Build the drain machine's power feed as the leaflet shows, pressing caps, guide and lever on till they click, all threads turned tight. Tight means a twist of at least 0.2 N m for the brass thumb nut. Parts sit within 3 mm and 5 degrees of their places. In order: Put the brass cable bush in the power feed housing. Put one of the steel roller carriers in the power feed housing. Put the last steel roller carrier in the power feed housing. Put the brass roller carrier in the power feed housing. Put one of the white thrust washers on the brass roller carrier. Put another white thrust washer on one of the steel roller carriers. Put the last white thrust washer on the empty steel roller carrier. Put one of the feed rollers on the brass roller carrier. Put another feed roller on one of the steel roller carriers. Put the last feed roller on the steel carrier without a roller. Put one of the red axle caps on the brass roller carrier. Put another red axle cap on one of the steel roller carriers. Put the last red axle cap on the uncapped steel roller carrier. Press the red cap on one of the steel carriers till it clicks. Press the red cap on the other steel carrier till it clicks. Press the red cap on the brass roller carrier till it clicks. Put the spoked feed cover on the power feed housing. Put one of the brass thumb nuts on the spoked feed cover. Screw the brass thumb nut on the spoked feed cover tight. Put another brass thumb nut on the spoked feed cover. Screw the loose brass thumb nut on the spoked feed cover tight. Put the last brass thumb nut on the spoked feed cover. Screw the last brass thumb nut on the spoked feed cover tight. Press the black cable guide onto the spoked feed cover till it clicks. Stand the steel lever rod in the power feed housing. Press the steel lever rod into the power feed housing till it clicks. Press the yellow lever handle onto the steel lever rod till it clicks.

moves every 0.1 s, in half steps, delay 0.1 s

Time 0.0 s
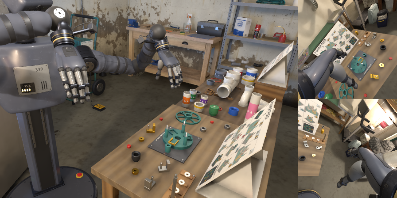C525 R451566402500600500556500417096t515488623i521606624m504606625r487607622l472604602e375531371 L524583477500600500444500583096t515512623i521394624m504394625r487393622l472396602e490591549

hold
R500494500 L500494500
R500480500e500482500 L500480500e500480500
R500464500e500464500 L500464500e500464500
R498454501e500456500 L498454501e500456500
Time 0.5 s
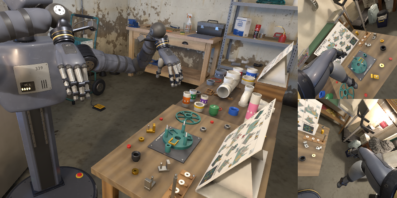C525 R451562401500600500556500417096t515488623i521606624m504606625r487607622l472604602e375530371 L524579477500600500444500583096t515512623i521394624m504394625r487393622l472396602e490589548

R498458501e500458500 L498456501e500458500
R500466500e499462498 L500466500e498464501
R500484500e499478498 L500484500e496482502
hold
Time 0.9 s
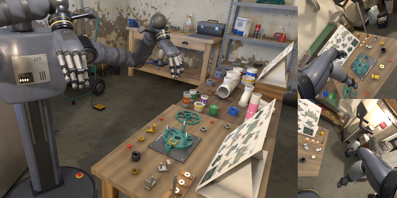C525 R451554402500600500556500417096t515488623i521606624m504606625r487607622l472604602e375521371 L524571477500600500444500583096t515512623i521394624m504394625r487393622l472396602e490580549

hold
hold
hold
hold
B500500503
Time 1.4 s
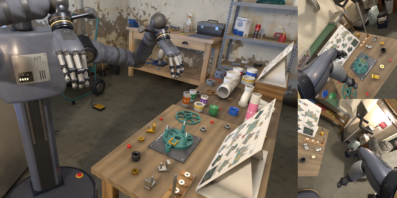C525 R451554402500600500556500417096t515488623i521606624m504606625r487607622l472604602e375520371 L524571477500600500444500583096t515512623i521394624m504394625r487393622l472396602e490580549

B500500510
B500500518
L500500500 B499500527
L501500502 B499500534
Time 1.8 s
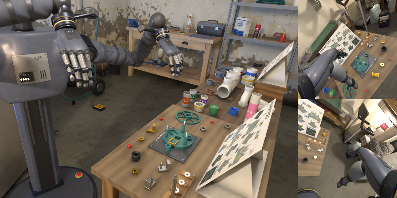C525 R454554404500600500559500419096t515488623i521606624m504606625r487607622l472604602e378520371 L524571483500600500441500581096t515512623i521394624m504394625r487393622l472396602e488580552

B499500541
R501498502 L499500503 B499500548
B499500555
L499498503 B499500561
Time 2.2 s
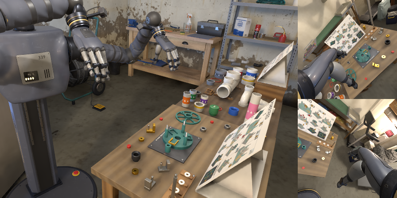C525 R464554418500600500571500430096t515488623i521606624m504606625r487607622l472604602e396520374 L521571507500600500429500570096t515512623i521394624m504394625r487393622l472396602e474580570

R499500503 B499500565
B499500570
B498500574
R500500500 L498500501 B498500577
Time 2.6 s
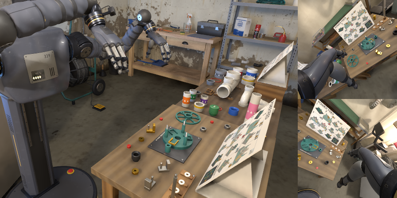C525 R474554437500600500583500444096t515488623i521606624m504606625r487607622l472604602e411520379 L513571534500600500417500556096t515512623i521394624m504394625r487393622l472396602e458580585

B498500580
B498500582
L500500500 B498500583
B499500582
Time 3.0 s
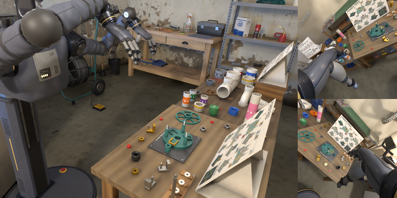C525 R481554467500600500595500468096t515488623i521606624m504606625r487607622l472604602e439520397 L492571571500600500405500532096t515512623i521394624m504394625r487393622l472396602e422580607

B499500582
B498500580
B498500578
B498500574
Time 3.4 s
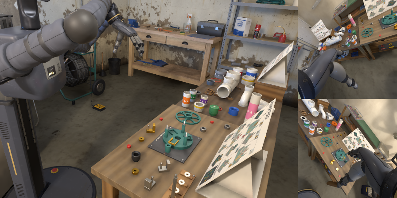C525 R481554491500600500599500490096t515488623i521606624m504606625r487607622l472604602e453520411 L470571595500600500401500510096t515512623i521394624m504394625r487393622l472396602e397580614

B499500571
B499500566
B499500561
B499500554
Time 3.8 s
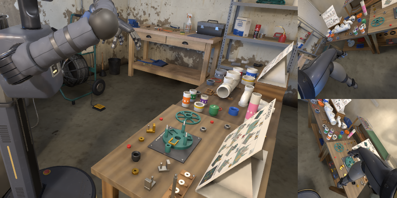C525 R476554514500600500599500511096t515488623i521606624m504606625r487607622l472604602e466520430 L442571614500600500401500489096t515512623i521394624m504394625r487393622l472396602e367580616

L501498497 B499500548
B499500541
R501500497 B499500534
B499500527
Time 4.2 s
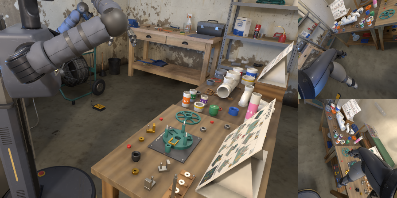C525 R469554529500600500597500526096t515488623i521606624m504606625r487607622l472604602e473520448 L421571623500600500403500474096t515512623i521394624m504394625r487393622l472396602e343580614

B499500519
R501500497 L502500499 B500500510
L504500498 B502500504
B509500503
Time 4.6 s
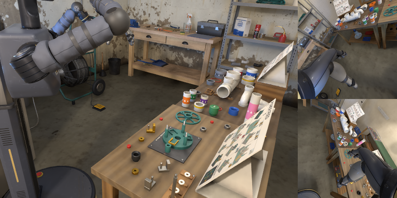C525 R467554533500600500596500529096t515488623i521606624m504606625r487607622l472604602e474520451 L416571625500600500404500471096t515512623i521394624m504394625r487393622l472396602e338580613

B521500505
B533500508
B543500512
B552501515
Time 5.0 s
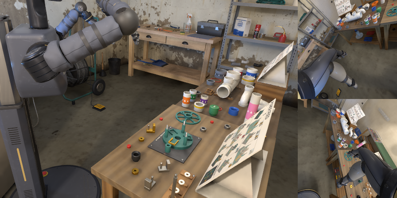C525 R475554538500600500595500531096t515488623i521606624m504606625r487607622l472604602e482520455 L423571629500600500405500469096t515512623i521394624m504394625r487393622l472396602e344580615

B559501517
B562501517
B563501517
B562501518
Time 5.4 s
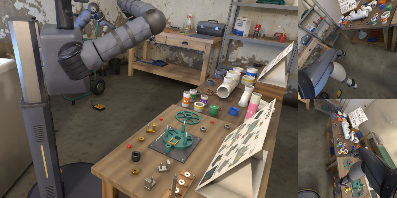C525 R497554552500600500593500536096t515488623i521606624m504606625r487607622l472604602e507520469 L440571640500600500407500464096t515512623i521394624m504394625r487393622l472396602e361580621

B559501517
R497498499 B553501515
B545501512
B535500509
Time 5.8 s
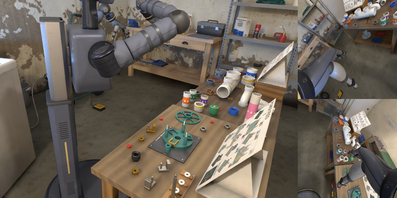C525 R520555568500600500591500541096t515488623i521606624m504606625r487607622l472604602e536520487 L457571652500600500409500459096t515512623i521394624m504394625r487393622l472396602e381580630

B524500506
B511500504
hold
hold
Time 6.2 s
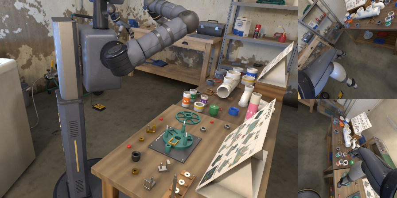C525 R525555571500600500591500542096t515488623i521606624m504606625r487607622l472604602e542520491 L462571655499600500409500458096t515512623i521394624m504394625r487393622l472396602e385580632

hold
hold
hold
hold
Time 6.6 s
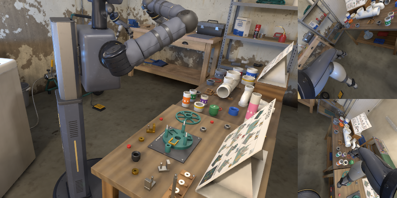C525 R524554571500600500591500542096t515488623i521606624m504606625r487607622l472604602e542520491 L461571655500600500409500458096t515512623i521394624m504394625r487393622l472396602e385580632

hold
hold
hold
hold
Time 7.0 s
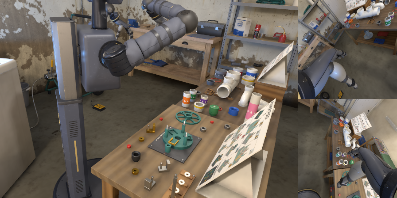C525 R524554571500600500591500542096t515488623i521606624m504606625r487607622l472604602e542520491 L461571655500600500409500458096t515512623i521394624m504394625r487393622l472396602e385580632

Rm500497500
Ri498500500m500480498r500487501l500497502
Ri496500500m501453483r500460494l502476507
Ri495500500m502444459r502439468l506444494
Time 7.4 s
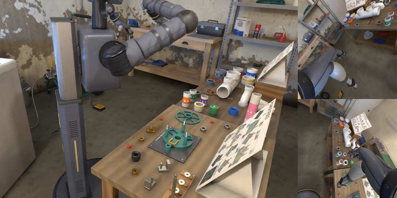C525 R524554571500600500591500542091t515488623i519606624m504583622r487590622l472597606e542520491 L461571655500600500409500458096t515512623i521394624m504394625r487393622l472396602e385580632

Rm502461454r503449451l507439465
Ri498500500m501485467r502476453l504462454
Rr501495474l501490464
Rm500499496l500500488
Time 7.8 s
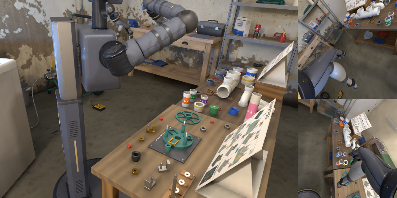C525 R524554571500600500591500542071t515488623i516604624m506544576r490540571l478537569e542520491 L461571655500600500409500458096t515512623i521394624m504394625r487393622l472396602e385580632

Rl501500498
Rr500500499l501500498
R498504501502500504500l500501497
R494508500503500512500
R492514501504502520500l500501499e507506491
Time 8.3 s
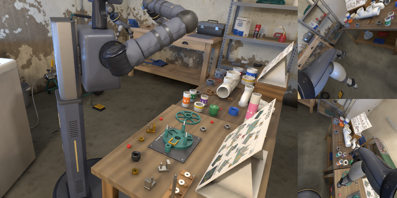C525 R524555571499600501591501542072t515488623i516605624m506543574r490540566l479538561e542520491 L461571655500600500409500458096t515512623i521394624m504394625r487393622l472396602e385580632

R488518503504502526500e510508487
R482520503507504532500e514516486
R477520503508506540500e517522482
R474518504509508548500e520526479
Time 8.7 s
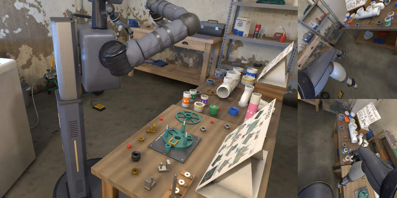C525 R520558572480598504590516541072t515488623i516605624m506543574r490540566l478539560e545523489 L461571655500600500409500458096t515512623i521394624m504394625r487393622l472396602e385580632

R470514506512510556500e522530474
R465506505513514564500e523534471
R468496507513518570500e523536467
R471484509513522575500e522540465
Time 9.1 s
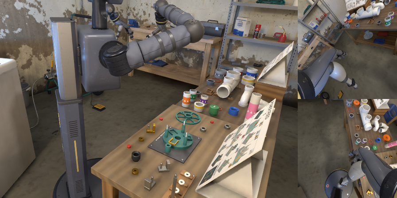C525 R511560574438577517576554536072t515488623i516606624m506543574r490540566l478539560e550531482 L461571655500600500409500458096t515512623i521394624m504394625r487393622l472396602e385580632

R479472513512528582500e522544463
R491458515510534589500e521548461
R509444516510538593500e520550453
R533436517510542598500e517554452
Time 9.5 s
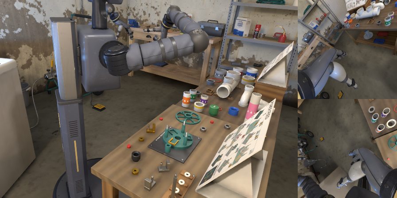C525 R506553577413533537544585530072t515488623i516606624m506543574r490540566l478539560e554538476 L461571655500600500409500458096t515512623i521394624m504394625r487393622l472396602e385580632

R561432518507546603500e514554449
R594434513505550608500e510556446
R626444507502552611500e507554448
R655462499499554613500e502552441
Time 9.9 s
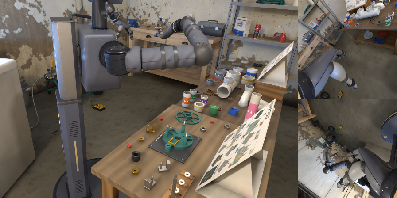C525 R519536582433466565482594530072t515488623i516606624m506543574r490540566l478539560e557549465 L461571655500600500409500458096t515512623i521394624m504394625r487393622l472396602e385580632

R680488487496556616500e499556444
R698518471496558618500e494556438
R705552453495558619500e490550439
R703588432495558619500e487550441
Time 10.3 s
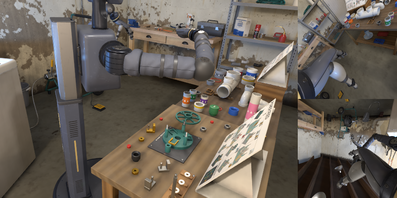C525 R561531580510441580430553549072t515488623i516606624m506543574r490540566l478539560e556560453 L461571655500600500409500458096t515512623i521394624m504394625r487393622l472396602e385580632

R691618413494558617500e483542438
R672648397493558615500
R646668382495558614500
R619676367496560612500
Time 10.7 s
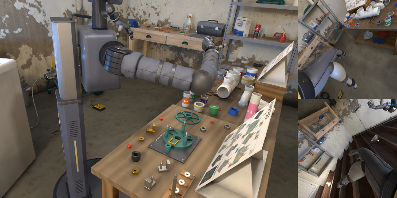C525 R609563558583497556444487582072t515488623i516606624m506543574r490540566l478539560e552572436 L461571655500600500409500458096t515512623i521394624m504394625r487393622l472396602e385580632

R593666358496562607500e475522450
R573636362499562598500e481514464
R556596378502560584500e489506479
R545558393505558571500e495500489
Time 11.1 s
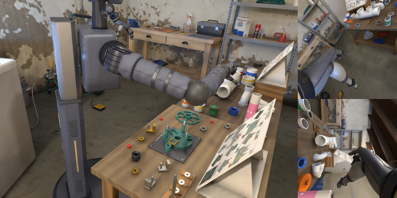C525 R627596530579557522499466594072t515488623i516606624m506543574r490540566l478539560e548574429 L461571655500600500409500458096t515512623i521394624m504394625r487393622l472396602e385579632

R536532408507554560500e498498496
R530514419508548551500e500496500
R519508430508544546500e505496507
R510502440508540542500e504494505
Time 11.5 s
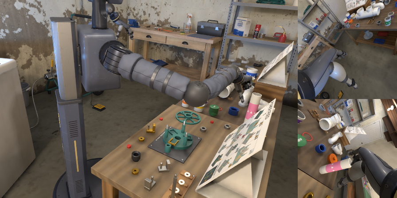C525 R634606508548588500550473582072t515488623i516606624m506543574r490540566l478539560e547574427 L461571655500600500409500458096t515512623i521394624m504394625r487393622l472396602e385580632

R503500449509536537500e504494505
R497500456507532534500e501496502
R494500464506528530500e502496504
R494498470506522526500e502498504
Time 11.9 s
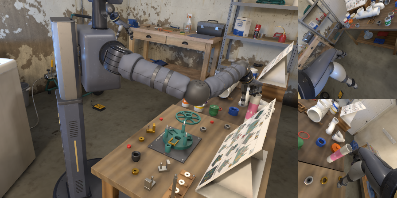C525 R634607496519598497577487562072t515488623i516606624m506543574r490540566l478539560e548573428 L461571655500600500409500458096t515512623i521394624m504394625r487393622l472396602e385580632

R493498477504516520500
R493500483504512516500
R495498489502510510500
R497498493500506506500
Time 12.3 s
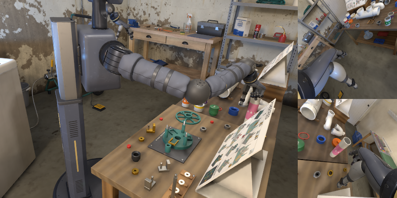C525 R632607491503600500586498551072t515488623i516606624m506543574r490540566l478539560e548573429 L461571655500600500409500458096t515512623i521394624m504394625r487393622l472396602e385580632

R499500498
hold
hold
hold
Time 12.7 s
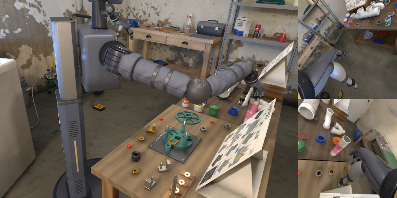C525 R631607490500600500587500549072t515488623i516606624m506543574r490540566l478539560e549572429 L461571655500600500409500458096t515512623i521394624m504394625r487393622l472396602e385580632

R500524500
R500552500
R499576498
R499586498
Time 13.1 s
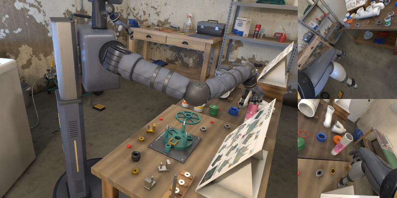C525 R631617490500600500587500549072t515488623i516606624m506543574r490540566l478539560e548576429 L461571655500600500409500458096t515512623i521394624m504394625r487393622l472396602e385580632

R500586500
R500576500t500504501i500496501
R498562501t500512501i500489501
R500546500i500489501
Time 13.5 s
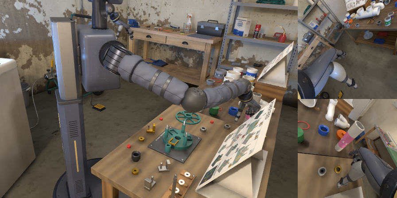C525 R631632490500600500587500549068t515490624i516603625m506543574r490540566l478539560e546582430 L461571655500600500409500458096t515512623i521394624m504394625r487393622l472396602e385580632

R500524500t500513500i500486500
R500508500t500512500i500487500
Rt500514500i500487500
Rt500509500
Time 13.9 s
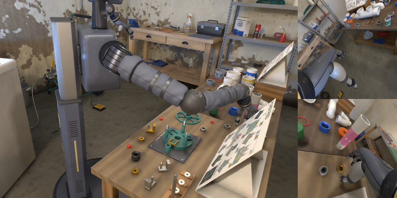C525 R631637490500600500587500549039t515509624i516583625m506543574r490540566l478539560e546584430 L461571655500600500409500458096t515512623i521394624m504394625r487393622l472396602e385580632

Rt501518499i501483499m500500499r500501499l501500499
Rt500502500i500496500m501500500r500501500l501500500
Rt499502500i499499500m501500500
Rm500500501
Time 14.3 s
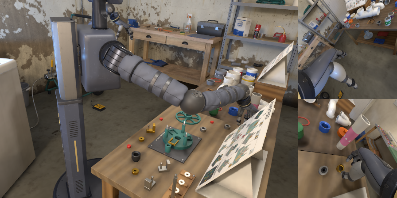C525 R631637490500600500587500549026t515518624i516574625m507543574r490541566l479539559e546584430 L461571655500600500409500458096t515512623i521394624m504394625r487393622l472396602e385580632

hold
hold
hold
R498522496502500499500
R498544494
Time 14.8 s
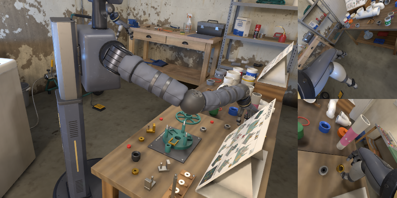C525 R631637490500600500587500549027t515518624i515576625m506543575r490541566l479539560e546584430 L461571655500600500409500458096t515512623i521394624m504394625r487393622l472396602e385580632

R498548496
R500536500
R500522500
R500506500
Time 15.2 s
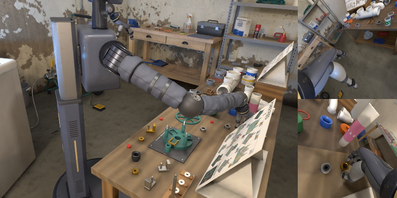C525 R631647489500600500587500549027t515518624i515576625m506543575r490541566l479539560e545588431 L461571655500600500409500458096t515512623i521394624m504394625r487393622l472396602e385580632

hold
Rt500505500i500496500
Rt500506500
Ri500496500
Rt500504500i500496500
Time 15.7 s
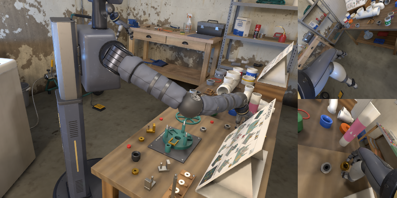C525 R631647489500600500587500549021t515522624i515573625m506543575r490541566l479539560e545588432 L461571655500600500409500458096t515512623i521394624m504394625r487393622l472396602e385580632

Rt500504500i500496500
Rt500504500i500496500
Rt501500500i500499500
Rt501506499i501493499m500500499r500500499l500500499
Rt501513497i502487497m500500497r500500497l500500497
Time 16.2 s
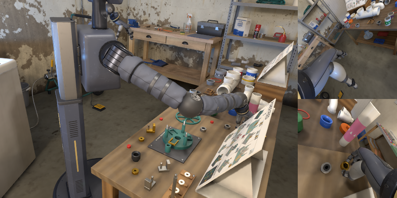C525 R631647489500600500587500549017t515525625i515570625m506543575r490541566l479539560e545588432 L461571655500600500409500458096t515512623i521394624m504394625r487393622l472396602e385580632

Rt501519495i502482495
Rm500500497r500500497
Rt502519495i502482495m500500497r500500497l501501498
Rm500500497l501501498
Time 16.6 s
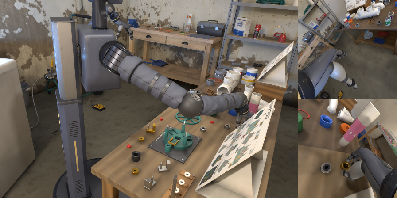C525 R631647489500600500587500549014t514526624i515568625m506543572r490541563l479539557e545588432 L461571655500600500409500458096t515512623i521394624m504394625r487393622l472396602e385580632

Rm500500497r500500497l501501498
Rm500500497r500500497l500500498
R500496500
R498474501500496500500m500500497r500501497l500500498
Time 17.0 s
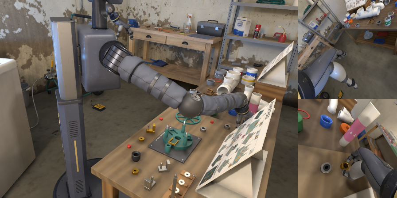C525 R631647489500600500587500549014t514526624i515568625m506543568r490541560l479540554e545588432 L461571655500600500409500458096t515512623i521394624m504394625r487393622l472396602e385580632

R495448498500490500500e504474483
R475430491500478500500m500500497l500501498e495466461
R448426483500464500500e482464440
R422440473500458500500m500501498r499501499e465470424
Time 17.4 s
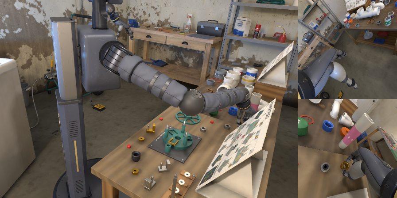C525 R627635488500600500581500559014t514526624i515568625m506544564r490541557l479541552e543582423 L461571655500600500409500458096t515512623i521394624m504394625r487393622l472396602e385580632

R403460468500456500500
R391476467501456502500
R389482465501456502500
R389486465501454502500
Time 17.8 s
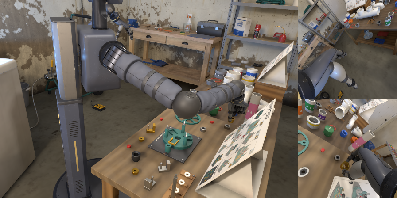C525 R606627481501600500557499582015t514526624i515568625m506544563r490542556l478541551e532576406 L461571655500600500409500458096t515512623i521394624m504394625r487393622l472396602e385580632

R389486465501454502500
R389486465501454502500
R389486465499454503500
R389486465499456503500
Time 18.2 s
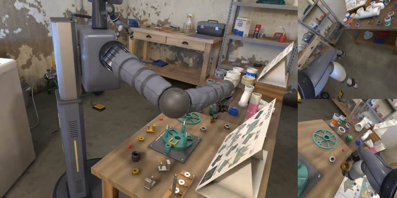C525 R585624475501600501531499595015t514526624i515568625m506544563r490542556l478541551e523569396 L461571655500600500409500458096t515512623i521394624m504394625r487393622l472396602e385580632

R391486465501456502500
R391490465501456502500
R394498468501456502500
R409518472501460502500
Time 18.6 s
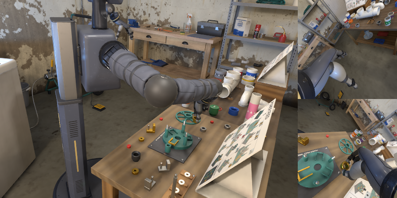C525 R558622466501600500494500600015t514526624i515568625m506544563r490542556l478541551e508552387 L461571655500600500409500458096t515512623i521394624m504394625r487393622l472396602e385580632

R428536477500464500500
R457548485498472501500
R480546493499480503500
R493528499501488502500
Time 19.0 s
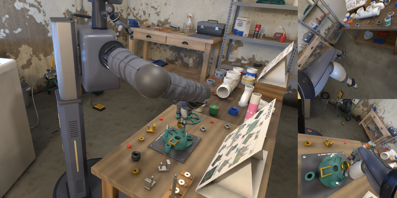C525 R546628462501600500472500596015t514526624i515568625m506544563r490542556l478541551e506549387 L461571655500600500409500458096t515512623i521394624m504394625r487393622l472396602e385580632

R500508500
hold
hold
R499520498499500503500
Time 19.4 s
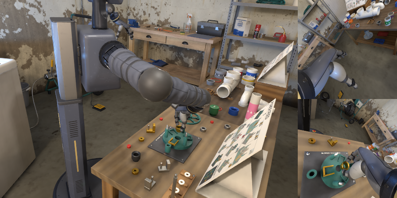C525 R545632462501600501467499594015t514526624i515568625m506544563r490542556l478541551e508551387 L461571655500600500409500458096t515512623i521394624m504394625r487393622l472396602e385580632

R500538496498500505500
R501540497
R502530499
R498518501
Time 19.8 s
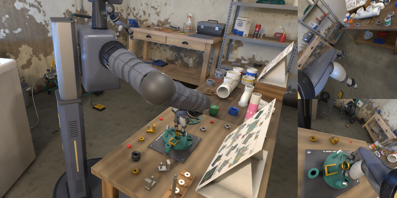C525 R545639462498600500467499594015t514526624i515568625m506544563r490542556l478541551e511555388 L461571655500600500409500458096t515512623i521394624m504394625r487393622l472396602e385580632

R498512501
R501508502
R503508501
R501506502
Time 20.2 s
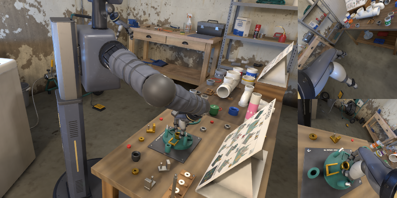C525 R545641462498600500467500594015t514526624i515568625m506544563r490542556l478541551e511556388 L461571655500600500409500458096t515512623i521394624m504394625r487393622l472396602e385580632

hold
R496502500
R497504497
R498504496
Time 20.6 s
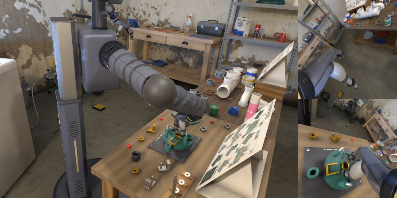C525 R545642462498600500467500594015t514526624i515568625m506544563r490542556l478541551e511557388 L461571655500600500409500458096t515512623i521394624m504394625r487393622l472396602e385580632

R503504497
R504504498
R504504500
R502506499
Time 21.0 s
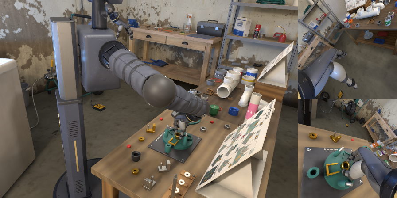C525 R545642462498600500467500594015t515526624i515568625m506544563r490542556l478541551e511557388 L461571655500600500409500458096t515512623i521394624m504394625r487393622l472396602e385580632

R500506500
hold
hold
R499504498t501510498i501491498
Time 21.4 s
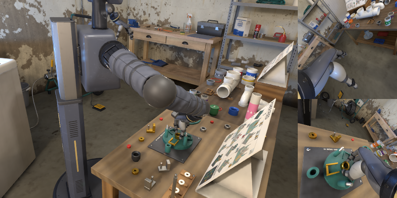C525 R545643462498600500467500594015t515526624i515568625m506544563r490542556l478541551e512557389 L461571655500600500409500458096t515512623i521394624m504394625r487393622l472396602e385580632

R499502498t500499500i500499500
Rt500498500i500501500
Rt500497500i500502500
Rt500497500i500503500
Rt500496500i500504500m500499503r500499502l500499502
Ri500504500m500499506r500499504l501497503
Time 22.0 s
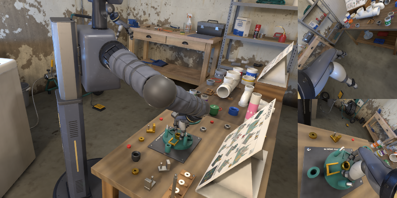C525 R545643462498600500467500594020t514523624i515572625m506544563r490542556l478541551e512557389 L461571655500600500409500458096t515512623i521394624m504394625r487393622l472396602e385580632

Ri500501500m500500507l500499505
R500496500m500500506r500499506l500499503
R498482501499500498500t501499500m500500505l500500502
R496468502500500496500m500500504r500499505l501500502
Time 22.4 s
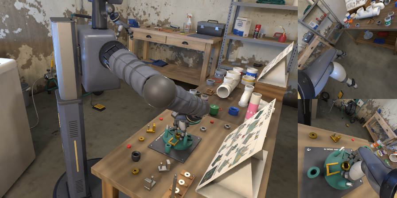C525 R545642462498600500467500594023t514520624i515574625m506544571r490540562l478539556e511557388 L461571655500600500409500458096t515512623i521394624m504394625r487393622l472396602e385580632

R498476501r500500502
Rr500500502l501500502
R500500500l500500502
Rt500504500i500495500
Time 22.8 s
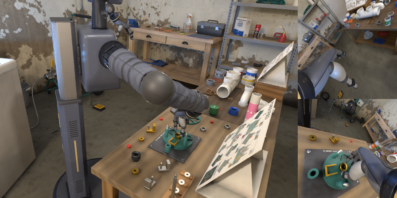C525 R544638462500600500467500594024t515520624i515574625m506544574r490540566l479539558e510554388 L461571655500600500409500458096t515512623i521394624m504394625r487393622l472396602e385580632

R500500500t500512500i501488500
Rt500512500i501488500
Rt500503499i500496499
Rt501512497i501488496m500500498r500501498l501500499
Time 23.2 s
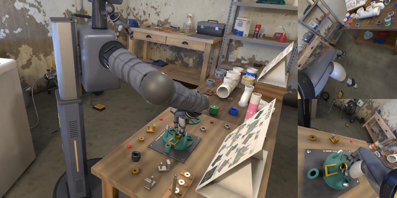C525 R544638462500600500467500594008t515530624i516562625m506544574r490540566l478539559e510554388 L461571655500600500409500458096t515512623i521394624m504394625r487393622l472396602e385580632

Rt500500499i500498500m500500501r500500499l501500500
Rt501510498i502490498m500500499r500500498l501500499
Rt501515495i503484494m500500497r500500497l500500498
Rt499498501i499504501m500500501r500500501l500500501
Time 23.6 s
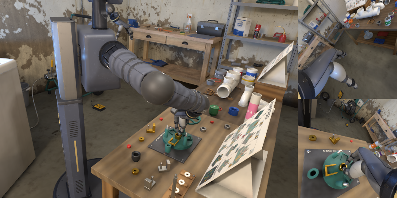C525 R544638462500600500467500594000t516536622i517555624m507544573r490540565l479539558e510554388 L461571655500600500409500458096t515512623i521394624m504394625r487393622l472396602e385580632

Rt499499501i499502501m500500501r500500501l500500501
Rt499493503i498509503r500500502l500500502
R500506500m500500501r500500501
R500510500
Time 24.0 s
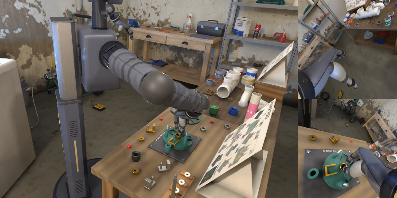C525 R544638462500600500467500594001t515535624i516557625m507544573r490540566l478539559e510554388 L461571655500600500409500458096t515512623i521394624m504394625r487393622l472396602e385580632

R500514500
R500514500
R501516497
R501522497
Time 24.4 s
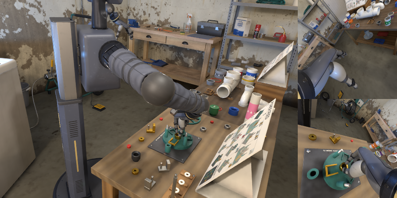C525 R544640462500600500467500594004t515533625i516560625m507544574r490540566l478539559e510555388 L460571655500600500409500458096t515512623i521394624m504394625r487393622l472396602e385580632

R504524498i500502500
R504526498
R501526497t500500499
R500530496t500501499i499503501
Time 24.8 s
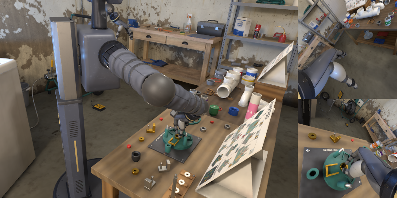C525 R544642463500600500467500594005t515531625i516559624m507544574r490540566l478539559e511556388 L460571655500600500409500458096t515512623i521394624m504394625r487393622l472396602e385580632

Rt500502499i499504502
R502524495t501510498i500499500m500500499r500500499
R501502493t502521494i502489496m500500497r500500497l501500498
R501480493t503530488i504480491
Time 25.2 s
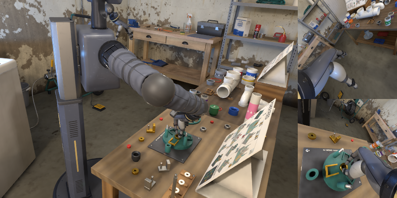C525 R544642462500600500467500594001t515534624i516556623m507544573r490540565l479539559e511556388 L460571655500600500409500458096t515512623i521394624m504394625r487393622l472396602e385580632

R500476500t503524491i503484493m500500497r500500497l501501497
Rt499491503i498509504m500500502r500500502l500500502
Rr500500502l500500502
hold
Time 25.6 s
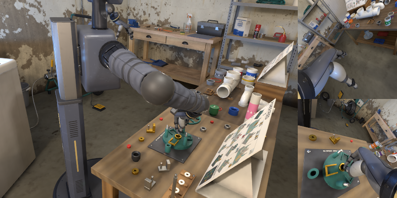C525 R544639462500600500467500594000t515537624i516558625m507544573r490540565l479539559e510554388 L461571655500600500409500458096t515512623i521394624m504394625r487393622l472396602e385580632

R502500499r500500501
Ri500501500
hold
hold
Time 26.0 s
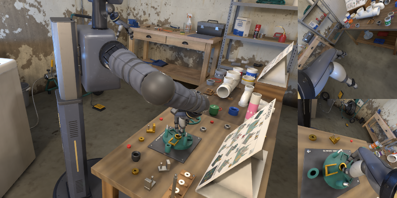C525 R544639462500600500467500594004t515533625i515561626m507544574r490540566l479539559e510554388 L461571655500600500409500458096t515512623i521394624m504394625r487393622l472396602e385580632

hold
R500500500
hold
hold
R501482502500496500500
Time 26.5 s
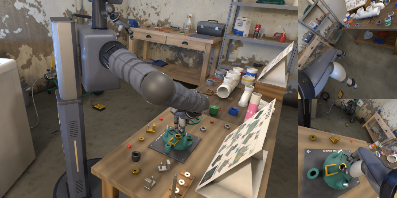C525 R544638462500600500467500594004t515533625i516561626m507544574r490540566l479539559e510554388 L461571655500600500409500458096t515512623i521394624m504394625r487393622l472396602e385580632

R501466502500490500500
R502464504500480500500
R502470510500470500500
R505476517500464500500
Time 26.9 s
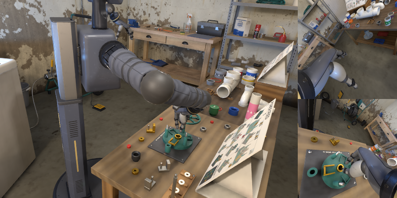C525 R545633463500600500459500591004t515533625i516561626m507544574r490540566l479539559e510554388 L461571655500600500409500458096t515512623i521394624m504394625r487393622l472396602e385580632

R509478522500462500500
R510482524500464500500
R508488520500470500500
R505494511500482500500
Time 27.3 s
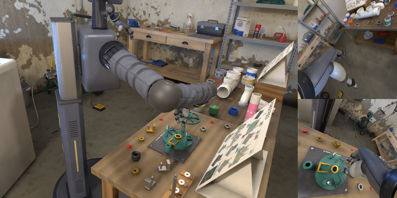C525 R546628468501600500434500575004t515533625i516561626m507544574r490540566l479539559e518565392 L461571655500600500409500458096t515512623i521394624m504394625r487393622l472396602e385580632

R502498504
hold
hold
B500500497
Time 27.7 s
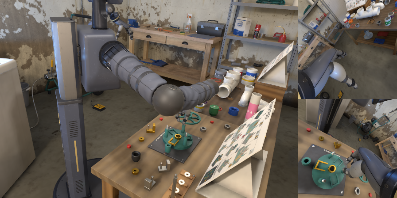C525 R547627469500600500430500571004t515533625i516561626m507544574r490540566l479539559e519566393 L461571655500600500409500458096t515512623i521394624m504394625r487393622l472396602e385580632

B500500489
B500500477
R499500498 L502498499 B500500464
B500500453
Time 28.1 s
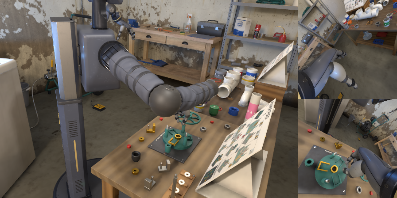C525 R545627464500600500433500575004t515533625i516561626m507544574r490540566l479539559e511565388 L468571654500600500408500462096t515512623i521394624m504394625r487393622l472396602e393580635

L503500497 B500500443
R499500498 B500500436
L502500499 B500500430
R499500498 B500500427
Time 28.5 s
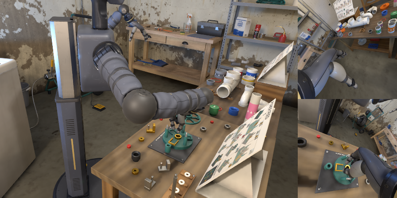C525 R535627444500600500448500585004t515533625i516561626m507544574r490540566l479539559e487565375 L494571645500600500402500479096t515512623i521394624m504394625r487393622l472396602e418579641

B500500424
B500500424
B500500425
B500500429
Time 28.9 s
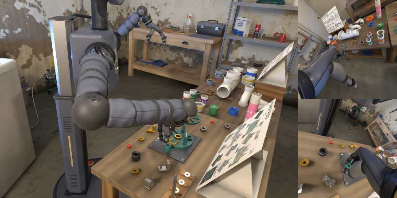C525 R518627423501600500469500595004t515533625i516561626m507544574r490540566l479539559e456565367 L525571628500600500400500502096t515512623i521394624m504394625r487393622l472396602e450579641

B500500435
B500500444
B500500453
R501500502 L499500503 B500500463
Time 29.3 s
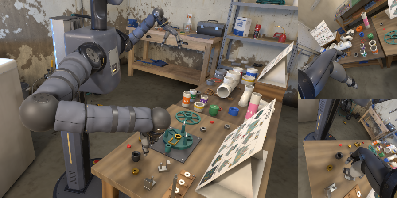C525 R501627408501600500487500599004t515533625i516561626m507544574r490540566l479539559e431565365 L546571608500600500402500521096t515512623i521394624m504394625r487393622l472396602e474579636

B500500474
L499500503 B500500486
R503500501 L497500503
hold
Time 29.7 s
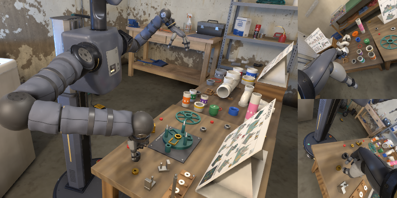C525 R494627404501600500494500600004t515533625i516561626m507544574r490540566l479539559e424565366 L552571601500600500404500528096t515512623i521394624m504394625r487393622l472396602e480579634

hold
hold
hold
R509500490500484500500t500492500i499508500
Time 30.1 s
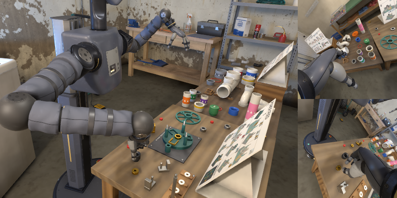C525 R495627404501600500494500600004t515533625i516561626m507544574r490540566l479539559e424566366 L552571601500600500404500527096t515512623i521394624m504394625r487393622l472396602e480580634

R520498479500468500500t500489500i499511500
R528500473500456500500
R533502469500450500500i500505500
R535504464498444501500
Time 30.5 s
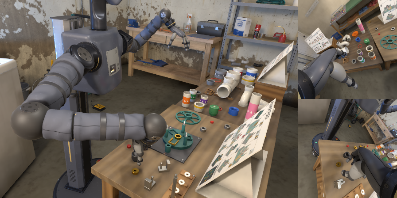C525 R499627400501600501469500595019t515523625i515571626m507544574r490540566l479539559e432572366 L552571601500600500404500527096t515512623i521394624m504394625r487393622l472396602e480580634

R535506464498440501500
R534510467498442501500e574520513
R529516471498446501500e565504510
R520522479498454501500e549496508
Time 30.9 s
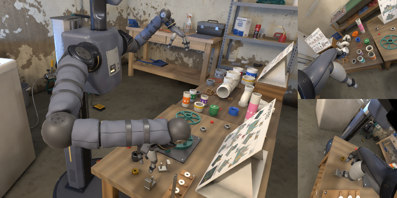C525 R507629392500600501432500573020t515522625i515572626m507544574r490540566l479539559e448580368 L552571601500600500404500527096t515512623i521394624m504394625r487393622l472396602e480580634

R512524487498464501500e533494506
R506514493498480501500e519496503
hold
R498500501500498500500
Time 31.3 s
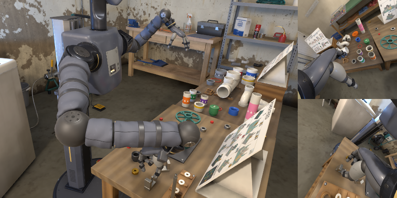C525 R509633390500600500417500556020t515522625i515572626m507544574r490540566l479539559e456579370 L552571601500600500404500527096t515512623i521394624m504394625r487393622l472396602e480580634

hold
hold
R500524500e500498500
R499546498e503498501
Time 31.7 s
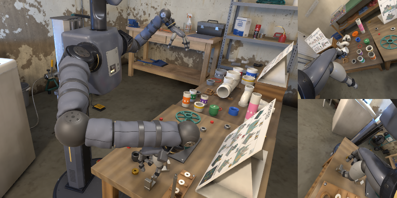C525 R509635390500600500417500556020t515522625i515572626m507544574r490540566l479539559e456579369 L552571601500600500404500527096t515512623i521394624m504394625r487393622l472396602e480580634

R499548498499500498500e505504502
R500538500
R500522500
hold
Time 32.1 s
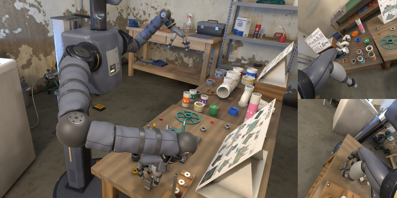C525 R509643389500600500417500556020t515522625i515572626m507544574r490540566l479539559e457580370 L552571601500600500404500527096t515512623i521394624m504394625r487393622l472396602e480580634

hold
Rt500506500i500495500
Rt500507500i500494500
Rt500507500i500494500
Rt500506500i500494500
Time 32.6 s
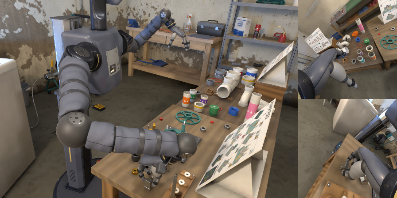C525 R509643389500600500417501556014t515526625i515568626m507544574r490540566l479539559e457580370 L552571601500600500404500527096t515512623i521394624m504394625r487393622l472396602e480580634

Rt500505500i500494500
Rt501504499i501495499
Rt501512496i502487496m500500498r500501498l500500498
Rt502520493i503480493m500500497r500500497
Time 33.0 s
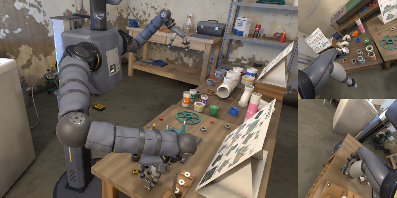C525 R509643389500600500417501556010t515529625i515565626m507544574r490540566l479539559e457580370 L552571601500600500404500527096t515512623i521394624m504394625r487393622l472396602e480580634

Rt502522492i503479492m500500497l501500497
Rt502523492i504478492m500500497r500500497
Rm500500497r500500497l501501498
Rm500500497l500500498
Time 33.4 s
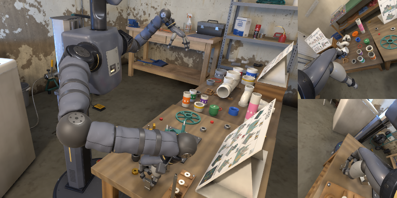C525 R509643389500600500417500556008t515531624i515564626m507544571r490540563l479539556e457580370 L552571601500600500404500527096t515512623i521394624m504394625r487393622l472396602e480580634

Rm500500497r500500497l500500498
R500496500500502500500
R501476502500506500500m500500497r500501497l500501498
R502450504500514500500
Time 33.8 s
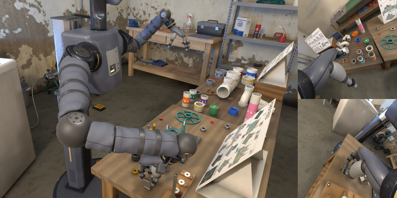C525 R509643389500600500417500556008t515531624i516564626m507544567r490540559l479540554e457580370 L552571601500600500404500527096t515512623i521394624m504394625r487393622l472396602e480580634

R505434517500528500500m500500497l500501498
R511430539500544500500r500501498
R523440566500556500500
R532456589502562499500t503522493m500501499r499501499l500501499
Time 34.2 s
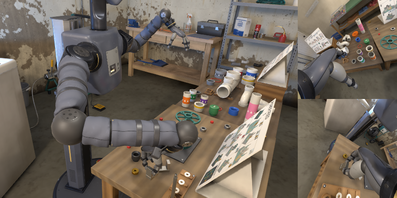C525 R511630394500600499431501572008t515531624i516564626m507544564r490541557l478541552e454576368 L552571601500600500404500527096t515512623i521394624m504394625r487393622l472396602e480580634

R535470602502564499500e502496499
R537480606502566499500
R538484608502568499500t503522492r500501500
R538484610502568499500
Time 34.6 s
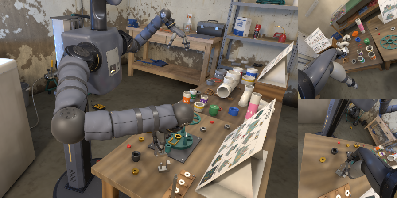C525 R519623417500600499478501598009t515531624i516564626m507545563r490542556l478542551e455576369 L552571601500600500404500527096t515512623i521394624m504394625r487393622l472396602e480580634

R538484610502568499500
R538484610502568499500
R538484610501566497500e545502516
R539484612501566497500
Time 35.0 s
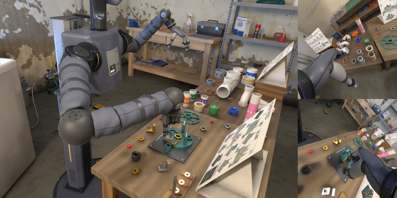C525 R527619441499600499529501596008t515531624i516564626m507545563r490543556l478542551e462578371 L552571601500600500404500527096t515512623i521394624m504394625r487393622l472396602e480580634

R539486612501568497500
R538492610501566497500
R535512596499562498500
R528532579499556498500
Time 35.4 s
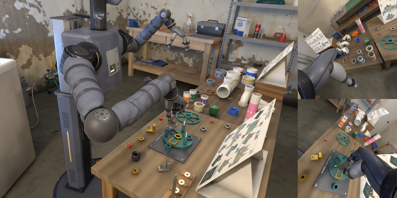C525 R534617462499600500566501575008t515531624i516564626m507545563r490543556l478542551e475580378 L552571601500600500404500527096t515512623i521394624m504394625r487393622l472396602e480580634

R517546552501546497500
R508546525501534497500
R503530507499520498500
hold
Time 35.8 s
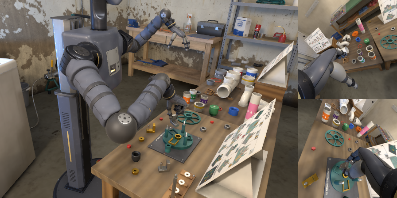C525 R539627474500600500589500546008t515531624i516564626m507545563r490543556l478542551e485590389 L552571601500600500404500527096t515512623i521394624m504394625r487393622l472396602e480580634

R500500500499500498500
hold
R500502500
R501514497508502503500
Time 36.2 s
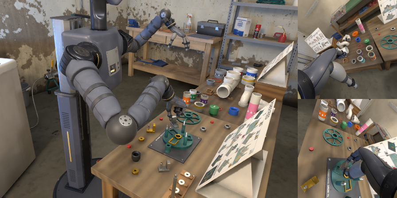C525 R539627474500600500589500545008t515531624i516564626m507545563r490543556l478542551e485591389 L552571601500600500404500527096t515512623i521394624m504394625r487393622l472396602e480580634

R500528496513502505500t504522493
R500528494510502504500
R500522496508502503500
R502518499
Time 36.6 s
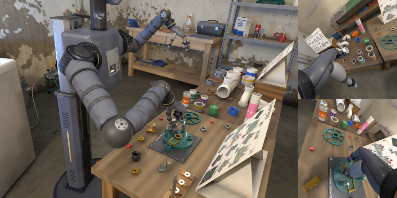C525 R539632474497600507590499544009t516531625i516564626m507545563r490543556l478542551e481593388 L552571601500600500404500527096t515512623i521394624m504394625r487393622l472396602e480580634

R500516500
R502508495
R504504490497500499500
R502504495491500495500
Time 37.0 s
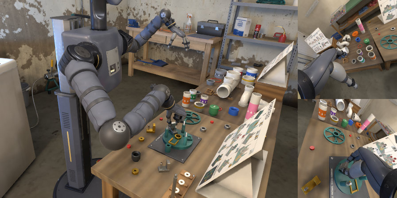C525 R539635473497600508590499543009t517531625i516563626m507545563r490543556l478542551e480595387 L552571601500600500404500527096t515512623i521394624m504394625r487393622l472396602e480580634

R497508503486500493500
R496510510484500492500
R496512512483500490500
R497512508489500494500
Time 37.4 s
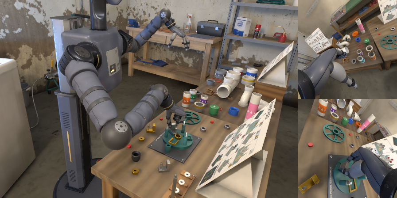C525 R539636473501600500590499543009t516530625i516563626m507545563r490543556l478542551e482595389 L552571601500600500404500527096t515512623i521394624m504394625r487393622l472396602e480580634

R498510505
hold
hold
R499486503
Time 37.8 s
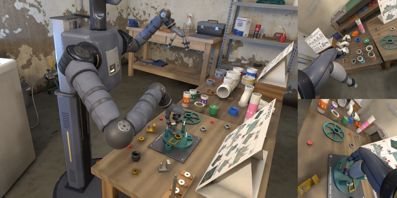C525 R539637473505600495590498543009t515530625i516563625m507545563r490543556l478542551e483596391 L552571601500600500404500527096t515512623i521394624m504394625r487393622l472396602e480580634

R497464503e514478498
R499452503
R500456500
R500474500
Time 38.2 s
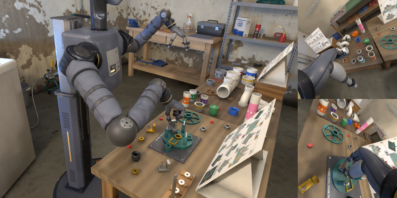C525 R539631474504600495590499543009t517530625i516563626m507545563r490543556l478542551e485593390 L552571601500600500404500527096t515512623i521394624m504394625r487393622l472396602e480580634

R500490500498500501500
R500498500
Rt501523492
R500502500
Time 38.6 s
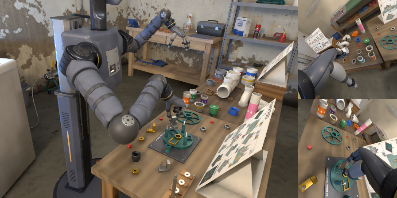C525 R539627474504600494590499544009t517530625i516563626m507545563r490543556l478542551e487591391 L552571601500600500404500527096t515512623i521394624m504394625r487393622l472396602e480580634

R501514497503496501500
R503528497503492503500
R503530497
R502524499501498502500
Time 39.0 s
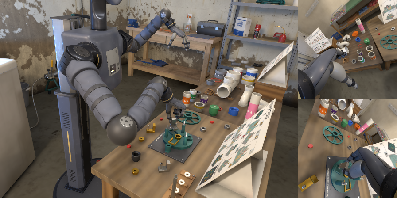C525 R539632473503600495589500547009t516530625i516563626m507545563r490543556l478542551e485593390 L552571601500600500404500527096t515512623i521394624m504394625r487393622l472396602e480580634

R500518500
R499514498502498499500
R503508492
R507504491499500498500
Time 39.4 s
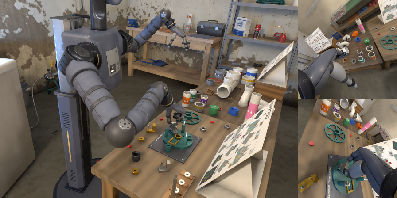C525 R539636473502600496588500548009t516530625i516563626m507545563r490543556l478542551e483594389 L552571601500600500404500527096t515512623i521394624m504394625r487393622l472396602e480580634

R503504497492500497500
R500510504484500493500
R497514508481502490500
R497514508481502490500
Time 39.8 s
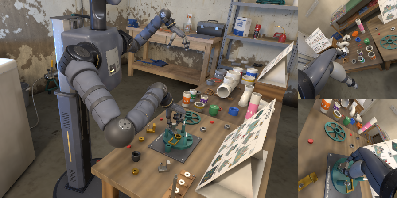C525 R540636473505599491588500548009t517530625i516563625m507545563r490543556l478542551e484595391 L552571601500600500404500527096t515512623i521394624m504394625r487393622l472396602e480580634

R498514505489500494500
hold
hold
R501488502
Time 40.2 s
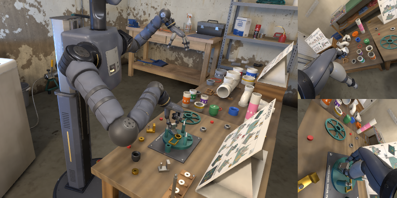C525 R539637473510598483588499547009t515529625i516562625m507545563r490543556l478542551e487596394 L552571601500600500404500527096t515512623i521394624m504394625r487393622l472396602e480580634

R501466502
R501454502e519470499
R498456501e517472500
R498472501
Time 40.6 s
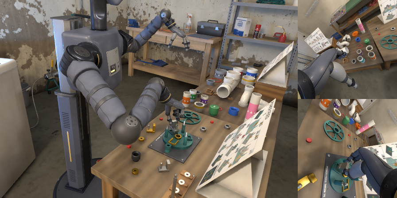C525 R540630474510598482588500547009t516529625i516562625m507545563r490543556l478542551e490591393 L552571601500600500404500527096t515512623i521394624m504394625r487393622l472396602e480580634

hold
R500498500
hold
R498500501
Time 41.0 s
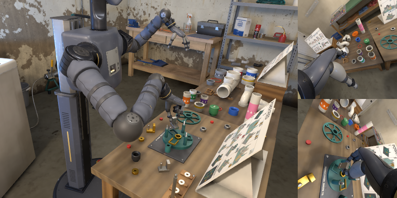C525 R539628474510598483588500547009t516529625i516562625m507545563r490543556l478542551e490591393 L552571601500600500404500527096t515512623i521394624m504394625r487393622l472396602e480580634

R498514501503502501500
R500526500505504502500
R500528500504504500500
R500522500
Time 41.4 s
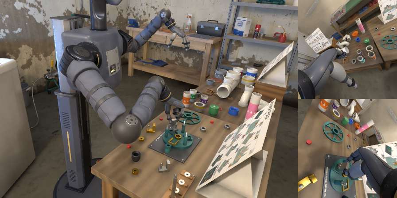C525 R539632474509598485589499545009t516529625i516562625m507545563r490543556l478542551e488594393 L552571601500600500404500527096t515512623i521394624m504394625r487393622l472396602e480580634

R500518500
R499514498
R501510493
R504504490
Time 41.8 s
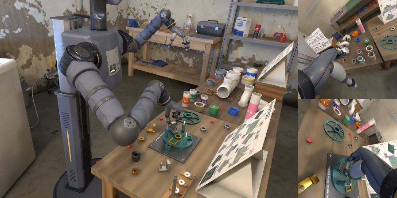C525 R539635474509598485589499545009t516529625i516562625m507545563r490543556l478542551e487595393 L552571601500600500404500527096t515512623i521394624m504394625r487393622l472396602e480580634

R503506497494500496500
R500508504485500491500
R497512508481502490500
R497514508482502492500
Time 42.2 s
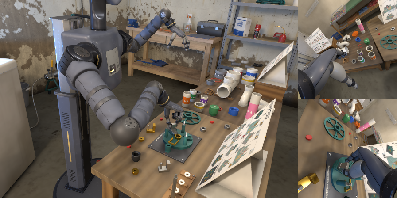C525 R539637473513597478589498545009t516529625i516562625m507545563r490543556l478542551e487596394 L552571601500600500404500527096t515512623i521394624m504394625r487393622l472396602e480580634

R499514507489500494500
hold
Ri503481493
hold
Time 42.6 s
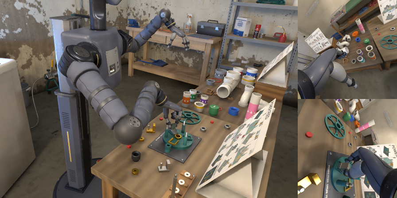C525 R539637474516595472589498545009t514529625i516562625m507545563r490543556l478542551e490597398 L552571601500600500404500527096t515512623i521394624m504394625r487393622l472396602e480580634

R501508502
R501502502
R501498502499500498500
R500496504491500495500
R497496508486502493500
hold
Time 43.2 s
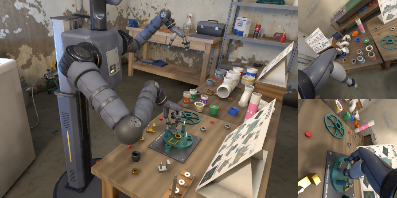C525 R539637474518593468590498545009t515529625i516562625m507545563r490543556l478542551e492597400 L552571601500600500404500527096t515512623i521394624m504394625r487393622l472396602e480580634

R500496504497500497500
hold
R500498500
Rt504524492
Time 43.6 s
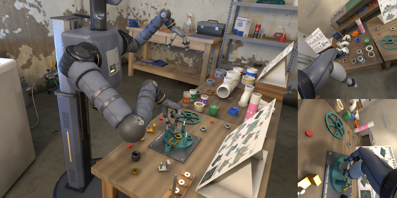C525 R539636474520592465590497544009t515529625i516562625m507545563r490543556l478542551e492597401 L552571601500600500404500527096t515512623i521394624m504394625r487393622l472396602e480580634

R501500497500498496500
R504502494501498491500
R502504495499498492500
R502506499497498493500
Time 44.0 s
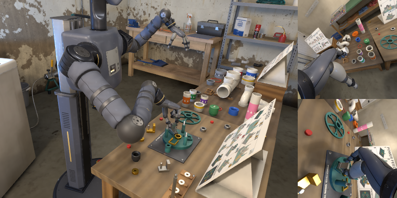C525 R539637474523591465589495545009t515529625i516562625m507545563r490543556l478542551e491598400 L552571601500600500404500527096t515512623i521394624m504394625r487393622l472396602e480580634

R503508503495500493500
R502510504494500496500e508500510
R502512504495500498500
R502514504496500500500t506524492
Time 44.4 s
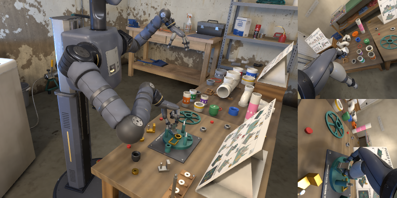C525 R539637474527589462589492546009t514529625i516562625m507545563r490543556l478542551e492598401 L552571601500600500404500527096t515512623i521394624m504394625r487393622l472396602e480580634

R502514504497500499500
hold
hold
hold
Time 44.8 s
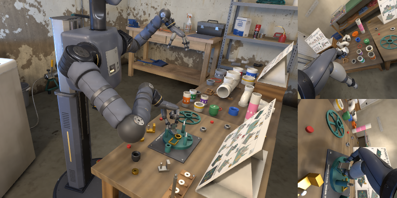C525 R539638474528587460589492545009t514529625i516562625m507545563r490543556l478542551e492598402 L552571601500600500404500527096t515512623i521394624m504394625r487393622l472396602e480580634

R503506501t504513497i501491497
R502500499t500501500i500499500
R502500499t500498500i500501500
Rt500498500i500503500
Rt500497500i500504500
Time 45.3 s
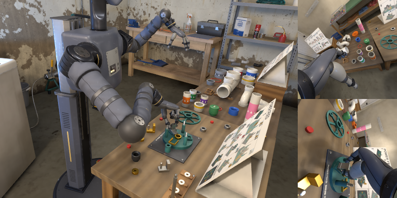C525 R539638474528588461589493546013t514526625i516563625m507545563r490543556l478542551e492598401 L552571601500600500404500527096t515512623i521394624m504394625r487393622l472396602e480580634

R499500498501500502500t501494499i500508500m500500502r500499502l500499501
R500498496510500509500m500499507r500499504l500500503
R502496495521500515500t501497499i499505500m500498507l500499504
R503494492527500519500t501500500m499499507r500499506l501498506
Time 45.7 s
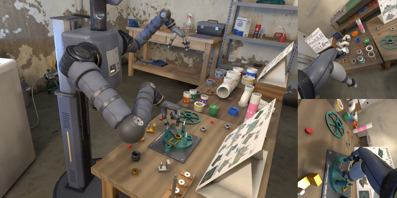C525 R539637474524591465589494545022t514520624i516570625m507544567r490542559l478541553e492598400 L552571602500600500404500527096t515512623i521394624m504394625r487393622l472396602e480580634

R503494492527498519500m499500505
R503494492527498519500t500501500r500499505l500500502
R502494495527500519500t500501500m500500502r500500502l500500502
R502496495527500519500r500500502
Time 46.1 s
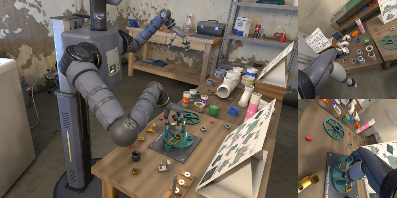C525 R539637473510598485589498545022t515521624i515572625m506543573r490540565l478540558e486596393 L552571601500600500404500527096t515512623i521394624m504394625r487393622l472396602e480580634

R504496494526500517500m500500501e479486474
R502498495517500510500
hold
hold
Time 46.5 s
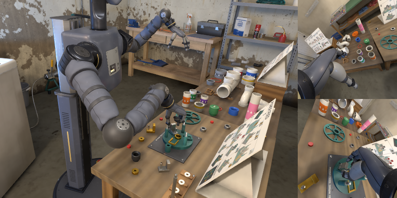C525 R539636473500600500589500545021t515522624i515572625m506543574r490540566l478539559e482594389 L552571601500600500404500527096t515512623i521394624m504394625r487393622l472396602e480580634

hold
Rt500505500i500495500
hold
Ri500495500
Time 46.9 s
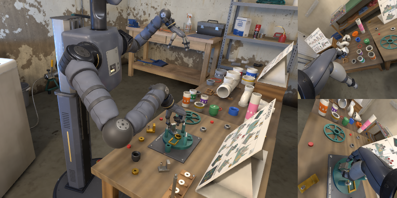C525 R539636473500600500589500545016t515525624i515569625m506543574r490540566l478539559e482594389 L552571601500600500404500527096t515512623i521394624m504394625r487393622l472396602e480580634

Rt500504500i500495500
Rt500504500i500495500
Rt500504500i500494500
Rt500499500i501494500
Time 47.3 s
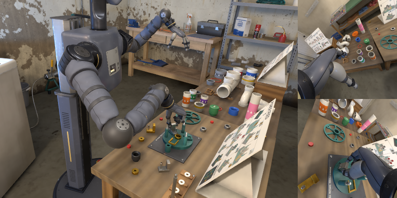C525 R539636473500600500589500545011t515528625i515564626m506543574r490540566l478539559e482594389 L552571601500600500404500527096t515512623i521394624m504394625r487393622l472396602e480580634

Rt500505499i501494499
Rt501513496i502487495m500500497r500500497l501500498
Rt502522493i503481492
R498498501495500498500t502523492i503481492m500500497r500500497l501501497
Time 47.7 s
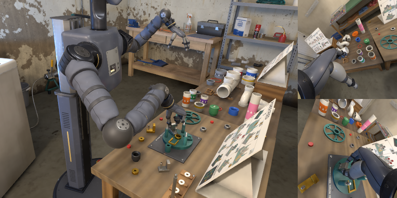C525 R539636473500600500589500545010t515528624i516562625m506544573r490540565l479539558e482594389 L552571601500600500404500527096t515512623i521394624m504394625r487393622l472396602e480580634

R498498505486500493500i503480493m500500497r500500497
R497496508480500489500t502522493m500500497r500500497l501500498
R497496510478502488500t502521493m500500497r500500497l500500498
R499498507481502490500i504479492m500500497r500500497l500500498
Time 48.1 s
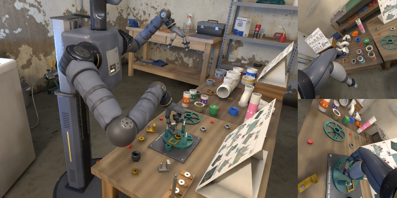C525 R539636473507599487590500544009t515529624i515562625m506544569r490540561l479540555e486594393 L552571601500600500404500527096t515512623i521394624m504394625r487393622l472396602e480580634

R499498503
Rm500500497r500501497l500501498
hold
Rm500500497l500501498
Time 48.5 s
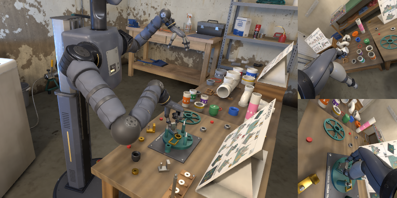C525 R539636474509598483590500544009t515529624i517562626m506544565r490541558l478541553e488594394 L552571601500600500404500527096t515512623i521394624m504394625r487393622l472396602e480580634

R500500500499502498500
R498498501498506494500m500501498r499501499
R496498502497506493500
R498502501
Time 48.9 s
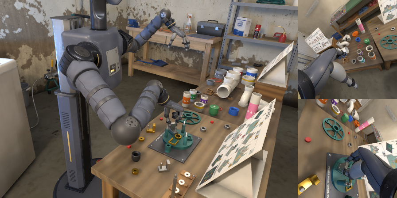C525 R539636474511598482591498542009t515529624i517562626m506544563r490542557l478541551e488595394 L552571601500600500404500527096t515512623i521394624m504394625r487393622l472396602e480580634

R499504503497500497500
R499504503495500498500
R499504503
R499506503497500499500
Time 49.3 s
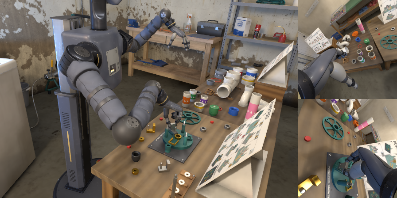C525 R539637474513597479591497541009t515529624i517562626m506545563r490542556l478541551e488596396 L552571601500600500404500527096t515512623i521394624m504394625r487393622l472396602e480580634

R498506501
Rt503521493r500501499
R500502500
hold
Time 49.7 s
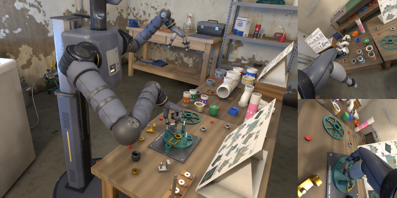C525 R539638474513597478591497541009t515529624i517562625m506545563r490542556l478542551e488597396 L552571601500600500404500527096t515512623i521394624m504394625r487393622l472396602e480580634

hold
Rt503516495i501484494
R500500500t501506499i500495499
Rt500499500i500501500
Rt500498500i501502500
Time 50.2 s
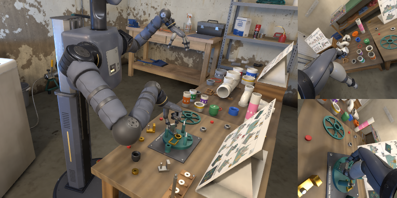C525 R539638474513597478591497541010t515529624i516563625m506545563r490543556l478541551e489597396 L552571601500600500404500527096t515512623i521394624m504394625r487393622l472396602e480580634

Rt500497500i501503500
Rt500496500i500504500
Rt500495500i499506500m500499505r500500503l500499502
Rt500497500m500499506r500499504l501498505
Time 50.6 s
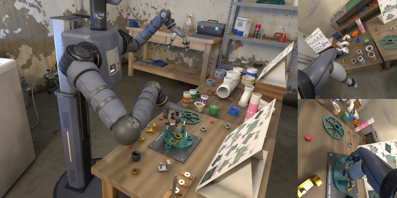C525 R539638474513597478591497541016t515525624i516567626m506545563r490543556l478541551e489597396 L552571601500600500404500527096t515512623i521394624m504394625r487393622l472396602e480580634

Rt500499500m500500506r500498507l500499504
R500488500t500499500i499502500m500500506r500499504
R499462498500498500500m500500505r500501503l500500502
R498442494500490500500m500500502r500500502
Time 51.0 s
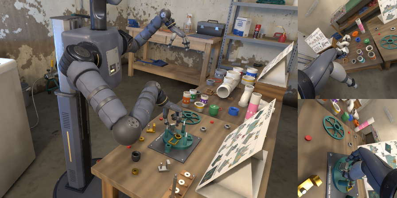C525 R539637474513597478591497541020t515522624i515571626m506544570r490541562l478540556e489596396 L552571601500600500404500527096t515512623i521394624m504394625r487393622l472396602e480580634

R497436482503476503500m500500502r500500502e493452462
R494442464507464506500l500500502e467440436
R487458432507454508500r500500502
R485476409507448508500m500500501
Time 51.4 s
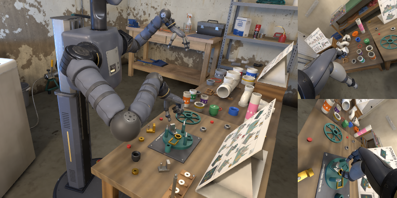C525 R538624470514597482583498556021t515522624i515572626m506543573r490541564l478540557e487587388 L552571602500600500404500527096t515512623i521394624m504394625r487393622l472396602e480580634

R484496396507446508500r500499501l501500501
R483508395506444510500e405448442
R486512398505446511500l501499501e428458462
R489512399505448511500
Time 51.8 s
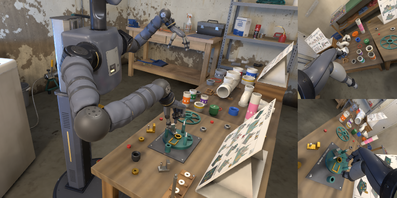C525 R534622450513599492554500584021t515522624i515572626m506543574r490540566l479540559e465575372 L552571601500600500404500527096t515512623i521394624m504394625r487393622l472396602e480580634

R486516396505446511500
R484518396503444512500
R486520407502446510500
R489526420499450509500
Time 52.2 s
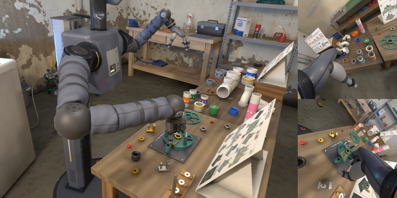C525 R530626425506600500512500599021t515522624i515572626m506543574r490540566l479539560e457573368 L552571601500600500404500527096t515512623i521394624m504394625r487393622l472396602e480580634

R491534445497460510500
R493536468497470508500
R496524484497482503500
hold
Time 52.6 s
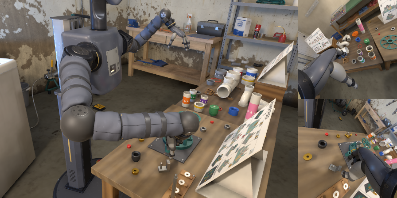C525 R529632414500600500485500599021t515522624i515572626m506543574r490540566l479539560e461575370 L552571601500600500404500527096t515512623i521394624m504394625r487393622l472396602e480580634

R500502500
hold
R501504502
R501522502
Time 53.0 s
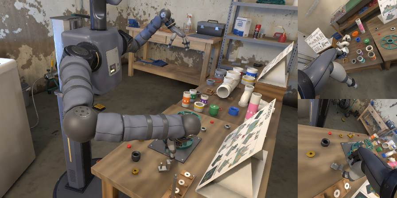C525 R529633414501600500484500599021t515522624i515572626m506543574r490540566l479539560e461575370 L552571601500600500404500527096t515512623i521394624m504394625r487393622l472396602e480580634

R500542500e506510504
R500548500e504514505
R500538500e504512505
R500520500
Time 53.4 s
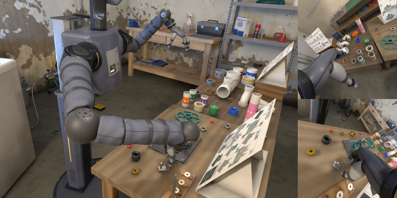C525 R529640414500600499484501599021t515522624i515572626m506543574r490540566l479539560e462578371 L552571601500600500404500527096t515512623i521394624m504394625r487393622l472396602e480580634

R500506500
hold
Rt500504500i500495500
Ri500494500
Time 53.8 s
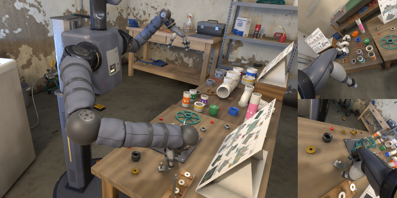C525 R529643414500600499484501599020t515522624i515571626m506543574r490540566l479539560e462578371 L552571601500600500404500527096t515512623i521394624m504394625r487393622l472396602e480580634

Rt500504500i500494500
Rt500504500i500494500
Rt500504500i500494500
Rt500504500i501493500
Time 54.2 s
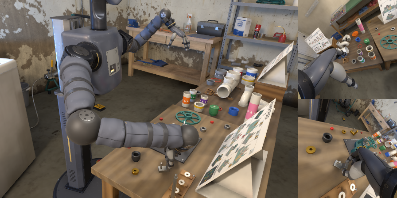C525 R529643414501600499484501599012t515527624i515565626m507543574r490540566l479539560e462578371 L552571601500600500404500527096t515512623i521394624m504394625r487393622l472396602e480580634

Rt500501500i500497499
Rt501508498i502490497m500500499r500500499l500500499
Rt502517495i503483494m500500497r500500497l500500497
Rt502522493i504479492l501500497
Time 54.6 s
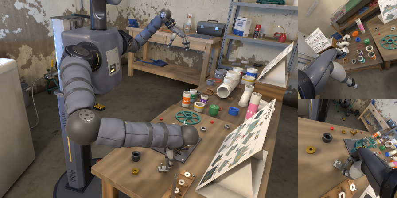C525 R529643414501600499484501599010t515528624i515562626m507544574r490540565l479539559e462578371 L552571601500600500404500527096t515512623i521394624m504394625r487393622l472396602e480580634

Rm500500497r500500497
Rt502522493i503478492m500500497r500500497l501501497
Rm500500497
Rm500500497r500500497
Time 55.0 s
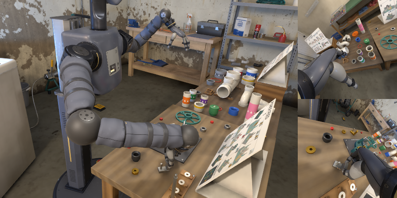C525 R529643414501600499484501599009t515529624i517562626m507544570r490540561l479540555e462578371 L552571601500600500404500527096t515512623i521394624m504394625r487393622l472396602e480580634

Rm500500497r500501497l500500498
R500496500
R502472506t503522493m500500497r500501497l500500498
R508446514501502502500
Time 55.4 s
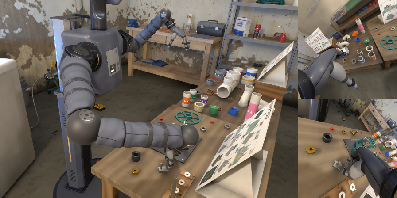C525 R529642414500600499484501599009t515528624i516561626m507544566r490541558l479540553e462578371 L552571601500600500404500527096t515512623i521394624m504394625r487393622l472396602e480580634

R525434540501506502500
R543432569500508500500m500501498r499501499l500501499
R555436588500510500500e561484523
R558440595500510500500e570482530
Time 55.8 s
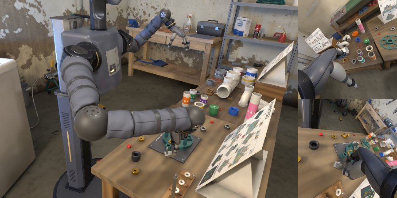C525 R537626427500600500490500599009t515528624i516561626m507545563r490542556l478541551e471575374 L552571601500600500404500527096t515512623i521394624m504394625r487393622l472396602e480580634

R559444597500510500500t504522493r500502499l500501499e573484537
R558446595500510500500e575488545
R561452596502510499500e575484551
R559470597501510497500e570488556
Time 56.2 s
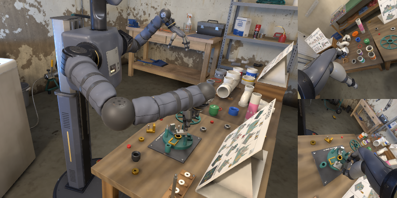C525 R549616446499600500497500600010t516528624i516561626m507545563r490543556l478542551e484572381 L552571601500600500404500527096t515512623i521394624m504394625r487393622l472396602e480580634

R547512578499510498500e553506550
R533552554500510500500e530526537
R516566524502508499500e509530518
R504558505
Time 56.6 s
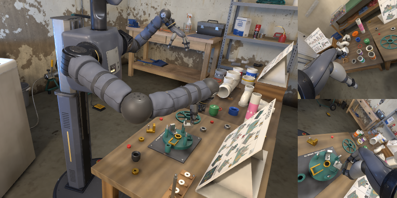C525 R558621461499600500504500600010t516528624i516562626m507545563r490543556l478542551e496573392 L552571602500600500404500527096t515512623i521394624m504394625r487393622l472396602e480580634

R499532498499502498500
hold
hold
hold
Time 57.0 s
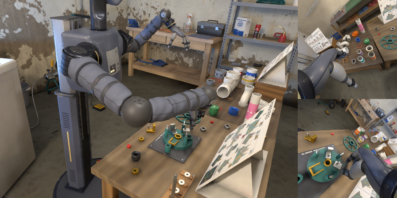C525 R558627461500600499505501600010t516528624i516561626m507545563r490543556l478542551e496577393 L552571601500600500404500527096t515512623i521394624m504394625r487393622l472396602e480580634

hold
hold
hold
R499498498
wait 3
R501516502
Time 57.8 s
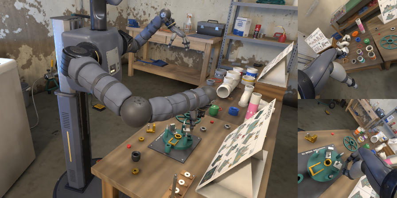C525 R558627461500600499505501600010t516528624i516561626m507545563r490543556l478542551e495577392 L552571601500600500404500527096t515512623i521394624m504394625r487393622l472396602e480580634

R502534504
R500536504
R501526502
R500512500
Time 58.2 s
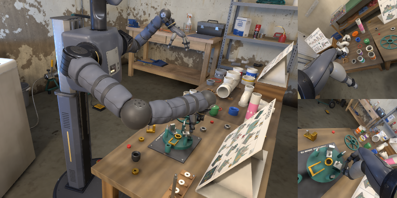C525 R559633462500600499505501600010t516528624i516561626m507545563r490543556l478542551e495580394 L552571601500600500404500527096t515512623i521394624m504394625r487393622l472396602e480580634

hold
hold
hold
R498498501501500502500
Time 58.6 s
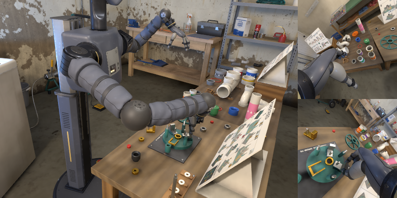C525 R558634462500600499505501600010t516528624i516561626m507545563r490543556l478542551e495580394 L552571601500600500404500527096t515512623i521394624m504394625r487393622l472396602e480580634

R496500500502500504500
R497502499502500506500
R500504500500500506500
R503504501500500506500
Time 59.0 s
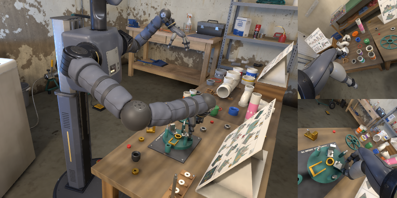C525 R558635462498600500505500600010t516528624i516561626m507545563r490543556l478542551e496581394 L552571601500600500404500527096t515512623i521394624m504394625r487393622l472396602e480580634

R503506501500500506500
R502506499
R502506499499500503500
R502504499
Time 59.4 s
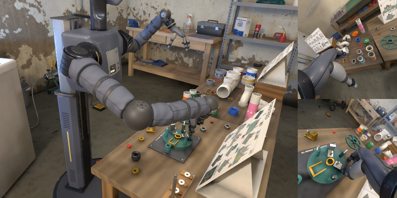C525 R558636462494600501505500600010t516528624i516561626m507545563r490543556l478542551e497582396 L552571601500600500404500527096t515512623i521394624m504394625r487393622l472396602e480580634

hold
hold
hold
Rt501512497i501489497
Rt500499500i500499500
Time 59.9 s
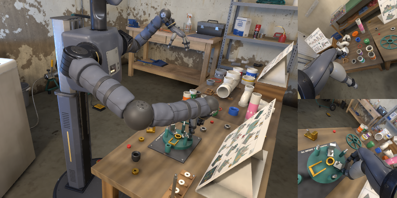C525 R559637462493600500505500600010t516528624i516562626m507545563r490543556l478542551e497582397 L552571601500600500404500527096t515512623i521394624m504394625r487393622l472396602e480580634

Rt500498500i500501500
Rt500497500i500502500
Rt500497500i500503500
Rt500494500i500509499m500500502r500499502l500499501
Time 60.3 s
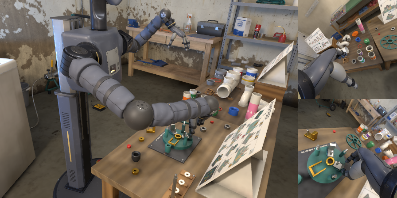C525 R559637462493600500505500600013t516526625i516564626m507545563r490543556l478542551e497582397 L552571601500600500404500527096t515512623i521394624m504394625r487393622l472396602e480580634

Rt500496500i500507499m500500504r500496504l501498505
Rt499499500m500500506r500499505l500499504
R500490500t499500500i499502500m500500506r500499503l501498504
R498462501m500500506r500501504l501499504
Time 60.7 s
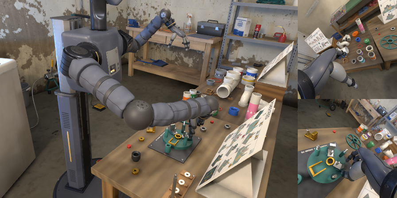C525 R559637462493600500505500600021t516521625i516571625m507545567r490541559l478540554e497582397 L552571601500600500404500527096t515512623i521394624m504394625r487393622l472396602e480580634

R489436505m500499505l501499504e498466484
R465428514501498497500r500501503l500501503e489462472
R435438526500496496500r500500502l500500502
R411470536500496496500
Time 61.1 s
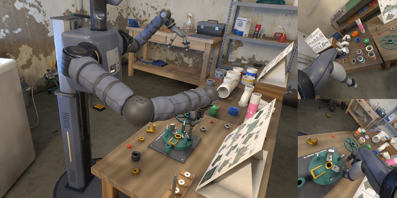C525 R555625463494600500505500600021t515522625i515572625m507544573r490542564l479539559e496576393 L552571601500600500404500527096t515512623i521394624m504394625r487393622l472396602e480580634

R396500542501496497500r500499501
R393518544499496498500r500499501e470506475
R397524544501496497500e475506480
R408528540501496497500
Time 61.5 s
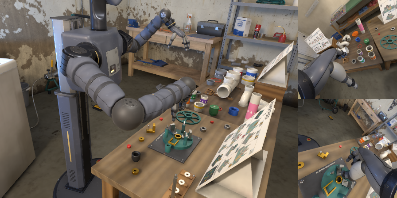C525 R534623472497600500502500600021t515522625i515572625m507543574r490541565l478539560e489575386 L552571601500600500404500527096t515512623i521394624m504394625r487393622l472396602e480580634

R424532531501496497500
R448536521501496497500
R470536512
R487522505
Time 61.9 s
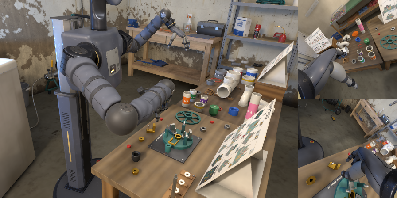C525 R518630479500600500499500600021t515522625i515572625m507543574r490540566l478539560e486579384 L552571601500600500404500527096t515512623i521394624m504394625r487393622l472396602e480580634

hold
hold
R502522499500498500500
R502544499500496500500
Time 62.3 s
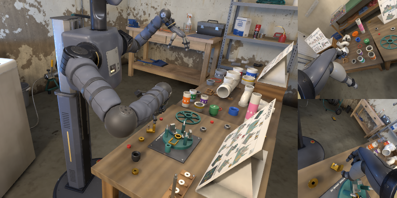C525 R516633480500600500499500600021t515522625i515572625m507543574r490540566l478539560e485582384 L552571601500600500404500527096t515512623i521394624m504394625r487393622l472396602e480580634

R503548501
R501536502
R500520500
hold
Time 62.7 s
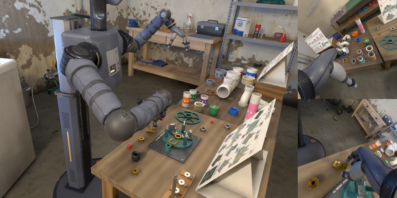C525 R517642480500600500497500600021t515522625i515572625m507543574r490540566l478539560e484585386 L552571601500600500404500527096t515512623i521394624m504394625r487393622l472396602e480580634

hold
R500500500t500505500i500496500
Rt500506500i500495500
Ri500495500
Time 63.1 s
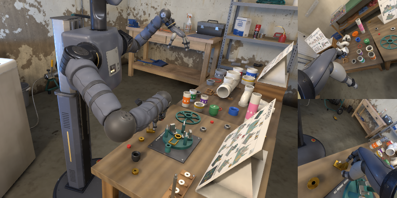C525 R517643480500600500497500600016t515525625i515569626m507543574r490540566l478539560e484586386 L552571601500600500404500527096t515512623i521394624m504394625r487393622l472396602e480580634

Rt500505500i500495500
Rt500505500i500495500
Rt500505500i500494500
Rt500501499i500498499
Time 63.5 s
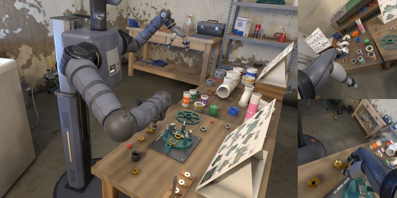C525 R517643480500600500497500600010t515529625i515565626m507543574r490540566l478539560e484586386 L552571601500600500404500527096t515512623i521394624m504394625r487393622l472396602e480580634

Rt501508497i502491497m499500499r500500499l500500499
Rt502517494i503484494m500500497r500500497l501500497
Rt502522493i503479493
Rm500500497r500500497l501501497
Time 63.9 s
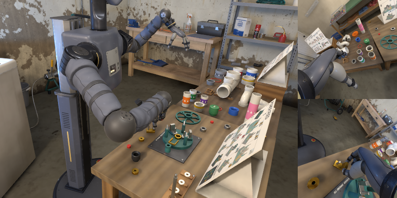C525 R517643480500600500497500600009t515530624i516564625m506544572r490540564l479539558e484586386 L552571601500600500404500527096t515512623i521394624m504394625r487393622l472396602e480580634

Rm500500497r500500497l501501497
Rm500500497
Rm500500497r500500497l500500498
Rm500500497l500500498
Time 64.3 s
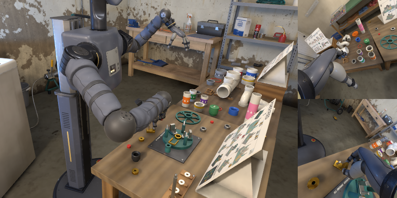C525 R517643480500600500497500600008t515530624i515563625m507544568r490540560l479540554e484586386 L552571601500600500404500527096t515512623i521394624m504394625r487393622l472396602e480580634

R500496500m500500497r500501497l500500498
R500478500500506500500
R499460498500514500500m500500497l500501499
R502452495500530500500m500501498r499501499l500501499
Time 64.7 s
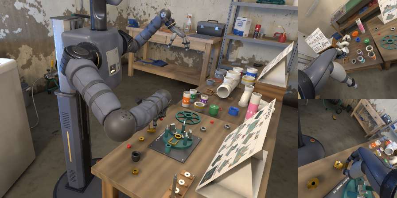C525 R517639480500600500502500600008t515530624i515563625m507544565r490541557l479540552e484584385 L552571601500600500404500527096t515512623i521394624m504394625r487393622l472396602e480580634

R505450491500544500500e485474480
R511446485500556500500e482472477
R517446478500564500500m500501499r500501499l500501499
R522450469500568500500
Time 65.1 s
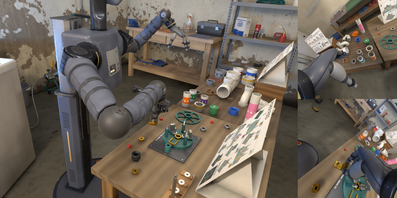C525 R519629477500600500535500594009t515530624i515563625m507545563r490542557l478541552e481580381 L552571601500600500404500527096t515512623i521394624m504394625r487393622l472396602e480580634

R524454464500568500500
R529460460501568502500
R532464457501568502500
R531466455500568500500
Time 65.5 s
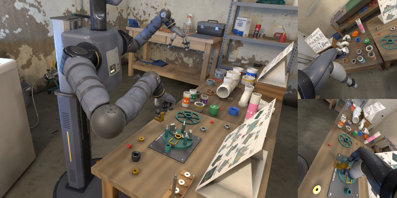C525 R524619469500600500577500564009t515530624i515563625m507546562r490543556l478542551e477577378 L552571601500600500404500527096t515512623i521394624m504394625r487393622l472396602e480580634

R533470454498568501500
R535476453498568501500e518486508
R535484453500568500500
R532504457500568500500
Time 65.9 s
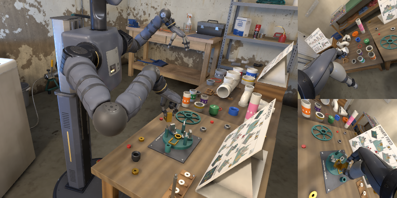C525 R532614458500600500598500518009t515530624i515563625m507546562r490543556l478542551e478575378 L552571601500600500404500527096t515512623i521394624m504394625r487393622l472396602e480580634

R527526461500568500500
R519544473498564501500
R510552487498560501500
R503550497500552500500e528538538
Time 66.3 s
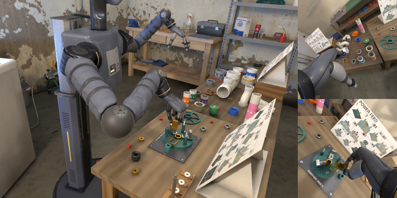C525 R537621451500600500593500463009t515530624i515563625m507546562r490543556l478542551e485582385 L552571601500600500404500527096t515512623i521394624m504394625r487393622l472396602e480580634

R500542500500542500500e524528531
R500522500498524501500
hold
hold
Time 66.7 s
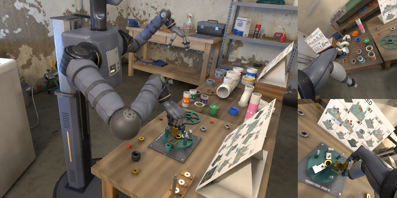C525 R537627451500600500584500445009t515530624i515563625m507546562r490543556l478542551e488586389 L552571601500600500404500527096t515512623i521394624m504394625r487393622l472396602e480580634

hold
hold
hold
R499500503
hold
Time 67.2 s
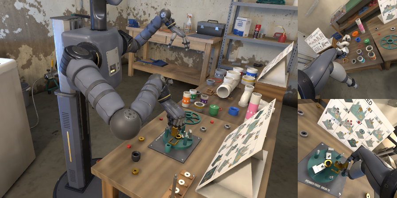C525 R537627451500600499584500446009t515530624i515563625m507546562r490543556l478542551e488586389 L552571601500600500404500527096t515512623i521394624m504394625r487393622l472396602e480580634

hold
hold
R498518496502502499500
R498534494504502498500
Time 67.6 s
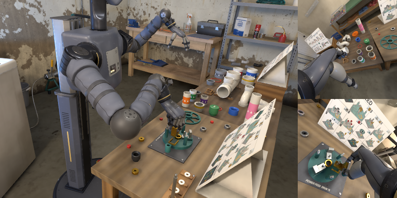C525 R537627451500600500584500446009t515530624i515563625m507546562r490543556l478542551e488586389 L552571601500600500404500527096t515512623i521394624m504394625r487393622l472396602e480580634

R498536496503502497500
R497526499
R497512499
R500502500
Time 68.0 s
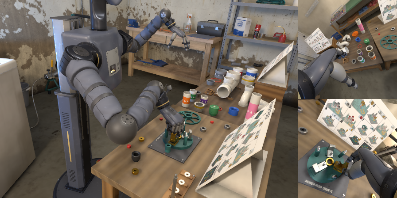C525 R537635450502600501583499445009t515530624i515563625m507546562r490543556l478542551e485590389 L552571601500600500404500527096t515512623i521394624m504394625r487393622l472396602e480580634

hold
hold
R501500502502500499500
R502502504506500498500
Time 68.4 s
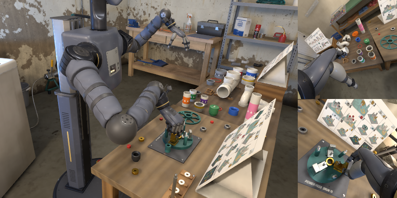C525 R537635451502600502583499445009t515530624i515563625m507546562r490543556l478542551e485590389 L552571601500600500404500527096t515512623i521394624m504394625r487393622l472396602e480580634

R501502502505500496500
R499502498505500496500
R498504496505500496500
R497506499506500498500
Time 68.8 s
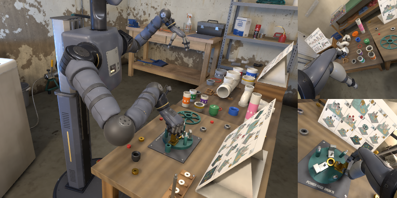C525 R537636451504600505583499445009t515530624i515563625m507546562r490543556l478542551e484591388 L552571601500600500404500527096t515512623i521394624m504394625r487393622l472396602e480580634

R497508499504500498500
R498506496
R499504498502500499500
hold
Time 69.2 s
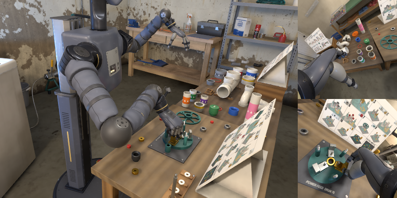C525 R537637450505600507583500445009t515530624i515563625m507546562r490543556l478542551e481591386 L552571601500600500404500527096t515512623i521394624m504394625r487393622l472396602e480580634

hold
Rt502515496i503485495
R500498500t501505499i501495499
Rt500499500i500501500
Rt500498500i500502500
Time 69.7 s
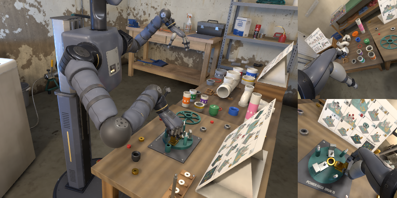C525 R537637450505600508583500444010t515529624i516563625m507546562r490543556l478542551e481592386 L552571601500600500404500527096t515512623i521394624m504394625r487393622l472396602e480580634

Rt500497500i500503500
Rt500497500i500504500
Rt500495500i499505500m500499505r500500503l500498504
Rt500497500m500499506r500499504l500499503
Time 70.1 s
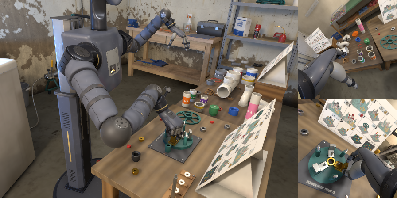C525 R537637450505600508583500445016t515526624i515568626m507545563r490543556l478542551e481591386 L552571601500600500404500527096t515512623i521394624m504394625r487393622l472396602e480580634

Rt501500500i499500500m500500506r500498507l501498506
R500484500t501500500i501500500m500500504r500499504
R499458498500498500500r500501503l500500503e509476494
R502452488498486501500t500499500m499500502r500500502l500500502
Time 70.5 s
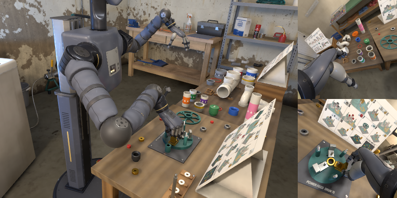C525 R537636450505600508583500445018t515524624i515570626m507545569r490541562l479539557e481591386 L552571601500600500404500527096t515512623i521394624m504394625r487393622l472396602e480580634

R506464472498472501500m499500502r500500502
R510480455498460501500i499500500m500500502
R512490439498452501500m500500502r500499501l501500501
R514500429496446502500m500500502r500499501
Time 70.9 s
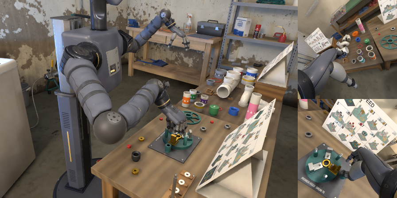C525 R538628445503600507592500461019t515523624i516570626m506544572r490541565l478539559e476583379 L552571601500600500404500527096t515512623i521394624m504394625r487393622l472396602e480580634

R515504427496444502500
R517506426498442501500r500500501
R517508424497440499500m500499501
R515510427497442497500
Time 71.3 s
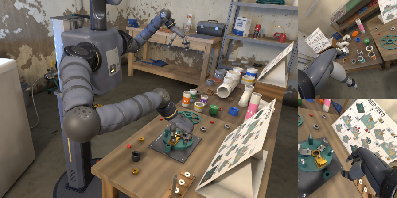C525 R542629427499600505600501508019t515523624i515571626m506544573r490540566l479539559e456573368 L552571601500600500404500527096t515512623i521394624m504394625r487393622l472396602e480580634

R514512429497444497500
R516514433497446497500
R516520437495448498500
R512526450497452497500e510502503
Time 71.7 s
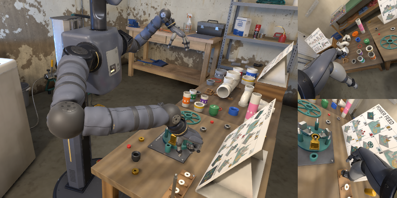C525 R545631413499600502590500543018t515523624i515570626m506543574r490540566l479539559e453571367 L552571601500600500404500527096t515512623i521394624m504394625r487393622l472396602e480580634

R505532465499458498500
R502528480497470499500
R501516493497484499500
hold
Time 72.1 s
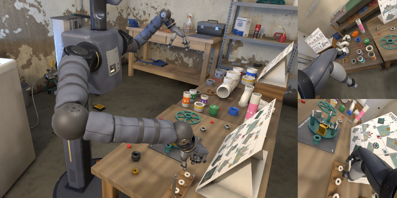C525 R547637405500600500573500568018t515523624i515570626m506543574r490540566l479539559e456573368 L552571601500600500404500527096t515512623i521394624m504394625r487393622l472396602e480580634

hold
R498522501
R500544500
R500548500
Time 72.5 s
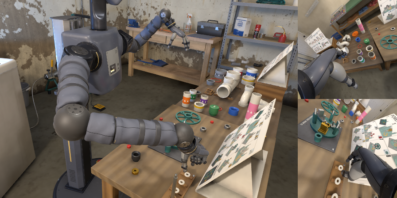C525 R547639405500600500572500570018t515523624i515570626m506543574r490540566l479539559e456574368 L552571601500600500404500527096t515512623i521394624m504394625r487393622l472396602e480580634

R500538500
R500520500
hold
R500500500500500500500
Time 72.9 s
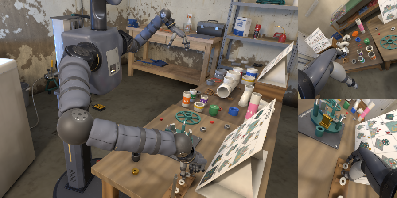C525 R547647405500600500572500570018t515523624i515570626m506543574r490540566l479539559e458577369 L552571601500600500404500527096t515512623i521394624m504394625r487393622l472396602e480580634

Rt499504500i500495500
Rt499505500i500494500
Rt500505500i500494500
Rt500505500i500494500
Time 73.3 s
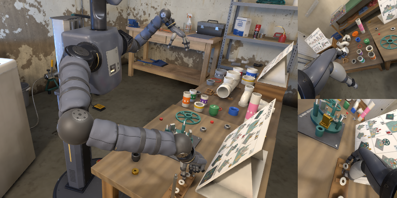C525 R547648405500600500572500570012t515527624i515566626m506543574r490540566l479539559e458577370 L552571601500600500404500527096t515512623i521394624m504394625r487393622l472396602e480580634

Rt500504500i500494500
Rt500504500i501494500
Rt501502499i501496499
Rt501507498i501492497m500500498r500500497l500500498
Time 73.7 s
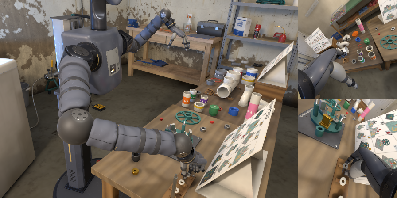C525 R547647405500600500572500570008t515529625i515562626m506543574r490540566l479539559e458577370 L552571601500600500404500527096t515512623i521394624m504394625r487393622l472396602e480580634

Rm500500497
Rt501510498i501492498m500500497r500500497l501500497
Rm500500497r500500497
Rt501509498m500500497r500500497l501500498
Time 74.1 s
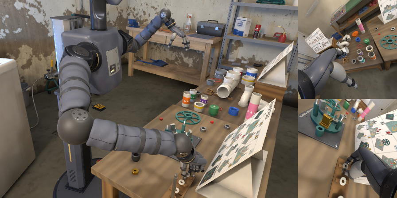C525 R547648405500600500572500570007t515530624i515561626m506543571r490540562l479539556e458577370 L552571601500600500404500527096t515512623i521394624m504394625r487393622l472396602e480580634

Rm500500497r500500497l500500498
R500496500
R499478503500496500500m500500497r500501498l500501498
R499458507500488500500
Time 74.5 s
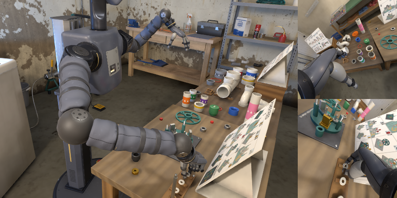C525 R547646405500600500571500571007t515530624i515561626m506544568r490540560l479540554e457577369 L552571601500600500404500527096t515512623i521394624m504394625r487393622l472396602e480580634

R496452528500474500500
R494454550500462500500m500501498r499501498l500501499
R493458572500452500500e539490510
R491462588500444500500e552490516
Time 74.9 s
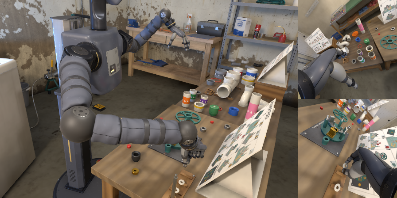C525 R546637413500600500554500584007t515530624i515561626m507544565r490541558l479541553e460575370 L552571601500600500404500527096t515512623i521394624m504394625r487393622l472396602e480580634

R489466595500438500500
R488468598501438502500
R488466598501438502500
R490470597500438500500
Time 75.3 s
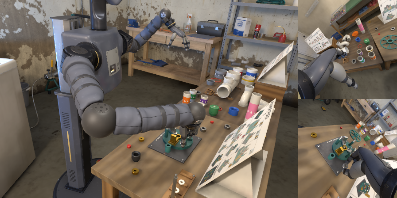C525 R543628436500600500505500600008t515530624i515561626m507545565r490542558l478541552e476574376 L552571601500600500404500527096t515512623i521394624m504394625r487393622l472396602e480580634

R490478593500442500500
R491486584501450502500e565498547
R493504561501458502500e552504543
R494520539500468500500e535510533
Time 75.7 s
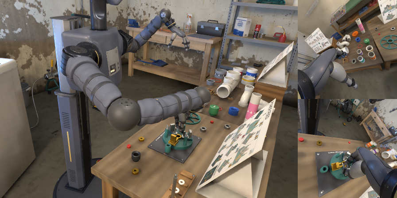C525 R541625453500600500469500595008t515530624i515561626m507545565r490542557l478541552e487575384 L552571601500600500404500527096t515512623i521394624m504394625r487393622l472396602e480580634

R497518519502484499500
hold
R500500500500500500500
hold
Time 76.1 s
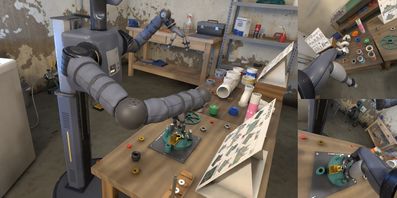C525 R541628456500600500459500591008t515530624i515561626m507545565r490542557l478541552e492576389 L552571601500600500404500527096t515512623i521394624m504394625r487393622l472396602e480580634

R500502500
R500516500
R497530499
R498530501
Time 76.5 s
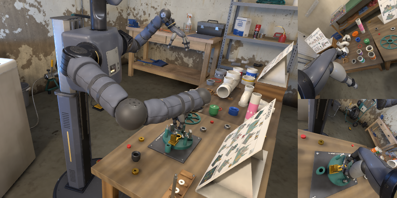C525 R541631457500600500459500591008t515530624i515561626m507545565r490542557l478541552e492578389 L552571601500600500404500527096t515512623i521394624m504394625r487393622l472396602e480580634

R500524500
R500516500
R499510503
R499506503
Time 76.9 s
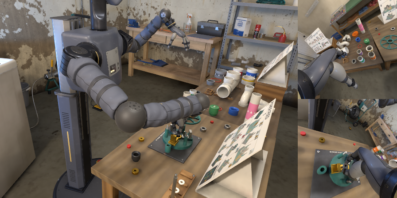C525 R541635457500600500459500591008t515530624i515561626m507545565r490542557l478541552e492580390 L552571601500600500404500527096t515512623i521394624m504394625r487393622l472396602e480580634

R498506501
R499504498
R501502497
R504500498
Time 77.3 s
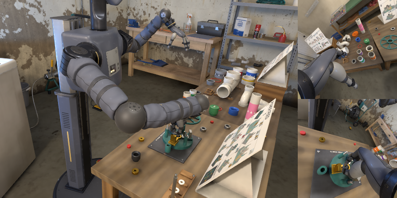C525 R541636457500600500459500591008t515530624i515561626m507545565r490542557l478541552e492580390 L552571601500600500404500527096t515512623i521394624m504394625r487393622l472396602e480580634

R503500501
R502502504
hold
R498502501
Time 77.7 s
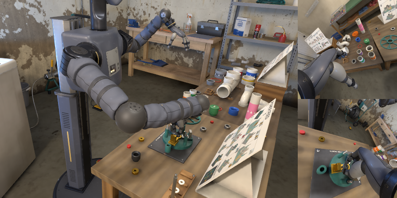C525 R541636457500600500459500591008t515530624i515561626m507545565r490542557l478541552e492580390 L552571601500600500404500527096t515512623i521394624m504394625r487393622l472396602e480580634

R497502499
hold
R499502498
hold
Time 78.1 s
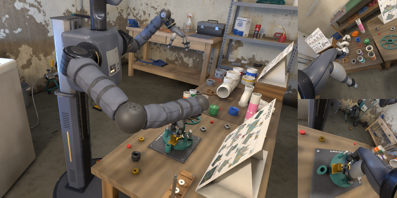C525 R541637457500600500459500591008t515530624i515561626m507545565r490542557l478541552e492581390 L552571601500600500404500527096t515512623i521394624m504394625r487393622l472396602e480580634

R500500500
R500502500
R500510500
R500518500
R500520500
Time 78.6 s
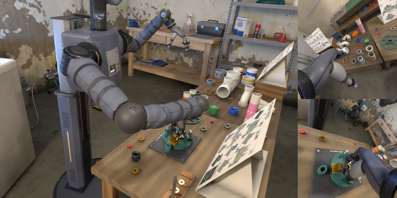C525 R541638457500600500459500591008t515530624i515561626m507545565r490542557l478541552e492581390 L552571601500600500404500527096t515512623i521394624m504394625r487393622l472396602e480580634

R500518500t501506499i501494498
Rt500502500i500498500
R500500500t500499500i500501500
Rt500498500i500503500
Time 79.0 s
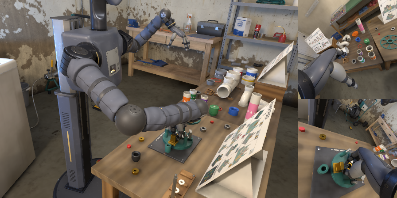C525 R541641457500600500459500591009t515529625i515561626m507545565r490542557l478541552e492583391 L552571601500600500404500527096t515512623i521394624m504394625r487393622l472396602e480580634

Rt500497500i499504500
Rt500496500i499504500
Ri499505500m500498503r500500503l500498502
Rt500499499i500503499m500499504r500500504l500499504
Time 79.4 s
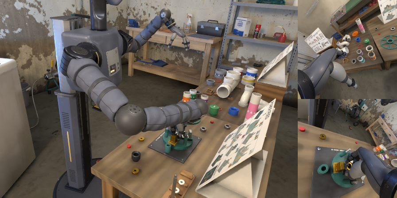C525 R541641457500600500459500591013t515526625i515565626m507545565r490542557l478541552e492583391 L552571601500600500404500527096t515512623i521394624m504394625r487393622l472396602e480580634

Rr500499503
R500494500t500499500i500502500m500500502r500500502l500500503
R500468500t500498500i500503500m500500502r500500502e501478493
R500440494500502500500i500502500m500500502r500500502l501500502
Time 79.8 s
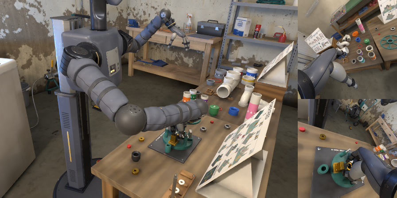C525 R541641457500600500459500591016t515525624i515568625m507543569r490541561l478540556e492583391 L552571601500600500404500527096t515512623i521394624m504394625r487393622l472396602e480580634

R498436464500510500500m500500502r500500502
R497448430500518500500m500500502r500500502
R498474399500524500500m500500502r500500502l500499501
R498498384501526502500m500500502e437488452
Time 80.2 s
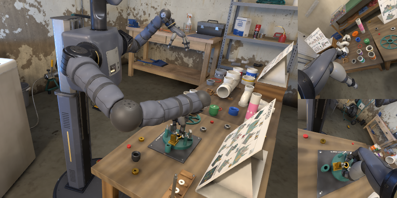C525 R541627446501600500468500595018t515523624i515571625m507543571r490541564l479540558e484576382 L552571602500600500404500527096t515512623i521394624m504394625r487393622l472396602e480580634

R498510380501526502500m500500502r500499501e440486458
R499510382500528500500m500500502r500499501l501500501
R497510382500528500500
R497512382498526501500
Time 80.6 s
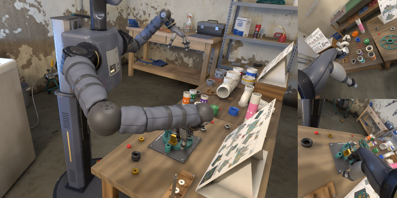C525 R540629423500600501486499599018t515523624i515571625m507543573r490540566l478539559e474574375 L552571601500600500404500527096t515512623i521394624m504394625r487393622l472396602e480580634

R499516392498524501500
R500524409500520500500
R498532438500516500500e487500495
R498536464498512501500e490502497
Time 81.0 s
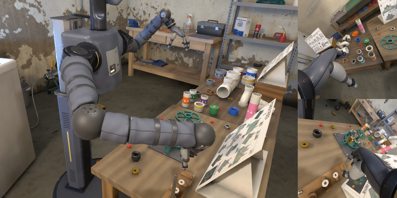C525 R540633398500600501506499600018t515523624i515571625m507543574r490540566l479539560e465574371 L552571601500600500404500527096t515512623i521394624m504394625r487393622l472396602e480580634

R500522483497508499500
hold
hold
hold
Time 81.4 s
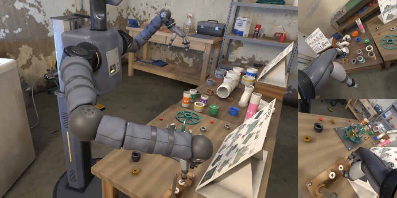C525 R540638395500600500510500599018t515523624i515571625m507543574r490540566l479539560e464575371 L552571601500600500404500527096t515512623i521394624m504394625r487393622l472396602e480580634

hold
R503522501
R503544501
R500548500
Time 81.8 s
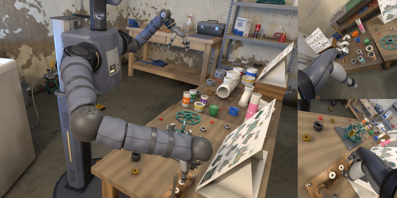C525 R540641395500600500510500599018t515523624i515571625m507543574r490540566l479539560e465576371 L552571601500600500404500527096t515512623i521394624m504394625r487393622l472396602e480580634

R500538500
R500522500
hold
hold
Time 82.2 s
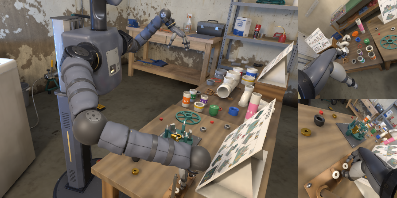C525 R540647395500600500510500599018t515523624i515571625m507543574r490540566l479539560e466579373 L552571601500600500404500527096t515512623i521394624m504394625r487393622l472396602e480580634

Rt500504500i500496500
Ri500495500
Rt500504500i500495500
Rt500504500i500495500
Ri500495500
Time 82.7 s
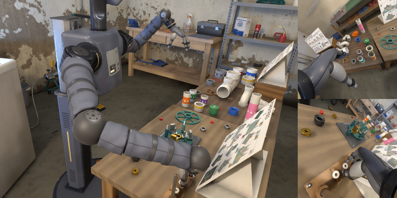C525 R540647395500600500510500599012t515527624i515566625m507543574r490540566l479539560e466579373 L552571601500600500404500527096t515512623i521394624m504394625r487393622l472396602e480580634

Rt500504500i500495500
Rt500504500i501494500
Rt500502499i500497499
Rt501506498i501493497m500500498r500501498l500500498
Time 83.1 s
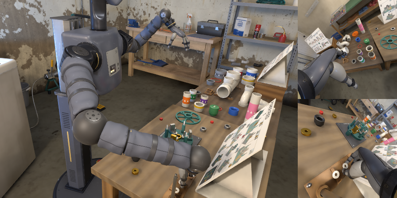C525 R540647395500600500510500599008t515530625i515562626m507543574r490540566l479539560e466579373 L552571601500600500404500527096t515512623i521394624m504394625r487393622l472396602e480580634

Rm500500497r500500497
Rt501508498i501493498m500500497l501500497
Rm500500497r500500497
Rm500500497r500500497l501500497
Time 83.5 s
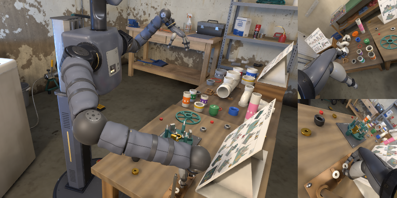C525 R540647395500600500510500599007t515530624i515561625m507543571r490540563l479539557e466579373 L552571601500600500404500527096t515512623i521394624m504394625r487393622l472396602e480580634

Rm500500497r500500497
hold
R500496500m500500497r500501498l500501498
R501474502500506500500
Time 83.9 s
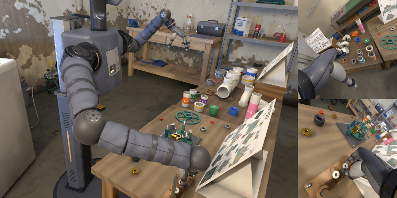C525 R540647395500600500510500599007t515530624i515561625m507544568r490540560l479540554e466579373 L552571601500600500404500527096t515512623i521394624m504394625r487393622l472396602e480580634

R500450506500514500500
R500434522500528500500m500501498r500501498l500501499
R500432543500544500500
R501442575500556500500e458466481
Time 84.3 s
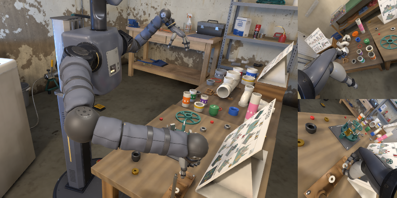C525 R540636398500600500526501597008t515530624i515561625m507544565r490541558l479541553e462576370 L552571601500600500404500527096t515512623i521394624m504394625r487393622l472396602e480580634

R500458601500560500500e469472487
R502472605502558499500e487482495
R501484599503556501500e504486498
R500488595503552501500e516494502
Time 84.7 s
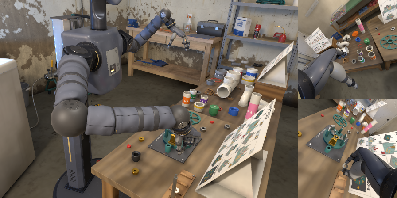C525 R541628422500600499568501573002t516534623i516557624m507545564r490541558l479541553e456569368 L552571601500600500404500527096t515512623i521394624m504394625r487393622l472396602e480580634

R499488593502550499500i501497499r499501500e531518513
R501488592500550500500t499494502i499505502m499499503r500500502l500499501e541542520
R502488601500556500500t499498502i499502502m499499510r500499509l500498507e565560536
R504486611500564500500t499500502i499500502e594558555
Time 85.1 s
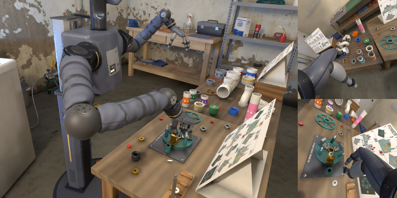C525 R540626440499600499588501548001t515534623i516557625m506544566r490541559l478541553e462573370 L552571601500600500404500527096t515512623i521394624m504394625r487393622l472396602e480580634

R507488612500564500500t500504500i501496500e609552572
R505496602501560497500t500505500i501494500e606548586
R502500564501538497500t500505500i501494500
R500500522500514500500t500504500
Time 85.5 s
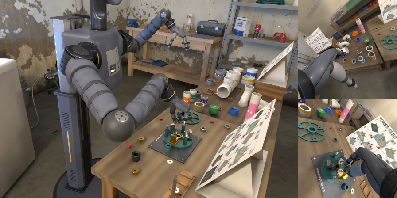C525 R541624463500600500600500506000t515538624i517554626m506543574r490541566l478539560e483585385 L552571602500600500404500527096t515512623i521394624m504394625r487393622l472396602e480580634

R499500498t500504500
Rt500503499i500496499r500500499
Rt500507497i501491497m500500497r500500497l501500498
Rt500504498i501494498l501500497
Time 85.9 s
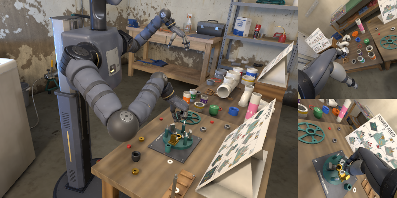C525 R541624463500600500600500503000t515540625i517552626m506543574r490541566l478539560e486586388 L552571601500600500404500527096t515512623i521394624m504394625r487393622l472396602e480580634

R498500494l501500498
R492502471500504500500t501499500i500502500
R486506445500508500500t500492500i498511501m500500502r500500502l500500502
R482510423500512500500t500487500i498516500m500500503
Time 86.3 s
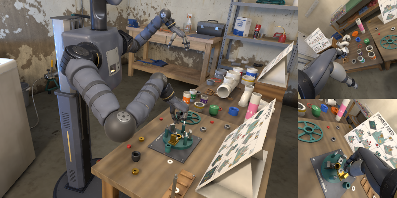C525 R540624459500600500600500501000t515539624i517552625m506544571r490540564l479539557e484586386 L552571601500600500404500527096t515512623i521394624m504394625r487393622l472396602e480580634

R478510410500514500500t500488500i499514500
R478512403500514500500l500500501
R479516405500514500500e416474454
R479520416500514500500
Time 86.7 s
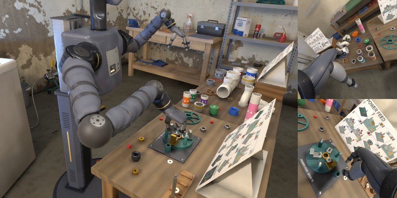C525 R535627437500600500599500489014t515526624i516567626m506544574r490540566l479539559e464582373 L552571601500600500404500527096t515512623i521394624m504394625r487393622l472396602e480580634

R483526431500512500500i499501500
R489532453500508500500
R495532472498506501500
R497520488
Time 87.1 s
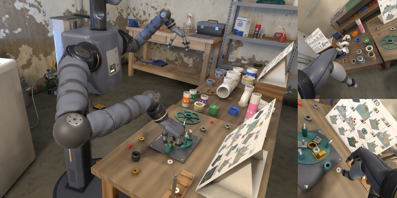C525 R533634426500600500598500482015t515526624i515567625m506544574r490540566l479539559e454581370 L552571601500600500404500527096t515512623i521394624m504394625r487393622l472396602e480580634

hold
hold
R500504500
R500524500
R500546500
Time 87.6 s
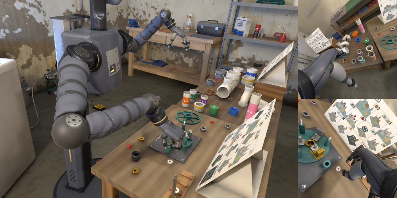C525 R533635425500600500598500482015t515526624i515567625m506544574r490540566l479539559e454582370 L552571601500600500404500527096t515512623i521394624m504394625r487393622l472396602e480580634

R500556500
R500554500
R500542500
R500528500t500504500i500495500
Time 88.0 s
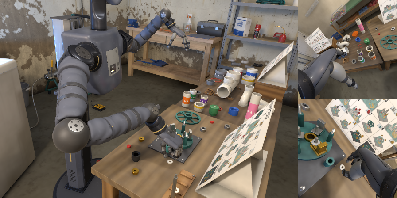C525 R533646425500600500598500482015t515526624i515567625m506544574r490540566l479539559e453586371 L552571601500600500404500527096t515512623i521394624m504394625r487393622l472396602e480580634

R500514500t500505500
R500504500502502499500i501494500
Rt500504500i501493500
R497504499500500500500t500503500
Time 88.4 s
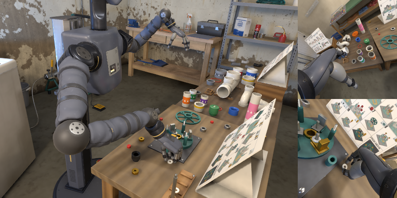C525 R533649425500600500598500481009t515530624i515565626m506543574r490540566l479539559e453588372 L552571601500600500404500527096t515512623i521394624m504394625r487393622l472396602e480580634

Rt500503500i501492499
Rt500504500i501492499
Rt500502499i501494498
R497502499t500506498i501491497m500500497r500500498l500500498
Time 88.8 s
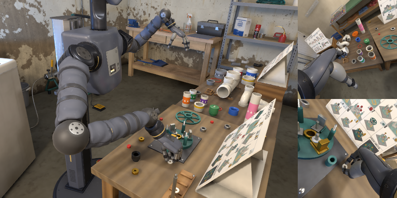C525 R533649425501600500598499481004t515532625i516559626m506543574r490540566l479539559e453588372 L552571601500600500404500527096t515512623i521394624m504394625r487393622l472396602e480580634

R497498499r500500497l501500497
R500496500t501507498i501494498m500500497e506492498
R500492500m500500497r500500497l501501497
R500480500m500500497r500500497
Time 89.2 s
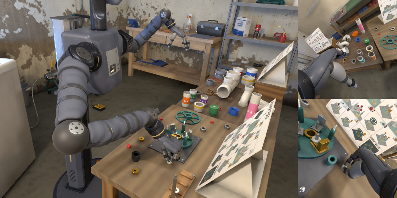C525 R533649425501600500598499481000t515535623i517554624m506544571r490540563l479539557e453586371 L552571601500600500404500527096t515512623i521394624m504394625r487393622l472396602e480580634

R500470500t500504499m500500497l500500498
R500466500m500500497r500500497l500500498
R500464500m500500497
R500462500m500500497r499501498l500501498
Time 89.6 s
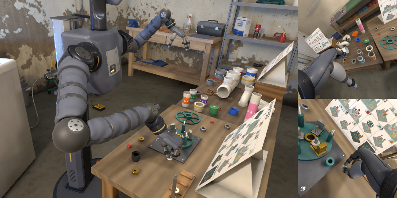C525 R533642425500600500598500481000t515535623i517553624m506544567r491540559l479540554e453584370 L552571601500600500404500527096t515512623i521394624m504394625r487393622l472396602e480580634

R500460500t500502500i500498500l500501499
R499462498t500501500i500499500m500501500r499501500l500501500
R500464500m500500502r500501501l500500501
R500480500r500500502l500500502
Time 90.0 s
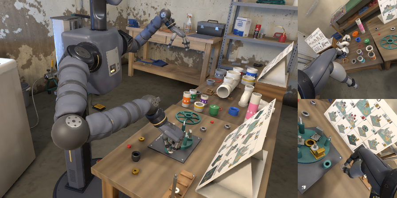C525 R533635425501600500598499481000t515536624i517553625m506544565r490541558l478541553e453581370 L552571601500600500404500527096t515512623i521394624m504394625r487393622l472396602e480580634

R500494500
hold
hold
R508502488500494500500m500500501
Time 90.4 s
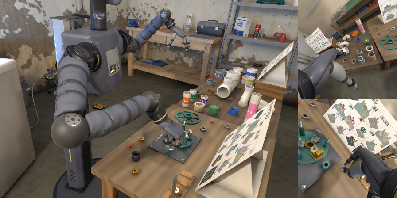C525 R533632425500600500598500481000t515536624i517553625m506544567r490541560l478541555e453581369 L552571601500600500404500527096t515512623i521394624m504394625r487393622l472396602e480580634

R517504474500486500500l501499500
R524506464500482500500
R527508461500480500500
R528510458500478500500
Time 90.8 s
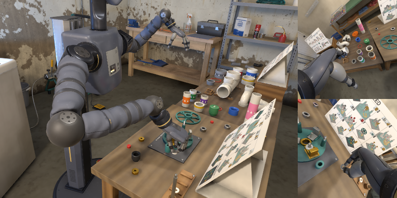C525 R537633420500600500600500492000t515536624i517553625m506544568r490541560l479540555e451579368 L552571601500600500404500527096t515512623i521394624m504394625r487393622l472396602e480580634

R526510459500478500500
R526510459500480500500
R527514461500480500500
R526520463500478500500
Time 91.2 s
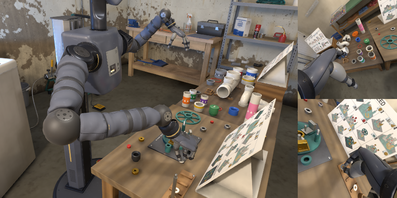C525 R543636410500600500600500508000t515536624i517553625m506544568r490541560l479540555e450577368 L552571601500600500404500527096t515512623i521394624m504394625r487393622l472396602e480580634

R523524467501478497500e506494500
R516526476501482497500
R509526485500488500500t500502499i500498499m500500499
R502516495500494500500r500501499l500501499
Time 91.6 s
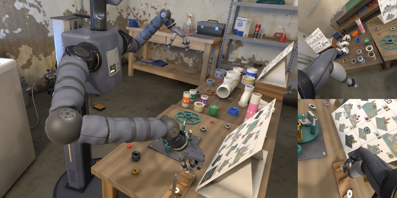C525 R547642404500600500597500523000t515536624i517553624m506544568r490541560l479540555e452576368 L552571601500600500404500527096t515512623i521394624m504394625r487393622l472396602e480580634

Rt500501500i500499500
Rl501500500
Rr500500501
R500502500m500500501
R500504500
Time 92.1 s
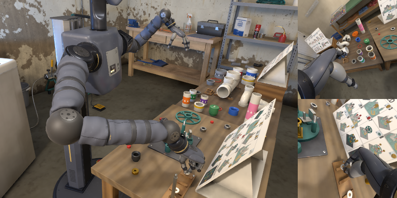C525 R547642404500600500597500524000t515536624i517553625m506544567r490542560l479540554e451576368 L552571601500600500404500527096t515512623i521394624m504394625r487393622l472396602e480580634

R500508500
R500510500
R500510500
R500508500
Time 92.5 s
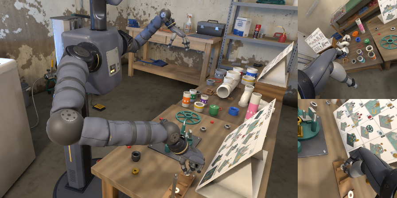C525 R547644404500600500597500524000t515536624i517553625m506544568r490542560l479540554e452577368 L552571601500600500404500527096t515512623i521394624m504394625r487393622l472396602e480580634

R500508500
Rt500498500i499504500m500500501r500499501l500500501
R500500500t500492501i499512501m500499503r500500502l501499502
R500498500t500488501i498517501m500499504r500501503l501498503
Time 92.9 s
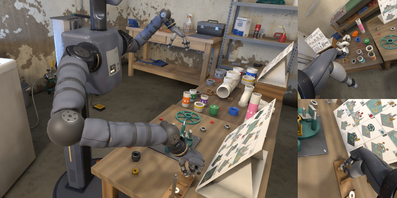C525 R547645404500600500597500524000t515535624i516554625m506544569r490541561l479540555e452578368 L552571601500600500404500527096t515512623i521394624m504394625r487393622l472396602e480580634

Rt500489501m500499504r500501503
Rt500494500m500500502r500500502l500500502
Ri500503500m500501502l500500501
Rr500499501l500500501
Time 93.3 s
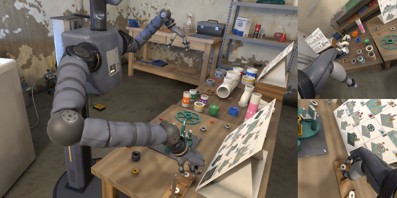C525 R547645404500600500597500524017t515524625i515569626m506543573r490542564l479538558e452578368 L552571601500600500404500527096t515512623i521394624m504394625r487393622l472396602e480580634

Rl500500501
R500500500500498500500r500499501
R496504502498490501500r500499501
R494508502498480501500
R494510502500476500500
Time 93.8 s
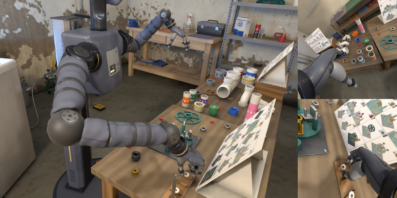C525 R547646404500600500596500527019t515523624i515571626m506544574r490540565l479539559e452578368 L552571601500600500404500527096t515512623i521394624m504394625r487393622l472396602e480580634

R495510504500478500500
R496506502500486500500
R498502501
hold
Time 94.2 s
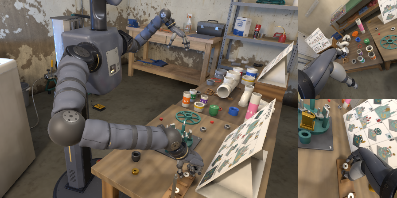C525 R546647405500600500591500541019t515523624i515571626m506544574r490540566l479539559e452578368 L552571601500600500404500527096t515512623i521394624m504394625r487393622l472396602e480580634

Rt500504500i500495500
Rt500505500i500494500
Rt500505500i500494500
Rt500504500i500494500
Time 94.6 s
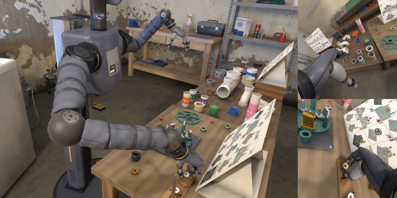C525 R546648405500600500591500542014t515526624i515567626m506544574r490540566l479539559e452578368 L552571601500600500404500527096t515512623i521394624m504394625r487393622l472396602e480580634

Rt500504500i500494500
Rt500504500i501494500
Rt500502499i500497499
Rt500506498i501493497m500500498r500500498l500501499
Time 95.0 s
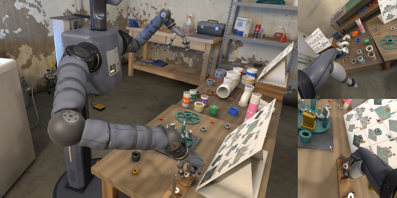C525 R546647405500600500591500542008t515529625i515562626m506544574r490540566l479539559e452578368 L552571601500600500404500527096t515512623i521394624m504394625r487393622l472396602e480580634

Rt501507498i501493497m500500497r500500497l501500497
Rt501509498i501492498
Rm500500497r500500497l501500497
Rm500500497r500500497
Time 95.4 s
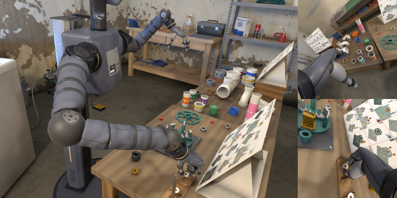C525 R546647405500600500591500542008t515530624i515561625m506544572r490540563l479539557e452578368 L552571601500600500404500527096t515512623i521394624m504394625r487393622l472396602e480580634

Rt500507498m500500497l500500498
R501496502m500500497r500500497l500501498
R500474506500504500500
R499448518500508500500t501508498m500500497r499501498
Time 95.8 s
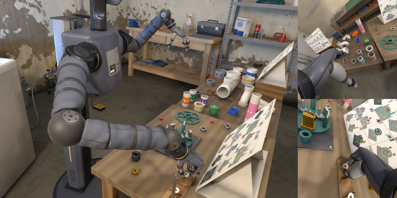C525 R546647405500600500591500541008t515530624i515561626m507544568r491540560l479539554e452578368 L552571601500600500404500527096t515512623i521394624m504394625r487393622l472396602e480580634

R494438550500514500500i501493498m500500497l500501499
R492442585500520500500
R492448607500522500500
R493454615500524500500r500501499e557510518
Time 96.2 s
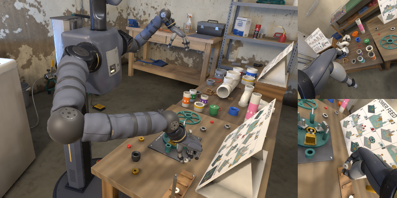C525 R545635415500600500595500532008t515530624i515561626m507544565r490541558l479541553e453576368 L552571601500600500404500527096t515512623i521394624m504394625r487393622l472396602e480580634

R492458618501526502500
R493458620501526502500
R493458620500526500500
R492462618500526500500e609514566
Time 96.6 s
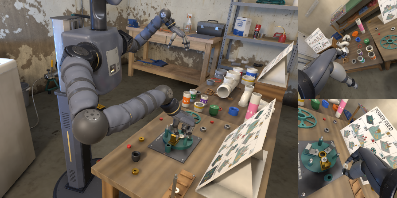C525 R543626441500600500599500514008t515530624i515561626m507544565r490541558l479541553e469579374 L552571601500600500404500527096t515512623i521394624m504394625r487393622l472396602e480580634

R492484607500524500500
R492510592500520500500
R494534559501516502500
R496544528501512502500
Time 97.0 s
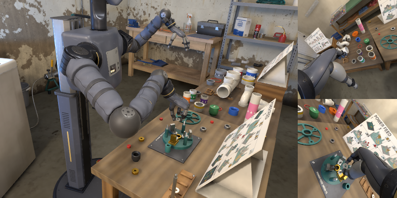C525 R542622465501600500600499496008t515530624i515561626m507544565r490541558l479541553e489584389 L552571602500600500404500527096t515512623i521394624m504394625r487393622l472396602e480580634

R499530507500508500500
R500510500
R499502498
hold
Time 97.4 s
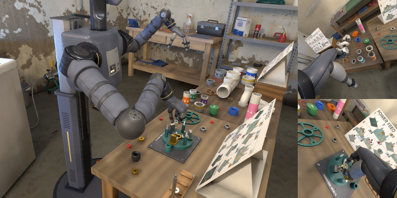C525 R541628468500600500599500490008t515530624i515561626m507544565r490541558l479541553e492589394 L552571601500600500404500527096t515512623i521394624m504394625r487393622l472396602e480580634

hold
hold
R498514501
R499528503
R499530503
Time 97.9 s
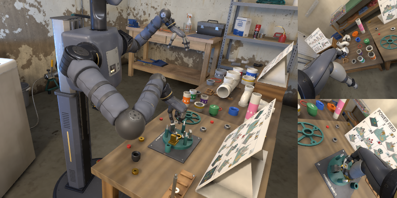C525 R541630468500600500600500490008t515530624i515561626m507544565r490541558l479541553e491590394 L552571601500600500404500527096t515512623i521394624m504394625r487393622l472396602e480580634

R500524500
R499516498
R503508497
R504506498
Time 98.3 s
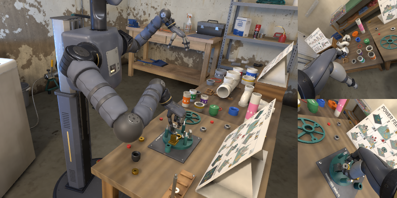C525 R541635468500600500600500490008t515530624i515561626m507544565r490541558l479541553e490592394 L552571601500600500404500527096t515512623i521394624m504394625r487393622l472396602e480580634

R504506498t502508498r500501499
R500504500
R497502499
R497502497
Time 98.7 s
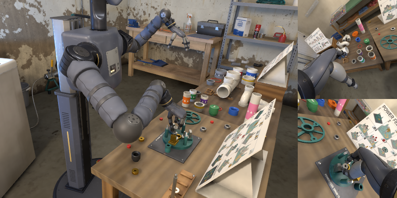C525 R542636468500600500600500490008t516530624i515561626m507544565r490542557l479541553e489593394 L552571601500600500404500527096t515512623i521394624m504394625r487393622l472396602e480580634

hold
R501502497
hold
R500502500
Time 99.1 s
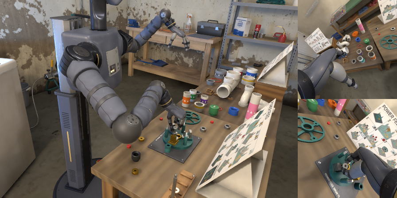C525 R542636468500600500599500490008t516530624i515561626m507544565r490542557l479541553e489593394 L552571601500600500404500527096t515512623i521394624m504394625r487393622l472396602e480580634

R499504503
hold
hold
hold
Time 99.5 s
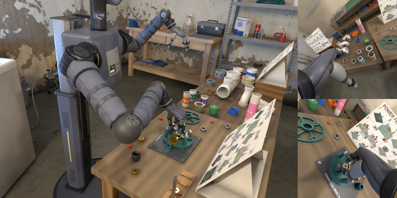C525 R542637468500600500599500490007t516530624i515561626m507544565r490542557l479541553e489593394 L552571601500600500404500527096t515512623i521394624m504394625r487393622l472396602e480580634

R500492500
R500486500e506488498
hold
R499498498
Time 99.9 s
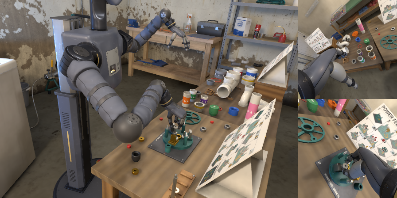C525 R542635468500600500600500490007t516530624i515561626m507544565r490542557l479541553e489592394 L552571601500600500404500527096t515512623i521394624m504394625r487393622l472396602e480580634

R499502498
R502504499
R501504502
R496504502t500507499
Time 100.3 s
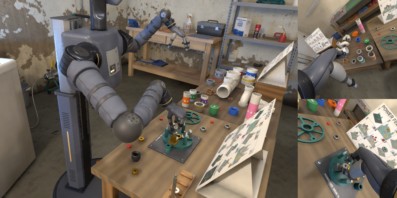C525 R542636468500600500599500490007t516530624i515561626m507544565r490542557l479541553e489592394 L552571601500600500404500527096t515512623i521394624m504394625r487393622l472396602e480580634

hold
R498502496
R500502496
R503502497
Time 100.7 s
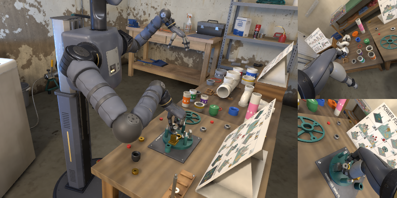C525 R541636468500600500599500490008t516530625i515561626m507544565r490542557l479541553e489592393 L552571601500600500404500527096t515512623i521394624m504394625r487393622l472396602e480580634

R502502499
R499504503
hold
hold
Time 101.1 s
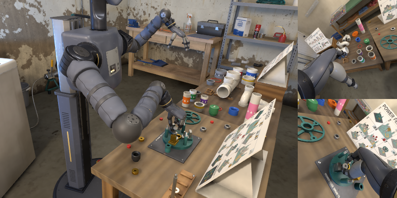C525 R541637468500600500599500490008t516530625i515561626m507544565r490542557l479541553e489592394 L552571601500600500404500527096t515512623i521394624m504394625r487393622l472396602e480580634

hold
R500508500
R500518500
R500522500
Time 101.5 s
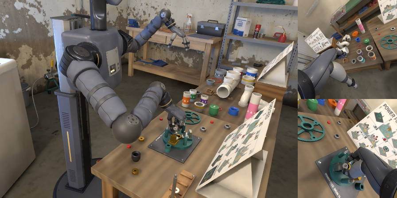C525 R542639468500600499599500490008t516530625i515561626m507544565r490542557l479541553e489593394 L552571601500600500404500527096t515512623i521394624m504394625r487393622l472396602e480580634

R500518500t500506498i501494498
Rt500502500i500498500
Rt500499500i500501500
Rt500498500i500502500
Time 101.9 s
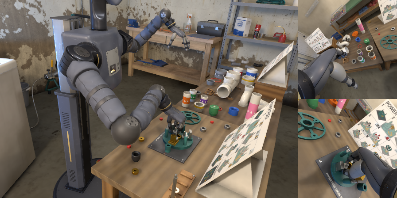C525 R542641468500600500600500490009t515529625i515562626m507544565r490542557l479541553e488595394 L552571601500600500404500527096t515512623i521394624m504394625r487393622l472396602e480580634

Rt500497500i499503500
Rt500496500i499504500
Ri500505500m500499503r500499504l500499502
Rt500499500m500498504
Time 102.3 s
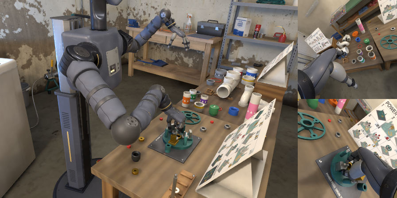C525 R542641468500600500600500490015t515525625i515566626m507544565r490542558l479541553e488594394 L552571601500600500404500527096t515512623i521394624m504394625r487393622l472396602e480580634

Rm500499507l500499505
R500494500t500499500i500502500r500500502
R500468500t500498500i500502500m499501504r500500502l501499504
R498438496498498501500r500500502l500500502e514468492
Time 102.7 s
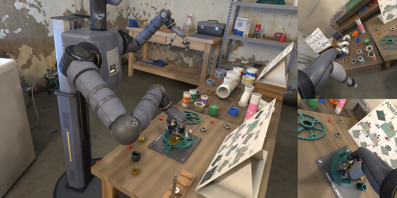C525 R541640468500600500599500490016t515525625i515569626m507543572r490541562l478539557e488594394 L552571601500600500404500527096t515512623i521394624m504394625r487393622l472396602e480580634

R498420479494492500500m500500502r500500502e511446478
R496418454489486500500m500500502r500500502l500500501e494440464
R492446423486482502500r500500502
R488480397486480502500
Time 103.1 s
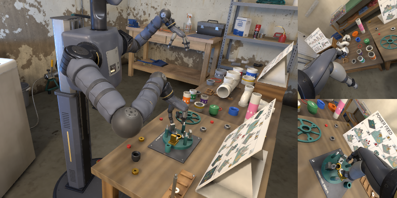C525 R541623458500600492600500499018t515523625i515570626m506543574r490541565l478539559e486582386 L552571602500600500404500527096t515512623i521394624m504394625r487393622l472396602e480580634

R488504386485480500500r500499501
R488514386484480498500r500499501
R488518386484482498500e399468444
R488518386486482497500
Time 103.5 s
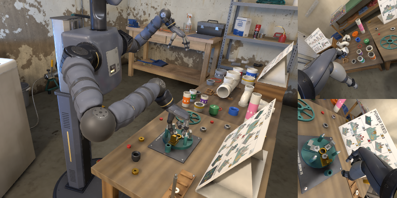C525 R538624435503598482599500513018t515523625i515570626m506543574r490540566l478539560e471578375 L552571601500600500404500527096t515512623i521394624m504394625r487393622l472396602e480580634

R488516386486480497500
R488518386486480497500
R488518386486482497500
R487520389485482495500
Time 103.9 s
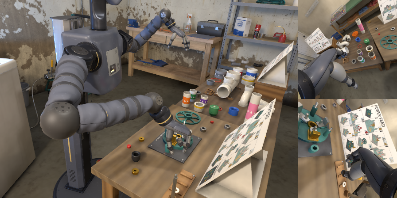C525 R536628410508596472596500527018t515523625i515570626m506543574r490540566l478539560e449571366 L552571601500600500404500527096t515512623i521394624m504394625r487393622l472396602e480580634

R487524399485482495500
R489530416488484496500
R494534442490488497500
R497536467494492496500
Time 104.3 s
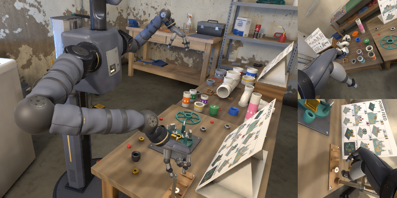C525 R534634389515592464592500539018t515523625i515570626m506543574r490540566l478539560e435567365 L552571601500600500404500527096t515512623i521394624m504394625r487393622l472396602e480580634

R498524486497496497500
hold
hold
hold
R500522500
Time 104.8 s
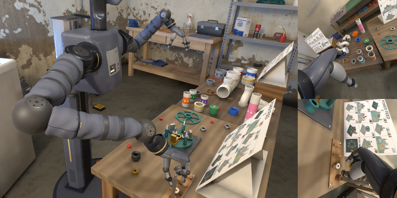C525 R534638386517591463591500541018t515523625i515570626m506543574r490540566l478539560e434567365 L552571601500600500404500527096t515512623i521394624m504394625r487393622l472396602e480580634

R500544500
R502546499
R501536497
R499522498
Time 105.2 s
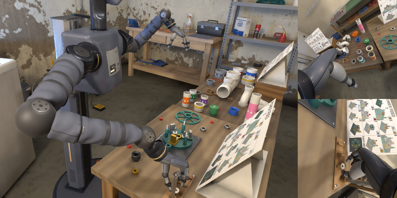C525 R534645386517591463591500541018t515523625i515570626m506543574r490540566l478539560e435570365 L552571601500600500404500527096t515512623i521394624m504394625r487393622l472396602e480580634

hold
hold
Rt500505500i500494500
Rt500506500i500493500
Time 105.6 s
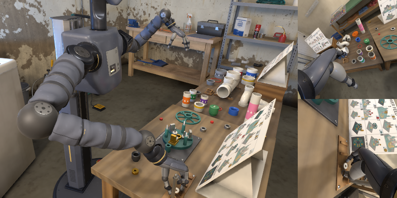C525 R534648386517591463591500541018t515523625i515570626m506543574r490540566l478539560e436571365 L552571601500600500404500527096t515512623i521394624m504394625r487393622l472396602e480580634

Rt500506500i500493500
Rt500506500i501492500
Rt500505500i501493500
Rt500502499i500496499
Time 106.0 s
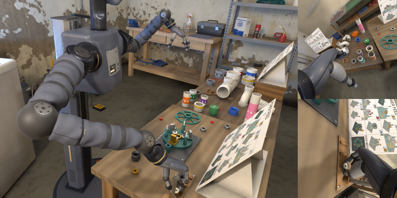C525 R534647386517591463591500541008t515530625i516562627m506543574r490540566l478539560e436571365 L552571601500600500404500527096t515512623i521394624m504394625r487393622l472396602e480580634

Rt500507498i500492497m500500498r500500499l501500499
Rt501509497i501492497m500500497r500500497l501500497
Rt501511497i502491497
Rt500510498m500500497r500500497l501500497
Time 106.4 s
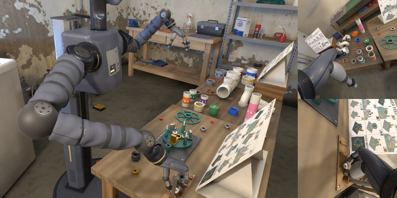C525 R534648386517591463591500541007t515530625i515561626m506544572r490540564l479539558e436571365 L552571601500600500404500527096t515512623i521394624m504394625r487393622l472396602e480580634

Rt500509498m500500497r500500497l500500497
Rm500500497r500500497
hold
R501494502t501509498m500500497r500501498l500501498
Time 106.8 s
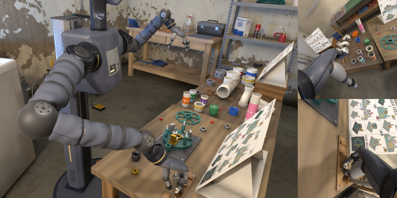C525 R534648386517591463591500541007t515530625i516561626m506544569r490540560l479539554e436571365 L552571601500600500404500527096t515512623i521394624m504394625r487393622l472396602e480580634

R499472503500494500500
R501446508500488500500
R507426532500476500500m500501498r499501499l500501499
R512424562500462500500e507474497
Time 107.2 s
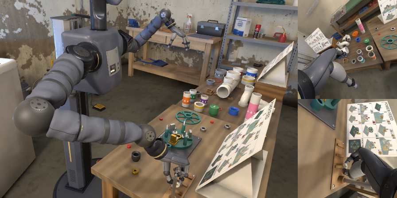C525 R534640387519591464588500547007t515530625i516561626m506544567r491541559l479540553e434569365 L552571601500600500404500527096t515512623i521394624m504394625r487393622l472396602e480580634

R519442589500456500500
R523466609500454500500t502509498m500500499r500501499
R525480619501454502500
R527484619501454502500
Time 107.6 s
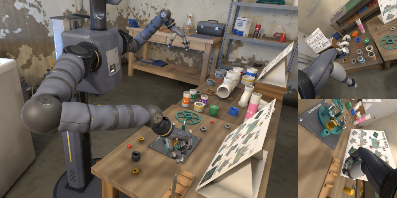C525 R539629409530591472568500573008t516530625i516561626m506545565r490542558l478541552e440566365 L552571601500600500404500527096t515512623i521394624m504394625r487393622l472396602e480580634

R526486617500454500500
R526484617500454500500e585504517
R527484619502454499500e593502527
R526486617502454499500e594506535
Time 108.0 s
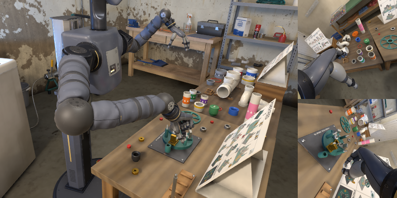C525 R545625435537591484538501592008t516530625i516561626m506545565r490542558l478541552e458569368 L552571601500600500404500527096t515512623i521394624m504394625r487393622l472396602e480580634

R522494608500458500500e587508538
R521504593500464500500
R515518567502470499500
R508528542502478499500
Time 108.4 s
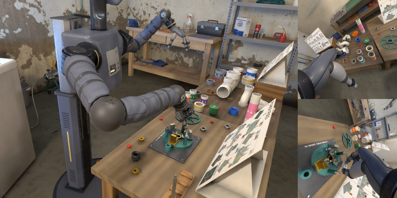C525 R550625458540591496509501600008t516530625i516561626m506545565r490542558l478541552e477570376 L552571601500600500404500527096t515512623i521394624m504394625r487393622l472396602e480580634

R503520518500488500500
hold
hold
hold
R500500500
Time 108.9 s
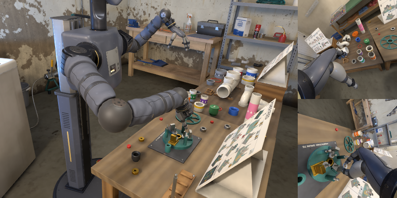C525 R551628462541591499501500600008t516530625i516561626m506545565r490542558l478541552e481573379 L552571601500600500404500527096t515512623i521394624m504394625r487393622l472396602e480580634

R497508499
R495522498
R494530496
R497528497
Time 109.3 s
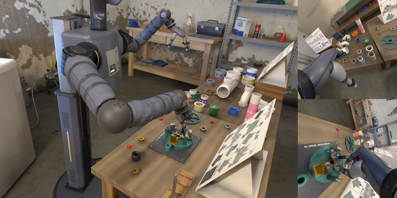C525 R550631462540591499501500600008t516530625i516561626m506545565r490542558l478541552e481574379 L552571601500600500404500527096t515512623i521394624m504394625r487393622l472396602e480580634

R500518500
R503512503
R506508504
R504506505
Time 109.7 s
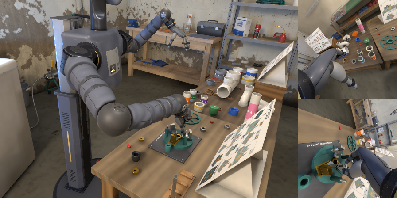C525 R550635462540591499501500600008t516530625i516561626m506545565r490542558l478541552e481576380 L552571601500600500404500527096t515512623i521394624m504394625r487393622l472396602e480580634

R503504501
R501502497
R500502496
R503500497
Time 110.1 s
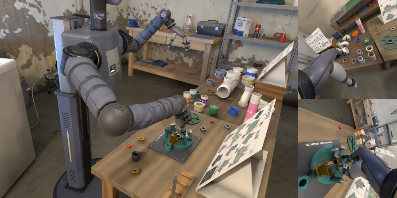C525 R551636462541591499501500600008t516530625i516561626m506545565r490542558l478541552e481577380 L552571601500600500404500527096t515512623i521394624m504394625r487393622l472396602e480580634

R503500501
R502502504
hold
R498502501
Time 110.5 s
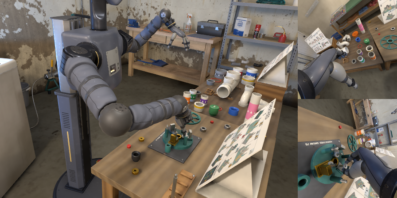C525 R551636462540591499501500600008t516530625i516561626m506545565r490542558l478541552e482577381 L552571601500600500404500527096t515512623i521394624m504394625r487393622l472396602e480580634

R497502499
hold
hold
R500510500
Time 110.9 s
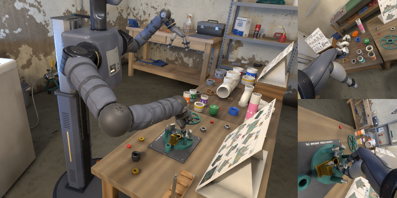C525 R551637462541591499501500600008t516530625i516561626m506545565r490542558l478541552e482577381 L552571601500600500404500527096t515512623i521394624m504394625r487393622l472396602e480580634

R500520500
R500522500
R500518500t500507498i500494498
Rt500502499i500498499
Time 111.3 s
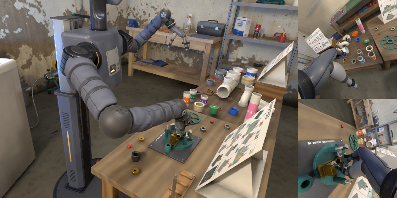C525 R551640462540591499501500600008t516530625i516561626m506545565r490542558l478541552e482579381 L552571601500600500404500527096t515512623i521394624m504394625r487393622l472396602e480580634

Rt500499500i500501500
Rt500498500i500502500
Rt500497500i500503500
Rt500496500i500504500
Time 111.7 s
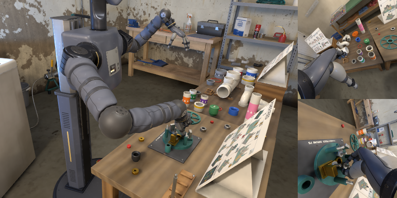C525 R551641462541591499501500600011t516528625i516563626m506545565r490542558l478541552e482580381 L552571601500600500404500527096t515512623i521394624m504394625r487393622l472396602e480580634

Ri500505500m500498503r500498503l500499503
Rt499499500i499503500m500498504r500497504l500499504
R500496500m500500506r500499506l500499503
R499470498m500501506r500500504e502478495
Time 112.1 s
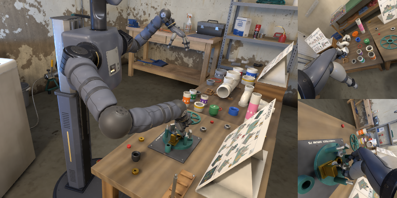C525 R551641462541591499501500600015t516525625i515568626m506543568r490540561l478540555e482580381 L552571601500600500404500527096t515512623i521394624m504394625r487393622l472396602e480580634

R499436498t500499500i500501500r500501503l501500502
R495408493t500493500i500507500r500500502
R488394487m500500502r500500502
R478414472500514504500l500500502
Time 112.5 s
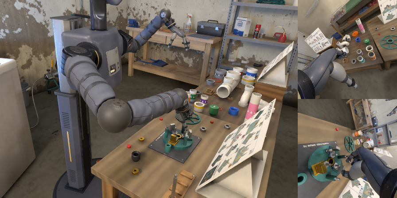C525 R550623461541591499501500600023t515520625i515573626m506544573r490540565l479540557e480571378 L552571601500600500404500527096t515512623i521394624m504394625r487393622l472396602e480580634

R464450454501530508500
R451474433503544512500e430468460
R442482420503552514500
R436484412506558515500
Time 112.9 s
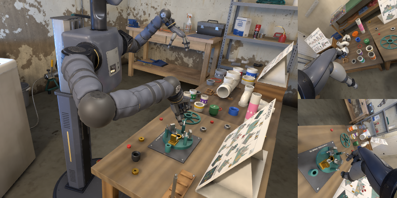C525 R541615449533594491526500597025t515519625i515575626m506544574r490540566l478540559e471565372 L552571601500600500404500527096t515512623i521394624m504394625r487393622l472396602e480580634

R435486405506562515500
R446486399508562514500
R456486393510562513500
R467486386512562513500
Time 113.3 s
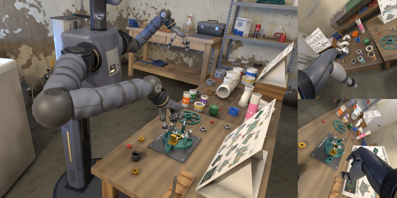C525 R527611424516598485571500570026t515519625i515575626m506544574r490540566l478540559e441561365 L552571601500600500404500527096t515512623i521394624m504394625r487393622l472396602e480580634

R476488382511562511500
R493490382512562508500
R508492382514562507500
R532496392513558505500
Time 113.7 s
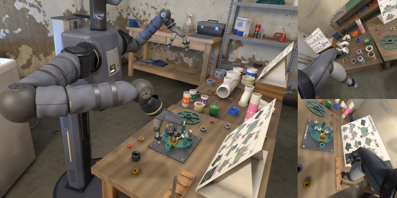C525 R523609402504599490593500536026t515519625i515575626m506544574r490540566l478540559e428559365 L552571601500600500404500527096t515512623i521394624m504394625r487393622l472396602e480580634

R552502405512554504500
R560508424511548500500
R559510437508540499500e546502496
R569520437504524500500e562504498
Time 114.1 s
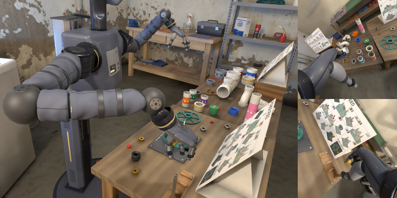C525 R535611381500600500600500493026t515519625i515575626m506544574r490540566l478540559e433560364 L552571601500600500404500527096t515512623i521394624m504394625r487393622l472396602e480580634

R584532431e576508501
R592548430
R596556433
R596562439
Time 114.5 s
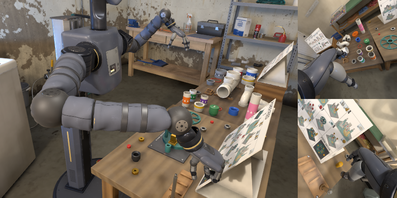C525 R554620366499600501599501490026t515519625i515575626m506544574r490540566l478540559e451563366 L552571601500600500404500527096t515512623i521394624m504394625r487393622l472396602e480580634

R597564445
R591564459
R584560472
R567552484
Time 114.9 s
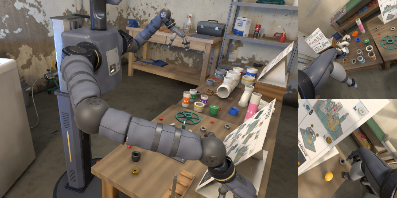C525 R572632357499600501599501490026t515519625i515575626m506544574r490540566l478540559e468569372 L552571601500600500404500527096t515512623i521394624m504394625r487393622l472396602e480580634

R551540492
R532522498
hold
hold
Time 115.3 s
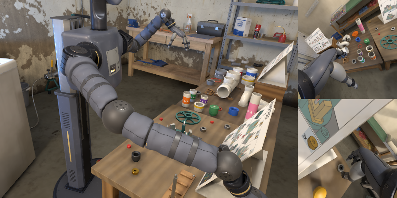C525 R581639355499600501599501490026t515519625i515575626m506544574r490540566l478540559e484575382 L552571601500600500404500527096t515512623i521394624m504394625r487393622l472396602e480580634

hold
R497524499499500498500
R499546498
R500550500
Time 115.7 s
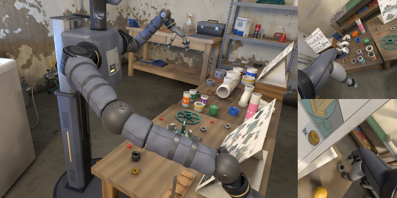C525 R581643354500600500600500490026t515519625i515575626m506544574r490540566l478540559e484578383 L552571601500600500404500527096t515512623i521394624m504394625r487393622l472396602e480580634

R500538500
R500520500
hold
R500500500
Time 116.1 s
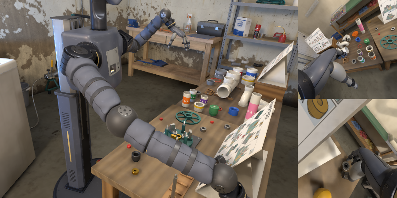C525 R581649355500600500600500490026t515519625i515575626m506544574r490540566l478540559e486581385 L552571601500600500404500527096t515512623i521394624m504394625r487393622l472396602e480580634

Rt500507500i500494500
hold
Rt500507500i500494500
Rt500506500i500493500
Rt500501500i500493500
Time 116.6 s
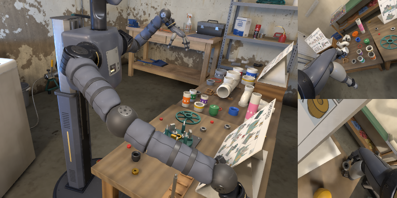C525 R581649355500600500600500490017t515525625i515570626m506544574r490540566l478540559e486581385 L552571601500600500404500527096t515512623i521394624m504394625r487393622l472396602e480580634

Rt500505499i500495499
Rt500509497i501491497m500500497r500500497l501500498
Rt501512497
Rt501513497i501490497m500500497r500500497l501500497
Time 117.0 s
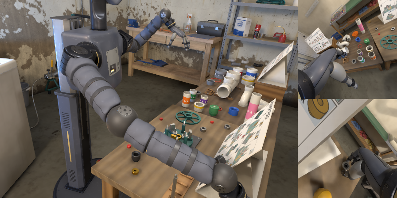C525 R581649355500600500600500490015t515525625i515567626m507544573r490540565l479540558e486581385 L552571601500600500404500527096t515512623i521394624m504394625r487393622l472396602e480580634

Rt501512498m500500497r500500497
Rt501511498i501489498m500500497r500500497l500500498
Rm500500497r500500497l500500498
hold
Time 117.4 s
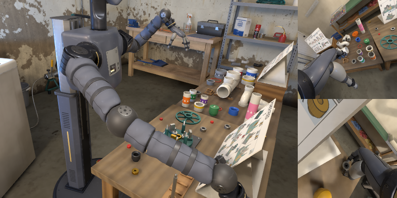C525 R581649355500600500600500490014t515526625i515568626m507544568r490540561l479540555e486581385 L552571601500600500404500527096t515512623i521394624m504394625r487393622l472396602e480580634

R498494501m500500497r500501497l500501498
R496470502e485478480
R488442503e468460463
R464422506i502489497m500500497r500501498l500501498
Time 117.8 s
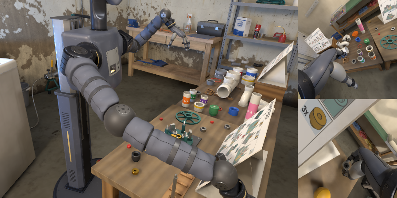C525 R580645355500600500600500490014t515526625i515568626m507544566r490541558l479541553e485579383 L552571601500600500404500527096t515512623i521394624m504394625r487393622l472396602e480580634

R438416512
R419420524
R410426539m500501499r499501499
R407432553
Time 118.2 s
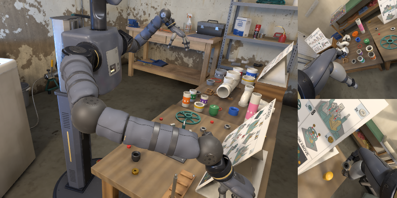C525 R566627359501600500599499490014t515526625i515567626m507544563r490541556l478542551e467569371 L552571601500600500404500527096t515512623i521394624m504394625r487393622l472396602e480580634

R408436561
R410438565
R412440566501498502500
R422456562501490502500
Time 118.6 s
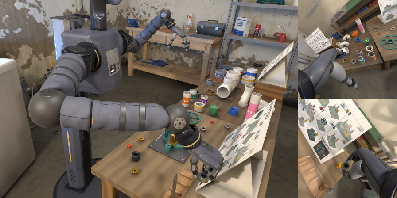C525 R544612374501600499600499490015t515526625i515567626m507545563r490542556l478542551e440561364 L552571601500600500404500527096t515512623i521394624m504394625r487393622l472396602e480580634

R434472560501478502500
R443484556501462502500
R447492556501450502500
R448496562503440501500
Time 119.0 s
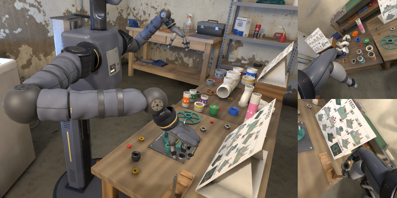C525 R530608386500600499599500516015t515526625i515567626m507545563r490542556l478542551e429559365 L552571601500600500404500527096t515512623i521394624m504394625r487393622l472396602e480580634

R451496570502432499500
R463500578500430500500
R481504586501430502500
R502508590501430502500e562504494
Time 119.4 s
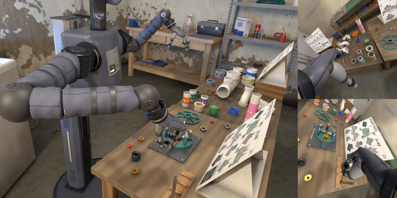C525 R522608401500600499583500556015t515526625i515567626m507545563r490542556l478542551e426559365 L552571601500600500404500527096t515512623i521394624m504394625r487393622l472396602e480580634

R514510592502432499500e581502497
R519510589502432499500
R518510588500432500500
R519510589500432500500
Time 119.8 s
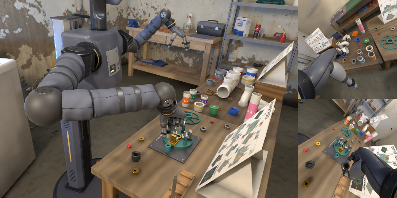C525 R525610420500600500543500590015t515526625i515567626m507545563r490542556l478542551e443560365 L552571601500600500404500527096t515512623i521394624m504394625r487393622l472396602e480580634

R523512588501432502500
R528514586501434502500e617512539
R536514583502434499500e621510552
R538514573502438499500
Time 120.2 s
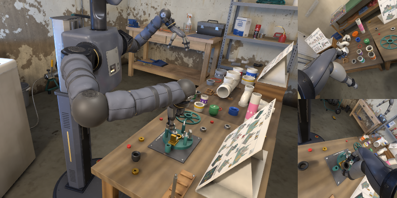C525 R531613439500600500493500600015t515526625i515567626m507545563r490542556l478542551e467564371 L552571601500600500404500527096t515512623i521394624m504394625r487393622l472396602e480580634

R537516565500444500500
R535520553499456498500
R528526543499468498500
R518536529500482500500
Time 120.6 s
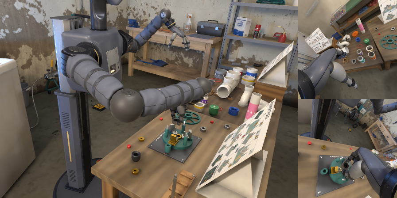C525 R539618454500600500454500589015t515526625i515567626m507545563r490542556l478542551e492568387 L552571601500600500404500527096t515512623i521394624m504394625r487393622l472396602e480580634

R512542519500494500500
R506530509
hold
hold
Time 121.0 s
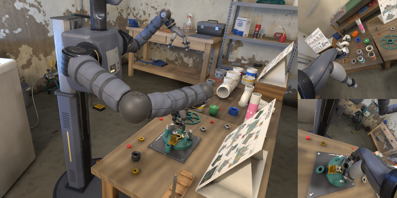C525 R541625457500600500451500587015t515526625i515567626m507545563r490542556l478542551e494571390 L552571601500600500404500527096t515512623i521394624m504394625r487393622l472396602e480580634

hold
hold
R499518498e500500500
R498536496498500501500
R498536496
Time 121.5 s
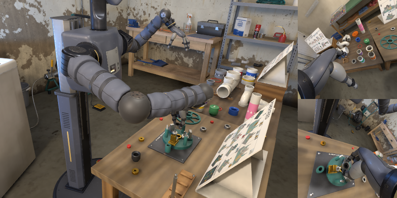C525 R541626456500600500451500587015t515526625i515567626m507545563r490542556l478542551e494571390 L552571601500600500404500527096t515512623i521394624m504394625r487393622l472396602e480580634

R499528498
R501518502
R502510504
R501504502
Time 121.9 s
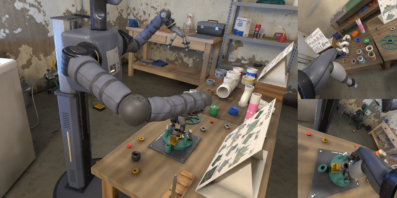C525 R541633456499600499451500587015t515526625i515567626m507545563r490542556l478542551e494574391 L552571601500600500404500527096t515512623i521394624m504394625r487393622l472396602e480580634

R501504502
R501506502
R498508501
R498506501
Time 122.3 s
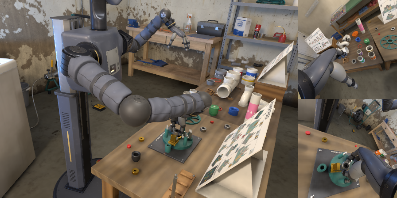C525 R541634457500600499451501587015t515526625i515567626m507545563r490542556l478542551e495575391 L552571601500600500404500527096t515512623i521394624m504394625r487393622l472396602e480580634

hold
hold
hold
R500508500
R500518500
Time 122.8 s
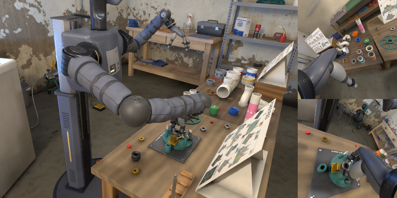C525 R541635457500600499451501587015t515526625i515567626m507545563r490542556l478542551e495575391 L552571601500600500404500527096t515512623i521394624m504394625r487393622l472396602e480580634

R500520500
R500516500t501508498i501492498r500501500
Rt500503500i500497500
Rt500499500i500501500r500499500
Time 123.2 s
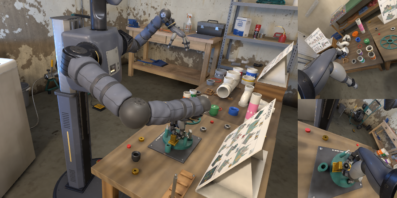C525 R541639457499600499451501587015t515526625i515567626m507545563r490542556l478542551e495578392 L552571601500600500404500527096t515512623i521394624m504394625r487393622l472396602e480580634

Rt500498500i500502500r500499500
Rt500497500i500503500
Rt500496500i500504500
Rm500499505r500500503l500500503
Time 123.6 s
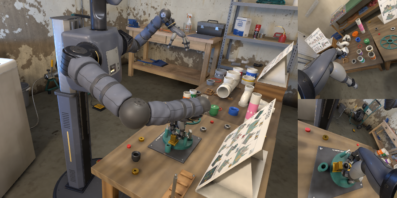C525 R541639457500600499451501587019t515523625i515570626m507545563r490542556l478542551e495578392 L552571601500600500404500527096t515512623i521394624m504394625r487393622l472396602e480580634

Rm500498507r500499504l500499503
Rm500498508r500499507l501498506
Rm499500506
Rm499501504r500500504l500500503 Li499500500m500504500
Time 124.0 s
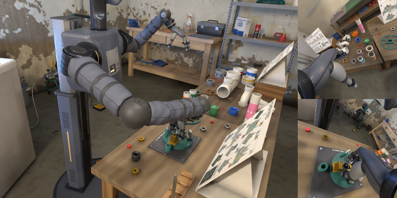C525 R541639457500600499451501587022t514520625i515573626m507543569r490541561l478540555e495578392 L552571601500600500404500527096t515512623i521394624m504394625r487393622l472396602e480580634

Rm500500502r500500502l500500502 Li498500500m500524497r500516501l500505502
Rm500500502r500500502 Li496500500m501550480r500543492l502529507
Li495500500m502555456r502562465l506558491
Rm500501501l501500501 Lm502534457r503548448l507558463
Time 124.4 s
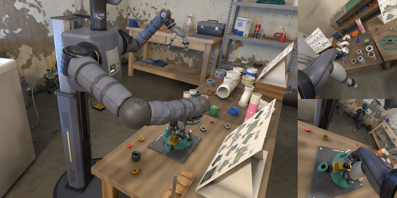C525 R541639457500600499451501587023t514520625i515573626m506543573r490540565l478540558e495578392 L552571601500600500404500527089t515512623i519394624m504421621r487413622l472405606e480580634

Lm501513473l505533455
Ll501507467
Rl500499500 Lm500501495l500500489
Lr500499495l500500495
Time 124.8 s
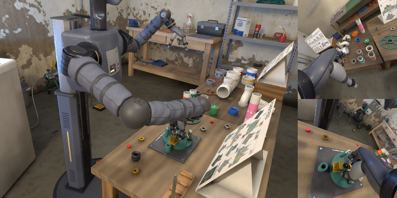C525 R541639457500600499451501587023t514520625i515573626m506544574r490540566l479540559e495578392 L552571601500600500404500527071t515512623i515396624m506456578r490460571l479461565e480580634

Le494494502
Le487486505
Le481482508
Le483482507
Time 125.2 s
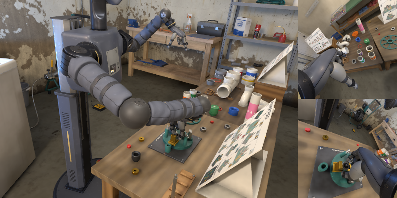C525 R541639457500600499451501587023t514520625i515573626m506544574r490540566l479539559e495578392 L552571601500600500404500527071t515512623i515396624m506456575r490460566l478461560e479578634

Le485482506
hold
hold
hold
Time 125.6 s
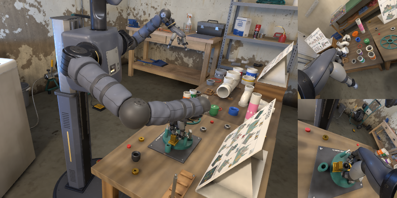C525 R541639457500600499451501587023t514520625i515573626m506544574r490540566l479539559e495578392 L552571601500600500404500527071t515512623i515396624m506456575r490459566l478461560e476575636

hold
R499470498500502500500t500503499i500497499 L508516471500506500500t500495501i500506501
R497440497500506500500t501508499i501492499m500500499r500500499e496466484 L516532437500512500500t500488501i500512501
R487422490500518500500t500504500i500495500m499500500r500500501 L521546414500518500500t500487501i500511500e513478501
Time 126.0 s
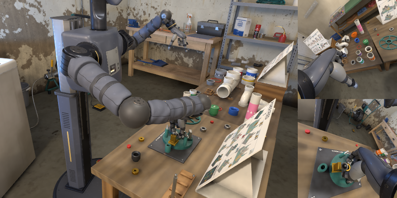C525 R541632457500600499453501588019t515523624i515571625m506544574r490540566l479539559e494574390 L554575595500600500405500532062t515507624i515403626m506456575r490459566l478461560e477574636

R474418478500534500500t500503500i500497500m500500499r500499500 L525554401500522500500t500487500i500507499e520468502
R452422461502542499500t500499500i499500500m500500501r500500501 L525556392500524500500t500488500i500508499
R431432446503546501500 L526556390499524498500t500487500i500512500
R422444437503548501500 L528556389499522498500t500487500i500512500
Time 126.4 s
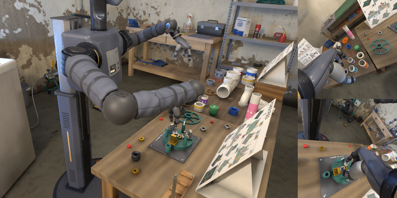C525 R531616449500600500481500598015t515525624i515568625m506543574r490540566l479539559e478566376 L560587572500600501412499548040t515491624i515416625m506456575r490459566l478461560e484566636

R418456436500546500500 L528560389497522499500t500494500i500506500m500500499
R420464437500544500500 L528560389497524499500t501474495i502525495m500500497r500500498l501499498
R426474441500540500500 L529558391499524498500t500498500i500503500m500501500r500501500l501500500e589418459
R440496453501534502500 L529558391499522498500t500495499i500507499e596406444
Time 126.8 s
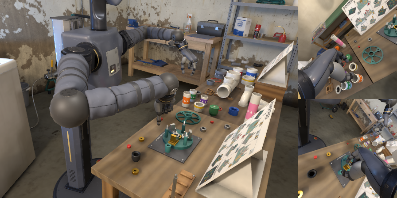C525 R514608435501600500515500599016t515525624i515568625m506543574r490540566l479539559e449561365 L566600548499600501422499563011t516471623i516435623m506456573r490460565l479461559e502550630

R459516467501526502500 L530556393499522498500t500510502i499489502m500500502r500500501l500500501e600406422
R480516482501514502500 L532560392499524498500i499494501e603414402
L532560392499524498500e599428384
R500502500500500500500 L532560392497522499500t500502500e593456378
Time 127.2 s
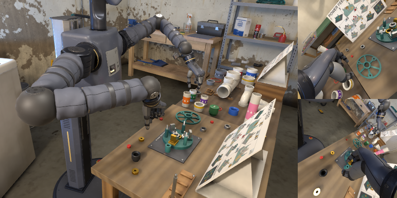C525 R508610431500600500527500596016t515525624i515568625m506543574r490540566l479539559e438561364 L571611528500600501432499574024t515480624i515426625m506457575r490460566l479461560e519535616

L532558392497522499500
R500500500 L529558391499524498500
L528558394499524498500
L521542424497516499500e540518417
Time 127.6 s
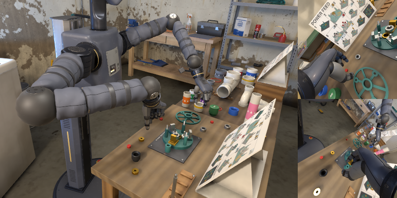C525 R508610431500600500527500596016t515525624i515568625m506543574r490540566l479539559e438561364 L578626501500600501448499585026t515481624i515425626m506456575r490460566l479461560e540533583

L511516468
L502500495499502498500
L501498502
hold
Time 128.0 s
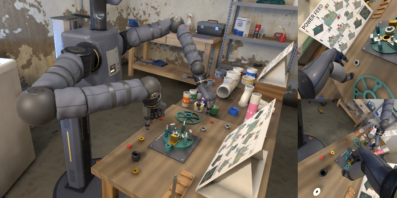C525 R508610431500600500527500596016t515525624i515568625m506543574r490540566l479539559e438561364 L579628497500600500451500587026t515481624i515425626m506456575r490460566l479461560e542533578

L502500499
hold
hold
hold
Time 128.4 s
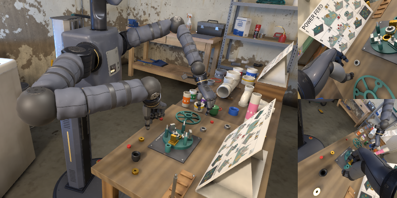C525 R508610431500600500527500596016t515525624i515568625m506543574r490540566l479539559e438561364 L579628497500600500451500587026t515481624i515425626m506456575r490460566l479461560e542533578

L500498500
L500498500
hold
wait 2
L503500507
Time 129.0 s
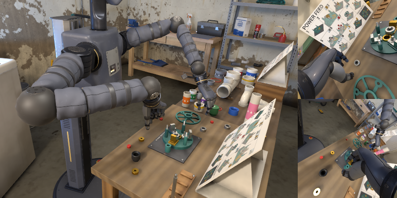C525 R508610431500600500527500596016t515525624i515568625m506543574r490540566l479539559e438561364 L579628497500600500451500587026t515481624i515425626m506456575r490460566l479461560e542533579

L506498521504498498500
L513496542507494497500
L518494564509492496500
L520492585514492497500
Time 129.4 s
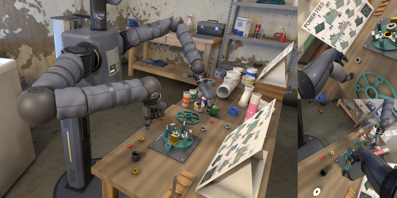C525 R508610431500600500527500596016t515525624i515568625m506543574r490540566l479539559e438561364 L581627504502600504448498586026t515481624i515425626m506456575r490460566l479461560e540531583

L519490605516490496500e469494562
L518486618516486496500e462498572
L512482629518484497500e452494578
L504474632516482498500e442494580
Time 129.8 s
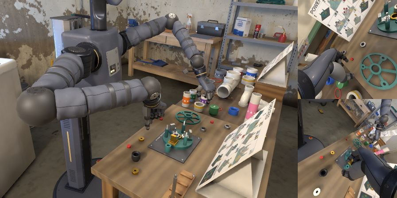C525 R508610431500600500527500596016t515525624i515568625m506543574r490540566l479539559e438561364 L585625525504599514442491581026t515481624i515425626m506456575r490460566l479461560e534530594

L493470630514480498500e433500584
L486466625511480500500e426510584
L477464613506480500500e419522583
L469466595503480501500e416536580
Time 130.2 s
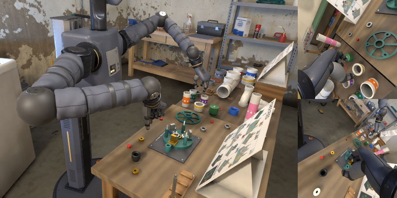C525 R508610431500600500527500596016t515525624i515568625m506543574r490540566l479539559e438561364 L584619553502597524431485570026t515481624i515425626m506456575r490460566l479461560e520531613

L464470575498482501500e423550566
L462478554494486502500
L459486532493490503500
L460490512490494502500
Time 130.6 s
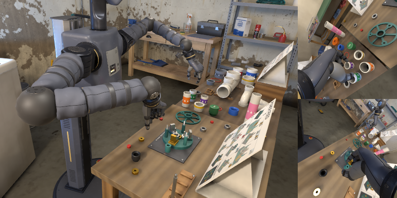C525 R508610431500600500527500596016t515525624i515568625m506543574r490540566l479539559e438561364 L577612571499598522422486561026t515481624i515425626m506456575r490460566l479461560e502542628

L464494495488498503500
L468498481486502503500
L472496468488506503500e488586498
L474494459489508500500e496596491
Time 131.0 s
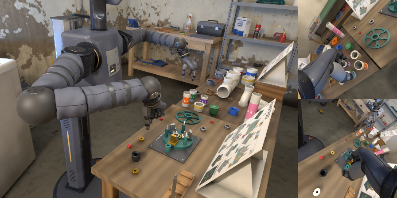C525 R508610431500600500527500596016t515525624i515568625m506543574r490540566l479539559e438561364 L569611570497599513421490561026t515481624i515425626m506456575r490460566l479461560e493561634

L478490451488510498500e506586483
L481492454489510500500e510568481
L486490456491510499500e513558479
L489488461493510499500e515548479
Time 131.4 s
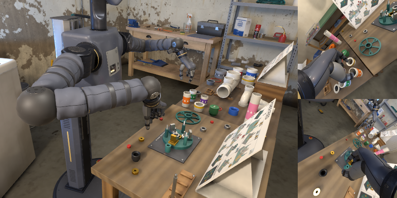C525 R508610431500600500527500596016t515525624i515568625m506543574r490540566l479539559e438561364 L563609559498600504426496567026t515481624i515425626m506456575r490460566l479461560e495583629

L492490469495508498500e512538482
L494494479497506497500e509526485
L497494486497504499500e507516491
hold
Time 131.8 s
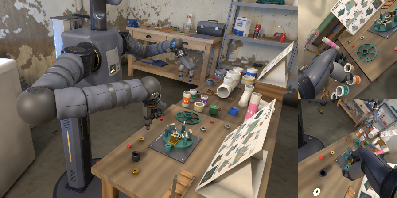C525 R508610431500600500527500596016t515525624i515568625m506543574r490540566l479539559e438561364 L562607553500600500430500571026t515481624i515425626m506456575r490460566l479461560e497589626

hold
hold
hold
L508512473500502500500
L517524441
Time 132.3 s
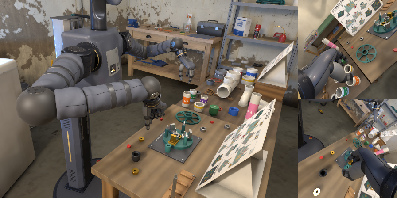C525 R508610431500600500527500596016t515525624i515568625m506543574r490540566l479539559e438561364 L562607552500600500430500572026t515481624i515425626m506456575r490460566l479461560e497589626

L526532416500502500500
L531536401500504500500
L532538394
L532540394499504498500
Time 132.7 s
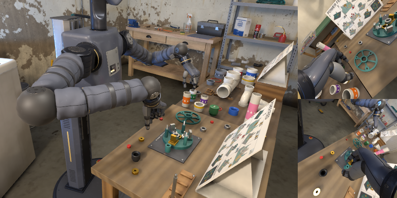C525 R508610431500600500527500596016t515525624i515568625m506543574r490540566l479539559e438561364 L568615533499600500432499573026t515481624i515425626m506456575r490460566l479461560e513601608

L530542395499504498500
L532542394499504498500
L532542394499504498500
L531544397499504498500
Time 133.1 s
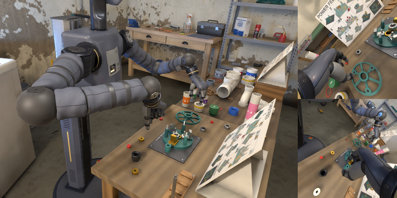C525 R508610431500600500527500596016t515525624i515568625m506543574r490540566l479539559e438561364 L575624509500600500434499575026t515481624i515425626m506456575r490460566l479461560e523608588

L528546409
L523548424498502501500
L516548448498504501500
L510544472
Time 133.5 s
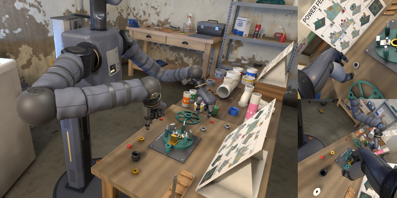C525 R508610431500600500527500596016t515525624i515568625m506543574r490540566l479539559e438561364 L580633492499600501436499577026t515481624i515425626m506456575r490460566l479461560e527611575

L505526491499500498500
hold
L498500501
hold
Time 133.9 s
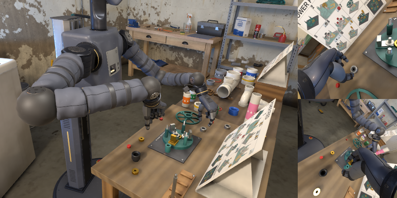C525 R508610431500600500527500596016t515525624i515568625m506543574r490540566l479539559e438561364 L581638488500600500437500578026t515481624i515425626m506456575r490460566l479461560e526613572

hold
L501500502
L503500501
L503502501
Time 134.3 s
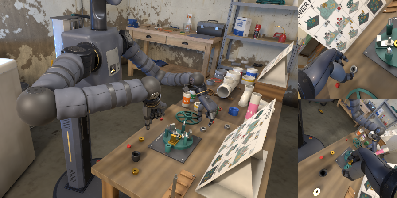C525 R508610431500600500527500596016t515525624i515568625m506543574r490540566l479539559e438561364 L581639488500600500437500578026t515481624i515425626m506456575r490460566l479461560e526613572

hold
hold
hold
L499522503
L497544503
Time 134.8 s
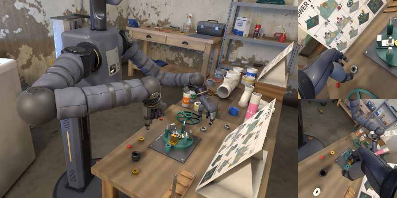C525 R508610431500600500527500596016t515525624i515568625m506543574r490540566l479539559e438561364 L582639488500600500437500578026t515481624i515425626m506456575r490460566l479461560e526613572

L497546503
L499536503
L500520500
hold
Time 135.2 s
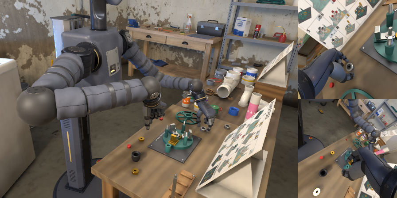C525 R508610431500600500527500596016t515525624i515568625m506543574r490540566l479539559e438561364 L581648489500600500437500578026t515481624i515425626m506456575r490460566l479461560e523616572

hold
Lt500496500i500505500
L500500500t500495500i500506500
Lt500495500i500506500
Lt500496500i500506500
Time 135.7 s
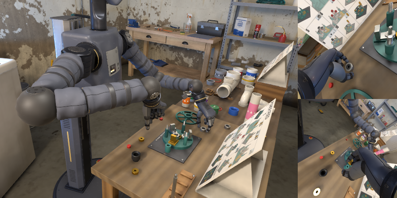C525 R508610431500600500527500596016t515525624i515568625m506543574r490540566l479539559e438561364 L581649489500600500437500578021t515479624i515428626m506457575r490460566l479461560e523616572

Lt500496500i500506500
Li500507500
Lt499498500i500504499m500500499
Lt500494499i501508498m500500497r500500498l500500498
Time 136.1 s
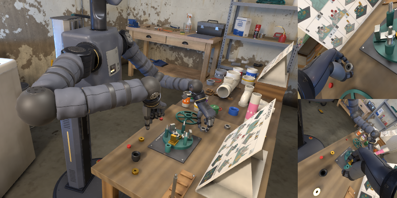C525 R508610431500600500527500596016t515525624i515568625m506543574r490540566l479539559e438561364 L581649489500600500437500578016t515476625i515433626m506456575r490460566l479461560e523616572

Lt500491498i501509497r500500497
Lt501491498m500500497l501500497
Lt501489498i501510498m500500497r500500497
Lm500500497r500500497l501499497
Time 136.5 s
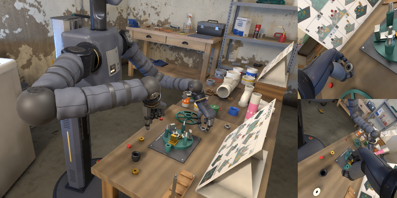C525 R508610431500600500527500596016t515525624i515568625m506543574r490540566l479539559e438561364 L581649489500600500437500578015t515476624i515434626m506456571r490460563l479461557e523616572

Lm500500497r500500497
hold
Lt501490498m500500497r500500497l500500498
hold
L499500498m500500497r500499497l500500498
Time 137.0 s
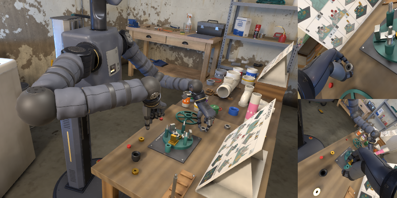C525 R508610431500600500527500596016t515525624i515568625m506543574r490540566l479539559e438561364 L581649489500600500437500578015t515475625i515434626m506456568r491460560l479460554e523616572

hold
Lm500500497l500499498
Lm500499498r499499499
hold
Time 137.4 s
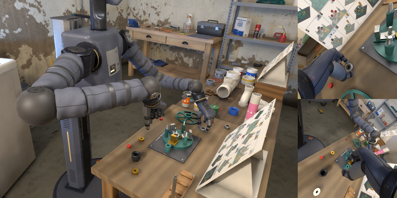C525 R508610431500600500527500596016t515525624i515568625m506543574r490540566l479539559e438561364 L581649488500600500437500578015t515475625i515434626m506456564r491459557l479460552e523616572

L500488500
L497466499r500498499l500499500
L487448488498504501500
L466440471500510500500
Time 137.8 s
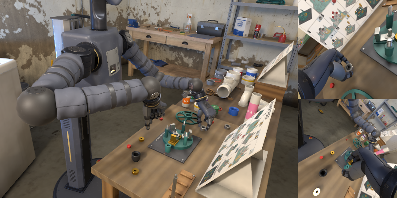C525 R508610431500600500527500596016t515525624i515568625m506543574r490540566l479539559e438561364 L581645488500600500437500578016t515475625i515434626m506455563r490458556l478459551e524615572

L446438453500514500500
L435440442500516500500
L431444437500516500500
L431448437500516500500
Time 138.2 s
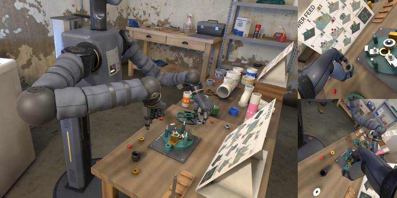C525 R508610431500600500527500596016t515525624i515568625m506543574r490540566l479539559e438561364 L571632479500600500445500583016t515475625i515434626m506455563r490457556l478458551e527613567

L433454441500516500500
L439466447501514502500
L452484457501512502500
L466506469500510500500
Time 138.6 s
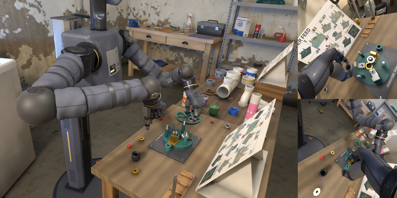C525 R508610431500600500527500596016t515525624i515568625m506543574r490540566l479539559e438561364 L555622465500600500456500590016t515475625i515434626m506455563r490457556l478458551e530612555

L480514482
L491510493
L497502499
hold
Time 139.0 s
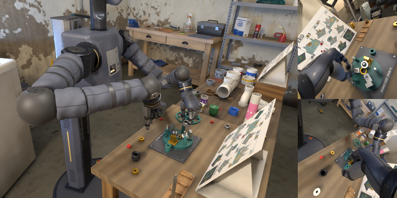C525 R508610431500600500527500596016t515525624i515568625m506543574r490540566l479539559e438561364 L551624461500600500458500591016t515475625i515434626m506455563r490457556l478458551e529613553

hold
L498516501
L494534502
L497536503
L499528503
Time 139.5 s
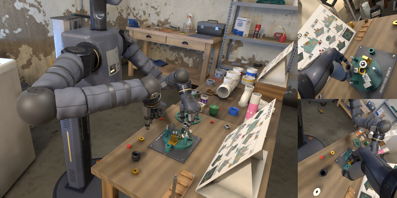C525 R508610431500600500527500596016t515525624i515568625m506543574r490540566l479539559e438561364 L551628462500600500458500591016t515475625i515434626m506455563r490457556l478458551e527614554

L500518500
L502510499
L504506498
L502504499
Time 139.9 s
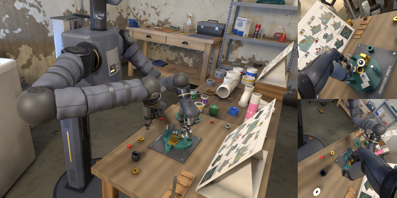C525 R508610431500600500527500596016t515525624i515568625m506543574r490540566l479539559e438561364 L551633462500600500458500591016t515475625i515434626m506455563r490457556l478458551e526616555

L502506499
L500508500
hold
hold
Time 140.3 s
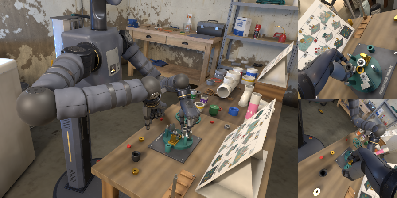C525 R508610431500600500527500596016t515525624i515568625m506543574r490540566l479539559e438561364 L551634461500600500458500591016t515475625i515434626m506455563r490457556l478458551e525616555

hold
L500508500
L500518500
L500520500
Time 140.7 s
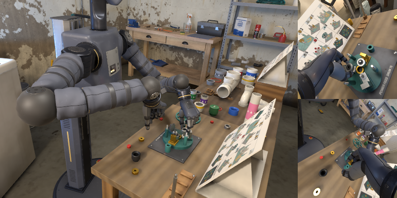C525 R508610431500600500527500596016t515525624i515568625m506543574r490540566l479539559e438561364 L551635462500600500458500591016t515475625i515434626m506455563r490457556l478458551e525617556

L500516500t500493498i501508498
Lt500497499i500503499
Lt500501500i500499500
Lt500502500i500498500
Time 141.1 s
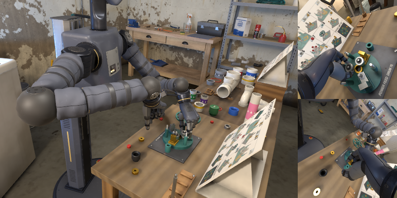C525 R508610431500600500527500596016t515525624i515568625m506543574r490540566l479539559e438561364 L551638462500600500458500591016t515476624i515434626m506455563r490457556l478458551e524618556

Lt500503500i500497500
Lt500504500i500496500
Li500494500m500501505r500502504l501502503
Lt500501500m500502507l500501503
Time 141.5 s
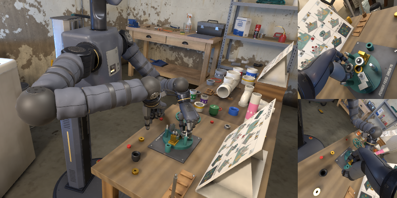C525 R508610431500600500527500596016t515525624i515568625m506543574r490540566l479539559e438561364 L551638462500600500458500591022t515480624i515430626m506455563r490457556l478458551e524618556

L500498500t500499500i500499499m500502508r500502507l501502505
L500474500t500501500i500498499m500500506r500500504l500501503
L501442502m500499504r500500504
L522424512l500500502
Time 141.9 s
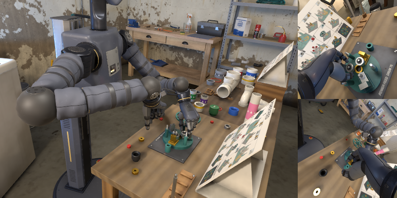C525 R508610431500600500527500596016t515525624i515568625m506543574r490540566l479539559e438561364 L551636461500600500458500591023t515480624i515427625m506457572r490459562l479460556e525617556

L551424529r500500502
L578452544m500500501r500500502
L597488553l500500502
L606512558r500501501
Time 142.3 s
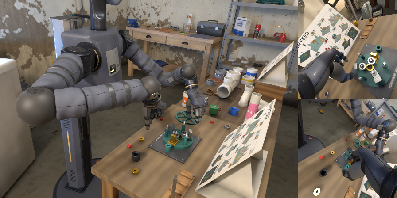C525 R508610431500600500527500596016t515525624i515568625m506543574r490540566l479539559e438561364 L561622467500600500458500591026t515481624i515425625m506456574r490459565l478460558e531610557

L607520560
L606524558l501501501
L606524558
L606524558
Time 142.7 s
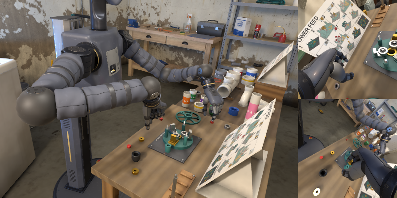C525 R508610431500600500527500596016t515525624i515568625m506543574r490540566l479539559e438561364 L584626480500600500459500591026t515481624i515425625m506457574r490460566l478461560e534605563

L605524556500500500500
L595528552
L584532546
L561538533
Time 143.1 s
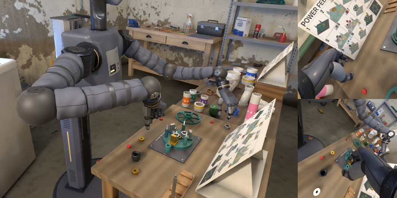C525 R508610431500600500527500596016t515525624i515568625m506543574r490540566l479539559e438561364 L609632493499600500459500591026t515481624i515425625m506457574r490460566l479461560e539597560

L536540520
L517528510
L505510502
hold
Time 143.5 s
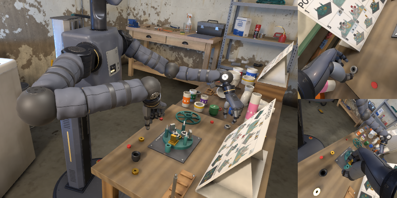C525 R508610431500600500527500596016t515525624i515568625m506543574r490540566l479539559e438561364 L616639497499600500459500591026t515481624i515425625m506457574r490460566l479461560e540596558

hold
L499522503
L499544503500502500500
L499548503
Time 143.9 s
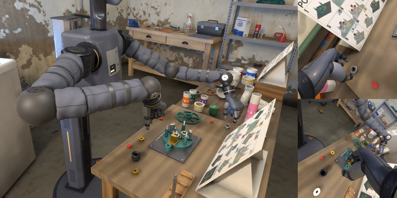C525 R508610431500600500527500596016t515525624i515568625m506543574r490540566l479539559e438561364 L616640498500600500459500591026t515481624i515425625m506457574r490460566l479461560e540596558

L499538503
L500520500
L499506498
hold
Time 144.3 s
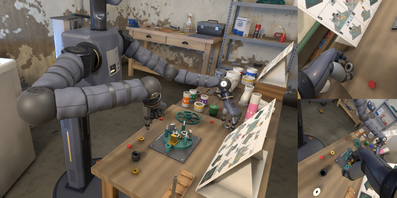C525 R508610431500600500527500596016t515525624i515568625m506543574r490540566l479539559e438561364 L616649498500600500459500591026t515481624i515425625m506457574r490460566l479461560e539598556

Lt500496500i500504500
Lt500495500
Lt500495500i500504500
Lt500495500i500504500
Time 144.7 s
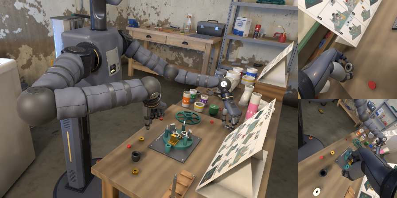C525 R508610431500600500527500596016t515525624i515568625m506543574r490540566l479539559e438561364 L616649498500600500459500591021t515478624i515428625m507457574r490460566l479461560e539598556

Lt500496500i500504500
Lt500495500i500504500
Lt500500499i500504500
Lt500497499i500503499l500500499
Lt500492498i501507498m500500497r500500498l500500498
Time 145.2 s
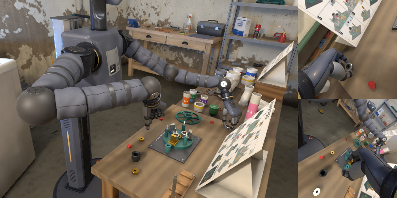C525 R508610431500600500527500596016t515525624i515568625m506543574r490540566l479539559e438561364 L616649498500600500459500591016t515475624i515431625m507457574r490460566l479461560e539598556

Lt501490498i501507498r500500497l501500497
Lm500500497r500500497
Lm500500497r500500497l501499497
Lm500500497r500500497
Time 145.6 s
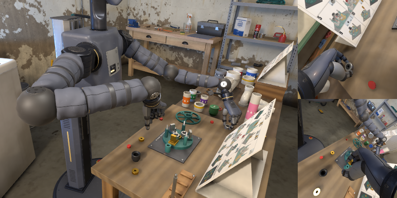C525 R508610431500600500527500596016t515525624i515568625m506543574r490540566l479539559e438561364 L616649498500600500459500591014t515473624i515432625m507456571r490460563l479461557e539598556

Lm500500497r500500497l500500498
Lm500500497r500500497l500500498
L498494501
L495472498500504500500m500500497r500499497l500499498
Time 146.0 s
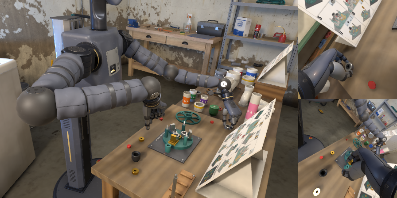C525 R508610431500600500527500596016t515525624i515568625m506543574r490540566l479539559e438561364 L616648498500600500459500591014t515473624i515432625m507456567r491460559l479460554e539598556

L483450494500510500500
L451442481499522498500m500500497l500499498
L418448469500534500500
L397458460500542500500m500499498r499499499l500499499
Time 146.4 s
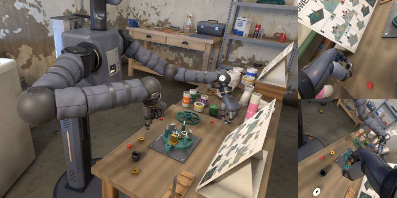C525 R508610431500600500527500596016t515525624i515568625m506543574r490540566l479539559e438561364 L606638494500600500475500597014t515473624i515432625m507456564r491459557l479459552e538600561

L392462458500544500500
L388466457501544502500
L387466455501542502500r500498499
L387468455501542502500
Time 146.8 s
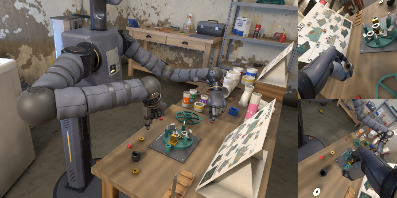C525 R508610431500600500527500596016t515525624i515568625m506543574r490540566l479539559e438561364 L582630484501600500507500600015t515473624i515432625m507455563r490458556l478459551e535604563

L387468455499544503500
L386468454499544503500
L387470455501544502500
L395476459501540502500
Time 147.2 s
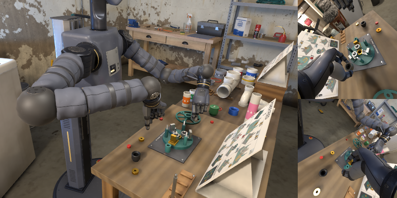C525 R508610431500600500527500596016t515525624i515568625m506543574r490540566l479539559e438561364 L561624476501600500534500594015t515473624i515432625m507455563r490457556l478459551e534605560

L409486462499534503500
L432504471498528501500
L456520483500522500500
L479518491
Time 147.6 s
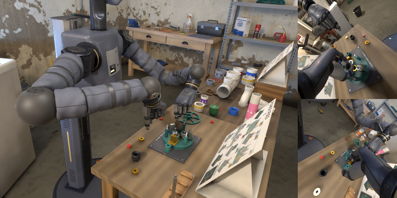C525 R508610431500600500527500596016t515525624i515568625m506543574r490540566l479539559e438561364 L542623468501600500558500582015t515473624i515432625m507455563r490457556l478459551e533608553

L495506498
hold
hold
L499518503
L499536507498500501500
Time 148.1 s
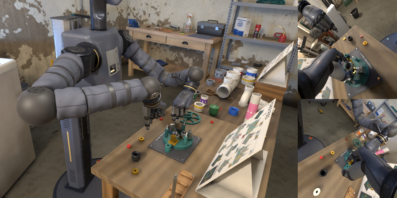C525 R508610431500600500527500596016t515525624i515568625m506543574r490540566l479539559e438561364 L541624468500600500558500581015t515473624i515432625m507455563r490457556l478459551e532608552

L499538507
L501528502
L500518500
L499510498
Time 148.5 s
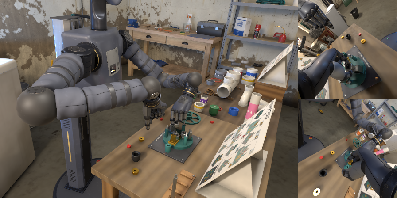C525 R508610431500600500527500596016t515525624i515568625m506543574r490540566l479539559e438561364 L541632469500600499558501581015t515473624i515432625m507455563r490457556l478459551e530611555

L501506497
L499504498
L500506500
L500508500
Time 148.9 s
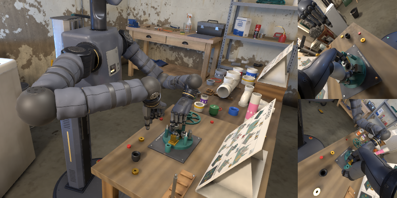C525 R508610431500600500527500596016t515525624i515568625m506543574r490540566l479539559e438561364 L541634469500600499558501581015t515473624i515432625m507455563r490457556l478459551e530612554

hold
hold
hold
L498510501
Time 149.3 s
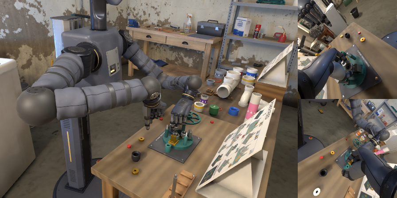C525 R508610431500600500527500596016t515525624i515568625m506543574r490540566l479539559e438561364 L541635469500600499558501581015t515473624i515432625m507455563r490457556l478459551e529612555

L500518500
L500520500
L500516500t500494499i501506499
Lt500498500i500502500
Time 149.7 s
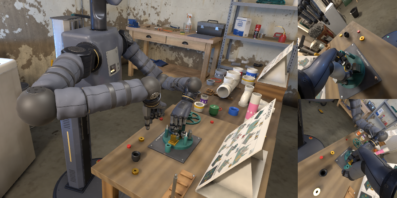C525 R508610431500600500527500596016t515525624i515568625m506543574r490540566l479539559e438561364 L541638469500600499558501581015t515473624i515432625m507455563r490457556l478459551e528613555

Lt500501500i500499500
Lt500502500i500498500
Lt500503500i500497500
hold
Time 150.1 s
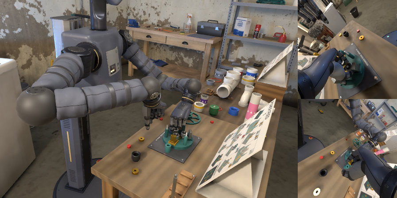C525 R508610431500600500527500596016t515525624i515568625m506543574r490540566l479539559e438561364 L541639469500600499558501581018t515475624i515430625m507455563r490457556l478459551e528613555

Lt500503500i500499500m500501503r500501502l500501502
R497502503500498500500 L500496500t500498500i500503500m499501512r500503510l501502508
R481522516500484500500 L498472501t501495500i501504500m499501511
R461544531500468500500 L498444505t500497500i500502500
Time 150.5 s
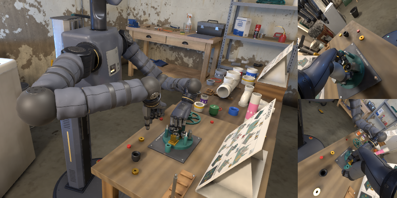C525 R508610431500600500526500596016t515525624i515568625m506543574r490540566l479539559e438561364 L541639469500600499558501581020t515477624i515429625m506457567r490459559l478460554e528613555

R443564545500452500500 L499428530500496500500t500497500i500503500l500500502
R435576552500444500500e536522505 L499426561500492500500t500501500i500501500
R437578552500444500500e543524506 L497432583501490502500t500501500i500501500
R446576543500448500500 L496442597501490502500
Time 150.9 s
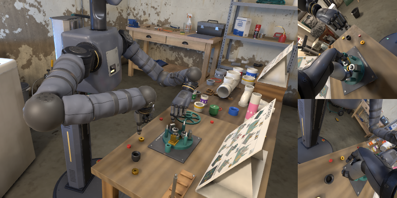C525 R495626441500600500488500599016t515525624i515568625m506543574r490540566l479539559e445566365 L541622477500600499555501583014t515474624i515431625m506457574r490460566l479461559e531609563

R461568531500456500500 L496448601503490501500
R479554517500468500500 L498452600503490501500
R490530506500484500500 L498458596501490502500
L496466590501492502500
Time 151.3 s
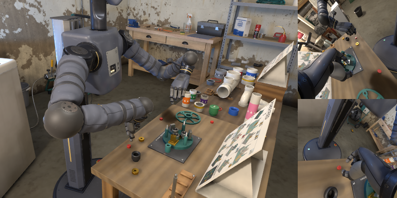C525 R488638447500600500461500592016t515525624i515568625m506543574r490540566l479539559e452571367 L540612497500600499549500587015t515474624i515431625m506457574r490460566l479461559e530606577

L495490573503494501500
R500498500500500500500 L497510551503494501500
R502500499 L500512526
L501506508
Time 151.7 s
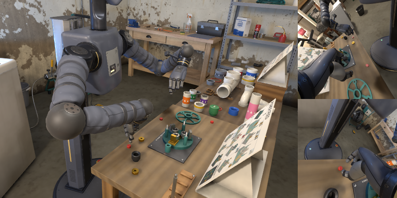C525 R487639447500600500459500591016t515525624i515568625m506543574r490540566l479539559e452572367 L539609513500600500544500590015t515474624i515431625m506457574r490460566l479461559e525604591

L502502499500500500500
hold
R500504500
R500522500
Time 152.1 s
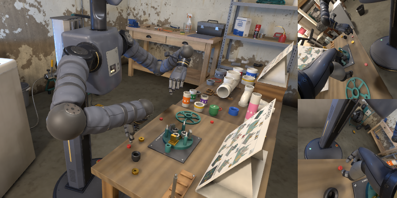C525 R488639447500600500459500591016t515525624i515568625m506543574r490540566l479539559e453572367 L540610514500600500544500590015t515474624i515431625m506457574r490460566l479461559e524604592

R500542500498498501500
R500546500
R500538500500500500500
R500520500
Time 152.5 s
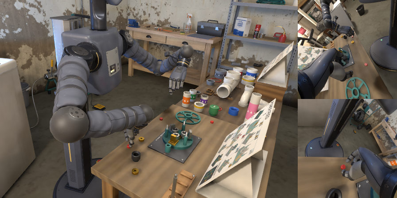C525 R488648447500600500459500591016t515525624i515568625m506543574r490540566l479539559e454576368 L540610514500600500544500590015t515474624i515431625m506457574r490460566l479461559e524604592

R499506498
hold
R500500500t500504500i500496500
Rt500505500i500495500
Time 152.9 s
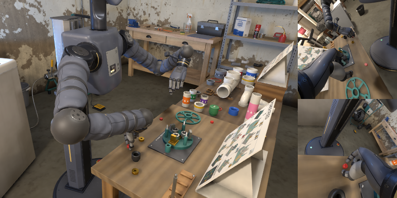C525 R488649447500600500459500591016t515525624i515568625m506543574r490540566l479539559e454576368 L540610514500600500544500590015t515474624i515431625m506457574r490460566l479461559e524604592

Ri500495500
Rt500504500i501494500
Rt500504500i501494500
Ri501494500
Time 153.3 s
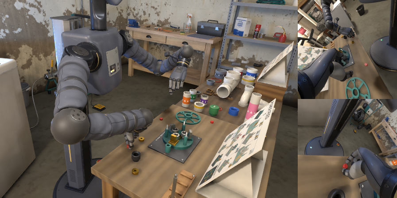C525 R488649447500600500459500591009t515530624i515564626m506543574r490540566l479539559e454576368 L540610514500600500544500590015t515474624i515431625m506457574r490460566l479461559e524604592

Rt500500499i500498499
Rt500504499i501494498m500500499r500500499
Rt500509498i501491497m500500497r500500497l501500497
Rt501509498
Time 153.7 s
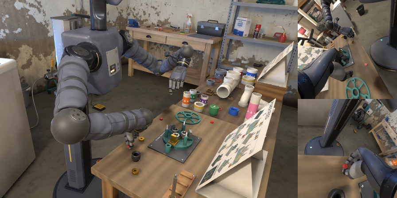C525 R488649447500600500459500591006t515531624i516560625m506544574r490540566l479539559e454576368 L540610514500600500544500590015t515474624i515431625m506457574r490460566l479461559e524604592

Rt501509498m500500497r500500497
Rm500500497r500500497l501501497
Rm500500497r500500497
Rm500500497r500500497
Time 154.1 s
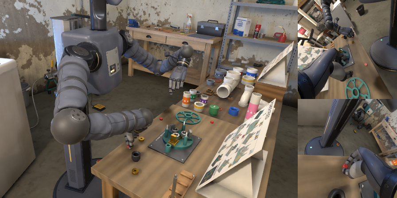C525 R488649447500600500459500591005t515531624i516560625m506544571r490540562l479539556e454576368 L540610514500600500544500590015t515474624i515431625m506457574r490460566l479461559e524604592

Rm500500497r500500497l500500498
R500496500
R507474501m500500497r500501497l500501498
R519448503
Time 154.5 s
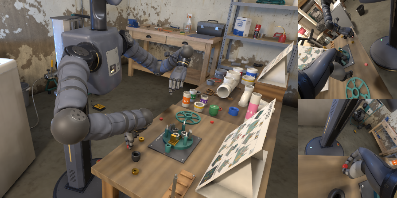C525 R488648447500600500459500591005t515531624i516560625m506544567r490540559l479540553e454576368 L540610514500600500544500590015t515474624i515431625m506457574r490460566l479461559e524604592

R549438510500498500500m500500497l500501499e542476507
R582442516500494500500e572484518
R605448520m500501498r499501499l500501499e587490529
R615452522500496500500
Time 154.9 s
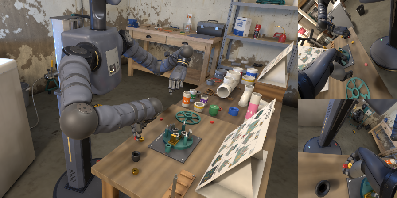C525 R498637449500600500457500590005t515532624i516560625m507544564r490541557l479541552e462572370 L539610514500600500544500590015t515474624i515431625m506457574r490460566l479461559e524604592

R617454521500494500500
R614458520500494500500r500502499
R608464521500496500500e579484552
R596476519499496498500
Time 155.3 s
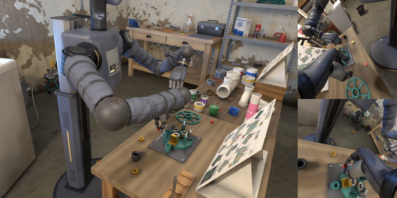C525 R524627453499600500454500589006t515532624i516560625m507545563r490542556l478542551e482571380 L540610514500600500544500590015t515474624i515431625m506457574r490460566l479461559e524604592

R573498514499496498500
R547516509
R520516502
R504508500
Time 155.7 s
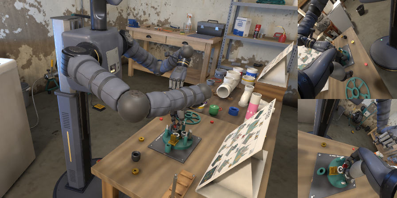C525 R540626457499600500451500587006t515532624i516560625m507545563r490543556l478542551e494571389 L540610514500600500544500590015t515474624i515431625m506457574r490460566l479461559e524604592

R500502500
Rt502509498
R500502500
R499514498
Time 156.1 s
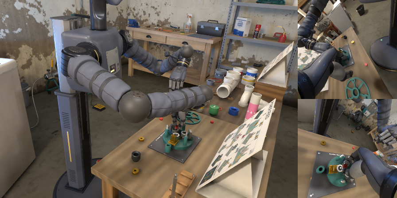C525 R541626457500600500451500587006t515532624i516560625m507545563r490543556l478542551e495571390 L540610514500600500544500590015t515474624i515431625m506457574r490460566l479461559e524604592

R499528498
R499530498
R500522500
R498514501
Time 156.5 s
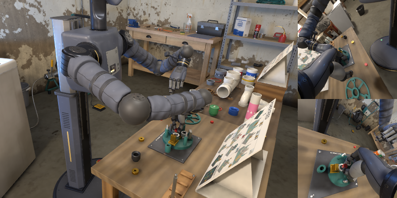C525 R541632456500600500451500587006t516532624i516560625m507545563r490543556l478542551e494574390 L540610514500600500544500590015t515474624i515431625m506457574r490460566l479461559e524604592

R499508503
R501506502
R500506500
R500508500
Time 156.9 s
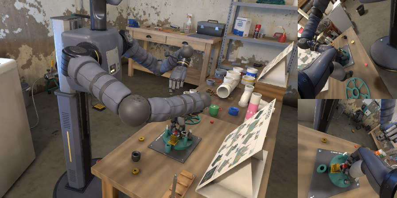C525 R541634457500600500451500587006t516532625i516560625m507545563r490543556l478542551e494575391 L540610514500600500544500590015t515474624i515431625m506457574r490460566l479461559e524604592

R500508500
R500506500
R500504500
hold
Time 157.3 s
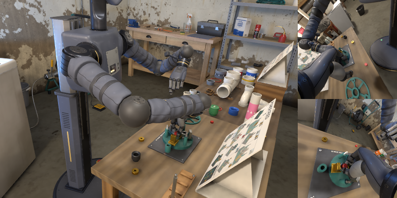C525 R541635457500600500451500587006t516532624i516560625m507545563r490543556l478542551e494576391 L540610514500600500544500590015t515474624i515431625m506457574r490460566l479461559e524604592

hold
Rt500504499i500496499
R500498500t501500500i500499500
Rt500498500i500502500
Rt500497500i500503500
Rt500496500i500504500
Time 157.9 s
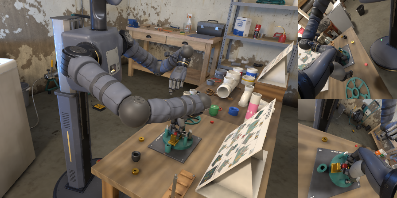C525 R541635457500600500451500587008t516530625i515562626m507545563r490543556l478542551e494576391 L540610514500600500544500590015t515474624i515431625m506457574r490460566l479461559e524604592

Rt500497500
Rt500499500m500498503r500498504l500499504
R499494498m500499504r500499503l500499503 L496504500
R497472497502504499500i500501500m500499508r500498507l501498506e493482488 L488528498
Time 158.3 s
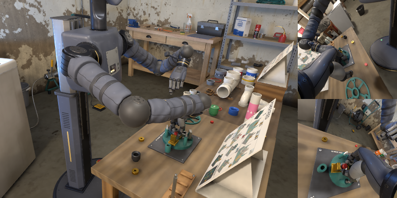C525 R541635457500600500451500587013t516527625i515565626m507545564r490543557l478541551e494576391 L540610514500600500544500590015t515474624i515431625m506457574r490460566l479461559e524604592

R491450489502512499500r500499504l500500503e486470477 L479554496
R480440467500526500500t499500500m500500503r500500504l500500503 L469572493
R467440446500536500500m500500502r500500502l500500502 L464584491
R457444431500542500500m500500502r500500502 L464582491
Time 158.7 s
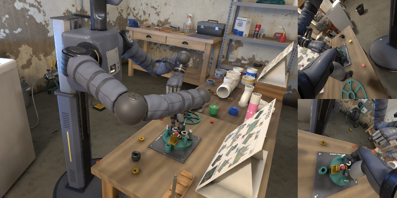C525 R539626453500600500461500592012t516527625i515566626m507543571r490541563l478540557e490570385 L536620513500600500544500590015t515474624i515431625m506457574r490460566l479461559e519609595

R453448422500544500500r500500502 L469572493
R452448420500546500500m500500502r500500502l500500501e392466442 L476558495
R450452421499544503500r500499501 L481544497
R454458424499542503500 L490522497
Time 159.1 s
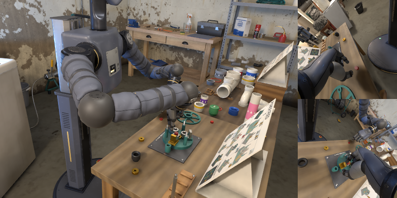C525 R528613435501600500497500600012t515527625i515566626m507543573r490541566l478540559e462562368 L528638511500600500544500590015t515474624i515431625m506457574r490460566l479461559e509615598

R459470432500538500500l501499501 L497506499
R467494446500532500500
R478512462501524502500
R490512480
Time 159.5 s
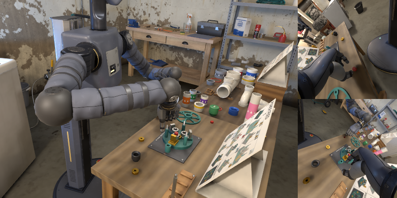C525 R520608422501600500522500598012t515527625i515566626m507543574r490540566l479539560e446561365 L527639511500600500544500590015t515474624i515431625m506457574r490460566l479461559e508615598

hold
R500502500498500501500
hold
hold
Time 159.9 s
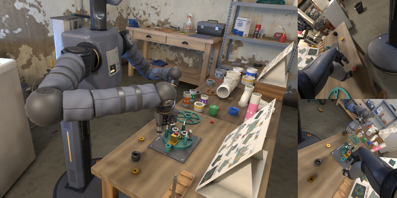C525 R519610420500600500527500596012t515527625i515566626m507543574r490540566l479539560e443561365 L528639511500600500544500590015t515474624i515431625m506457574r490460566l479461559e508615598

L500524500
L500546500
L498548501
L500536500
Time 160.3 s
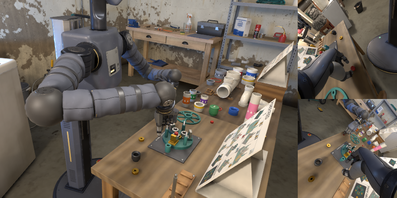C525 R518610420500600499527501596012t515527625i515566626m507543574r490540566l479539560e443561365 L528644511500600500544500590015t515474624i515431625m506457574r490460566l479461559e507616598

L500520500
hold
hold
Lt500496500i500504500
Lt500495500
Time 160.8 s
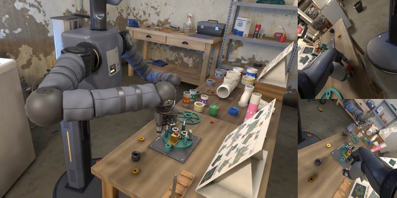C525 R518610420500600499527501596012t515527625i515566626m507543574r490540566l479539560e443561365 L528649511500600500544500590015t515474624i515431625m506457574r490460566l479461559e505617598

Li500505500
Lt500496500i500505500
Lt500496500i500505500
Lt500496500i500505500
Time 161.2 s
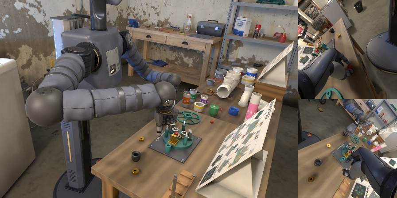C525 R518610420500600499527501596012t515527625i515566626m507543574r490540566l479539560e443561365 L528649511500600500544500590007t515469624i516437626m506457574r490460566l479461559e505617598

Lt500499500i500502500
L500502500t500495498i501506498m500500499r500500499l500500499
Lt500492497i501509497m501500497r500500497l500500497
Ll501500497
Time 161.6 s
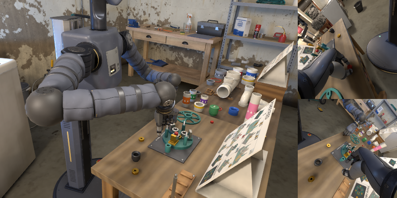C525 R518610420500600499527501596012t515527625i515566626m507543574r490540566l479539560e443561365 L528649511500600500544500590005t515468624i516439626m506457573r490460565l479461559e505617598

Lt501491498i501509498m500500497r500500497
Lm500500497r500500497l501499498
Lm500500497l501500498
L500496500m500500497r500500497l500500498
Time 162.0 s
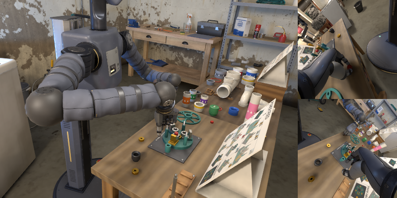C525 R518610420500600499527501596012t515527625i515566626m507543574r490540566l479539560e443561365 L528649511500600500544500590005t515468624i515440626m506456570r490460562l479460556e505617598

L502474495m500500497r500500497l500500498
L508450484500498500500
L522438454500496500500m500500497r500499498l500499498
L537440422500496500500
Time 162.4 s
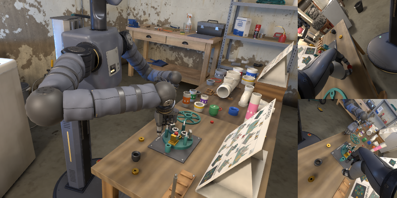C525 R518610420500600499527501596012t515527625i515566626m507543574r490540566l479539560e443561365 L529642508500600500543500590005t515468624i515440626m507456566r490460558l479460553e511617593

L546446401500496500500
L550450395500494500500m500499498r499499499l500499499
L551452393500494500500
L550456395499496498500
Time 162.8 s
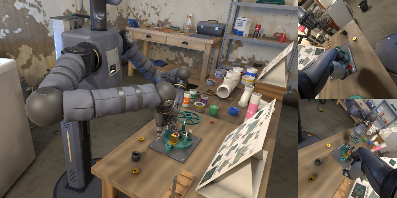C525 R519610420500600499527501596012t515527625i515566626m507543574r490540566l479539560e443561365 L539631487499600500539500592005t515468624i515440626m507456564r490459557l478459552e526614569

L548464401499496498500r500499499
L544474411497494499500
L531498433
L521516457499498498500
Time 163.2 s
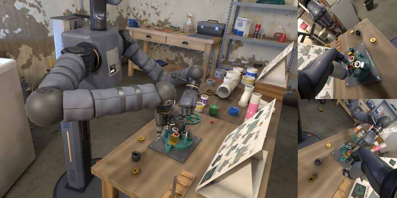C525 R518610420500600499527501596012t515527625i515566626m507543574r490540566l479539560e443561365 L548624468499600500537500593005t515468624i515440626m507455563r490458556l478459551e532609554

L510516481
L504506494
hold
hold
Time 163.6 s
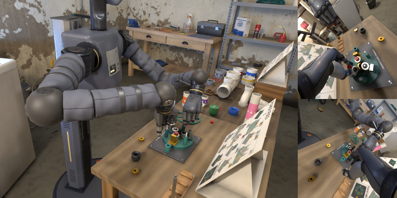C525 R518610420500600499527501596012t515527625i515566626m507543574r490540566l479539560e443561365 L551626462500600500536500593005t515468624i515440626m507455563r490458556l478459551e532608549

L500516504498500501500
L500528504496500502500
L500530504
L499522503497500499500
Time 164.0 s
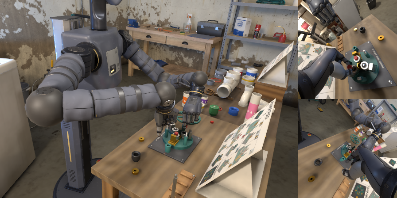C525 R518610420500600499527501596012t515527625i515566626m507543574r490540566l479539560e443561365 L551629462499600499536501593005t515468624i515440626m507455563r490458556l478459551e531609550

L500514500
L499510498
L499508498
L500506500
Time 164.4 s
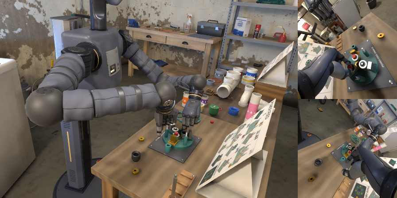C525 R518610420500600499527501596012t515527625i515566626m507543574r490540566l479539560e443561365 L551633462500600498536502593005t515468624i515440626m507455563r490458556l478459551e530611551

L500506500
L500508500
L500506500
L500504500
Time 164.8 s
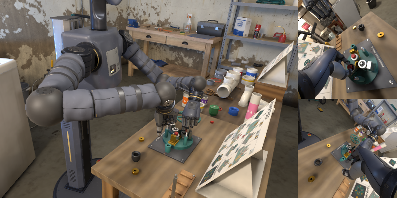C525 R518610420500600499527501596012t515527625i515566626m507543574r490540566l479539560e443561365 L551635462500600498536502593005t515468624i515440626m507455563r490458556l478459551e529612551

hold
hold
hold
L500498500t501496499i500504499
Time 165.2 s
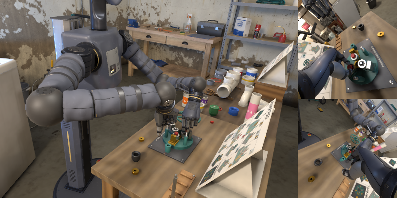C525 R518610420500600499527501596012t515527625i515566626m507543574r490540566l479539560e443561365 L551635462500600498536502593005t515468624i515440626m507455563r490458556l478459551e529612551

Lt499500500i500501500
L500498500t500502500i500499500
Lt500503500i500497500
Lt501503500i500496500
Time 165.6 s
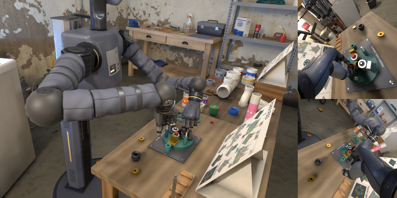C525 R518610420500600499527501596012t515527625i515566626m507543574r490540566l479539560e443561365 L551635462500600498536502593009t514470624i515438626m507455563r490458556l478459551e529612551

Lt500503500i499496500
Lt500501500m500499503r500502503l500501503
L500496500i500499499m500500505r500502506
L502472504t500502500i500497499m500501508r500500505
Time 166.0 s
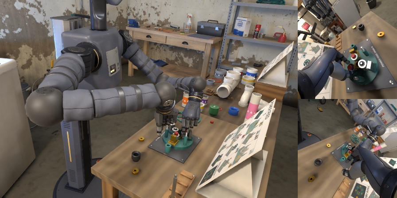C525 R518610420500600499527501596012t515527625i515566626m507543574r490540566l479539560e443561365 L551635462500600498536502593013t515472624i515434626m507455564r490459558l478459553e529612551

L506442509m500501505r500500503l501502503
L530436531500502500500i500498500m499499503r500500502l501502503
L559450560503504501500m499500502r500500502l501501503
L580480580503504501500r500500502
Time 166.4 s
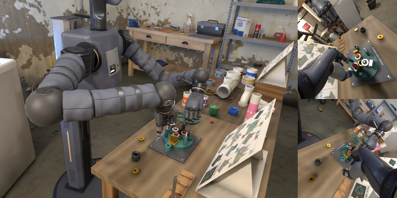C525 R518610420500600500527500596012t515527625i515566626m507543574r490540566l479539560e443561365 L556624467500600498537502593016t515474624i515431625m506455571r490460563l479461557e533608551

L587510586500504500500m500500502r500500502l500500502
L588524587500504500500m500500502r500500502
L588528587502504499500r500500502
L588528587502504499500l500500501
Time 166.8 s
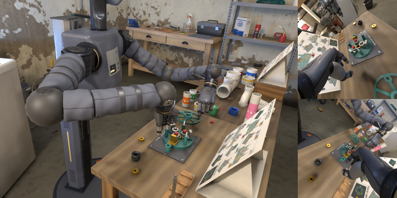C525 R518610420500600499527501596012t515527625i515566626m507543574r490540566l479539560e443561365 L575626486500600498540502592016t515474624i515431625m506456573r490460565l479461559e536602560

L588526587502504499500m500500501
L580530580
L570536571502502499500
L549540551502504499500
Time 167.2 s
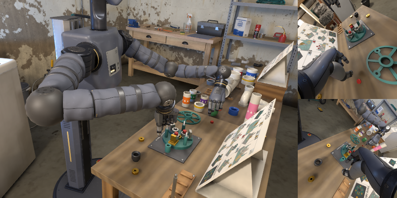C525 R518610420500600499527501596012t515527625i515566626m507543574r490540566l479539560e443561365 L593632504499600499542501591016t515474624i515431625m506456574r490460566l478461559e540596563

L530542531
L514530514
hold
L500500500
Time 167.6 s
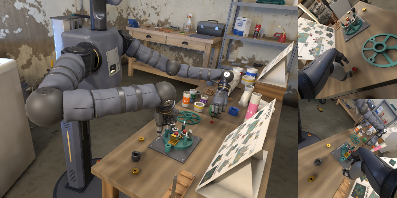C525 R519610420500600499527501596012t515527625i515566626m507543574r490540566l479539560e443561365 L599640510499600500543501590016t515474624i515431625m506456574r490460566l478461559e542593561

hold
L500502500
L500518500
L500540500
L500546500
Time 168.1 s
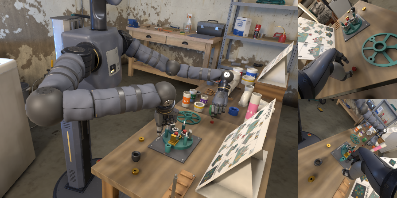C525 R518610420500600499527501596012t515527625i515566626m507543574r490540566l479539560e443561365 L599641510500600500543500590016t515474624i515431625m506456574r490460566l478461559e541593560

L500540500
L500524500
L500510500
hold
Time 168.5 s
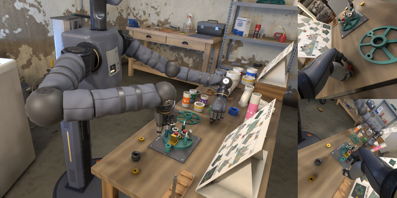C525 R519610420500600499527501596012t515527625i515566626m507543574r490540566l479539560e443561365 L599649510500600500543500590016t515474624i515431625m506456574r490460566l478461559e541595558

Lt500497500i500502500
Lt500495500i500505500
hold
Lt500495500i500505500
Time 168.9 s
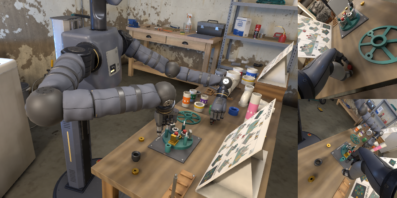C525 R518610420500600499527501596012t515527625i515566626m507543574r490540566l479539560e443561365 L599649510500600500543500590012t515471625i515433626m506456574r490460566l478461559e541595558

Lt500495500i500506500
Lt500495500i500506500
Lt500495500i501507500
Lt501497499i501505499
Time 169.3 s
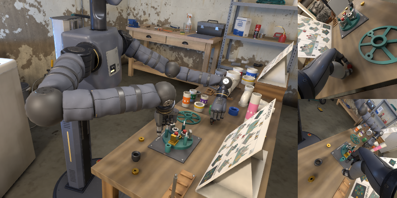C525 R518610420500600499527501596012t515527625i515566626m507543574r490540566l479539560e443561365 L599649510500600500543500590006t515467625i515437626m506456574r490460566l478461559e541595558

Lt501493497i502509497m500500498r500500498l501499498
Lt501491497i502510496m500500497r500500497
Lt501489497i502511497l501499497
Li501510497m500500497r500500497
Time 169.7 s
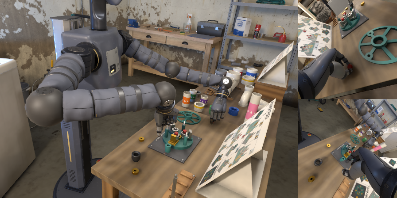C525 R518610420500600499527501596012t515527625i515566626m507543574r490540566l479539560e443561365 L599649510500600500543500590005t515467624i516439626m506456572r490460565l479461558e541595558

Lm500500497r500500497l500500498
Lm500500497r500500497l500500498
hold
L500500500m500500497r500500497l500499498
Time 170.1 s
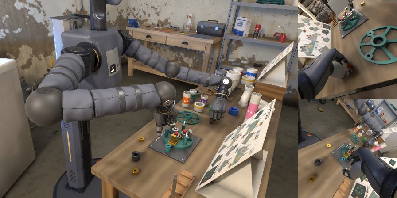C525 R518610420500600499527501596012t515527625i515566626m507543574r490540566l479539560e443561365 L599649510500600500543500590004t515467625i516439626m506456569r490460561l479460555e541595558

L500480500
L497454499500502500500t501493498i501507498m500500497r500499497l500499498
L481430486499504498500t501494499i501505499r500499499
L461422473500506500500m500501500r500499500l500500501
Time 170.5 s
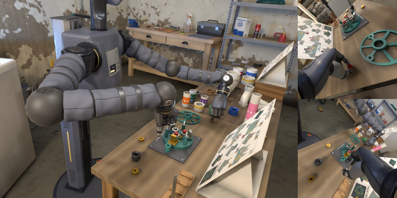C525 R519610420500600499527501596012t515527625i515566626m507543574r490540566l479539560e443561365 L598643509500600500544500590005t515467625i516439626m506456566r490459558l478459553e541594559

L437434457500506500500m500500502r500499502
L420452442500506500500t500493498i500507498
L408468434501508502500t501492498i501508498
L407474430499508503500i501509497m500500499r500500499
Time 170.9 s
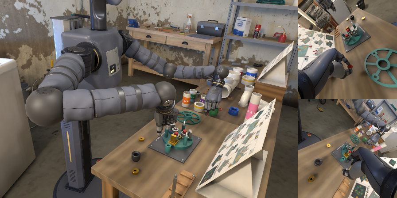C525 R518610420500600499527501596012t515527625i515566626m507543574r490540566l479539560e443561365 L584630499501600500548499588005t515467625i515438626m506456567r490458560l478459554e538598564

L405478431498508501500t501491497i502510497l500500499e487524488
L406478433498508501500t501490497i502511497m500500498r499499498l500500498
L406480433501508502500m500499498r499499498l500499498
L407480432501506502500t501491498i501509498m500499498
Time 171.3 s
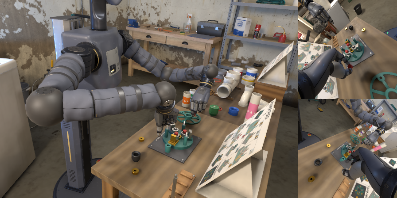C525 R518610420500600499527501596012t515527625i515566626m507543574r490540566l479539560e443561365 L563625484501600500554500584004t515466625i516439626m506456565r490458558l478459553e535604561

L413486436498506501500t500494498i500506498m500500499
L423496445498506501500m500501501r500501501l501501501
L443510461m500501503r500501502l501501502
L463524474500504500500
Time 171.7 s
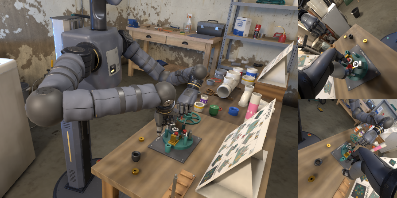C525 R518610420500600499527501596012t515527625i515566626m507543574r490540566l479539560e443561365 L545623471500600500557500582005t515467625i515439626m506456565r490458558l478459552e533608554

L482522488
hold
hold
Lt501494499m500500501r500500501l500500501
L500500500
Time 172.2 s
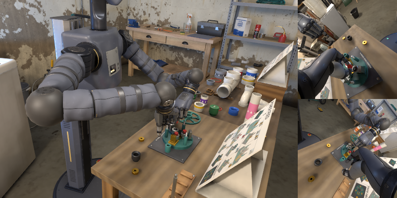C525 R518610420500600499527501596012t515527625i515566626m507543574r490540566l479539560e443561365 L541626468500600500558500581005t515467624i515438626m507456567r490458559l478459554e531610552

L501512502
L502526506497500499500
L502530506
L501524502
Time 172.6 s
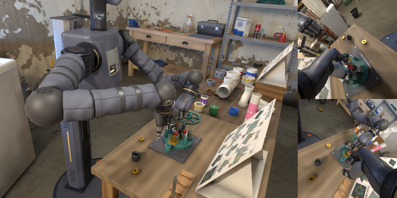C525 R518610420500600499527501596012t515527625i515566626m507543574r490540566l479539560e443561365 L542629469501600499558500581005t515467625i515439626m507456568r490458560l478459555e530611553

L500516500
L501510497
L501508497
L499506498
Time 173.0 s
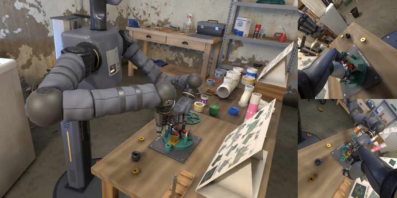C525 R518610420500600499527501596012t515527625i515566626m507543574r490540566l479539560e443561365 L542633469501600499558500581005t515467625i515439626m507456568r490458560l478459555e529613554

L499508498
L499508498
L500506500
L500504500
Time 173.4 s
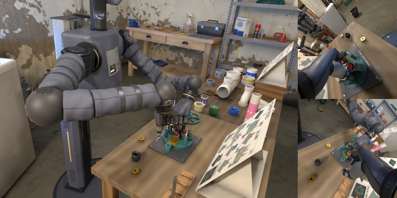C525 R518610420500600499527501596012t515527625i515566626m507543574r490540566l479539560e443561365 L542635468501600499558501581005t515467625i515439626m507456568r490458560l478459555e528613553

hold
hold
Li501505499
L500498500t500498500i500502500
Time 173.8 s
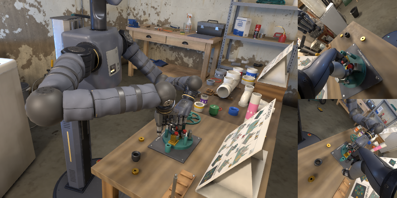C525 R518610420500600499527501596012t515527625i515566626m507543574r490540566l479539560e443561365 L542635468501600499558501581005t515467625i515439626m507456568r490458560l478459555e528613553

Lt500501500i500499500
Lt500502500i500499500
Lt500503500i500497500
L501496502t500504500i499496500
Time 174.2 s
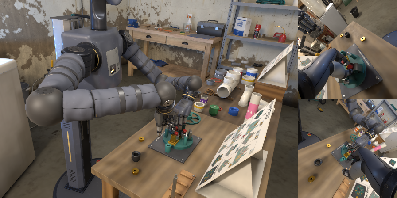C525 R518610420500600499527501596012t515527625i515566626m507543574r490540566l479539560e443561365 L542635468501600499558501581008t515469625i515436626m507456568r490458560l478459555e528613553

L501482502t500504499m500500502r500500502l500500502
L503466503500498500500i500499499r500502503
L503460503501490502500m500499503r500502503
L503466501501484502500m500500502r500501503l500500502
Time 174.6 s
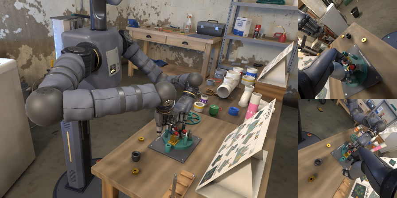C525 R518610420500600499527501596012t515527625i515566626m507543574r490540566l479539560e443561365 L542630469501600499557500582013t515473624i515434626m507456570r490459562l478459556e529612553

L501480502503488501500m500500502
Lt500499500m500500502r500500502
L500500500l501500501
Lm499500502r500500501
Ll501501501
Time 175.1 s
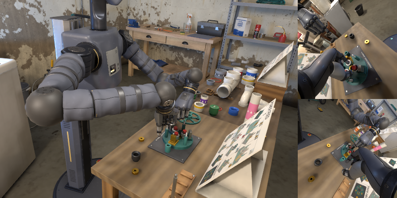C525 R518610420500600499527501596012t515527625i515566626m507543574r490540566l479539560e443561365 L542627469500600500551500586012t515472624i515434625m506456573r490460566l478460558e530611553

Lt515496500i500492501m499501507r500500502
Lt539477492i501461497m499490532r500500516l500502507
Lt549458477i506438485m498447551r497474548l497493530
Lt536444462i510437473m498403529r493423547l487459544
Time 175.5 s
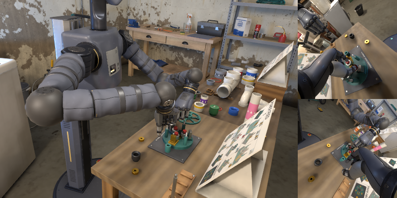C525 R518610420500600499527501596012t515527625i515566626m507543574r490540566l479539560e443561365 L542627469500600500551500586014t542461622i516410626m505454595r490461576l479462563e530611553

Lt503442455i509461475m500403495r493402517l479427526
Lt487461470i506483485r496425488l483429499
Lt488484489i502498498m501488492l494461487
Lt499502503i498508508m500507506r500491492l500485489
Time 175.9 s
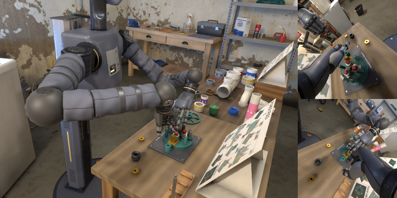C525 R518610420500600499527501596012t515527625i515566626m507543574r490540566l479539560e443561365 L542627469500600500551500586028t559398574i526358599m505350606r483364606l459388595e530611553

Lt499514510i492538525m499546520r501519511l501502501
Lt490527513i491569527m500587500r504571512l506537513
Lt476538508i494576516m501588467r507595479l515573496
Lt464542496i499558501m502556453r506573453l516569467
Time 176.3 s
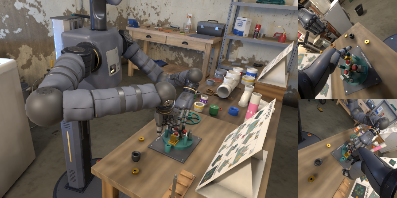C525 R518610420500600499527501596012t515527625i515566626m507543574r490540566l479539560e443561365 L542627469500600500551500586000t556412587i517408628m504422621r485409620l464406602e530611553

Lt469541494i501526497r504530453l505540460
Lt472541492i500510498
Lt472542490i500506498r500500492l504500493
L500502500t474541491i499507498m500501498l502500495
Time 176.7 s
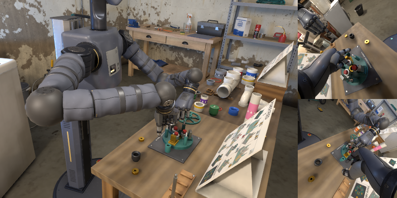C525 R518610420500600499527501596012t515527625i515566626m507543574r490540566l479539560e443561365 L542627469500600500551500586000t551413591i515440627m506456579r490460567l477462564e530611553

L501514502t475541491m500501498l501499496
L501528502i498505499m500501498
L501530502t490533494i498503499m500500498
L501524502t495510497
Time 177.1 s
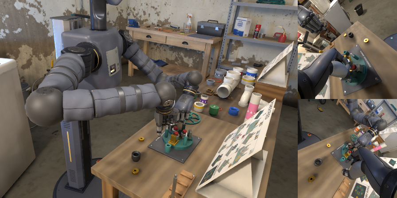C525 R518610420500600499527501596012t515527625i515566626m507543574r490540566l479539560e443561365 L543631469500600500551500586000t528451582i516446626m506457576r490460566l478461560e529612554

L500522500t497505498i498501500m500499498
L500520500i499504499
L501526502t497502500i499501500
L502532504i499502499
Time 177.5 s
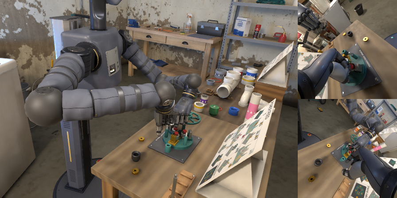C525 R518610420500600499527501596012t515527625i515566626m507543574r490540566l479539560e443561365 L542634469500600499551501586000t525456580i517451625m506456574r490460566l478461560e528613555

L504540505t498500500i499501500
L505546507
L506546510i499499500
L507542512t499500500i499496501
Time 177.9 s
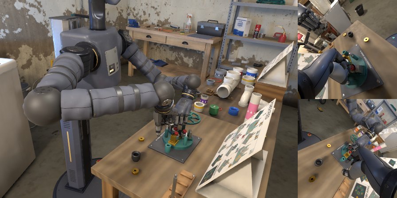C525 R517609420500600499527500596012t515527625i515566626m507543574r490540566l479539560e443561365 L542634467500600497552502586000t522456580i518456623m506456574r490460566l478461560e528614554

L508522514
R507500501 L508498514i499495502
L506478510i499495502
L502462504i500497501
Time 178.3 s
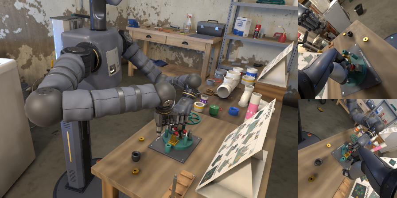C525 R519610420500600499527501596012t515527625i515566626m507543574r490540566l479539560e443561365 L543633469500600500551500586000t522456580i517450625m506456574r490460566l478461560e528613554

L498466501i500502499
hold
hold
hold
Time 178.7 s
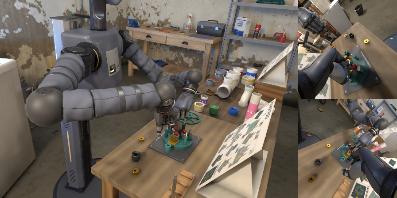C525 R518610420500600499527501596012t515527625i515566626m507543574r490540566l479539560e443561365 L542628469500600500551500586000t521456580i518454624m506456574r490460566l478461560e530611554

L519504488i500498501
L535506475e516478481
L541508468e522468480
L540512471e518474480
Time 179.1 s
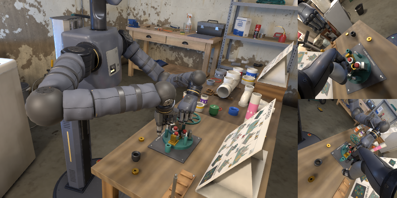C525 R518610420500600499527501596012t515527625i515566626m507543574r490540566l479539560e443561365 L548629466500600500551500586000t521456580i518453624m506456574r490460566l478461560e532609552

L527518482
L512524493
L504524498
L500522500
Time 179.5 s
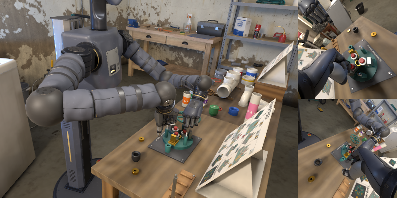C525 R518610420500600499527501596012t515527625i515566626m507543574r490540566l479539560e443561365 L553633462500600500551500586000t521456580i518453624m506456574r490460566l478461560e534606548

L501524502
L502532504i499497501
L502540506
L505546507
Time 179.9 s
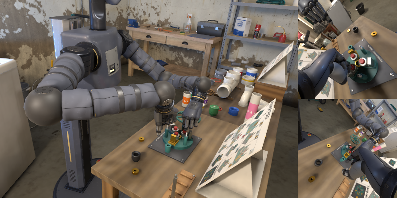C525 R518609420500600499527501596012t515527625i515566626m507543574r490540566l479539560e443561365 L552634461500600499552501586000t521456580i518458623m506456574r490460566l478461560e533607548

hold
L506540510i498490504
L507520512i498488504
L507496512i497487504
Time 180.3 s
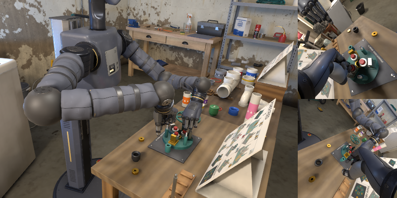C525 R518610420500600499527501596012t515527625i515566626m507543574r490540566l479539560e443561365 L552634461500600499552501586000t521457581i518459622m506456574r490460566l478461560e533607547

L505476507i498488504
L501460502
L498466501i500499500
Li501504499
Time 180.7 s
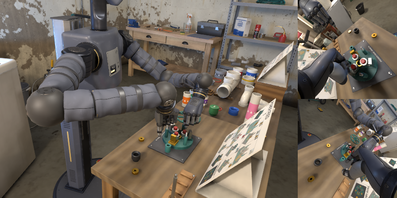C525 R518610420500600499527501596012t515527625i515566626m507543574r490540566l479539560e443561365 L553628462500600500551500586000t521456580i517448626m506456574r490460566l478461560e535604548

hold
hold
L481504490
L459506480
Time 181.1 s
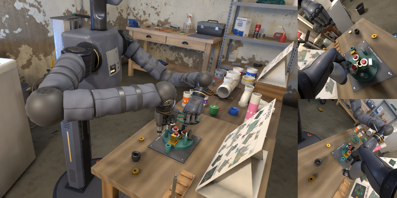C525 R519610420500600499527501596012t515527625i515566626m507543574r490540566l479539560e443561365 L552628462500600500551500586000t521456580i517452625m506456574r490460566l478461560e535604548

L453508476
L459512478
L472518485
L487526495
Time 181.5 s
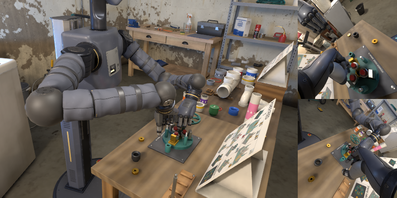C525 R518610420500600499527501596012t515527625i515566626m507543574r490540566l479539560e443561365 L543631457500600500551500586000t521456580i517452625m506456574r490460566l478461560e532608545

L496524500
L500522500
L501524502
L502534504
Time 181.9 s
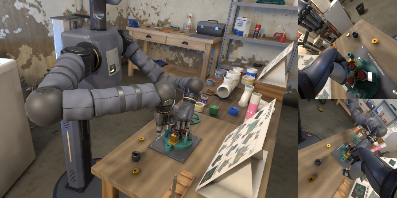C525 R518609420500600499527501596012t515527625i515566626m507543574r490540566l479539560e443561365 L542634456500600499551501586000t521456580i518455624m506456574r490460566l478461560e531609545

L504540505i499497501
L505546507
hold
L509538511
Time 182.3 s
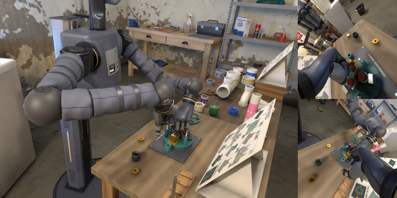C525 R518609420500600499527501596012t515527625i515566626m507543574r490540566l479539560e443561365 L541634455500600498551502586000t521457581i518459622m506456574r490460566l478461560e530610545

L509510511i498492503
L507476512i498491503
L505446507i498491503
L501430502i499497501
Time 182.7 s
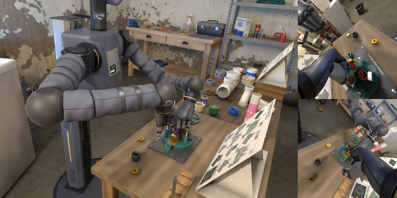C525 R519610420500600499527501596012t515527625i515566626m507543574r490540566l479539560e443561365 L542631457500600500551500586000t521456580i517452625m506456574r490460566l478461560e531609545

L497456499i500501500
L497486499
L500500500
hold
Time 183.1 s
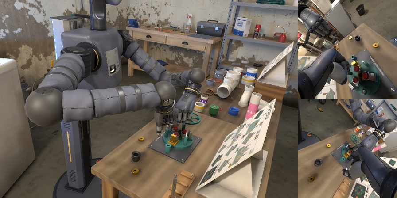C525 R518610420500600499527501596012t515527625i515566626m507543574r490540566l479539560e443561365 L542623457500600500551500586000t521456580i517452625m506456574r490460566l478461560e534605544

hold
Lt499499507i499491502m500500504
Lt498507528i500473504m499498520
Lt495531542i501456502m499477542
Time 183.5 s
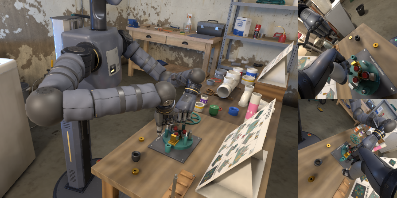C525 R518610420500600499527501596012t515527625i515566626m507543574r490540566l479539560e443561365 L542623457500600500551500586000t521456585i517448626m506456577r490460566l478461560e534605544

Lt495549535i504458500m499446545
Lt496548516i506470497m501448529l501500500
Lt499527501i506483496m501465508
Lt499512498m501482500
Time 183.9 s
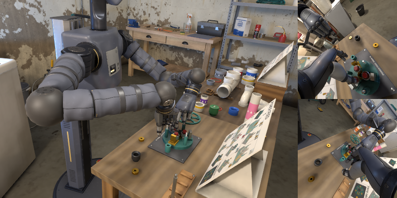C525 R518610420500600499527501596012t515527625i515566626m507543574r490540566l479539560e443561365 L542623457500600500551500586092t516508624i522398625m506403626r490460566l478461560e534605544

Lt500505499
Li500499500
Li500501501
L502496504t500496501i500509502m500504500
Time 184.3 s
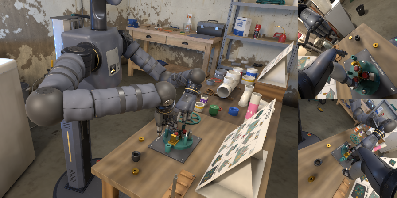C525 R518610420500600499527501596012t515527625i515566626m507543574r490540566l479539560e443561365 L542623457500600500551500586096t515512623i524394624m506394626r490460566l479461560e534605544

L509484522t500488501i500515501m500512499
L519474546t500484501i500511500e517482543
L530486574t499487500i500505498m500512500e519480574
L539506594t499488500i500507499m500513500e506494588
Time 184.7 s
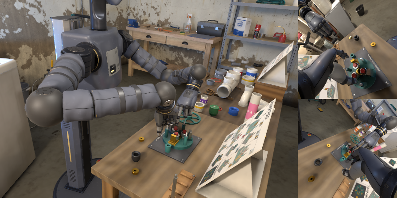C525 R518610420500600500527500596012t515527625i515566626m507543574r490540566l479539560e443561365 L545619464500600500551500586077t516499624i524409626m506405625r490460566l479461560e536603548

L540520604t500496500i500502500m500504500e491506590
L541524606t500491500i500506500m500504500r500500498l500500498
L543524606500500500500t500499500i500501500m501500500r500500499l501500500
L543526606t500496500i500503500m500503500l500500499
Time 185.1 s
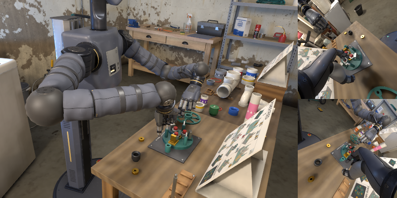C525 R518610420500600500527500596012t515527625i515566626m507543574r490540566l479539560e443561365 L555624489500600499551500586060t515488624i524414625m506414625r490460565l479461559e534603572

L541528606t500501500i500503500m500503500r500500501l500500501
L540528604t500497500i500502500m500501500
L538530593t500493500i500504500m500503500r500500498l500500499
L531534576t500501500i500501500m500501500r500500501l501500500
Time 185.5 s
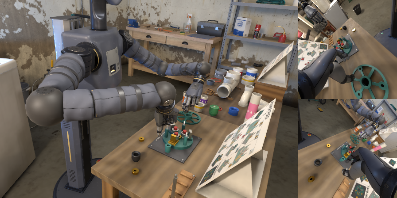C525 R518610420500600499527501596012t515527625i515566626m507543574r490540566l479539560e443561365 L563630509500600499551500586056t515488624i524416625m506416625r490460566l478461559e530602584

L520538554r500500501
L511540532
L505524513
hold
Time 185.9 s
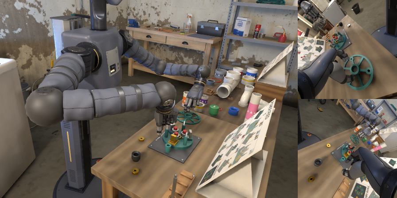C525 R518610420500600499527501596012t515527625i515566626m507543574r490540566l479539560e443561365 L567638520500600500551500586056t515489624i524418625m506417625r490460566l479461559e526603591

hold
hold
L500500500
L500512500
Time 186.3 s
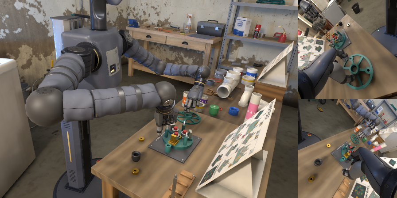C525 R518610420500600499527501596012t515527625i515566626m507543574r490540566l479539560e443561365 L567638520500600500551500586057t515489624i524418625m506417625r490460566l479461559e526603591

L500534500
L497546499
L497544499
L498530501
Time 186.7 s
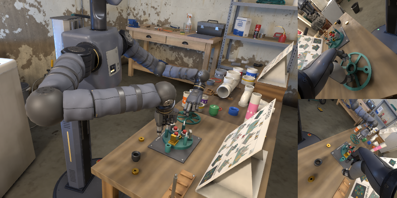C525 R519610420500600499527501596012t515527625i515566626m507543574r490540566l479539560e443561365 L567645520500600500551500586057t515489624i524418625m506417625r490460566l479461559e525605590

hold
hold
L500500500t500496500i500504500m500504500
Lt500495500i500505500m500505500
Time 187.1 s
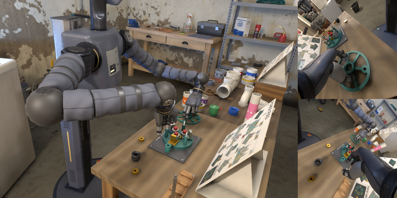C525 R518610420500600499527501596012t515527625i515566626m507543574r490540566l479539560e443561365 L567648520500600500551500586057t515489624i524418625m506417625r490460566l479461559e524606590

Lt500495500i500505500m500505500
Lt500495500i500505500m500505500
Lt500496500i500505500m500505500
Lt500496500i500505500m500505500
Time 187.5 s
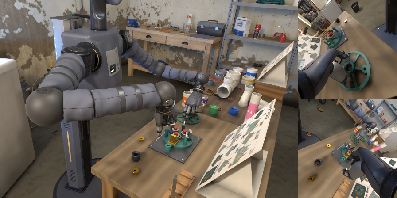C525 R518610420500600499527501596012t515527625i515566626m507543574r490540566l479539560e443561365 L567648520500600500551500586045t515484624i524424625m506424625r490460566l479461559e524606590

Lt500496500i500505500m500505500
Lt500499500i500505500m500505500
Lt500501500i500501500m500505500
Lt500495499i500502499m500501499r500500499
Lt501487498i500504499m500502499r500500497l500500498
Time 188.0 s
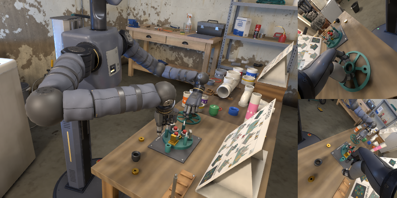C525 R518610420500600499527501596012t515527625i515566626m507543574r490540566l479539560e443561365 L567647520500600500551500586040t515484624i524429625m506429625r490460566l479461559e524606590

Lt501482497i499506499m500504498l500500497
Lt501484497m500506498r500500497
Li499508498m500507498r500500497l501500497
Lr500500497
Lr500500497l501499498
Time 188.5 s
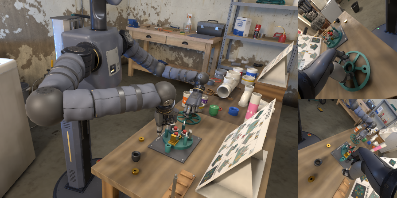C525 R518610420500600499527501596012t515527625i515566626m507543574r490540566l479539560e443561365 L567648520500600500551500586037t515481624i524429625m506429625r490460562l479461556e524606590

Lt501488498i499507499r500500497l500500498
L500496500t501490499i499506500m500505499l500500498
L500476500500496500500i499506499r500499498l500500498
L500448500500490500500r500499498l500499498
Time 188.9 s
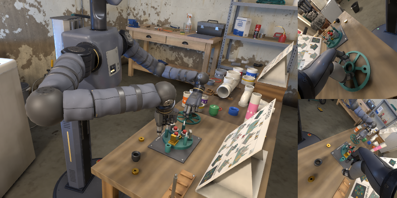C525 R519610420500600499527501596012t515527625i515566626m507543574r490540566l479539560e443561365 L567647520500600500551500586038t515481624i524429626m506429625r490460559l479461553e524606590

L497422493500478500500t501487498m500506498
L491406478500468500500t501488498m500505499r499499499l500499499
L483410453500460500500t501486498l500499499
L473426429498458501500t501485497i499507498m500506498r500498499
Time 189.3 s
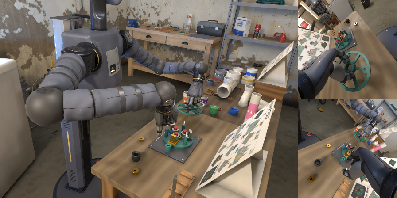C525 R518610420500600499527501596012t515527625i515566626m507543574r490540566l479539560e443561365 L565628515500600500530500596037t515481625i524429625m506429625r490459557l478459551e526602593

L466448410498456501500t501484497m500507498
L461468399500456500500t501485497l500499500
L459478394500456500500
L459480394500456500500r499499500
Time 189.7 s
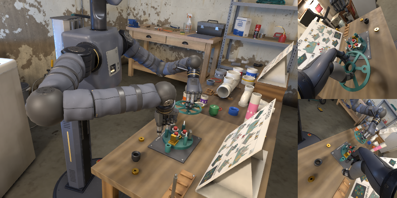C525 R519610420500600499527501596012t515527625i515566626m507543574r490540566l479539560e443561365 L557620493500600500497500600037t515481624i524429625m506429625r490457556l478458551e530604582

L457482394498456501500
L458482398498456501500
L462490407498460501500
L469500420500466500500
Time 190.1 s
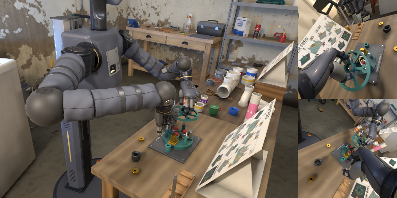C525 R519610420500600499527501596012t515527625i515566626m507543574r490540566l479539560e443561365 L549617474500600500469500595037t515481624i524429625m506429625r490457556l478458551e532607568

L477514443500474500500
L486524465500480500500
L494520485500488500500
hold
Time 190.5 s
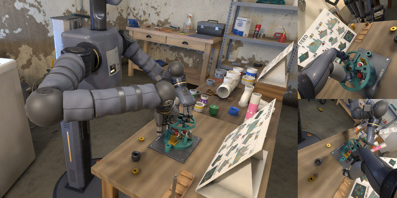C525 R518610420500600499527501596012t515527625i515566626m507543574r490540566l479539560e443561365 L545620462500600500452500588037t515481624i524429625m506429625r490457556l478458551e531609555

hold
hold
L496512502499500498500
L494526502501498497500
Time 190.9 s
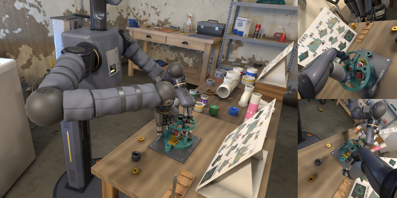C525 R519610420500600499527501596012t515527625i515566626m507543574r490540566l479539560e443561365 L545622462500600500451500587037t515481624i524429625m506429625r490457556l478458551e531610555

L496522502
L502510499
L504504498
L502504499
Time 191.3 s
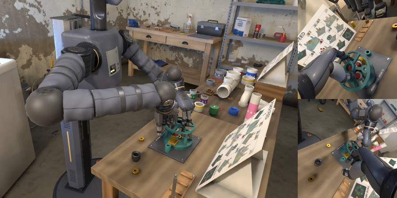C525 R519610420500600499527501596012t515527625i515566626m507543574r490540566l479539560e443561365 L545625462501600501451500587037t515481624i524429625m506429625r490457556l478458551e529612555

L500506500
L501510502
L501514502
L500516500
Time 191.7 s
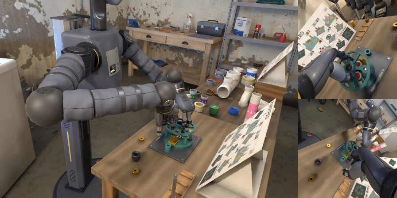C525 R518610420500600499527501596012t515527625i515566626m507543574r490540566l479539560e443561365 L545627462501600500451500587037t515481624i524429625m506429625r490457556l478458551e529612556

L500516500
L498516501
hold
L500502500
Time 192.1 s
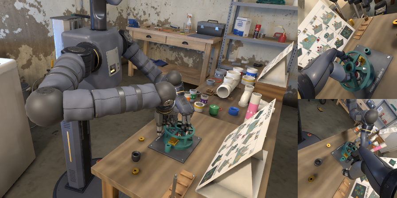C525 R519610420500600499527501596012t515527625i515566626m507543574r490540566l479539560e443561365 L544631462501600501451500587037t515481624i524429625m506429625r490457556l478458551e527614557

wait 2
Lt500489498i500505499m500506498
Lt500496500i500502500m500502500
L500496500t500501500i500499500m500499500
Lt500502500i500498500m500498500
Lt500503500i500496500m500497500
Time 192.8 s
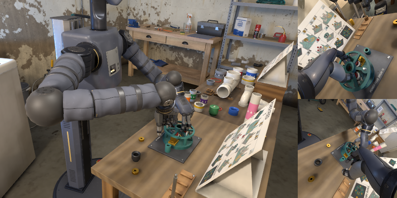C525 R518610420500600499527501596012t515527625i515566626m507543574r490540566l479539560e443561365 L545631462501600501451500587040t515483625i524428625m506428626r490457556l478458551e528614557

Lt500504500i500496500m500496500
Lt500505500i500494500m500493500r500502503l501502503
Lt500502500i500495500r500501503l500501503
Lr500502506l500501504
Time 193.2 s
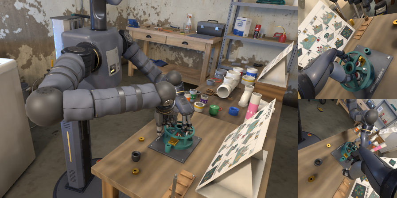C525 R518610420500600499527501596012t515527625i515566626m507543574r490540566l479539560e443561365 L545630462501600500451500587050t515487625i524423625m506422626r490458558l478459552e528614557

Lr500501503l500501502
Rt500498501i500504501m499500503 Ll501502504
Rt500487502i500516502m499502517 Lr500500502
Rt500473501i504529501m498519539 Ll501501504
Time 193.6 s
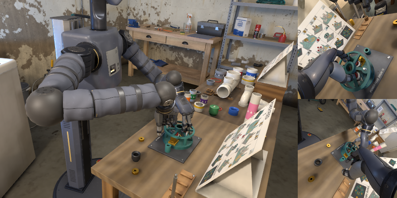C525 R518610420500600499527501596015t515526625i516569626m506543576r490540566l479539560e443561365 L545630462501600501451500587052t515487625i524420625m506420626r490459562l478461557e528614557

Rt500466498i505531498m499551546 Lr500500502l501500502
Rt500473496i506523496m501553533 Lr500500502
Ri505512497m502544512 Lr500500502
Rm501521500
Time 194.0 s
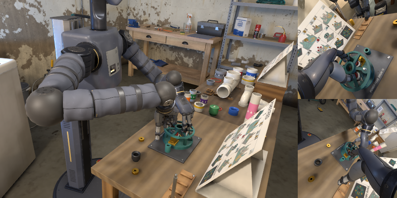C525 R518610420500600499527501596091t515491624i521603625m505592626r490540566l479539560e443561365 L545630462501600501451500587052t515487625i524420625m506420626r490459565l479461559e528614557

Lr500501501
Rm500503499
Rm500501500
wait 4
R480522489500502500500t500513501i500493501m500492500 L500470504
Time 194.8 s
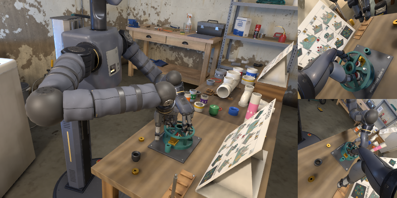C525 R518610420500600499527501596096t515488623i523606624m506606625r490540566l479539560e443561365 L545630462501600501451500587052t515487625i524420625m506420626r490460566l479461559e528614557

R457546474500504500500t500518501i500488501m500487500 L503440512
R435566464500506500500t500516501i500487500m500487500 L507432543500498500500
R427576459500508500500t500514500i500489500m500487500 L513440579500496500500
R433578463500508500500t500513500i500488500m500488500 L519450605500496500500
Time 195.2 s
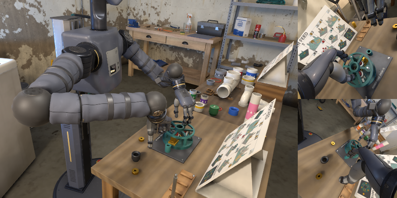C525 R508621413500600500530500595072t515505624i523592625m506593625r490540566l479539560e428561365 L546619469501600500450500586052t515487625i524420625m506420626r490460566l479461559e531609562

R445574471500506500500t500512500i500487500m500488500 L522460612499496503500
R461566479500504500500t500510500i500488500m500488500 L523468614499494503500
R479554487499504498500t500502500i500490500m500489500 L522470612501494502500
R491530493t500501500i500495500m500495500 L520474608501496502500
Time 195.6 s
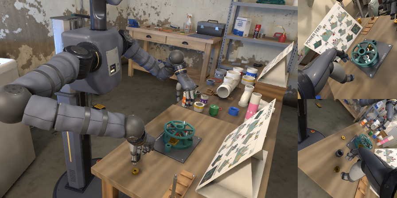C525 R498635408500600500534500594046t515518624i523579625m506580625r490540566l479539560e421561366 L550611490501600499447501585052t515487625i524420625m506420626r490460566l479461559e530606578

R497510499t500502500i500496500m500496500 L519482600501496502500
Rt500499500i501500500m501500500 L515502580
Rt501503500i500498500m500498500l500500499 L510520556500498500500
Rt500502500i500499500m500499500l500501500 L505518528
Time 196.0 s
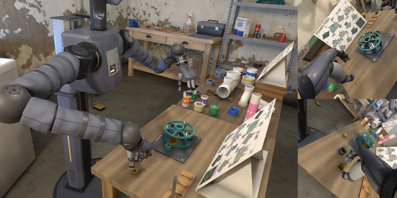C525 R497639407500600499535500594038t515520624i523573625m506573625r490540566l479539560e421561366 L554608511500600499444501583052t515487625i524420625m506420626r490460566l479461559e523602597

Rt500503500i500498500
Rt500501500i501500500l500500501
Ri500501500
R500502500i500501500
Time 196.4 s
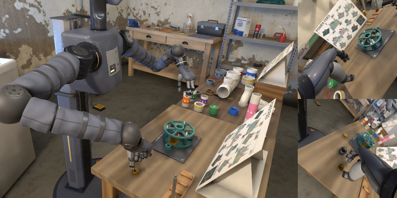C525 R497639407500600499535500594035t515522624i524572625m506572625r490540566l479539560e421561366 L554610515500600499444501583052t515487625i524420625m506420626r490460566l479461559e520602601

R500522500
R498544501501500502500
R498546501
R500536500
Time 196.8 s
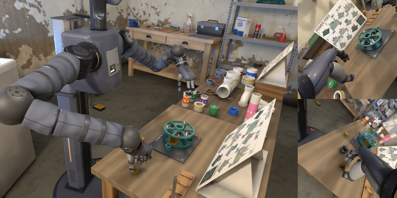C525 R497644407500600500535500594035t515522624i524573625m506572625r490540566l479539560e423562366 L554610515500600499444501583052t515487625i524420625m506420626r490460566l479461559e520602601

R500522500
hold
hold
Rt500504500i500496500m500496500
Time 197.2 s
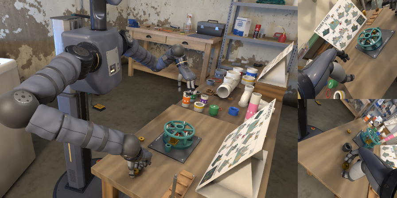C525 R497649407500600500535500594035t515522624i524573625m506572625r490540566l479539560e425564365 L554610515500600499444501583052t515487625i524420625m506420626r490460566l479461559e520602601

Ri500495500
Rt500504500i500495500m500495500
Rt500504500i500495500m500495500
Ri500495500
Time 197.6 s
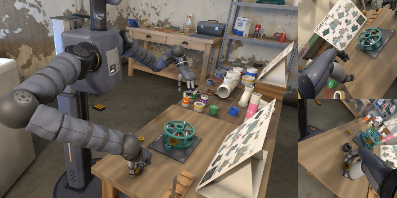C525 R497649407500600500535500594026t515526624i524567625m506567625r490540566l479539560e425564365 L554610515500600499444501583052t515487625i524420625m506420626r490460566l479461559e520602601

Rt500504500i500495500m500495500
Rt500504500i500497500m500495500
Rt500499500i499500500m500498500
Rt500504499i499497499m500499499l500500499
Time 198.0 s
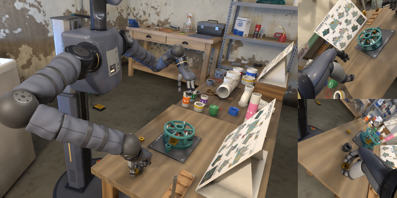C525 R497649407500600500535500594021t515527625i524564626m506563626r490540566l479539560e425564365 L554610515500600499444501583052t515487625i524420625m506420626r490460566l479461559e520602601

Rt501509497i499495498m500498498r500501498l501500497
Ri500496499r500500497
Ri500496499m500497499r500500497
Ri500495499r500500497l501500497
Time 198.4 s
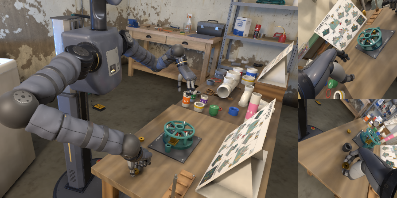C525 R497649407500600500535500594020t515529624i524564625m506563625r490540564l479539557e425564365 L554610515500600499444501583052t515487625i524420625m506420626r490460566l479461559e520602601

Rt500508499m500496499r500500497
Rr500500497
R500496500r500500497l500500498
R502476504t501509498i499495499l500500498
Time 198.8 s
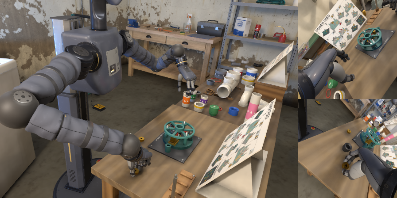C525 R497649407500600500535500594020t515528624i524563625m506563625r490540560l479539555e425564365 L554610515500600499444501583052t515487625i524420625m506420626r490460566l479461559e520602601

R507454508r500501497l500500498
R531444524t501510497l500501498 L501500502
R556442542i499494498m500496498
R573448557t501511497m500495498r499501499e569508494
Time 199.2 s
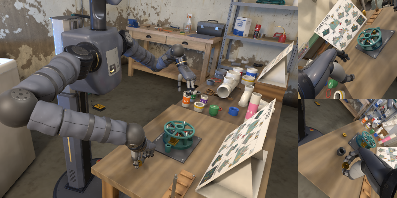C525 R503638412500600500535500594019t515529624i524563626m506563625r491541557l479540552e428564365 L554610515500600499444501583052t515487625i524420625m506420626r490460566l479461559e520602601

R580454563l500501499e585508498
R583458566r499501499e594508503
R581460566r500502499l500501499e599504509
R583458566e599500516
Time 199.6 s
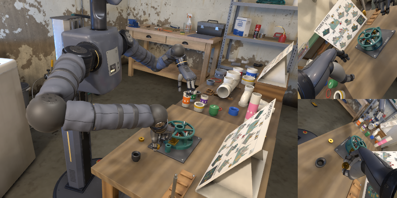C525 R521628426499600500535501594019t515529624i524563625m507563625r490542556l478541551e448565366 L555610515500600500444501583052t515487625i524420625m506420626r490460566l479461559e520601601

R583458566e597496521
R583458566
R580462563
R574470559
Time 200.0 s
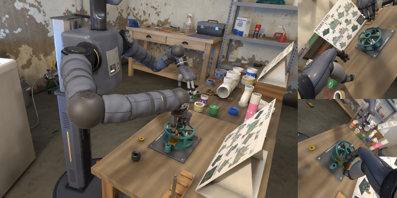C525 R540619441499600500535501594019t515529624i524563625m507563625r490543556l478541551e470564372 L555610515500600500444500583052t515487625i524420625m506420626r490460566l479461559e520601601

R564482552
R547500537
R529516523
R513516510
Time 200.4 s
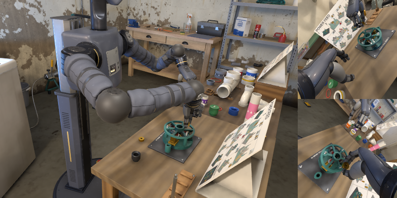C525 R550619449499600500535501594019t515529624i524563625m507563625r490543556l478541551e482565378 L555610515500600499444501583052t515487625i524420625m506420626r490460566l479461559e520601601

R503506503e503496501
hold
Rt502511497
R500502500
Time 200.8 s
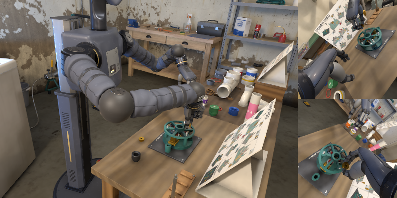C525 R551620450500600500535500594019t515529624i524563625m507563625r490543556l478541551e482565379 L555610515500600499444501583052t515487625i524420625m506420626r490460566l479461559e520602601

R499514498
R498526496
R499528498
R499524498
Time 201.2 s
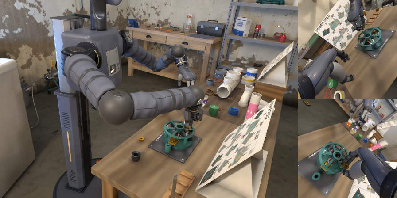C525 R551624449500600500535500594019t516529624i524563625m507563625r490543556l478541551e482566379 L555610515500600499444501583052t515487625i524420625m506420626r490460566l479461559e520602601

R500514500
R501508502
R501506502
R500506500
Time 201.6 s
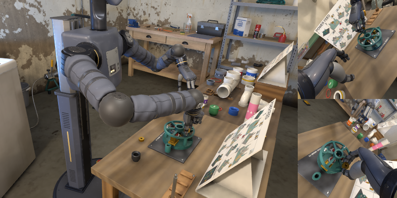C525 R551627449500600500535500594019t516529624i524563625m507563625r490543556l478541551e482568379 L555610515500600499444501583052t515487625i524420625m506420626r490460566l479461559e520602601

R500506500
R500508500
R500510500
R500508500
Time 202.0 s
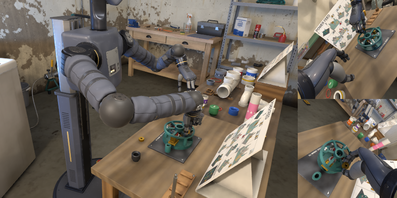C525 R551628449500600500535500594019t516529624i524563625m507563625r490543556l478541551e483569379 L555610515500600499444501583052t515487625i524420625m506420626r490460566l479461559e520602601

R500504500
hold
hold
R498502501500516500500t502515496i498491498m499494498
R498502501500534500500t502517495i498491497m499493497
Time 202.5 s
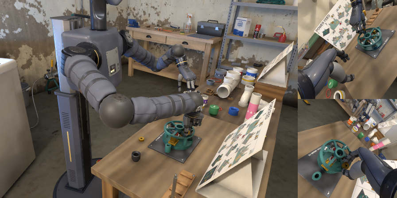C525 R551629449500600500540500592019t515529624i524563625m506563625r490543556l478541551e482569379 L555610515500600499444501583052t515487625i524420625m506420626r490460566l479461559e520602601

R498502501500550500500e487476488
R498502501500562500500e484480487
R498502501500570500500
R498502501500572500500
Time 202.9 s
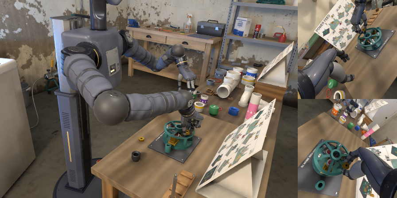C525 R551629449500600500575500566018t515529624i524562625m506563625r490543556l478541551e479566377 L555610515500600499444501583052t515487625i524420625m506420626r490460566l479461559e520602601

R498502501500574500500
R501502502500580500500
R501500502500588500500
R501500502500592500500
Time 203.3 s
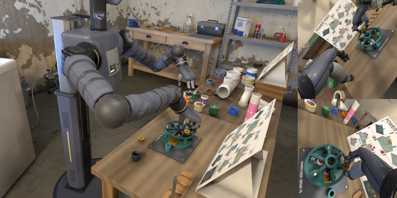C525 R551629449500600500598500521018t514529624i524562625m506563625r490543556l478541551e480569378 L554610515500600500444501583052t515487625i524420625m506420626r490460566l479461559e520602601

R501500502500594500500 L500500500
R500500500498594501500
R500502500498590501500t503514496i499493498m500494498e560524562
R501500502498572501500t501505499i500497499m500498499
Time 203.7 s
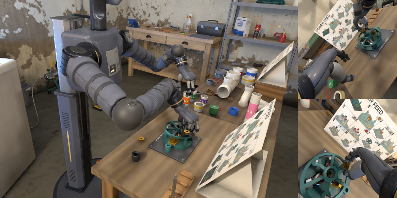C525 R551629450500600501588500453019t515529624i524562625m506563625r490543556l478541551e490576387 L554610515500600500444501583052t515487625i524420625m506420626r490460566l479461559e520602601

R500500500498548501500t500499500i500501500m500501500
R500500500499514503500t500498500i500502500m500502500
R500500500499484503500t500497500i500504500m500503500
R499500498500444500500e469478461
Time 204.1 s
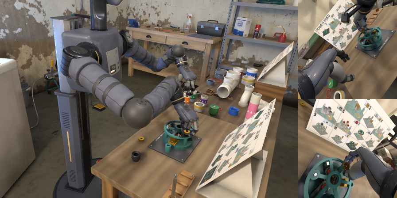C525 R551629450500600500576500435023t514526624i524564625m506565625r490543556l478541551e496578393 L555610515500600499444501583052t515487625i524420625m506420626r490460566l479461559e520602601

R497500499500408500500
R497498499500392500500i500502500m500502500r500498502l500499501
R497500499500390500500i500502500r500497503l501497503e435468442
R500500500500400500500t501500500r500498506l501498505
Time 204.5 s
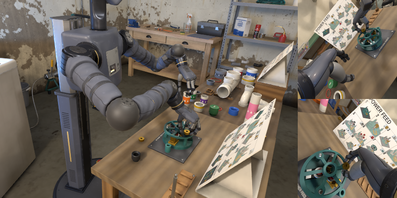C525 R551629450499600499600500493027t514525624i524567625m506567625r490542557l478541551e486574383 L554610515500600499444501583052t515487625i524420625m506420626r490460566l479461559e520601601

R500498500502410499500e470458473
R500498500502418499500r500500503
R502496499502424499500r500500502l500501503
R502498499502430499500r500500502
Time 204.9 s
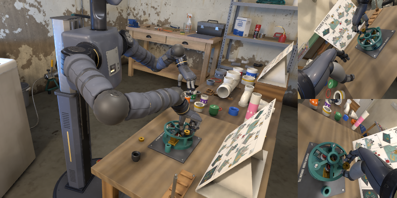C525 R551630450500600499583501556028t515525624i524568625m506568625r490540562l479539556e479566377 L554610515500600499444501583052t515487625i524420625m506420626r490460566l479461559e520602601

R502500499502432499500r500500502l500500503
R502500499500428500500r500500502e518508512
R500500500500424500500r500500502
R501498502502420499500
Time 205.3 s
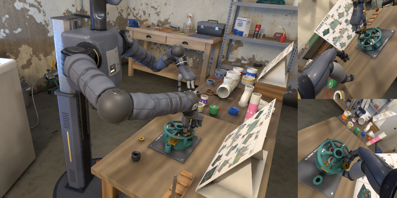C525 R551629449500600499536501593028t515525624i524568625m506568625r490540565l478539559e483566379 L554610515500600500444501583052t515487625i524420625m506420626r490460566l479461559e520602601

R498500501500408500500e549520541
R500500500500394500500
R501498502500390500500e572504570
R501500502500390500500
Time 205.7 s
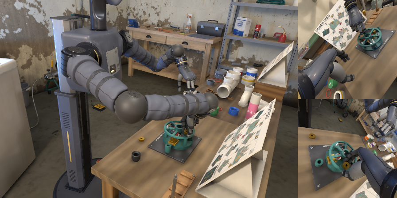C525 R551629450500600500462500593028t515525624i524568625m506568625r490540566l478539559e496570391 L555610515500600500444500583052t515487625i524420625m506420626r490460566l479461559e520602601

R500500500498388501500
R498502501498396501500t500504500i500496500m500496500e559492582
R500500500497422499500
R501498497497452499500t500504500i500496500m500496500
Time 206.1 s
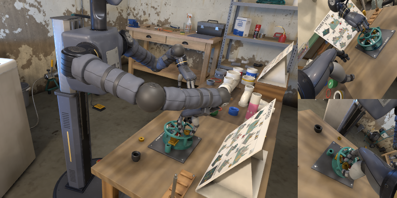C525 R551629450500600501413499549025t515526624i524566625m506566625r490540566l478539559e506569404 L555610515500600500444500583052t515487625i524420625m506420626r490460566l479461559e520602601

R499500498498478501500t500498500i499496500m500496500
Rt500498500i499501500m501496500
Rm501496500
Rt500504500i500498500m500499500
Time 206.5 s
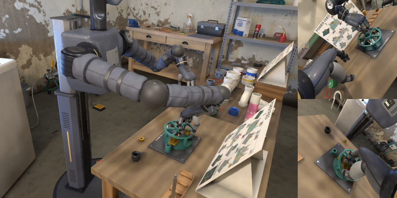C525 R551629450499600500406499535022t515526624i523565625m506562625r490540566l478539559e509568409 L554610515500600499444501583052t515487625i524420625m506420626r490460566l479461559e520602601

R501500497499502498500t501510498i500494499m500497498r500500499l500500499
R501500497499514498500t501515496i499492498m499494497r500500497l501500497
R501500497500532500500t501511497i499494498m500495497
R499500498500564500500t502511497i499493498m500494498r500500497e473504455
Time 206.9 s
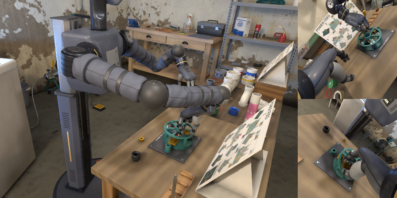C525 R551629450500600500411500546018t514529624i524564625m506562625r490540563l479539557e507569406 L554610515500600499444501583052t515487625i524420625m506420626r490460566l479461559e520602601

R500500500500592500500t503513497i499492498m500493498r500500497l501500498
R499500498500606500500t503515496m499492497l500500498e436504418
R499500498502610499500r500500497l500500498
R499500498502610499500l500500498e428494424
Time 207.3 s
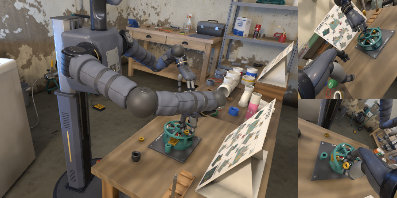C525 R551629450500600499465501594018t514530624i524563625m506562625r490540560l479539555e496570391 L554610515500600499444501583052t515487625i524420625m506420626r490460566l479461559e520602601

R499500498502610499500i498491497m500493497r500501497l500501498
R498498501502598499500e442472448
R498498501502584499500
R498500501500576500500r499501499l500501498e470458475
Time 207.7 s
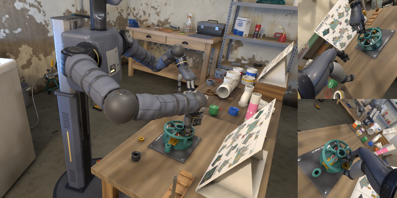C525 R551629449500600499530501595018t514530624i523563625m506562625r490541558l479540553e485567381 L554610515500600499444500583052t515487625i524420625m506420626r490460566l479461559e520602601

R498500501500570500500
R498500501500566500500
R496500502500564500500r500501499l500501500e489504494 Le500502500
R496500502500564500500
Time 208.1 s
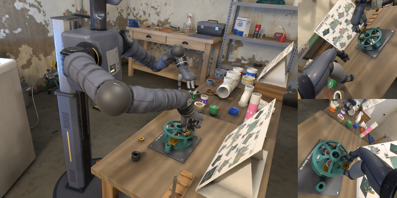C525 R551629449499600499574501568018t514530624i523563625m506562625r490542557l478541551e481559378 L554610515500600499444501583052t515487625i524420625m506420626r490460566l479461559e520601601

R498500501500570500500
R499500503500574500500
R499500503500586500500
R499498503500600500500
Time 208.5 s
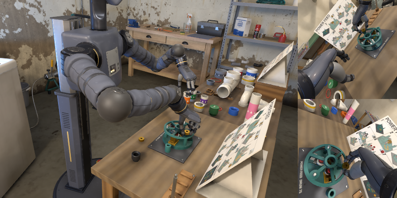C525 R551629449499600500598501520018t514530624i523563625m506562625r490542556l478542551e481564378 L554610515500600500444500583052t515487625i524420625m506420626r490460566l479461559e520602601

R499498503498608501500t505514495r500501499e566526555
R501500502498608501500t504514496m500494498
R501498502497590499500t502507498i500496499m500497499
R499498503498562501500t499501500i500501500m500501500r500499500
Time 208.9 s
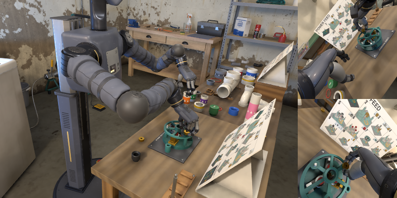C525 R551629449500600501584500446018t514529624i523563625m506561625r490543556l478542551e493570388 L554610515500600500444501583052t515487625i524420625m506420626r490460566l479461559e520602601

Rt500499500i500502500m500502500
R501500502498494501500t500498500i500503500m500503500e503492501
R501500502498456501500t501497500i500504500m500503500e481478473
R500500500500418500500m500503500
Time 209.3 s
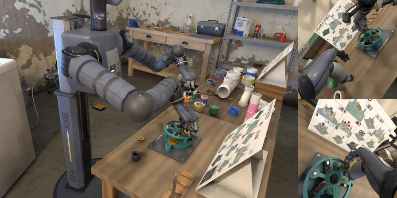C525 R551629450500600500582500442024t513526624i524566625m506565625r490542556l478542551e496571391 L555610515500600499444501583052t515487625i524420625m506420626r490460566l479461559e520602601

R497500499501396502500
R497500497500390500500m500502500r500499502l500499501e432472439
R497500499500398500500t501500500l501498503e447462455
R498500501502410499500r500499506l501498506e465458471
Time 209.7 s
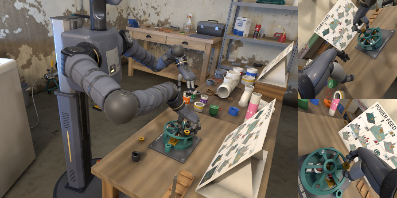C525 R551630449500600499600500508028t514525624i524568625m506567625r490542557l478541552e486567381 L554610515500600500444500583052t515487625i524420625m506420626r490460566l479461559e520602601

R500500500502418499500m500501500r500499504l500500504
R502498499502426499500l500499502
R502498499503434501500i500501500r500500502l500500502
R502500499500438500500r500500502
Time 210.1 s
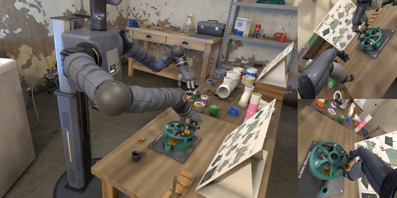C525 R551630450500600500578500562028t514525624i524568625m506569625r490540562l478540556e481559377 L554610515500600499444501583052t515487625i524420625m506420626r490460566l479461559e520602601

R502500499500436500500r500500502
R500500500500434500500r500500502l501500501e515520511
R500500500502432499500r500500502
R498500501502426499500r500500502l500500501
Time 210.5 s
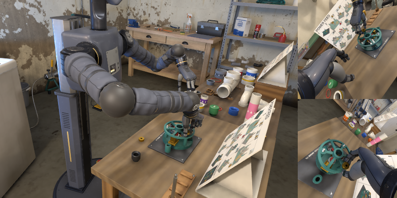C525 R551629449500600500534500594029t514525624i524569625m506569625r490540565l479540558e484562380 L554610515500600499444501583052t515487625i524420625m506420626r490460566l479461559e520601601

R498500501500410500500l500499501e549528541
R501500502500396500500
R501500502500390500500e573512572
R500500500499390498500
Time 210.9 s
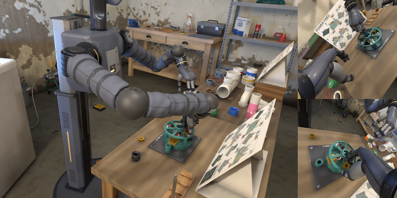C525 R551630450500600501462499593029t514525624i524569625m506569625r490540566l478539559e496567391 L555610515500600500444500583052t515487625i524420625m506420626r490460566l479461559e520602601

R500498500497390499500e570496586
R500500500498396501500t501504500i500496500m500495500
R502500499498422501500
R499500498497452499500t501504500i500496500m500495500
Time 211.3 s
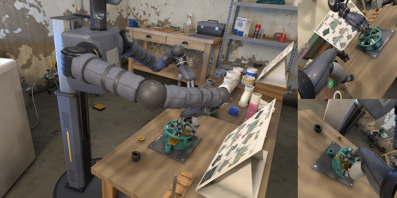C525 R551629450500600501413499549025t515527624i524567625m506566625r490540566l478539559e506567404 L554610515500600500444500583052t515487625i524420625m506420626r490460566l479461559e520602601

R499500498497478499500t500499500i500495500m500495500
R499500498t500499500i500499500m501500500
Rt500507498i500498499m500498498r500500499
Rt501514496i499496498m500496497r500500497l501500497
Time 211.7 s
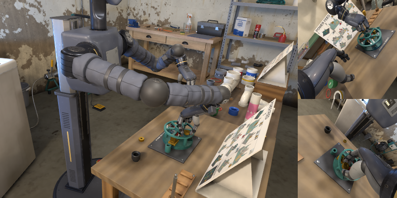C525 R551629450500600500406500535022t515526624i524564626m507563626r490540566l478539559e509567409 L554610515500600499444501583052t515487625i524420625m506420626r490460566l479461559e520602601

Rt501517496i499493498m499492497
Rt501515496i499493498r500500497
Rt501511497i499494498m500493498r500500497l501501497
R499500498t501509498i499495499m500495498
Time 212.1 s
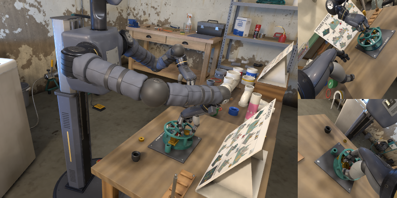C525 R551629450500600500407500535018t515530624i524564625m506563625r490540562l479539557e509567409 L555610515500600499444501583052t515487625i524420625m506420626r490460566l479461559e520602601

Rr500500497
Rr500500497l500500498
Rl500500498
hold
R501500497500508500500t501510497m500494498r499501498l500501498e495492493
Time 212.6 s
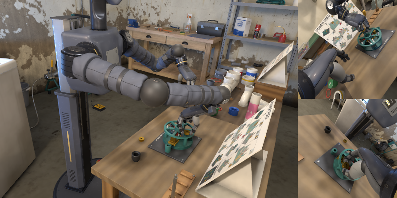C525 R551629450500600500407500535019t515529624i524564625m506563625r491540559l479540553e509567409 L554610515500600499444501583052t515487625i524420625m506420626r490460566l479461559e520602601

R501500497500524500500t501512496i499494498
R499500498500554500500t501513496i499493498m500493497
R499500498500586500500t502514496m500492497r500502499l500501499e458502435
R499500498500604500500
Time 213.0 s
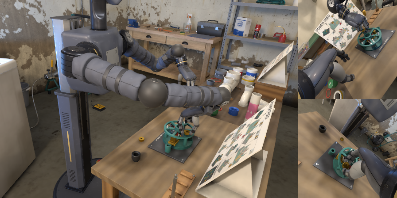C525 R551629450500600500416500554018t514530624i524564625m506563625r490541557l479541551e507567404 L554610515500600499444501583052t515487625i524420625m506420626r490460566l479461559e520601601

R500500500500608500500
R500500500502610499500e430496423
R499500498502610499500
R500498500502602499500e441472446
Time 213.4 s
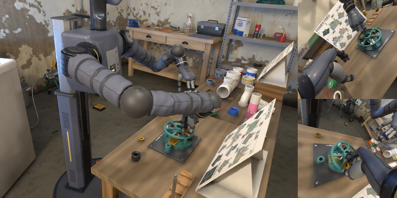C525 R551630449500600499479501598018t514530624i524564625m506563625r490543556l478542551e493567388 L554610515500600499444501583052t515487625i524420625m506420626r490460566l479461559e520602601

R500498500502586499500e456454462
R500500500499576498500
R500500500500570500500t502508498i499495498m500495498
R500498500502562499500t502510497i498494498m500494498
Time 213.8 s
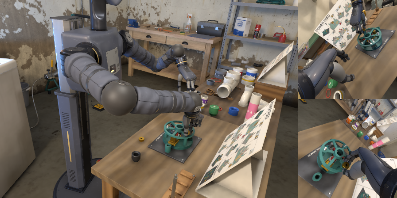C525 R551630449500600499545501589018t515530624i524564625m506563625r490543556l478542551e484558379 L554610515500600500444500583052t515487625i524420625m506420626r490460566l479461559e520602601

R498500501500556500500t501508498m500495498e495476498
R499500503501556502500t501509498i499495499e493508494
R499500503501564502500e490548491 Le498496501
R498500501500574500500t502512497i499494499m500494498e495568498
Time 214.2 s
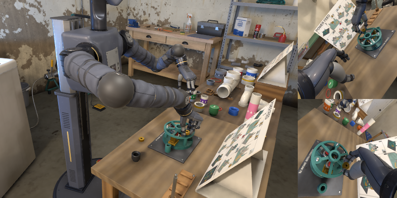C525 R551630449500600500579500561019t514529624i523564625m506563625r490543556l478542551e482554378 L555610515500600499444501583052t515487625i524420625m506420626r490460566l479461559e520602601

R500500500499582498500t503514496i499494498m500493497
R500500500498594501500t503514496i498492498
R502500499498606501500i498492497e558530548
R502500499500610500500
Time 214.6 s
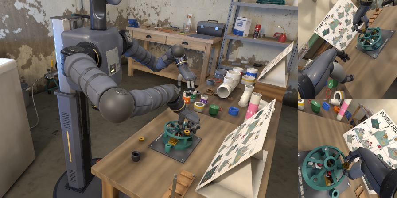C525 R551630449500600500600500505018t514530624i524564625m506563625r490543556l478542551e484566380 L554610515500600500444500583052t515487625i524420625m506420626r490460566l479461559e520601601

R502498499500606500500t502511497i499494498m500495498e567528568
R500498500498580501500t501504499i500499500m500499500
R500498500496548502500t501500500i500501500m500501500
R500500500498514501500t501499500i500503500m500503500
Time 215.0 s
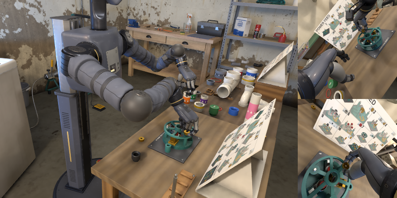C525 R551630449501600501578500437019t514529624i524563625m506563625r490543556l478542551e496571392 L555610515500600499444501583052t515487625i524420625m506420626r490460566l479461559e520601601

R500502500498482501500t501498500i500504500m500504500
R499502498499440503500e469476461
R499500498501406502500t500498500
R497498499500392500500t500499500
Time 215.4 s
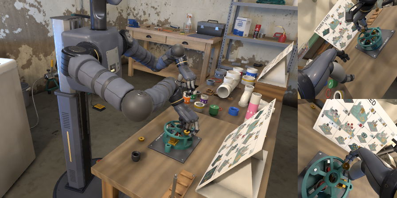C525 R551630450500600500590500456026t515526624i524568625m506567625r490543556l478542551e491568386 L555610515500600499444501583052t515487625i524420625m506420626r490460566l479461559e520602601

R497500499500392500500e437472446
R498500501500404500500m500501500r500499502l500499501e454458461
R500500500502416499500i500501500r500499504l500499503
R500500500503424501500m500501500l500498506
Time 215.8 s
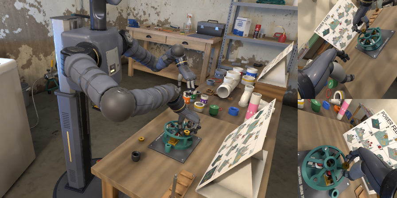C525 R551630449500600499597501522027t515525624i524568625m506567625r490542556l478541551e483563379 L554610515500600499444501583052t515487625i524420625m506420626r490460566l479461559e520601601

R501498497503430501500r500499506l501499505
R501498497502436499500l500500502
R502500499500440500500r500499505l501500502e509494505 Le501500502
R500500500500438500500r500500502l500500502e515506509
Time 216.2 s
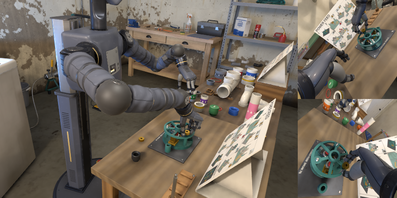C525 R551630449500600500568501573028t515525624i524569625m506568625r490541563l478540556e482558378 L554610515500600499444501583052t515487625i524420625m506420626r490460566l479461559e520601601

R500498500500432500500m501501500r500500502
R500500500502428499500l500500502
R501500502502420499500e535532529
R500500500500406500500
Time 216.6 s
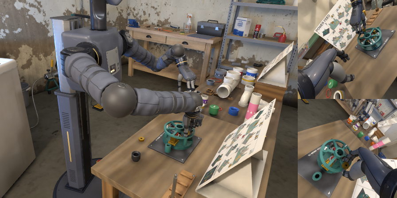C525 R551630449500600500531500595029t515525624i524569625m507569625r490540566l478540558e485562380 L554610515500600500444501583052t515487625i524420625m506420626r490460566l479461559e520601601

R501500502500394500500
R499502503500390500500e571512573
R500500500499388498500
R500500500497388499500e565494586
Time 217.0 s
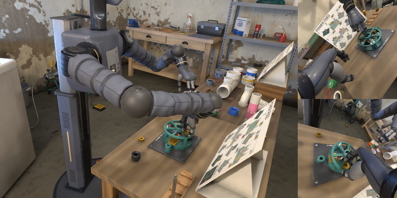C525 R551630449500600501447500585029t515525624i524569625m507569625r490540566l478539559e501567397 L555610515500600500444500583052t515487625i524420625m506420626r490460566l479461559e520602601

R500500500498404501500t500505500i500496500m500495500
R500498500498432501500
R499500498497460499500i500496500m500495500
Rt500499500i500496500m500495500
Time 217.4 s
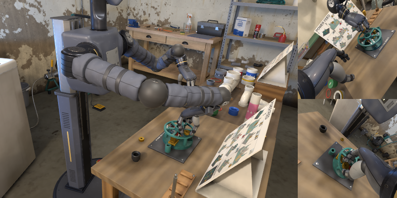C525 R551629450500600501409499542023t515528624i524566625m507566625r490540566l478539559e508567407 L555610515500600499444501583052t515487625i524420625m506420626r490460566l479461559e520601601

Ri500496500m499500500
Rt500501500i500501500m500499500
Rt501509498i499499499m500497498r500500499l501500499
Rt501514497i499495499m500494498r500500497l501500497
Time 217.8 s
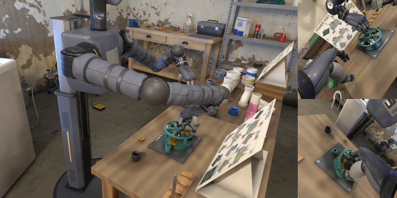C525 R551629450500600500406500535022t515526625i524564626m506564626r490540566l478539559e509566408 L554610515500600499444501583052t515487625i524420625m506420626r490460566l479461559e520601601

Rt501511497i499494498
R500500500500514500500t500511497m499493497r500500497
R500500500500532500500r500500497l500500498e490498480
R500500500500562500500l500500498
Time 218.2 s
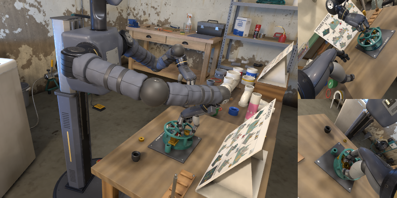C525 R551630449500600500409500542019t515529624i523563625m506564625r490540563l479540556e508566406 L554610515500600499444501583052t515487625i524420625m506420626r490460566l479461559e520601601

R500500500500592500500m500494498r500500497l500501498e455502432
R500500500502606499500r500500497l501501498
R500500500502608499500t501512497i499495499m500493498l500501498e435496421
R500500500500610500500t501514496i499494498m500492497r500501497l500501498
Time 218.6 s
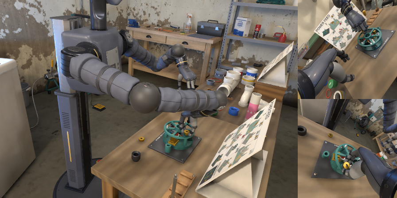C525 R551630449500600499456501590019t515529624i524563625m506564625r490540559l479541554e496566391 L554610515500600499444501583052t515487625i524420625m506420626r490460566l479461559e520601601

R502500499500608500500t502516495i499493498m500491496l500501498
R502500499502596499500e446474453
R502500499502582499500r499501499e466452471
R502500499499574498500m499491497l500500499
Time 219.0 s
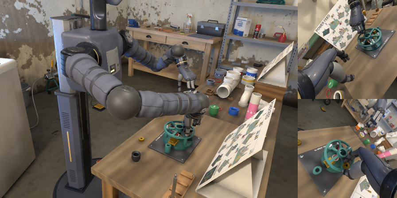C525 R551630449500600499523501597018t515530624i524563625m507564625r490541557l479542552e486563381 L554610515500600499444501583052t515487625i524420625m506420626r490460566l479461559e520601601

R502498499500566500500t501513496i499494498m499492497r499502499
R500498500502560499500t501515496i499493498m499491497
R500500500500556500500t500513496i499494498m499492497e494484496
R501500502500556500500t500510498i499496499m500493498e493524494
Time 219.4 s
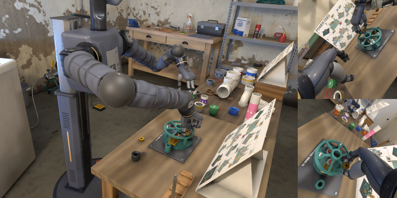C525 R551630449500600499571500571018t515530624i524563625m506564625r490543556l478542551e482552379 L554610515500600499444501583052t515487625i524420625m506420626r490460566l479461559e520601601

R501500502500566500500e491558493 Le501502497
R502500499500578500500t501510497e501564502
R501500497500588500500t502513496i499495499m499492497
R502500499500598500500t502515495i499494498m499491496
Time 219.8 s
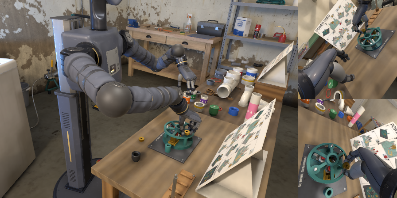C525 R551630450499600500594501534019t514529624i524563625m507564626r490543556l478542551e482561378 L554610515500600500444500583052t515487625i524420625m506420626r490460566l479461559e520601601

R502500499500606500500i499493498m499490496e559528549
R502500499500610500500t502515495
R501498497498598501500t501510498i499496499m500495498
R499498498498570501500t500502500i499500500m500499500e545516551
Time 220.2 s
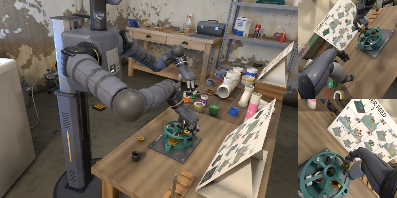C525 R551630450500600501591500458018t515529624i524562625m506563625r490543556l478542551e493569387 L554610515500600500444500583052t515487625i524420625m506420626r490460566l479461559e520602601

R499500498498538501500t500499500i500502500m500502500
R499500498498504501500t500498500i500503500m500503500
R499500498500468500500t500498500i500504500m500504500
R499500498500428500500i500503500e459476452
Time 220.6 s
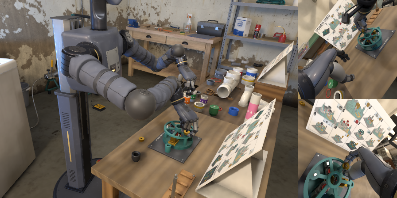C525 R551630450500600500576500435024t515526624i523565625m506566625r490543556l478542551e497570392 L554610515500600499444501583052t515487625i524420625m506420626r490460566l479461559e520601601

R500500500500400500500
R498500501500390500500t500500499
R497500499502392499500m500501500r500499502l500499501e438470450
R498500501502406499500t500499500r500500504l500499503e458458465
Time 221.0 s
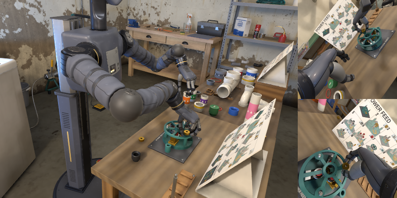C525 R551630449500600499600500491027t515526624i523567625m506568626r490543556l478542551e487566382 L554610515500600499444501583052t515487625i524420625m506420626r490460566l479461559e520602601

R498498501502418499500i500501501r500499503l501498506
R500498500502426499500r500498506
R502498499502434499500l500499502
R502500499502438499500r500500503l500500502
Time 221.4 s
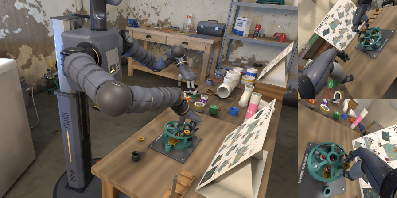C525 R551630449500600499581501558029t514525624i523568626m506569626r490541562l479539556e481557378 L554610515500600499444501583052t515487625i524420625m506420626r490460566l479461559e520602601

R502500499500440500500r500500502e511496506 Le500498500
R502500499500438500500r500500502l501499502
R500500500500432500500l501500502
R498500501502428499500r500500502e522532517
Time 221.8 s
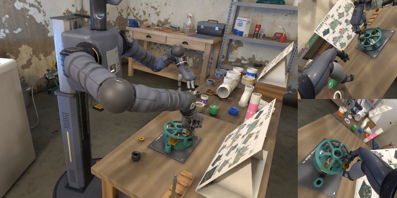C525 R551630449500600499552501585029t514524624i523568626m506569626r490541564l478539558e483558379 L554610515500600499444501583052t515487625i524420625m506420626r490460566l479461559e520601601

R498498501500418500500
R501500502500402500500
R501502502500392500500e570520566
R501500502500390500500
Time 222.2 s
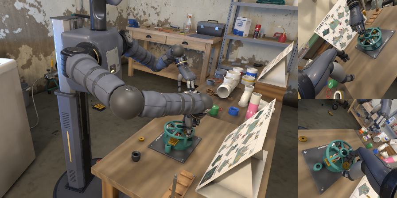C525 R551630449500600500482500598029t514524624i523568626m506569626r490541566l479539559e495566389 L554610515500600500444501583052t515487625i524420625m506420626r490460566l479461559e520601601

R500498500500388500500
R500500500497388499500t501501500i500498500m500499500e566496588
R500500500497408499500t501505500i500494500m500494500
R500500500497438499500i500494500
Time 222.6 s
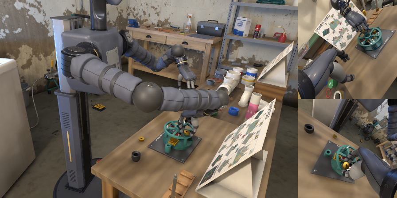C525 R551630450500600501421499561028t515525624i523568626m506569625r490541566l479539559e505567402 L554610515500600500444500583052t515487625i524420625m506420626r490460566l479461559e520602601

R499502498498468501500t500505500i500493500m500494500
R500500496498488501500t500499500i500498499m500494500
Rm500497500
Rt500507498i499493498m500497498r500500499
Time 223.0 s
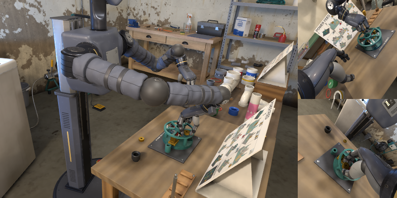C525 R551630450500600501406499535020t515528625i524564626m506562626r490541566l479539559e509566409 L554610515500600499444501583052t515487625i524420625m506420626r490460566l479461559e520602601

Rt501514496i499490497m500494496r500500497l500500498
R501502497499510498500t502519495i499488497m500492496
R501500497499526498500t502517495r500500497l501500497e493496483
R501500497500554500500r500500497
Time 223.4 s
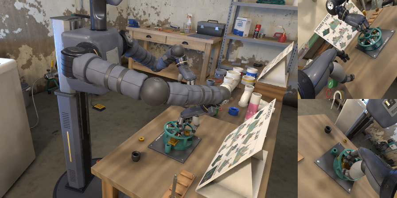C525 R551630450500600500408500539018t514529624i525563626m506562625r490541564l478539557e508566407 L554610515500600499444501583052t515487625i524420625m506420626r490460566l479461559e520601601

R501500497500586500500l501501498
R501500497499606498500r500500497l500500498e446500421
R501500497499612498500
R501500497500612500500t504516495i497489496r500501497l500500498e429490421
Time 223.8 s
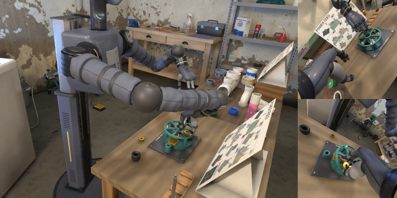C525 R551630450500600499441500581017t513530624i525562626m507562625r490540561l479540555e501567397 L554610515500600499444501583052t515487625i524420625m506420626r490460566l479461559e520601601

R501500497502612499500
R499500498502602499500t505516495r500501497l500501498e438472443
R499500498502586499500e456454462
R499500498500578500500
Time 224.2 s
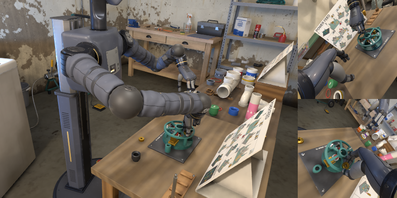C525 R551630450500600499517501599018t514529624i524563626m506562625r490541558l479540553e487563382 L554610515500600499444501583052t515487625i524420625m506420626r490460566l479461559e520602601

R499500498500570500500r500501499l500501499
R497500499501562497500
R497500499502556499500e496466500
R498500501500554500500t503515496m499494497r499501499e493502494
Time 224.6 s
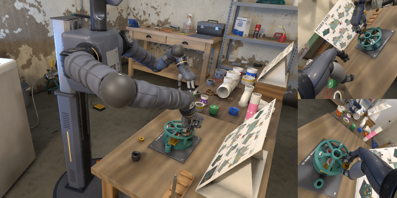C525 R551630449500600499568500573018t515529624i524563626m506562625r490542556l478541551e483551379 L554610515500600499444501583052t515487625i524420625m506420626r490460566l479461559e520602601

R496500502500562500500t503516495i498488496m499493497e489548489
R498500501500572500500e493568494 Le500502500
R498500501500580500500
R498500501500592500500
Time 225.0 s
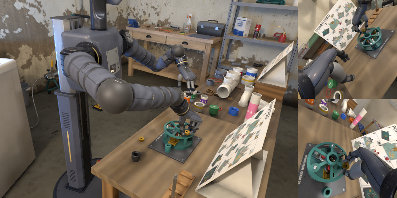C525 R551630449499600500592501539018t514529624i524563626m506562625r489543556l478541551e482559378 L554610515500600500444500583052t515487625i524420625m506420626r490460566l479461559e520602601

R500500500500604500500
R500500500498610501500e567528559
R501498502498608501500t503513496i498490497m500495498
R501498502497582499500t501505499i499496499m500498499
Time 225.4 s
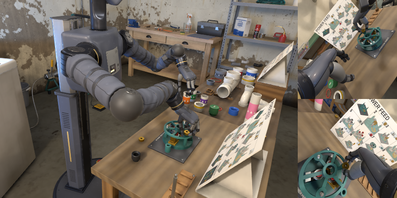C525 R551630449500600501590500457018t515529624i524562625m506561625r489543556l478541551e495569389 L554610515500600500444501583052t515487625i524420625m506420626r490460566l479461559e520602601

R499498503498552501500t501500500i500501500m500501500
R498500501498516501500t501499500i500503500m500503500e512502514
R500500500498484501500t501498500i500504500m500503500
R500500500500444500500t501497500i500504500m500504500
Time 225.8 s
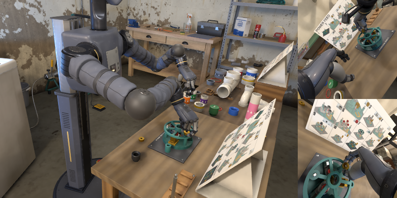C525 R551630449500600500573500432021t514527624i524564626m506563625r489543556l478541551e498570394 L554610515500600499444501583052t515487625i524420625m506420626r490460566l479461559e520602601

R498502501501410502500e445474440
R497500499501392502500i500503500m500503500r500499502l500500502
R497498499500390500500t500501500m500502500r500498504e433472441
R498498501502400499500t500501500r500499503l501498505e451458459
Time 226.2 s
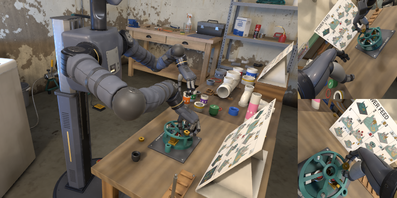C525 R551630449499600500599501483028t515524624i524568626m506567625r489543556l478541551e489566383 L554610515500600499444501583052t515487625i524420625m506420626r490460566l479461559e520601601

R500498500502414499500m501501500r500499506l501499503
R500498500502424499500l501497504
R500500500502432499500r500499505l501499503
R502500499502438499500i499500500m500501500
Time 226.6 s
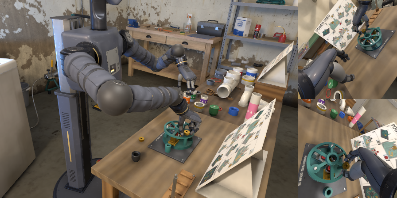C525 R551630450500600499587501549028t515525624i524569626m506568625r490541563l478540556e481558378 L554610515500600499444501583052t515487625i524420625m506420626r490460566l479461559e520601601

R502500499500440500500l500500502
R502498499500438500500r500500501e511510506
R500498500500434500500l500500501
R498500501500430500500
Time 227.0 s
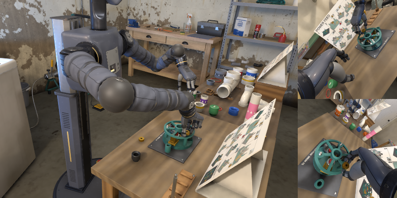C525 R551630449500600499556501583029t515525624i523569626m506569625r490540565l478539559e483557379 L554610515500600499444501583052t515487625i524420625m506420626r490460566l479461559e520601601

R498502501502422499500e535534527
R500500500500408500500
R501498502500396500500
R501500502500390500500e573514574
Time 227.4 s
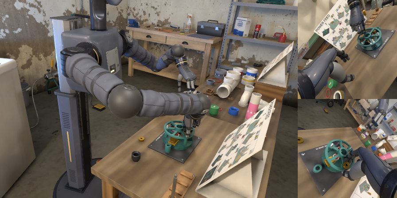C525 R551630449500600500500500600029t515525624i523569626m506569625r490540566l478539559e490564384 L554610515500600500444500583052t515487625i524420625m506420626r490460566l479461559e520602601

R500502500500388500500
R500500500499388498500e564498584
R500500500498398501500t500504500i500495500m500496500
R500500500496426502500
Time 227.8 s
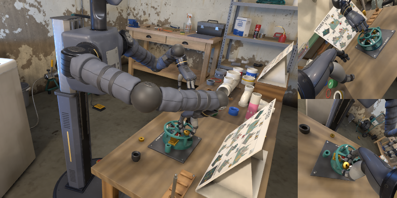C525 R551630449500600501426499567028t515525624i523569626m506568625r490540566l478539559e504566400 L555610515500600500444500583052t515487625i524420625m506420626r490460566l479461559e520601601

R500500500497456499500t500504500i500494499m500496500
R501500497497480499500t500499500i500497500m500495500
Ri500499500
Rt500503499i500498499m500499499
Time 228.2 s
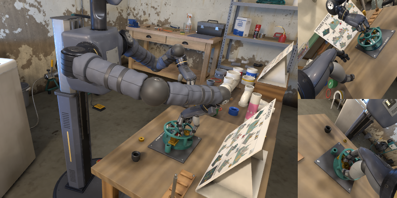C525 R551630450500600500406500535022t515528624i524565626m506565625r490540566l478539559e509566409 L554610515500600499444501583052t515487625i524420625m506420626r490460566l479461559e520601601

Rt501511498i499495498m500496498r500500498l501501498
R501502497500506500500t501517496i499492498m500493497r500500497
R499500498500518500500t501512497i499493498m500494498l501501497e492496486
R499500498499540498500t501509498r500500497
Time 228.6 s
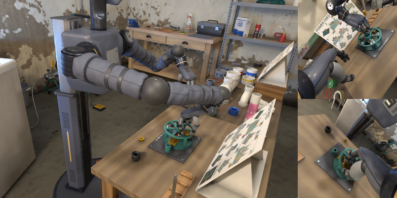C525 R551630450499600500407499538019t515530624i524564625m506564625r490540564l479540558e509566408 L554610515500600499444501583052t515487625i524420625m506420626r490460566l479461559e520602601

R500500500499572498500r500500497l501500498
R499500498500598500500l500500498e447502424
R499500498502608499500t502512496m499493497r500500497l500500498
R500500500502610499500t502514496i499493498l500500498e430490418
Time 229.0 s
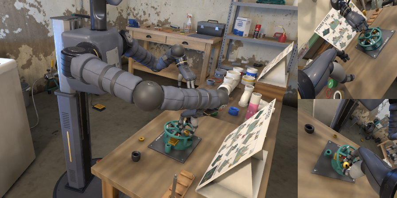C525 R551630449500600499435501576019t514530624i524563625m507564625r490540561l479540555e502566398 L554610515500600499444501583052t515487625i524420625m506420626r490460566l479461559e520602601

R500500500502610499500t503515496i499492498m500492497r500501497l500501498
R500500500502606499500l500501498
R500498500502592499500t503514496m500494498r500501498l500501498e453462459
R500500500500578500500t502513496r500501498
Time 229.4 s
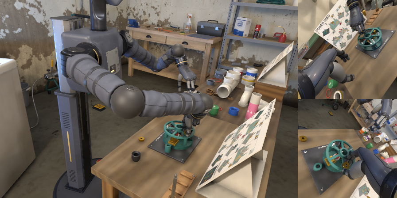C525 R551630449500600499511501599018t515530624i525563625m506564625r490541558l478541553e488564383 L554610515500600499444501583052t515487625i524420625m506420626r490460566l479461559e520602601

R500500500500570500500l500501499e482444488
R500500500500564500500t502509497i498494498m500496498r500501499
R500500500500556500500r500502499
R500500500500552500500e494488496
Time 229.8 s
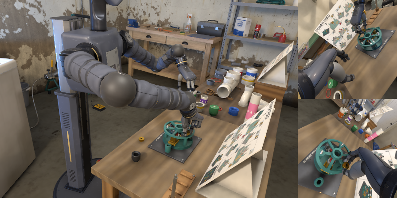C525 R551630449500600499565501576018t515530624i524563625m506564625r490542556l478542551e484549380 L554610515500600499444501583052t515487625i524420625m506420626r490460566l479461559e520602601

R499500503501556502500m500496499e488534487
R499500503500568500500e488566487 Le498498501
R500500500500576500500t503512497m500495498e494582496
R502500499500586500500t504514496i498493498m500493498
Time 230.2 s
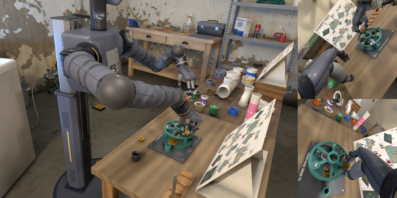C525 R551630449499600499589501546019t514530624i524563625m506564625r490543556l478542551e482557378 L554610515500600500444500583052t515487625i524420625m506420626r490460566l479461559e520602601

R502500499500600500500t504515496i498492498
R502500499499608498500
R502500499497610499500e570530565
R502498499498598501500t501509498i499496499m500497499
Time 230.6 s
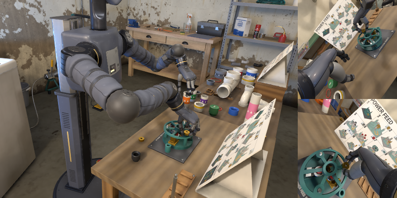C525 R551630449500600501594500467018t515530624i524563625m506563625r490543556l478542551e492570388 L554610515500600500444500583052t515487625i524420625m506420626r490460566l479461559e520602601

R502498499498570501500t500501500i500500499m500501500
R500500500498534501500t500499500i500502500m500502500
R500500500498500501500t501498500i500504500m500503500
R499502498501464502500t501498500m500503500
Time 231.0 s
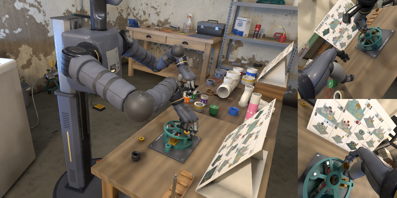C525 R551630450501600500573499432021t514528624i524564625m506564625r490543556l478542551e498573394 L555610515500600499444501583052t515487625i524420625m506420626r490460566l479461559e520602601

R499502498501426502500e455476449
R497500499500400500500i500501500
R497498499500390500500t500500499e435468440
R498500501500394500500
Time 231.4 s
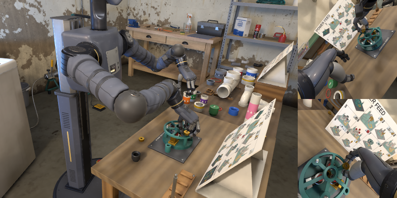C525 R551630449500600500596500473026t515526624i524567625m506567625r490543556l478542551e490569385 L555610515500600499444501583052t515487625i524420625m506420626r490460566l479461559e520601601

R500500500500408500500i500501500m500501500r500498504l501498502e465460471
R500500500502418499500t500499501l500499503
R502498499503426501500t500499501i500501500m500501500r500498507l501498506
R501498497503434501500r500500504l500500504
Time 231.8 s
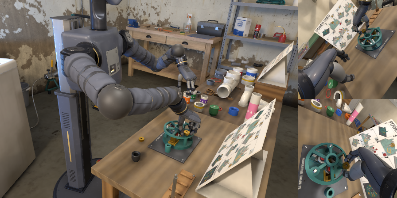C525 R551630449500600499587501549027t515525624i524568625m506568625r490541559l478540553e481559377 L555610515500600499444501583052t515487625i524420625m506420626r490460566l479461559e520602601

R502498499502438499500r500500502l500500502
R502500499499438498500r500500502l500500502e511500506
R502500499500436500500
R500498500500432500500m500501500r500500502
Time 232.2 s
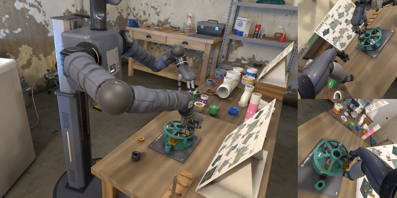C525 R551630449500600499560501580028t515525624i524568625m506568625r490541563l478540557e482558378 L554610515500600500444501583052t515487625i524420625m506420626r490460566l479461559e520602601

R499500503502426499500r500500502l501500501e525528520
R498500501502414499500
R501500502500400500500r500499501l500500501
R501500502500392500500r500499501l500499501e568518567
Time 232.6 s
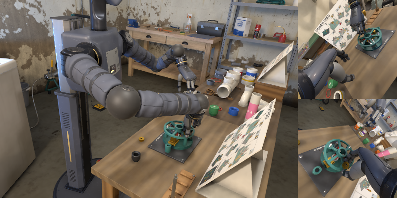C525 R551630449500600500498500600029t515525624i524568625m506569625r490541565l479540559e492566386 L554610515500600500444501583052t515487625i524420625m506420626r490460566l479461559e520602601

R501500502500388500500
R500500500498388501500e570498586
R500502500497392499500t500503500i500498500m500498500
R500500500497414499500t500505500i500496500m501496500
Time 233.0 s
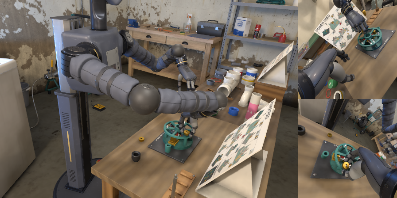C525 R551630449500600501432499573028t515525624i524568625m506568625r490540566l479539560e503567399 L555610515500600500444500583052t515487625i524420625m506420626r490460566l479461559e520602601

R499500498498444501500t500505500i500496500
R499500498498472501500t500499500i500496500m500495500
R499500498497490499500t500499500i500496500m500496500
Rt500502499i500499500m499500500
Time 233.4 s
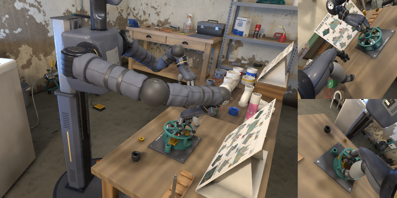C525 R551630450499600501406499535022t515527625i524565625m507565625r490540566l479539560e509567409 L555610515500600499444501583052t515487625i524420625m506420626r490460566l479461559e520602601

Rt500510498i499497499m500498499r500500499l500500499
Rt501516496i499495498m500495497r500500497l501500497
Rt501518495i499492498m500492497
R500500500500506500500i499492497r500500497l501501497e502494499
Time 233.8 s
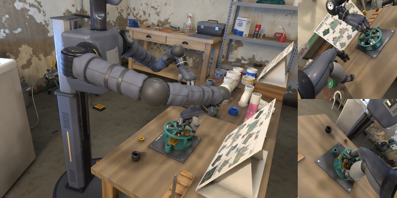C525 R551630449500600500406500534019t515529624i524564625m506564625r490540564l479539558e509567409 L555610515500600499444501583052t515487625i524420625m506420626r490460566l479461559e520602601

R500500500500520500500r500500497l501501497
R500500500500544500500r500500497
R500500500500576500500t502514496i499493498r500500497l500500498
R500500500502598499500t501511498i499495499m500494498r500500497l500500498e447502424
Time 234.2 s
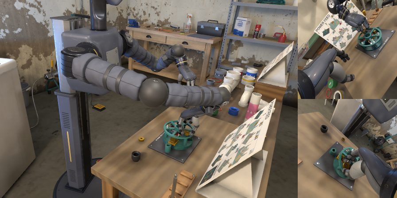C525 R551630449500600499413500550019t515530624i524563625m506564625r491540561l480540555e507567406 L554610515500600499444501583052t515487625i524420625m506420626r490460566l479461559e520602601

R500500500502608499500t502512497i499494499m500493498l500500498
R500500500500610500500t502514496m499492497r500501498l500501498e431490420
R500500500500610500500t502515495i498492497
R500500500502602499500t502516495m499491496r499501499
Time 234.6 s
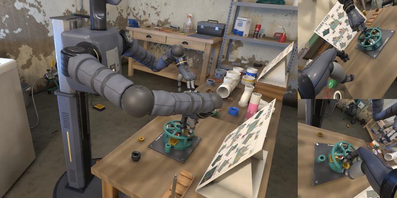C525 R551630449500600499474501596019t515530624i524563625m507564625r491540558l479540552e495566389 L554610515500600499444501583052t515487625i524420625m506420626r490460566l479461559e520602601

R502500499502588499500t501514496i499493498m500492497r499501499l500501499e453462459
R502500499500578500500t501512497m500493498
R502500499500572500500t501513496m500493497r500501499
R502500499500564500500m500493497r500501499
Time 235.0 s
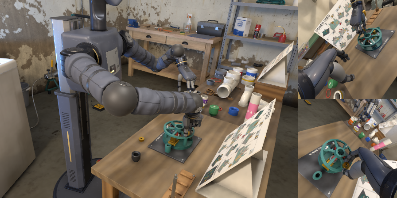C525 R551630449500600499547501588019t515529624i524563625m506564625r490541557l478541551e483557379 L554610515500600499444501583052t515487625i524420625m506420626r490460566l479461559e520602601

R500500500500558500500t501511497i499495498r500502499
R500500500500556500500m500494498e494494496
R501500502500560500500e489542489
R500500500500572500500i499495499e491566493 Le498498501
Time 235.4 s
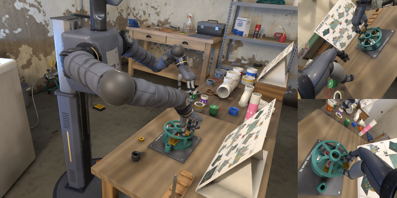C525 R551630450499600499580501560019t515529624i524563625m507564625r490543556l478541551e482556378 L555610515500600499444501583052t515487625i524420625m506420626r490460566l479461559e520602601

R501500497500580500500t502513497m499493498
R502500499500590500500t502514496i498494498m499492497
R502500499499602498500i498493498
R504500498499610498500e564532556
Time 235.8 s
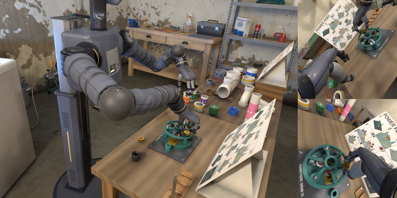C525 R551630450499600500599501511019t515530624i524563625m506564625r490543556l478541551e484564380 L554610515500600499444501583052t515487625i524420625m506420626r490460566l479461559e520602601

R503500497500610500500
R501498497498588501500t501507498i500497499m500497499
R499500498498558501500t500501500i500501500m500501500e537512543
R499500498498522501500t500499500i500503500m500502500
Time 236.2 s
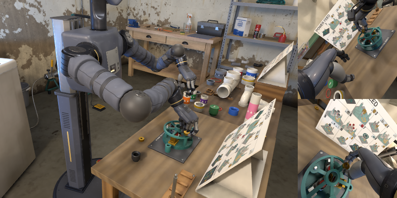C525 R551630450500600500577500436019t515529624i524562625m506563625r490543556l478541551e498572394 L555610515500600499444501583052t515487625i524420625m506420626r490460566l479461559e520602601

R499500498498492501500t500498500i500504500m500504500
R499502498501452502500t500498500i500504500
R500502500501414502500t500498500i500502500m500503500e448476441
R499500498500394500500i500501500
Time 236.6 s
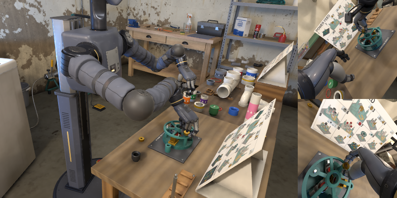C525 R551630450500600500583500444025t515526625i524566625m506567625r490543556l478541551e496571391 L555610515500600499444501583052t515487625i524420625m506420626r490460566l479461559e520602601

R497498499502388499500e433468441
R498498501502398499500i500501500r500498504l500500503e448462457
R498498501502412499500r500499503l500499503e468456474
R498500501502420499500r500498507l501498506
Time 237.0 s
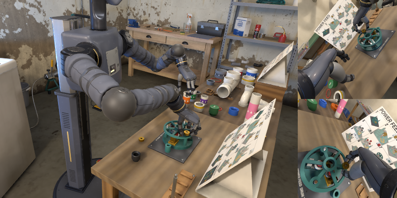C525 R551630449499600499598501518028t515525625i524567625m506568625r490542557l478541551e483563379 L554610515500600499444501583052t515487625i524420625m506420626r490460566l479461559e520602601

R500498500502428499500i500501500r500500504l500499504
R502498499502436499500r500500504l500500503
R502498499502440499500r500500502l500500502
R502500499500440500500r500500502e510510504
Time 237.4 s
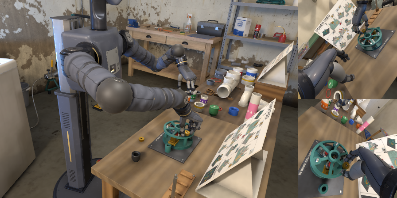C525 R551630449500600499575501567028t515525625i524569625m506568625r490541563l478540557e482557378 L554610515500600499444501583052t515487625i524420625m506420626r490460566l479461559e520602601

R502500499500436500500
R501500502500430500500r500499501l500500501
R499500503502426499500r500499501e529532523
R498500501502412499500
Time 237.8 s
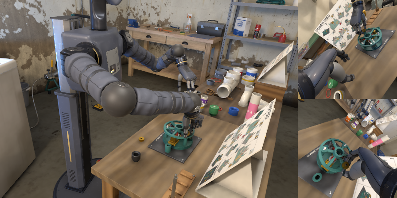C525 R551630449500600499535501594028t515525625i524569625m506568625r490541565l478540559e485562380 L554610515500600500444501583052t515487625i524420625m506420626r490460566l479461559e520602601

R500500500500396500500r500500501l501499501e562524557
R501500502500390500500
R501500502500390500500e571504579
R500500500498388501500
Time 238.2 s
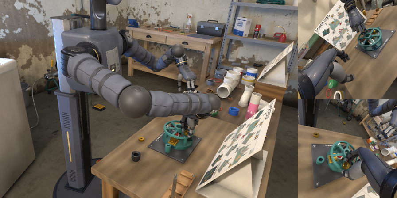C525 R551630449500600500464500593028t515525625i524569625m506568625r490540566l479539560e496567391 L554610515500600500444501583052t515487625i524420625m506420626r490460566l479461559e520601601

R499500498497394499500t500505500i500497500m500497500
R500500500497420499500m500496501e538494560
R500500500497450499500t500505500i500496501
R499500498498476501500t500499500i500496500m500495500
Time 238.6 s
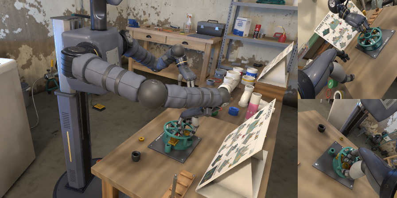C525 R551630450500600501410500544023t515528625i524567625m506566625r490540566l479539560e508567407 L555610515500600499444501583052t515487625i524420625m506420626r490460566l479461559e520602601

Rt500499500i500495500m500494500
Rt500504499i500498499m500498499
R501500497499500498500t501512497i499496498m500496497r500500498l500501498
Rt501518495i499493498m500494496r500500497l500500497
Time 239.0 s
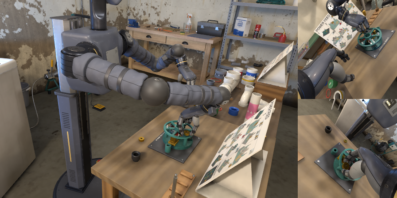C525 R551630450499600500406499534021t515527625i524564626m506562626r490540566l479539560e509566409 L554610515500600499444501583052t515487625i524420625m506420626r490460566l479461559e520601601

Rt501518495i499491498m500492497l501500497
R499500498500502500500m500491497r500500497l501500497
R499500498500516500500t502516495r500500497
R499500498500534500500i498491497r500500497l500500498
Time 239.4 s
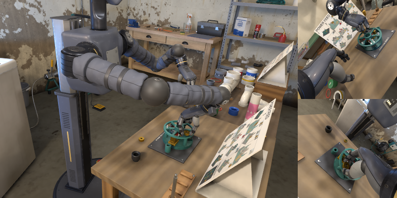C525 R551630450500600500406500535018t515530624i524564626m506563625r490540563l479539557e509566409 L554610515500600499444501583052t515487625i524420625m506420626r490460566l479461559e520601601

R500500500500560500500r500500497l500500498e474498457
R500500500500584500500
R499500498500594500500r500501497l500501498
R499500498500596500500e439496425
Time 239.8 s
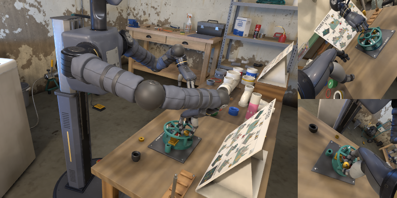C525 R551630449500600500429500570018t514530624i524564625m506563625r491540559l479539554e504567400 L554610515500600499444501583052t515487625i524420625m506420626r490460566l479461559e520602601

R500500500500596500500
R500500500502596499500t503516495r499501498l500501499
R500500500501596497500e441474444
R500498500499592498500
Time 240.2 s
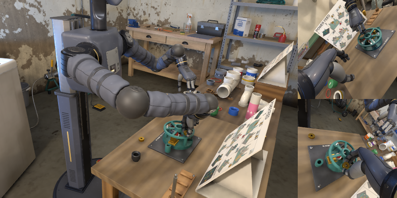C525 R551630449500600499493501600018t515530624i523564625m506562625r490541557l479540552e491566386 L554610515500600499444501583052t515487625i524420625m506420626r490460566l479461559e520602601

R500498500502580499500r500502499l500501499e467456472
R500500500502568499500
R500500500500560500500e491448495
R498500501500558500500
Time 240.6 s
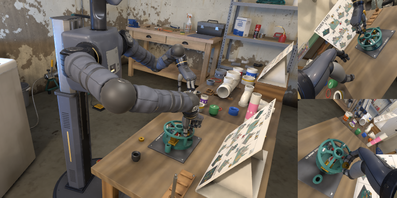C525 R551630449500600500551500586018t515530624i523564625m506562625r490543556l478542551e483557379 L554610515500600499444501583052t515487625i524420625m506420626r490460566l479461559e520602601

R498500501500556500500e495492498
R498500501501554502500e487538488
R499500503501560502500e487568490 Le500498500
R500500500500578500500e497570499
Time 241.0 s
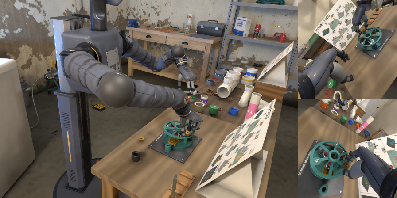C525 R551630449500600500582500558018t514530624i523564625m506562625r490543556l478542551e482555378 L555610515500600499444500583052t515487625i524420625m506420626r490460566l479461559e520602601

R500498500499584498500t502510497i499495498m500495498
R500498500499566498500t500502500i500499500m500499500
R502498499500536500500t500499500i500501500m500501500
R500500500498504501500t500498500i500503500m500503500
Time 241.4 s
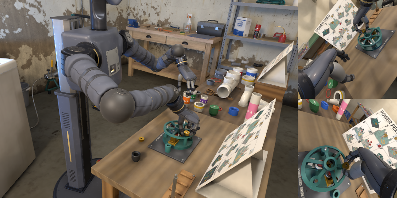C525 R551630449501600500600499508019t514529624i523564625m506562625r490543556l478542551e483566380 L555610515500600499444501583052t515487625i524420625m506420626r490460566l479461559e520602601

R500502500498474501500t501498500i500504500m500504500
R500502500501442502500t501498500i500504500m500504500e481474484
R499500498501424502500i500502500
R499498498500426500500m500503500r500499501l500499501e493458492
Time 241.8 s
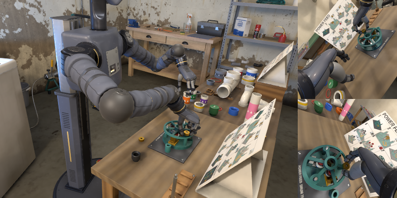C525 R551631450500600500597500525026t514526625i523568625m506566625r490543556l478542551e482564378 L554610515500600499444501583052t515487625i524420625m506420626r490460566l479461559e520602601

R499500498500434500500r500499502
R502498499500438500500r500498506l501498505
R502498499500440500500r500499504l501499503
R500500500500438500500r500497504l501499506e503538503
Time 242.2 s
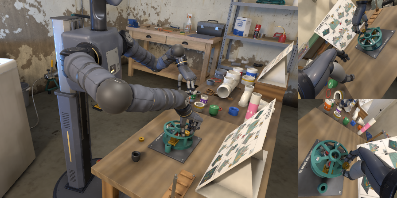C525 R551630449500600499567501574028t514525625i523568625m506569625r490541560l478540554e482558378 L554610515500600499444501583052t515487625i524420625m506420626r490460566l479461559e520602601

R500502500502434499500r500499505e508566510
R500502500502428499500l500499504e516570519
R500500500500416500500r500501503
R498500501500408500500t501506500i500496500m500495500
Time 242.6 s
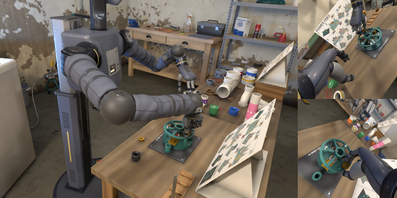C525 R551630449500600500530500596028t514525625i523568625m506569625r490540565l479539559e484568380 L554610515500600499444501583052t515487625i524420625m506420626r490460566l479461559e520601601

R501498502500426500500r500500501
R501500502500454500500i500496500m500495500
R498500501500478500500t500500499m500495500
R497500499i500501500m500495500
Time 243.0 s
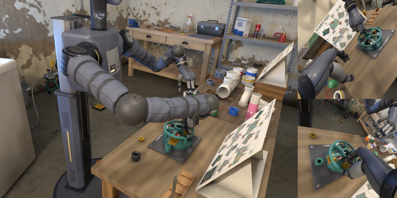C525 R551630450500600500477500597021t515529625i524566625m506564626r490540566l478539559e493573388 L555610515500600499444501583052t515487625i524420625m506420626r490460566l479461559e520601601

Rt500503499i500499500m500499499
Rt501510498i500496499m500497498r500500499l501500499
R499500498499504498500t501515496i499494498m500495497r500500497l501500497
R499500498499518498500t501514497
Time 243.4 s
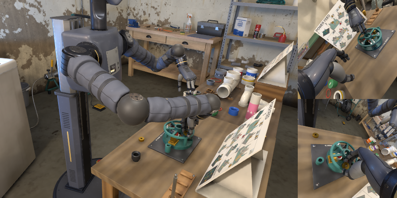C525 R551630449500600500475500597019t515530624i524565625m506563625r490540565l479539558e493573389 L555610515500600499444501583052t515487625i524420625m506420626r490460566l479461559e520601601

R500500500500536500500t501516496i499493498m500492497r500500497e478490477
R500500500500560500500t502518495i499491498m500491497r500500497l501501497
R500500500500578500500t503520494i499490498m500490496
R500500500500582500500t503520493i498490497r500500497
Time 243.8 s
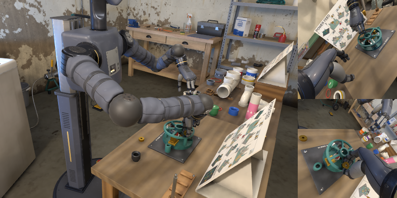C525 R551631449500600500509500600018t514531624i524564625m506563625r490540562l479539555e488571384 L554610515500600499444501583052t515487625i524420625m506420626r490460566l479461559e520602601

R500500500500580500500t504521493r500500497l500500498
R498500501500576500500m499489495l500500498e474468478
R498500501500570500500t505522492i498490497r500501498
R501500502502556499500t505524491i498488496l500501499e485504491
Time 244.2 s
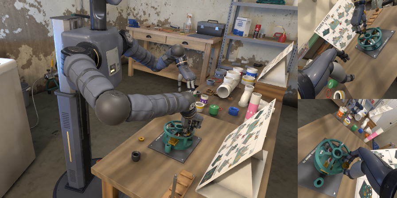C525 R551630449500600499562501578017t514531624i524564625m506563625r491540558l479540553e480566378 L554610515500600499444501583052t515487625i524420625m506420626r490460566l479461559e520601601

R501498502502532499500t506527490i498487496m499487494r499501498l500501499
Rt506528489r499501499
Rr499501499l500501499
hold
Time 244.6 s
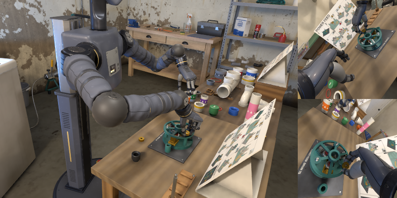C525 R551631449500600500577500564017t514531624i524564625m505561625r490541557l479541552e479567377 L554610515500600500444500583052t515487625i524420625m506420626r490460566l479461559e520602601

R501500502500512500500e499518503
R501500502501542502500r500502499e494536502
R501498502500556500500
R501498502500536500500
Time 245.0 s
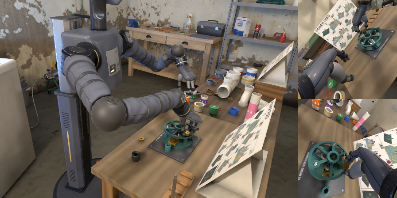C525 R551631449500600500588500548017t514531624i524564625m505561625r490543556l478542551e478570377 L554610515500600500444501583052t515487625i524420625m506420626r490460566l479461559e520602601

R503498501500512500500
hold
hold
R501500502500532500500
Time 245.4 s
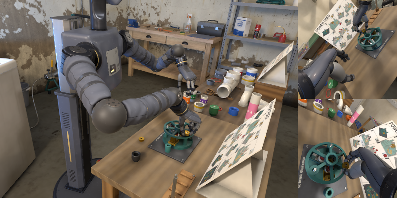C525 R551630449500600500592500539017t515531624i524564625m505561625r490543556l478542551e478572377 L554610515500600500444501583052t515487625i524420625m506420626r490460566l479461559e520602601

R501500502500560500500
R501498502500546500500
R503498501t509527489i498487495
hold
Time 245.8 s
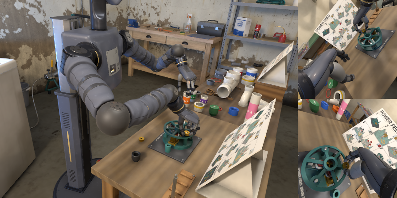C525 R551631449500600500599500511016t511531624i524563625m505562625r490543556l478542551e480575379 L554610515500600499444501583052t515487625i524420625m506420626r490460566l479461559e520602601

R502498499500502500500t512528489
hold
R503498501500508500500
R503500501498534501500
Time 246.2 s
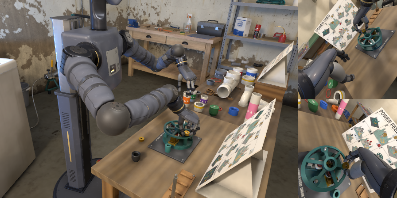C525 R551631449500600500600500509016t511531624i524562625m506562625r490543556l478542551e481576380 L554610515500600500444501583052t515487625i524420625m506420626r490460566l479461559e520602601

R503498501498558501500e535514529
R503498501500544500500t513528489i497488496
R502498504500518500500
Rt516528488i497487495m500491496
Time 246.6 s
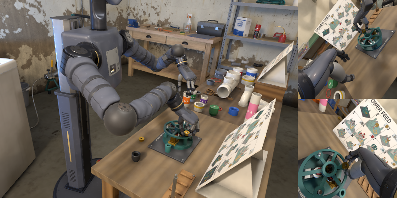C525 R551631449500600500598500482014t509532624i525562625m505560624r490543556l478542551e485578383 L554610515500600500444500583052t515487625i524420625m506420626r490460566l479461559e520601601

hold
R502498504500506500500
R502498504501534502500t517528489i496486495
R503498503501558502500
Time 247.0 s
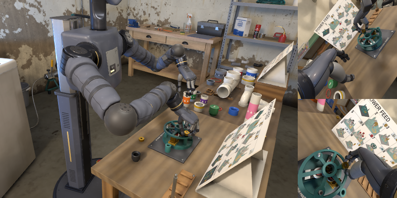C525 R551631449501600500597500477014t510532623i525563625m505560624r490543556l478542551e485578384 L554610514500600500444500583052t515487625i524420625m506420626r490460566l479461559e520601601

R504498505498546501500t518527488i496484494
hold
R504498509500504500500t519527488m500495498
hold
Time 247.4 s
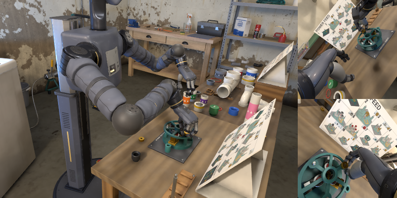C525 R550631448500600500588500453012t510533623i524563625m505557623r490543556l478542551e490581389 L554610514500600500444500583052t515487625i524420625m506420626r490460566l479461559e520601601

R506498509500506500500
R506498509500534500500e527506528
R506498510502558499500e540512546
R508498510500544500500i497483494m500499500
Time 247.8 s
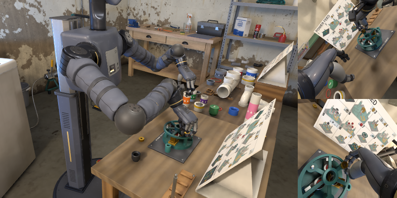C525 R550631448500600500580499439010t510534623i524563625m505554622r490543556l478542551e492582391 L554610514500600500444500583052t515487625i524420625m506420626r490460566l479461559e520602601

Rt509526490i498486496m500494498
hold
hold
R506498510503490501500t512522492i497486496
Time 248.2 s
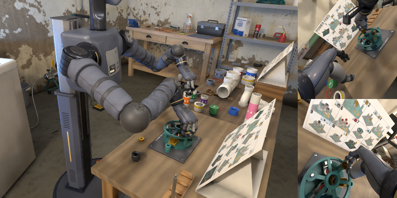C525 R550631448500600499571499430003t505539621i525562625m505553622r490543556l478542551e495583395 L554610514500600500444500583052t515487625i524420625m506420626r490460566l479461559e520602601

R506498510503478501500t512513496i497491497m500499499r500499502l500499501
R506498510500472500500t511498501i499500499m501509502r500499504l501499503
R506498510500466500500t510487503i499506500m501515503r500497507l500499505
R506498510501438502500t511486503i500506500m501516503r500498507l500499504
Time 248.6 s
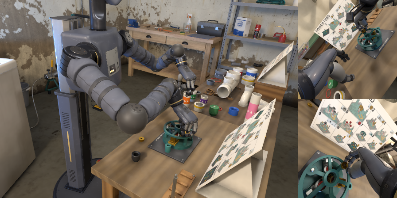C525 R550631448500600499581499441008t506537622i524564625m505557623r490542559l479541553e493582392 L554610514500600500444500583052t515487625i524420625m506420626r490460566l479461559e520602601

R503500507501410502500t512487502i500506500m501511501r500499505e449468443
R500500500500398500500t508493500i500502500m500504500r500500502l500500502
R498500496500398500500t501499500m500500501r500500502
R498500494500406500500t498502500m500499500e459462463
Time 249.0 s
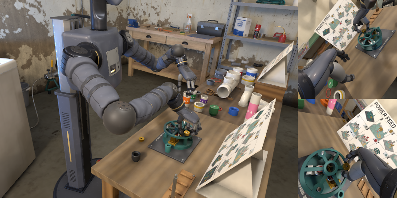C525 R551630450500600499600500503033t518522624i524570625m506570625r490540565l478540557e484577382 L554610515500600499444501583052t515487625i524420625m506420626r490460566l479461559e520602601

R498500496501414502500m500499500l501500502 L502500499
R501500497503420501500e491464489
R502500499502424499500t499501500 L500500500
R502498499502428499500l500499501 L498500501
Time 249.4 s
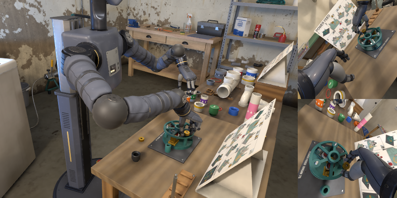C525 R551631449499600499578501562030t516524624i523569625m506569625r490540566l479540559e479569377 L555610515500600499444501583052t515487625i524420625m506420626r490460566l479461559e520602601

R502498499502436499500t500504500i500496500m500495500
R502498499502450499500t500504500
R500500500500468500500t500504500i500496500m500495500
R500500500500486500500t500504500i500496500m500495500
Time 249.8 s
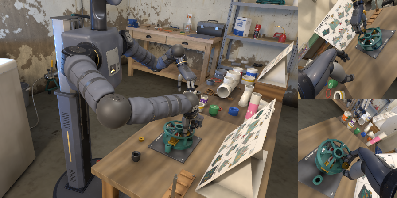C525 R551630449500600500546500589023t515527624i523566625m506565625r490540566l478539560e481569378 L554610515500600499444501583052t515487625i524420625m506420626r490460566l479461559e520602601

Rt500499500i501500500m500495500
Rt499500500m500499500
Rt501511497i499495499m500496498r500500499l501500499
R497502499500516500500t501517495i498492498m500493496r500500497l501500497
R497502499498544501500t501513496i499494498m500494497
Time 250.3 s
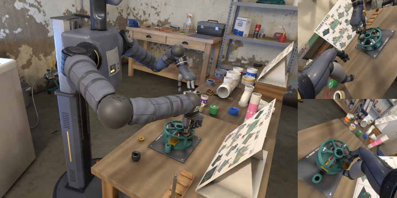C525 R551630449500600500544500590019t515529624i524564625m506562625r490540566l479539559e481569378 L554610515500600499444501583052t515487625i524420625m506420626r490460566l479461559e520602601

R498500501498564501500t502514496i499493498m499493497r500500497l501500497
R498498501500554500500t504516495i499491497m499491496r500500497l501500497e486506493
R499498503502526499500t506519494i498491497m499490495
Rt508522493i498490497m500488495r500500497l500500498
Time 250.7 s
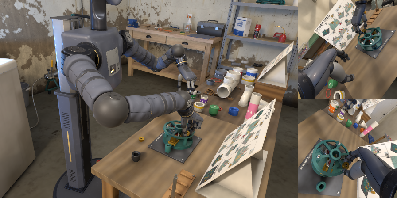C525 R551631449499600500572501569017t511530623i524563625m506563625r490540562l479539556e479568377 L554610515500600499444501583052t515487625i524420625m506420626r490460566l479461559e520602601

R500498500t510524491i498489496m500487494r500500497l500500498
Rt510526490l500500498
R499498503500518500500r500501498l500501498e496514500
R499498503500550500500t511525490i498488496m498486494r500501498e494530502
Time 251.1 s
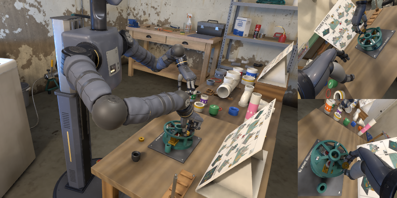C525 R551631449500600500574500567016t511531623i524562625m507562625r490540559l479539553e478569377 L555610515500600499444501583052t515487625i524420625m506420626r490460566l479461559e520602601

R500498500499554498500
R501498502499532498500
Rt514524491i496487496m500490496r499501499l500501499
hold
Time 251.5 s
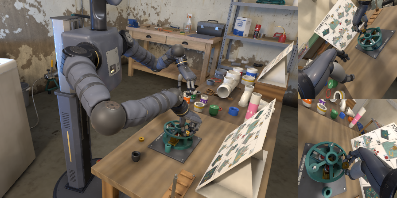C525 R551631449500600500591500542013t508532623i526562625m505559624r490540557l479540552e477574377 L554610515500600500444500583052t515487625i524420625m506420626r490460566l479461559e520602601

Rt516525491i496487495r500502499
R499498503500518500500
R499498503500550500500t517525490i496486495r500502499l500501500
R500498504500554500500
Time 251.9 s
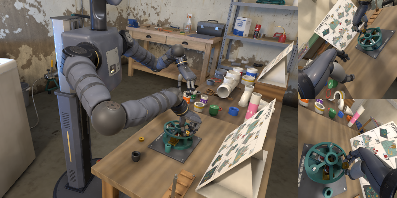C525 R551631449500600500593500538014t508532623i525563625m505559624r490542556l478541551e478574377 L554610515500600500444500583052t515487625i524420625m506420626r490460566l479461559e520602601

R497498510502528499500t517524490i497484494m500495497
R498496512500508500500i497483494m501501500
Rt508525491i498484495m500495498
hold
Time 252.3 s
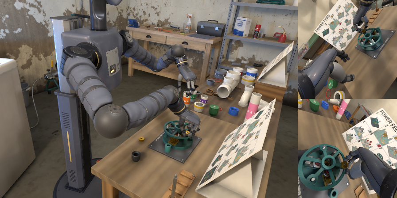C525 R551631448500600500599500514009t510535622i524564625m505553621r490543556l478542551e479577379 L554610514500600500444500583052t515487625i524420625m506420626r490460566l479461559e520602601

R498498512500518500500
R496498512500548500500t510522491i497483495m500494498
R498498512500552500500
R498498512502528499500
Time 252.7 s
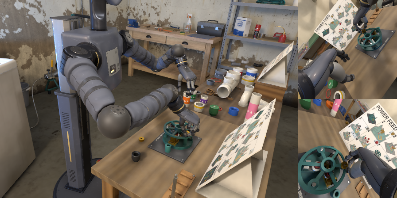C525 R551631448500600499600499491001t504541621i525562626m505552622r490543556l478542551e483580382 L554610514500600500444500583052t515487625i524420625m506420626r490460566l479461559e520602601

Rt513519493i497484494m500493497
R495498515501500502500
R495498515
Rt513518493i497483494m500492496
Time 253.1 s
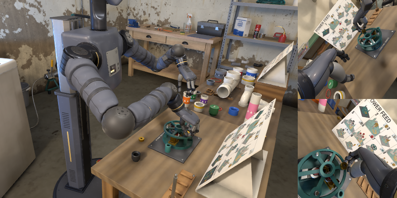C525 R552631448500600500598500483000t504544620i524561625m506551623r490543556l478542551e484580383 L554610514500600500444500583052t515487625i524420625m506420626r490460566l479461559e520602601

R495490515e507490501
R495476515
R495470515t512514495i497485495m499494497r500500501
R493480514t509497501i499496498m499502498r500499502l501498503
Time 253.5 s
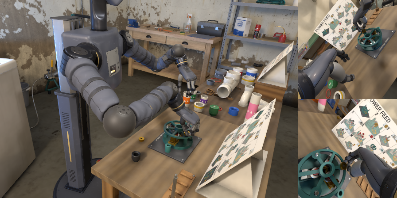C525 R552629448500600500598500483000t507548619i524560626m507553624r490543556l478542551e484579383 L555610514500600500444500583052t515487625i524420625m506420626r490460566l479461559e520602601

Rt505479505i501511501m499510499r500498505l501498506
Rt503473506i502518502m500512499r500497508l501498507
Rm500512501
Rr500499505l500499503
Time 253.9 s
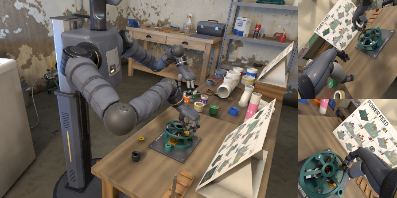C525 R551626450500600500599500484015t515534623i524564625m506564624r490541561l479540556e485578383 L554610515500600499444501583052t515487625i524420625m506420626r490460566l479461559e520602601

Ri500502500
hold
R500500500
hold
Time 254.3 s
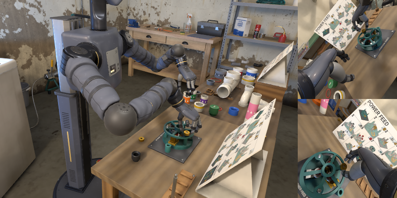C525 R551626449500600500599500484032t515523625i524570625m506570625r490540566l478539559e485578383 L554610515500600499444501583052t515487625i524420625m506420626r490460566l479461559e520602601

R500500500500476500500
R500500500500436500500
R499500498500412500500e460470466
R499498498500412500500e472460473
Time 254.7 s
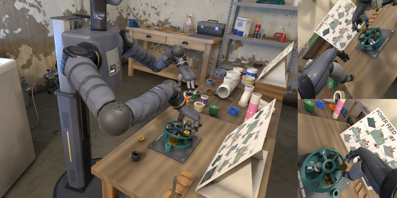C525 R551627450499600499599501515032t515523625i524570625m506570625r490540566l478539559e481577380 L554610515500600499444501583052t515487625i524420625m506420626r490460566l479461559e520602601

R500498500502418499500
R503498501502422499500
R502498499502424499500
R502498499502422499500
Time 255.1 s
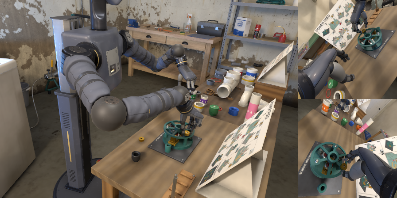C525 R551627449499600499572501569032t515523625i524570625m506570625r490540566l478539559e478570377 L554610515500600499444501583052t515487625i524420625m506420626r490460566l479461559e520602601

R502498499502418499500
R500500500500416500500
R498500501500408500500e551514540
R500502500500406500500t500502500i500499500m500499500
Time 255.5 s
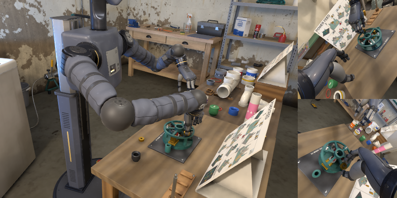C525 R551627449499600500519501598032t515523625i524570625m506570625r490540566l478539559e483572381 L554610515500600500444501583052t515487625i524420625m506420626r490460566l479461559e520602601

R501514502502438499500
R501526502500476500500
R497522499
R497508499499500498500
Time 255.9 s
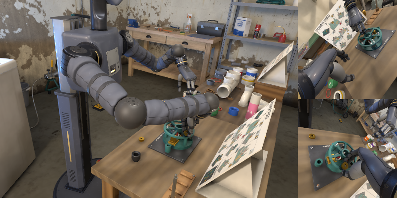C525 R551630450499600500481500598029t515525625i524569625m506569625r490540566l478539559e491575388 L555610515500600499444501583052t515487625i524420625m506420626r490460566l479461559e520602601

hold
Rt500504499i500498500m500497500
Rt500506499i500496500m500495500
Rt500505500
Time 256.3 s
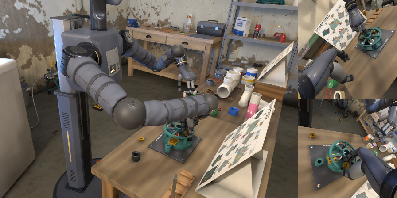C525 R551630450500600500481500598026t515527624i524568625m506568625r490540566l478539559e491576388 L554610515500600499444501583052t515487625i524420625m506420626r490460566l479461559e520602601

Rt500499500i500496500m500495500
Ri500496500m500495500
R500500500t501500500i499500500m500499500
Rt501509498i499498499m500497498r500500499
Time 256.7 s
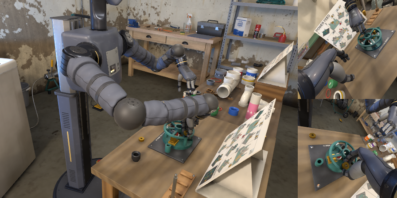C525 R551630450500600500481500598022t515527624i524564625m506563626r490540566l478539559e491576388 L554610515500600499444501583052t515487625i524420625m506420626r490460566l479461559e520602601

Rt502517496i499494498m500494497r500500497l501501498
Rt502521493i499490497m499491496
Rm499490496r500500497l501501497
Rt502520494i498489497m499489496r500500497
Rr500500497l500500498
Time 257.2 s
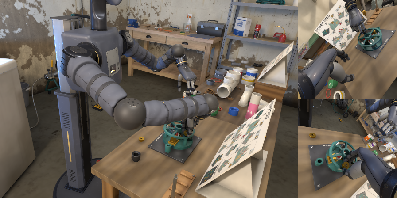C525 R551631449500600500481500598018t515531624i524564625m506563625r490540563l479540557e491576388 L554610515500600499444501583052t515487625i524420625m506420626r490460566l479461559e520602601

Rt503521493r500500497l500500498
Rt503522492r500500497l500500498
Ri499489496m500490495l500501498
R500500500500514500500t503523492i498488496r500501498l500501498
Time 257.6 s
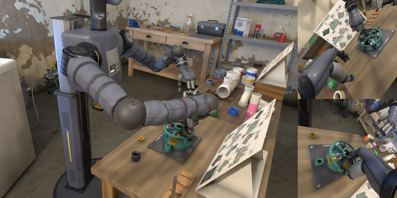C525 R551630449500600500481500598017t515531624i523564625m506562625r490540559l479540554e491576388 L554610515500600499444501583052t515487625i524420625m506420626r490460566l479461559e520602601

R500500500500546500500m500489495l500501498e472490473
R498498501500554500500t504525491i498487496r500501498
R500498500502532499500t506526490m499487495r499501499l500501499
Rt509526490m499486494l500501499
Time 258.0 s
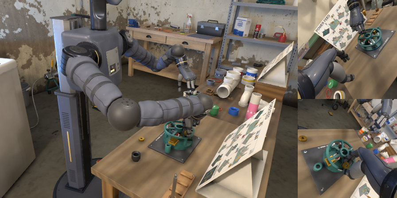C525 R551630449500600500506500600017t511531624i524563625m506563625r490541557l478541552e487574384 L554610515500600499444501583052t515487625i524420625m506420626r490460566l479461559e520601601

R503498501500502500500t510526490r499502499
hold
hold
R501500502500520500500t511526490
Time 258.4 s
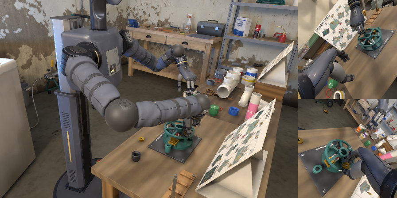C525 R551630449500600500510500599016t510531624i524562625m506563625r490543556l478542551e486575383 L554610515500600500444501583052t515487625i524420625m506420626r490460566l479461559e520601601

R501500502500536500500
R500498500500526500500
R498498501500510500500t513526490i497487495m500489495
hold
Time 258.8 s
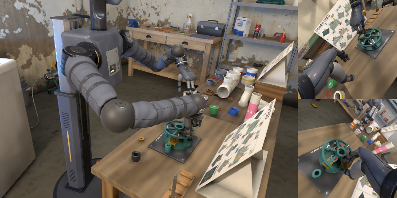C525 R551631449500600500527500596015t510532623i525563625m505561624r490543556l478542551e483574381 L554610515500600500444500583052t515487625i524420625m506420626r490460566l479461559e520602601

hold
R498498501500520500500
R499498503500536500500t515526489i496486495
R497498503500528500500
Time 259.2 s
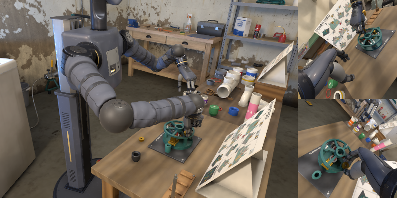C525 R551631449500600500536500593015t510531623i525563625m505561624r490543556l478542551e482574380 L555610515500600500444500583052t515487625i524420625m506420626r490460566l479461559e520601601

R499498503
hold
hold
R501498502500520500500e495486493
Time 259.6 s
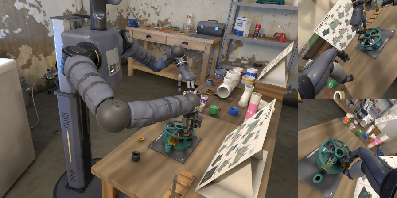C525 R551630449500600500543500590016t516531624i525563625m505562625r490543556l478542551e480573379 L554610515500600500444500583052t515487625i524420625m506420626r490460566l479461559e520601601

R501500502500538500500
R503498501499528498500
hold
R500500500500504500500
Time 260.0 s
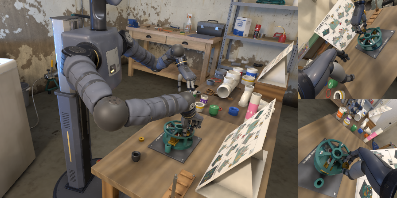C525 R551630449500600500558500581017t515530624i524563625m506561624r490543556l478542551e479571377 L554610515500600500444501583052t515487625i524420625m506420626r490460566l479461559e520602601

hold
hold
R500500500500486500500t506521493i498490496m500492497
R500500500500472500500t502507498i499496499m500497499
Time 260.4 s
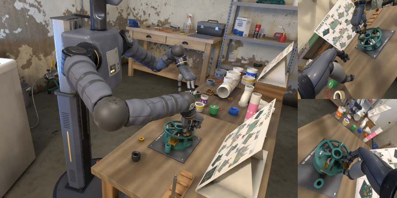C525 R551630449500600500558500582017t516530624i524563625m506561625r490543556l478542551e479571377 L554610515500600499444501583052t515487625i524420625m506420626r490460566l479461559e520602601

R501500502500480500500t500499500i500501500m500501500
Rt499498500i500501500m500502500
R498500501t499497500i500503500m500504500
Rt499497500i500504500m500505500
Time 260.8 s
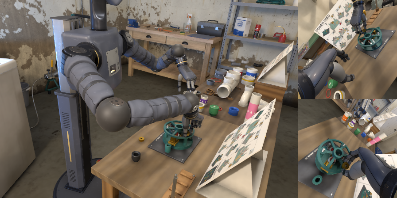C525 R551630450500600500547500588022t516527624i524565625m506563625r490543556l478542551e480572378 L554610515500600499444501583052t515487625i524420625m506420626r490460566l479461559e520602601

Ri500503500
Rt499503500i500498500m501499500r500498509l501497508
Rt500505500i500496500m501497500r501497510l501497509
Rt500505500
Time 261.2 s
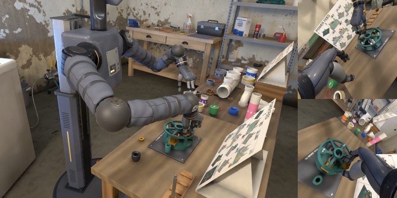C525 R551630450500600500547500588024t515526624i524567625m506566625r490541560l479540555e480572378 L554610515500600499444501583052t515487625i524420625m506420626r490460566l479461559e520602601

Rt500499500i500496500m500496500r500500503
Rt500499500i500501500m500499501
Rt501514496i499494498m500495498r500500499l500500499
Rt503530489i498487495m499488494r500500497l500500497
Rt504537484i497482494m499484492l501500497
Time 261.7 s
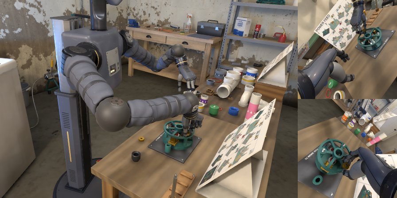C525 R551631449500600500548500588019t515529624i524564625m506563625r490540565l479539559e480572378 L554610515500600499444501583052t515487625i524420625m506420626r490460566l479461559e520602601

Ri497482493m499484492r500500497
R500498500498518501500t505536483i497481493m499483492r500500497l501501498
R500498500498540501500t505537483i497480493l500500498
R500500500500552500500t506537482i497480492r500500497l500500498
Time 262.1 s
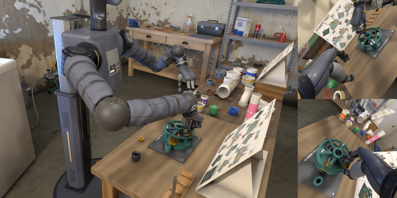C525 R551631449500600499556501583016t513531624i524563625m506562624r490540561l479540556e480571378 L554610515500600499444501583052t515487625i524420625m506420626r490460566l479461559e520602601

R500498500502554499500t508539480i497479492m500482491r500500497l500500498
R502498499500538500500t511540480l500501498
R502498499500516500500i496481492m499480490r500501498l500501498
Rt514540480r500501498l500501498
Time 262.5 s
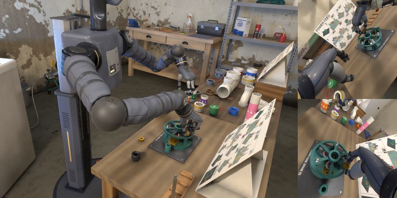C525 R551631449500600500579500562015t508532623i526560624m507562624r490540558l479540553e478570377 L554610515500600499444501583052t515487625i524420625m506420626r490460566l479461559e520602601

hold
Rt513534484i496483494m502486493r500501499
R501498502500488500500t505515496i498492498m502496498e505490502
R502498504500474500500t499499500i500499500m500503501r500500501l500500501
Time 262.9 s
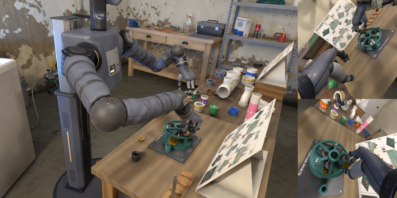C525 R551631449500600500578500562012t510533623i525563625m503558623r490541557l478541552e478570376 L554610515500600500444500583052t515487625i524420625m506420626r490460566l479461559e520602601

R500500504500476500500t498497500i500500499m500505501
Rt497497499i500501499m500506501
Rt499497499i500503499m500506500
Rt502494500i499505500m501506500r500500502l500500502
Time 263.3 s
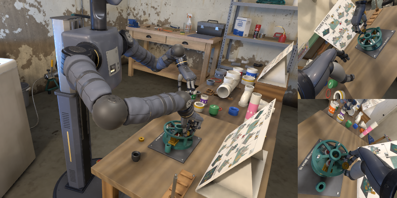C525 R551630449500600500570500572020t508528623i526564625m503563624r491541558l478541553e478569377 L554610515500600499444501583052t515487625i524420625m506420626r490460566l479461559e520602601

R500500500t505496501i499504501m502504501r500499504
Rt505498501i499502501m503502501l501498503
R500490500t504497501i499504501m502504501l501498503
R498464501500498500500r500500502l500500503
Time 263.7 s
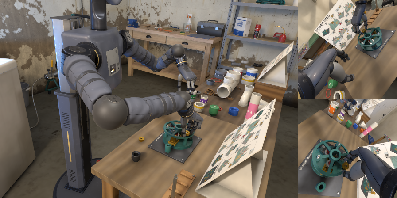C525 R551630450500600500570500572030t514524624i524569626m505569625r491540562l479539556e479569377 L554610515500600499444501583052t515487625i524420625m506420626r490460566l479461559e520602601

R487448501500490500500m501504500l500500503
R460456508500476500500r500500502
R432478513500464500500r500500502
R411496515500454500500l500500501e467498483
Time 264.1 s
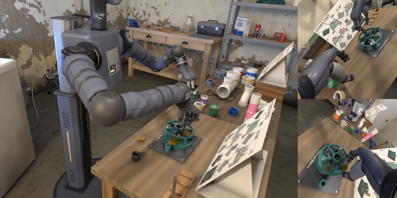C525 R543621451500600500557500582035t514522624i524572626m506572625r491540564l479539559e475566374 L554610515500600499444501583052t515487625i524420625m506420626r490460566l479461559e520602601

R397508518500448500500r499500502e465502484
R392514522500446500500e465506484
R391518523501446502500e472512490
R394526520501446502500e475514491
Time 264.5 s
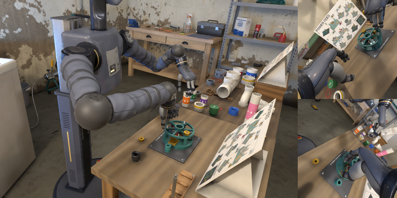C525 R520624456501600500520500598035t514522624i524572626m506573625r490540566l478539559e467567371 L554610515500600499444501583052t515487625i524420625m506420626r490460566l479461559e520602601

R404536518501446502500e488516498
R422548515501452502500
R446554511499460503500
R472554505498468501500
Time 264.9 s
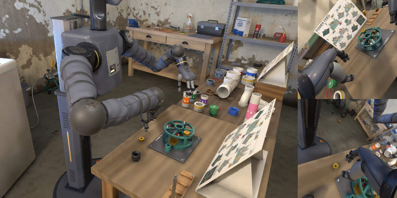C525 R504632458500600500488500599035t514522624i524572626m506573625r490540566l478539559e465570371 L554610515500600499444501583052t515487625i524420625m506420626r490460566l479461559e520602601

R488542503500478500500
R496522502
R500504500500498500500
hold
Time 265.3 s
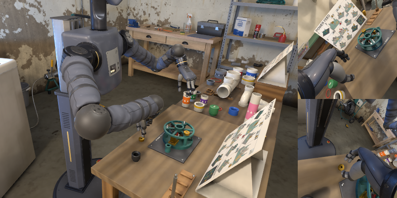C525 R501639459500600500475500597035t514522624i524572626m506573625r490540566l478539559e468575372 L554610515500600499444501583052t515487625i524420625m506420626r490460566l479461559e520602601

hold
R500500500
R500502500
R500518500
R501540502
R501546502
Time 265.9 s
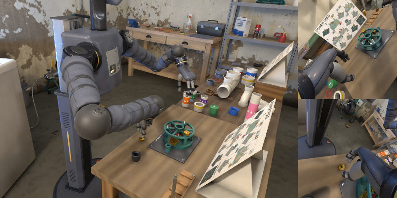C525 R501642459500600500475500597035t514522624i524572626m506573625r490540566l478539559e468577373 L554610515500600499444501583052t515487625i524420625m506420626r490460566l479461559e520602601

R500540500
R498524501
hold
R500500500
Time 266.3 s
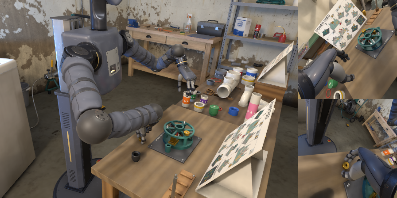C525 R501649459500600500475500597035t514522624i524572626m506573625r490540566l478539559e468579374 L554610515500600499444501583052t515487625i524420625m506420626r490460566l479461559e520602601

Rt501503500i500496500m500498500
Rt501505500i500493500m500495500
Rt500505500
Rt500505500i500493499m500495500
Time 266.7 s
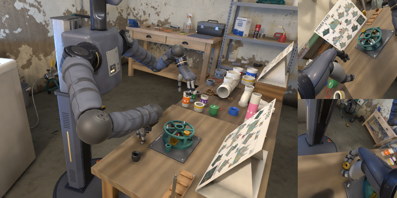C525 R501649459500600500475500597028t515525624i524567626m506569625r490540566l478539559e468579374 L554610515500600499444501583052t515487625i524420625m506420626r490460566l479461559e520602601

Rt500504500i500493499m500495500
Rt500504500i500494500m500495500
Rt500499500i499500500m500495500
Rm500495500
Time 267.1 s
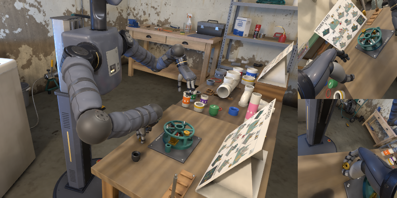C525 R501649459500600500475500597021t515527625i524562626m506564625r490540566l478539559e468579374 L554610515500600499444501583052t515487625i524420625m506420626r490460566l479461559e520602601

Rt501506499i499496499m500499500
Rt501512497i500493498m500499498r500501498l501500498
Ri500494499m500500499r500500497
Rm500497499l501500497
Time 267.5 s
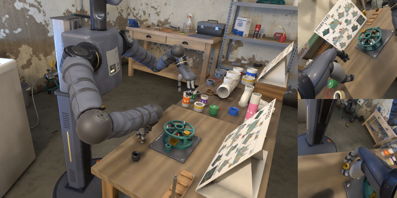C525 R501649459500600500475500597020t514528624i524562626m506564625r490540564l479539558e468579374 L554610515500600499444501583052t515487625i524420625m506420626r490460566l479461559e520602601

Ri499494498m500496499r500500497
Ri498493498r500500497l501500498
Rl501500498
Rt502510498r500500497l500500498
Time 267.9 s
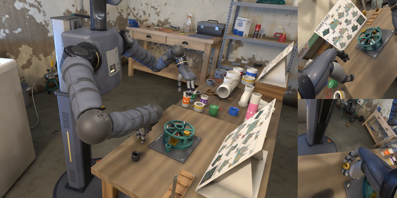C525 R501649459500600500475500597019t514528624i524562626m507563625r490540561l479539555e468579374 L554610515500600499444501583052t515487625i524420625m506420626r490460566l479461559e520602601

Rl500500498
Ri499493498r500501497l500500498
R501502502t502511497l500501498
Rr500501498
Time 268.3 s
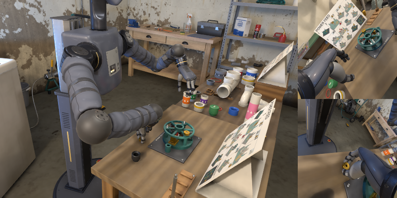C525 R501649459500600500475500597019t514528624i524562626m507563625r490540558l479540553e468579374 L554610515500600499444501583052t515487625i524420625m506420626r490460566l479461559e520602601

Rt502512497i499492498r500501499l500501499
Rt502513497m499496498r500501499l500501499
Rr500501499l500501499
R500492500500498500500r500501499
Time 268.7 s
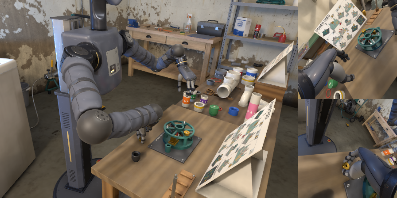C525 R501649459500600500475500597019t514528624i524561626m506563625r490541557l478541552e468579374 L554610515500600499444501583052t515487625i524420625m506420626r490460566l479461559e520602601

R503468501500494500500
R514444503500484500500e523472504
R536430505500470500500
R559422506500456500500
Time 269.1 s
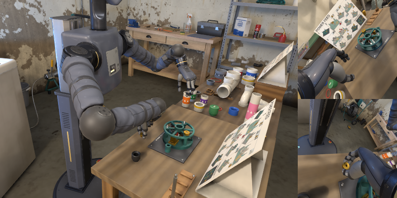C525 R504641460500600500466500594019t515528624i524562626m506563625r490542556l478542551e471576374 L554610515500600500444501583052t515487625i524420625m506420626r490460566l479461559e520602601

R575420508500448500500
R583422512498448501500
R580430511498452501500
R568450509500458500500t503512497i498491497r499501500e570472560
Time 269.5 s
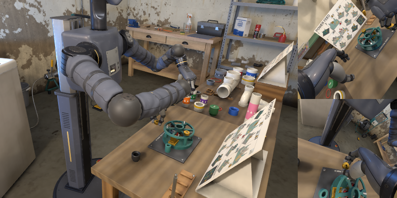C525 R520623462500600500434500575019t515528624i524562626m506563625r490542556l478542551e488570383 L555610515500600500444500583052t515487625i524420625m506420626r490460566l479461559e520601601

R552480507500466500500
R536502505500476500500
hold
hold
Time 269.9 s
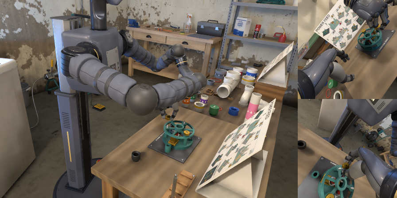C525 R531620463500600501419499558019t515528624i524562626m506563625r490543556l478542551e500567395 L555610515500600500444501583052t515487625i524420625m506420626r490460566l479461559e520602601

hold
R500500500
hold
hold
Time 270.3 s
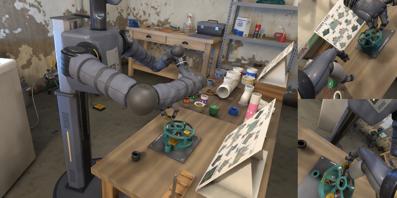C525 R531620463500600500419500558019t515528624i524562626m506563625r490543556l478542551e500567395 L554610515500600499444501583052t515487625i524420625m506420626r490460566l479461559e520601601

R498514496498498501500
R500528494
R500530496498500501500
R502524499
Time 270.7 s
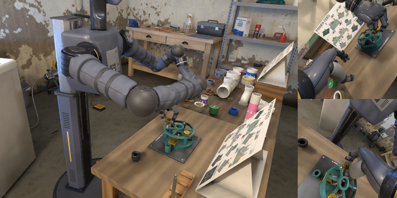C525 R531624462499600499418500558019t515528624i524562626m506563625r490543556l478542551e500570395 L554610515500600499444501583052t515487625i524420625m506420626r490460566l479461559e520602601

R501516502
R499508503
R499506503t501512497m501497499
R499506503
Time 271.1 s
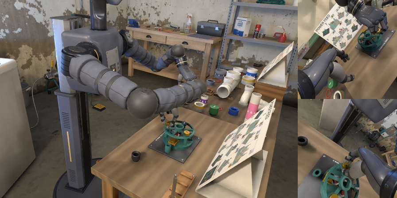C525 R531627462499600499418500558019t515528624i524562626m506563625r490543556l478542551e500571396 L554610515500600499444501583052t515487625i524420625m506420626r490460566l479461559e520602601

R498508501
R500508500
R500510500
R500508500
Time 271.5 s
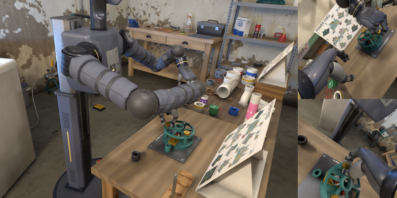C525 R531629463499600499418500558019t514528624i524562626m507563625r490543556l478542551e500572396 L554610515500600499444501583052t515487625i524420625m506420626r490460566l479461559e520602601

R500504500
hold
hold
R500502500500516500500t503517496i498488496m499494499e490496487
R500502500502536499500t503518495m499494498
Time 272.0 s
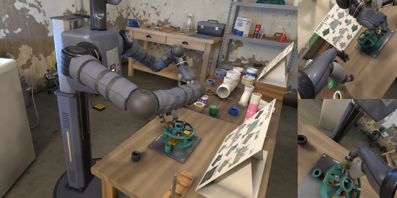C525 R530629463499600499418500558019t514528624i524562626m507563625r490543556l478542551e500572396 L554610515500600499444501583052t515487625i524420625m506420626r490460566l479461559e520602601

R500502500501562497500
R500502500499586498500i497488496e444498443
R500502500500598500500
R502502499502598499500
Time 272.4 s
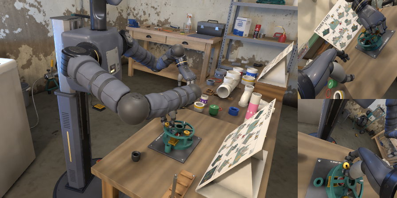C525 R530629463500600499459501591018t514528624i524561626m506563625r490543556l478542551e489572385 L554610515500600499444501583052t515487625i524420625m506420626r490460566l479461559e520602601

R502502499502594499500e442480452
R502502499502590499500
R502502499500584500500
R502502499500580500500e472502483
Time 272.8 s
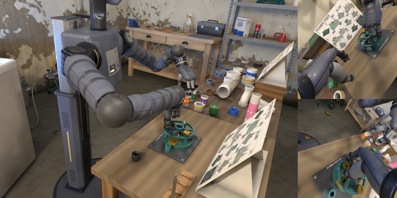C525 R530629463500600500518500598018t514529624i523561626m506563625r490543556l478542551e480568378 L554610515500600499444501583052t515487625i524420625m506420626r490460566l479461559e520602601

R501502497500578500500
R499502498500578500500
R499502498499578498500
R501502497499584498500
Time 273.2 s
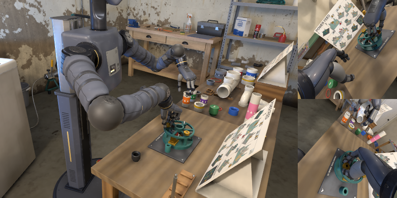C525 R530629463499600500570501572018t514529624i523561626m506563625r490543556l478542551e476570375 L554610515500600499444501583052t515487625i524420625m506420626r490460566l479461559e520602601

R501502497500594500500
R501502497498600501500
R501502497498600501500t503516496e564546562
R499502498498582501500t501508498i499495498m500497499
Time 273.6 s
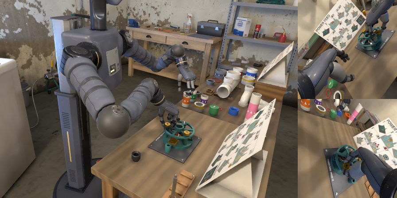C525 R531629463500600500599500512018t515529624i523561626m506563625r490543556l478542551e482580382 L554610515500600499444501583052t515487625i524420625m506420626r490460566l479461559e520602601

R499502498497558499500t499500500i500501500m500501500
Rt500499500i500502500m500502500
R497500499500494500500t500498500i500503500m500503500
R499500498501454502500t500497500i500503500m500504500
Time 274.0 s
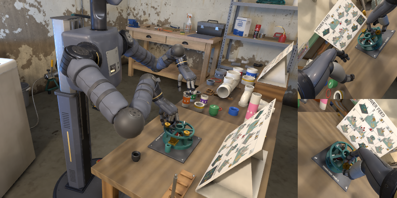C525 R531629463501600500595499469022t514527625i524563626m506565625r490543556l478542551e490586391 L554610515500600499444501583052t515487625i524420625m506420626r490460566l479461559e520602601

R499500498499418503500t500496500i500507500m500504500r500499502l500499502e448456437
R497500499500398500500i500505500m500502500r501497504l501498503
R498500501502392499500t501500500r500498506l501498505e442438442
R500498500502400499500r500499504l500500504
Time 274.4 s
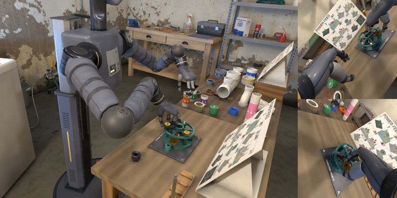C525 R530630463499600499596501529030t514524625i524569626m506569625r490541559l478540554e479575378 L554610515500600499444501583052t515487625i524420625m506420626r490460566l479461559e520602601

R502496499502414499500l500500502
R501498502502422499500r500500502l500500502e495458489
R503498501502426499500r500500502
R502498499502428499500r500500502
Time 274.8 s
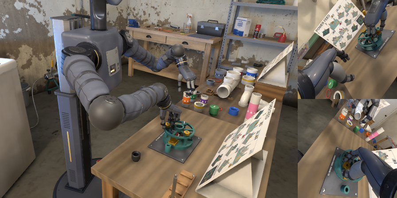C525 R530630463500600499559501581029t515525625i524569626m506569625r490540563l478540557e477566376 L554610515500600500444501583052t515487625i524420625m506420626r490460566l479461559e520602601

R502498499502428499500r500500502l501500502
R501498502503422501500r500500502e532506521
R501500502501416502500
R501500502500408500500e553512541
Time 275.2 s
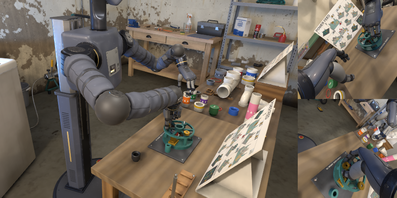C525 R530630463500600499514501599029t515525625i524569626m506569625r490540565l479539559e481566378 L554610515500600500444501583052t515487625i524420625m506420626r490460566l479461559e520602601

R498500501500400500500
R500498500500394500500
R500500500500392500500e567500568
R500500500500392500500
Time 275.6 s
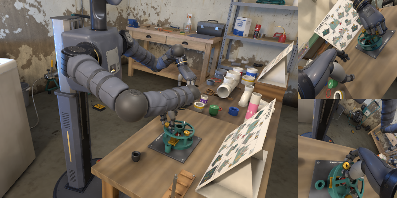C525 R531629463500600500436500577029t515525625i524569626m506569625r490540566l479539559e498569393 L554610515500600500444501583052t515487625i524420625m506420626r490460566l479461559e520602601

R500500500500392500500
R500500500499404498500t500506500i500494500m500495500e545488564
R500502500497432499500
R500500500497460499500t500506500i500494500m500495500
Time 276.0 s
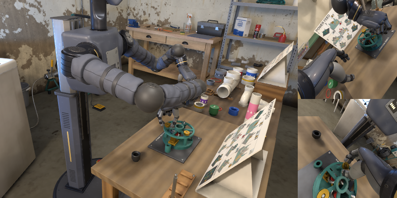C525 R530629463500600501402500519027t515526625i524568626m506568625r490540566l479539559e506568404 L555610515500600500444501583052t515487625i524420625m506420626r490460566l479461559e520602601

R499500498498482501500t500500499i500493499m500495500
R499500498i500498499m500495500
Rt500505499i500497499m500499500
Rt501513497i499495498m500498498r500500499l500500499
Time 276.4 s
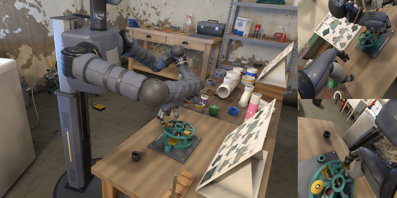C525 R530629463499600500400499501021t515527624i524563626m506562626r490540566l479539559e508567407 L554610515500600499444501583052t515487625i524420625m506420626r490460566l479461559e520602601

R502500499499506498500t502519495i499492498m500496497r500500497l500500497
R500500500500520500500m500494497l501500497
R497500499502542499500i498491497r500500497
R497500499502574499500r500500497l501501498e470506452
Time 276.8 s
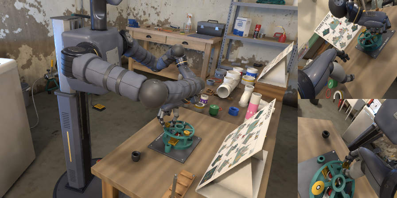C525 R531629463500600500401500512018t514530624i525563626m506563625r490540563l479540557e506568404 L555610515500600499444501583052t515487625i524420625m506420626r490460566l479461559e520602601

R497500499500596500500t503518495i498490497m500493497l500500498
R499500498500606500500r500500497l500500498e442504426
R500500500500608500500r500501497l500500498
R498500501500606500500t504519494l500501498e433498432
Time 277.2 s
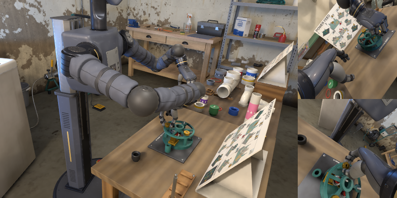C525 R531629463500600499433500574018t514530624i524563625m506563625r490540560l479540554e495569390 L555610515500600499444501583052t515487625i524420625m506420626r490460566l479461559e520602601

R497500499502606499500
R498500501501604497500t505519494r500501498l500501498e433476443
R498500501499598498500e451460459
R498500501500586500500
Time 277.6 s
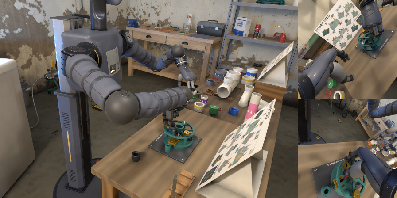C525 R531630463500600499496501600018t514530624i524563626m506563625r490541558l478541553e485566380 L554610515500600499444501583052t515487625i524420625m506420626r490460566l479461559e520602601

R498500501502574499500t504518495m499492497r500501499l500501499
R496500502502568499500e475514486
R496500502500570500500e474552489
R496500502500574500500e480572499
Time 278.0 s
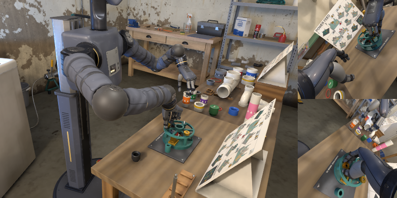C525 R531630463499600500552501586018t514530624i524563626m506562625r490542556l478542551e478563376 L555610515500600499444501583052t515487625i524420625m506420626r490460566l479461559e520602601

R498500501499580498500
R499500503499592498500
R499500503499600498500
R501500502499604498500e563548559
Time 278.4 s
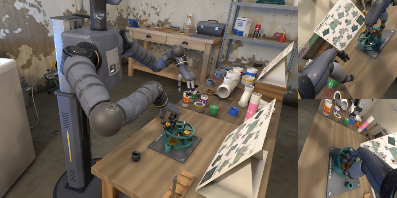C525 R530630463499600500592501540018t515530624i524563626m506562625r490542556l478542551e477576378 L554610515500600500444501583052t515487625i524420625m506420626r490460566l479461559e520602601

R501500502498598501500t503512497i499493498m500495498
R501498502497572499500t501503500i500498500m500499500
R501498502497540499500t500499500i500501500m500501500
R499500503500508500500t500498500i500503500m500503500
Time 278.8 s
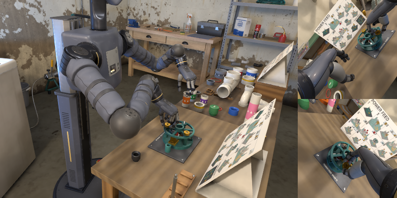C525 R530630463500600500597500474019t514529625i525563626m506562625r490542556l478542551e489585390 L554610515500600500444500583052t515487625i524420625m506420626r490460566l479461559e520602601

R498502501500474500500t501498500i500504500m500504500
R500502500498432501500t501496500i500505500m500505500r500500501l500500501
R500500500498404501500t501497500r500500503l501498503e440452434
R497498499500394500500r500499503l501497504
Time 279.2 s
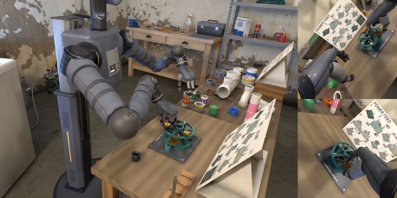C525 R531630463499600500600501492026t515526625i525567626m506567625r490542556l478542551e486584386 L554610515500600499444501583052t515487625i524420625m506420626r490460566l479461559e520602601

R499498498502396499500t500500499i499500499m501501500r500498507l500499503e454432452
R500500500502408499500l500499502
R502498499502420499500r499500504l500500502
R502498499503426501500r500500502
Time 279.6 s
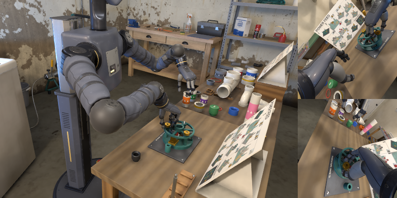C525 R530630463500600499578501563029t515525624i524569625m506569625r490540563l478540555e477571376 L554610515500600500444501583052t515487625i524420625m506420626r490460566l479461559e520602601

R501498497502428499500r500500502l500500502
R502500499502426499500
R500500500500422500500l500500502
R501500502500416500500e542506528
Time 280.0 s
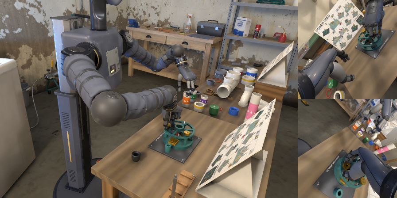C525 R530630462500600499533501594029t515525624i524569625m506569625r490540565l478540557e479566377 L554610515500600500444501583052t515487625i524420625m506420626r490460566l479461559e520602601

R501500502500410500500
R501498502500402500500l501500501
R498500501500396500500e568508561
R498500501500394500500
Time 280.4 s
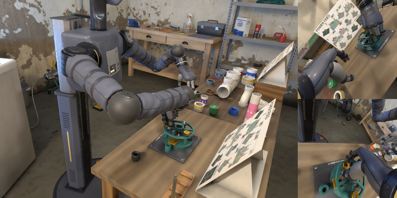C525 R531630463500600499467501594029t515525624i524569625m506569625r490540566l478540559e489569384 L554610515500600500444501583052t515487625i524420625m506420626r490460566l479461559e520602601

R500500500500392500500
R500500500500392500500e561494575
R500502500498398501500t500503500i500497500m500496500
R500500500498422501500t500504500
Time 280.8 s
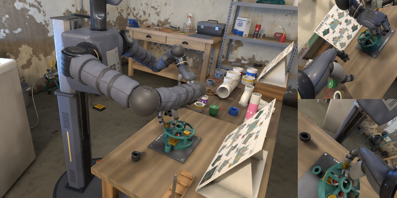C525 R530630463500600501405500532029t515525624i524569625m506569625r490540566l479540559e505569403 L554610515500600500444500583052t515487625i524420625m506420626r490460566l479461559e520602601

R500500500497450499500i500497500m500495500
R501500497499476498500t500503500i500497500m500495500
Rt500504500i500497500m500495500e504492505
Rt500499500i500496500m499500500 L500500500
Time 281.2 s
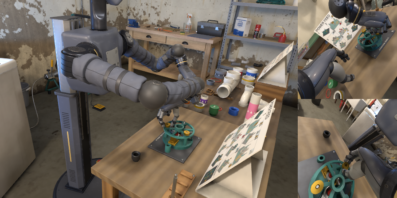C525 R530629463500600500400500501022t515528624i524566625m506564625r490540566l479540559e508568407 L554610515500600499444501583052t515487625i524420625m506420626r490460566l479461559e520602601

Rt500503499i500499500m500498499
R500502500498502501500t501509498i499497499m500495498r500500498l500500499
R500502500498516501500t501513497i499496499m500494498r500500497l500500497
R500500500500534500500
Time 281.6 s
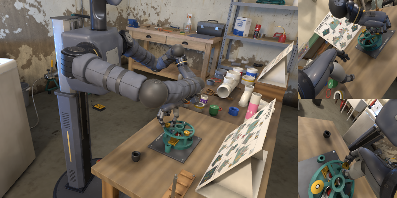C525 R530630463500600500400500503020t515529624i524564625m506563625r490540565l479540559e508568407 L554610515500600499444501583052t515487625i524420625m506420626r490460566l479461559e520602601

R499500498501564497500i499495499m500494498r500500497
R499500498499592498500i499494498r500500497l501501498e457506438
R497500499500604500500t502511497m500493497l501501498
R499500498502606499500t503513496i499493498m499492497r500500497l501501498e437500426
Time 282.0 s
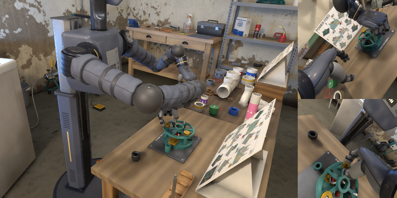C525 R531630463500600499411501545019t514530624i523564625m506563625r490540562l479540556e503569399 L555610515500600499444501583052t515487625i524420625m506420626r490460566l479461559e520602601

R500500500502606499500t504515496l500500498
R500500500500606500500t504516495i499493498m500492497r500501497l500500498
R497500499502606499500i499492498m500492497l500500498e433482443
R497500499502602499500e441464451
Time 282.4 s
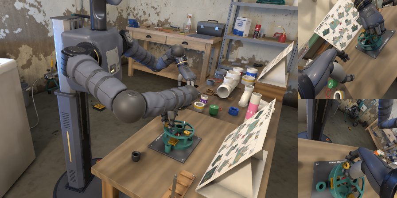C525 R531630463500600499470501595018t514530624i524564625m506562625r490540559l479541553e489569384 L554610515500600499444501583052t515487625i524420625m506420626r490460566l479461559e520602601

R498500501500590500500r499501498l500501499
R498500501500578500500
R496500502502572499500e475504486
R496500502499572498500e474544489
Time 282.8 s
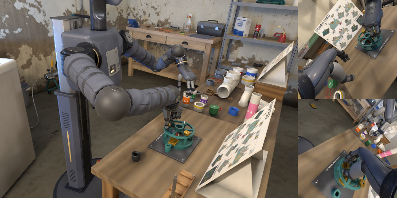C525 R531630463499600499538501593018t514530624i524564625m506562625r490542556l478541552e480562377 L554610515500600499444501583052t515487625i524420625m506420626r490460566l479461559e520602601

R496500502499576498500e478574498
R496500502500582500500
R499500503500590500500
R499500503497598499500
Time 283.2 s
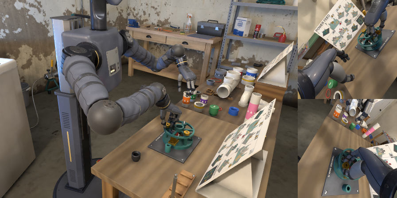C525 R531630462499600500587501550018t514530624i524564625m506562625r490542556l478542551e477576377 L555610515500600500444500583052t515487625i524420625m506420626r490460566l479461559e520602601

R499498503497604499500
R499498503499600498500t503511497i499494498m500494498r500501500e567548570
R499498503499576498500t501503499i500498499m500498499
R501498502497544499500t500499500i500501500m500501500r500499500
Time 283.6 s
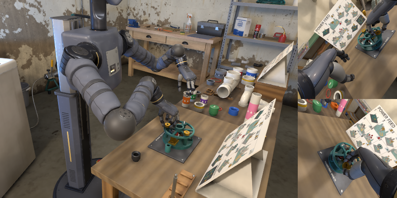C525 R530630463500600501598500479018t514530624i524564625m506562625r490542556l478542551e488586389 L555610515500600500444500583052t515487625i524420625m506420626r490460566l479461559e520602601

R501500502498510501500t500498500i500502500m500502500r500499500
R499500503498476501500t501497500i500504500m500503500
R498500501498436501500i500504500m500503500
R500500500500406500500e440450434
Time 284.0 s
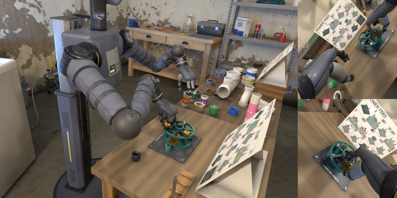C525 R530630463500600500597500476023t514527624i524566625m506565625r490541556l478542551e488586390 L554610515500600499444501583052t515487625i524420625m506420626r490460566l479461559e520602601

R499500498500394500500m500501500
R497500499500396500500m500502500r500499502l500499503e454434450
R500500500502408499500l500498504e475436469
R502498499503418501500r500499505l500499503e497432486
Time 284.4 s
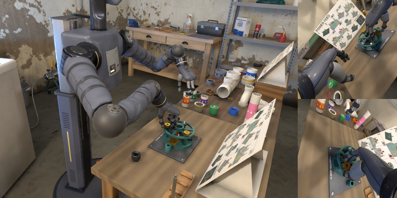C525 R530630463499600499588501547027t514526624i524569625m506567625r490541557l478541552e478575377 L554610515500600500444501583052t515487625i524420625m506420626r490460566l479461559e520602601

R500498500503424501500r500500504l500500503e509436496
R502498499502430499500r500499503l500500503
R504498498500432500500t501499501r500500502l500500502
R502500499500428500500r500500502l501500502
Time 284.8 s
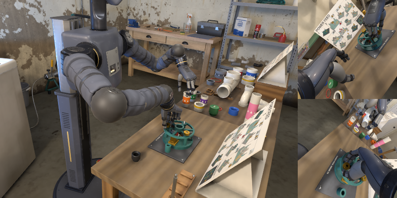C525 R530630463500600499548501588028t514526624i524569625m506568625r490540562l478540557e479563376 L555610515500600499444501583052t515487625i524420625m506420626r490460566l479461559e520602601

R500500500502420499500r500500502
R498500501502414499500r500500502e541520531
R498500501500406500500r500500502l500499501
R501500502500396500500
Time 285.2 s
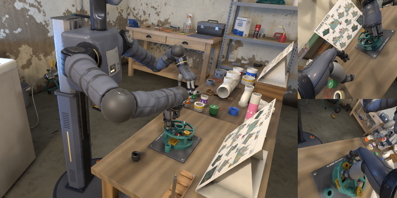C525 R530630463500600500491500600029t515525625i524569625m506568625r490540564l479540558e485566381 L554610515500600500444501583052t515487625i524420625m506420626r490460566l479461559e520602601

R501500502500392500500e568508565
R500500500500392500500
R500500500498392501500e563490576
R500500500497394499500t500503500i500499500m500498500
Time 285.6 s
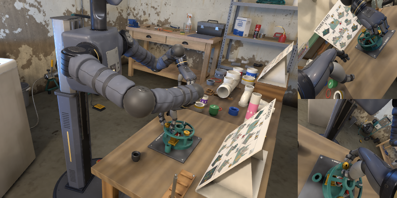C525 R531630463500600501423500564029t515525625i524569625m506568625r490540566l478539559e499568394 L555610515500600500444500583052t515487625i524420625m506420626r490460566l479461559e520602601

R500500500497414499500t500506500i500495500m500495500
R499500498498442501500t500506500
R501500497498470501500t500501500i499495500m500495500
R499500498499490498500i499495500m500495500
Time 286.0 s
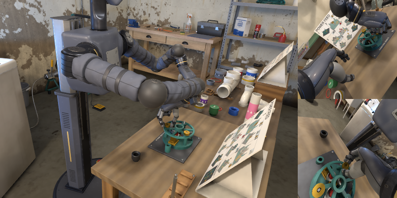C525 R530630463499600500400499503022t516528625i524565625m506564626r490540566l478539559e508567407 L555610515500600499444501583052t515487625i524420625m506420626r490460566l479461559e520602601

R500500500499498498500i500495500m500499499
Rt500509498i500499499m500498498
R502502499t501516496i499497498m500495497r500501498l501500498
R500502500500512500500t501517495i499495498m500493497r500500497
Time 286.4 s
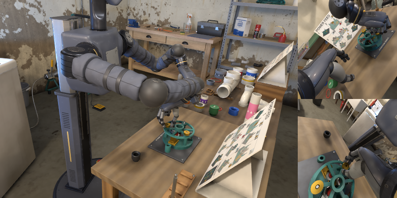C525 R530630463500600500400500500020t516527625i524563626m506563625r490540566l478539559e508567407 L554610515500600499444501583052t515487625i524420625m506420626r490460566l479461559e520602601

R500500500500528500500t500513497m500493498l501501497e491496484
R497500499500556500500r500500497
R497500499500584500500t501513496r500500497l501500498
R498500501500600500500t502514496r500500497l500500498e447506429
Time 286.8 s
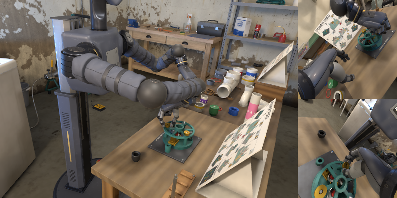C525 R531630463500600499405500532018t514529625i524563625m506563625r490540562l479540556e504568400 L555610515500600499444501583052t515487625i524420625m506420626r490460566l479461559e520602601

R500500500500606500500t503516495i498494498m500492497r500500497l500500498
R500500500500606500500t503518495i498493498l500500498e433494426
R498500501502606499500r500501497l500501498
R498500501501604497500l500501498
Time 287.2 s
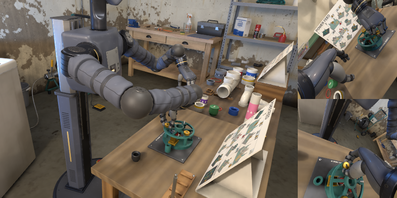C525 R531630463500600499447500585018t515530624i524563625m506563625r490540559l479540554e494567389 L554610515500600499444501583052t515487625i524420625m506420626r490460566l479461559e520602601

R498500501500602500500l500501498e441470451
R500500500500592500500e461452468
R500500500500578500500m500491496r499501499l500501499
R498500501500568500500e479486487 Le500502500
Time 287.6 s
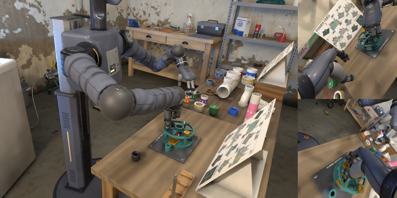C525 R531630463500600499520501598018t515530625i524563625m506563625r490541557l478541551e482561378 L554610515500600499444501583052t515487625i524420625m506420626r490460566l479461559e520602601

R499500503500568500500e478528488
R497500503500572500500t504518494i498492497r500502499e477564490
R498500501500576500500e485572500
R500500500500584500500
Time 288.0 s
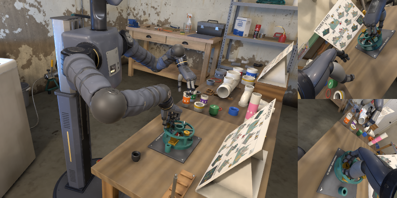C525 R530630463500600499571501570018t514530624i524563625m506563625r490542556l478542551e476569376 L555610515500600500444500583052t515487625i524420625m506420626r490460566l479461559e520602601

R501500502500594500500
R501500502500602500500
R501500502498606501500e569548563
R501498502498592501500t502509498i499496499m500495499
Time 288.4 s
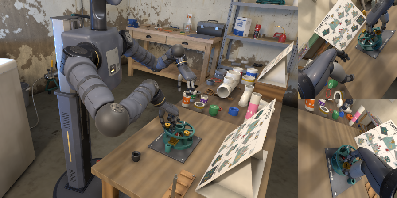C525 R530630463500600501599500517018t515530624i524563625m506563625r490543556l478542551e481578381 L554610515500600500444501583052t515487625i524420625m506420626r490460566l479461559e520602601

R501498502497564499500t499500500i500499500m500500501
R500498500498530501500t500499500i500502500m500502500
R500500500498498501500t501498500i500503500m500503499
R500502500498462501500t501497500i500504500m500504499
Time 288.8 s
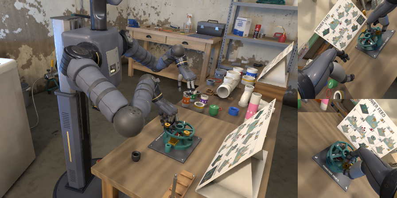C525 R531630463501600501595500469021t514528625i524564625m506565626r490543556l478542551e491584391 L555610515500600499444501583052t515487625i524420625m506420626r490460566l479461559e520602601

R500502500498424501500e453460443
R499502498498400501500i500501500
R497500497501392502500t500498500r500499502l500499501
R497500499501398502500e460436460
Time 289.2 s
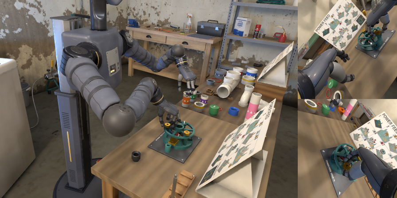C525 R531630463500600499598500518027t515526625i524568625m506567625r490543556l478542551e482578381 L554610515500600499444501583052t515487625i524420625m506420626r490460566l479461559e520602601

R502498499502412499500l500500503
R502498499502422499500i500501500r500500502l500500503
R502500499503428501500r500498506l501499503
R503500497500430500500l501497504
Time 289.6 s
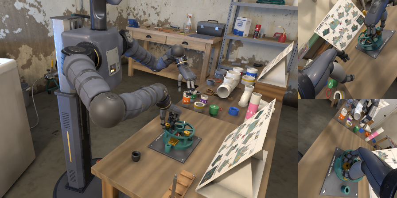C525 R530630463500600499565501576029t515524625i524568625m506568625r490542558l478541553e477566376 L555610515500600499444501583052t515487625i524420625m506420626r490460566l479461559e520602601

R502500499500430500500r500500504
R500500500500426500500r500500502l501499504e529502518
R500498500502418499500r500500502l501500502
R501498502502410499500r500500502
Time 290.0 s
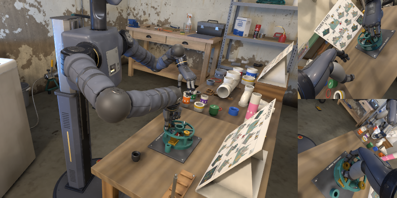C525 R530630462500600499517501599029t515524625i524569625m506568625r490541564l479539558e482564378 L554610515500600500444501583052t515487625i524420625m506420626r490460566l479461559e520602601

R499500503501402502500r500500502l500500501e562514550
R500500500500396500500
R500500500500392500500
R500502500498392501500e564498573
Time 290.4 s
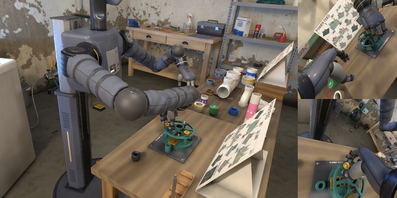C525 R531630463500600500439500579029t515524625i524569625m506568625r490540566l479539560e497568392 L555610515500600500444501583052t515487625i524420625m506420626r490460566l479461559e520602601

R500500500497392499500
R500500500499400498500t500507499i500496500m501496500
R500502500500424500500e534492551
R500500500498454501500t500506500i500496500m500495500
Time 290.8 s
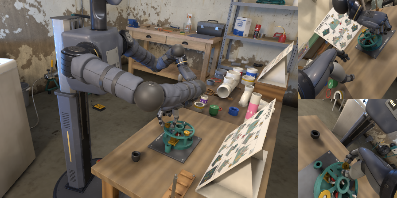C525 R530630463500600501401500515025t515527624i524567625m506567625r490540566l479539560e507567406 L555610515500600499444501583052t515487625i524420625m506420626r490460566l479461559e520602601

R500500500497478499500t500499500i500495500m500495500
Rm500495500
Rt499502499i499500500m500499500
Rt500511498i499499499m500498499r500500499l500501499
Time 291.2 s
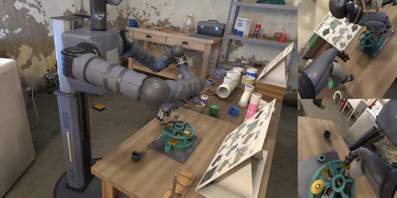C525 R530630463500600500400500500021t516526625i524563626m507563626r490540566l479539560e508566408 L554610515500600499444501583052t515487625i524420625m506420626r490460566l479461559e520602601

R502500499500504500500t501517495i499496498m499495497r500500497l501500497
R500500500500518500500t501520494i499492497m499492496
R497500499500538500500t501518495r500500497l501500497
R497500499500568500500t501517495i499492498r500500497l501500497e470504454
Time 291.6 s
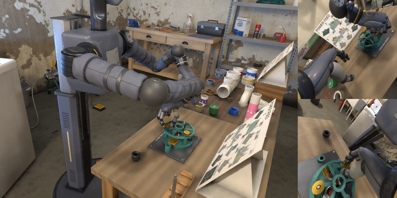C525 R531630463500600500400500506018t516530624i524563625m506564625r490540564l479539557e508566407 L555610515500600499444501583052t515487625i524420625m506420626r490460566l479461559e520602601

R498500501500594500500
R498498501500604500500r500500497l500500498
R498500501502606499500i499493498r500500497l500500498e437498426
R500500500502606499500
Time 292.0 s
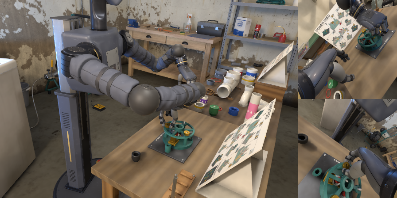C525 R531630463500600499430500572018t515529624i524562625m506563625r490540560l479539554e496568391 L555610515500600499444501583052t515487625i524420625m506420626r490460566l479461559e520602601

R500498500500604500500r500501497l500501498
R500500500500604500500e437482446
R500500500500600500500e448462457
R500498500500586500500
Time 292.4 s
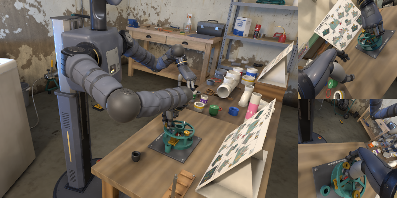C525 R530630463500600499492501600018t515530624i524562625m506563625r491541557l479540552e485565381 L554610515500600499444501583052t515487625i524420625m506420626r490460566l479461559e520602601

R500498500502574499500r499501499l500501499
R498500501502568499500e479496487 Le500500500
R499500503500568500500e478536488
R499500503498572501500t503517495m500491497r500502499l500501500e481572495
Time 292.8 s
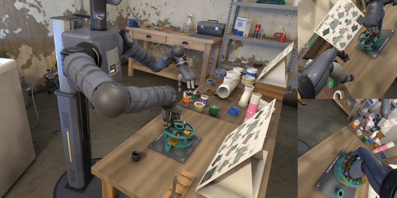C525 R530630463500600500554500584018t514530624i524562625m506564625r490542556l478541551e478563376 L555610515500600499444501583052t515487625i524420625m506420626r490460566l479461559e520602601

R500500500498578501500
R500500500500588500500
R500500500499598498500
R502498499500604500500
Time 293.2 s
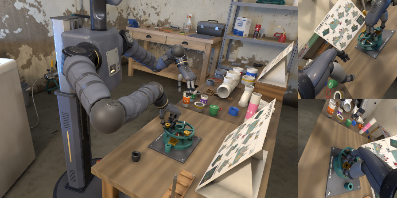C525 R530630463499600500589501546018t515530624i524563625m506564625r490543556l478542551e477573377 L555610515500600499444501583052t515487625i524420625m506420626r490460566l479461559e520602601

R502498499498604501500t503513496i499494498m500492497
R500498500498582501500t501505499i499498499m500497499e559538565
R500498500497552499500t499500500i500501500m500501500
R500500500496518502500t499498500i500502500m500502500
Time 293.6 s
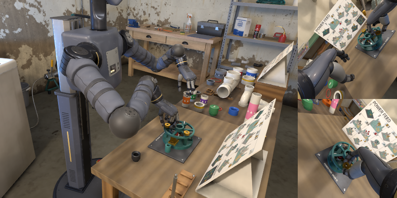C525 R530630463500600501596500473019t515529624i524563625m506564626r490543556l478542551e490585390 L555610515500600499444501583052t515487625i524420625m506420626r490460566l479461559e520602601

R500500500496486502500t500497500i500503500m500503500
R499502498498444501500t500497500i500504500m500503500
R499502498501410502500e440454434
R499500498501396502500r500499502l500499501
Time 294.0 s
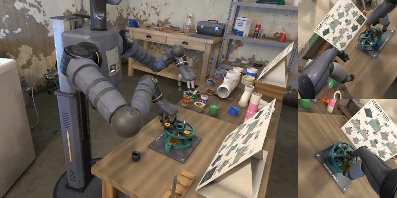C525 R531630463500600499600500496026t514526624i524567625m506568626r490543556l478542551e484580383 L555610515500600499444501583052t515487625i524420625m506420626r490460566l479461559e520602601

R497500499500394500500m500502500e449438449
R500502500502404499500
R502500499503418501500r500499502l501500501
R502500499503424501500r500498503l500500503e503458497
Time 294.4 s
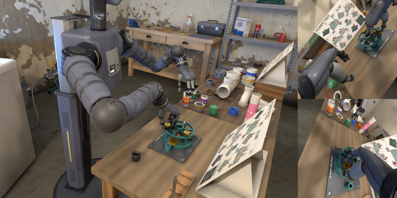C525 R530630463500600499581501559028t514525624i524568625m506569625r490542557l478541552e477570376 L554610515500600499444501583052t515487625i524420625m506420626r490460566l479461559e520602601

R501498497502426499500i500501500r500497504l501499503
R502498499502428499500r500498504l501497504
R503500501500428500500t501499500l501498503e525494514
R501500502500422500500r500500502l501499503
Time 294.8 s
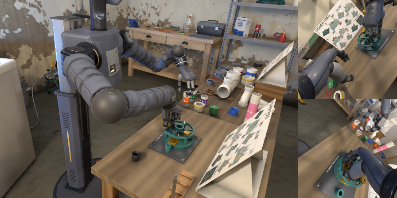C525 R530630463500600499531501595028t514525624i524569625m506569625r490539562l479539556e481564378 L554610515500600499444501583052t515487625i524420625m506420626r490460566l479461559e520602601

R498498501500414500500r500500502
R498500501501406502500r500500502e552522542
R500500500500398500500l500500501
R501500502500392500500r500501501e567504563
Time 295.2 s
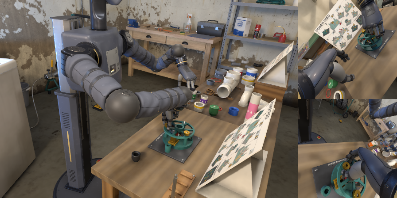C525 R530630463500600499475501597029t515524625i524569625m506569625r490539564l479538558e488567383 L554610515500600500444501583052t515487625i524420625m506420626r490460566l479461559e520602601

R501500502500392500500r500501501
R500500500500392500500l500501501e563496576
R500502500498392501500t500501500m500499500
R500500500497410499500t500505500i500496500m500495500
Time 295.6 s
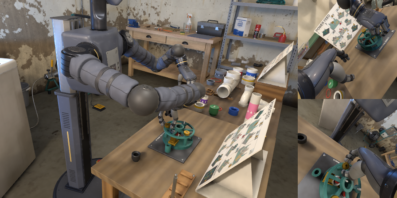C525 R530630463500600501413499549029t515524624i524569625m506569625r490540566l479539559e502568398 L555610515500600500444501583052t515487625i524420625m506420626r490460566l479461559e520602601

R500500500497440499500e524490538
R499500498497468499500t500505500i500496500m500495500
R499500498500488500500t499500500i500496500m500495500
Ri500496501m500495500
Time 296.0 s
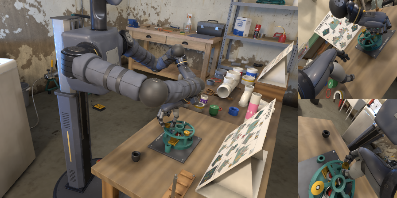C525 R531630463500600500400500502022t515527625i524565625m506564625r490540566l479539560e508566407 L555610515500600499444501583052t515487625i524420625m506420626r490460566l479461559e520602601

R499502498500500500500i500495500m500499499
Rt501508498i499499499m500498498
Rt502515496i499497498m500495498r500500498l500500498
R502500499500510500500t502518495i498495498m500493498r500500497
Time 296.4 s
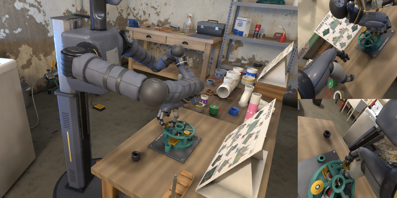C525 R530630463500600500400500501020t515527625i524563625m506562625r490540566l479539560e508567407 L554610515500600499444501583052t515487625i524420625m506420626r490460566l479461559e520602601

R500500500500526500500i499494498l501500497
R499500498499552498500i499493498m500492497r500500497
R499500498499582498500r500500497l501501498e465506447
R497500499500600500500t502516496i499492498l500500498
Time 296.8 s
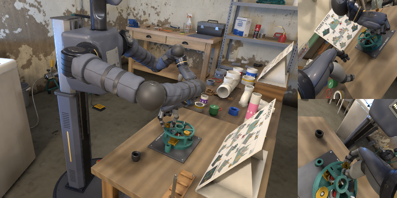C525 R531630463500600500408501538018t515529624i524563625m507562625r490540562l479540556e504568400 L555610515500600499444501583052t515487625i524420625m506420626r490460566l479461559e520602601

R499500498500606500500t502517495m499491496r500500497l500500498e443502428
R499500498500608500500t503518495l500500498
R497500499502608499500r500501497l500501498e431492431
R497500499502606499500
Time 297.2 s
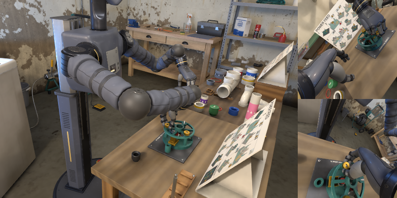C525 R531630463500600499454501589018t514529624i524563625m506562625r490540559l479540554e494568389 L555610515500600499444501583052t515487625i524420625m506420626r490460566l479461559e520602601

R497498499500604500500m500492497l500501498e441472451
R498500501500594500500t503517495i498492497r499501499e458456465
R498500501502580499500
R496498502502570499500
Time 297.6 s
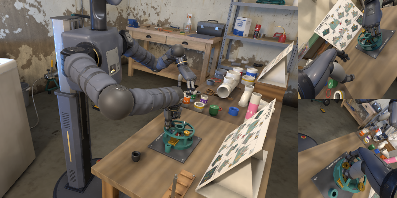C525 R531630463499600499525501597018t515529624i524563625m506562625r490541557l478541552e482562378 L555610515500600499444501583052t515487625i524420625m506420626r490460566l479461559e520602601

R496500502500566500500r500501499l500501499e478518488
R496500502500570500500e475564491
R496498502499574498500e480578498
R498500501499582498500
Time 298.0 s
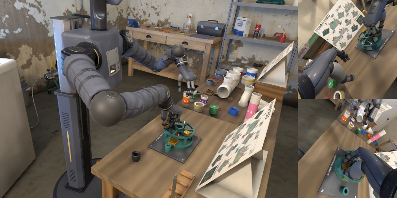C525 R531630463499600500570501571018t514530624i523563625m506562625r490542556l478542551e477566376 L555610515500600500444500583052t515487625i524420625m506420626r490460566l479461559e520602601

R499500503500592500500
R499498503500600500500
R499498503497606499500e566552562
R501498502497594499500t502509498i499495499m500495498
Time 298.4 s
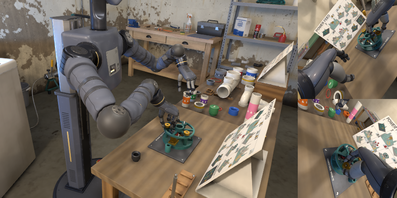C525 R530630462499600501600501508018t515530624i524563625m506562625r490542556l478542551e481579380 L554610515500600500444500583052t515487625i524420625m506420626r490460566l479461559e520602601

R501498502497566499500t500501500i500499500m500499500
R499498503498534501500t500499500i500502500m500502500
R498500501498500501500t500498500i500503500m500503500e506496504
R500500500500464500500t501497500i500504500m500504500e481478473
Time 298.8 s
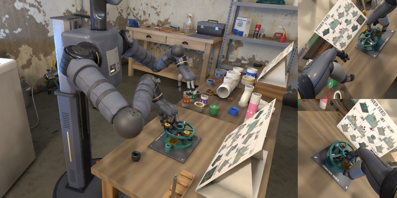C525 R530630463500600500596500470023t514527625i524565625m506565626r490542556l478542551e490585391 L555610515500600499444501583052t515487625i524420625m506420626r490460566l479461559e520602601

R500500500500426500500i500504500m500503500
R497500499500402500500i500501500e437452435
R497500499500392500500m500503500r500499502l500499501
R500502500500396500500m500503500e459438458
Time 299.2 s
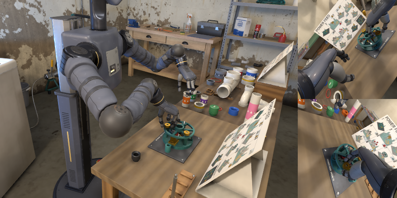C525 R530630463499600499597501525027t515525625i524568625m506567625r490542556l478542551e482579381 L554610515500600499444501583052t515487625i524420625m506420626r490460566l479461559e520602601

R500500500502410499500m500503500
R502498499502422499500i500501500m500501500r500500502l501499502
R502500499502426499500l501499504
R502500499500428500500m500499500r500499506l500499503
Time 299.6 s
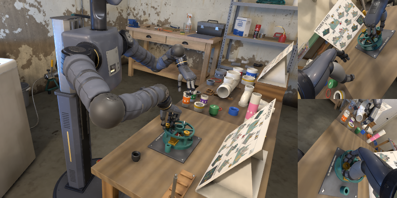C525 R530631463500600499555501583029t515525625i524568625m506570625r490541559l478540554e477566376 L554610515500600499444501583052t515487625i524420625m506420626r490460566l479461559e520602601

R502498499500430500500l501498503
R500498500501424502500r500499504l501498503e532496519
R500500500501416502500r500500502
R501500502502410499500r500500502
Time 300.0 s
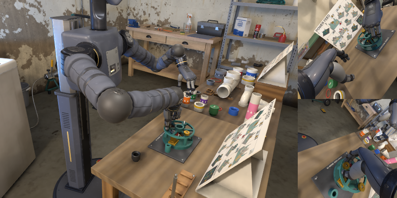C525 R531630462500600499509501600029t515525625i524568625m506569625r490540564l479538557e482565378 L554610515500600500444501583052t515487625i524420625m506420626r490460566l479461559e520602601

R499500503502402499500l500501501e556518546
R498500501500396500500
R500498500500392500500l500501501e570506571
R500500500500392500500l500500501
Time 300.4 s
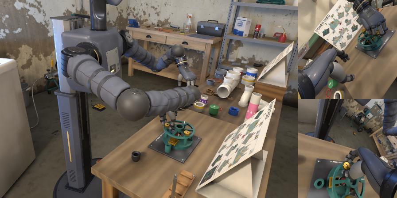C525 R530630463500600500431500573029t515525625i524568625m506569625r490540566l479539559e497569392 L555610515500600500444501583052t515487625i524420625m506420626r490460566l479461559e520602601

R500500500497392499500l500500501e562494578
R500500500497398499500t500506500i500495500m500495500
R502500499497424499500e534488551
R500502500498454501500t500506500i500495500m500495500
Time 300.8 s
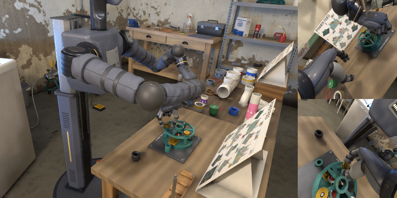C525 R531630463500600500401500510022t515528625i524565625m506565625r490540566l479539559e507567406 L555610515500600499444501583052t515487625i524420625m506420626r490460566l479461559e520602601

R499500498500478500500t500500499i500499500m500495500
R499500498m500495500
Rt500506498i500497499m500499499
Rt501512498i499495499m500498498r500500498l500501498
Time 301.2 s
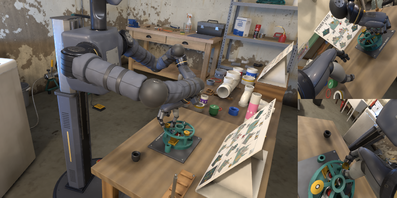C525 R530630463500600500400500500021t515527624i524565626m506562626r490540566l479539559e508567407 L554610515500600499444501583052t515487625i524420625m506420626r490460566l479461559e520602601

R502500499497504499500r500500497l501500497
R500500500500518500500t501512498i499495499m500496499l501501497
R499500498500538500500t501513497i499493498m500494498r500500497l501501498
R497500499500568500500r500500497l500500498e474506459
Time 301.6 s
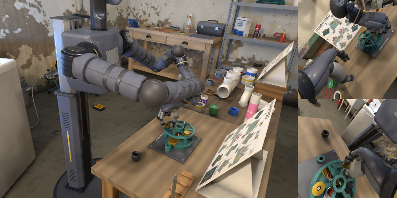C525 R531630463500600500401500510019t514530625i524564626m506563625r490540563l479540556e508567407 L555610515500600499444501583052t515487625i524420625m506420626r490460566l479461559e520602601

R498502501500594500500t503513496l500500498
R498500501500604500500t504515495i499492497m500493497r500500497l500500498e444500426
R497500499502606499500t504517495l500501498
R499500498500606500500t504519494i499491497m500493497r500501497l500501498
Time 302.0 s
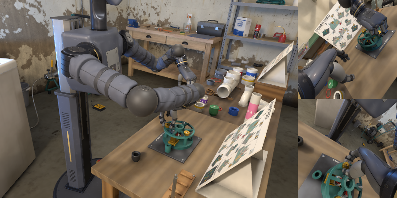C525 R531630463500600499430501571018t514530624i524564625m506562625r490540560l479540554e499568395 L555610515500600499444501583052t515487625i524420625m506420626r490460566l479461559e520602601

R497500499500604500500l500501498e433488437
R498500501500604500500l500501498
R498500501501600497500m499492497r499501499e448464458
R498500501501586497500
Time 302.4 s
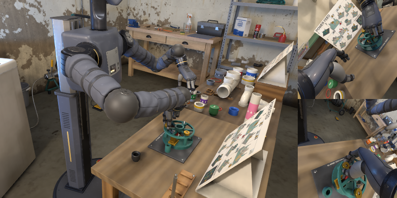C525 R531631463499600499502501600018t514530624i525563625m506562625r490541557l478541551e486566381 L555610515500600499444501583052t515487625i524420625m506420626r490460566l479461559e520602601

R498500501500572500500
R496500502500566500500r500501499e480498489
R496500502500568500500e476538488
R496500502500572500500e476572495
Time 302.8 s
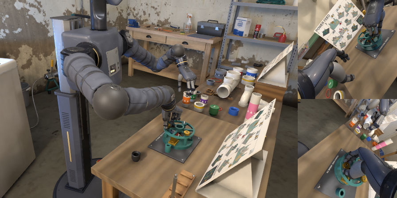C525 R530631463499600500560501580017t514530624i525563625m505562625r490542556l478542551e478564376 L555610515500600499444500583052t515487625i524420625m506420626r490460566l479461559e520602601

R498500501499578498500
R499500503497588499500t506518495r500501499
R499500503497596499500
R501498502499602498500
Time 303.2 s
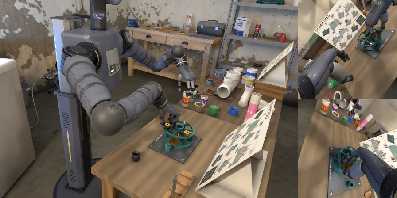C525 R530631463499600500593501537017t514531624i525564625m505562625r490543556l478542551e477574377 L554610515500600500444501583052t515487625i524420625m506420626r490460566l479461559e520602601

R501500502499604498500t504514496i498492498m500494497
R501498502497582499500t501505499i499497499m500498499e561538564
R501498502498552501500t499500500i500501500m500501500
R501500502498516501500t499498500i500502500m500502500
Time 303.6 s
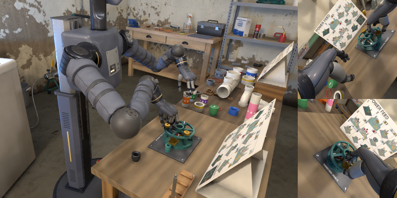C525 R530630463500600501595500469019t514529625i525565625m505563625r490543556l478542551e490586390 L555610515500600500444500583052t515487625i524420625m506420626r490460566l479461559e520602601

R500500500497484499500t500497500i500503500m500503500
R500500500497444499500t501496500i500504500m500504500
R500500500498410501500i500502500e444454437
R499500498500396500500m500502500r500500501
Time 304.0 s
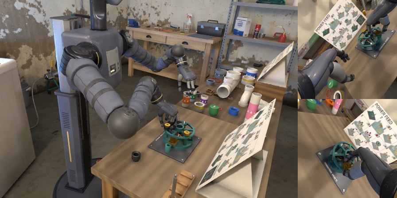C525 R530631463500600500600500496026t514526625i525568625m505566625r490543556l478542551e487584387 L555610515500600499444501583052t515487625i524420625m506420626r490460566l479461559e520602601

R499502498500394500500m500503501e451434449
R500502500501404502500m500503501
R503500501503416501500
R502498499502424499500r500499501l500499501
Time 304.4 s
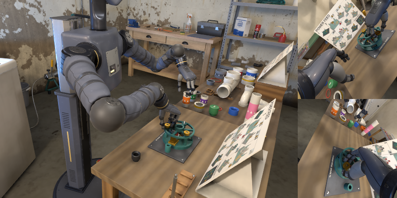C525 R530631463499600499576501565029t514525625i525568625m505569625r490543557l478542551e477571376 L554610515500600500444500583052t515487625i524420625m506420626r490460566l479461559e520602601

R501498497502428499500m501500500r500498503l501498503
R502500499500428500500r500499503l500498505
R502500499500426500500i499500500r500499507e528490517
R501500502500420500500
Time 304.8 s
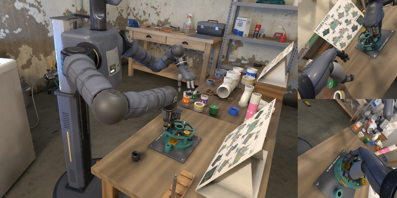C525 R530631463500600499531501595029t514525625i525568625m506569626r490541560l478539555e479565377 L554610515500600500444501583052t515487625i524420625m506420626r490460566l479461559e520602601

R500500500500414500500r500499505l501500502
R498500501501406502500r500500502
R500500500501398502500l501500502e564516556
R501500502500394500500r500500501l500500502
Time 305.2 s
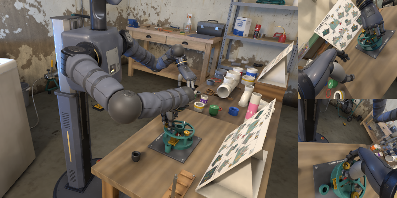C525 R530631463500600500465500594029t514525625i524568625m506569626r490540565l479539557e488568383 L554610515500600500444501583052t515487625i524420625m506420626r490460566l479461559e520602601

R501500502500392500500e568496572
R498500501500392500500
R500500500499392498500t501502500m500499500l500500501
R500500500497410499500t501506500i500495500m500495500e543488562
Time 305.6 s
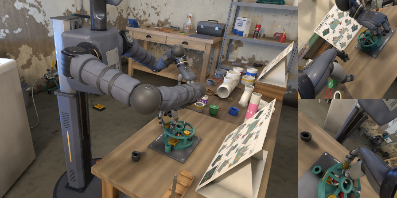C525 R530630463500600501408500540029t514525625i524568625m506569626r490540566l479539559e502568398 L555610515500600500444501583052t515487625i524420625m506420626r490460566l479461559e520602601

R499500498497440499500m500495500
R499500498498468501500t500506500i500495500m500494500
R499500498500488500500t500500499i500495500m500494500
Rt500503499i500499500m500499500
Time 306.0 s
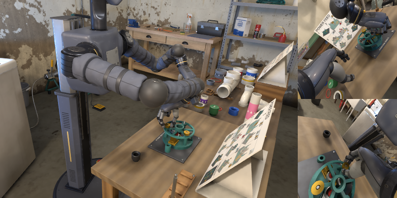C525 R530630463499600500400499501021t515528625i524564626m506564626r490540566l478539560e508567407 L555610515500600499444501583052t515487625i524420625m506420626r490460566l479461559e520602601

Rt500511497i499497499m500497498r500500499l500500499
Rt501518495i499495498m500494497r500500497l501500497
R500500500500510500500t501521494i499493497m500492496
R500500500500524500500r500500497l501501497
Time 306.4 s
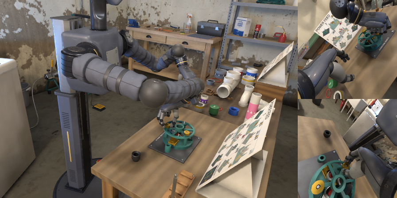C525 R531630463500600500400500502019t515529624i524563625m506563626r490540564l479539558e508567407 L555610515500600499444501583052t515487625i524420625m506420626r490460566l479461559e520602601

R500500500500548500500t501518494m499491496r500500497l501500498
R498500501500576500500r500500497l500500498e470506454
R498500501500592500500t502518495r500500497l500500498
R498500501500594500500e450502436
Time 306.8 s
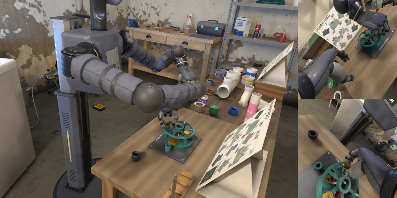C525 R531631463500600500415500552018t515530624i524563625m506563625r490540561l479540555e502569397 L555610515500600499444501583052t515487625i524420625m506420626r490460566l479461559e520602601

R498498501500594500500r500500497l500501498
R498498501500596500500
R500500500500596500500e440490442
R500500500500594500500t503518494i498493498r499501498l500501498
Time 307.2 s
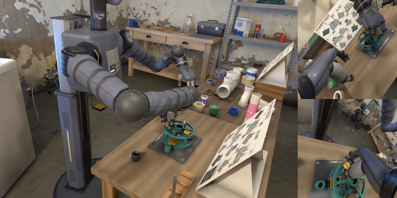C525 R531631463500600499471501596018t515530625i524563625m506563625r491540558l479541553e489568384 L555610515500600499444500583052t515487625i524420625m506420626r490460566l479461559e520602601

R498498501502588499500
R498498501502580499500
R501500502500576500500i499492498r500502499e471472477
R499500503500572500500e477490486 Le502494504
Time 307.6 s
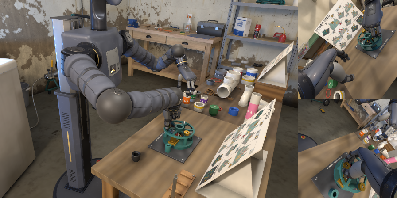C525 R530631463500600499532501595018t515530624i523563625m505563625r490541556l478541551e480563377 L555610515500600500444500583052t515487625i524420625m506420626r490460566l479461559e520602601

R499498503500570500500e472532485
R499500503500566500500t502511497i499495499m500495498e475560493
R500498500500554500500t501502500i499500500m500499500r500499500
R500498500500534500500t501499500i500502500m500501500
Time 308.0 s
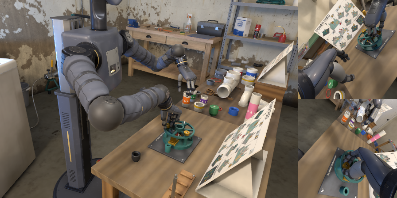C525 R530631463500600500569500573018t514530624i524563625m505564625r490543556l478541551e476569375 L555610515500600500444500583052t515487625i524420625m506420626r490460566l479461559e520601601

R501500502500504500500t501498500i500503500m500502500
R500502500500474500500t501497500i500504500m500503500e504480498
R499502498498448501500t501497500i500503500m500503500
R501500497498434501500t500497500r500500501l500500501
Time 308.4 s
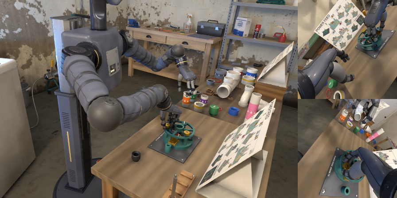C525 R530631463500600499560501580026t515526625i524567625m505568626r490542556l478541551e476568375 L554610515500600499444501583052t515487625i524420625m506420626r490460566l479461559e520601601

R502500499500428500500i500501500r500500503l501498503
R502500499500426500500t500499500m501501500r500499503l500498505
R501500502502422499500i500501500r500499506l500499503
R501500502502418499500l500500502
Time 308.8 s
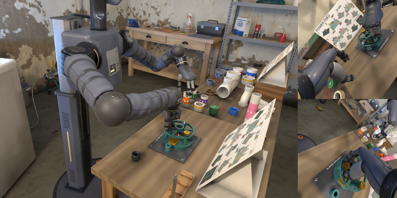C525 R531631462500600499516501599029t515524625i524568625m506569626r490541559l478539555e480567378 L554610515500600499444501583052t515487625i524420625m506420626r490460566l479461559e520601601

R498500501500414500500r500500504l501500502
R500500500500412500500r500500502e556508546
R500500500500422500500t500506500i500495500m500494500r500500503l500499504
R500500500500444500500
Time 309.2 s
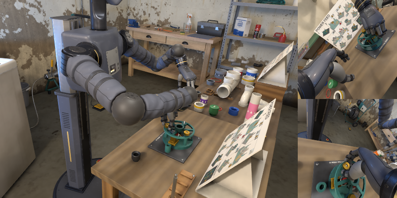C525 R531631463500600500454500589029t515524625i524568625m506569626r490540564l479539557e490571386 L555610515500600500444500583052t515487625i524420625m506420626r490460566l479461559e520601601

R498500501500468500500t500506500i500495500m500494500l500500502
R500500500500486500500t499500500
R500500500t500507498m500497498
Rt500514496i499495498m500494497r500500497l501500498
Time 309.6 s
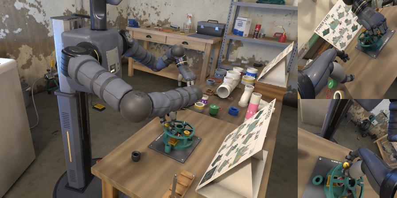C525 R530631463500600500436500577021t516528625i524564626m506564626r490540566l479539559e495571391 L554610515500600499444501583052t515487625i524420625m506420626r490460566l479461559e520601601

Rt501516495i499494498m500493497
R500500500500508500500t501519494i499492498m500492497r500500497l501500497
R500498500500524500500t501520493i499491497m499491496r500500497l501500497
R498498501500540500500t501520493i498491497m499490496r500500497e477492475
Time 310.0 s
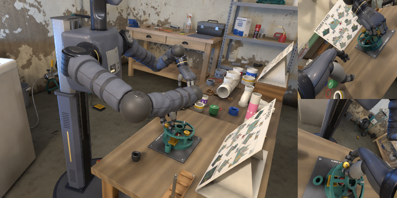C525 R531631463500600500443500582018t515530624i524563625m506563625r490540562l479539556e494571389 L555610515500600499444501583052t515487625i524420625m506420626r490460566l479461559e520601601

R498500501500552500500t502521493i498491497r500500497l500500498
R498498501500560500500r500500497l500500498
R498498501500562500500t503522492i498491497l500500498
R501498502500548500500i498490497m500490496r500501497l500501498
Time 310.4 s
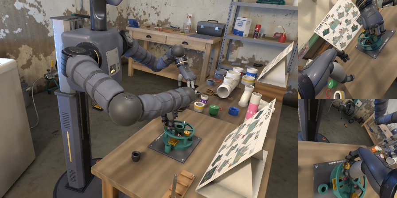C525 R530631463500600500476500597018t515530624i524563625m506563625r491540559l479539554e488570384 L555610515500600499444500583052t515487625i524420625m506420626r490460566l479461559e520601601

R501498502500524500500t504524491m500489495
Rt504526490i498488496m500488495l500501499
Rt504527490r499501499l500501499
hold
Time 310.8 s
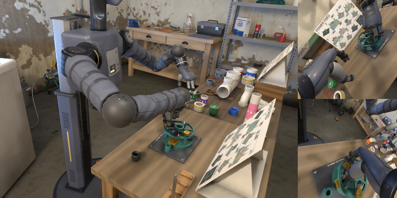C525 R531631463500600500492500600017t515530624i524563625m506562625r491541557l479540552e484570381 L555610515500600500444500583052t515487625i524420625m506420626r490460566l479461559e520601601

R498498501500512500500r499501499l500501499e493492494
R498498501500536500500
R499498503499538498500
R499498503500520500500
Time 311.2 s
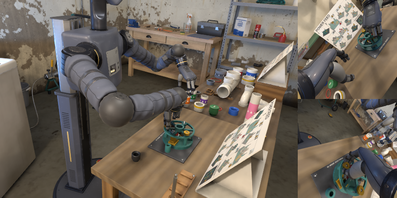C525 R530631463500600500509500600017t514530624i524563625m506563625r490542556l478541551e482568379 L555610515500600499444501583052t515487625i524420625m506420626r490460566l479461559e520601601

hold
R501498502500500500500
hold
R501498502499512498500
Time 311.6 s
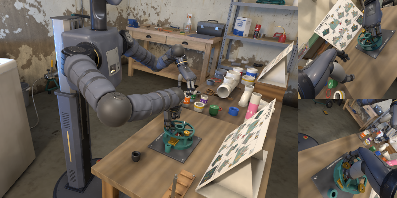C525 R530631463500600500514500599017t514530624i524563625m506563625r490542556l478541551e481568378 L555610515500600500444500583052t515487625i524420625m506420626r490460566l479461559e520601601

R501498502500536500500t506527489r500501500e487482488
R501498502500540500500
hold
R501498502500506500500
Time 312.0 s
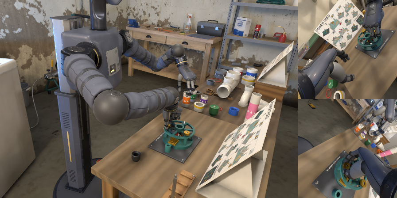C525 R530631463500600500534500594017t513530624i524563625m506563625r490543556l478541551e479565377 L554610515500600500444501583052t515487625i524420625m506420626r490460566l479461559e520601601

Rt508527489i497487495
hold
R500498500500512500500
R500498500500536500500
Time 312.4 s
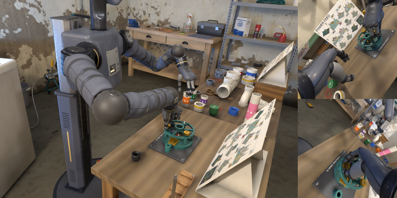C525 R530631463500600500538500592017t513530624i523563625m506562625r490543556l478541551e479565376 L555610515500600500444500583052t515487625i524420625m506420626r490460566l479461559e520601601

R501498502500540500500t509528489
R501498502500522500500
hold
hold
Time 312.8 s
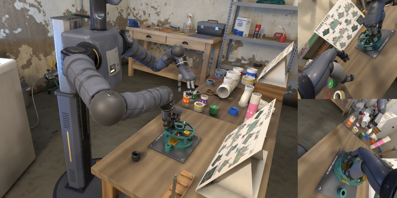C525 R531631463500600500554500584017t512530624i523563625m506562625r490543556l478541551e477565376 L554610515500600500444500583052t515487625i524420625m506420626r490460566l479461559e520601601

R498498501498524501500t511528490
R498498501500546500500
R501498502500534500500
R501498502500514500500t512528489
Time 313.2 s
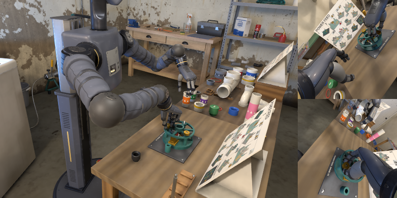C525 R531631463500600500569500572017t512530624i523562625m506562625r490543556l478541551e477567375 L555610515500600500444500583052t515487625i524420625m506420626r490460566l479461559e520601601

hold
R499498503
R499498503500504500500
R498498501500524500500t514528489
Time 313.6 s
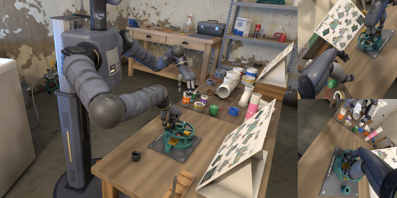C525 R531631463501600500571500570017t512530624i523562625m506562625r490543556l478541551e477568375 L555610515500600500444500583052t515487625i524420625m506420626r490460566l479461559e520601601

R498498501499542503500
R499498503499534503500
R499498503500514500500
hold
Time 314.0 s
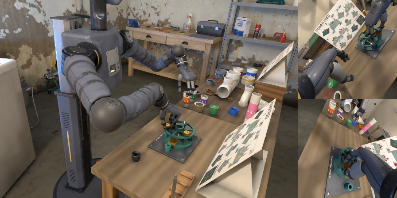C525 R531631462500600500584500554017t512530624i523562625m506562625r490543556l478541551e477571376 L555610515500600500444500583052t515487625i524420625m506420626r490460566l479461559e520601601

Rt515528488
R499498503498498501500t512522492i498490497m499491496
R497500503498486501500t504508498i499497499m500497499
R497500503500476500500t500499500i500501500m500501500
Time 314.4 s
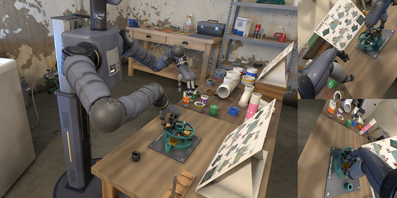C525 R531631462501600500583500556017t512530624i523563625m506562625r490543556l478541551e477571376 L555610515500600500444500583052t515487625i524420625m506420626r490460566l479461559e520601601

R498498501501482502500t500498500i500502500m500502500e502482499
R498498501499492503500t501497500i500503500m500504500
Rt501496500i500504500m500504500
R500502500500500500500t502496500i500504500m500504500r500499502l500500503
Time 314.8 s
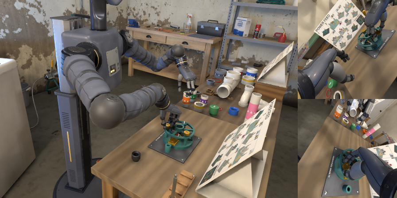C525 R530630463500600500576500565025t512526624i523566625m506566625r490543556l478541551e477568376 L554610515500600499444501583052t515487625i524420625m506420626r490460566l479461559e520601601

Rt502498500i500502500r500498506l500499503
Rt502500500r500499504l501498506
Rt502501500l500499504
Rr500500502
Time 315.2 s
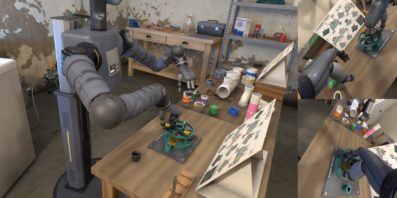C525 R530631463500600500576500565029t514524624i523568625m506568625r490541561l478540556e477568376 L554610515500600499444501583052t515487625i524420625m506420626r490460566l479461559e520601601

R499484498t501492500i501509500m500509500l500500502
R498454496500496500500t501490500i501511500m500511500r500500502
R485434480500486500500r500500502
R465432452498472501500r500500502l501500501
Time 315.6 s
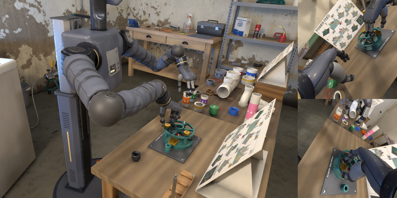C525 R530624462500600500575500566045t515517624i524577625m506577625r490541563l478540558e476566375 L555610515500600499444501583052t515487625i524420625m506420626r490460566l479461559e520601601

R449438428500460500500t500498500r500500502
R441446414500456500500
R440454410500456500500r500499501l500499501
R440464412501458502500r500499501
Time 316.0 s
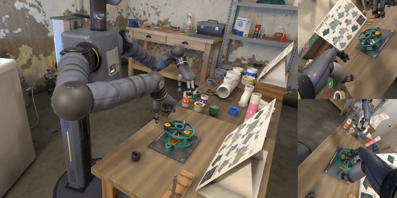C525 R519611446501600499553500585050t515515624i524579625m506579625r490541565l479540559e458557367 L554610515500600499444501583052t515487625i524420625m506420626r490460566l479461559e520601601

R448482426501462502500
R459506443501468502500
R474518463499478503500
R489512483499490503500
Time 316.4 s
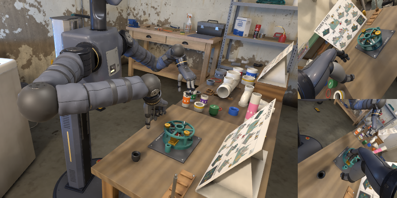C525 R509609431501600500529500596050t515514624i524579625m506579625r490540566l478539560e439558364 L554610515500600499444501583052t515487625i524420625m506420626r490460566l479461559e520601601

hold
hold
hold
B500500497
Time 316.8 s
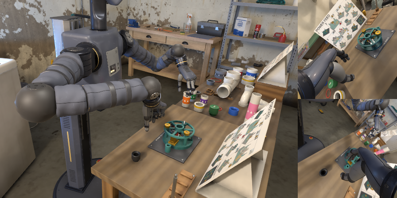C525 R508610430500600500527500596050t515514624i524579625m506579625r490540566l478539560e438558364 L554610515500600499444501583052t515487625i524420625m506420626r490460566l479461559e520601601

B500500489
B500500477
L499500498 B500500464
B500500453
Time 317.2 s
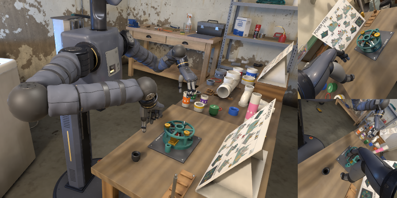C525 R505610427500600500531500595050t515514624i524579625m506579625r490540566l478539560e434558364 L555610509500600499448501585052t515487625i524420625m506420626r490460566l479461559e523601598

B500500445
R497500499 L499498498 B500500437
B500500431
L499500498 B500500426
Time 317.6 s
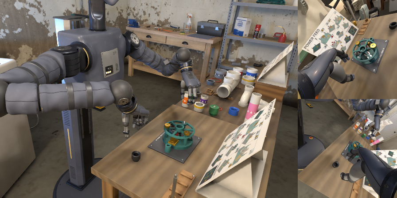C525 R489610416500600500548500588050t515514624i524579625m506579625r490540566l478539560e410558366 L553610488500600499464501593052t515487625i524420625m506420626r490460566l479461559e537601583

B500500424
B500500423
B500500425
B500500428
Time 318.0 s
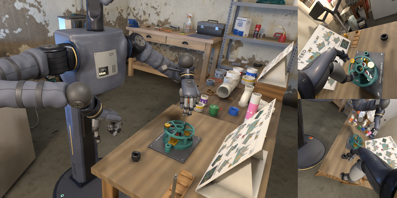C525 R464610405500600500569500573050t515514624i524579625m506579625r490540566l478539560e372558379 L545610457500600500489500599052t515487625i524420625m506420626r490460566l479461559e555601550

B500500433
B500500440
B500500449
L501500502 B500500459
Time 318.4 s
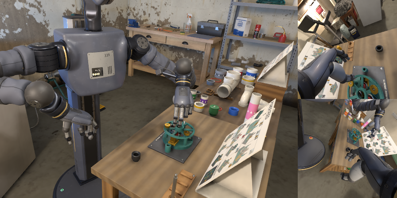C525 R445610401500600500581500559050t515514624i524579625m506579625r490540566l478539560e349558393 L534610438500600500508500600052t515487625i524420625m506420626r490460566l479461559e561601527

B500500470
B500500482
L503500501
R504500500 L503500503
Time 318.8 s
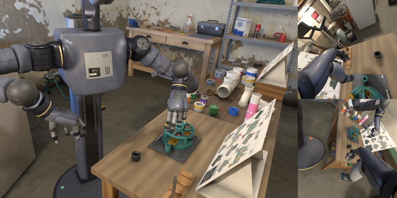C525 R438610401500600500584500553050t515514624i524579625m506579625r490540566l478539560e342558399 L529610432500600500514500599052t515487625i524420625m506420626r490460566l479461559e562601519

hold
hold
hold
L503500503t500499500i500501500m500501500
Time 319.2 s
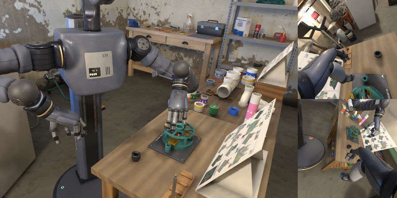C525 R439610401500600500584500554050t515514624i524579625m506579625r490540566l478539560e343558398 L530610432500600499514501599052t515487625i524420625m506420626r490460566l479461559e562601520

L522504523500494500500t500495500i500505500m500506500
L543508547500488500500
L562510568500482500500t500495500i500505500m500506500
L574510576500480500500t500495500i500504500
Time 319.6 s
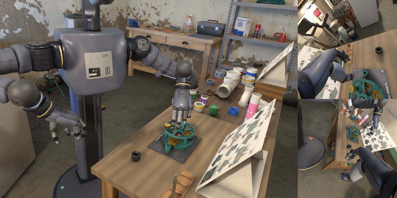C525 R439610401500600500584500554050t515514624i524579625m506579625r490540566l478539560e343558398 L536611439500600499508501600043t515483625i524425625m506425626r490460566l479461559e563599528

L572510570500482500500t500496499i499502500m500502499
L564510560500484500500t500498500i500501500m500501500
L559510554500484500500t500499500
L554508547502486499500e483458563
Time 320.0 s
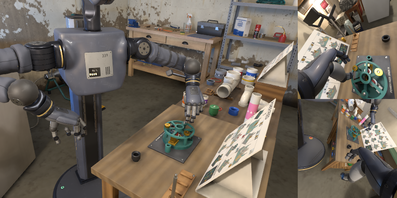C525 R439610401500600500584500554050t515514624i524579625m506579625r490540566l478539560e343558398 L551613454500600499494501600037t515479624i524427625m506428625r490460566l479461559e563585553

L550508542502488499500e468528539
L552510542501488502500e461556531
L565512549500484500500e457552528
L581512560502480499500
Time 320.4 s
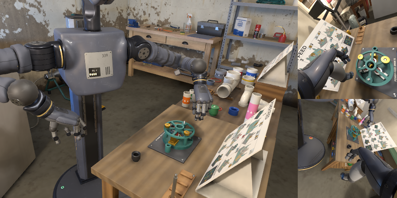C525 R439610401500600500584500554050t515514624i524579625m506579625r490540566l478539560e343558398 L565615465500600499482501598036t515479625i524427625m506428626r490460566l479461559e554588566

L593514564502478499500
L602514560502478499500
L605516552502478499500
L607516545502478499500
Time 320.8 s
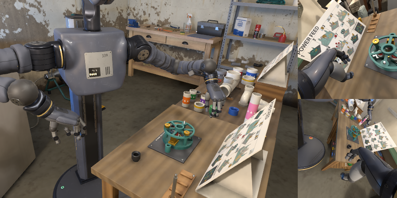C525 R439610401500600500584500554050t515514624i524579625m506579625r490540566l478539560e343558398 L584618477500600499468501595036t515479625i524427625m506428626r490460566l479461559e548594569

L609514535502478499500
L614512525499478498500
L616514513499478498500
L616514498502478499500
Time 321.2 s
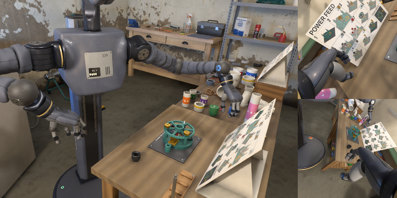C525 R439610401500600500584500554050t515514624i524579625m506579625r490540566l478539560e343558398 L608621484499600499453501588036t515479625i524427625m506428626r490460566l479461559e551593568

L610512490502478499500
L597508489501480497500
L588506488498482496500
L589510490498482496500
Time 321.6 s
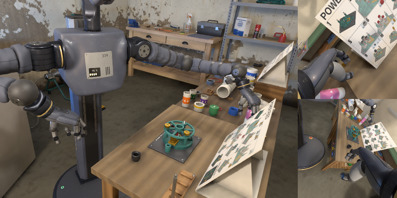C525 R439610401500600500584500554050t515514624i524579625m506579625r490540566l478539560e343558398 L631624482499600500440499580036t515479625i524427625m506428626r490460566l479461559e560584559

L593516486499482498500e523536404
L588526483502484499500
L575544482502484499500
L557552487501484497500
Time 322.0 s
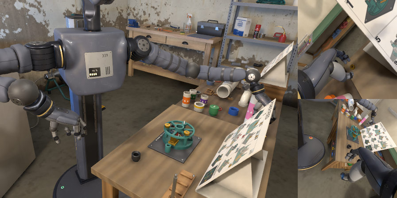C525 R439610401500600500584500554050t515514624i524579625m506579625r490540566l478539560e343558398 L652630480499600500429499570036t515479625i524427625m506428626r490460566l479461559e567589535

L531552492501488497500
L513540495501492497500
L506520498
L501504497499498498500
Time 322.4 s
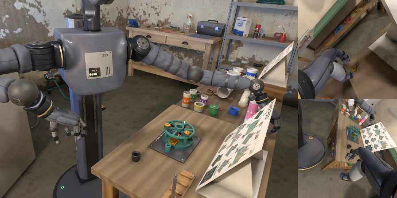C525 R439610401500600500584500554050t515514624i524579625m506579625r490540566l478539560e343558398 L656639479499600500425499566036t515479625i524427625m506428626r490460566l479461559e567590528

hold
L500498500
hold
hold
L501518502
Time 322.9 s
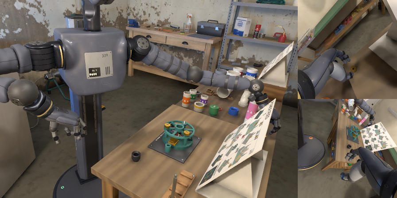C525 R439610401500600500584500554050t515514624i524579625m506579625r490540566l478539560e343558398 L656639479500600500424500565036t515479625i524427625m506428626r490460566l479461559e567590528

L503540503502500499500
L503548501
L502540499
L499524498
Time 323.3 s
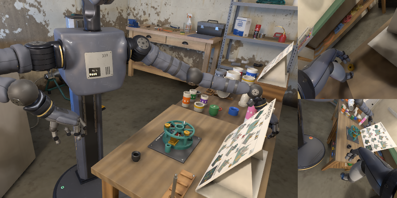C525 R439610401500600500584500554050t515514624i524579625m506579625r490540566l478539560e343558398 L657647479500600500424500565036t515479625i524427625m506428626r490460566l479461559e567592526

hold
hold
Lt500497500i500502500m500503500
Lt500495500i500505500m500506500
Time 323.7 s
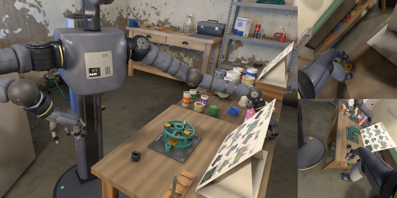C525 R439610401500600500584500554050t515514624i524579625m506579625r490540566l478539560e343558398 L657649479500600500424500565036t515479625i524427625m506428626r490460566l479461559e566593524

Lt500495500
Lt500495500i500505500m500506500
Lt500495500i500505500m500506500
Lt500495500i500505500m500506500
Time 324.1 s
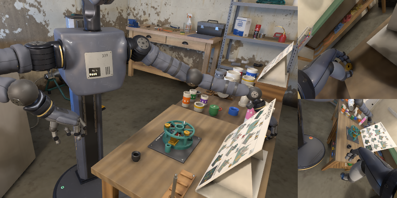C525 R439610401500600500584500554050t515514624i524579625m506579625r490540566l478539560e343558398 L657649479500600501424500565024t515473625i524433625m506435626r490460566l479461559e566593524

Lt499500500i500505500m500501499
Lt500500499i500503500
Lt500493498i499501499m500504498
Lt501488497i499502499m500506498r500500497l500500498
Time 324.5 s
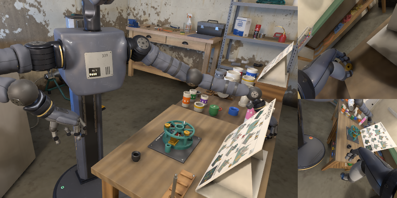C525 R439610401500600500584500554050t515514624i524579625m506579625r490540566l478539560e343558398 L657649479500600501424500565021t515473624i524437626m506436625r490460566l479461559e566593524

Lt501490498m500505499
Lt501490498i499503499m500506498r500500497l501500497
Lt501491498i499504499r500500497
Ll501499497
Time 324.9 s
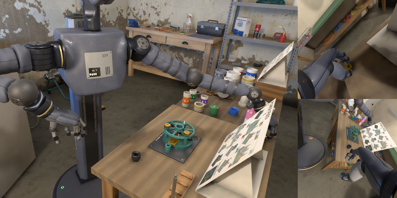C525 R439610401500600500584500554050t515514624i524579625m506579625r490540566l478539560e343558398 L657649479500600501424500565020t516471624i523436625m507437626r490460562l479461556e566593524

Lt500491498m499506498r500500497
L500498500
L496480502r500499497l500500498
L490456502500498500500
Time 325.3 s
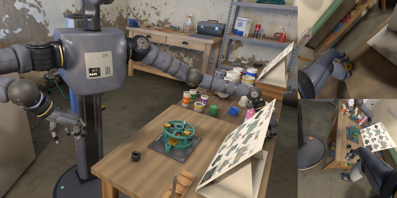C525 R439610401500600500584500554050t515514624i524579625m506579625r490540566l478539560e343558398 L657649479500600501424500565020t516472624i523437625m506437625r490460560l479460554e566593524

L468446507500496500500
L442448506500494500500i500503499r500499499l500499499
L419452509498492501500t500490498r500499499
L402454510498492501500t500489497i500504499m500506498l500499499
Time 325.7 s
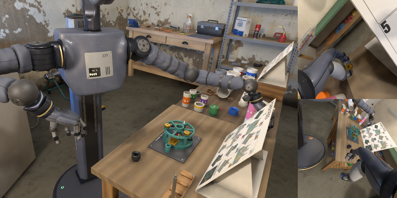C525 R439610401500600500584500554050t515514624i524579625m506579625r490540566l478539560e343558398 L648638480501600501422500563020t516472624i524437625m506437626r490459558l479460552e565593538

L392458510501492502500t500488497m500507498r499499499l500499499
L389460509501492502500i499505499m500508497
L390460506499492503500t500488497r500499499e469486567
L389460509499490503500r500499499e463514547
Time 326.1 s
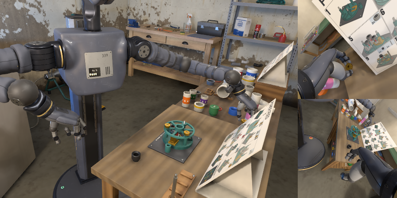C525 R439610401500600500584500554050t515514624i524579625m506579625r490540566l478539560e343558398 L621627482501600500418501557019t515471624i524437625m506437626r490458557l478458551e557586563

L390458510501490502500
L390458510501490502500
L391462512501490502500
L394468511501492502500
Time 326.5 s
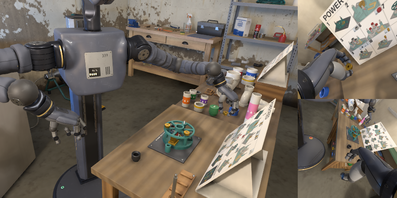C525 R439610401500600500584500554050t515514624i524579625m506579625r490540566l478539560e343558398 L600620484501600500414501552019t515471625i524437625m506437626r490457556l478458551e551591568

L407480510501492502500
L429504507501494502500
L454516504501496502500
L479512502
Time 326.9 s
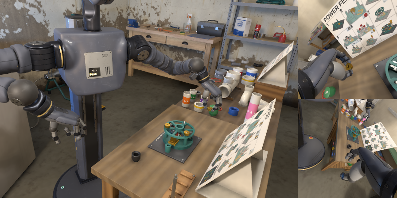C525 R439610401500600500584500554050t515514624i524579625m506579625r490540566l478539560e343558398 L582618485501600500412501547019t515471625i524437625m506437626r490457556l478458551e545596572

Lt500492498i500503499m500506497
L500502500
hold
Lt500491498i499502499
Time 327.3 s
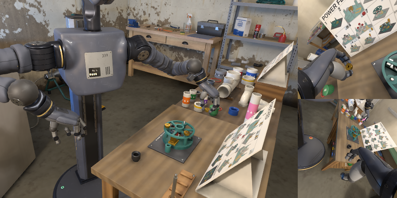C525 R439610401500600500584500554050t515514624i524579625m506579625r490540566l478539560e343558398 L580619486500600501412500547020t515472625i524437625m507437625r490457556l478458551e544597572

L499500498 B500500501
R502500499 L500500496 B500500502
R504500500 L500500496 B500500504
R504500500500498500500 L500500496 B500500506
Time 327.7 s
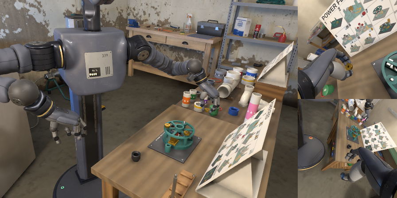C525 R440610401500600500584500554050t515514624i524579625m506579625r490540566l478539560e343558398 L581619485500600501411500546020t515472625i524437625m507437625r490457556l478458551e544597572

R504500500 L500498494500502500500 B500500507
R504500500 L498498490 B500500508
R504500500 L497500486500504500500 B500500510
R504500500500498500500 L497500482 B500500511
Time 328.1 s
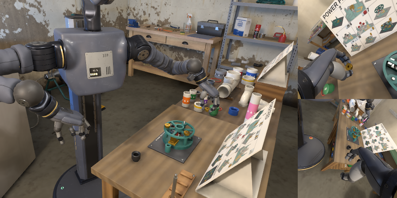C525 R443610401500600500582500557050t515514624i524579625m506579625r490540566l478539560e347558394 L581619487500600501411500546020t515472625i524437625m507437625r490457556l478458551e544596574

R505500502 L496500480498504501500 B500500512
L497498477498504501500e519482492 B500500513
R503500501 L496498476500506500500 B500500514
R504500500500498500500 L496498474500506500500 B500500515
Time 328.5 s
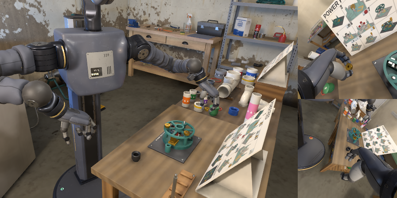C525 R448610402500600500580500560050t515514624i524579625m506579625r490540566l478539560e351558391 L581619488500600500411500545020t515472625i524437625m507437625r490457556l478458551e545593576

L496500469500506500500 B500500516
R504498500 L497500467500506500500 B500500518
L495500467500506500500e526486479 B500500518
R503500501 L495500465498506501500e521498476 B500500519
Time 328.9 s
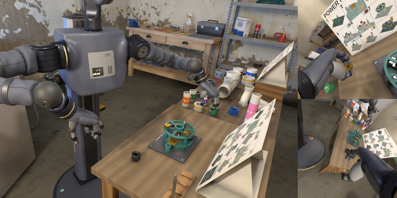C525 R455610403500600500575500566050t515514624i524579625m506579625r490540566l478539560e360558386 L581619489500600501410500545020t515472625i524437625m507437625r490457556l478458551e548588578

R503500501500498500500 L496498463497508499500e520502475 B500500519
L495498461499508498500e522506469 B500500520
R502500499 L494500459500508500500e520514464 B500500521
R502500499 L493500457500508500500 B500500522
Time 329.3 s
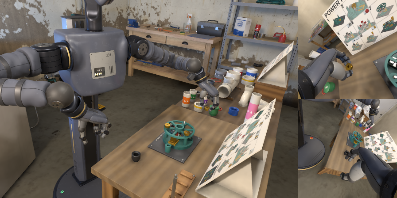C525 R462610404500600500571500571050t515514624i524579625m506579625r490540566l478539560e368558381 L581619489500600500410500544020t515472625i524437625m507437625r490457556l478458551e548589578

L493500457500508500500 B500500522
R501500502 L493500455500510500500 B500500522
L494498453498510501500e518520458 B500500522
L494498453498508501500e518518458 B500500522
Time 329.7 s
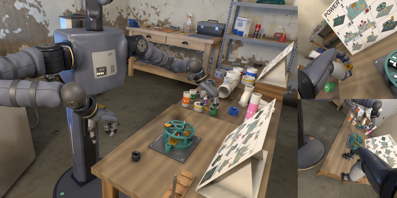C525 R468610406500600500566500575050t515514624i524579625m506579625r490540566l478539560e375558378 L581619489500600500410500544020t515472625i524437625m507437625r490457556l478458551e547593577

L494498455500510500500e517518456 B500500522
L492500454500510500500e515518457 B500500522
R500500500 L492500454500508500500 B500500522
L494498455499508498500 B500500522
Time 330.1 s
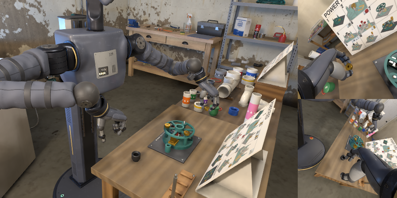C525 R475610409500600500560500580050t515514624i524579625m506579625r490540566l478539560e386558373 L581619489500600500410500544020t515472625i524437625m507437625r490457556l478458551e546598574

L494498455499510498500 B500500522
L494500455500510500500 B500500521
L493500455500510500500 B500500520
R497500499 L493500455498508501500 B500500520
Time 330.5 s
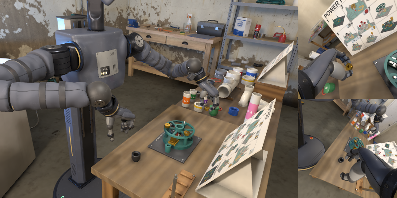C525 R482610412500600500555500583050t515514624i524579625m506579625r490540566l478539560e395558370 L581619488500600501411500545020t515472625i524437625m507437625r490457556l478458551e544602572

L493498457500508500500 B500500520
R497500499 L494498459500508500500 B500500519
R497500499 L494500459500508500500 B500500518
R497500499 L495500461500508500500 B500500517
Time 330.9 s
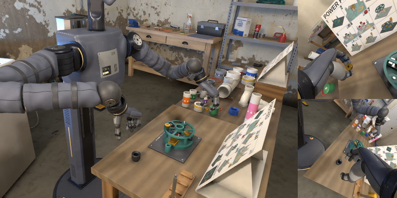C525 R486610414500600500551500586050t515514624i524579625m506579625r490540566l478539560e401558369 L581619488500600500411500545020t515472625i524437625m507437625r490457556l478458551e543604571

R497500499500502500500 L494500464500508500500 B500500515
R497500497 L494498464499506498500 B500500514
R495498498 L495498465499506498500 B500500514
L496498469498506501500e509498479 B500500513
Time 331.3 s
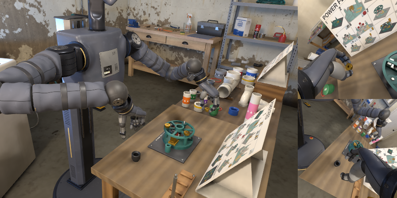C525 R490610416500600500548500588050t515514624i524579625m506579625r490540566l478539560e406558367 L581619486501600501411500546020t515472625i524437625m507437625r490457556l478458551e542605569

R497500499 L496500474498506501500 B500500511
R497500499500502500500 L494500474500506500500 B500500510
R497500497 L495500476 B500500509
R497500497 L496500480500504500500 B500500508
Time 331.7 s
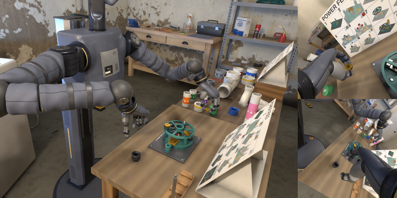C525 R492610418500600500545500589050t515514624i524579625m506579625r490540566l478539560e410558366 L580619485500600500412500547020t515472625i524437625m507437625r490457556l478458551e542605568

R495500498 L497500482500504500500 B500500506
R496500500500502500500 L498498484500504500500 B500500504
R495500498 L499498487 B500500503
L498500490500502500500
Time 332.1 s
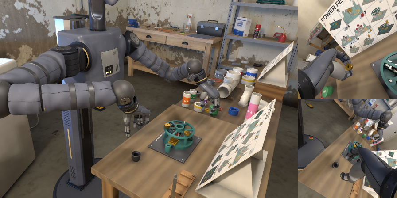C525 R493610418500600500545500589050t515514624i524579625m506579625r490540566l478539560e412558366 L580619484500600500412500548020t515472625i524437625m507437625r490457556l478458551e541605566

R497500497 L497500493
R497500499500502500500 L498500494
R497500499 L500500496
R497498499
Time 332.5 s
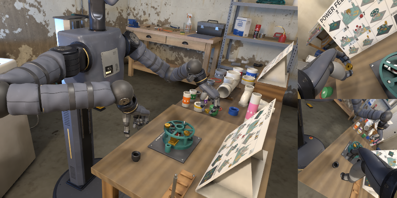C525 R492610418500600500545500589050t515514624i524579625m506579625r490540566l478539560e411558366 L580619483500600500412500548020t515472625i524437625m507437625r490457556l478458551e541605565

L500498500
R500500500
hold
hold
L478496494500490500500
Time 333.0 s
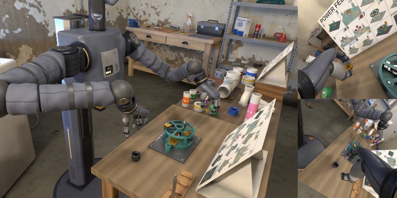C525 R492610418500600500545500589050t515514624i524579625m506579625r490540566l478539560e411558366 L580619482500600500412500548020t515472625i524437625m507437625r490457556l478458551e541605565

L453490487500478500500
L428486477500468500500
L416486474500462500500t499489497m499507497
L425490475500466500500t500488497i500503500m499508497e504504440
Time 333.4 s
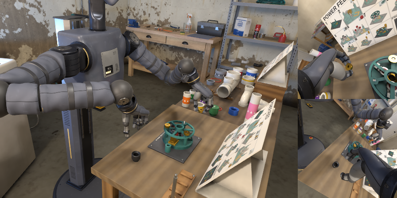C525 R492610418500600500545500589050t515514624i524579625m506579625r490540566l478539560e411558366 L569617479500600500405500531020t515472625i524437625m507437625r490457556l478458551e541608558

L439494477500472500500e543442474
L448500484501476502500t500488497e569390495
L461514494501476502500e556398494
L468526496501476502500e533432485
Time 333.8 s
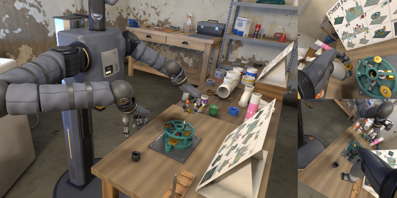C525 R492610418500600500545500589050t515514624i524579625m506579625r490540566l478539560e411558366 L556616475501600500401501511019t515471624i524437626m506437625r490457556l478458551e548597551

L479522496501484502500e515464485
hold
hold
hold
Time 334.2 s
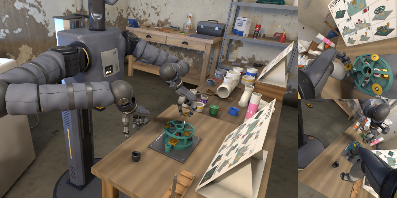C525 R492610418500600500545500589050t515514624i524579625m506579625r490540566l478539560e411558366 L552620474500600500400500501019t515471624i524437626m506437625r490457556l478458551e553588549

hold
L497514499e503494503
L497528497498500501500e505488507
L497528499e505490507
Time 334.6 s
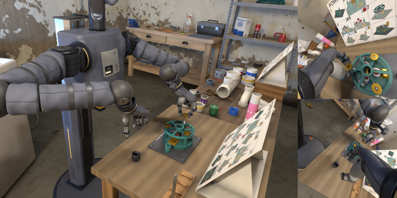C525 R492610418500600500545500589050t515514624i524579625m506579625r490540566l478539560e411558366 L552622474500600500400500501019t515471624i524437626m506437625r490457556l478458551e553588549

L500522500e504490505
L501516502e504490505
L502508504e504486505
L502506504e502494506
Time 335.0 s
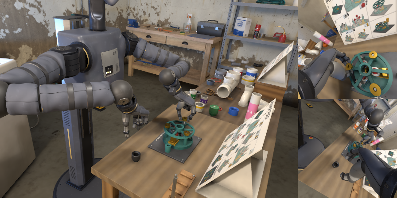C525 R492610418500600500545500589050t515514624i524579625m506579625r490540566l478539560e411559366 L552627474500600499400500501019t515471624i524437626m506437625r490457556l478458551e554585550

L503506501
L501508502
L500508500
L500508500
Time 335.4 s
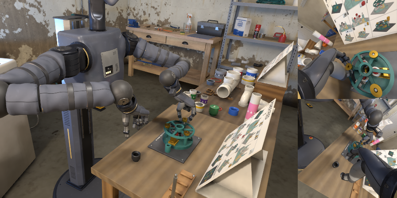C525 R492610418500600500545500589050t515514624i524579625m506579625r490540566l478539560e411559366 L552628474500600499400500501019t515471624i524437626m506437625r490457556l478458551e554585551

L500508500
hold
hold
hold
L500500500500516500500t501484495i499506498m500510496
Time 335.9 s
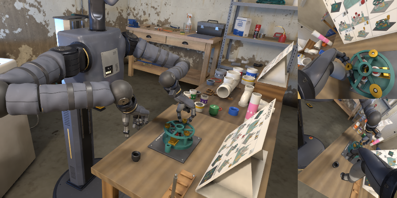C525 R492610418500600500545500589050t515514624i524579625m506579625r490540566l478539560e411559366 L552629474500600499400500501019t515471624i524437626m506437625r490457556l478458551e554586551

L502500499502536499500t501483495m500511496
L502500499502564499500i499506498
L500500500500588500500t500485496i499504499m500509497e498464585
L500500500498600501500t500487497i500503499m500508497
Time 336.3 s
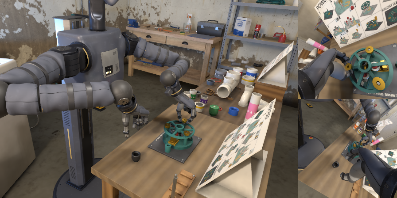C525 R492610418500600500545500589050t515514624i524579625m506579625r490540566l478539560e411559366 L552629474500600501404500528019t515471624i524438625m506438625r490457556l478458551e554583558

L500500500498602501500t500485496i499504499m499509496
L500502500500602500500t500483495i499505498m499510495
L498502501501598502500t500482494e500440537
L500500500499586503500t500482495m500510496e509418516
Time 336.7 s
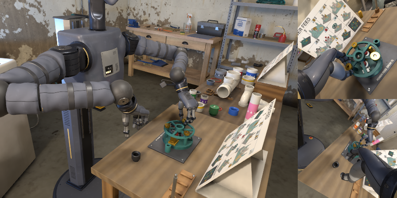C525 R492610418500600500545500589050t515514624i524579625m506579625r490540566l478539560e411558366 L552630474500600501450499586019t515471625i524438625m505438625r490457556l478458551e552575575

L501500502499574503500i499506498e509432496
L503500501498568501500
L502500499498568501500
L502500499500570500500t499485496i499505499m500510496e508508473
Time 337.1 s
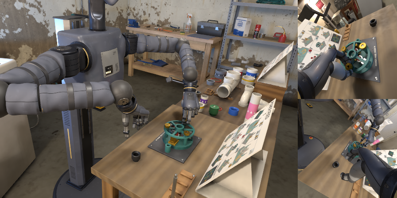C525 R492610418500600500545500589050t515514624i524579625m506579625r490540566l478539560e411558366 L552629474500600501506499600018t516471625i524437625m505438625r490457556l478458551e554562575

L500500500500574500500t499483495i499506499
L500500500500586500500t498483495i499507498
L500500500500598500500e513520432
L500500500500602500500
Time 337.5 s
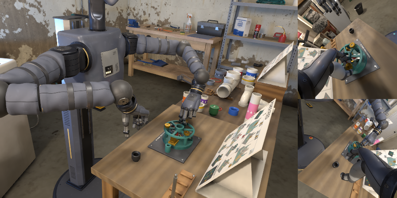C525 R492610418500600500545500589050t515514624i524579625m506579625r490540566l478539560e411558366 L552629474500600500566500575018t516471625i524437625m506438625r490457556l478458551e557567563

L500500500501604502500
L500500500503604501500e505502405
L500500500502604499500
L500500500502604499500e495492407
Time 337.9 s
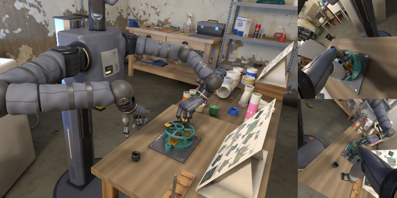C525 R492610418500600500545500589050t515514624i524579625m506579625r490540566l478539560e411559366 L552630474500600499600500508018t516471625i524437625m506438625r490457556l478458551e558568544

L500500500502600499500t498488497i499505499m500508497
L500500500502576499500t499496499i500502500m500503499
L500498500502546499500t500501500i500499500m500499500
L501498502502514499500t500502500i500498500m500498500
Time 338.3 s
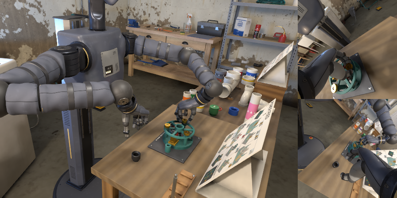C525 R492610418500600500545500589050t515514624i524579625m506579625r490540566l478539560e411558366 L552629474499600499585500448020t516471625i524436626m506437626r490457556l478458551e556567531

L501500502502482499500t500503500i500497500m500497500
L501500502501444497500t500504500i500496500m500496500e507500538
L501500502501412497500t500503500
L501500502500398500500m500497500r500502502l500501501e508504583
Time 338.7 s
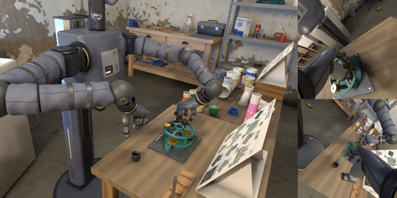C525 R492610418500600500545500589050t515514624i524579625m506579625r490540566l478539560e411559366 L552629474500600500592500462026t516474625i524433626m506434626r490457556l478458551e557567535

L499500503498396501500t499500500r500502506l500501503
L499500503500396500500r500500505l500501503
L498500501500396500500m501500500r500500503l501501506e493496594
L500498500498398501500r500500502l500500503
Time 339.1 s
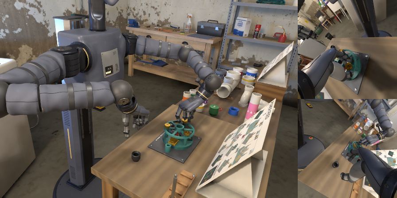C525 R492610418500600500545500589050t515514624i524579625m506579625r490540566l478539560e411559366 L552630474501600501593499537030t515476625i524431626m506431626r490459561l478459554e558568554

L500498500498400501500r500500502l500500503e487478579
L498500501498412501500r500500502l500500502e489462558
L498500501499424498500r500500502
L500500500500430500500r500500502
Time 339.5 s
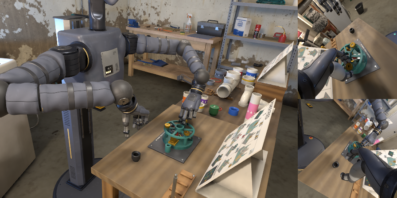C525 R492610418500600500545500589050t515514624i524579625m506579625r490540566l478539560e411558366 L552629474500600501544500590030t515476625i524431626m507431626r490459563l478460558e555563570

L498500501498434501500r500500502e496484521
Re500502500 L498500501500434500500l501501501e494506517
L498500501500434500500r500501501
L500498500500430500500
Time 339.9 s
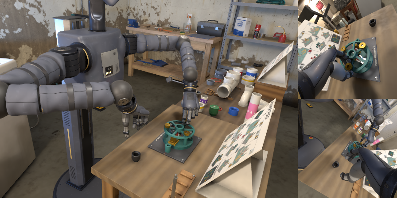C525 R492610418500600500545500589050t515514624i524579625m506579625r490540566l478539560e411559366 L552630474500600501495499600030t515476625i524431626m507431626r490459565l478460559e554559575

L502500499500424500500
L503500497499418498500
L501498497499408498500
L501498497500400500500e515530425
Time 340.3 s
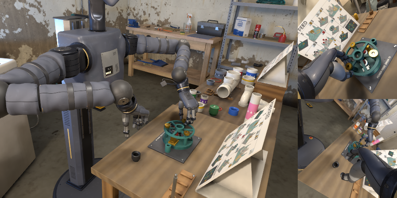C525 R492610418500600500545500589050t515514624i524579625m506579625r490540566l478539560e411559366 L552630474500600501442499582030t515476625i524431626m507431626r490460566l479461560e555565572

L501500497500396500500
L500500500502404499500t500494500i499506500m500506500e509524406
L498502501502430499500
L500500500502456499500t500494500i500506500m500506500
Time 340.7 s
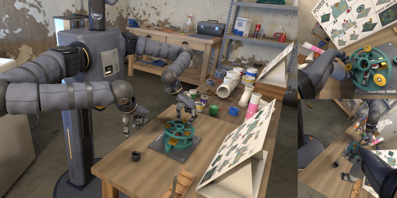C525 R492610418500600500545500589050t515514624i524579625m506579625r490540566l478539560e411558366 L552629474500600499402500521028t515475625i524432626m507432626r490460566l479461560e557572555

L501500502502480499500t500500499i500506500m500501500
Lt501494498i500503499m500503499
Lt502487496i499505498m499505497r500500498l500500498
Lt502483496i499506498m499507497r500500497l501500497
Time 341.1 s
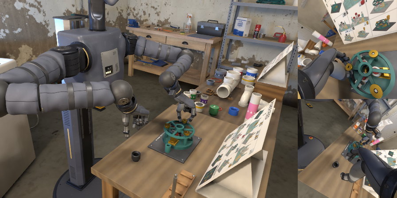C525 R492610418500600500545500589050t515514624i524579625m506579625r490540566l478539560e411558366 L552629474500600500400500502021t514473625i524437626m507437626r490460566l479461560e557574549

L500500500500504500500t502486497m500505498r500500497
L500500500500518500500i499506498r500500497l501499497
L500500500500538500500r500500497
L502500499501568502500t502486496i498507497r500500497l500500498e499476567
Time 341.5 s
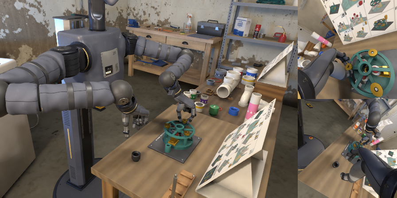C525 R492610418500600500545500589050t515514624i524579625m506579625r490540566l478539560e411558366 L552629474500600500400500508019t515471624i524437626m506438625r490460563l479461556e557573551

L502500499501592502500r500500497l500500498
L500500500498602501500t502484496i498508498m500505498l500500498e487468590
L500500500498600501500t501482495m500506498r500499497l500499498
L500500500498592501500i499509497l500499498e488462555
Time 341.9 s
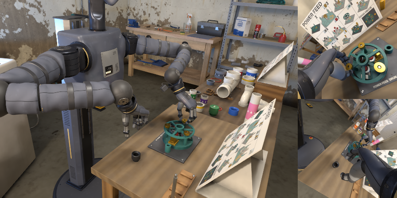C525 R492610418500600500545500589050t515514624i524579625m506579625r490540566l478539560e411558366 L552629474500600501423499564019t515471624i523437625m506438625r490460559l479460554e556568567

L500502500498586501500i499510497
L500502500500576500500r500499499l500499499e499458513
L500500500500568500500l500499499
L500500500500564500500
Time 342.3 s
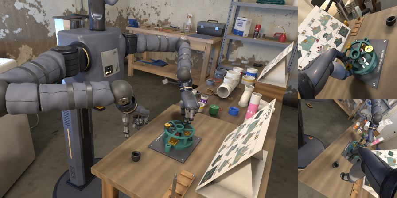C525 R492610418500600500545500589050t515514624i524579625m506579625r490540566l478539560e411558366 L552629474500600501484499599018t515470624i524436625m507438625r490459557l478459552e554557574

L500500500500562500500r499499499
L500500500500564500500
L500500500498566501500e507520475
L500500500499572503500
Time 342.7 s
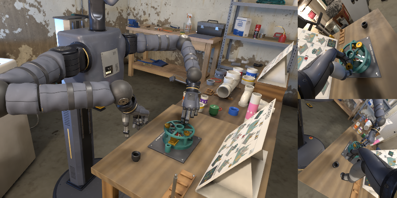C525 R492610418500600500545500589050t515514624i524579625m506579625r490540566l478539560e411558366 L552629474500600501525499597018t515470624i524436626m507438625r490458556l478458551e555558572

L500500500500586500500
L500500500500600500500e513526430
L500500500500604500500
L500500500500602500500e508508408
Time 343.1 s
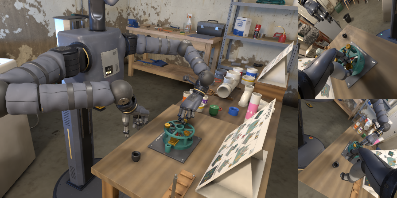C525 R492610418500600500545500589050t515514624i524579625m506579625r490540566l478539560e411558366 L552629474500600500577500564018t515470624i524436626m507437625r490458556l478458551e557564561

L500500500500602500500
L500500500502604499500e496496406
L501500502501602497500
L501500502501592497500t500490497i499507498m500504498
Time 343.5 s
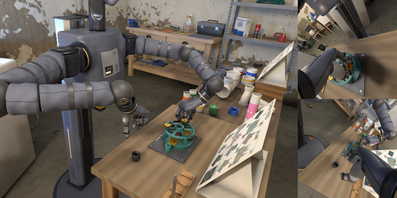C525 R492610418500600500545500589050t515514624i524579625m506579625r490540566l478539560e411558366 L552629474499600500600501491018t515470624i524436626m507437625r490458556l478458551e558565541

L501500502502566499500t500498500i500501500m500501500e492492449
L501500502500536500500t500501500i500499500m500499500
L501500502500502500500t500502500i500497500m500497500
L501502502500468500500t500503500i500496500m500496500
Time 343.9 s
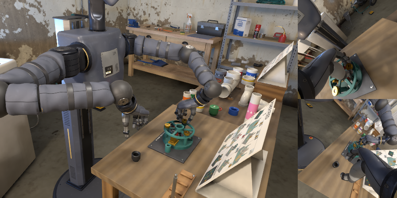C525 R492610418500600500545500589050t515514624i524579625m506579625r490540566l478539560e411558366 L552629474500600500583500444021t515471625i525435626m507436626r490458556l478458551e556564531

L501502502500432500500t500504500i500496500m500495500r500501501l500501501e508506546
L500500500500408500500r500503503
L500498500500398500500t500501500i499499500r500501506l501502505e507502586
L499500503500396500500r500501505l501501504
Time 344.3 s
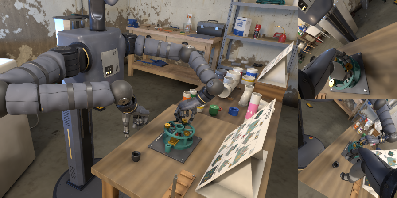C525 R492610418500600500545500589050t515514624i524579625m506579625r490540566l478539560e411558366 L552630474500600500599500485029t515475625i525431626m507431626r490459557l478459552e558565540

L498500501500396500500l501502504e497496598
L500500500498396501500r500500502l500501504
L500498500497396499500r500500502e489478589
L498498501497402499500r500500502
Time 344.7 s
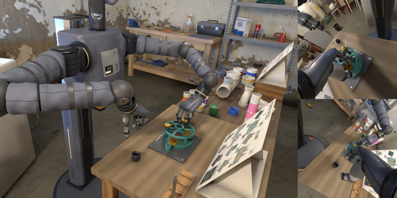C525 R492610418500600500545500589050t515514624i524579625m506579625r490540566l478539560e411558366 L552630474500600501581499559029t515475625i524431626m507431626r490460562l479461557e557564559

L497498499498418501500r500500502e490460549
L499498498498430501500r500500502
L500500500500436500500
L499500503500440500500l501500501
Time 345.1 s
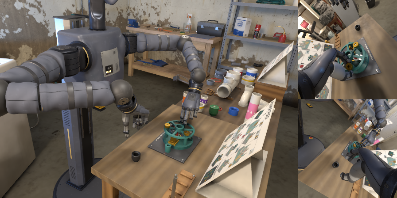C525 R492610418500600500545500589050t515514624i524579625m506579625r490540566l478539560e411558366 L552630474500600500529500596029t515475625i524431626m507431626r490460565l478461559e555556571

L498500501500442500500e496500512
L497500499500442500500e497538514
L500500500500436500500
L503500501500428500500
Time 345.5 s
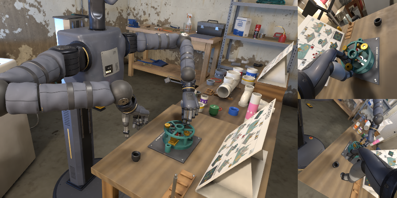C525 R492610418500600500545500589050t515514624i524579625m506579625r490540566l478539560e411558366 L552630474500600501480499598029t515475625i524431626m507431626r490460566l479461560e554558574

L504498498499420498500
L501498497499410498500
L501498497500402500500e515530431
L501500497500398500500
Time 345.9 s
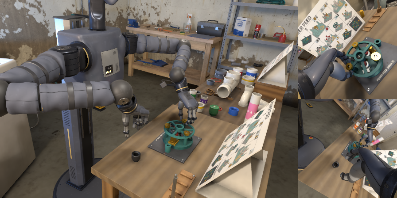C525 R492610418500600500545500589050t515514624i524579625m506579625r490540566l478539560e411558366 L552630474500600500432500574029t515475625i524431626m507431626r490460566l479461560e555564570

L499500498502400499500t500495500i500505500m500504500e511522400
L498502501502420499500t500494500i500507500m500506500
L500500500502448499500t500494500i500507500
L501500502502474499500t500500499i500507499m500506499
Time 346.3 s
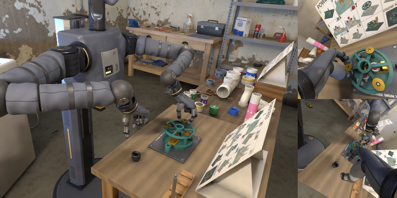C525 R492610417500600500545500589050t515514624i524579625m506579625r490540566l478539560e411558366 L552629474500600499401500513024t515473625i524434626m507434626r490460566l479461560e558570552

Lt500497499i500503499m500502499
L500502500t501490497i499504498m499504498r500500499l500499499
Lt502482496i499506498m499505498r500500497l500500498
Lt503479494i499508498m499508497l501500497
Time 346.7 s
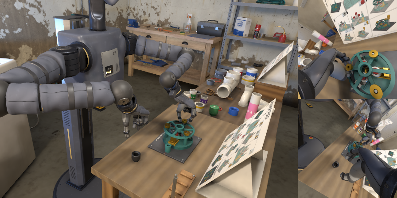C525 R492610418500600500545500589050t515514624i524579625m506579625r490540566l478539560e411558366 L552630474500600500400500501020t514473625i524438625m507437625r490460566l479461560e557571548

L500500500500514500500r500500497l501500497
L501500502500532500500i498509497r500500497
L503500501500560500500r500500497l501500497
L503500501501586502500t501482494r500500497e495472584
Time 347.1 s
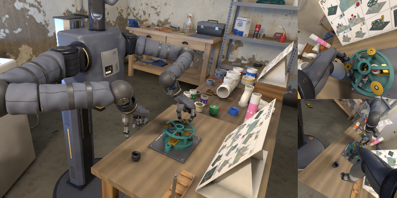C525 R492610418500600500545500589050t515514624i524579625m506579625r490540566l478539560e411558366 L552630474500600500402500519018t516470624i524439626m506437625r490460562l479461556e557569555

L501500502500600500500
L501500502498602501500t499481494r500499497l500499498e485464586
L501500502498596501500
L501500502500588500500e492456538
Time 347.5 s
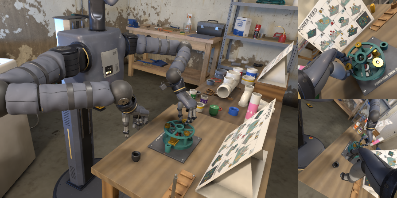C525 R492610418500600500545500589050t515514624i524579625m506579625r490540566l478539560e411558366 L552630474500600501432499574018t517470624i524438625m506437625r490460559l479461554e556564569

L501500502500580500500r500499499l500499499
L503500501499568503500
L503500501499560503500
L503500501498558501500t499482495r499499499l500499499
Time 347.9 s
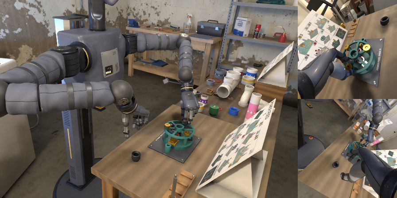C525 R492610418500600500545500589050t515514624i524579625m506579625r490540566l478539560e411558366 L552630474500600501485499599018t516470624i524438626m506437625r490459557l479459552e554555573

L503500501500560500500e504504488
L502500499500562500500
L502500499498562501500t498483495r500498499e509526479
L502500499499572503500
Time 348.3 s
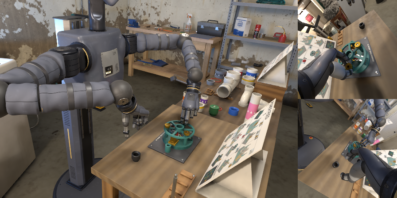C525 R492610418500600500545500589050t515514624i524579625m506579625r490540566l478539560e411559366 L552630474500600501530499595018t516470625i524438626m506437625r490458556l478458551e555556571

L502500499500590500500
L502500499500600500500e513526426
L501500497501604502500
L501500497501604502500e507510400
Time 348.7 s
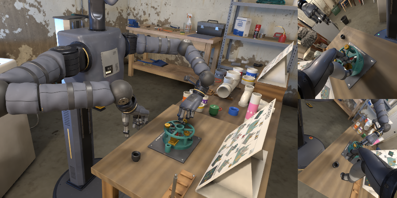C525 R492610418500600500545500589050t515514624i524579625m506579625r490540566l478539560e411558366 L552630474501600500586500551018t515469625i524438626m506436625r490457556l478458551e558563555

L501500497500604500500
L499498498500604500500e495498409
L499498498502602499500t498484495
L499498498502586499500t499492498i499504499m500504499e490492433
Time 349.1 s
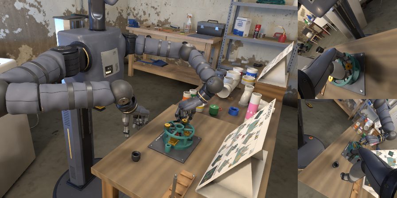C525 R492610418500600500545500589050t515514624i524579625m506579625r490540566l478539560e411558366 L552630474500600499599500486018t515470625i524438626m506436625r490457556l478458551e558564540

L499498498503560501500t501500500i500499500m500499500
Lt500502500i500498500m500498500
L500500500500494500500t500503500i500497500m500497500
L500502500500458500500t499503500i500497500m500496500
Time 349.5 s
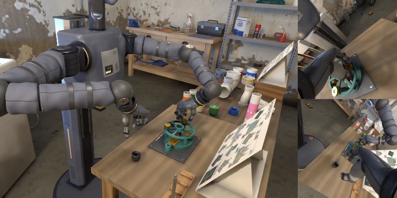C525 R492610418500600500545500589050t515514624i524579625m506579625r490540566l478539560e411558366 L552630474500600500584500445022t516472625i524435626m506434626r490457556l478458551e556563531

L498502501500422500500t500504500i500495500m500496500r500502502l500501502e509504555
L499500503500402500500i500497500m500499500r500501504l500501503
L501498502500398500500r500502507l501503504e507498590
L501498502498398501500m501501500l501501505
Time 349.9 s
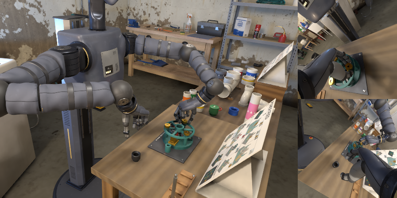C525 R492610418500600500545500589050t515514624i524579625m506579625r490540566l478539560e411558366 L552630474500600501600500501030t515475625i524431626m506431626r490458559l478459553e558564546

L500498500497396499500r500500504e497492594
L500500500500396500500t500499500r500500502l500500503
L500498500500396500500r500500502e488474583
L498500501497408499500m500499500l500500502
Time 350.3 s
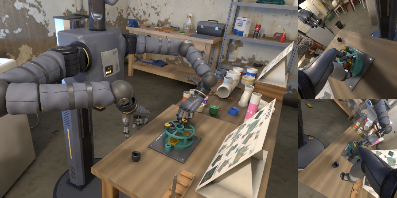C525 R492610418500600500545500589050t515514624i524579625m506579625r490540566l478539560e411558366 L552630474500600501577499564029t515476625i524431626m507432626r490459564l479461558e557562561

Re499502498 L498498501497424499500e491454541
L500500500500434500500r500501501
L500500500500438500500
L498500501498442501500
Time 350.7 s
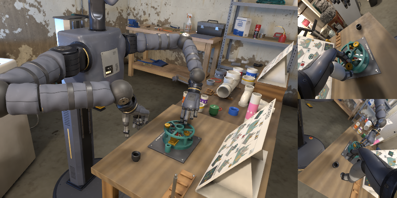C525 R492610418500600500545500589050t515514624i524579625m506579625r490540566l478539560e411558366 L552630474500600501527499596029t515475625i524431626m507431626r490459565l478461559e555553570

L498498501498446501500e496498512
L497500499501448502500e498542516
L500502500500440500500e499564518
L502500499500428500500
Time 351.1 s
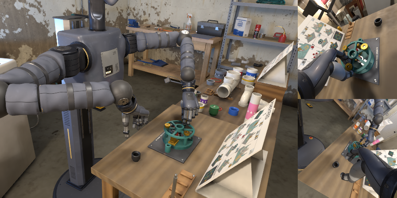C525 R492610418500600500545500589050t515514624i524579625m506579625r490540566l478539560e411559366 L552630474499600501480499598029t515475625i524431626m507431626r490460566l478461559e554557573

L504498498499416498500
L501498497499406498500
L501498497500398500500
L502500499502396499500e516528411
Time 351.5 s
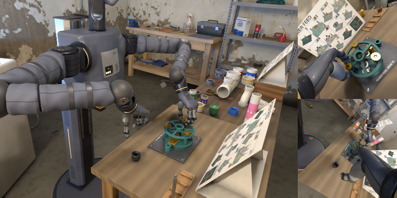C525 R492610418500600500545500589050t515514624i524579625m506579625r490540566l478539560e411559366 L552630474500600500431500573029t515475625i524431626m507431626r490460566l478461559e556564569

L500502500502402499500t500494500i500506500m500505500
L499500498502424499500i500507500m500506500
L497500499502452499500t500497500i500507500m500506500e500514448
L500500500502476499500t501499499i500507499m500506499
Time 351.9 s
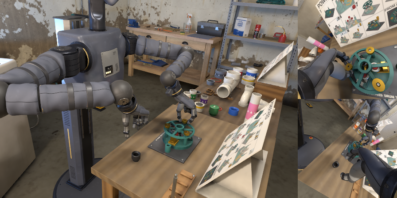C525 R492610418500600500545500589050t515514624i524579625m506579625r490540566l478539560e411559366 L552630474500600499401500512023t514473625i524435626m507435626r490460566l478461559e558570552

Lt501496499i499503499m500502499
Lt502488497i499504498m499503498r500500499l501500499
Lt503481495i498506498m499505498r500500497l501500497
L500500500500502500500t503478494i498509497m499508497
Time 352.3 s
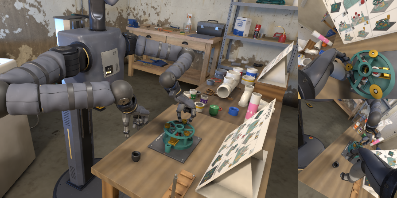C525 R492610418500600500545500589050t515514624i524579625m506579625r490540566l478539560e411559366 L552630474500600500400500501020t514472625i524438625m506437625r490460565l479461559e558571548

L500500500500516500500t503480494r500500497
L503500501500534500500r500500497l500500498
L503500501500562500500i499510497l500500498e499474556
L500500500500588500500r500500497l500500498
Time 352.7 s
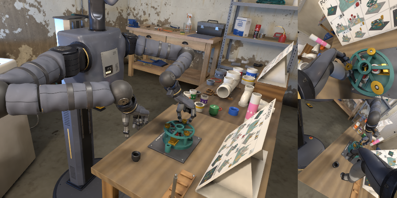C525 R492610418500600500545500589050t515514624i524579625m506579625r490540566l478539560e411559366 L552630474500600500401500514018t514471625i524438626m506438625r490460562l479460556e558570552

L500500500500602500500m500506497r500500497l501499498
L500500500501602502500e485470580
L500500500501592502500r500499498l500499498
L500502500498584501500e493456535
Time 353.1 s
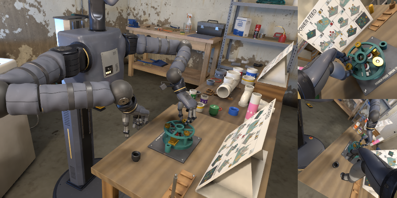C525 R492610418500600500545500589050t515514624i524579625m506579625r490540566l478539560e411559366 L552630474500600501434499575018t515471625i524437626m506438625r490460559l479460553e556563569

L500500500498576501500
L501500502498568501500t501481495r499499499l500499499
L501500502500562500500
L500500500500558500500
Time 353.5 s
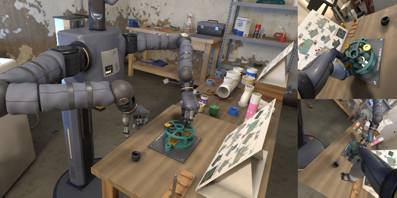C525 R492610418500600500545500589050t515514624i524579625m506579625r490540566l478539560e411558366 L552630474500600500486500599018t515470625i524437626m506438625r490459557l478459552e555554573

L502500499500558500500t501482494i498511496r500499499l500500499e504504488
L500500500500560500500
L500500500500562500500
L500500500501570502500e509532468
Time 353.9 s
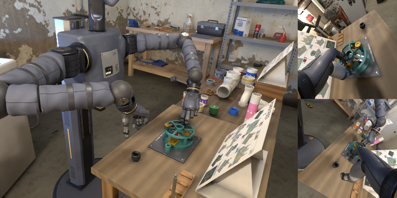C525 R492610418500600500545500589050t515514624i524579625m506579625r490540566l478539560e411559366 L552630474500600500529500596018t515470625i525437626m506438625r490458556l478458551e555555571

L500500500500588500500
L500500500500600500500
L500500500500604500500e510520414
L500500500500604500500
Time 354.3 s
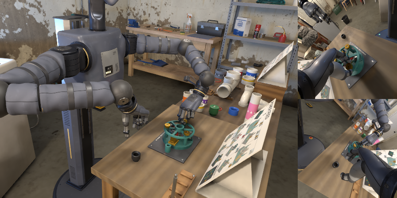C525 R492610418500600500545500589050t515514624i524579625m506579625r490540566l478539560e411559366 L552630474500600500579500561018t515470624i525437626m506438625r490458556l478458551e557563560

L500500500502604499500e501502402
L500500500502604499500t500483495r500499500
L500498500502604499500e492494411
L501498502502588499500t500491498i499506499m500504499
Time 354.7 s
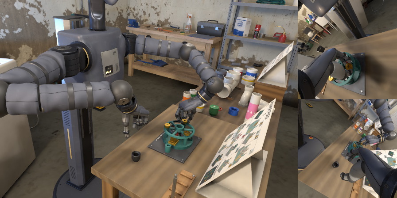C525 R492610418500600500545500589050t515514624i524579625m506579625r490540566l478539560e411559366 L552630474499600499598501478018t514470624i525437625m506438625r490458556l478458551e557564536

L501498502503562497500t501500500i500500501m500501500r500501500
L501500502503530497500t500501500i500498500m500499500
L501500502502498499500t500502499i500497499m500497499
L501502502500462500500t500503499i500497499m500496499e504500526
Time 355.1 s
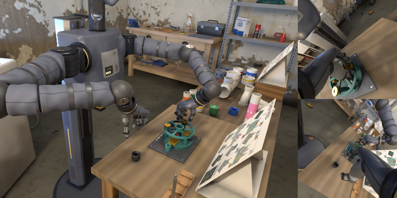C525 R492610418500600500545500589050t515514624i524579625m506579625r490540566l478539560e411559366 L552630474500600500583500445021t515472625i525435626m506436625r490458556l478458551e556563531

L501502502500426500500t500504500i500496500m500495500r500501502l500501501
L501500502500404500500i499497500r500503503l501503503e509502576
L499500503500398500500i499499500r500501506l501502505
L501498502500396500500t501500500e503494596
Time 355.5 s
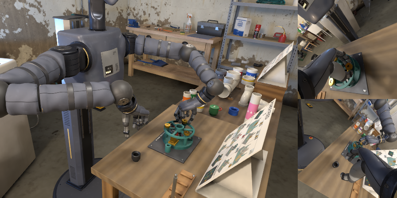C525 R492610418500600500545500589050t515514624i524579625m506579625r490540566l478539560e411558366 L552630474500600500599500489029t515475624i525431626m506432625r490460558l478460552e558564540

L500500500500396500500r500500503
L500498500500396500500t500499500r500500502l500500502
L498500501497396499500m501500500r500500502e488474587
L498500501497406499500r500500502l500500502
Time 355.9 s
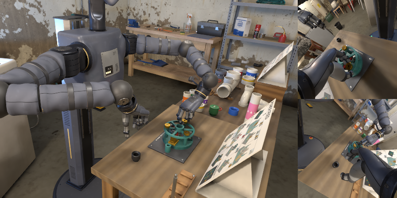C525 R492610418500600500545500589050t515514624i524579625m506579625r490540566l478539560e411559366 L552630474500600501571499570029t515475624i524431625m506431625r490460563l478461557e557560564

L498498501498424501500r500500502e490456543
L499500498500434500500r500500502l501500502
L500500500500438500500
L498500501500444500500
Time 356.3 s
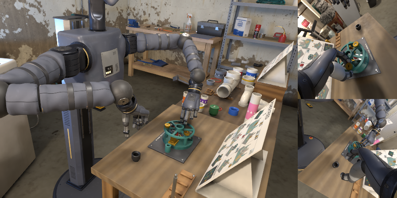C525 R492610418500600500545500589050t515514624i524579625m506579625r490540566l478539560e411559366 L552630474500600501528499596029t515475625i524431625m507431625r490460565l478461558e555553570

L498498501500448500500e497494508
L497500499500448500500e499532518
L500502500500442500500e498562522
Re500502500 L502500499500428500500e497584514
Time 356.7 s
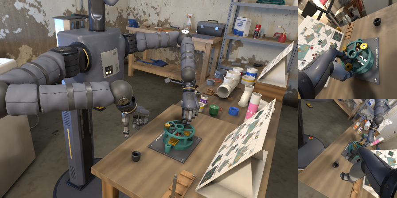C525 R492610418500600500545500589050t515514624i524579625m506579625r490540566l478539560e411559366 L552630474500600501487499599029t515475625i524431625m507431625r490460566l479461559e555552572

L502500499500414500500e501580491
L504496498499404498500
L501498497499400498500
L499500498499398498500e514530412
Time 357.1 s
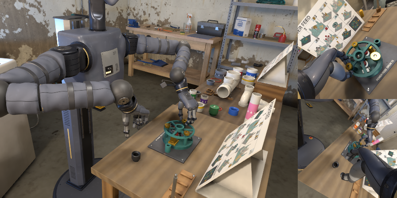C525 R492610418500600500545500589050t515514624i524579625m506579625r490540566l478539560e411558366 L552630474499600500432499574029t515475625i524431625m507431625r490460566l479461559e555567570

L499500498502400499500t500496500i500504500m500503500e513514400
L500500500502422499500t500494500i500505500m500504500
L500500500502448499500i500505500m500504500
L500502500502474499500t501500500i500505500m500504501
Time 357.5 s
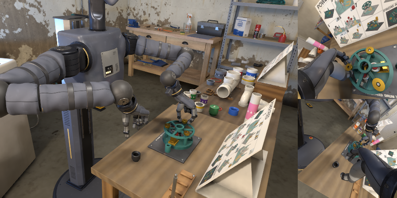C525 R492610417500600500545500589050t515514624i524579625m506579625r490540566l478539560e411558366 L552630474500600499401500513024t515473625i524434626m507433625r490460566l479461559e557572552

Li500506500m500504501
Lt501492498i499502499m499502499
Lt501485496i499504498m499503497r500500497l500500498
L498500501t501484496
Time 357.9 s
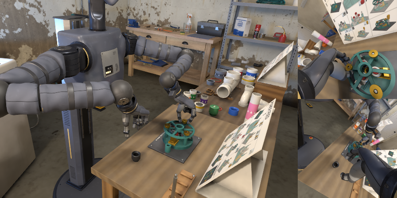C525 R492610418500600500545500589050t515514624i524579625m506579625r490540566l478539560e411558366 L552630474500600500400500502021t515473625i524438626m507437626r490460566l479461559e557573549

Li499505498m500504498r500500497l501500497
L503500501500506500500r500500497l501499497
L503500501500520500500i499507498m500505498r500500497
L503498501500544500500t501485496m500506498r500500497l500500498e501478540
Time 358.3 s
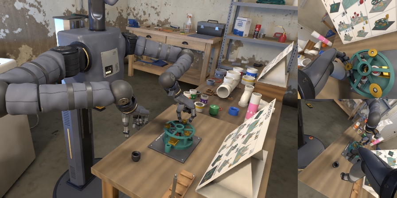C525 R492610418500600500545500589050t515514624i524579625m506579625r490540566l478539560e411558366 L552630474500600500400500504019t515470624i524437625m506436624r490460562l479461556e557573549

L503500501500576500500t501483495i499508498r500500497l500500498
L503500501500596500500t501482495m500506498l500500498
L501500502500602500500r500499498l500499498e487468590
L503500501498600501500r500499498l500499498
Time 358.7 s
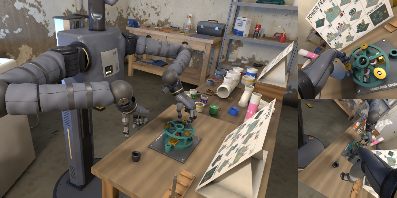C525 R492610418500600500545500589050t515514624i524579625m506579625r490540566l478539560e411558366 L552630474500600501414499552018t515470624i524438625m506437624r491460559l479460553e556568563

L502500499498592501500e489458552
L500500500500584500500
L502500499500574500500r499499499l500499499
L502500499498566501500
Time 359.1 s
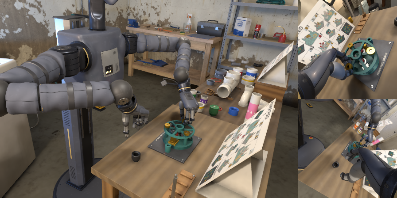C525 R492610418500600500545500589050t515514624i524579625m506579625r490540566l478539560e411558366 L552630474500600501474499596018t515470624i524437625m506436625r491459557l479459551e554558574

L503500501498562501500
L502500499500562500500t500483494i498509497r500498499
L502500499500564500500e508510482
L502500499498566501500
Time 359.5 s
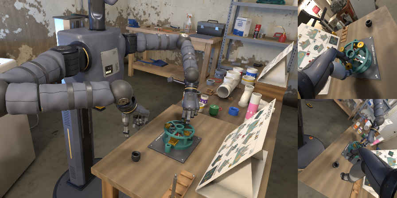C525 R492610418500600500545500589050t515514624i524579625m506579625r490540566l478539560e411558366 L552630474500600501520499598018t515469624i524437625m506436625r490458556l478458551e555557571

L502500499499572503500
L502500499501586502500e512526445
L501500497500600500500
L499498498500604500500t499484495m500507497
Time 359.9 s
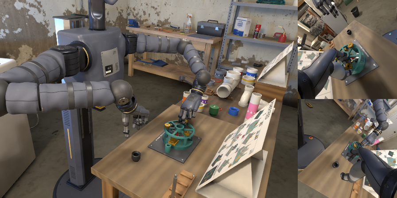C525 R492610418500600500545500589050t515514624i524579625m506579625r490540566l478539560e411559366 L552630474500600500572500570018t515469624i524437625m506436625r490457556l478458551e557563561

L499498498500604500500e507508406
L499498498502604499500
L499498498502604499500
L499498498502602499500e492494411
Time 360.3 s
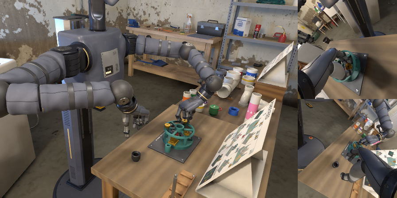C525 R492610418500600500545500589050t515514624i524579625m506579625r490540566l478539560e411559366 L552630474500600499600500509018t514469624i524437625m506436625r490457556l478458551e558565546

L500498500502590499500t500491498i499505499m500504499
L498498501502566499500t500499500i500501500m500501500
L498498501502534499500t500501500i500499500m500499500
L500500500502500499500t500502500i500497500m500497500
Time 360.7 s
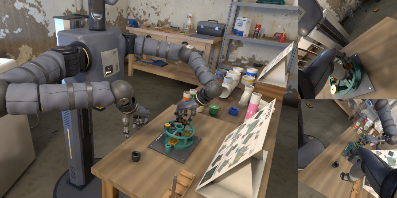C525 R492610418500600500545500589050t515514624i524579625m506579625r490540566l478539560e411558366 L552630474499600499585500448019t515470624i525437626m506436625r490457556l478458551e557564531

L500500500501466497500t499503500i500496500m500496500e504498520
L501500502501430497500
L501500502500406500500m500499500e509504576
L501500502498398501500t500502500i499499500r500501502l500501501
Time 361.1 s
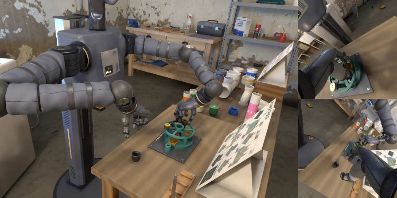C525 R492610417500600500545500589050t515514624i524579625m506579625r490540566l478539560e411558366 L552630474500600500597500477027t514474625i525432626m506432625r490457556l478458551e558564540

L501500502500396500500r500502506l500502505e503498596
L498500501500396500500t501501500r500501505l500502504
L498500501498396501500m500499500r500501503l501501506e492488596
L500498500498396501500r500502504
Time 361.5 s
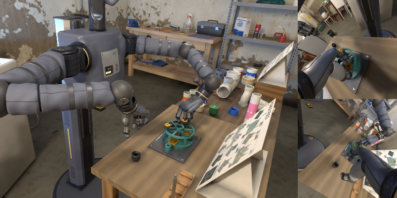C525 R492610418500600500545500589050t515514624i524579625m506579625r490540566l478539560e411559366 L552630474500600501590499544028t514475625i524432626m506432625r490459560l478460554e558564555

L500500500500404500500l501500504e487470570
Re498500501 L500500500500420500500l500500502e490456543
L500500500499432498500r500500502
L500500500499436498500
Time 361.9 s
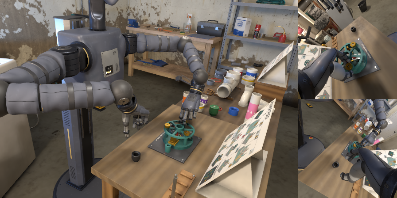C525 R492610418500600500545500589050t515514624i524579625m506579625r490540566l478539560e411558366 L552630474500600501540499592029t515475625i524432626m506431625r490461564l479461559e556557569

L498498501498440501500r500499501
L498498501499444503500r500499501e496498512
L497500499500446500500e497542519
Re500502500 L500502500500440500500e496562517
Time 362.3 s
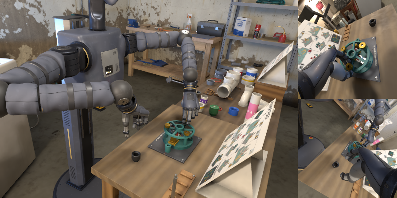C525 R492610418500600500545500589050t515514624i524579625m506579625r490540566l478539560e411558366 L552630474500600500496500600029t515475625i524432626m506431625r490460566l478461559e555551572

L503500501500426500500
L504498498499414498500
L500498496499406498500
L501500497500400500500
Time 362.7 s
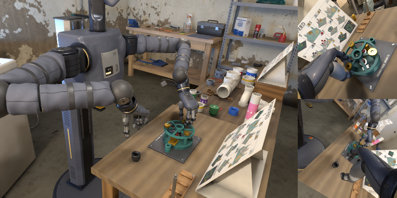C525 R492610418500600500545500589050t515514624i524579625m506579625r490540566l478539560e411559366 L552630475500600500446499584029t515475625i524432626m506431625r490460566l478461559e555563572

L501500497500396500500
L499500498502400499500t500495500i500505500m500503501e510526403
L498500501502424499500t500494500i500506500m500504501
L498500501502452499500t500497500i500506500m500505500
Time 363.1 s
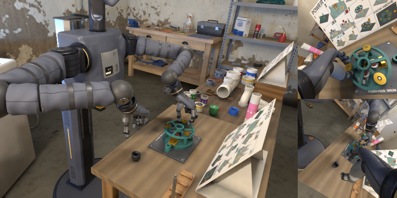C525 R492610418500600500545500589050t515514624i524579625m506579625r490540566l478539560e411558366 L552630474499600499401500517026t515474625i524434626m506432626r490460566l478461559e557571552

L500502500502476499500t500500499i500506500m500506500
Li500501499m501506499
Lt501495499i499503499m500501499
Lt502487497i499504498m500502498r500500498l500500499
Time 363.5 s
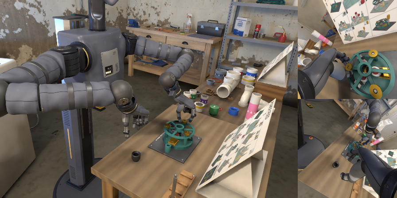C525 R492610418500600500545500589050t515514624i524579625m506579625r490540566l478539560e411558366 L552630474500600500400500501021t514474624i524438626m506438626r490460566l478461559e557572549

Lt502484497i499506499m500504498r500500497l501500497
Li499507498m500505498
L501500502500508500500t501487497m500506498r500500497
L503500501500524500500r500500497l500500498
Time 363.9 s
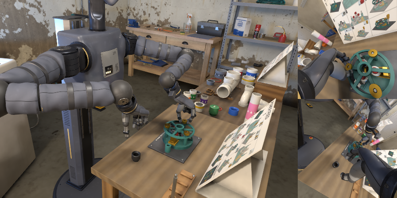C525 R492610418500600500545500589050t515514624i524579625m506579625r490540566l478539560e411558366 L552630474500600500400500502019t515471624i524438626m506436625r490460563l479460557e557572549

L502500499500548500500t501486496l500500498
L501500502500576500500t501485496i499508498r500500497l500500498e497472572
L501500502500596500500t501483495m499507497l500499498
L501500502500602500500t501482494i498509497r500499497l500499498
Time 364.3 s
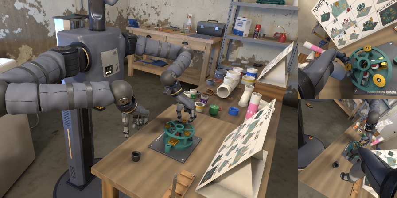C525 R492610418500600500545500589050t515514624i524579625m506579625r490540566l478539560e411558366 L552630474500600500407500536019t515471625i524438626m506437625r491460560l479460555e557569558

L501500502500598500500l500499498e486466571
L501502502501590502500m500507497l500499498e491452547
L503502501499584503500r499499498
L503500501498572501500
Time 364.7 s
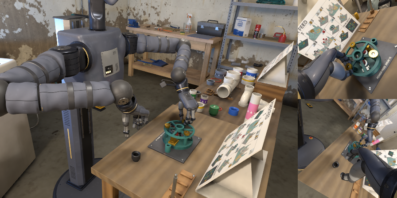C525 R492610418500600500545500589050t515514624i524579625m506579625r490540566l478539560e411558366 L552630474500600501455499589018t515470624i524438626m506437625r491459558l478459552e555561572

L503500501498562501500
L503500501500560500500t500483495r500498499
L503500501500560500500e503492486
L502500499500560500500
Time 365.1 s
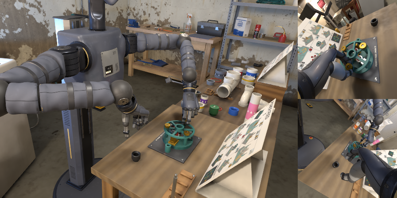C525 R492610418500600500545500589050t515514624i524579625m506579625r490540566l478539560e411558366 L552630474500600501509499600018t516470624i524438626m506437625r490457556l478459551e555555572

L502500499501562502500
L502500499501568502500e509530468
L502500499501582502500
L502500499500596500500e513528430
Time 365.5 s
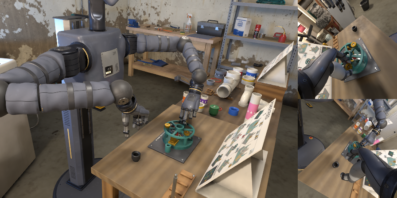C525 R492610418500600500545500589050t515514624i524579625m506579625r490540566l478539560e411558366 L552630474500600501548499587018t516470624i524438626m506437625r490457556l478459551e556560568

L502500499499602503500
L502500499501604502500e508510404
L501500497500604500500
L499498498500604500500t499484495
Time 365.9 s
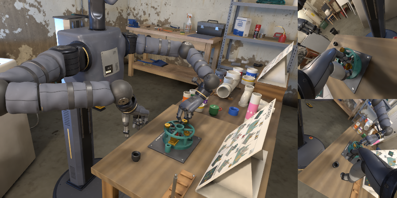C525 R492610418500600500545500589050t515514624i524579625m506579625r490540566l478539560e411558366 L552630474500600500595500532018t515470624i524437626m506436625r490457556l478459551e558564552

L500498500502602499500e493494410
L499500498502594499500t499489497i499507498m500505498
L499498498503572501500t501498500i500501500m500501500
L499498498503542501500t501501500i500499500m500499500
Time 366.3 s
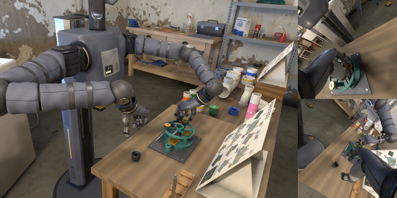C525 R492610418500600500545500589050t515514624i524579625m506579625r490540566l478539560e411558366 L552630474500600499591499459018t515470624i524437626m506436625r490457556l478459551e557564534

L500500500502506499500t500502500i500497500m500498500
L500500500502472499500t500503500i500497500m500497500e503498514
L498500501500436500500t500503500i500497500m500497500
L500500500500410500500e509504574
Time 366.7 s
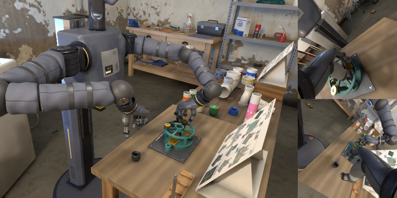C525 R492610418500600500545500589050t515514624i524579625m506579625r490540566l478539560e411558366 L552630474500600500588500452024t516473624i524434626m506434625r490457556l478459551e557564532

L501500502500398500500i500498500
L501500502500396500500t500501500r500501502l500501504e504498594
L498500501498396501500t499500500r500502506l500501503
L498498501498396501500r500502504l501502506e494486595
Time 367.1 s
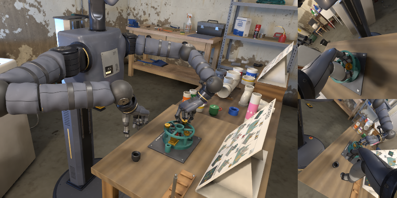C525 R492610418500600500545500589050t515514624i524579625m506579625r490540566l478539560e411558366 L552630474500600501595499531028t516475624i524431626m506432625r490457557l478459553e558564554

L500498500498396501500m500499500r500502506l501501504
L500500500500402500500r500501505l501501504
Re500498500 L500500500500418500500r500501503e489458548
L500500500499432498500r500500502l500500501
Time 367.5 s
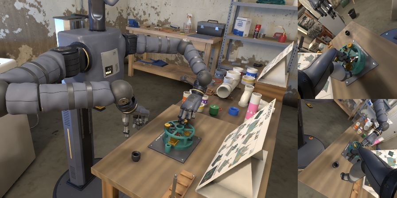C525 R492610418500600500545500589050t515514624i524579625m506579625r490540566l478539560e411558366 L552630474500600501548499588029t515475624i524431626m506431625r490460564l479461558e556558569

L500500500499436498500
L498500501498440501500
L498500501499444503500r500500501l500500501e496488512
L497500499501446502500e498524516
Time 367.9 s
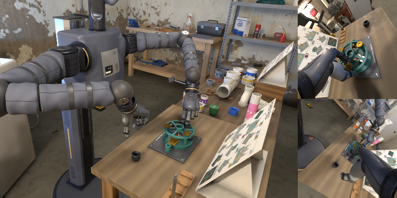C525 R492610418500600500545500589050t515514624i524579625m506579625r490540566l478539560e411558366 L552630474500600500509500600029t515475624i524431626m506431625r490460565l479461559e555551571

L499500498500442500500e499556518
L502500499499430498500
L504500500499418498500
L503498497499410498500
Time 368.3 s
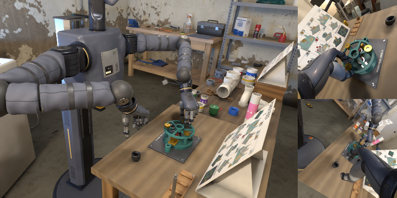C525 R492610418500600500545500589050t515514624i524579625m506579625r490540566l478539560e411558366 L552631475499600501464499593029t515475624i524431626m506431625r490460566l478461560e554560574

L501498497500402500500
L499500498500396500500
L499500498502396499500t500498500i500504499m500502500e512530402
L500500500502416499500t500495500i500507499m500505500
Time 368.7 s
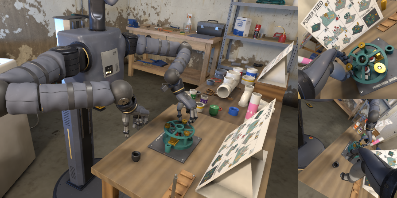C525 R492610418500600500545500589050t515514624i524579625m506579625r490540566l478539560e411558366 L552630474499600499411500546029t515475624i524431626m506431625r490460566l478461560e557568562

L500500500502444499500t500495500
L500500500502470499500t501500500i500505500m500505500
Lt501500500i500499500m500505500
Lm500505500
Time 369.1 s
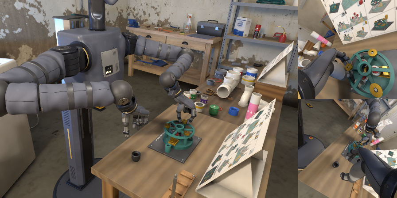C525 R492610418500600500545500589050t515514624i524579625m506579625r490540566l478539560e411558366 L552630474500600499400500502022t514473625i524437626m506437625r490460566l478461560e557572549

Lt501498500i499501500m500501500
Lt501491498i499505499m500502498r500500499l501500499
L497502499500510500500t501489497i499506499m500503498r500500497l501500497
L500502500500526500500t501489497m500504498e502484521
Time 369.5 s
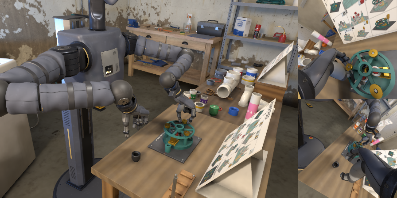C525 R492610418500600500545500589050t515514624i524579625m506579625r490540566l478539560e411558366 L552630474500600500400500503020t514472625i524437625m506438625r490460565l479461559e557572549

L500500500500556500500t501489497i499506498m500505498r500500497l501500497
L500500500501588502500t501488497i499507498m500506498r500500497l501500497
L500500500501606502500t501487497r500500497e489468595
L500500500500608500500i499507498r500500497l500500498
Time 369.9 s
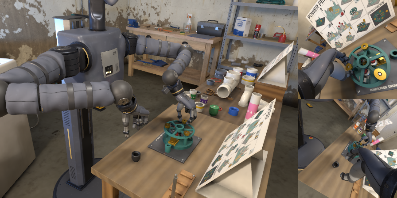C525 R492610418500600500545500589050t515514624i524579625m506579625r490540566l478539560e411558366 L552630474499600501414499551019t514472624i524438625m506439625r490460561l480461555e557568560

L498502501498598501500t502485496i499508498r500500497l500500498e487460564
L499502503498584501500t502483495i499509497m500507497l500500498
Re499500498 L499500503500576500500r500499498l500499498e496456517
L501500502501568502500i498510497
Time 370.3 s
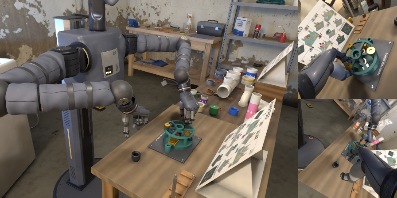C525 R492610418500600500545500589050t515514624i524579625m506579625r490540566l478539560e411558366 L552630474500600501467500594018t515471624i524437625m506438625r491460558l479461553e555560573

L500500500501562502500t501484495
L501500502500558500500r499499499l500499499
L501500502500560500500e502524495
L500500500500568500500
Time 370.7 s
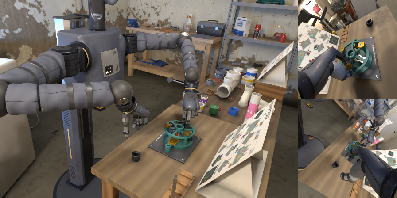C525 R492610418500600500545500589050t515514624i524579625m506579625r490540566l478539560e411558366 L552630474500600501513499599018t515471624i524437626m507438625r490459557l479459552e555554572

L501500502500576500500r500498499l500499499
L501500502500582500500
L500500500501594502500
L500500500501606502500
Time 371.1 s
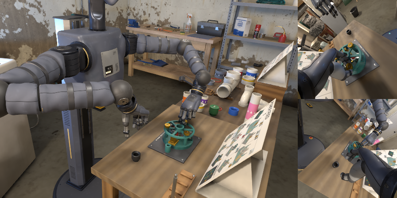C525 R492610418500600500545500589050t515514624i524579625m506579625r490540566l478539560e411558366 L552630474500600500572500569018t515471624i524437626m507438625r490457556l478458551e557564563

L501500502500610500500e510510403
L501500502500610500500
L501500502502610499500
L501500502501602497500t500490498i499507498m500505498e495494407
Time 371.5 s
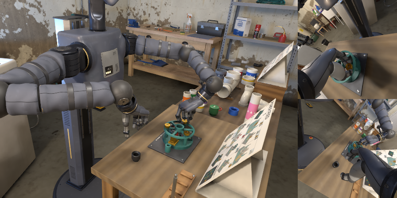C525 R492610418500600500545500589050t515514624i524579625m506579625r490540566l478539560e411559366 L552630474499600500600501493018t515470624i524437626m507438625r490457556l478458551e558567542

L501498502501574497500t500498500i500502500m500501500
L501498502500540500500t500501500i500499500m500499500
L503500501500506500500t500502500i500497500m500498500
L503502501500472500500t500503499i500496499m500497499
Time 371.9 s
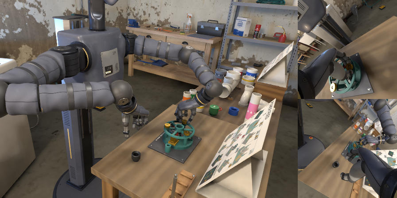C525 R492610418500600500545500589050t515514624i524579625m506579625r490540566l478539560e411558366 L552630474499600500591500459021t515472624i524435626m507437626r490457556l478458551e557566534

L501502502500438500500t500504500i500496500m500496500e506504547
L498502501500414500500t500502500m500497500
L498500501500404500500m500497500e504500585
L500500500500402500500r500502503l500501501
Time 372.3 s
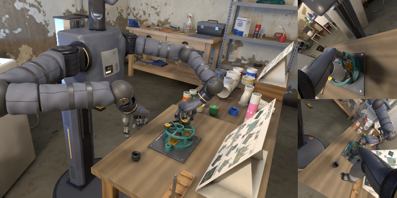C525 R492610418500600500545500589050t515514624i524579625m506579625r490540566l478539560e411558366 L552631474500600500600500508029t515475624i524431626m507432625r490457556l478458551e558567543

L500498500500402500500r500502506l501502505e495494588
L498498501498402501500i500500499r500501505l500502504
L500500500497402499500r500500503e488478581
L499502498499408498500r500500502l500500502
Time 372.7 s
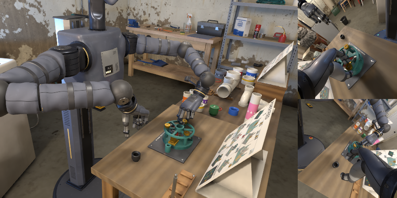C525 R492610418500600500545500589050t515514624i524579625m506579625r490540566l478539560e411558366 L552630474500600500568500573028t515475624i524431625m507433625r490459561l478460555e557565562

L499500498500422500500r500500502e492458540
L500500500498434501500r500500502
L500498500500438500500r500500502l500500502
L498500501501440502500r500500502e496488512
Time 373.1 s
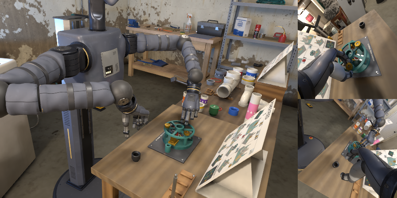C525 R492610418500600500545500589050t515514624i524579625m506579625r490540566l478539560e411558366 L552631474500600500518500598029t515475624i524431625m507431625r490459563l478460556e555557572

Re500498500 L497500499500442500500e496526517
L500500500500442500500t500499500m500501500r500501502l501501502
L502498499500446500500t500495500i500504500m500505500e496548510
L502498499499456498500
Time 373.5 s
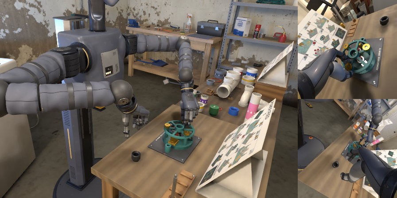C525 R492610418500600500545500589050t515514624i524579625m506579625r490540566l478539560e411558366 L552630474500600501475499597029t515475624i524431625m507432625r490460566l479461559e554560574

L502502499499472498500t500496500i500504500m500505500
Lt500501500i500504500m500505500
L500500500500498500500i500504500m500505500
L500500500i500504500m499500500
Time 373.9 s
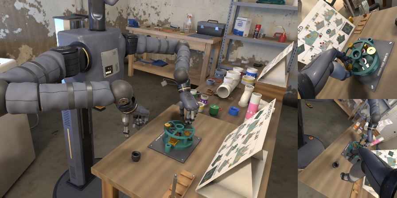C525 R492610418500600500545500589050t515514624i524579625m506579625r490540566l478539560e411558366 L552630474500600500459500591021t514473624i524436625m507438626r490460566l479461559e554565575

Lt501494499i499501500m500502499
L498500501500508500500t502485496i499504498m500506497r500500498l500499498
L499500503500522500500t502478494i498508497m500509496r500500497l501500497
L500500500501540502500t502480494m499509496l501500497
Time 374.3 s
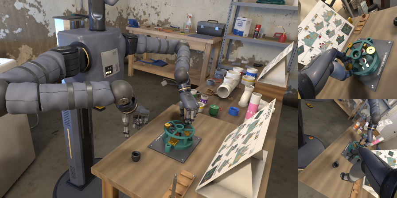C525 R492610418500600500545500589050t515514624i524579625m506579625r490540566l478539560e411558366 L552630474500600500463500593019t515471624i524436625m507438625r490460565l479461558e554565575

L500500500501554502500i498510497m499510496r500500497l501500497
L500500500500560500500r500500497
L500500500500562500500i499510497r500500497l500500498
L500498500498548501500r500500497l500500498
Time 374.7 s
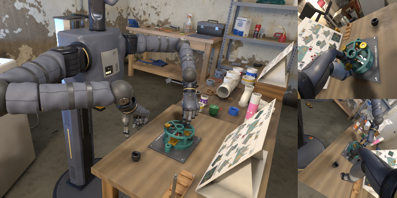C525 R492610418500600500545500589050t515514624i524579625m506579625r490540566l478539560e411558366 L552631474500600501503499600018t515470624i523436625m506439625r491460561l479461555e554561575

L498498501498524501500
L498498501t500481494m500508497r500499497l500499498
Lt500480493m500509496
Lt500477492i498512496m500510495
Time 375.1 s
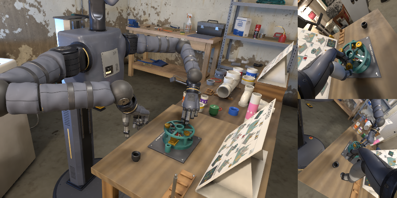C525 R492610418500600500545500589050t515514624i524579625m506579625r490540566l478539560e411558366 L552630474499600500519500598018t516470624i524436625m506439625r491460558l479460553e554562574

Lt501475491i498513496m500512495r499499499l500499499
L498498501500504500500t501474490i498514495m499512494r499499499
L498500501500524500500l500499499
L498500501500542500500r500499499l500499499
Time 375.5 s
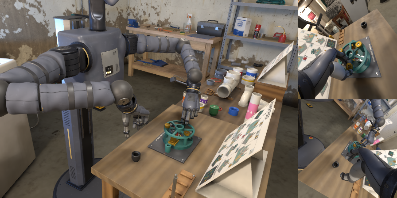C525 R492610418500600500545500589050t515514624i524579625m506579625r490540566l478539560e411558366 L552630474500600500522500598017t515470624i524436625m506439625r490459557l478459551e554562574

L500498500500532500500t500477492i498512496m500510496e504504488
Lt499482494i498510497m501508497r500499499
Lt499481494i498511497r500499499
Lt499478492i498512496m500510496
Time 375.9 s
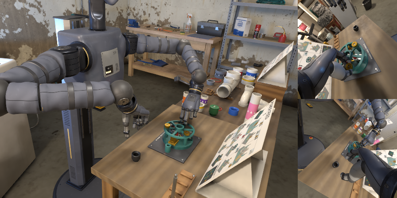C525 R492610418500600500545500589050t515514624i524579625m506579625r490540566l478539560e411557366 L552630474500600500539500592018t516470624i524436625m506439625r490458556l478458551e555563571

L498500501500506500500t500474490i498515495m500512494
L498500501500526500500
L498500501500542500500
L498498501500532500500t499474490
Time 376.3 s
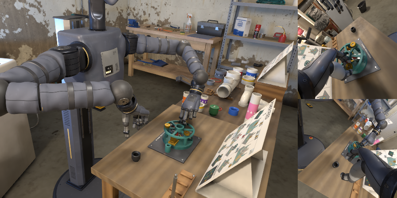C525 R492610418500600500545500589050t515514624i524579625m506579625r490540566l478539560e411557366 L552631474500600500550500586017t516470624i524436625m506439625r490457556l478458550e555565570

hold
hold
L498500501500524500500
L498500501500544500500
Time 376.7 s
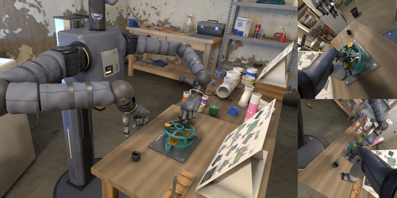C525 R492610418500600500545500589050t515514624i524579625m506579625r490540566l478539560e411557366 L552631474500600500564500577017t516470624i524436625m506439625r490457556l478458550e556567566

L498498501500534500500
hold
Lt497474490m499510496
hold
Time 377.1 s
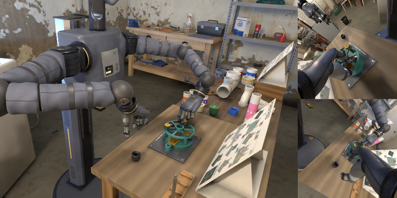C525 R492610418500600500545500589050t515514624i524579625m506579625r490540566l478539560e411557366 L552631474500600500574500567017t517470624i524436625m506440624r490457556l478458550e557568563

L499498503500506500500
L498498501500526500500e504494479
L498500501502542499500
L498498501502532499500t496475490m501511495
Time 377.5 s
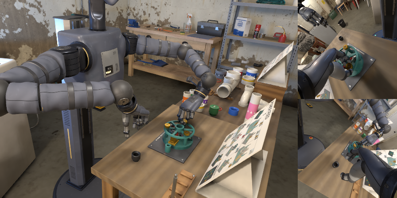C525 R492610418500600500545500589050t515514624i524579625m506579625r490540566l478539560e411558366 L552631474500600500582500557016t517469624i524437625m505440625r490457556l478458550e557568561

hold
hold
L497498503500526500500t493475490m500509496
L497500503500546500500
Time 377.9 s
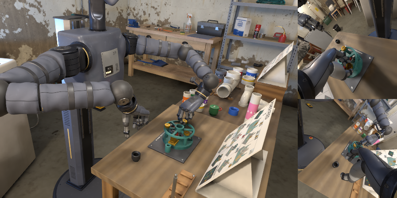C525 R492610418500600500545500589050t515514624i524579625m506579625r490540566l478539560e411558366 L552630474500600500588500547016t518469624i524436625m505440625r490457556l478458550e557568557

L499498503500534500500
L497498503502514499500
Lt491475490m501509496
hold
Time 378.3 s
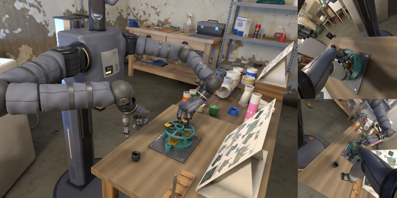C525 R492610418500600500545500589050t515514624i524579625m506579625r490540566l478539560e411558366 L552631474500600500596500529016t518469624i524436625m504441625r490457556l478458550e558569551

L497498503500500500500t493481493i498511496m501507497
L497498503500486500500t497493498i499504499m500502499
L497500503500474500500t500501500i500499500m500499500
L499498503500482500500t500502500i500498500m500498500
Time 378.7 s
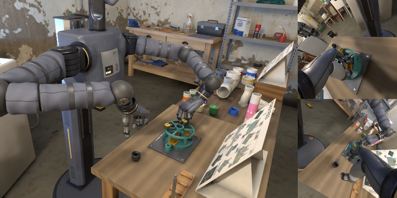C525 R492610417500600500545500589050t515514624i524579625m506579625r490540566l478539560e411558366 L552630474500600500593500536017t518471624i524436625m504441625r490457556l478458550e558569553

L499498503500494500500t500503500i500497500m500497500
L499500503t500503500i500496500m500496500
Lt499503500i500497500m501493500r500500503l500502504
Lt498502500m501492500r500501503l500501503
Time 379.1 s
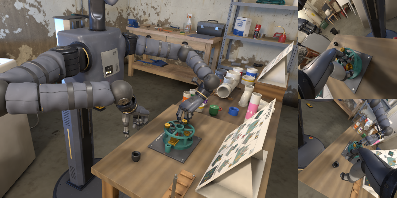C525 R492610418500600500545500589050t515514624i524579625m506579625r490540566l478539560e411558366 L552630474500600500591500541026t518474624i524431625m504435625r490457556l478459551e557569555

Lm502496500r500502507l501502506
Lt498495500i500505500m501504500r500502508l501501506
Lm501504500
Lt499495500i500505500m500505500l500500503
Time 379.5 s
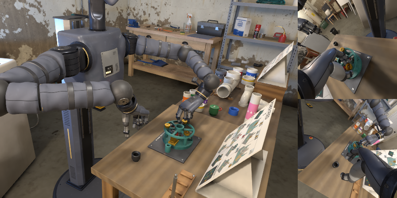C525 R492610418500600500545500589050t515514624i524579625m506579625r490540566l478539560e411558366 L552630474500600500591500541023t515472624i524435625m506434625r490460565l479461558e557569555

Lt500501500i500505500m500505500
Lt500501500i500503500m500499500
Lt501485496i499507498m500506498r500500499l500500499
Lt503468488i497513495m499512494r500500497l501500497
Lt504464484i497516493m499516492
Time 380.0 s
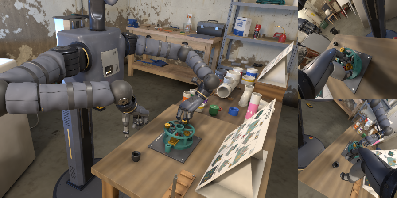C525 R492610418500600500545500589050t515514624i524579625m506579625r490540566l478539560e411558366 L552630474500600500591500541019t516471624i524438626m506436625r490460565l478461559e557569555

L500500500500514500500t503466485r500500497l501499497e503492481
L499500498500540500500t503466485i497518493m500517492r500500497l501500498
L499498498500558500500t503466484l500500498
L499498498500564500500t502462482i497521492m500518492r500500497l500500498
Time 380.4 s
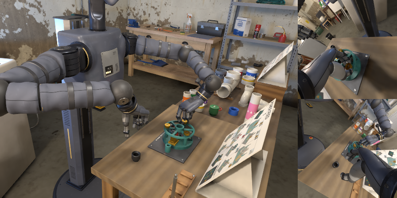C525 R492610418500600500545500589050t515514624i524579625m506579625r490540566l478539560e411558366 L552631474500600500597500523016t518469624i524437625m505438624r490460561l479460555e558568552

L500500500502550499500t499462481l500500498
L499498503502524499500t496462481i497522491m500515493r500499497l500499498
L499498503500508500500t493463481l500499498
hold
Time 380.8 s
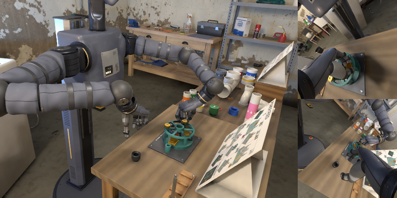C525 R492610418500600500545500589050t515514624i524579625m506579625r490540566l478539560e411558366 L552630474500600500600500494013t523467623i526439625m505439624r490459558l479459553e558569542

Lt493464482i495519492m500516492r499499498l500499498
L500500500500494500500t495481493i497510497m501509496r500500499l500500499
L499500498500482500500t501500500i500499500m501500500r500500501l500500501e502492514
L499500498499474498500t501502500i500498500m501499500
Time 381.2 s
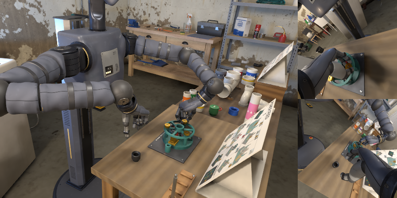C525 R492610418500600500545500589050t515514624i524579625m506579625r490540566l478539560e411558366 L552630474499600500600501498014t522467624i526439625m504438625r490459557l478459551e558569543

L500500500499474498500t501502500i500497500m500498500r500500501
L500500500500462500500t500503500i500497500m500497500
L500500500500442500500t498505500i499496500m500495500r500500502l500500501
L501500502500428500500t494505500i498496500m501496500r500501504l501501504e497494566
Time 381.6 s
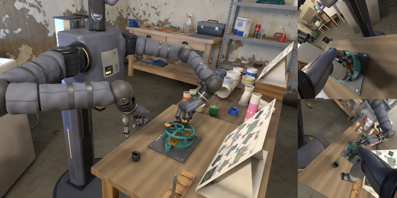C525 R492610418500600500545500589050t515514624i524579625m506579625r490540566l478539560e411558366 L552630474500600500597500525022t523471624i526434625m505435625r490459558l478459553e558568549

L499500503500424500500t494503500r500501504l500501503
L500500500500422500500t495501500m501498501r500502503l500500503
L500502500500422500500t497500500m501497501r500500502l500500502
L499500498498432501500t498496500i499505500m500503501r500499504l501501504e491482547
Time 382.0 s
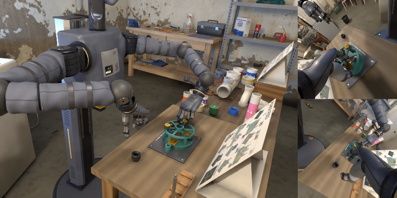C525 R492610418500600500545500589050t515514624i524579625m506579625r490540566l478539560e411558366 L552630474500600501562499578028t516475624i524431625m506433625r490461563l478460557e556566566

L499500498498450501500
L500500500500468500500i500505500m500505500
L500500500500486500500t500502500i500505500m500505500
Li500501500m500505500
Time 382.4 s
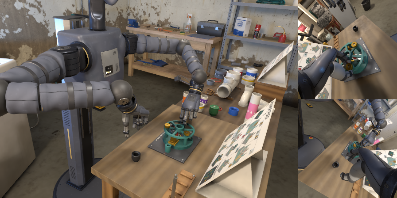C525 R492610418500600500545500589050t515514624i524579625m506579625r490540566l478539560e411558366 L552630474500600500540500592022t515473624i524436626m506436626r491459566l479461560e555564571

Lt501490498i499504499m500504498r500500499l500500499
Lt502479494i498509496m500508495r499500497l500500497
L501500502500514500500t502475492i498511496m499510494
L501500502500538500500t502478493m499511495r500500497l501500497
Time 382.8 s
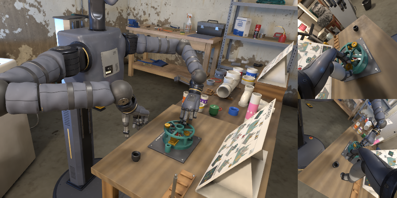C525 R492610418500600500545500589050t515514624i524579625m506579625r490540566l478539560e411558366 L552630474500600500541500591019t516471624i523437625m507437625r490459564l479461558e555564571

L500500500500554500500t501479493i499512496m499512495r500500497l501499497
L500500500500560500500t500478492i498514495m500512495e509510458
L498498501500546500500t498475491i498515495m500512495r500500497l500500498
L496498502500522500500i498516495m500510496r500500497l500500498
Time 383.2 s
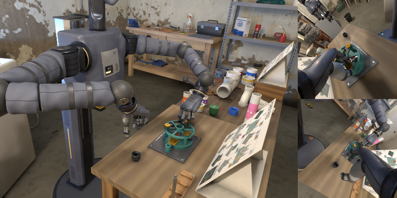C525 R492610417500600500545500589050t515514624i524579625m506579625r490540566l478539560e411557366 L553631474500600500574500567017t518470624i523436625m506441624r490460561l479460555e557567563

L497498503t498475491l500500498
Lm500508496r500499497l500499498
hold
L497500503502512499500
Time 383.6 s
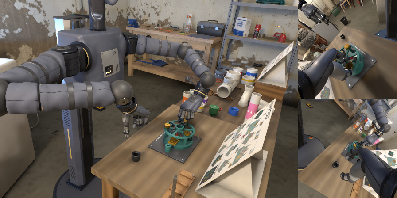C525 R492610418500600500545500589050t515514624i524579625m506579625r490540566l478539560e411558366 L553630474500600500576500566016t517470624i524436626m506441624r490459558l479460552e557567562

L497500503502534499500t498475491i497517494r500499499l500499499
L495498504500536500500
hold
L496500506501506502500t496475490m500506497r499499499
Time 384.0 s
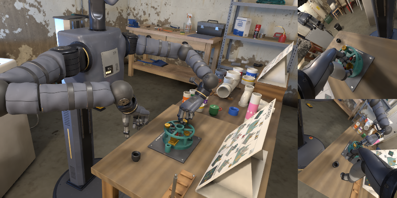C525 R492610417500600500545500589050t515514624i524579625m506579625r490540566l478539560e411558366 L553630473500600499586500551016t518470624i523436626m506442624r490458556l478458551e557568558

hold
hold
L496500506502522499500
L496500506502540499500
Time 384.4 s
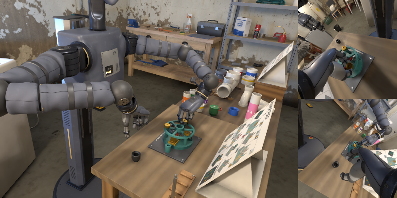C525 R492610418500600500545500589050t515514624i524579625m506579625r490540566l478539560e411558366 L553630474499600500589501545016t518470624i523435626m505442624r490458556l478458551e557568556

L498500505502530499500t494476490r500499500
L497500503500512500500
hold
Lt492476490m501505498
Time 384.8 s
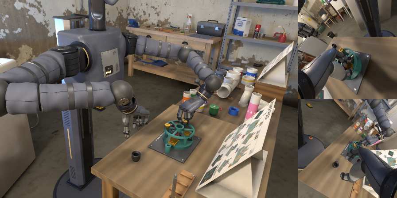C525 R492610417500600500545500589050t515514624i524579625m506579625r490540566l478539560e411558366 L553631474499600499594501533016t519469624i523435626m505442624r490457556l478458551e558569552

L496498506502500499500t494482493i499514495m501504498
L496498506502486499500t498494499i500505499m500501500e501492513
L498500505502474499500t500501500i500499500m500499500
L498500505500480500500t500502500i499497500m500498500
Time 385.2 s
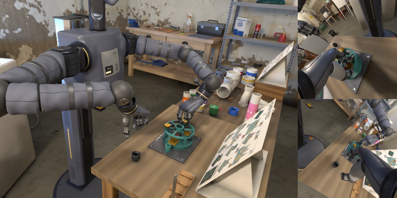C525 R492610417500600500545500589050t515514624i524579625m506579625r490540566l478539560e411558366 L552630474499600500592501540017t518470624i525435626m505441624r490457556l478458551e558568554

Lt500503500i499496500m500497500
L499500503t501503500i499496500m500497500
Lm500497500
R501502502 L499494503t500501500
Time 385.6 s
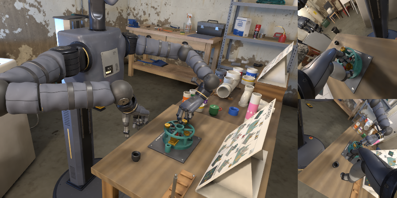C525 R492610418500600500545500589050t515514624i524579625m506579625r490540566l478539560e411558366 L552630474499600500589501545025t519474624i523431626m505437624r490457556l478458551e557568556

R504520509 L499470503501498497500i500499500m500499499
R507544517 L501444508500492500500
R509562522500498500500 L504434535500478500500m500498500r500501501l500501501e495462556
R512572525 L505436569500464500500t498500500i500501500m501497501r500500503l500500503e482458600
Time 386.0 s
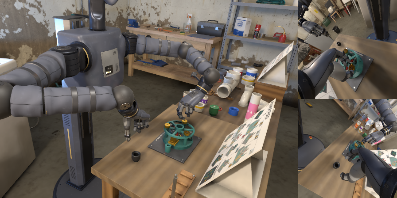C525 R493617420499600500545500589050t515514624i524579625m506579625r490540566l478539560e413559366 L552622476500600500587500549027t519474624i523430626m504436624r490457556l478458551e557565558

R513568527499498498500 L506442595500456500500t497501500m501497501r500501504l500501504
R511562526 L507450607500454500500m501497501r500501503
R508550520 L508458605500454500500m501498501r500503504l501502504
R508538514 L507470597501458502500r500502504
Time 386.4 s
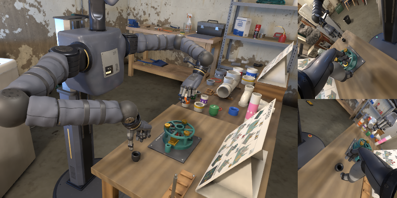C525 R496631425500600500544500590050t515514624i524579625m506579625r490540566l478539560e420564365 L554610497501600500567500575029t516475624i523431626m506432625r490458560l478460555e551558583

R505522507 L504494578501466502500l501501503
R501508502500498500500 L503514555501474502500r500500502
L502514527500484500500r500500502l500500502
L501506508r500500502
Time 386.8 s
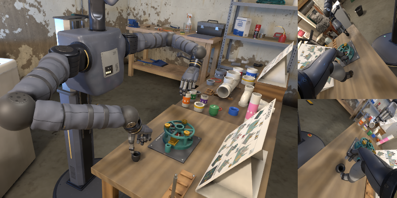C525 R497635427500600500543500590050t515514624i524579625m506579625r490540566l478539560e423566366 L555610512500600500547500588029t516475624i523431626m506431625r490460564l479461559e538558602

hold
hold
R500522500
R499544498
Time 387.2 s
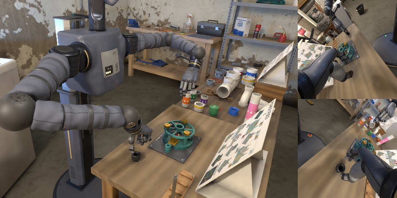C525 R497637427500600500543500590050t515514624i524579625m506579625r490540566l478539560e424566366 L555610512500600500546500589029t516475624i523431626m506431625r490460566l478461560e537558604

R499546498502502499500
R499536498
R499520498500500500500
R500506500
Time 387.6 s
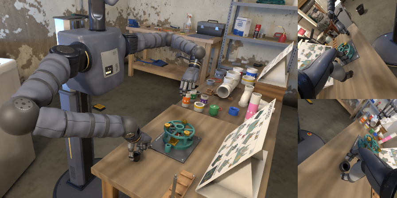C525 R496645426500600501544500590050t515514624i524579625m506579625r490540566l478539560e424569366 L555610512500600500546500589029t516475624i523431626m506431625r490460566l478461560e537558604

hold
Rt500504500i500496500m500496500
Rt500505500m500495500
Rt500505500i500495500m500495500
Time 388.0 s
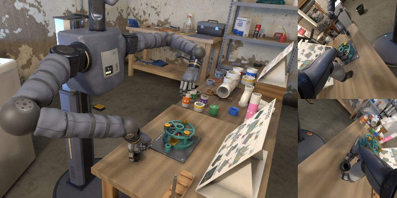C525 R497645426500600500544500590044t515517624i524576625m506576625r490540566l478539560e425570366 L555610512500600500546500589029t516475624i523431626m506431625r490460566l478461560e537558603

Rt500504500i500496500m500495500
Rt500504500i500496500m500495500
Ri500496500m500495500
Rt500504500i500496500m500495500
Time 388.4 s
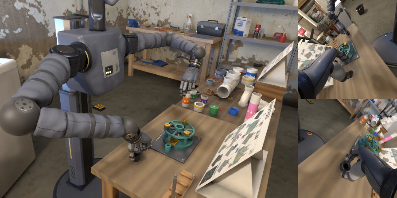C525 R497645426500600500544500590035t515521624i524572625m506571625r490540566l478539560e425570366 L555610512500600500546500589029t516475624i523431626m506431625r490460566l478461560e537558603

Rt500504500i500496500m500495500
Rt500499500i500496500m500501500
Rt500504499i499500500m500498499
Rt500511498i499498500m500495498r500501498l501501498
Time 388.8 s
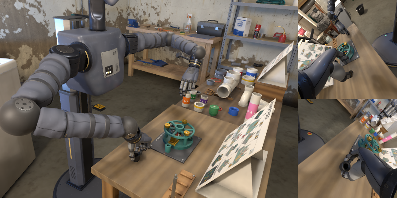C525 R497645426500600500544500590033t515521625i524569625m506569626r490540566l478539560e425570366 L555610512500600500546500589029t516475624i523431626m506431625r490460566l478461560e537558603

Rt501514497i499497499m500494498r500500497
Ri499495499r500500497l501501497
Rt501512498i499494499m500493498r500500497
Rm500492498r500500497l501500498
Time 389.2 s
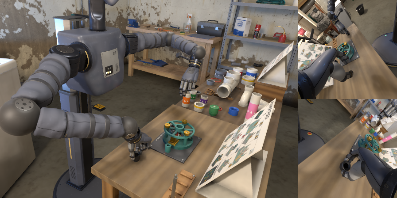C525 R497645426500600500544500590031t516524624i524570625m506569625r490540563l479540557e425570366 L555610512500600500546500589029t516475624i523431626m506431625r490460566l478461560e537558603

Ri499493499r500500497l500500498
hold
R500496500t500513497i500494499m500493498r500501497l500500498
R503476503
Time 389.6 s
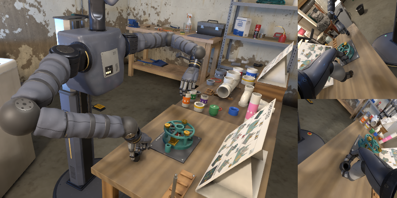C525 R497645426500600500544500590031t516523624i524569626m506568625r490540559l479540555e425569366 L555610512500600500546500589029t516475624i523431626m506431625r490460566l478461560e537558603

R510452509r500501497l500501498
R534440525
R559438545
R577442557r500501499l500501498
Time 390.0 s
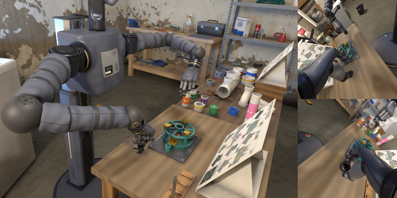C525 R502635430500600500544500590030t515523624i524569626m506568626r490541557l478541553e427567366 L554610512500600500546500589029t516475624i523431626m506431625r490460566l478461560e537558603

R584448563e606484517
R587450564e610482526
R587452564e607482534
R585452565e598480538
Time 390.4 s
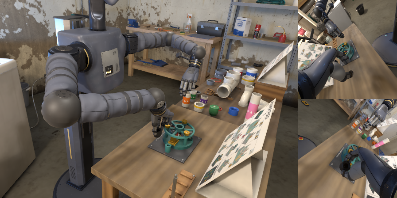C525 R523622446499600500544500590030t515523624i524569626m506568626r490542556l478542551e455563371 L555610512500600500546500589029t516475624i523431626m506431625r490460566l478461560e537558603

R585454565t500514497r499501499e594482546
R579462561t500515497i499494498e584482548
R569474552t501516496i498493498m500492497 Le503496501
R552496537t501517496m500491497
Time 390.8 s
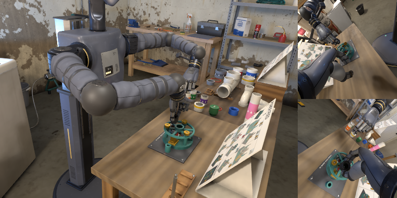C525 R540614459499600500544500590030t515523624i524569625m506568626r490543556l478542551e474559382 L555610512500600500546500589029t516475624i523431626m506431625r490460566l478461560e537558603

R534514525
R515516511i499492498
hold
R500500500
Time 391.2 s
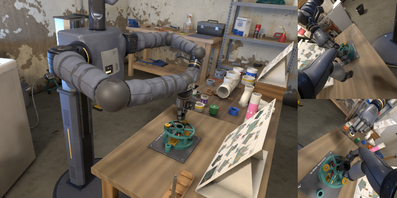C525 R545616462500600500544500590030t515523624i524569625m506568626r490543556l478542551e479561386 L555610512500600500546500589029t516475624i523431626m506431625r490460566l478461560e537558603

hold
R498502501
R497514499
R497528497499500498500
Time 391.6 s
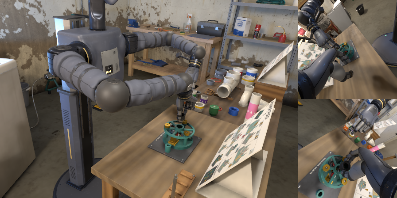C525 R545616462500600500544500590030t515523624i524569625m506568626r490543556l478542551e479561386 L555610512500600500546500589029t516475624i523431626m506431625r490460566l478461560e537558603

R497528497
R497522499
R500514500
R503508501
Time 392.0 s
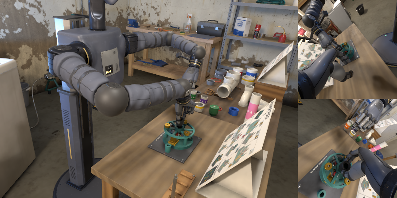C525 R544622462501600500544500590030t515523624i524569625m506568626r490543556l478542551e478564385 L555610512500600500546500589029t516475624i523431626m506431625r490460566l478461560e537558603

R503506501
R503506501
R500508500
R498510501
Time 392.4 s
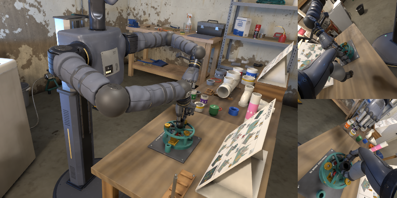C525 R545623462501600500544500590030t515523624i524569625m506568626r490543556l478542551e479565386 L555610512500600500546500589029t516475624i523431626m506431625r490460566l478461560e537558603

R500514500
R500516500
R500510500
hold
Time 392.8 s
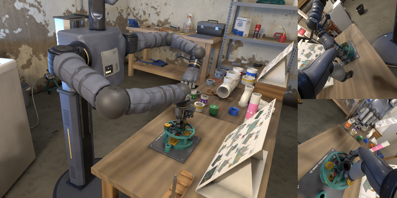C525 R545626462501600500544500590030t515523624i524569625m506568625r490543556l478542551e479566386 L555610512500600500546500589029t516475624i523431626m506431625r490460566l478461560e537558603

hold
R500510500t503530490i498486496m500485494r500500501l501500501
R500518500t506546478i497478492m499477489
R499524498t507551473i497475490m499475487
R499530498501500502500t507551472i497474490m499474487
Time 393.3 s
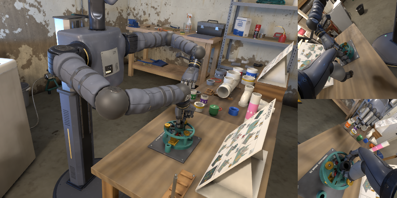C525 R545627462501600500544499590029t515524624i524568625m506567625r490543556l478542551e479567386 L555610512500600500546500589029t516475624i523431626m506431625r490460566l478461560e537557603

R500536500r500500499
R498540501i495475491m499474488l500500499
hold
R496534500
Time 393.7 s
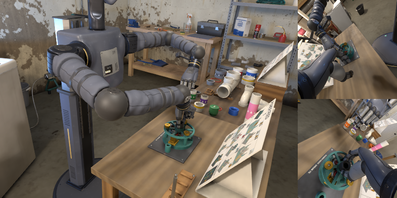C525 R545627462502600501544498590028t516523624i527566624m508566624r490543556l478542551e479568386 L554610512500600500546500589029t516475624i523431626m506431625r490460566l478461560e537557603

R499516498 L504502500501500502500
R501502497 L506502500
R502502499
hold
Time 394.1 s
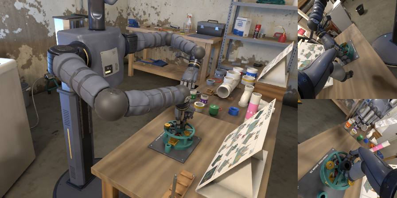C525 R545628462501600501544499590027t514524624i525567625m503566624r490543556l478542551e478568386 L555610512500600500546500589029t516475624i523431626m506431625r490460566l478461560e537558603

R500502500
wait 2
R500498500
R500494500
hold
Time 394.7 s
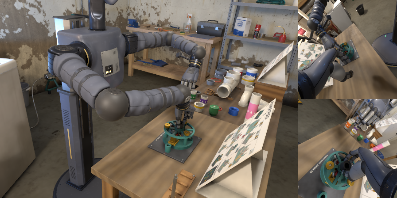C525 R544628462501600501544499590027t514524624i525567625m503566624r490543556l478542551e478568386 L555610512500600500546500589029t516475624i523431626m506431625r490460566l478461560e537558603

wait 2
R502496499t503529491i498487496m502487495
R502498499t500499500i500499500m500499500
Rt500499500i500501500m499501500
Rt500498500i500503500m499503500
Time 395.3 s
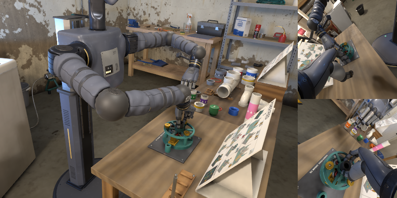C525 R545627462501600501544499590030t515522624i525568625m503567625r490543556l478542551e478568386 L555610512500600500546500589029t516475624i523431626m506431625r490460566l478461560e537558603

R499500498t500498500i500504500m499504500
Rt500493499i499508500m501508500r500499502l500499501
Rt500492500i499511500m502509500r500497503l501497503
Rt500495500i499506500m503507500r500498506l501498505
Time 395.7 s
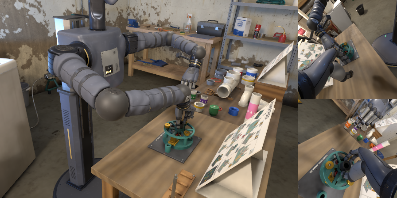C525 R545627462501600501544499590045t514516624i525576625m503575625r490541557l478540552e478568386 L555610512500600500546500589029t516475624i523431626m506431625r490460566l478461560e537558603

R498498501t501504500i499497500m503498500r500499509l501499508
R499476498t501507500i499488500m502491500r500500507
R500448494t501505500i499498500m501498500e497468493
R493442462t501520496i499493498m500493498r500500499l500500499e478466477
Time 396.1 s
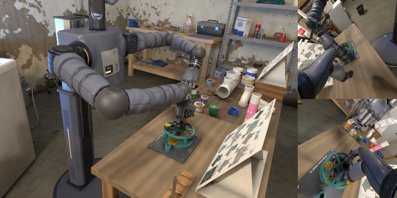C525 R545622461501600501544499590036t515520624i523571625m506571625r490540566l479539560e478565385 L555610512500600500546500589029t516475624i523431626m506431625r490460566l478461560e537558603

R483452422t500503500i500496500m500496500r500500501l501500500e454480462 Le501498502
R479468396t500501501i501497501m500496501r500500501l501500500e439492456
R479482385t499497502i501499501r500500501l500500501e436498459
R481490385t501518495i499493498m500492497r500500498l500500499e435504464
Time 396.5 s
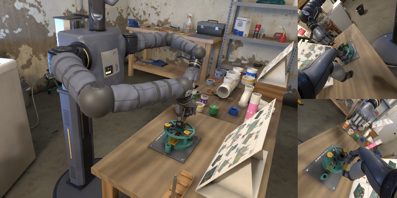C525 R541614444501600501544499590028t515525624i524568626m506568625r490540566l479539559e469562378 L555610512500600500546500589029t516475624i523431626m506431625r490460566l478461560e537558603

R482490386t500501500i500499500m500499500r500500499l500500501e440504470
R480492387l500500501e442500474
R479490385498500501500m500504502r500500501l500500501
R479490385
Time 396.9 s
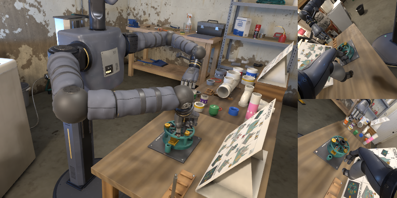C525 R536612416501600501544499590024t515527624i524567626m506566625r490540566l479539560e453562370 L555610512500600500546500589029t516475624i523431626m506431625r490460566l478461560e537557603

R481488385
R479490385
R480492387e480494493
R482498397e490490496
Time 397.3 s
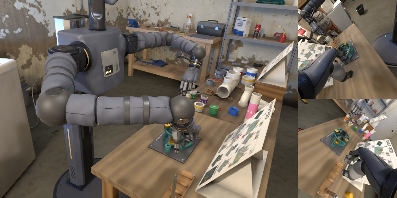C525 R532610391501600501544499590026t515526624i524567626m506567625r490540566l479539560e446562368 L555610512500600500546500589029t516475624i523431626m506431625r490460566l478461560e537557603

R485504409
R490518433
R494528459
R497524482
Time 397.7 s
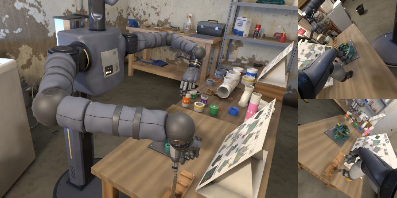C525 R529613376500600501544499590026t515526624i524567626m506567625r490540566l479539560e445563368 L555610512500600500546500589029t516475624i523431626m506431625r490460566l478461560e537557603

R500508494
R500500500
hold
R500502500
R500518500
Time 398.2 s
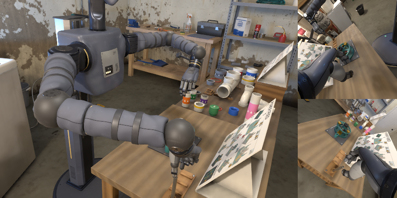C525 R529614375500600500544500590026t515526624i524567626m506567625r490540566l479539560e446564368 L555610512500600500546500589029t516475624i523431626m506431625r490460566l478461560e537557603

R498540501
R498548501
R498540501
R500524500
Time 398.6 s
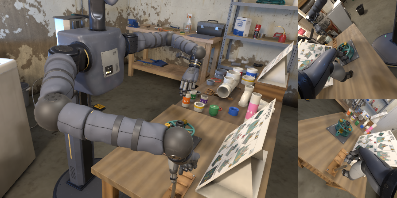C525 R529621375500600500544500590026t515526624i524567626m506567625r490540566l479539560e446567368 L555610512500600500546500589029t516475624i523431626m506431625r490460566l478461560e537557603

hold
R500500500
Rt500503500i500497500m500497500
Rt500505500i500494500m500495500
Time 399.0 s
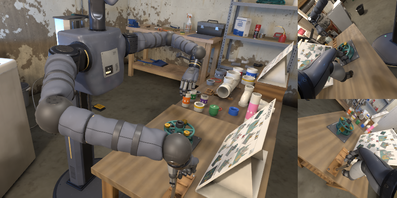C525 R529624375500600500544500590025t515527624i524567626m506567626r490540566l479539560e446568369 L555610512500600500546500589029t516475624i523431626m506431625r490460566l478461560e537557603

Rt500505500m500494500
Rt500504500i500494500m500494500
Rt500504500i500494500m500494500
Rt500504500i500494500m500494500
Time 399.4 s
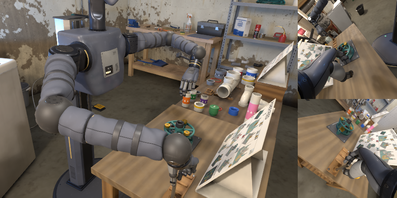C525 R529624375500600500544500590013t515532624i524560626m506560626r490540566l479539560e446568369 L555610512500600500546500589029t516475624i523431626m506431625r490460566l478461560e537557603

Rt500504500i500494500m500494500
Rt500504500i500494500m500494500
Rt500502499i499498499m500499499
Rt500508498i499497498m500497498r500500499l500500498
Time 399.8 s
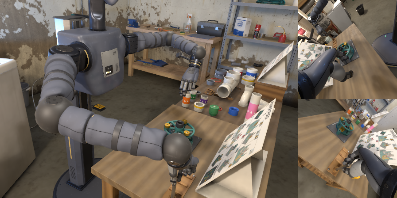C525 R529624375500600500544500590005t515534625i524554626m506554626r490540566l479539560e446568369 L555610512500600500546500589029t516475624i523431626m506431625r490460566l478461560e537557603

Rt501513495i498496497m499495496r500500497l501500497
Ri499495498
Rt501509497m500496497r500500497l501501497
Rm500496498r500500497
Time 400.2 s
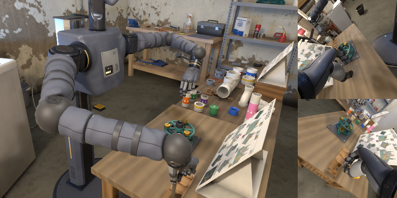C525 R529624375500600500544500590003t515537624i524555625m506554625r490540563l479539557e446568369 L555610512500600500546500589029t516475624i523431626m506431625r490460566l478461560e537557603

Rt500507498l501500498
Rr500500497l500500498
hold
Rr500501497l500500498
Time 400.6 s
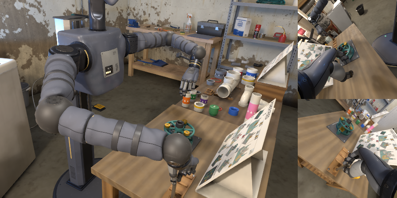C525 R529624375500600500544500590003t515536624i524554625m506554625r490540560l479540554e446568369 L555610512500600500546500589029t516475624i523431626m506431625r490460566l478461560e537557603

R500480500
R499454503r500501498l500501498
R499436518e491468495
R501428539t501509497r500501499
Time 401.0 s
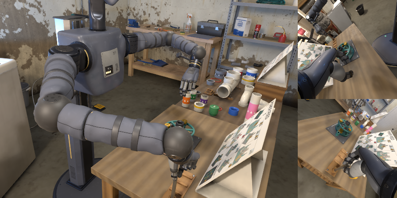C525 R529616376500600500544500590003t515536624i524554625m506554625r490541557l478541552e445564368 L555610512500600500546500589029t516475624i523431626m506431625r490460566l478461560e537557603

R502442568t501510497i498494498l500501499
R503464596t501512496m500495498r499501499
R503480609i498493497r499501499
R502484611r499501499e512490502
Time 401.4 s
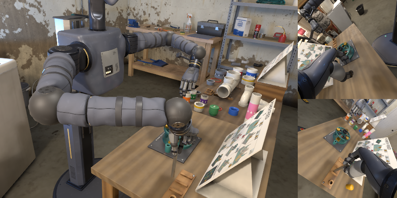C525 R529608392500600500544500590003t515537624i524555626m506554625r490542556l478542551e444562367 L555610512500600500546500589029t516475624i523431626m506431625r490460566l478461560e537557603

R502486611r500501499e514486503
R503486613e529488508
R503488613e534490510
R501490610e539490512
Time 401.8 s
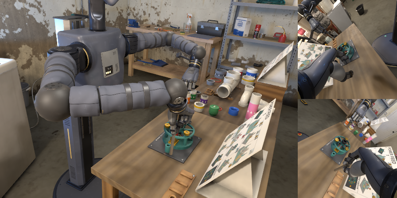C525 R530605417500600500544500590002t515537624i524554625m506554625r490543556l478542551e447559368 L555610512500600500546500589029t516475624i523431626m506431625r490460566l478461560e537558603

R502496601e540492514
R503502587
R502516564
R501526540
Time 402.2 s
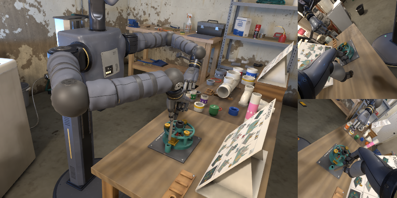C525 R531605439500600500544500590002t515537624i524554625m506554625r490543556l478542551e457558372 L555610512500600500546500589029t516475624i523431626m506431625r490460566l478461560e537558603

R499522520
hold
hold
hold
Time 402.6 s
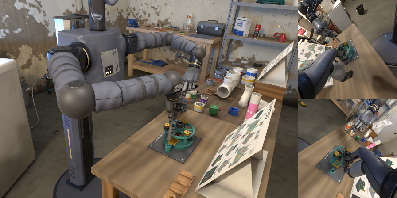C525 R531608441500600500544500590002t515537624i524554625m506554625r490543556l478542551e458559372 L555610512500600500546500589029t516475624i523431626m506431625r490460566l478461560e537558603

R497514497504500498500
R493528494507500495500
R494530496
R497522499
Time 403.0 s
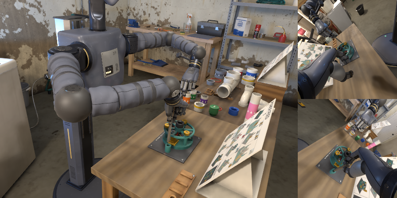C525 R530612441502600503544496590002t515537624i524554625m506554625r490543556l478542551e456562372 L555610512500600500546500589029t516475624i523431626m506431625r490460566l478461560e537558603

R501514502
R503508501
R502506499
R500506500502500499500
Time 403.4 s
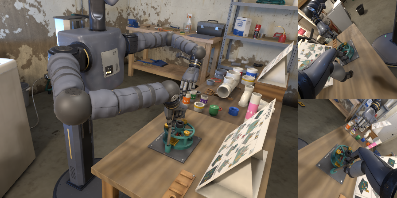C525 R531615441503600503544496590002t515537624i524554625m506554625r490543556l478542551e456564372 L555610512500600500546500589029t516475624i523431626m506431625r490460566l478461560e537558603

R500508500
R500508500
R500512500
R500516500
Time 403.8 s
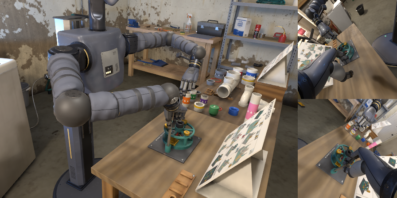C525 R531617441503600504544495590002t515537624i524554625m506554625r490543556l478542551e456565372 L555610512500600500546500589029t516475624i523431626m506431625r490460566l478461560e537558603

R500518500e503500501
R500520500
R500518500
R498516501
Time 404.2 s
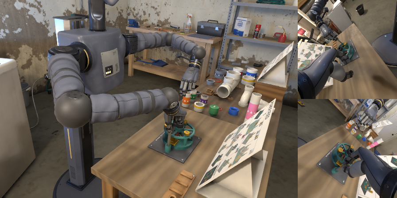C525 R531622441503600504544495590002t515537624i524554625m506554625r490543556l478542551e456566372 L555610512500600500546500589029t516475624i523431626m506431625r490460566l478461560e537558603

R498510501
hold
R500498500
hold
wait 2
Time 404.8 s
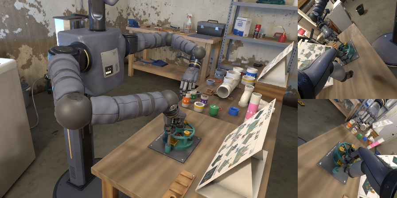C525 R531623441503600504544495590002t515537624i524554625m506554625r490543556l478542551e456567372 L555610512500600500546500589029t516475624i523431626m506431625r490460566l478461560e537558603

Rt500506498i499497499m500497499
R500498500t500501500i500499500m500499500
Rt500498500i500501500m500502500
Rt500497500i500503500m500503500
R500498500t500497500i500504500m500504500
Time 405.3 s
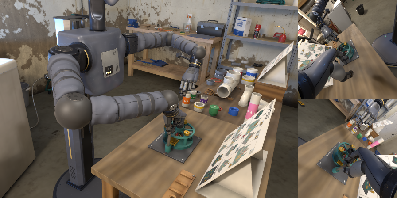C525 R531623441503600504544495590006t515535624i524556626m506556625r490543556l478542551e456567372 L555610512500600500546500589029t516475624i523431626m506431625r490460566l478461560e537558603

R500494500t500493500i500510500m500510500r500499502l500499501
R498478501t500493500i500510500m500510500r500498506l500499503
R499460503i500507500r500499505
R503456507496500502500r500499503l501499505
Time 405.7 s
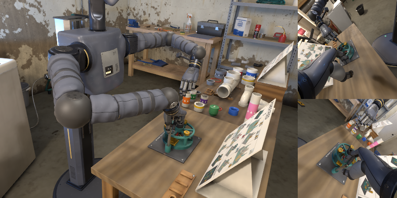C525 R531618441503600504544495590024t515527624i524567625m506566625r490541560l478541553e456565372 L555610512500600500546500589029t516475624i523431626m506431625r490460566l478461560e537558603

R509462516495500504500r500500502
R514478523495500504500r500500502l500500503
R514494524495500504500r500500502l500500502
R507502517r500500502l500500502
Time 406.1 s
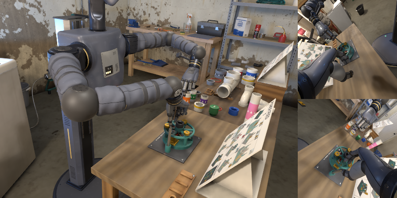C525 R533613445501600500544499590026t515526624i524567626m506567625r490541562l478540557e460562373 L555610512500600500546500589029t516475624i523431626m506431625r490460566l478461560e537558603

Rr500500502
Rr500500502
Rr500500502l501499501
hold
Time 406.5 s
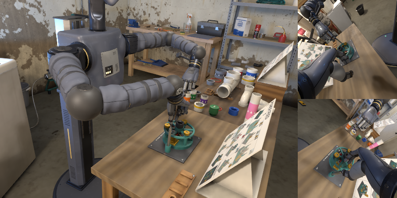C525 R533613446500600500544500590026t515526624i524567626m506567625r490541565l478540559e463562375 L555610512500600500546500589029t516475624i523431626m506431625r490460566l478461560e537558603

R500508500
R500516500
R500518500e500502500
R500518500
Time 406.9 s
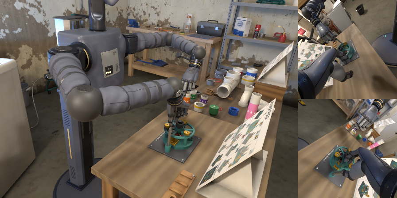C525 R533615446500600500544500590025t515527624i524567626m506567625r490541566l479539560e463562375 L555610512500600500546500589029t516475624i523431626m506431625r490460566l478461560e537558603

R500524500t500500501
R500532500t500499501
R499538498
R498546496
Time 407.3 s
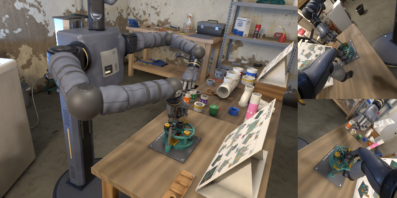C525 R533616446501600499544501590026t515526624i524567626m506567625r490541566l479539560e463562375 L554610512500600500546500589029t516475624i523431626m506431625r490460566l478461560e537557603

hold
R499542498
R501528497t501500502
R501512497t501500502
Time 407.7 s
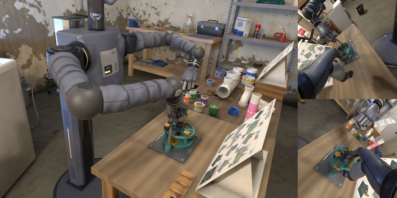C525 R533616446501600498544502590026t514526623i524567626m506567625r490541566l479539560e464562375 L554610512500600500546500589029t516475624i523431626m506431625r490460566l478461560e537557603

R501496497
R499486498
R498484501
Rt500500499
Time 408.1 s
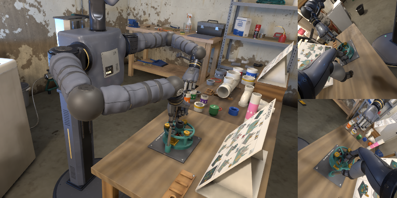C525 R533614446500600499544501590026t515526625i524567626m506567625r490541566l479539560e463562375 L555610512500600500546500589029t516475624i523431626m506431625r490460566l478461560e537558603

hold
hold
R486484477500508500500t499497500i500503500m500503500
R468472455500516500500t499492500i500508500m500508500e446478474
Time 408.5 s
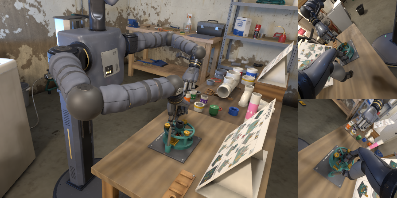C525 R532612444500600500546501589027t515526624i524568626m506568625r490541566l479539560e461561374 L555610512500600500546500589029t516475624i523431626m506431625r490460566l478461560e537558603

R450482430500522500500e411480463
R436502412500526500500e391496465
R432516402500528500500e375504469
R431522401500528500500e376508482
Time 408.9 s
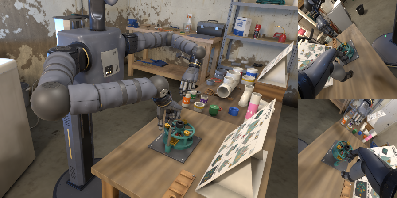C525 R521611429500600500560500580041t514519624i524575626m506575625r490541566l479539560e445559368 L555610512500600500546500589029t516475624i523431626m506431625r490460566l478461560e537558603

R439524398501528502500e384506491
R454526393500528500500e403504501
R485530389500528500500
R516534390501528502500
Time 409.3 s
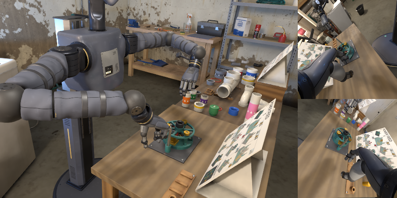C525 R510617403501600500577499564041t514519624i524575626m506575625r490541566l479539560e417560366 L555610512500600500546500589029t516475624i523431626m506431625r490460566l478461560e537558603

R549534398499528503500
R574532411498528501500
R592530424497528499500e571510499
R600526433499528498500e588510503
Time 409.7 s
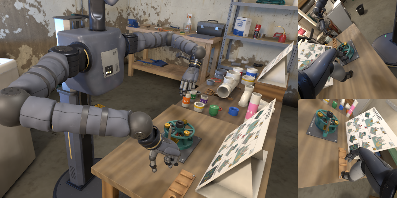C525 R524624383500600501589500546041t514519624i524575626m506575625r490541566l479539560e426563365 L555610512500600500546500589029t516475624i523431626m506431625r490460566l478461560e537558603

R606524442500528500500e594508509
R608526447498528501500
R603520456497526499500
R592516467497524499500
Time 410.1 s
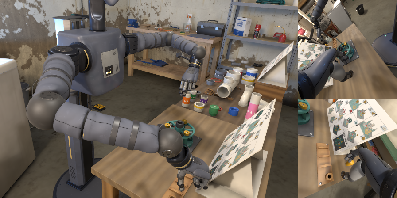C525 R544629371499600501596501529041t514519624i524575626m506575625r490541566l479539560e442565367 L555610512500600500546500589029t516475624i523431626m506431625r490460566l478461560e537558603

R574512476497518499500
R556508484499512498500
R531504492499508498500
hold
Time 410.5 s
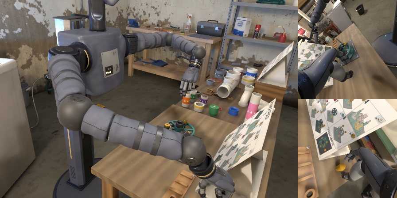C525 R558632366499600501599501516041t514519624i524575626m506575625r490541566l479539560e459568373 L555610512500600500546500589029t516475624i523431626m506431625r490460566l478461560e537558603

hold
hold
R500524500
R500546500e505516507
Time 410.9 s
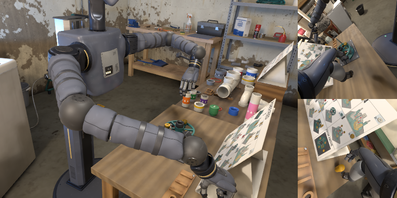C525 R558632366500600500599500516041t514519624i524575626m506575625r490541566l479539560e459568373 L555610512500600500546500589029t516475624i523431626m506431625r490460566l478461560e537558603

R500548500 L500500500
R500536500
R500522500
hold
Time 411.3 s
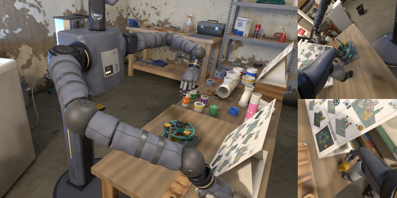C525 R558642366500600500599500516041t514519624i524575626m506575625r490541566l479539560e460572375 L555610512500600500546500589029t516475624i523431626m506431625r490460566l478461560e537558603

R500500500
Rt501506500i500495500m500495500
Rt501507500i500494500
Ri500494500m500495500
Rt500505500i500494500m500495500
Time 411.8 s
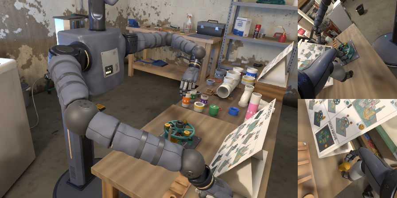C525 R558642366500600500599500516033t515523624i524571626m506572626r490541566l479539560e460573375 L555610512500600500546500589029t516475624i523431626m506431625r490460566l478461560e537558603

Rt500504500i500494500m500495500
Rt500504500i500494500m500495500
Rt500499500i500499500m500494500
Rt500504499i499497499m500498499
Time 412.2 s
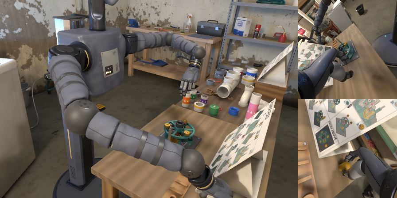C525 R558642366500600500599500516025t515526625i524566626m506566626r490541566l479539560e460573375 L555610512500600500546500589029t516475624i523431626m506431625r490460566l478461560e537558603

Rt501512497i499494498m500497498r500500498l500500498
Rt501518495i499492498m500495497r500500497
Rl501500497
Ri499491498m500493498r500500497
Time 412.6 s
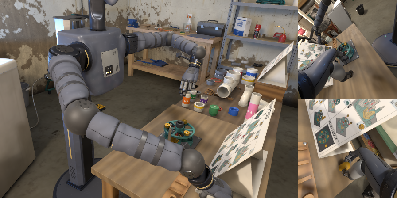C525 R558642366500600500599500516023t515527624i524565626m506565625r490541564l479539558e460573375 L555610512500600500546500589029t516475624i523431626m506431625r490460566l478461560e537558603

Ri498491497r500500497l501501497
Rt502516496
Ri498491497m499492497r500500497l500500498
R498496501t502517495l500500498
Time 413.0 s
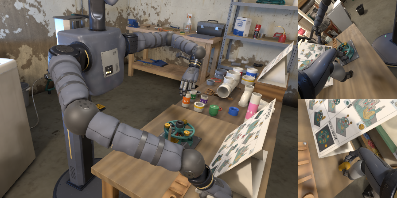C525 R558642366500600500599500516022t515528624i524565626m506565625r490540561l479540555e460573375 L555610512500600500546500589029t516475624i523431626m506431625r490460566l478461560e537558603

R494474502i499490497r500501497l500500498
R486452503t502518495l500501498
R455446512
R420452522r499501498l500501499
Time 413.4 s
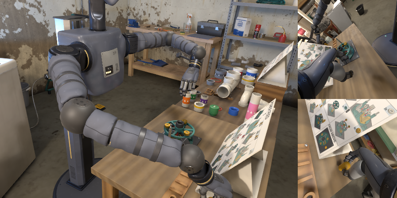C525 R557637366500600500599500516022t515528624i525564625m506565625r490541558l479540553e458570373 L555610512500600500546500589029t516475624i523431626m506431625r490460566l478461560e537558603

R399460528e393458466
R392466531
R391470534i498490497r500501499l500501499
R392472538
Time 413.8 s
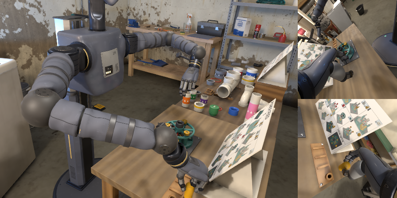C525 R537628372500600500599500516022t515528624i525564625m506565625r490542556l478541552e436562366 L555610512500600500546500589029t516475624i523431626m506431625r490460566l478461560e537558603

R399470548
R411464562
R438458581
R466458596
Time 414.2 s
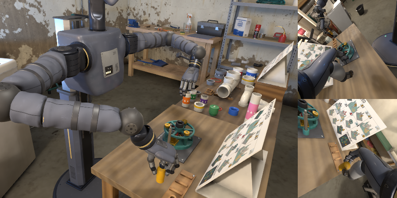C525 R516621382500600500599500516022t515528624i525565625m506565625r490543556l478542551e414560366 L555610512500600500546500589029t516475624i523431626m506431625r490460566l478461560e537558603

R493458604e517488495
R514460609e552484494
R529464607500498500500e580480495
R537466606e594482496
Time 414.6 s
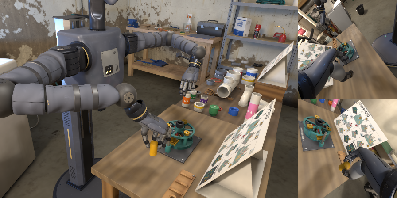C525 R513612404500600500599500516022t515528624i525565625m506565625r490543556l478542551e416557366 L555610512500600500546500589029t516475624i523431626m506431625r490460566l478461560e537557603

R544466603e611480507
R549470599
R549474588
R545476574
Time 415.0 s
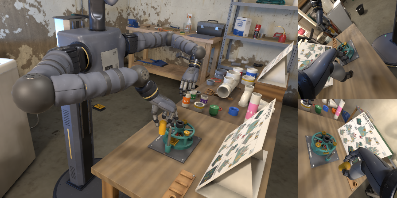C525 R522605427500600500599500516022t515528624i525564625m506565625r490543556l478542551e439553367 L555610512500600500546500589029t516475624i523431626m506431625r490460566l478461560e537558603

R537482558
R526486543
R514492523
hold
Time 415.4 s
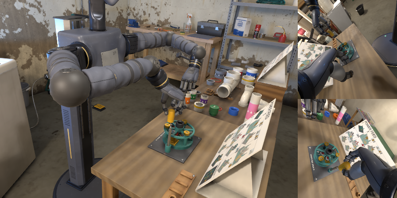C525 R531600441500600500599500516022t515528624i525565625m506565625r490543556l478542551e457550372 L555610512500600500546500589029t516475624i523431626m506431625r490460566l478461560e537558603

hold
hold
hold
hold
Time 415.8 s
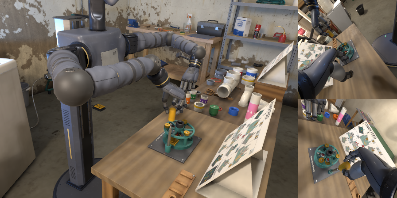C525 R531600441500600500599500516022t515528624i525564625m506565625r490543556l478542551e457550372 L555610512500600500546500589029t516475624i523431626m506431625r490460566l478461560e537558603

R498516501502500499500
R496532500
R496532500502500499500
R498526501
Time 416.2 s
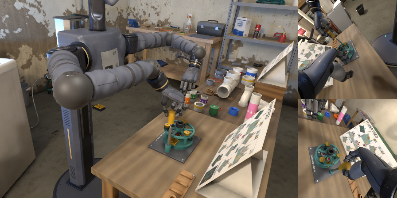C525 R530604441501600501599499516022t515528624i525564625m506565625r490543556l478542551e457552372 L555610512500600500546500589029t516475624i523431626m506431625r490460566l478461560e537558603

R500516500e500502500
R502510499
R504506498
R502506499
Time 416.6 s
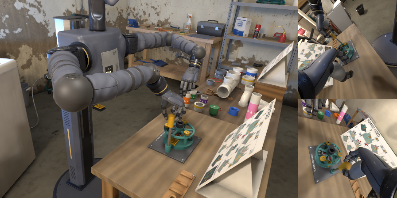C525 R531608441501600501599499516022t515528624i525565625m506565625r490543556l478542551e457554372 L555610512500600500546500589029t516475624i523431626m506431625r490460566l478461560e537558603

R499506498
R499510498
R500514500
R500516500
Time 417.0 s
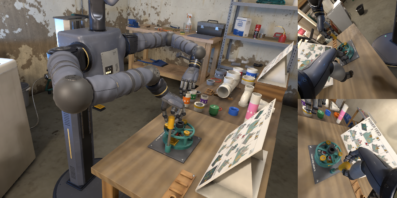C525 R531610441501600501599499516022t515528624i525565625m506565625r490543556l478542551e457556372 L555610512500600500546500589029t516475624i523431626m506431625r490460566l478461560e537558603

R500510500
hold
hold
hold
R500512500t503530489i497483494m500487494r500500501l500500501
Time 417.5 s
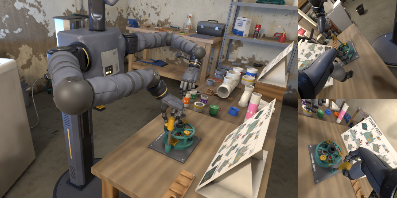C525 R531611441501600501599499516022t515528624i524564625m506565625r490543556l478542551e457556372 L555610512500600500546500589029t516475624i523431626m506431625r490460566l478461560e537558603

R500518500t506545476i495475489m500479489
R498524501t508550471i495472488m499477488
R499532498l501500500
R499536498m496476488r500501499
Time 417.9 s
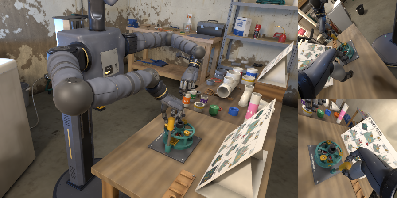C525 R531612441502600501599497516020t517528624i524563625m511564624r490542557l478542552e457557372 L554610512500600500546500589029t516475624i523431626m506431625r490460566l478461560e537558603

R496542502t506551470i496474488m494477488
Rl500500499
R497534499
R498516496
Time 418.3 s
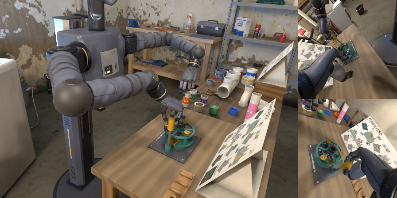C525 R531613441503600501599497516018t513529623i522563625m502562623r490543556l478542551e457558372 L554610512500600500546500589029t516475624i523431626m506431625r490460566l478461560e537558603

R500504496
R501502497
hold
hold
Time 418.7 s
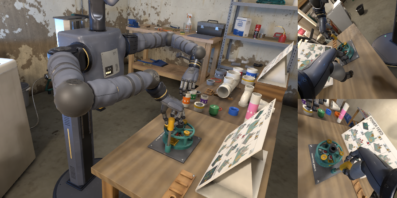C525 R531613441501600501599499517018t513530624i522564625m501562623r490543556l478542551e457558372 L555610512500600500546500589029t516475624i523431626m506431625r490460566l478461560e537558603

R501500497
R501496497
hold
hold
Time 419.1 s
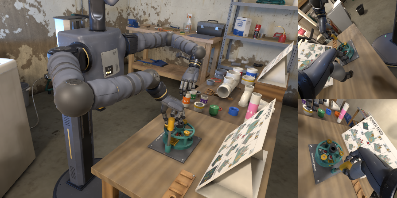C525 R531613441501600501599499517018t514529624i522564625m501562623r490543556l478542551e457558372 L555610512500600500546500589029t516475624i523431626m506431625r490460566l478461560e537558603

hold
R499498498t503528489i500486495m503489495
R499500498t499500500i500499500m500499500
Rt500499500i499501500m499501500
Rt499498500i499502500m499502500
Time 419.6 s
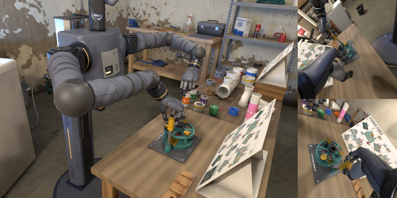C525 R531613441501600501599499516020t514529624i523564625m502562624r490543556l478542551e457558372 L555610512500600500546500589029t516475624i523431626m506431625r490460566l478461560e537558603

Rt500497500i499503500m499503500
Rt500491500i500508500m500509501r500499502l500499501
Rt501490500i501512500m502511501r500500504l501497503
Rt501493500i502508500m503508501r500499504l500499504
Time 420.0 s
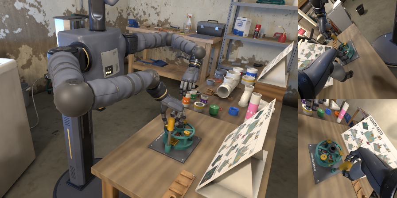C525 R531613441501600501599499516029t514524624i522569625m500567624r490543556l478542551e457558372 L555610512500600500546500589029t516475624i523431626m506431625r490460566l478461560e537558603

Rt501498500i502502500m504503500r500497504l500499503
Rt500498500i501500500m504503500r500497504l501499506
R500476500t500492500i500507500m503510500r500500504e501480502
R499444498r500501504e496462500
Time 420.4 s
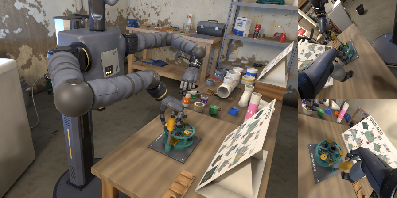C525 R531613441501600501599499516043t515517624i524577625m505575625r490540562l478539556e457558372 L555610512500600500546500589029t516475624i523431626m506431625r490460566l478461560e537558603

R479426485i500506500r500500502
R451424466r500500502
R429432449r500499501
R417444439r500500501
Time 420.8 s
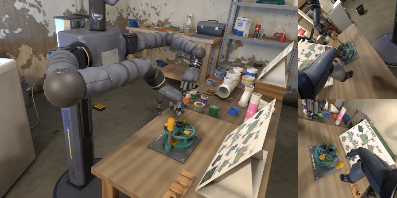C525 R526599437501600501599499516059t515510624i524584626m506584625r490540565l479539559e450550370 L555610512500600500546500589029t516475624i523431626m506431625r490460566l478461560e537558603

R414458438
R417468439
R432488450
R451512464
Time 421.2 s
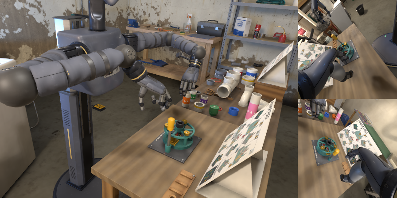C525 R508588424502600501599498516060t515509624i524584626m506584625r490540566l479539559e423549366 L555610512500600500546500589029t516475624i523431626m506431625r490460566l478461560e537558603

R472516479
hold
R499502498
hold
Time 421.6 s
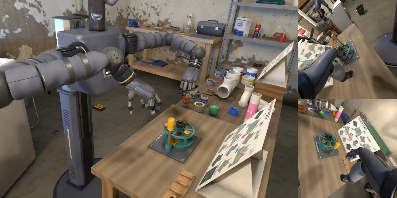C525 R501590419501600501599499516060t515509624i524584626m506584625r490540566l479539559e412552366 L555610512500600500546500589029t516475624i523431626m506431625r490460566l478461560e537558603

hold
R500500500
hold
hold
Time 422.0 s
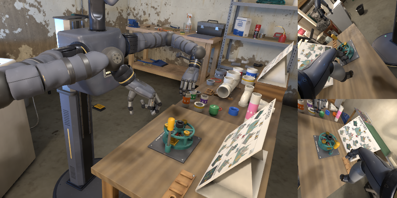C525 R501590419501600501599499516060t515509624i524584626m506584625r490540566l479539559e412552366 L555610512500600500546500589029t516475624i523431626m506431625r490460566l478461560e537558603

hold
hold
hold
hold
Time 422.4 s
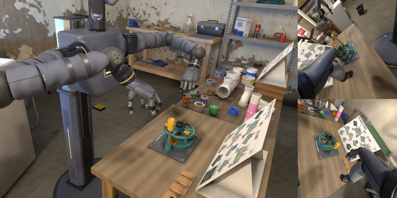C525 R501590419501600501599499516060t515509624i524584626m506584625r490540566l479539559e412552366 L555610512500600500546500589029t516475624i523431626m506431625r490460566l478461560e537558603

hold
hold
hold
hold
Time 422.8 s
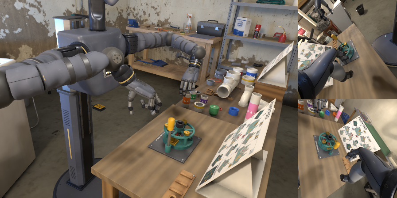C525 R501590419501600501599499516060t515509624i524584626m506584625r490540566l479539559e412552366 L555610512500600500546500589029t516475624i523431626m506431625r490460566l478461560e537558603

done
